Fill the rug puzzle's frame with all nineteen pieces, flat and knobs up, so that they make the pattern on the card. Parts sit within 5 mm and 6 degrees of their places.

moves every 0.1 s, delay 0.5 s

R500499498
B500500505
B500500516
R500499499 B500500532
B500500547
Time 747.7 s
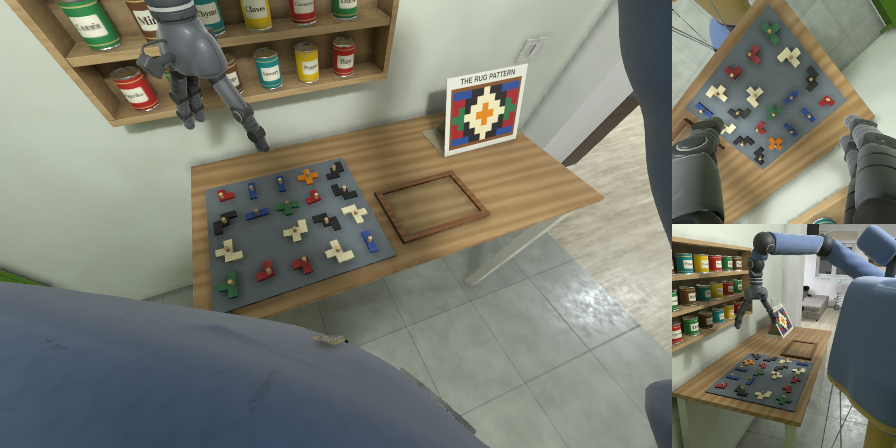C556 R441572355500600500412500547152t500408677i515590678m485590678e546479327

B500500560
B500500568
B500500572
B500500573
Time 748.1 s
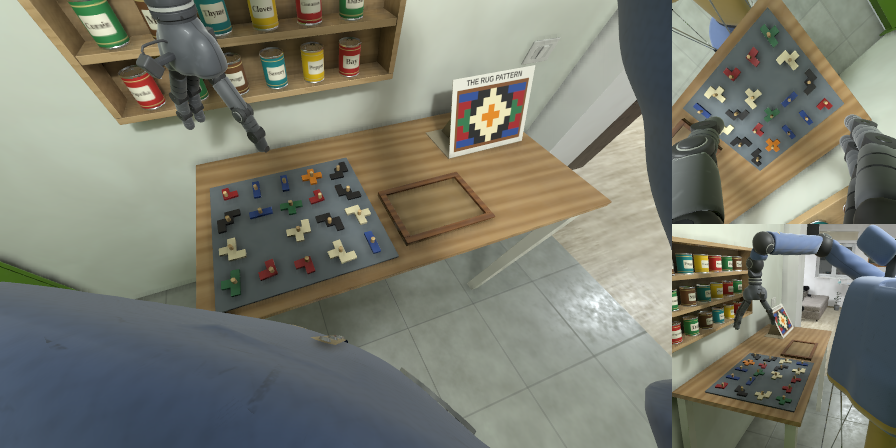C556 R441572355500600500412500547152t500408677i515590678m485590678e546480327

B500500569
B500500560
B500500548
B500500533
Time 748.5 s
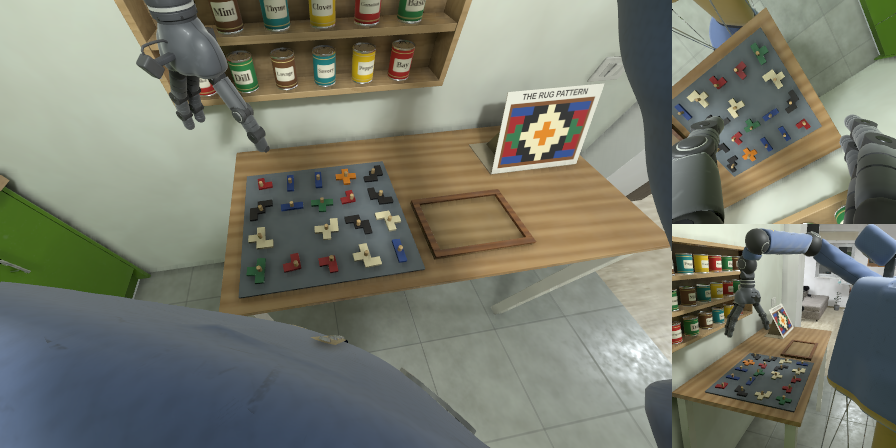C556 R441572355500600499412500547152t500408677i515590678m485590678e546479327

B500500517
hold
hold
hold
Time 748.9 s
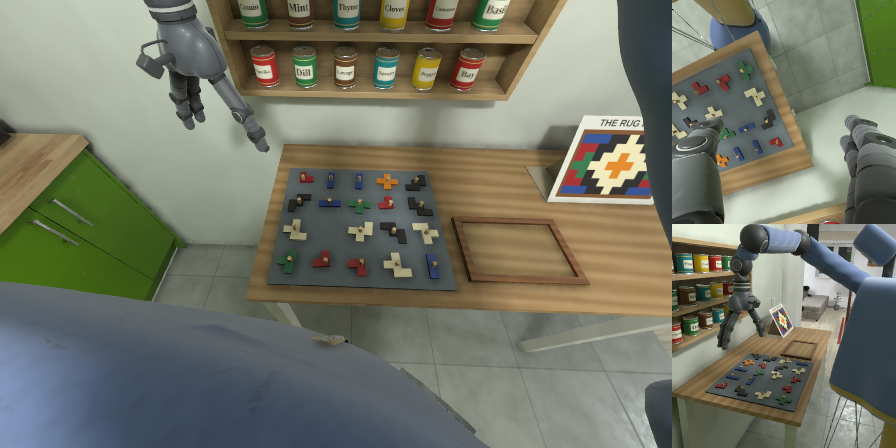C556 R441572355500600499412501547152t500408677i515590678m485590678e546479327

hold
R507504500500498500500t500502500i500498500m500498500e507494497
R515509502500496500500t500511500i500489500m500489500e513486492
R522513504500495500500t500512500i500488500m500488500e517480488
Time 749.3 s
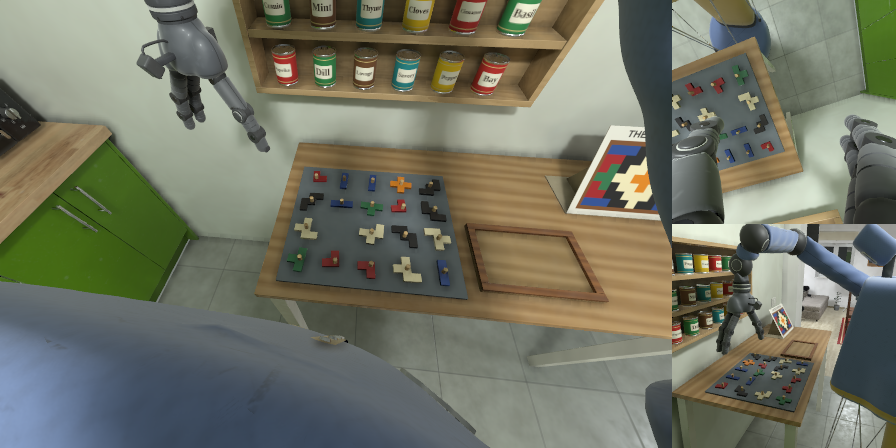C556 R441572355500600500412500547152t500408677i515590678m485590678e546479327

R526516505500493500500t500510499i500490499m500490499e518476485
R531520507500492501500t500508499i500490499m500490499e522481488
R533524508500491501500t500506500i500489500m500489500e527495496
R534525508500491501500t500506500i500488500m500488500
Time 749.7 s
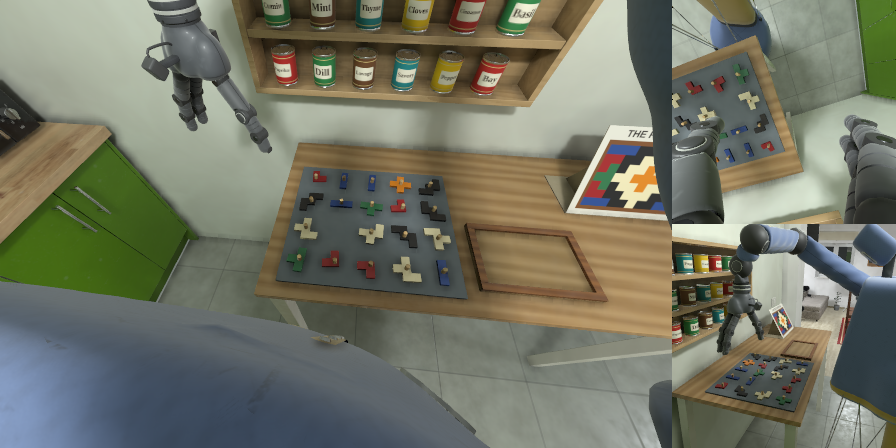C556 R444574355500600499411501545151t500413677i515586679m485586679e549477325

R534526508500490500500t500507500i500488500m500488500
R532525507501490500500t500507500i500488500m500488500
R530525507501490500500t500508500i500488500m500488500
R528525506500491500500t500508500i500488500m500488500
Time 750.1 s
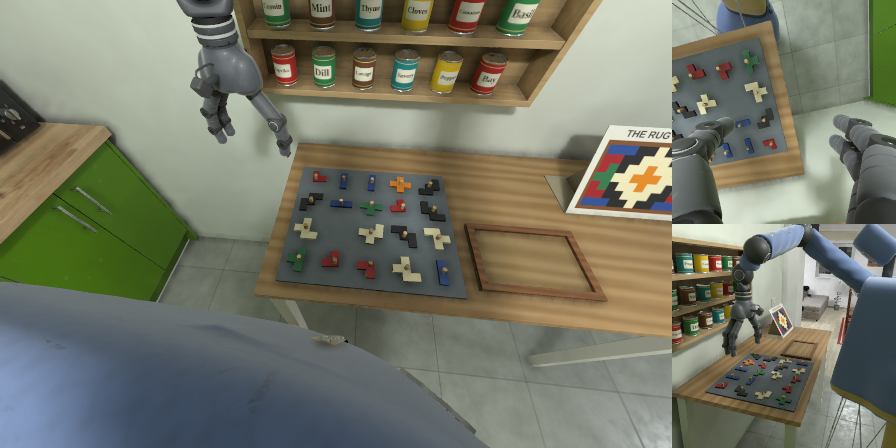C556 R456583359500600499406500534123t500425677i515570678m485570678e556470321

R528526506500491499500t500509500i500488500m500488500e523519508
R527526506501490499500t500509500i500488500m500488500
R526526506501490500500t500510500i500488500m500488500
R524525506500490500500t500509500i500488500m500488500
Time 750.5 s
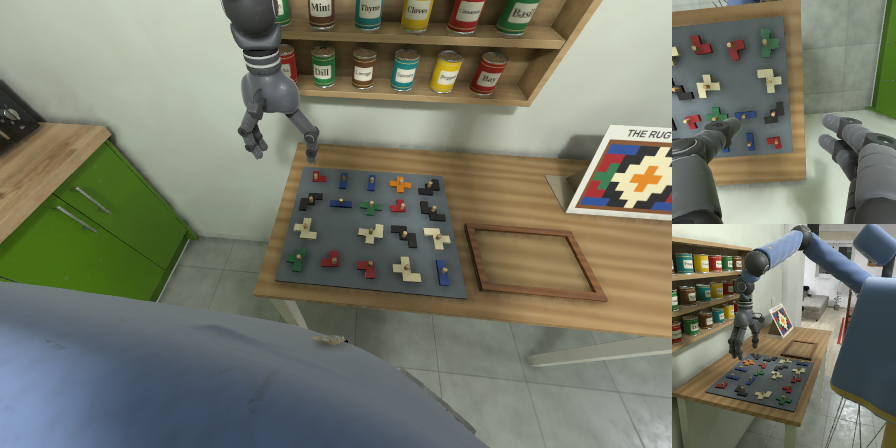C556 R469594362500600500402500520099t500434677i515556678m485556678e567474323

R522525505500491500500t500511500i500488500m500488500
R521525505501491500500t500512500i500488500m500488500
R520524504501491500500t500512500i500489500m500489500e512510502
R518523504500491500500t500512500i500495500m500495500
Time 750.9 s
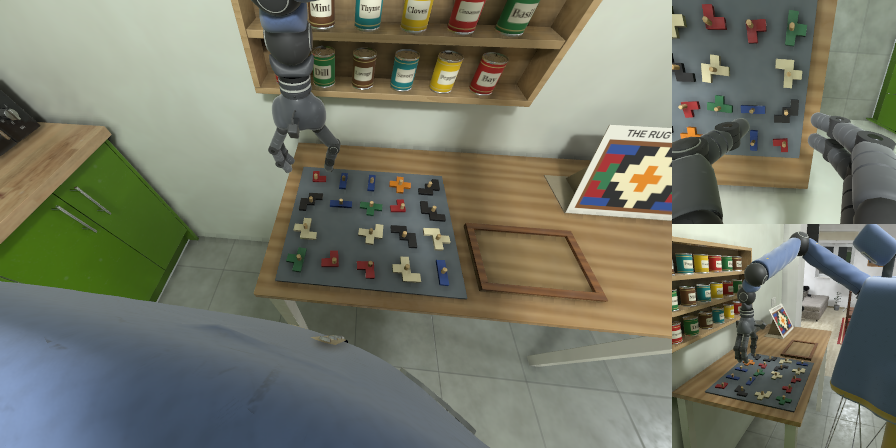C556 R481606365500600500400500506073t500445677i515541678m485541678e576481325

R515521504500492500500t500512500i500496500m500496500
R513520503500492500500t500513500
R511518502500493499500t500503499i500496499m500496499
R509516502501494499500t500509496i500490497m500490497
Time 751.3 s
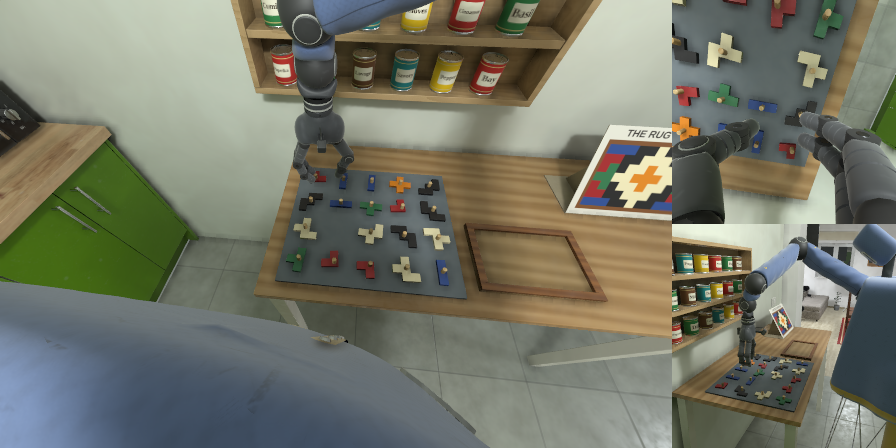C556 R490617368500600500400500493045t500459677i515526678m485526678e582486326

R508514502501495500500t500503499i500498499m500498499
R507512501500495500500t500509498i500496499m500496499
R506511501500495500500t500512497i500494498m500494498e502504501
R504509501500496500500t500497501i500504501m500503501
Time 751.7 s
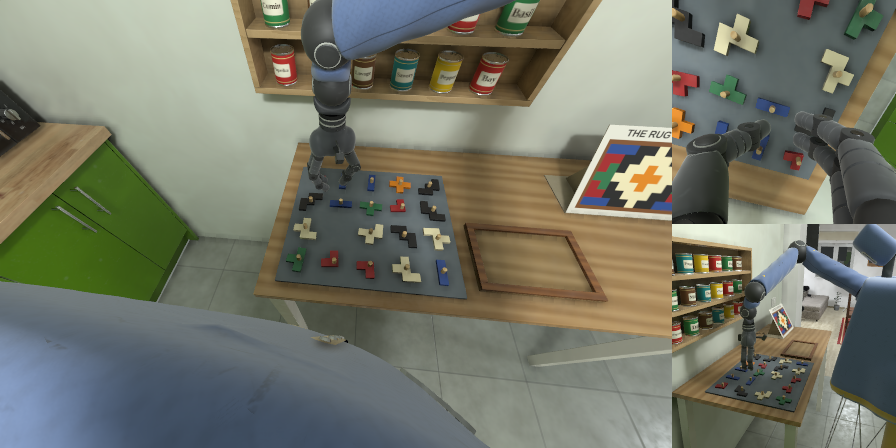C556 R496626369500600499402500481027t500473677i515522678m485522678e585490328

R503507500500497500500t500494503i500507502m500507502
R501503500
R500501499
hold
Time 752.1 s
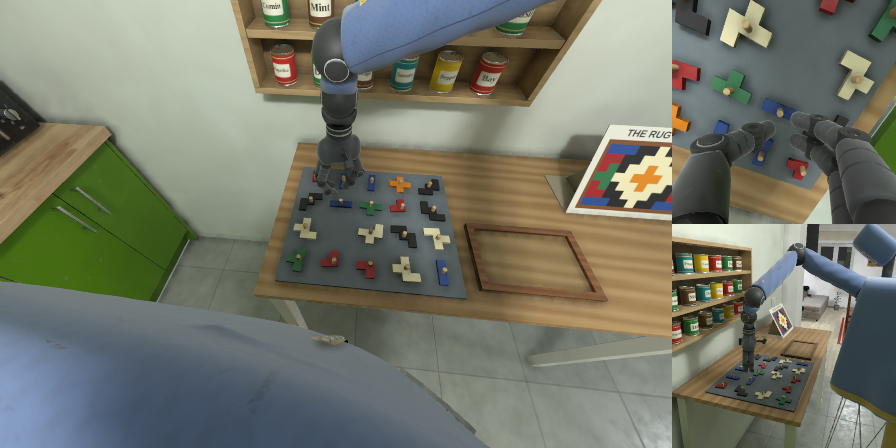C556 R499631370500600500403500474011t500482674i515516676m485516676e586492328

hold
hold
hold
R498499500
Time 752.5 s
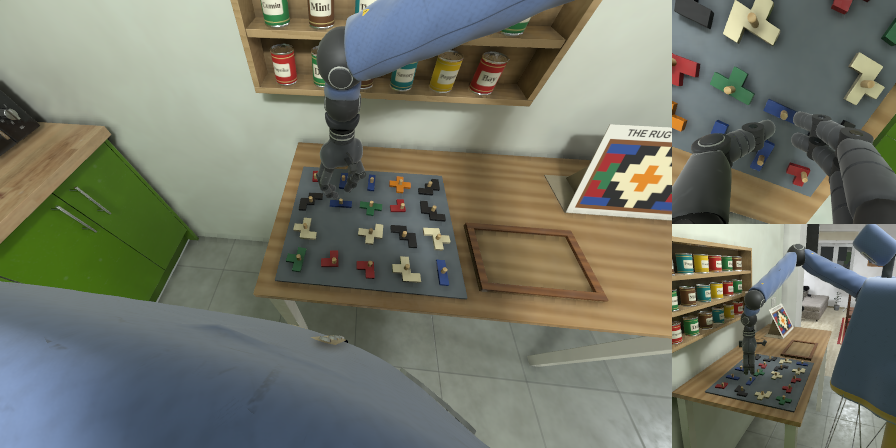C556 R501633370500600500404500471023t500476676i515522678m485522678e587493329

R497498499
hold
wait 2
R500510501t500505500i500496500m500496500
R500520503
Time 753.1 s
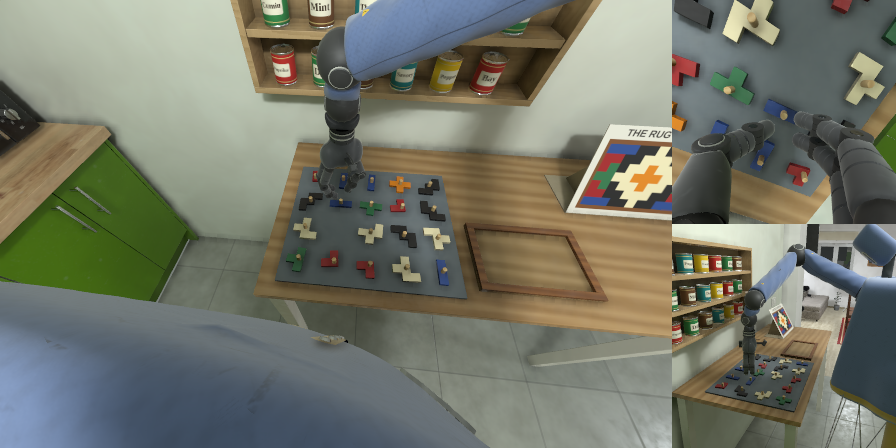C556 R500633370500600500404500471024t500476676i515522678m485522678e586493329

R500521503t500505500i500496500m500496500
R500515501t500505500i500496500m500496500
R499511499t500505500i500496500m500496500
R499508498t500505500i500496500m500496500
R499504499t500505500i500496500m500496500
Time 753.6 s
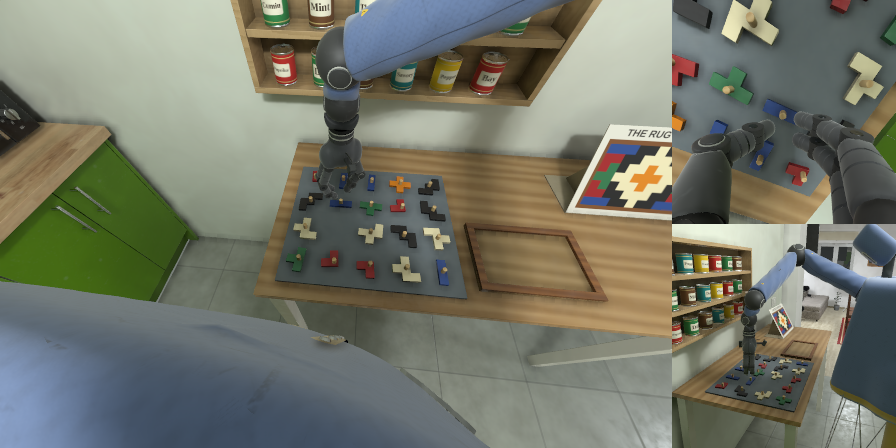C556 R500636371500600500404500471019t500479676i515521678m485521678e586496330

Rt500505500i500496500m500496500
Rt500499500i500501500m500496500
Ri500501500m500495501
Rm500495500
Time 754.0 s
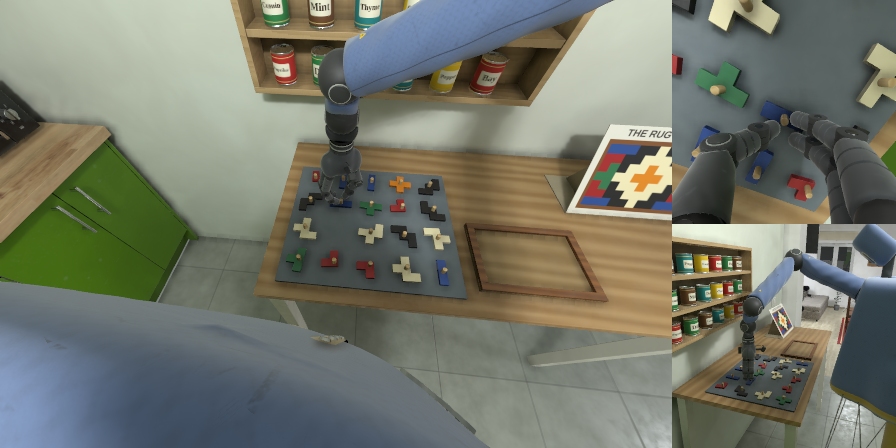C556 R500643371500600499404500471008t500485676i515516678m485516678e586500332

Rt500503499i500498499m500500499
Rt500506498i500496498m500499498
Ri500496499
hold
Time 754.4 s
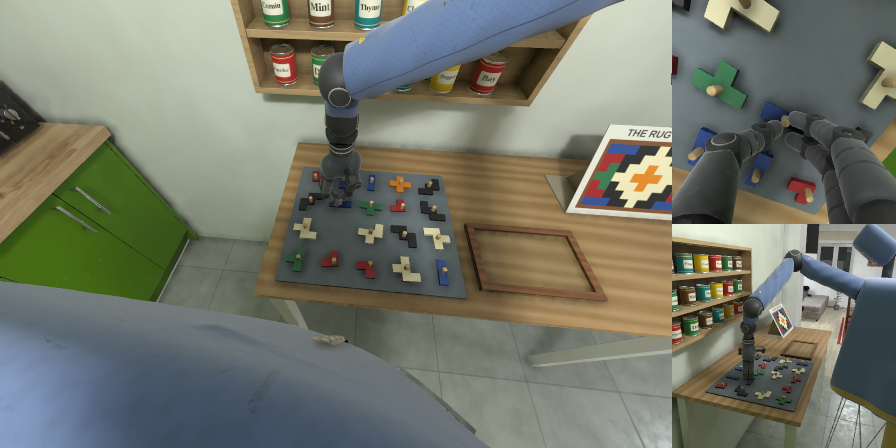C556 R500643371500600500404500471005t500486677i515515678m485511678e586500332

Rt500503499i500496499
hold
R500494499
R499489499e499491497
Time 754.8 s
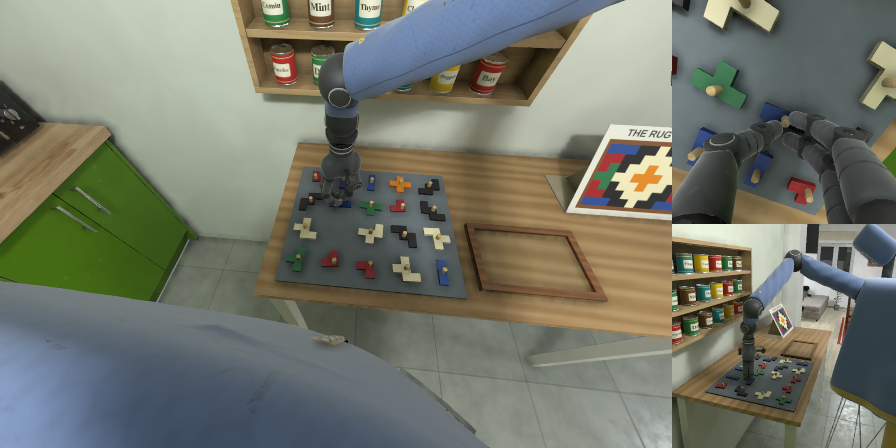C556 R500643371500600500404500471001t500488676i515515678m485508677e586500332

R499483500
R499481500
R499486499
R499494499
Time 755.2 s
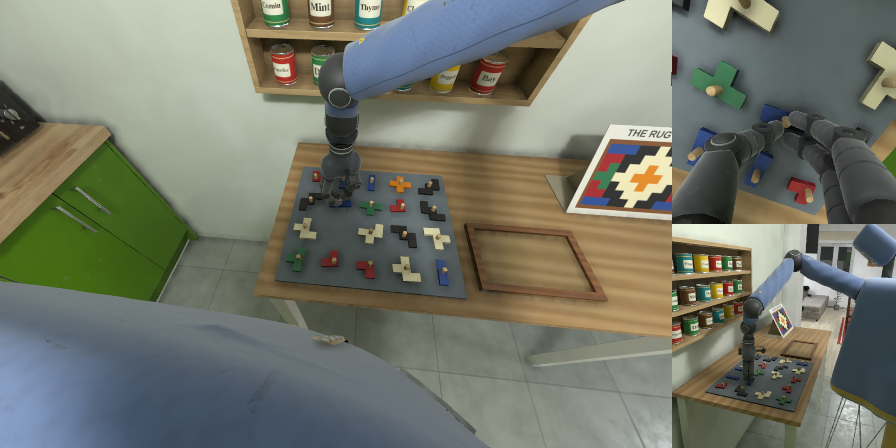C556 R500643371500600500404500471001t500488676i515515678m485508677e586500332

hold
hold
R505495496
R512492492
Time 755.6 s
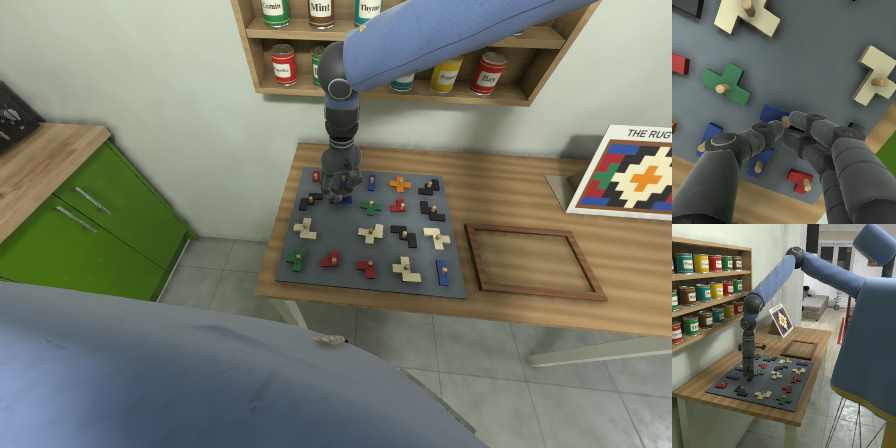C556 R501637371500600500404500471001t500488676i515515678m485508677e586495330

R524490485501501500500
R534492477500501500500e534491484
R546493471500502500500e543490478
R552495467e550492474
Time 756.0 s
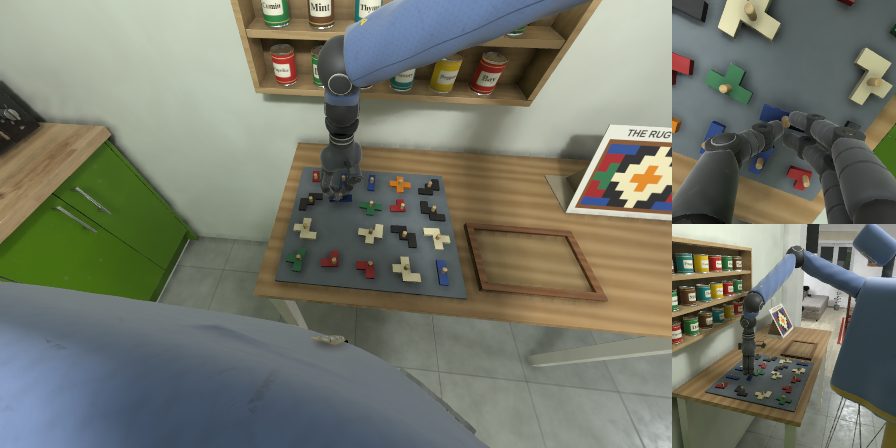C556 R501637371500600500404500471001t500489676i515515678m485508677e587495329

R556497465499502500500e553494471
R556499465e551496469
R556500464499502499500e551497466
R555499464e550498463
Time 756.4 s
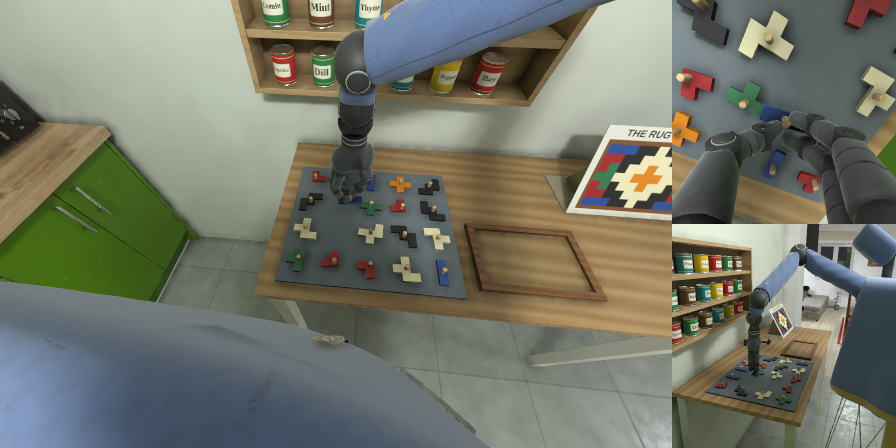C556 R515633362500600501404500473001t500489676i515515678m485508677e600490323

R556499465499502499500e549497460
R556499465499502499500e549498456
R556499465499502499500e548500453
R555499465499502499500e547501450
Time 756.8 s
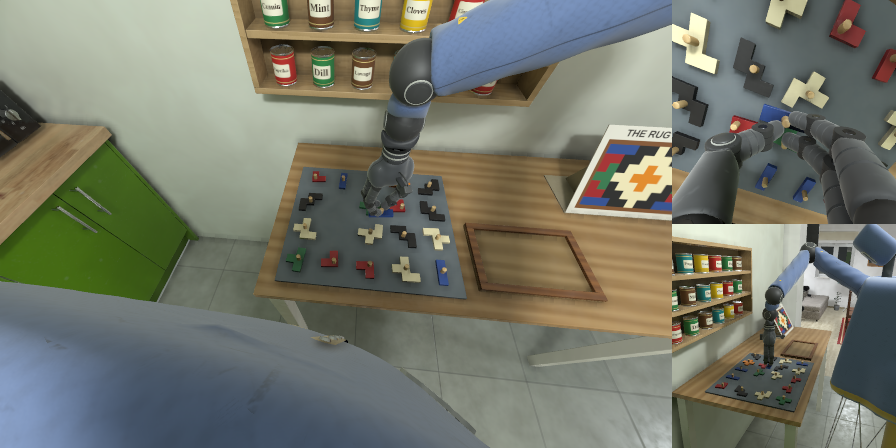C556 R535633350499600500403499475001t500489676i515515678m485508677e622488309

R555499465e545502447
R555499465500502499500e543504443
R555500465e542506439
R554501466499502499500e539508438
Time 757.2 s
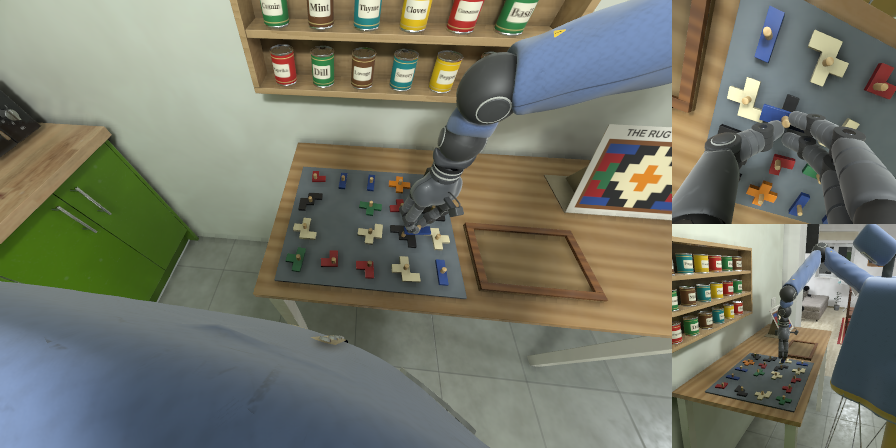C556 R559632335499600500403500478001t500489676i515515678m485508677e643487291

R548503470499502499500e532511444
R540506475e526514454
R528509483t500502499i500495498e523522467
R516511489499501499500e521530479
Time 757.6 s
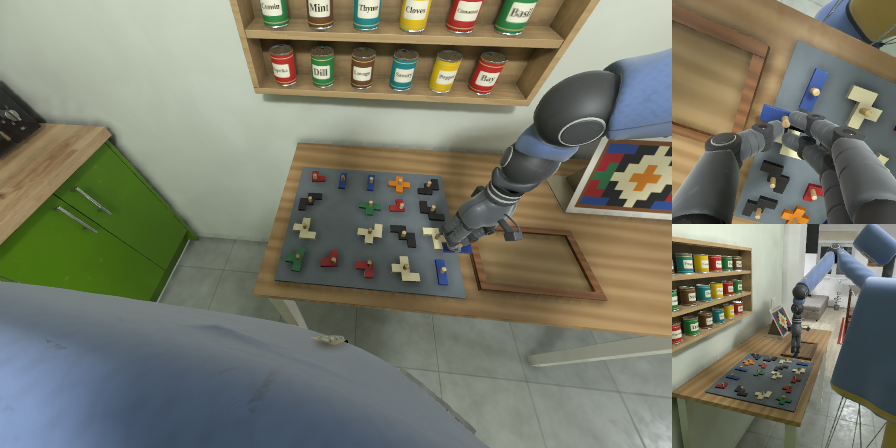C556 R583633321499600501402500480001t500489676i515515678m485508677e661488267

R507510495e515528490
R501506499e509520497
R498502500
hold
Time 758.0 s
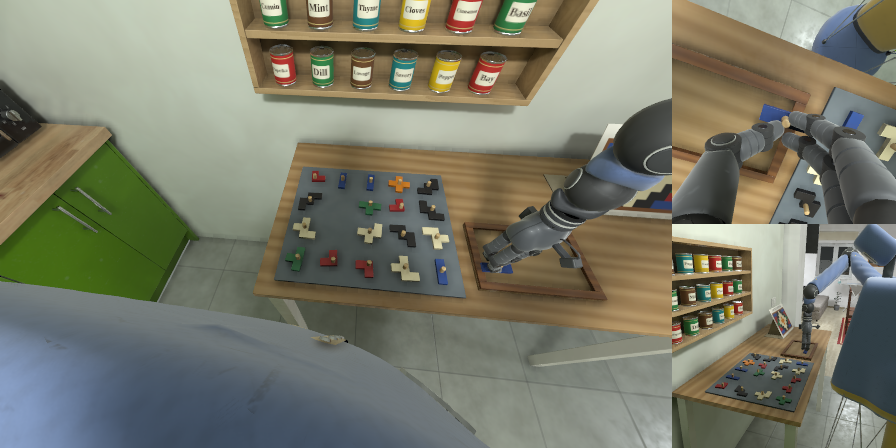C555 R602635310499600500402499482001t500489676i515515678m485508677e673494247

hold
R498503501501499500500e504510498
R498506502e506516498
R499508502e506521500
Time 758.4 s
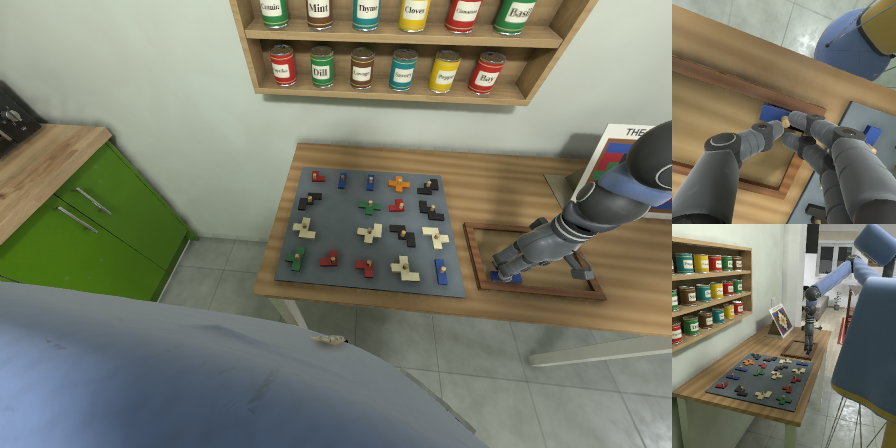C555 R605639308500600499402499483001t500488676i515515678m485508677e676502245

R498506501e506517498
R496504499e504513499
R496503497
R496503497
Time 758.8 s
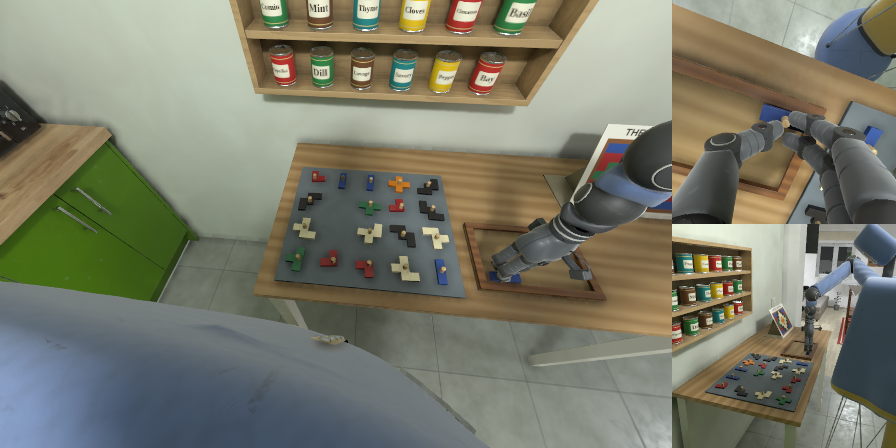C555 R605640308500600500402500482001t500488676i515515678m485508677e678505246

R498503499
hold
R499501499
hold
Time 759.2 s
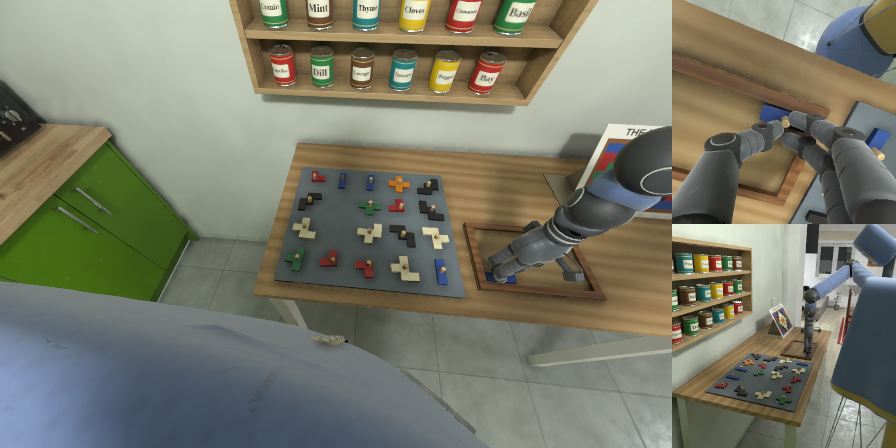C555 R604643308500600500402500482001t500488676i515515678m485508677e678510246

hold
R498499499i500497499
Rt500501500i500499500
R498498499t500499500i500501500m500501500
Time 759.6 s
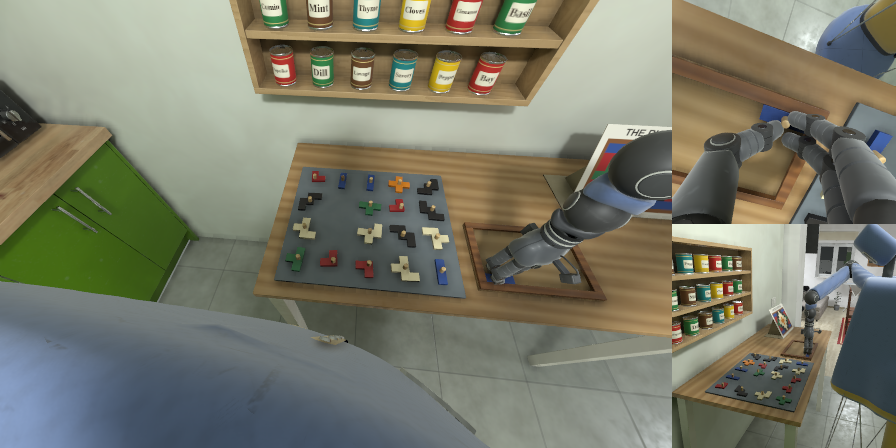C555 R604644308500600500402500482001t500488676i515514678m485508677e679510246

Rt500498500i500502500m500503500
R499497499t500496500i500503500m500504500
R499495499t500496500i500504500m500505500
R499489500t500490500i500507500m500510501
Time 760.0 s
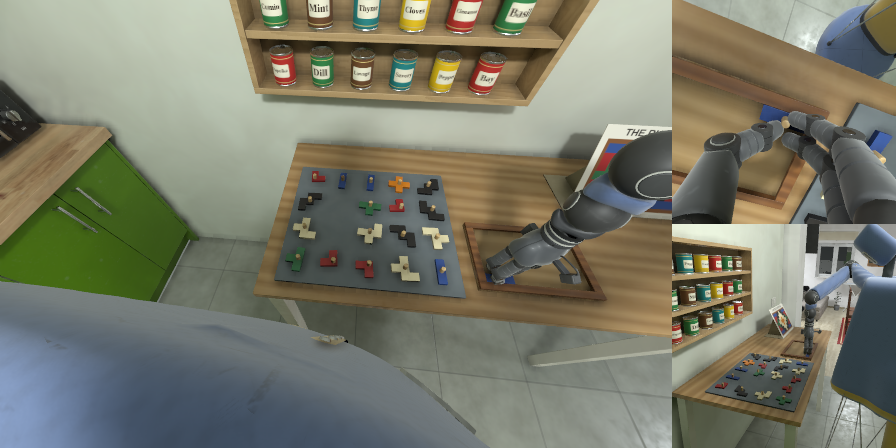C555 R604644308500600500402500482001t500488676i515514678m485508677e679510246

R497482501t500492500i500505500m500510501
R494478503
R488479507
R478483515500499500500e487487522
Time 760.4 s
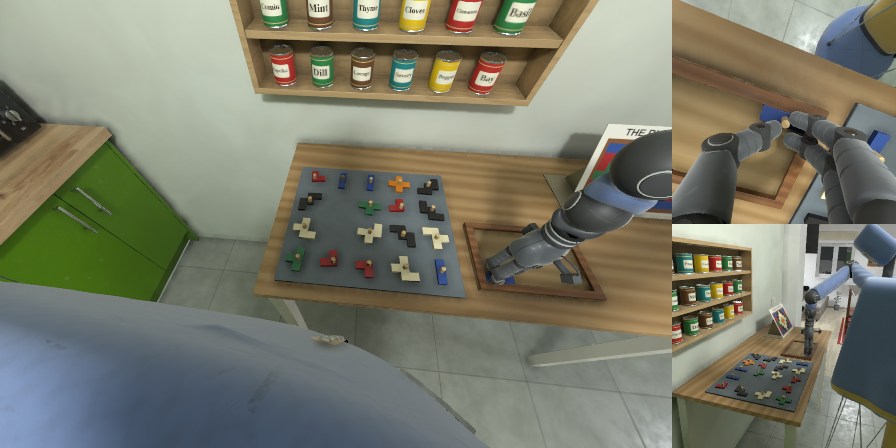C555 R604643308500600500402500482008t500484676i515518678m485512677e679510246

R468489522499498500500m500501500e482486537
R459494530e476490550
R452497535500498500500e471494557
R448499536500497500500e467497559
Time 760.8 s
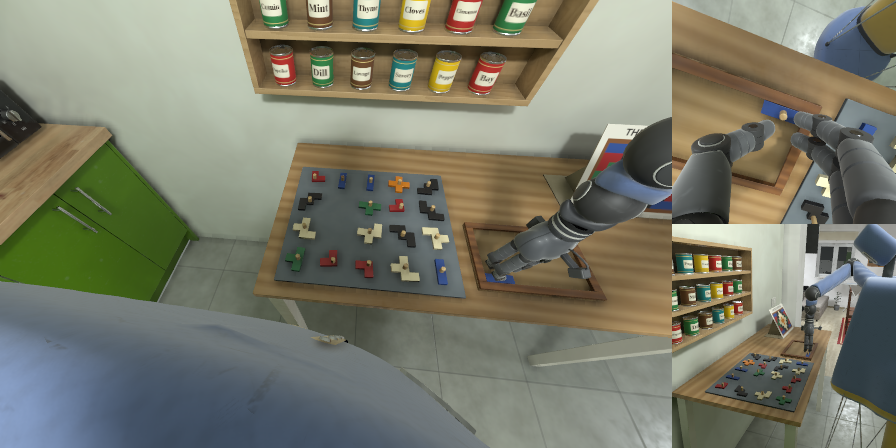C555 R602635310500600501402500482023t500476676i515522678m485521678e677505246

R447498537501497500500e465499556
R448498536501498500500e463500553
R448499536501498501500e462501549
R448499537500498501500
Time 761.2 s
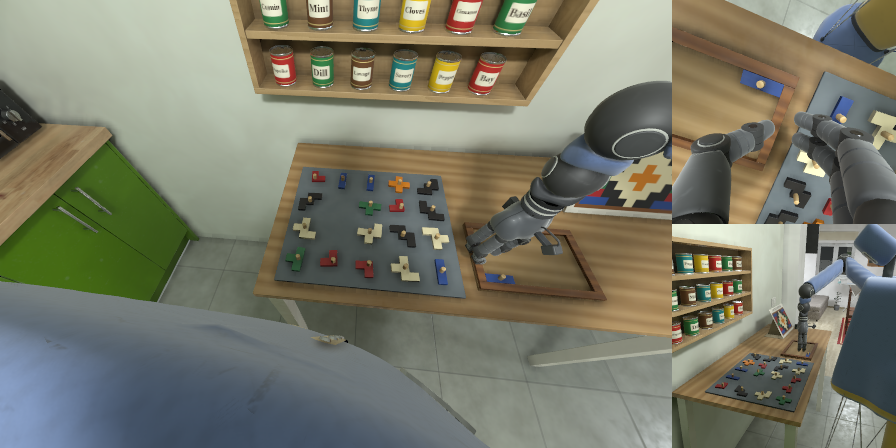C555 R587633321500600500402500479024t500476676i515522678m485522678e667500267

R447499537501497501500
R447499537e457504542
R448499537501498500500
R448498537501498500500
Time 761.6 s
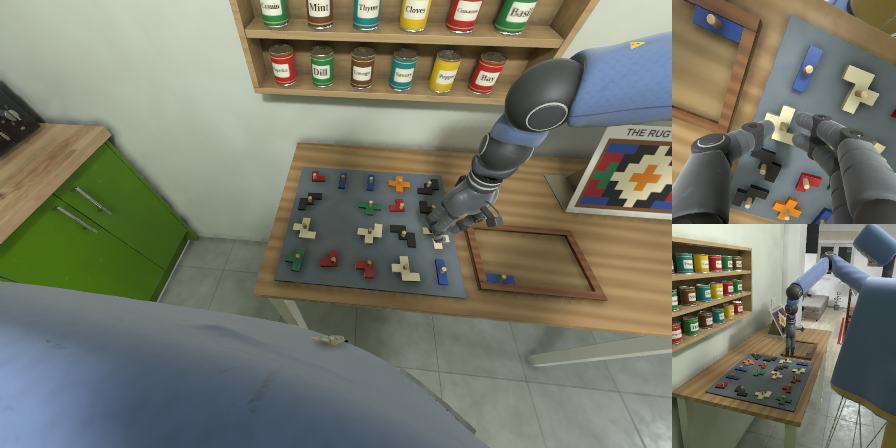C556 R565633336501600500403500476024t500476676i515522678m485522678e650498290

R447498536501497500500e455506534
R448499537e453505532
R448499537501498501500e452505529
R447499537500498501500
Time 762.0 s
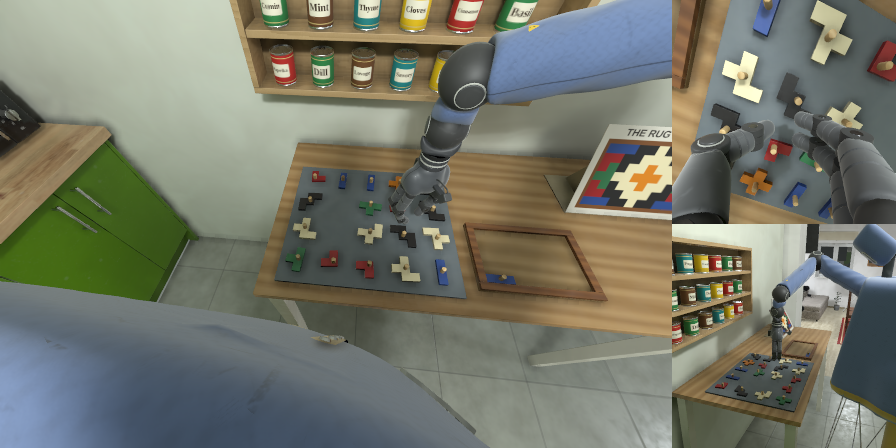C556 R544633352500600500404500473024t500476676i515522678m485522678e631499309

R447499537501497500500
R448499537501497500500
R448499537e447508521
R449501536501498500500e445507518
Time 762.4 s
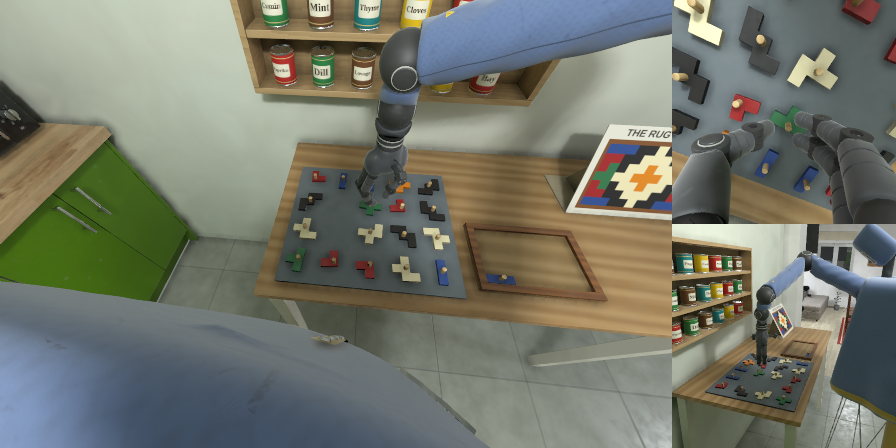C556 R523633367500600499405500470024t500476676i515522678m485522678e610501322

R450503535e445510516
R456507531501498500500e451515514
R464509526e459515511
R476510518502499500500
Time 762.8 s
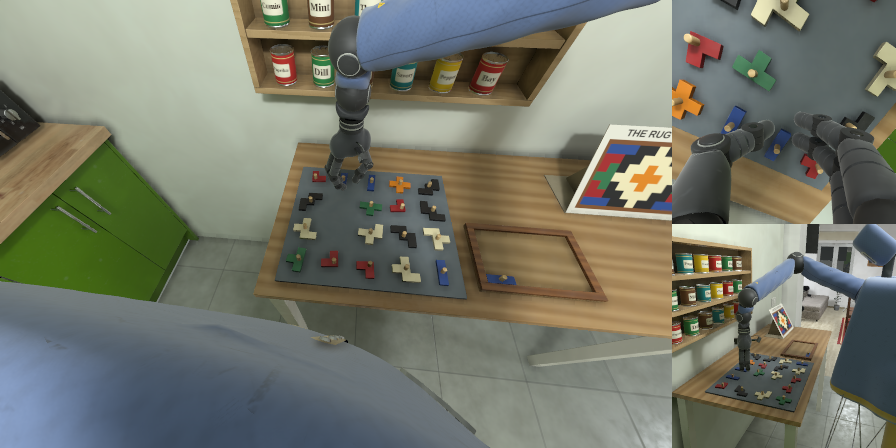C556 R501633383500600499406500466024t500476676i515522678m485522678e588504332

R485509510502499500500
R494504504
hold
hold
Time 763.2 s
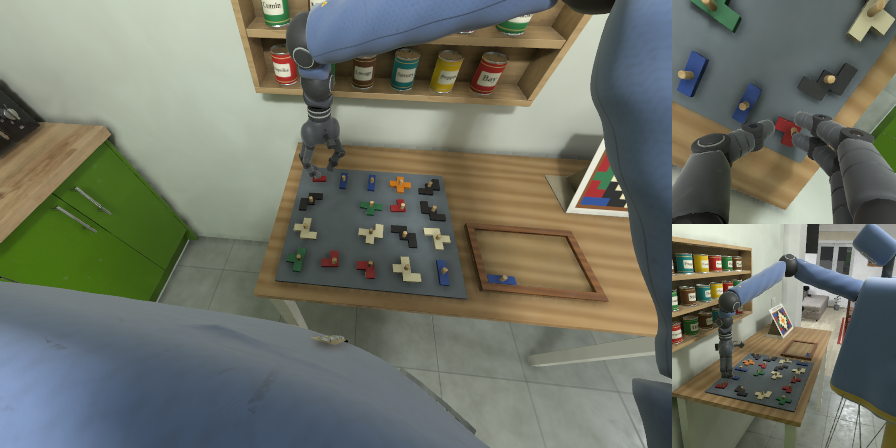C556 R483636396500600498407500464024t500476676i515522678m485522678e567508338

R501499498
hold
hold
hold
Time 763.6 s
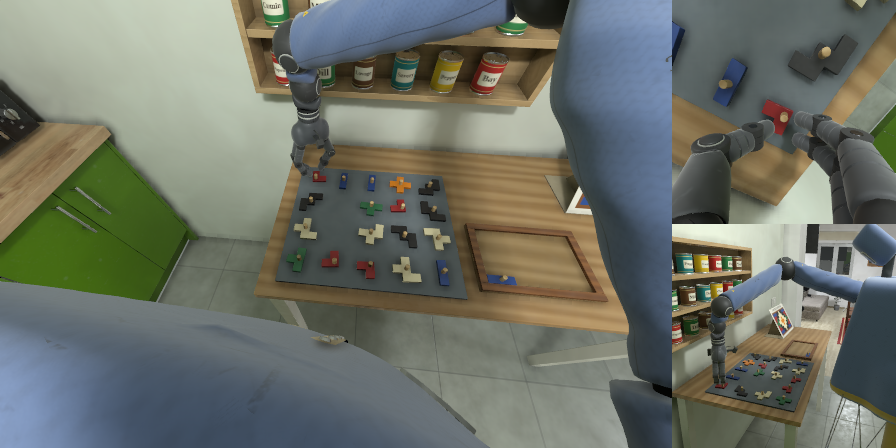C556 R479638399500600500407500463024t500476676i515522678m485522678e562511339

R501499498
hold
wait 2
R499505500t500504500i500495500m500496500
R499512500
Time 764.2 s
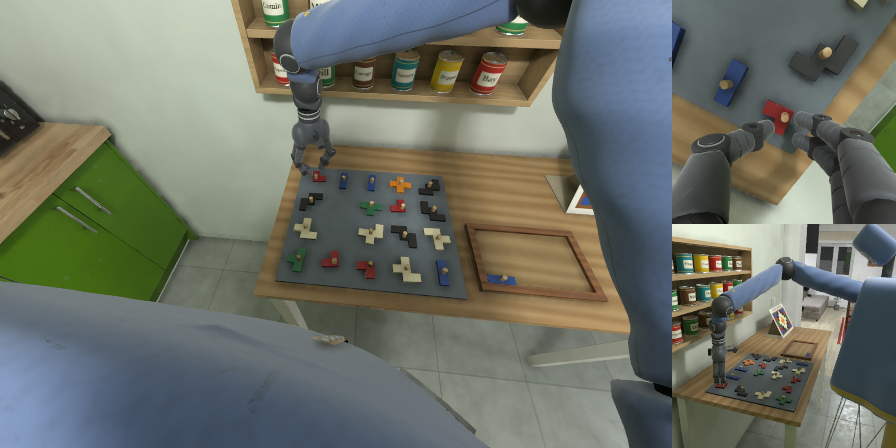C556 R479638399500600500407500463024t500476676i515522678m485522678e562511339

R499513500t500504500m500496500
R500509500t500504500i500495500m500496500
R500504499t500504500i500495500m500496500
R500501498t500504500i500495500m500496500
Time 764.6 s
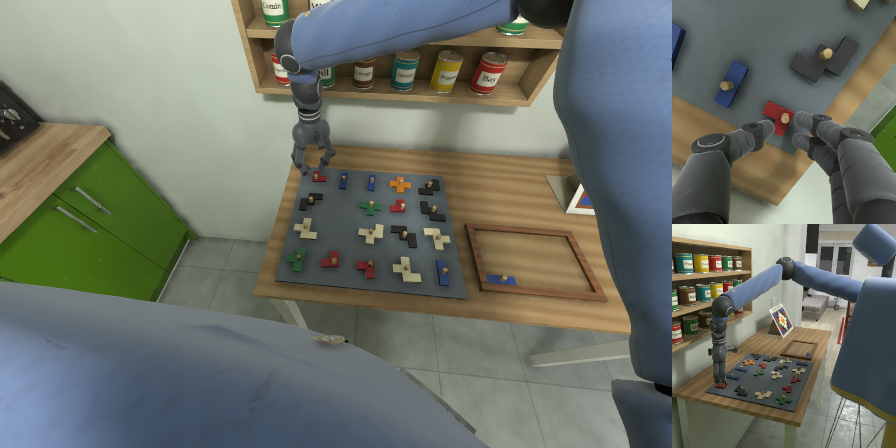C556 R479639399500600500407500463022t500477676i515522678m485521678e562511340

Rt500504500i500495500m500496500
Rt500504500i500495500m500496500
Rt500499500i500500499m500496500
Ri500500499m500496500
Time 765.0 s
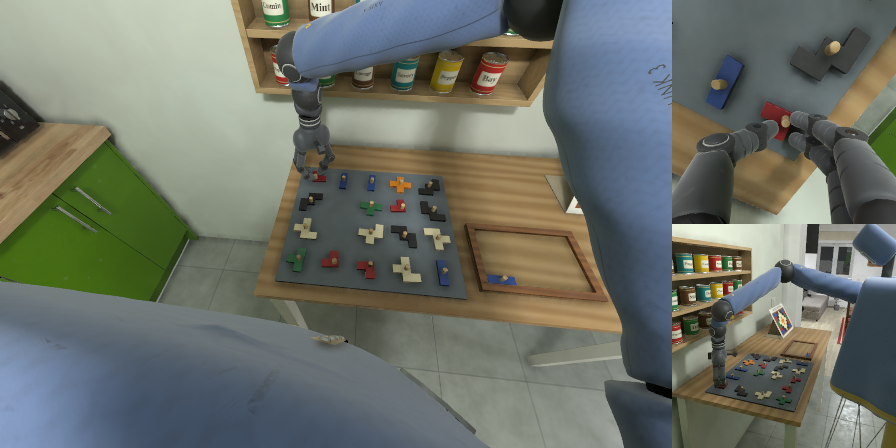C556 R479644399500600500407500463011t500483676i515515678m485516678e562514340

Rm500496501
Rt500501500m500501500
Rt500504499i500497499m500499499
Rt500505499
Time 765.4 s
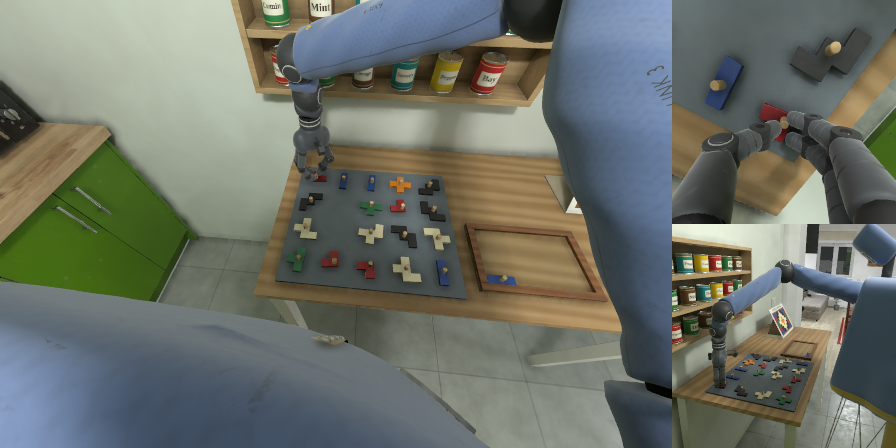C556 R479644399500600500407500463005t500485677i515513679m485512678e562514340

R500498499
R500494499i500496499
R500488499m500499500
R500482499i500495499
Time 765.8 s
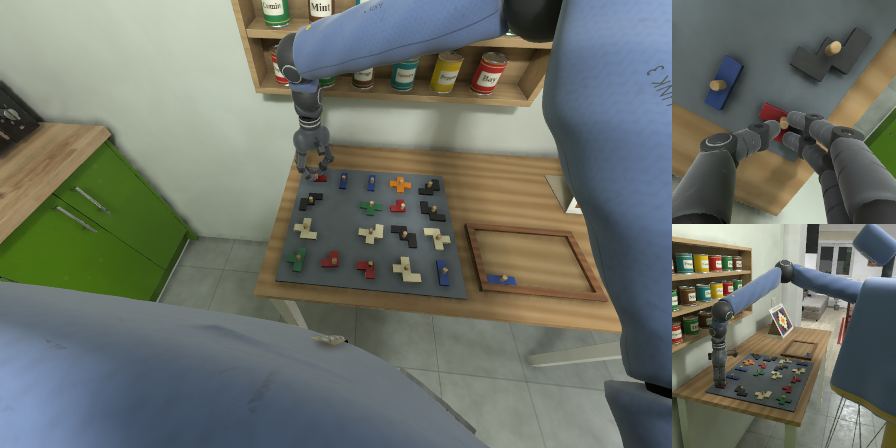C556 R479644399500600500407500463004t500485676i515513678m485510678e562514340

R500480499
R500486499
hold
hold
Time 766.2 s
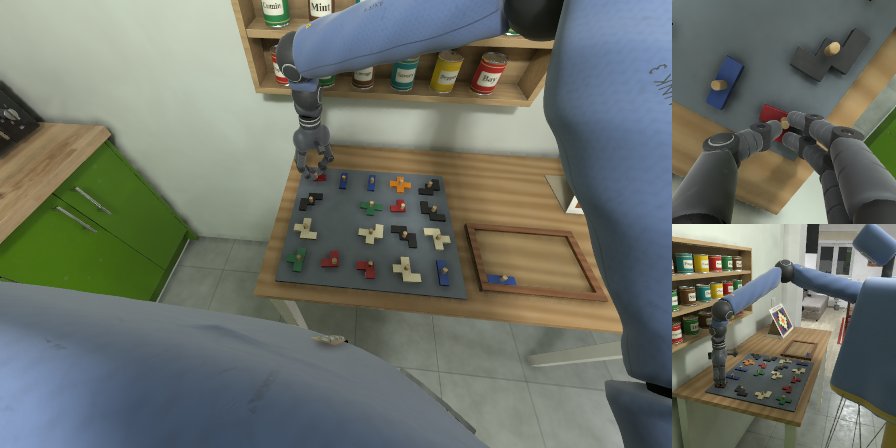C556 R479642399500600500407500463002t500486676i515513678m485509677e562513340

hold
R505495495
R511491490e514492496
R523490483500501500500e527490494
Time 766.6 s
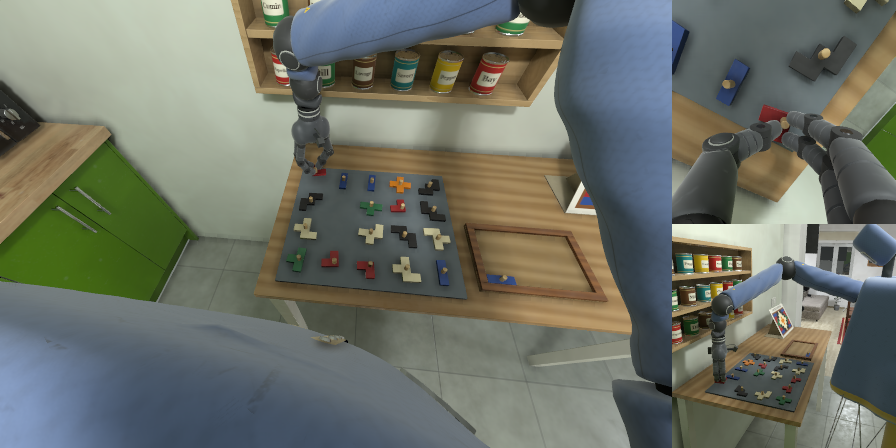C556 R479637399500600500407500463002t500486676i515513678m485508677e562510339

R533492476e539490491
R544493469500502500500e552492488
R550495463499502500500e558492484
R553497461499503500500e560492481
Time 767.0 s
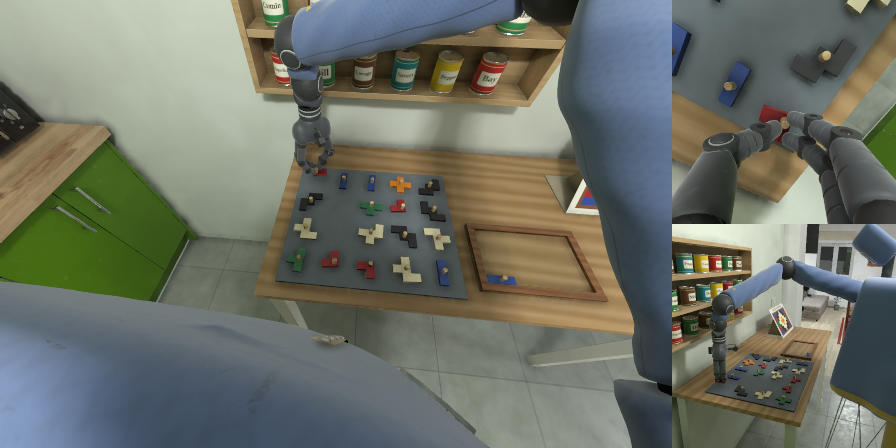C556 R481635397500600500407500463002t500486676i515513678m485508677e565508338

R554498461499503500500e559494479
R553499461499502500500e557496477
R553499461499502500500e555496474
R553500461499502500500e553497472
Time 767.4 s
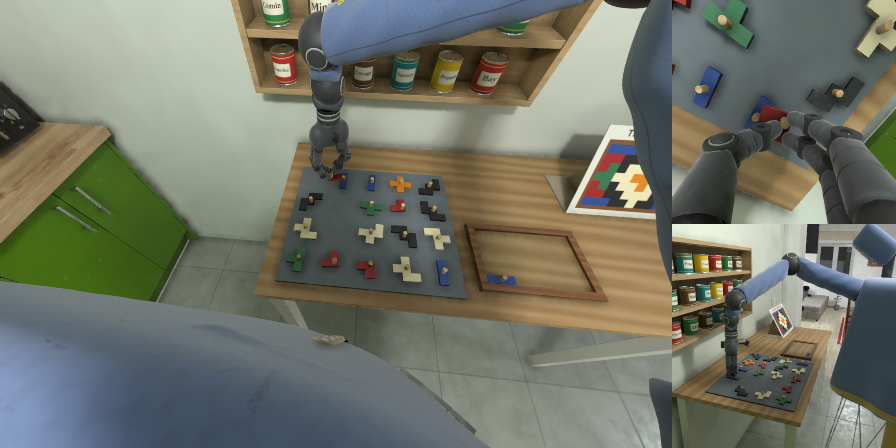C556 R498633386500600501406500465002t500486676i515512678m485508677e585504333

R553499462499502499500e553496469
R552499462499502499500e549498468
R552499461499502499500e550499464
R552499461499503500500e550499460
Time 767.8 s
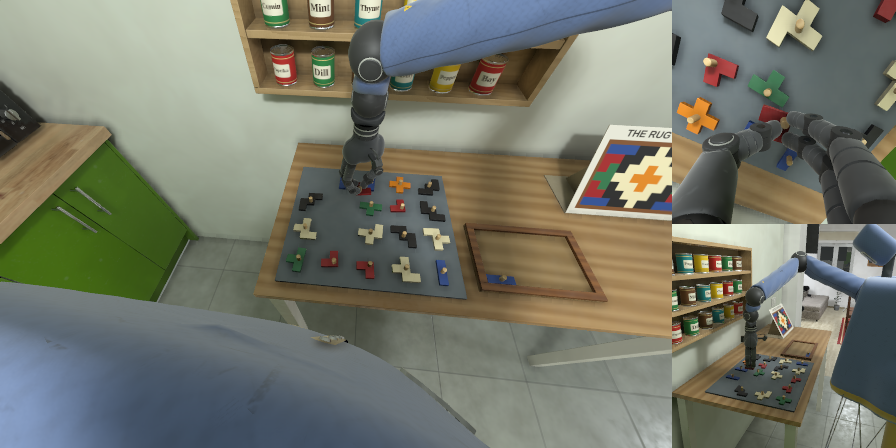C556 R520633370500600501405500469002t500486676i515512678m485508677e609501324

R553499462e549499457
R552499462499502499500e546500456
R552499462499502499500e545501452
R552499462499503499500e544502448
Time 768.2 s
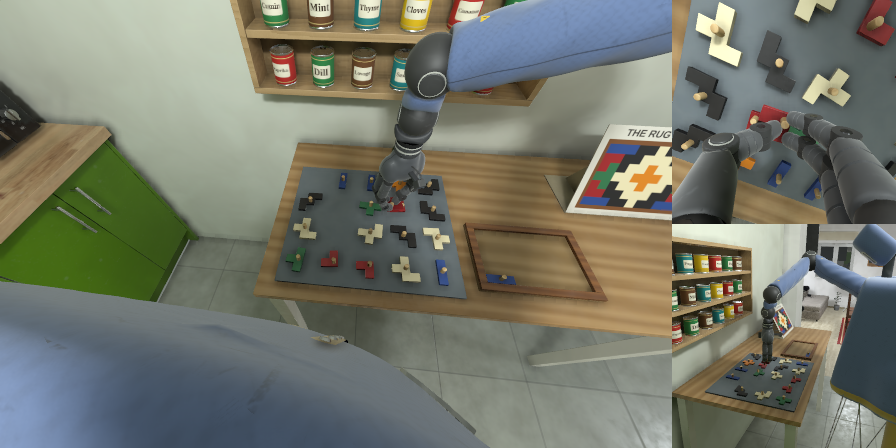C556 R543632354500600501404500471002t500486676i515512678m485508677e630499309

R553499462e544503444
R552500462499502500500e541505441
R550502462499502500500e537508441
R544505466499502499500e532511447
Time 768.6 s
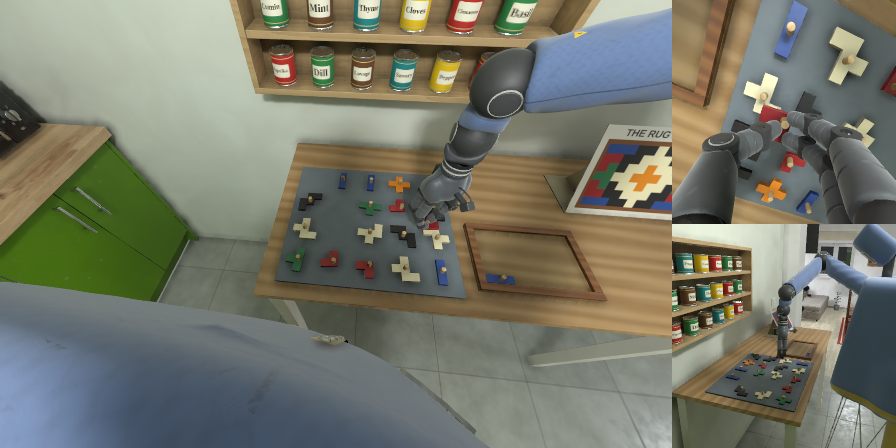C556 R565633338500600501403500475002t500486676i515512678m485508677e650499290

R537508473i500495498m500499500e526513456
R526511481499501499500e517511470
R515513489
R506511495
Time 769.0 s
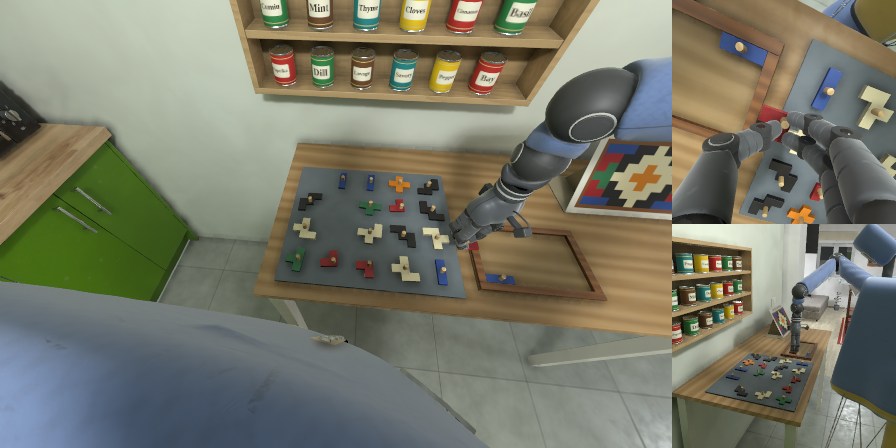C555 R587633323499600501402499478002t500486676i515512678m485508677e667500266

R501508498
hold
hold
hold
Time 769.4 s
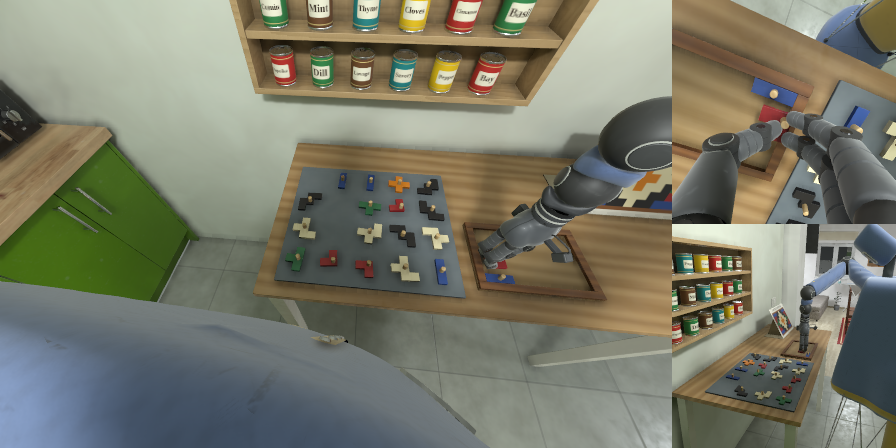C555 R599638315499600500402499479001t500486676i515512678m485507677e674505253

R499499500
hold
R498499502
hold
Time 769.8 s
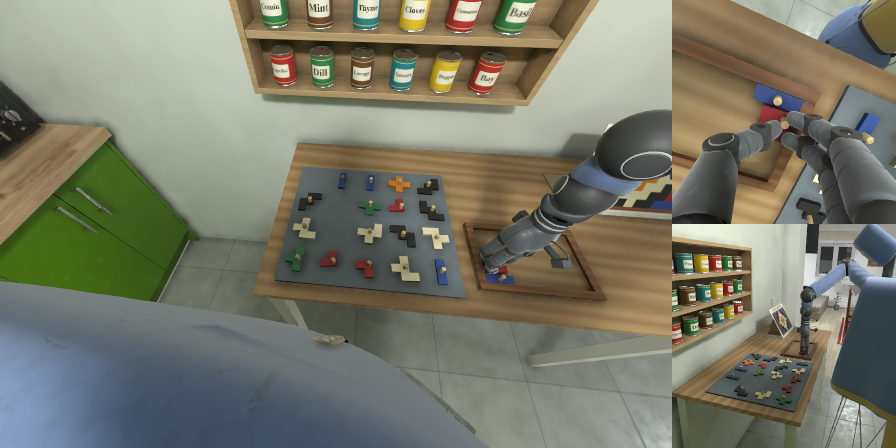C555 R600640314500600500402500479001t500486676i515512678m485507677e675506253

hold
R498499499
hold
hold
R498499500500501500500
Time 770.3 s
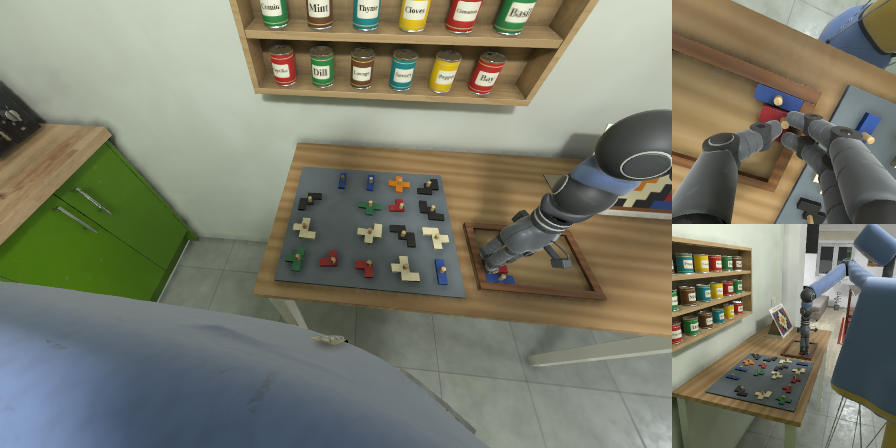C555 R600640315500600500402500479001t500486676i515512678m485507677e675507254

R497501500500502500500
R497503500
R497504500
R497503499
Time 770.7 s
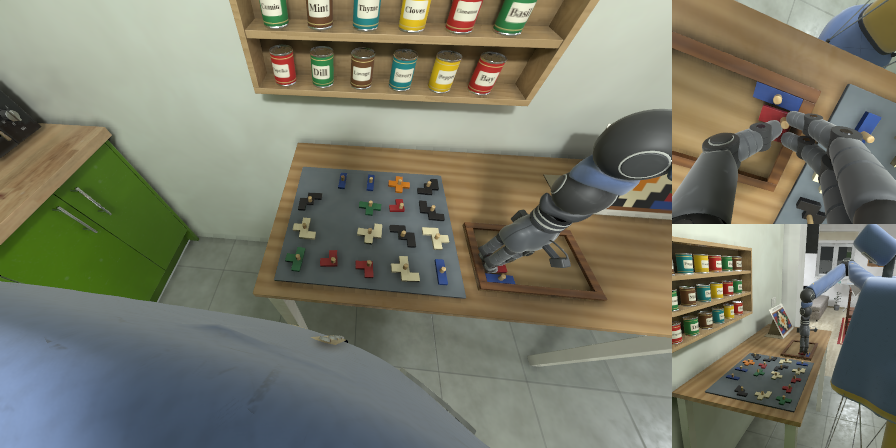C555 R600641314500600500402500479001t500486676i515512678m485507677e675507254

R496503498
R496503497
R497503498
hold
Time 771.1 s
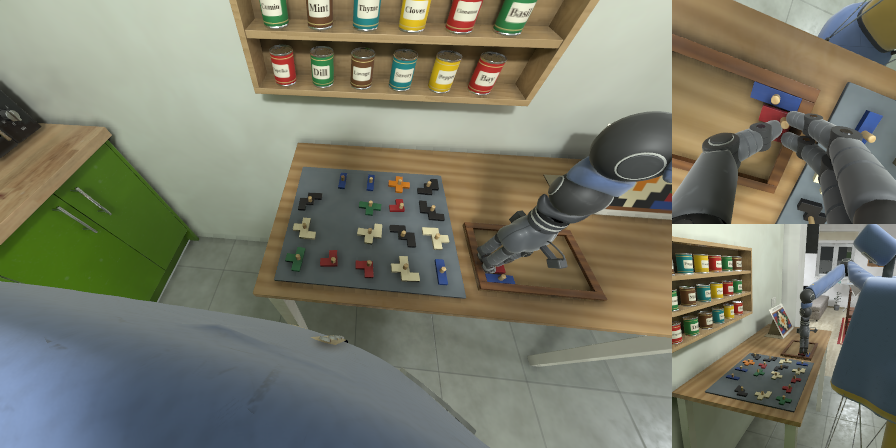C555 R599642315500600500402500481001t500486676i515512678m485507677e675508255

R499501500
hold
hold
R498499499
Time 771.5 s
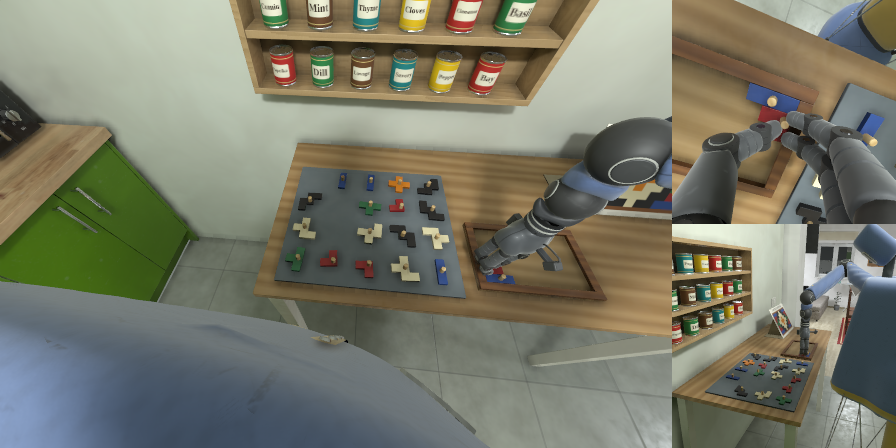C555 R598644314500600500402500481001t500486677i515512678m485507677e675509256

Rt500501500i500499500
R498498500t500499500i500501500m500501500
R498497500t500498500i500502500m500502500
Rt500497500i500503500m500504500
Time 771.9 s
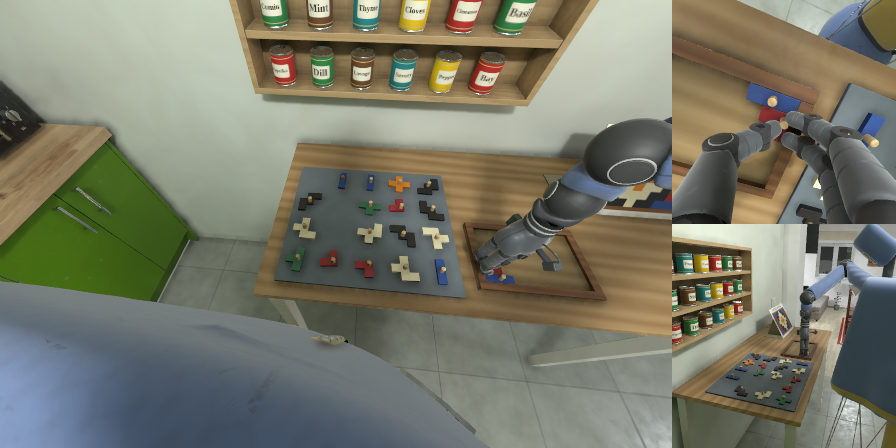C555 R599644314500600500402500481001t500485677i515511678m485507677e675509256

R499496499t500496500i500504500m500505500
R499489499t500492500i500509500m500513501
R498482500t500494500
R494479503e496486497
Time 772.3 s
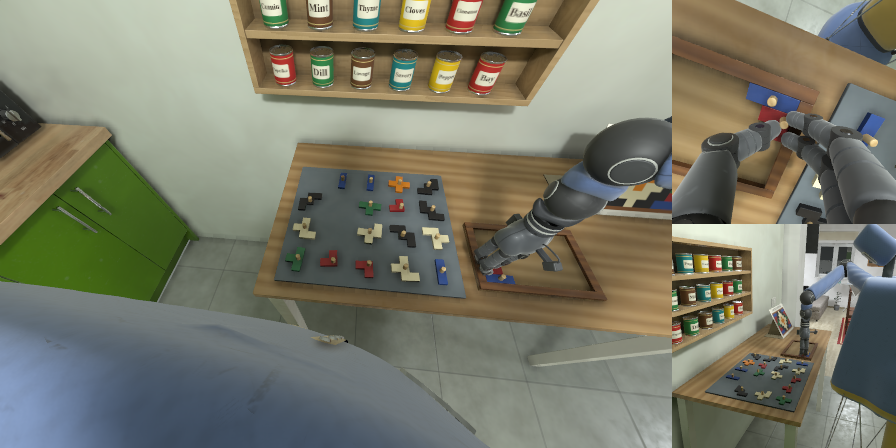C555 R598643314500600500402500481004t500484677i515513678m485508677e675509256

R489479508
R480483516500499499500
R472488525m500501500
R462494533500498500500e476494545
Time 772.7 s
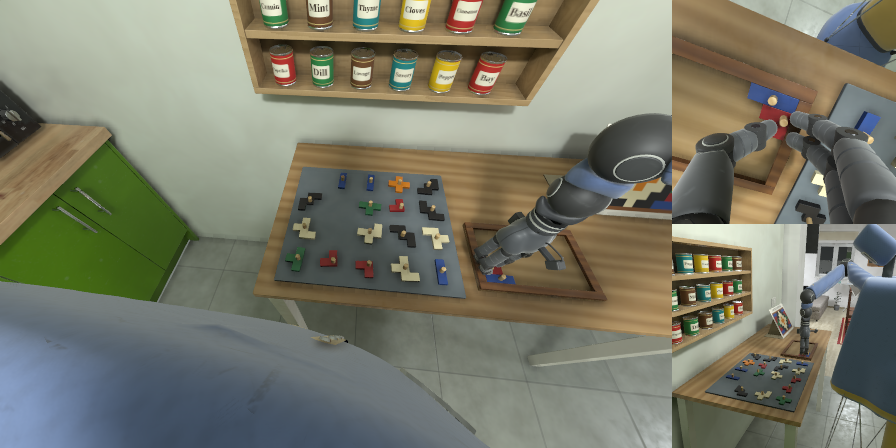C555 R598640314500600500402500481021t500477677i515520678m485519678e675507254

R456497538500497501500e469495551
R452499540500497500500e467498553
R452499540500497500500e465502551
R451499540e464502548
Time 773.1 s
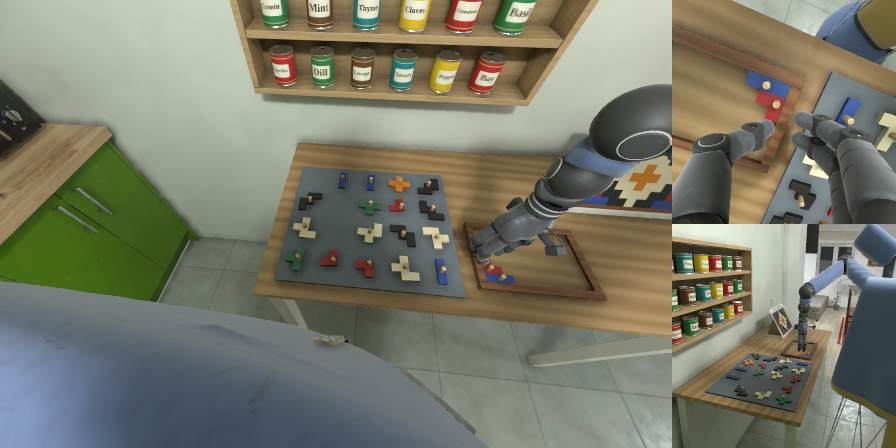C555 R591633321500600500402501480024t500476677i515522678m485522678e669501263

R452498540501497501500e463501544
R452499540501497501500
R452499541501497500500
R452499541501498500500e458506539
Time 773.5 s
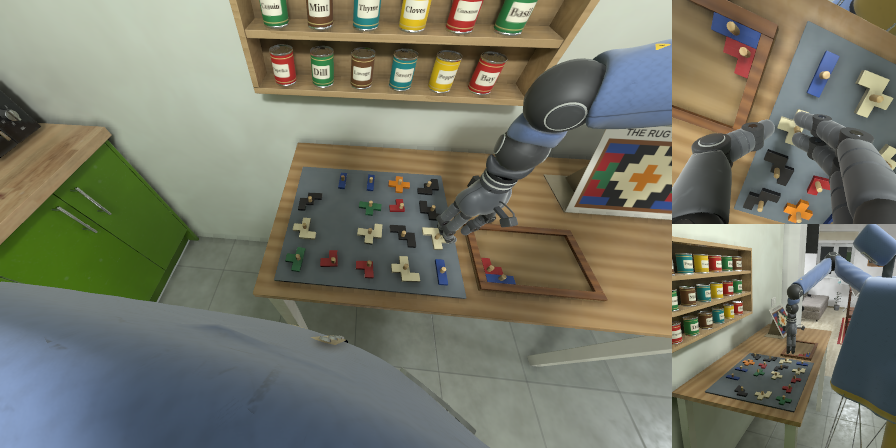C556 R573633336500600499403500476024t500476677i515523678m485522678e654499285

R452498541501497500500e456504536
R452499541501497500500e456505534
R451499540501497500500e455507532
R452499540e454507530
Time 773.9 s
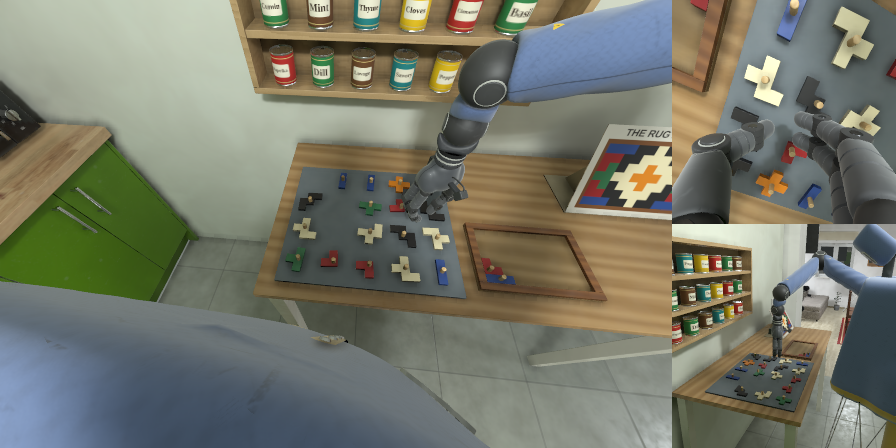C556 R553633353500600499404500472024t500476677i515523678m485522678e637500304

R452499540501498501500e454508527
R453500541501497501500e451508526
R454503540501497500500
R459506535501498500500
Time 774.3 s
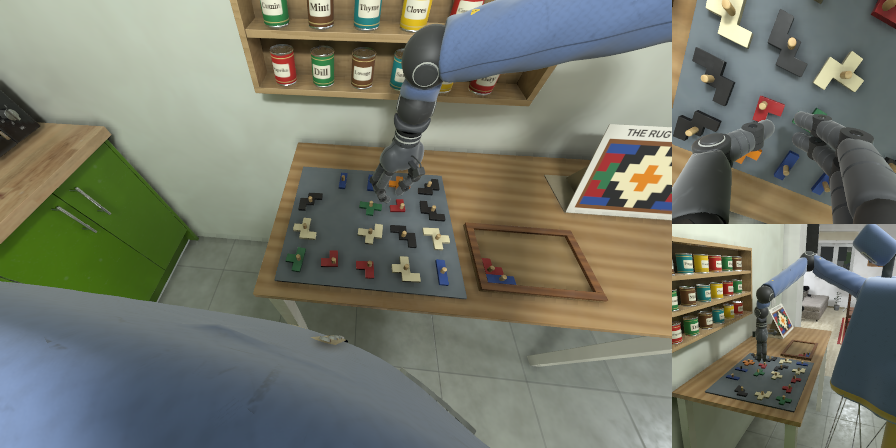C556 R534633371500600499405500469024t500476677i515523678m485522678e617501319

R466510528501498500500
R478510519
R487509511502499500500
R495505504
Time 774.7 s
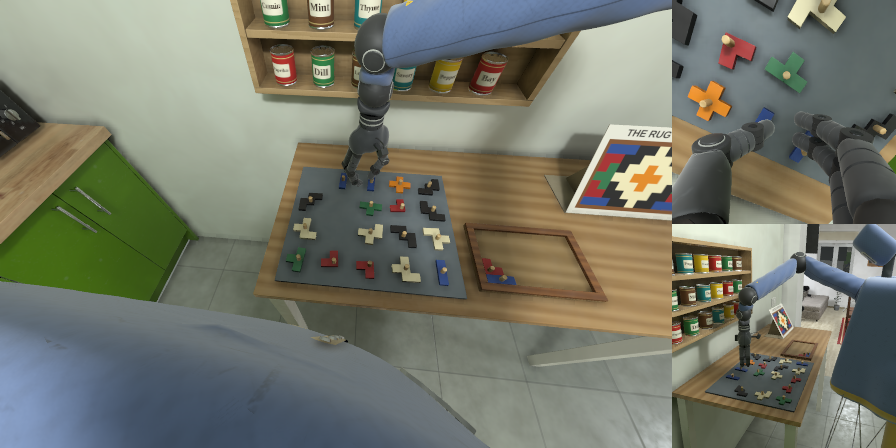C556 R514633388500600499406500465024t500476677i515523678m485522678e596504330

hold
hold
hold
hold
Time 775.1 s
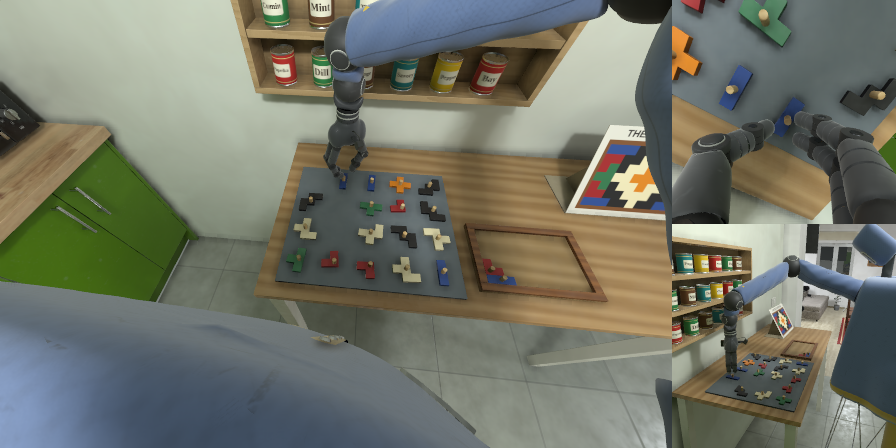C556 R504638396500600499407500463024t500476677i515523678m485522678e584509335

hold
R499499499
R499499498
hold
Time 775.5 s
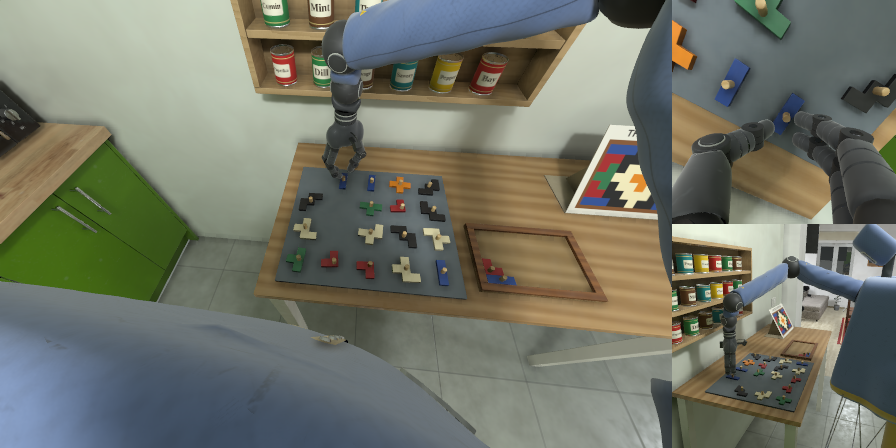C556 R504638397500600500407500463024t500476677i515523678m485522678e584509335

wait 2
R498505499t500506500i500495500m500495500
R497512499
R497513499t500506500i500495500m500495500e495510504
R499509500t500506500i500495500m500494500e497506502
R499504499t500506500i500495500m500494500e498503501
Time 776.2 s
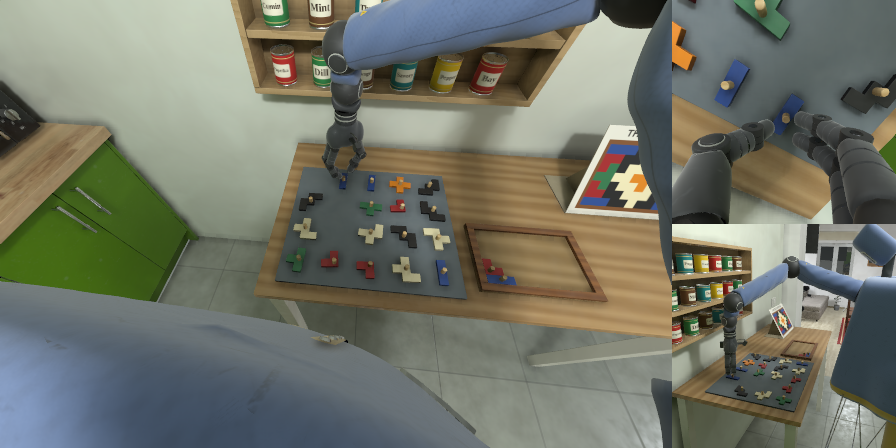C556 R504638397500600500407500463024t500476677i515523678m485522678e584509335

Rt500506500i500495500m500494500
Rt500506500i500495500m500494500
Rt500500499i500499500m500494500
Rt500503498i500497498m500499499
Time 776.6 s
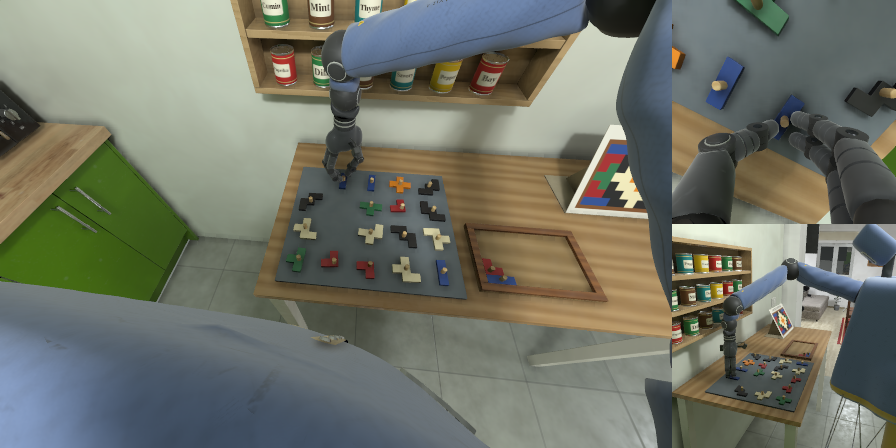C556 R503643397500600500407500463011t500483677i515517678m485516678e583512336

Rt500505497i500495497m500499498
Ri500496498
Ri500495499
Rt500504499
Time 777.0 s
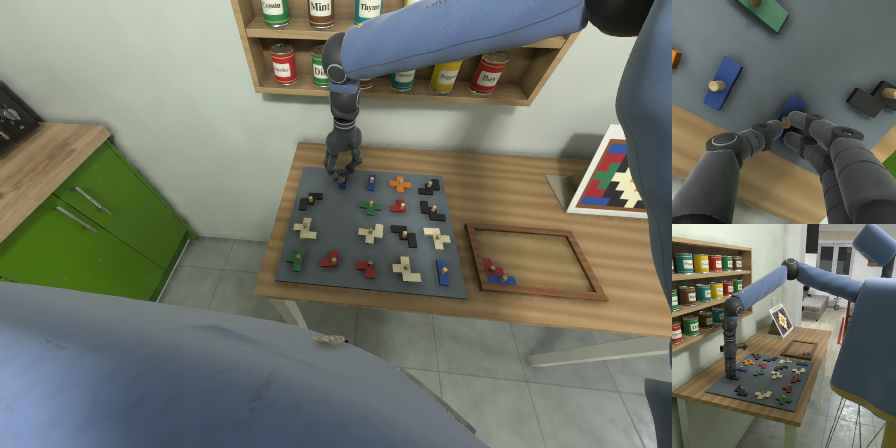C556 R503643397500600500407500463002t500487678i515514679m485509679e583512336

hold
R500498500i500495498
R500494500
R499489499
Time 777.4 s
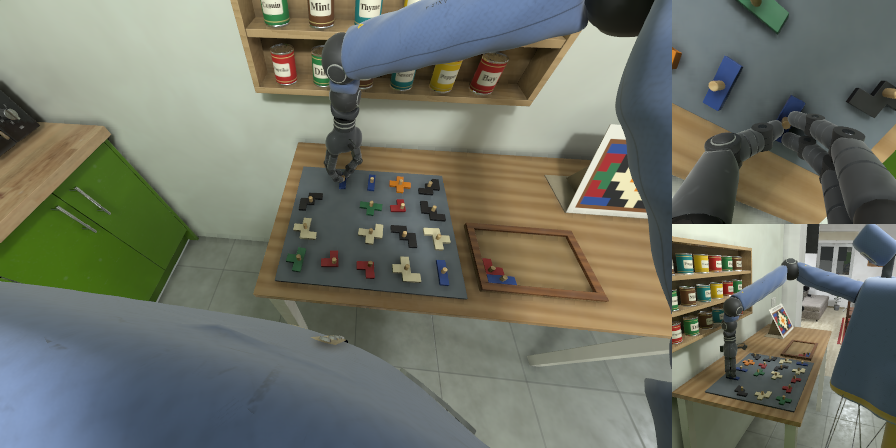C556 R503643396500600500407500463001t500488676i515514678m485508677e583512336

R499483499t500503499m500501501
R499481499
R499486499
hold
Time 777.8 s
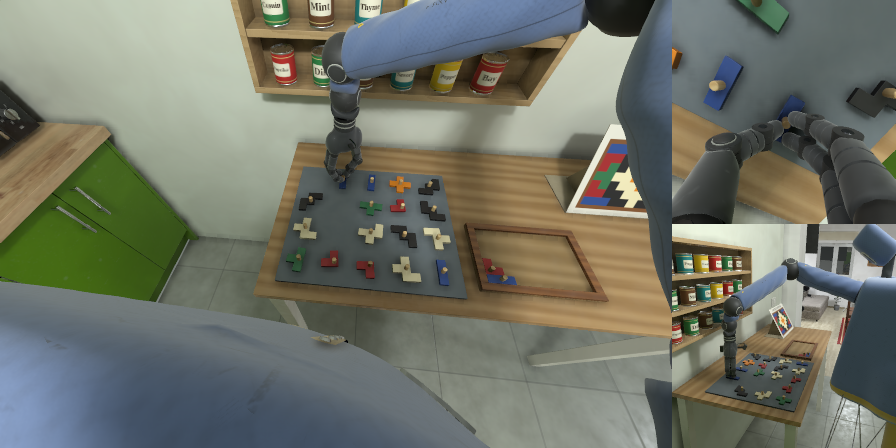C556 R503643397500600500407500463000t500488677i515514679m485508677e583511336

hold
hold
R505495497500502500500
R512491492500505500500
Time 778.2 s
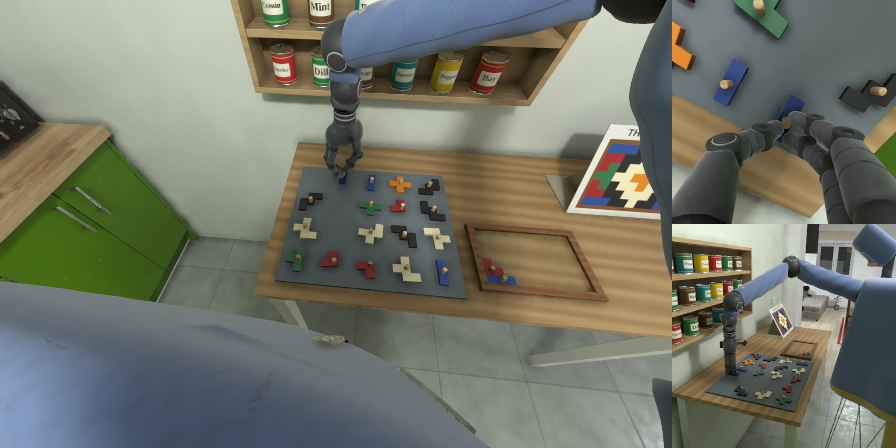C556 R503636397500600500407500463001t500488677i515514678m485509677e584508335

R525490486500511500500
R536492480500515500500e537498488
R548494475500520500500e550499482
R554495471500523500500e557501477
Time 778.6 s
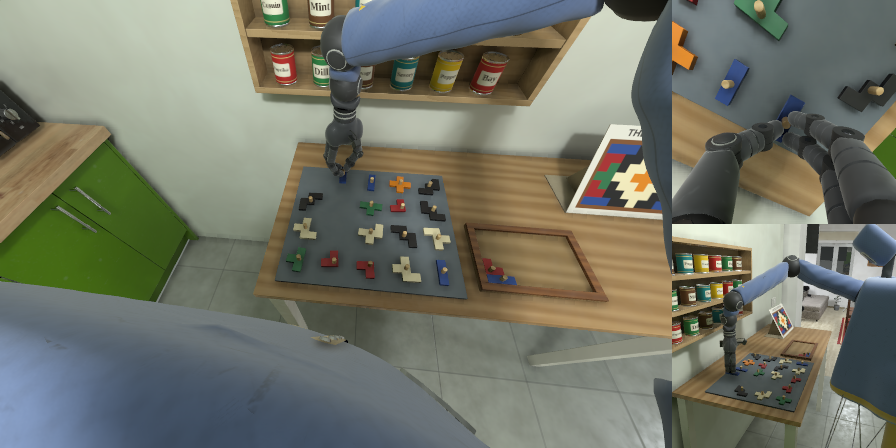C556 R504636396500600500407500464001t500488677i515514678m485509678e584507335

R557497468499525500500e559504474
R558498468499525500500e558505471
R558499469499525500500e556506468
R558500469499525500500e554505465
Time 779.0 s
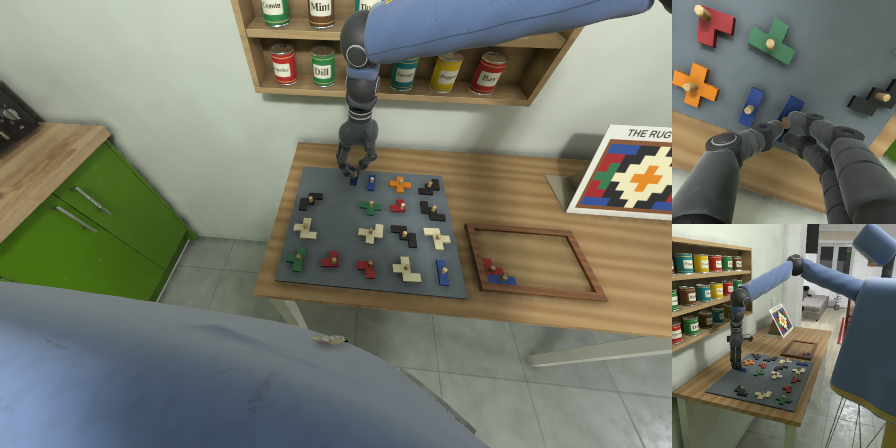C556 R518633389500600501401500484001t500488677i515514678m485509678e600506329

R557499469499525500500m500499499
R557499469499525499500t500504498
R557500469499525499500e547507459
R557499469499525500500e544505456
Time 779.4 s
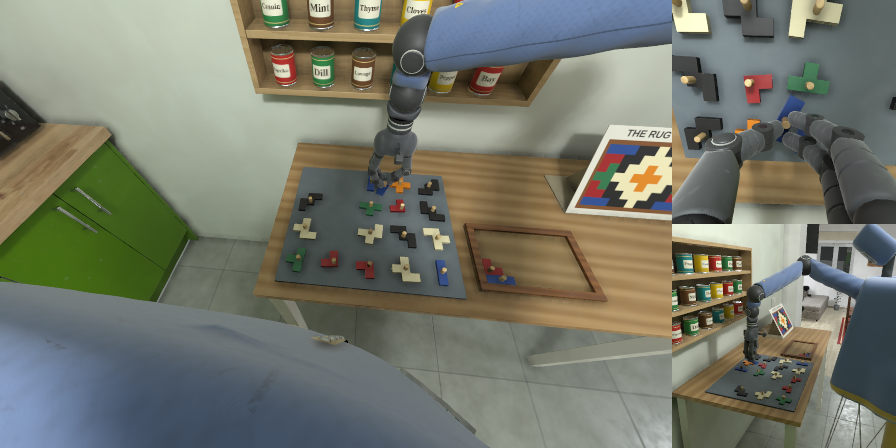C556 R542633376500600501402499520001t500488677i515514678m485509678e625507317

R557498470499524500500e543505453
R557499469499524499500t500503499e540502451
R557500469499525499500t500502499e532490451
R556501470499525499500e529491451
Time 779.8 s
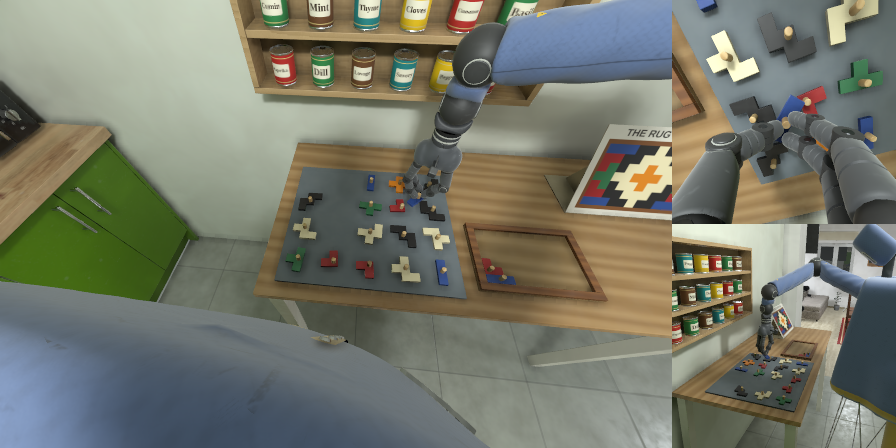C556 R566633364500600501416499554000t500488677i515514678m485508677e646509300

R549504473500522500500e527501455
R541509477500518500500t500503499
R529512484499512499500
R517514491499507499500
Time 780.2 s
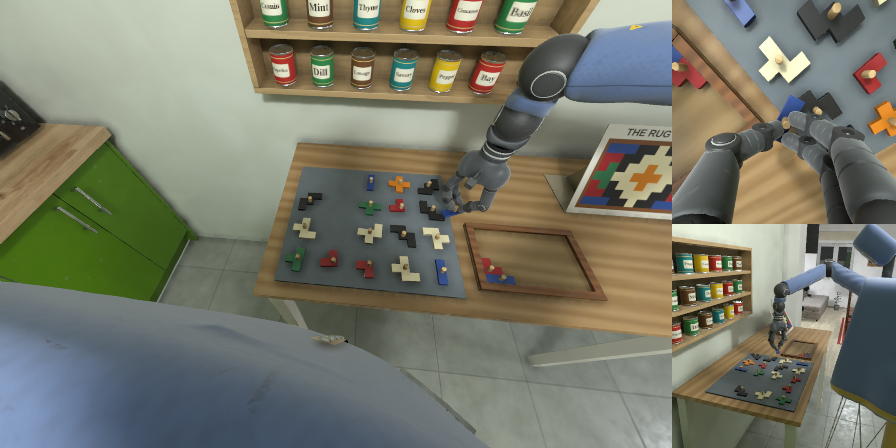C556 R591633351500600500440500580000t500488677i515514678m485508677e662508279

R506511497500504499500
R501507499
hold
hold
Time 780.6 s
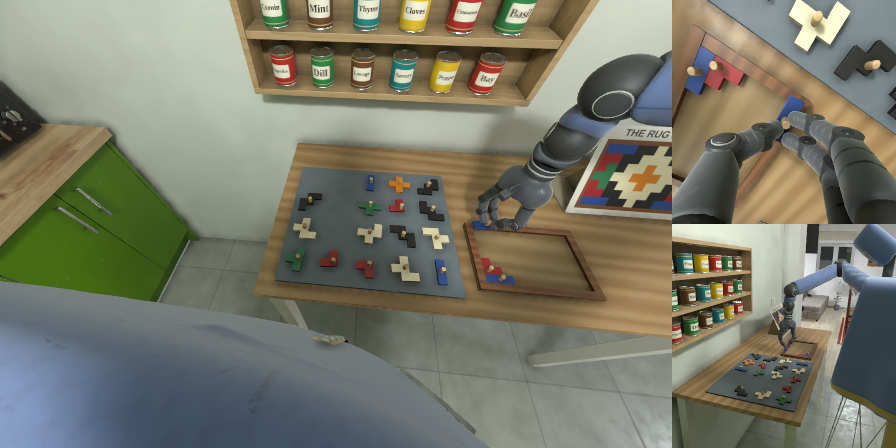C555 R609637342499600500463500593001t500488677i515514678m485508677e672510264

hold
R498499499
hold
R497500500500499500500
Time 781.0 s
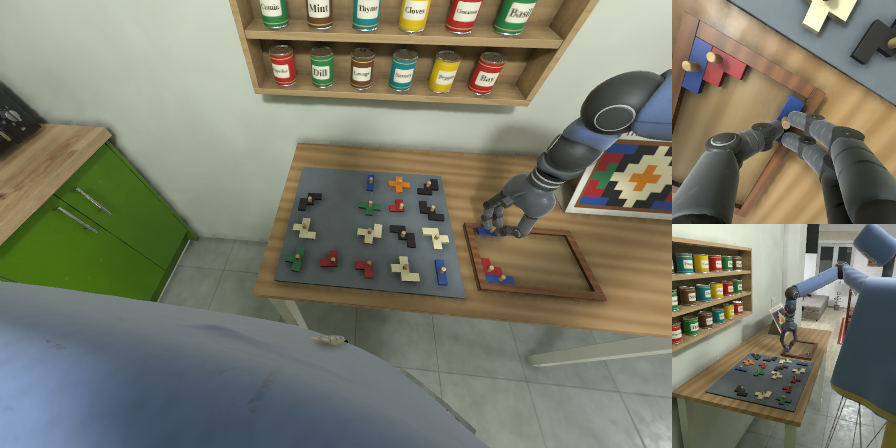C556 R611641341500600500467500594001t500488677i515514678m485508677e673513263

R496501501500498500500
R496503501500498500500
R497504501
R497504501
R497502502
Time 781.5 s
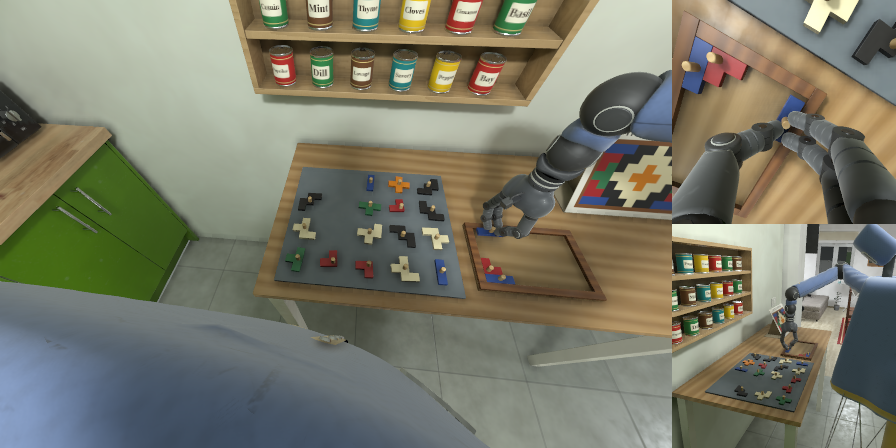C555 R610641341500600500466500594001t500488677i515514678m485508677e673513263

R497502502
R498503501
hold
R498500499
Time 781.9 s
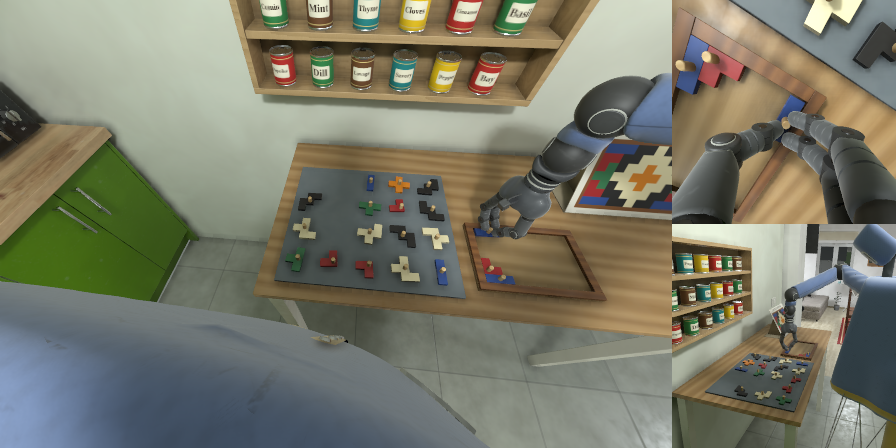C556 R610643341500600500464500593001t500488677i515514678m485508677e673515264

hold
hold
R498499500t500502500i500497499
R498498500t500501500i500499500
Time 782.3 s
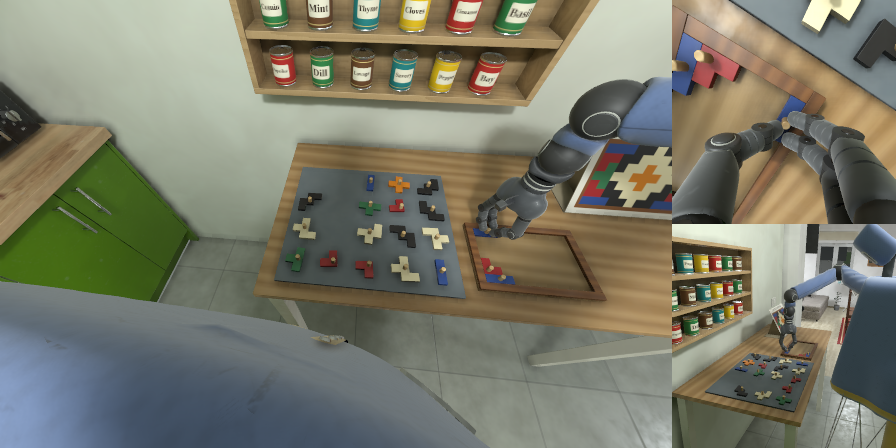C555 R609644342500600500464500593001t500488677i515514678m485508677e673515265

Rt500499500i500501500m500501500
R498497499t500498500i500502500m500503500
Rt500497499i500504499m500504500
R499495500t500496499i500505499m500505500e499496499
R499489500t500491500i500508500m500510501
R497482499t500492500i500505500m500510501
R493479497500498500500
R486479496500496500500m500504501
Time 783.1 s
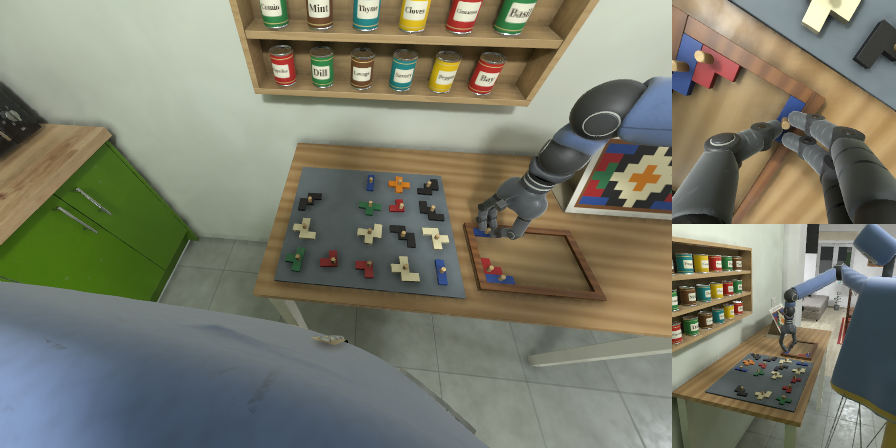C556 R609644342500600500464500593004t500486677i515516678m485510677e672515265

R473483493500493500500
R460488490499490499500e489489516
R448494487499486499500e485492525
R441497485500483500500e481493529
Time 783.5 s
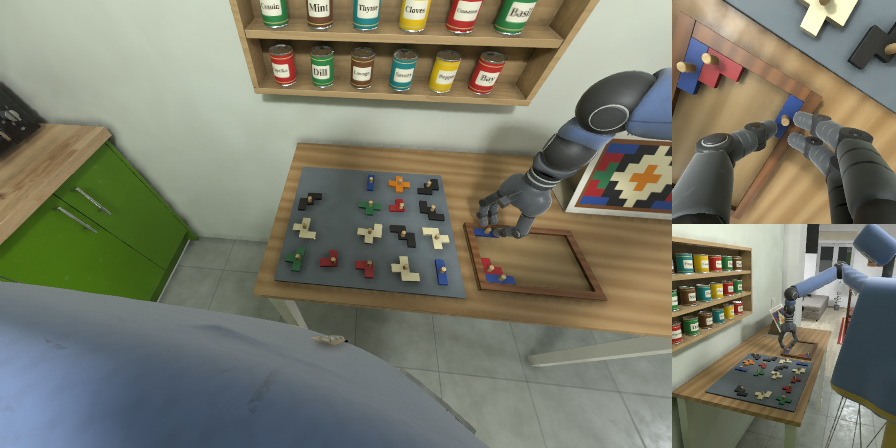C556 R609639342500600500464500593021t500477677i515522678m485520677e672511264

R437499483500482500500e479496533
R436499482499482500500e475496537
R436499482499482501500e471497538
R436499483500482501500e468496539
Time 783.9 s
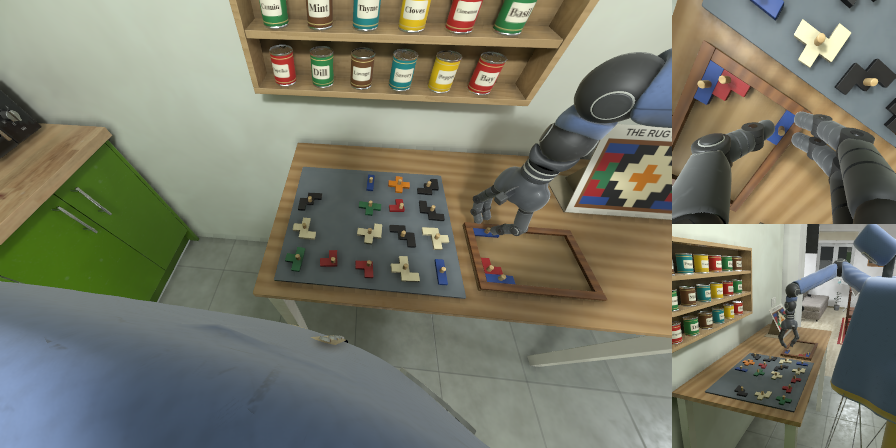C555 R597633339500600500454500589024t500476676i515523678m485522678e667506271

R435499483500482501500e464497541
R435499483500482501500e459499542
R436502482499482500500e456501543
R438503483499483500500e453503542
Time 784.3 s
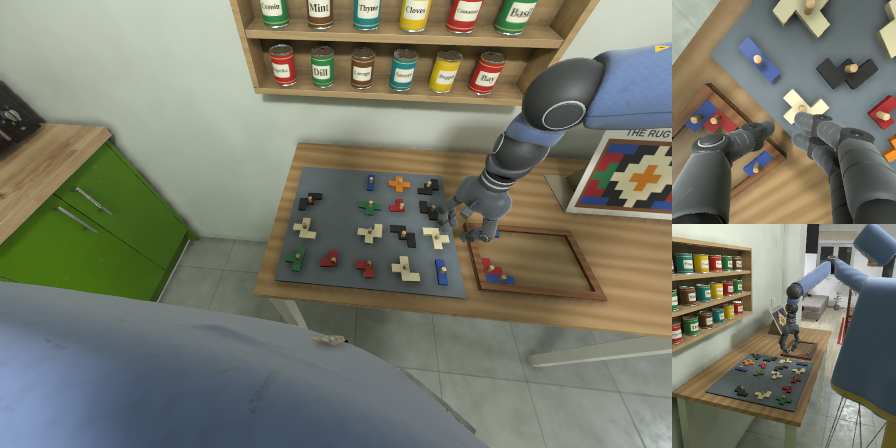C556 R571633332501600500432501574024t500476676i515523678m485522678e655503286

R444506484500485501500e456506536
R454509487500487501500
R468510491500491501500
R480509495500494501500
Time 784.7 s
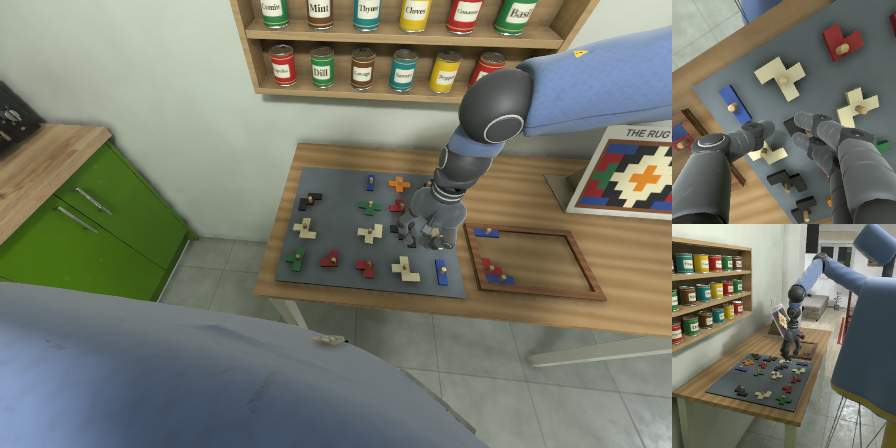C556 R545633324501600501416500554024t500476676i515523678m485522678e637501305

R490505497
hold
hold
hold
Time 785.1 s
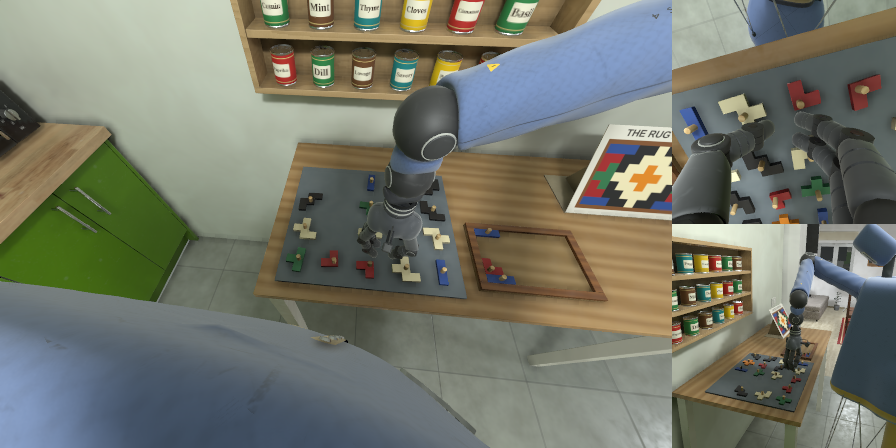C556 R524636318501600500406501535024t500476676i515523678m485522678e619503319

hold
hold
R498500500
hold
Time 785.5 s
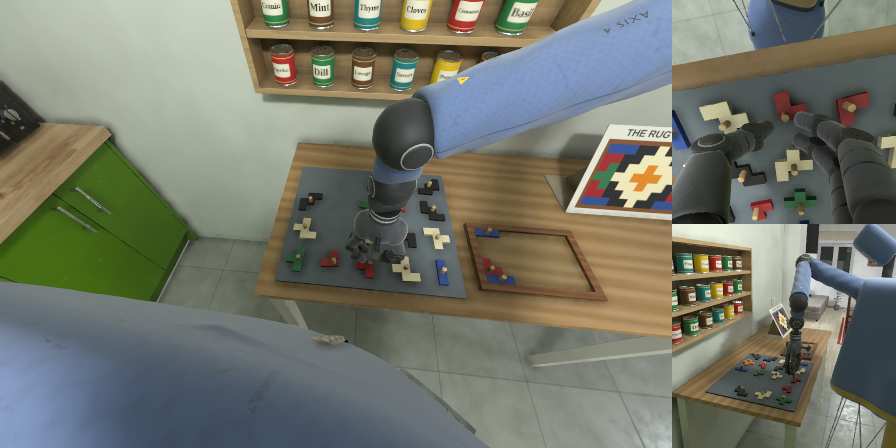C556 R521638317500600500405500531024t500476676i515523678m485522678e617505321

hold
R499499500
hold
R499500500t500504500i500497500m500496500
R499505500t500505500i500496500m500495500
R499511499m500495500
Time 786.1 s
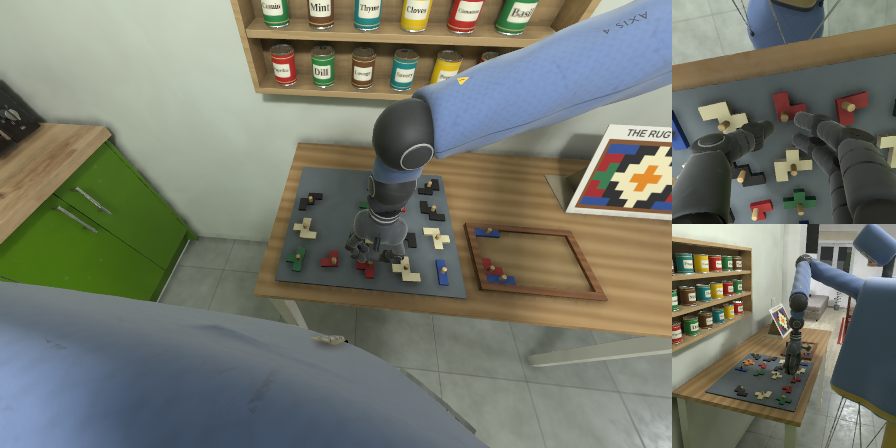C556 R521638317500600500405500532024t500476676i515523678m485522678e617505321

R499512499t500505500i500496500m500495500
R498510499t500504500i500496500m500495500
R498505499t500505500i500496500m500495500
R499501499t500505500i500496500m500494500
Rt500504500i500496500m500494499
Rt500501500i500501500m500498500
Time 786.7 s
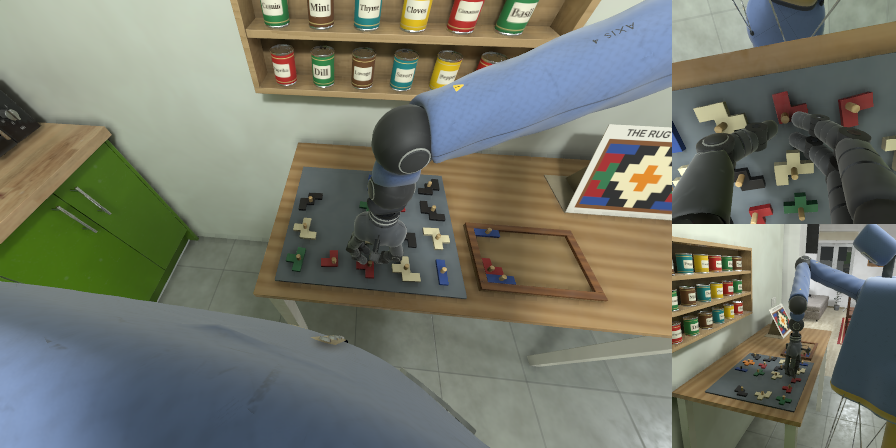C556 R521642317500600500405500532013t500482676i515519678m485517678e617509322

Rt500502499i500498499m500499499
Rt500503498i500497499m500499499
Rt500504499i500496499m500498499
Rt500503499i500496499
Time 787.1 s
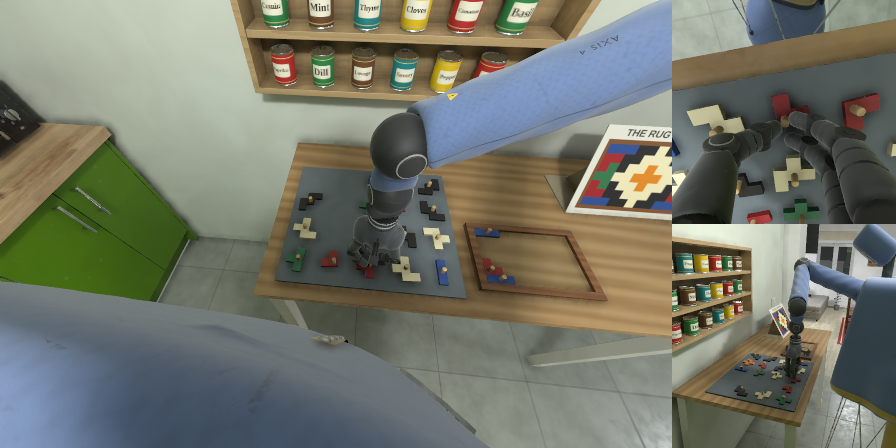C556 R521643317500600500405500532003t500487677i515515678m485510678e617510323

hold
hold
R498495499i500496499
R498489499
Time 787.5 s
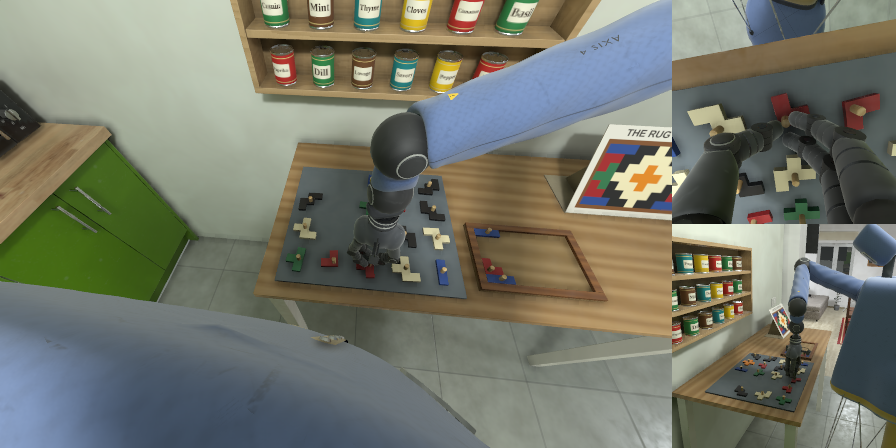C556 R521643317500600500405500532001t500488676i515515678m485508677e617510323

R499483500e503485493
R499481500
R498486500
hold
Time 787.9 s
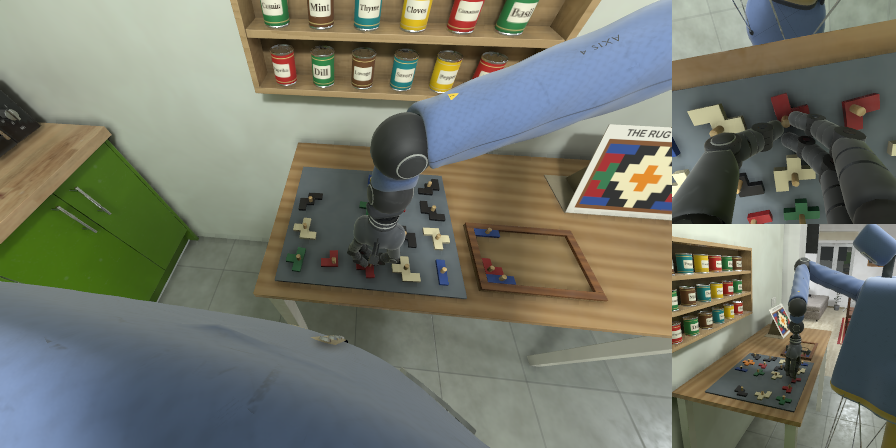C556 R521643317500600500405500532000t500488676i515515678m485507677e617509322

hold
hold
R505496501500497500500
R513492502500493500500
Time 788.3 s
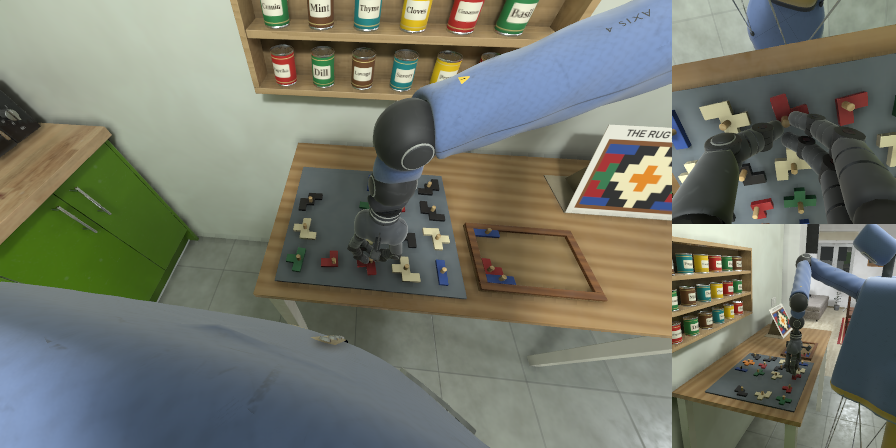C556 R521637317500600501405500532000t500488676i515515678m485507677e617504320

R528491505500486500500
R540492509500479499500
R552494512500474499500e548494461
R557495514500470499500e550495456
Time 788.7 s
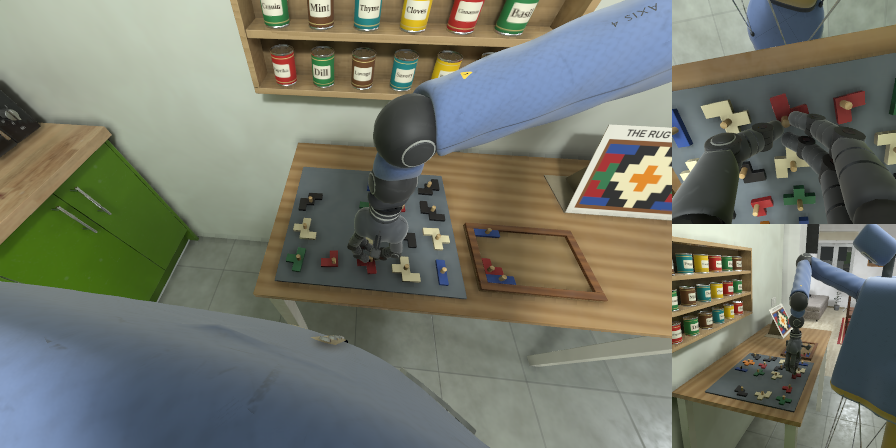C556 R521636318500600500405500530000t500488676i515515678m485507677e618503319

R561497515500469499500e549499454
R561498514500468499500e547500453
R561499514500468499500e543501453
R561499515500468499500e537502455
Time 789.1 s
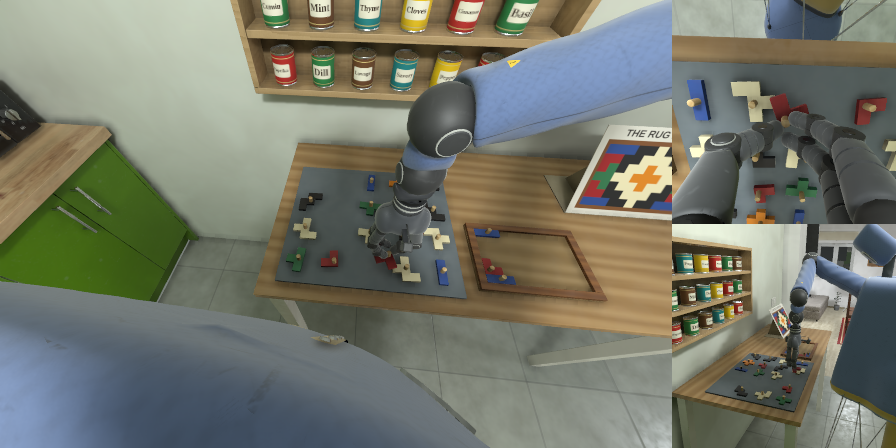C556 R537633321500600500400500503000t500488676i515515678m485507677e634501308

R561499515500468499500e532502457
R561500514500468499500e528503460
R557503513501470499500i500495498e523504465
R550506512501474499500
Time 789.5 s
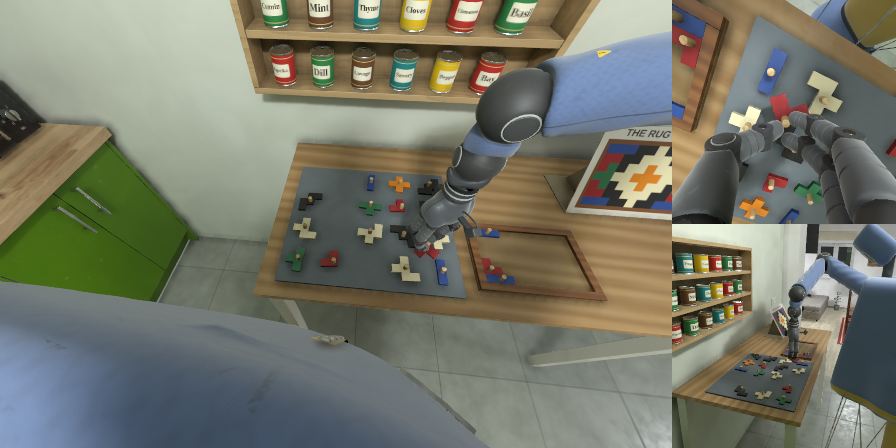C556 R563633328499600500409499459000t500488676i515515678m485507677e653500288

R538510509501480498500
R524513506500486498500
R511512503500493499500
R503509502
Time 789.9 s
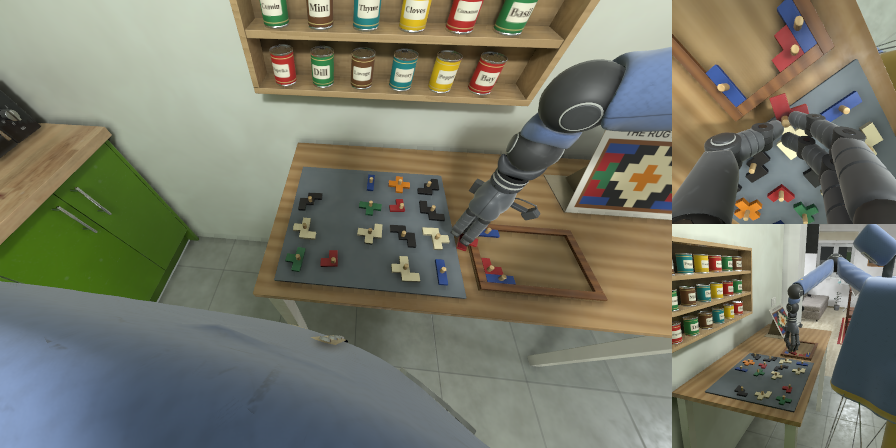C555 R588634334499600500436499423000t500488676i515515678m485507677e664501271

R499505500
R498501499501500499500
R498499499
hold
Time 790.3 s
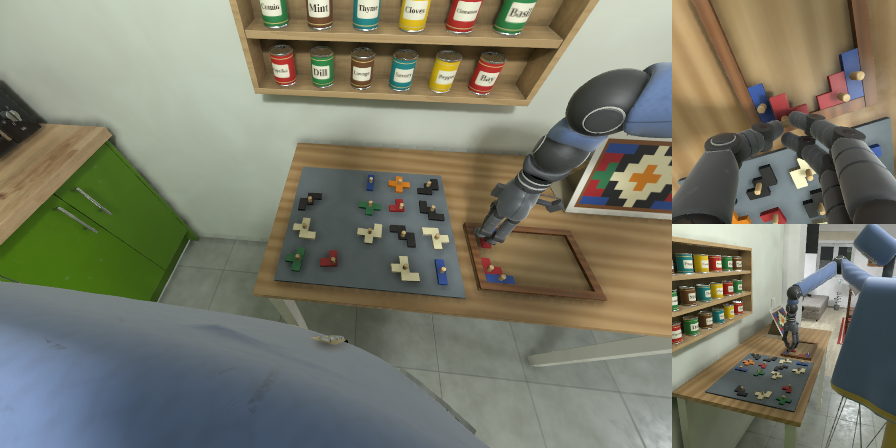C555 R601639337499600499454499411000t500488676i515515678m485507677e668505267

hold
R498499500
R496501500
R496503500
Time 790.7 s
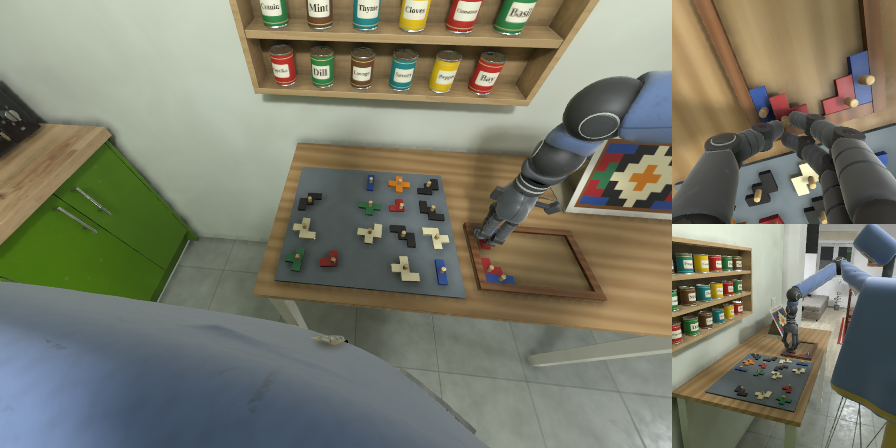C555 R601640337500600500454500411000t500488676i515515678m485507677e668506267

R497505500
R498504500
R497503501
R497502502
R497503501
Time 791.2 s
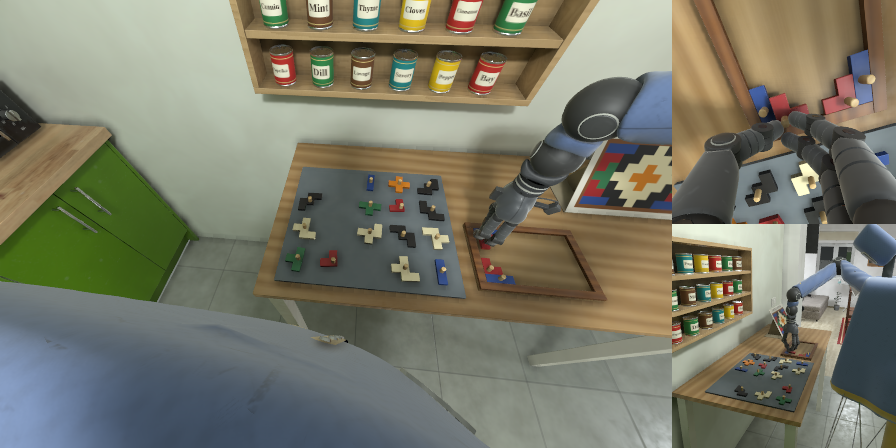C555 R600641337500600500454500411000t500488676i515515678m485507677e668506268

R498502500
hold
hold
Rt500502499i500497499
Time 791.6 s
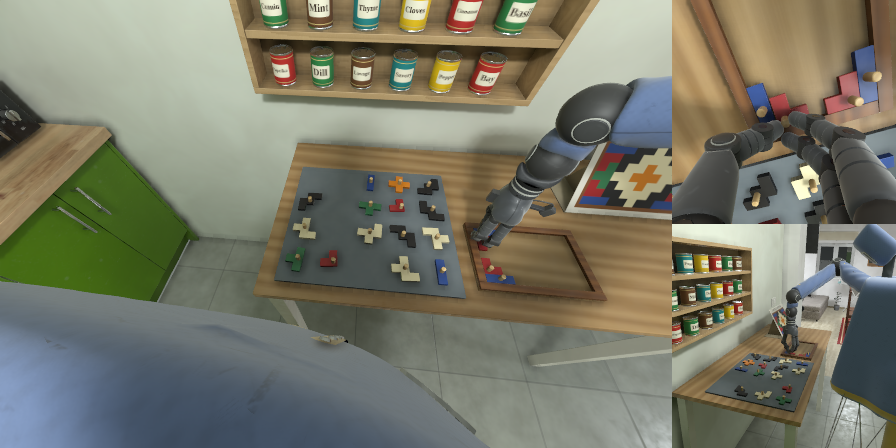C555 R600643338500600500454500411000t500488676i515515678m485507677e668508270

R499499500t500501500i500499500
R499498500t500499500i500501500m500501500
R499497499t500498500i500502500m500503500
R499497499t500496500i500503500m500504500
R498496499t500495500i500505500m500506500e500497498
R498489500t500491500i500508500m500512501
R497481500i500505500
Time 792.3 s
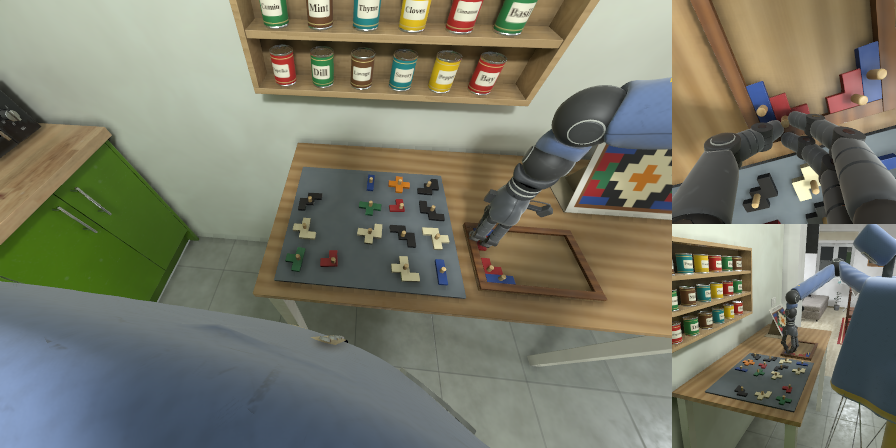C555 R599644338500600500454500411001t500488676i515515678m485507677e668508270

R493478499500501500500t500495500i500502500m500508501
R487480498500504500500
R474483497500508500500
R462488496499512500500e487492519
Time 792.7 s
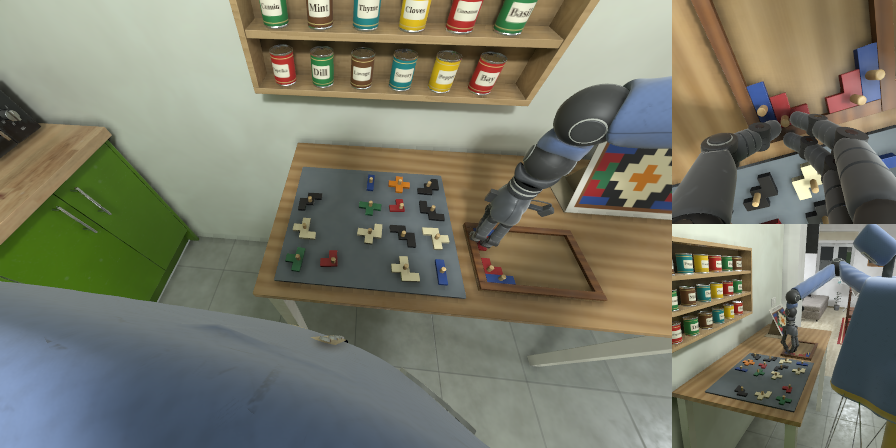C556 R599643338500600500454500411011t500483676i515519678m485512677e667506269

R449494494499515500500e481495529
R441497494500518500500e476499536
R437499492500520500500e474502539
R436498492500520501500e470501540
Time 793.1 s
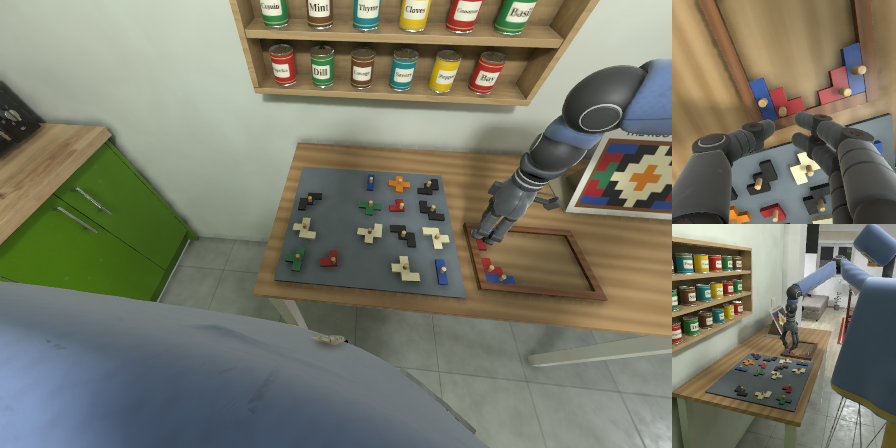C555 R596635338500600501451501413024t500476676i515523678m485522678e666502270

R435499491500520501500e465502542
R436500491500520501500e463502541
R436499492500520501500
R436499493500520501500
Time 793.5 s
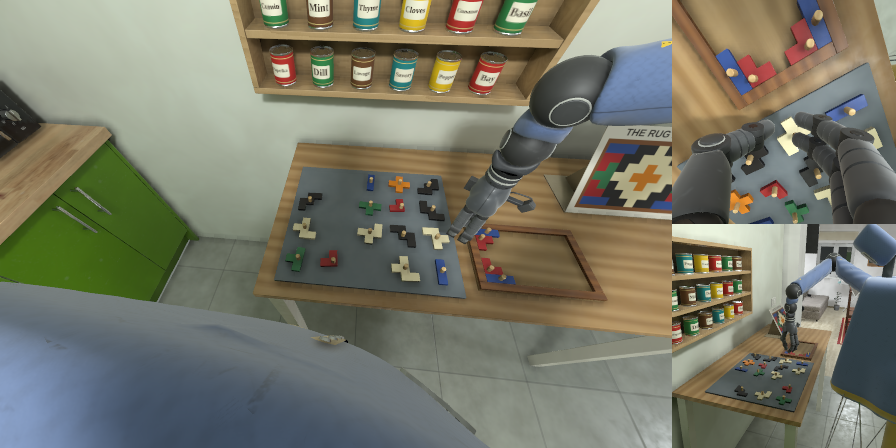C556 R575633335501600501432501426024t500476676i515523678m485522678e655499285

R436499492500520501500
R437499492500520501500e451504536
R436499492500520501500
R436499492500520501500
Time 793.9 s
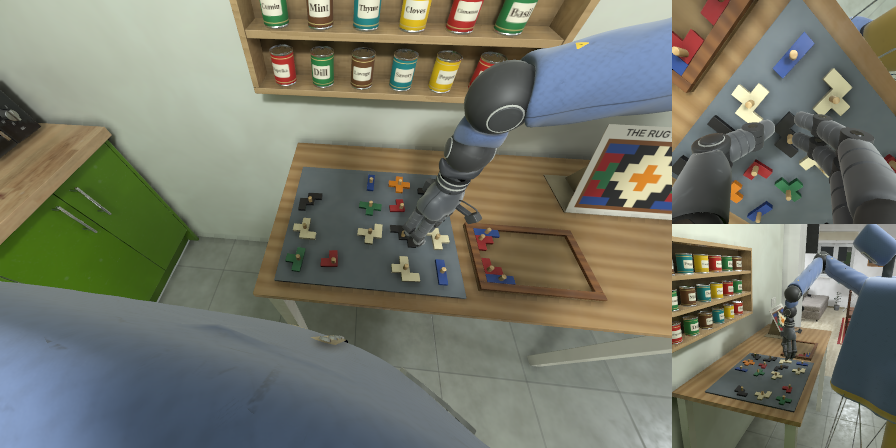C556 R549633331500600501414501449024t500476676i515523678m485522678e638499303

R436500492499520501500
R436499492500520501500e444507527
R437501492500520500500e442507525
R439504492500519500500e443511522
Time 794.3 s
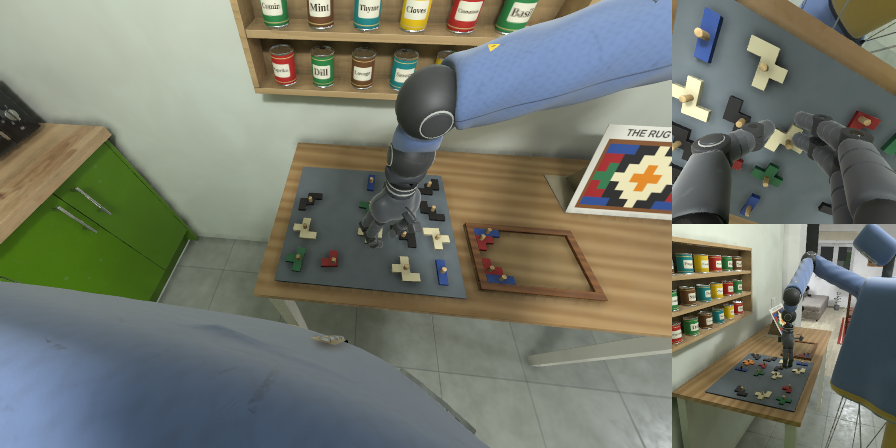C556 R523632328500600501403501476024t500476676i515523678m485522678e616500319

R445507493500517501500e451515518
R455509494500514501500
R469510496500510501500
R481509496500506501500
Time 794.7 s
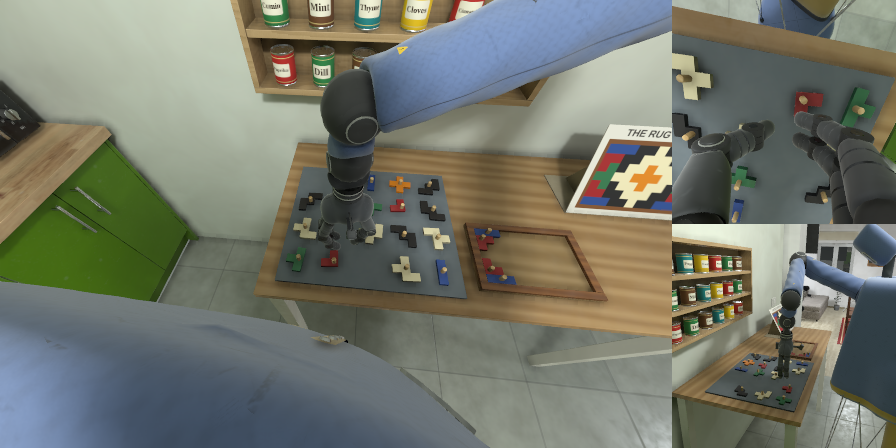C556 R497633325500600500400500505024t500476676i515523678m485522678e591503331

R492505498
hold
R500499499501500500500
hold
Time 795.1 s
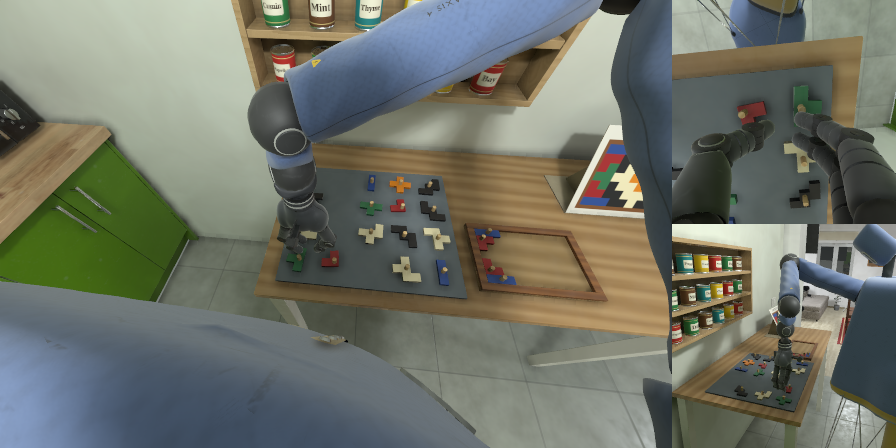C556 R476636322501600500404501528024t500476676i515523678m485522678e573509338

hold
hold
hold
hold
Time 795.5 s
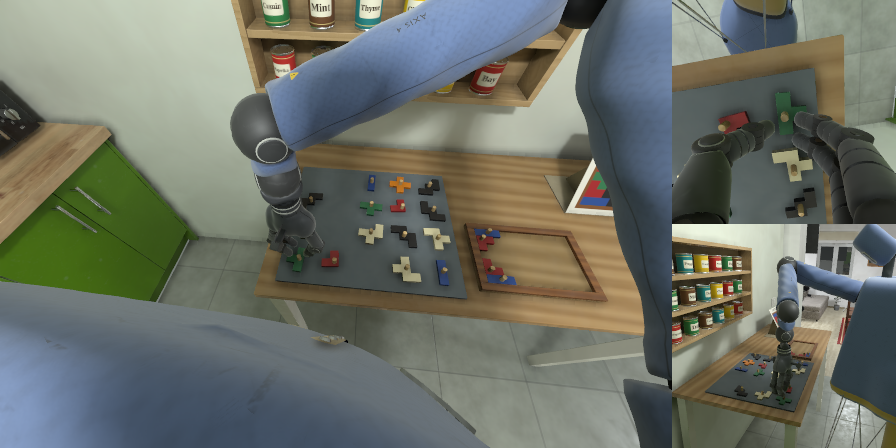C556 R473638322500600500405500532024t500476676i515523678m485522678e570510339

R500499499
hold
R500499499
hold
hold
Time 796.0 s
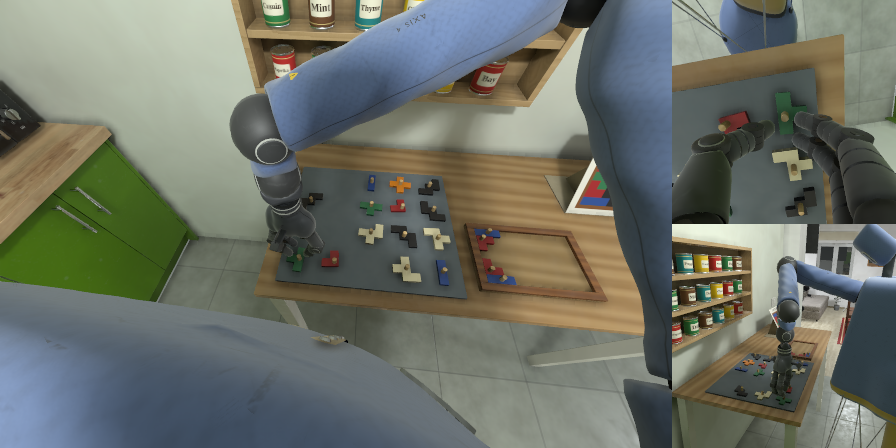C556 R473638322500600500405500532024t500476676i515523678m485522678e570510339

R499506499t500505500i500496500m500495500
R499512499
R499514499t500505500i500495500m500495500
R499510499t500505500i500495500m500495500
R499505499t500505500i500495500m500495500
Rt500505500i500495500m500495500
Rt500505500i500495500m500495500
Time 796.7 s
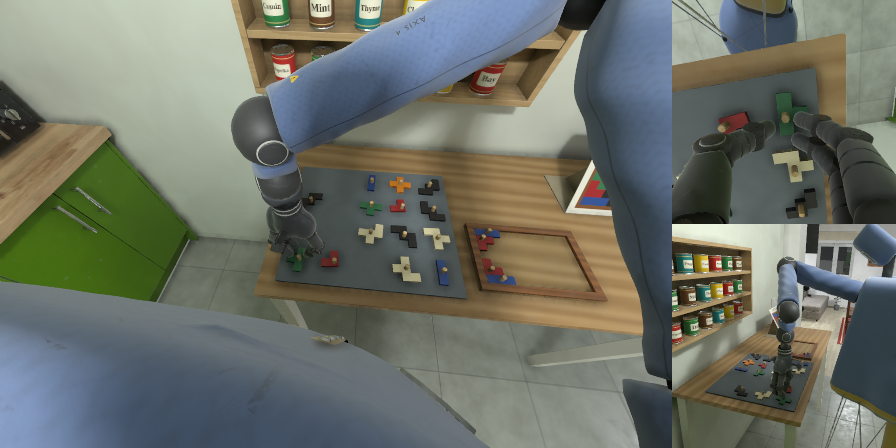C556 R473641322500600500405500532017t500480676i515520678m485519678e570512339

Rt500499500i500499500m500495500
Rt500499500i500501500m500495500
Rt500504499i500497499m500499499
Rt500506498i500495498m500499498
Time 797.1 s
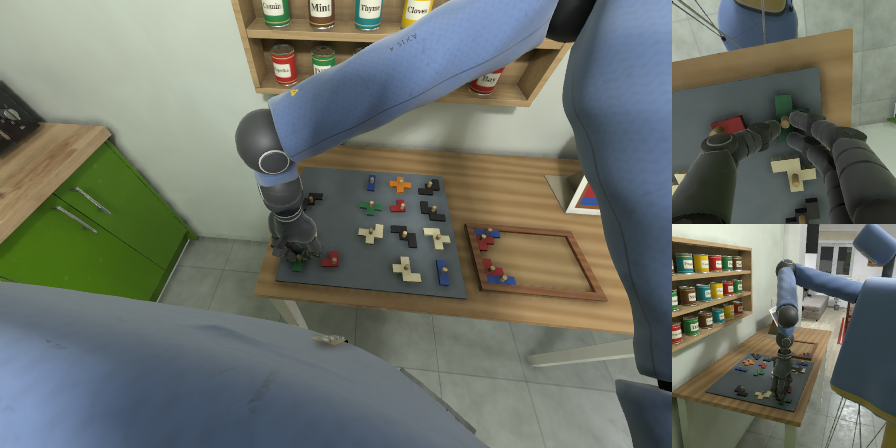C556 R473644322500600500405500532006t500486677i515515678m485513678e569514340

Rm500500499
hold
hold
R499494499
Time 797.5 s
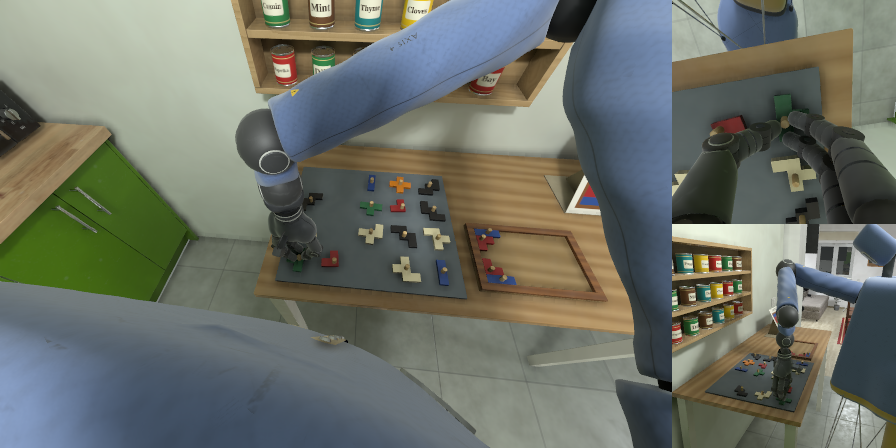C556 R473644322500600500405500532003t500486677i515515678m485508678e569514340

R499489499
R500483499
R500481499e506486495
R500487499
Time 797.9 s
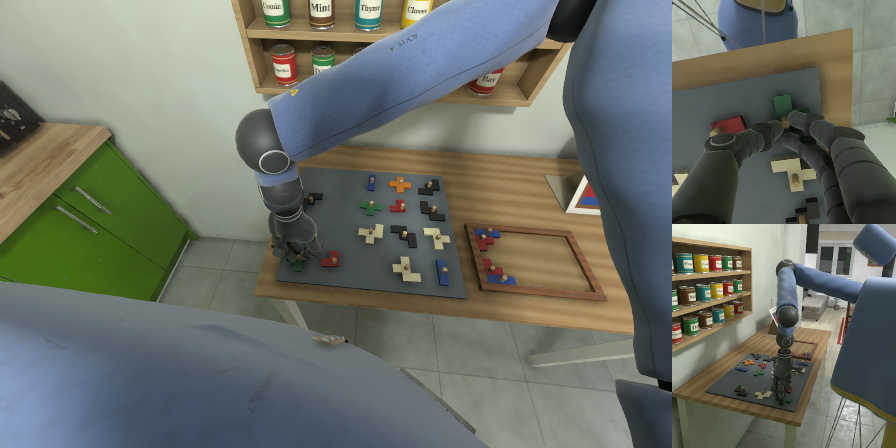C556 R473644322500600500405500532001t500488676i515514678m485508677e569514340

hold
R499499500
hold
R500498499
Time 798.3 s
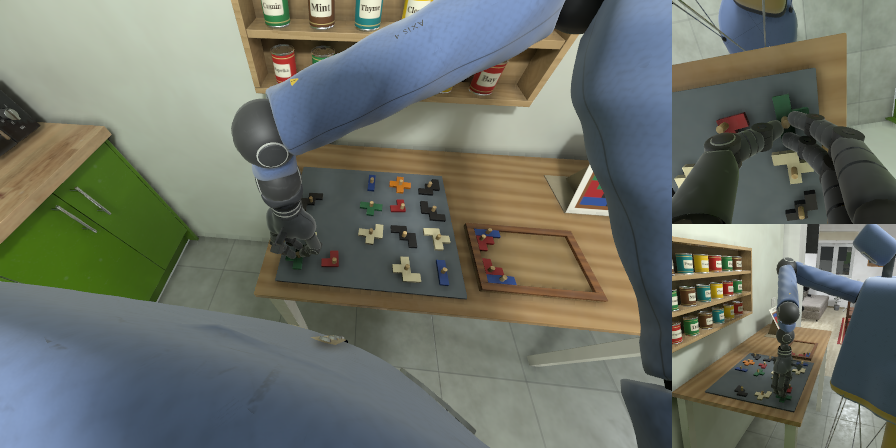C556 R473638322500600500405500532001t500488676i515514678m485508677e570510338

R505495499
R513492499
R527491500
R541492500
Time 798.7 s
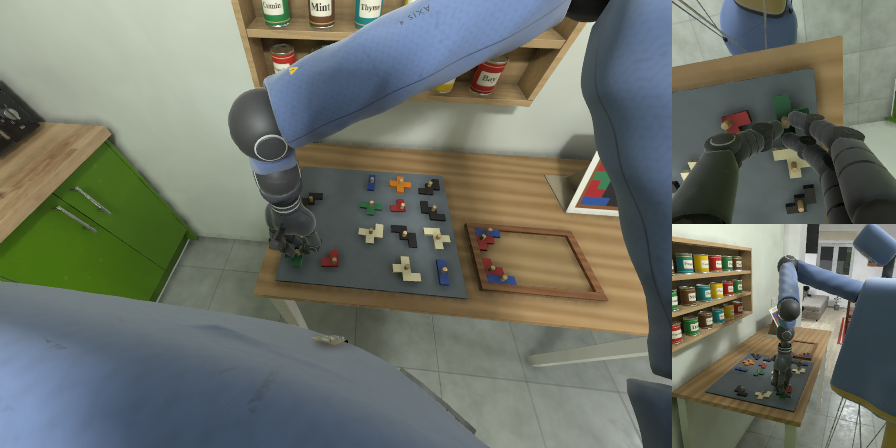C556 R473636322500600500405500532001t500488676i515514678m485508677e571508338

R554494500e558492483
R562496500e564493478
R565497500500501500500e568496474
R565498500e568499470
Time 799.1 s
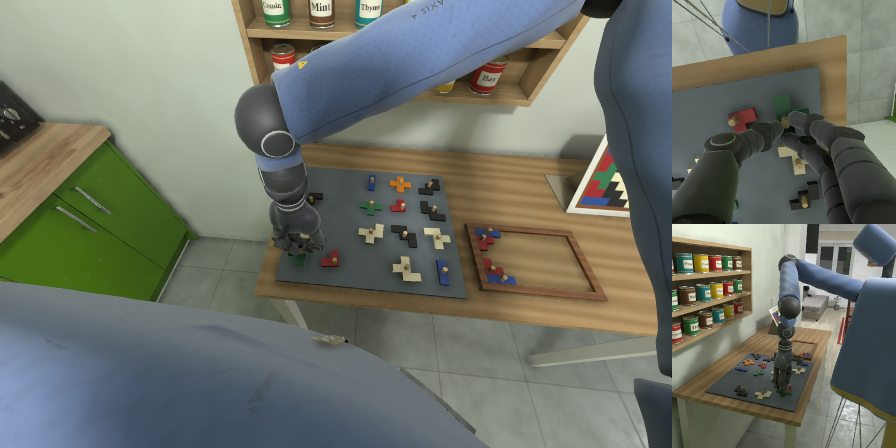C556 R479634322500600500405500531001t500488676i515514678m485508677e577507336

R564499501e565501467
R564499501e564500463
R564499501e562500459
R565499501e560501455
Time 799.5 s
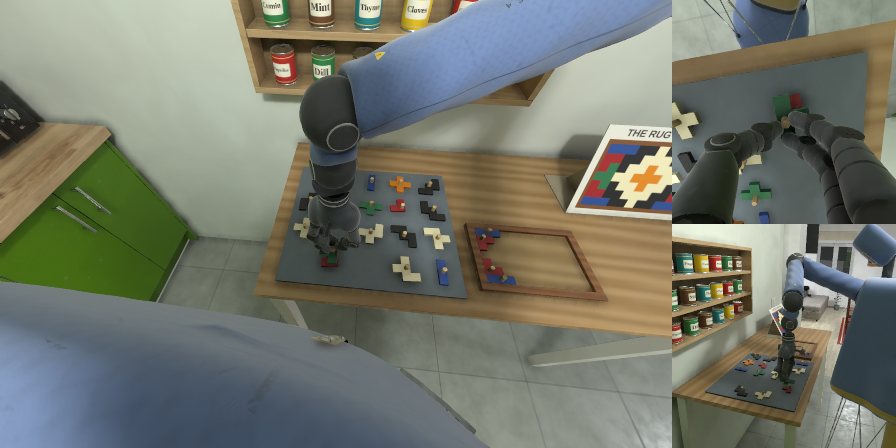C556 R503633322500600501405499532001t500488676i515514678m485508677e602504328

R565499501499501499500e559502451
R565499500e554503449
R564499500e551504447
R564499501e546504446
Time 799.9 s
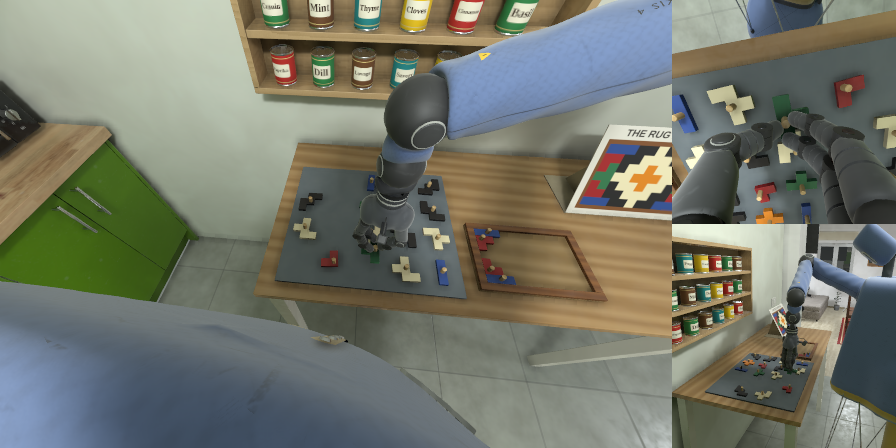C556 R530633323499600501405499532001t500488676i515514678m485508677e629504313

R564499501e543505445
R564498501501501499500e538506444
R564500501e534507445
R563502501
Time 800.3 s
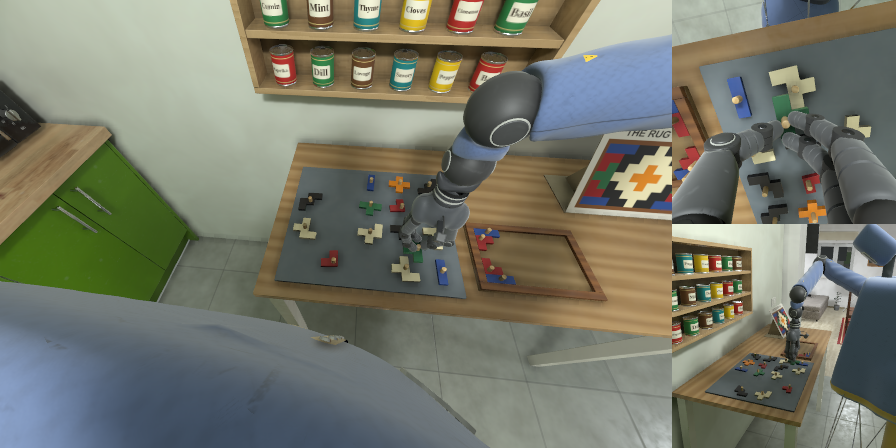C556 R558633324499600500406499533001t500488676i515514678m485508677e652505291

R556505501
R547508501
R532511501
R519513501e506508490
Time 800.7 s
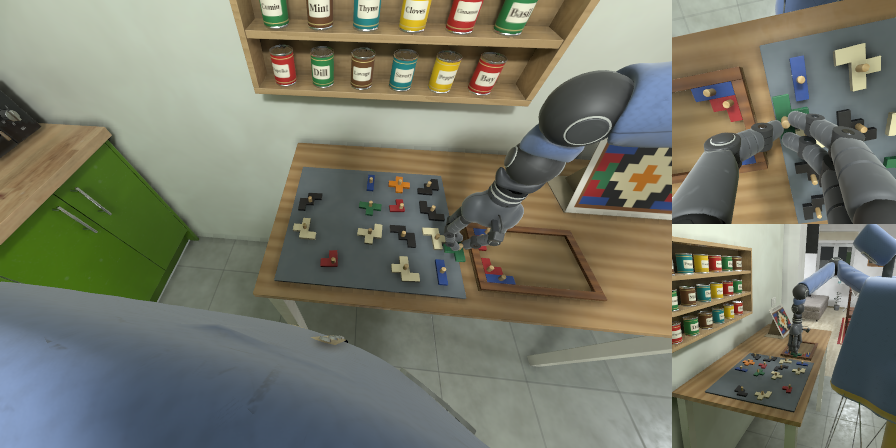C555 R585633324499600500406499534001t500488676i515514678m485508677e669507268

R507512500e502505498
R500508500e501506501
R498503499500501499500
R499500499
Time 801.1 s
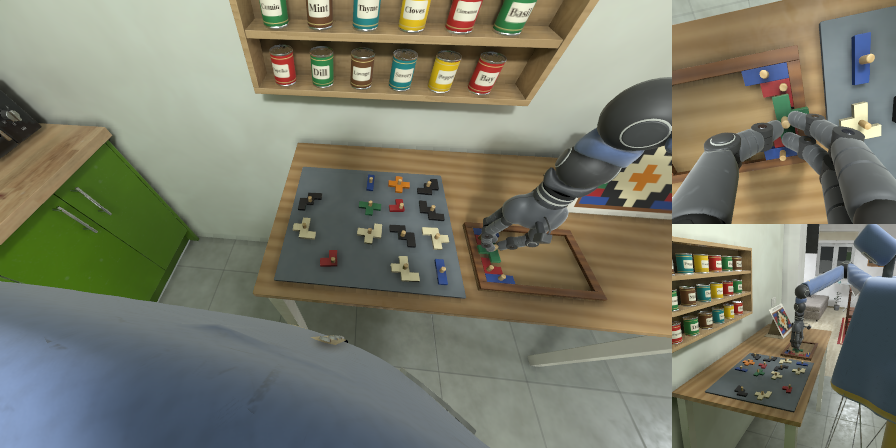C555 R605637325499600500406499534001t500488676i515514678m485508677e677512253

Rt500503499i500494498
hold
hold
hold
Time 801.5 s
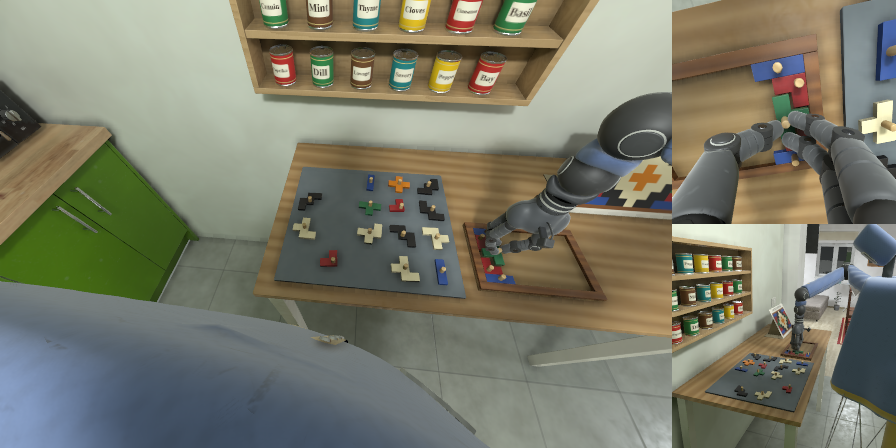C555 R608641325500600500406500534001t500488676i515514678m485508677e677514253

R498498501
R497498501
hold
hold
hold
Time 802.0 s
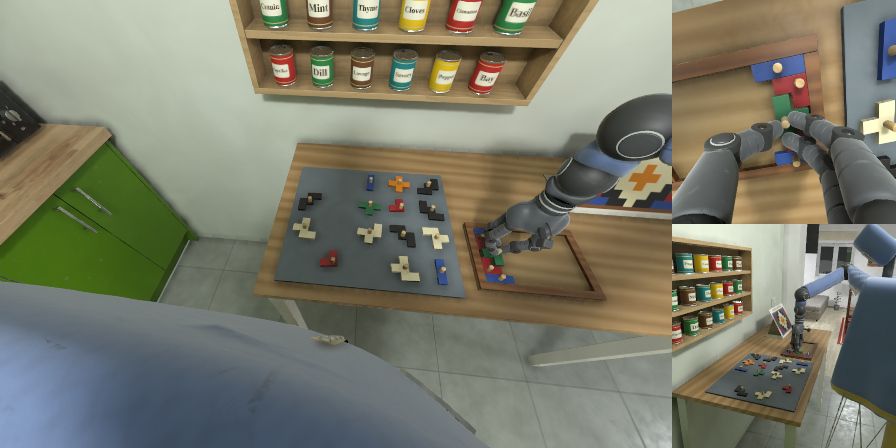C555 R608641325500600500406500534001t500488676i515514678m485508677e677514253

R498499500
R497501501
R497503501
R498504500
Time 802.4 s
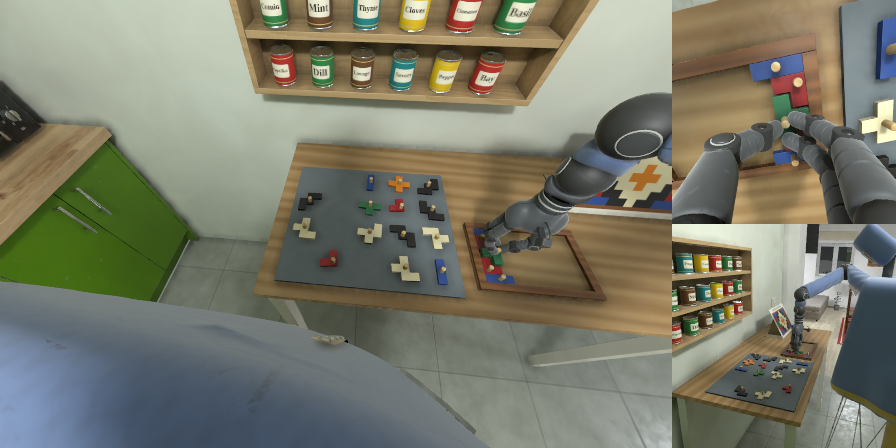C555 R607641325500600500406500534001t500488676i515514678m485508677e677514254

R498504500
R498503500
R498503500
R498503499
R498502499
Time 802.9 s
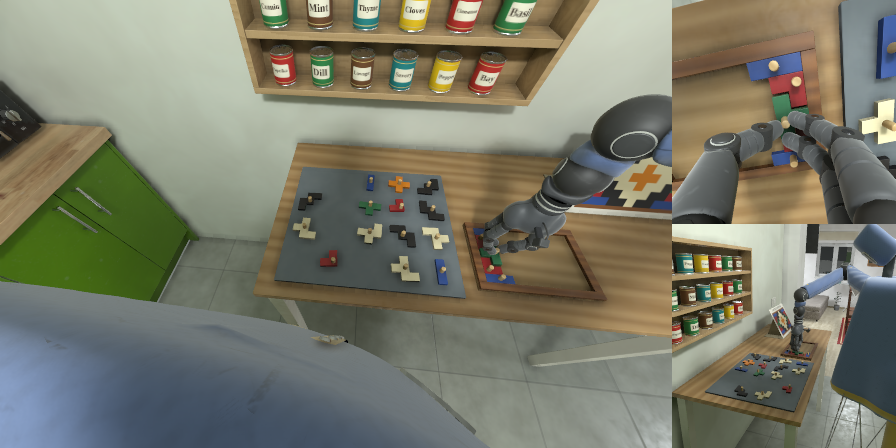C555 R607642326500600500406500534001t500488676i515514678m485508677e677515255

hold
hold
Rt500502499i500498499
R498499499t500501500i500500501
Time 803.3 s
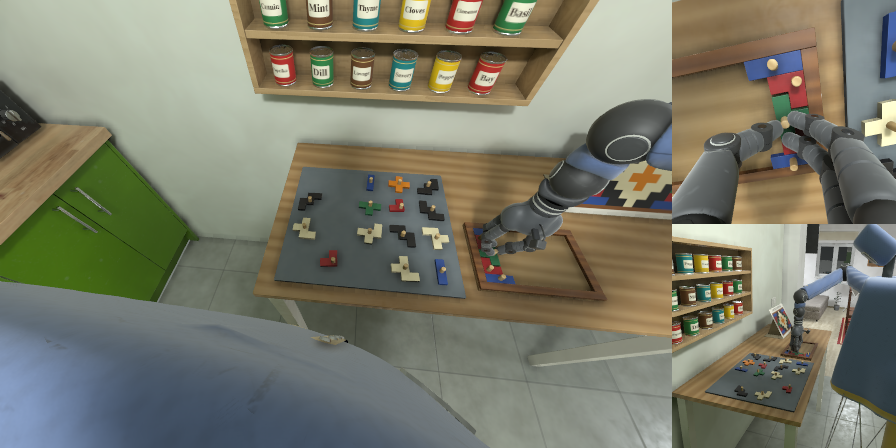C555 R607644326500600500406500535001t500487677i515513678m485508677e677516256

R498498499t500499500i500502500m500502500
R498497499t500497500i500503500m500503500
Rt500496499i500504499m500505500
R499496500t500492500i500508500m500510501
R499489500t500492500m500510501
R498481500m500508501
R494477504t500498500
R490478510500499500500e493486507
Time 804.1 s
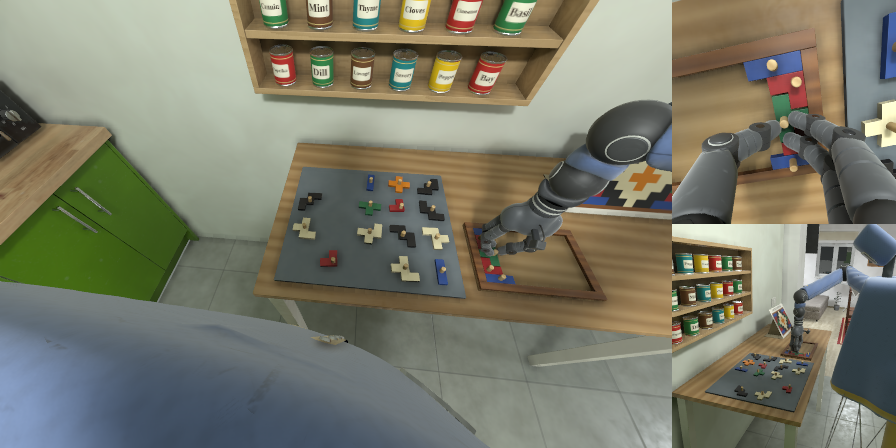C555 R606644326500600500406500534008t500484677i515516678m485511677e677516256

R482483520m500501500e487487521
R473489529m500501500e482491534
R464494539e476496546
R459497546500499500500e471500553
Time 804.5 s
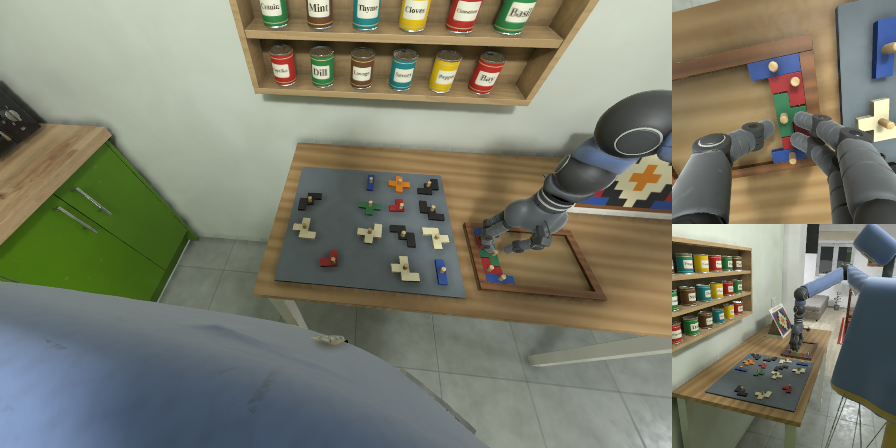C555 R606638326500600500406500535023t500476677i515522678m485521678e676513255

R457500548e468502554
R458502546501499500500e466503551
R462505541501499500500
R469509534
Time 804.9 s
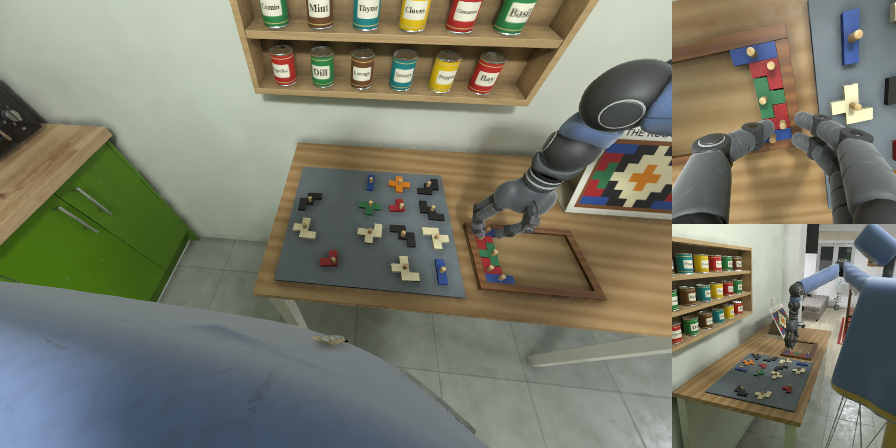C555 R596633338500600500406500534024t500476677i515523678m485522678e669508268

R479510523501499500500
R487508514
R493505506
hold
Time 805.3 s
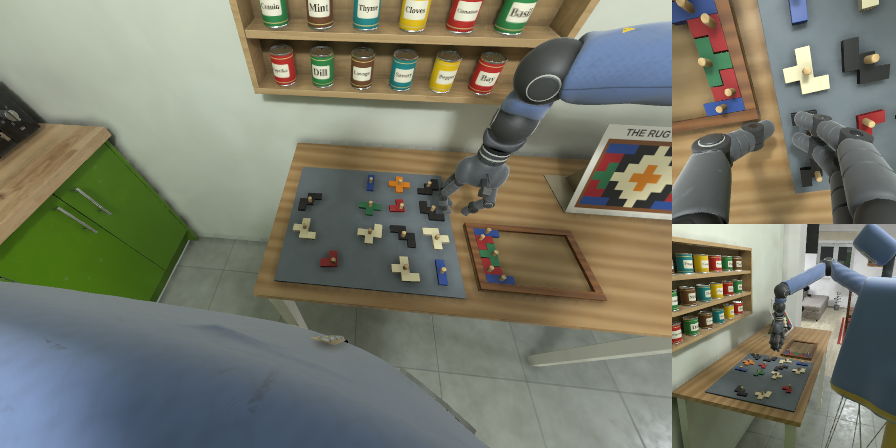C556 R580634357500600499405500532024t500476677i515523678m485522678e654508290

hold
hold
hold
R499505500t500505500i500496500m500496500
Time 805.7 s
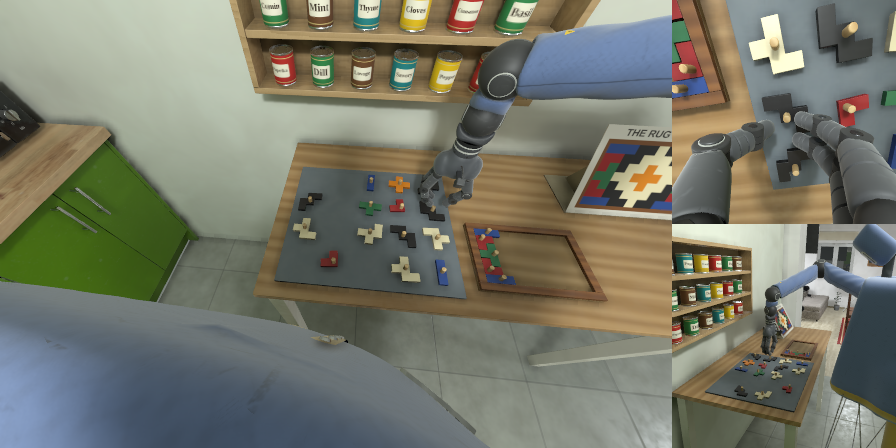C556 R573638364500600500405500531024t500476677i515523678m485522678e649511298

R499511501i500495500m500495500
R499513501t500505500i500495500m500495500
R499510500t500505500i500495500m500495500e500506502
R499505499t500505500i500495500m500495500
Rt500505500i500495500m500495500
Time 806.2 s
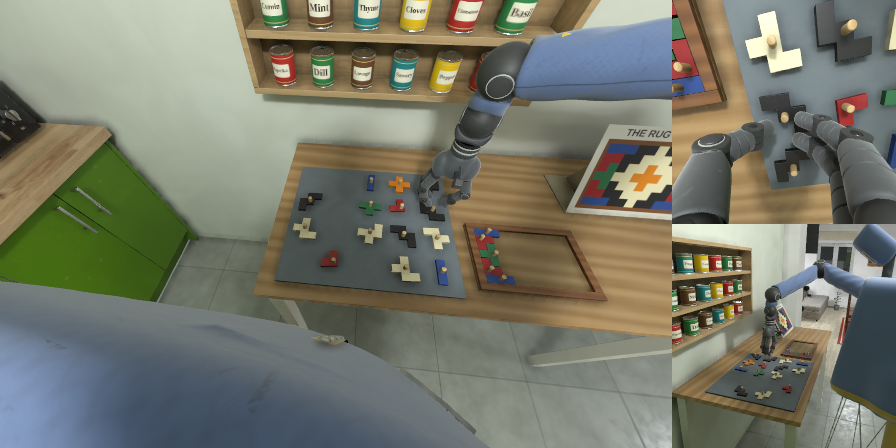C556 R573638364500600500405500531024t500476677i515523678m485522678e649512298

Rt500505500i500495500m500495500
Rt500501500i500499500m500495500
Rm500494500
Rt500504498i500496498m500499499
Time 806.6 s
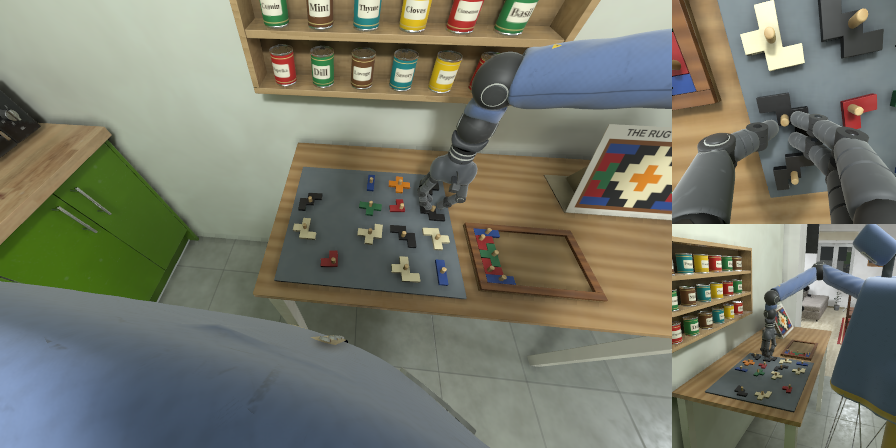C556 R573643364500600500405500531011t500483677i515516678m485516678e648514299

Rt500506498i500495498m500499499
Rm500500499
Ri500495498
hold
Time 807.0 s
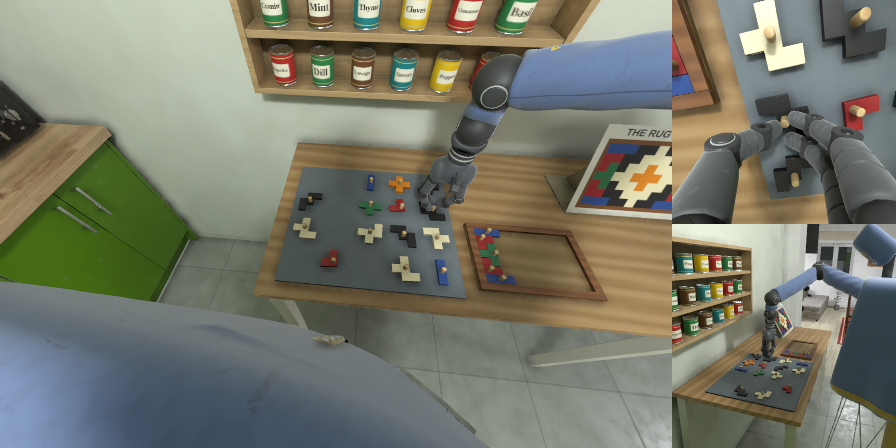C556 R573643364500600500405500531004t500486677i515514679m485510678e649514299

hold
R498494500
R498489500
R499483499
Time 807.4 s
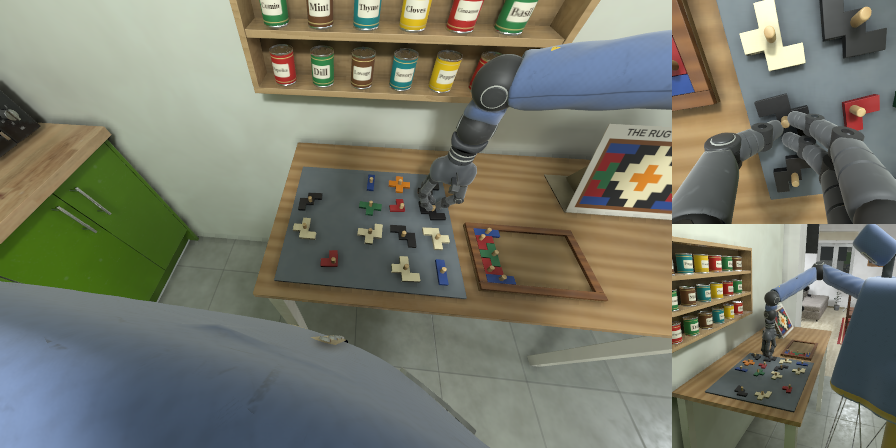C556 R573643364500600500405500531001t500488677i515514678m485508677e649514299

R499481499
R499485500
hold
hold
hold
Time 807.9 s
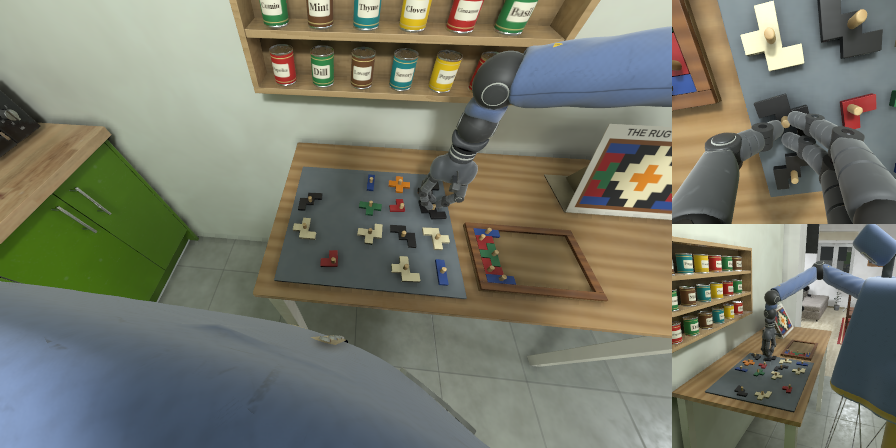C556 R573641364500600500405500531001t500488677i515514678m485508677e649512298

R498499499
hold
R498499498
hold
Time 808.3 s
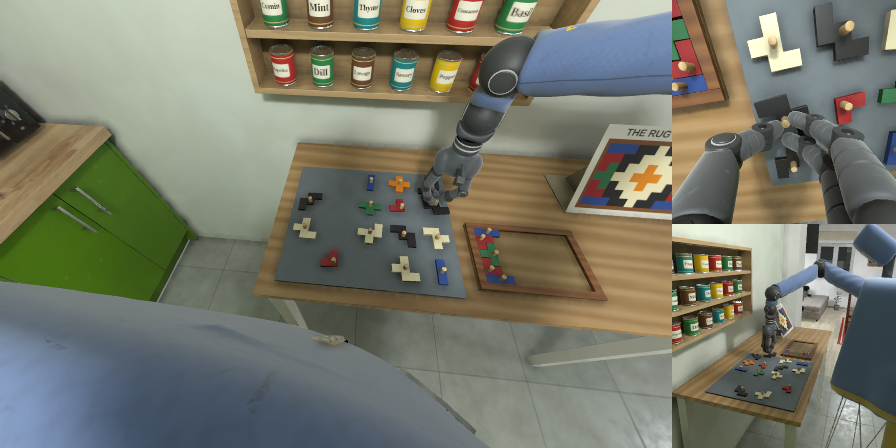C556 R574636364500600500405500531001t500488677i515514678m485508677e649510297

hold
hold
R503495495
R508491488500501500500
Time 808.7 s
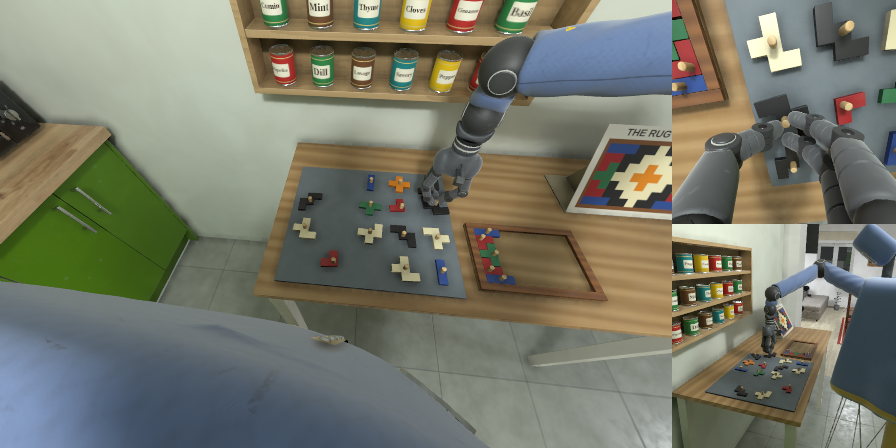C556 R573636364500600500405500531001t500488677i515514678m485508677e649510297

R518490477500502500500e519494476
R527492468500502500500e526495466
R535493459500503500500e533497455
R540495452499503500500e538502447
R543497449499503500500e537502442
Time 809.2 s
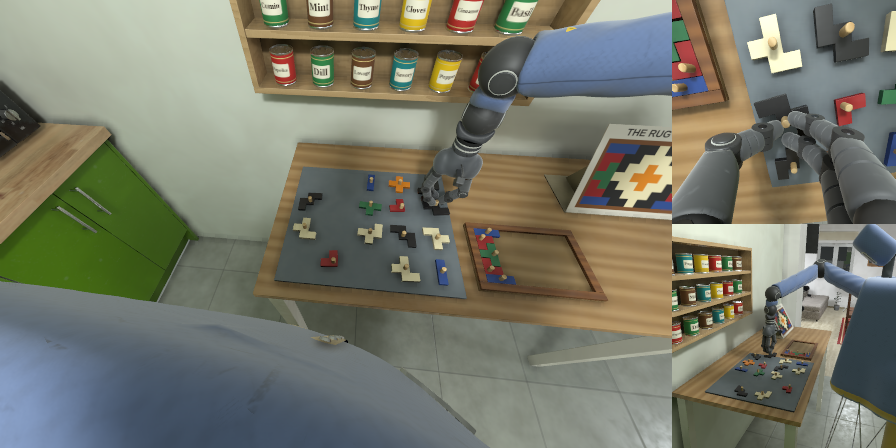C556 R574636363500600500405500531001t500488677i515514678m485508677e651510295

R543499449499503500500e535504439
R542500449499504500500e532507437
R542502450499504499500e530510436
R537504455499503499500e524513443
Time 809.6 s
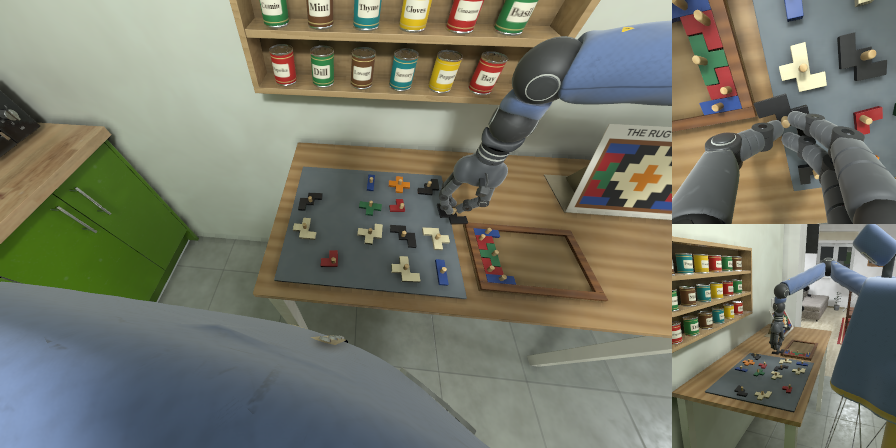C556 R587633349500600501406500535000t500488677i515514678m485508677e664508277

R531508462499503499500e520514450
R521512474e514513465
R513513484e508511480
R505511493e504509493
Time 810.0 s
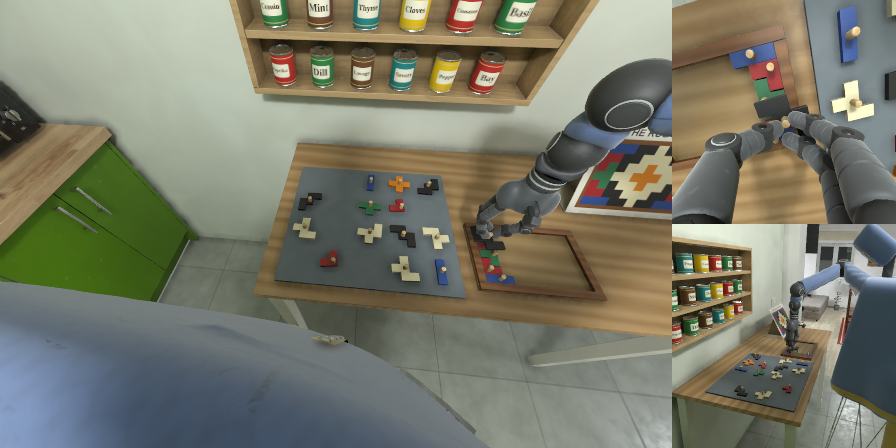C555 R605633328499600501408499540000t500488677i515514678m485508677e677510251

R500507498e502507499
R498503500e502504499
Re501501498
hold
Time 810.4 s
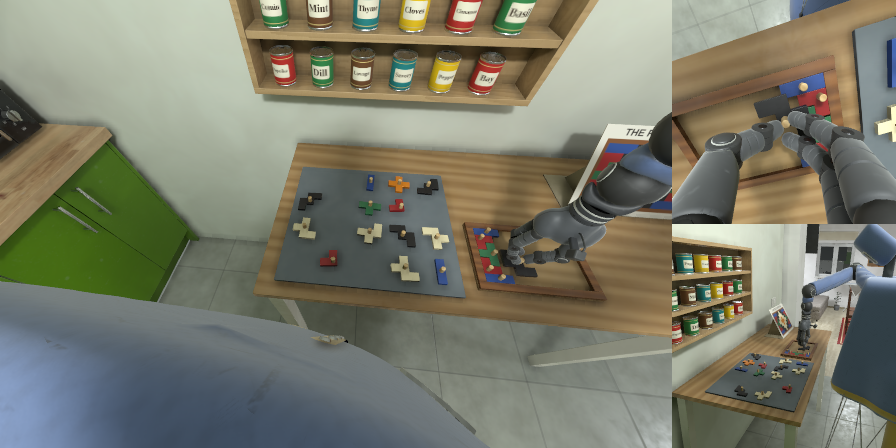C555 R617637314500600501410499543000t500488677i515514678m485508677e683515236

hold
hold
hold
R499499500
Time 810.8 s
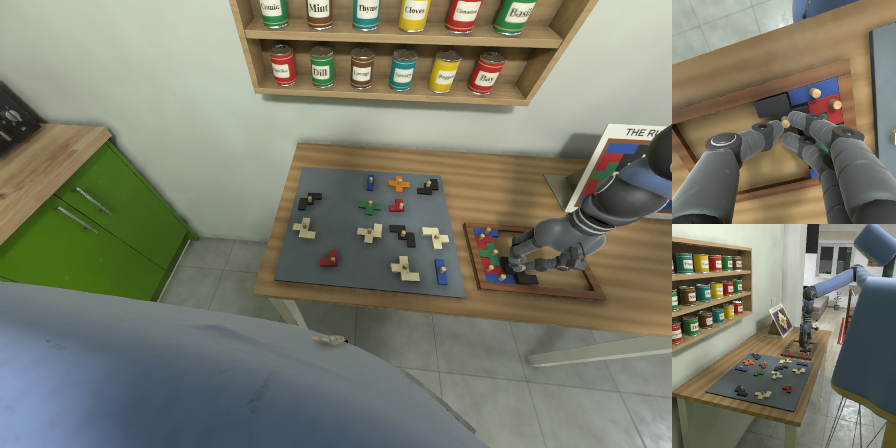C555 R618640313500600500409500542000t500488677i515514678m485508677e683516236

R500499501
hold
R499498500
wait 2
R498500500500501500500
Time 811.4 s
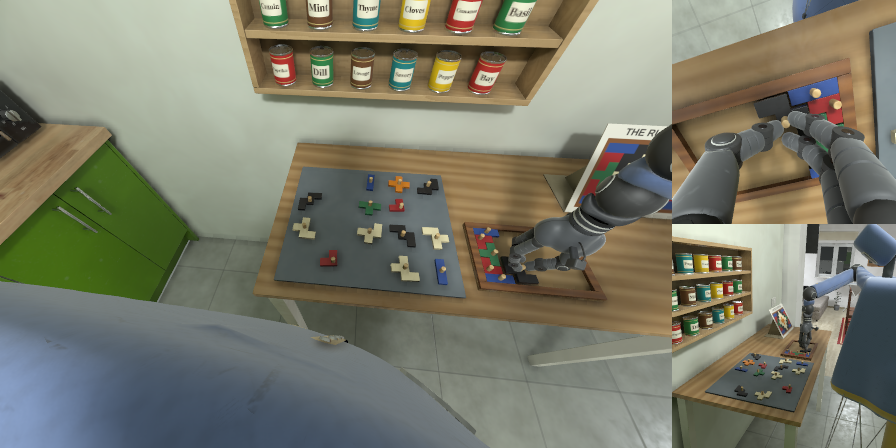C555 R618640313500600500409500542000t500488677i515514678m485508677e683516237

R497501500
R498502500
R498503499
R497503498
R496503497
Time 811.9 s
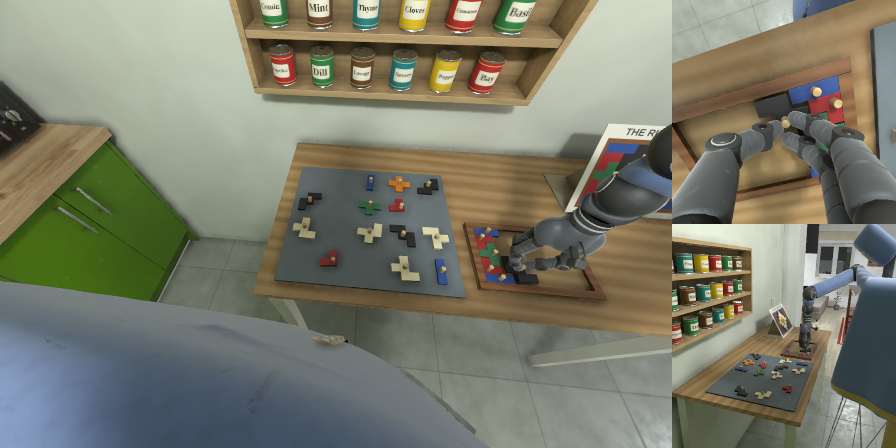C555 R618640313500600500410500543000t500488677i515514678m485508677e683516237

R496503498
R497503499
R498502499
hold
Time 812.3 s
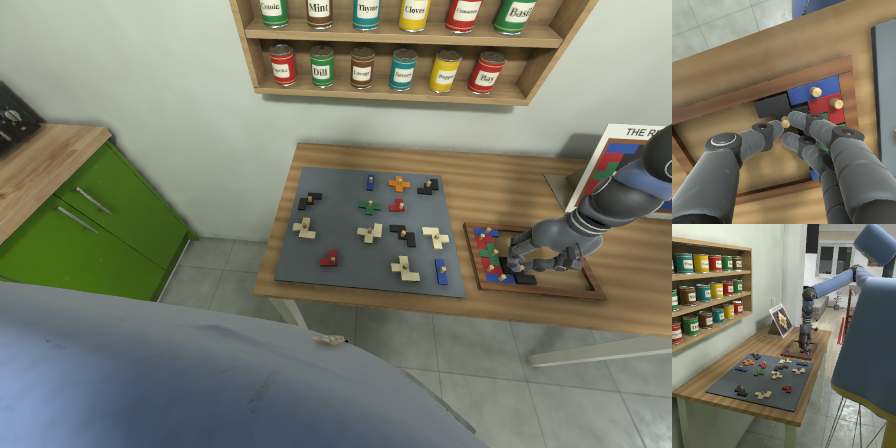C555 R618642313500600500410500543000t500488677i515514678m485508677e683517237

hold
R498499499t500503499i500496499
R498498499t500501500i500499500
R498497499t500499500i500501500m500501500
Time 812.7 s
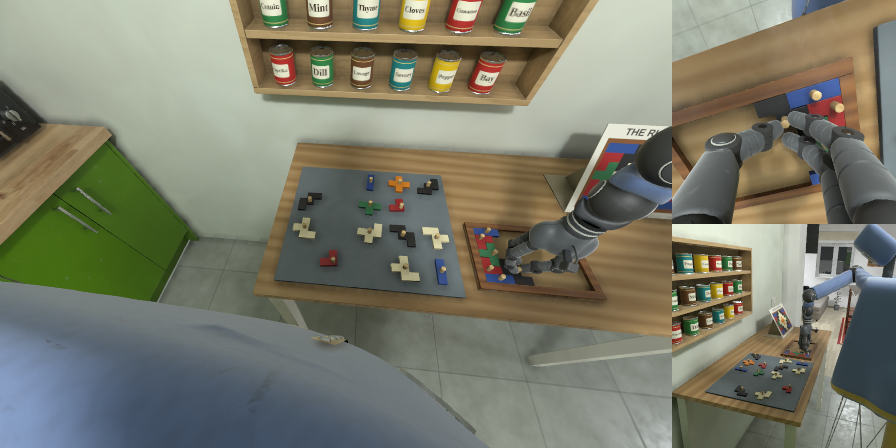C555 R617644313500600500410500543001t500488677i515514678m485508677e683518238

Rt500498500i500502500m500503500
R498497500t500497500i500503500m500504500
R499495500t500496500i500504500m500505500
R499489500t500490500i500508500m500511501
R498483499i500505500m500510501
R493479500500502500500t500495500
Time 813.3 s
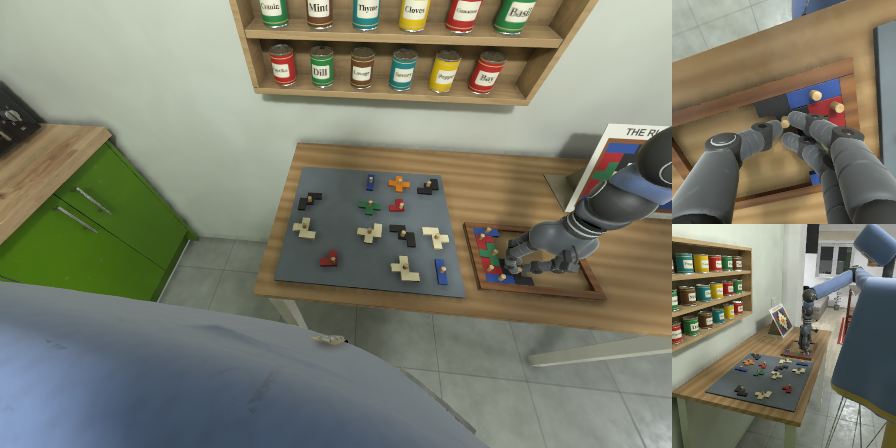C555 R617643313500600500410500543003t500486677i515515678m485509677e683518237

R486479500500503500500e497487501
R474484500500506500500m500502500e494487512
R462489500500509500500
R450494501500511500500
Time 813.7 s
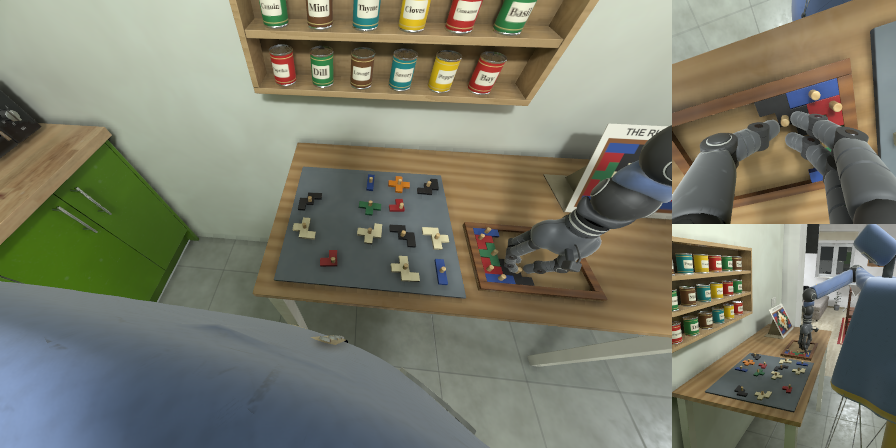C555 R617640312500600500410500543018t500479677i515521678m485517678e683516236

R442497501500513500500e483493546
R438501500500514500500e478494553
R439503500500514501500e475497553
R446507499500512501500
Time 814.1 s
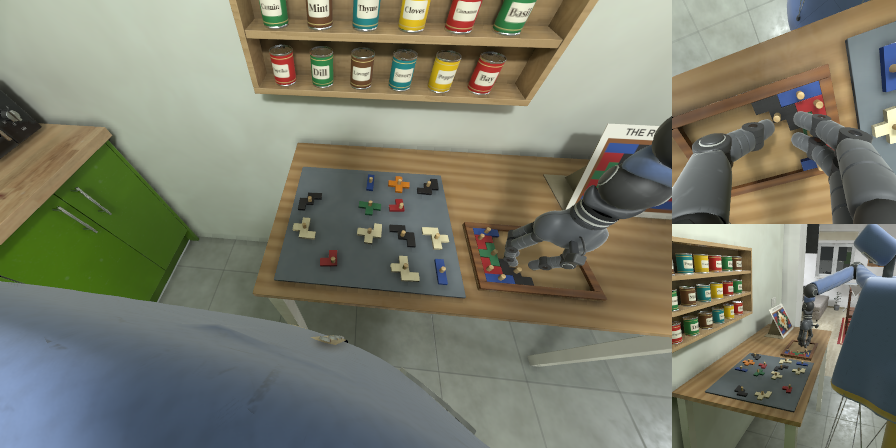C555 R610633313500600500413500549024t500476677i515522678m485522678e680511242

R455508499500510501500
R469510499500507501500
R481509500500504501500
R491505500500502501500
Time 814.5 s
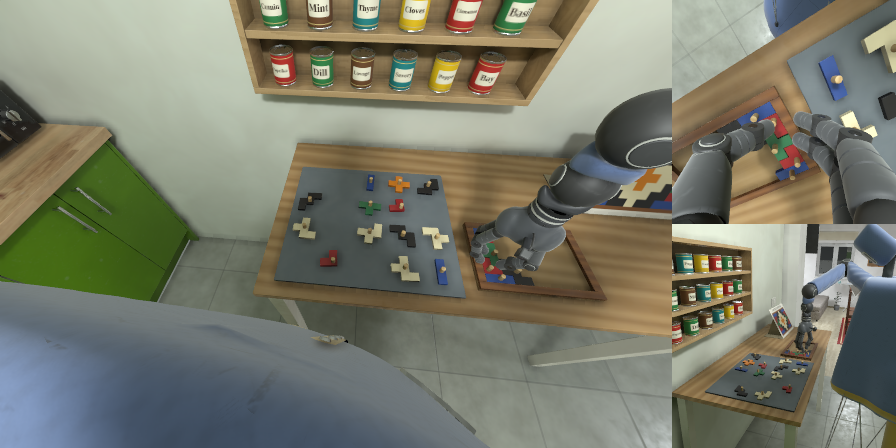C555 R587633313501600500424501565024t500476677i515522678m485523678e670507265

R496501499
hold
hold
R497505500t500506500i500495500m500496500
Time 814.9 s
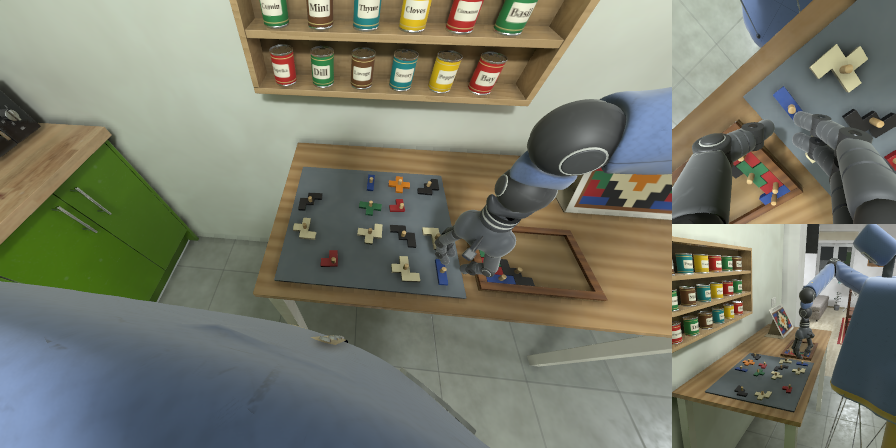C556 R571637312501600500433501574024t500476677i515522678m485523678e663510280

R497512500i500494500m500495500
R497513500t500507500i500494500m500495500
R498509499t500507500i500494500m500495500
R499504499t500506500i500494500m500495500
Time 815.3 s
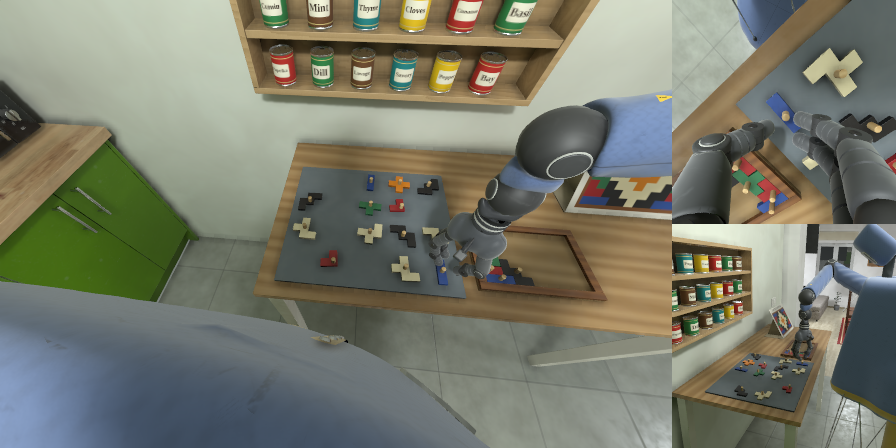C555 R569638312500600500434500575024t500476677i515522678m485523678e663510280

R499501499t500507500i500494500m500495500
Rt500501499i500499499m500495500
Rm500495500
Rm500495500
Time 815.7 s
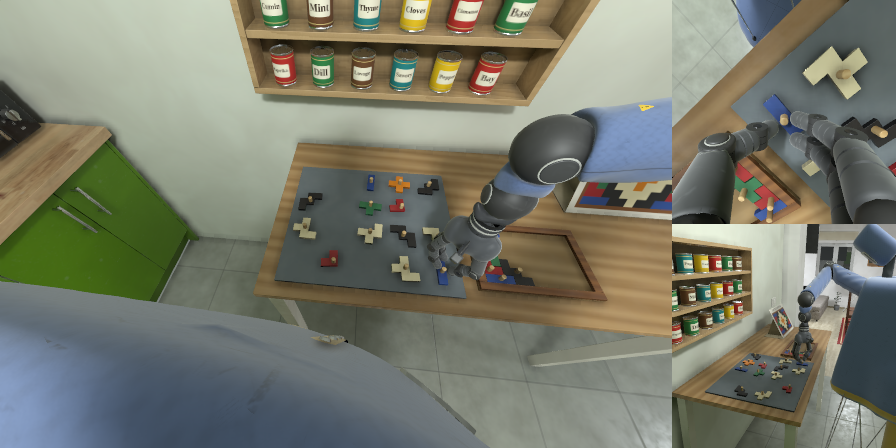C556 R569643312500600500433500575012t500483677i515516679m485518678e662514282

Rt500504499i500497499m500499499
Rt500506498i500495499m500499499
hold
Ri500494498
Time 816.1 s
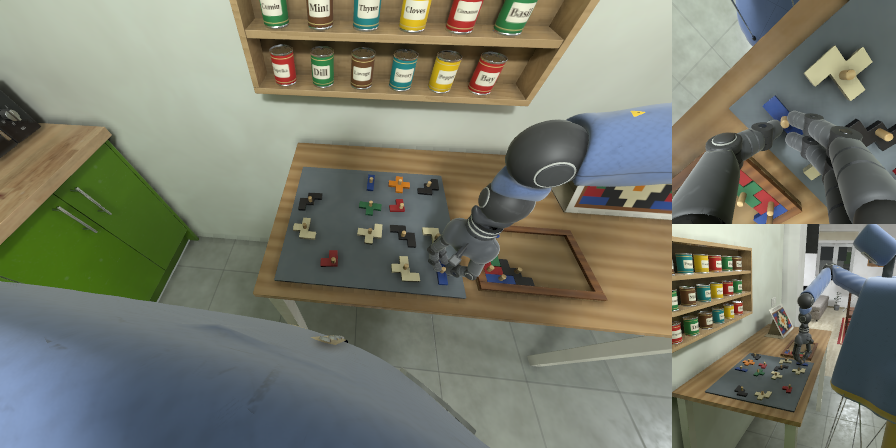C555 R569643312500600500433500575004t500486677i515514679m485512678e663515283

hold
R499498500
R499494500e501494496
R499489499
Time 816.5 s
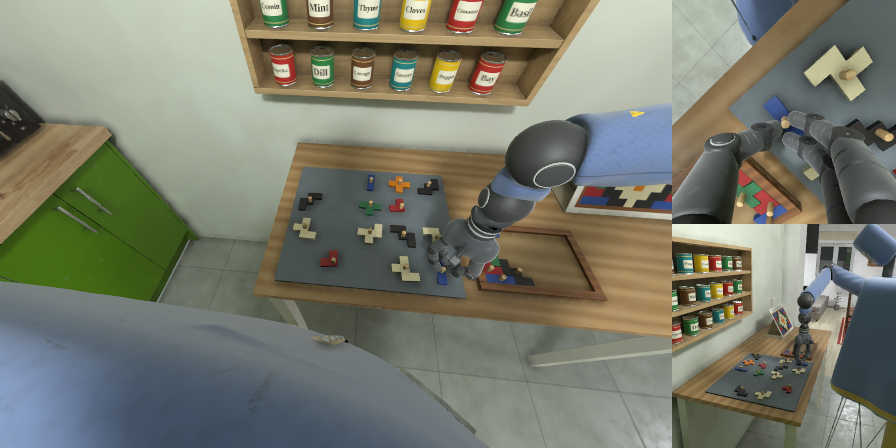C555 R569644312500600500433500575002t500488677i515514679m485509677e663515282

R498483499
R498481499
R499486500
hold
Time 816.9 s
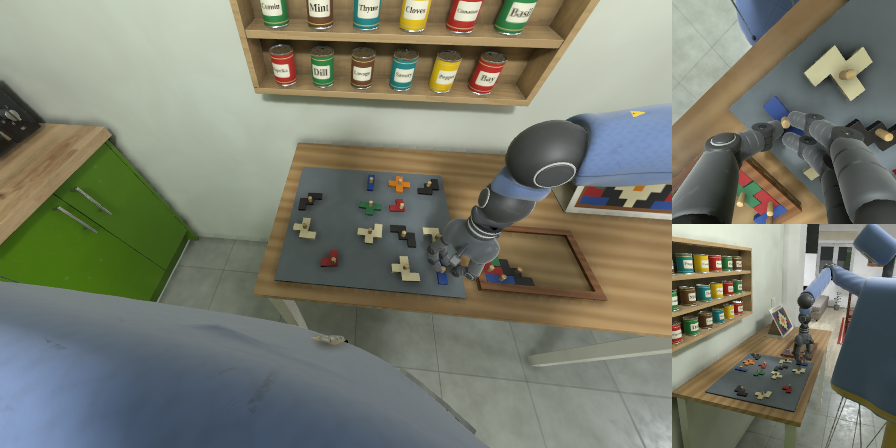C556 R569643312500600500433500575001t500488677i515514679m485509677e662514282

hold
hold
hold
hold
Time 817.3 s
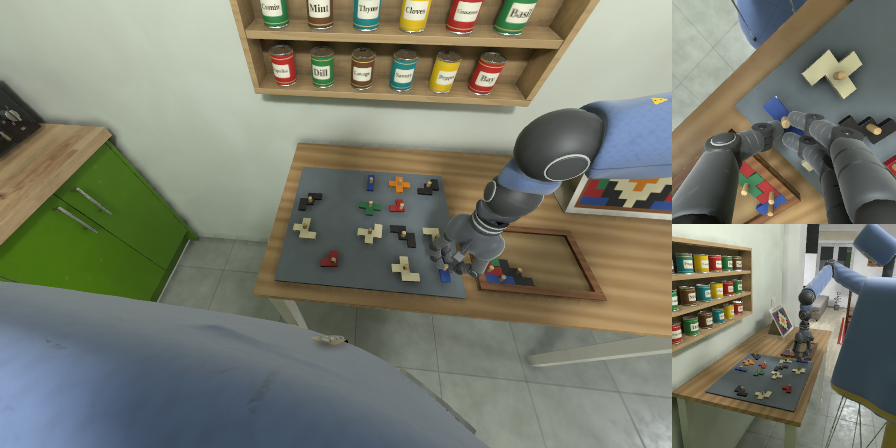C555 R569637312500600500433500575001t500488677i515514679m485509677e662509280

R498499499
R498499499
hold
hold
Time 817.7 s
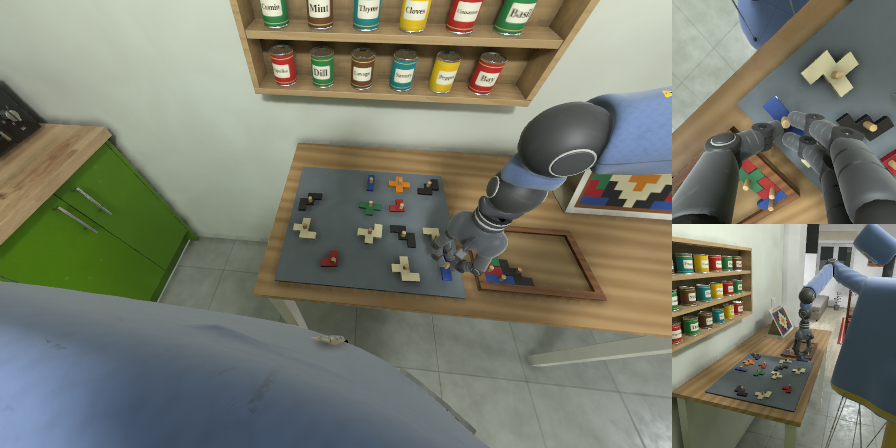C555 R569637312500600500433500575001t500488677i515514679m485509677e662509280

R504495499500497500500
R511491498500493500500
R523490496500487500500
R535492495500481500500e522497457
R546494494500475500500e527501446
R552495494500471499500e529505441
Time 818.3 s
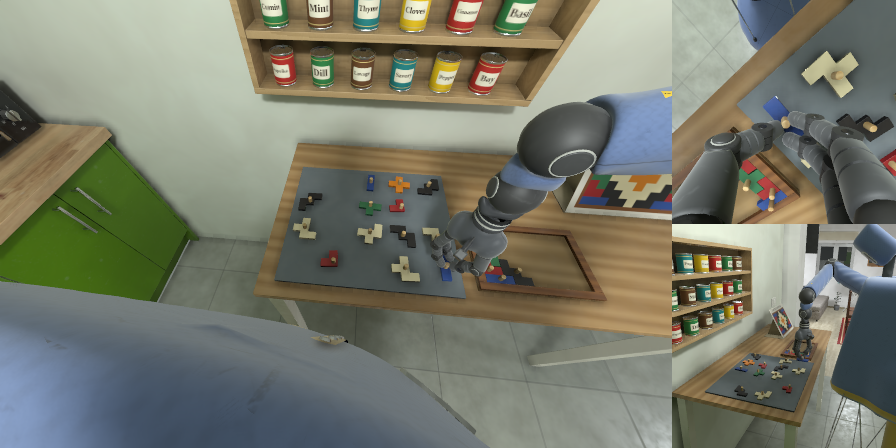C556 R570636312500600500432500574001t500488677i515514679m485509677e663509279

R555496494500469499500e528509439
R555498493500468499500e523511442
R556499493500468499500e520510442
R555499493500468499500e516510445
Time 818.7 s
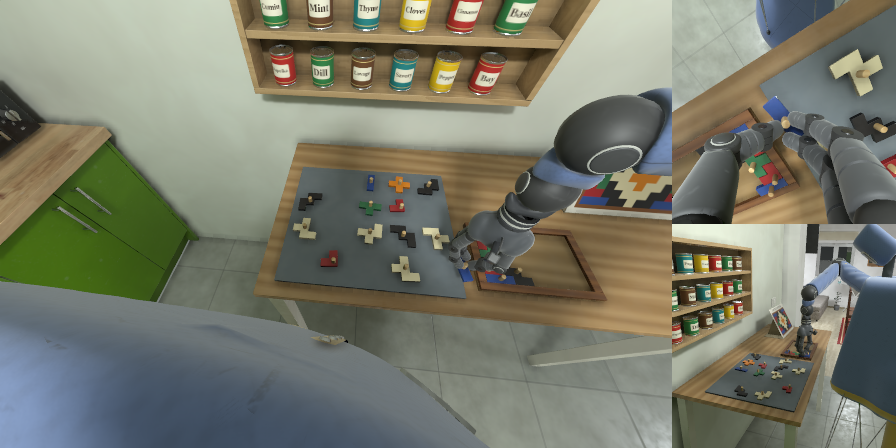C555 R584633310499600500416500554001t500488677i515514679m485509677e672507263

R555498494500469499500e513511449
R555499493500469498500e510510454
R556500493500469498500e508510457
R555502494500469499500e506511461
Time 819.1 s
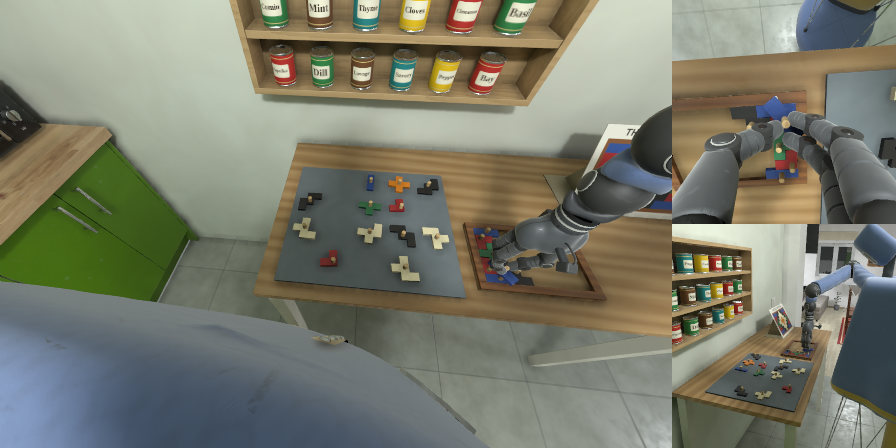C555 R607633308499600500401499511001t500488677i515514679m485509677e681511238

R549504495500472499500
R541507495501476498500
R528511496501483498500
R517513498500490499500
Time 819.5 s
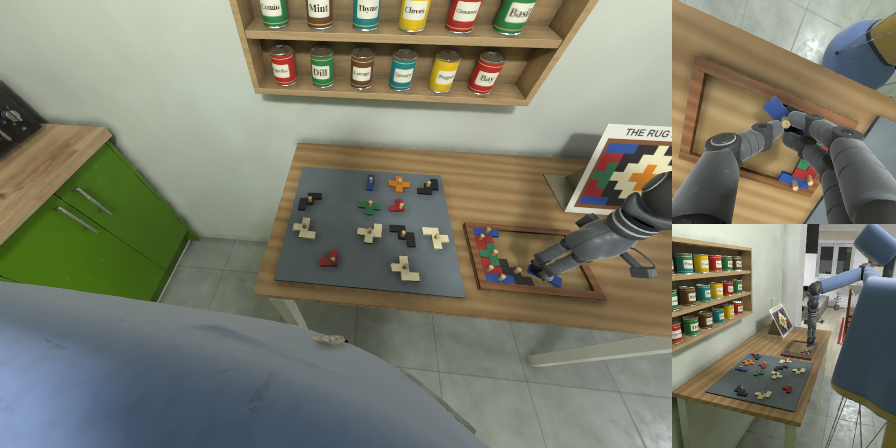C555 R634633305499600500408499461001t500488677i515514679m485509677e686515218

R507511499500495499500
R501507500t500503499i500493497
R498503500
hold
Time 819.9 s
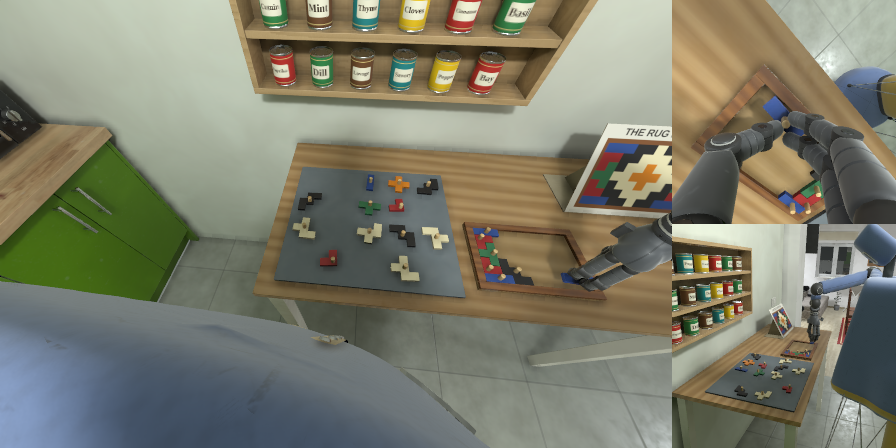C555 R649636304499600501423500437001t500488677i515514679m485509677e687520207

hold
hold
hold
hold
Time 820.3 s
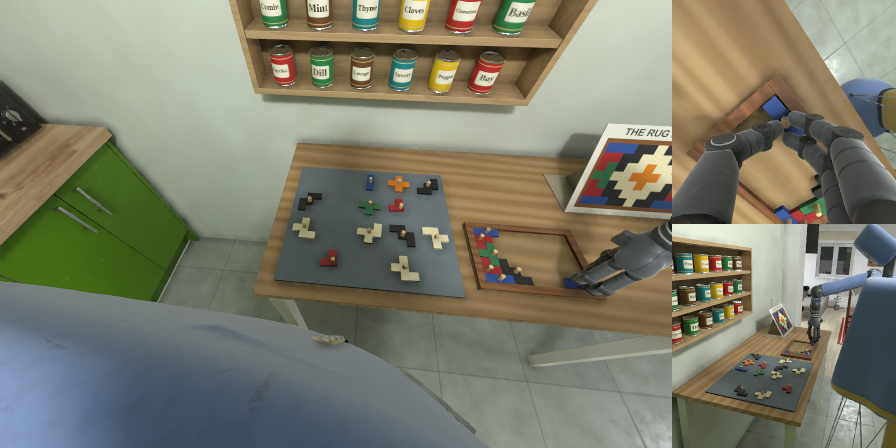C555 R651640304499600500425500433001t500488677i515514678m485509677e687522207

R498498500
hold
hold
R499498500
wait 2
R498499500
R497501501500501500500
R498503501
R499504500
R500504498
R500503496
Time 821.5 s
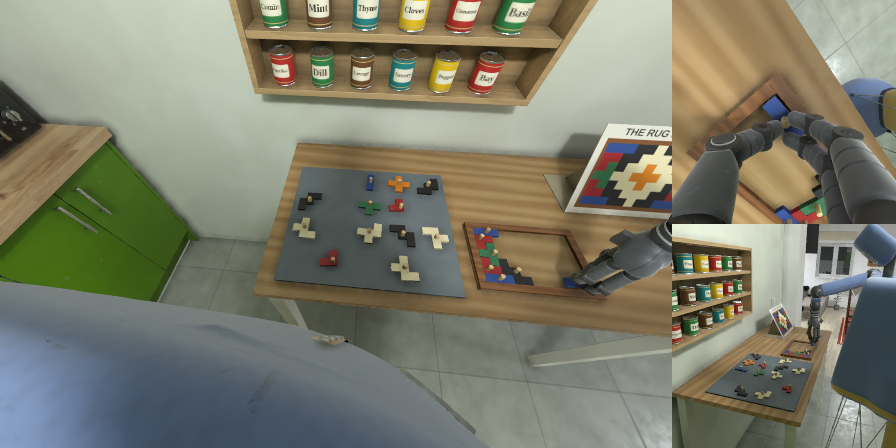C555 R651640304500600500425500433001t500488677i515514678m485509677e687522208

R500503497e500501498
R499503499
hold
hold
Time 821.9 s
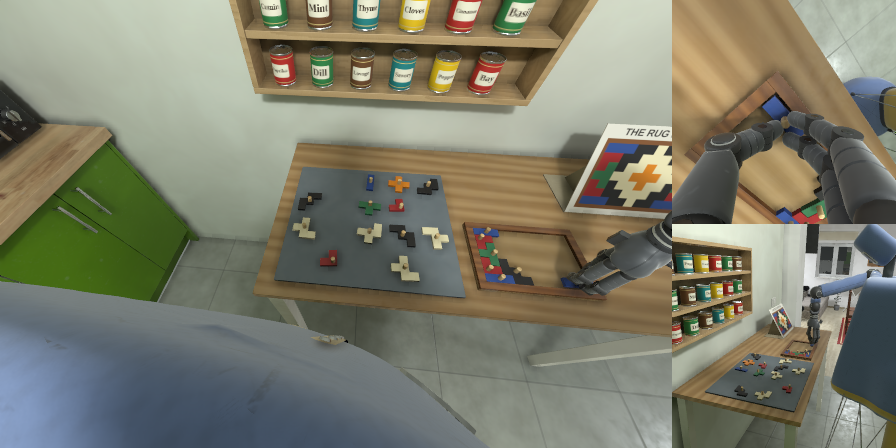C555 R651642304500600500425500434001t500488677i515514678m485509677e688522208

hold
R499499499t500503499i500496499
R499498499t500501500i500499500
R499497499t500499500i500501500m500501500
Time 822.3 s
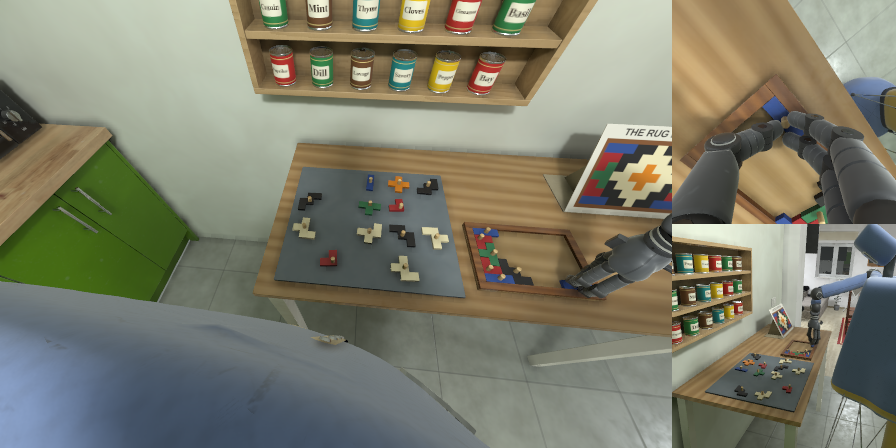C555 R651644304500600500425500434001t500487677i515513678m485509677e688522208

Rt500498500i500502500m500503500
R498497500t500496500i500503500m500504500
R498495500t500496500i500504500m500505500
R499488500t500491500i500508500m500511501
R498482500i500505500
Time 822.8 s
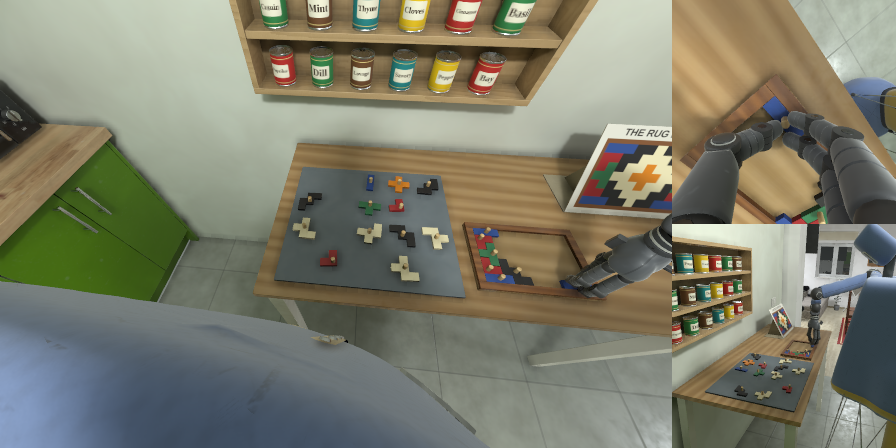C555 R651644303500600500425500434003t500487677i515515679m485509677e688522208

R493478500500501500500
R485479501500503500500
R474483503499506499500e498490512
R462488505499509500500e497488521
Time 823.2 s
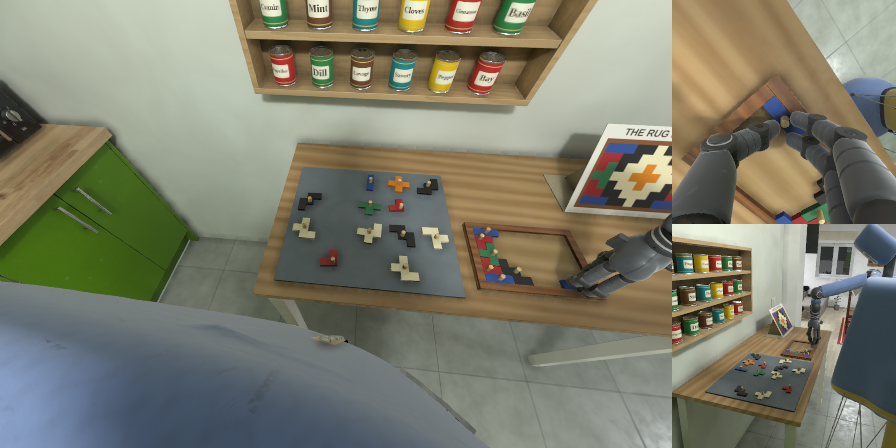C555 R651642303500600500425500434014t500481677i515519679m485516678e687522207

R449493506500512500500e496489529
R440497506500514500500e495491537
R436499506500515500500e493492544
R436499507500515501500e491493547
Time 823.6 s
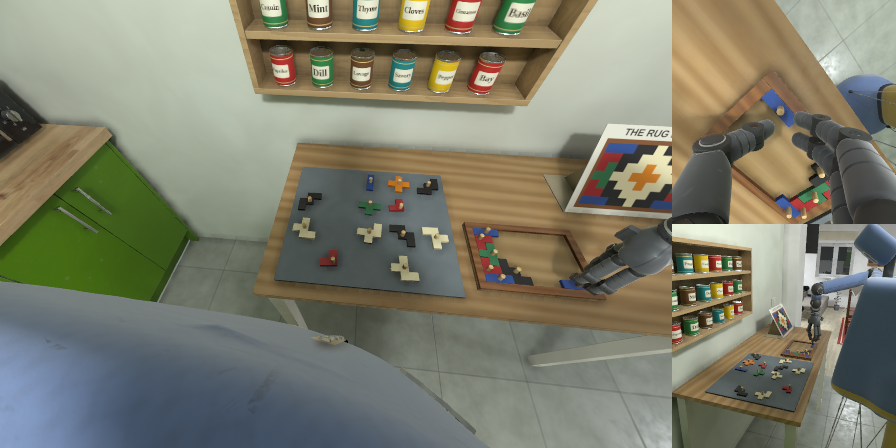C555 R646634304500600501422500438024t500476677i515522679m485522678e687518209

R435498507500515501500e489492550
R435499507500515501500e485492554
R435499507500515501500e481492557
R435499507500515501500e478493558
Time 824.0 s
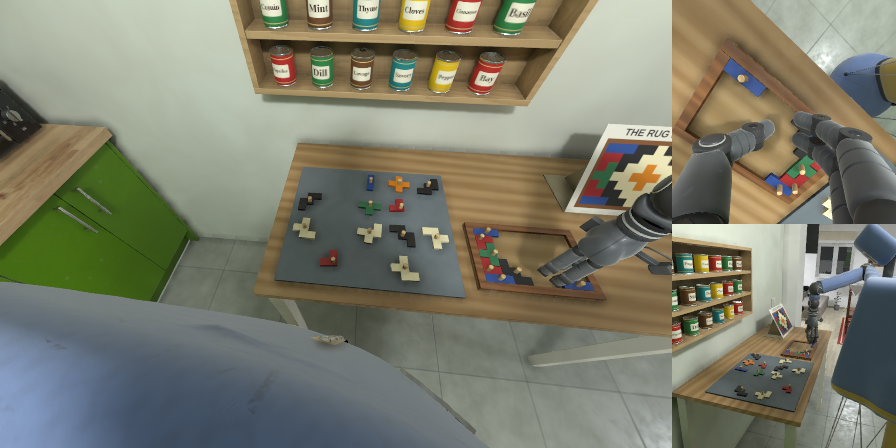C555 R623632306501600500411501454024t500476677i515522679m485522678e684513225

R435499507500515501500e473494560
R435499507500515501500e469495560
R435499507500515501500e465496560
R435499507500515501500e462496558
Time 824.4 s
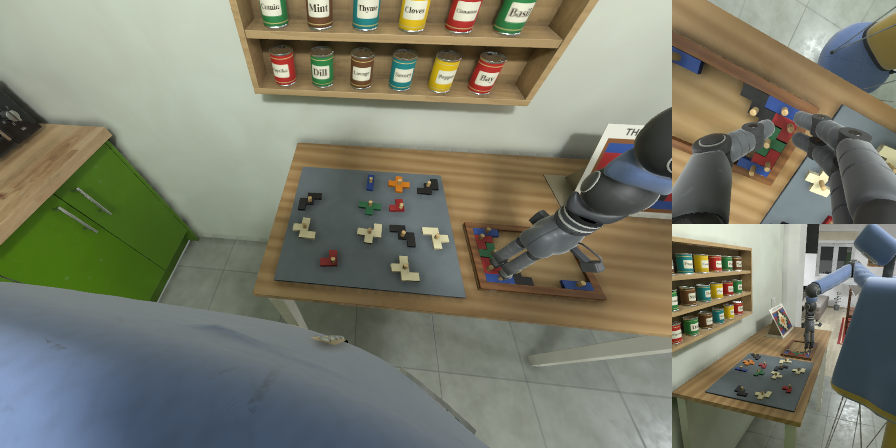C555 R597633309501600500403501474024t500476677i515522679m485522678e677508250

R435499507500516501500e459498556
R436499506500516501500e455500553
R435499506500515501500e452500551
R435499507500515501500e449500548
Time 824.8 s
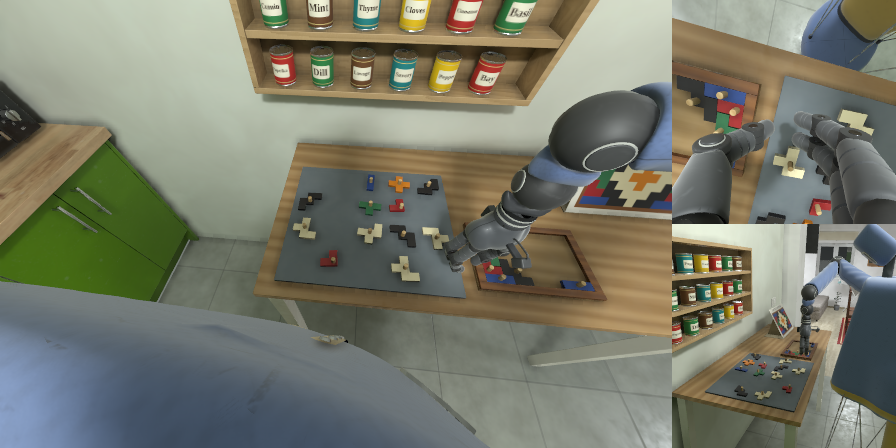C555 R571633312501600500400501496024t500476677i515522679m485522678e662504278

R436499507500515501500e448502544
R436499507501515501500e447504540
R437501507501515501500e446506537
R438503506500515501500e446507533
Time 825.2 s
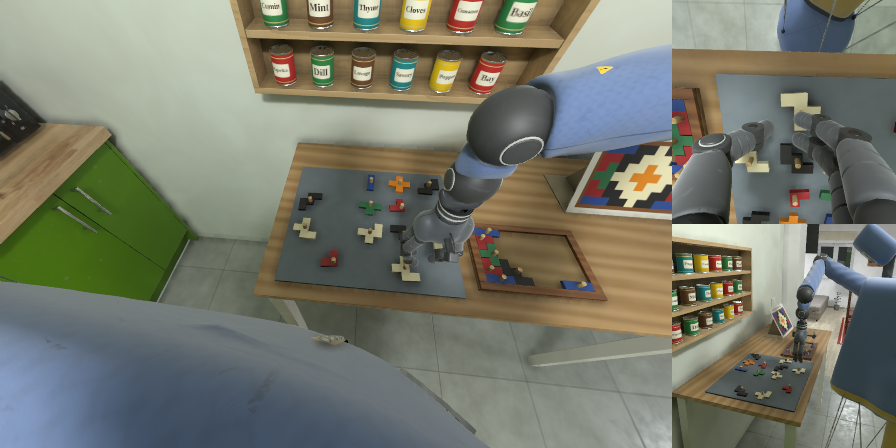C556 R544632314501600500402501518024t500476677i515522679m485522678e640502302

R445507505500513501500
R454509504500510501500
R469510503501507501500
R481509502501504501500
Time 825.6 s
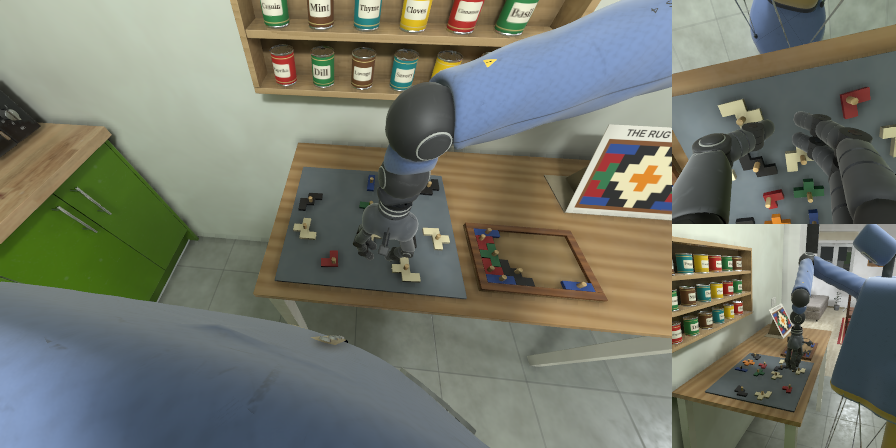C556 R518633317501600500408501540024t500476677i515522679m485522678e615502321

R491505500500502501500
hold
hold
hold
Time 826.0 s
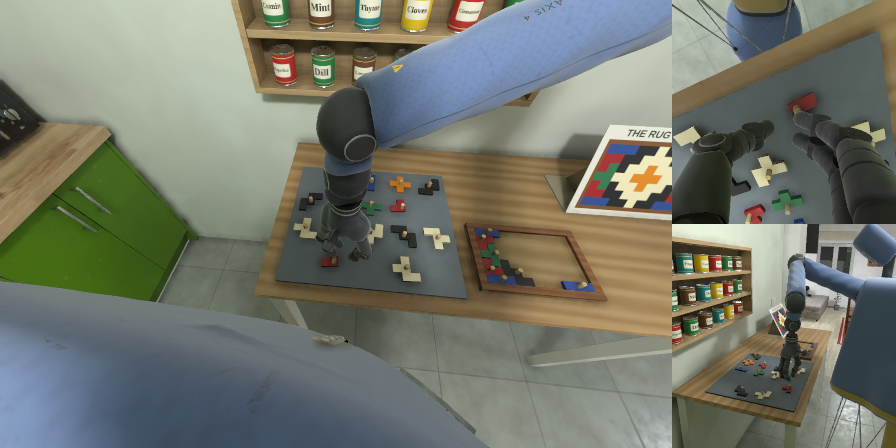C556 R500636319501600500415501553024t500476677i515522679m485522678e597507331

hold
R499500499
hold
R499500499
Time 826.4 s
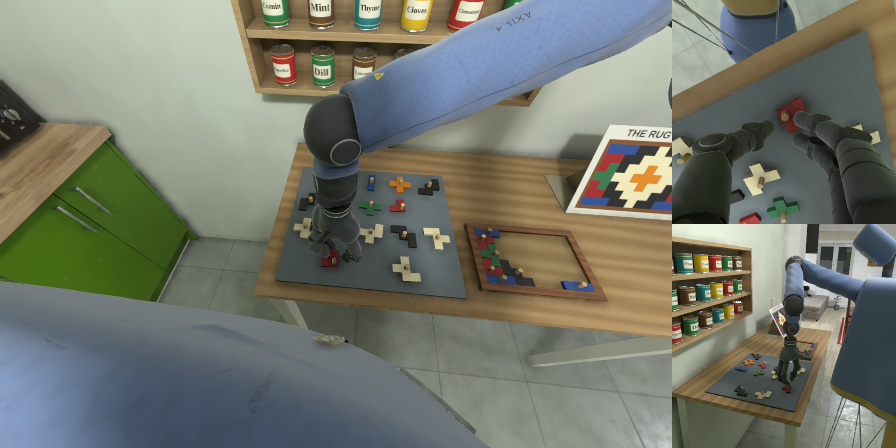C556 R497638319500600500416500555024t500476677i515522679m485522678e595508332

hold
hold
R498506499t500506500i500494500m500494500
R498512499
R498513500t500506499i500493499m500494499
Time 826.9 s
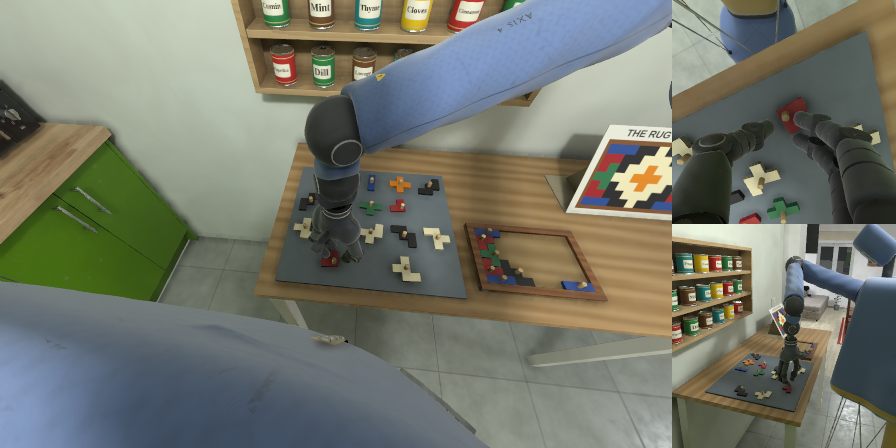C556 R498638319500600500416500555024t500476677i515522679m485522678e595509332

R498509500t500506499i500493499m500494499
R498505499t500506500i500494500m500495500
Ri500495500m500496500
Rt500499500i500501500m500495500
Ri500501499m500495500
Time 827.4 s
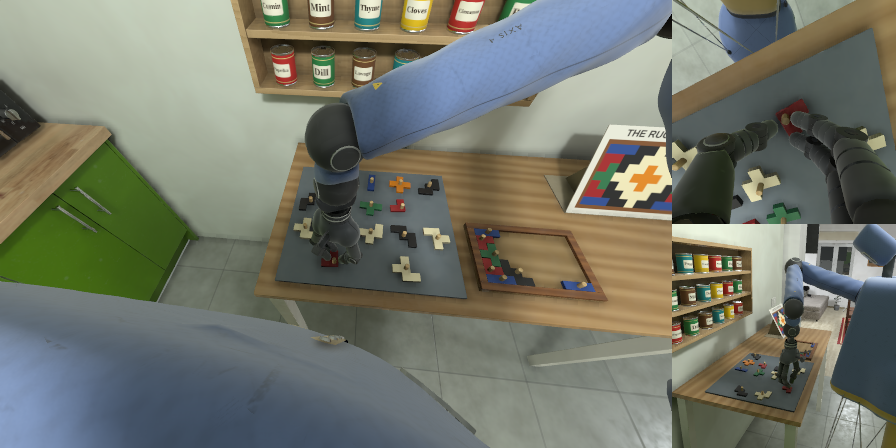C556 R497642319500600500416500555012t500482677i515516679m485517678e595512333

Rt500502499i500498499m500499500
Rt500506498i500495498m500500499
Ri500494499m500500499
hold
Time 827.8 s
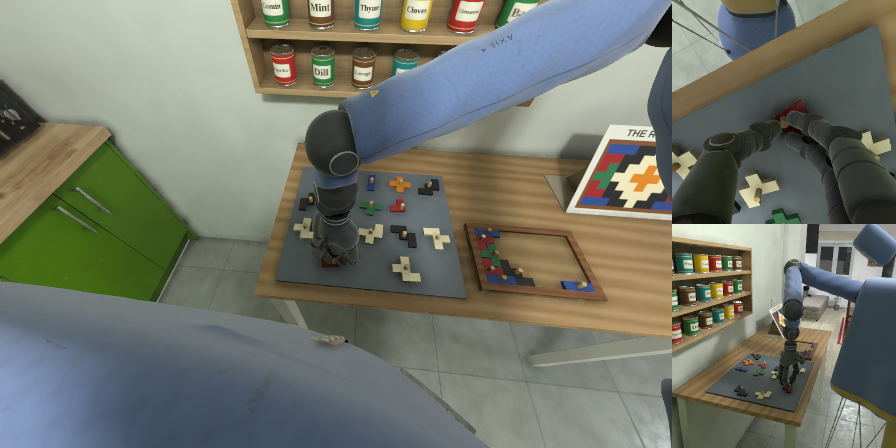C556 R497643319500600500416500555005t500485677i515513679m485511678e594513334

hold
R499495499
R499489500
R499483500e502484494
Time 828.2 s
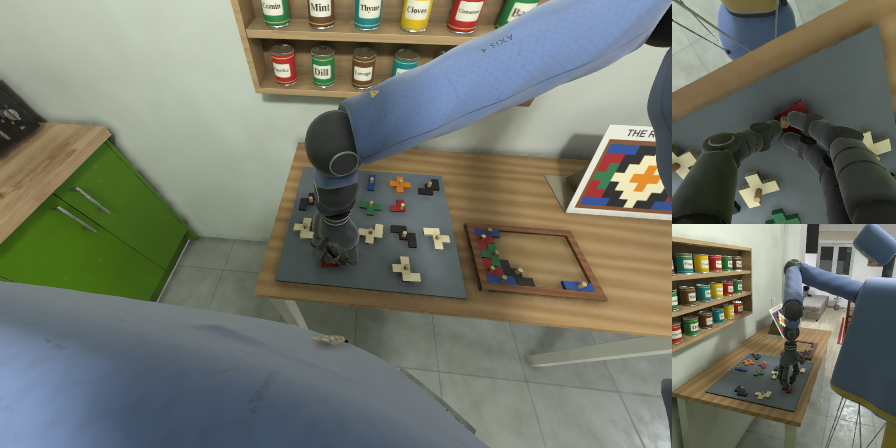C556 R497643319500600500416500555002t500487676i515513678m485509677e594513334

R499481499e502485494
R499487499
R499495500
hold
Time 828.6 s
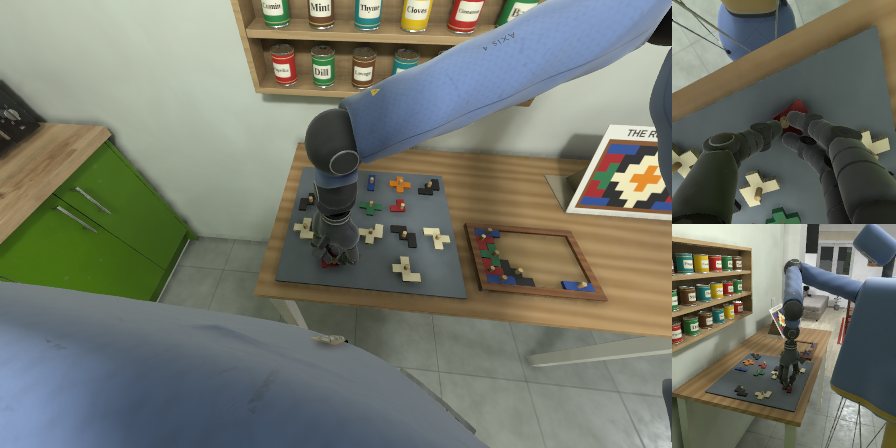C556 R497641319500600500416500555002t500487676i515513679m485509677e595512333

hold
R505495499
R513492498
R526491497500501499500i500494497
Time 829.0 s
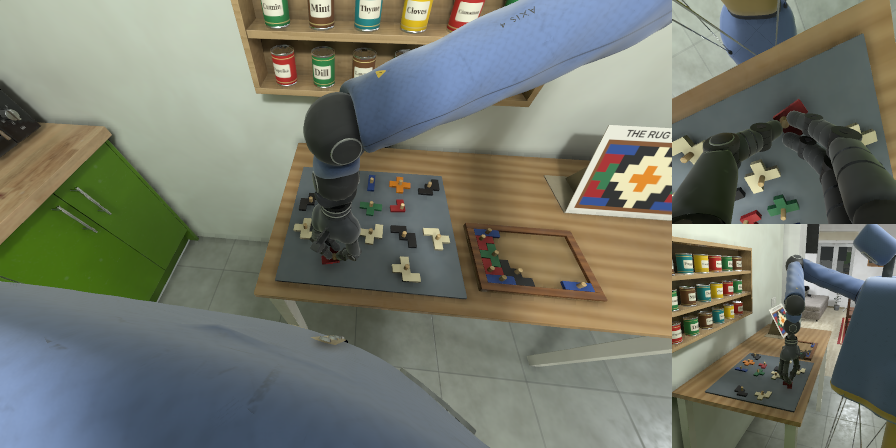C556 R497637319500600500416500555002t500487676i515513679m485509677e595507332

R539492496500502499500
R552494496500502500500e556494471
R561496495500502500500e565495463
R565497495500502500500e567498457
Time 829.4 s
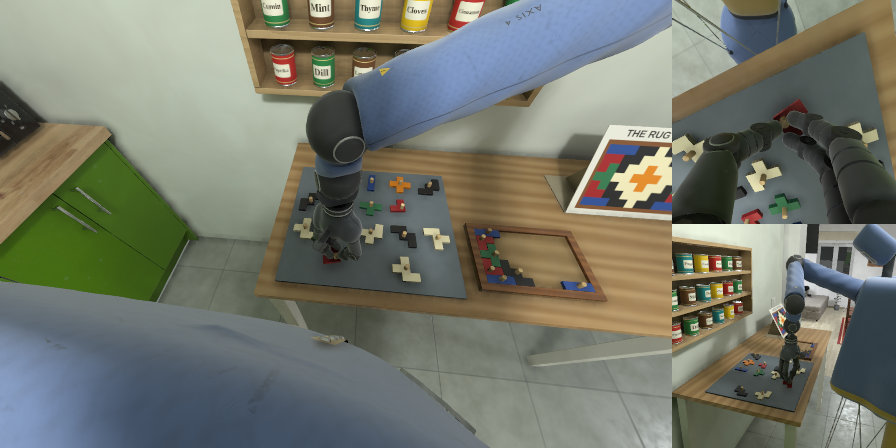C556 R500635319500600500416500555002t500487676i515513679m485509677e599506330

R565498495500503499500e566501454
R564499495500503499500e563503451
R563499495500502499500e560504447
R564499495500502499500e557504443
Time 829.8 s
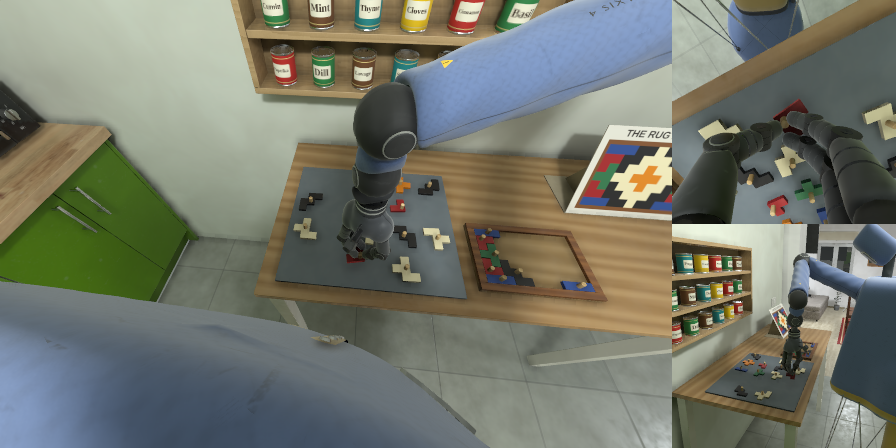C556 R520633318500600500418500557002t500487676i515513678m485509677e619504319

R565499495500503499500e553505439
R564499495500503499500e549506437
R564499495499502499500e544508436
R564498495499502499500e540509435
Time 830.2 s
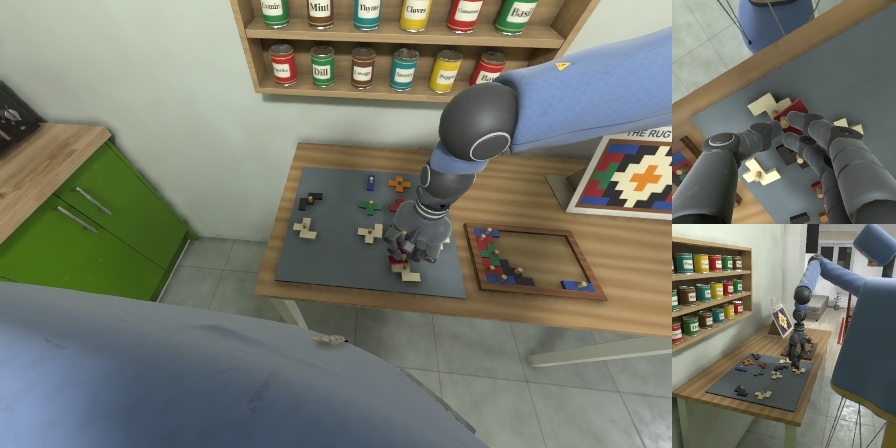C556 R548633316499600500420499560002t500487676i515513678m485509677e645504299

R564498495500503499500e534508435
R564499495
R564499495500502498500
R565499495500503498500e521512442
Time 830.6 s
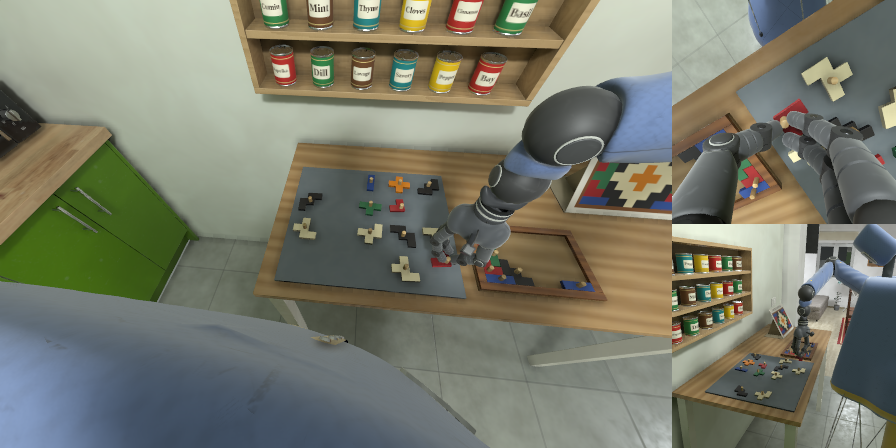C555 R575633314499600500422499563002t500487676i515513678m485509677e666507273

R564498496500503499500e518512443
R564498495500503499500e514511447
R565498495e511510451
R565500496500502498500e509512457
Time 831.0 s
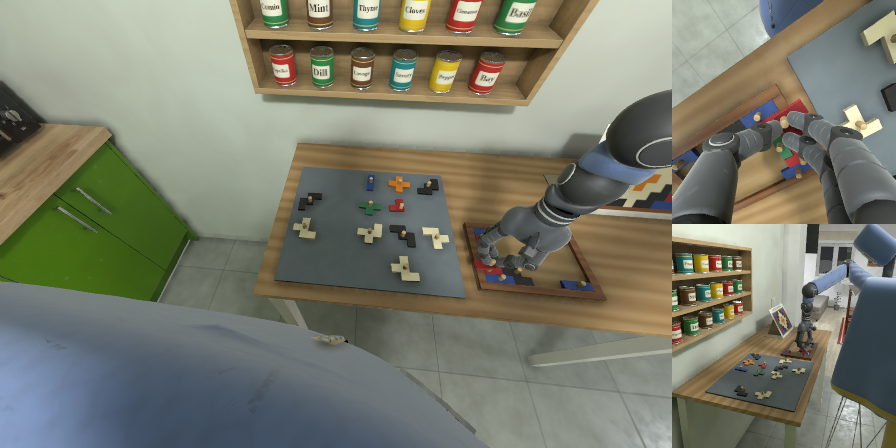C555 R602633312499600500424499565002t500487676i515513678m485509677e679511246

R563501496500503498500e507512462
R556504496e505511471
R546507497500502499500e503510480
R531511499
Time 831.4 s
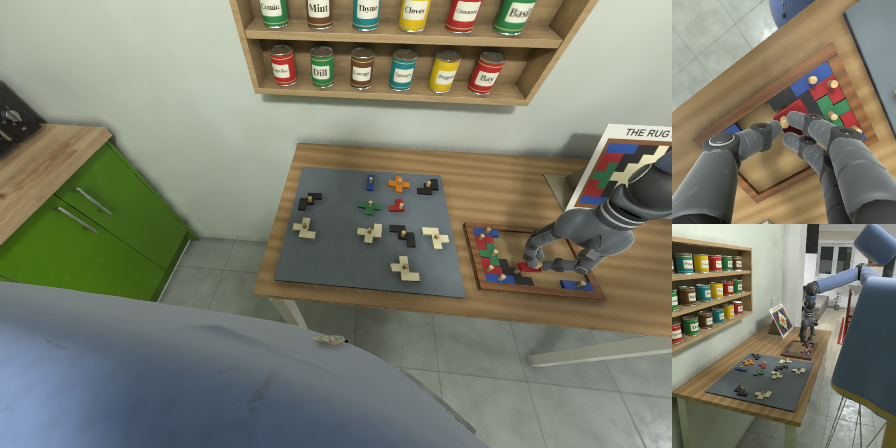C555 R630633311499600500427499568002t500487676i515513678m485509677e685515224

R519513500
R508510500
R502506500
R498503500
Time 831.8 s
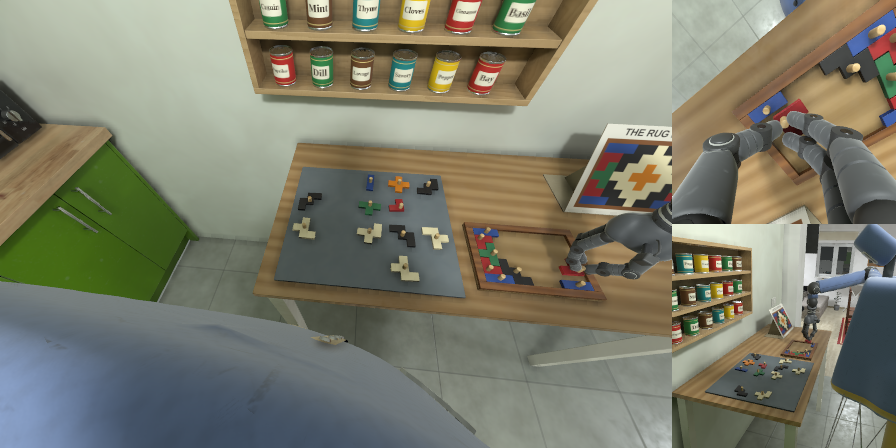C555 R654635309499600500429499570002t500487676i515513678m485509677e687520211

hold
hold
hold
hold
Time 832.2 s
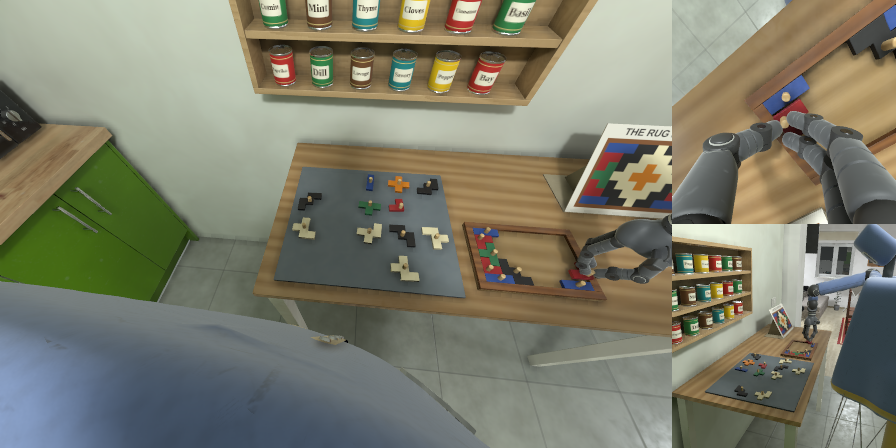C555 R659640309499600500429500571002t500487676i515513678m485509677e687522210

hold
R498497500
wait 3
R499499501
R499501501500499499500
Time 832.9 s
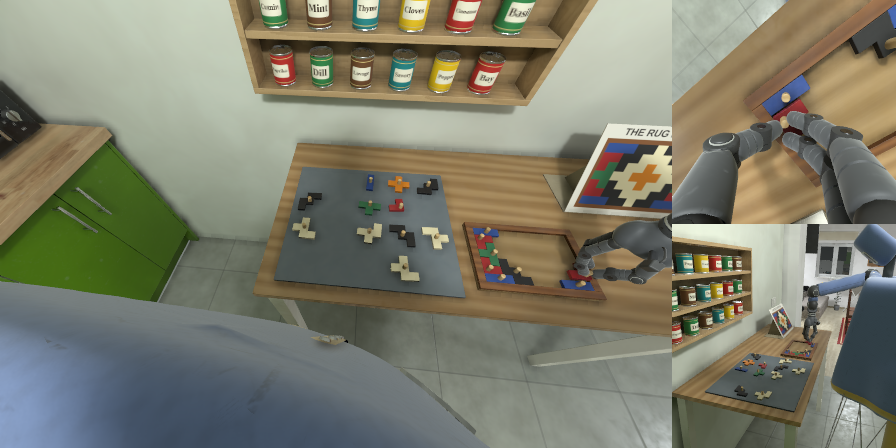C555 R659641309500600500429500571002t500487676i515513678m485509677e687522210

R498503501
R498505500
R500504498
R501503497
R500502497
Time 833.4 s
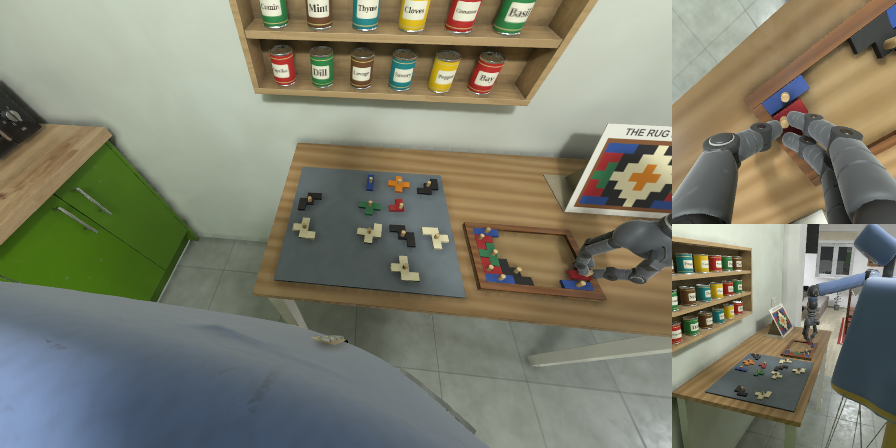C555 R659640309500600500429500571002t500487676i515513678m485509677e687522211

R499503499
hold
hold
hold
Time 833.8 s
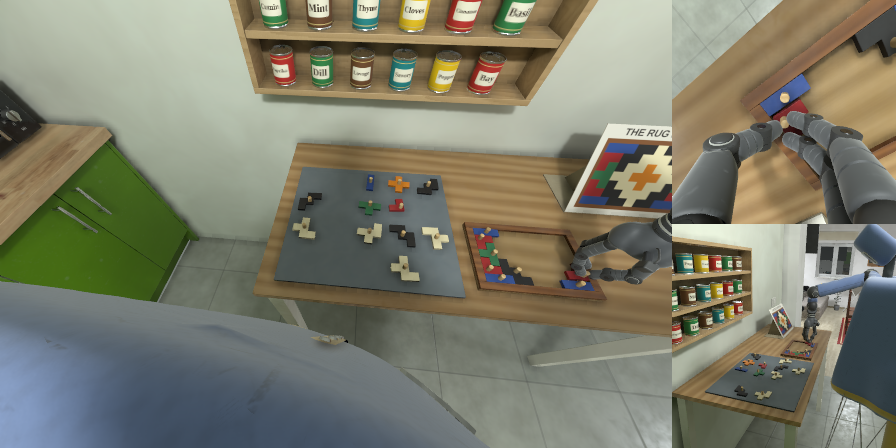C555 R659643309501600500429501570002t500487676i515513678m485509677e688523211

Rt500502500i500496499
R499498499t500501500i500499500
Rt500499500i500501500m500501500
R498497500t500498500i500502500m500503500
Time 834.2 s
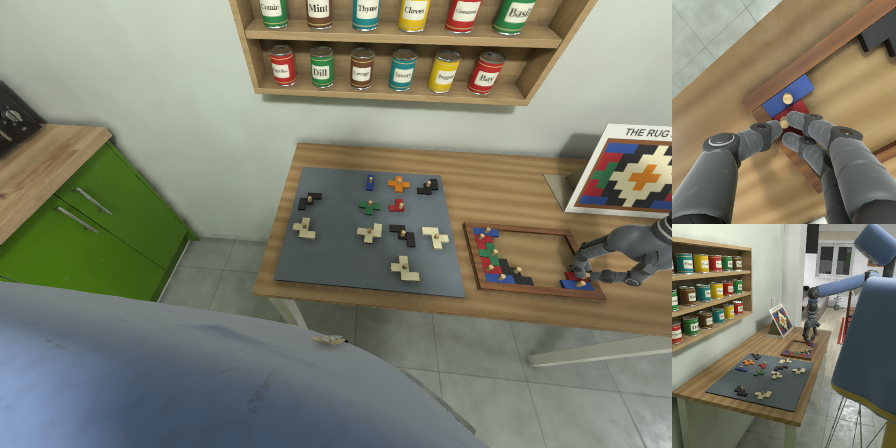C555 R660644309501600500429501570002t500486676i515512678m485509677e688524211

R498497500t500497499i500503499m500504500
R498495500t500496499i500504499m500505500
R499489499t500492500i500508500m500510501
R498481500m500509501e499493496
R494477503m500507501e498489500
R488478507500500500500
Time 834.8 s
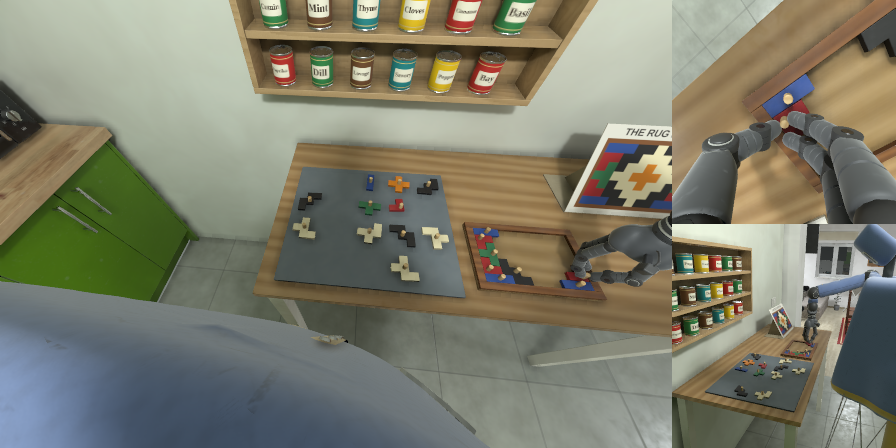C555 R659643309500600500429500570006t500484677i515514678m485511677e688524211

R477483514
R467488521
R456494528e494490542
R449497533500501500500e491489551
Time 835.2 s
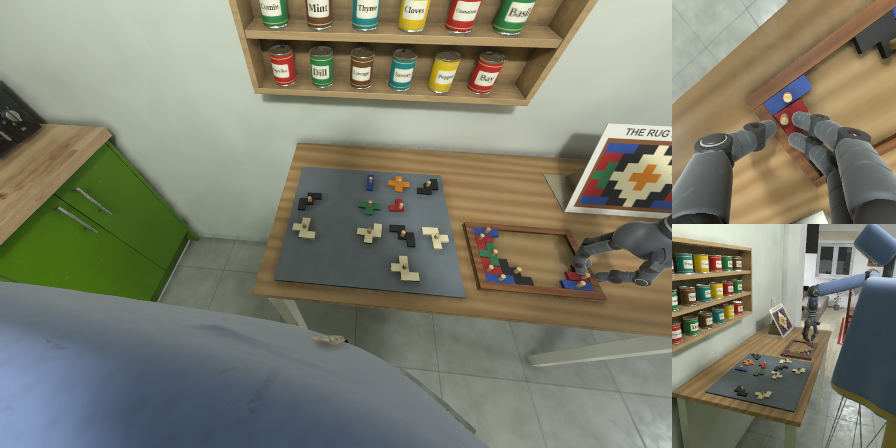C555 R659639309501600500429500570022t500477677i515521678m485520678e687521210

R446498535e489491554
R446498534500501501500e487493553
R445498534e484495554
R445498535e482496554
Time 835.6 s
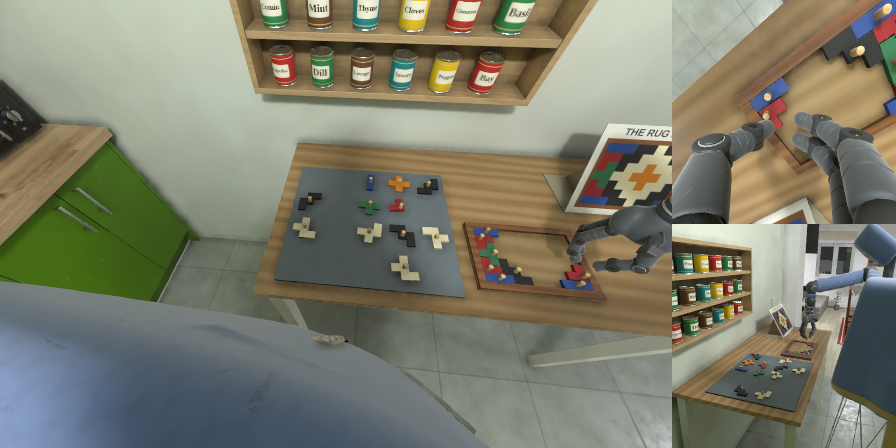C555 R649633316501600500429500570024t500476677i515522678m485522678e685516222

R445499535501501500500e479498555
R446499535e477499553
R445499535e474500553
R445499535500501501500e472501552
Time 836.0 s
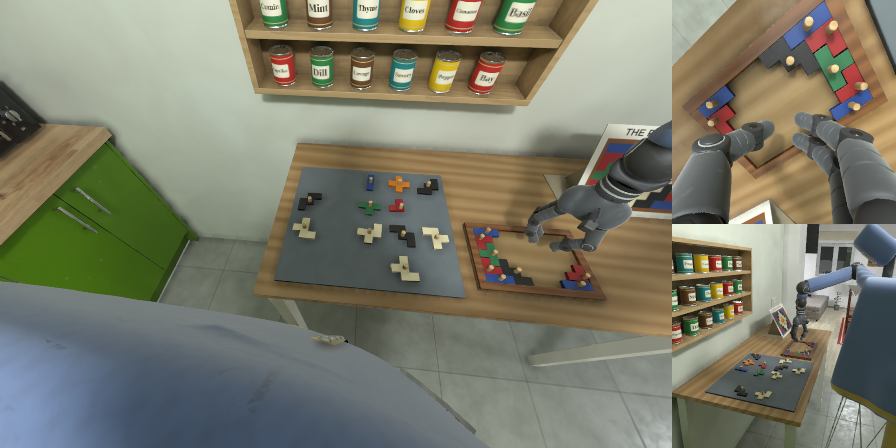C555 R627632330501600500430501571024t500476677i515522678m485522678e679511246

R446498535e470502550
R446498534e468503548
R446499534501501500500e465503547
R445498535e462503546
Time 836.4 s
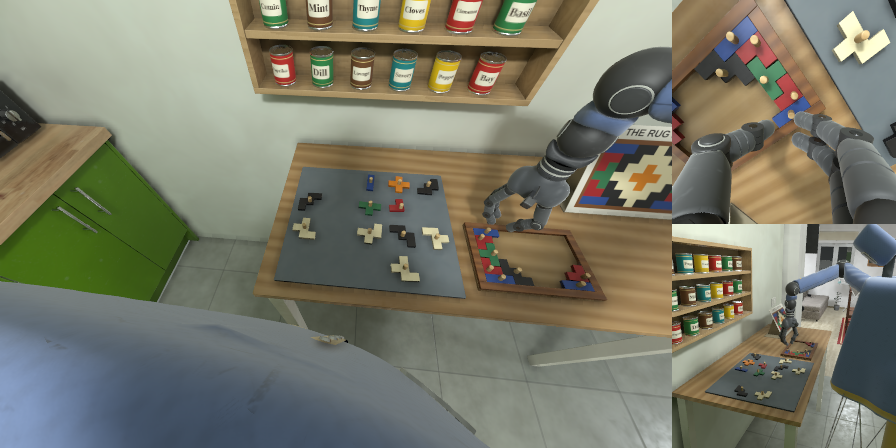C555 R605633344501600500431501572024t500476677i515522678m485522678e668510270

R445499534e461505544
R445499534e459505542
R445499535501501500500e457505540
R446499535e455505538
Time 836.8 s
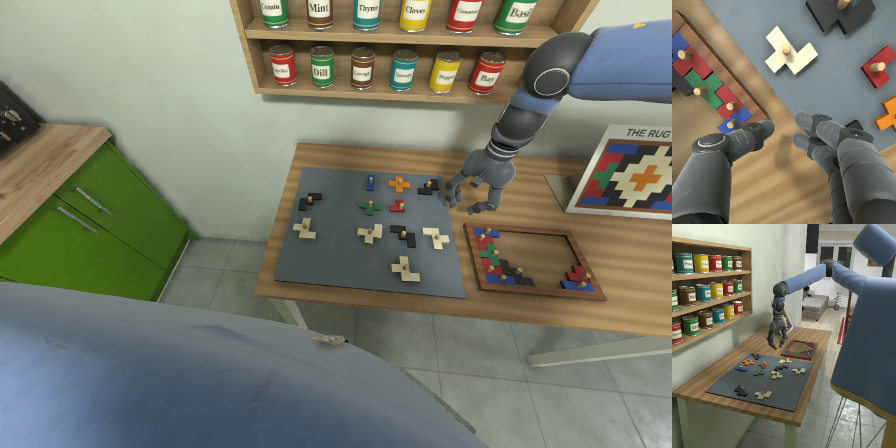C556 R583633359500600499431501573024t500476677i515522678m485522678e654509292

R446500534501501501500e448493535
R447502533e446491532
R453505530e452499528
R461509524501501500500e463510523
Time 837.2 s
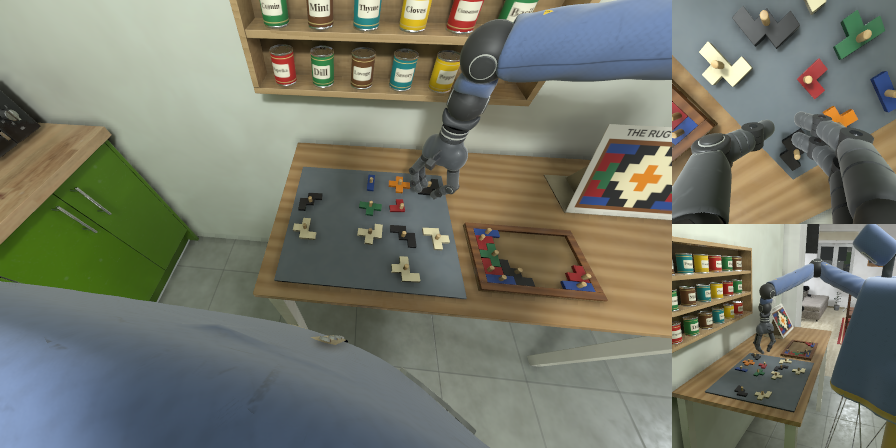C556 R560633373501600499432501573024t500476677i515522678m485522678e635510310

R473510517
R484509510
R493504504
R497501500
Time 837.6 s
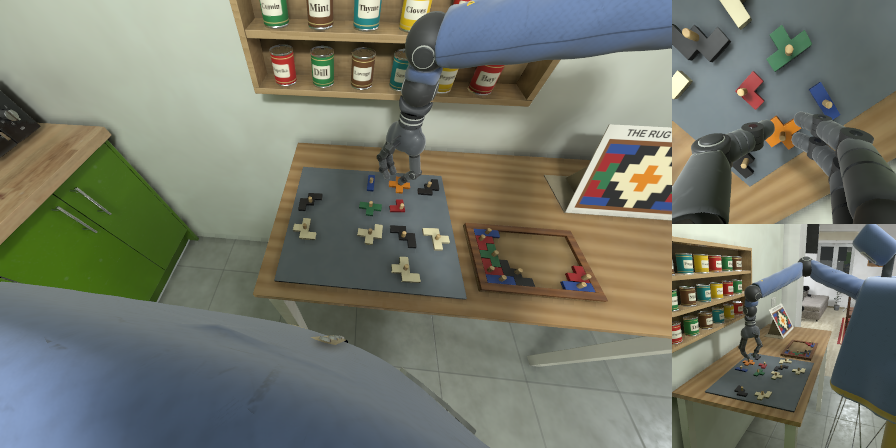C556 R539634387500600499433501574024t500476677i515522678m485522678e614508323

hold
hold
hold
hold
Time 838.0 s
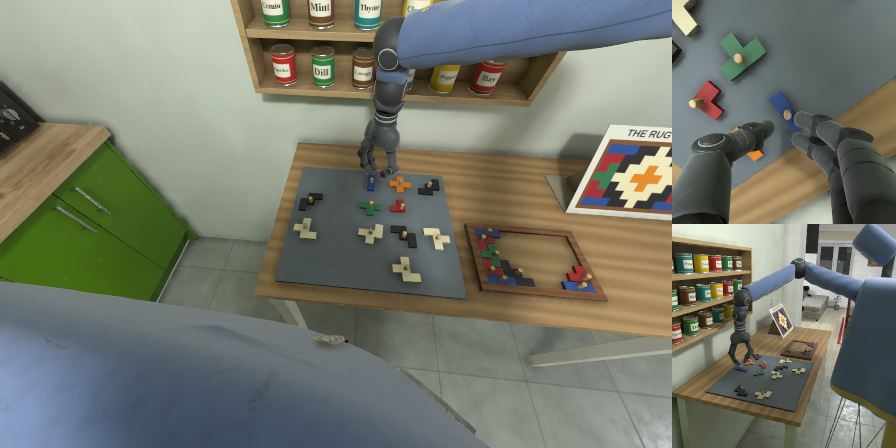C556 R529638394500600499434501575024t500476677i515522678m485522678e606512328

hold
R499500499
hold
hold
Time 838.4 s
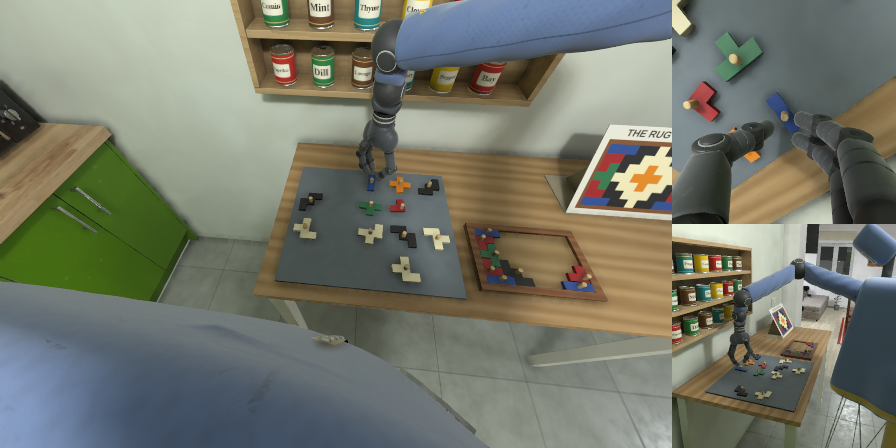C556 R529638394500600500434500575024t500476677i515522678m485522678e606512328

hold
R498506499t500505500i500495500m500495500
R498512498
R498514498t500505500i500495500m500494500
R499509500t500505500i500495500m500494500
R499504500t500505500i500495500m500494500
R499501499t500505500i500495500m500494500
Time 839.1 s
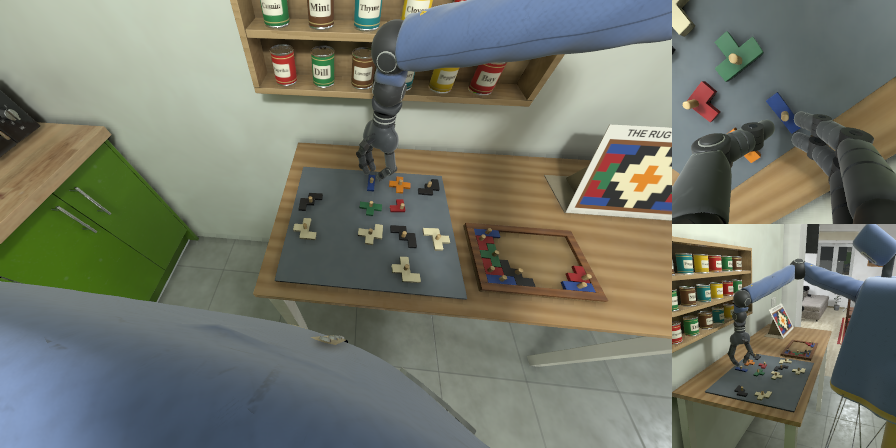C556 R529638394500600500434500575024t500476677i515522678m485522678e606513328

Rt500505500i500495500m500494500
Rt500501499i500499499m500499499
R499499500t500503498i500497498m500498498
Ri500496498
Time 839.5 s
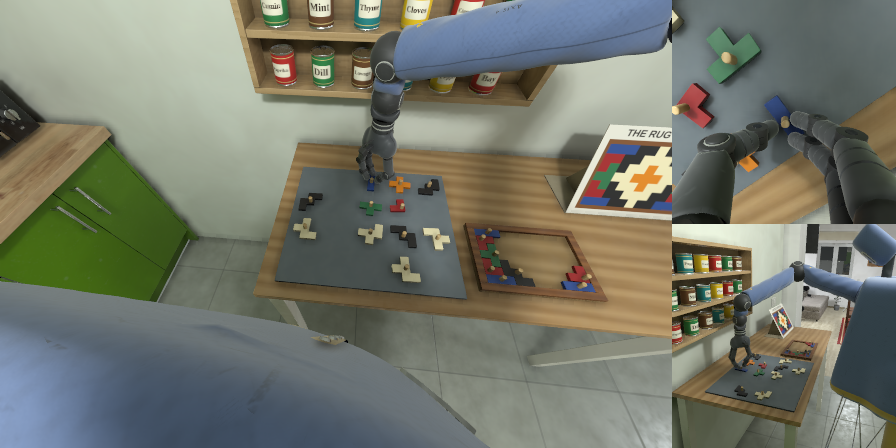C556 R529644394500600500434500575010t500483677i515516678m485515678e606516329

hold
Rm500499500
hold
hold
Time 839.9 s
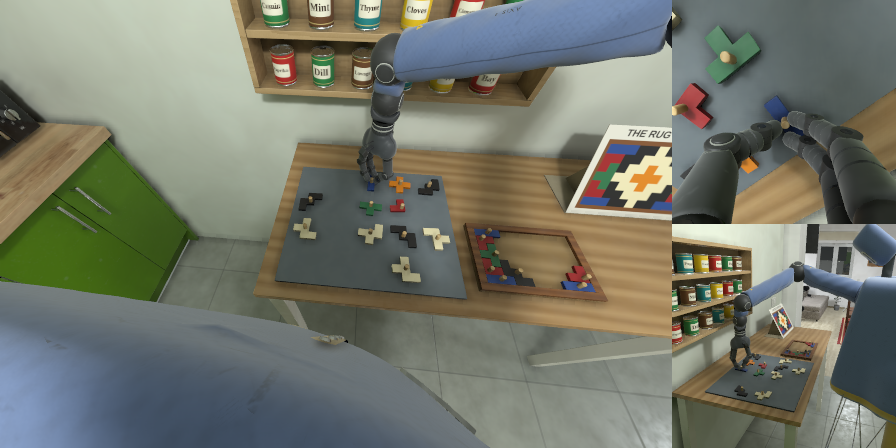C556 R529644394500600500434500575003t500486677i515514678m485509678e606516329

R499494500
R499489500
R499483499e499488497
R498481499
R498485499
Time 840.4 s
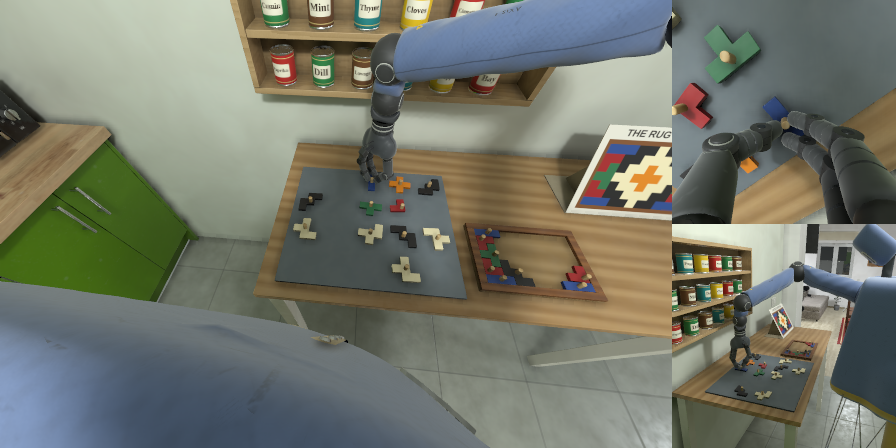C556 R529644394500600500434500575002t500487676i515514678m485508677e606516329

hold
hold
hold
R504495497500498500500
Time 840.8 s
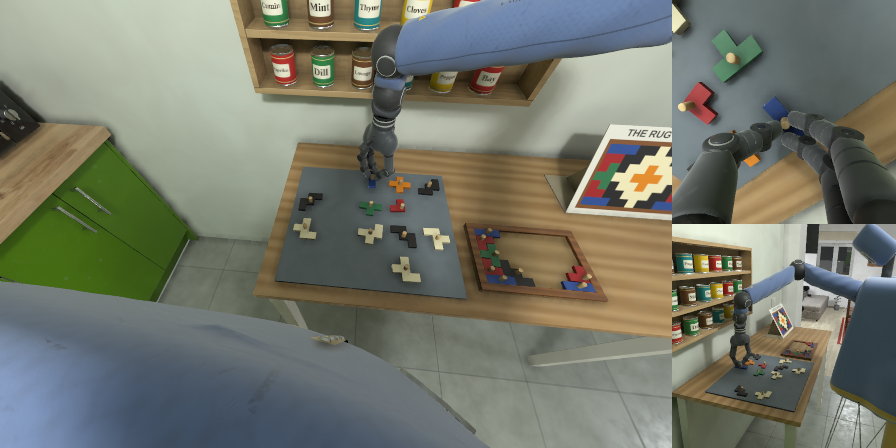C556 R529638394500600500434500575001t500487676i515514678m485508677e606511328

R512491493500495500500
R525490488500490500500
R538492483500486500500
R549494477500482500500e539487473
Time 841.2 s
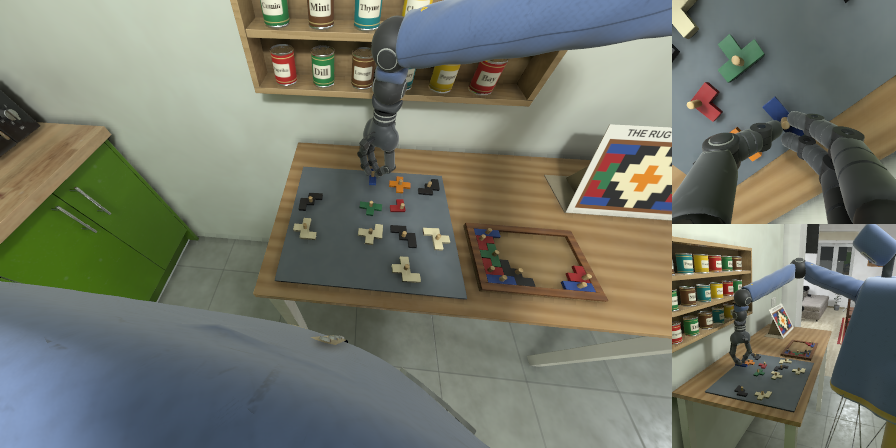C556 R529637394500600500434500575001t500487676i515514678m485508677e606511328

R557495473499480500500e543485468
R559496472499478500500e544487465
R560498472499478500500e543489463
R559499472500478499500e540490462
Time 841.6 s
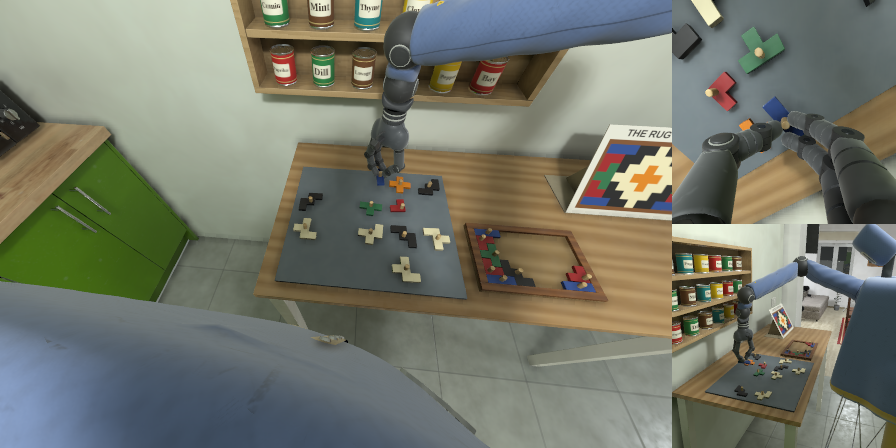C556 R539634389500600500424500566001t500487676i515514678m485508677e616507322

R560499472500478499500e538491461
R560499472499478499500e537493460
R560498472499478500500e535494459
R559498472499478500500e533494457
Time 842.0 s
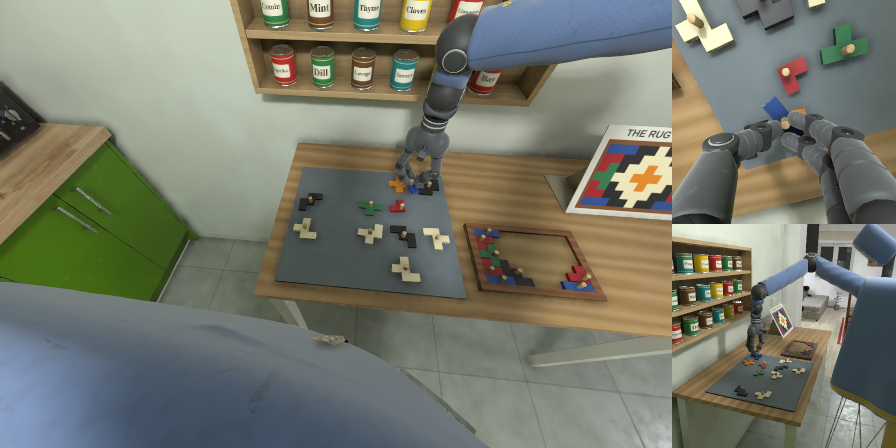C556 R563633378500600500408499540001t500487676i515514678m485508677e633501307

R559498472500478499500e530495457
R559499472500478499500e528496457
R560498473500478499500e526496457
R560499472499478499500e524498457
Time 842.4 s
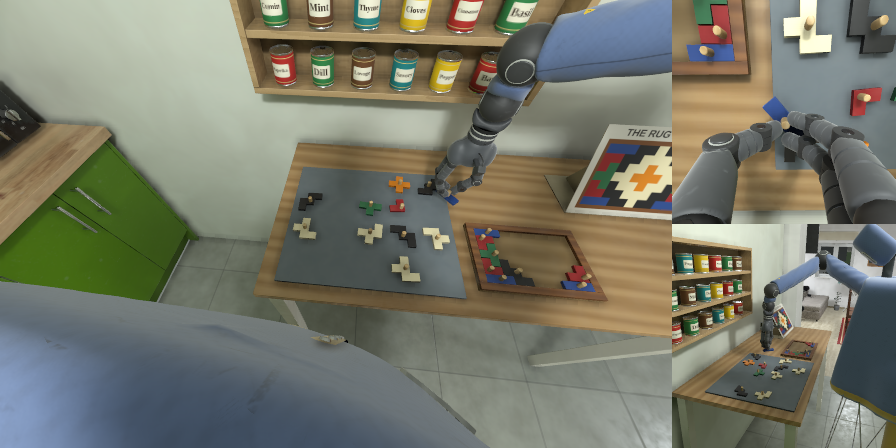C556 R589633367500600500400500508001t500487676i515514678m485508677e649497290

R559499472499478499500e522499458
R558500473500479499500e520500459
R556501474500479499500e522508459
R551504476500481499500e527528460
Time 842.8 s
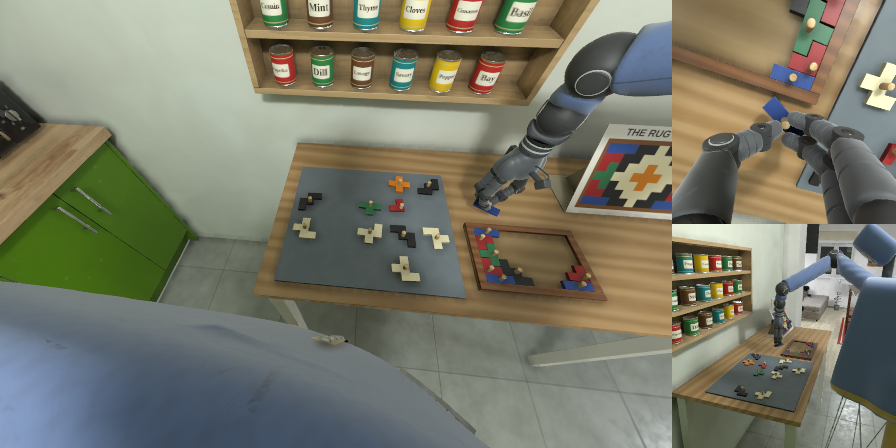C556 R614633356499600501403500476001t500487676i515514678m485508677e661494271

R544508479500484499500e529542463
R532512484499488499500e523541474
R520514491499492499500e513528488
R507511496
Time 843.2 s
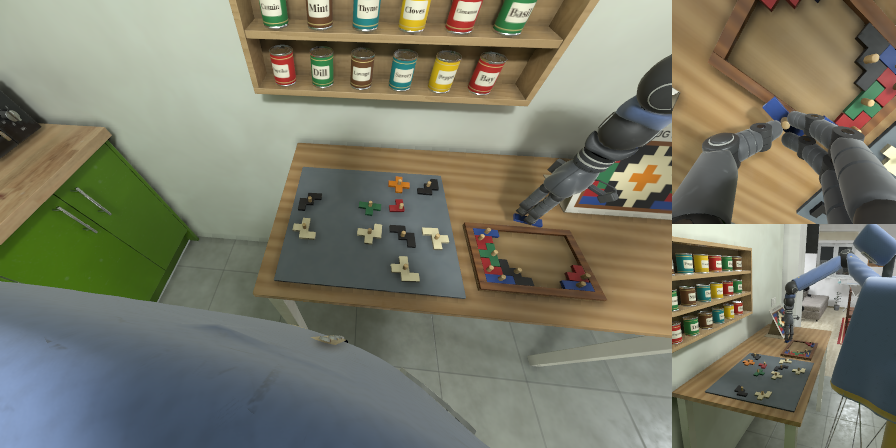C555 R639633345499600501415500448001t500487676i515514678m485508677e671495253

R500507499
R498502500
hold
R499499500
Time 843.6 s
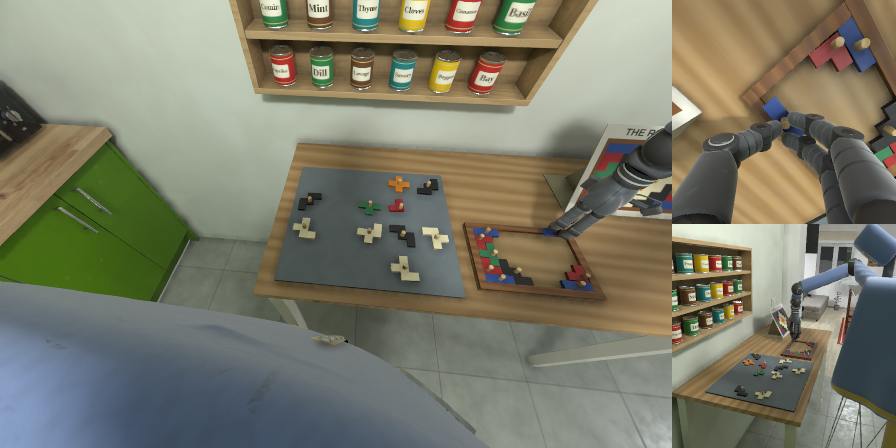C555 R653638338499600500426499433001t500487676i515514678m485508677e679509241

Rt500502500i500495498
hold
hold
hold
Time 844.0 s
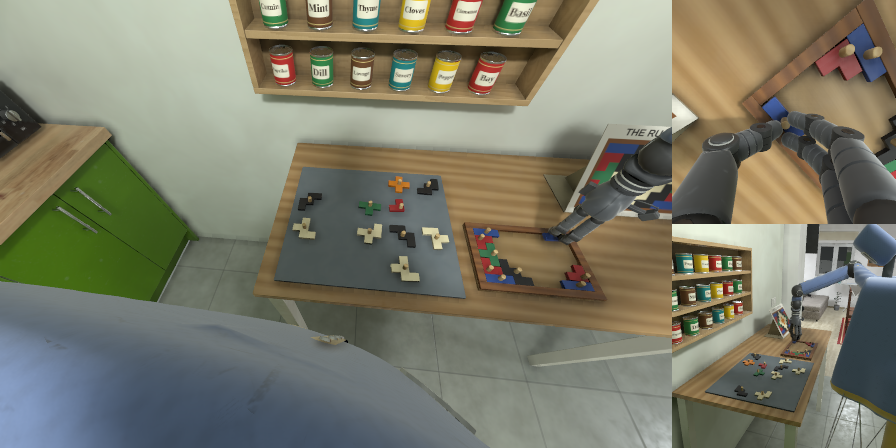C555 R654641338500600500426500432001t500487676i515514678m485508677e680510241

R498497500
hold
hold
hold
R498500501
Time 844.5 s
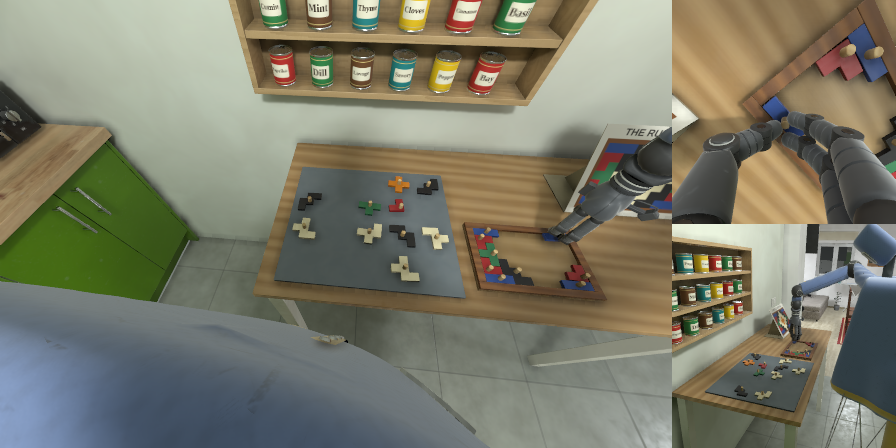C555 R654641338500600500426500432002t500487677i515513678m485508677e680510242

R497501502500501500500
R497503501
R498504500e504513499
R500504501e505517499
R502503501e505516498
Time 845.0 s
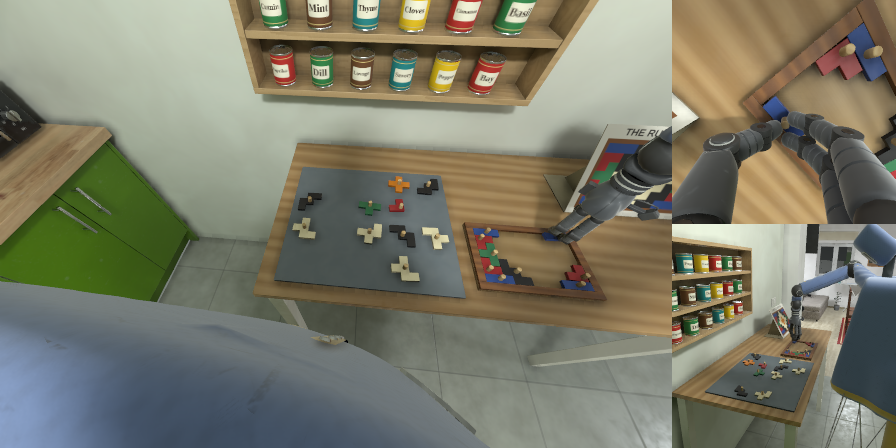C555 R654641338500600500426500432002t500487677i515513678m485508677e680510242

R501503501
R499503500
hold
Ri500496499
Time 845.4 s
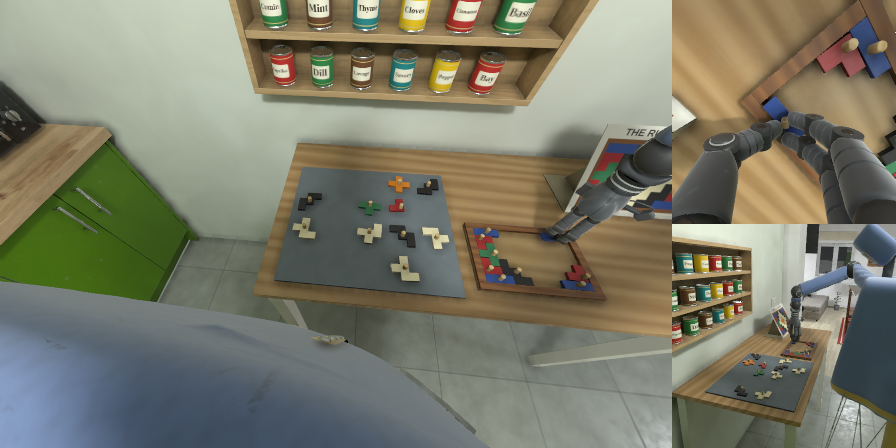C555 R654642339500600500426500433002t500487677i515513678m485508677e681514242

Rt500503499
hold
Rt500502499
Rt500501500i500499500
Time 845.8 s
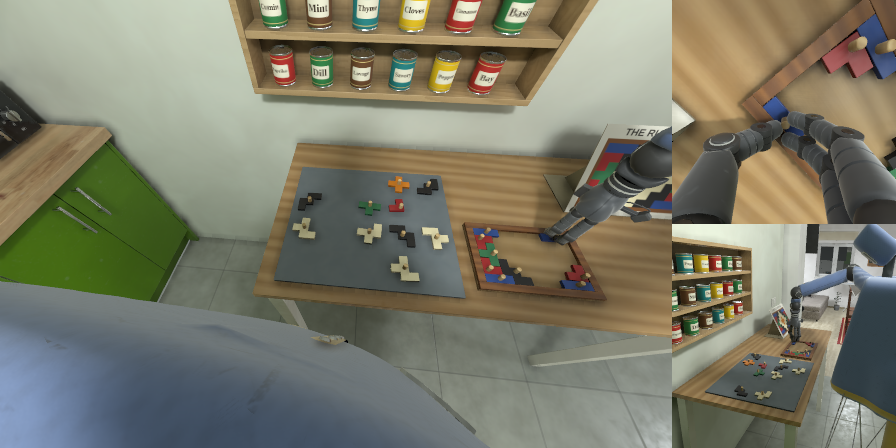C555 R654644339500600500426500433001t500487676i515513678m485508677e681516242

R498498500t500499500i500501500m500501500
Rt500497500i500502500m500503500
R499497500t500496500i500503500m500504500
R499496499t500495500i500504500m500505500
R499495499t500492500i500509500m500511501
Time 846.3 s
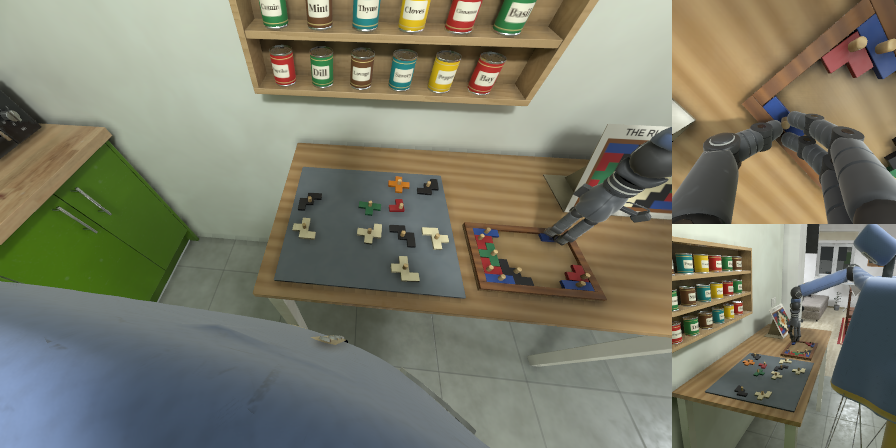C555 R654644339500600500426500433001t500487676i515514678m485508677e681516243

R498489499i500506500m500510501
R497481500m500508501
R493477502500502500500
R485479503500504500500
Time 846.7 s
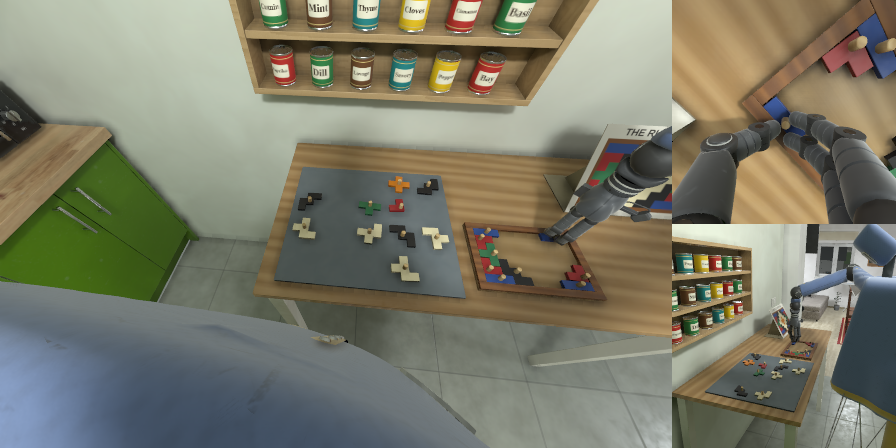C555 R654644339500600500426500433009t500483677i515517678m485511677e681516242

R472483507500507500500
R459487511500510500500e492494521
R447493514500513500500e488495531
R438497516500516500500e486498538
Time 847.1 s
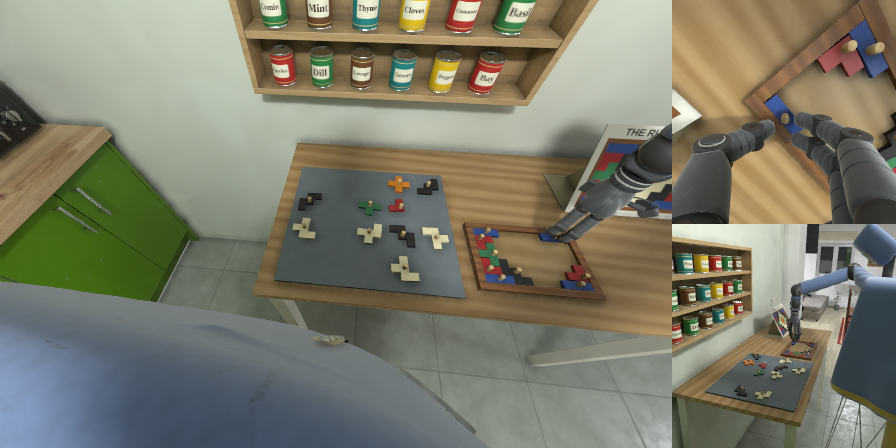C555 R653636340500600500425500434024t500476677i515523678m485522678e681513241

R434499516500517500500e484501542
R434499517500517500500e482502544
R434499517500517501500e480503544
R435498517500517501500e478503544
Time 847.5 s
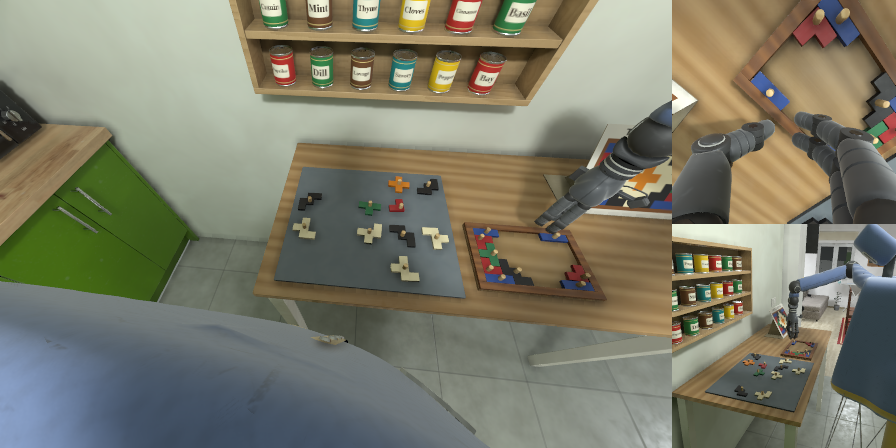C555 R638632344500600501417500445024t500476677i515523678m485522678e677510249

R435499516500516501500e475504545
R434498517500516500500e473505545
R434499517500517501500e469504545
R434499517500517501500e461490545
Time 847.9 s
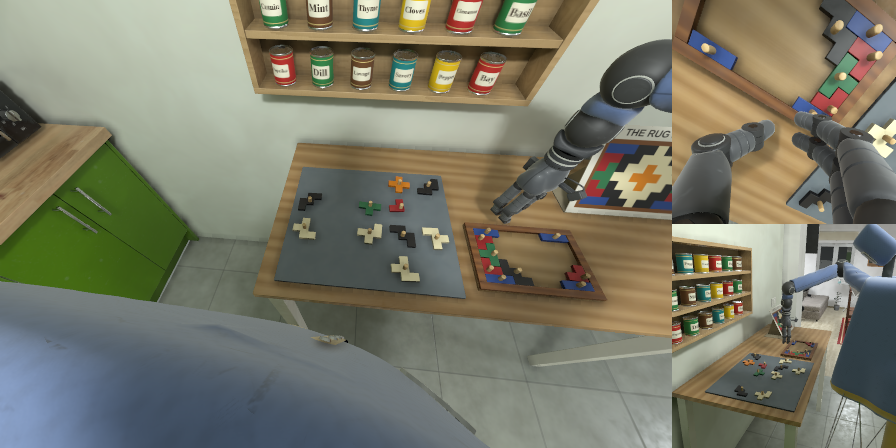C556 R611633351501600500406501467024t500476677i515523678m485522678e670509267

R435500517501517501500e457487544
R436502517501516500500e460498542
R443507514500515501500e467512537
R452509512500512501500e472515531
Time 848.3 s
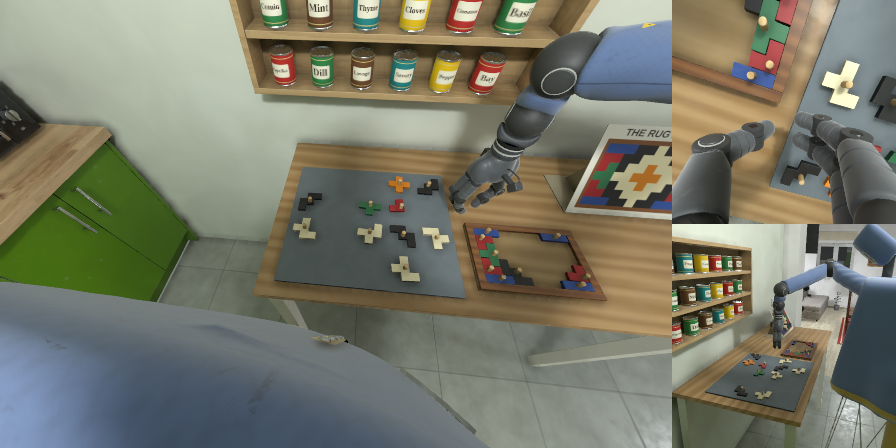C556 R585632357501600500400501491024t500476677i515523678m485522678e657509287

R467510508501509501500e481513521
R479509504501505500500e488511514
R490504502
hold
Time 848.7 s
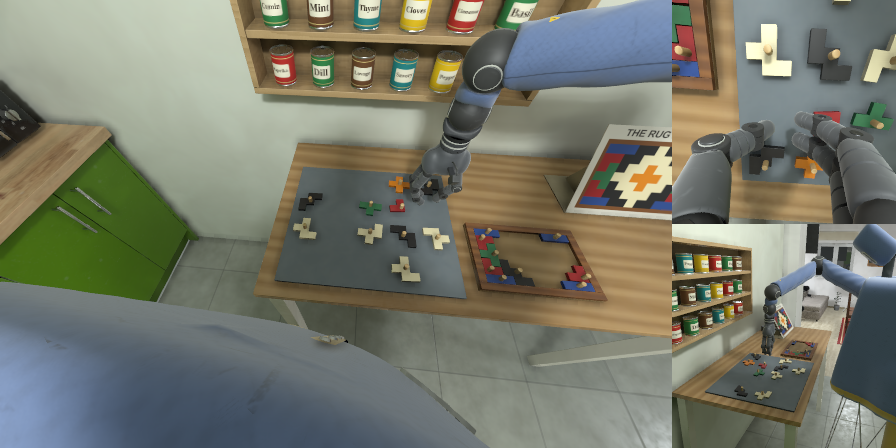C556 R559634364501600500401501514024t500476676i515523678m485522678e640507305

hold
R499499499
hold
hold
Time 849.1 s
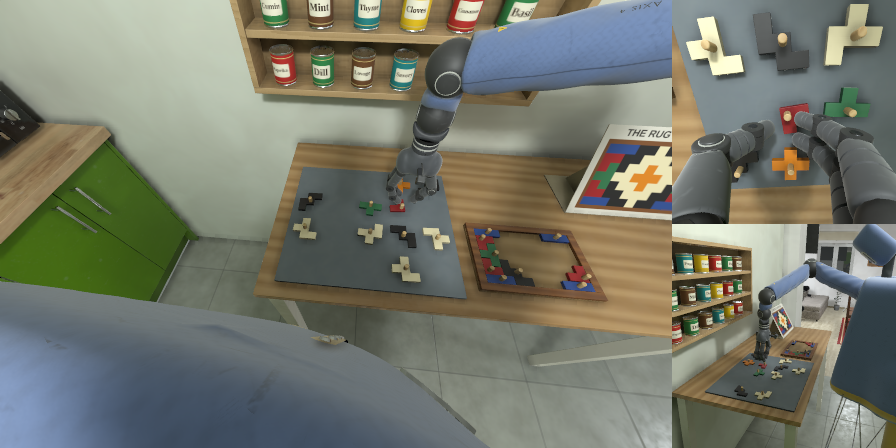C556 R550638367501600500403501523024t500476676i515523678m485522678e633511312

R499500499
R499500498500501500500
hold
R499499499500500500500
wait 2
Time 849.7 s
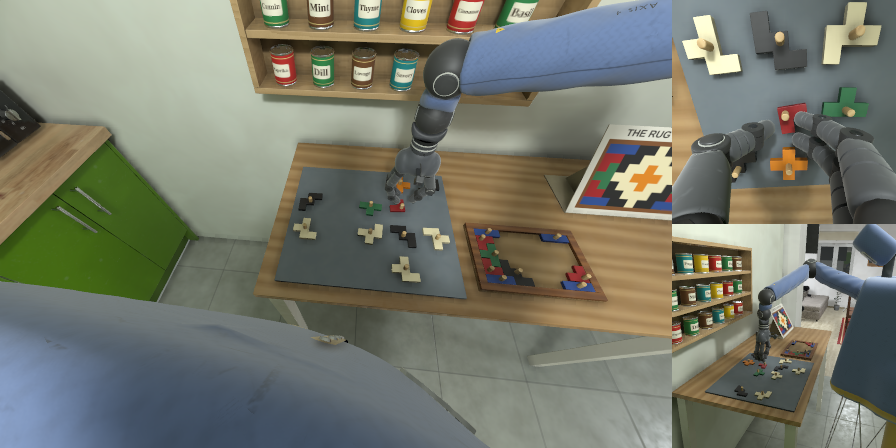C556 R549638367500600500403500523024t500476676i515523678m485522678e633511312

R498505500t500505500i500495500m500495500
R497511500
R497513500t500505500i500494500m500495500
R498510500t500505500i500494500m500495500
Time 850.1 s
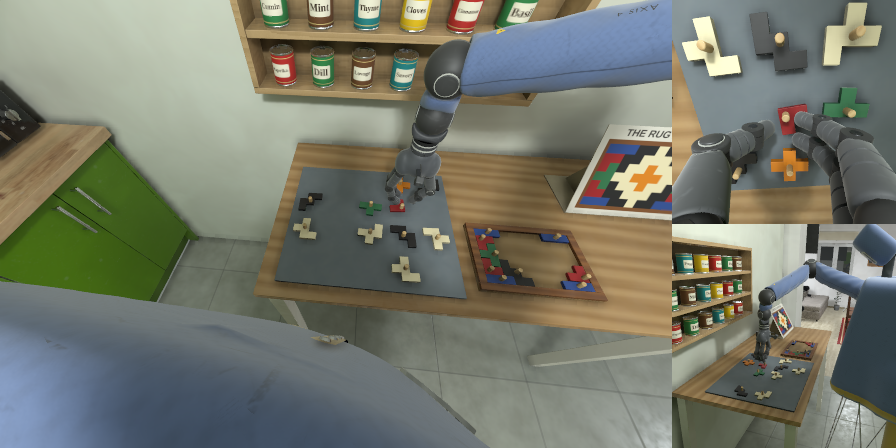C556 R550638366500600500403500523024t500476676i515523678m485522678e634511312

R499505500t500505500i500494500m500495500
Rt500505500i500494500m500495500
Rt500505500i500494500m500495500
Rt500499500i500499499m500495500
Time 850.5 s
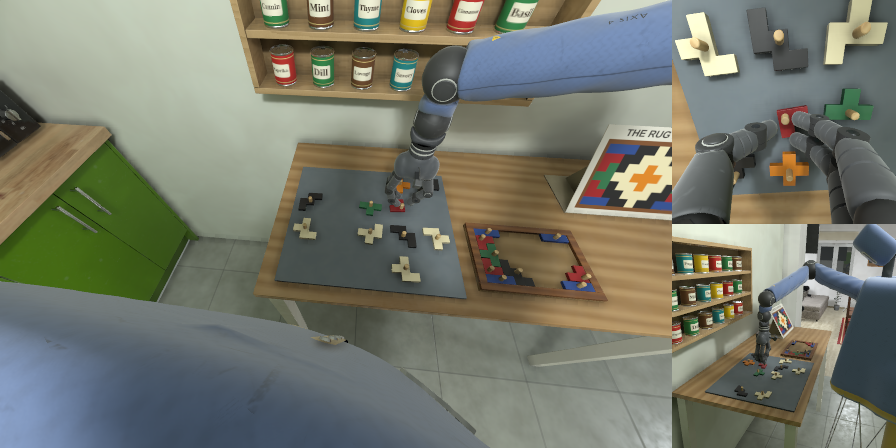C556 R549642366500600500403500523014t500481676i515518678m485518678e633514313

Rt500499500m500495500
Rt500504498i500495498m500499499
Rt500507498i500494499m500499499
Rm500500499
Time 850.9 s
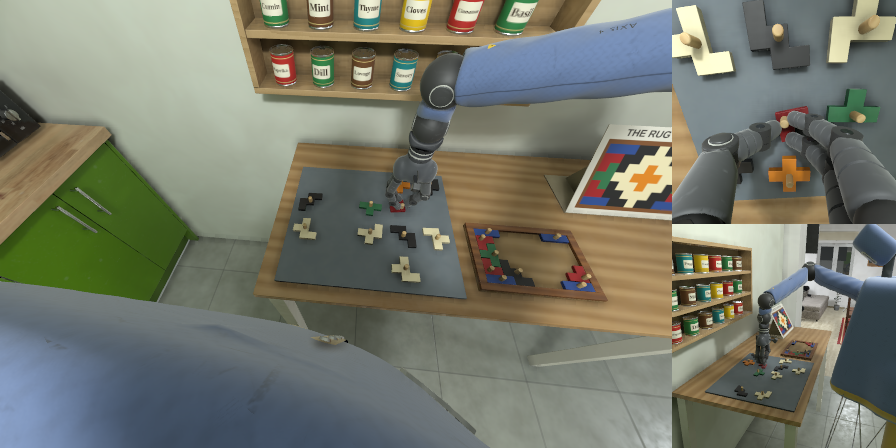C556 R549644367500600500403500523004t500486677i515513679m485512678e633515313

hold
Ri500494498
Rt500504498
R498494500
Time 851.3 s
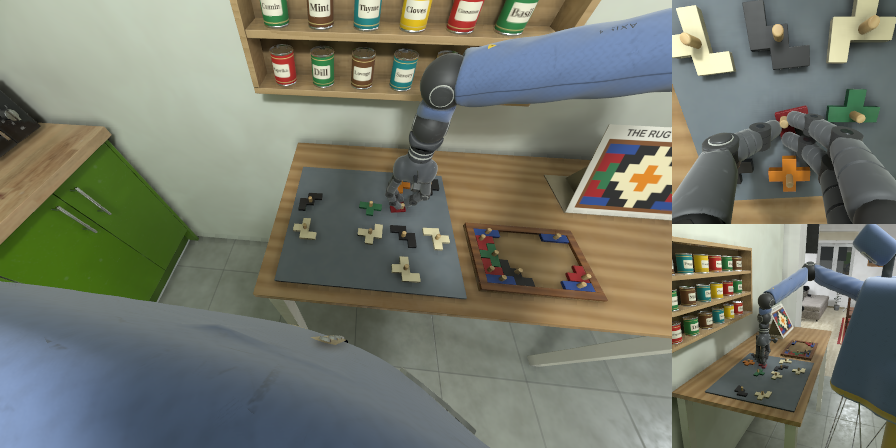C556 R549644367500600500403500523002t500486677i515513679m485508677e633515313

R498489499
R499483499
R499481500
R499486500
hold
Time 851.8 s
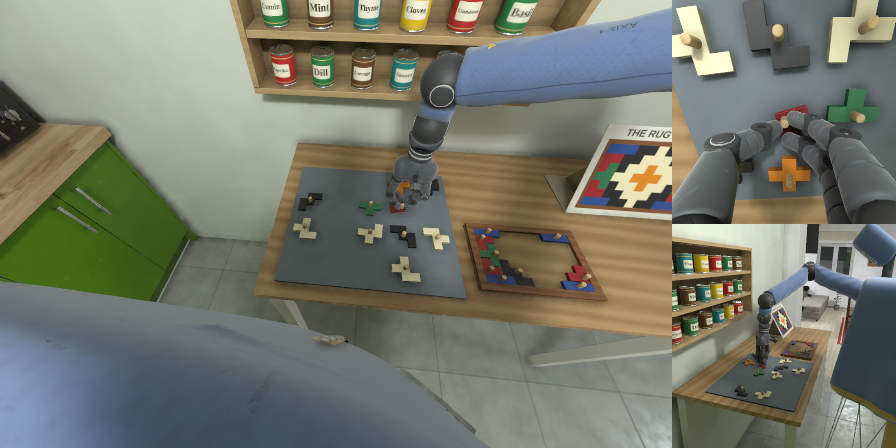C556 R549644367500600500403500523001t500487677i515513679m485508677e633515313

hold
R499499500
R500498499e500498499
R504495498500498500500e504495495
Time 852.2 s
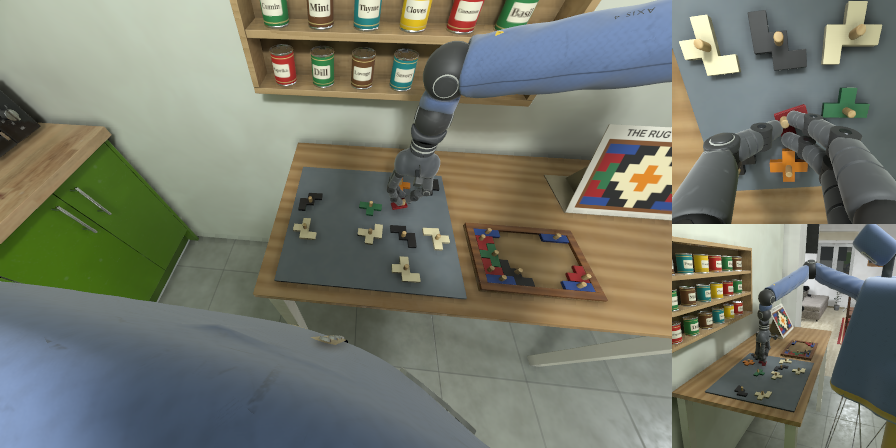C556 R549637367500600501403500523001t500487676i515513679m485508677e634511312

R511492495500496500500
R523490491500491500500
R534492487500487500500
R546494484500483500500e532492467
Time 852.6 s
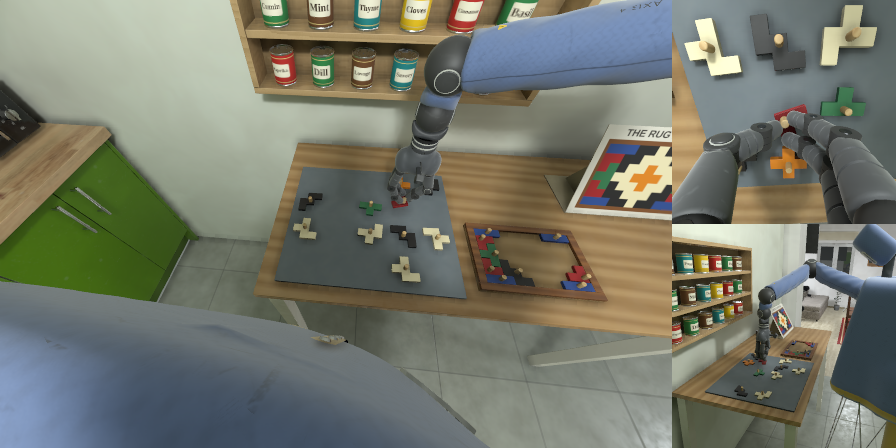C556 R549637367500600500403500523001t500487676i515513679m485508677e634511311

R554495482500481500500e535492461
R558496480500479500500e536494457
R559498479499479500500e535497456
R559499479499478499500e534498455
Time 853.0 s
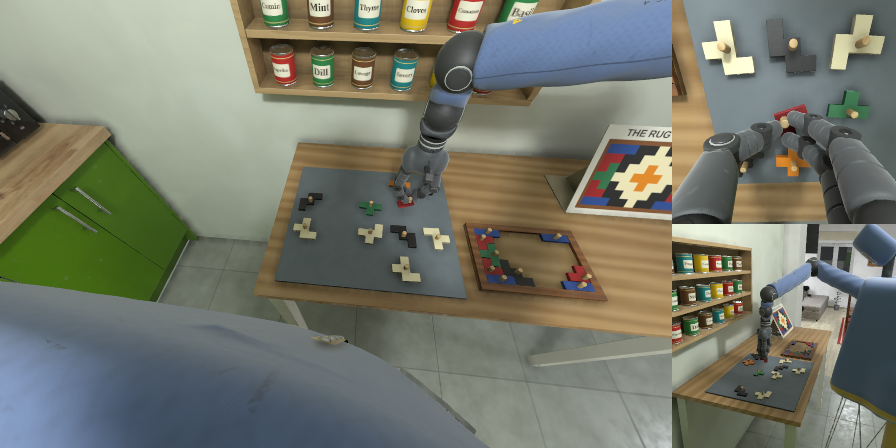C556 R557634364500600500401500514001t500487676i515513679m485508677e641507304

R559499480500478499500e531499455
R559499480500479499500e529500454
R559498480500479499500e526499454
R558499479500479499500e523500455
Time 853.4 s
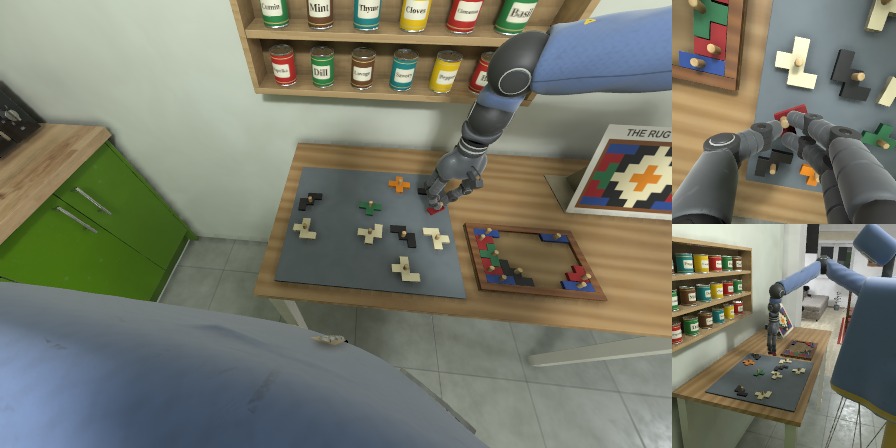C556 R579633357499600501401499486001t500487676i515513679m485508677e656504287

R558498480500478499500e521500456
R559498480499478499500e519502457
R559498480499479499500e517503458
R559500479500479499500e515504459
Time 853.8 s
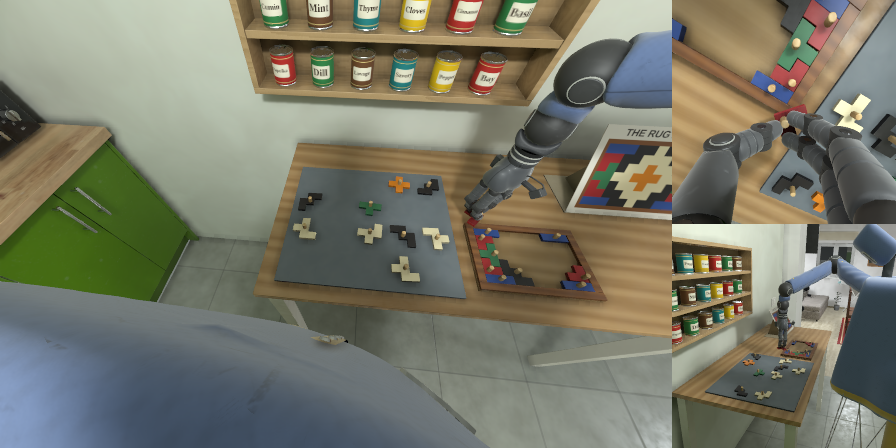C556 R605633349499600500410500456001t500487676i515513679m485508677e668503267

R557502480500479499500e516512461
R550504483500481499500e516522467
R541508485500485499500
R528511490500490499500
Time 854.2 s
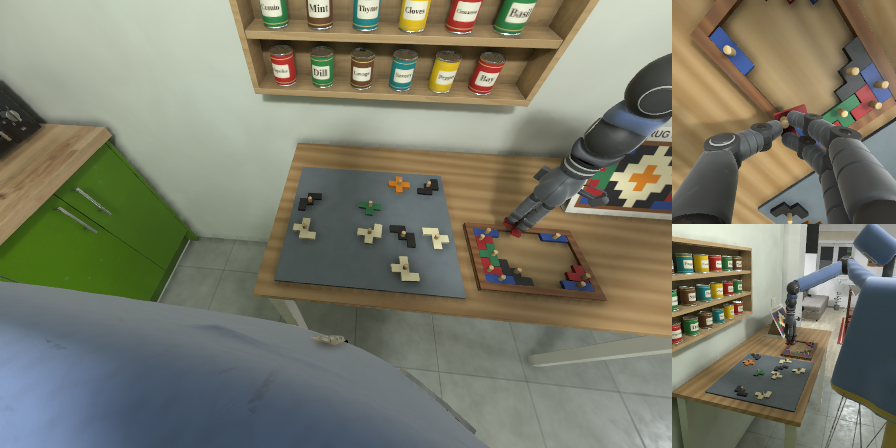C555 R630633340499600500428499430001t500487676i515513679m485508677e676504249

R516513494500494499500
R506511498500497499500
R501507499
R498503499
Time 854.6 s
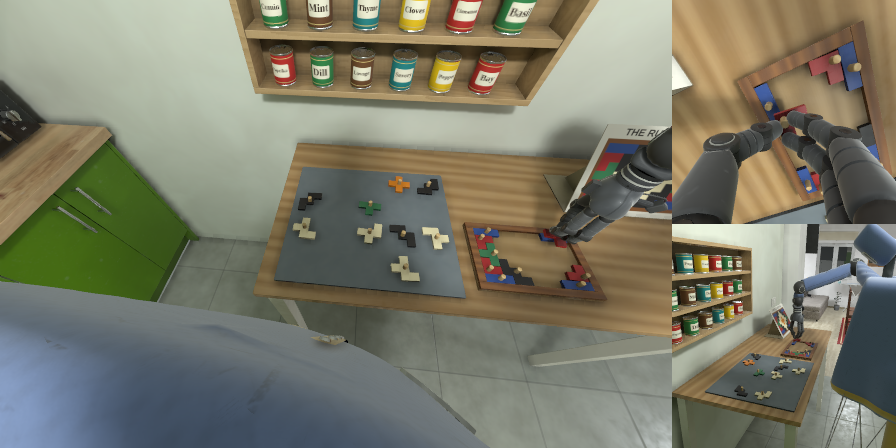C555 R652634333499600500451500413001t500487676i515513679m485508677e682510234

R498500499500500499500
hold
hold
hold
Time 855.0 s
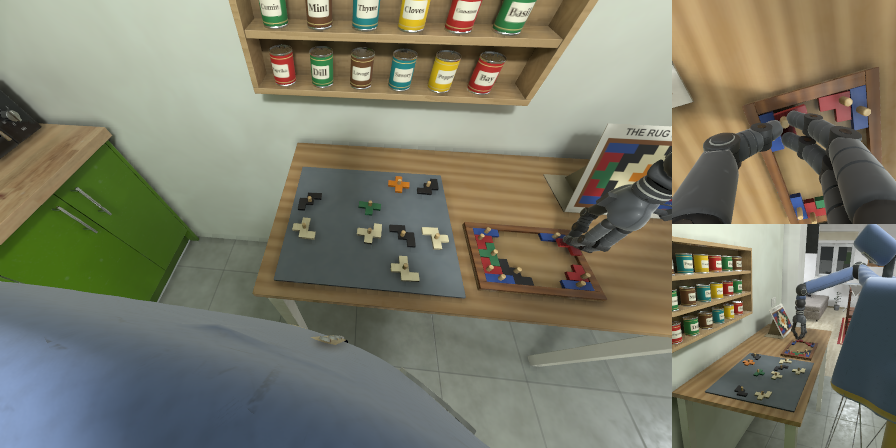C555 R659640331499600500458500409001t500487676i515513679m485508677e683512233

hold
R499498501
hold
hold
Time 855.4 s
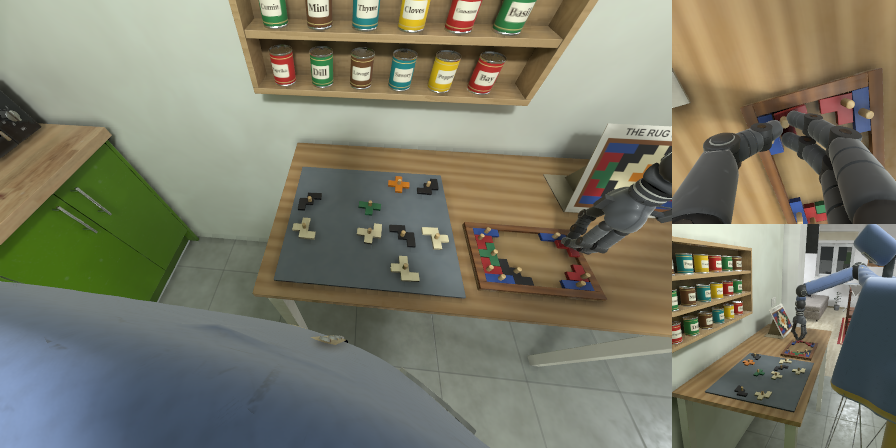C555 R659640331500600500458500409001t500487676i515513679m485508677e683513233

R498498500
hold
hold
R497499499500501500500
R496500500500502500500
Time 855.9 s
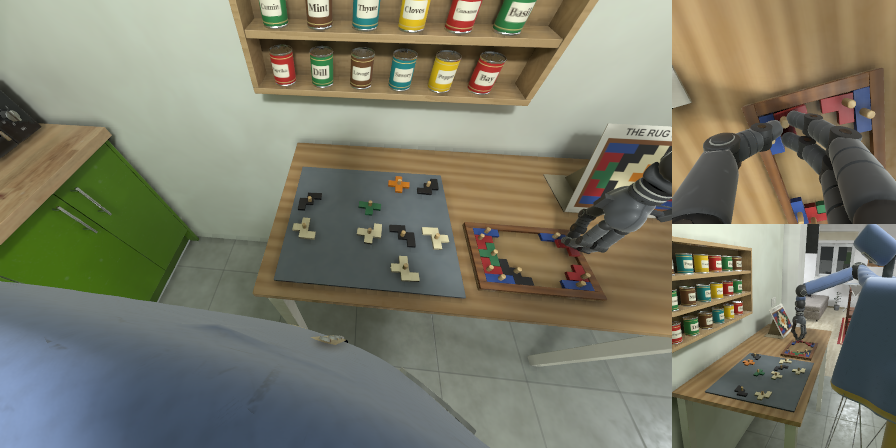C555 R659640331500600500458500409001t500487676i515513679m485508677e682512233

R496503500500502500500
R498505500
R500504500
R501503501
R500503501
R499503500
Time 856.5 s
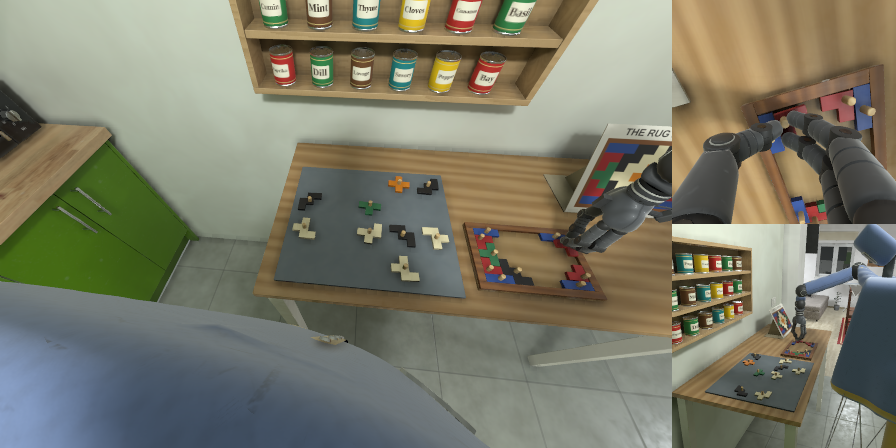C555 R658641331500600500456500410001t500487676i515513679m485508677e683513234

hold
hold
Rt500503499i500495498
R499498500t500501500i500498500
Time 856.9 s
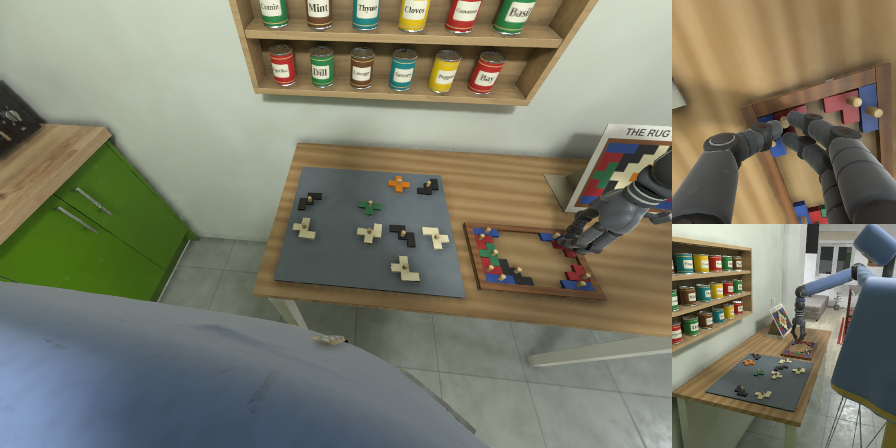C555 R659643332500600500456500410001t500487676i515513679m485508677e683514235

Rt500499500i500501500m500501500
R499497500t500498500i500502500m500503500
R499496499t500497500i500503500m500504500
R498495499t500496500i500504500m500505500
R498489499t500491500i500509500m500511501e499495499
R497482500500501500500t500493500i500507499m500510501e498491498
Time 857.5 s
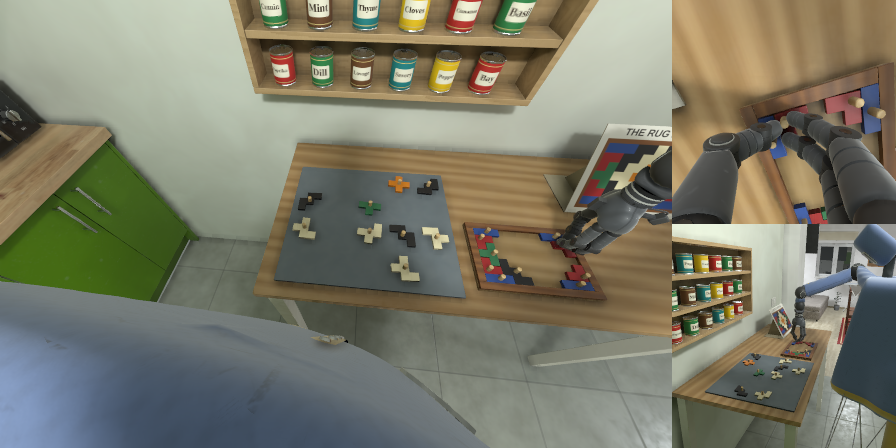C555 R659644332500600500456500410002t500486677i515513679m485508677e683514235

R492478502500503500500
R485479504500506500500m500504500
R472483508500513500500m500502500
R459488511500519500500
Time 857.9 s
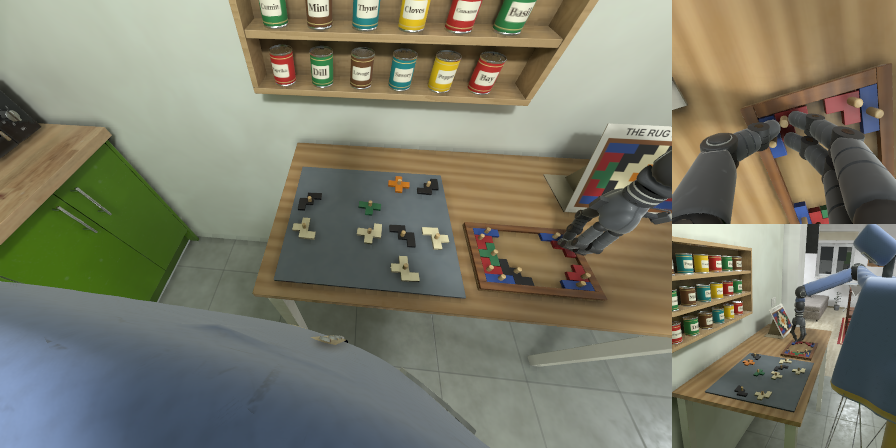C555 R659643332500600500456500410011t500482677i515517679m485513677e682513234

R446493514500525500500e492497529
R439497516500529500500e489498537
R435498518500530500500e487501542
R434498518500531500500e485503544
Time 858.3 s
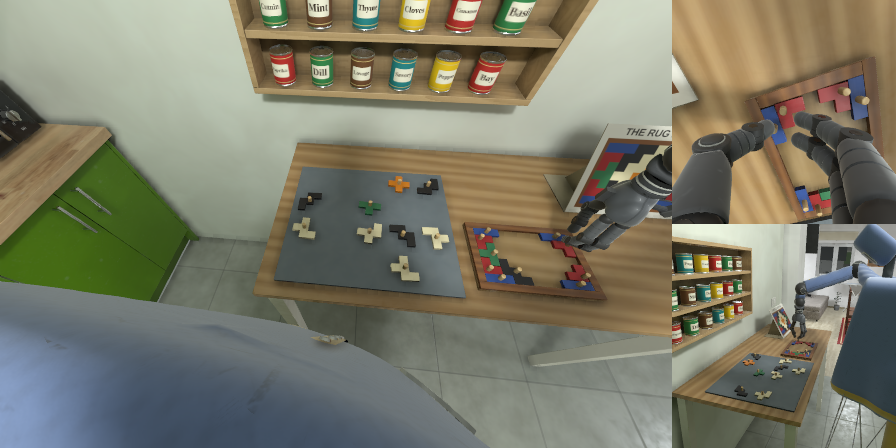C555 R655634333500600500450500413024t500476677i515522678m485522678e681509235

R434498518500531501500e483503545
R434499517500531501500e481502545
R434499517500531501500e478504547
R434499517500531501500e476507547
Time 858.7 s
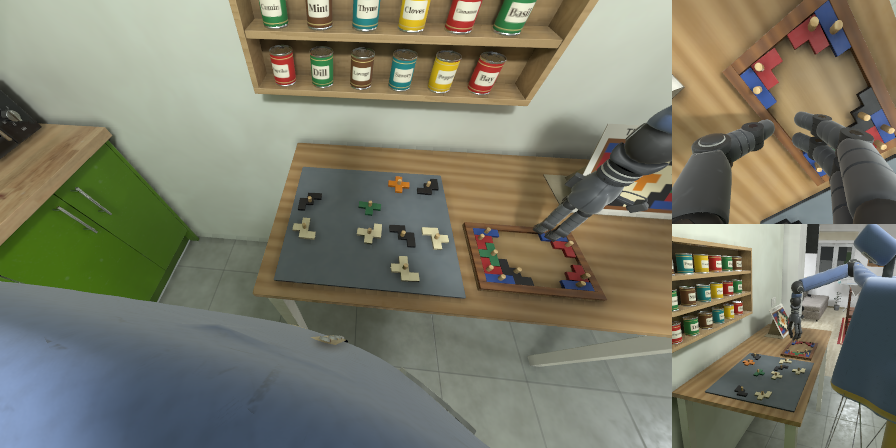C555 R633633339500600501422501438024t500476677i515523678m485522678e676508250

R434499517500531501500e473507547
R435499517500531501500e471507546
R435498517500531501500e468508546
R435499518501531500500e466507545
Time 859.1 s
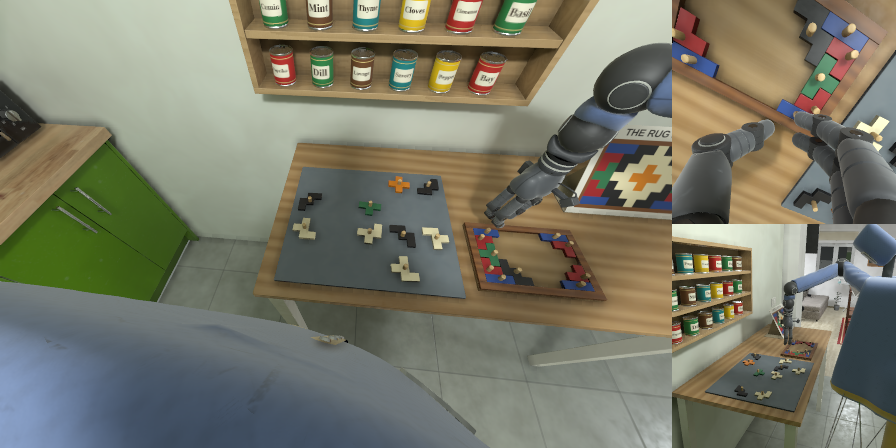C555 R606633346501600500403501478024t500476677i515523678m485522678e667508270

R434499518501531500500e457494544
R434499517500531501500e453490542
R434500517500531501500e455499540
R436503517501530501500e456512539
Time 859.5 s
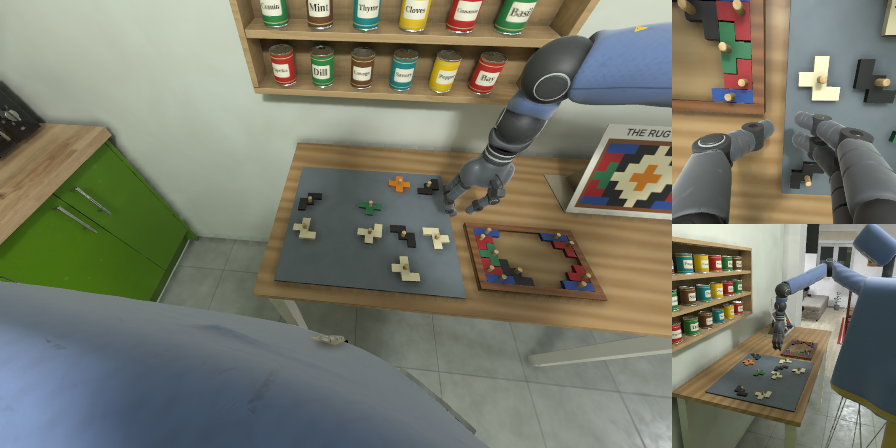C556 R579633353500600500403501522024t500476677i515523678m485522678e654510291

R443507515501527500500e456506534
R452509512501523501500e459498526
R466509509501516501500e471500518
R479508505500510501500
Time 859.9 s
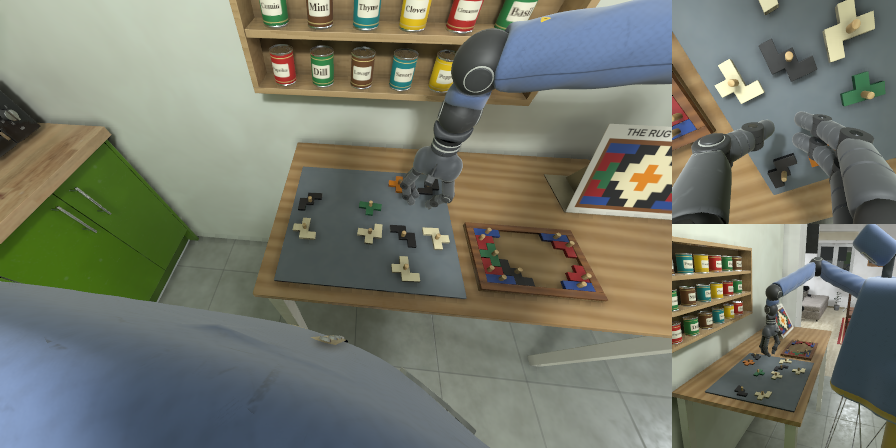C556 R552633361501600499422501563024t500476677i515523678m485522678e634507310

R491505502
R497501500
R499499500501500500500
hold
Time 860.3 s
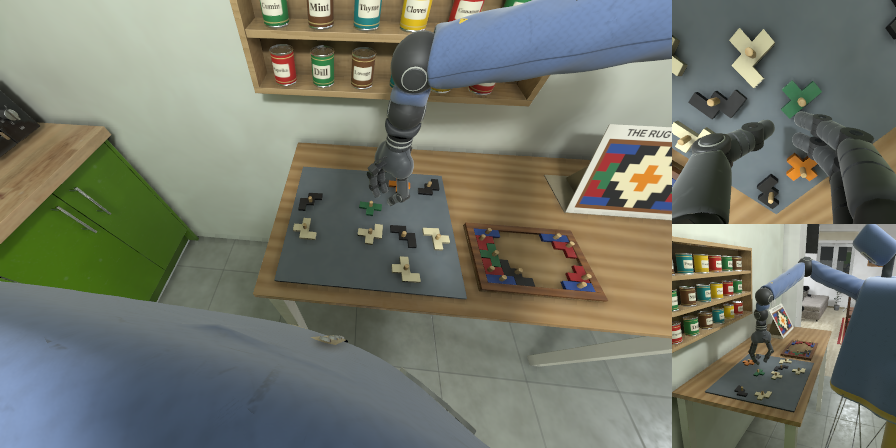C556 R530636367501600500450501587024t500476677i515523678m485522678e617508321

hold
hold
hold
R500499499
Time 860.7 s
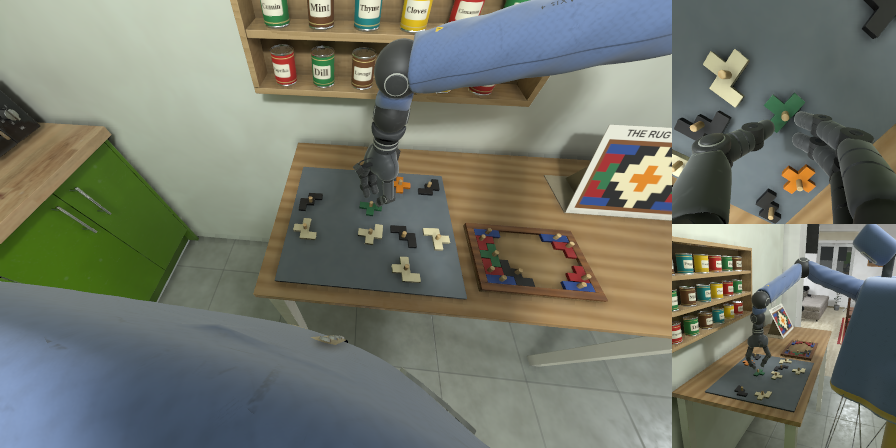C556 R527638368500600499455501589024t500476677i515523678m485522678e616510323

R500499498
hold
hold
hold
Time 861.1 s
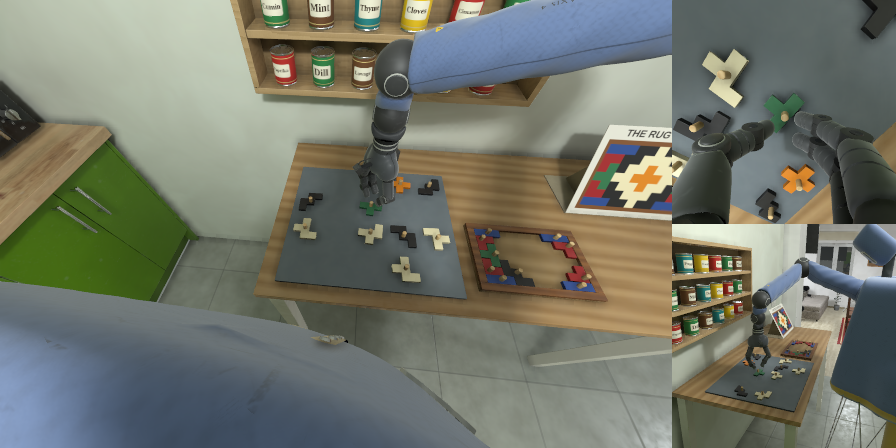C556 R527638368500600500455500589024t500476677i515523678m485522678e616510323

R497506500t500506500i500495500m500496500
R497513500
R497514500t500506500i500495500m500496500
R498510500t500506500i500495500m500496500
R499505500t500506500i500495500m500496500
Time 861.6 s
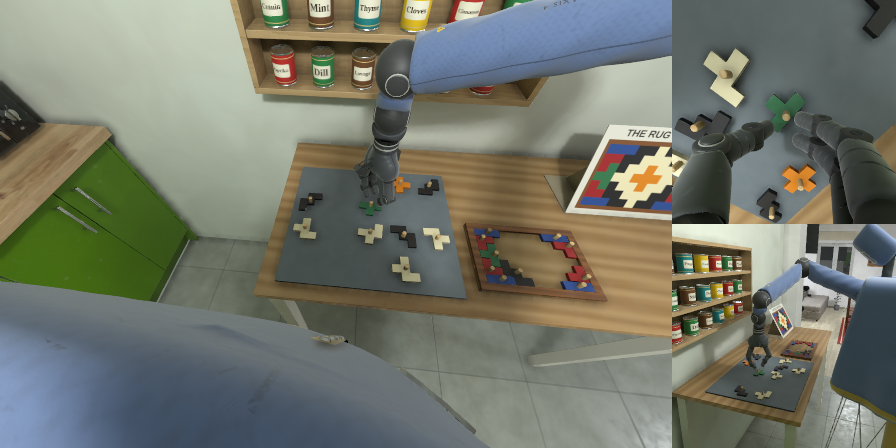C556 R527638367500600500455500589024t500476677i515523678m485522678e616510323

Rt500506500i500495500m500496500
Rt500506500i500495500m500495500
Rt500500499i500499499
Rm500495500
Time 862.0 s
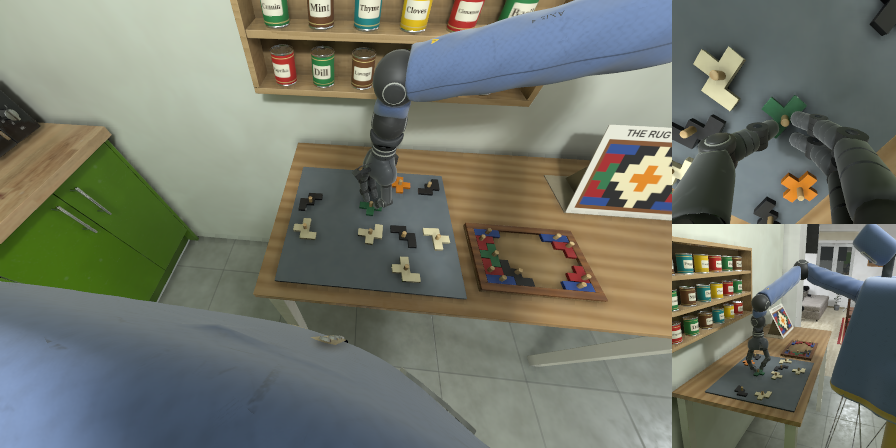C556 R526643368500600500455500589012t500483677i515517678m485518678e616514324

Rm500495500
Rm500495500
Rt500503499i500498499m500500499
Rt500505498i500497499m500500499
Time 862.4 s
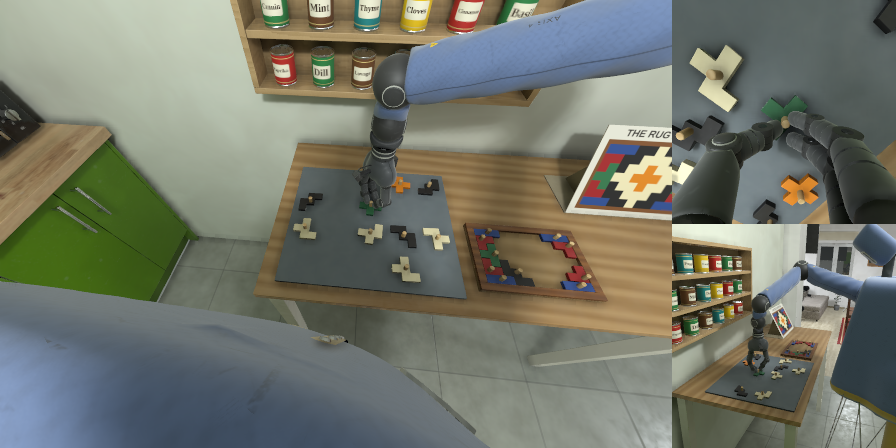C556 R527644368500600500455500589004t500487678i515515679m485513678e616514324

hold
hold
R499494499t500503499i500496499
R499489499
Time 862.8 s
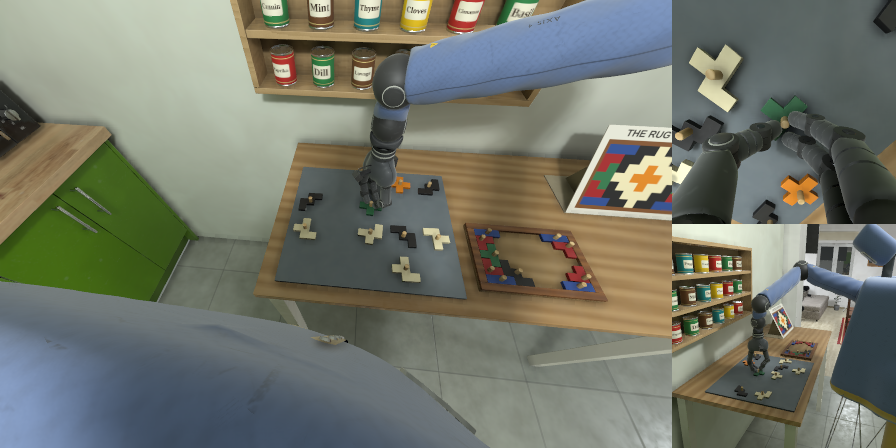C556 R527644368500600500455500589002t500486676i515514678m485508677e616514324

R499483499e500489496
R498481500e500487496
R498486500
hold
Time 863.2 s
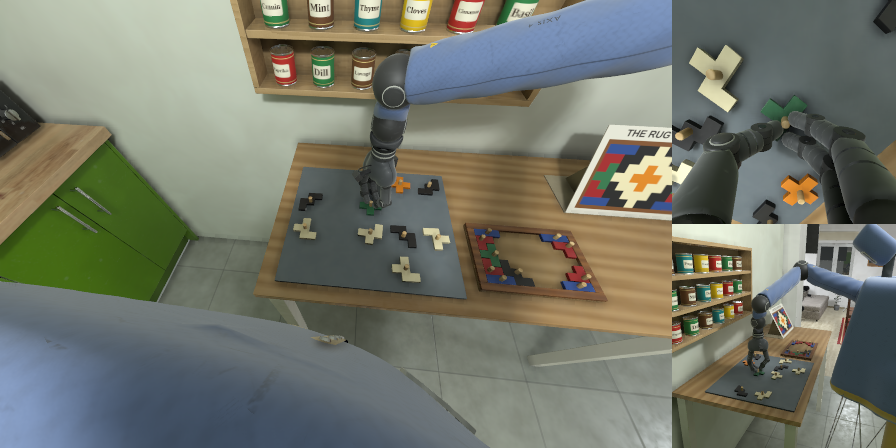C556 R527643368500600500455500589001t500488676i515514678m485508677e616514324

hold
hold
R504495497500498500500
R512491494500495500500
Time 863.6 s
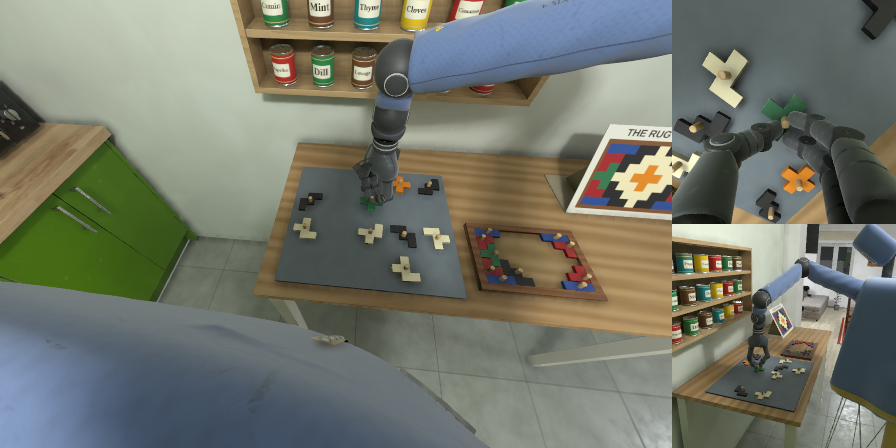C556 R527637368500600500455500589001t500488676i515514678m485508677e616509323

R525490490500491500500
R537492485500487500500e531489476
R549493481500483500500
R557494478500479500500
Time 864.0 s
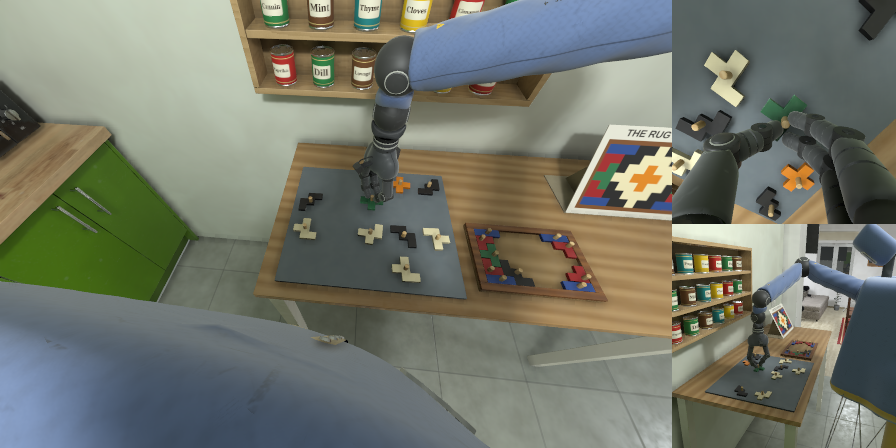C556 R527637367500600500454500589001t500488676i515514678m485508677e617509322

R560497476499478500500e545493459
R560499476499478499500e542492458
R560499477500478499500e541494456
R560499477500478499500e540496454
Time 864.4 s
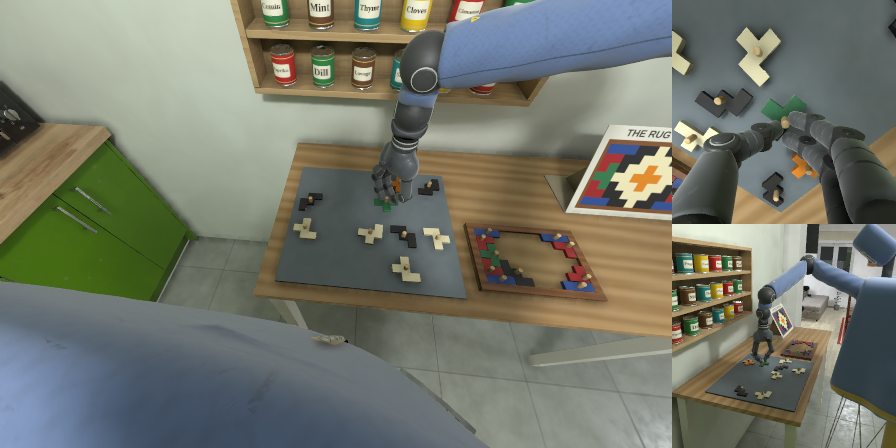C556 R542633362500600501439499579001t500488676i515514678m485508677e629504312

R561498477499478499500e538497452
R561499477499478499500e535499451
R561499477500478499500e533500449
R560498477500478499500e531500448
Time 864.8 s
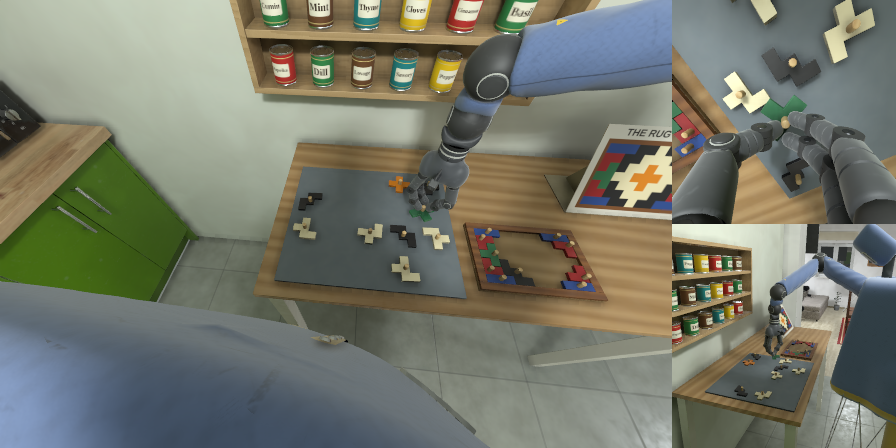C556 R568633352500600501417499556001t500488676i515514678m485508677e647501294

R560498476499478499500e528501449
R561498477499478499500e525502449
R560499477500478499500e523504449
R560499477500478499500e520505450
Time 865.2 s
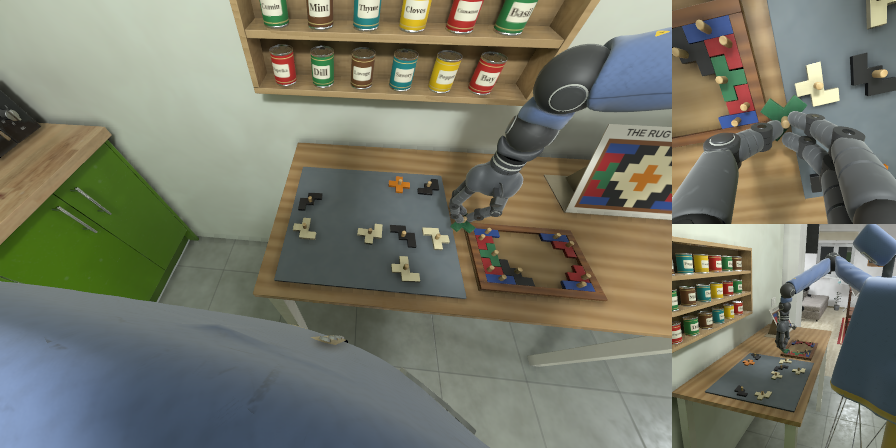C556 R594633343499600501404499527001t500488676i515514678m485508677e663499273

R560500476500478499500e517506452
R559502477500479499500e516510454
R552504480500481499500e517523460
R543507483500484499500e515526467
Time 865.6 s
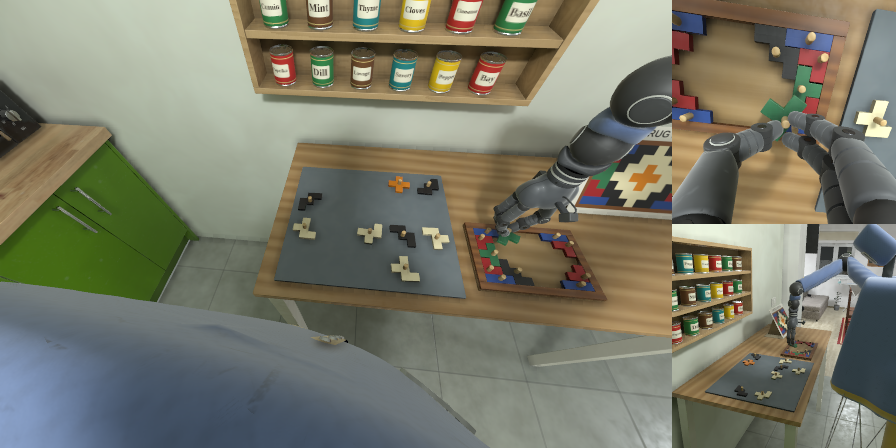C555 R619633334499600500400499495001t500488676i515514678m485508677e673500251

R530512488500489499500
R518513493500493498500e507518490
R507511497e506519496
R501507499e505518498
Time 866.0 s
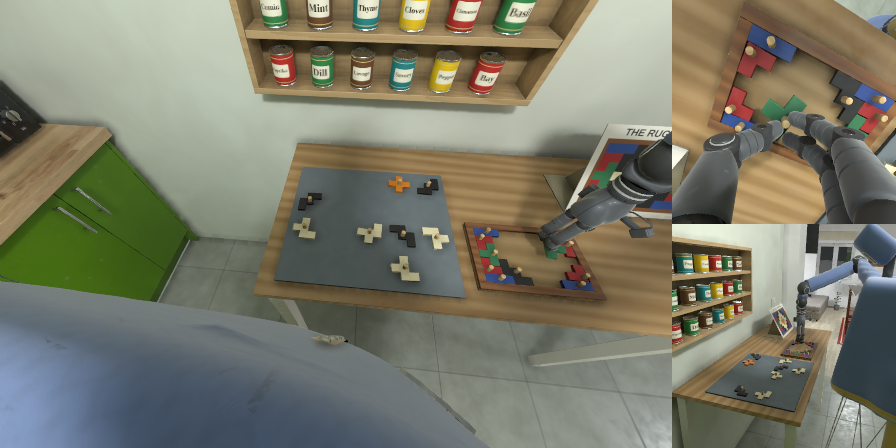C555 R644634325499600501406499465001t500488676i515514678m485508677e681505231

R499503500
hold
hold
hold
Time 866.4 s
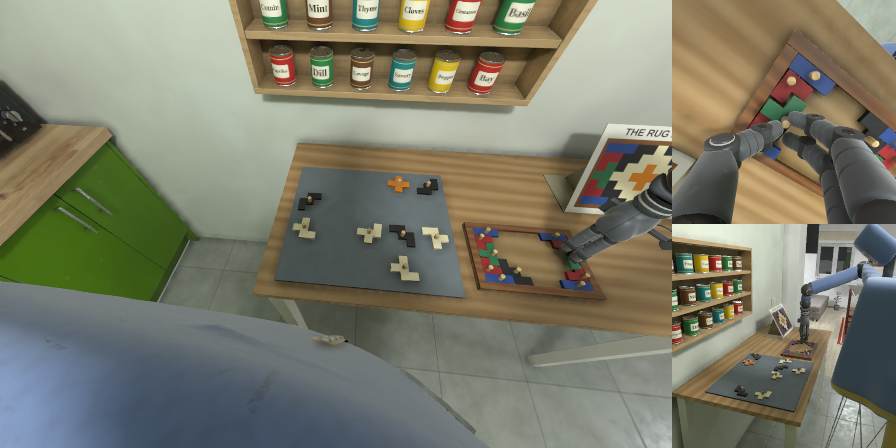C555 R653640321499600500411500455001t500488676i515514678m485508677e684513225

hold
hold
R498498500
hold
hold
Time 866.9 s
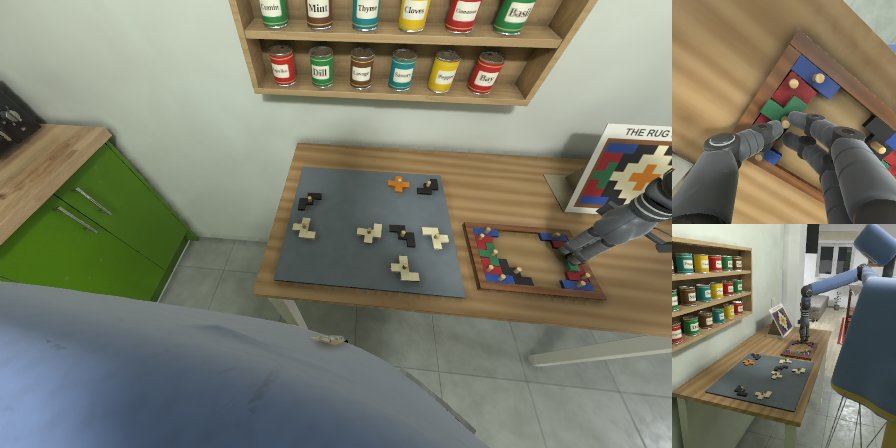C555 R653641321500600501411500455001t500488676i515514678m485508677e685515225

hold
R497499501500499500500
R496500501500498500500
R497503501
R498505500
R499505499
R500503499500499500500
R500503499
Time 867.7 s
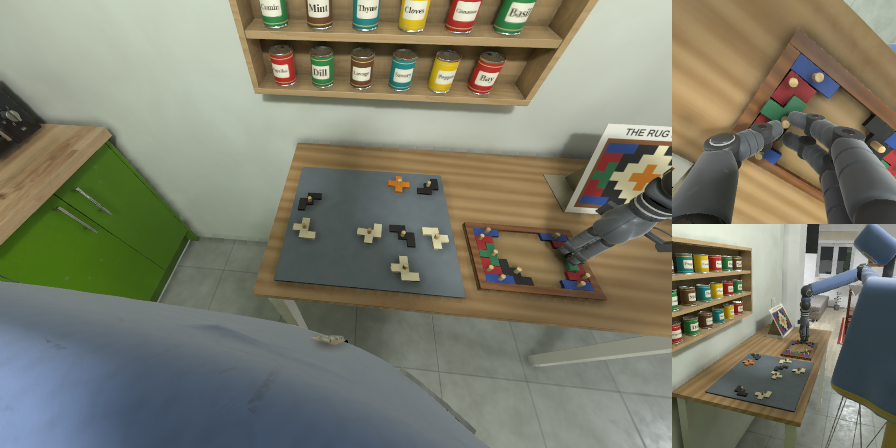C555 R653641322500600501411500454001t500488676i515514678m485508677e684515226

R499503499
Rt500502500i500495498
hold
hold
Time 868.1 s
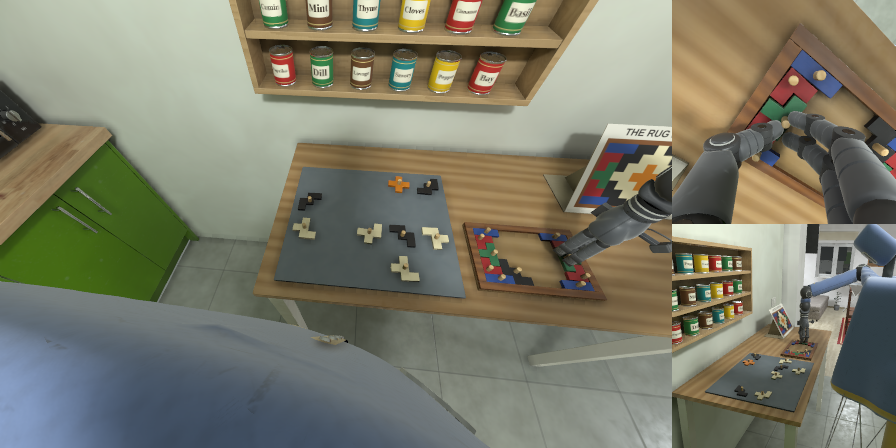C555 R653643322500600500412500453001t500488676i515514678m485508677e685516226

Rt500501500i500498499
R499499500t500500499i500500501
R498498500t500498500i500501500m500502500
R498497500t500497500i500503500m500503500
Rt500496500i500504500m500505500
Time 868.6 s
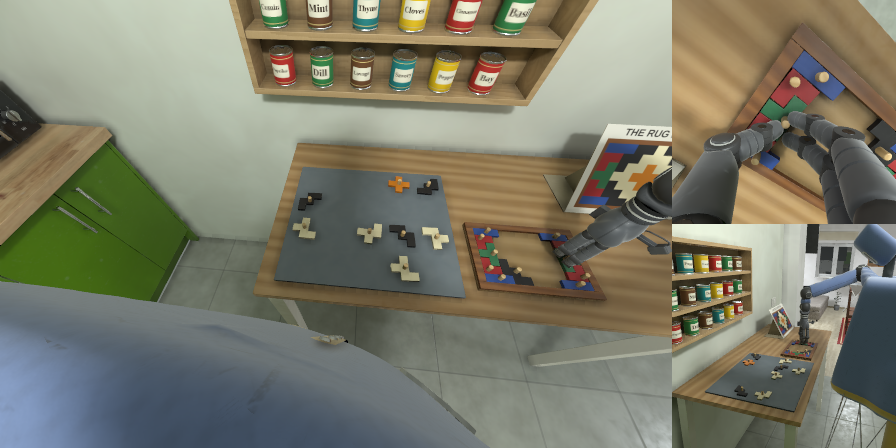C555 R653644322500600500412500452002t500487676i515515678m485508677e685516226

R499495499t500492500i500508500m500510501
R499488499t500492500i500506500m500511501
R498481500i500503500
R494478504500501500500i500501500
R488478509500502500500t500499500e495487509
R479483517499505500500m500501500
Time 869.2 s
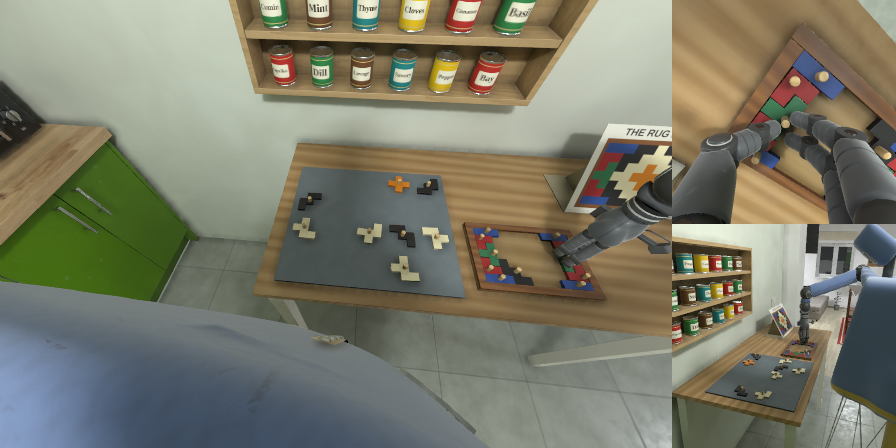C555 R653643322500600500412500452012t500482676i515519678m485514677e685516226

R470488525499507500500
R461493534500509500500
R456496539500510500500e486496550
R452499541500511500500e482496555
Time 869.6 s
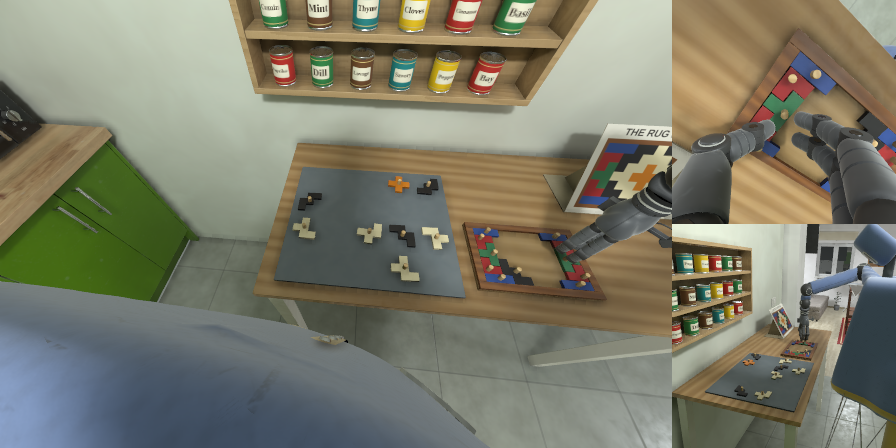C555 R651636324500600501411500454023t500477676i515522678m485522678e684512227

R451498542500511500500e480498555
R450499542501511500500e478501553
R451498542501511500500e476502552
R451499542501511500500e474503551
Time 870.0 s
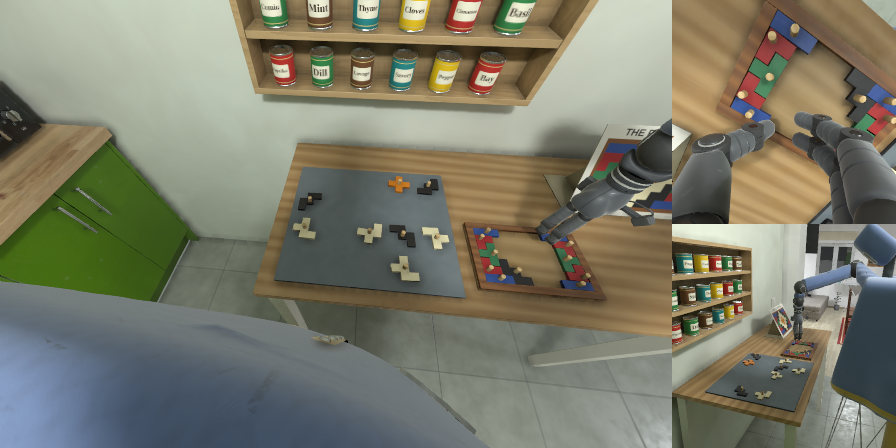C555 R637633336500600500406500465024t500476676i515523678m485522678e679509244

R451498543501512500500e472506551
R451498542501512500500e470507549
R451499541500511501500e468507547
R451500542501511501500e466508546
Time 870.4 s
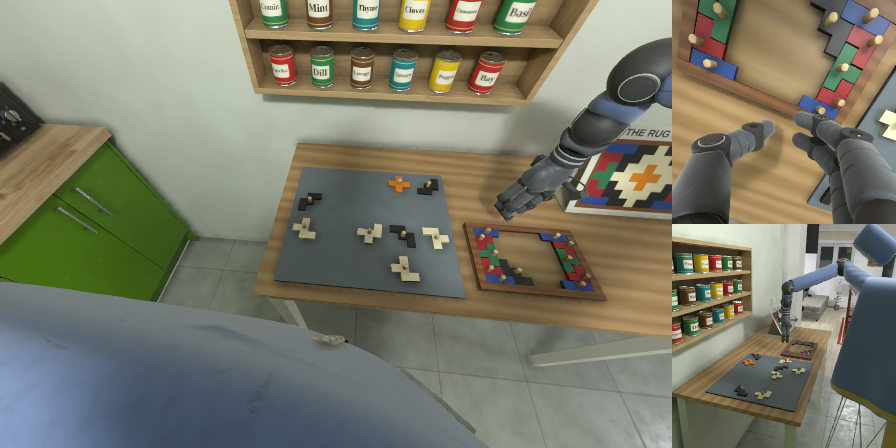C556 R617633354500600500402500481024t500476676i515523678m485522678e669507268

R452503541501511500500e465511545
R458506536501509500500e468513539
R465509529501507500500e472513532
R476510520501505500500
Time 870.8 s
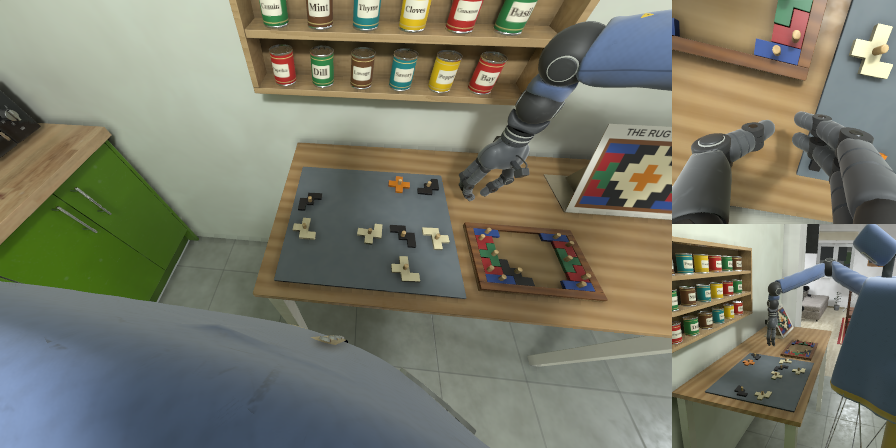C556 R597632372500600499400500497024t500476676i515523678m485522678e655508289

R485508512501504500500
R493504505
hold
hold
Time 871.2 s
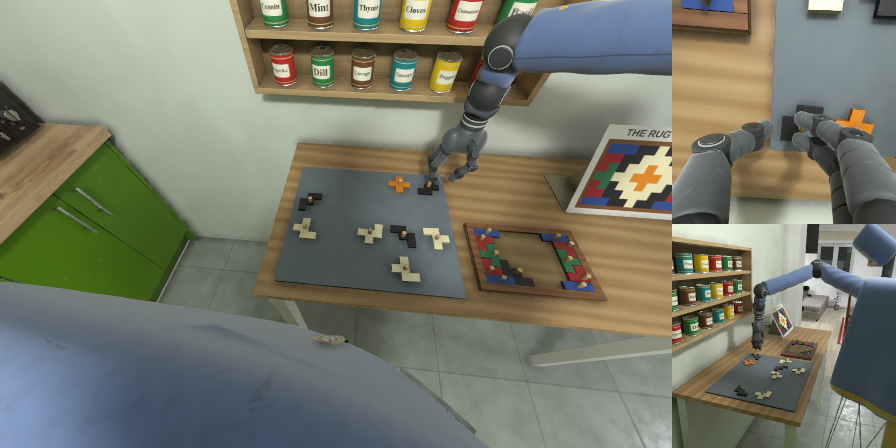C556 R580636387500600499401500511024t500476676i515523678m485522678e641512305

hold
R498506500t500504500i500495500m500496500
R498513500t500505500m500495500
R498514500i500495500m500495500
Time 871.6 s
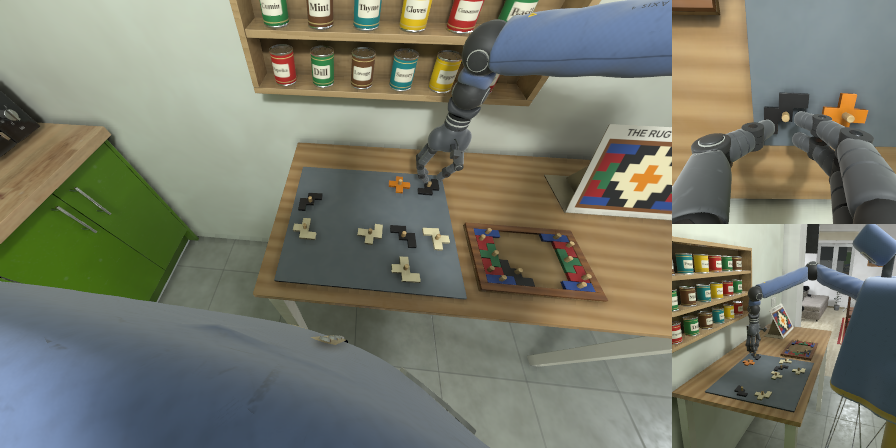C556 R576638390500600500401500515024t500476676i515523678m485522678e638515309

R499510500t500505500i500494500m500495500
R499505499t500505500i500495500m500495500
Rt500505500i500494500m500495500
Rt500505500i500494500m500495500
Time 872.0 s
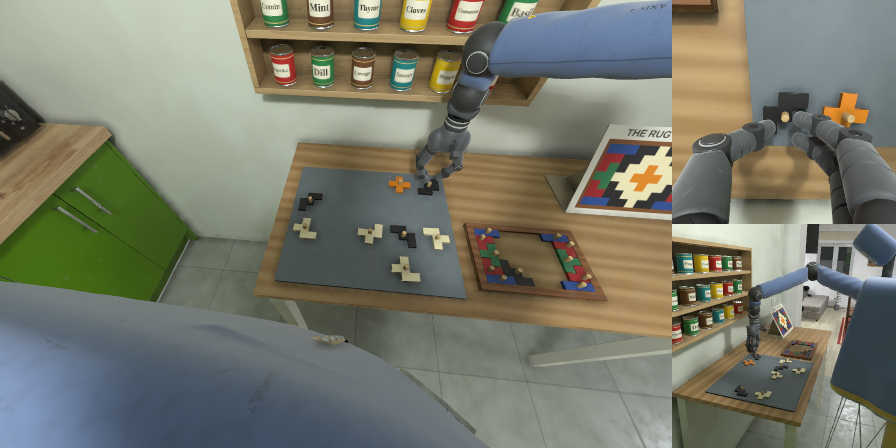C556 R576641390500600500401500515018t500479676i515519678m485520678e638517310

Rt500499500i500499500m500495500
Rt500499500m500495500
Rt500503499i500496498m500499499
Rt500507498i500494498m500499499
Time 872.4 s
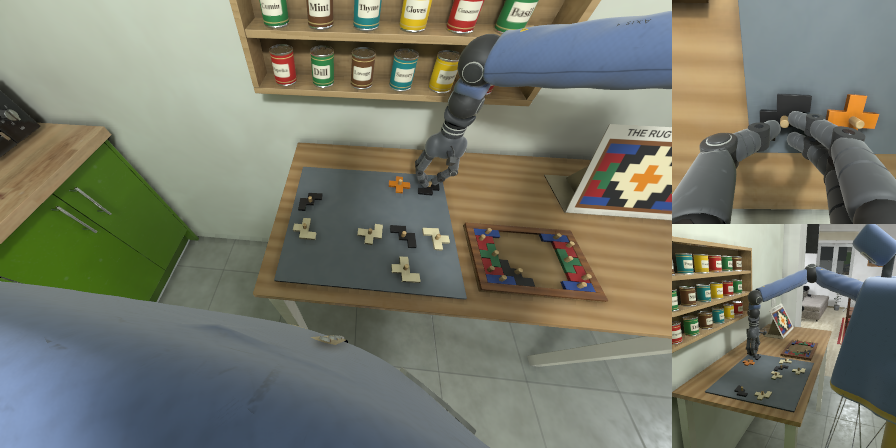C556 R576644390500600500401500515007t500485677i515514679m485514678e638519310

Rt500506498
hold
Ri500494498
hold
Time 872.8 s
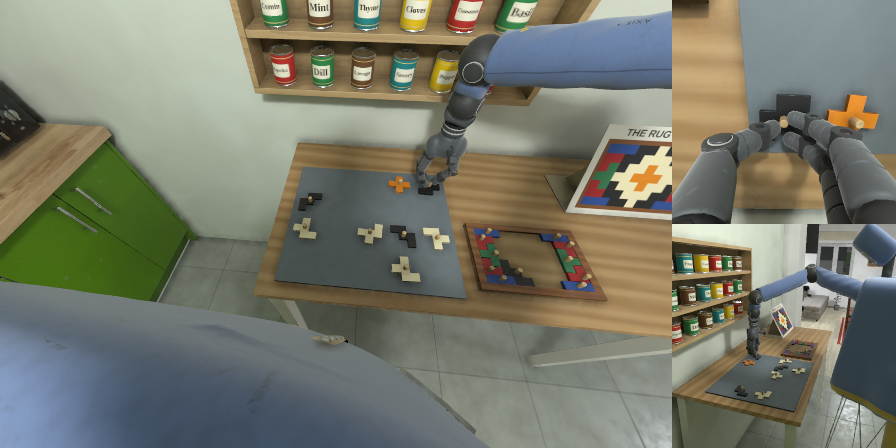C556 R576644390500600500401500515004t500485677i515513679m485509678e638519310

hold
R498499499
hold
hold
R499499499
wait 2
R499494499
R499488499
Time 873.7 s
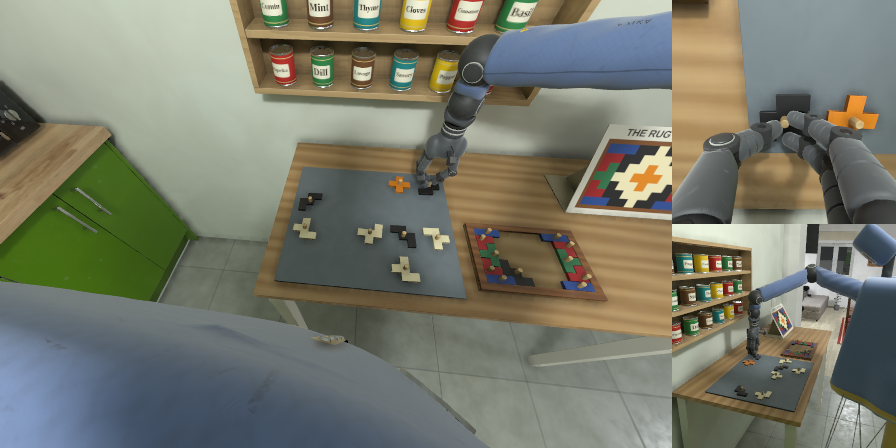C556 R576644390500600500401500515002t500487677i515513679m485509677e638519310

R498482500
R498481500
R498486500
hold
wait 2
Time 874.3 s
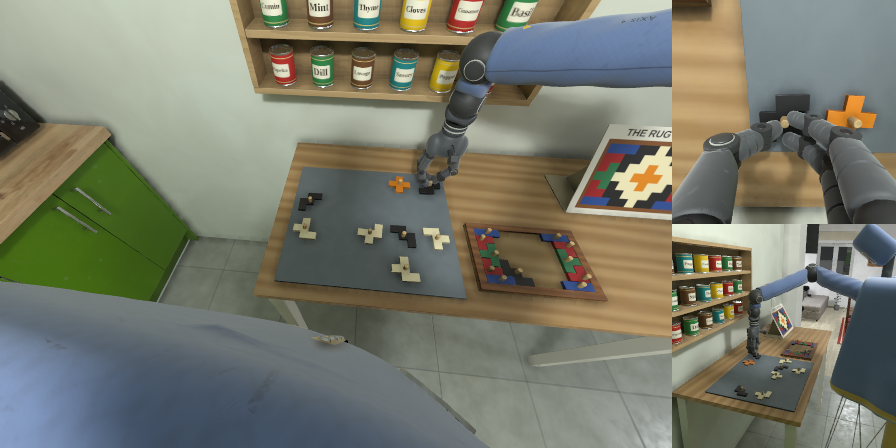C556 R576641390500600500401500515002t500487676i515513679m485509677e639516309

R502495495
R507491489e508494491
R516489479e518492481
R523491470e525494474
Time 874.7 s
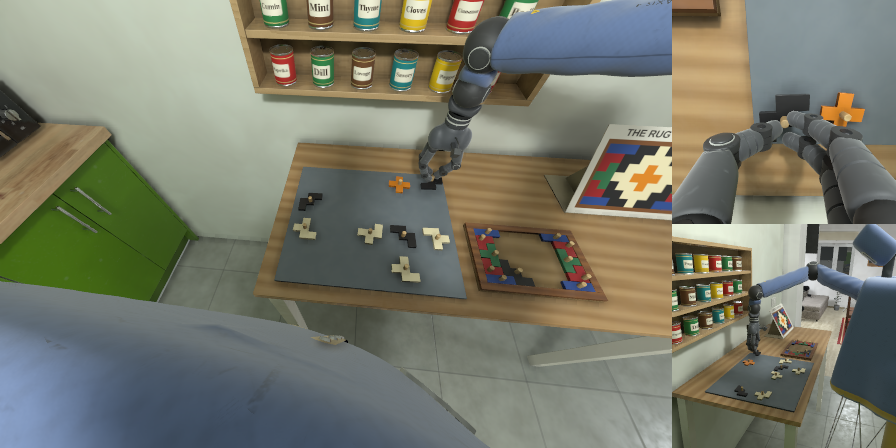C556 R576637390500600500401500515002t500487676i515513679m485509677e639515309

R531493460500501500500e533496465
R536495454e537498458
R538497451e538500454
R538499451499501500500e537502452
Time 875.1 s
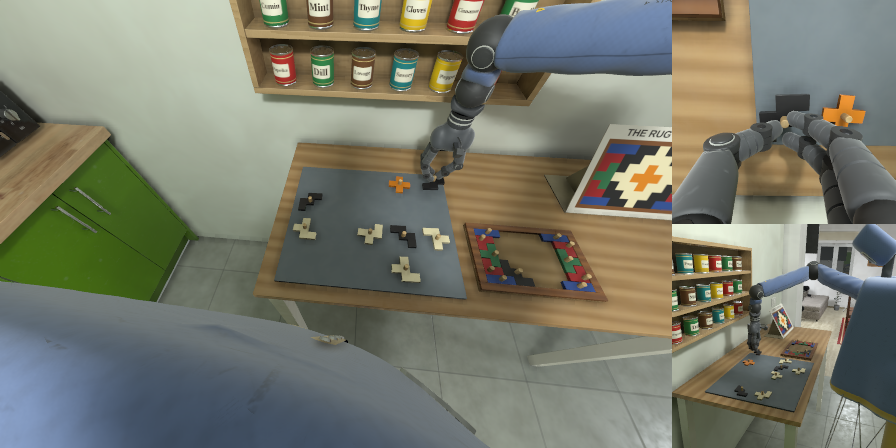C556 R578635387500600500401500515002t500487676i515513679m485509677e642512304

R539498451e535501450
R539499450499501500500e533502447
R539499450e531503445
R538499450e528505444
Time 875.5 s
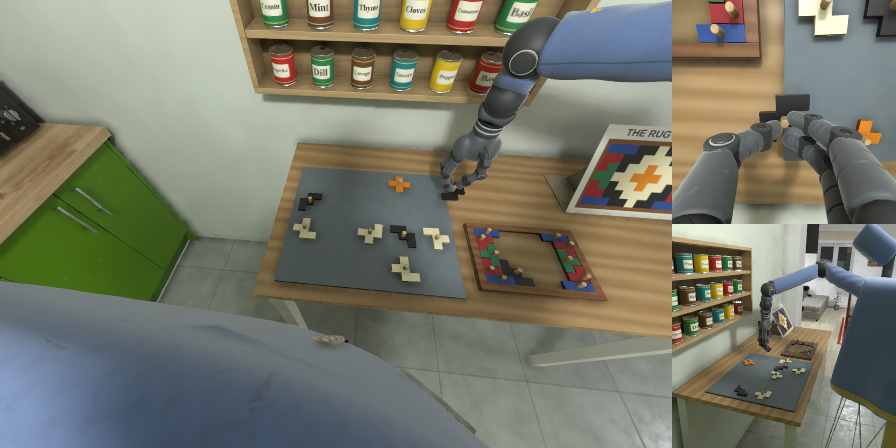C556 R592633370500600501401500515002t500487676i515513679m485509677e657510287

R538498451499501500500e526506442
R539499450e524508439
R539500451e521509439
R537501452499501499500e518511440
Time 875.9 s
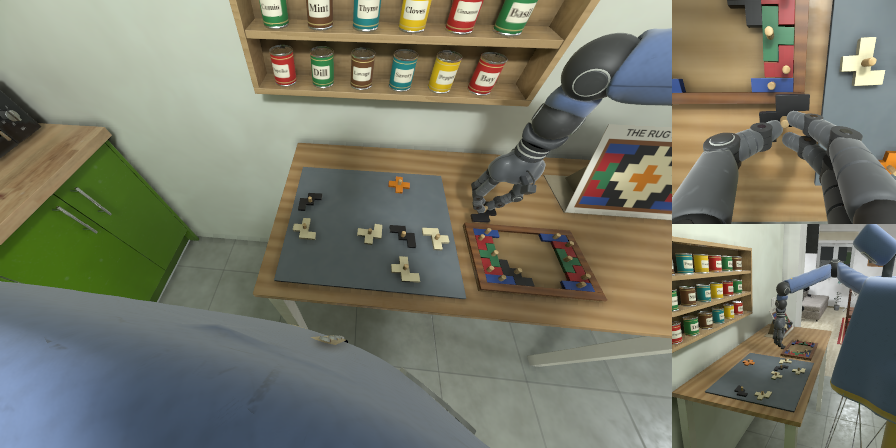C556 R608633350500600501401500517002t500487676i515513679m485509677e671511265

R532505458e514514449
R527508465e510513458
R519511477
R511513485
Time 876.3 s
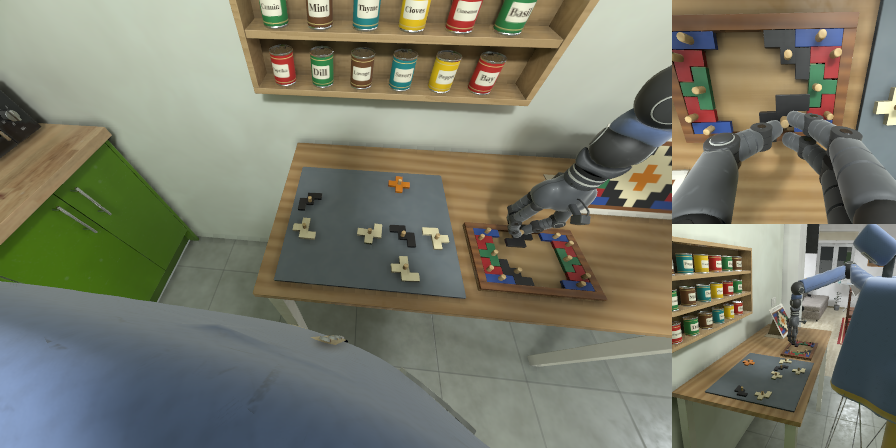C555 R625633330499600501402499518002t500487676i515513679m485509677e681513239

R504512493
R500507498
R498502500
R498500500
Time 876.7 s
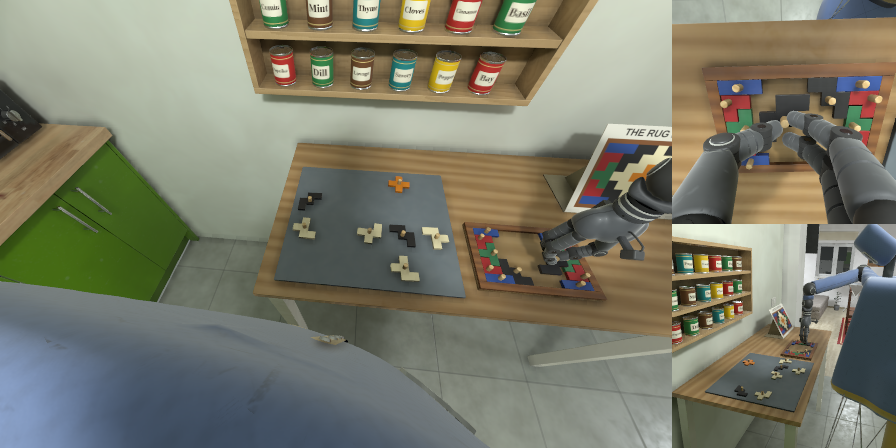C555 R638636314500600501402500518002t500487676i515513679m485509677e686518221

hold
hold
R499499500
R498501501
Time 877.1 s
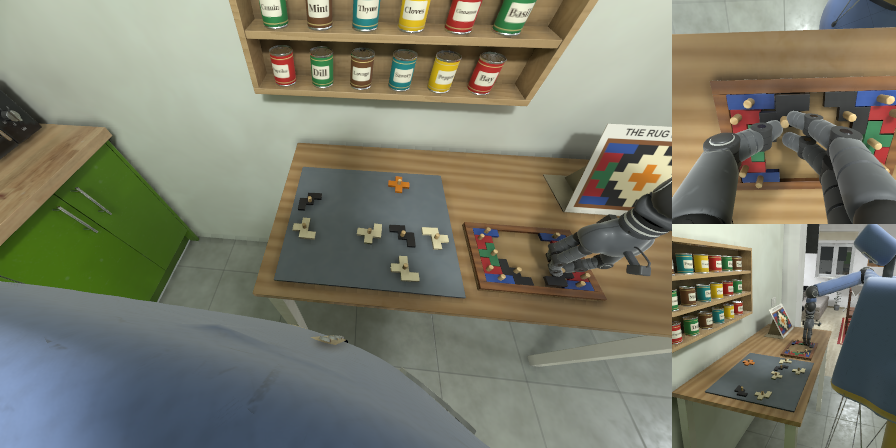C555 R641640311500600500402500518002t500487676i515513679m485509677e686520220

R498503500
R499504500
R500504499
R501503498
R501503498
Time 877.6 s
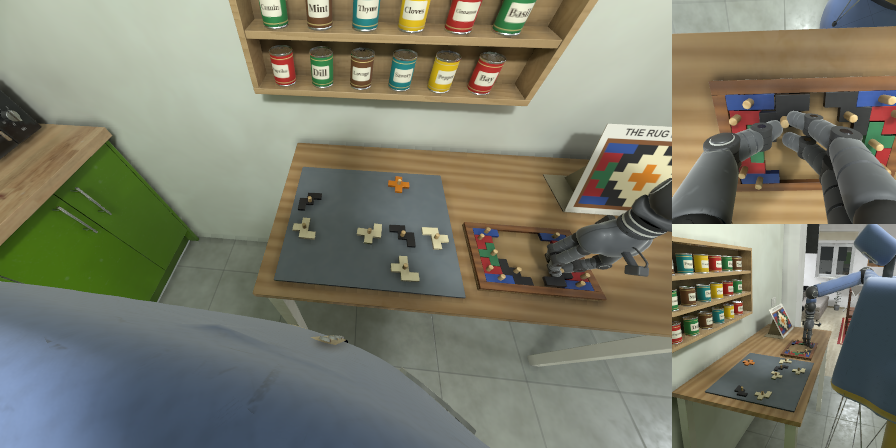C555 R641641311500600500402500518002t500487676i515513679m485509677e687520220

R500503499
hold
hold
R499500499t500502499i500497499
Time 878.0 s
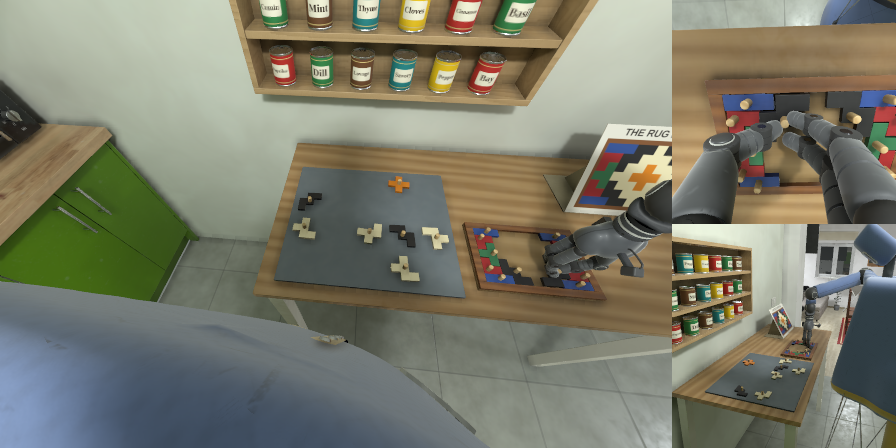C555 R641643311500600500402500518002t500487676i515513679m485509677e687522220

R499499499t500501500i500500501
Rt500498500i500501500m500502500
R498498499t500497500i500503500m500503500
R498497499t500496500i500504499m500505500
R499495500t500492500i500508500m500510501
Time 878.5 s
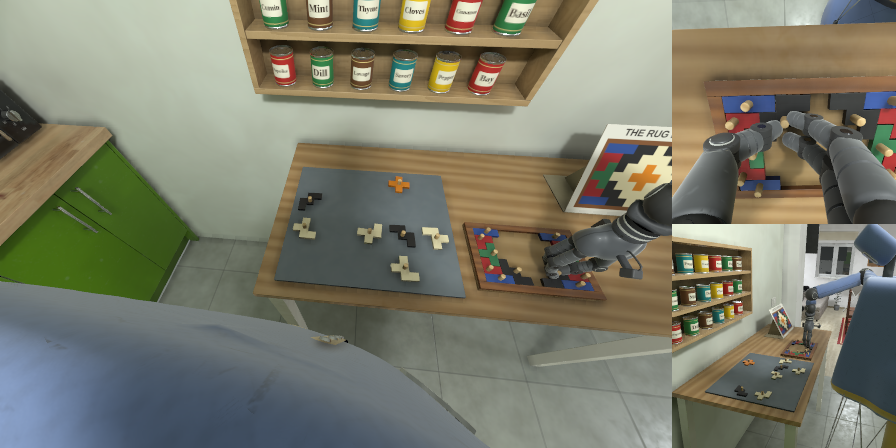C555 R641644311500600500402500518002t500486677i515513679m485509677e687522220

R499489500t500492500i500508500m500510501e499494497
R497482500i500505500
R492478501t500498500m500504500
R485478503
R472482508
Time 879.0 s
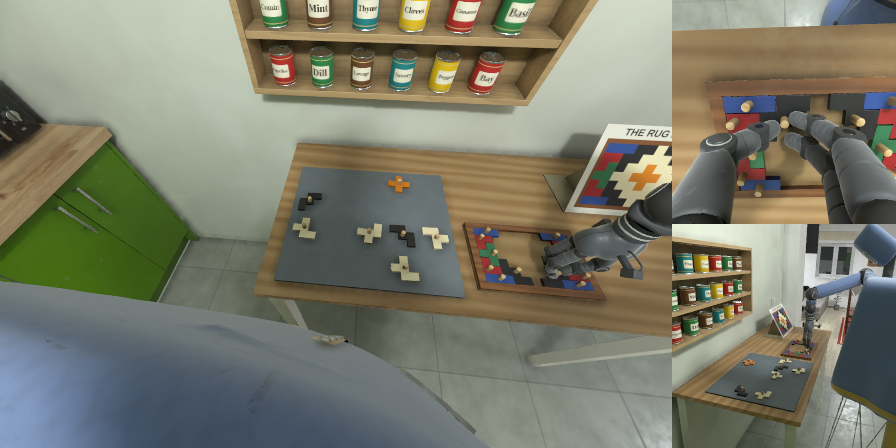C555 R641643311500600500402500518012t500481677i515518678m485514678e687522220

R459488511m500501500e494489529
R446494515e491489542
R438497517500499500500e487490551
R434499518e484492556
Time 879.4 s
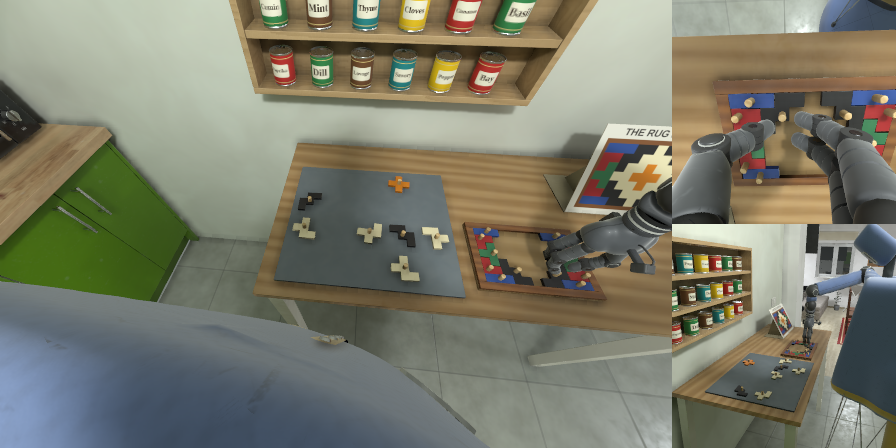C555 R639635311500600500402500519024t500476677i515523679m485522678e686517220

R434498518e481493557
R434498517e478495557
R434499517500499501500e474496558
R434499518e471496558
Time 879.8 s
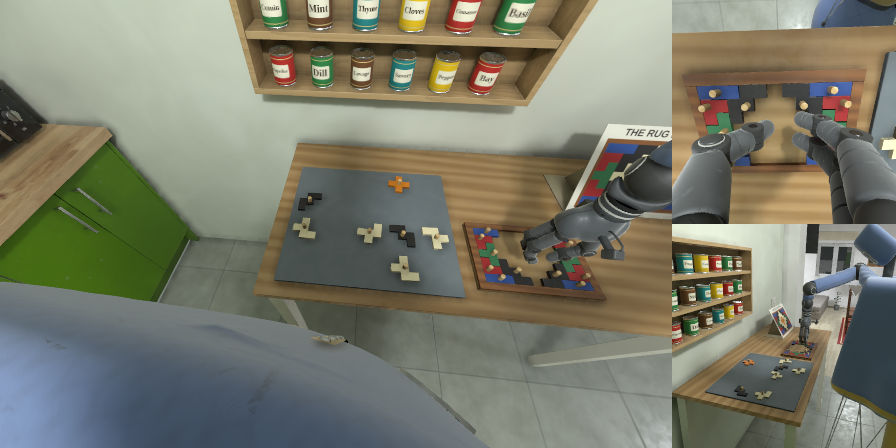C555 R618633317501600500402501518024t500476677i515523679m485522678e681512238

R434499518e468497557
R434499518500499501500e464499556
R434499518e461500554
R435499518e458502552
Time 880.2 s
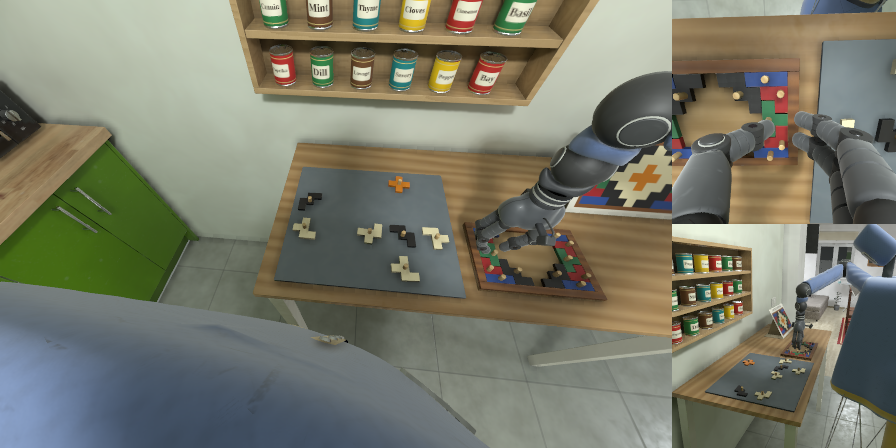C555 R592632324501600500402501517024t500476677i515523679m485522678e671508264

R435499518501499501500e456502549
R435501517e453503547
R436503517e452506544
R443507515e456510538
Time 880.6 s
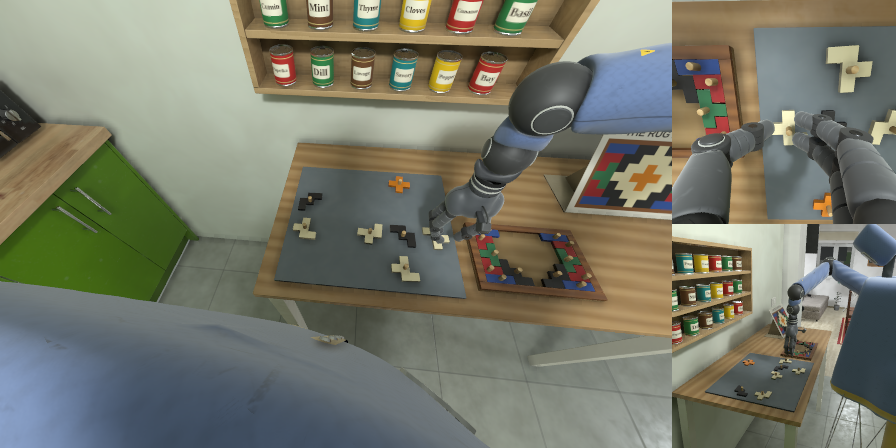C556 R565633332501600500401501516024t500476677i515523679m485522678e654506290

R452508513e463511530
R466509508500499501500
R479509504
R491505502
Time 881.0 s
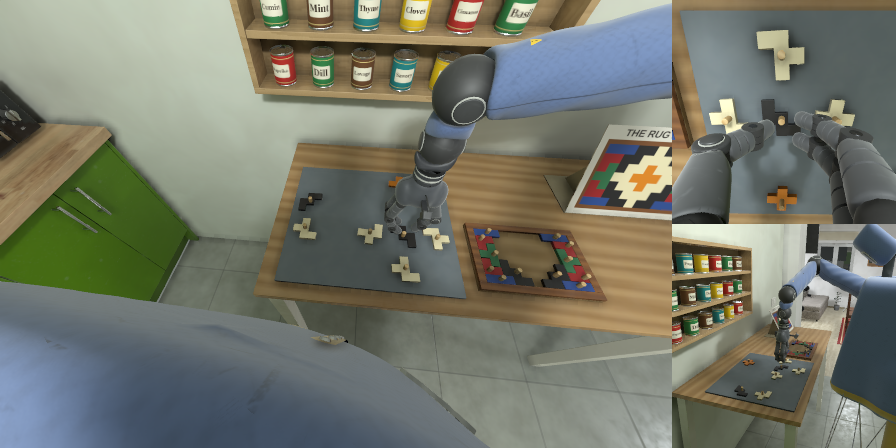C556 R535634340501600500401501515024t500476677i515523679m485523678e633506311

R497501500501500500500
hold
hold
R498506500t500505500i500495500m500495500
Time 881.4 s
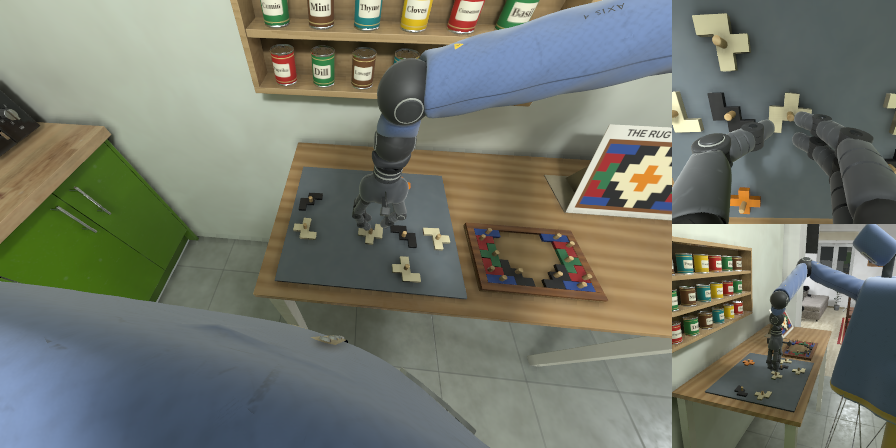C556 R524637343500600499401500514024t500476677i515523679m485523678e621510321

R498513500i500494500
R499514499t500505500i500494500m500495500
R499510499t500505500i500494500m500494500
Rt500505500i500494500m500495500
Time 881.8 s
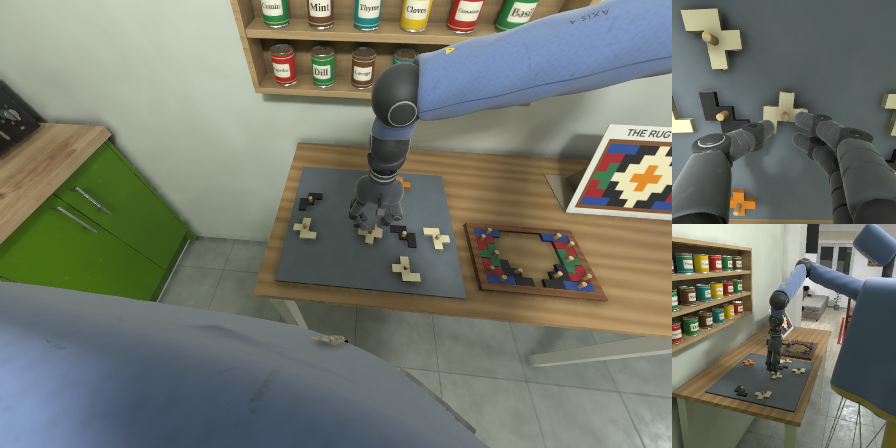C556 R523638343500600500401500515024t500476677i515523679m485523678e620511321

R498501500t500505500i500494500m500494500
Rt500505500i500493499m500494500
Rt500500499i500498499m500494500
Rt500503499i500497499m500499500
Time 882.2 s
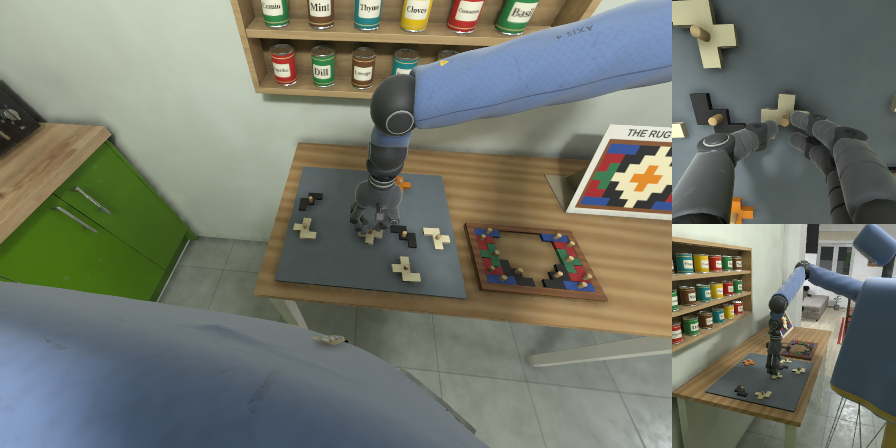C556 R523643343500600500401500514012t500482677i515516679m485517678e619515322

Rt500505498i500495498m500499499
hold
Rt500505498i500494498m500499499
hold
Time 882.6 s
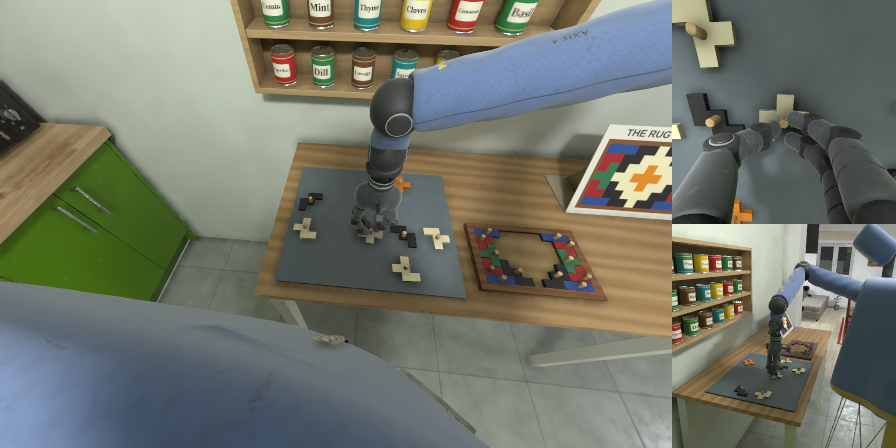C556 R523644343500600500401500514003t500485677i515512679m485509678e619515323

hold
R499494499
R499489499
R499483500
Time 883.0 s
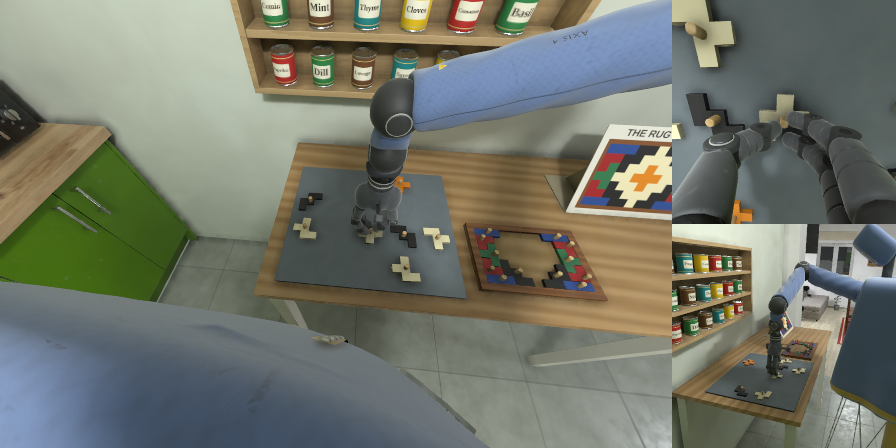C556 R523644343500600500401500515002t500486677i515512679m485508677e619515323

R499481500e501487495
R499486499e501489496
hold
hold
hold
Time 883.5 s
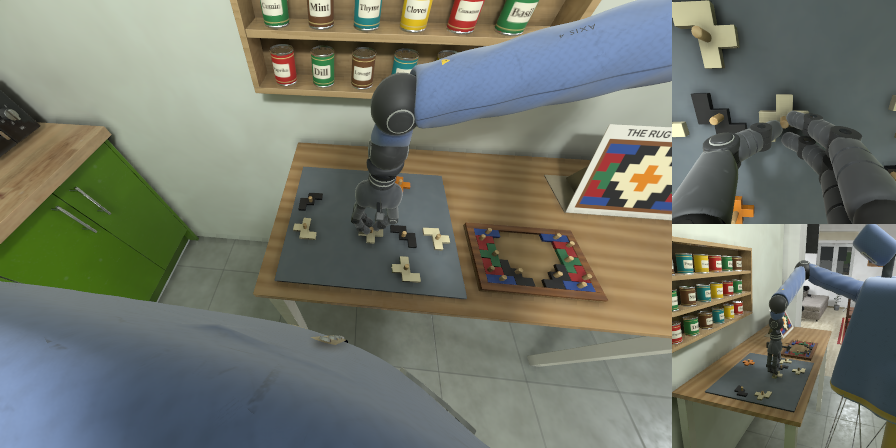C556 R523640343500600500401500515001t500486677i515512679m485508677e620513322

hold
R505495498
R513491495
R527490491
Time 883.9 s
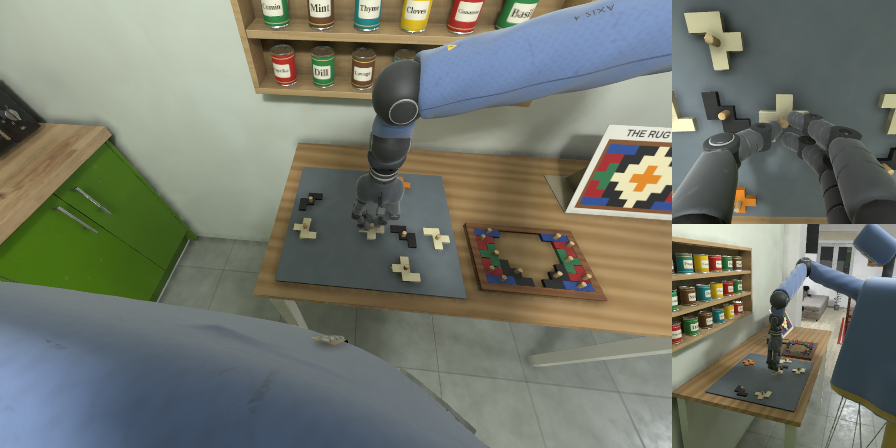C556 R523637343500600500401500514001t500486677i515512679m485508677e620510321

R539492487
R552494484e547496462
R559495482e551496455
R563497481e554498449
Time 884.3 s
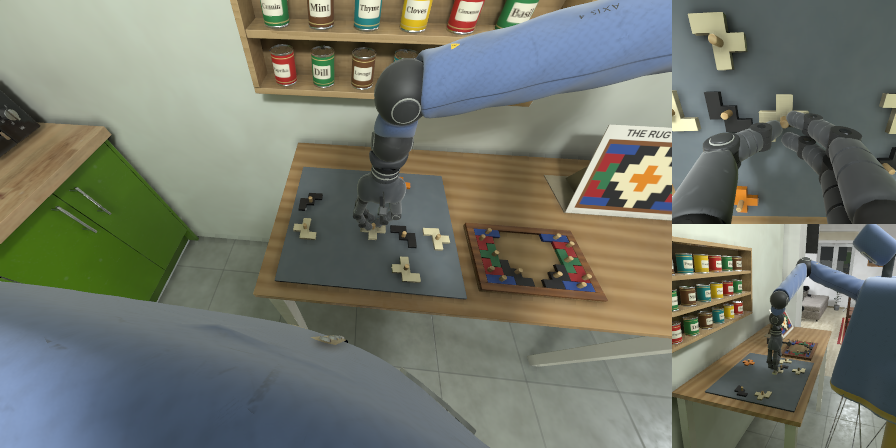C556 R526635342500600500401500514001t500486677i515512679m485508677e623509319

R563498480e551502447
R563499480e550503443
R562499480e546504441
R563499480e542505439
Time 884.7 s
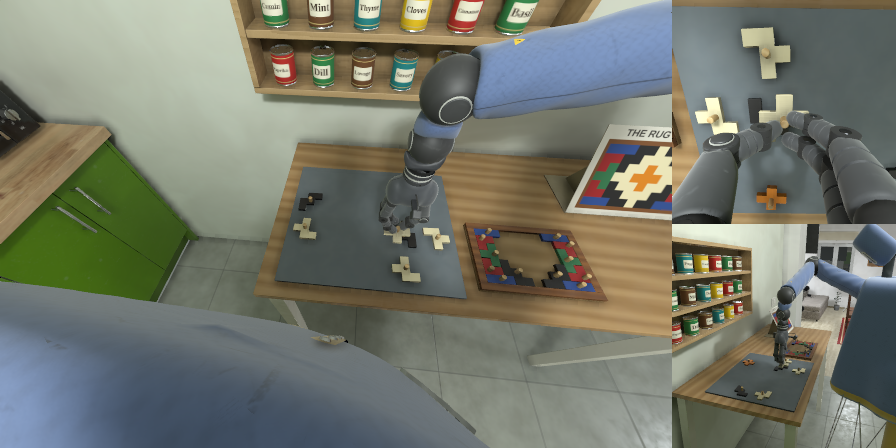C556 R546633336500600501401500515001t500486677i515512679m485508677e641506304

R563499480e539507437
R563498481e534506436
R563499480e530509436
R563500481e527511436
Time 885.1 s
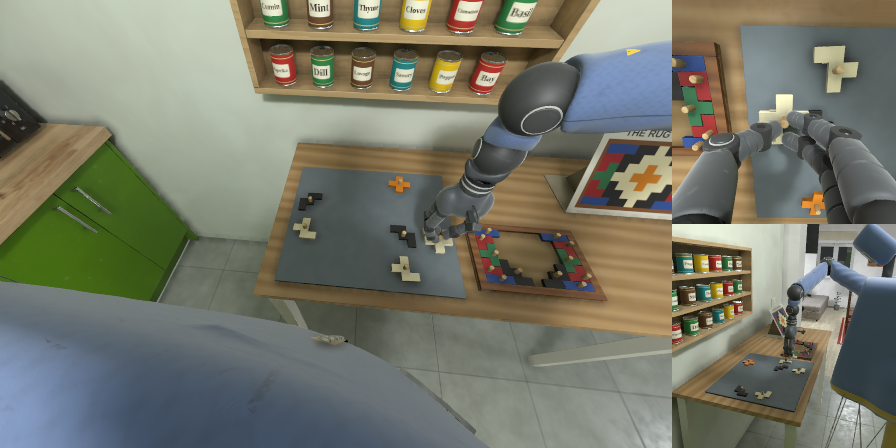C556 R573633328499600501401499514001t500486677i515512679m485508677e661507280

R562502481e523513438
R555505483e517514448
R546508485e513513457
R532511490
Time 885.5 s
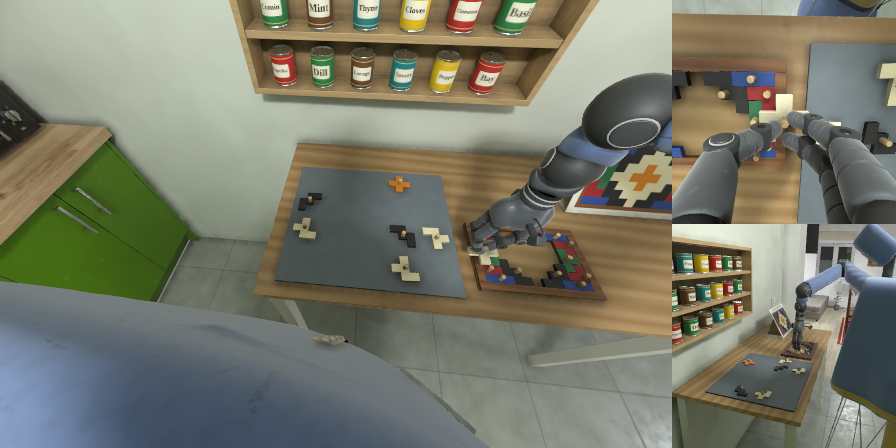C555 R600633321499600501401499514001t500486677i515512679m485508677e676510253

R519513494
R508511498
R501508499
hold
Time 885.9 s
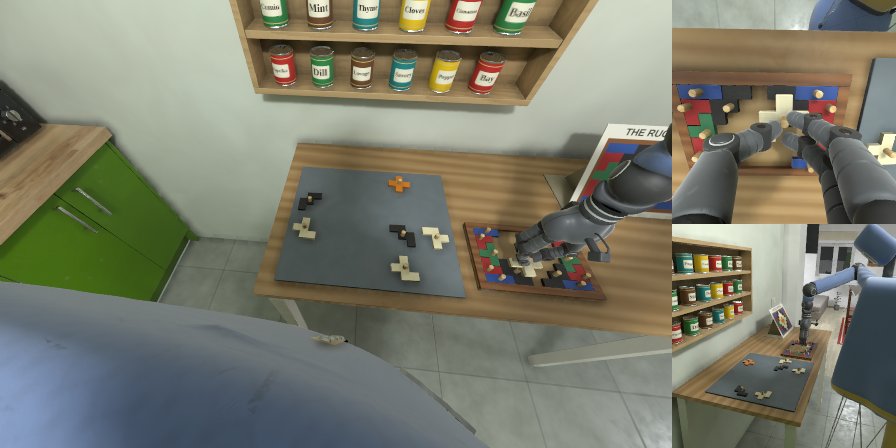C555 R623635314499600500401499514001t500486677i515512679m485508677e684515231

R498500500
R499498500
hold
hold
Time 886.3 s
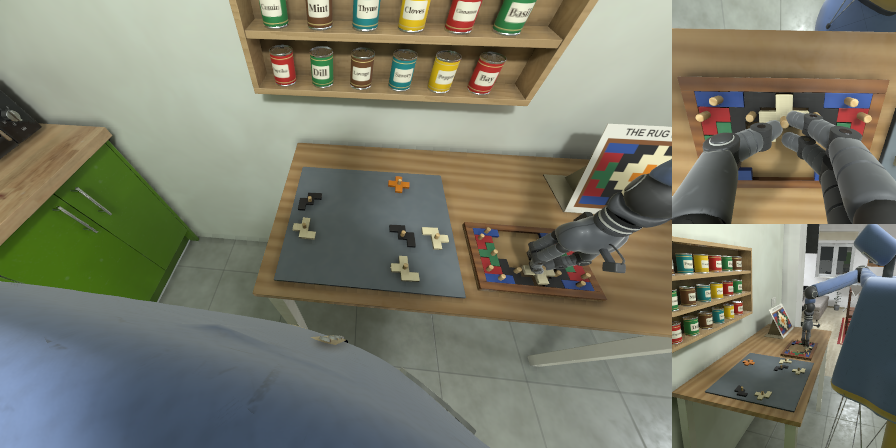C555 R629640312500600500401500514001t500486677i515512679m485508677e685518228

R499499501
R499501502
R498503502
R498504500500501500500
R499504498
R500503497
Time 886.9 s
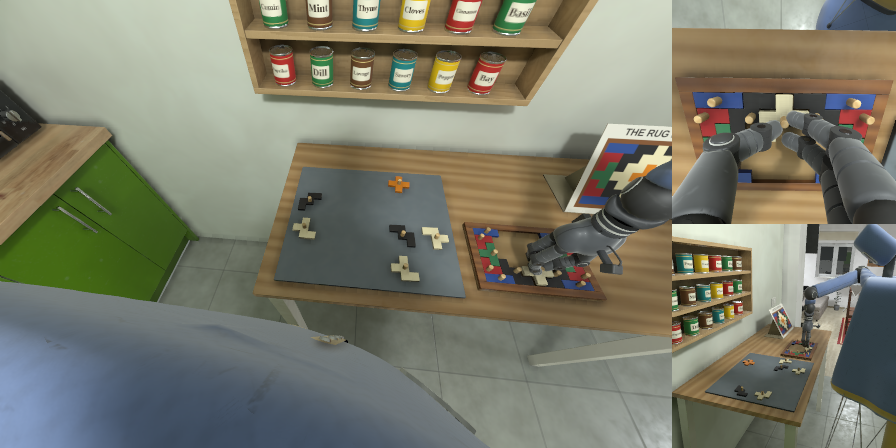C555 R629641312500600500401500514001t500486677i515512679m485508677e685519228

R499503498
R499503499
hold
hold
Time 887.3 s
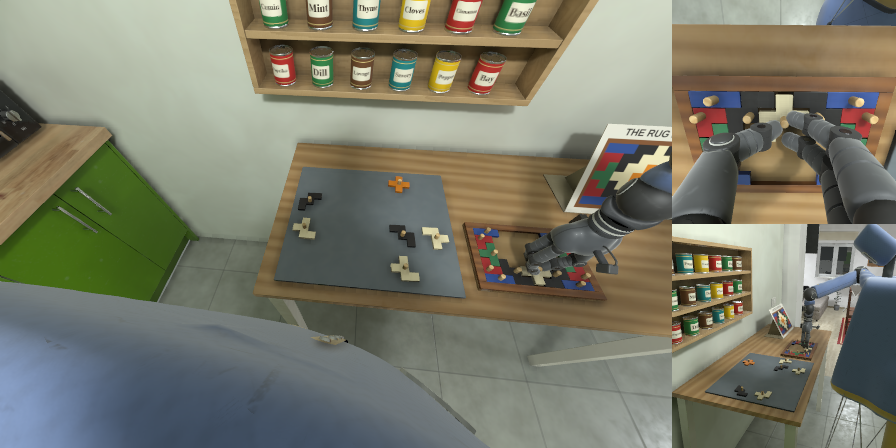C555 R629643312500600500401500515001t500486677i515512679m485508677e685520228

Rt500502500i500497499
R498500499t500500501i500499500
R498499499t500498500i500502500m500502500
R498498499t500497500i500503500m500503500
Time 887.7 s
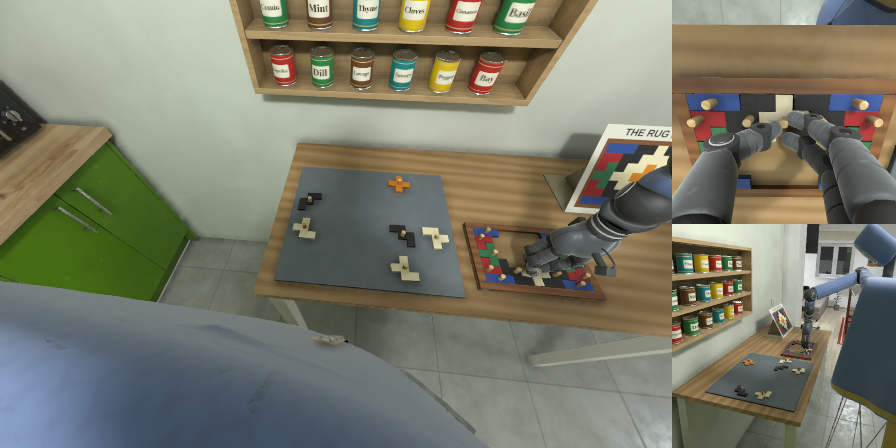C555 R629644312500600500401500515002t500486677i515512679m485508677e686521228

Rt500496499i500504500m500505500
R499495500t500492500i500508500m500510501
R499488500t500493500i500508500m500511501
R497481500
R492478502i500503499m500505500e497488500
R486479505i500501499
R473483510
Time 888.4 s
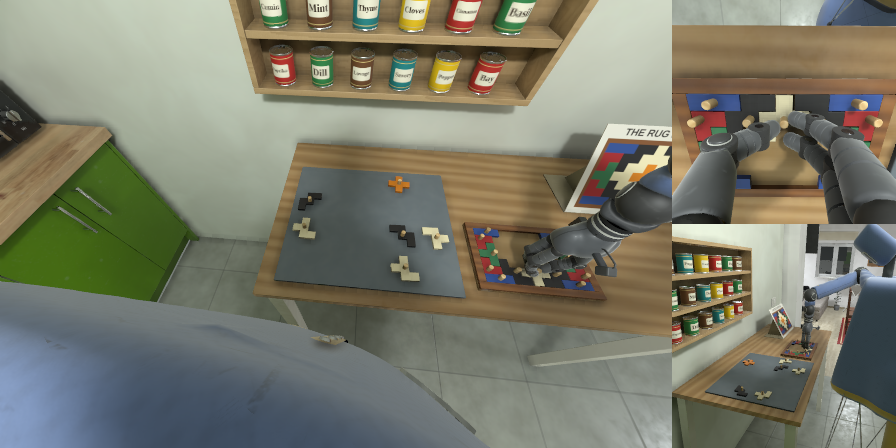C555 R629644312500600500401500515009t500482677i515516679m485512677e685520228

R461488515
R449493521e485490550
R442497524e480489558
R437499525e477492561
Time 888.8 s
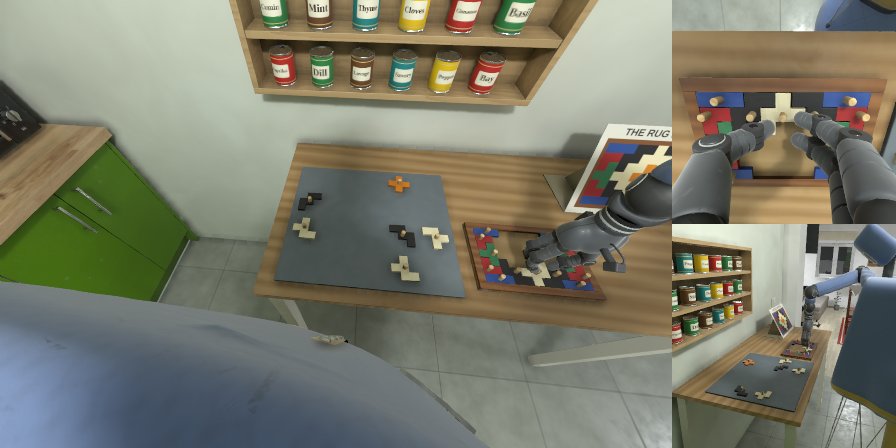C555 R627636313500600501401500515024t500476677i515523678m485522678e684515229

R436499524e474496560
R437498524e471497559
R438498524e467497558
R438499525e465499556
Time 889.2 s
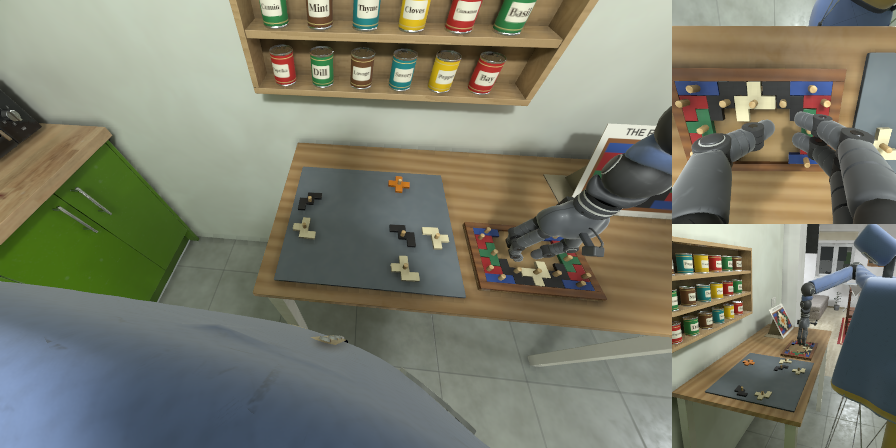C555 R610633320500600500401500515024t500476677i515523678m485522678e678510249

R437499525e462501554
R437498525e459502552
R437499524e458502549
R437499525e455503547
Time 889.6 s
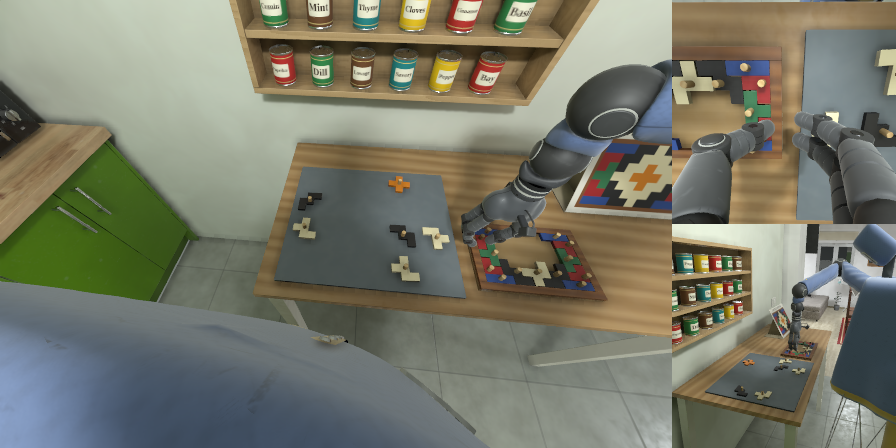C555 R585633330501600500401501515024t500476677i515523678m485522678e664507276

R437499525e453504544
R437499525e452504541
R438499524e450505538
R438498524e449505535
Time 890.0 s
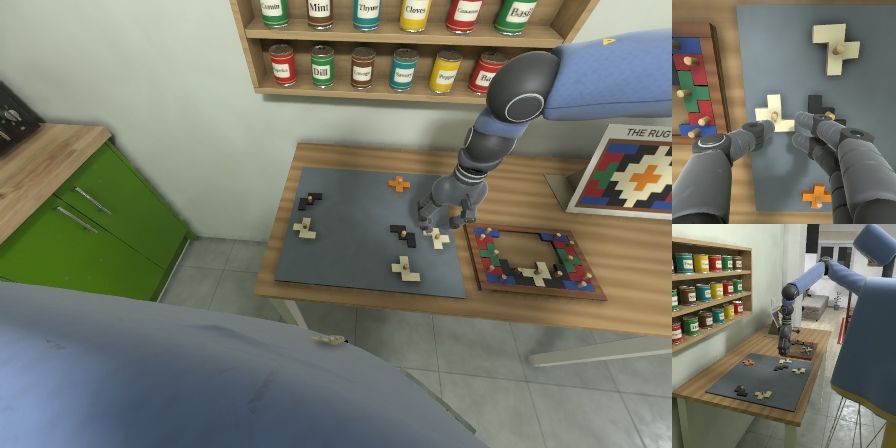C556 R559632340501600500401501515024t500476677i515523678m485522678e646506299

R438499525e448506532
R437499525501499501500e447506529
R437500524e445507527
R438501524e443509525
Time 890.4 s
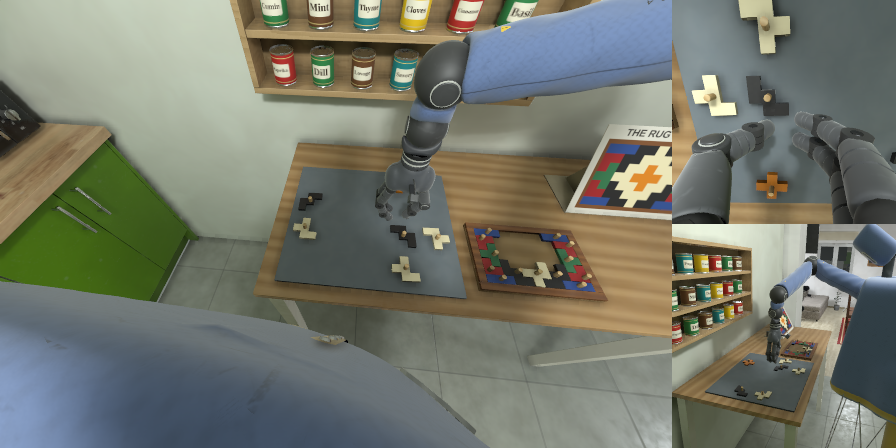C556 R534633351501600500401501515024t500476677i515523678m485522678e624507317

R439503524e444510522
R445506522e449511518
R454509518501500500500
R469510512
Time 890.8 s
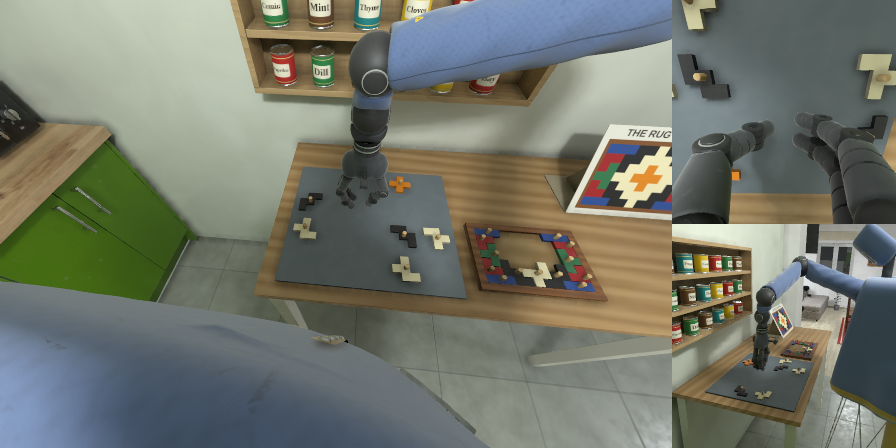C556 R508632361500600500401500515024t500476677i515523678m485522678e601508330

R481509507
R493504503
R498501500
hold
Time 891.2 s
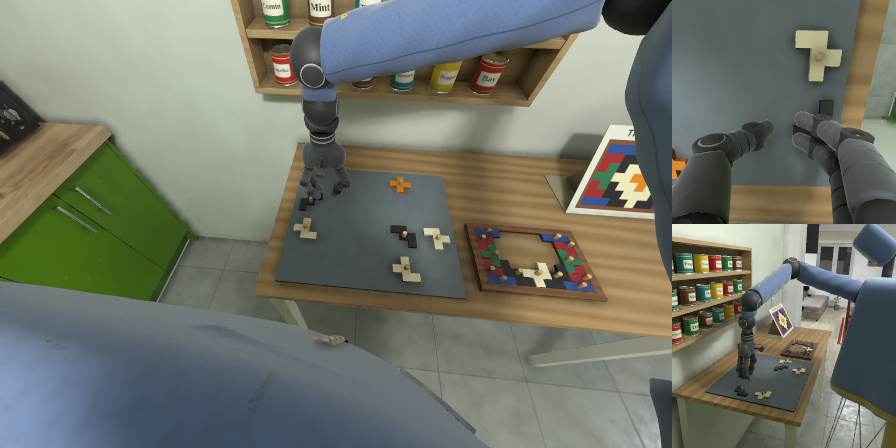C556 R485635370500600499401501515024t500476677i515523678m485522678e578513338

hold
hold
hold
R501499498
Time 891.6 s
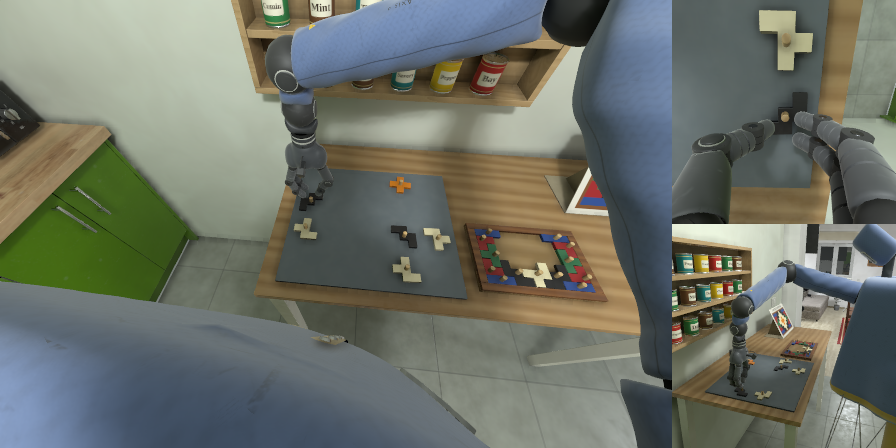C556 R478638373501600500401501515024t500476677i515523678m485522678e573515339

hold
hold
hold
R499505499t500506500i500496500m500495500
R499511500
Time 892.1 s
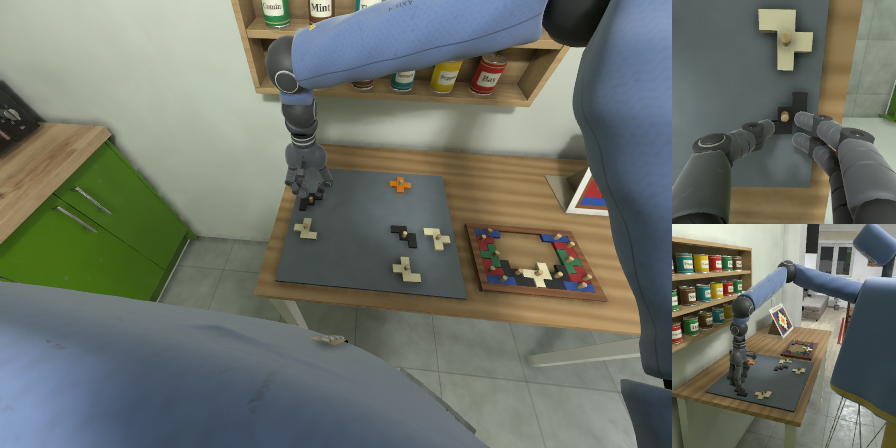C556 R478638373500600500401500515024t500476677i515523678m485522678e574515339

R499513500t500506500i500496500m500495500
R499510499t500506500i500496500m500495500
R499505499t500506500i500496500m500495500
Rt500506500i500496500m500495500
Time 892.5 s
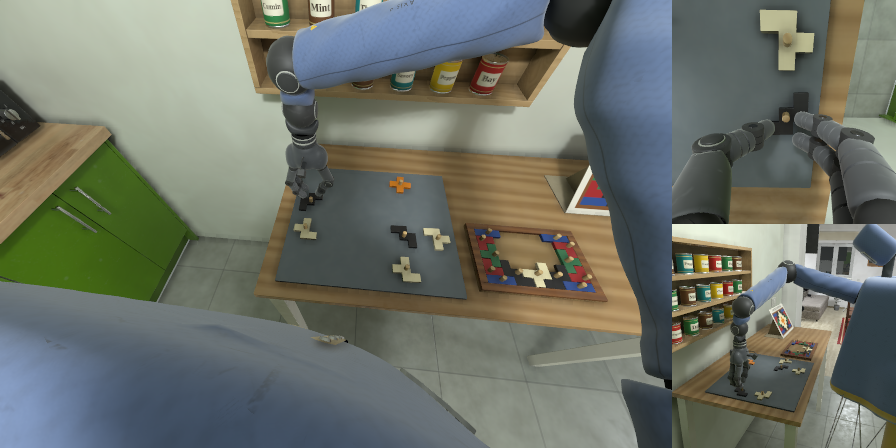C556 R478639373500600500401500515022t500477677i515522678m485522678e574516339

Rt500506500i500495500m500495500
Rt500501500i500500501m500495500
Ri500501500m500495500
Rt500504499i500497499m500499500
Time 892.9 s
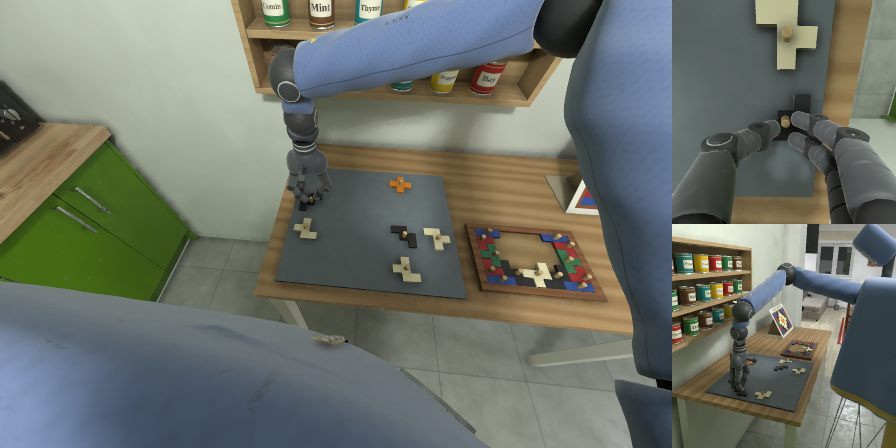C556 R478644373500600500401500515008t500486677i515517678m485515678e573519340

Rt500507498i500495498m500499499
hold
Ri500494498m500499499
hold
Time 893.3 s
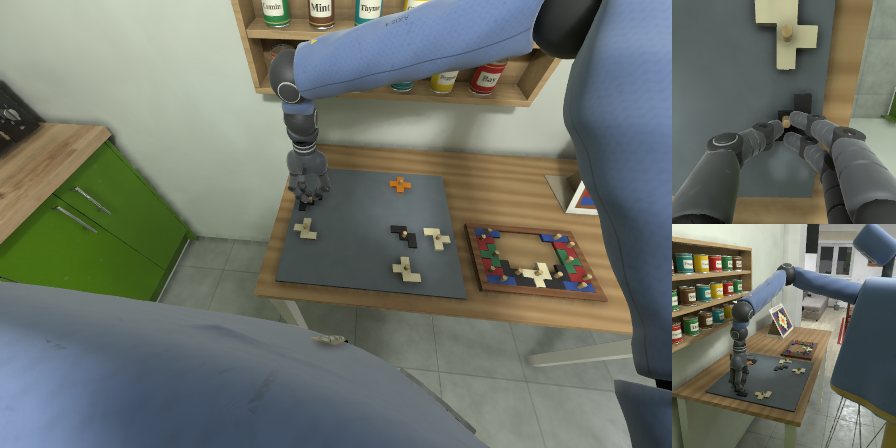C556 R478644373500600500401500515003t500488677i515517679m485509678e573519340

R500498499
R500494499
R500489499
R499483499
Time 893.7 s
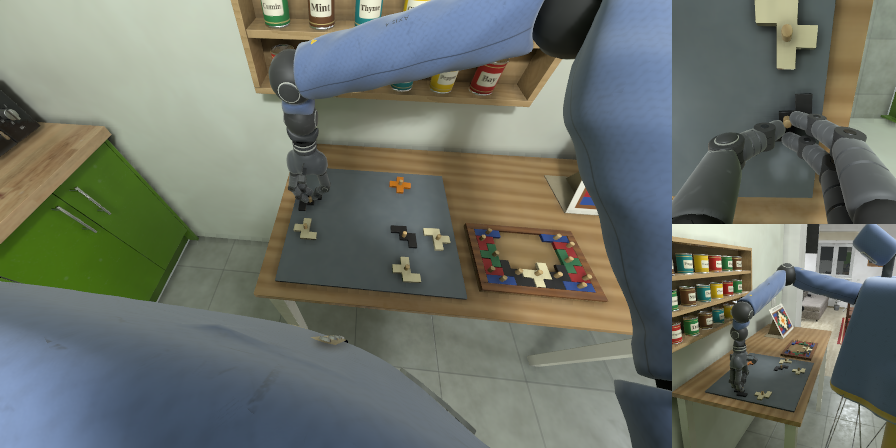C556 R478644373500600500401500515000t500490677i515517679m485508677e573519340

R499481499e500488497
R500487499e502490497
R500494499
hold
R499499499
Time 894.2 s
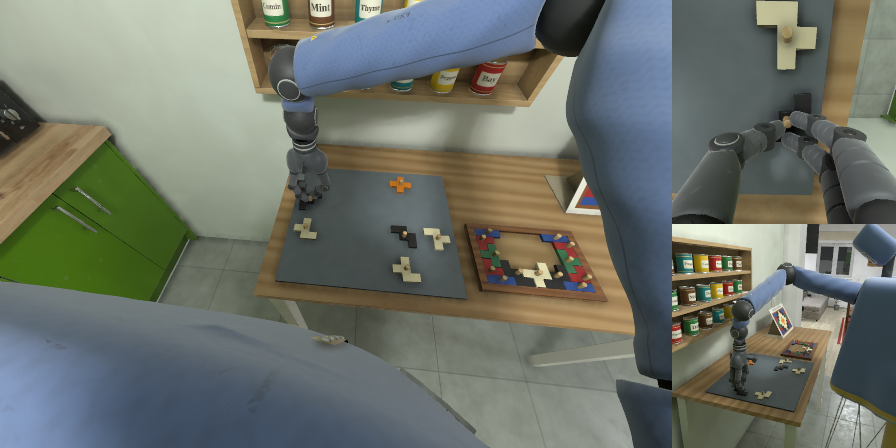C556 R478641373500600500401500515000t500490677i515517679m485508677e574517339

R500499498
R505496497
R513492495
R526490492
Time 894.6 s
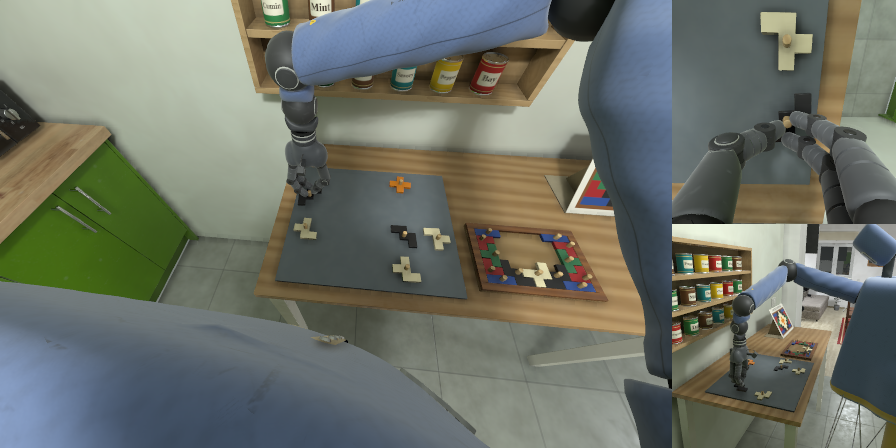C556 R478636373500600500401500515000t500491677i515517679m485508677e574513339

R539491489
R552494486500501500500e551494485
R560496483e558493480
R563497482499501500500e559495477
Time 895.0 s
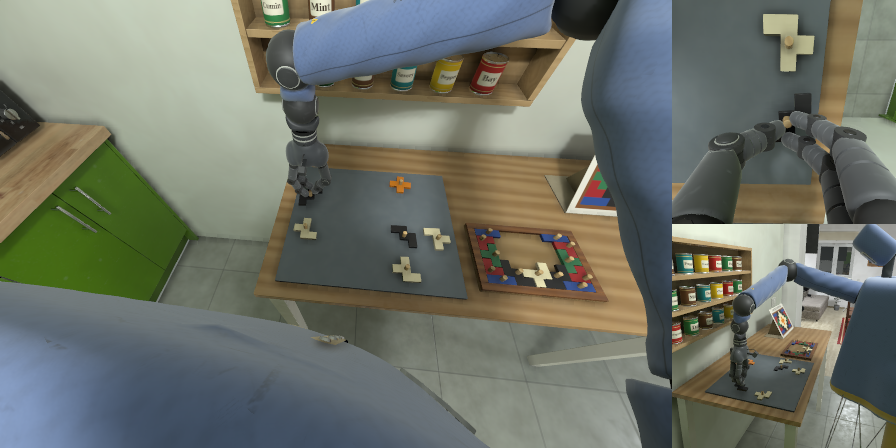C556 R480635372500600500401500514000t500491677i515517679m485508677e577512338

R563498482499501500500e559497474
R563498482e558497471
R563499482499501499500e555498469
R563499483e553499467
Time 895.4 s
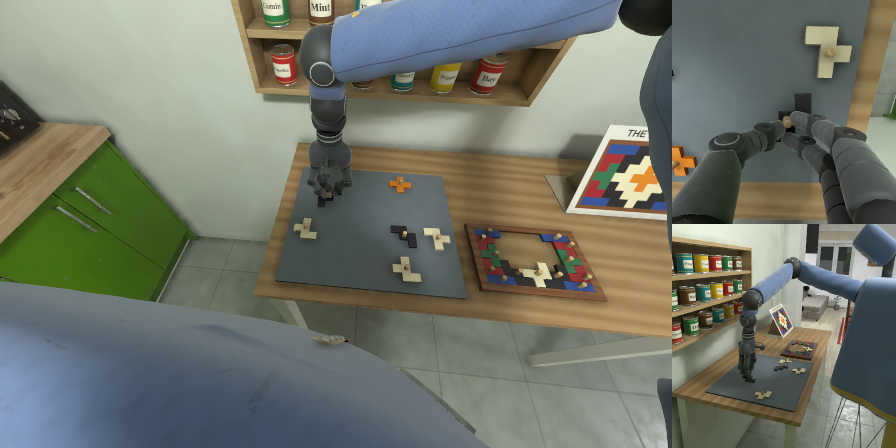C556 R500633367500600501401500515000t500491677i515517679m485508677e596510332

R562499483499501499500e552499464
R562499483e551499461
R562499482500501499500e549500459
R563499482500501499500e547500456
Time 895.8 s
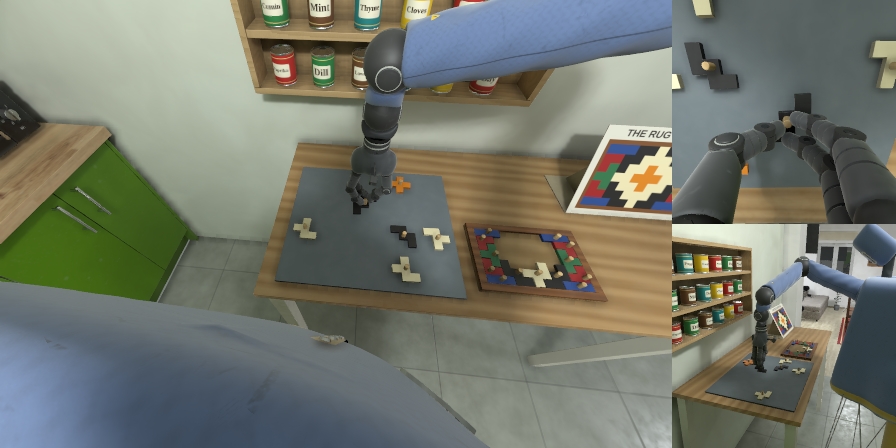C556 R527632360499600501401499517000t500491677i515517679m485508677e620508320

R562499482e545501454
R562499483499501499500e542502453
R562498483e540503451
R562499483499501499500e537503450
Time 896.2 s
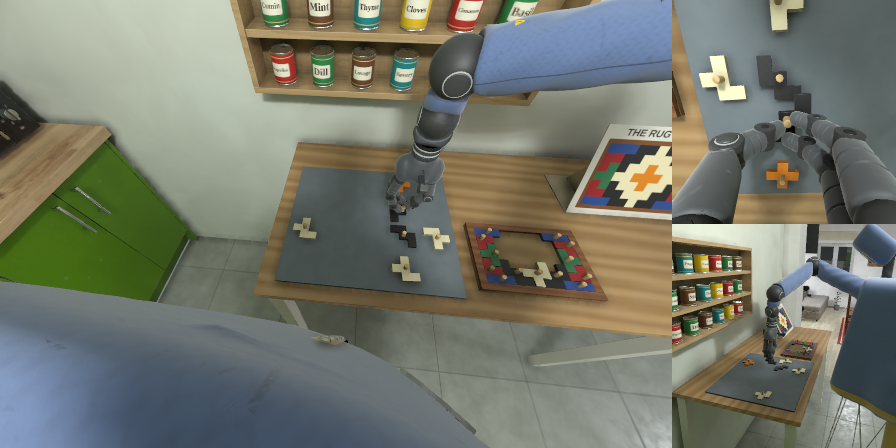C556 R553633353500600501402500518000t500491677i515517679m485508677e641507304

R562499483500501499500e534504449
R562500483500502499500e531504449
R560502483e527506451
R554505485e523509457
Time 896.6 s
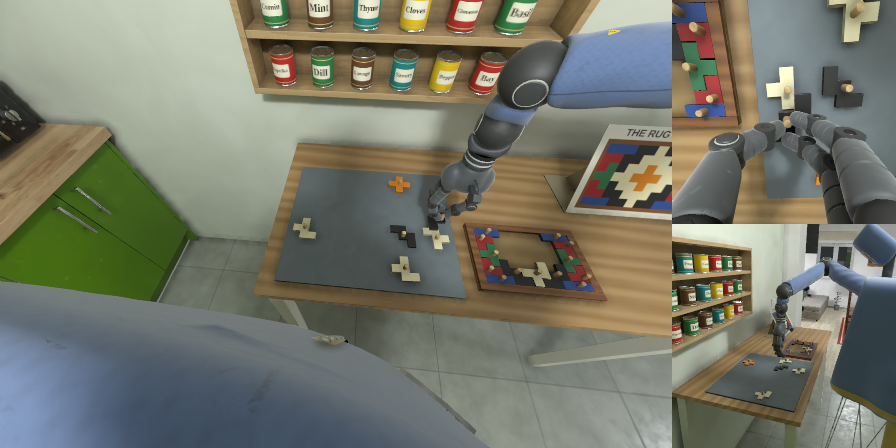C556 R580633346500600500402500519000t500491677i515517679m485508677e659508284

R544507488e518510466
R531510491e512510478
R518513495500501499500e507510489
R507512497
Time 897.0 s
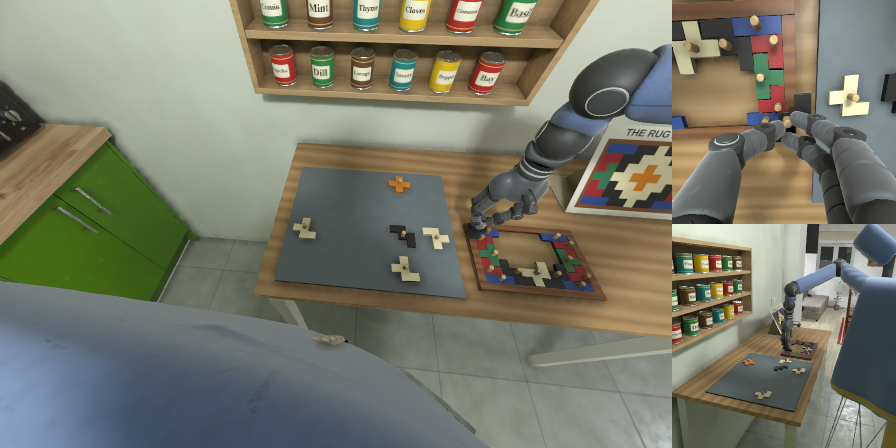C555 R606633340499600500402499521000t500491677i515517679m485508677e672509262

R501507499
R499502500
hold
hold
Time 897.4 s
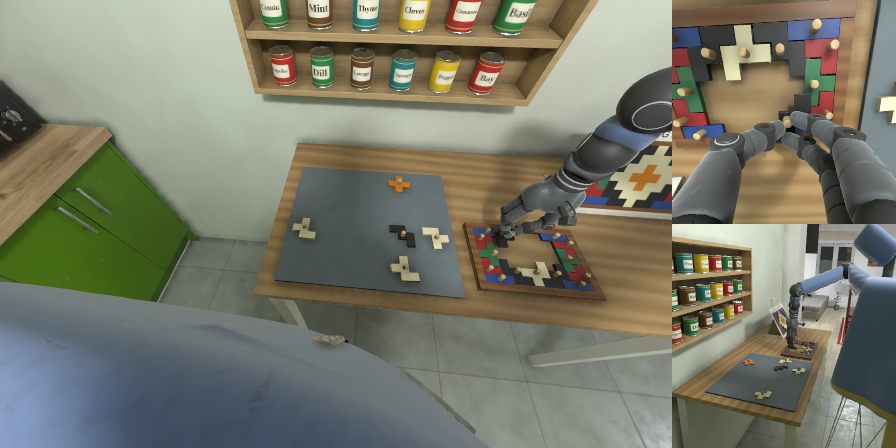C555 R620638336500600500402500521000t500491677i515517679m485508677e677513252

hold
hold
R498498500
R497498501
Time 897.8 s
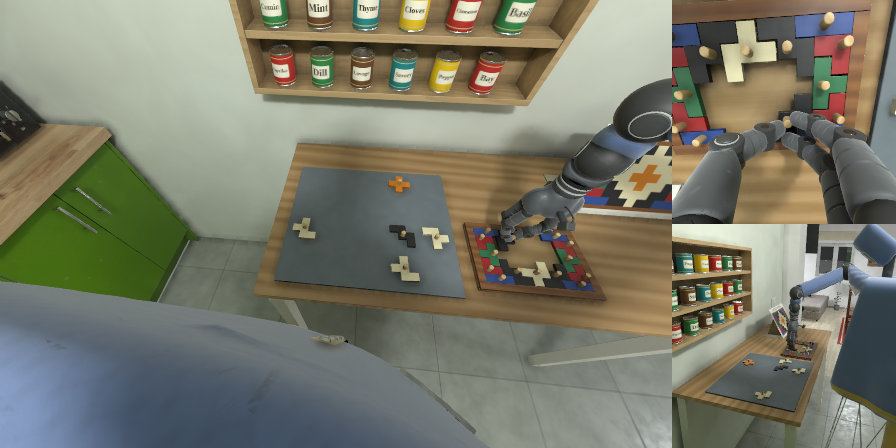C555 R621640336500600500402500522000t500491677i515517679m485508677e678514252

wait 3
R498500500500499500500
R498501500
R498503500
R498504500
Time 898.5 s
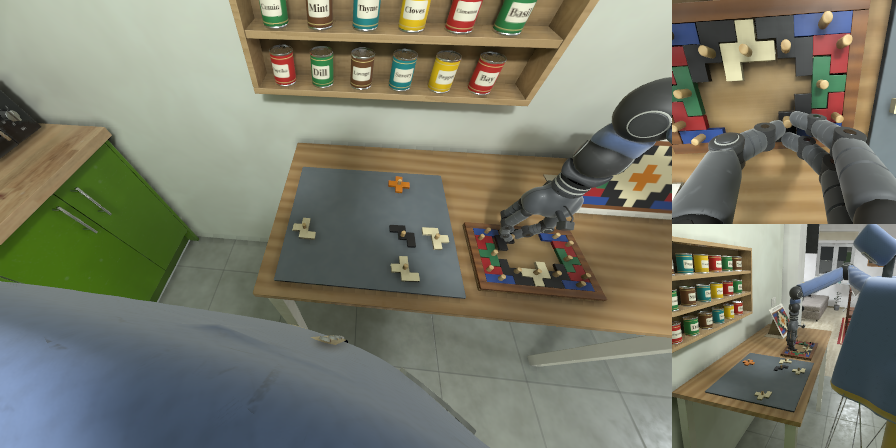C555 R621640336500600500402500522000t500491677i515517679m485508677e677514253

R497504501
R497503502
R497503501
R498503500
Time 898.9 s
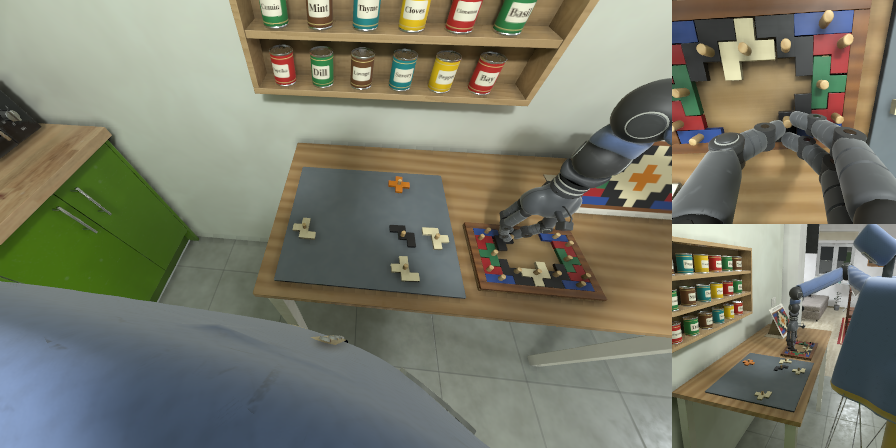C555 R621641336500600500402500521000t500491677i515517679m485508677e677515253

R498502499
hold
hold
R498499499t500502499i500497499
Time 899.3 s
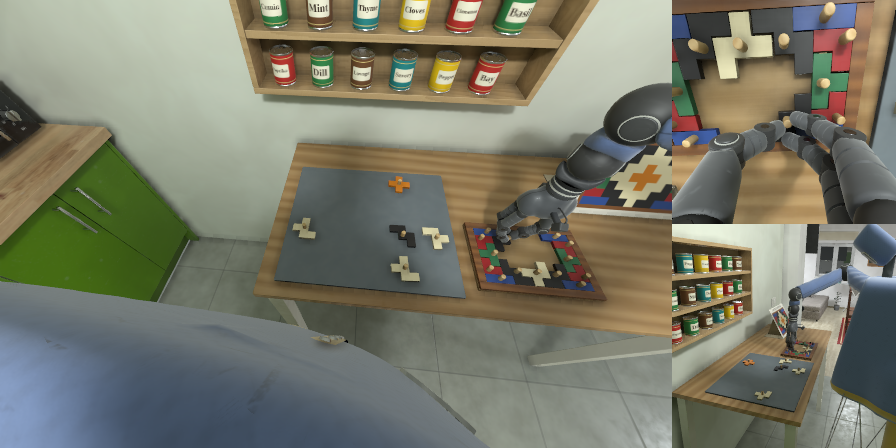C555 R620643337500600500402500521000t500491677i515517679m485508677e677516255

Rt500501500i500500501
R499498499t500499500i500502500m500502500
R499497500t500497500i500503500m500503500
R498497500t500496499i500504499m500505500
R498495500t500490499i500507499m500509500
R499489499t500488500i500508500m500511501
R498482499t500491500i500503500m500509501
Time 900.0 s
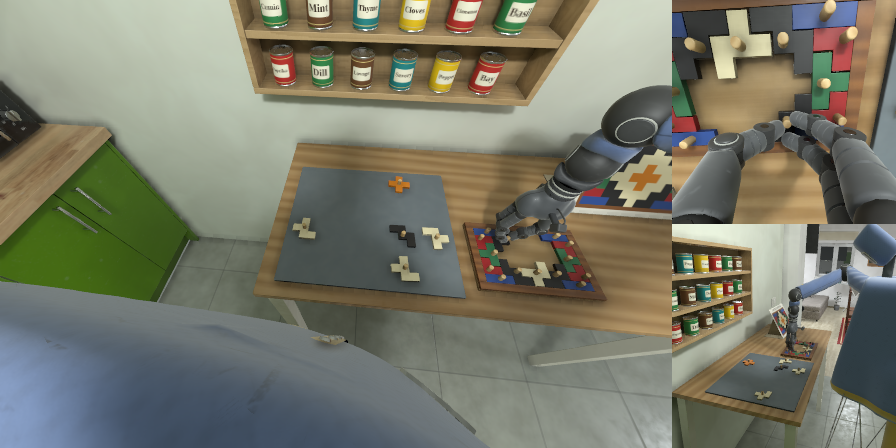C555 R620644337500600500402500521001t500489677i515517679m485508677e677516255

R493479498t500496500i500499500
R485479496e497487499
R473483493i500498500m500501500
R460488490
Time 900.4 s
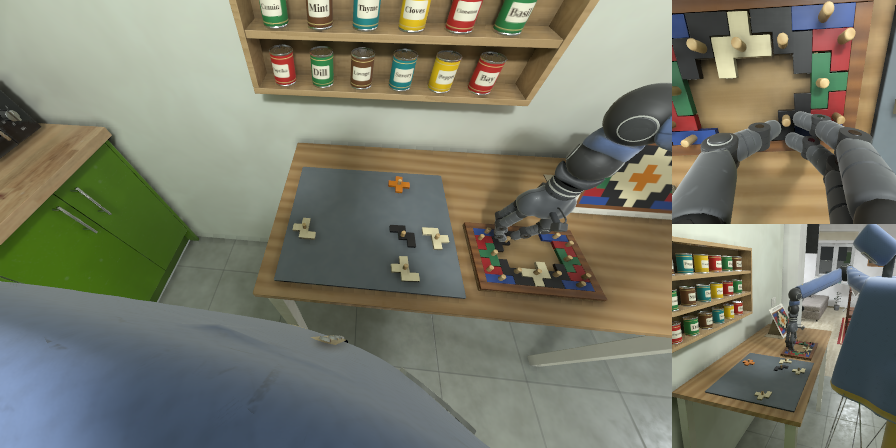C556 R620642337500600500402500521018t500480677i515524678m485517677e677515254

R448493486m500501500
R441497483e487496527
R437499482500501500500e484496532
R436499482e480496536
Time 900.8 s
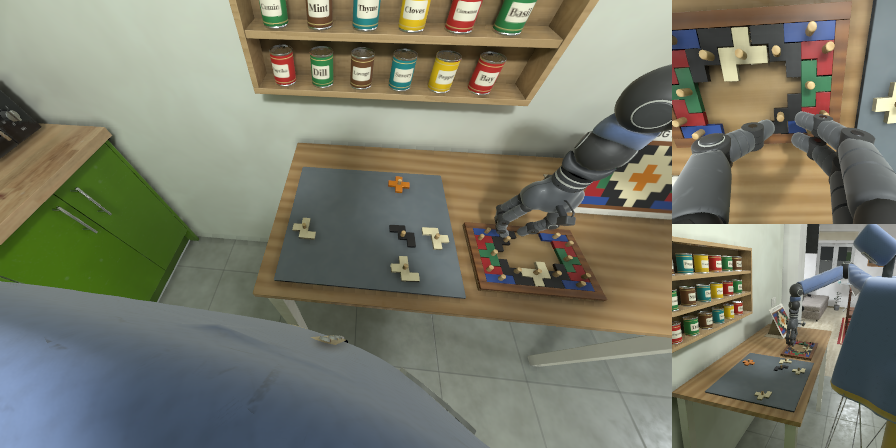C555 R614634335500600501402500521024t500476677i515523678m485522678e676510255

R435499482e477497539
R435499483e474498542
R436501483499501501500e471499544
R438504483e467502545
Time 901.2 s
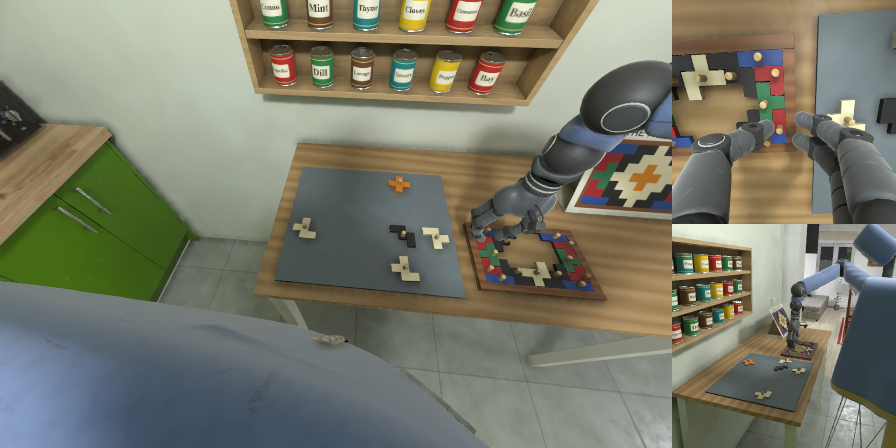C555 R592633329501600501402501521024t500476677i515523678m485523678e670507266

R444507484e466506543
R453509487e472507536
R467510491
R479509494
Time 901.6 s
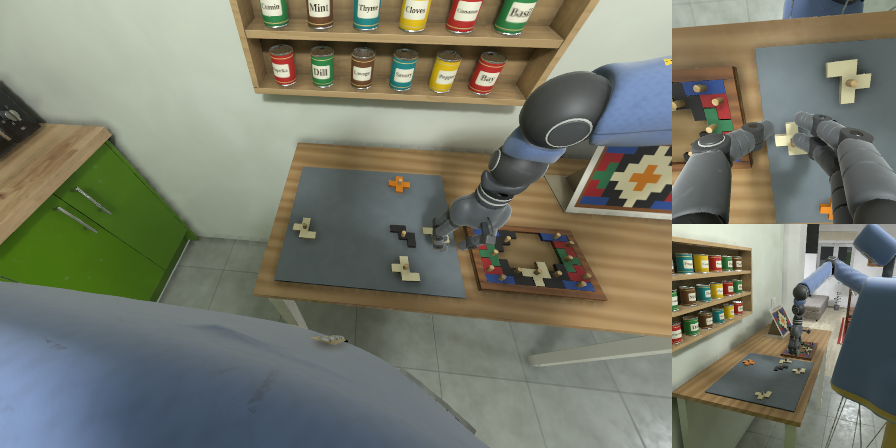C555 R566633321501600501403501522024t500476677i515523678m485523678e657505285

R490505497
hold
hold
hold
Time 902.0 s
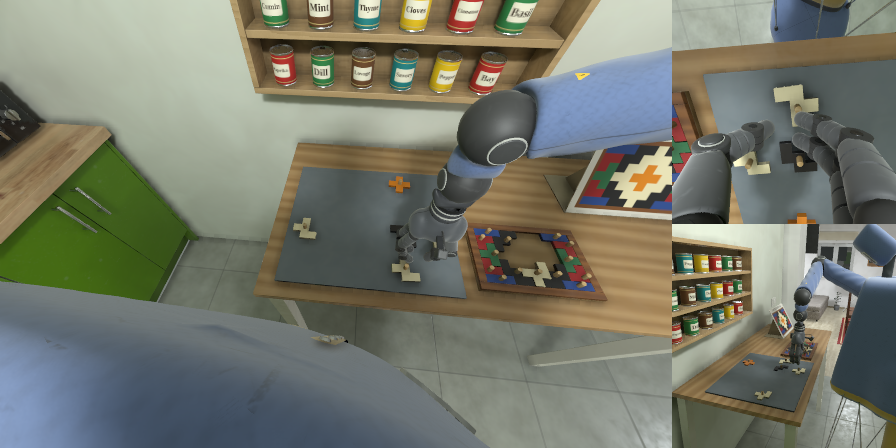C556 R547637316501600500403501523024t500476677i515523678m485523678e643507302

hold
hold
hold
R499499499
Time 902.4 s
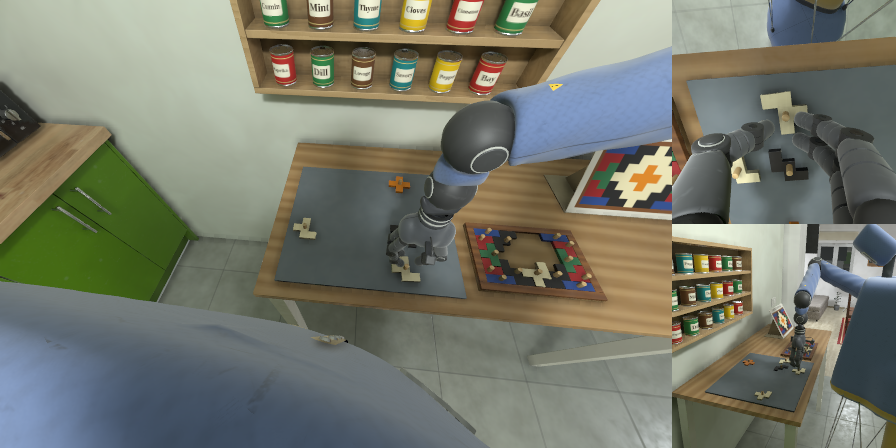C556 R545638315500600500403500523024t500476677i515523678m485523678e641508304

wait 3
R498506499t500505500i500495500m500495500
R498513499
R498514499t500505500i500495500
R498510500t500505500i500495500m500495500
Rt500505500i500495500m500495500
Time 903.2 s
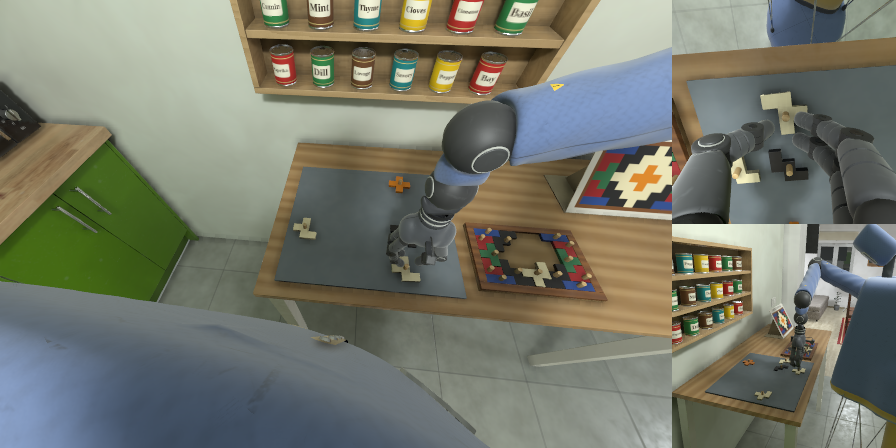C556 R545638315500600500403500523024t500476677i515523678m485523678e642508304

R499501499t500505500i500495500m500495500
Rt500505500i500495500m500495500
Rt500501500i500499500m500495500
Rm500495500
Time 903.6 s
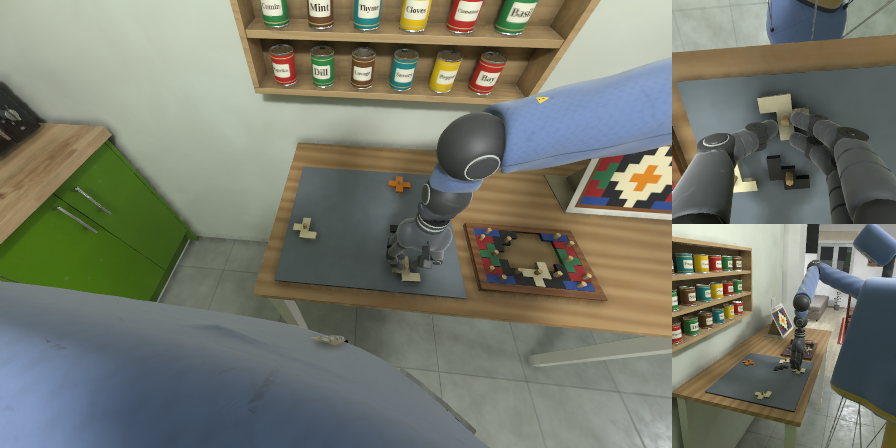C556 R544643315500600500403500523013t500482677i515517678m485517678e641513306

Rt500502499i500497499m500500499
Rt500505498i500495498m500499499
Rt500506498
hold
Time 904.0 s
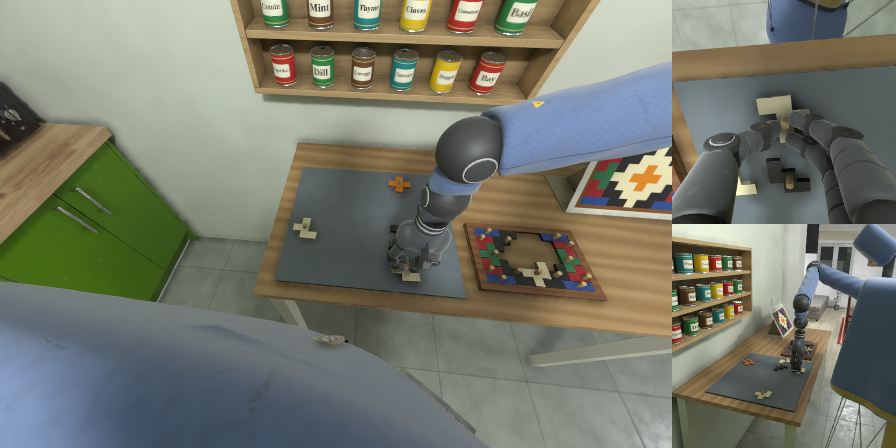C556 R544644315500600500403500523004t500486677i515514679m485511678e641513306

R498499500
R498498500
R498494500t500504499
R499489499
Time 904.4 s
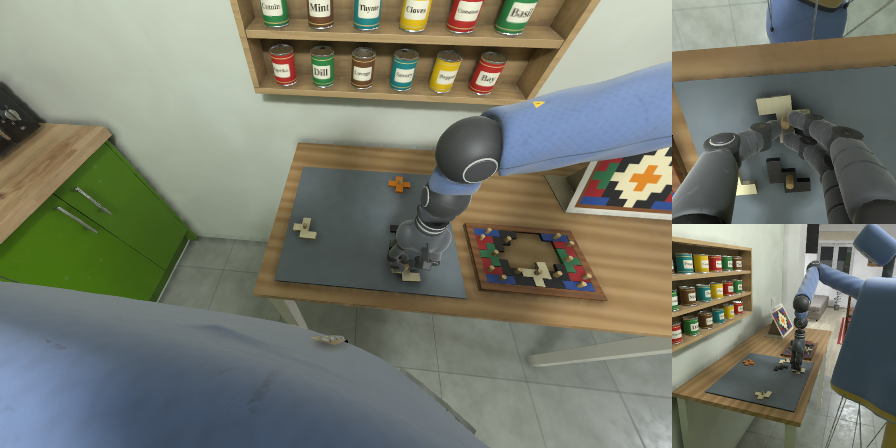C556 R544644315500600500403500523002t500487677i515514678m485509677e641513306

R499483499
R499481499
R499486500
hold
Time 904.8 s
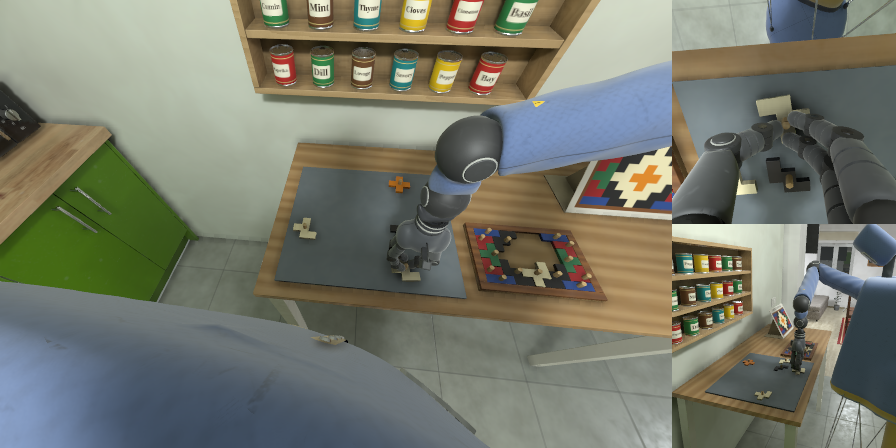C556 R544643315500600500403500523001t500488677i515514679m485509677e641513306

hold
hold
R504495500500501500500e506497492
R511492501e514493484
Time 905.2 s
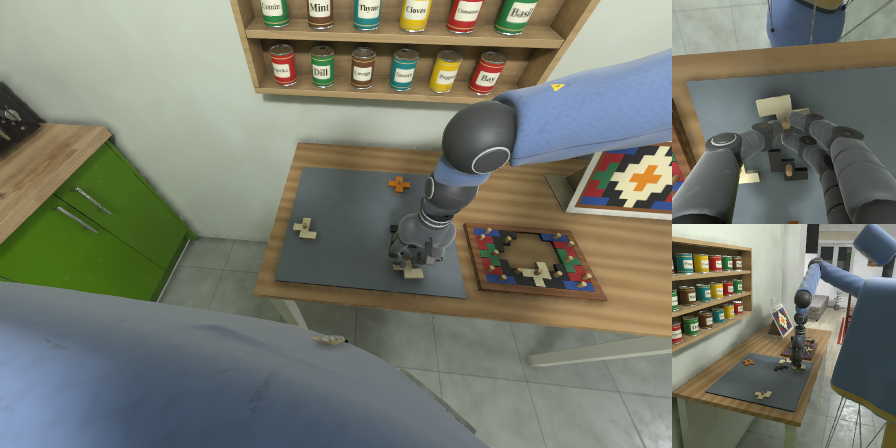C556 R544637315500600500403500523001t500488677i515514679m485509677e642508304

R524490502500501500500
R535492504500501500500
R548493505500502500500
R556495506500502500500e543503446
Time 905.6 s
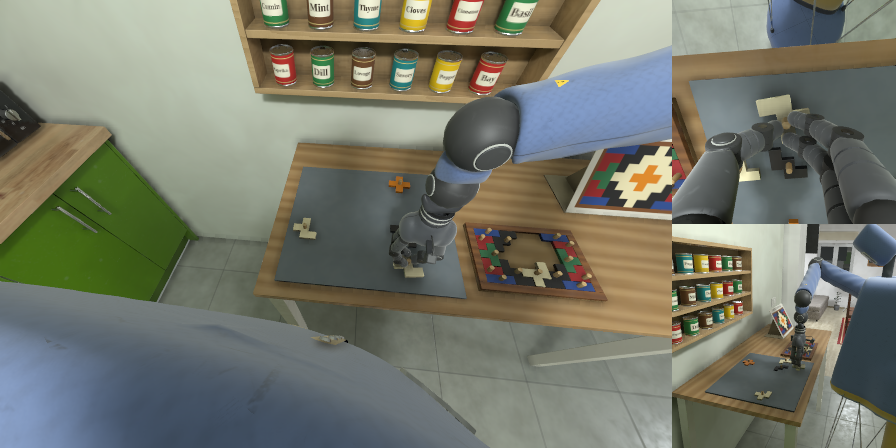C556 R545636315500600500403500523001t500488677i515514679m485509677e642507303

R561497507500502499500e541503444
R561498508500503499500e536505445
R561499507500503499500e533508446
R561499507500502499500e529508448
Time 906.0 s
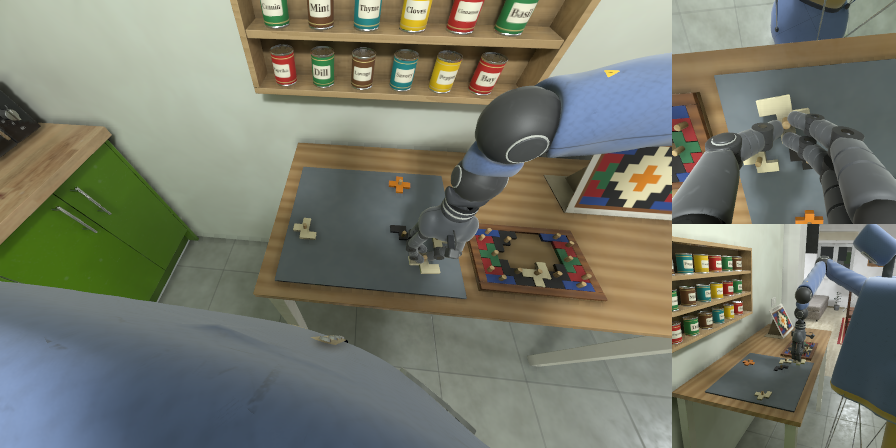C556 R563633317500600500403500525001t500488677i515514679m485509677e655506289

R561500507500502499500e524510453
R559501507500502499500e520509457
R552504506500502499500e516510465
R542508505501502498500e511512476
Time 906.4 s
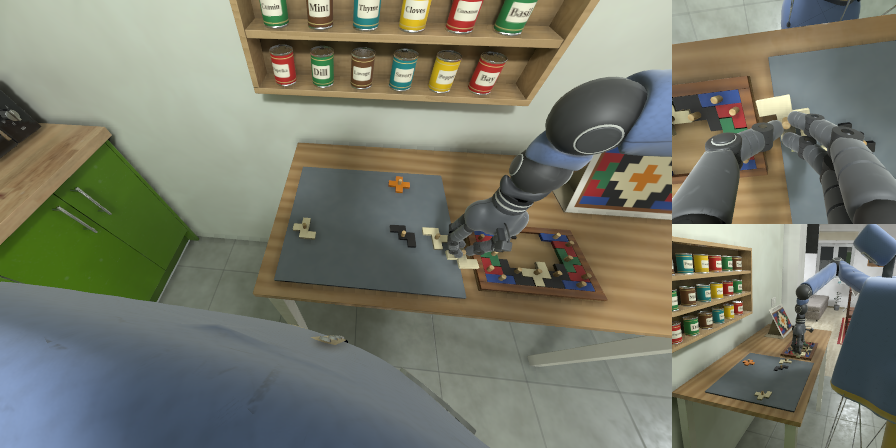C555 R585633320499600500404499528001t500488677i515514679m485509677e670508266

R528512503e508510485
R517514502500501499500
R507511502
R501508500
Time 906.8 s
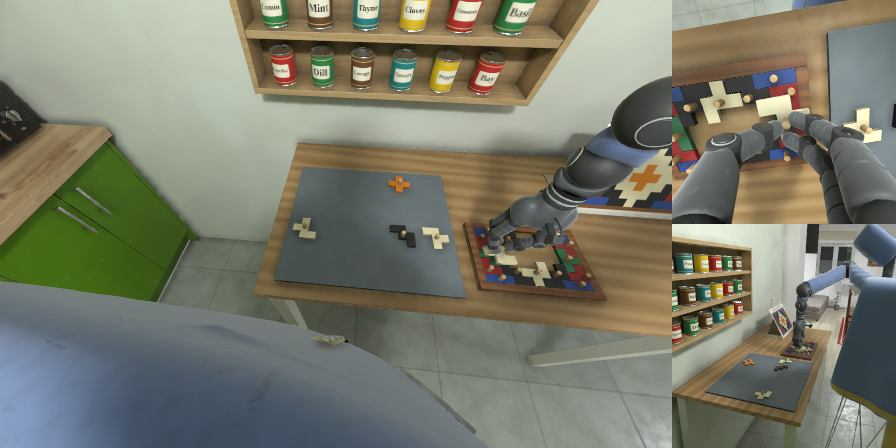C555 R610634323499600500405499531001t500488677i515514679m485509677e678511248

R498503499501500499500
hold
R498498500
hold
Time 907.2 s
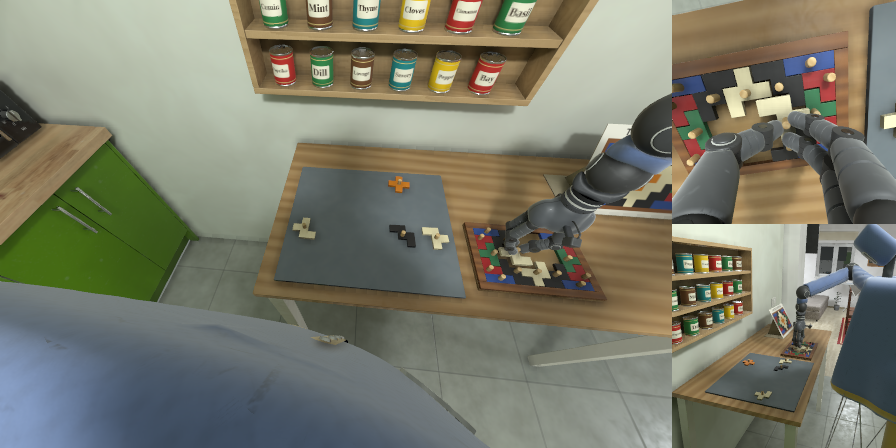C555 R619640324499600499405499533001t500488677i515514679m485509677e680515245

hold
hold
R498500500
R498501500
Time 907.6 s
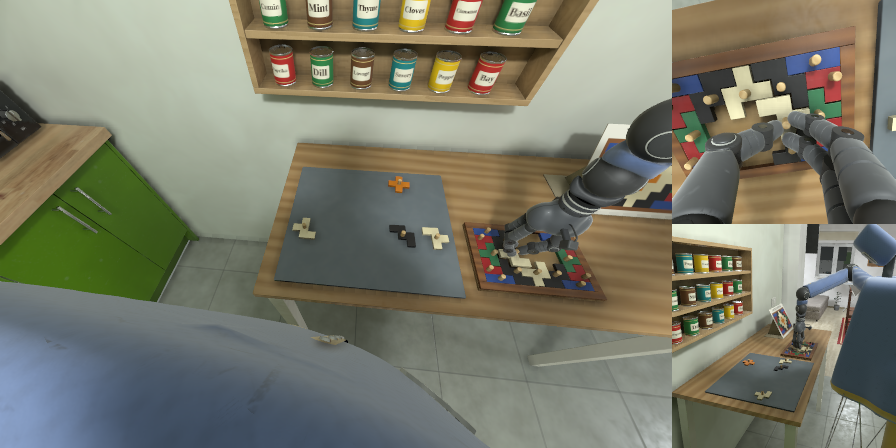C555 R619641324500600500405500533001t500488677i515514679m485509677e681516245

R498503501
R499504500
R499503499
R498503499
R498503499
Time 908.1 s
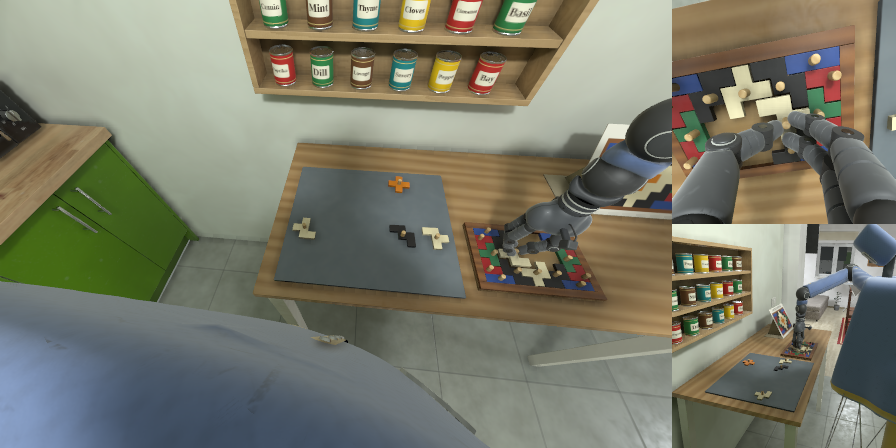C555 R619641324500600500405500533001t500488677i515514679m485509677e681516245

R499503500
R499502500
hold
hold
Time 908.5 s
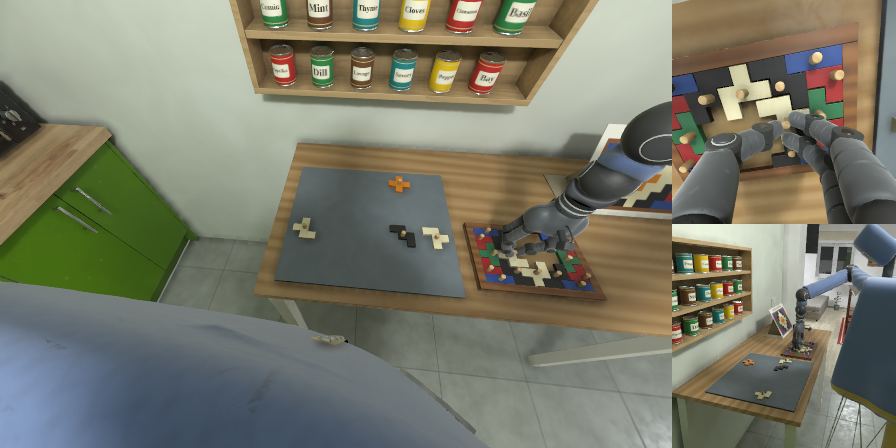C555 R619643325500600500405500533001t500488677i515514679m485509677e681517246

R499500499t500502499i500496499
R499499499t500501500i500499500
Rt500499500i500501500m500501500
R498498500t500498500i500502500m500503500
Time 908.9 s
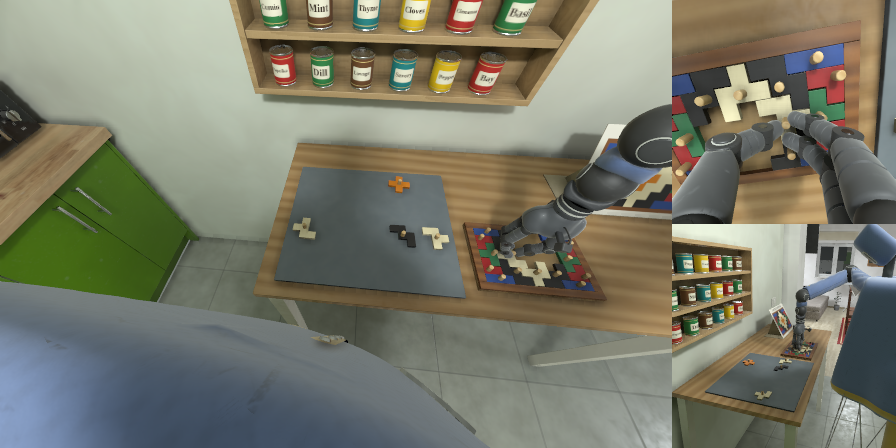C555 R619644325500600500405500533001t500488677i515514678m485509677e681518246

R498497500t500496500i500503500m500504500
R498495500t500496500i500504500m500505500
R499489499t500490500i500509500m500510501
R498482500i500505500m500509501
R494478504m500507501e497488500
R489478510e494485508
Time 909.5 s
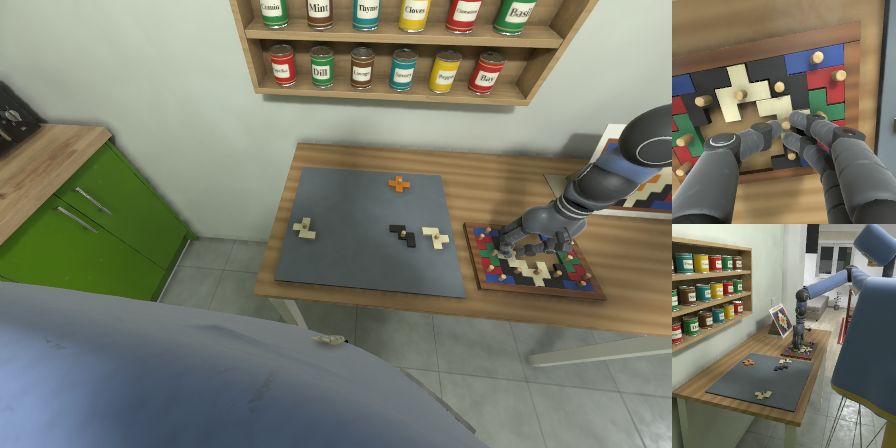C555 R619644325500600500405500533006t500485677i515516678m485511677e681518246

R479483520m500502500
R470488529
R461494539
R455497545e473496557
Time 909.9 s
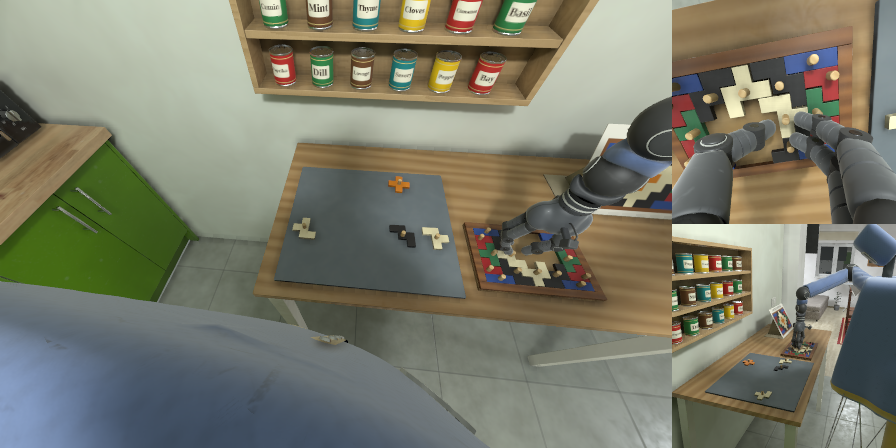C555 R618638325500600501405500533023t500476677i515522678m485521678e680514245

R452498547e469496558
R452498547e467497555
R452498546
R452498547
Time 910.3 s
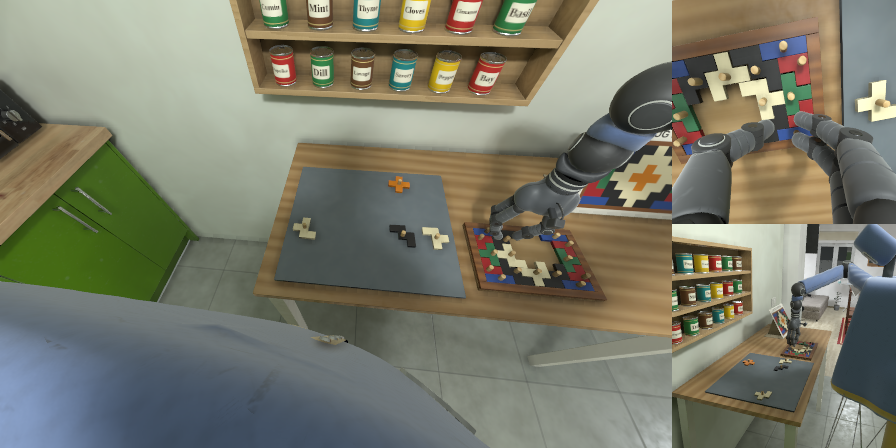C555 R607633337500600500405500533024t500476677i515522678m485522678e673510260

R452499547501499500500e462506549
R452499547e459504547
R452501547e456503545
R454503545
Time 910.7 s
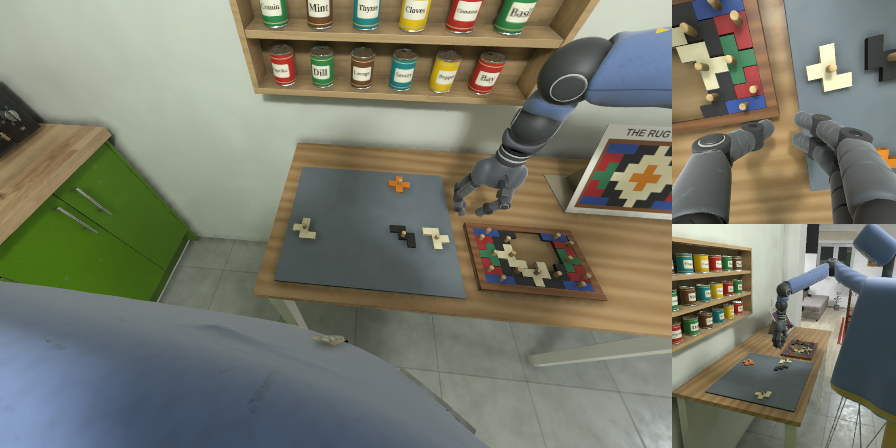C556 R588633356500600500405500533024t500476677i515522678m485522678e659508284

R459506540
R465509534
R475510524
R485509515
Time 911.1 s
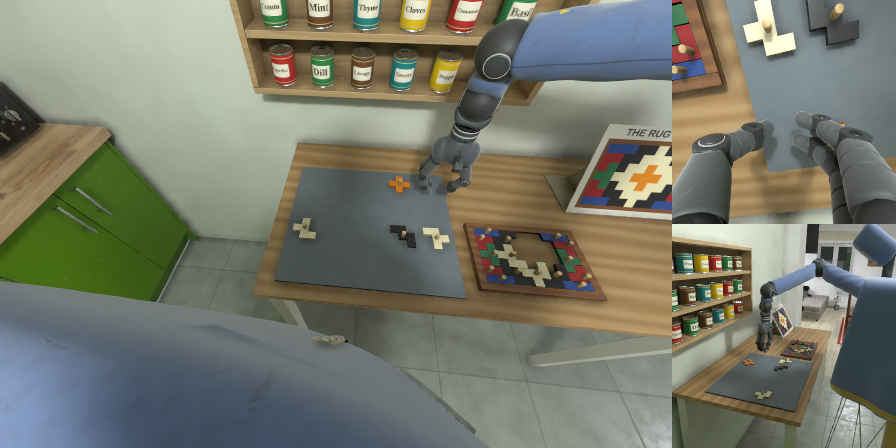C556 R568633376500600499405501532024t500476677i515522678m485522678e641509305

R494504506
hold
hold
R499499500
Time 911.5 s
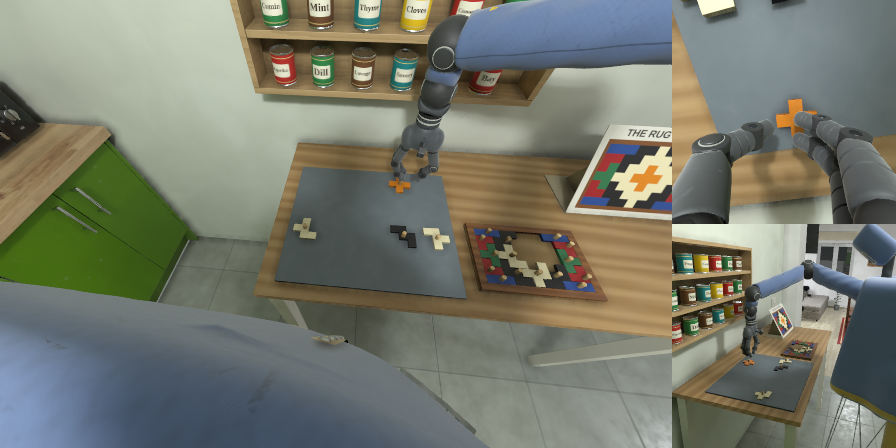C556 R554637390500600499405501532024t500476677i515522678m485522678e626514318

R498499500
R498503500t500506500i500494500m500495500
R497509501e496505504
R497513501t500506500i500494500m500495500
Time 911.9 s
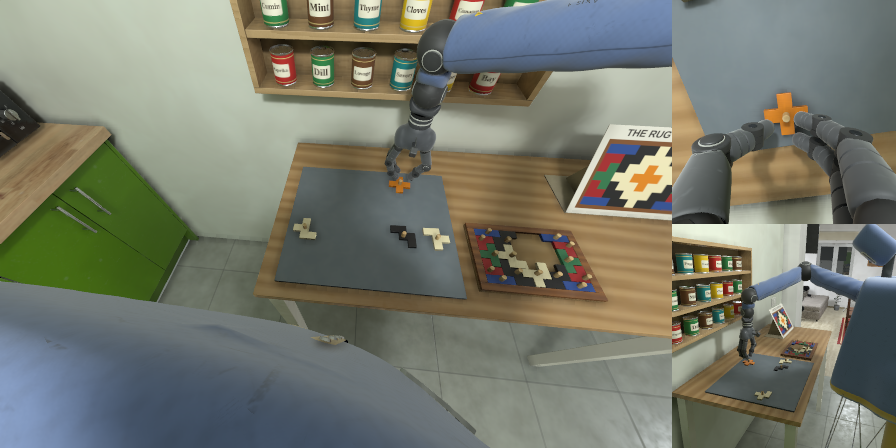C556 R552638392500600500405500532024t500476677i515522678m485522678e625515319

R498511500t500506500i500494500m500495500
R499507499t500506500i500494500m500495500
Rt500506500i500494500m500495500
Rt500501499i500499499m500495500
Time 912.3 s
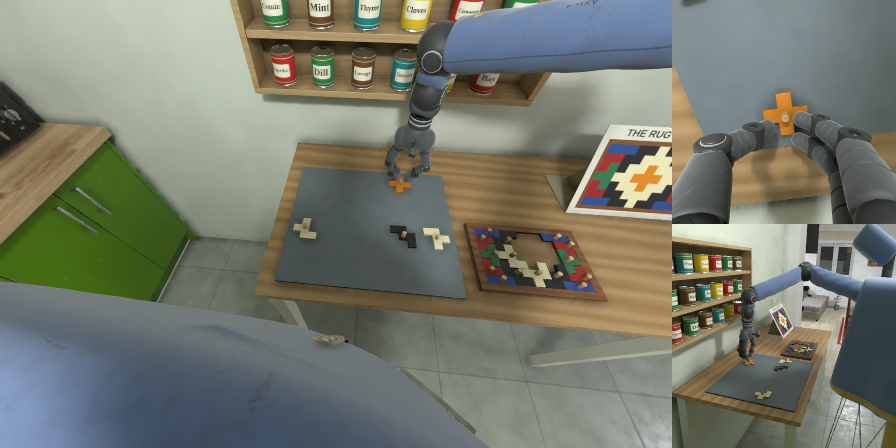C556 R552640392500600500405500532017t500480677i515518679m485519678e624516320

Ri500499499m500495500
Rm500495500
Rt500504499i500496499m500499499
Rt500506498i500495498m500499498
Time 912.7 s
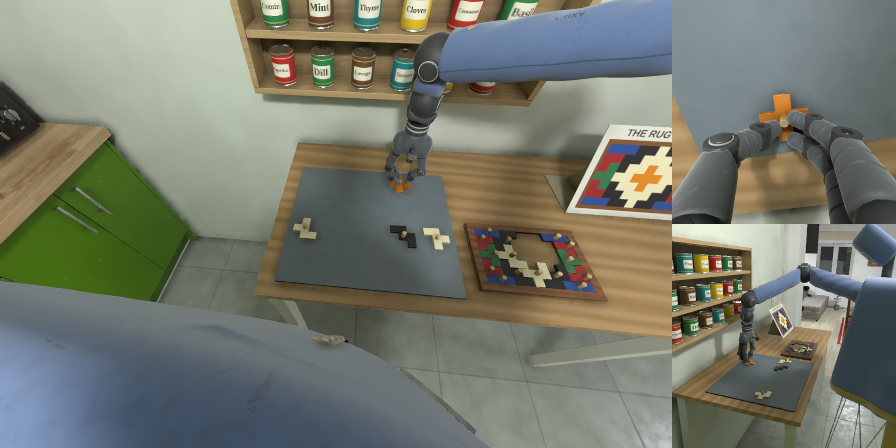C556 R552644392500600500405500532005t500486677i515513679m485514678e624518320

Rm500500499
Ri500495498
Rt500504499
hold
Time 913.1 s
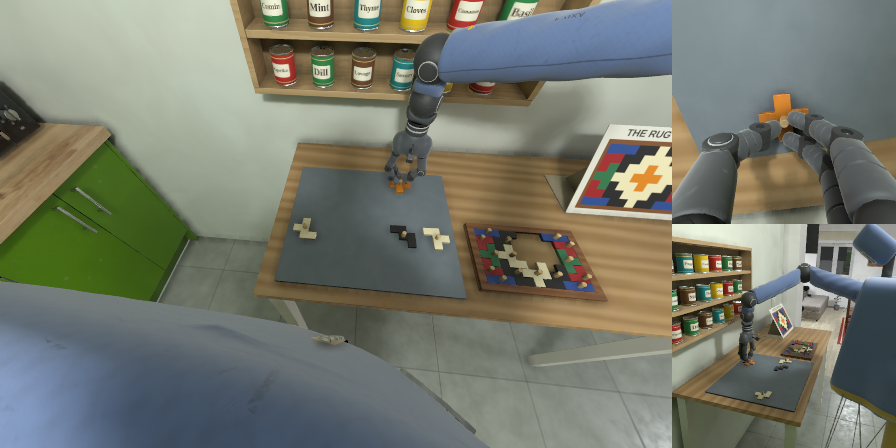C556 R552644392500600500405500532003t500486677i515513679m485508678e624518321

R499497499
R499492499
R499486500
R499481500
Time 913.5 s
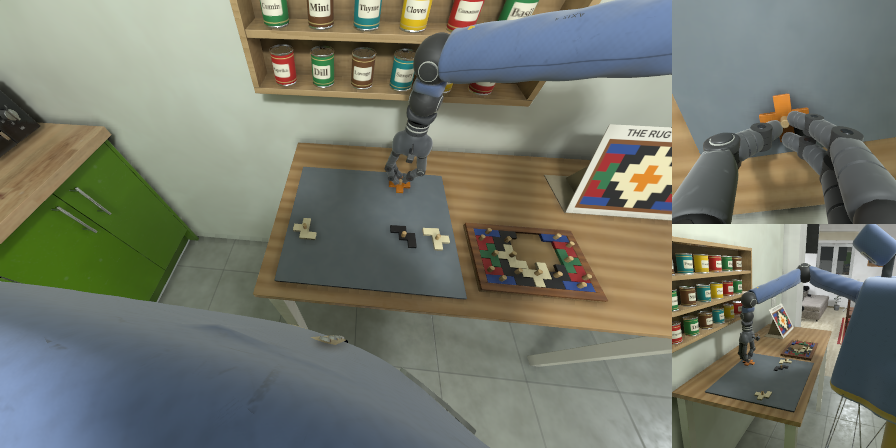C556 R552644392500600500405500532002t500487676i515513679m485508677e624518321

R498483499
R498490499
hold
hold
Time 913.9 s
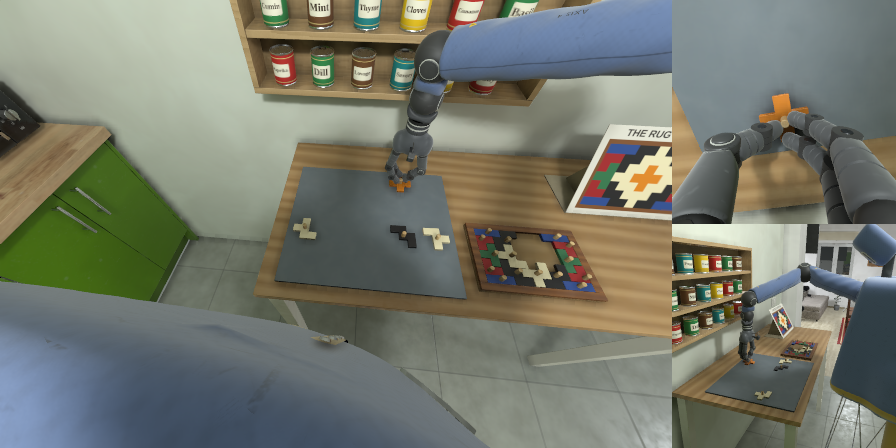C556 R552641392500600501405500532001t500487677i515513679m485508677e624516320

R503495496
R509491491
R519490482e520493484
R528492473e528493477
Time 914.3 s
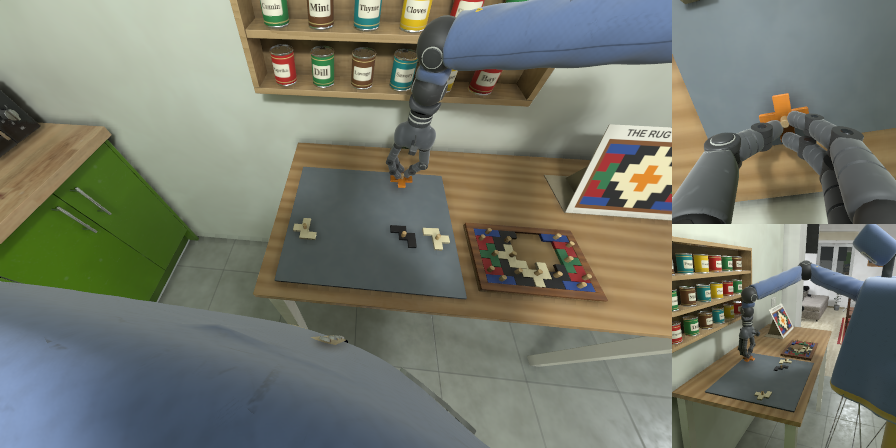C556 R552637392500600500405500532001t500487677i515513679m485508677e624514319

R538494465e537494469
R544495460e542496463
R547497458e544499459
R547499457e543500456
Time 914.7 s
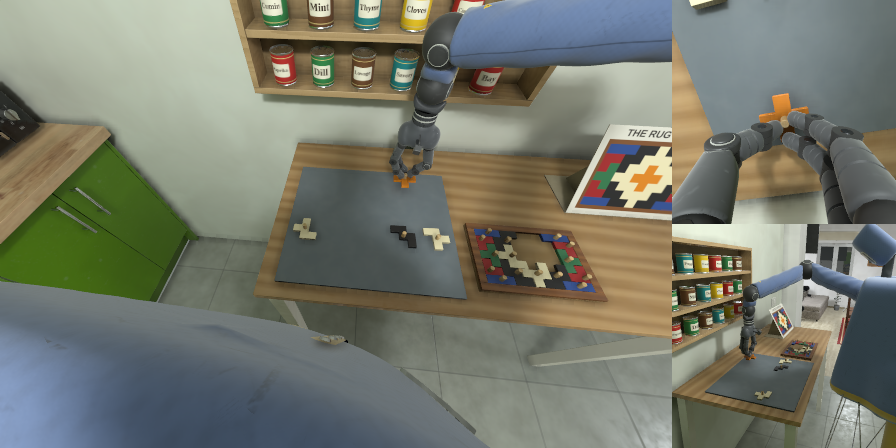C556 R556634389500600501405500532001t500487677i515514679m485509677e629512315

R547499457e541501454
R547498457e539501452
R547498457e537502450
R547499457e534501448
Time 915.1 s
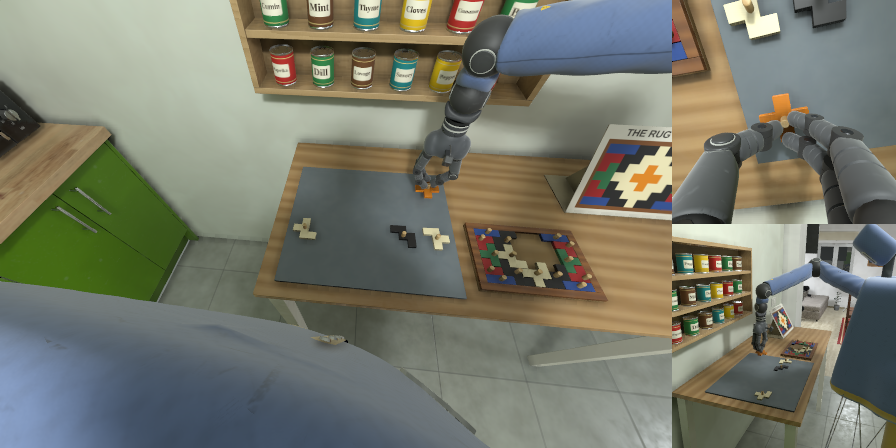C556 R574633373500600501405500532001t500487677i515514679m485509677e646509300

R547499457e532503446
R547499457e530505444
R547500457e528507443
R546502459e525507443
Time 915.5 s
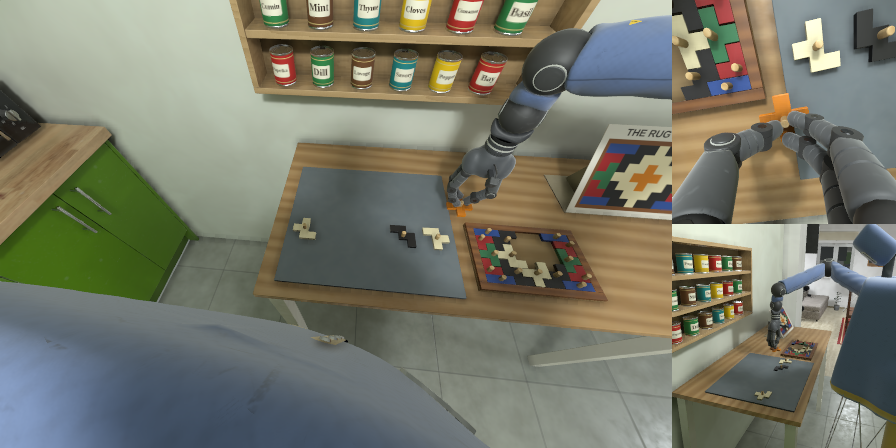C556 R594633356500600501405500532001t500487677i515514679m485509677e662509279

R541505463
R533508469
R522511478
R513513487
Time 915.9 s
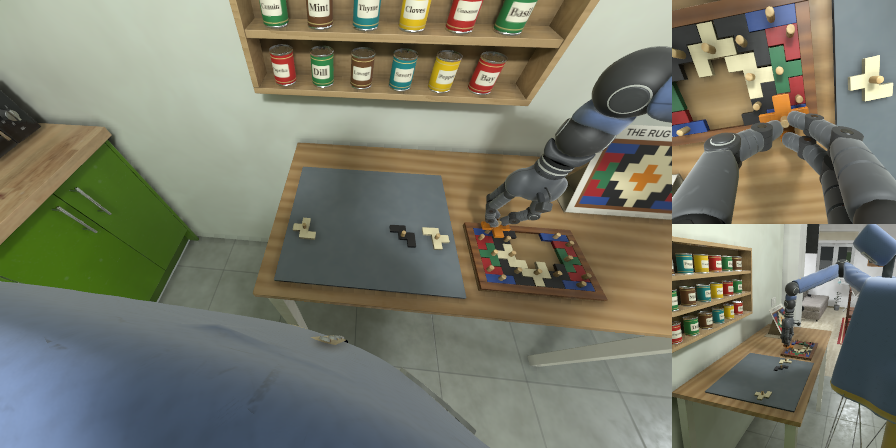C555 R614633338500600501405499532001t500487677i515514679m485509677e675510256

R505511495
R501508499
hold
hold
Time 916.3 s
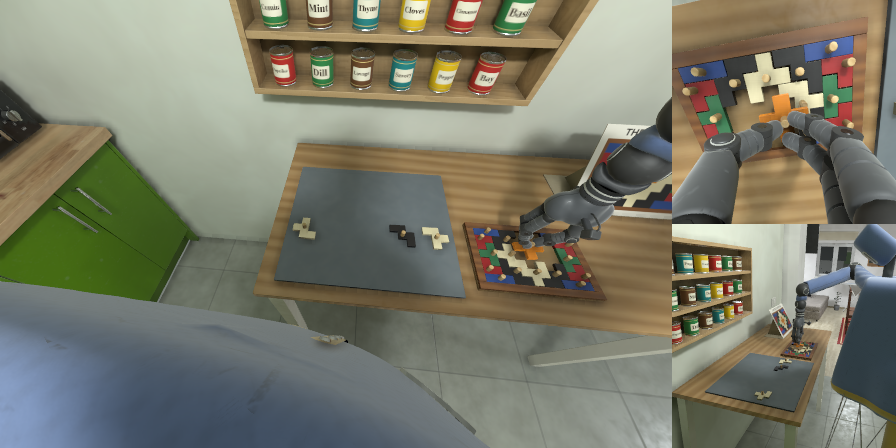C555 R629637325500600501405499532001t500487677i515514679m485508677e682515238

hold
hold
R498500500500502500500
R498501500
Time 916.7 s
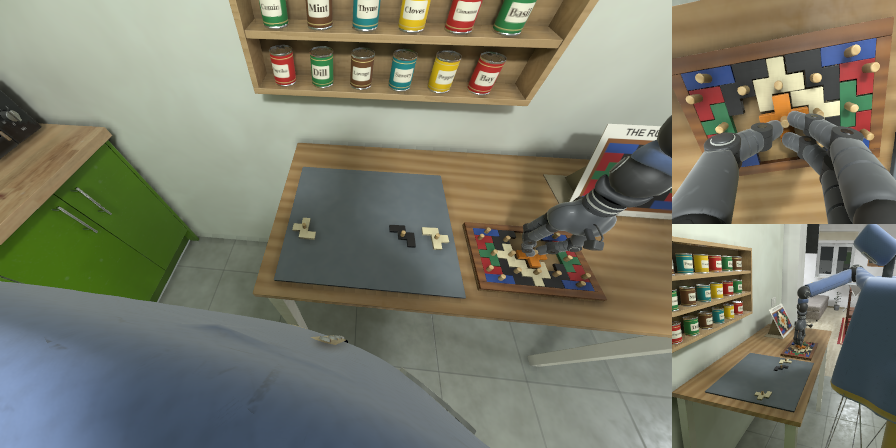C555 R631641324500600500405500532001t500487677i515514679m485508677e683517237

R498503500500502500500
R499504500
R499503498500500500500
R499502497500499500500e500501499
R499502497
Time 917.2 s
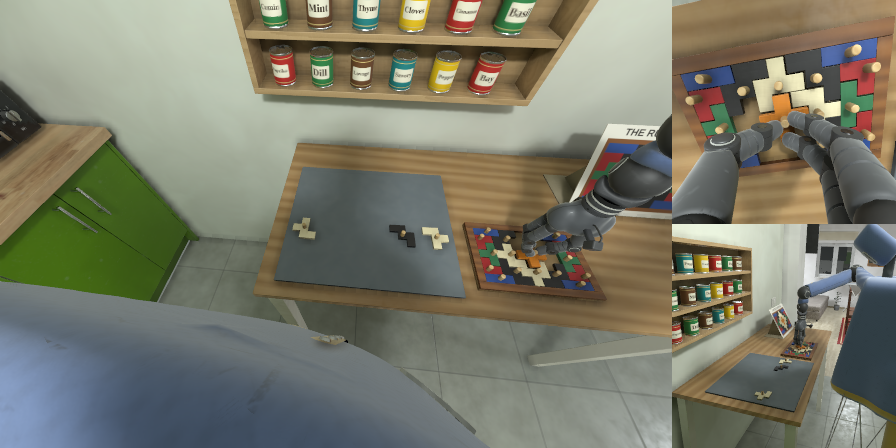C555 R631641324500600500406500533001t500487677i515514679m485508677e683517237

R498503499
hold
hold
hold
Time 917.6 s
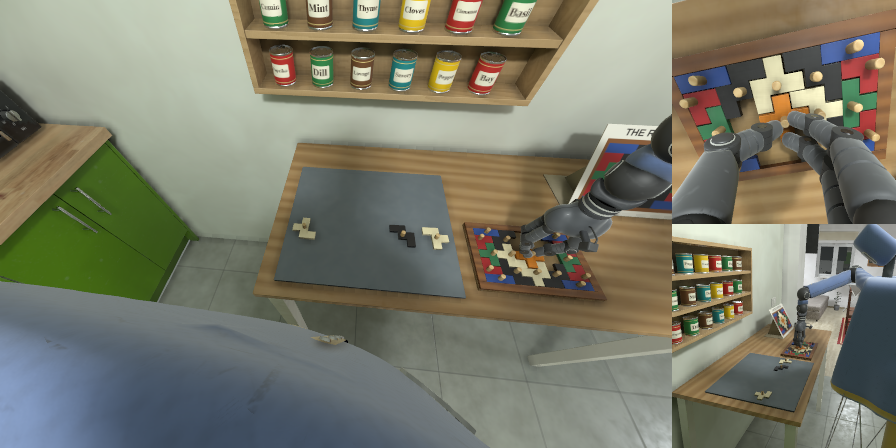C555 R631643324500600500406500534001t500487677i515514679m485508677e683518237

Rt500502499i500496499
R499498500t500501500i500499500
Rt500499500i500501500m500501500
R498497499t500498500i500502500m500503500
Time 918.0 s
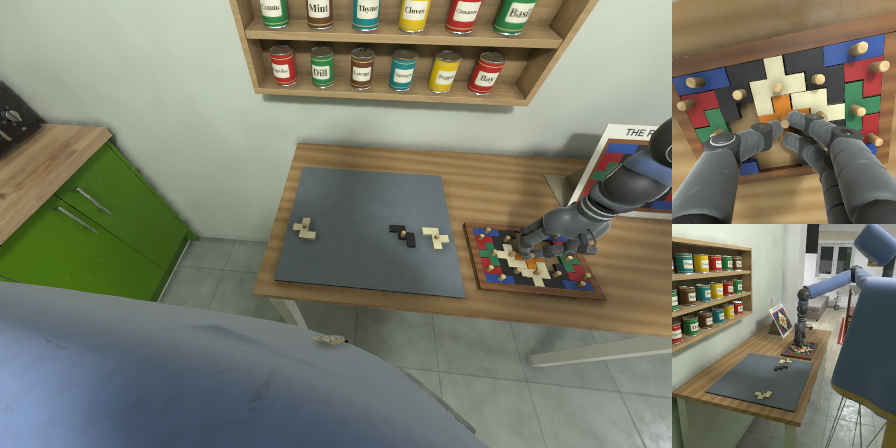C555 R631644323500600500406500534001t500487677i515513678m485508677e683518238

R498497499t500497500i500503500m500504500
R498495500t500496500i500504500m500505500
R499489500t500491500i500507500m500510501
R498482500m500510501
R494479500
R487479502500499499500
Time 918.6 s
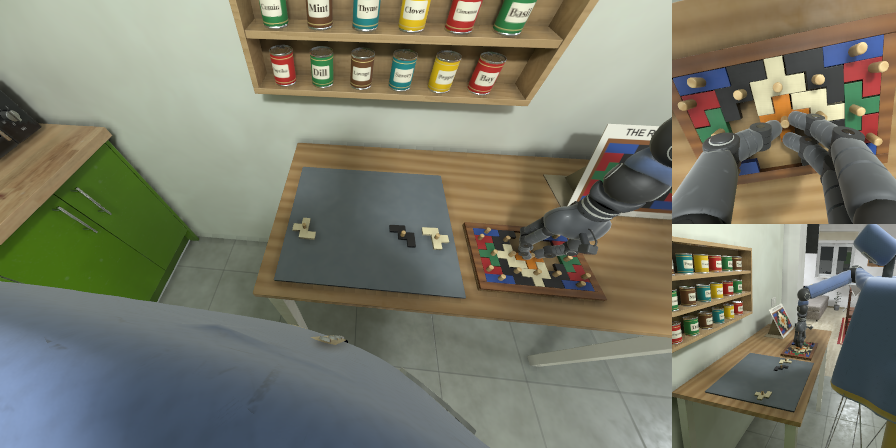C555 R631643323500600500406500534006t500485677i515516679m485511677e683518237

R475483505500498500500i500501499e493488514
R463488508499497500500
R452494510499497500500
R443497512500496500500e484494543
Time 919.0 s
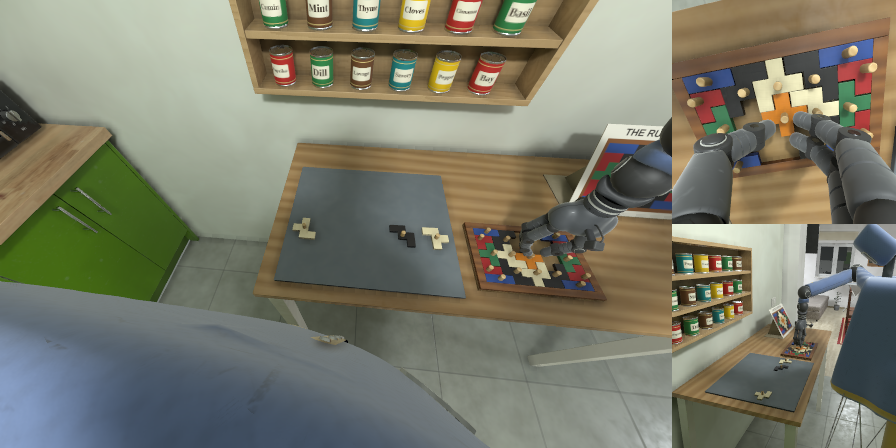C555 R630638323500600500406500534023t500476677i515522679m485521678e683516236

R439499512500496500500e482494546
R438498512500496500500e478495549
R438499512500496501500e475496549
R439498513500496501500
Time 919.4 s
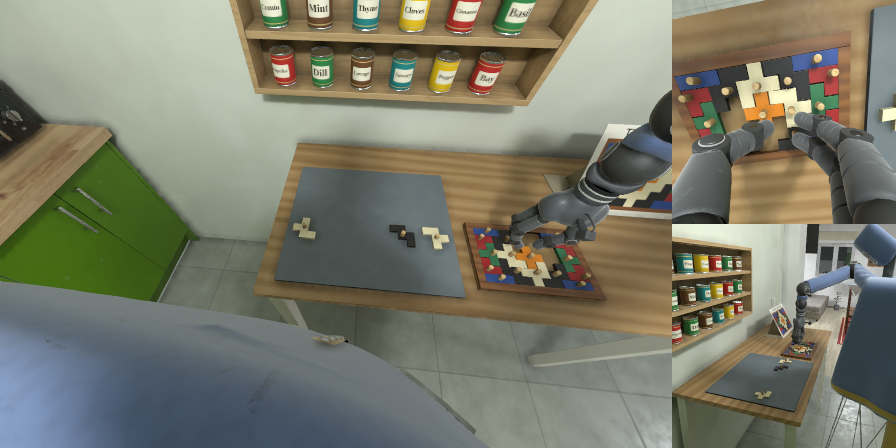C555 R616633327500600500405500530024t500476677i515523678m485522678e679511247

R439499512500496501500
R438499512500496501500
R439501512500496501500e465501547
R441503512500496500500e463500546
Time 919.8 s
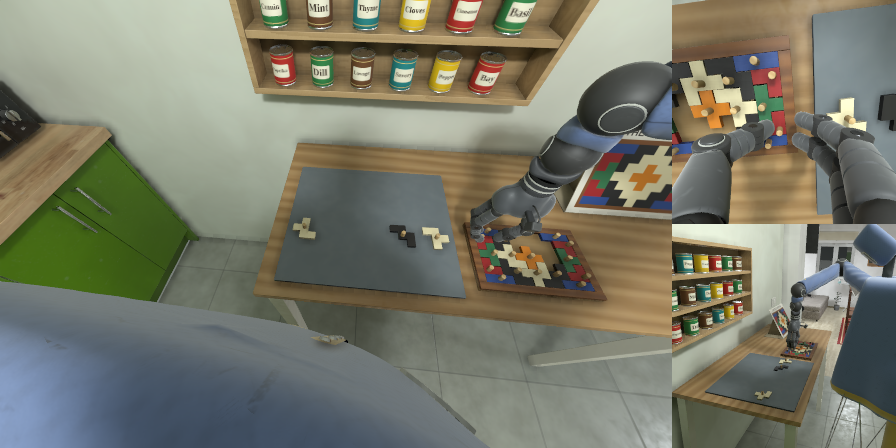C555 R591633331501600500403501525024t500476677i515523678m485522678e668507268

R448506510501497500500e466505540
R457509508501497501500e473509531
R471510506
R482508503500499501500
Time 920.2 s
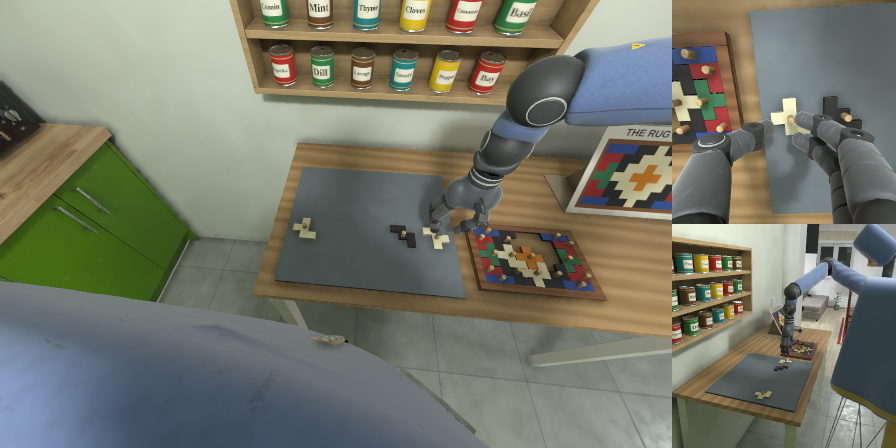C556 R566633337500600500402501519024t500476677i515523678m485522678e654506290

R491504501
hold
hold
hold
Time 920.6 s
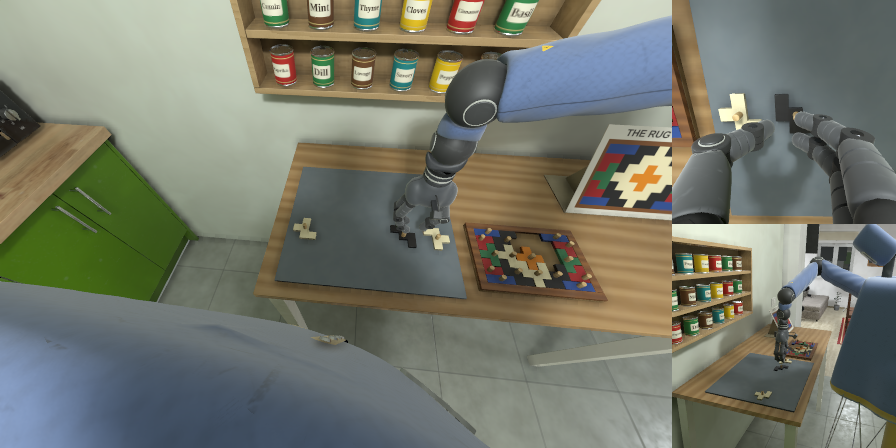C556 R549637340501600500401501515024t500476677i515523678m485522678e641508304

R498507500t500506500i500496500m500495500
R498513501
R498514501t500506500i500496500m500495500
R498509501t500506500i500496500m500495500
Rt500506500i500496500m500495500
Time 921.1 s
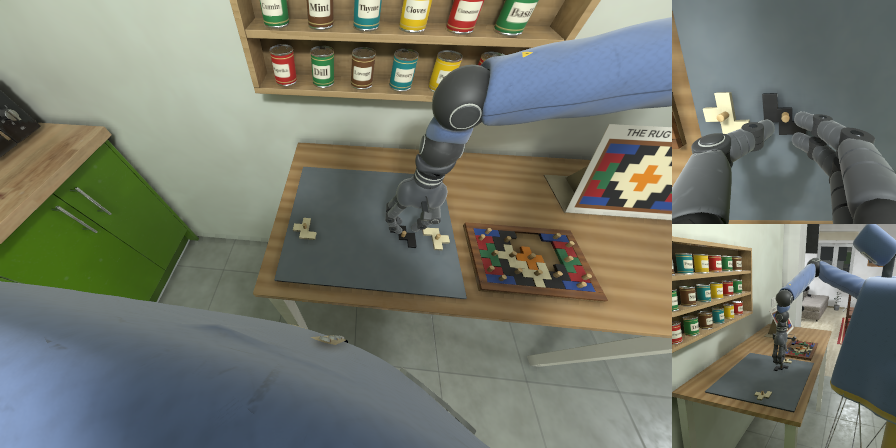C556 R547638341500600500401500515024t500476677i515523678m485522678e640509306

R499501499t500506500i500496500m500495500
R499499499t500506500i500496500m500495500
Rt500501500i500501500m500495500
Rm500495500
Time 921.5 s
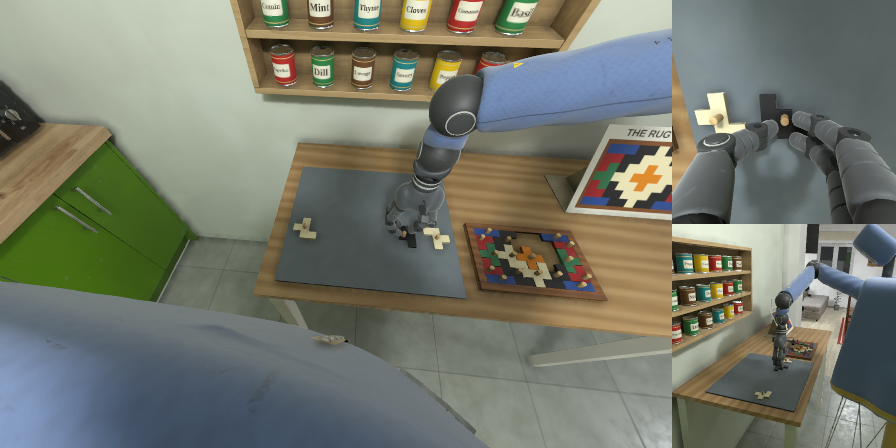C556 R546643341500600500401500515013t500482677i515519678m485517678e639513308

Rt500504498i500497499m500499499
Rt500506498i500495499m500499499
hold
hold
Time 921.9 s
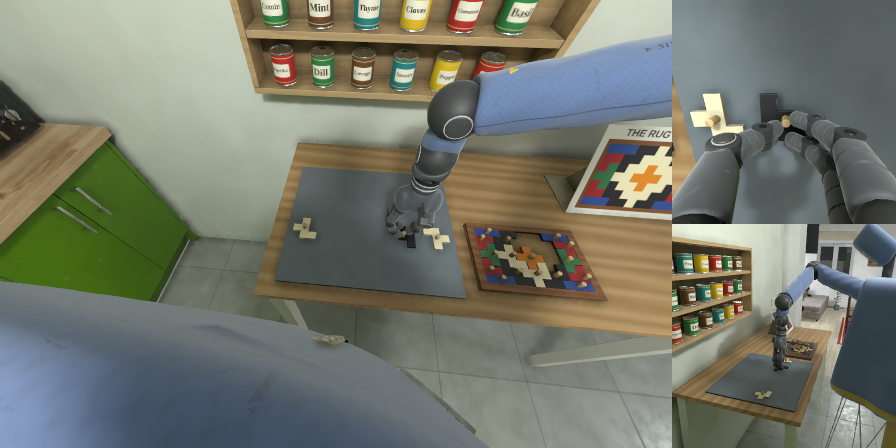C556 R547644341500600500401500515003t500488677i515516678m485511678e639514308

R499494500
R499489500
R498483500i500495498
R498481499
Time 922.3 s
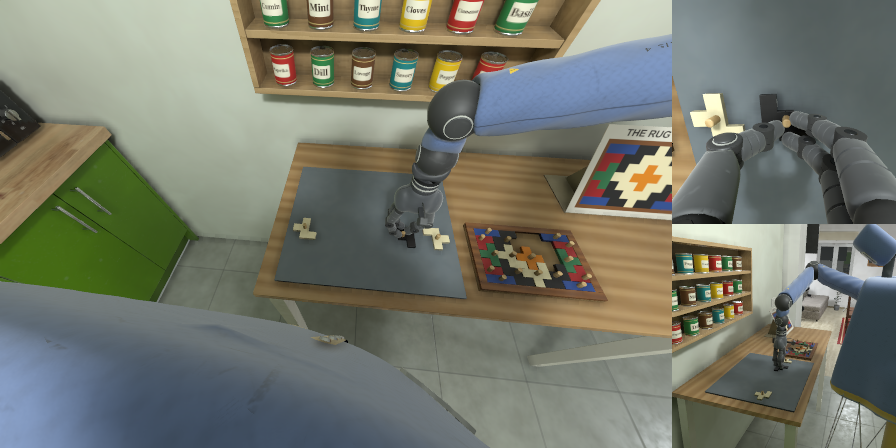C556 R546644341500600500401500515000t500490677i515516678m485508677e639514308

R499486500
R499494500
hold
hold
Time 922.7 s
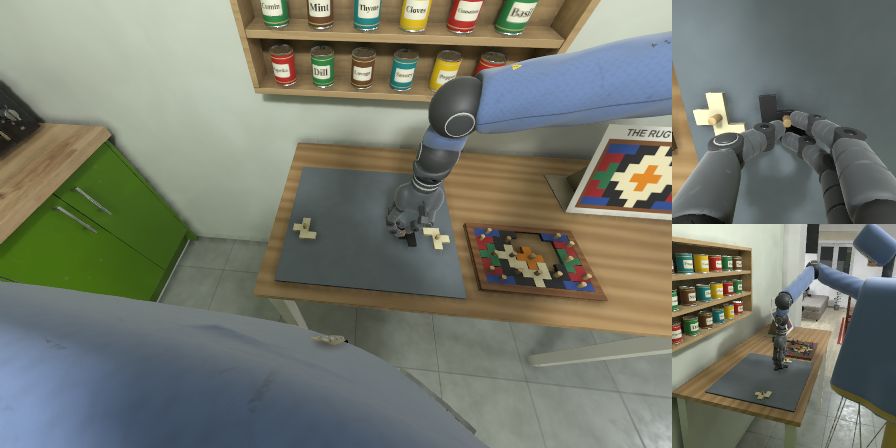C556 R547641341500600500401500515000t500490677i515517679m485508677e640512307

R504495499e504494494
R511491498e509492488
R522490497
R534492496500501500500
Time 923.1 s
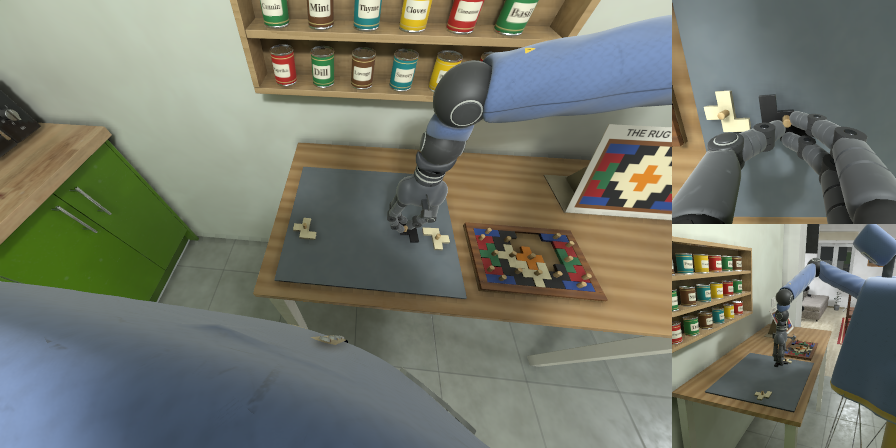C556 R547637341500600500401500515000t500490677i515517678m485508677e640509306

R546493496
R554495495500501500500e537499457
R559497495500501499500e536500455
R559498495500502499500e535503454
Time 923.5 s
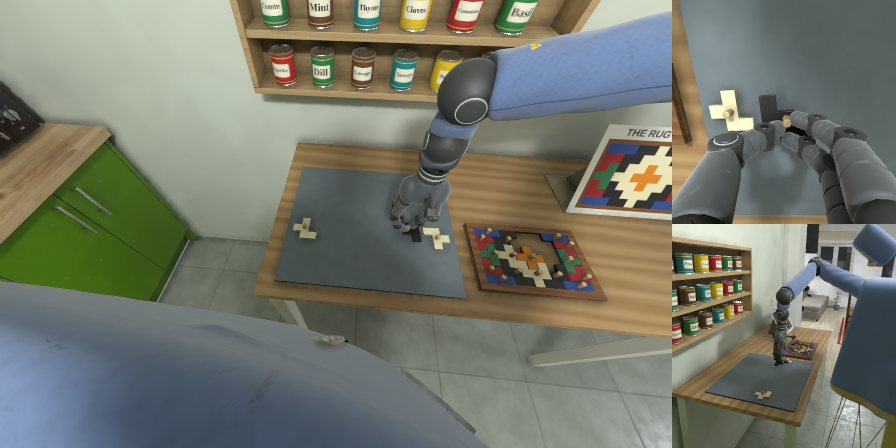C556 R550635341500600500401500515000t500490677i515517678m485508677e643507302

R559499495e532505454
R560499495500501499500e530506454
R560499495500501499500e526506456
R559498495500502499500e523505457
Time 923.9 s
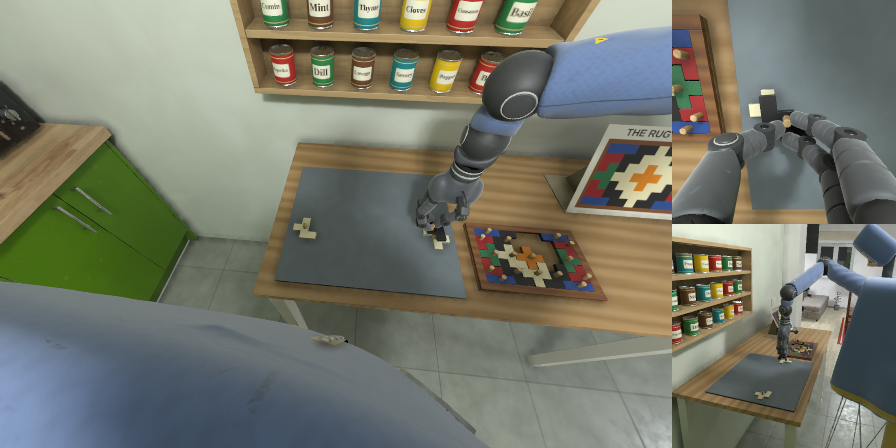C556 R570633339499600500401499516000t500490677i515517678m485508677e658506285

R559498495e520504458
R559498495500501499500e518506460
R559500495500502499500e516508463
R557502495e514509467
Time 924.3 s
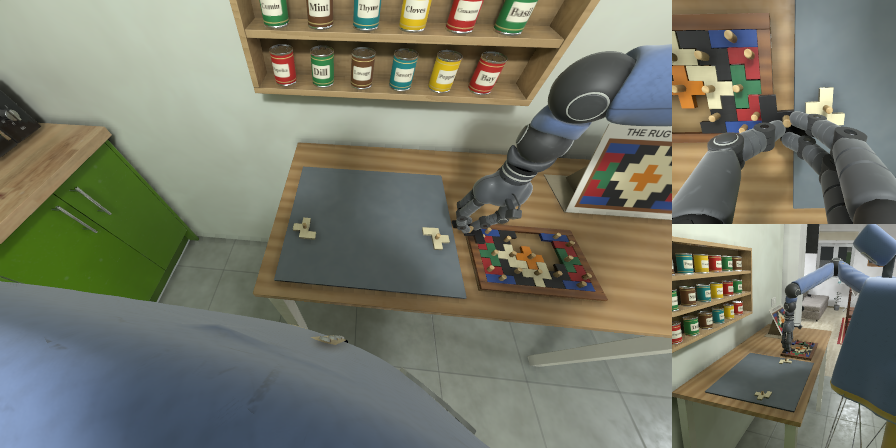C556 R595633338499600500402499518000t500490677i515517678m485508677e670508266

R550505495e511509474
R540507496500501499500e508509481
R527511497
R516513498
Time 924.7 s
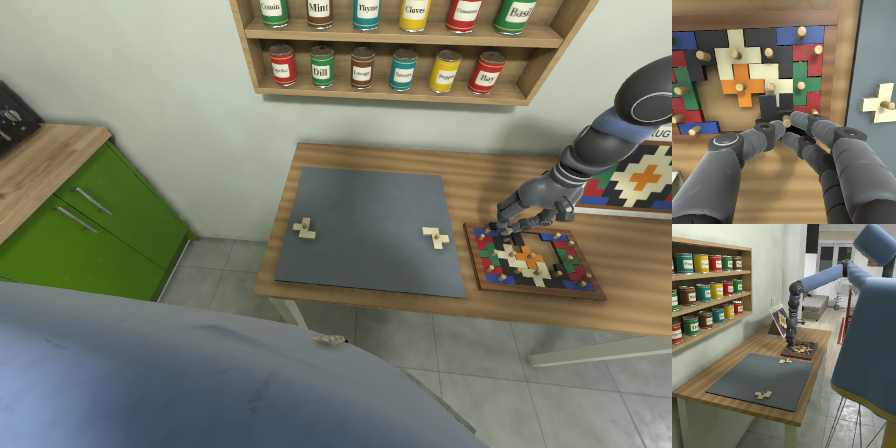C555 R621633336499600500402499520000t500490677i515517678m485508677e678510249

R506511499
R501508500
hold
R498500500
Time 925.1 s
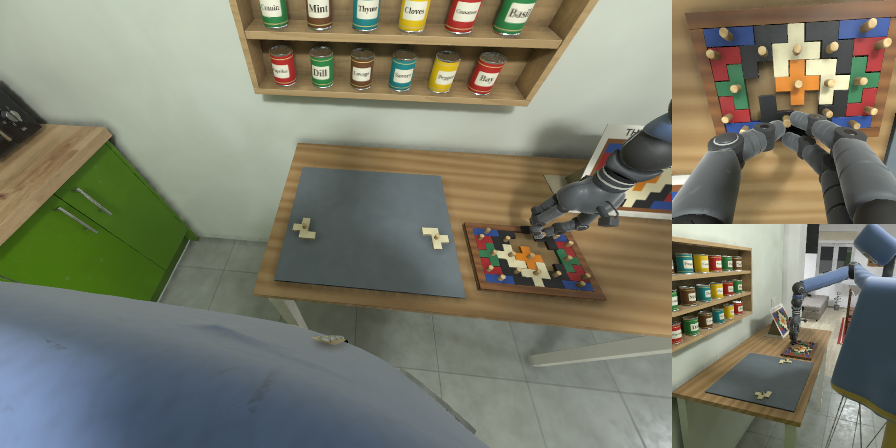C555 R641636334499600500402499522000t500490677i515517678m485508677e681514240

hold
hold
hold
hold
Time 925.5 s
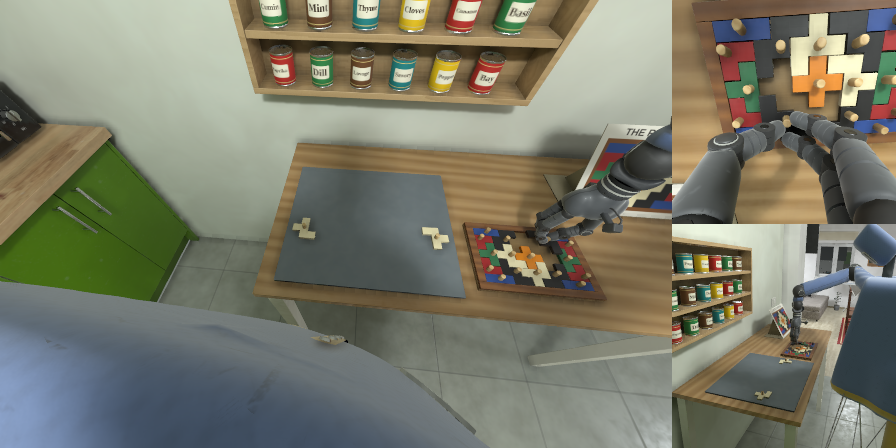C555 R644641334500600500402500522000t500490677i515517678m485508677e682516240

hold
R498498500
hold
hold
Rt500502499i500494498
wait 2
R499499500
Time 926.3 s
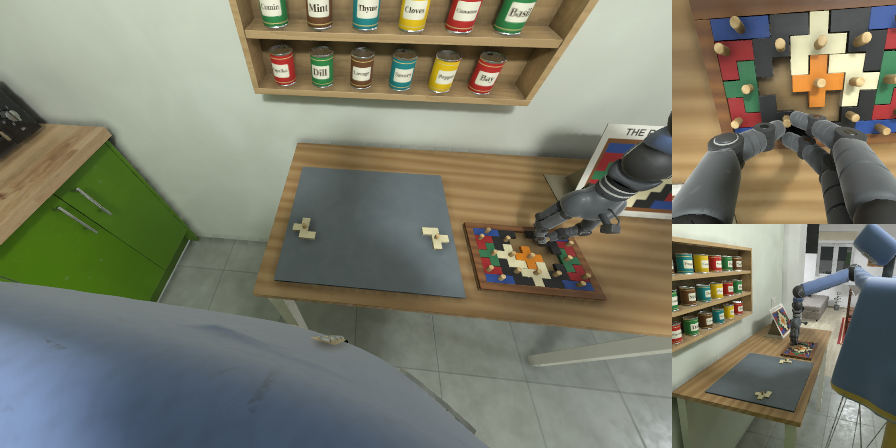C555 R644641334500600500402500522000t500490677i515517678m485508677e682516240

R499501500
R498504500
R499504500
R501503500
R501502500
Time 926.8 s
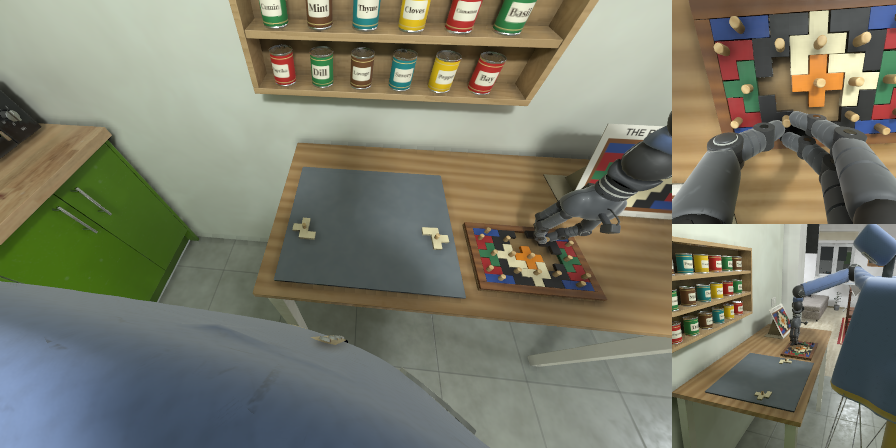C555 R644641334500600500402500522000t500490677i515516678m485508677e682516240

R500503500500501500500
R499502500
hold
hold
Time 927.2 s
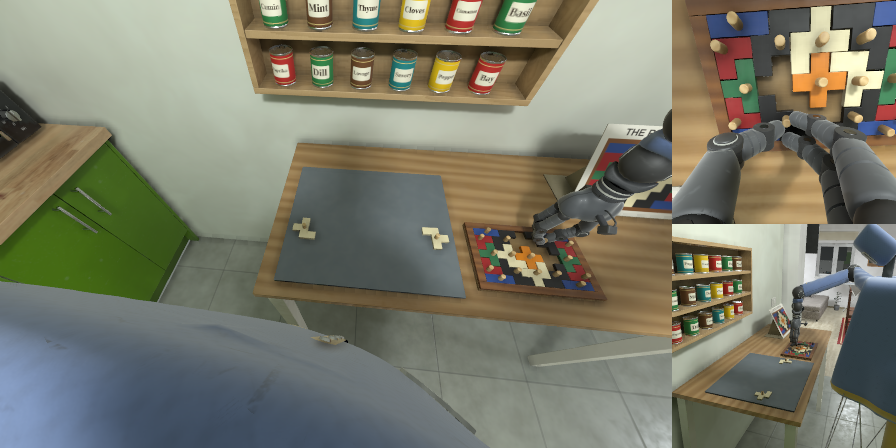C555 R644643335500600500402500522000t500490677i515516678m485508677e682517241

Rt500502499i500497499
R499498500t500501500i500500501
R499497500t500498500i500502500m500502500
Rt500497500i500503500m500503500
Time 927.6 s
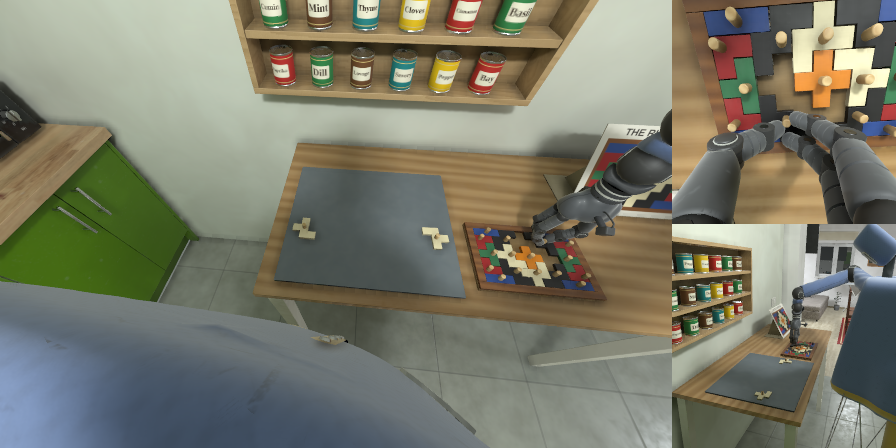C555 R644644335500600500403500523000t500490677i515516678m485508677e682518241

R498496499t500496500i500504499m500505500
R498495499t500490500i500507500m500509501
R498488500t500489500i500507500m500511501
R498482500i500503500e499490496
R493478500500499500500i500499500m500505500
R485479501500498499500
R473484502500497499500
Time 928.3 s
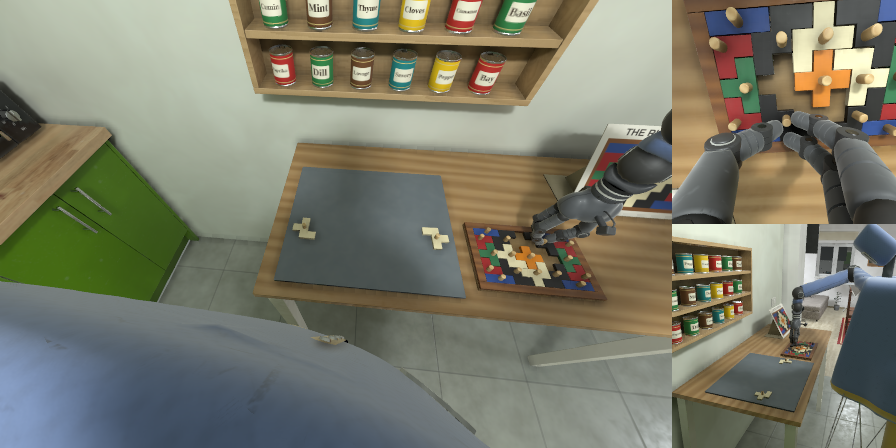C555 R644643335500600500403500523008t500486677i515520678m485512677e682517241

R461489503500496500500
R448493504500494500500e490494526
R439497505499493500500e487493534
R434498505499493500500e484495540
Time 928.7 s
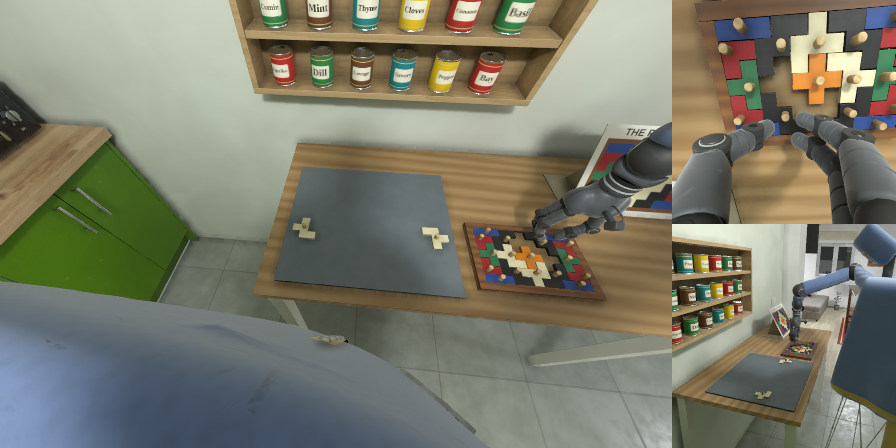C555 R643636335500600500402500522024t500476677i515524678m485522678e681513240

R434499505500493501500e483497539
R435499505500492501500e481497540
R435499505500492501500e478497542
R434499505500493501500e475498544
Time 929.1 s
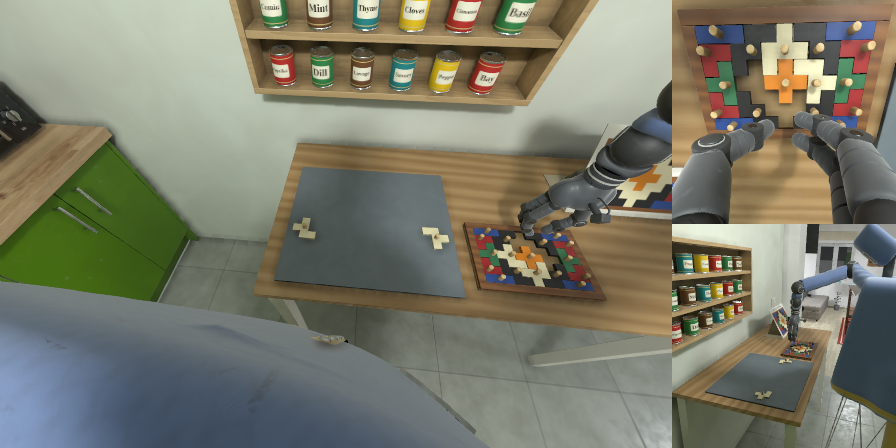C555 R625633336501600501401501515024t500476677i515523678m485522678e676509251

R434498505500493501500e473498544
R435499504500493501500e470499544
R435499505500492501500e466500545
R435499505500492500500e464501545
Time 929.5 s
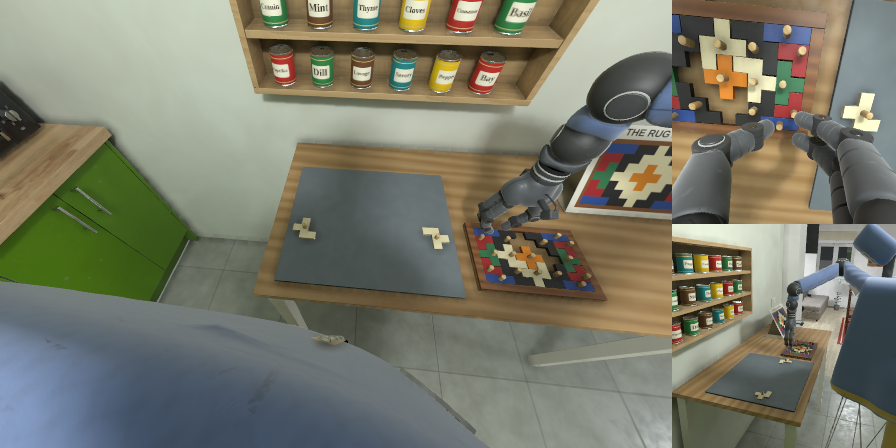C555 R599632338501600500400501504024t500476677i515523678m485522678e667506270

R434498505500493500500e461500544
R434499504500493501500e458501542
R434499505500492501500e456501540
R435499505500492501500e454502538
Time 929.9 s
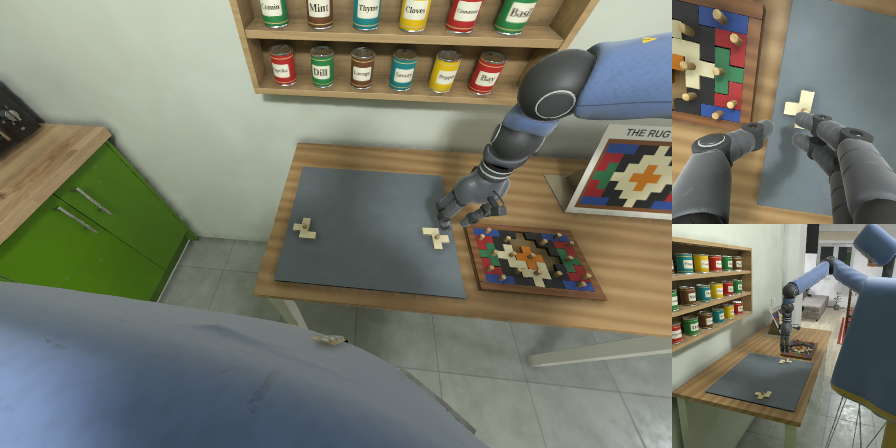C556 R572633340501600500400501494024t500476677i515523678m485522678e654505289

R435499505500493501500e451503536
R435499504500493500500e450503534
R434499505501492500500e448504532
R434499505501492501500e446505529
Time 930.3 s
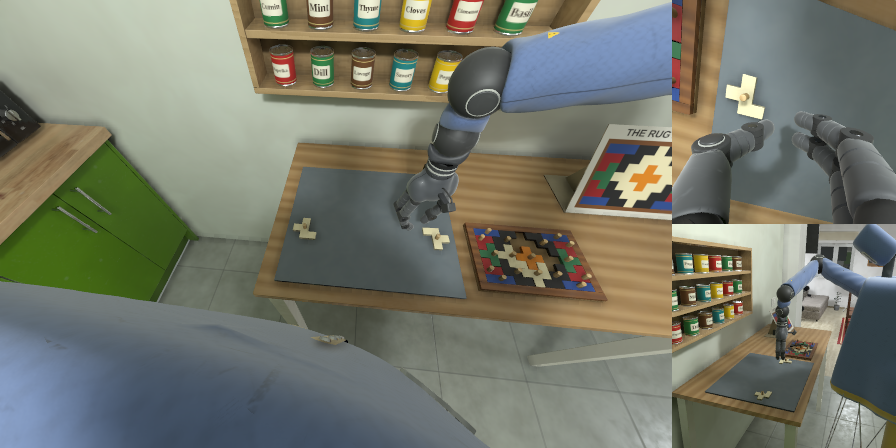C556 R545633342501600500401501483024t500476677i515523678m485522678e634504308

R434499505500493501500e446504526
R436501504500493501500e445505523
R437504504500493500500e445507521
R444507504501493500500e450508517
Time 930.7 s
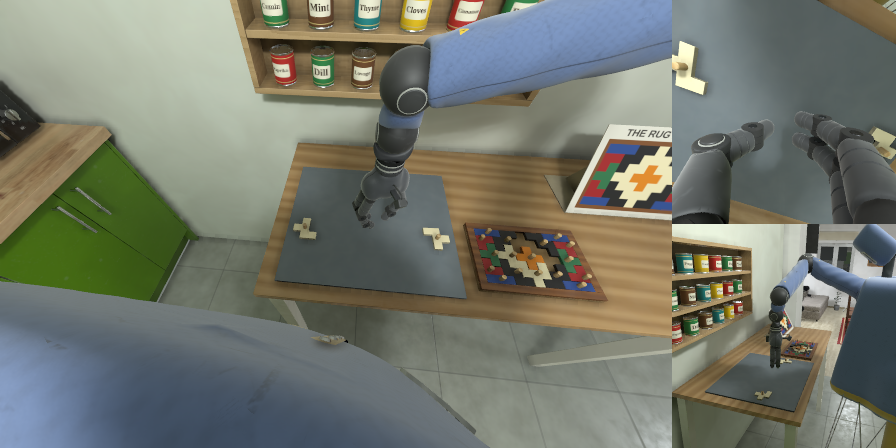C556 R519632344501600500404501472024t500476677i515523678m485522678e612504323

R453509503501494501500e459510513
R468509502
R481508501500498501500
R492505500
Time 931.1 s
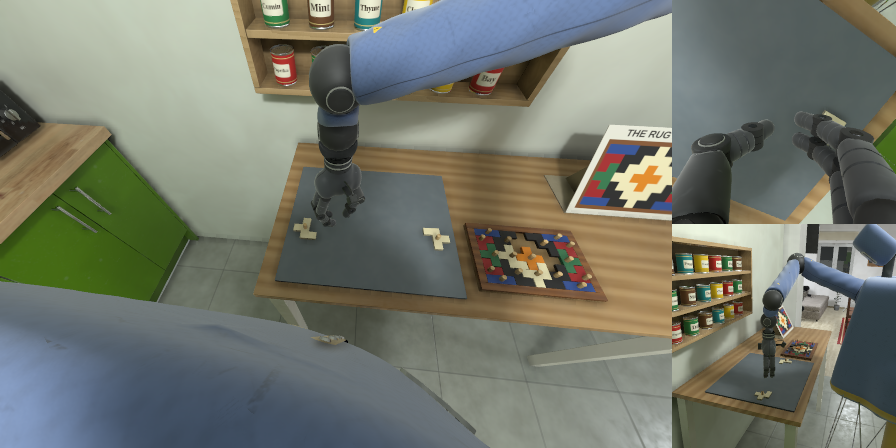C556 R492633346500600500407500462024t500476677i515523678m485522678e587505333

hold
hold
R500499498
hold
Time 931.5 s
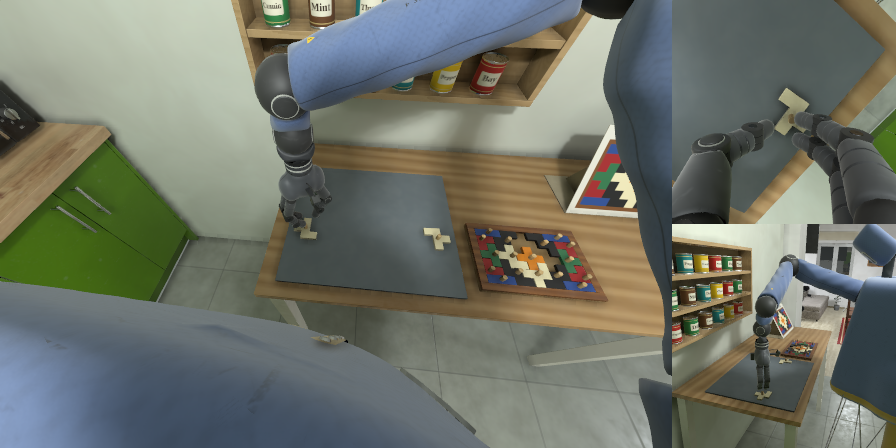C556 R475637348500600500410500456024t500476677i515523678m485522678e574509338

hold
R500500499
R500500498
hold
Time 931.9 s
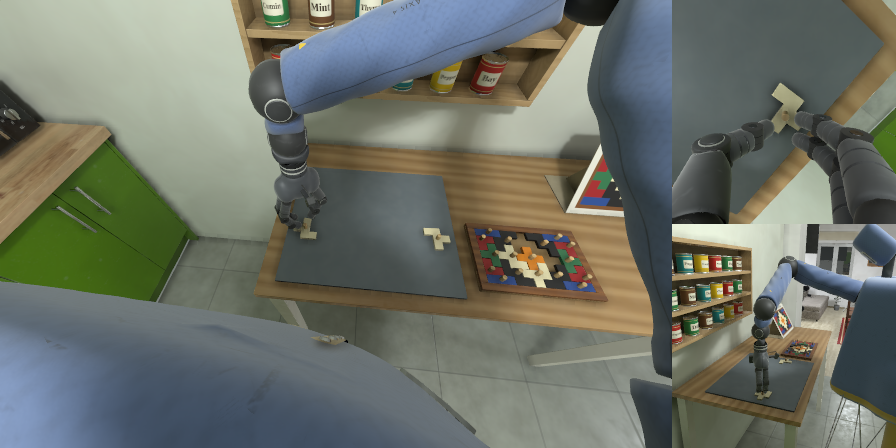C556 R474638348500600500411500455024t500476677i515523678m485522678e573509338

R500499499
hold
hold
R499505500t500506500i500494500m500495500
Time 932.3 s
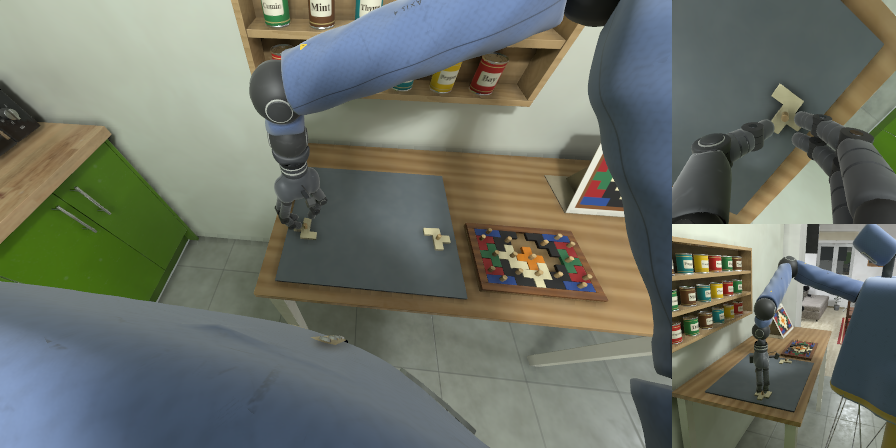C556 R474638347500600500411500455024t500476677i515523678m485522678e573510338

R499512500
R499513500t500506500i500494500m500495500
R499509500t500506500i500494500m500495500
R499505499t500506500i500494500m500495500
Rt500506500i500494500m500495500
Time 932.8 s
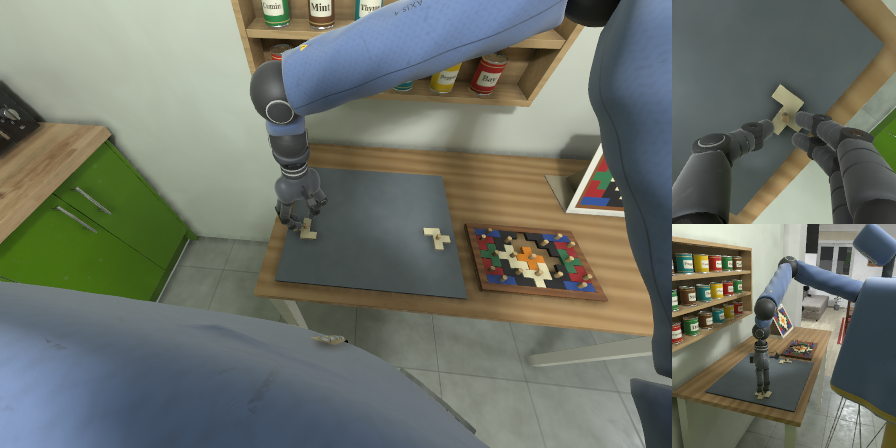C556 R474639347500600500411500455022t500477677i515522678m485521678e573510338

Rt500501500i500499500m500495500
Rm500495500
Rt500500499m500495500
Rt500505498i500495498m500499499
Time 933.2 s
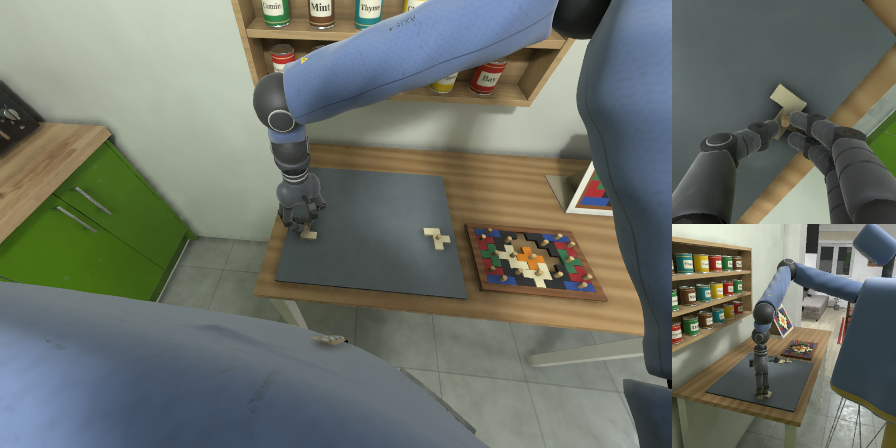C556 R474643348500600500411500455007t500485677i515514679m485515678e573513339

Rt500507498i500494498m500499499
Rm500500499
hold
Rt500504498
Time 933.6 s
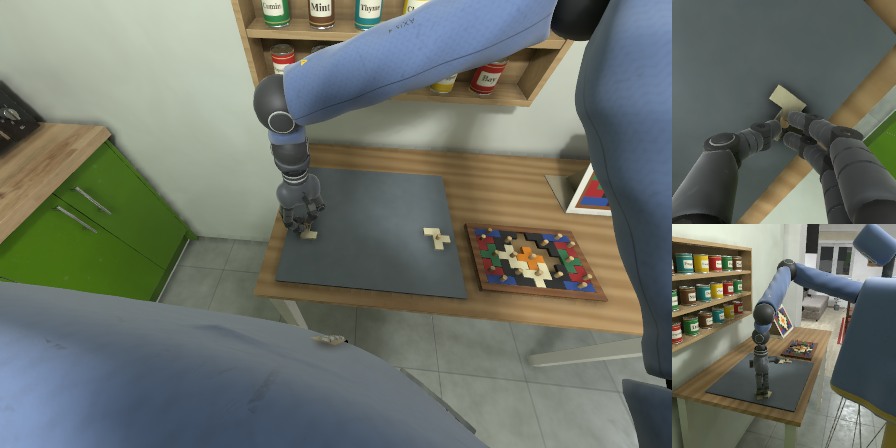C556 R474644348500600500411500455004t500485677i515514679m485509678e573513339

R500498499
R500494499
R499489499
R499483499
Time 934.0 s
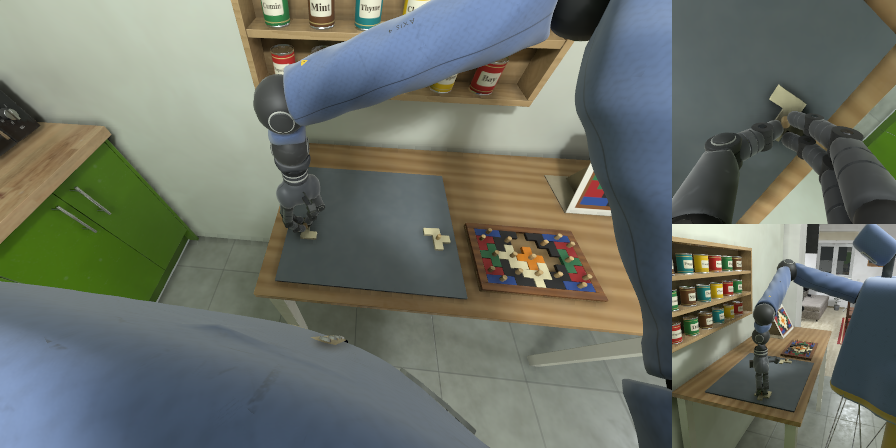C556 R474644348500600500411500455001t500488677i515514679m485508677e573513339

R500481499
R500486499
hold
hold
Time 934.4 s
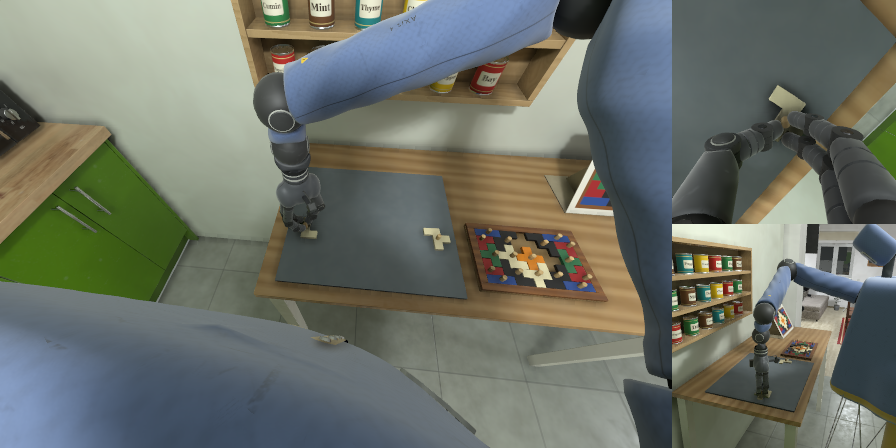C556 R474642348500600500411500455001t500488677i515514679m485508677e573512339

hold
R505496499500502500500
R513492498500504500500e514493495
R527490497500508500500
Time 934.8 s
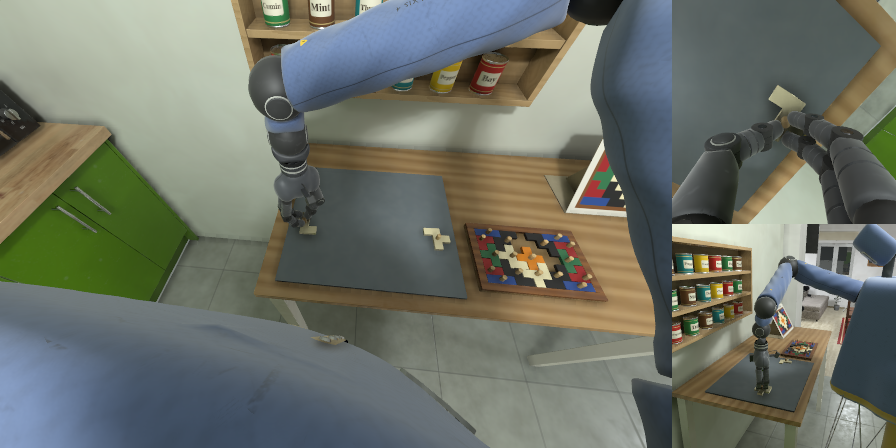C556 R474636348500600500411500455001t500488677i515514679m485508677e574509338

R539491495500511500500
R552494494500515500500
R560496494500517500500e558499481
R564497493500519499500
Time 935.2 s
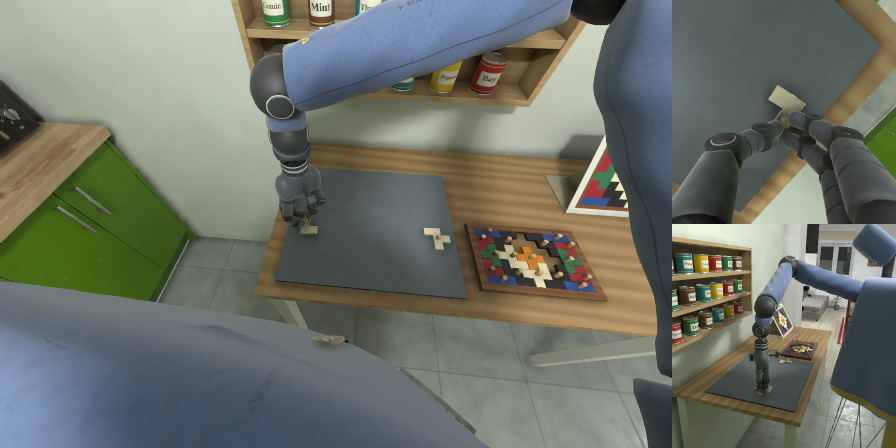C556 R477635347500600500409500458001t500488677i515514679m485508677e577508337

R564498493500519499500
R564499493499519500500
R564499494499519500500e559502467
R564499494500519499500e555500465
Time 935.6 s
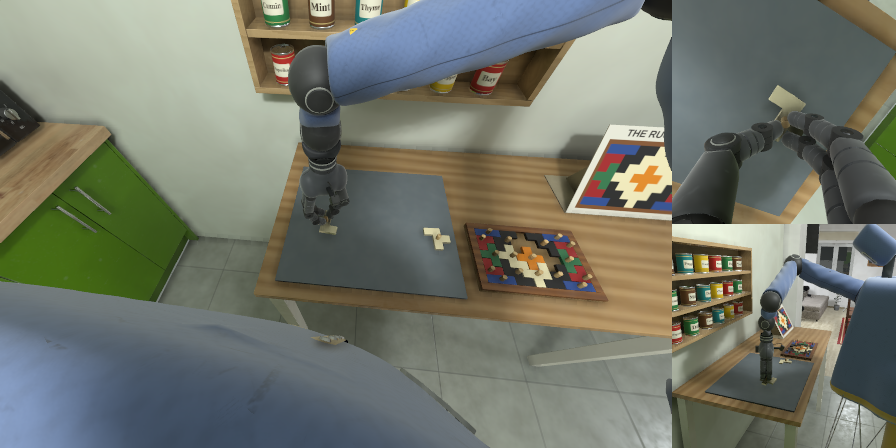C556 R497633346499600500403500477001t500488677i515514679m485508677e596506331

R563499494500518499500e553500462
R563499493499518499500
R563499493499519499500
R563499494500519499500
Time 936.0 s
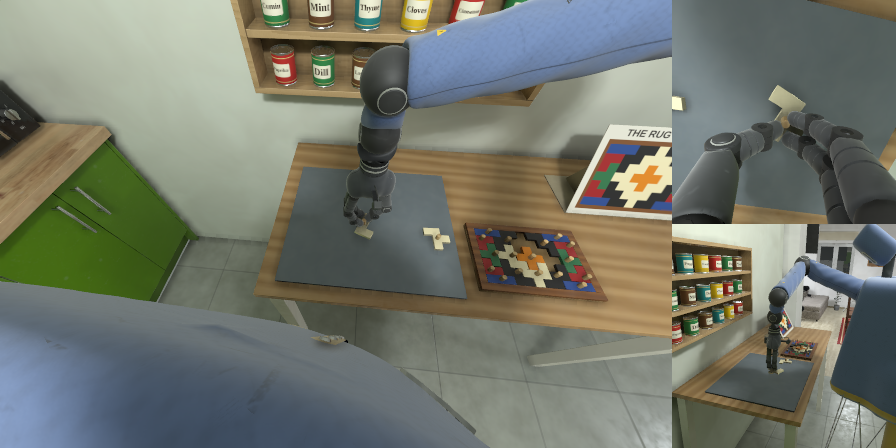C556 R524633343499600500400499504001t500488677i515514679m485508677e622507319

R563499494500519499500e545504453
R564499493500519499500e541503451
R563498494500519499500e538504451
R563499494500519499500e536506450
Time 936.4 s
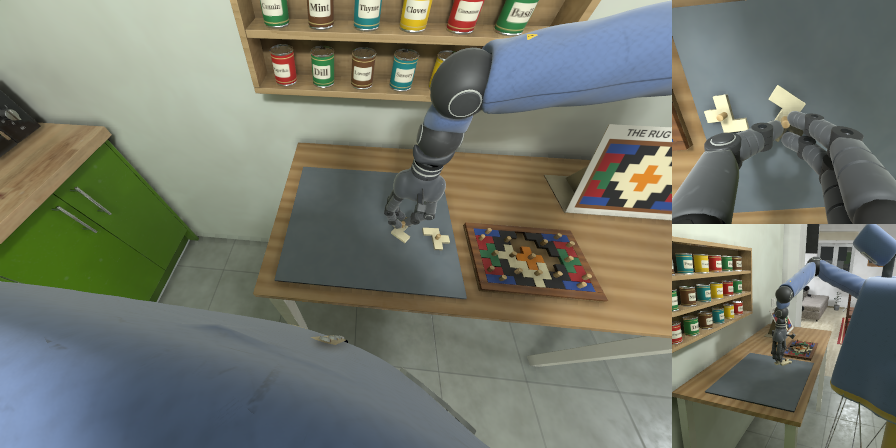C556 R551633341499600500405499531001t500488677i515514679m485508677e644508302

R563499494500518499500e533507450
R563499494500518499500e529508451
R563499494499519499500e524503454
R563500494499519499500e518491456
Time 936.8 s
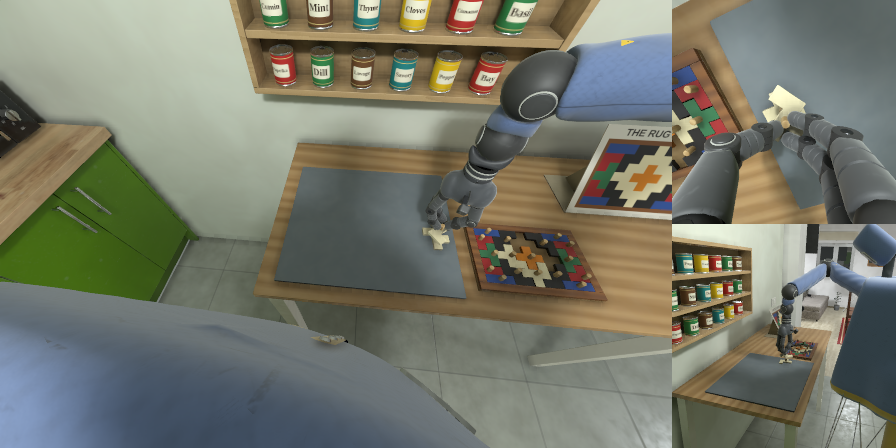C556 R577633339500600500417499556001t500488677i515514679m485508677e661510282

R561501494500518499500e515493459
R554503495501516499500e514502464
R545508495500514499500
R531512496500510499500
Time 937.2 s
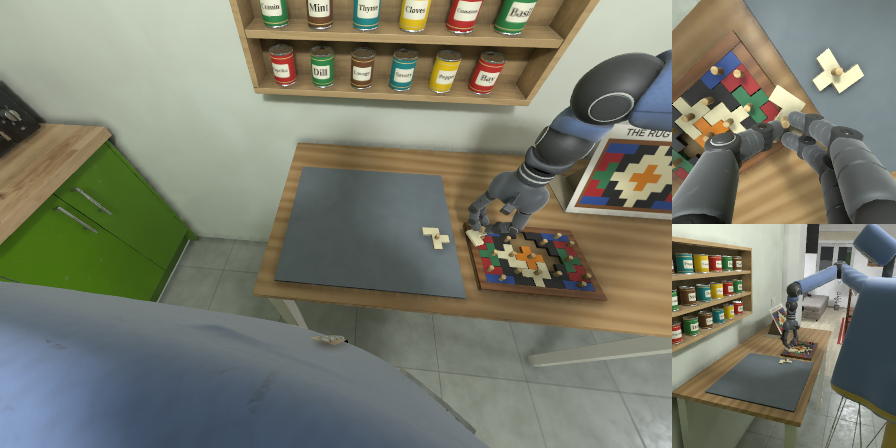C555 R604633337499600500435500576001t500488677i515514679m485508677e673512261

R518514498500506499500t500503499i500493497
R508511499
R501507500
R498503500
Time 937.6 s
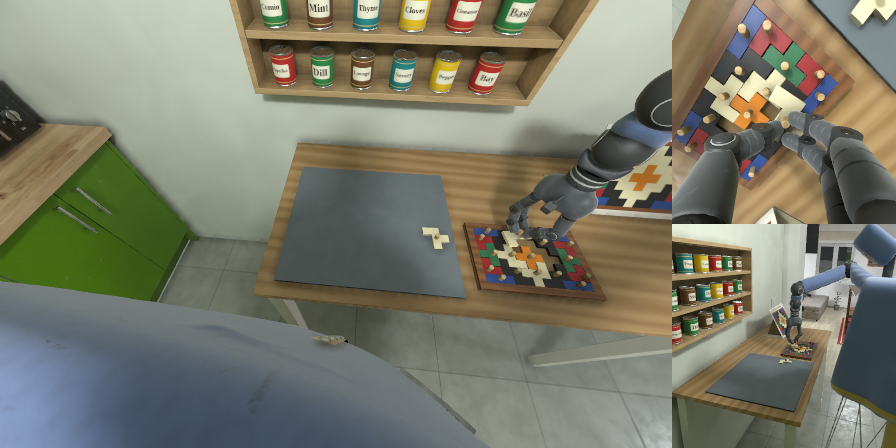C555 R628635335499600500455500589001t500488677i515514679m485508677e679512247

hold
hold
hold
hold
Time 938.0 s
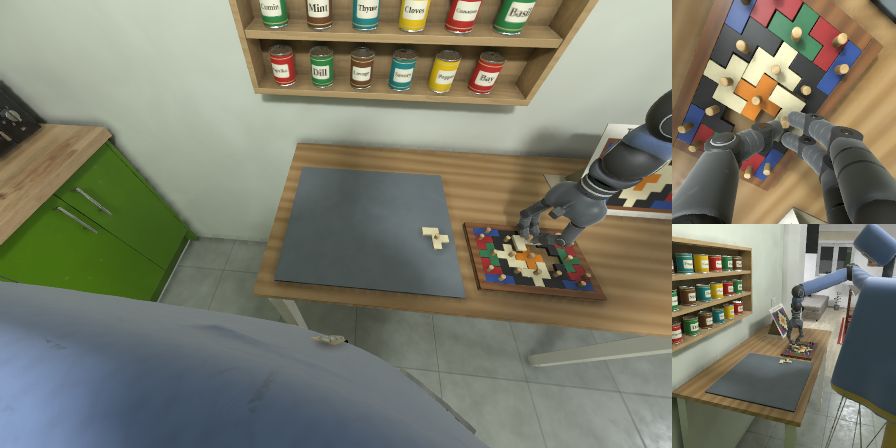C555 R633640334500600500460500591001t500487677i515513679m485508677e680515245

R498498500
R497498501
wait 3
R499499499
R499500499500501500500
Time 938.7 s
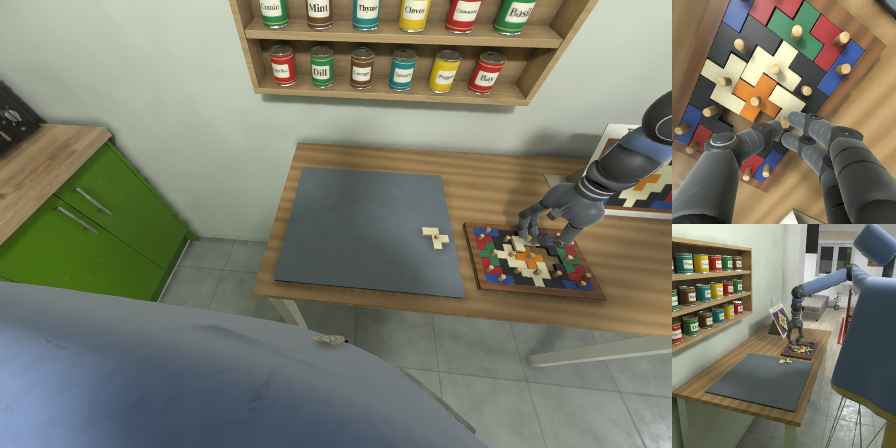C555 R633641334500600500459500591001t500487677i515513679m485508677e680515245

R499503499
R499504499
R499504500
R499502501500499500500
R499502501
R499503500
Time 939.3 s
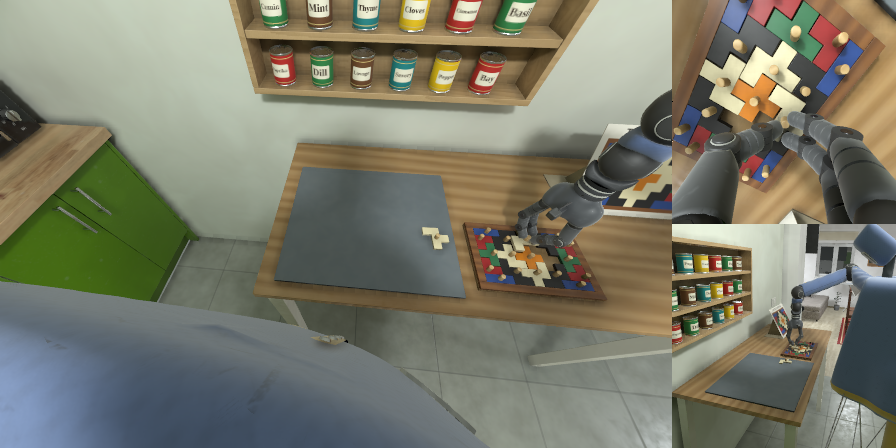C555 R633641334500600500460500592001t500487677i515513679m485508677e680516246

hold
hold
Rt500503499i500495498
R498499500t500501500i500498500
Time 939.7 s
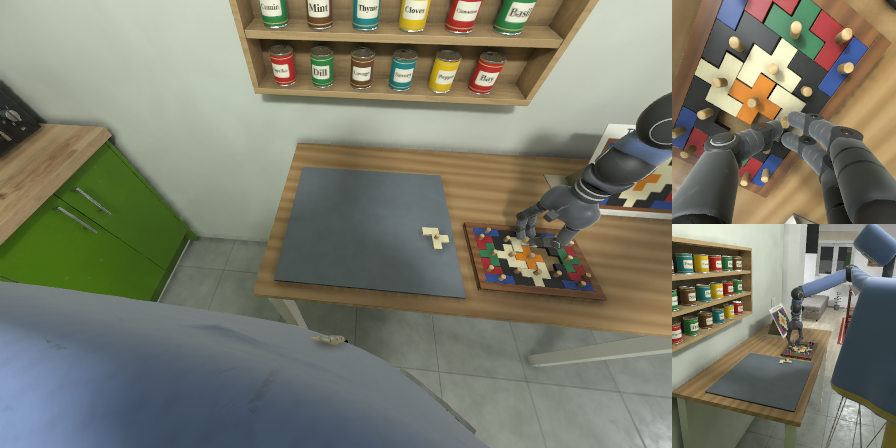C555 R633643335500600500459500591001t500487677i515513679m485508677e680517246

R498498500t500499500i500501500m500501500
R499497499t500498500i500502500m500503500
R499497499t500497500i500504500m500504500
R498495499t500496500i500504500m500505500
R498489500t500491500i500508500m500511501e499493498
R498482500i500506500m500510501
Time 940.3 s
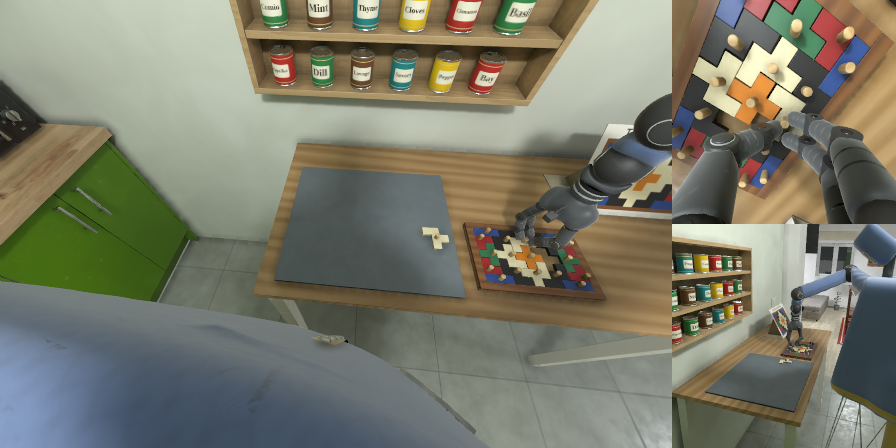C555 R633644335500600500459500591002t500486677i515513679m485508677e680517246

R493477500500498499500
R485478500500495500500m500504500
R474483502500490500500
R462489503500486500500m500501500e491491519
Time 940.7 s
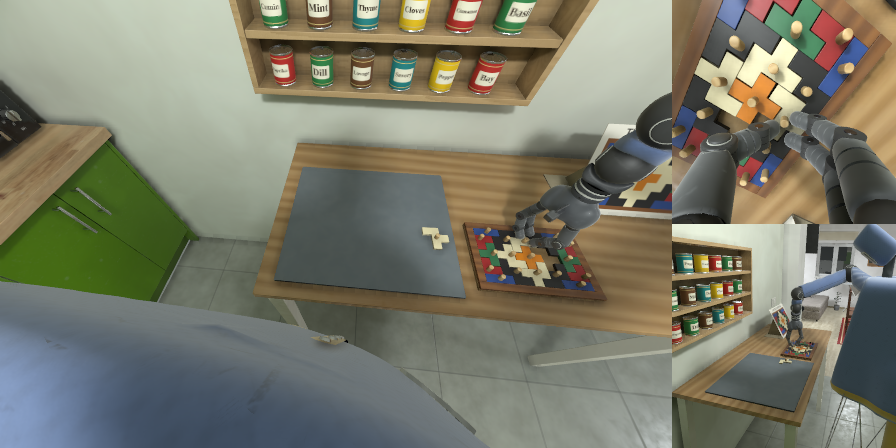C555 R633642334500600500459500591014t500481677i515519679m485515677e680516246

R449494504500481500500e486490530
R441496504500478500500
R436498504500476500500
R435499504500476500500e478495543
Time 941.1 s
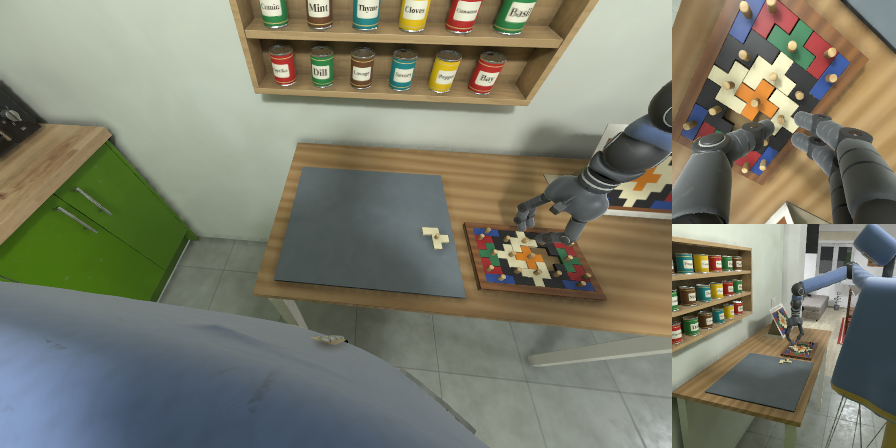C555 R628634335500600500453500588024t500476677i515523679m485522678e679511247

R436501505500476500500e474494545
R438503504500477500500e474497544
R445506503499480501500e476502540
R454508503500483501500e479505533
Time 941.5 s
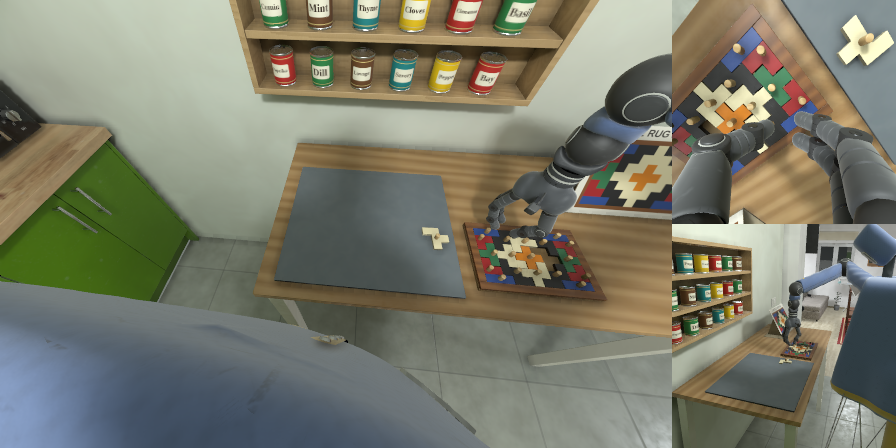C555 R605633337501600500429500570024t500476677i515523679m485522678e672507262

R468510502500488501500e486508523
R481509500500493501500
R491504500500497501500
hold
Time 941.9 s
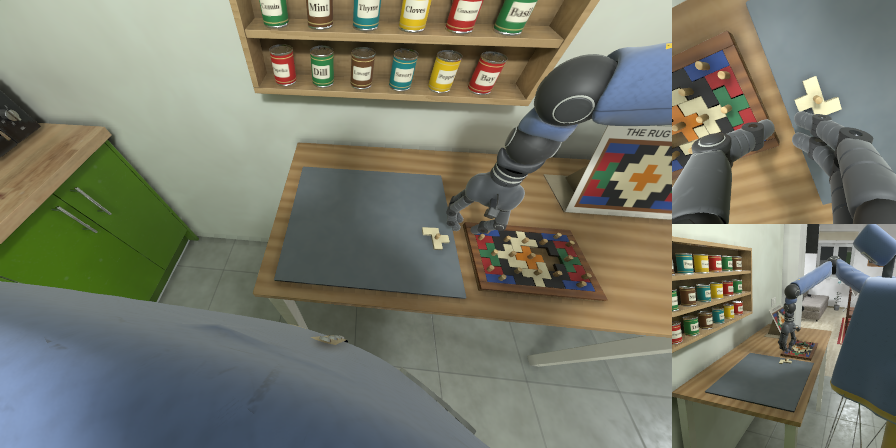C556 R580634338501600500410501543024t500476677i515523679m485522678e660505281

hold
hold
R498506500t500506499i500494499m500496500
R498513500
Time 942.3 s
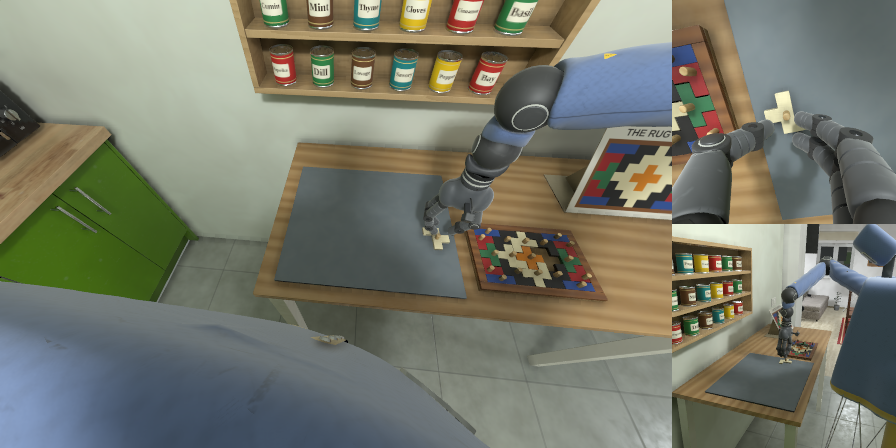C556 R571638339500600500405500532024t500476677i515523679m485522678e655507289

R498514499t500506499i500494499m500496500
R499510499t500505500i500495500m500496500
Rt500504500i500496500m500496500
Rt500504500i500496500m500496500
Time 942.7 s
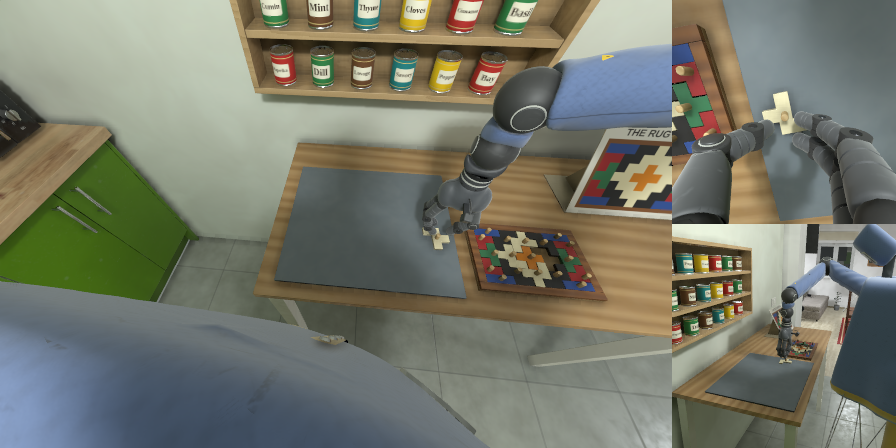C556 R571639339500600500405500532022t500477677i515522678m485522678e655507289

R498499500t500504500i500495500m500495500
Rt500499500i500500501
Rt500499500i500501500m500495500
Rm500495500
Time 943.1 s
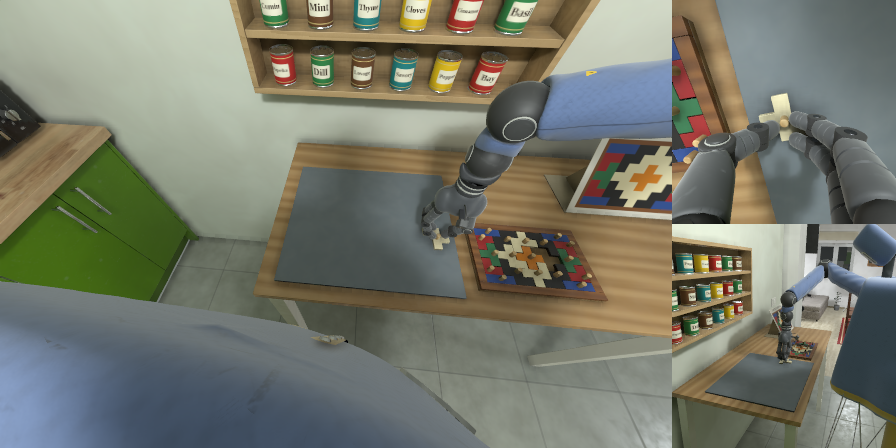C556 R571643339500600500405500532008t500485676i515514678m485516678e655511290

Rm500495500
Rt500503499i500496499m500500499
Rt500505499i500494499m500500499
Rm500500499
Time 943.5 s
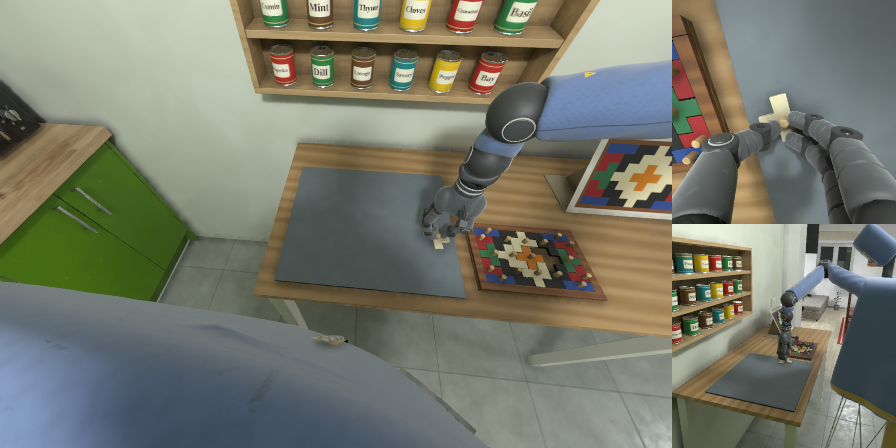C556 R571643339500600500405500532006t500485677i515514679m485511678e655511290

R499498499
R499494499i500495498
R499489499
R498483500e500488495
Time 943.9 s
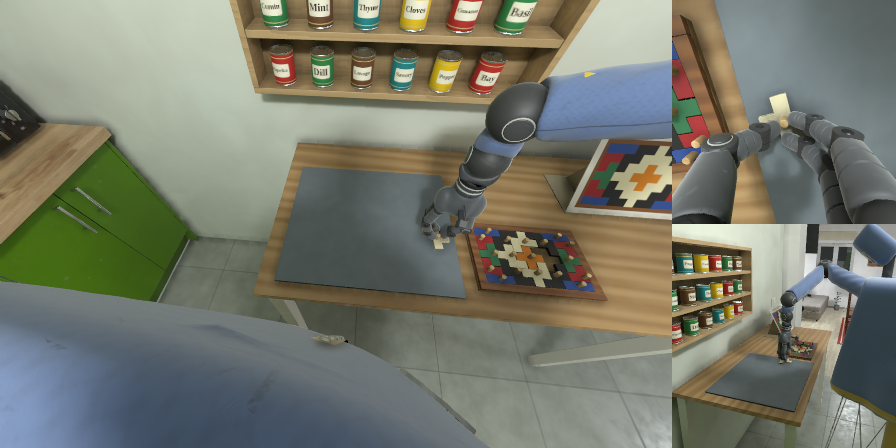C556 R571644339500600500405500532003t500486676i515513678m485508677e655511290

R498480500
R498486500
hold
hold
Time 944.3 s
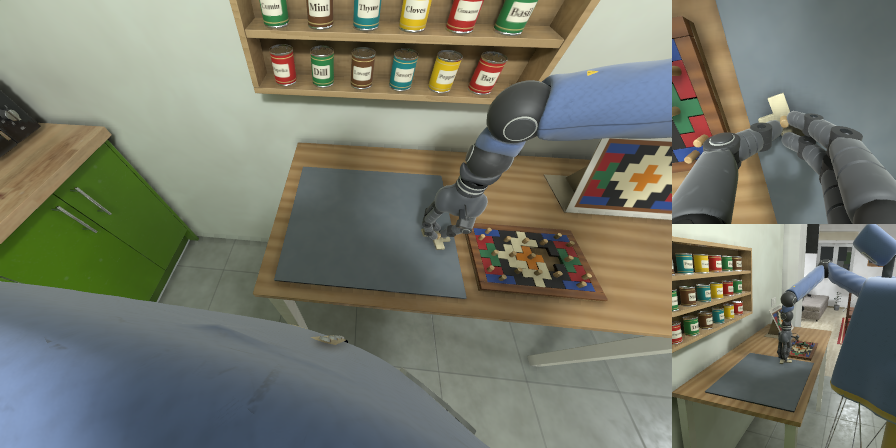C556 R571642338500600500405500532002t500486677i515513679m485508677e655510290

hold
hold
R504494498
R511490496
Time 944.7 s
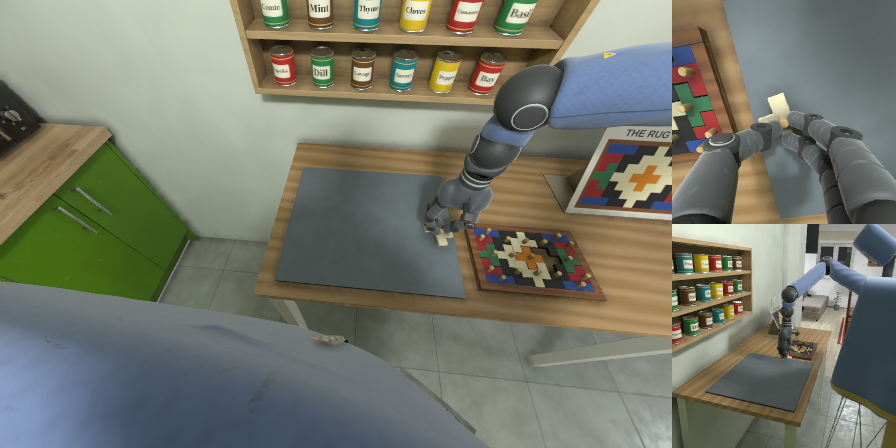C556 R571637339500600500405500532002t500486677i515513679m485508677e655506288

R523489494500502500500
R534492491500503500500e522498467
R547494488500504500500e527500457
R555495486500504499500e530503451
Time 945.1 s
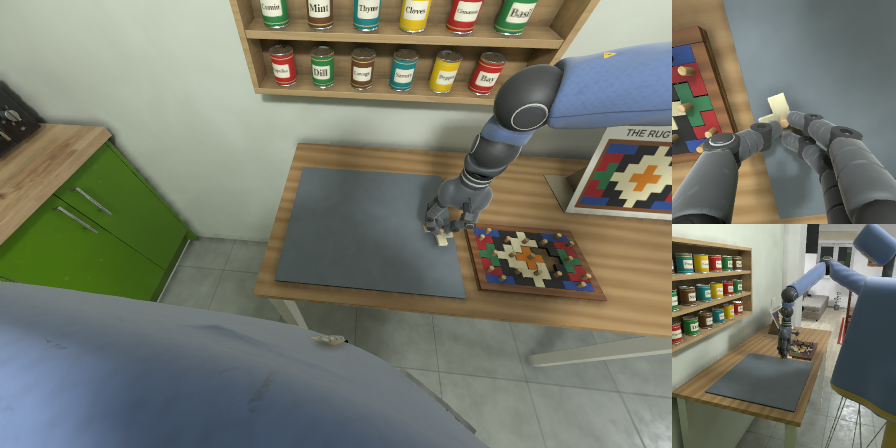C556 R571636338500600500405500532002t500486677i515513679m485508677e656506287

R559496486500505499500e530506448
R559498486500505499500e527506448
R559499486500505499500e524508449
R559499486499505499500e521509452
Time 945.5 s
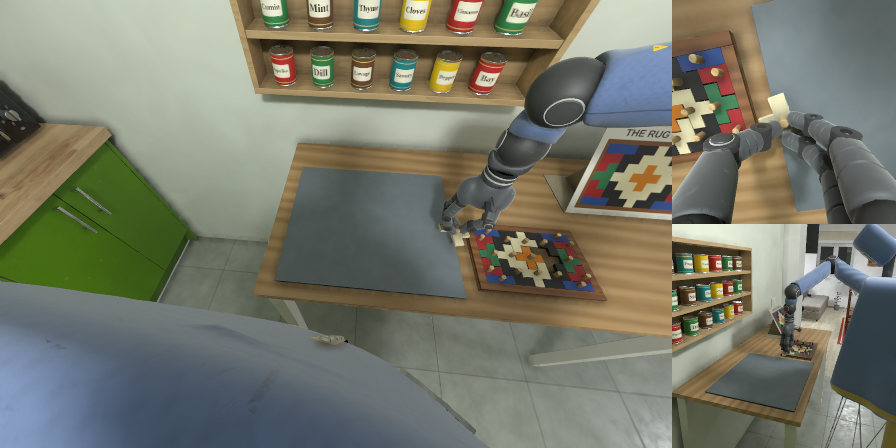C556 R585633335500600500406499535002t500486677i515513679m485508677e664504274

R559500486499505499500e519510453
R557502486500504499500e515510457
R550505488500504499500e513512463
R541507490500503499500e509511473
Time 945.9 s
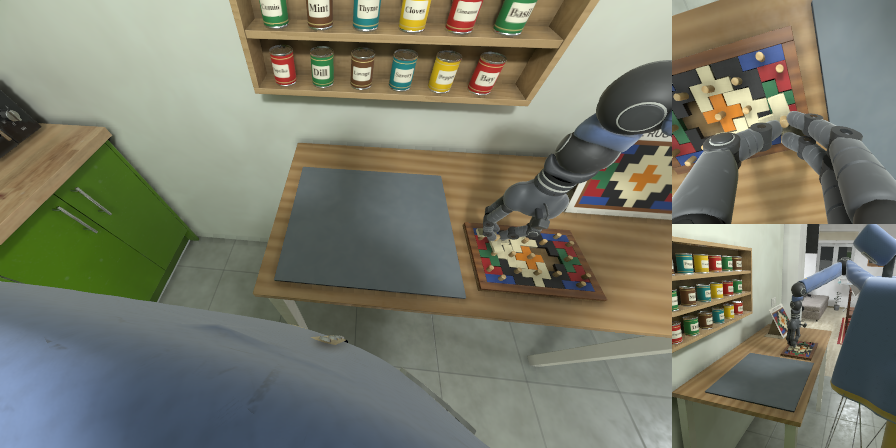C555 R610633330500600501409499541002t500486677i515513679m485508677e675506253

R528511493500502499500
R516513496
R506512498500501499500
R501507500
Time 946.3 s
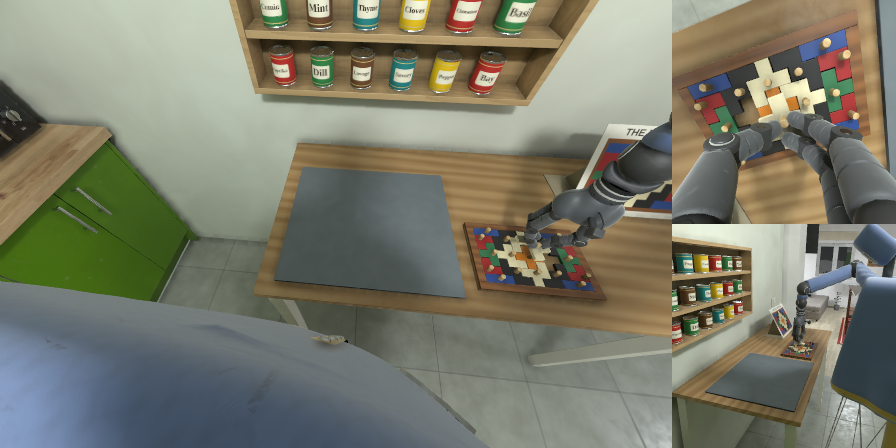C555 R634634325499600500412499547002t500486677i515513679m485508677e682510235

R499503500
hold
hold
hold
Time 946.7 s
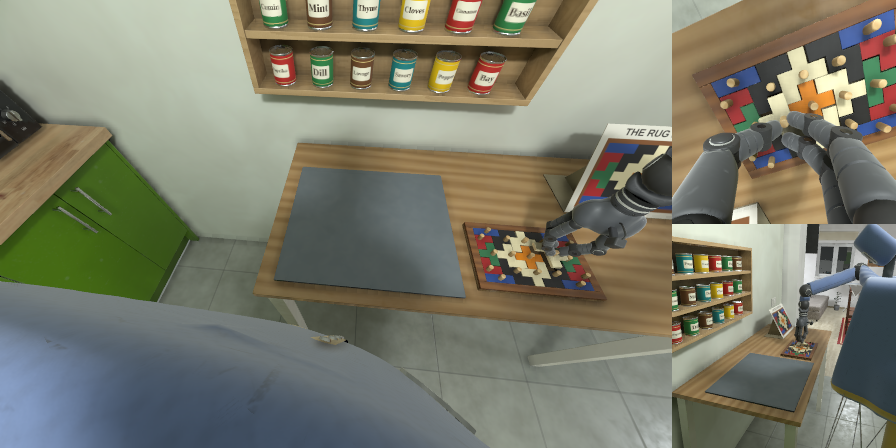C555 R643639323499600500413500549002t500486677i515513679m485508677e684514230

R498499500500499499500
R497501500500498499500
R497503500500498500500
R498504500
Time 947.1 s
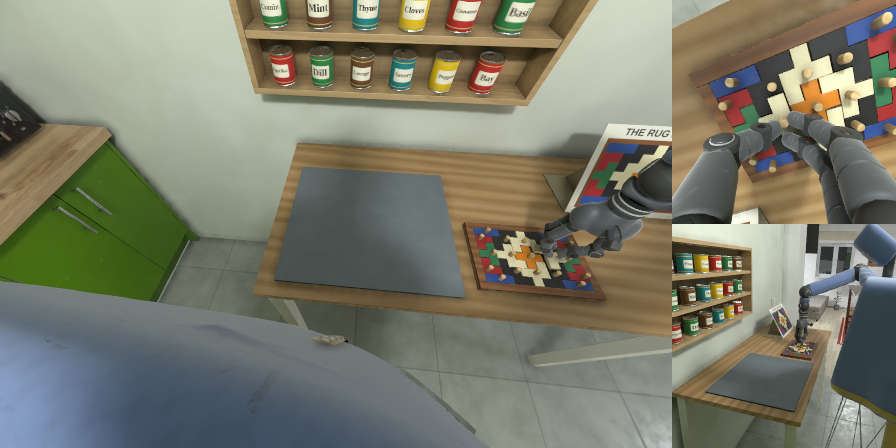C555 R643641323500600500413500549002t500486677i515513679m485508677e684515230

R499504500
R498503500
R498503500
R498503500
hold
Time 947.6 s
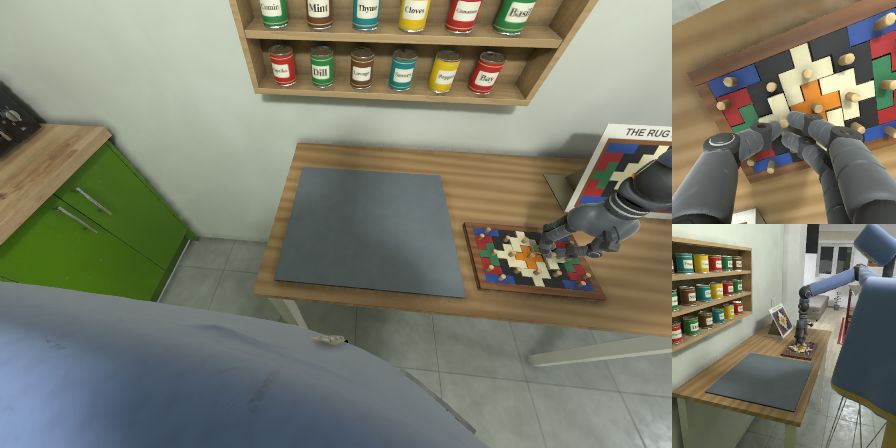C555 R643642323500600500412500547002t500486677i515513679m485508677e684516231

hold
R499500499t500502499i500498499
R499499499t500500501i500499500
Rt500498500i500501500m500502500
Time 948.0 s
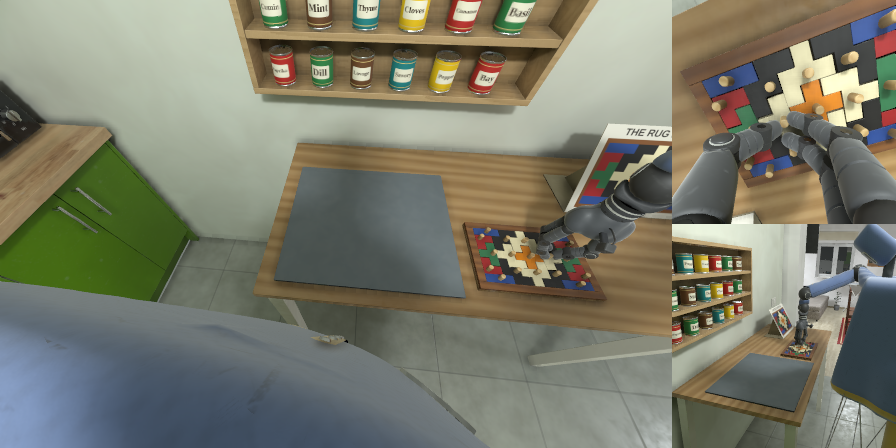C555 R643644323500600500412500547002t500486677i515512678m485508677e684516232

R498498499t500497500i500503500m500503500
R498497499t500496500i500504500m500505500
R498495499t500492500i500508500m500510501
R499489500t500492500i500507500m500511501e499494498
R498480501t500495500
R497466505500498500500
R494457510500495500500
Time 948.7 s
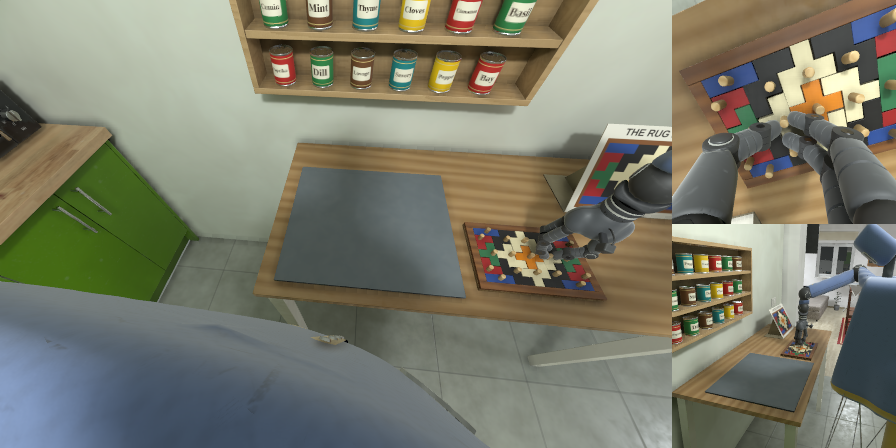C555 R643644323500600500412500547007t500483677i515516678m485511677e684516232

R492455517500491500500m500501500e491477509
R489460523500488500500e489476516
R488466526499487500500
R488471525499488500500
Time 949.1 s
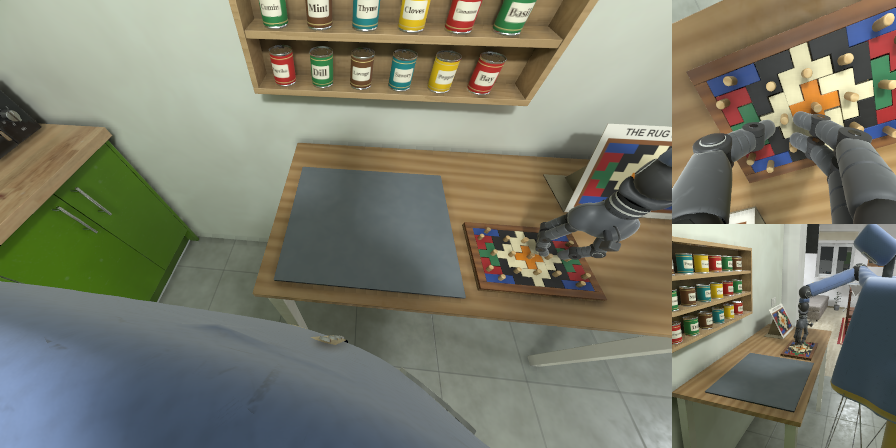C555 R642638323500600500412500547023t500476677i515522678m485521678e683512230

R491478520500490499500
R493485514500493500500
R496491507500496500500
hold
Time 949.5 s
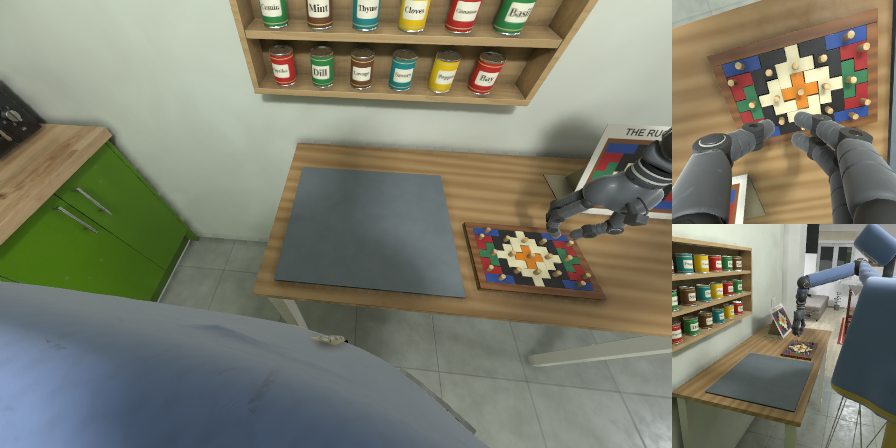C555 R639621331500600501406500534024t500476677i515522679m485522678e679502236

hold
R498499499
hold
hold
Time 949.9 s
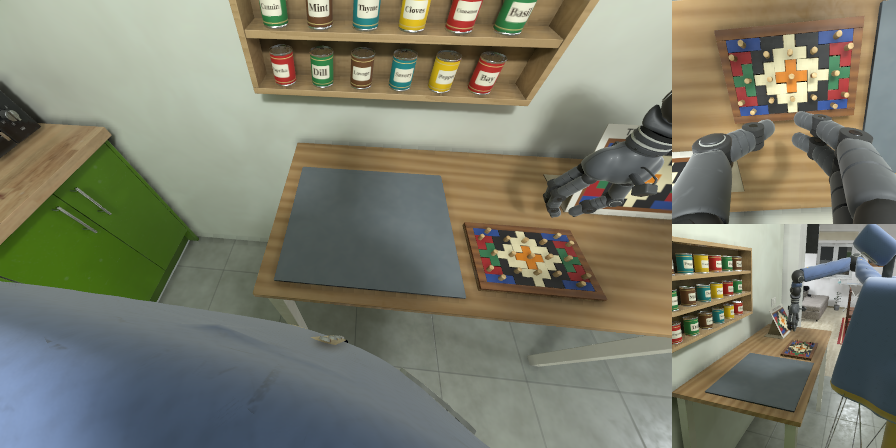C555 R636613339500600500402500522024t500476677i515522679m485522678e676498242

hold
hold
hold
hold
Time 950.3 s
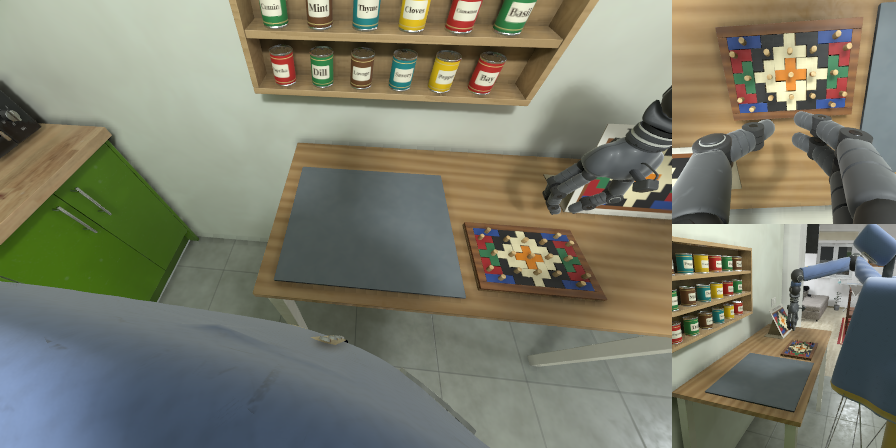C555 R636613339500600500402500522024t500476677i515522679m485522678e676498242

hold
hold
hold
hold
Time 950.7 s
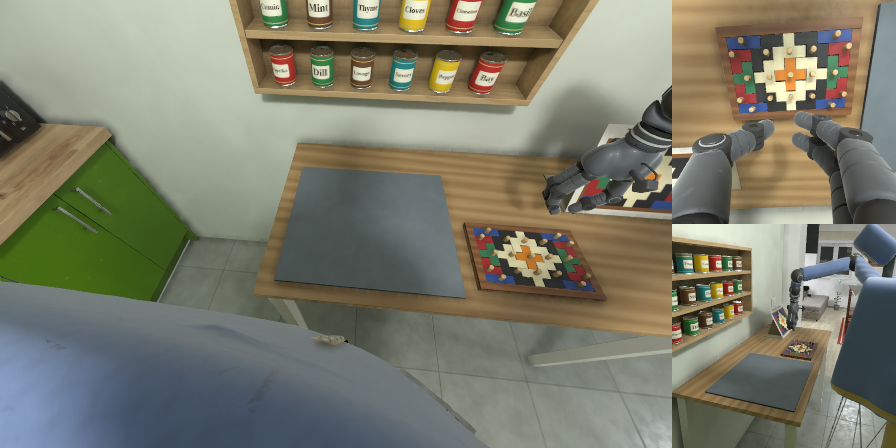C555 R636613339500600500402500522024t500476677i515522679m485522678e676498242

done
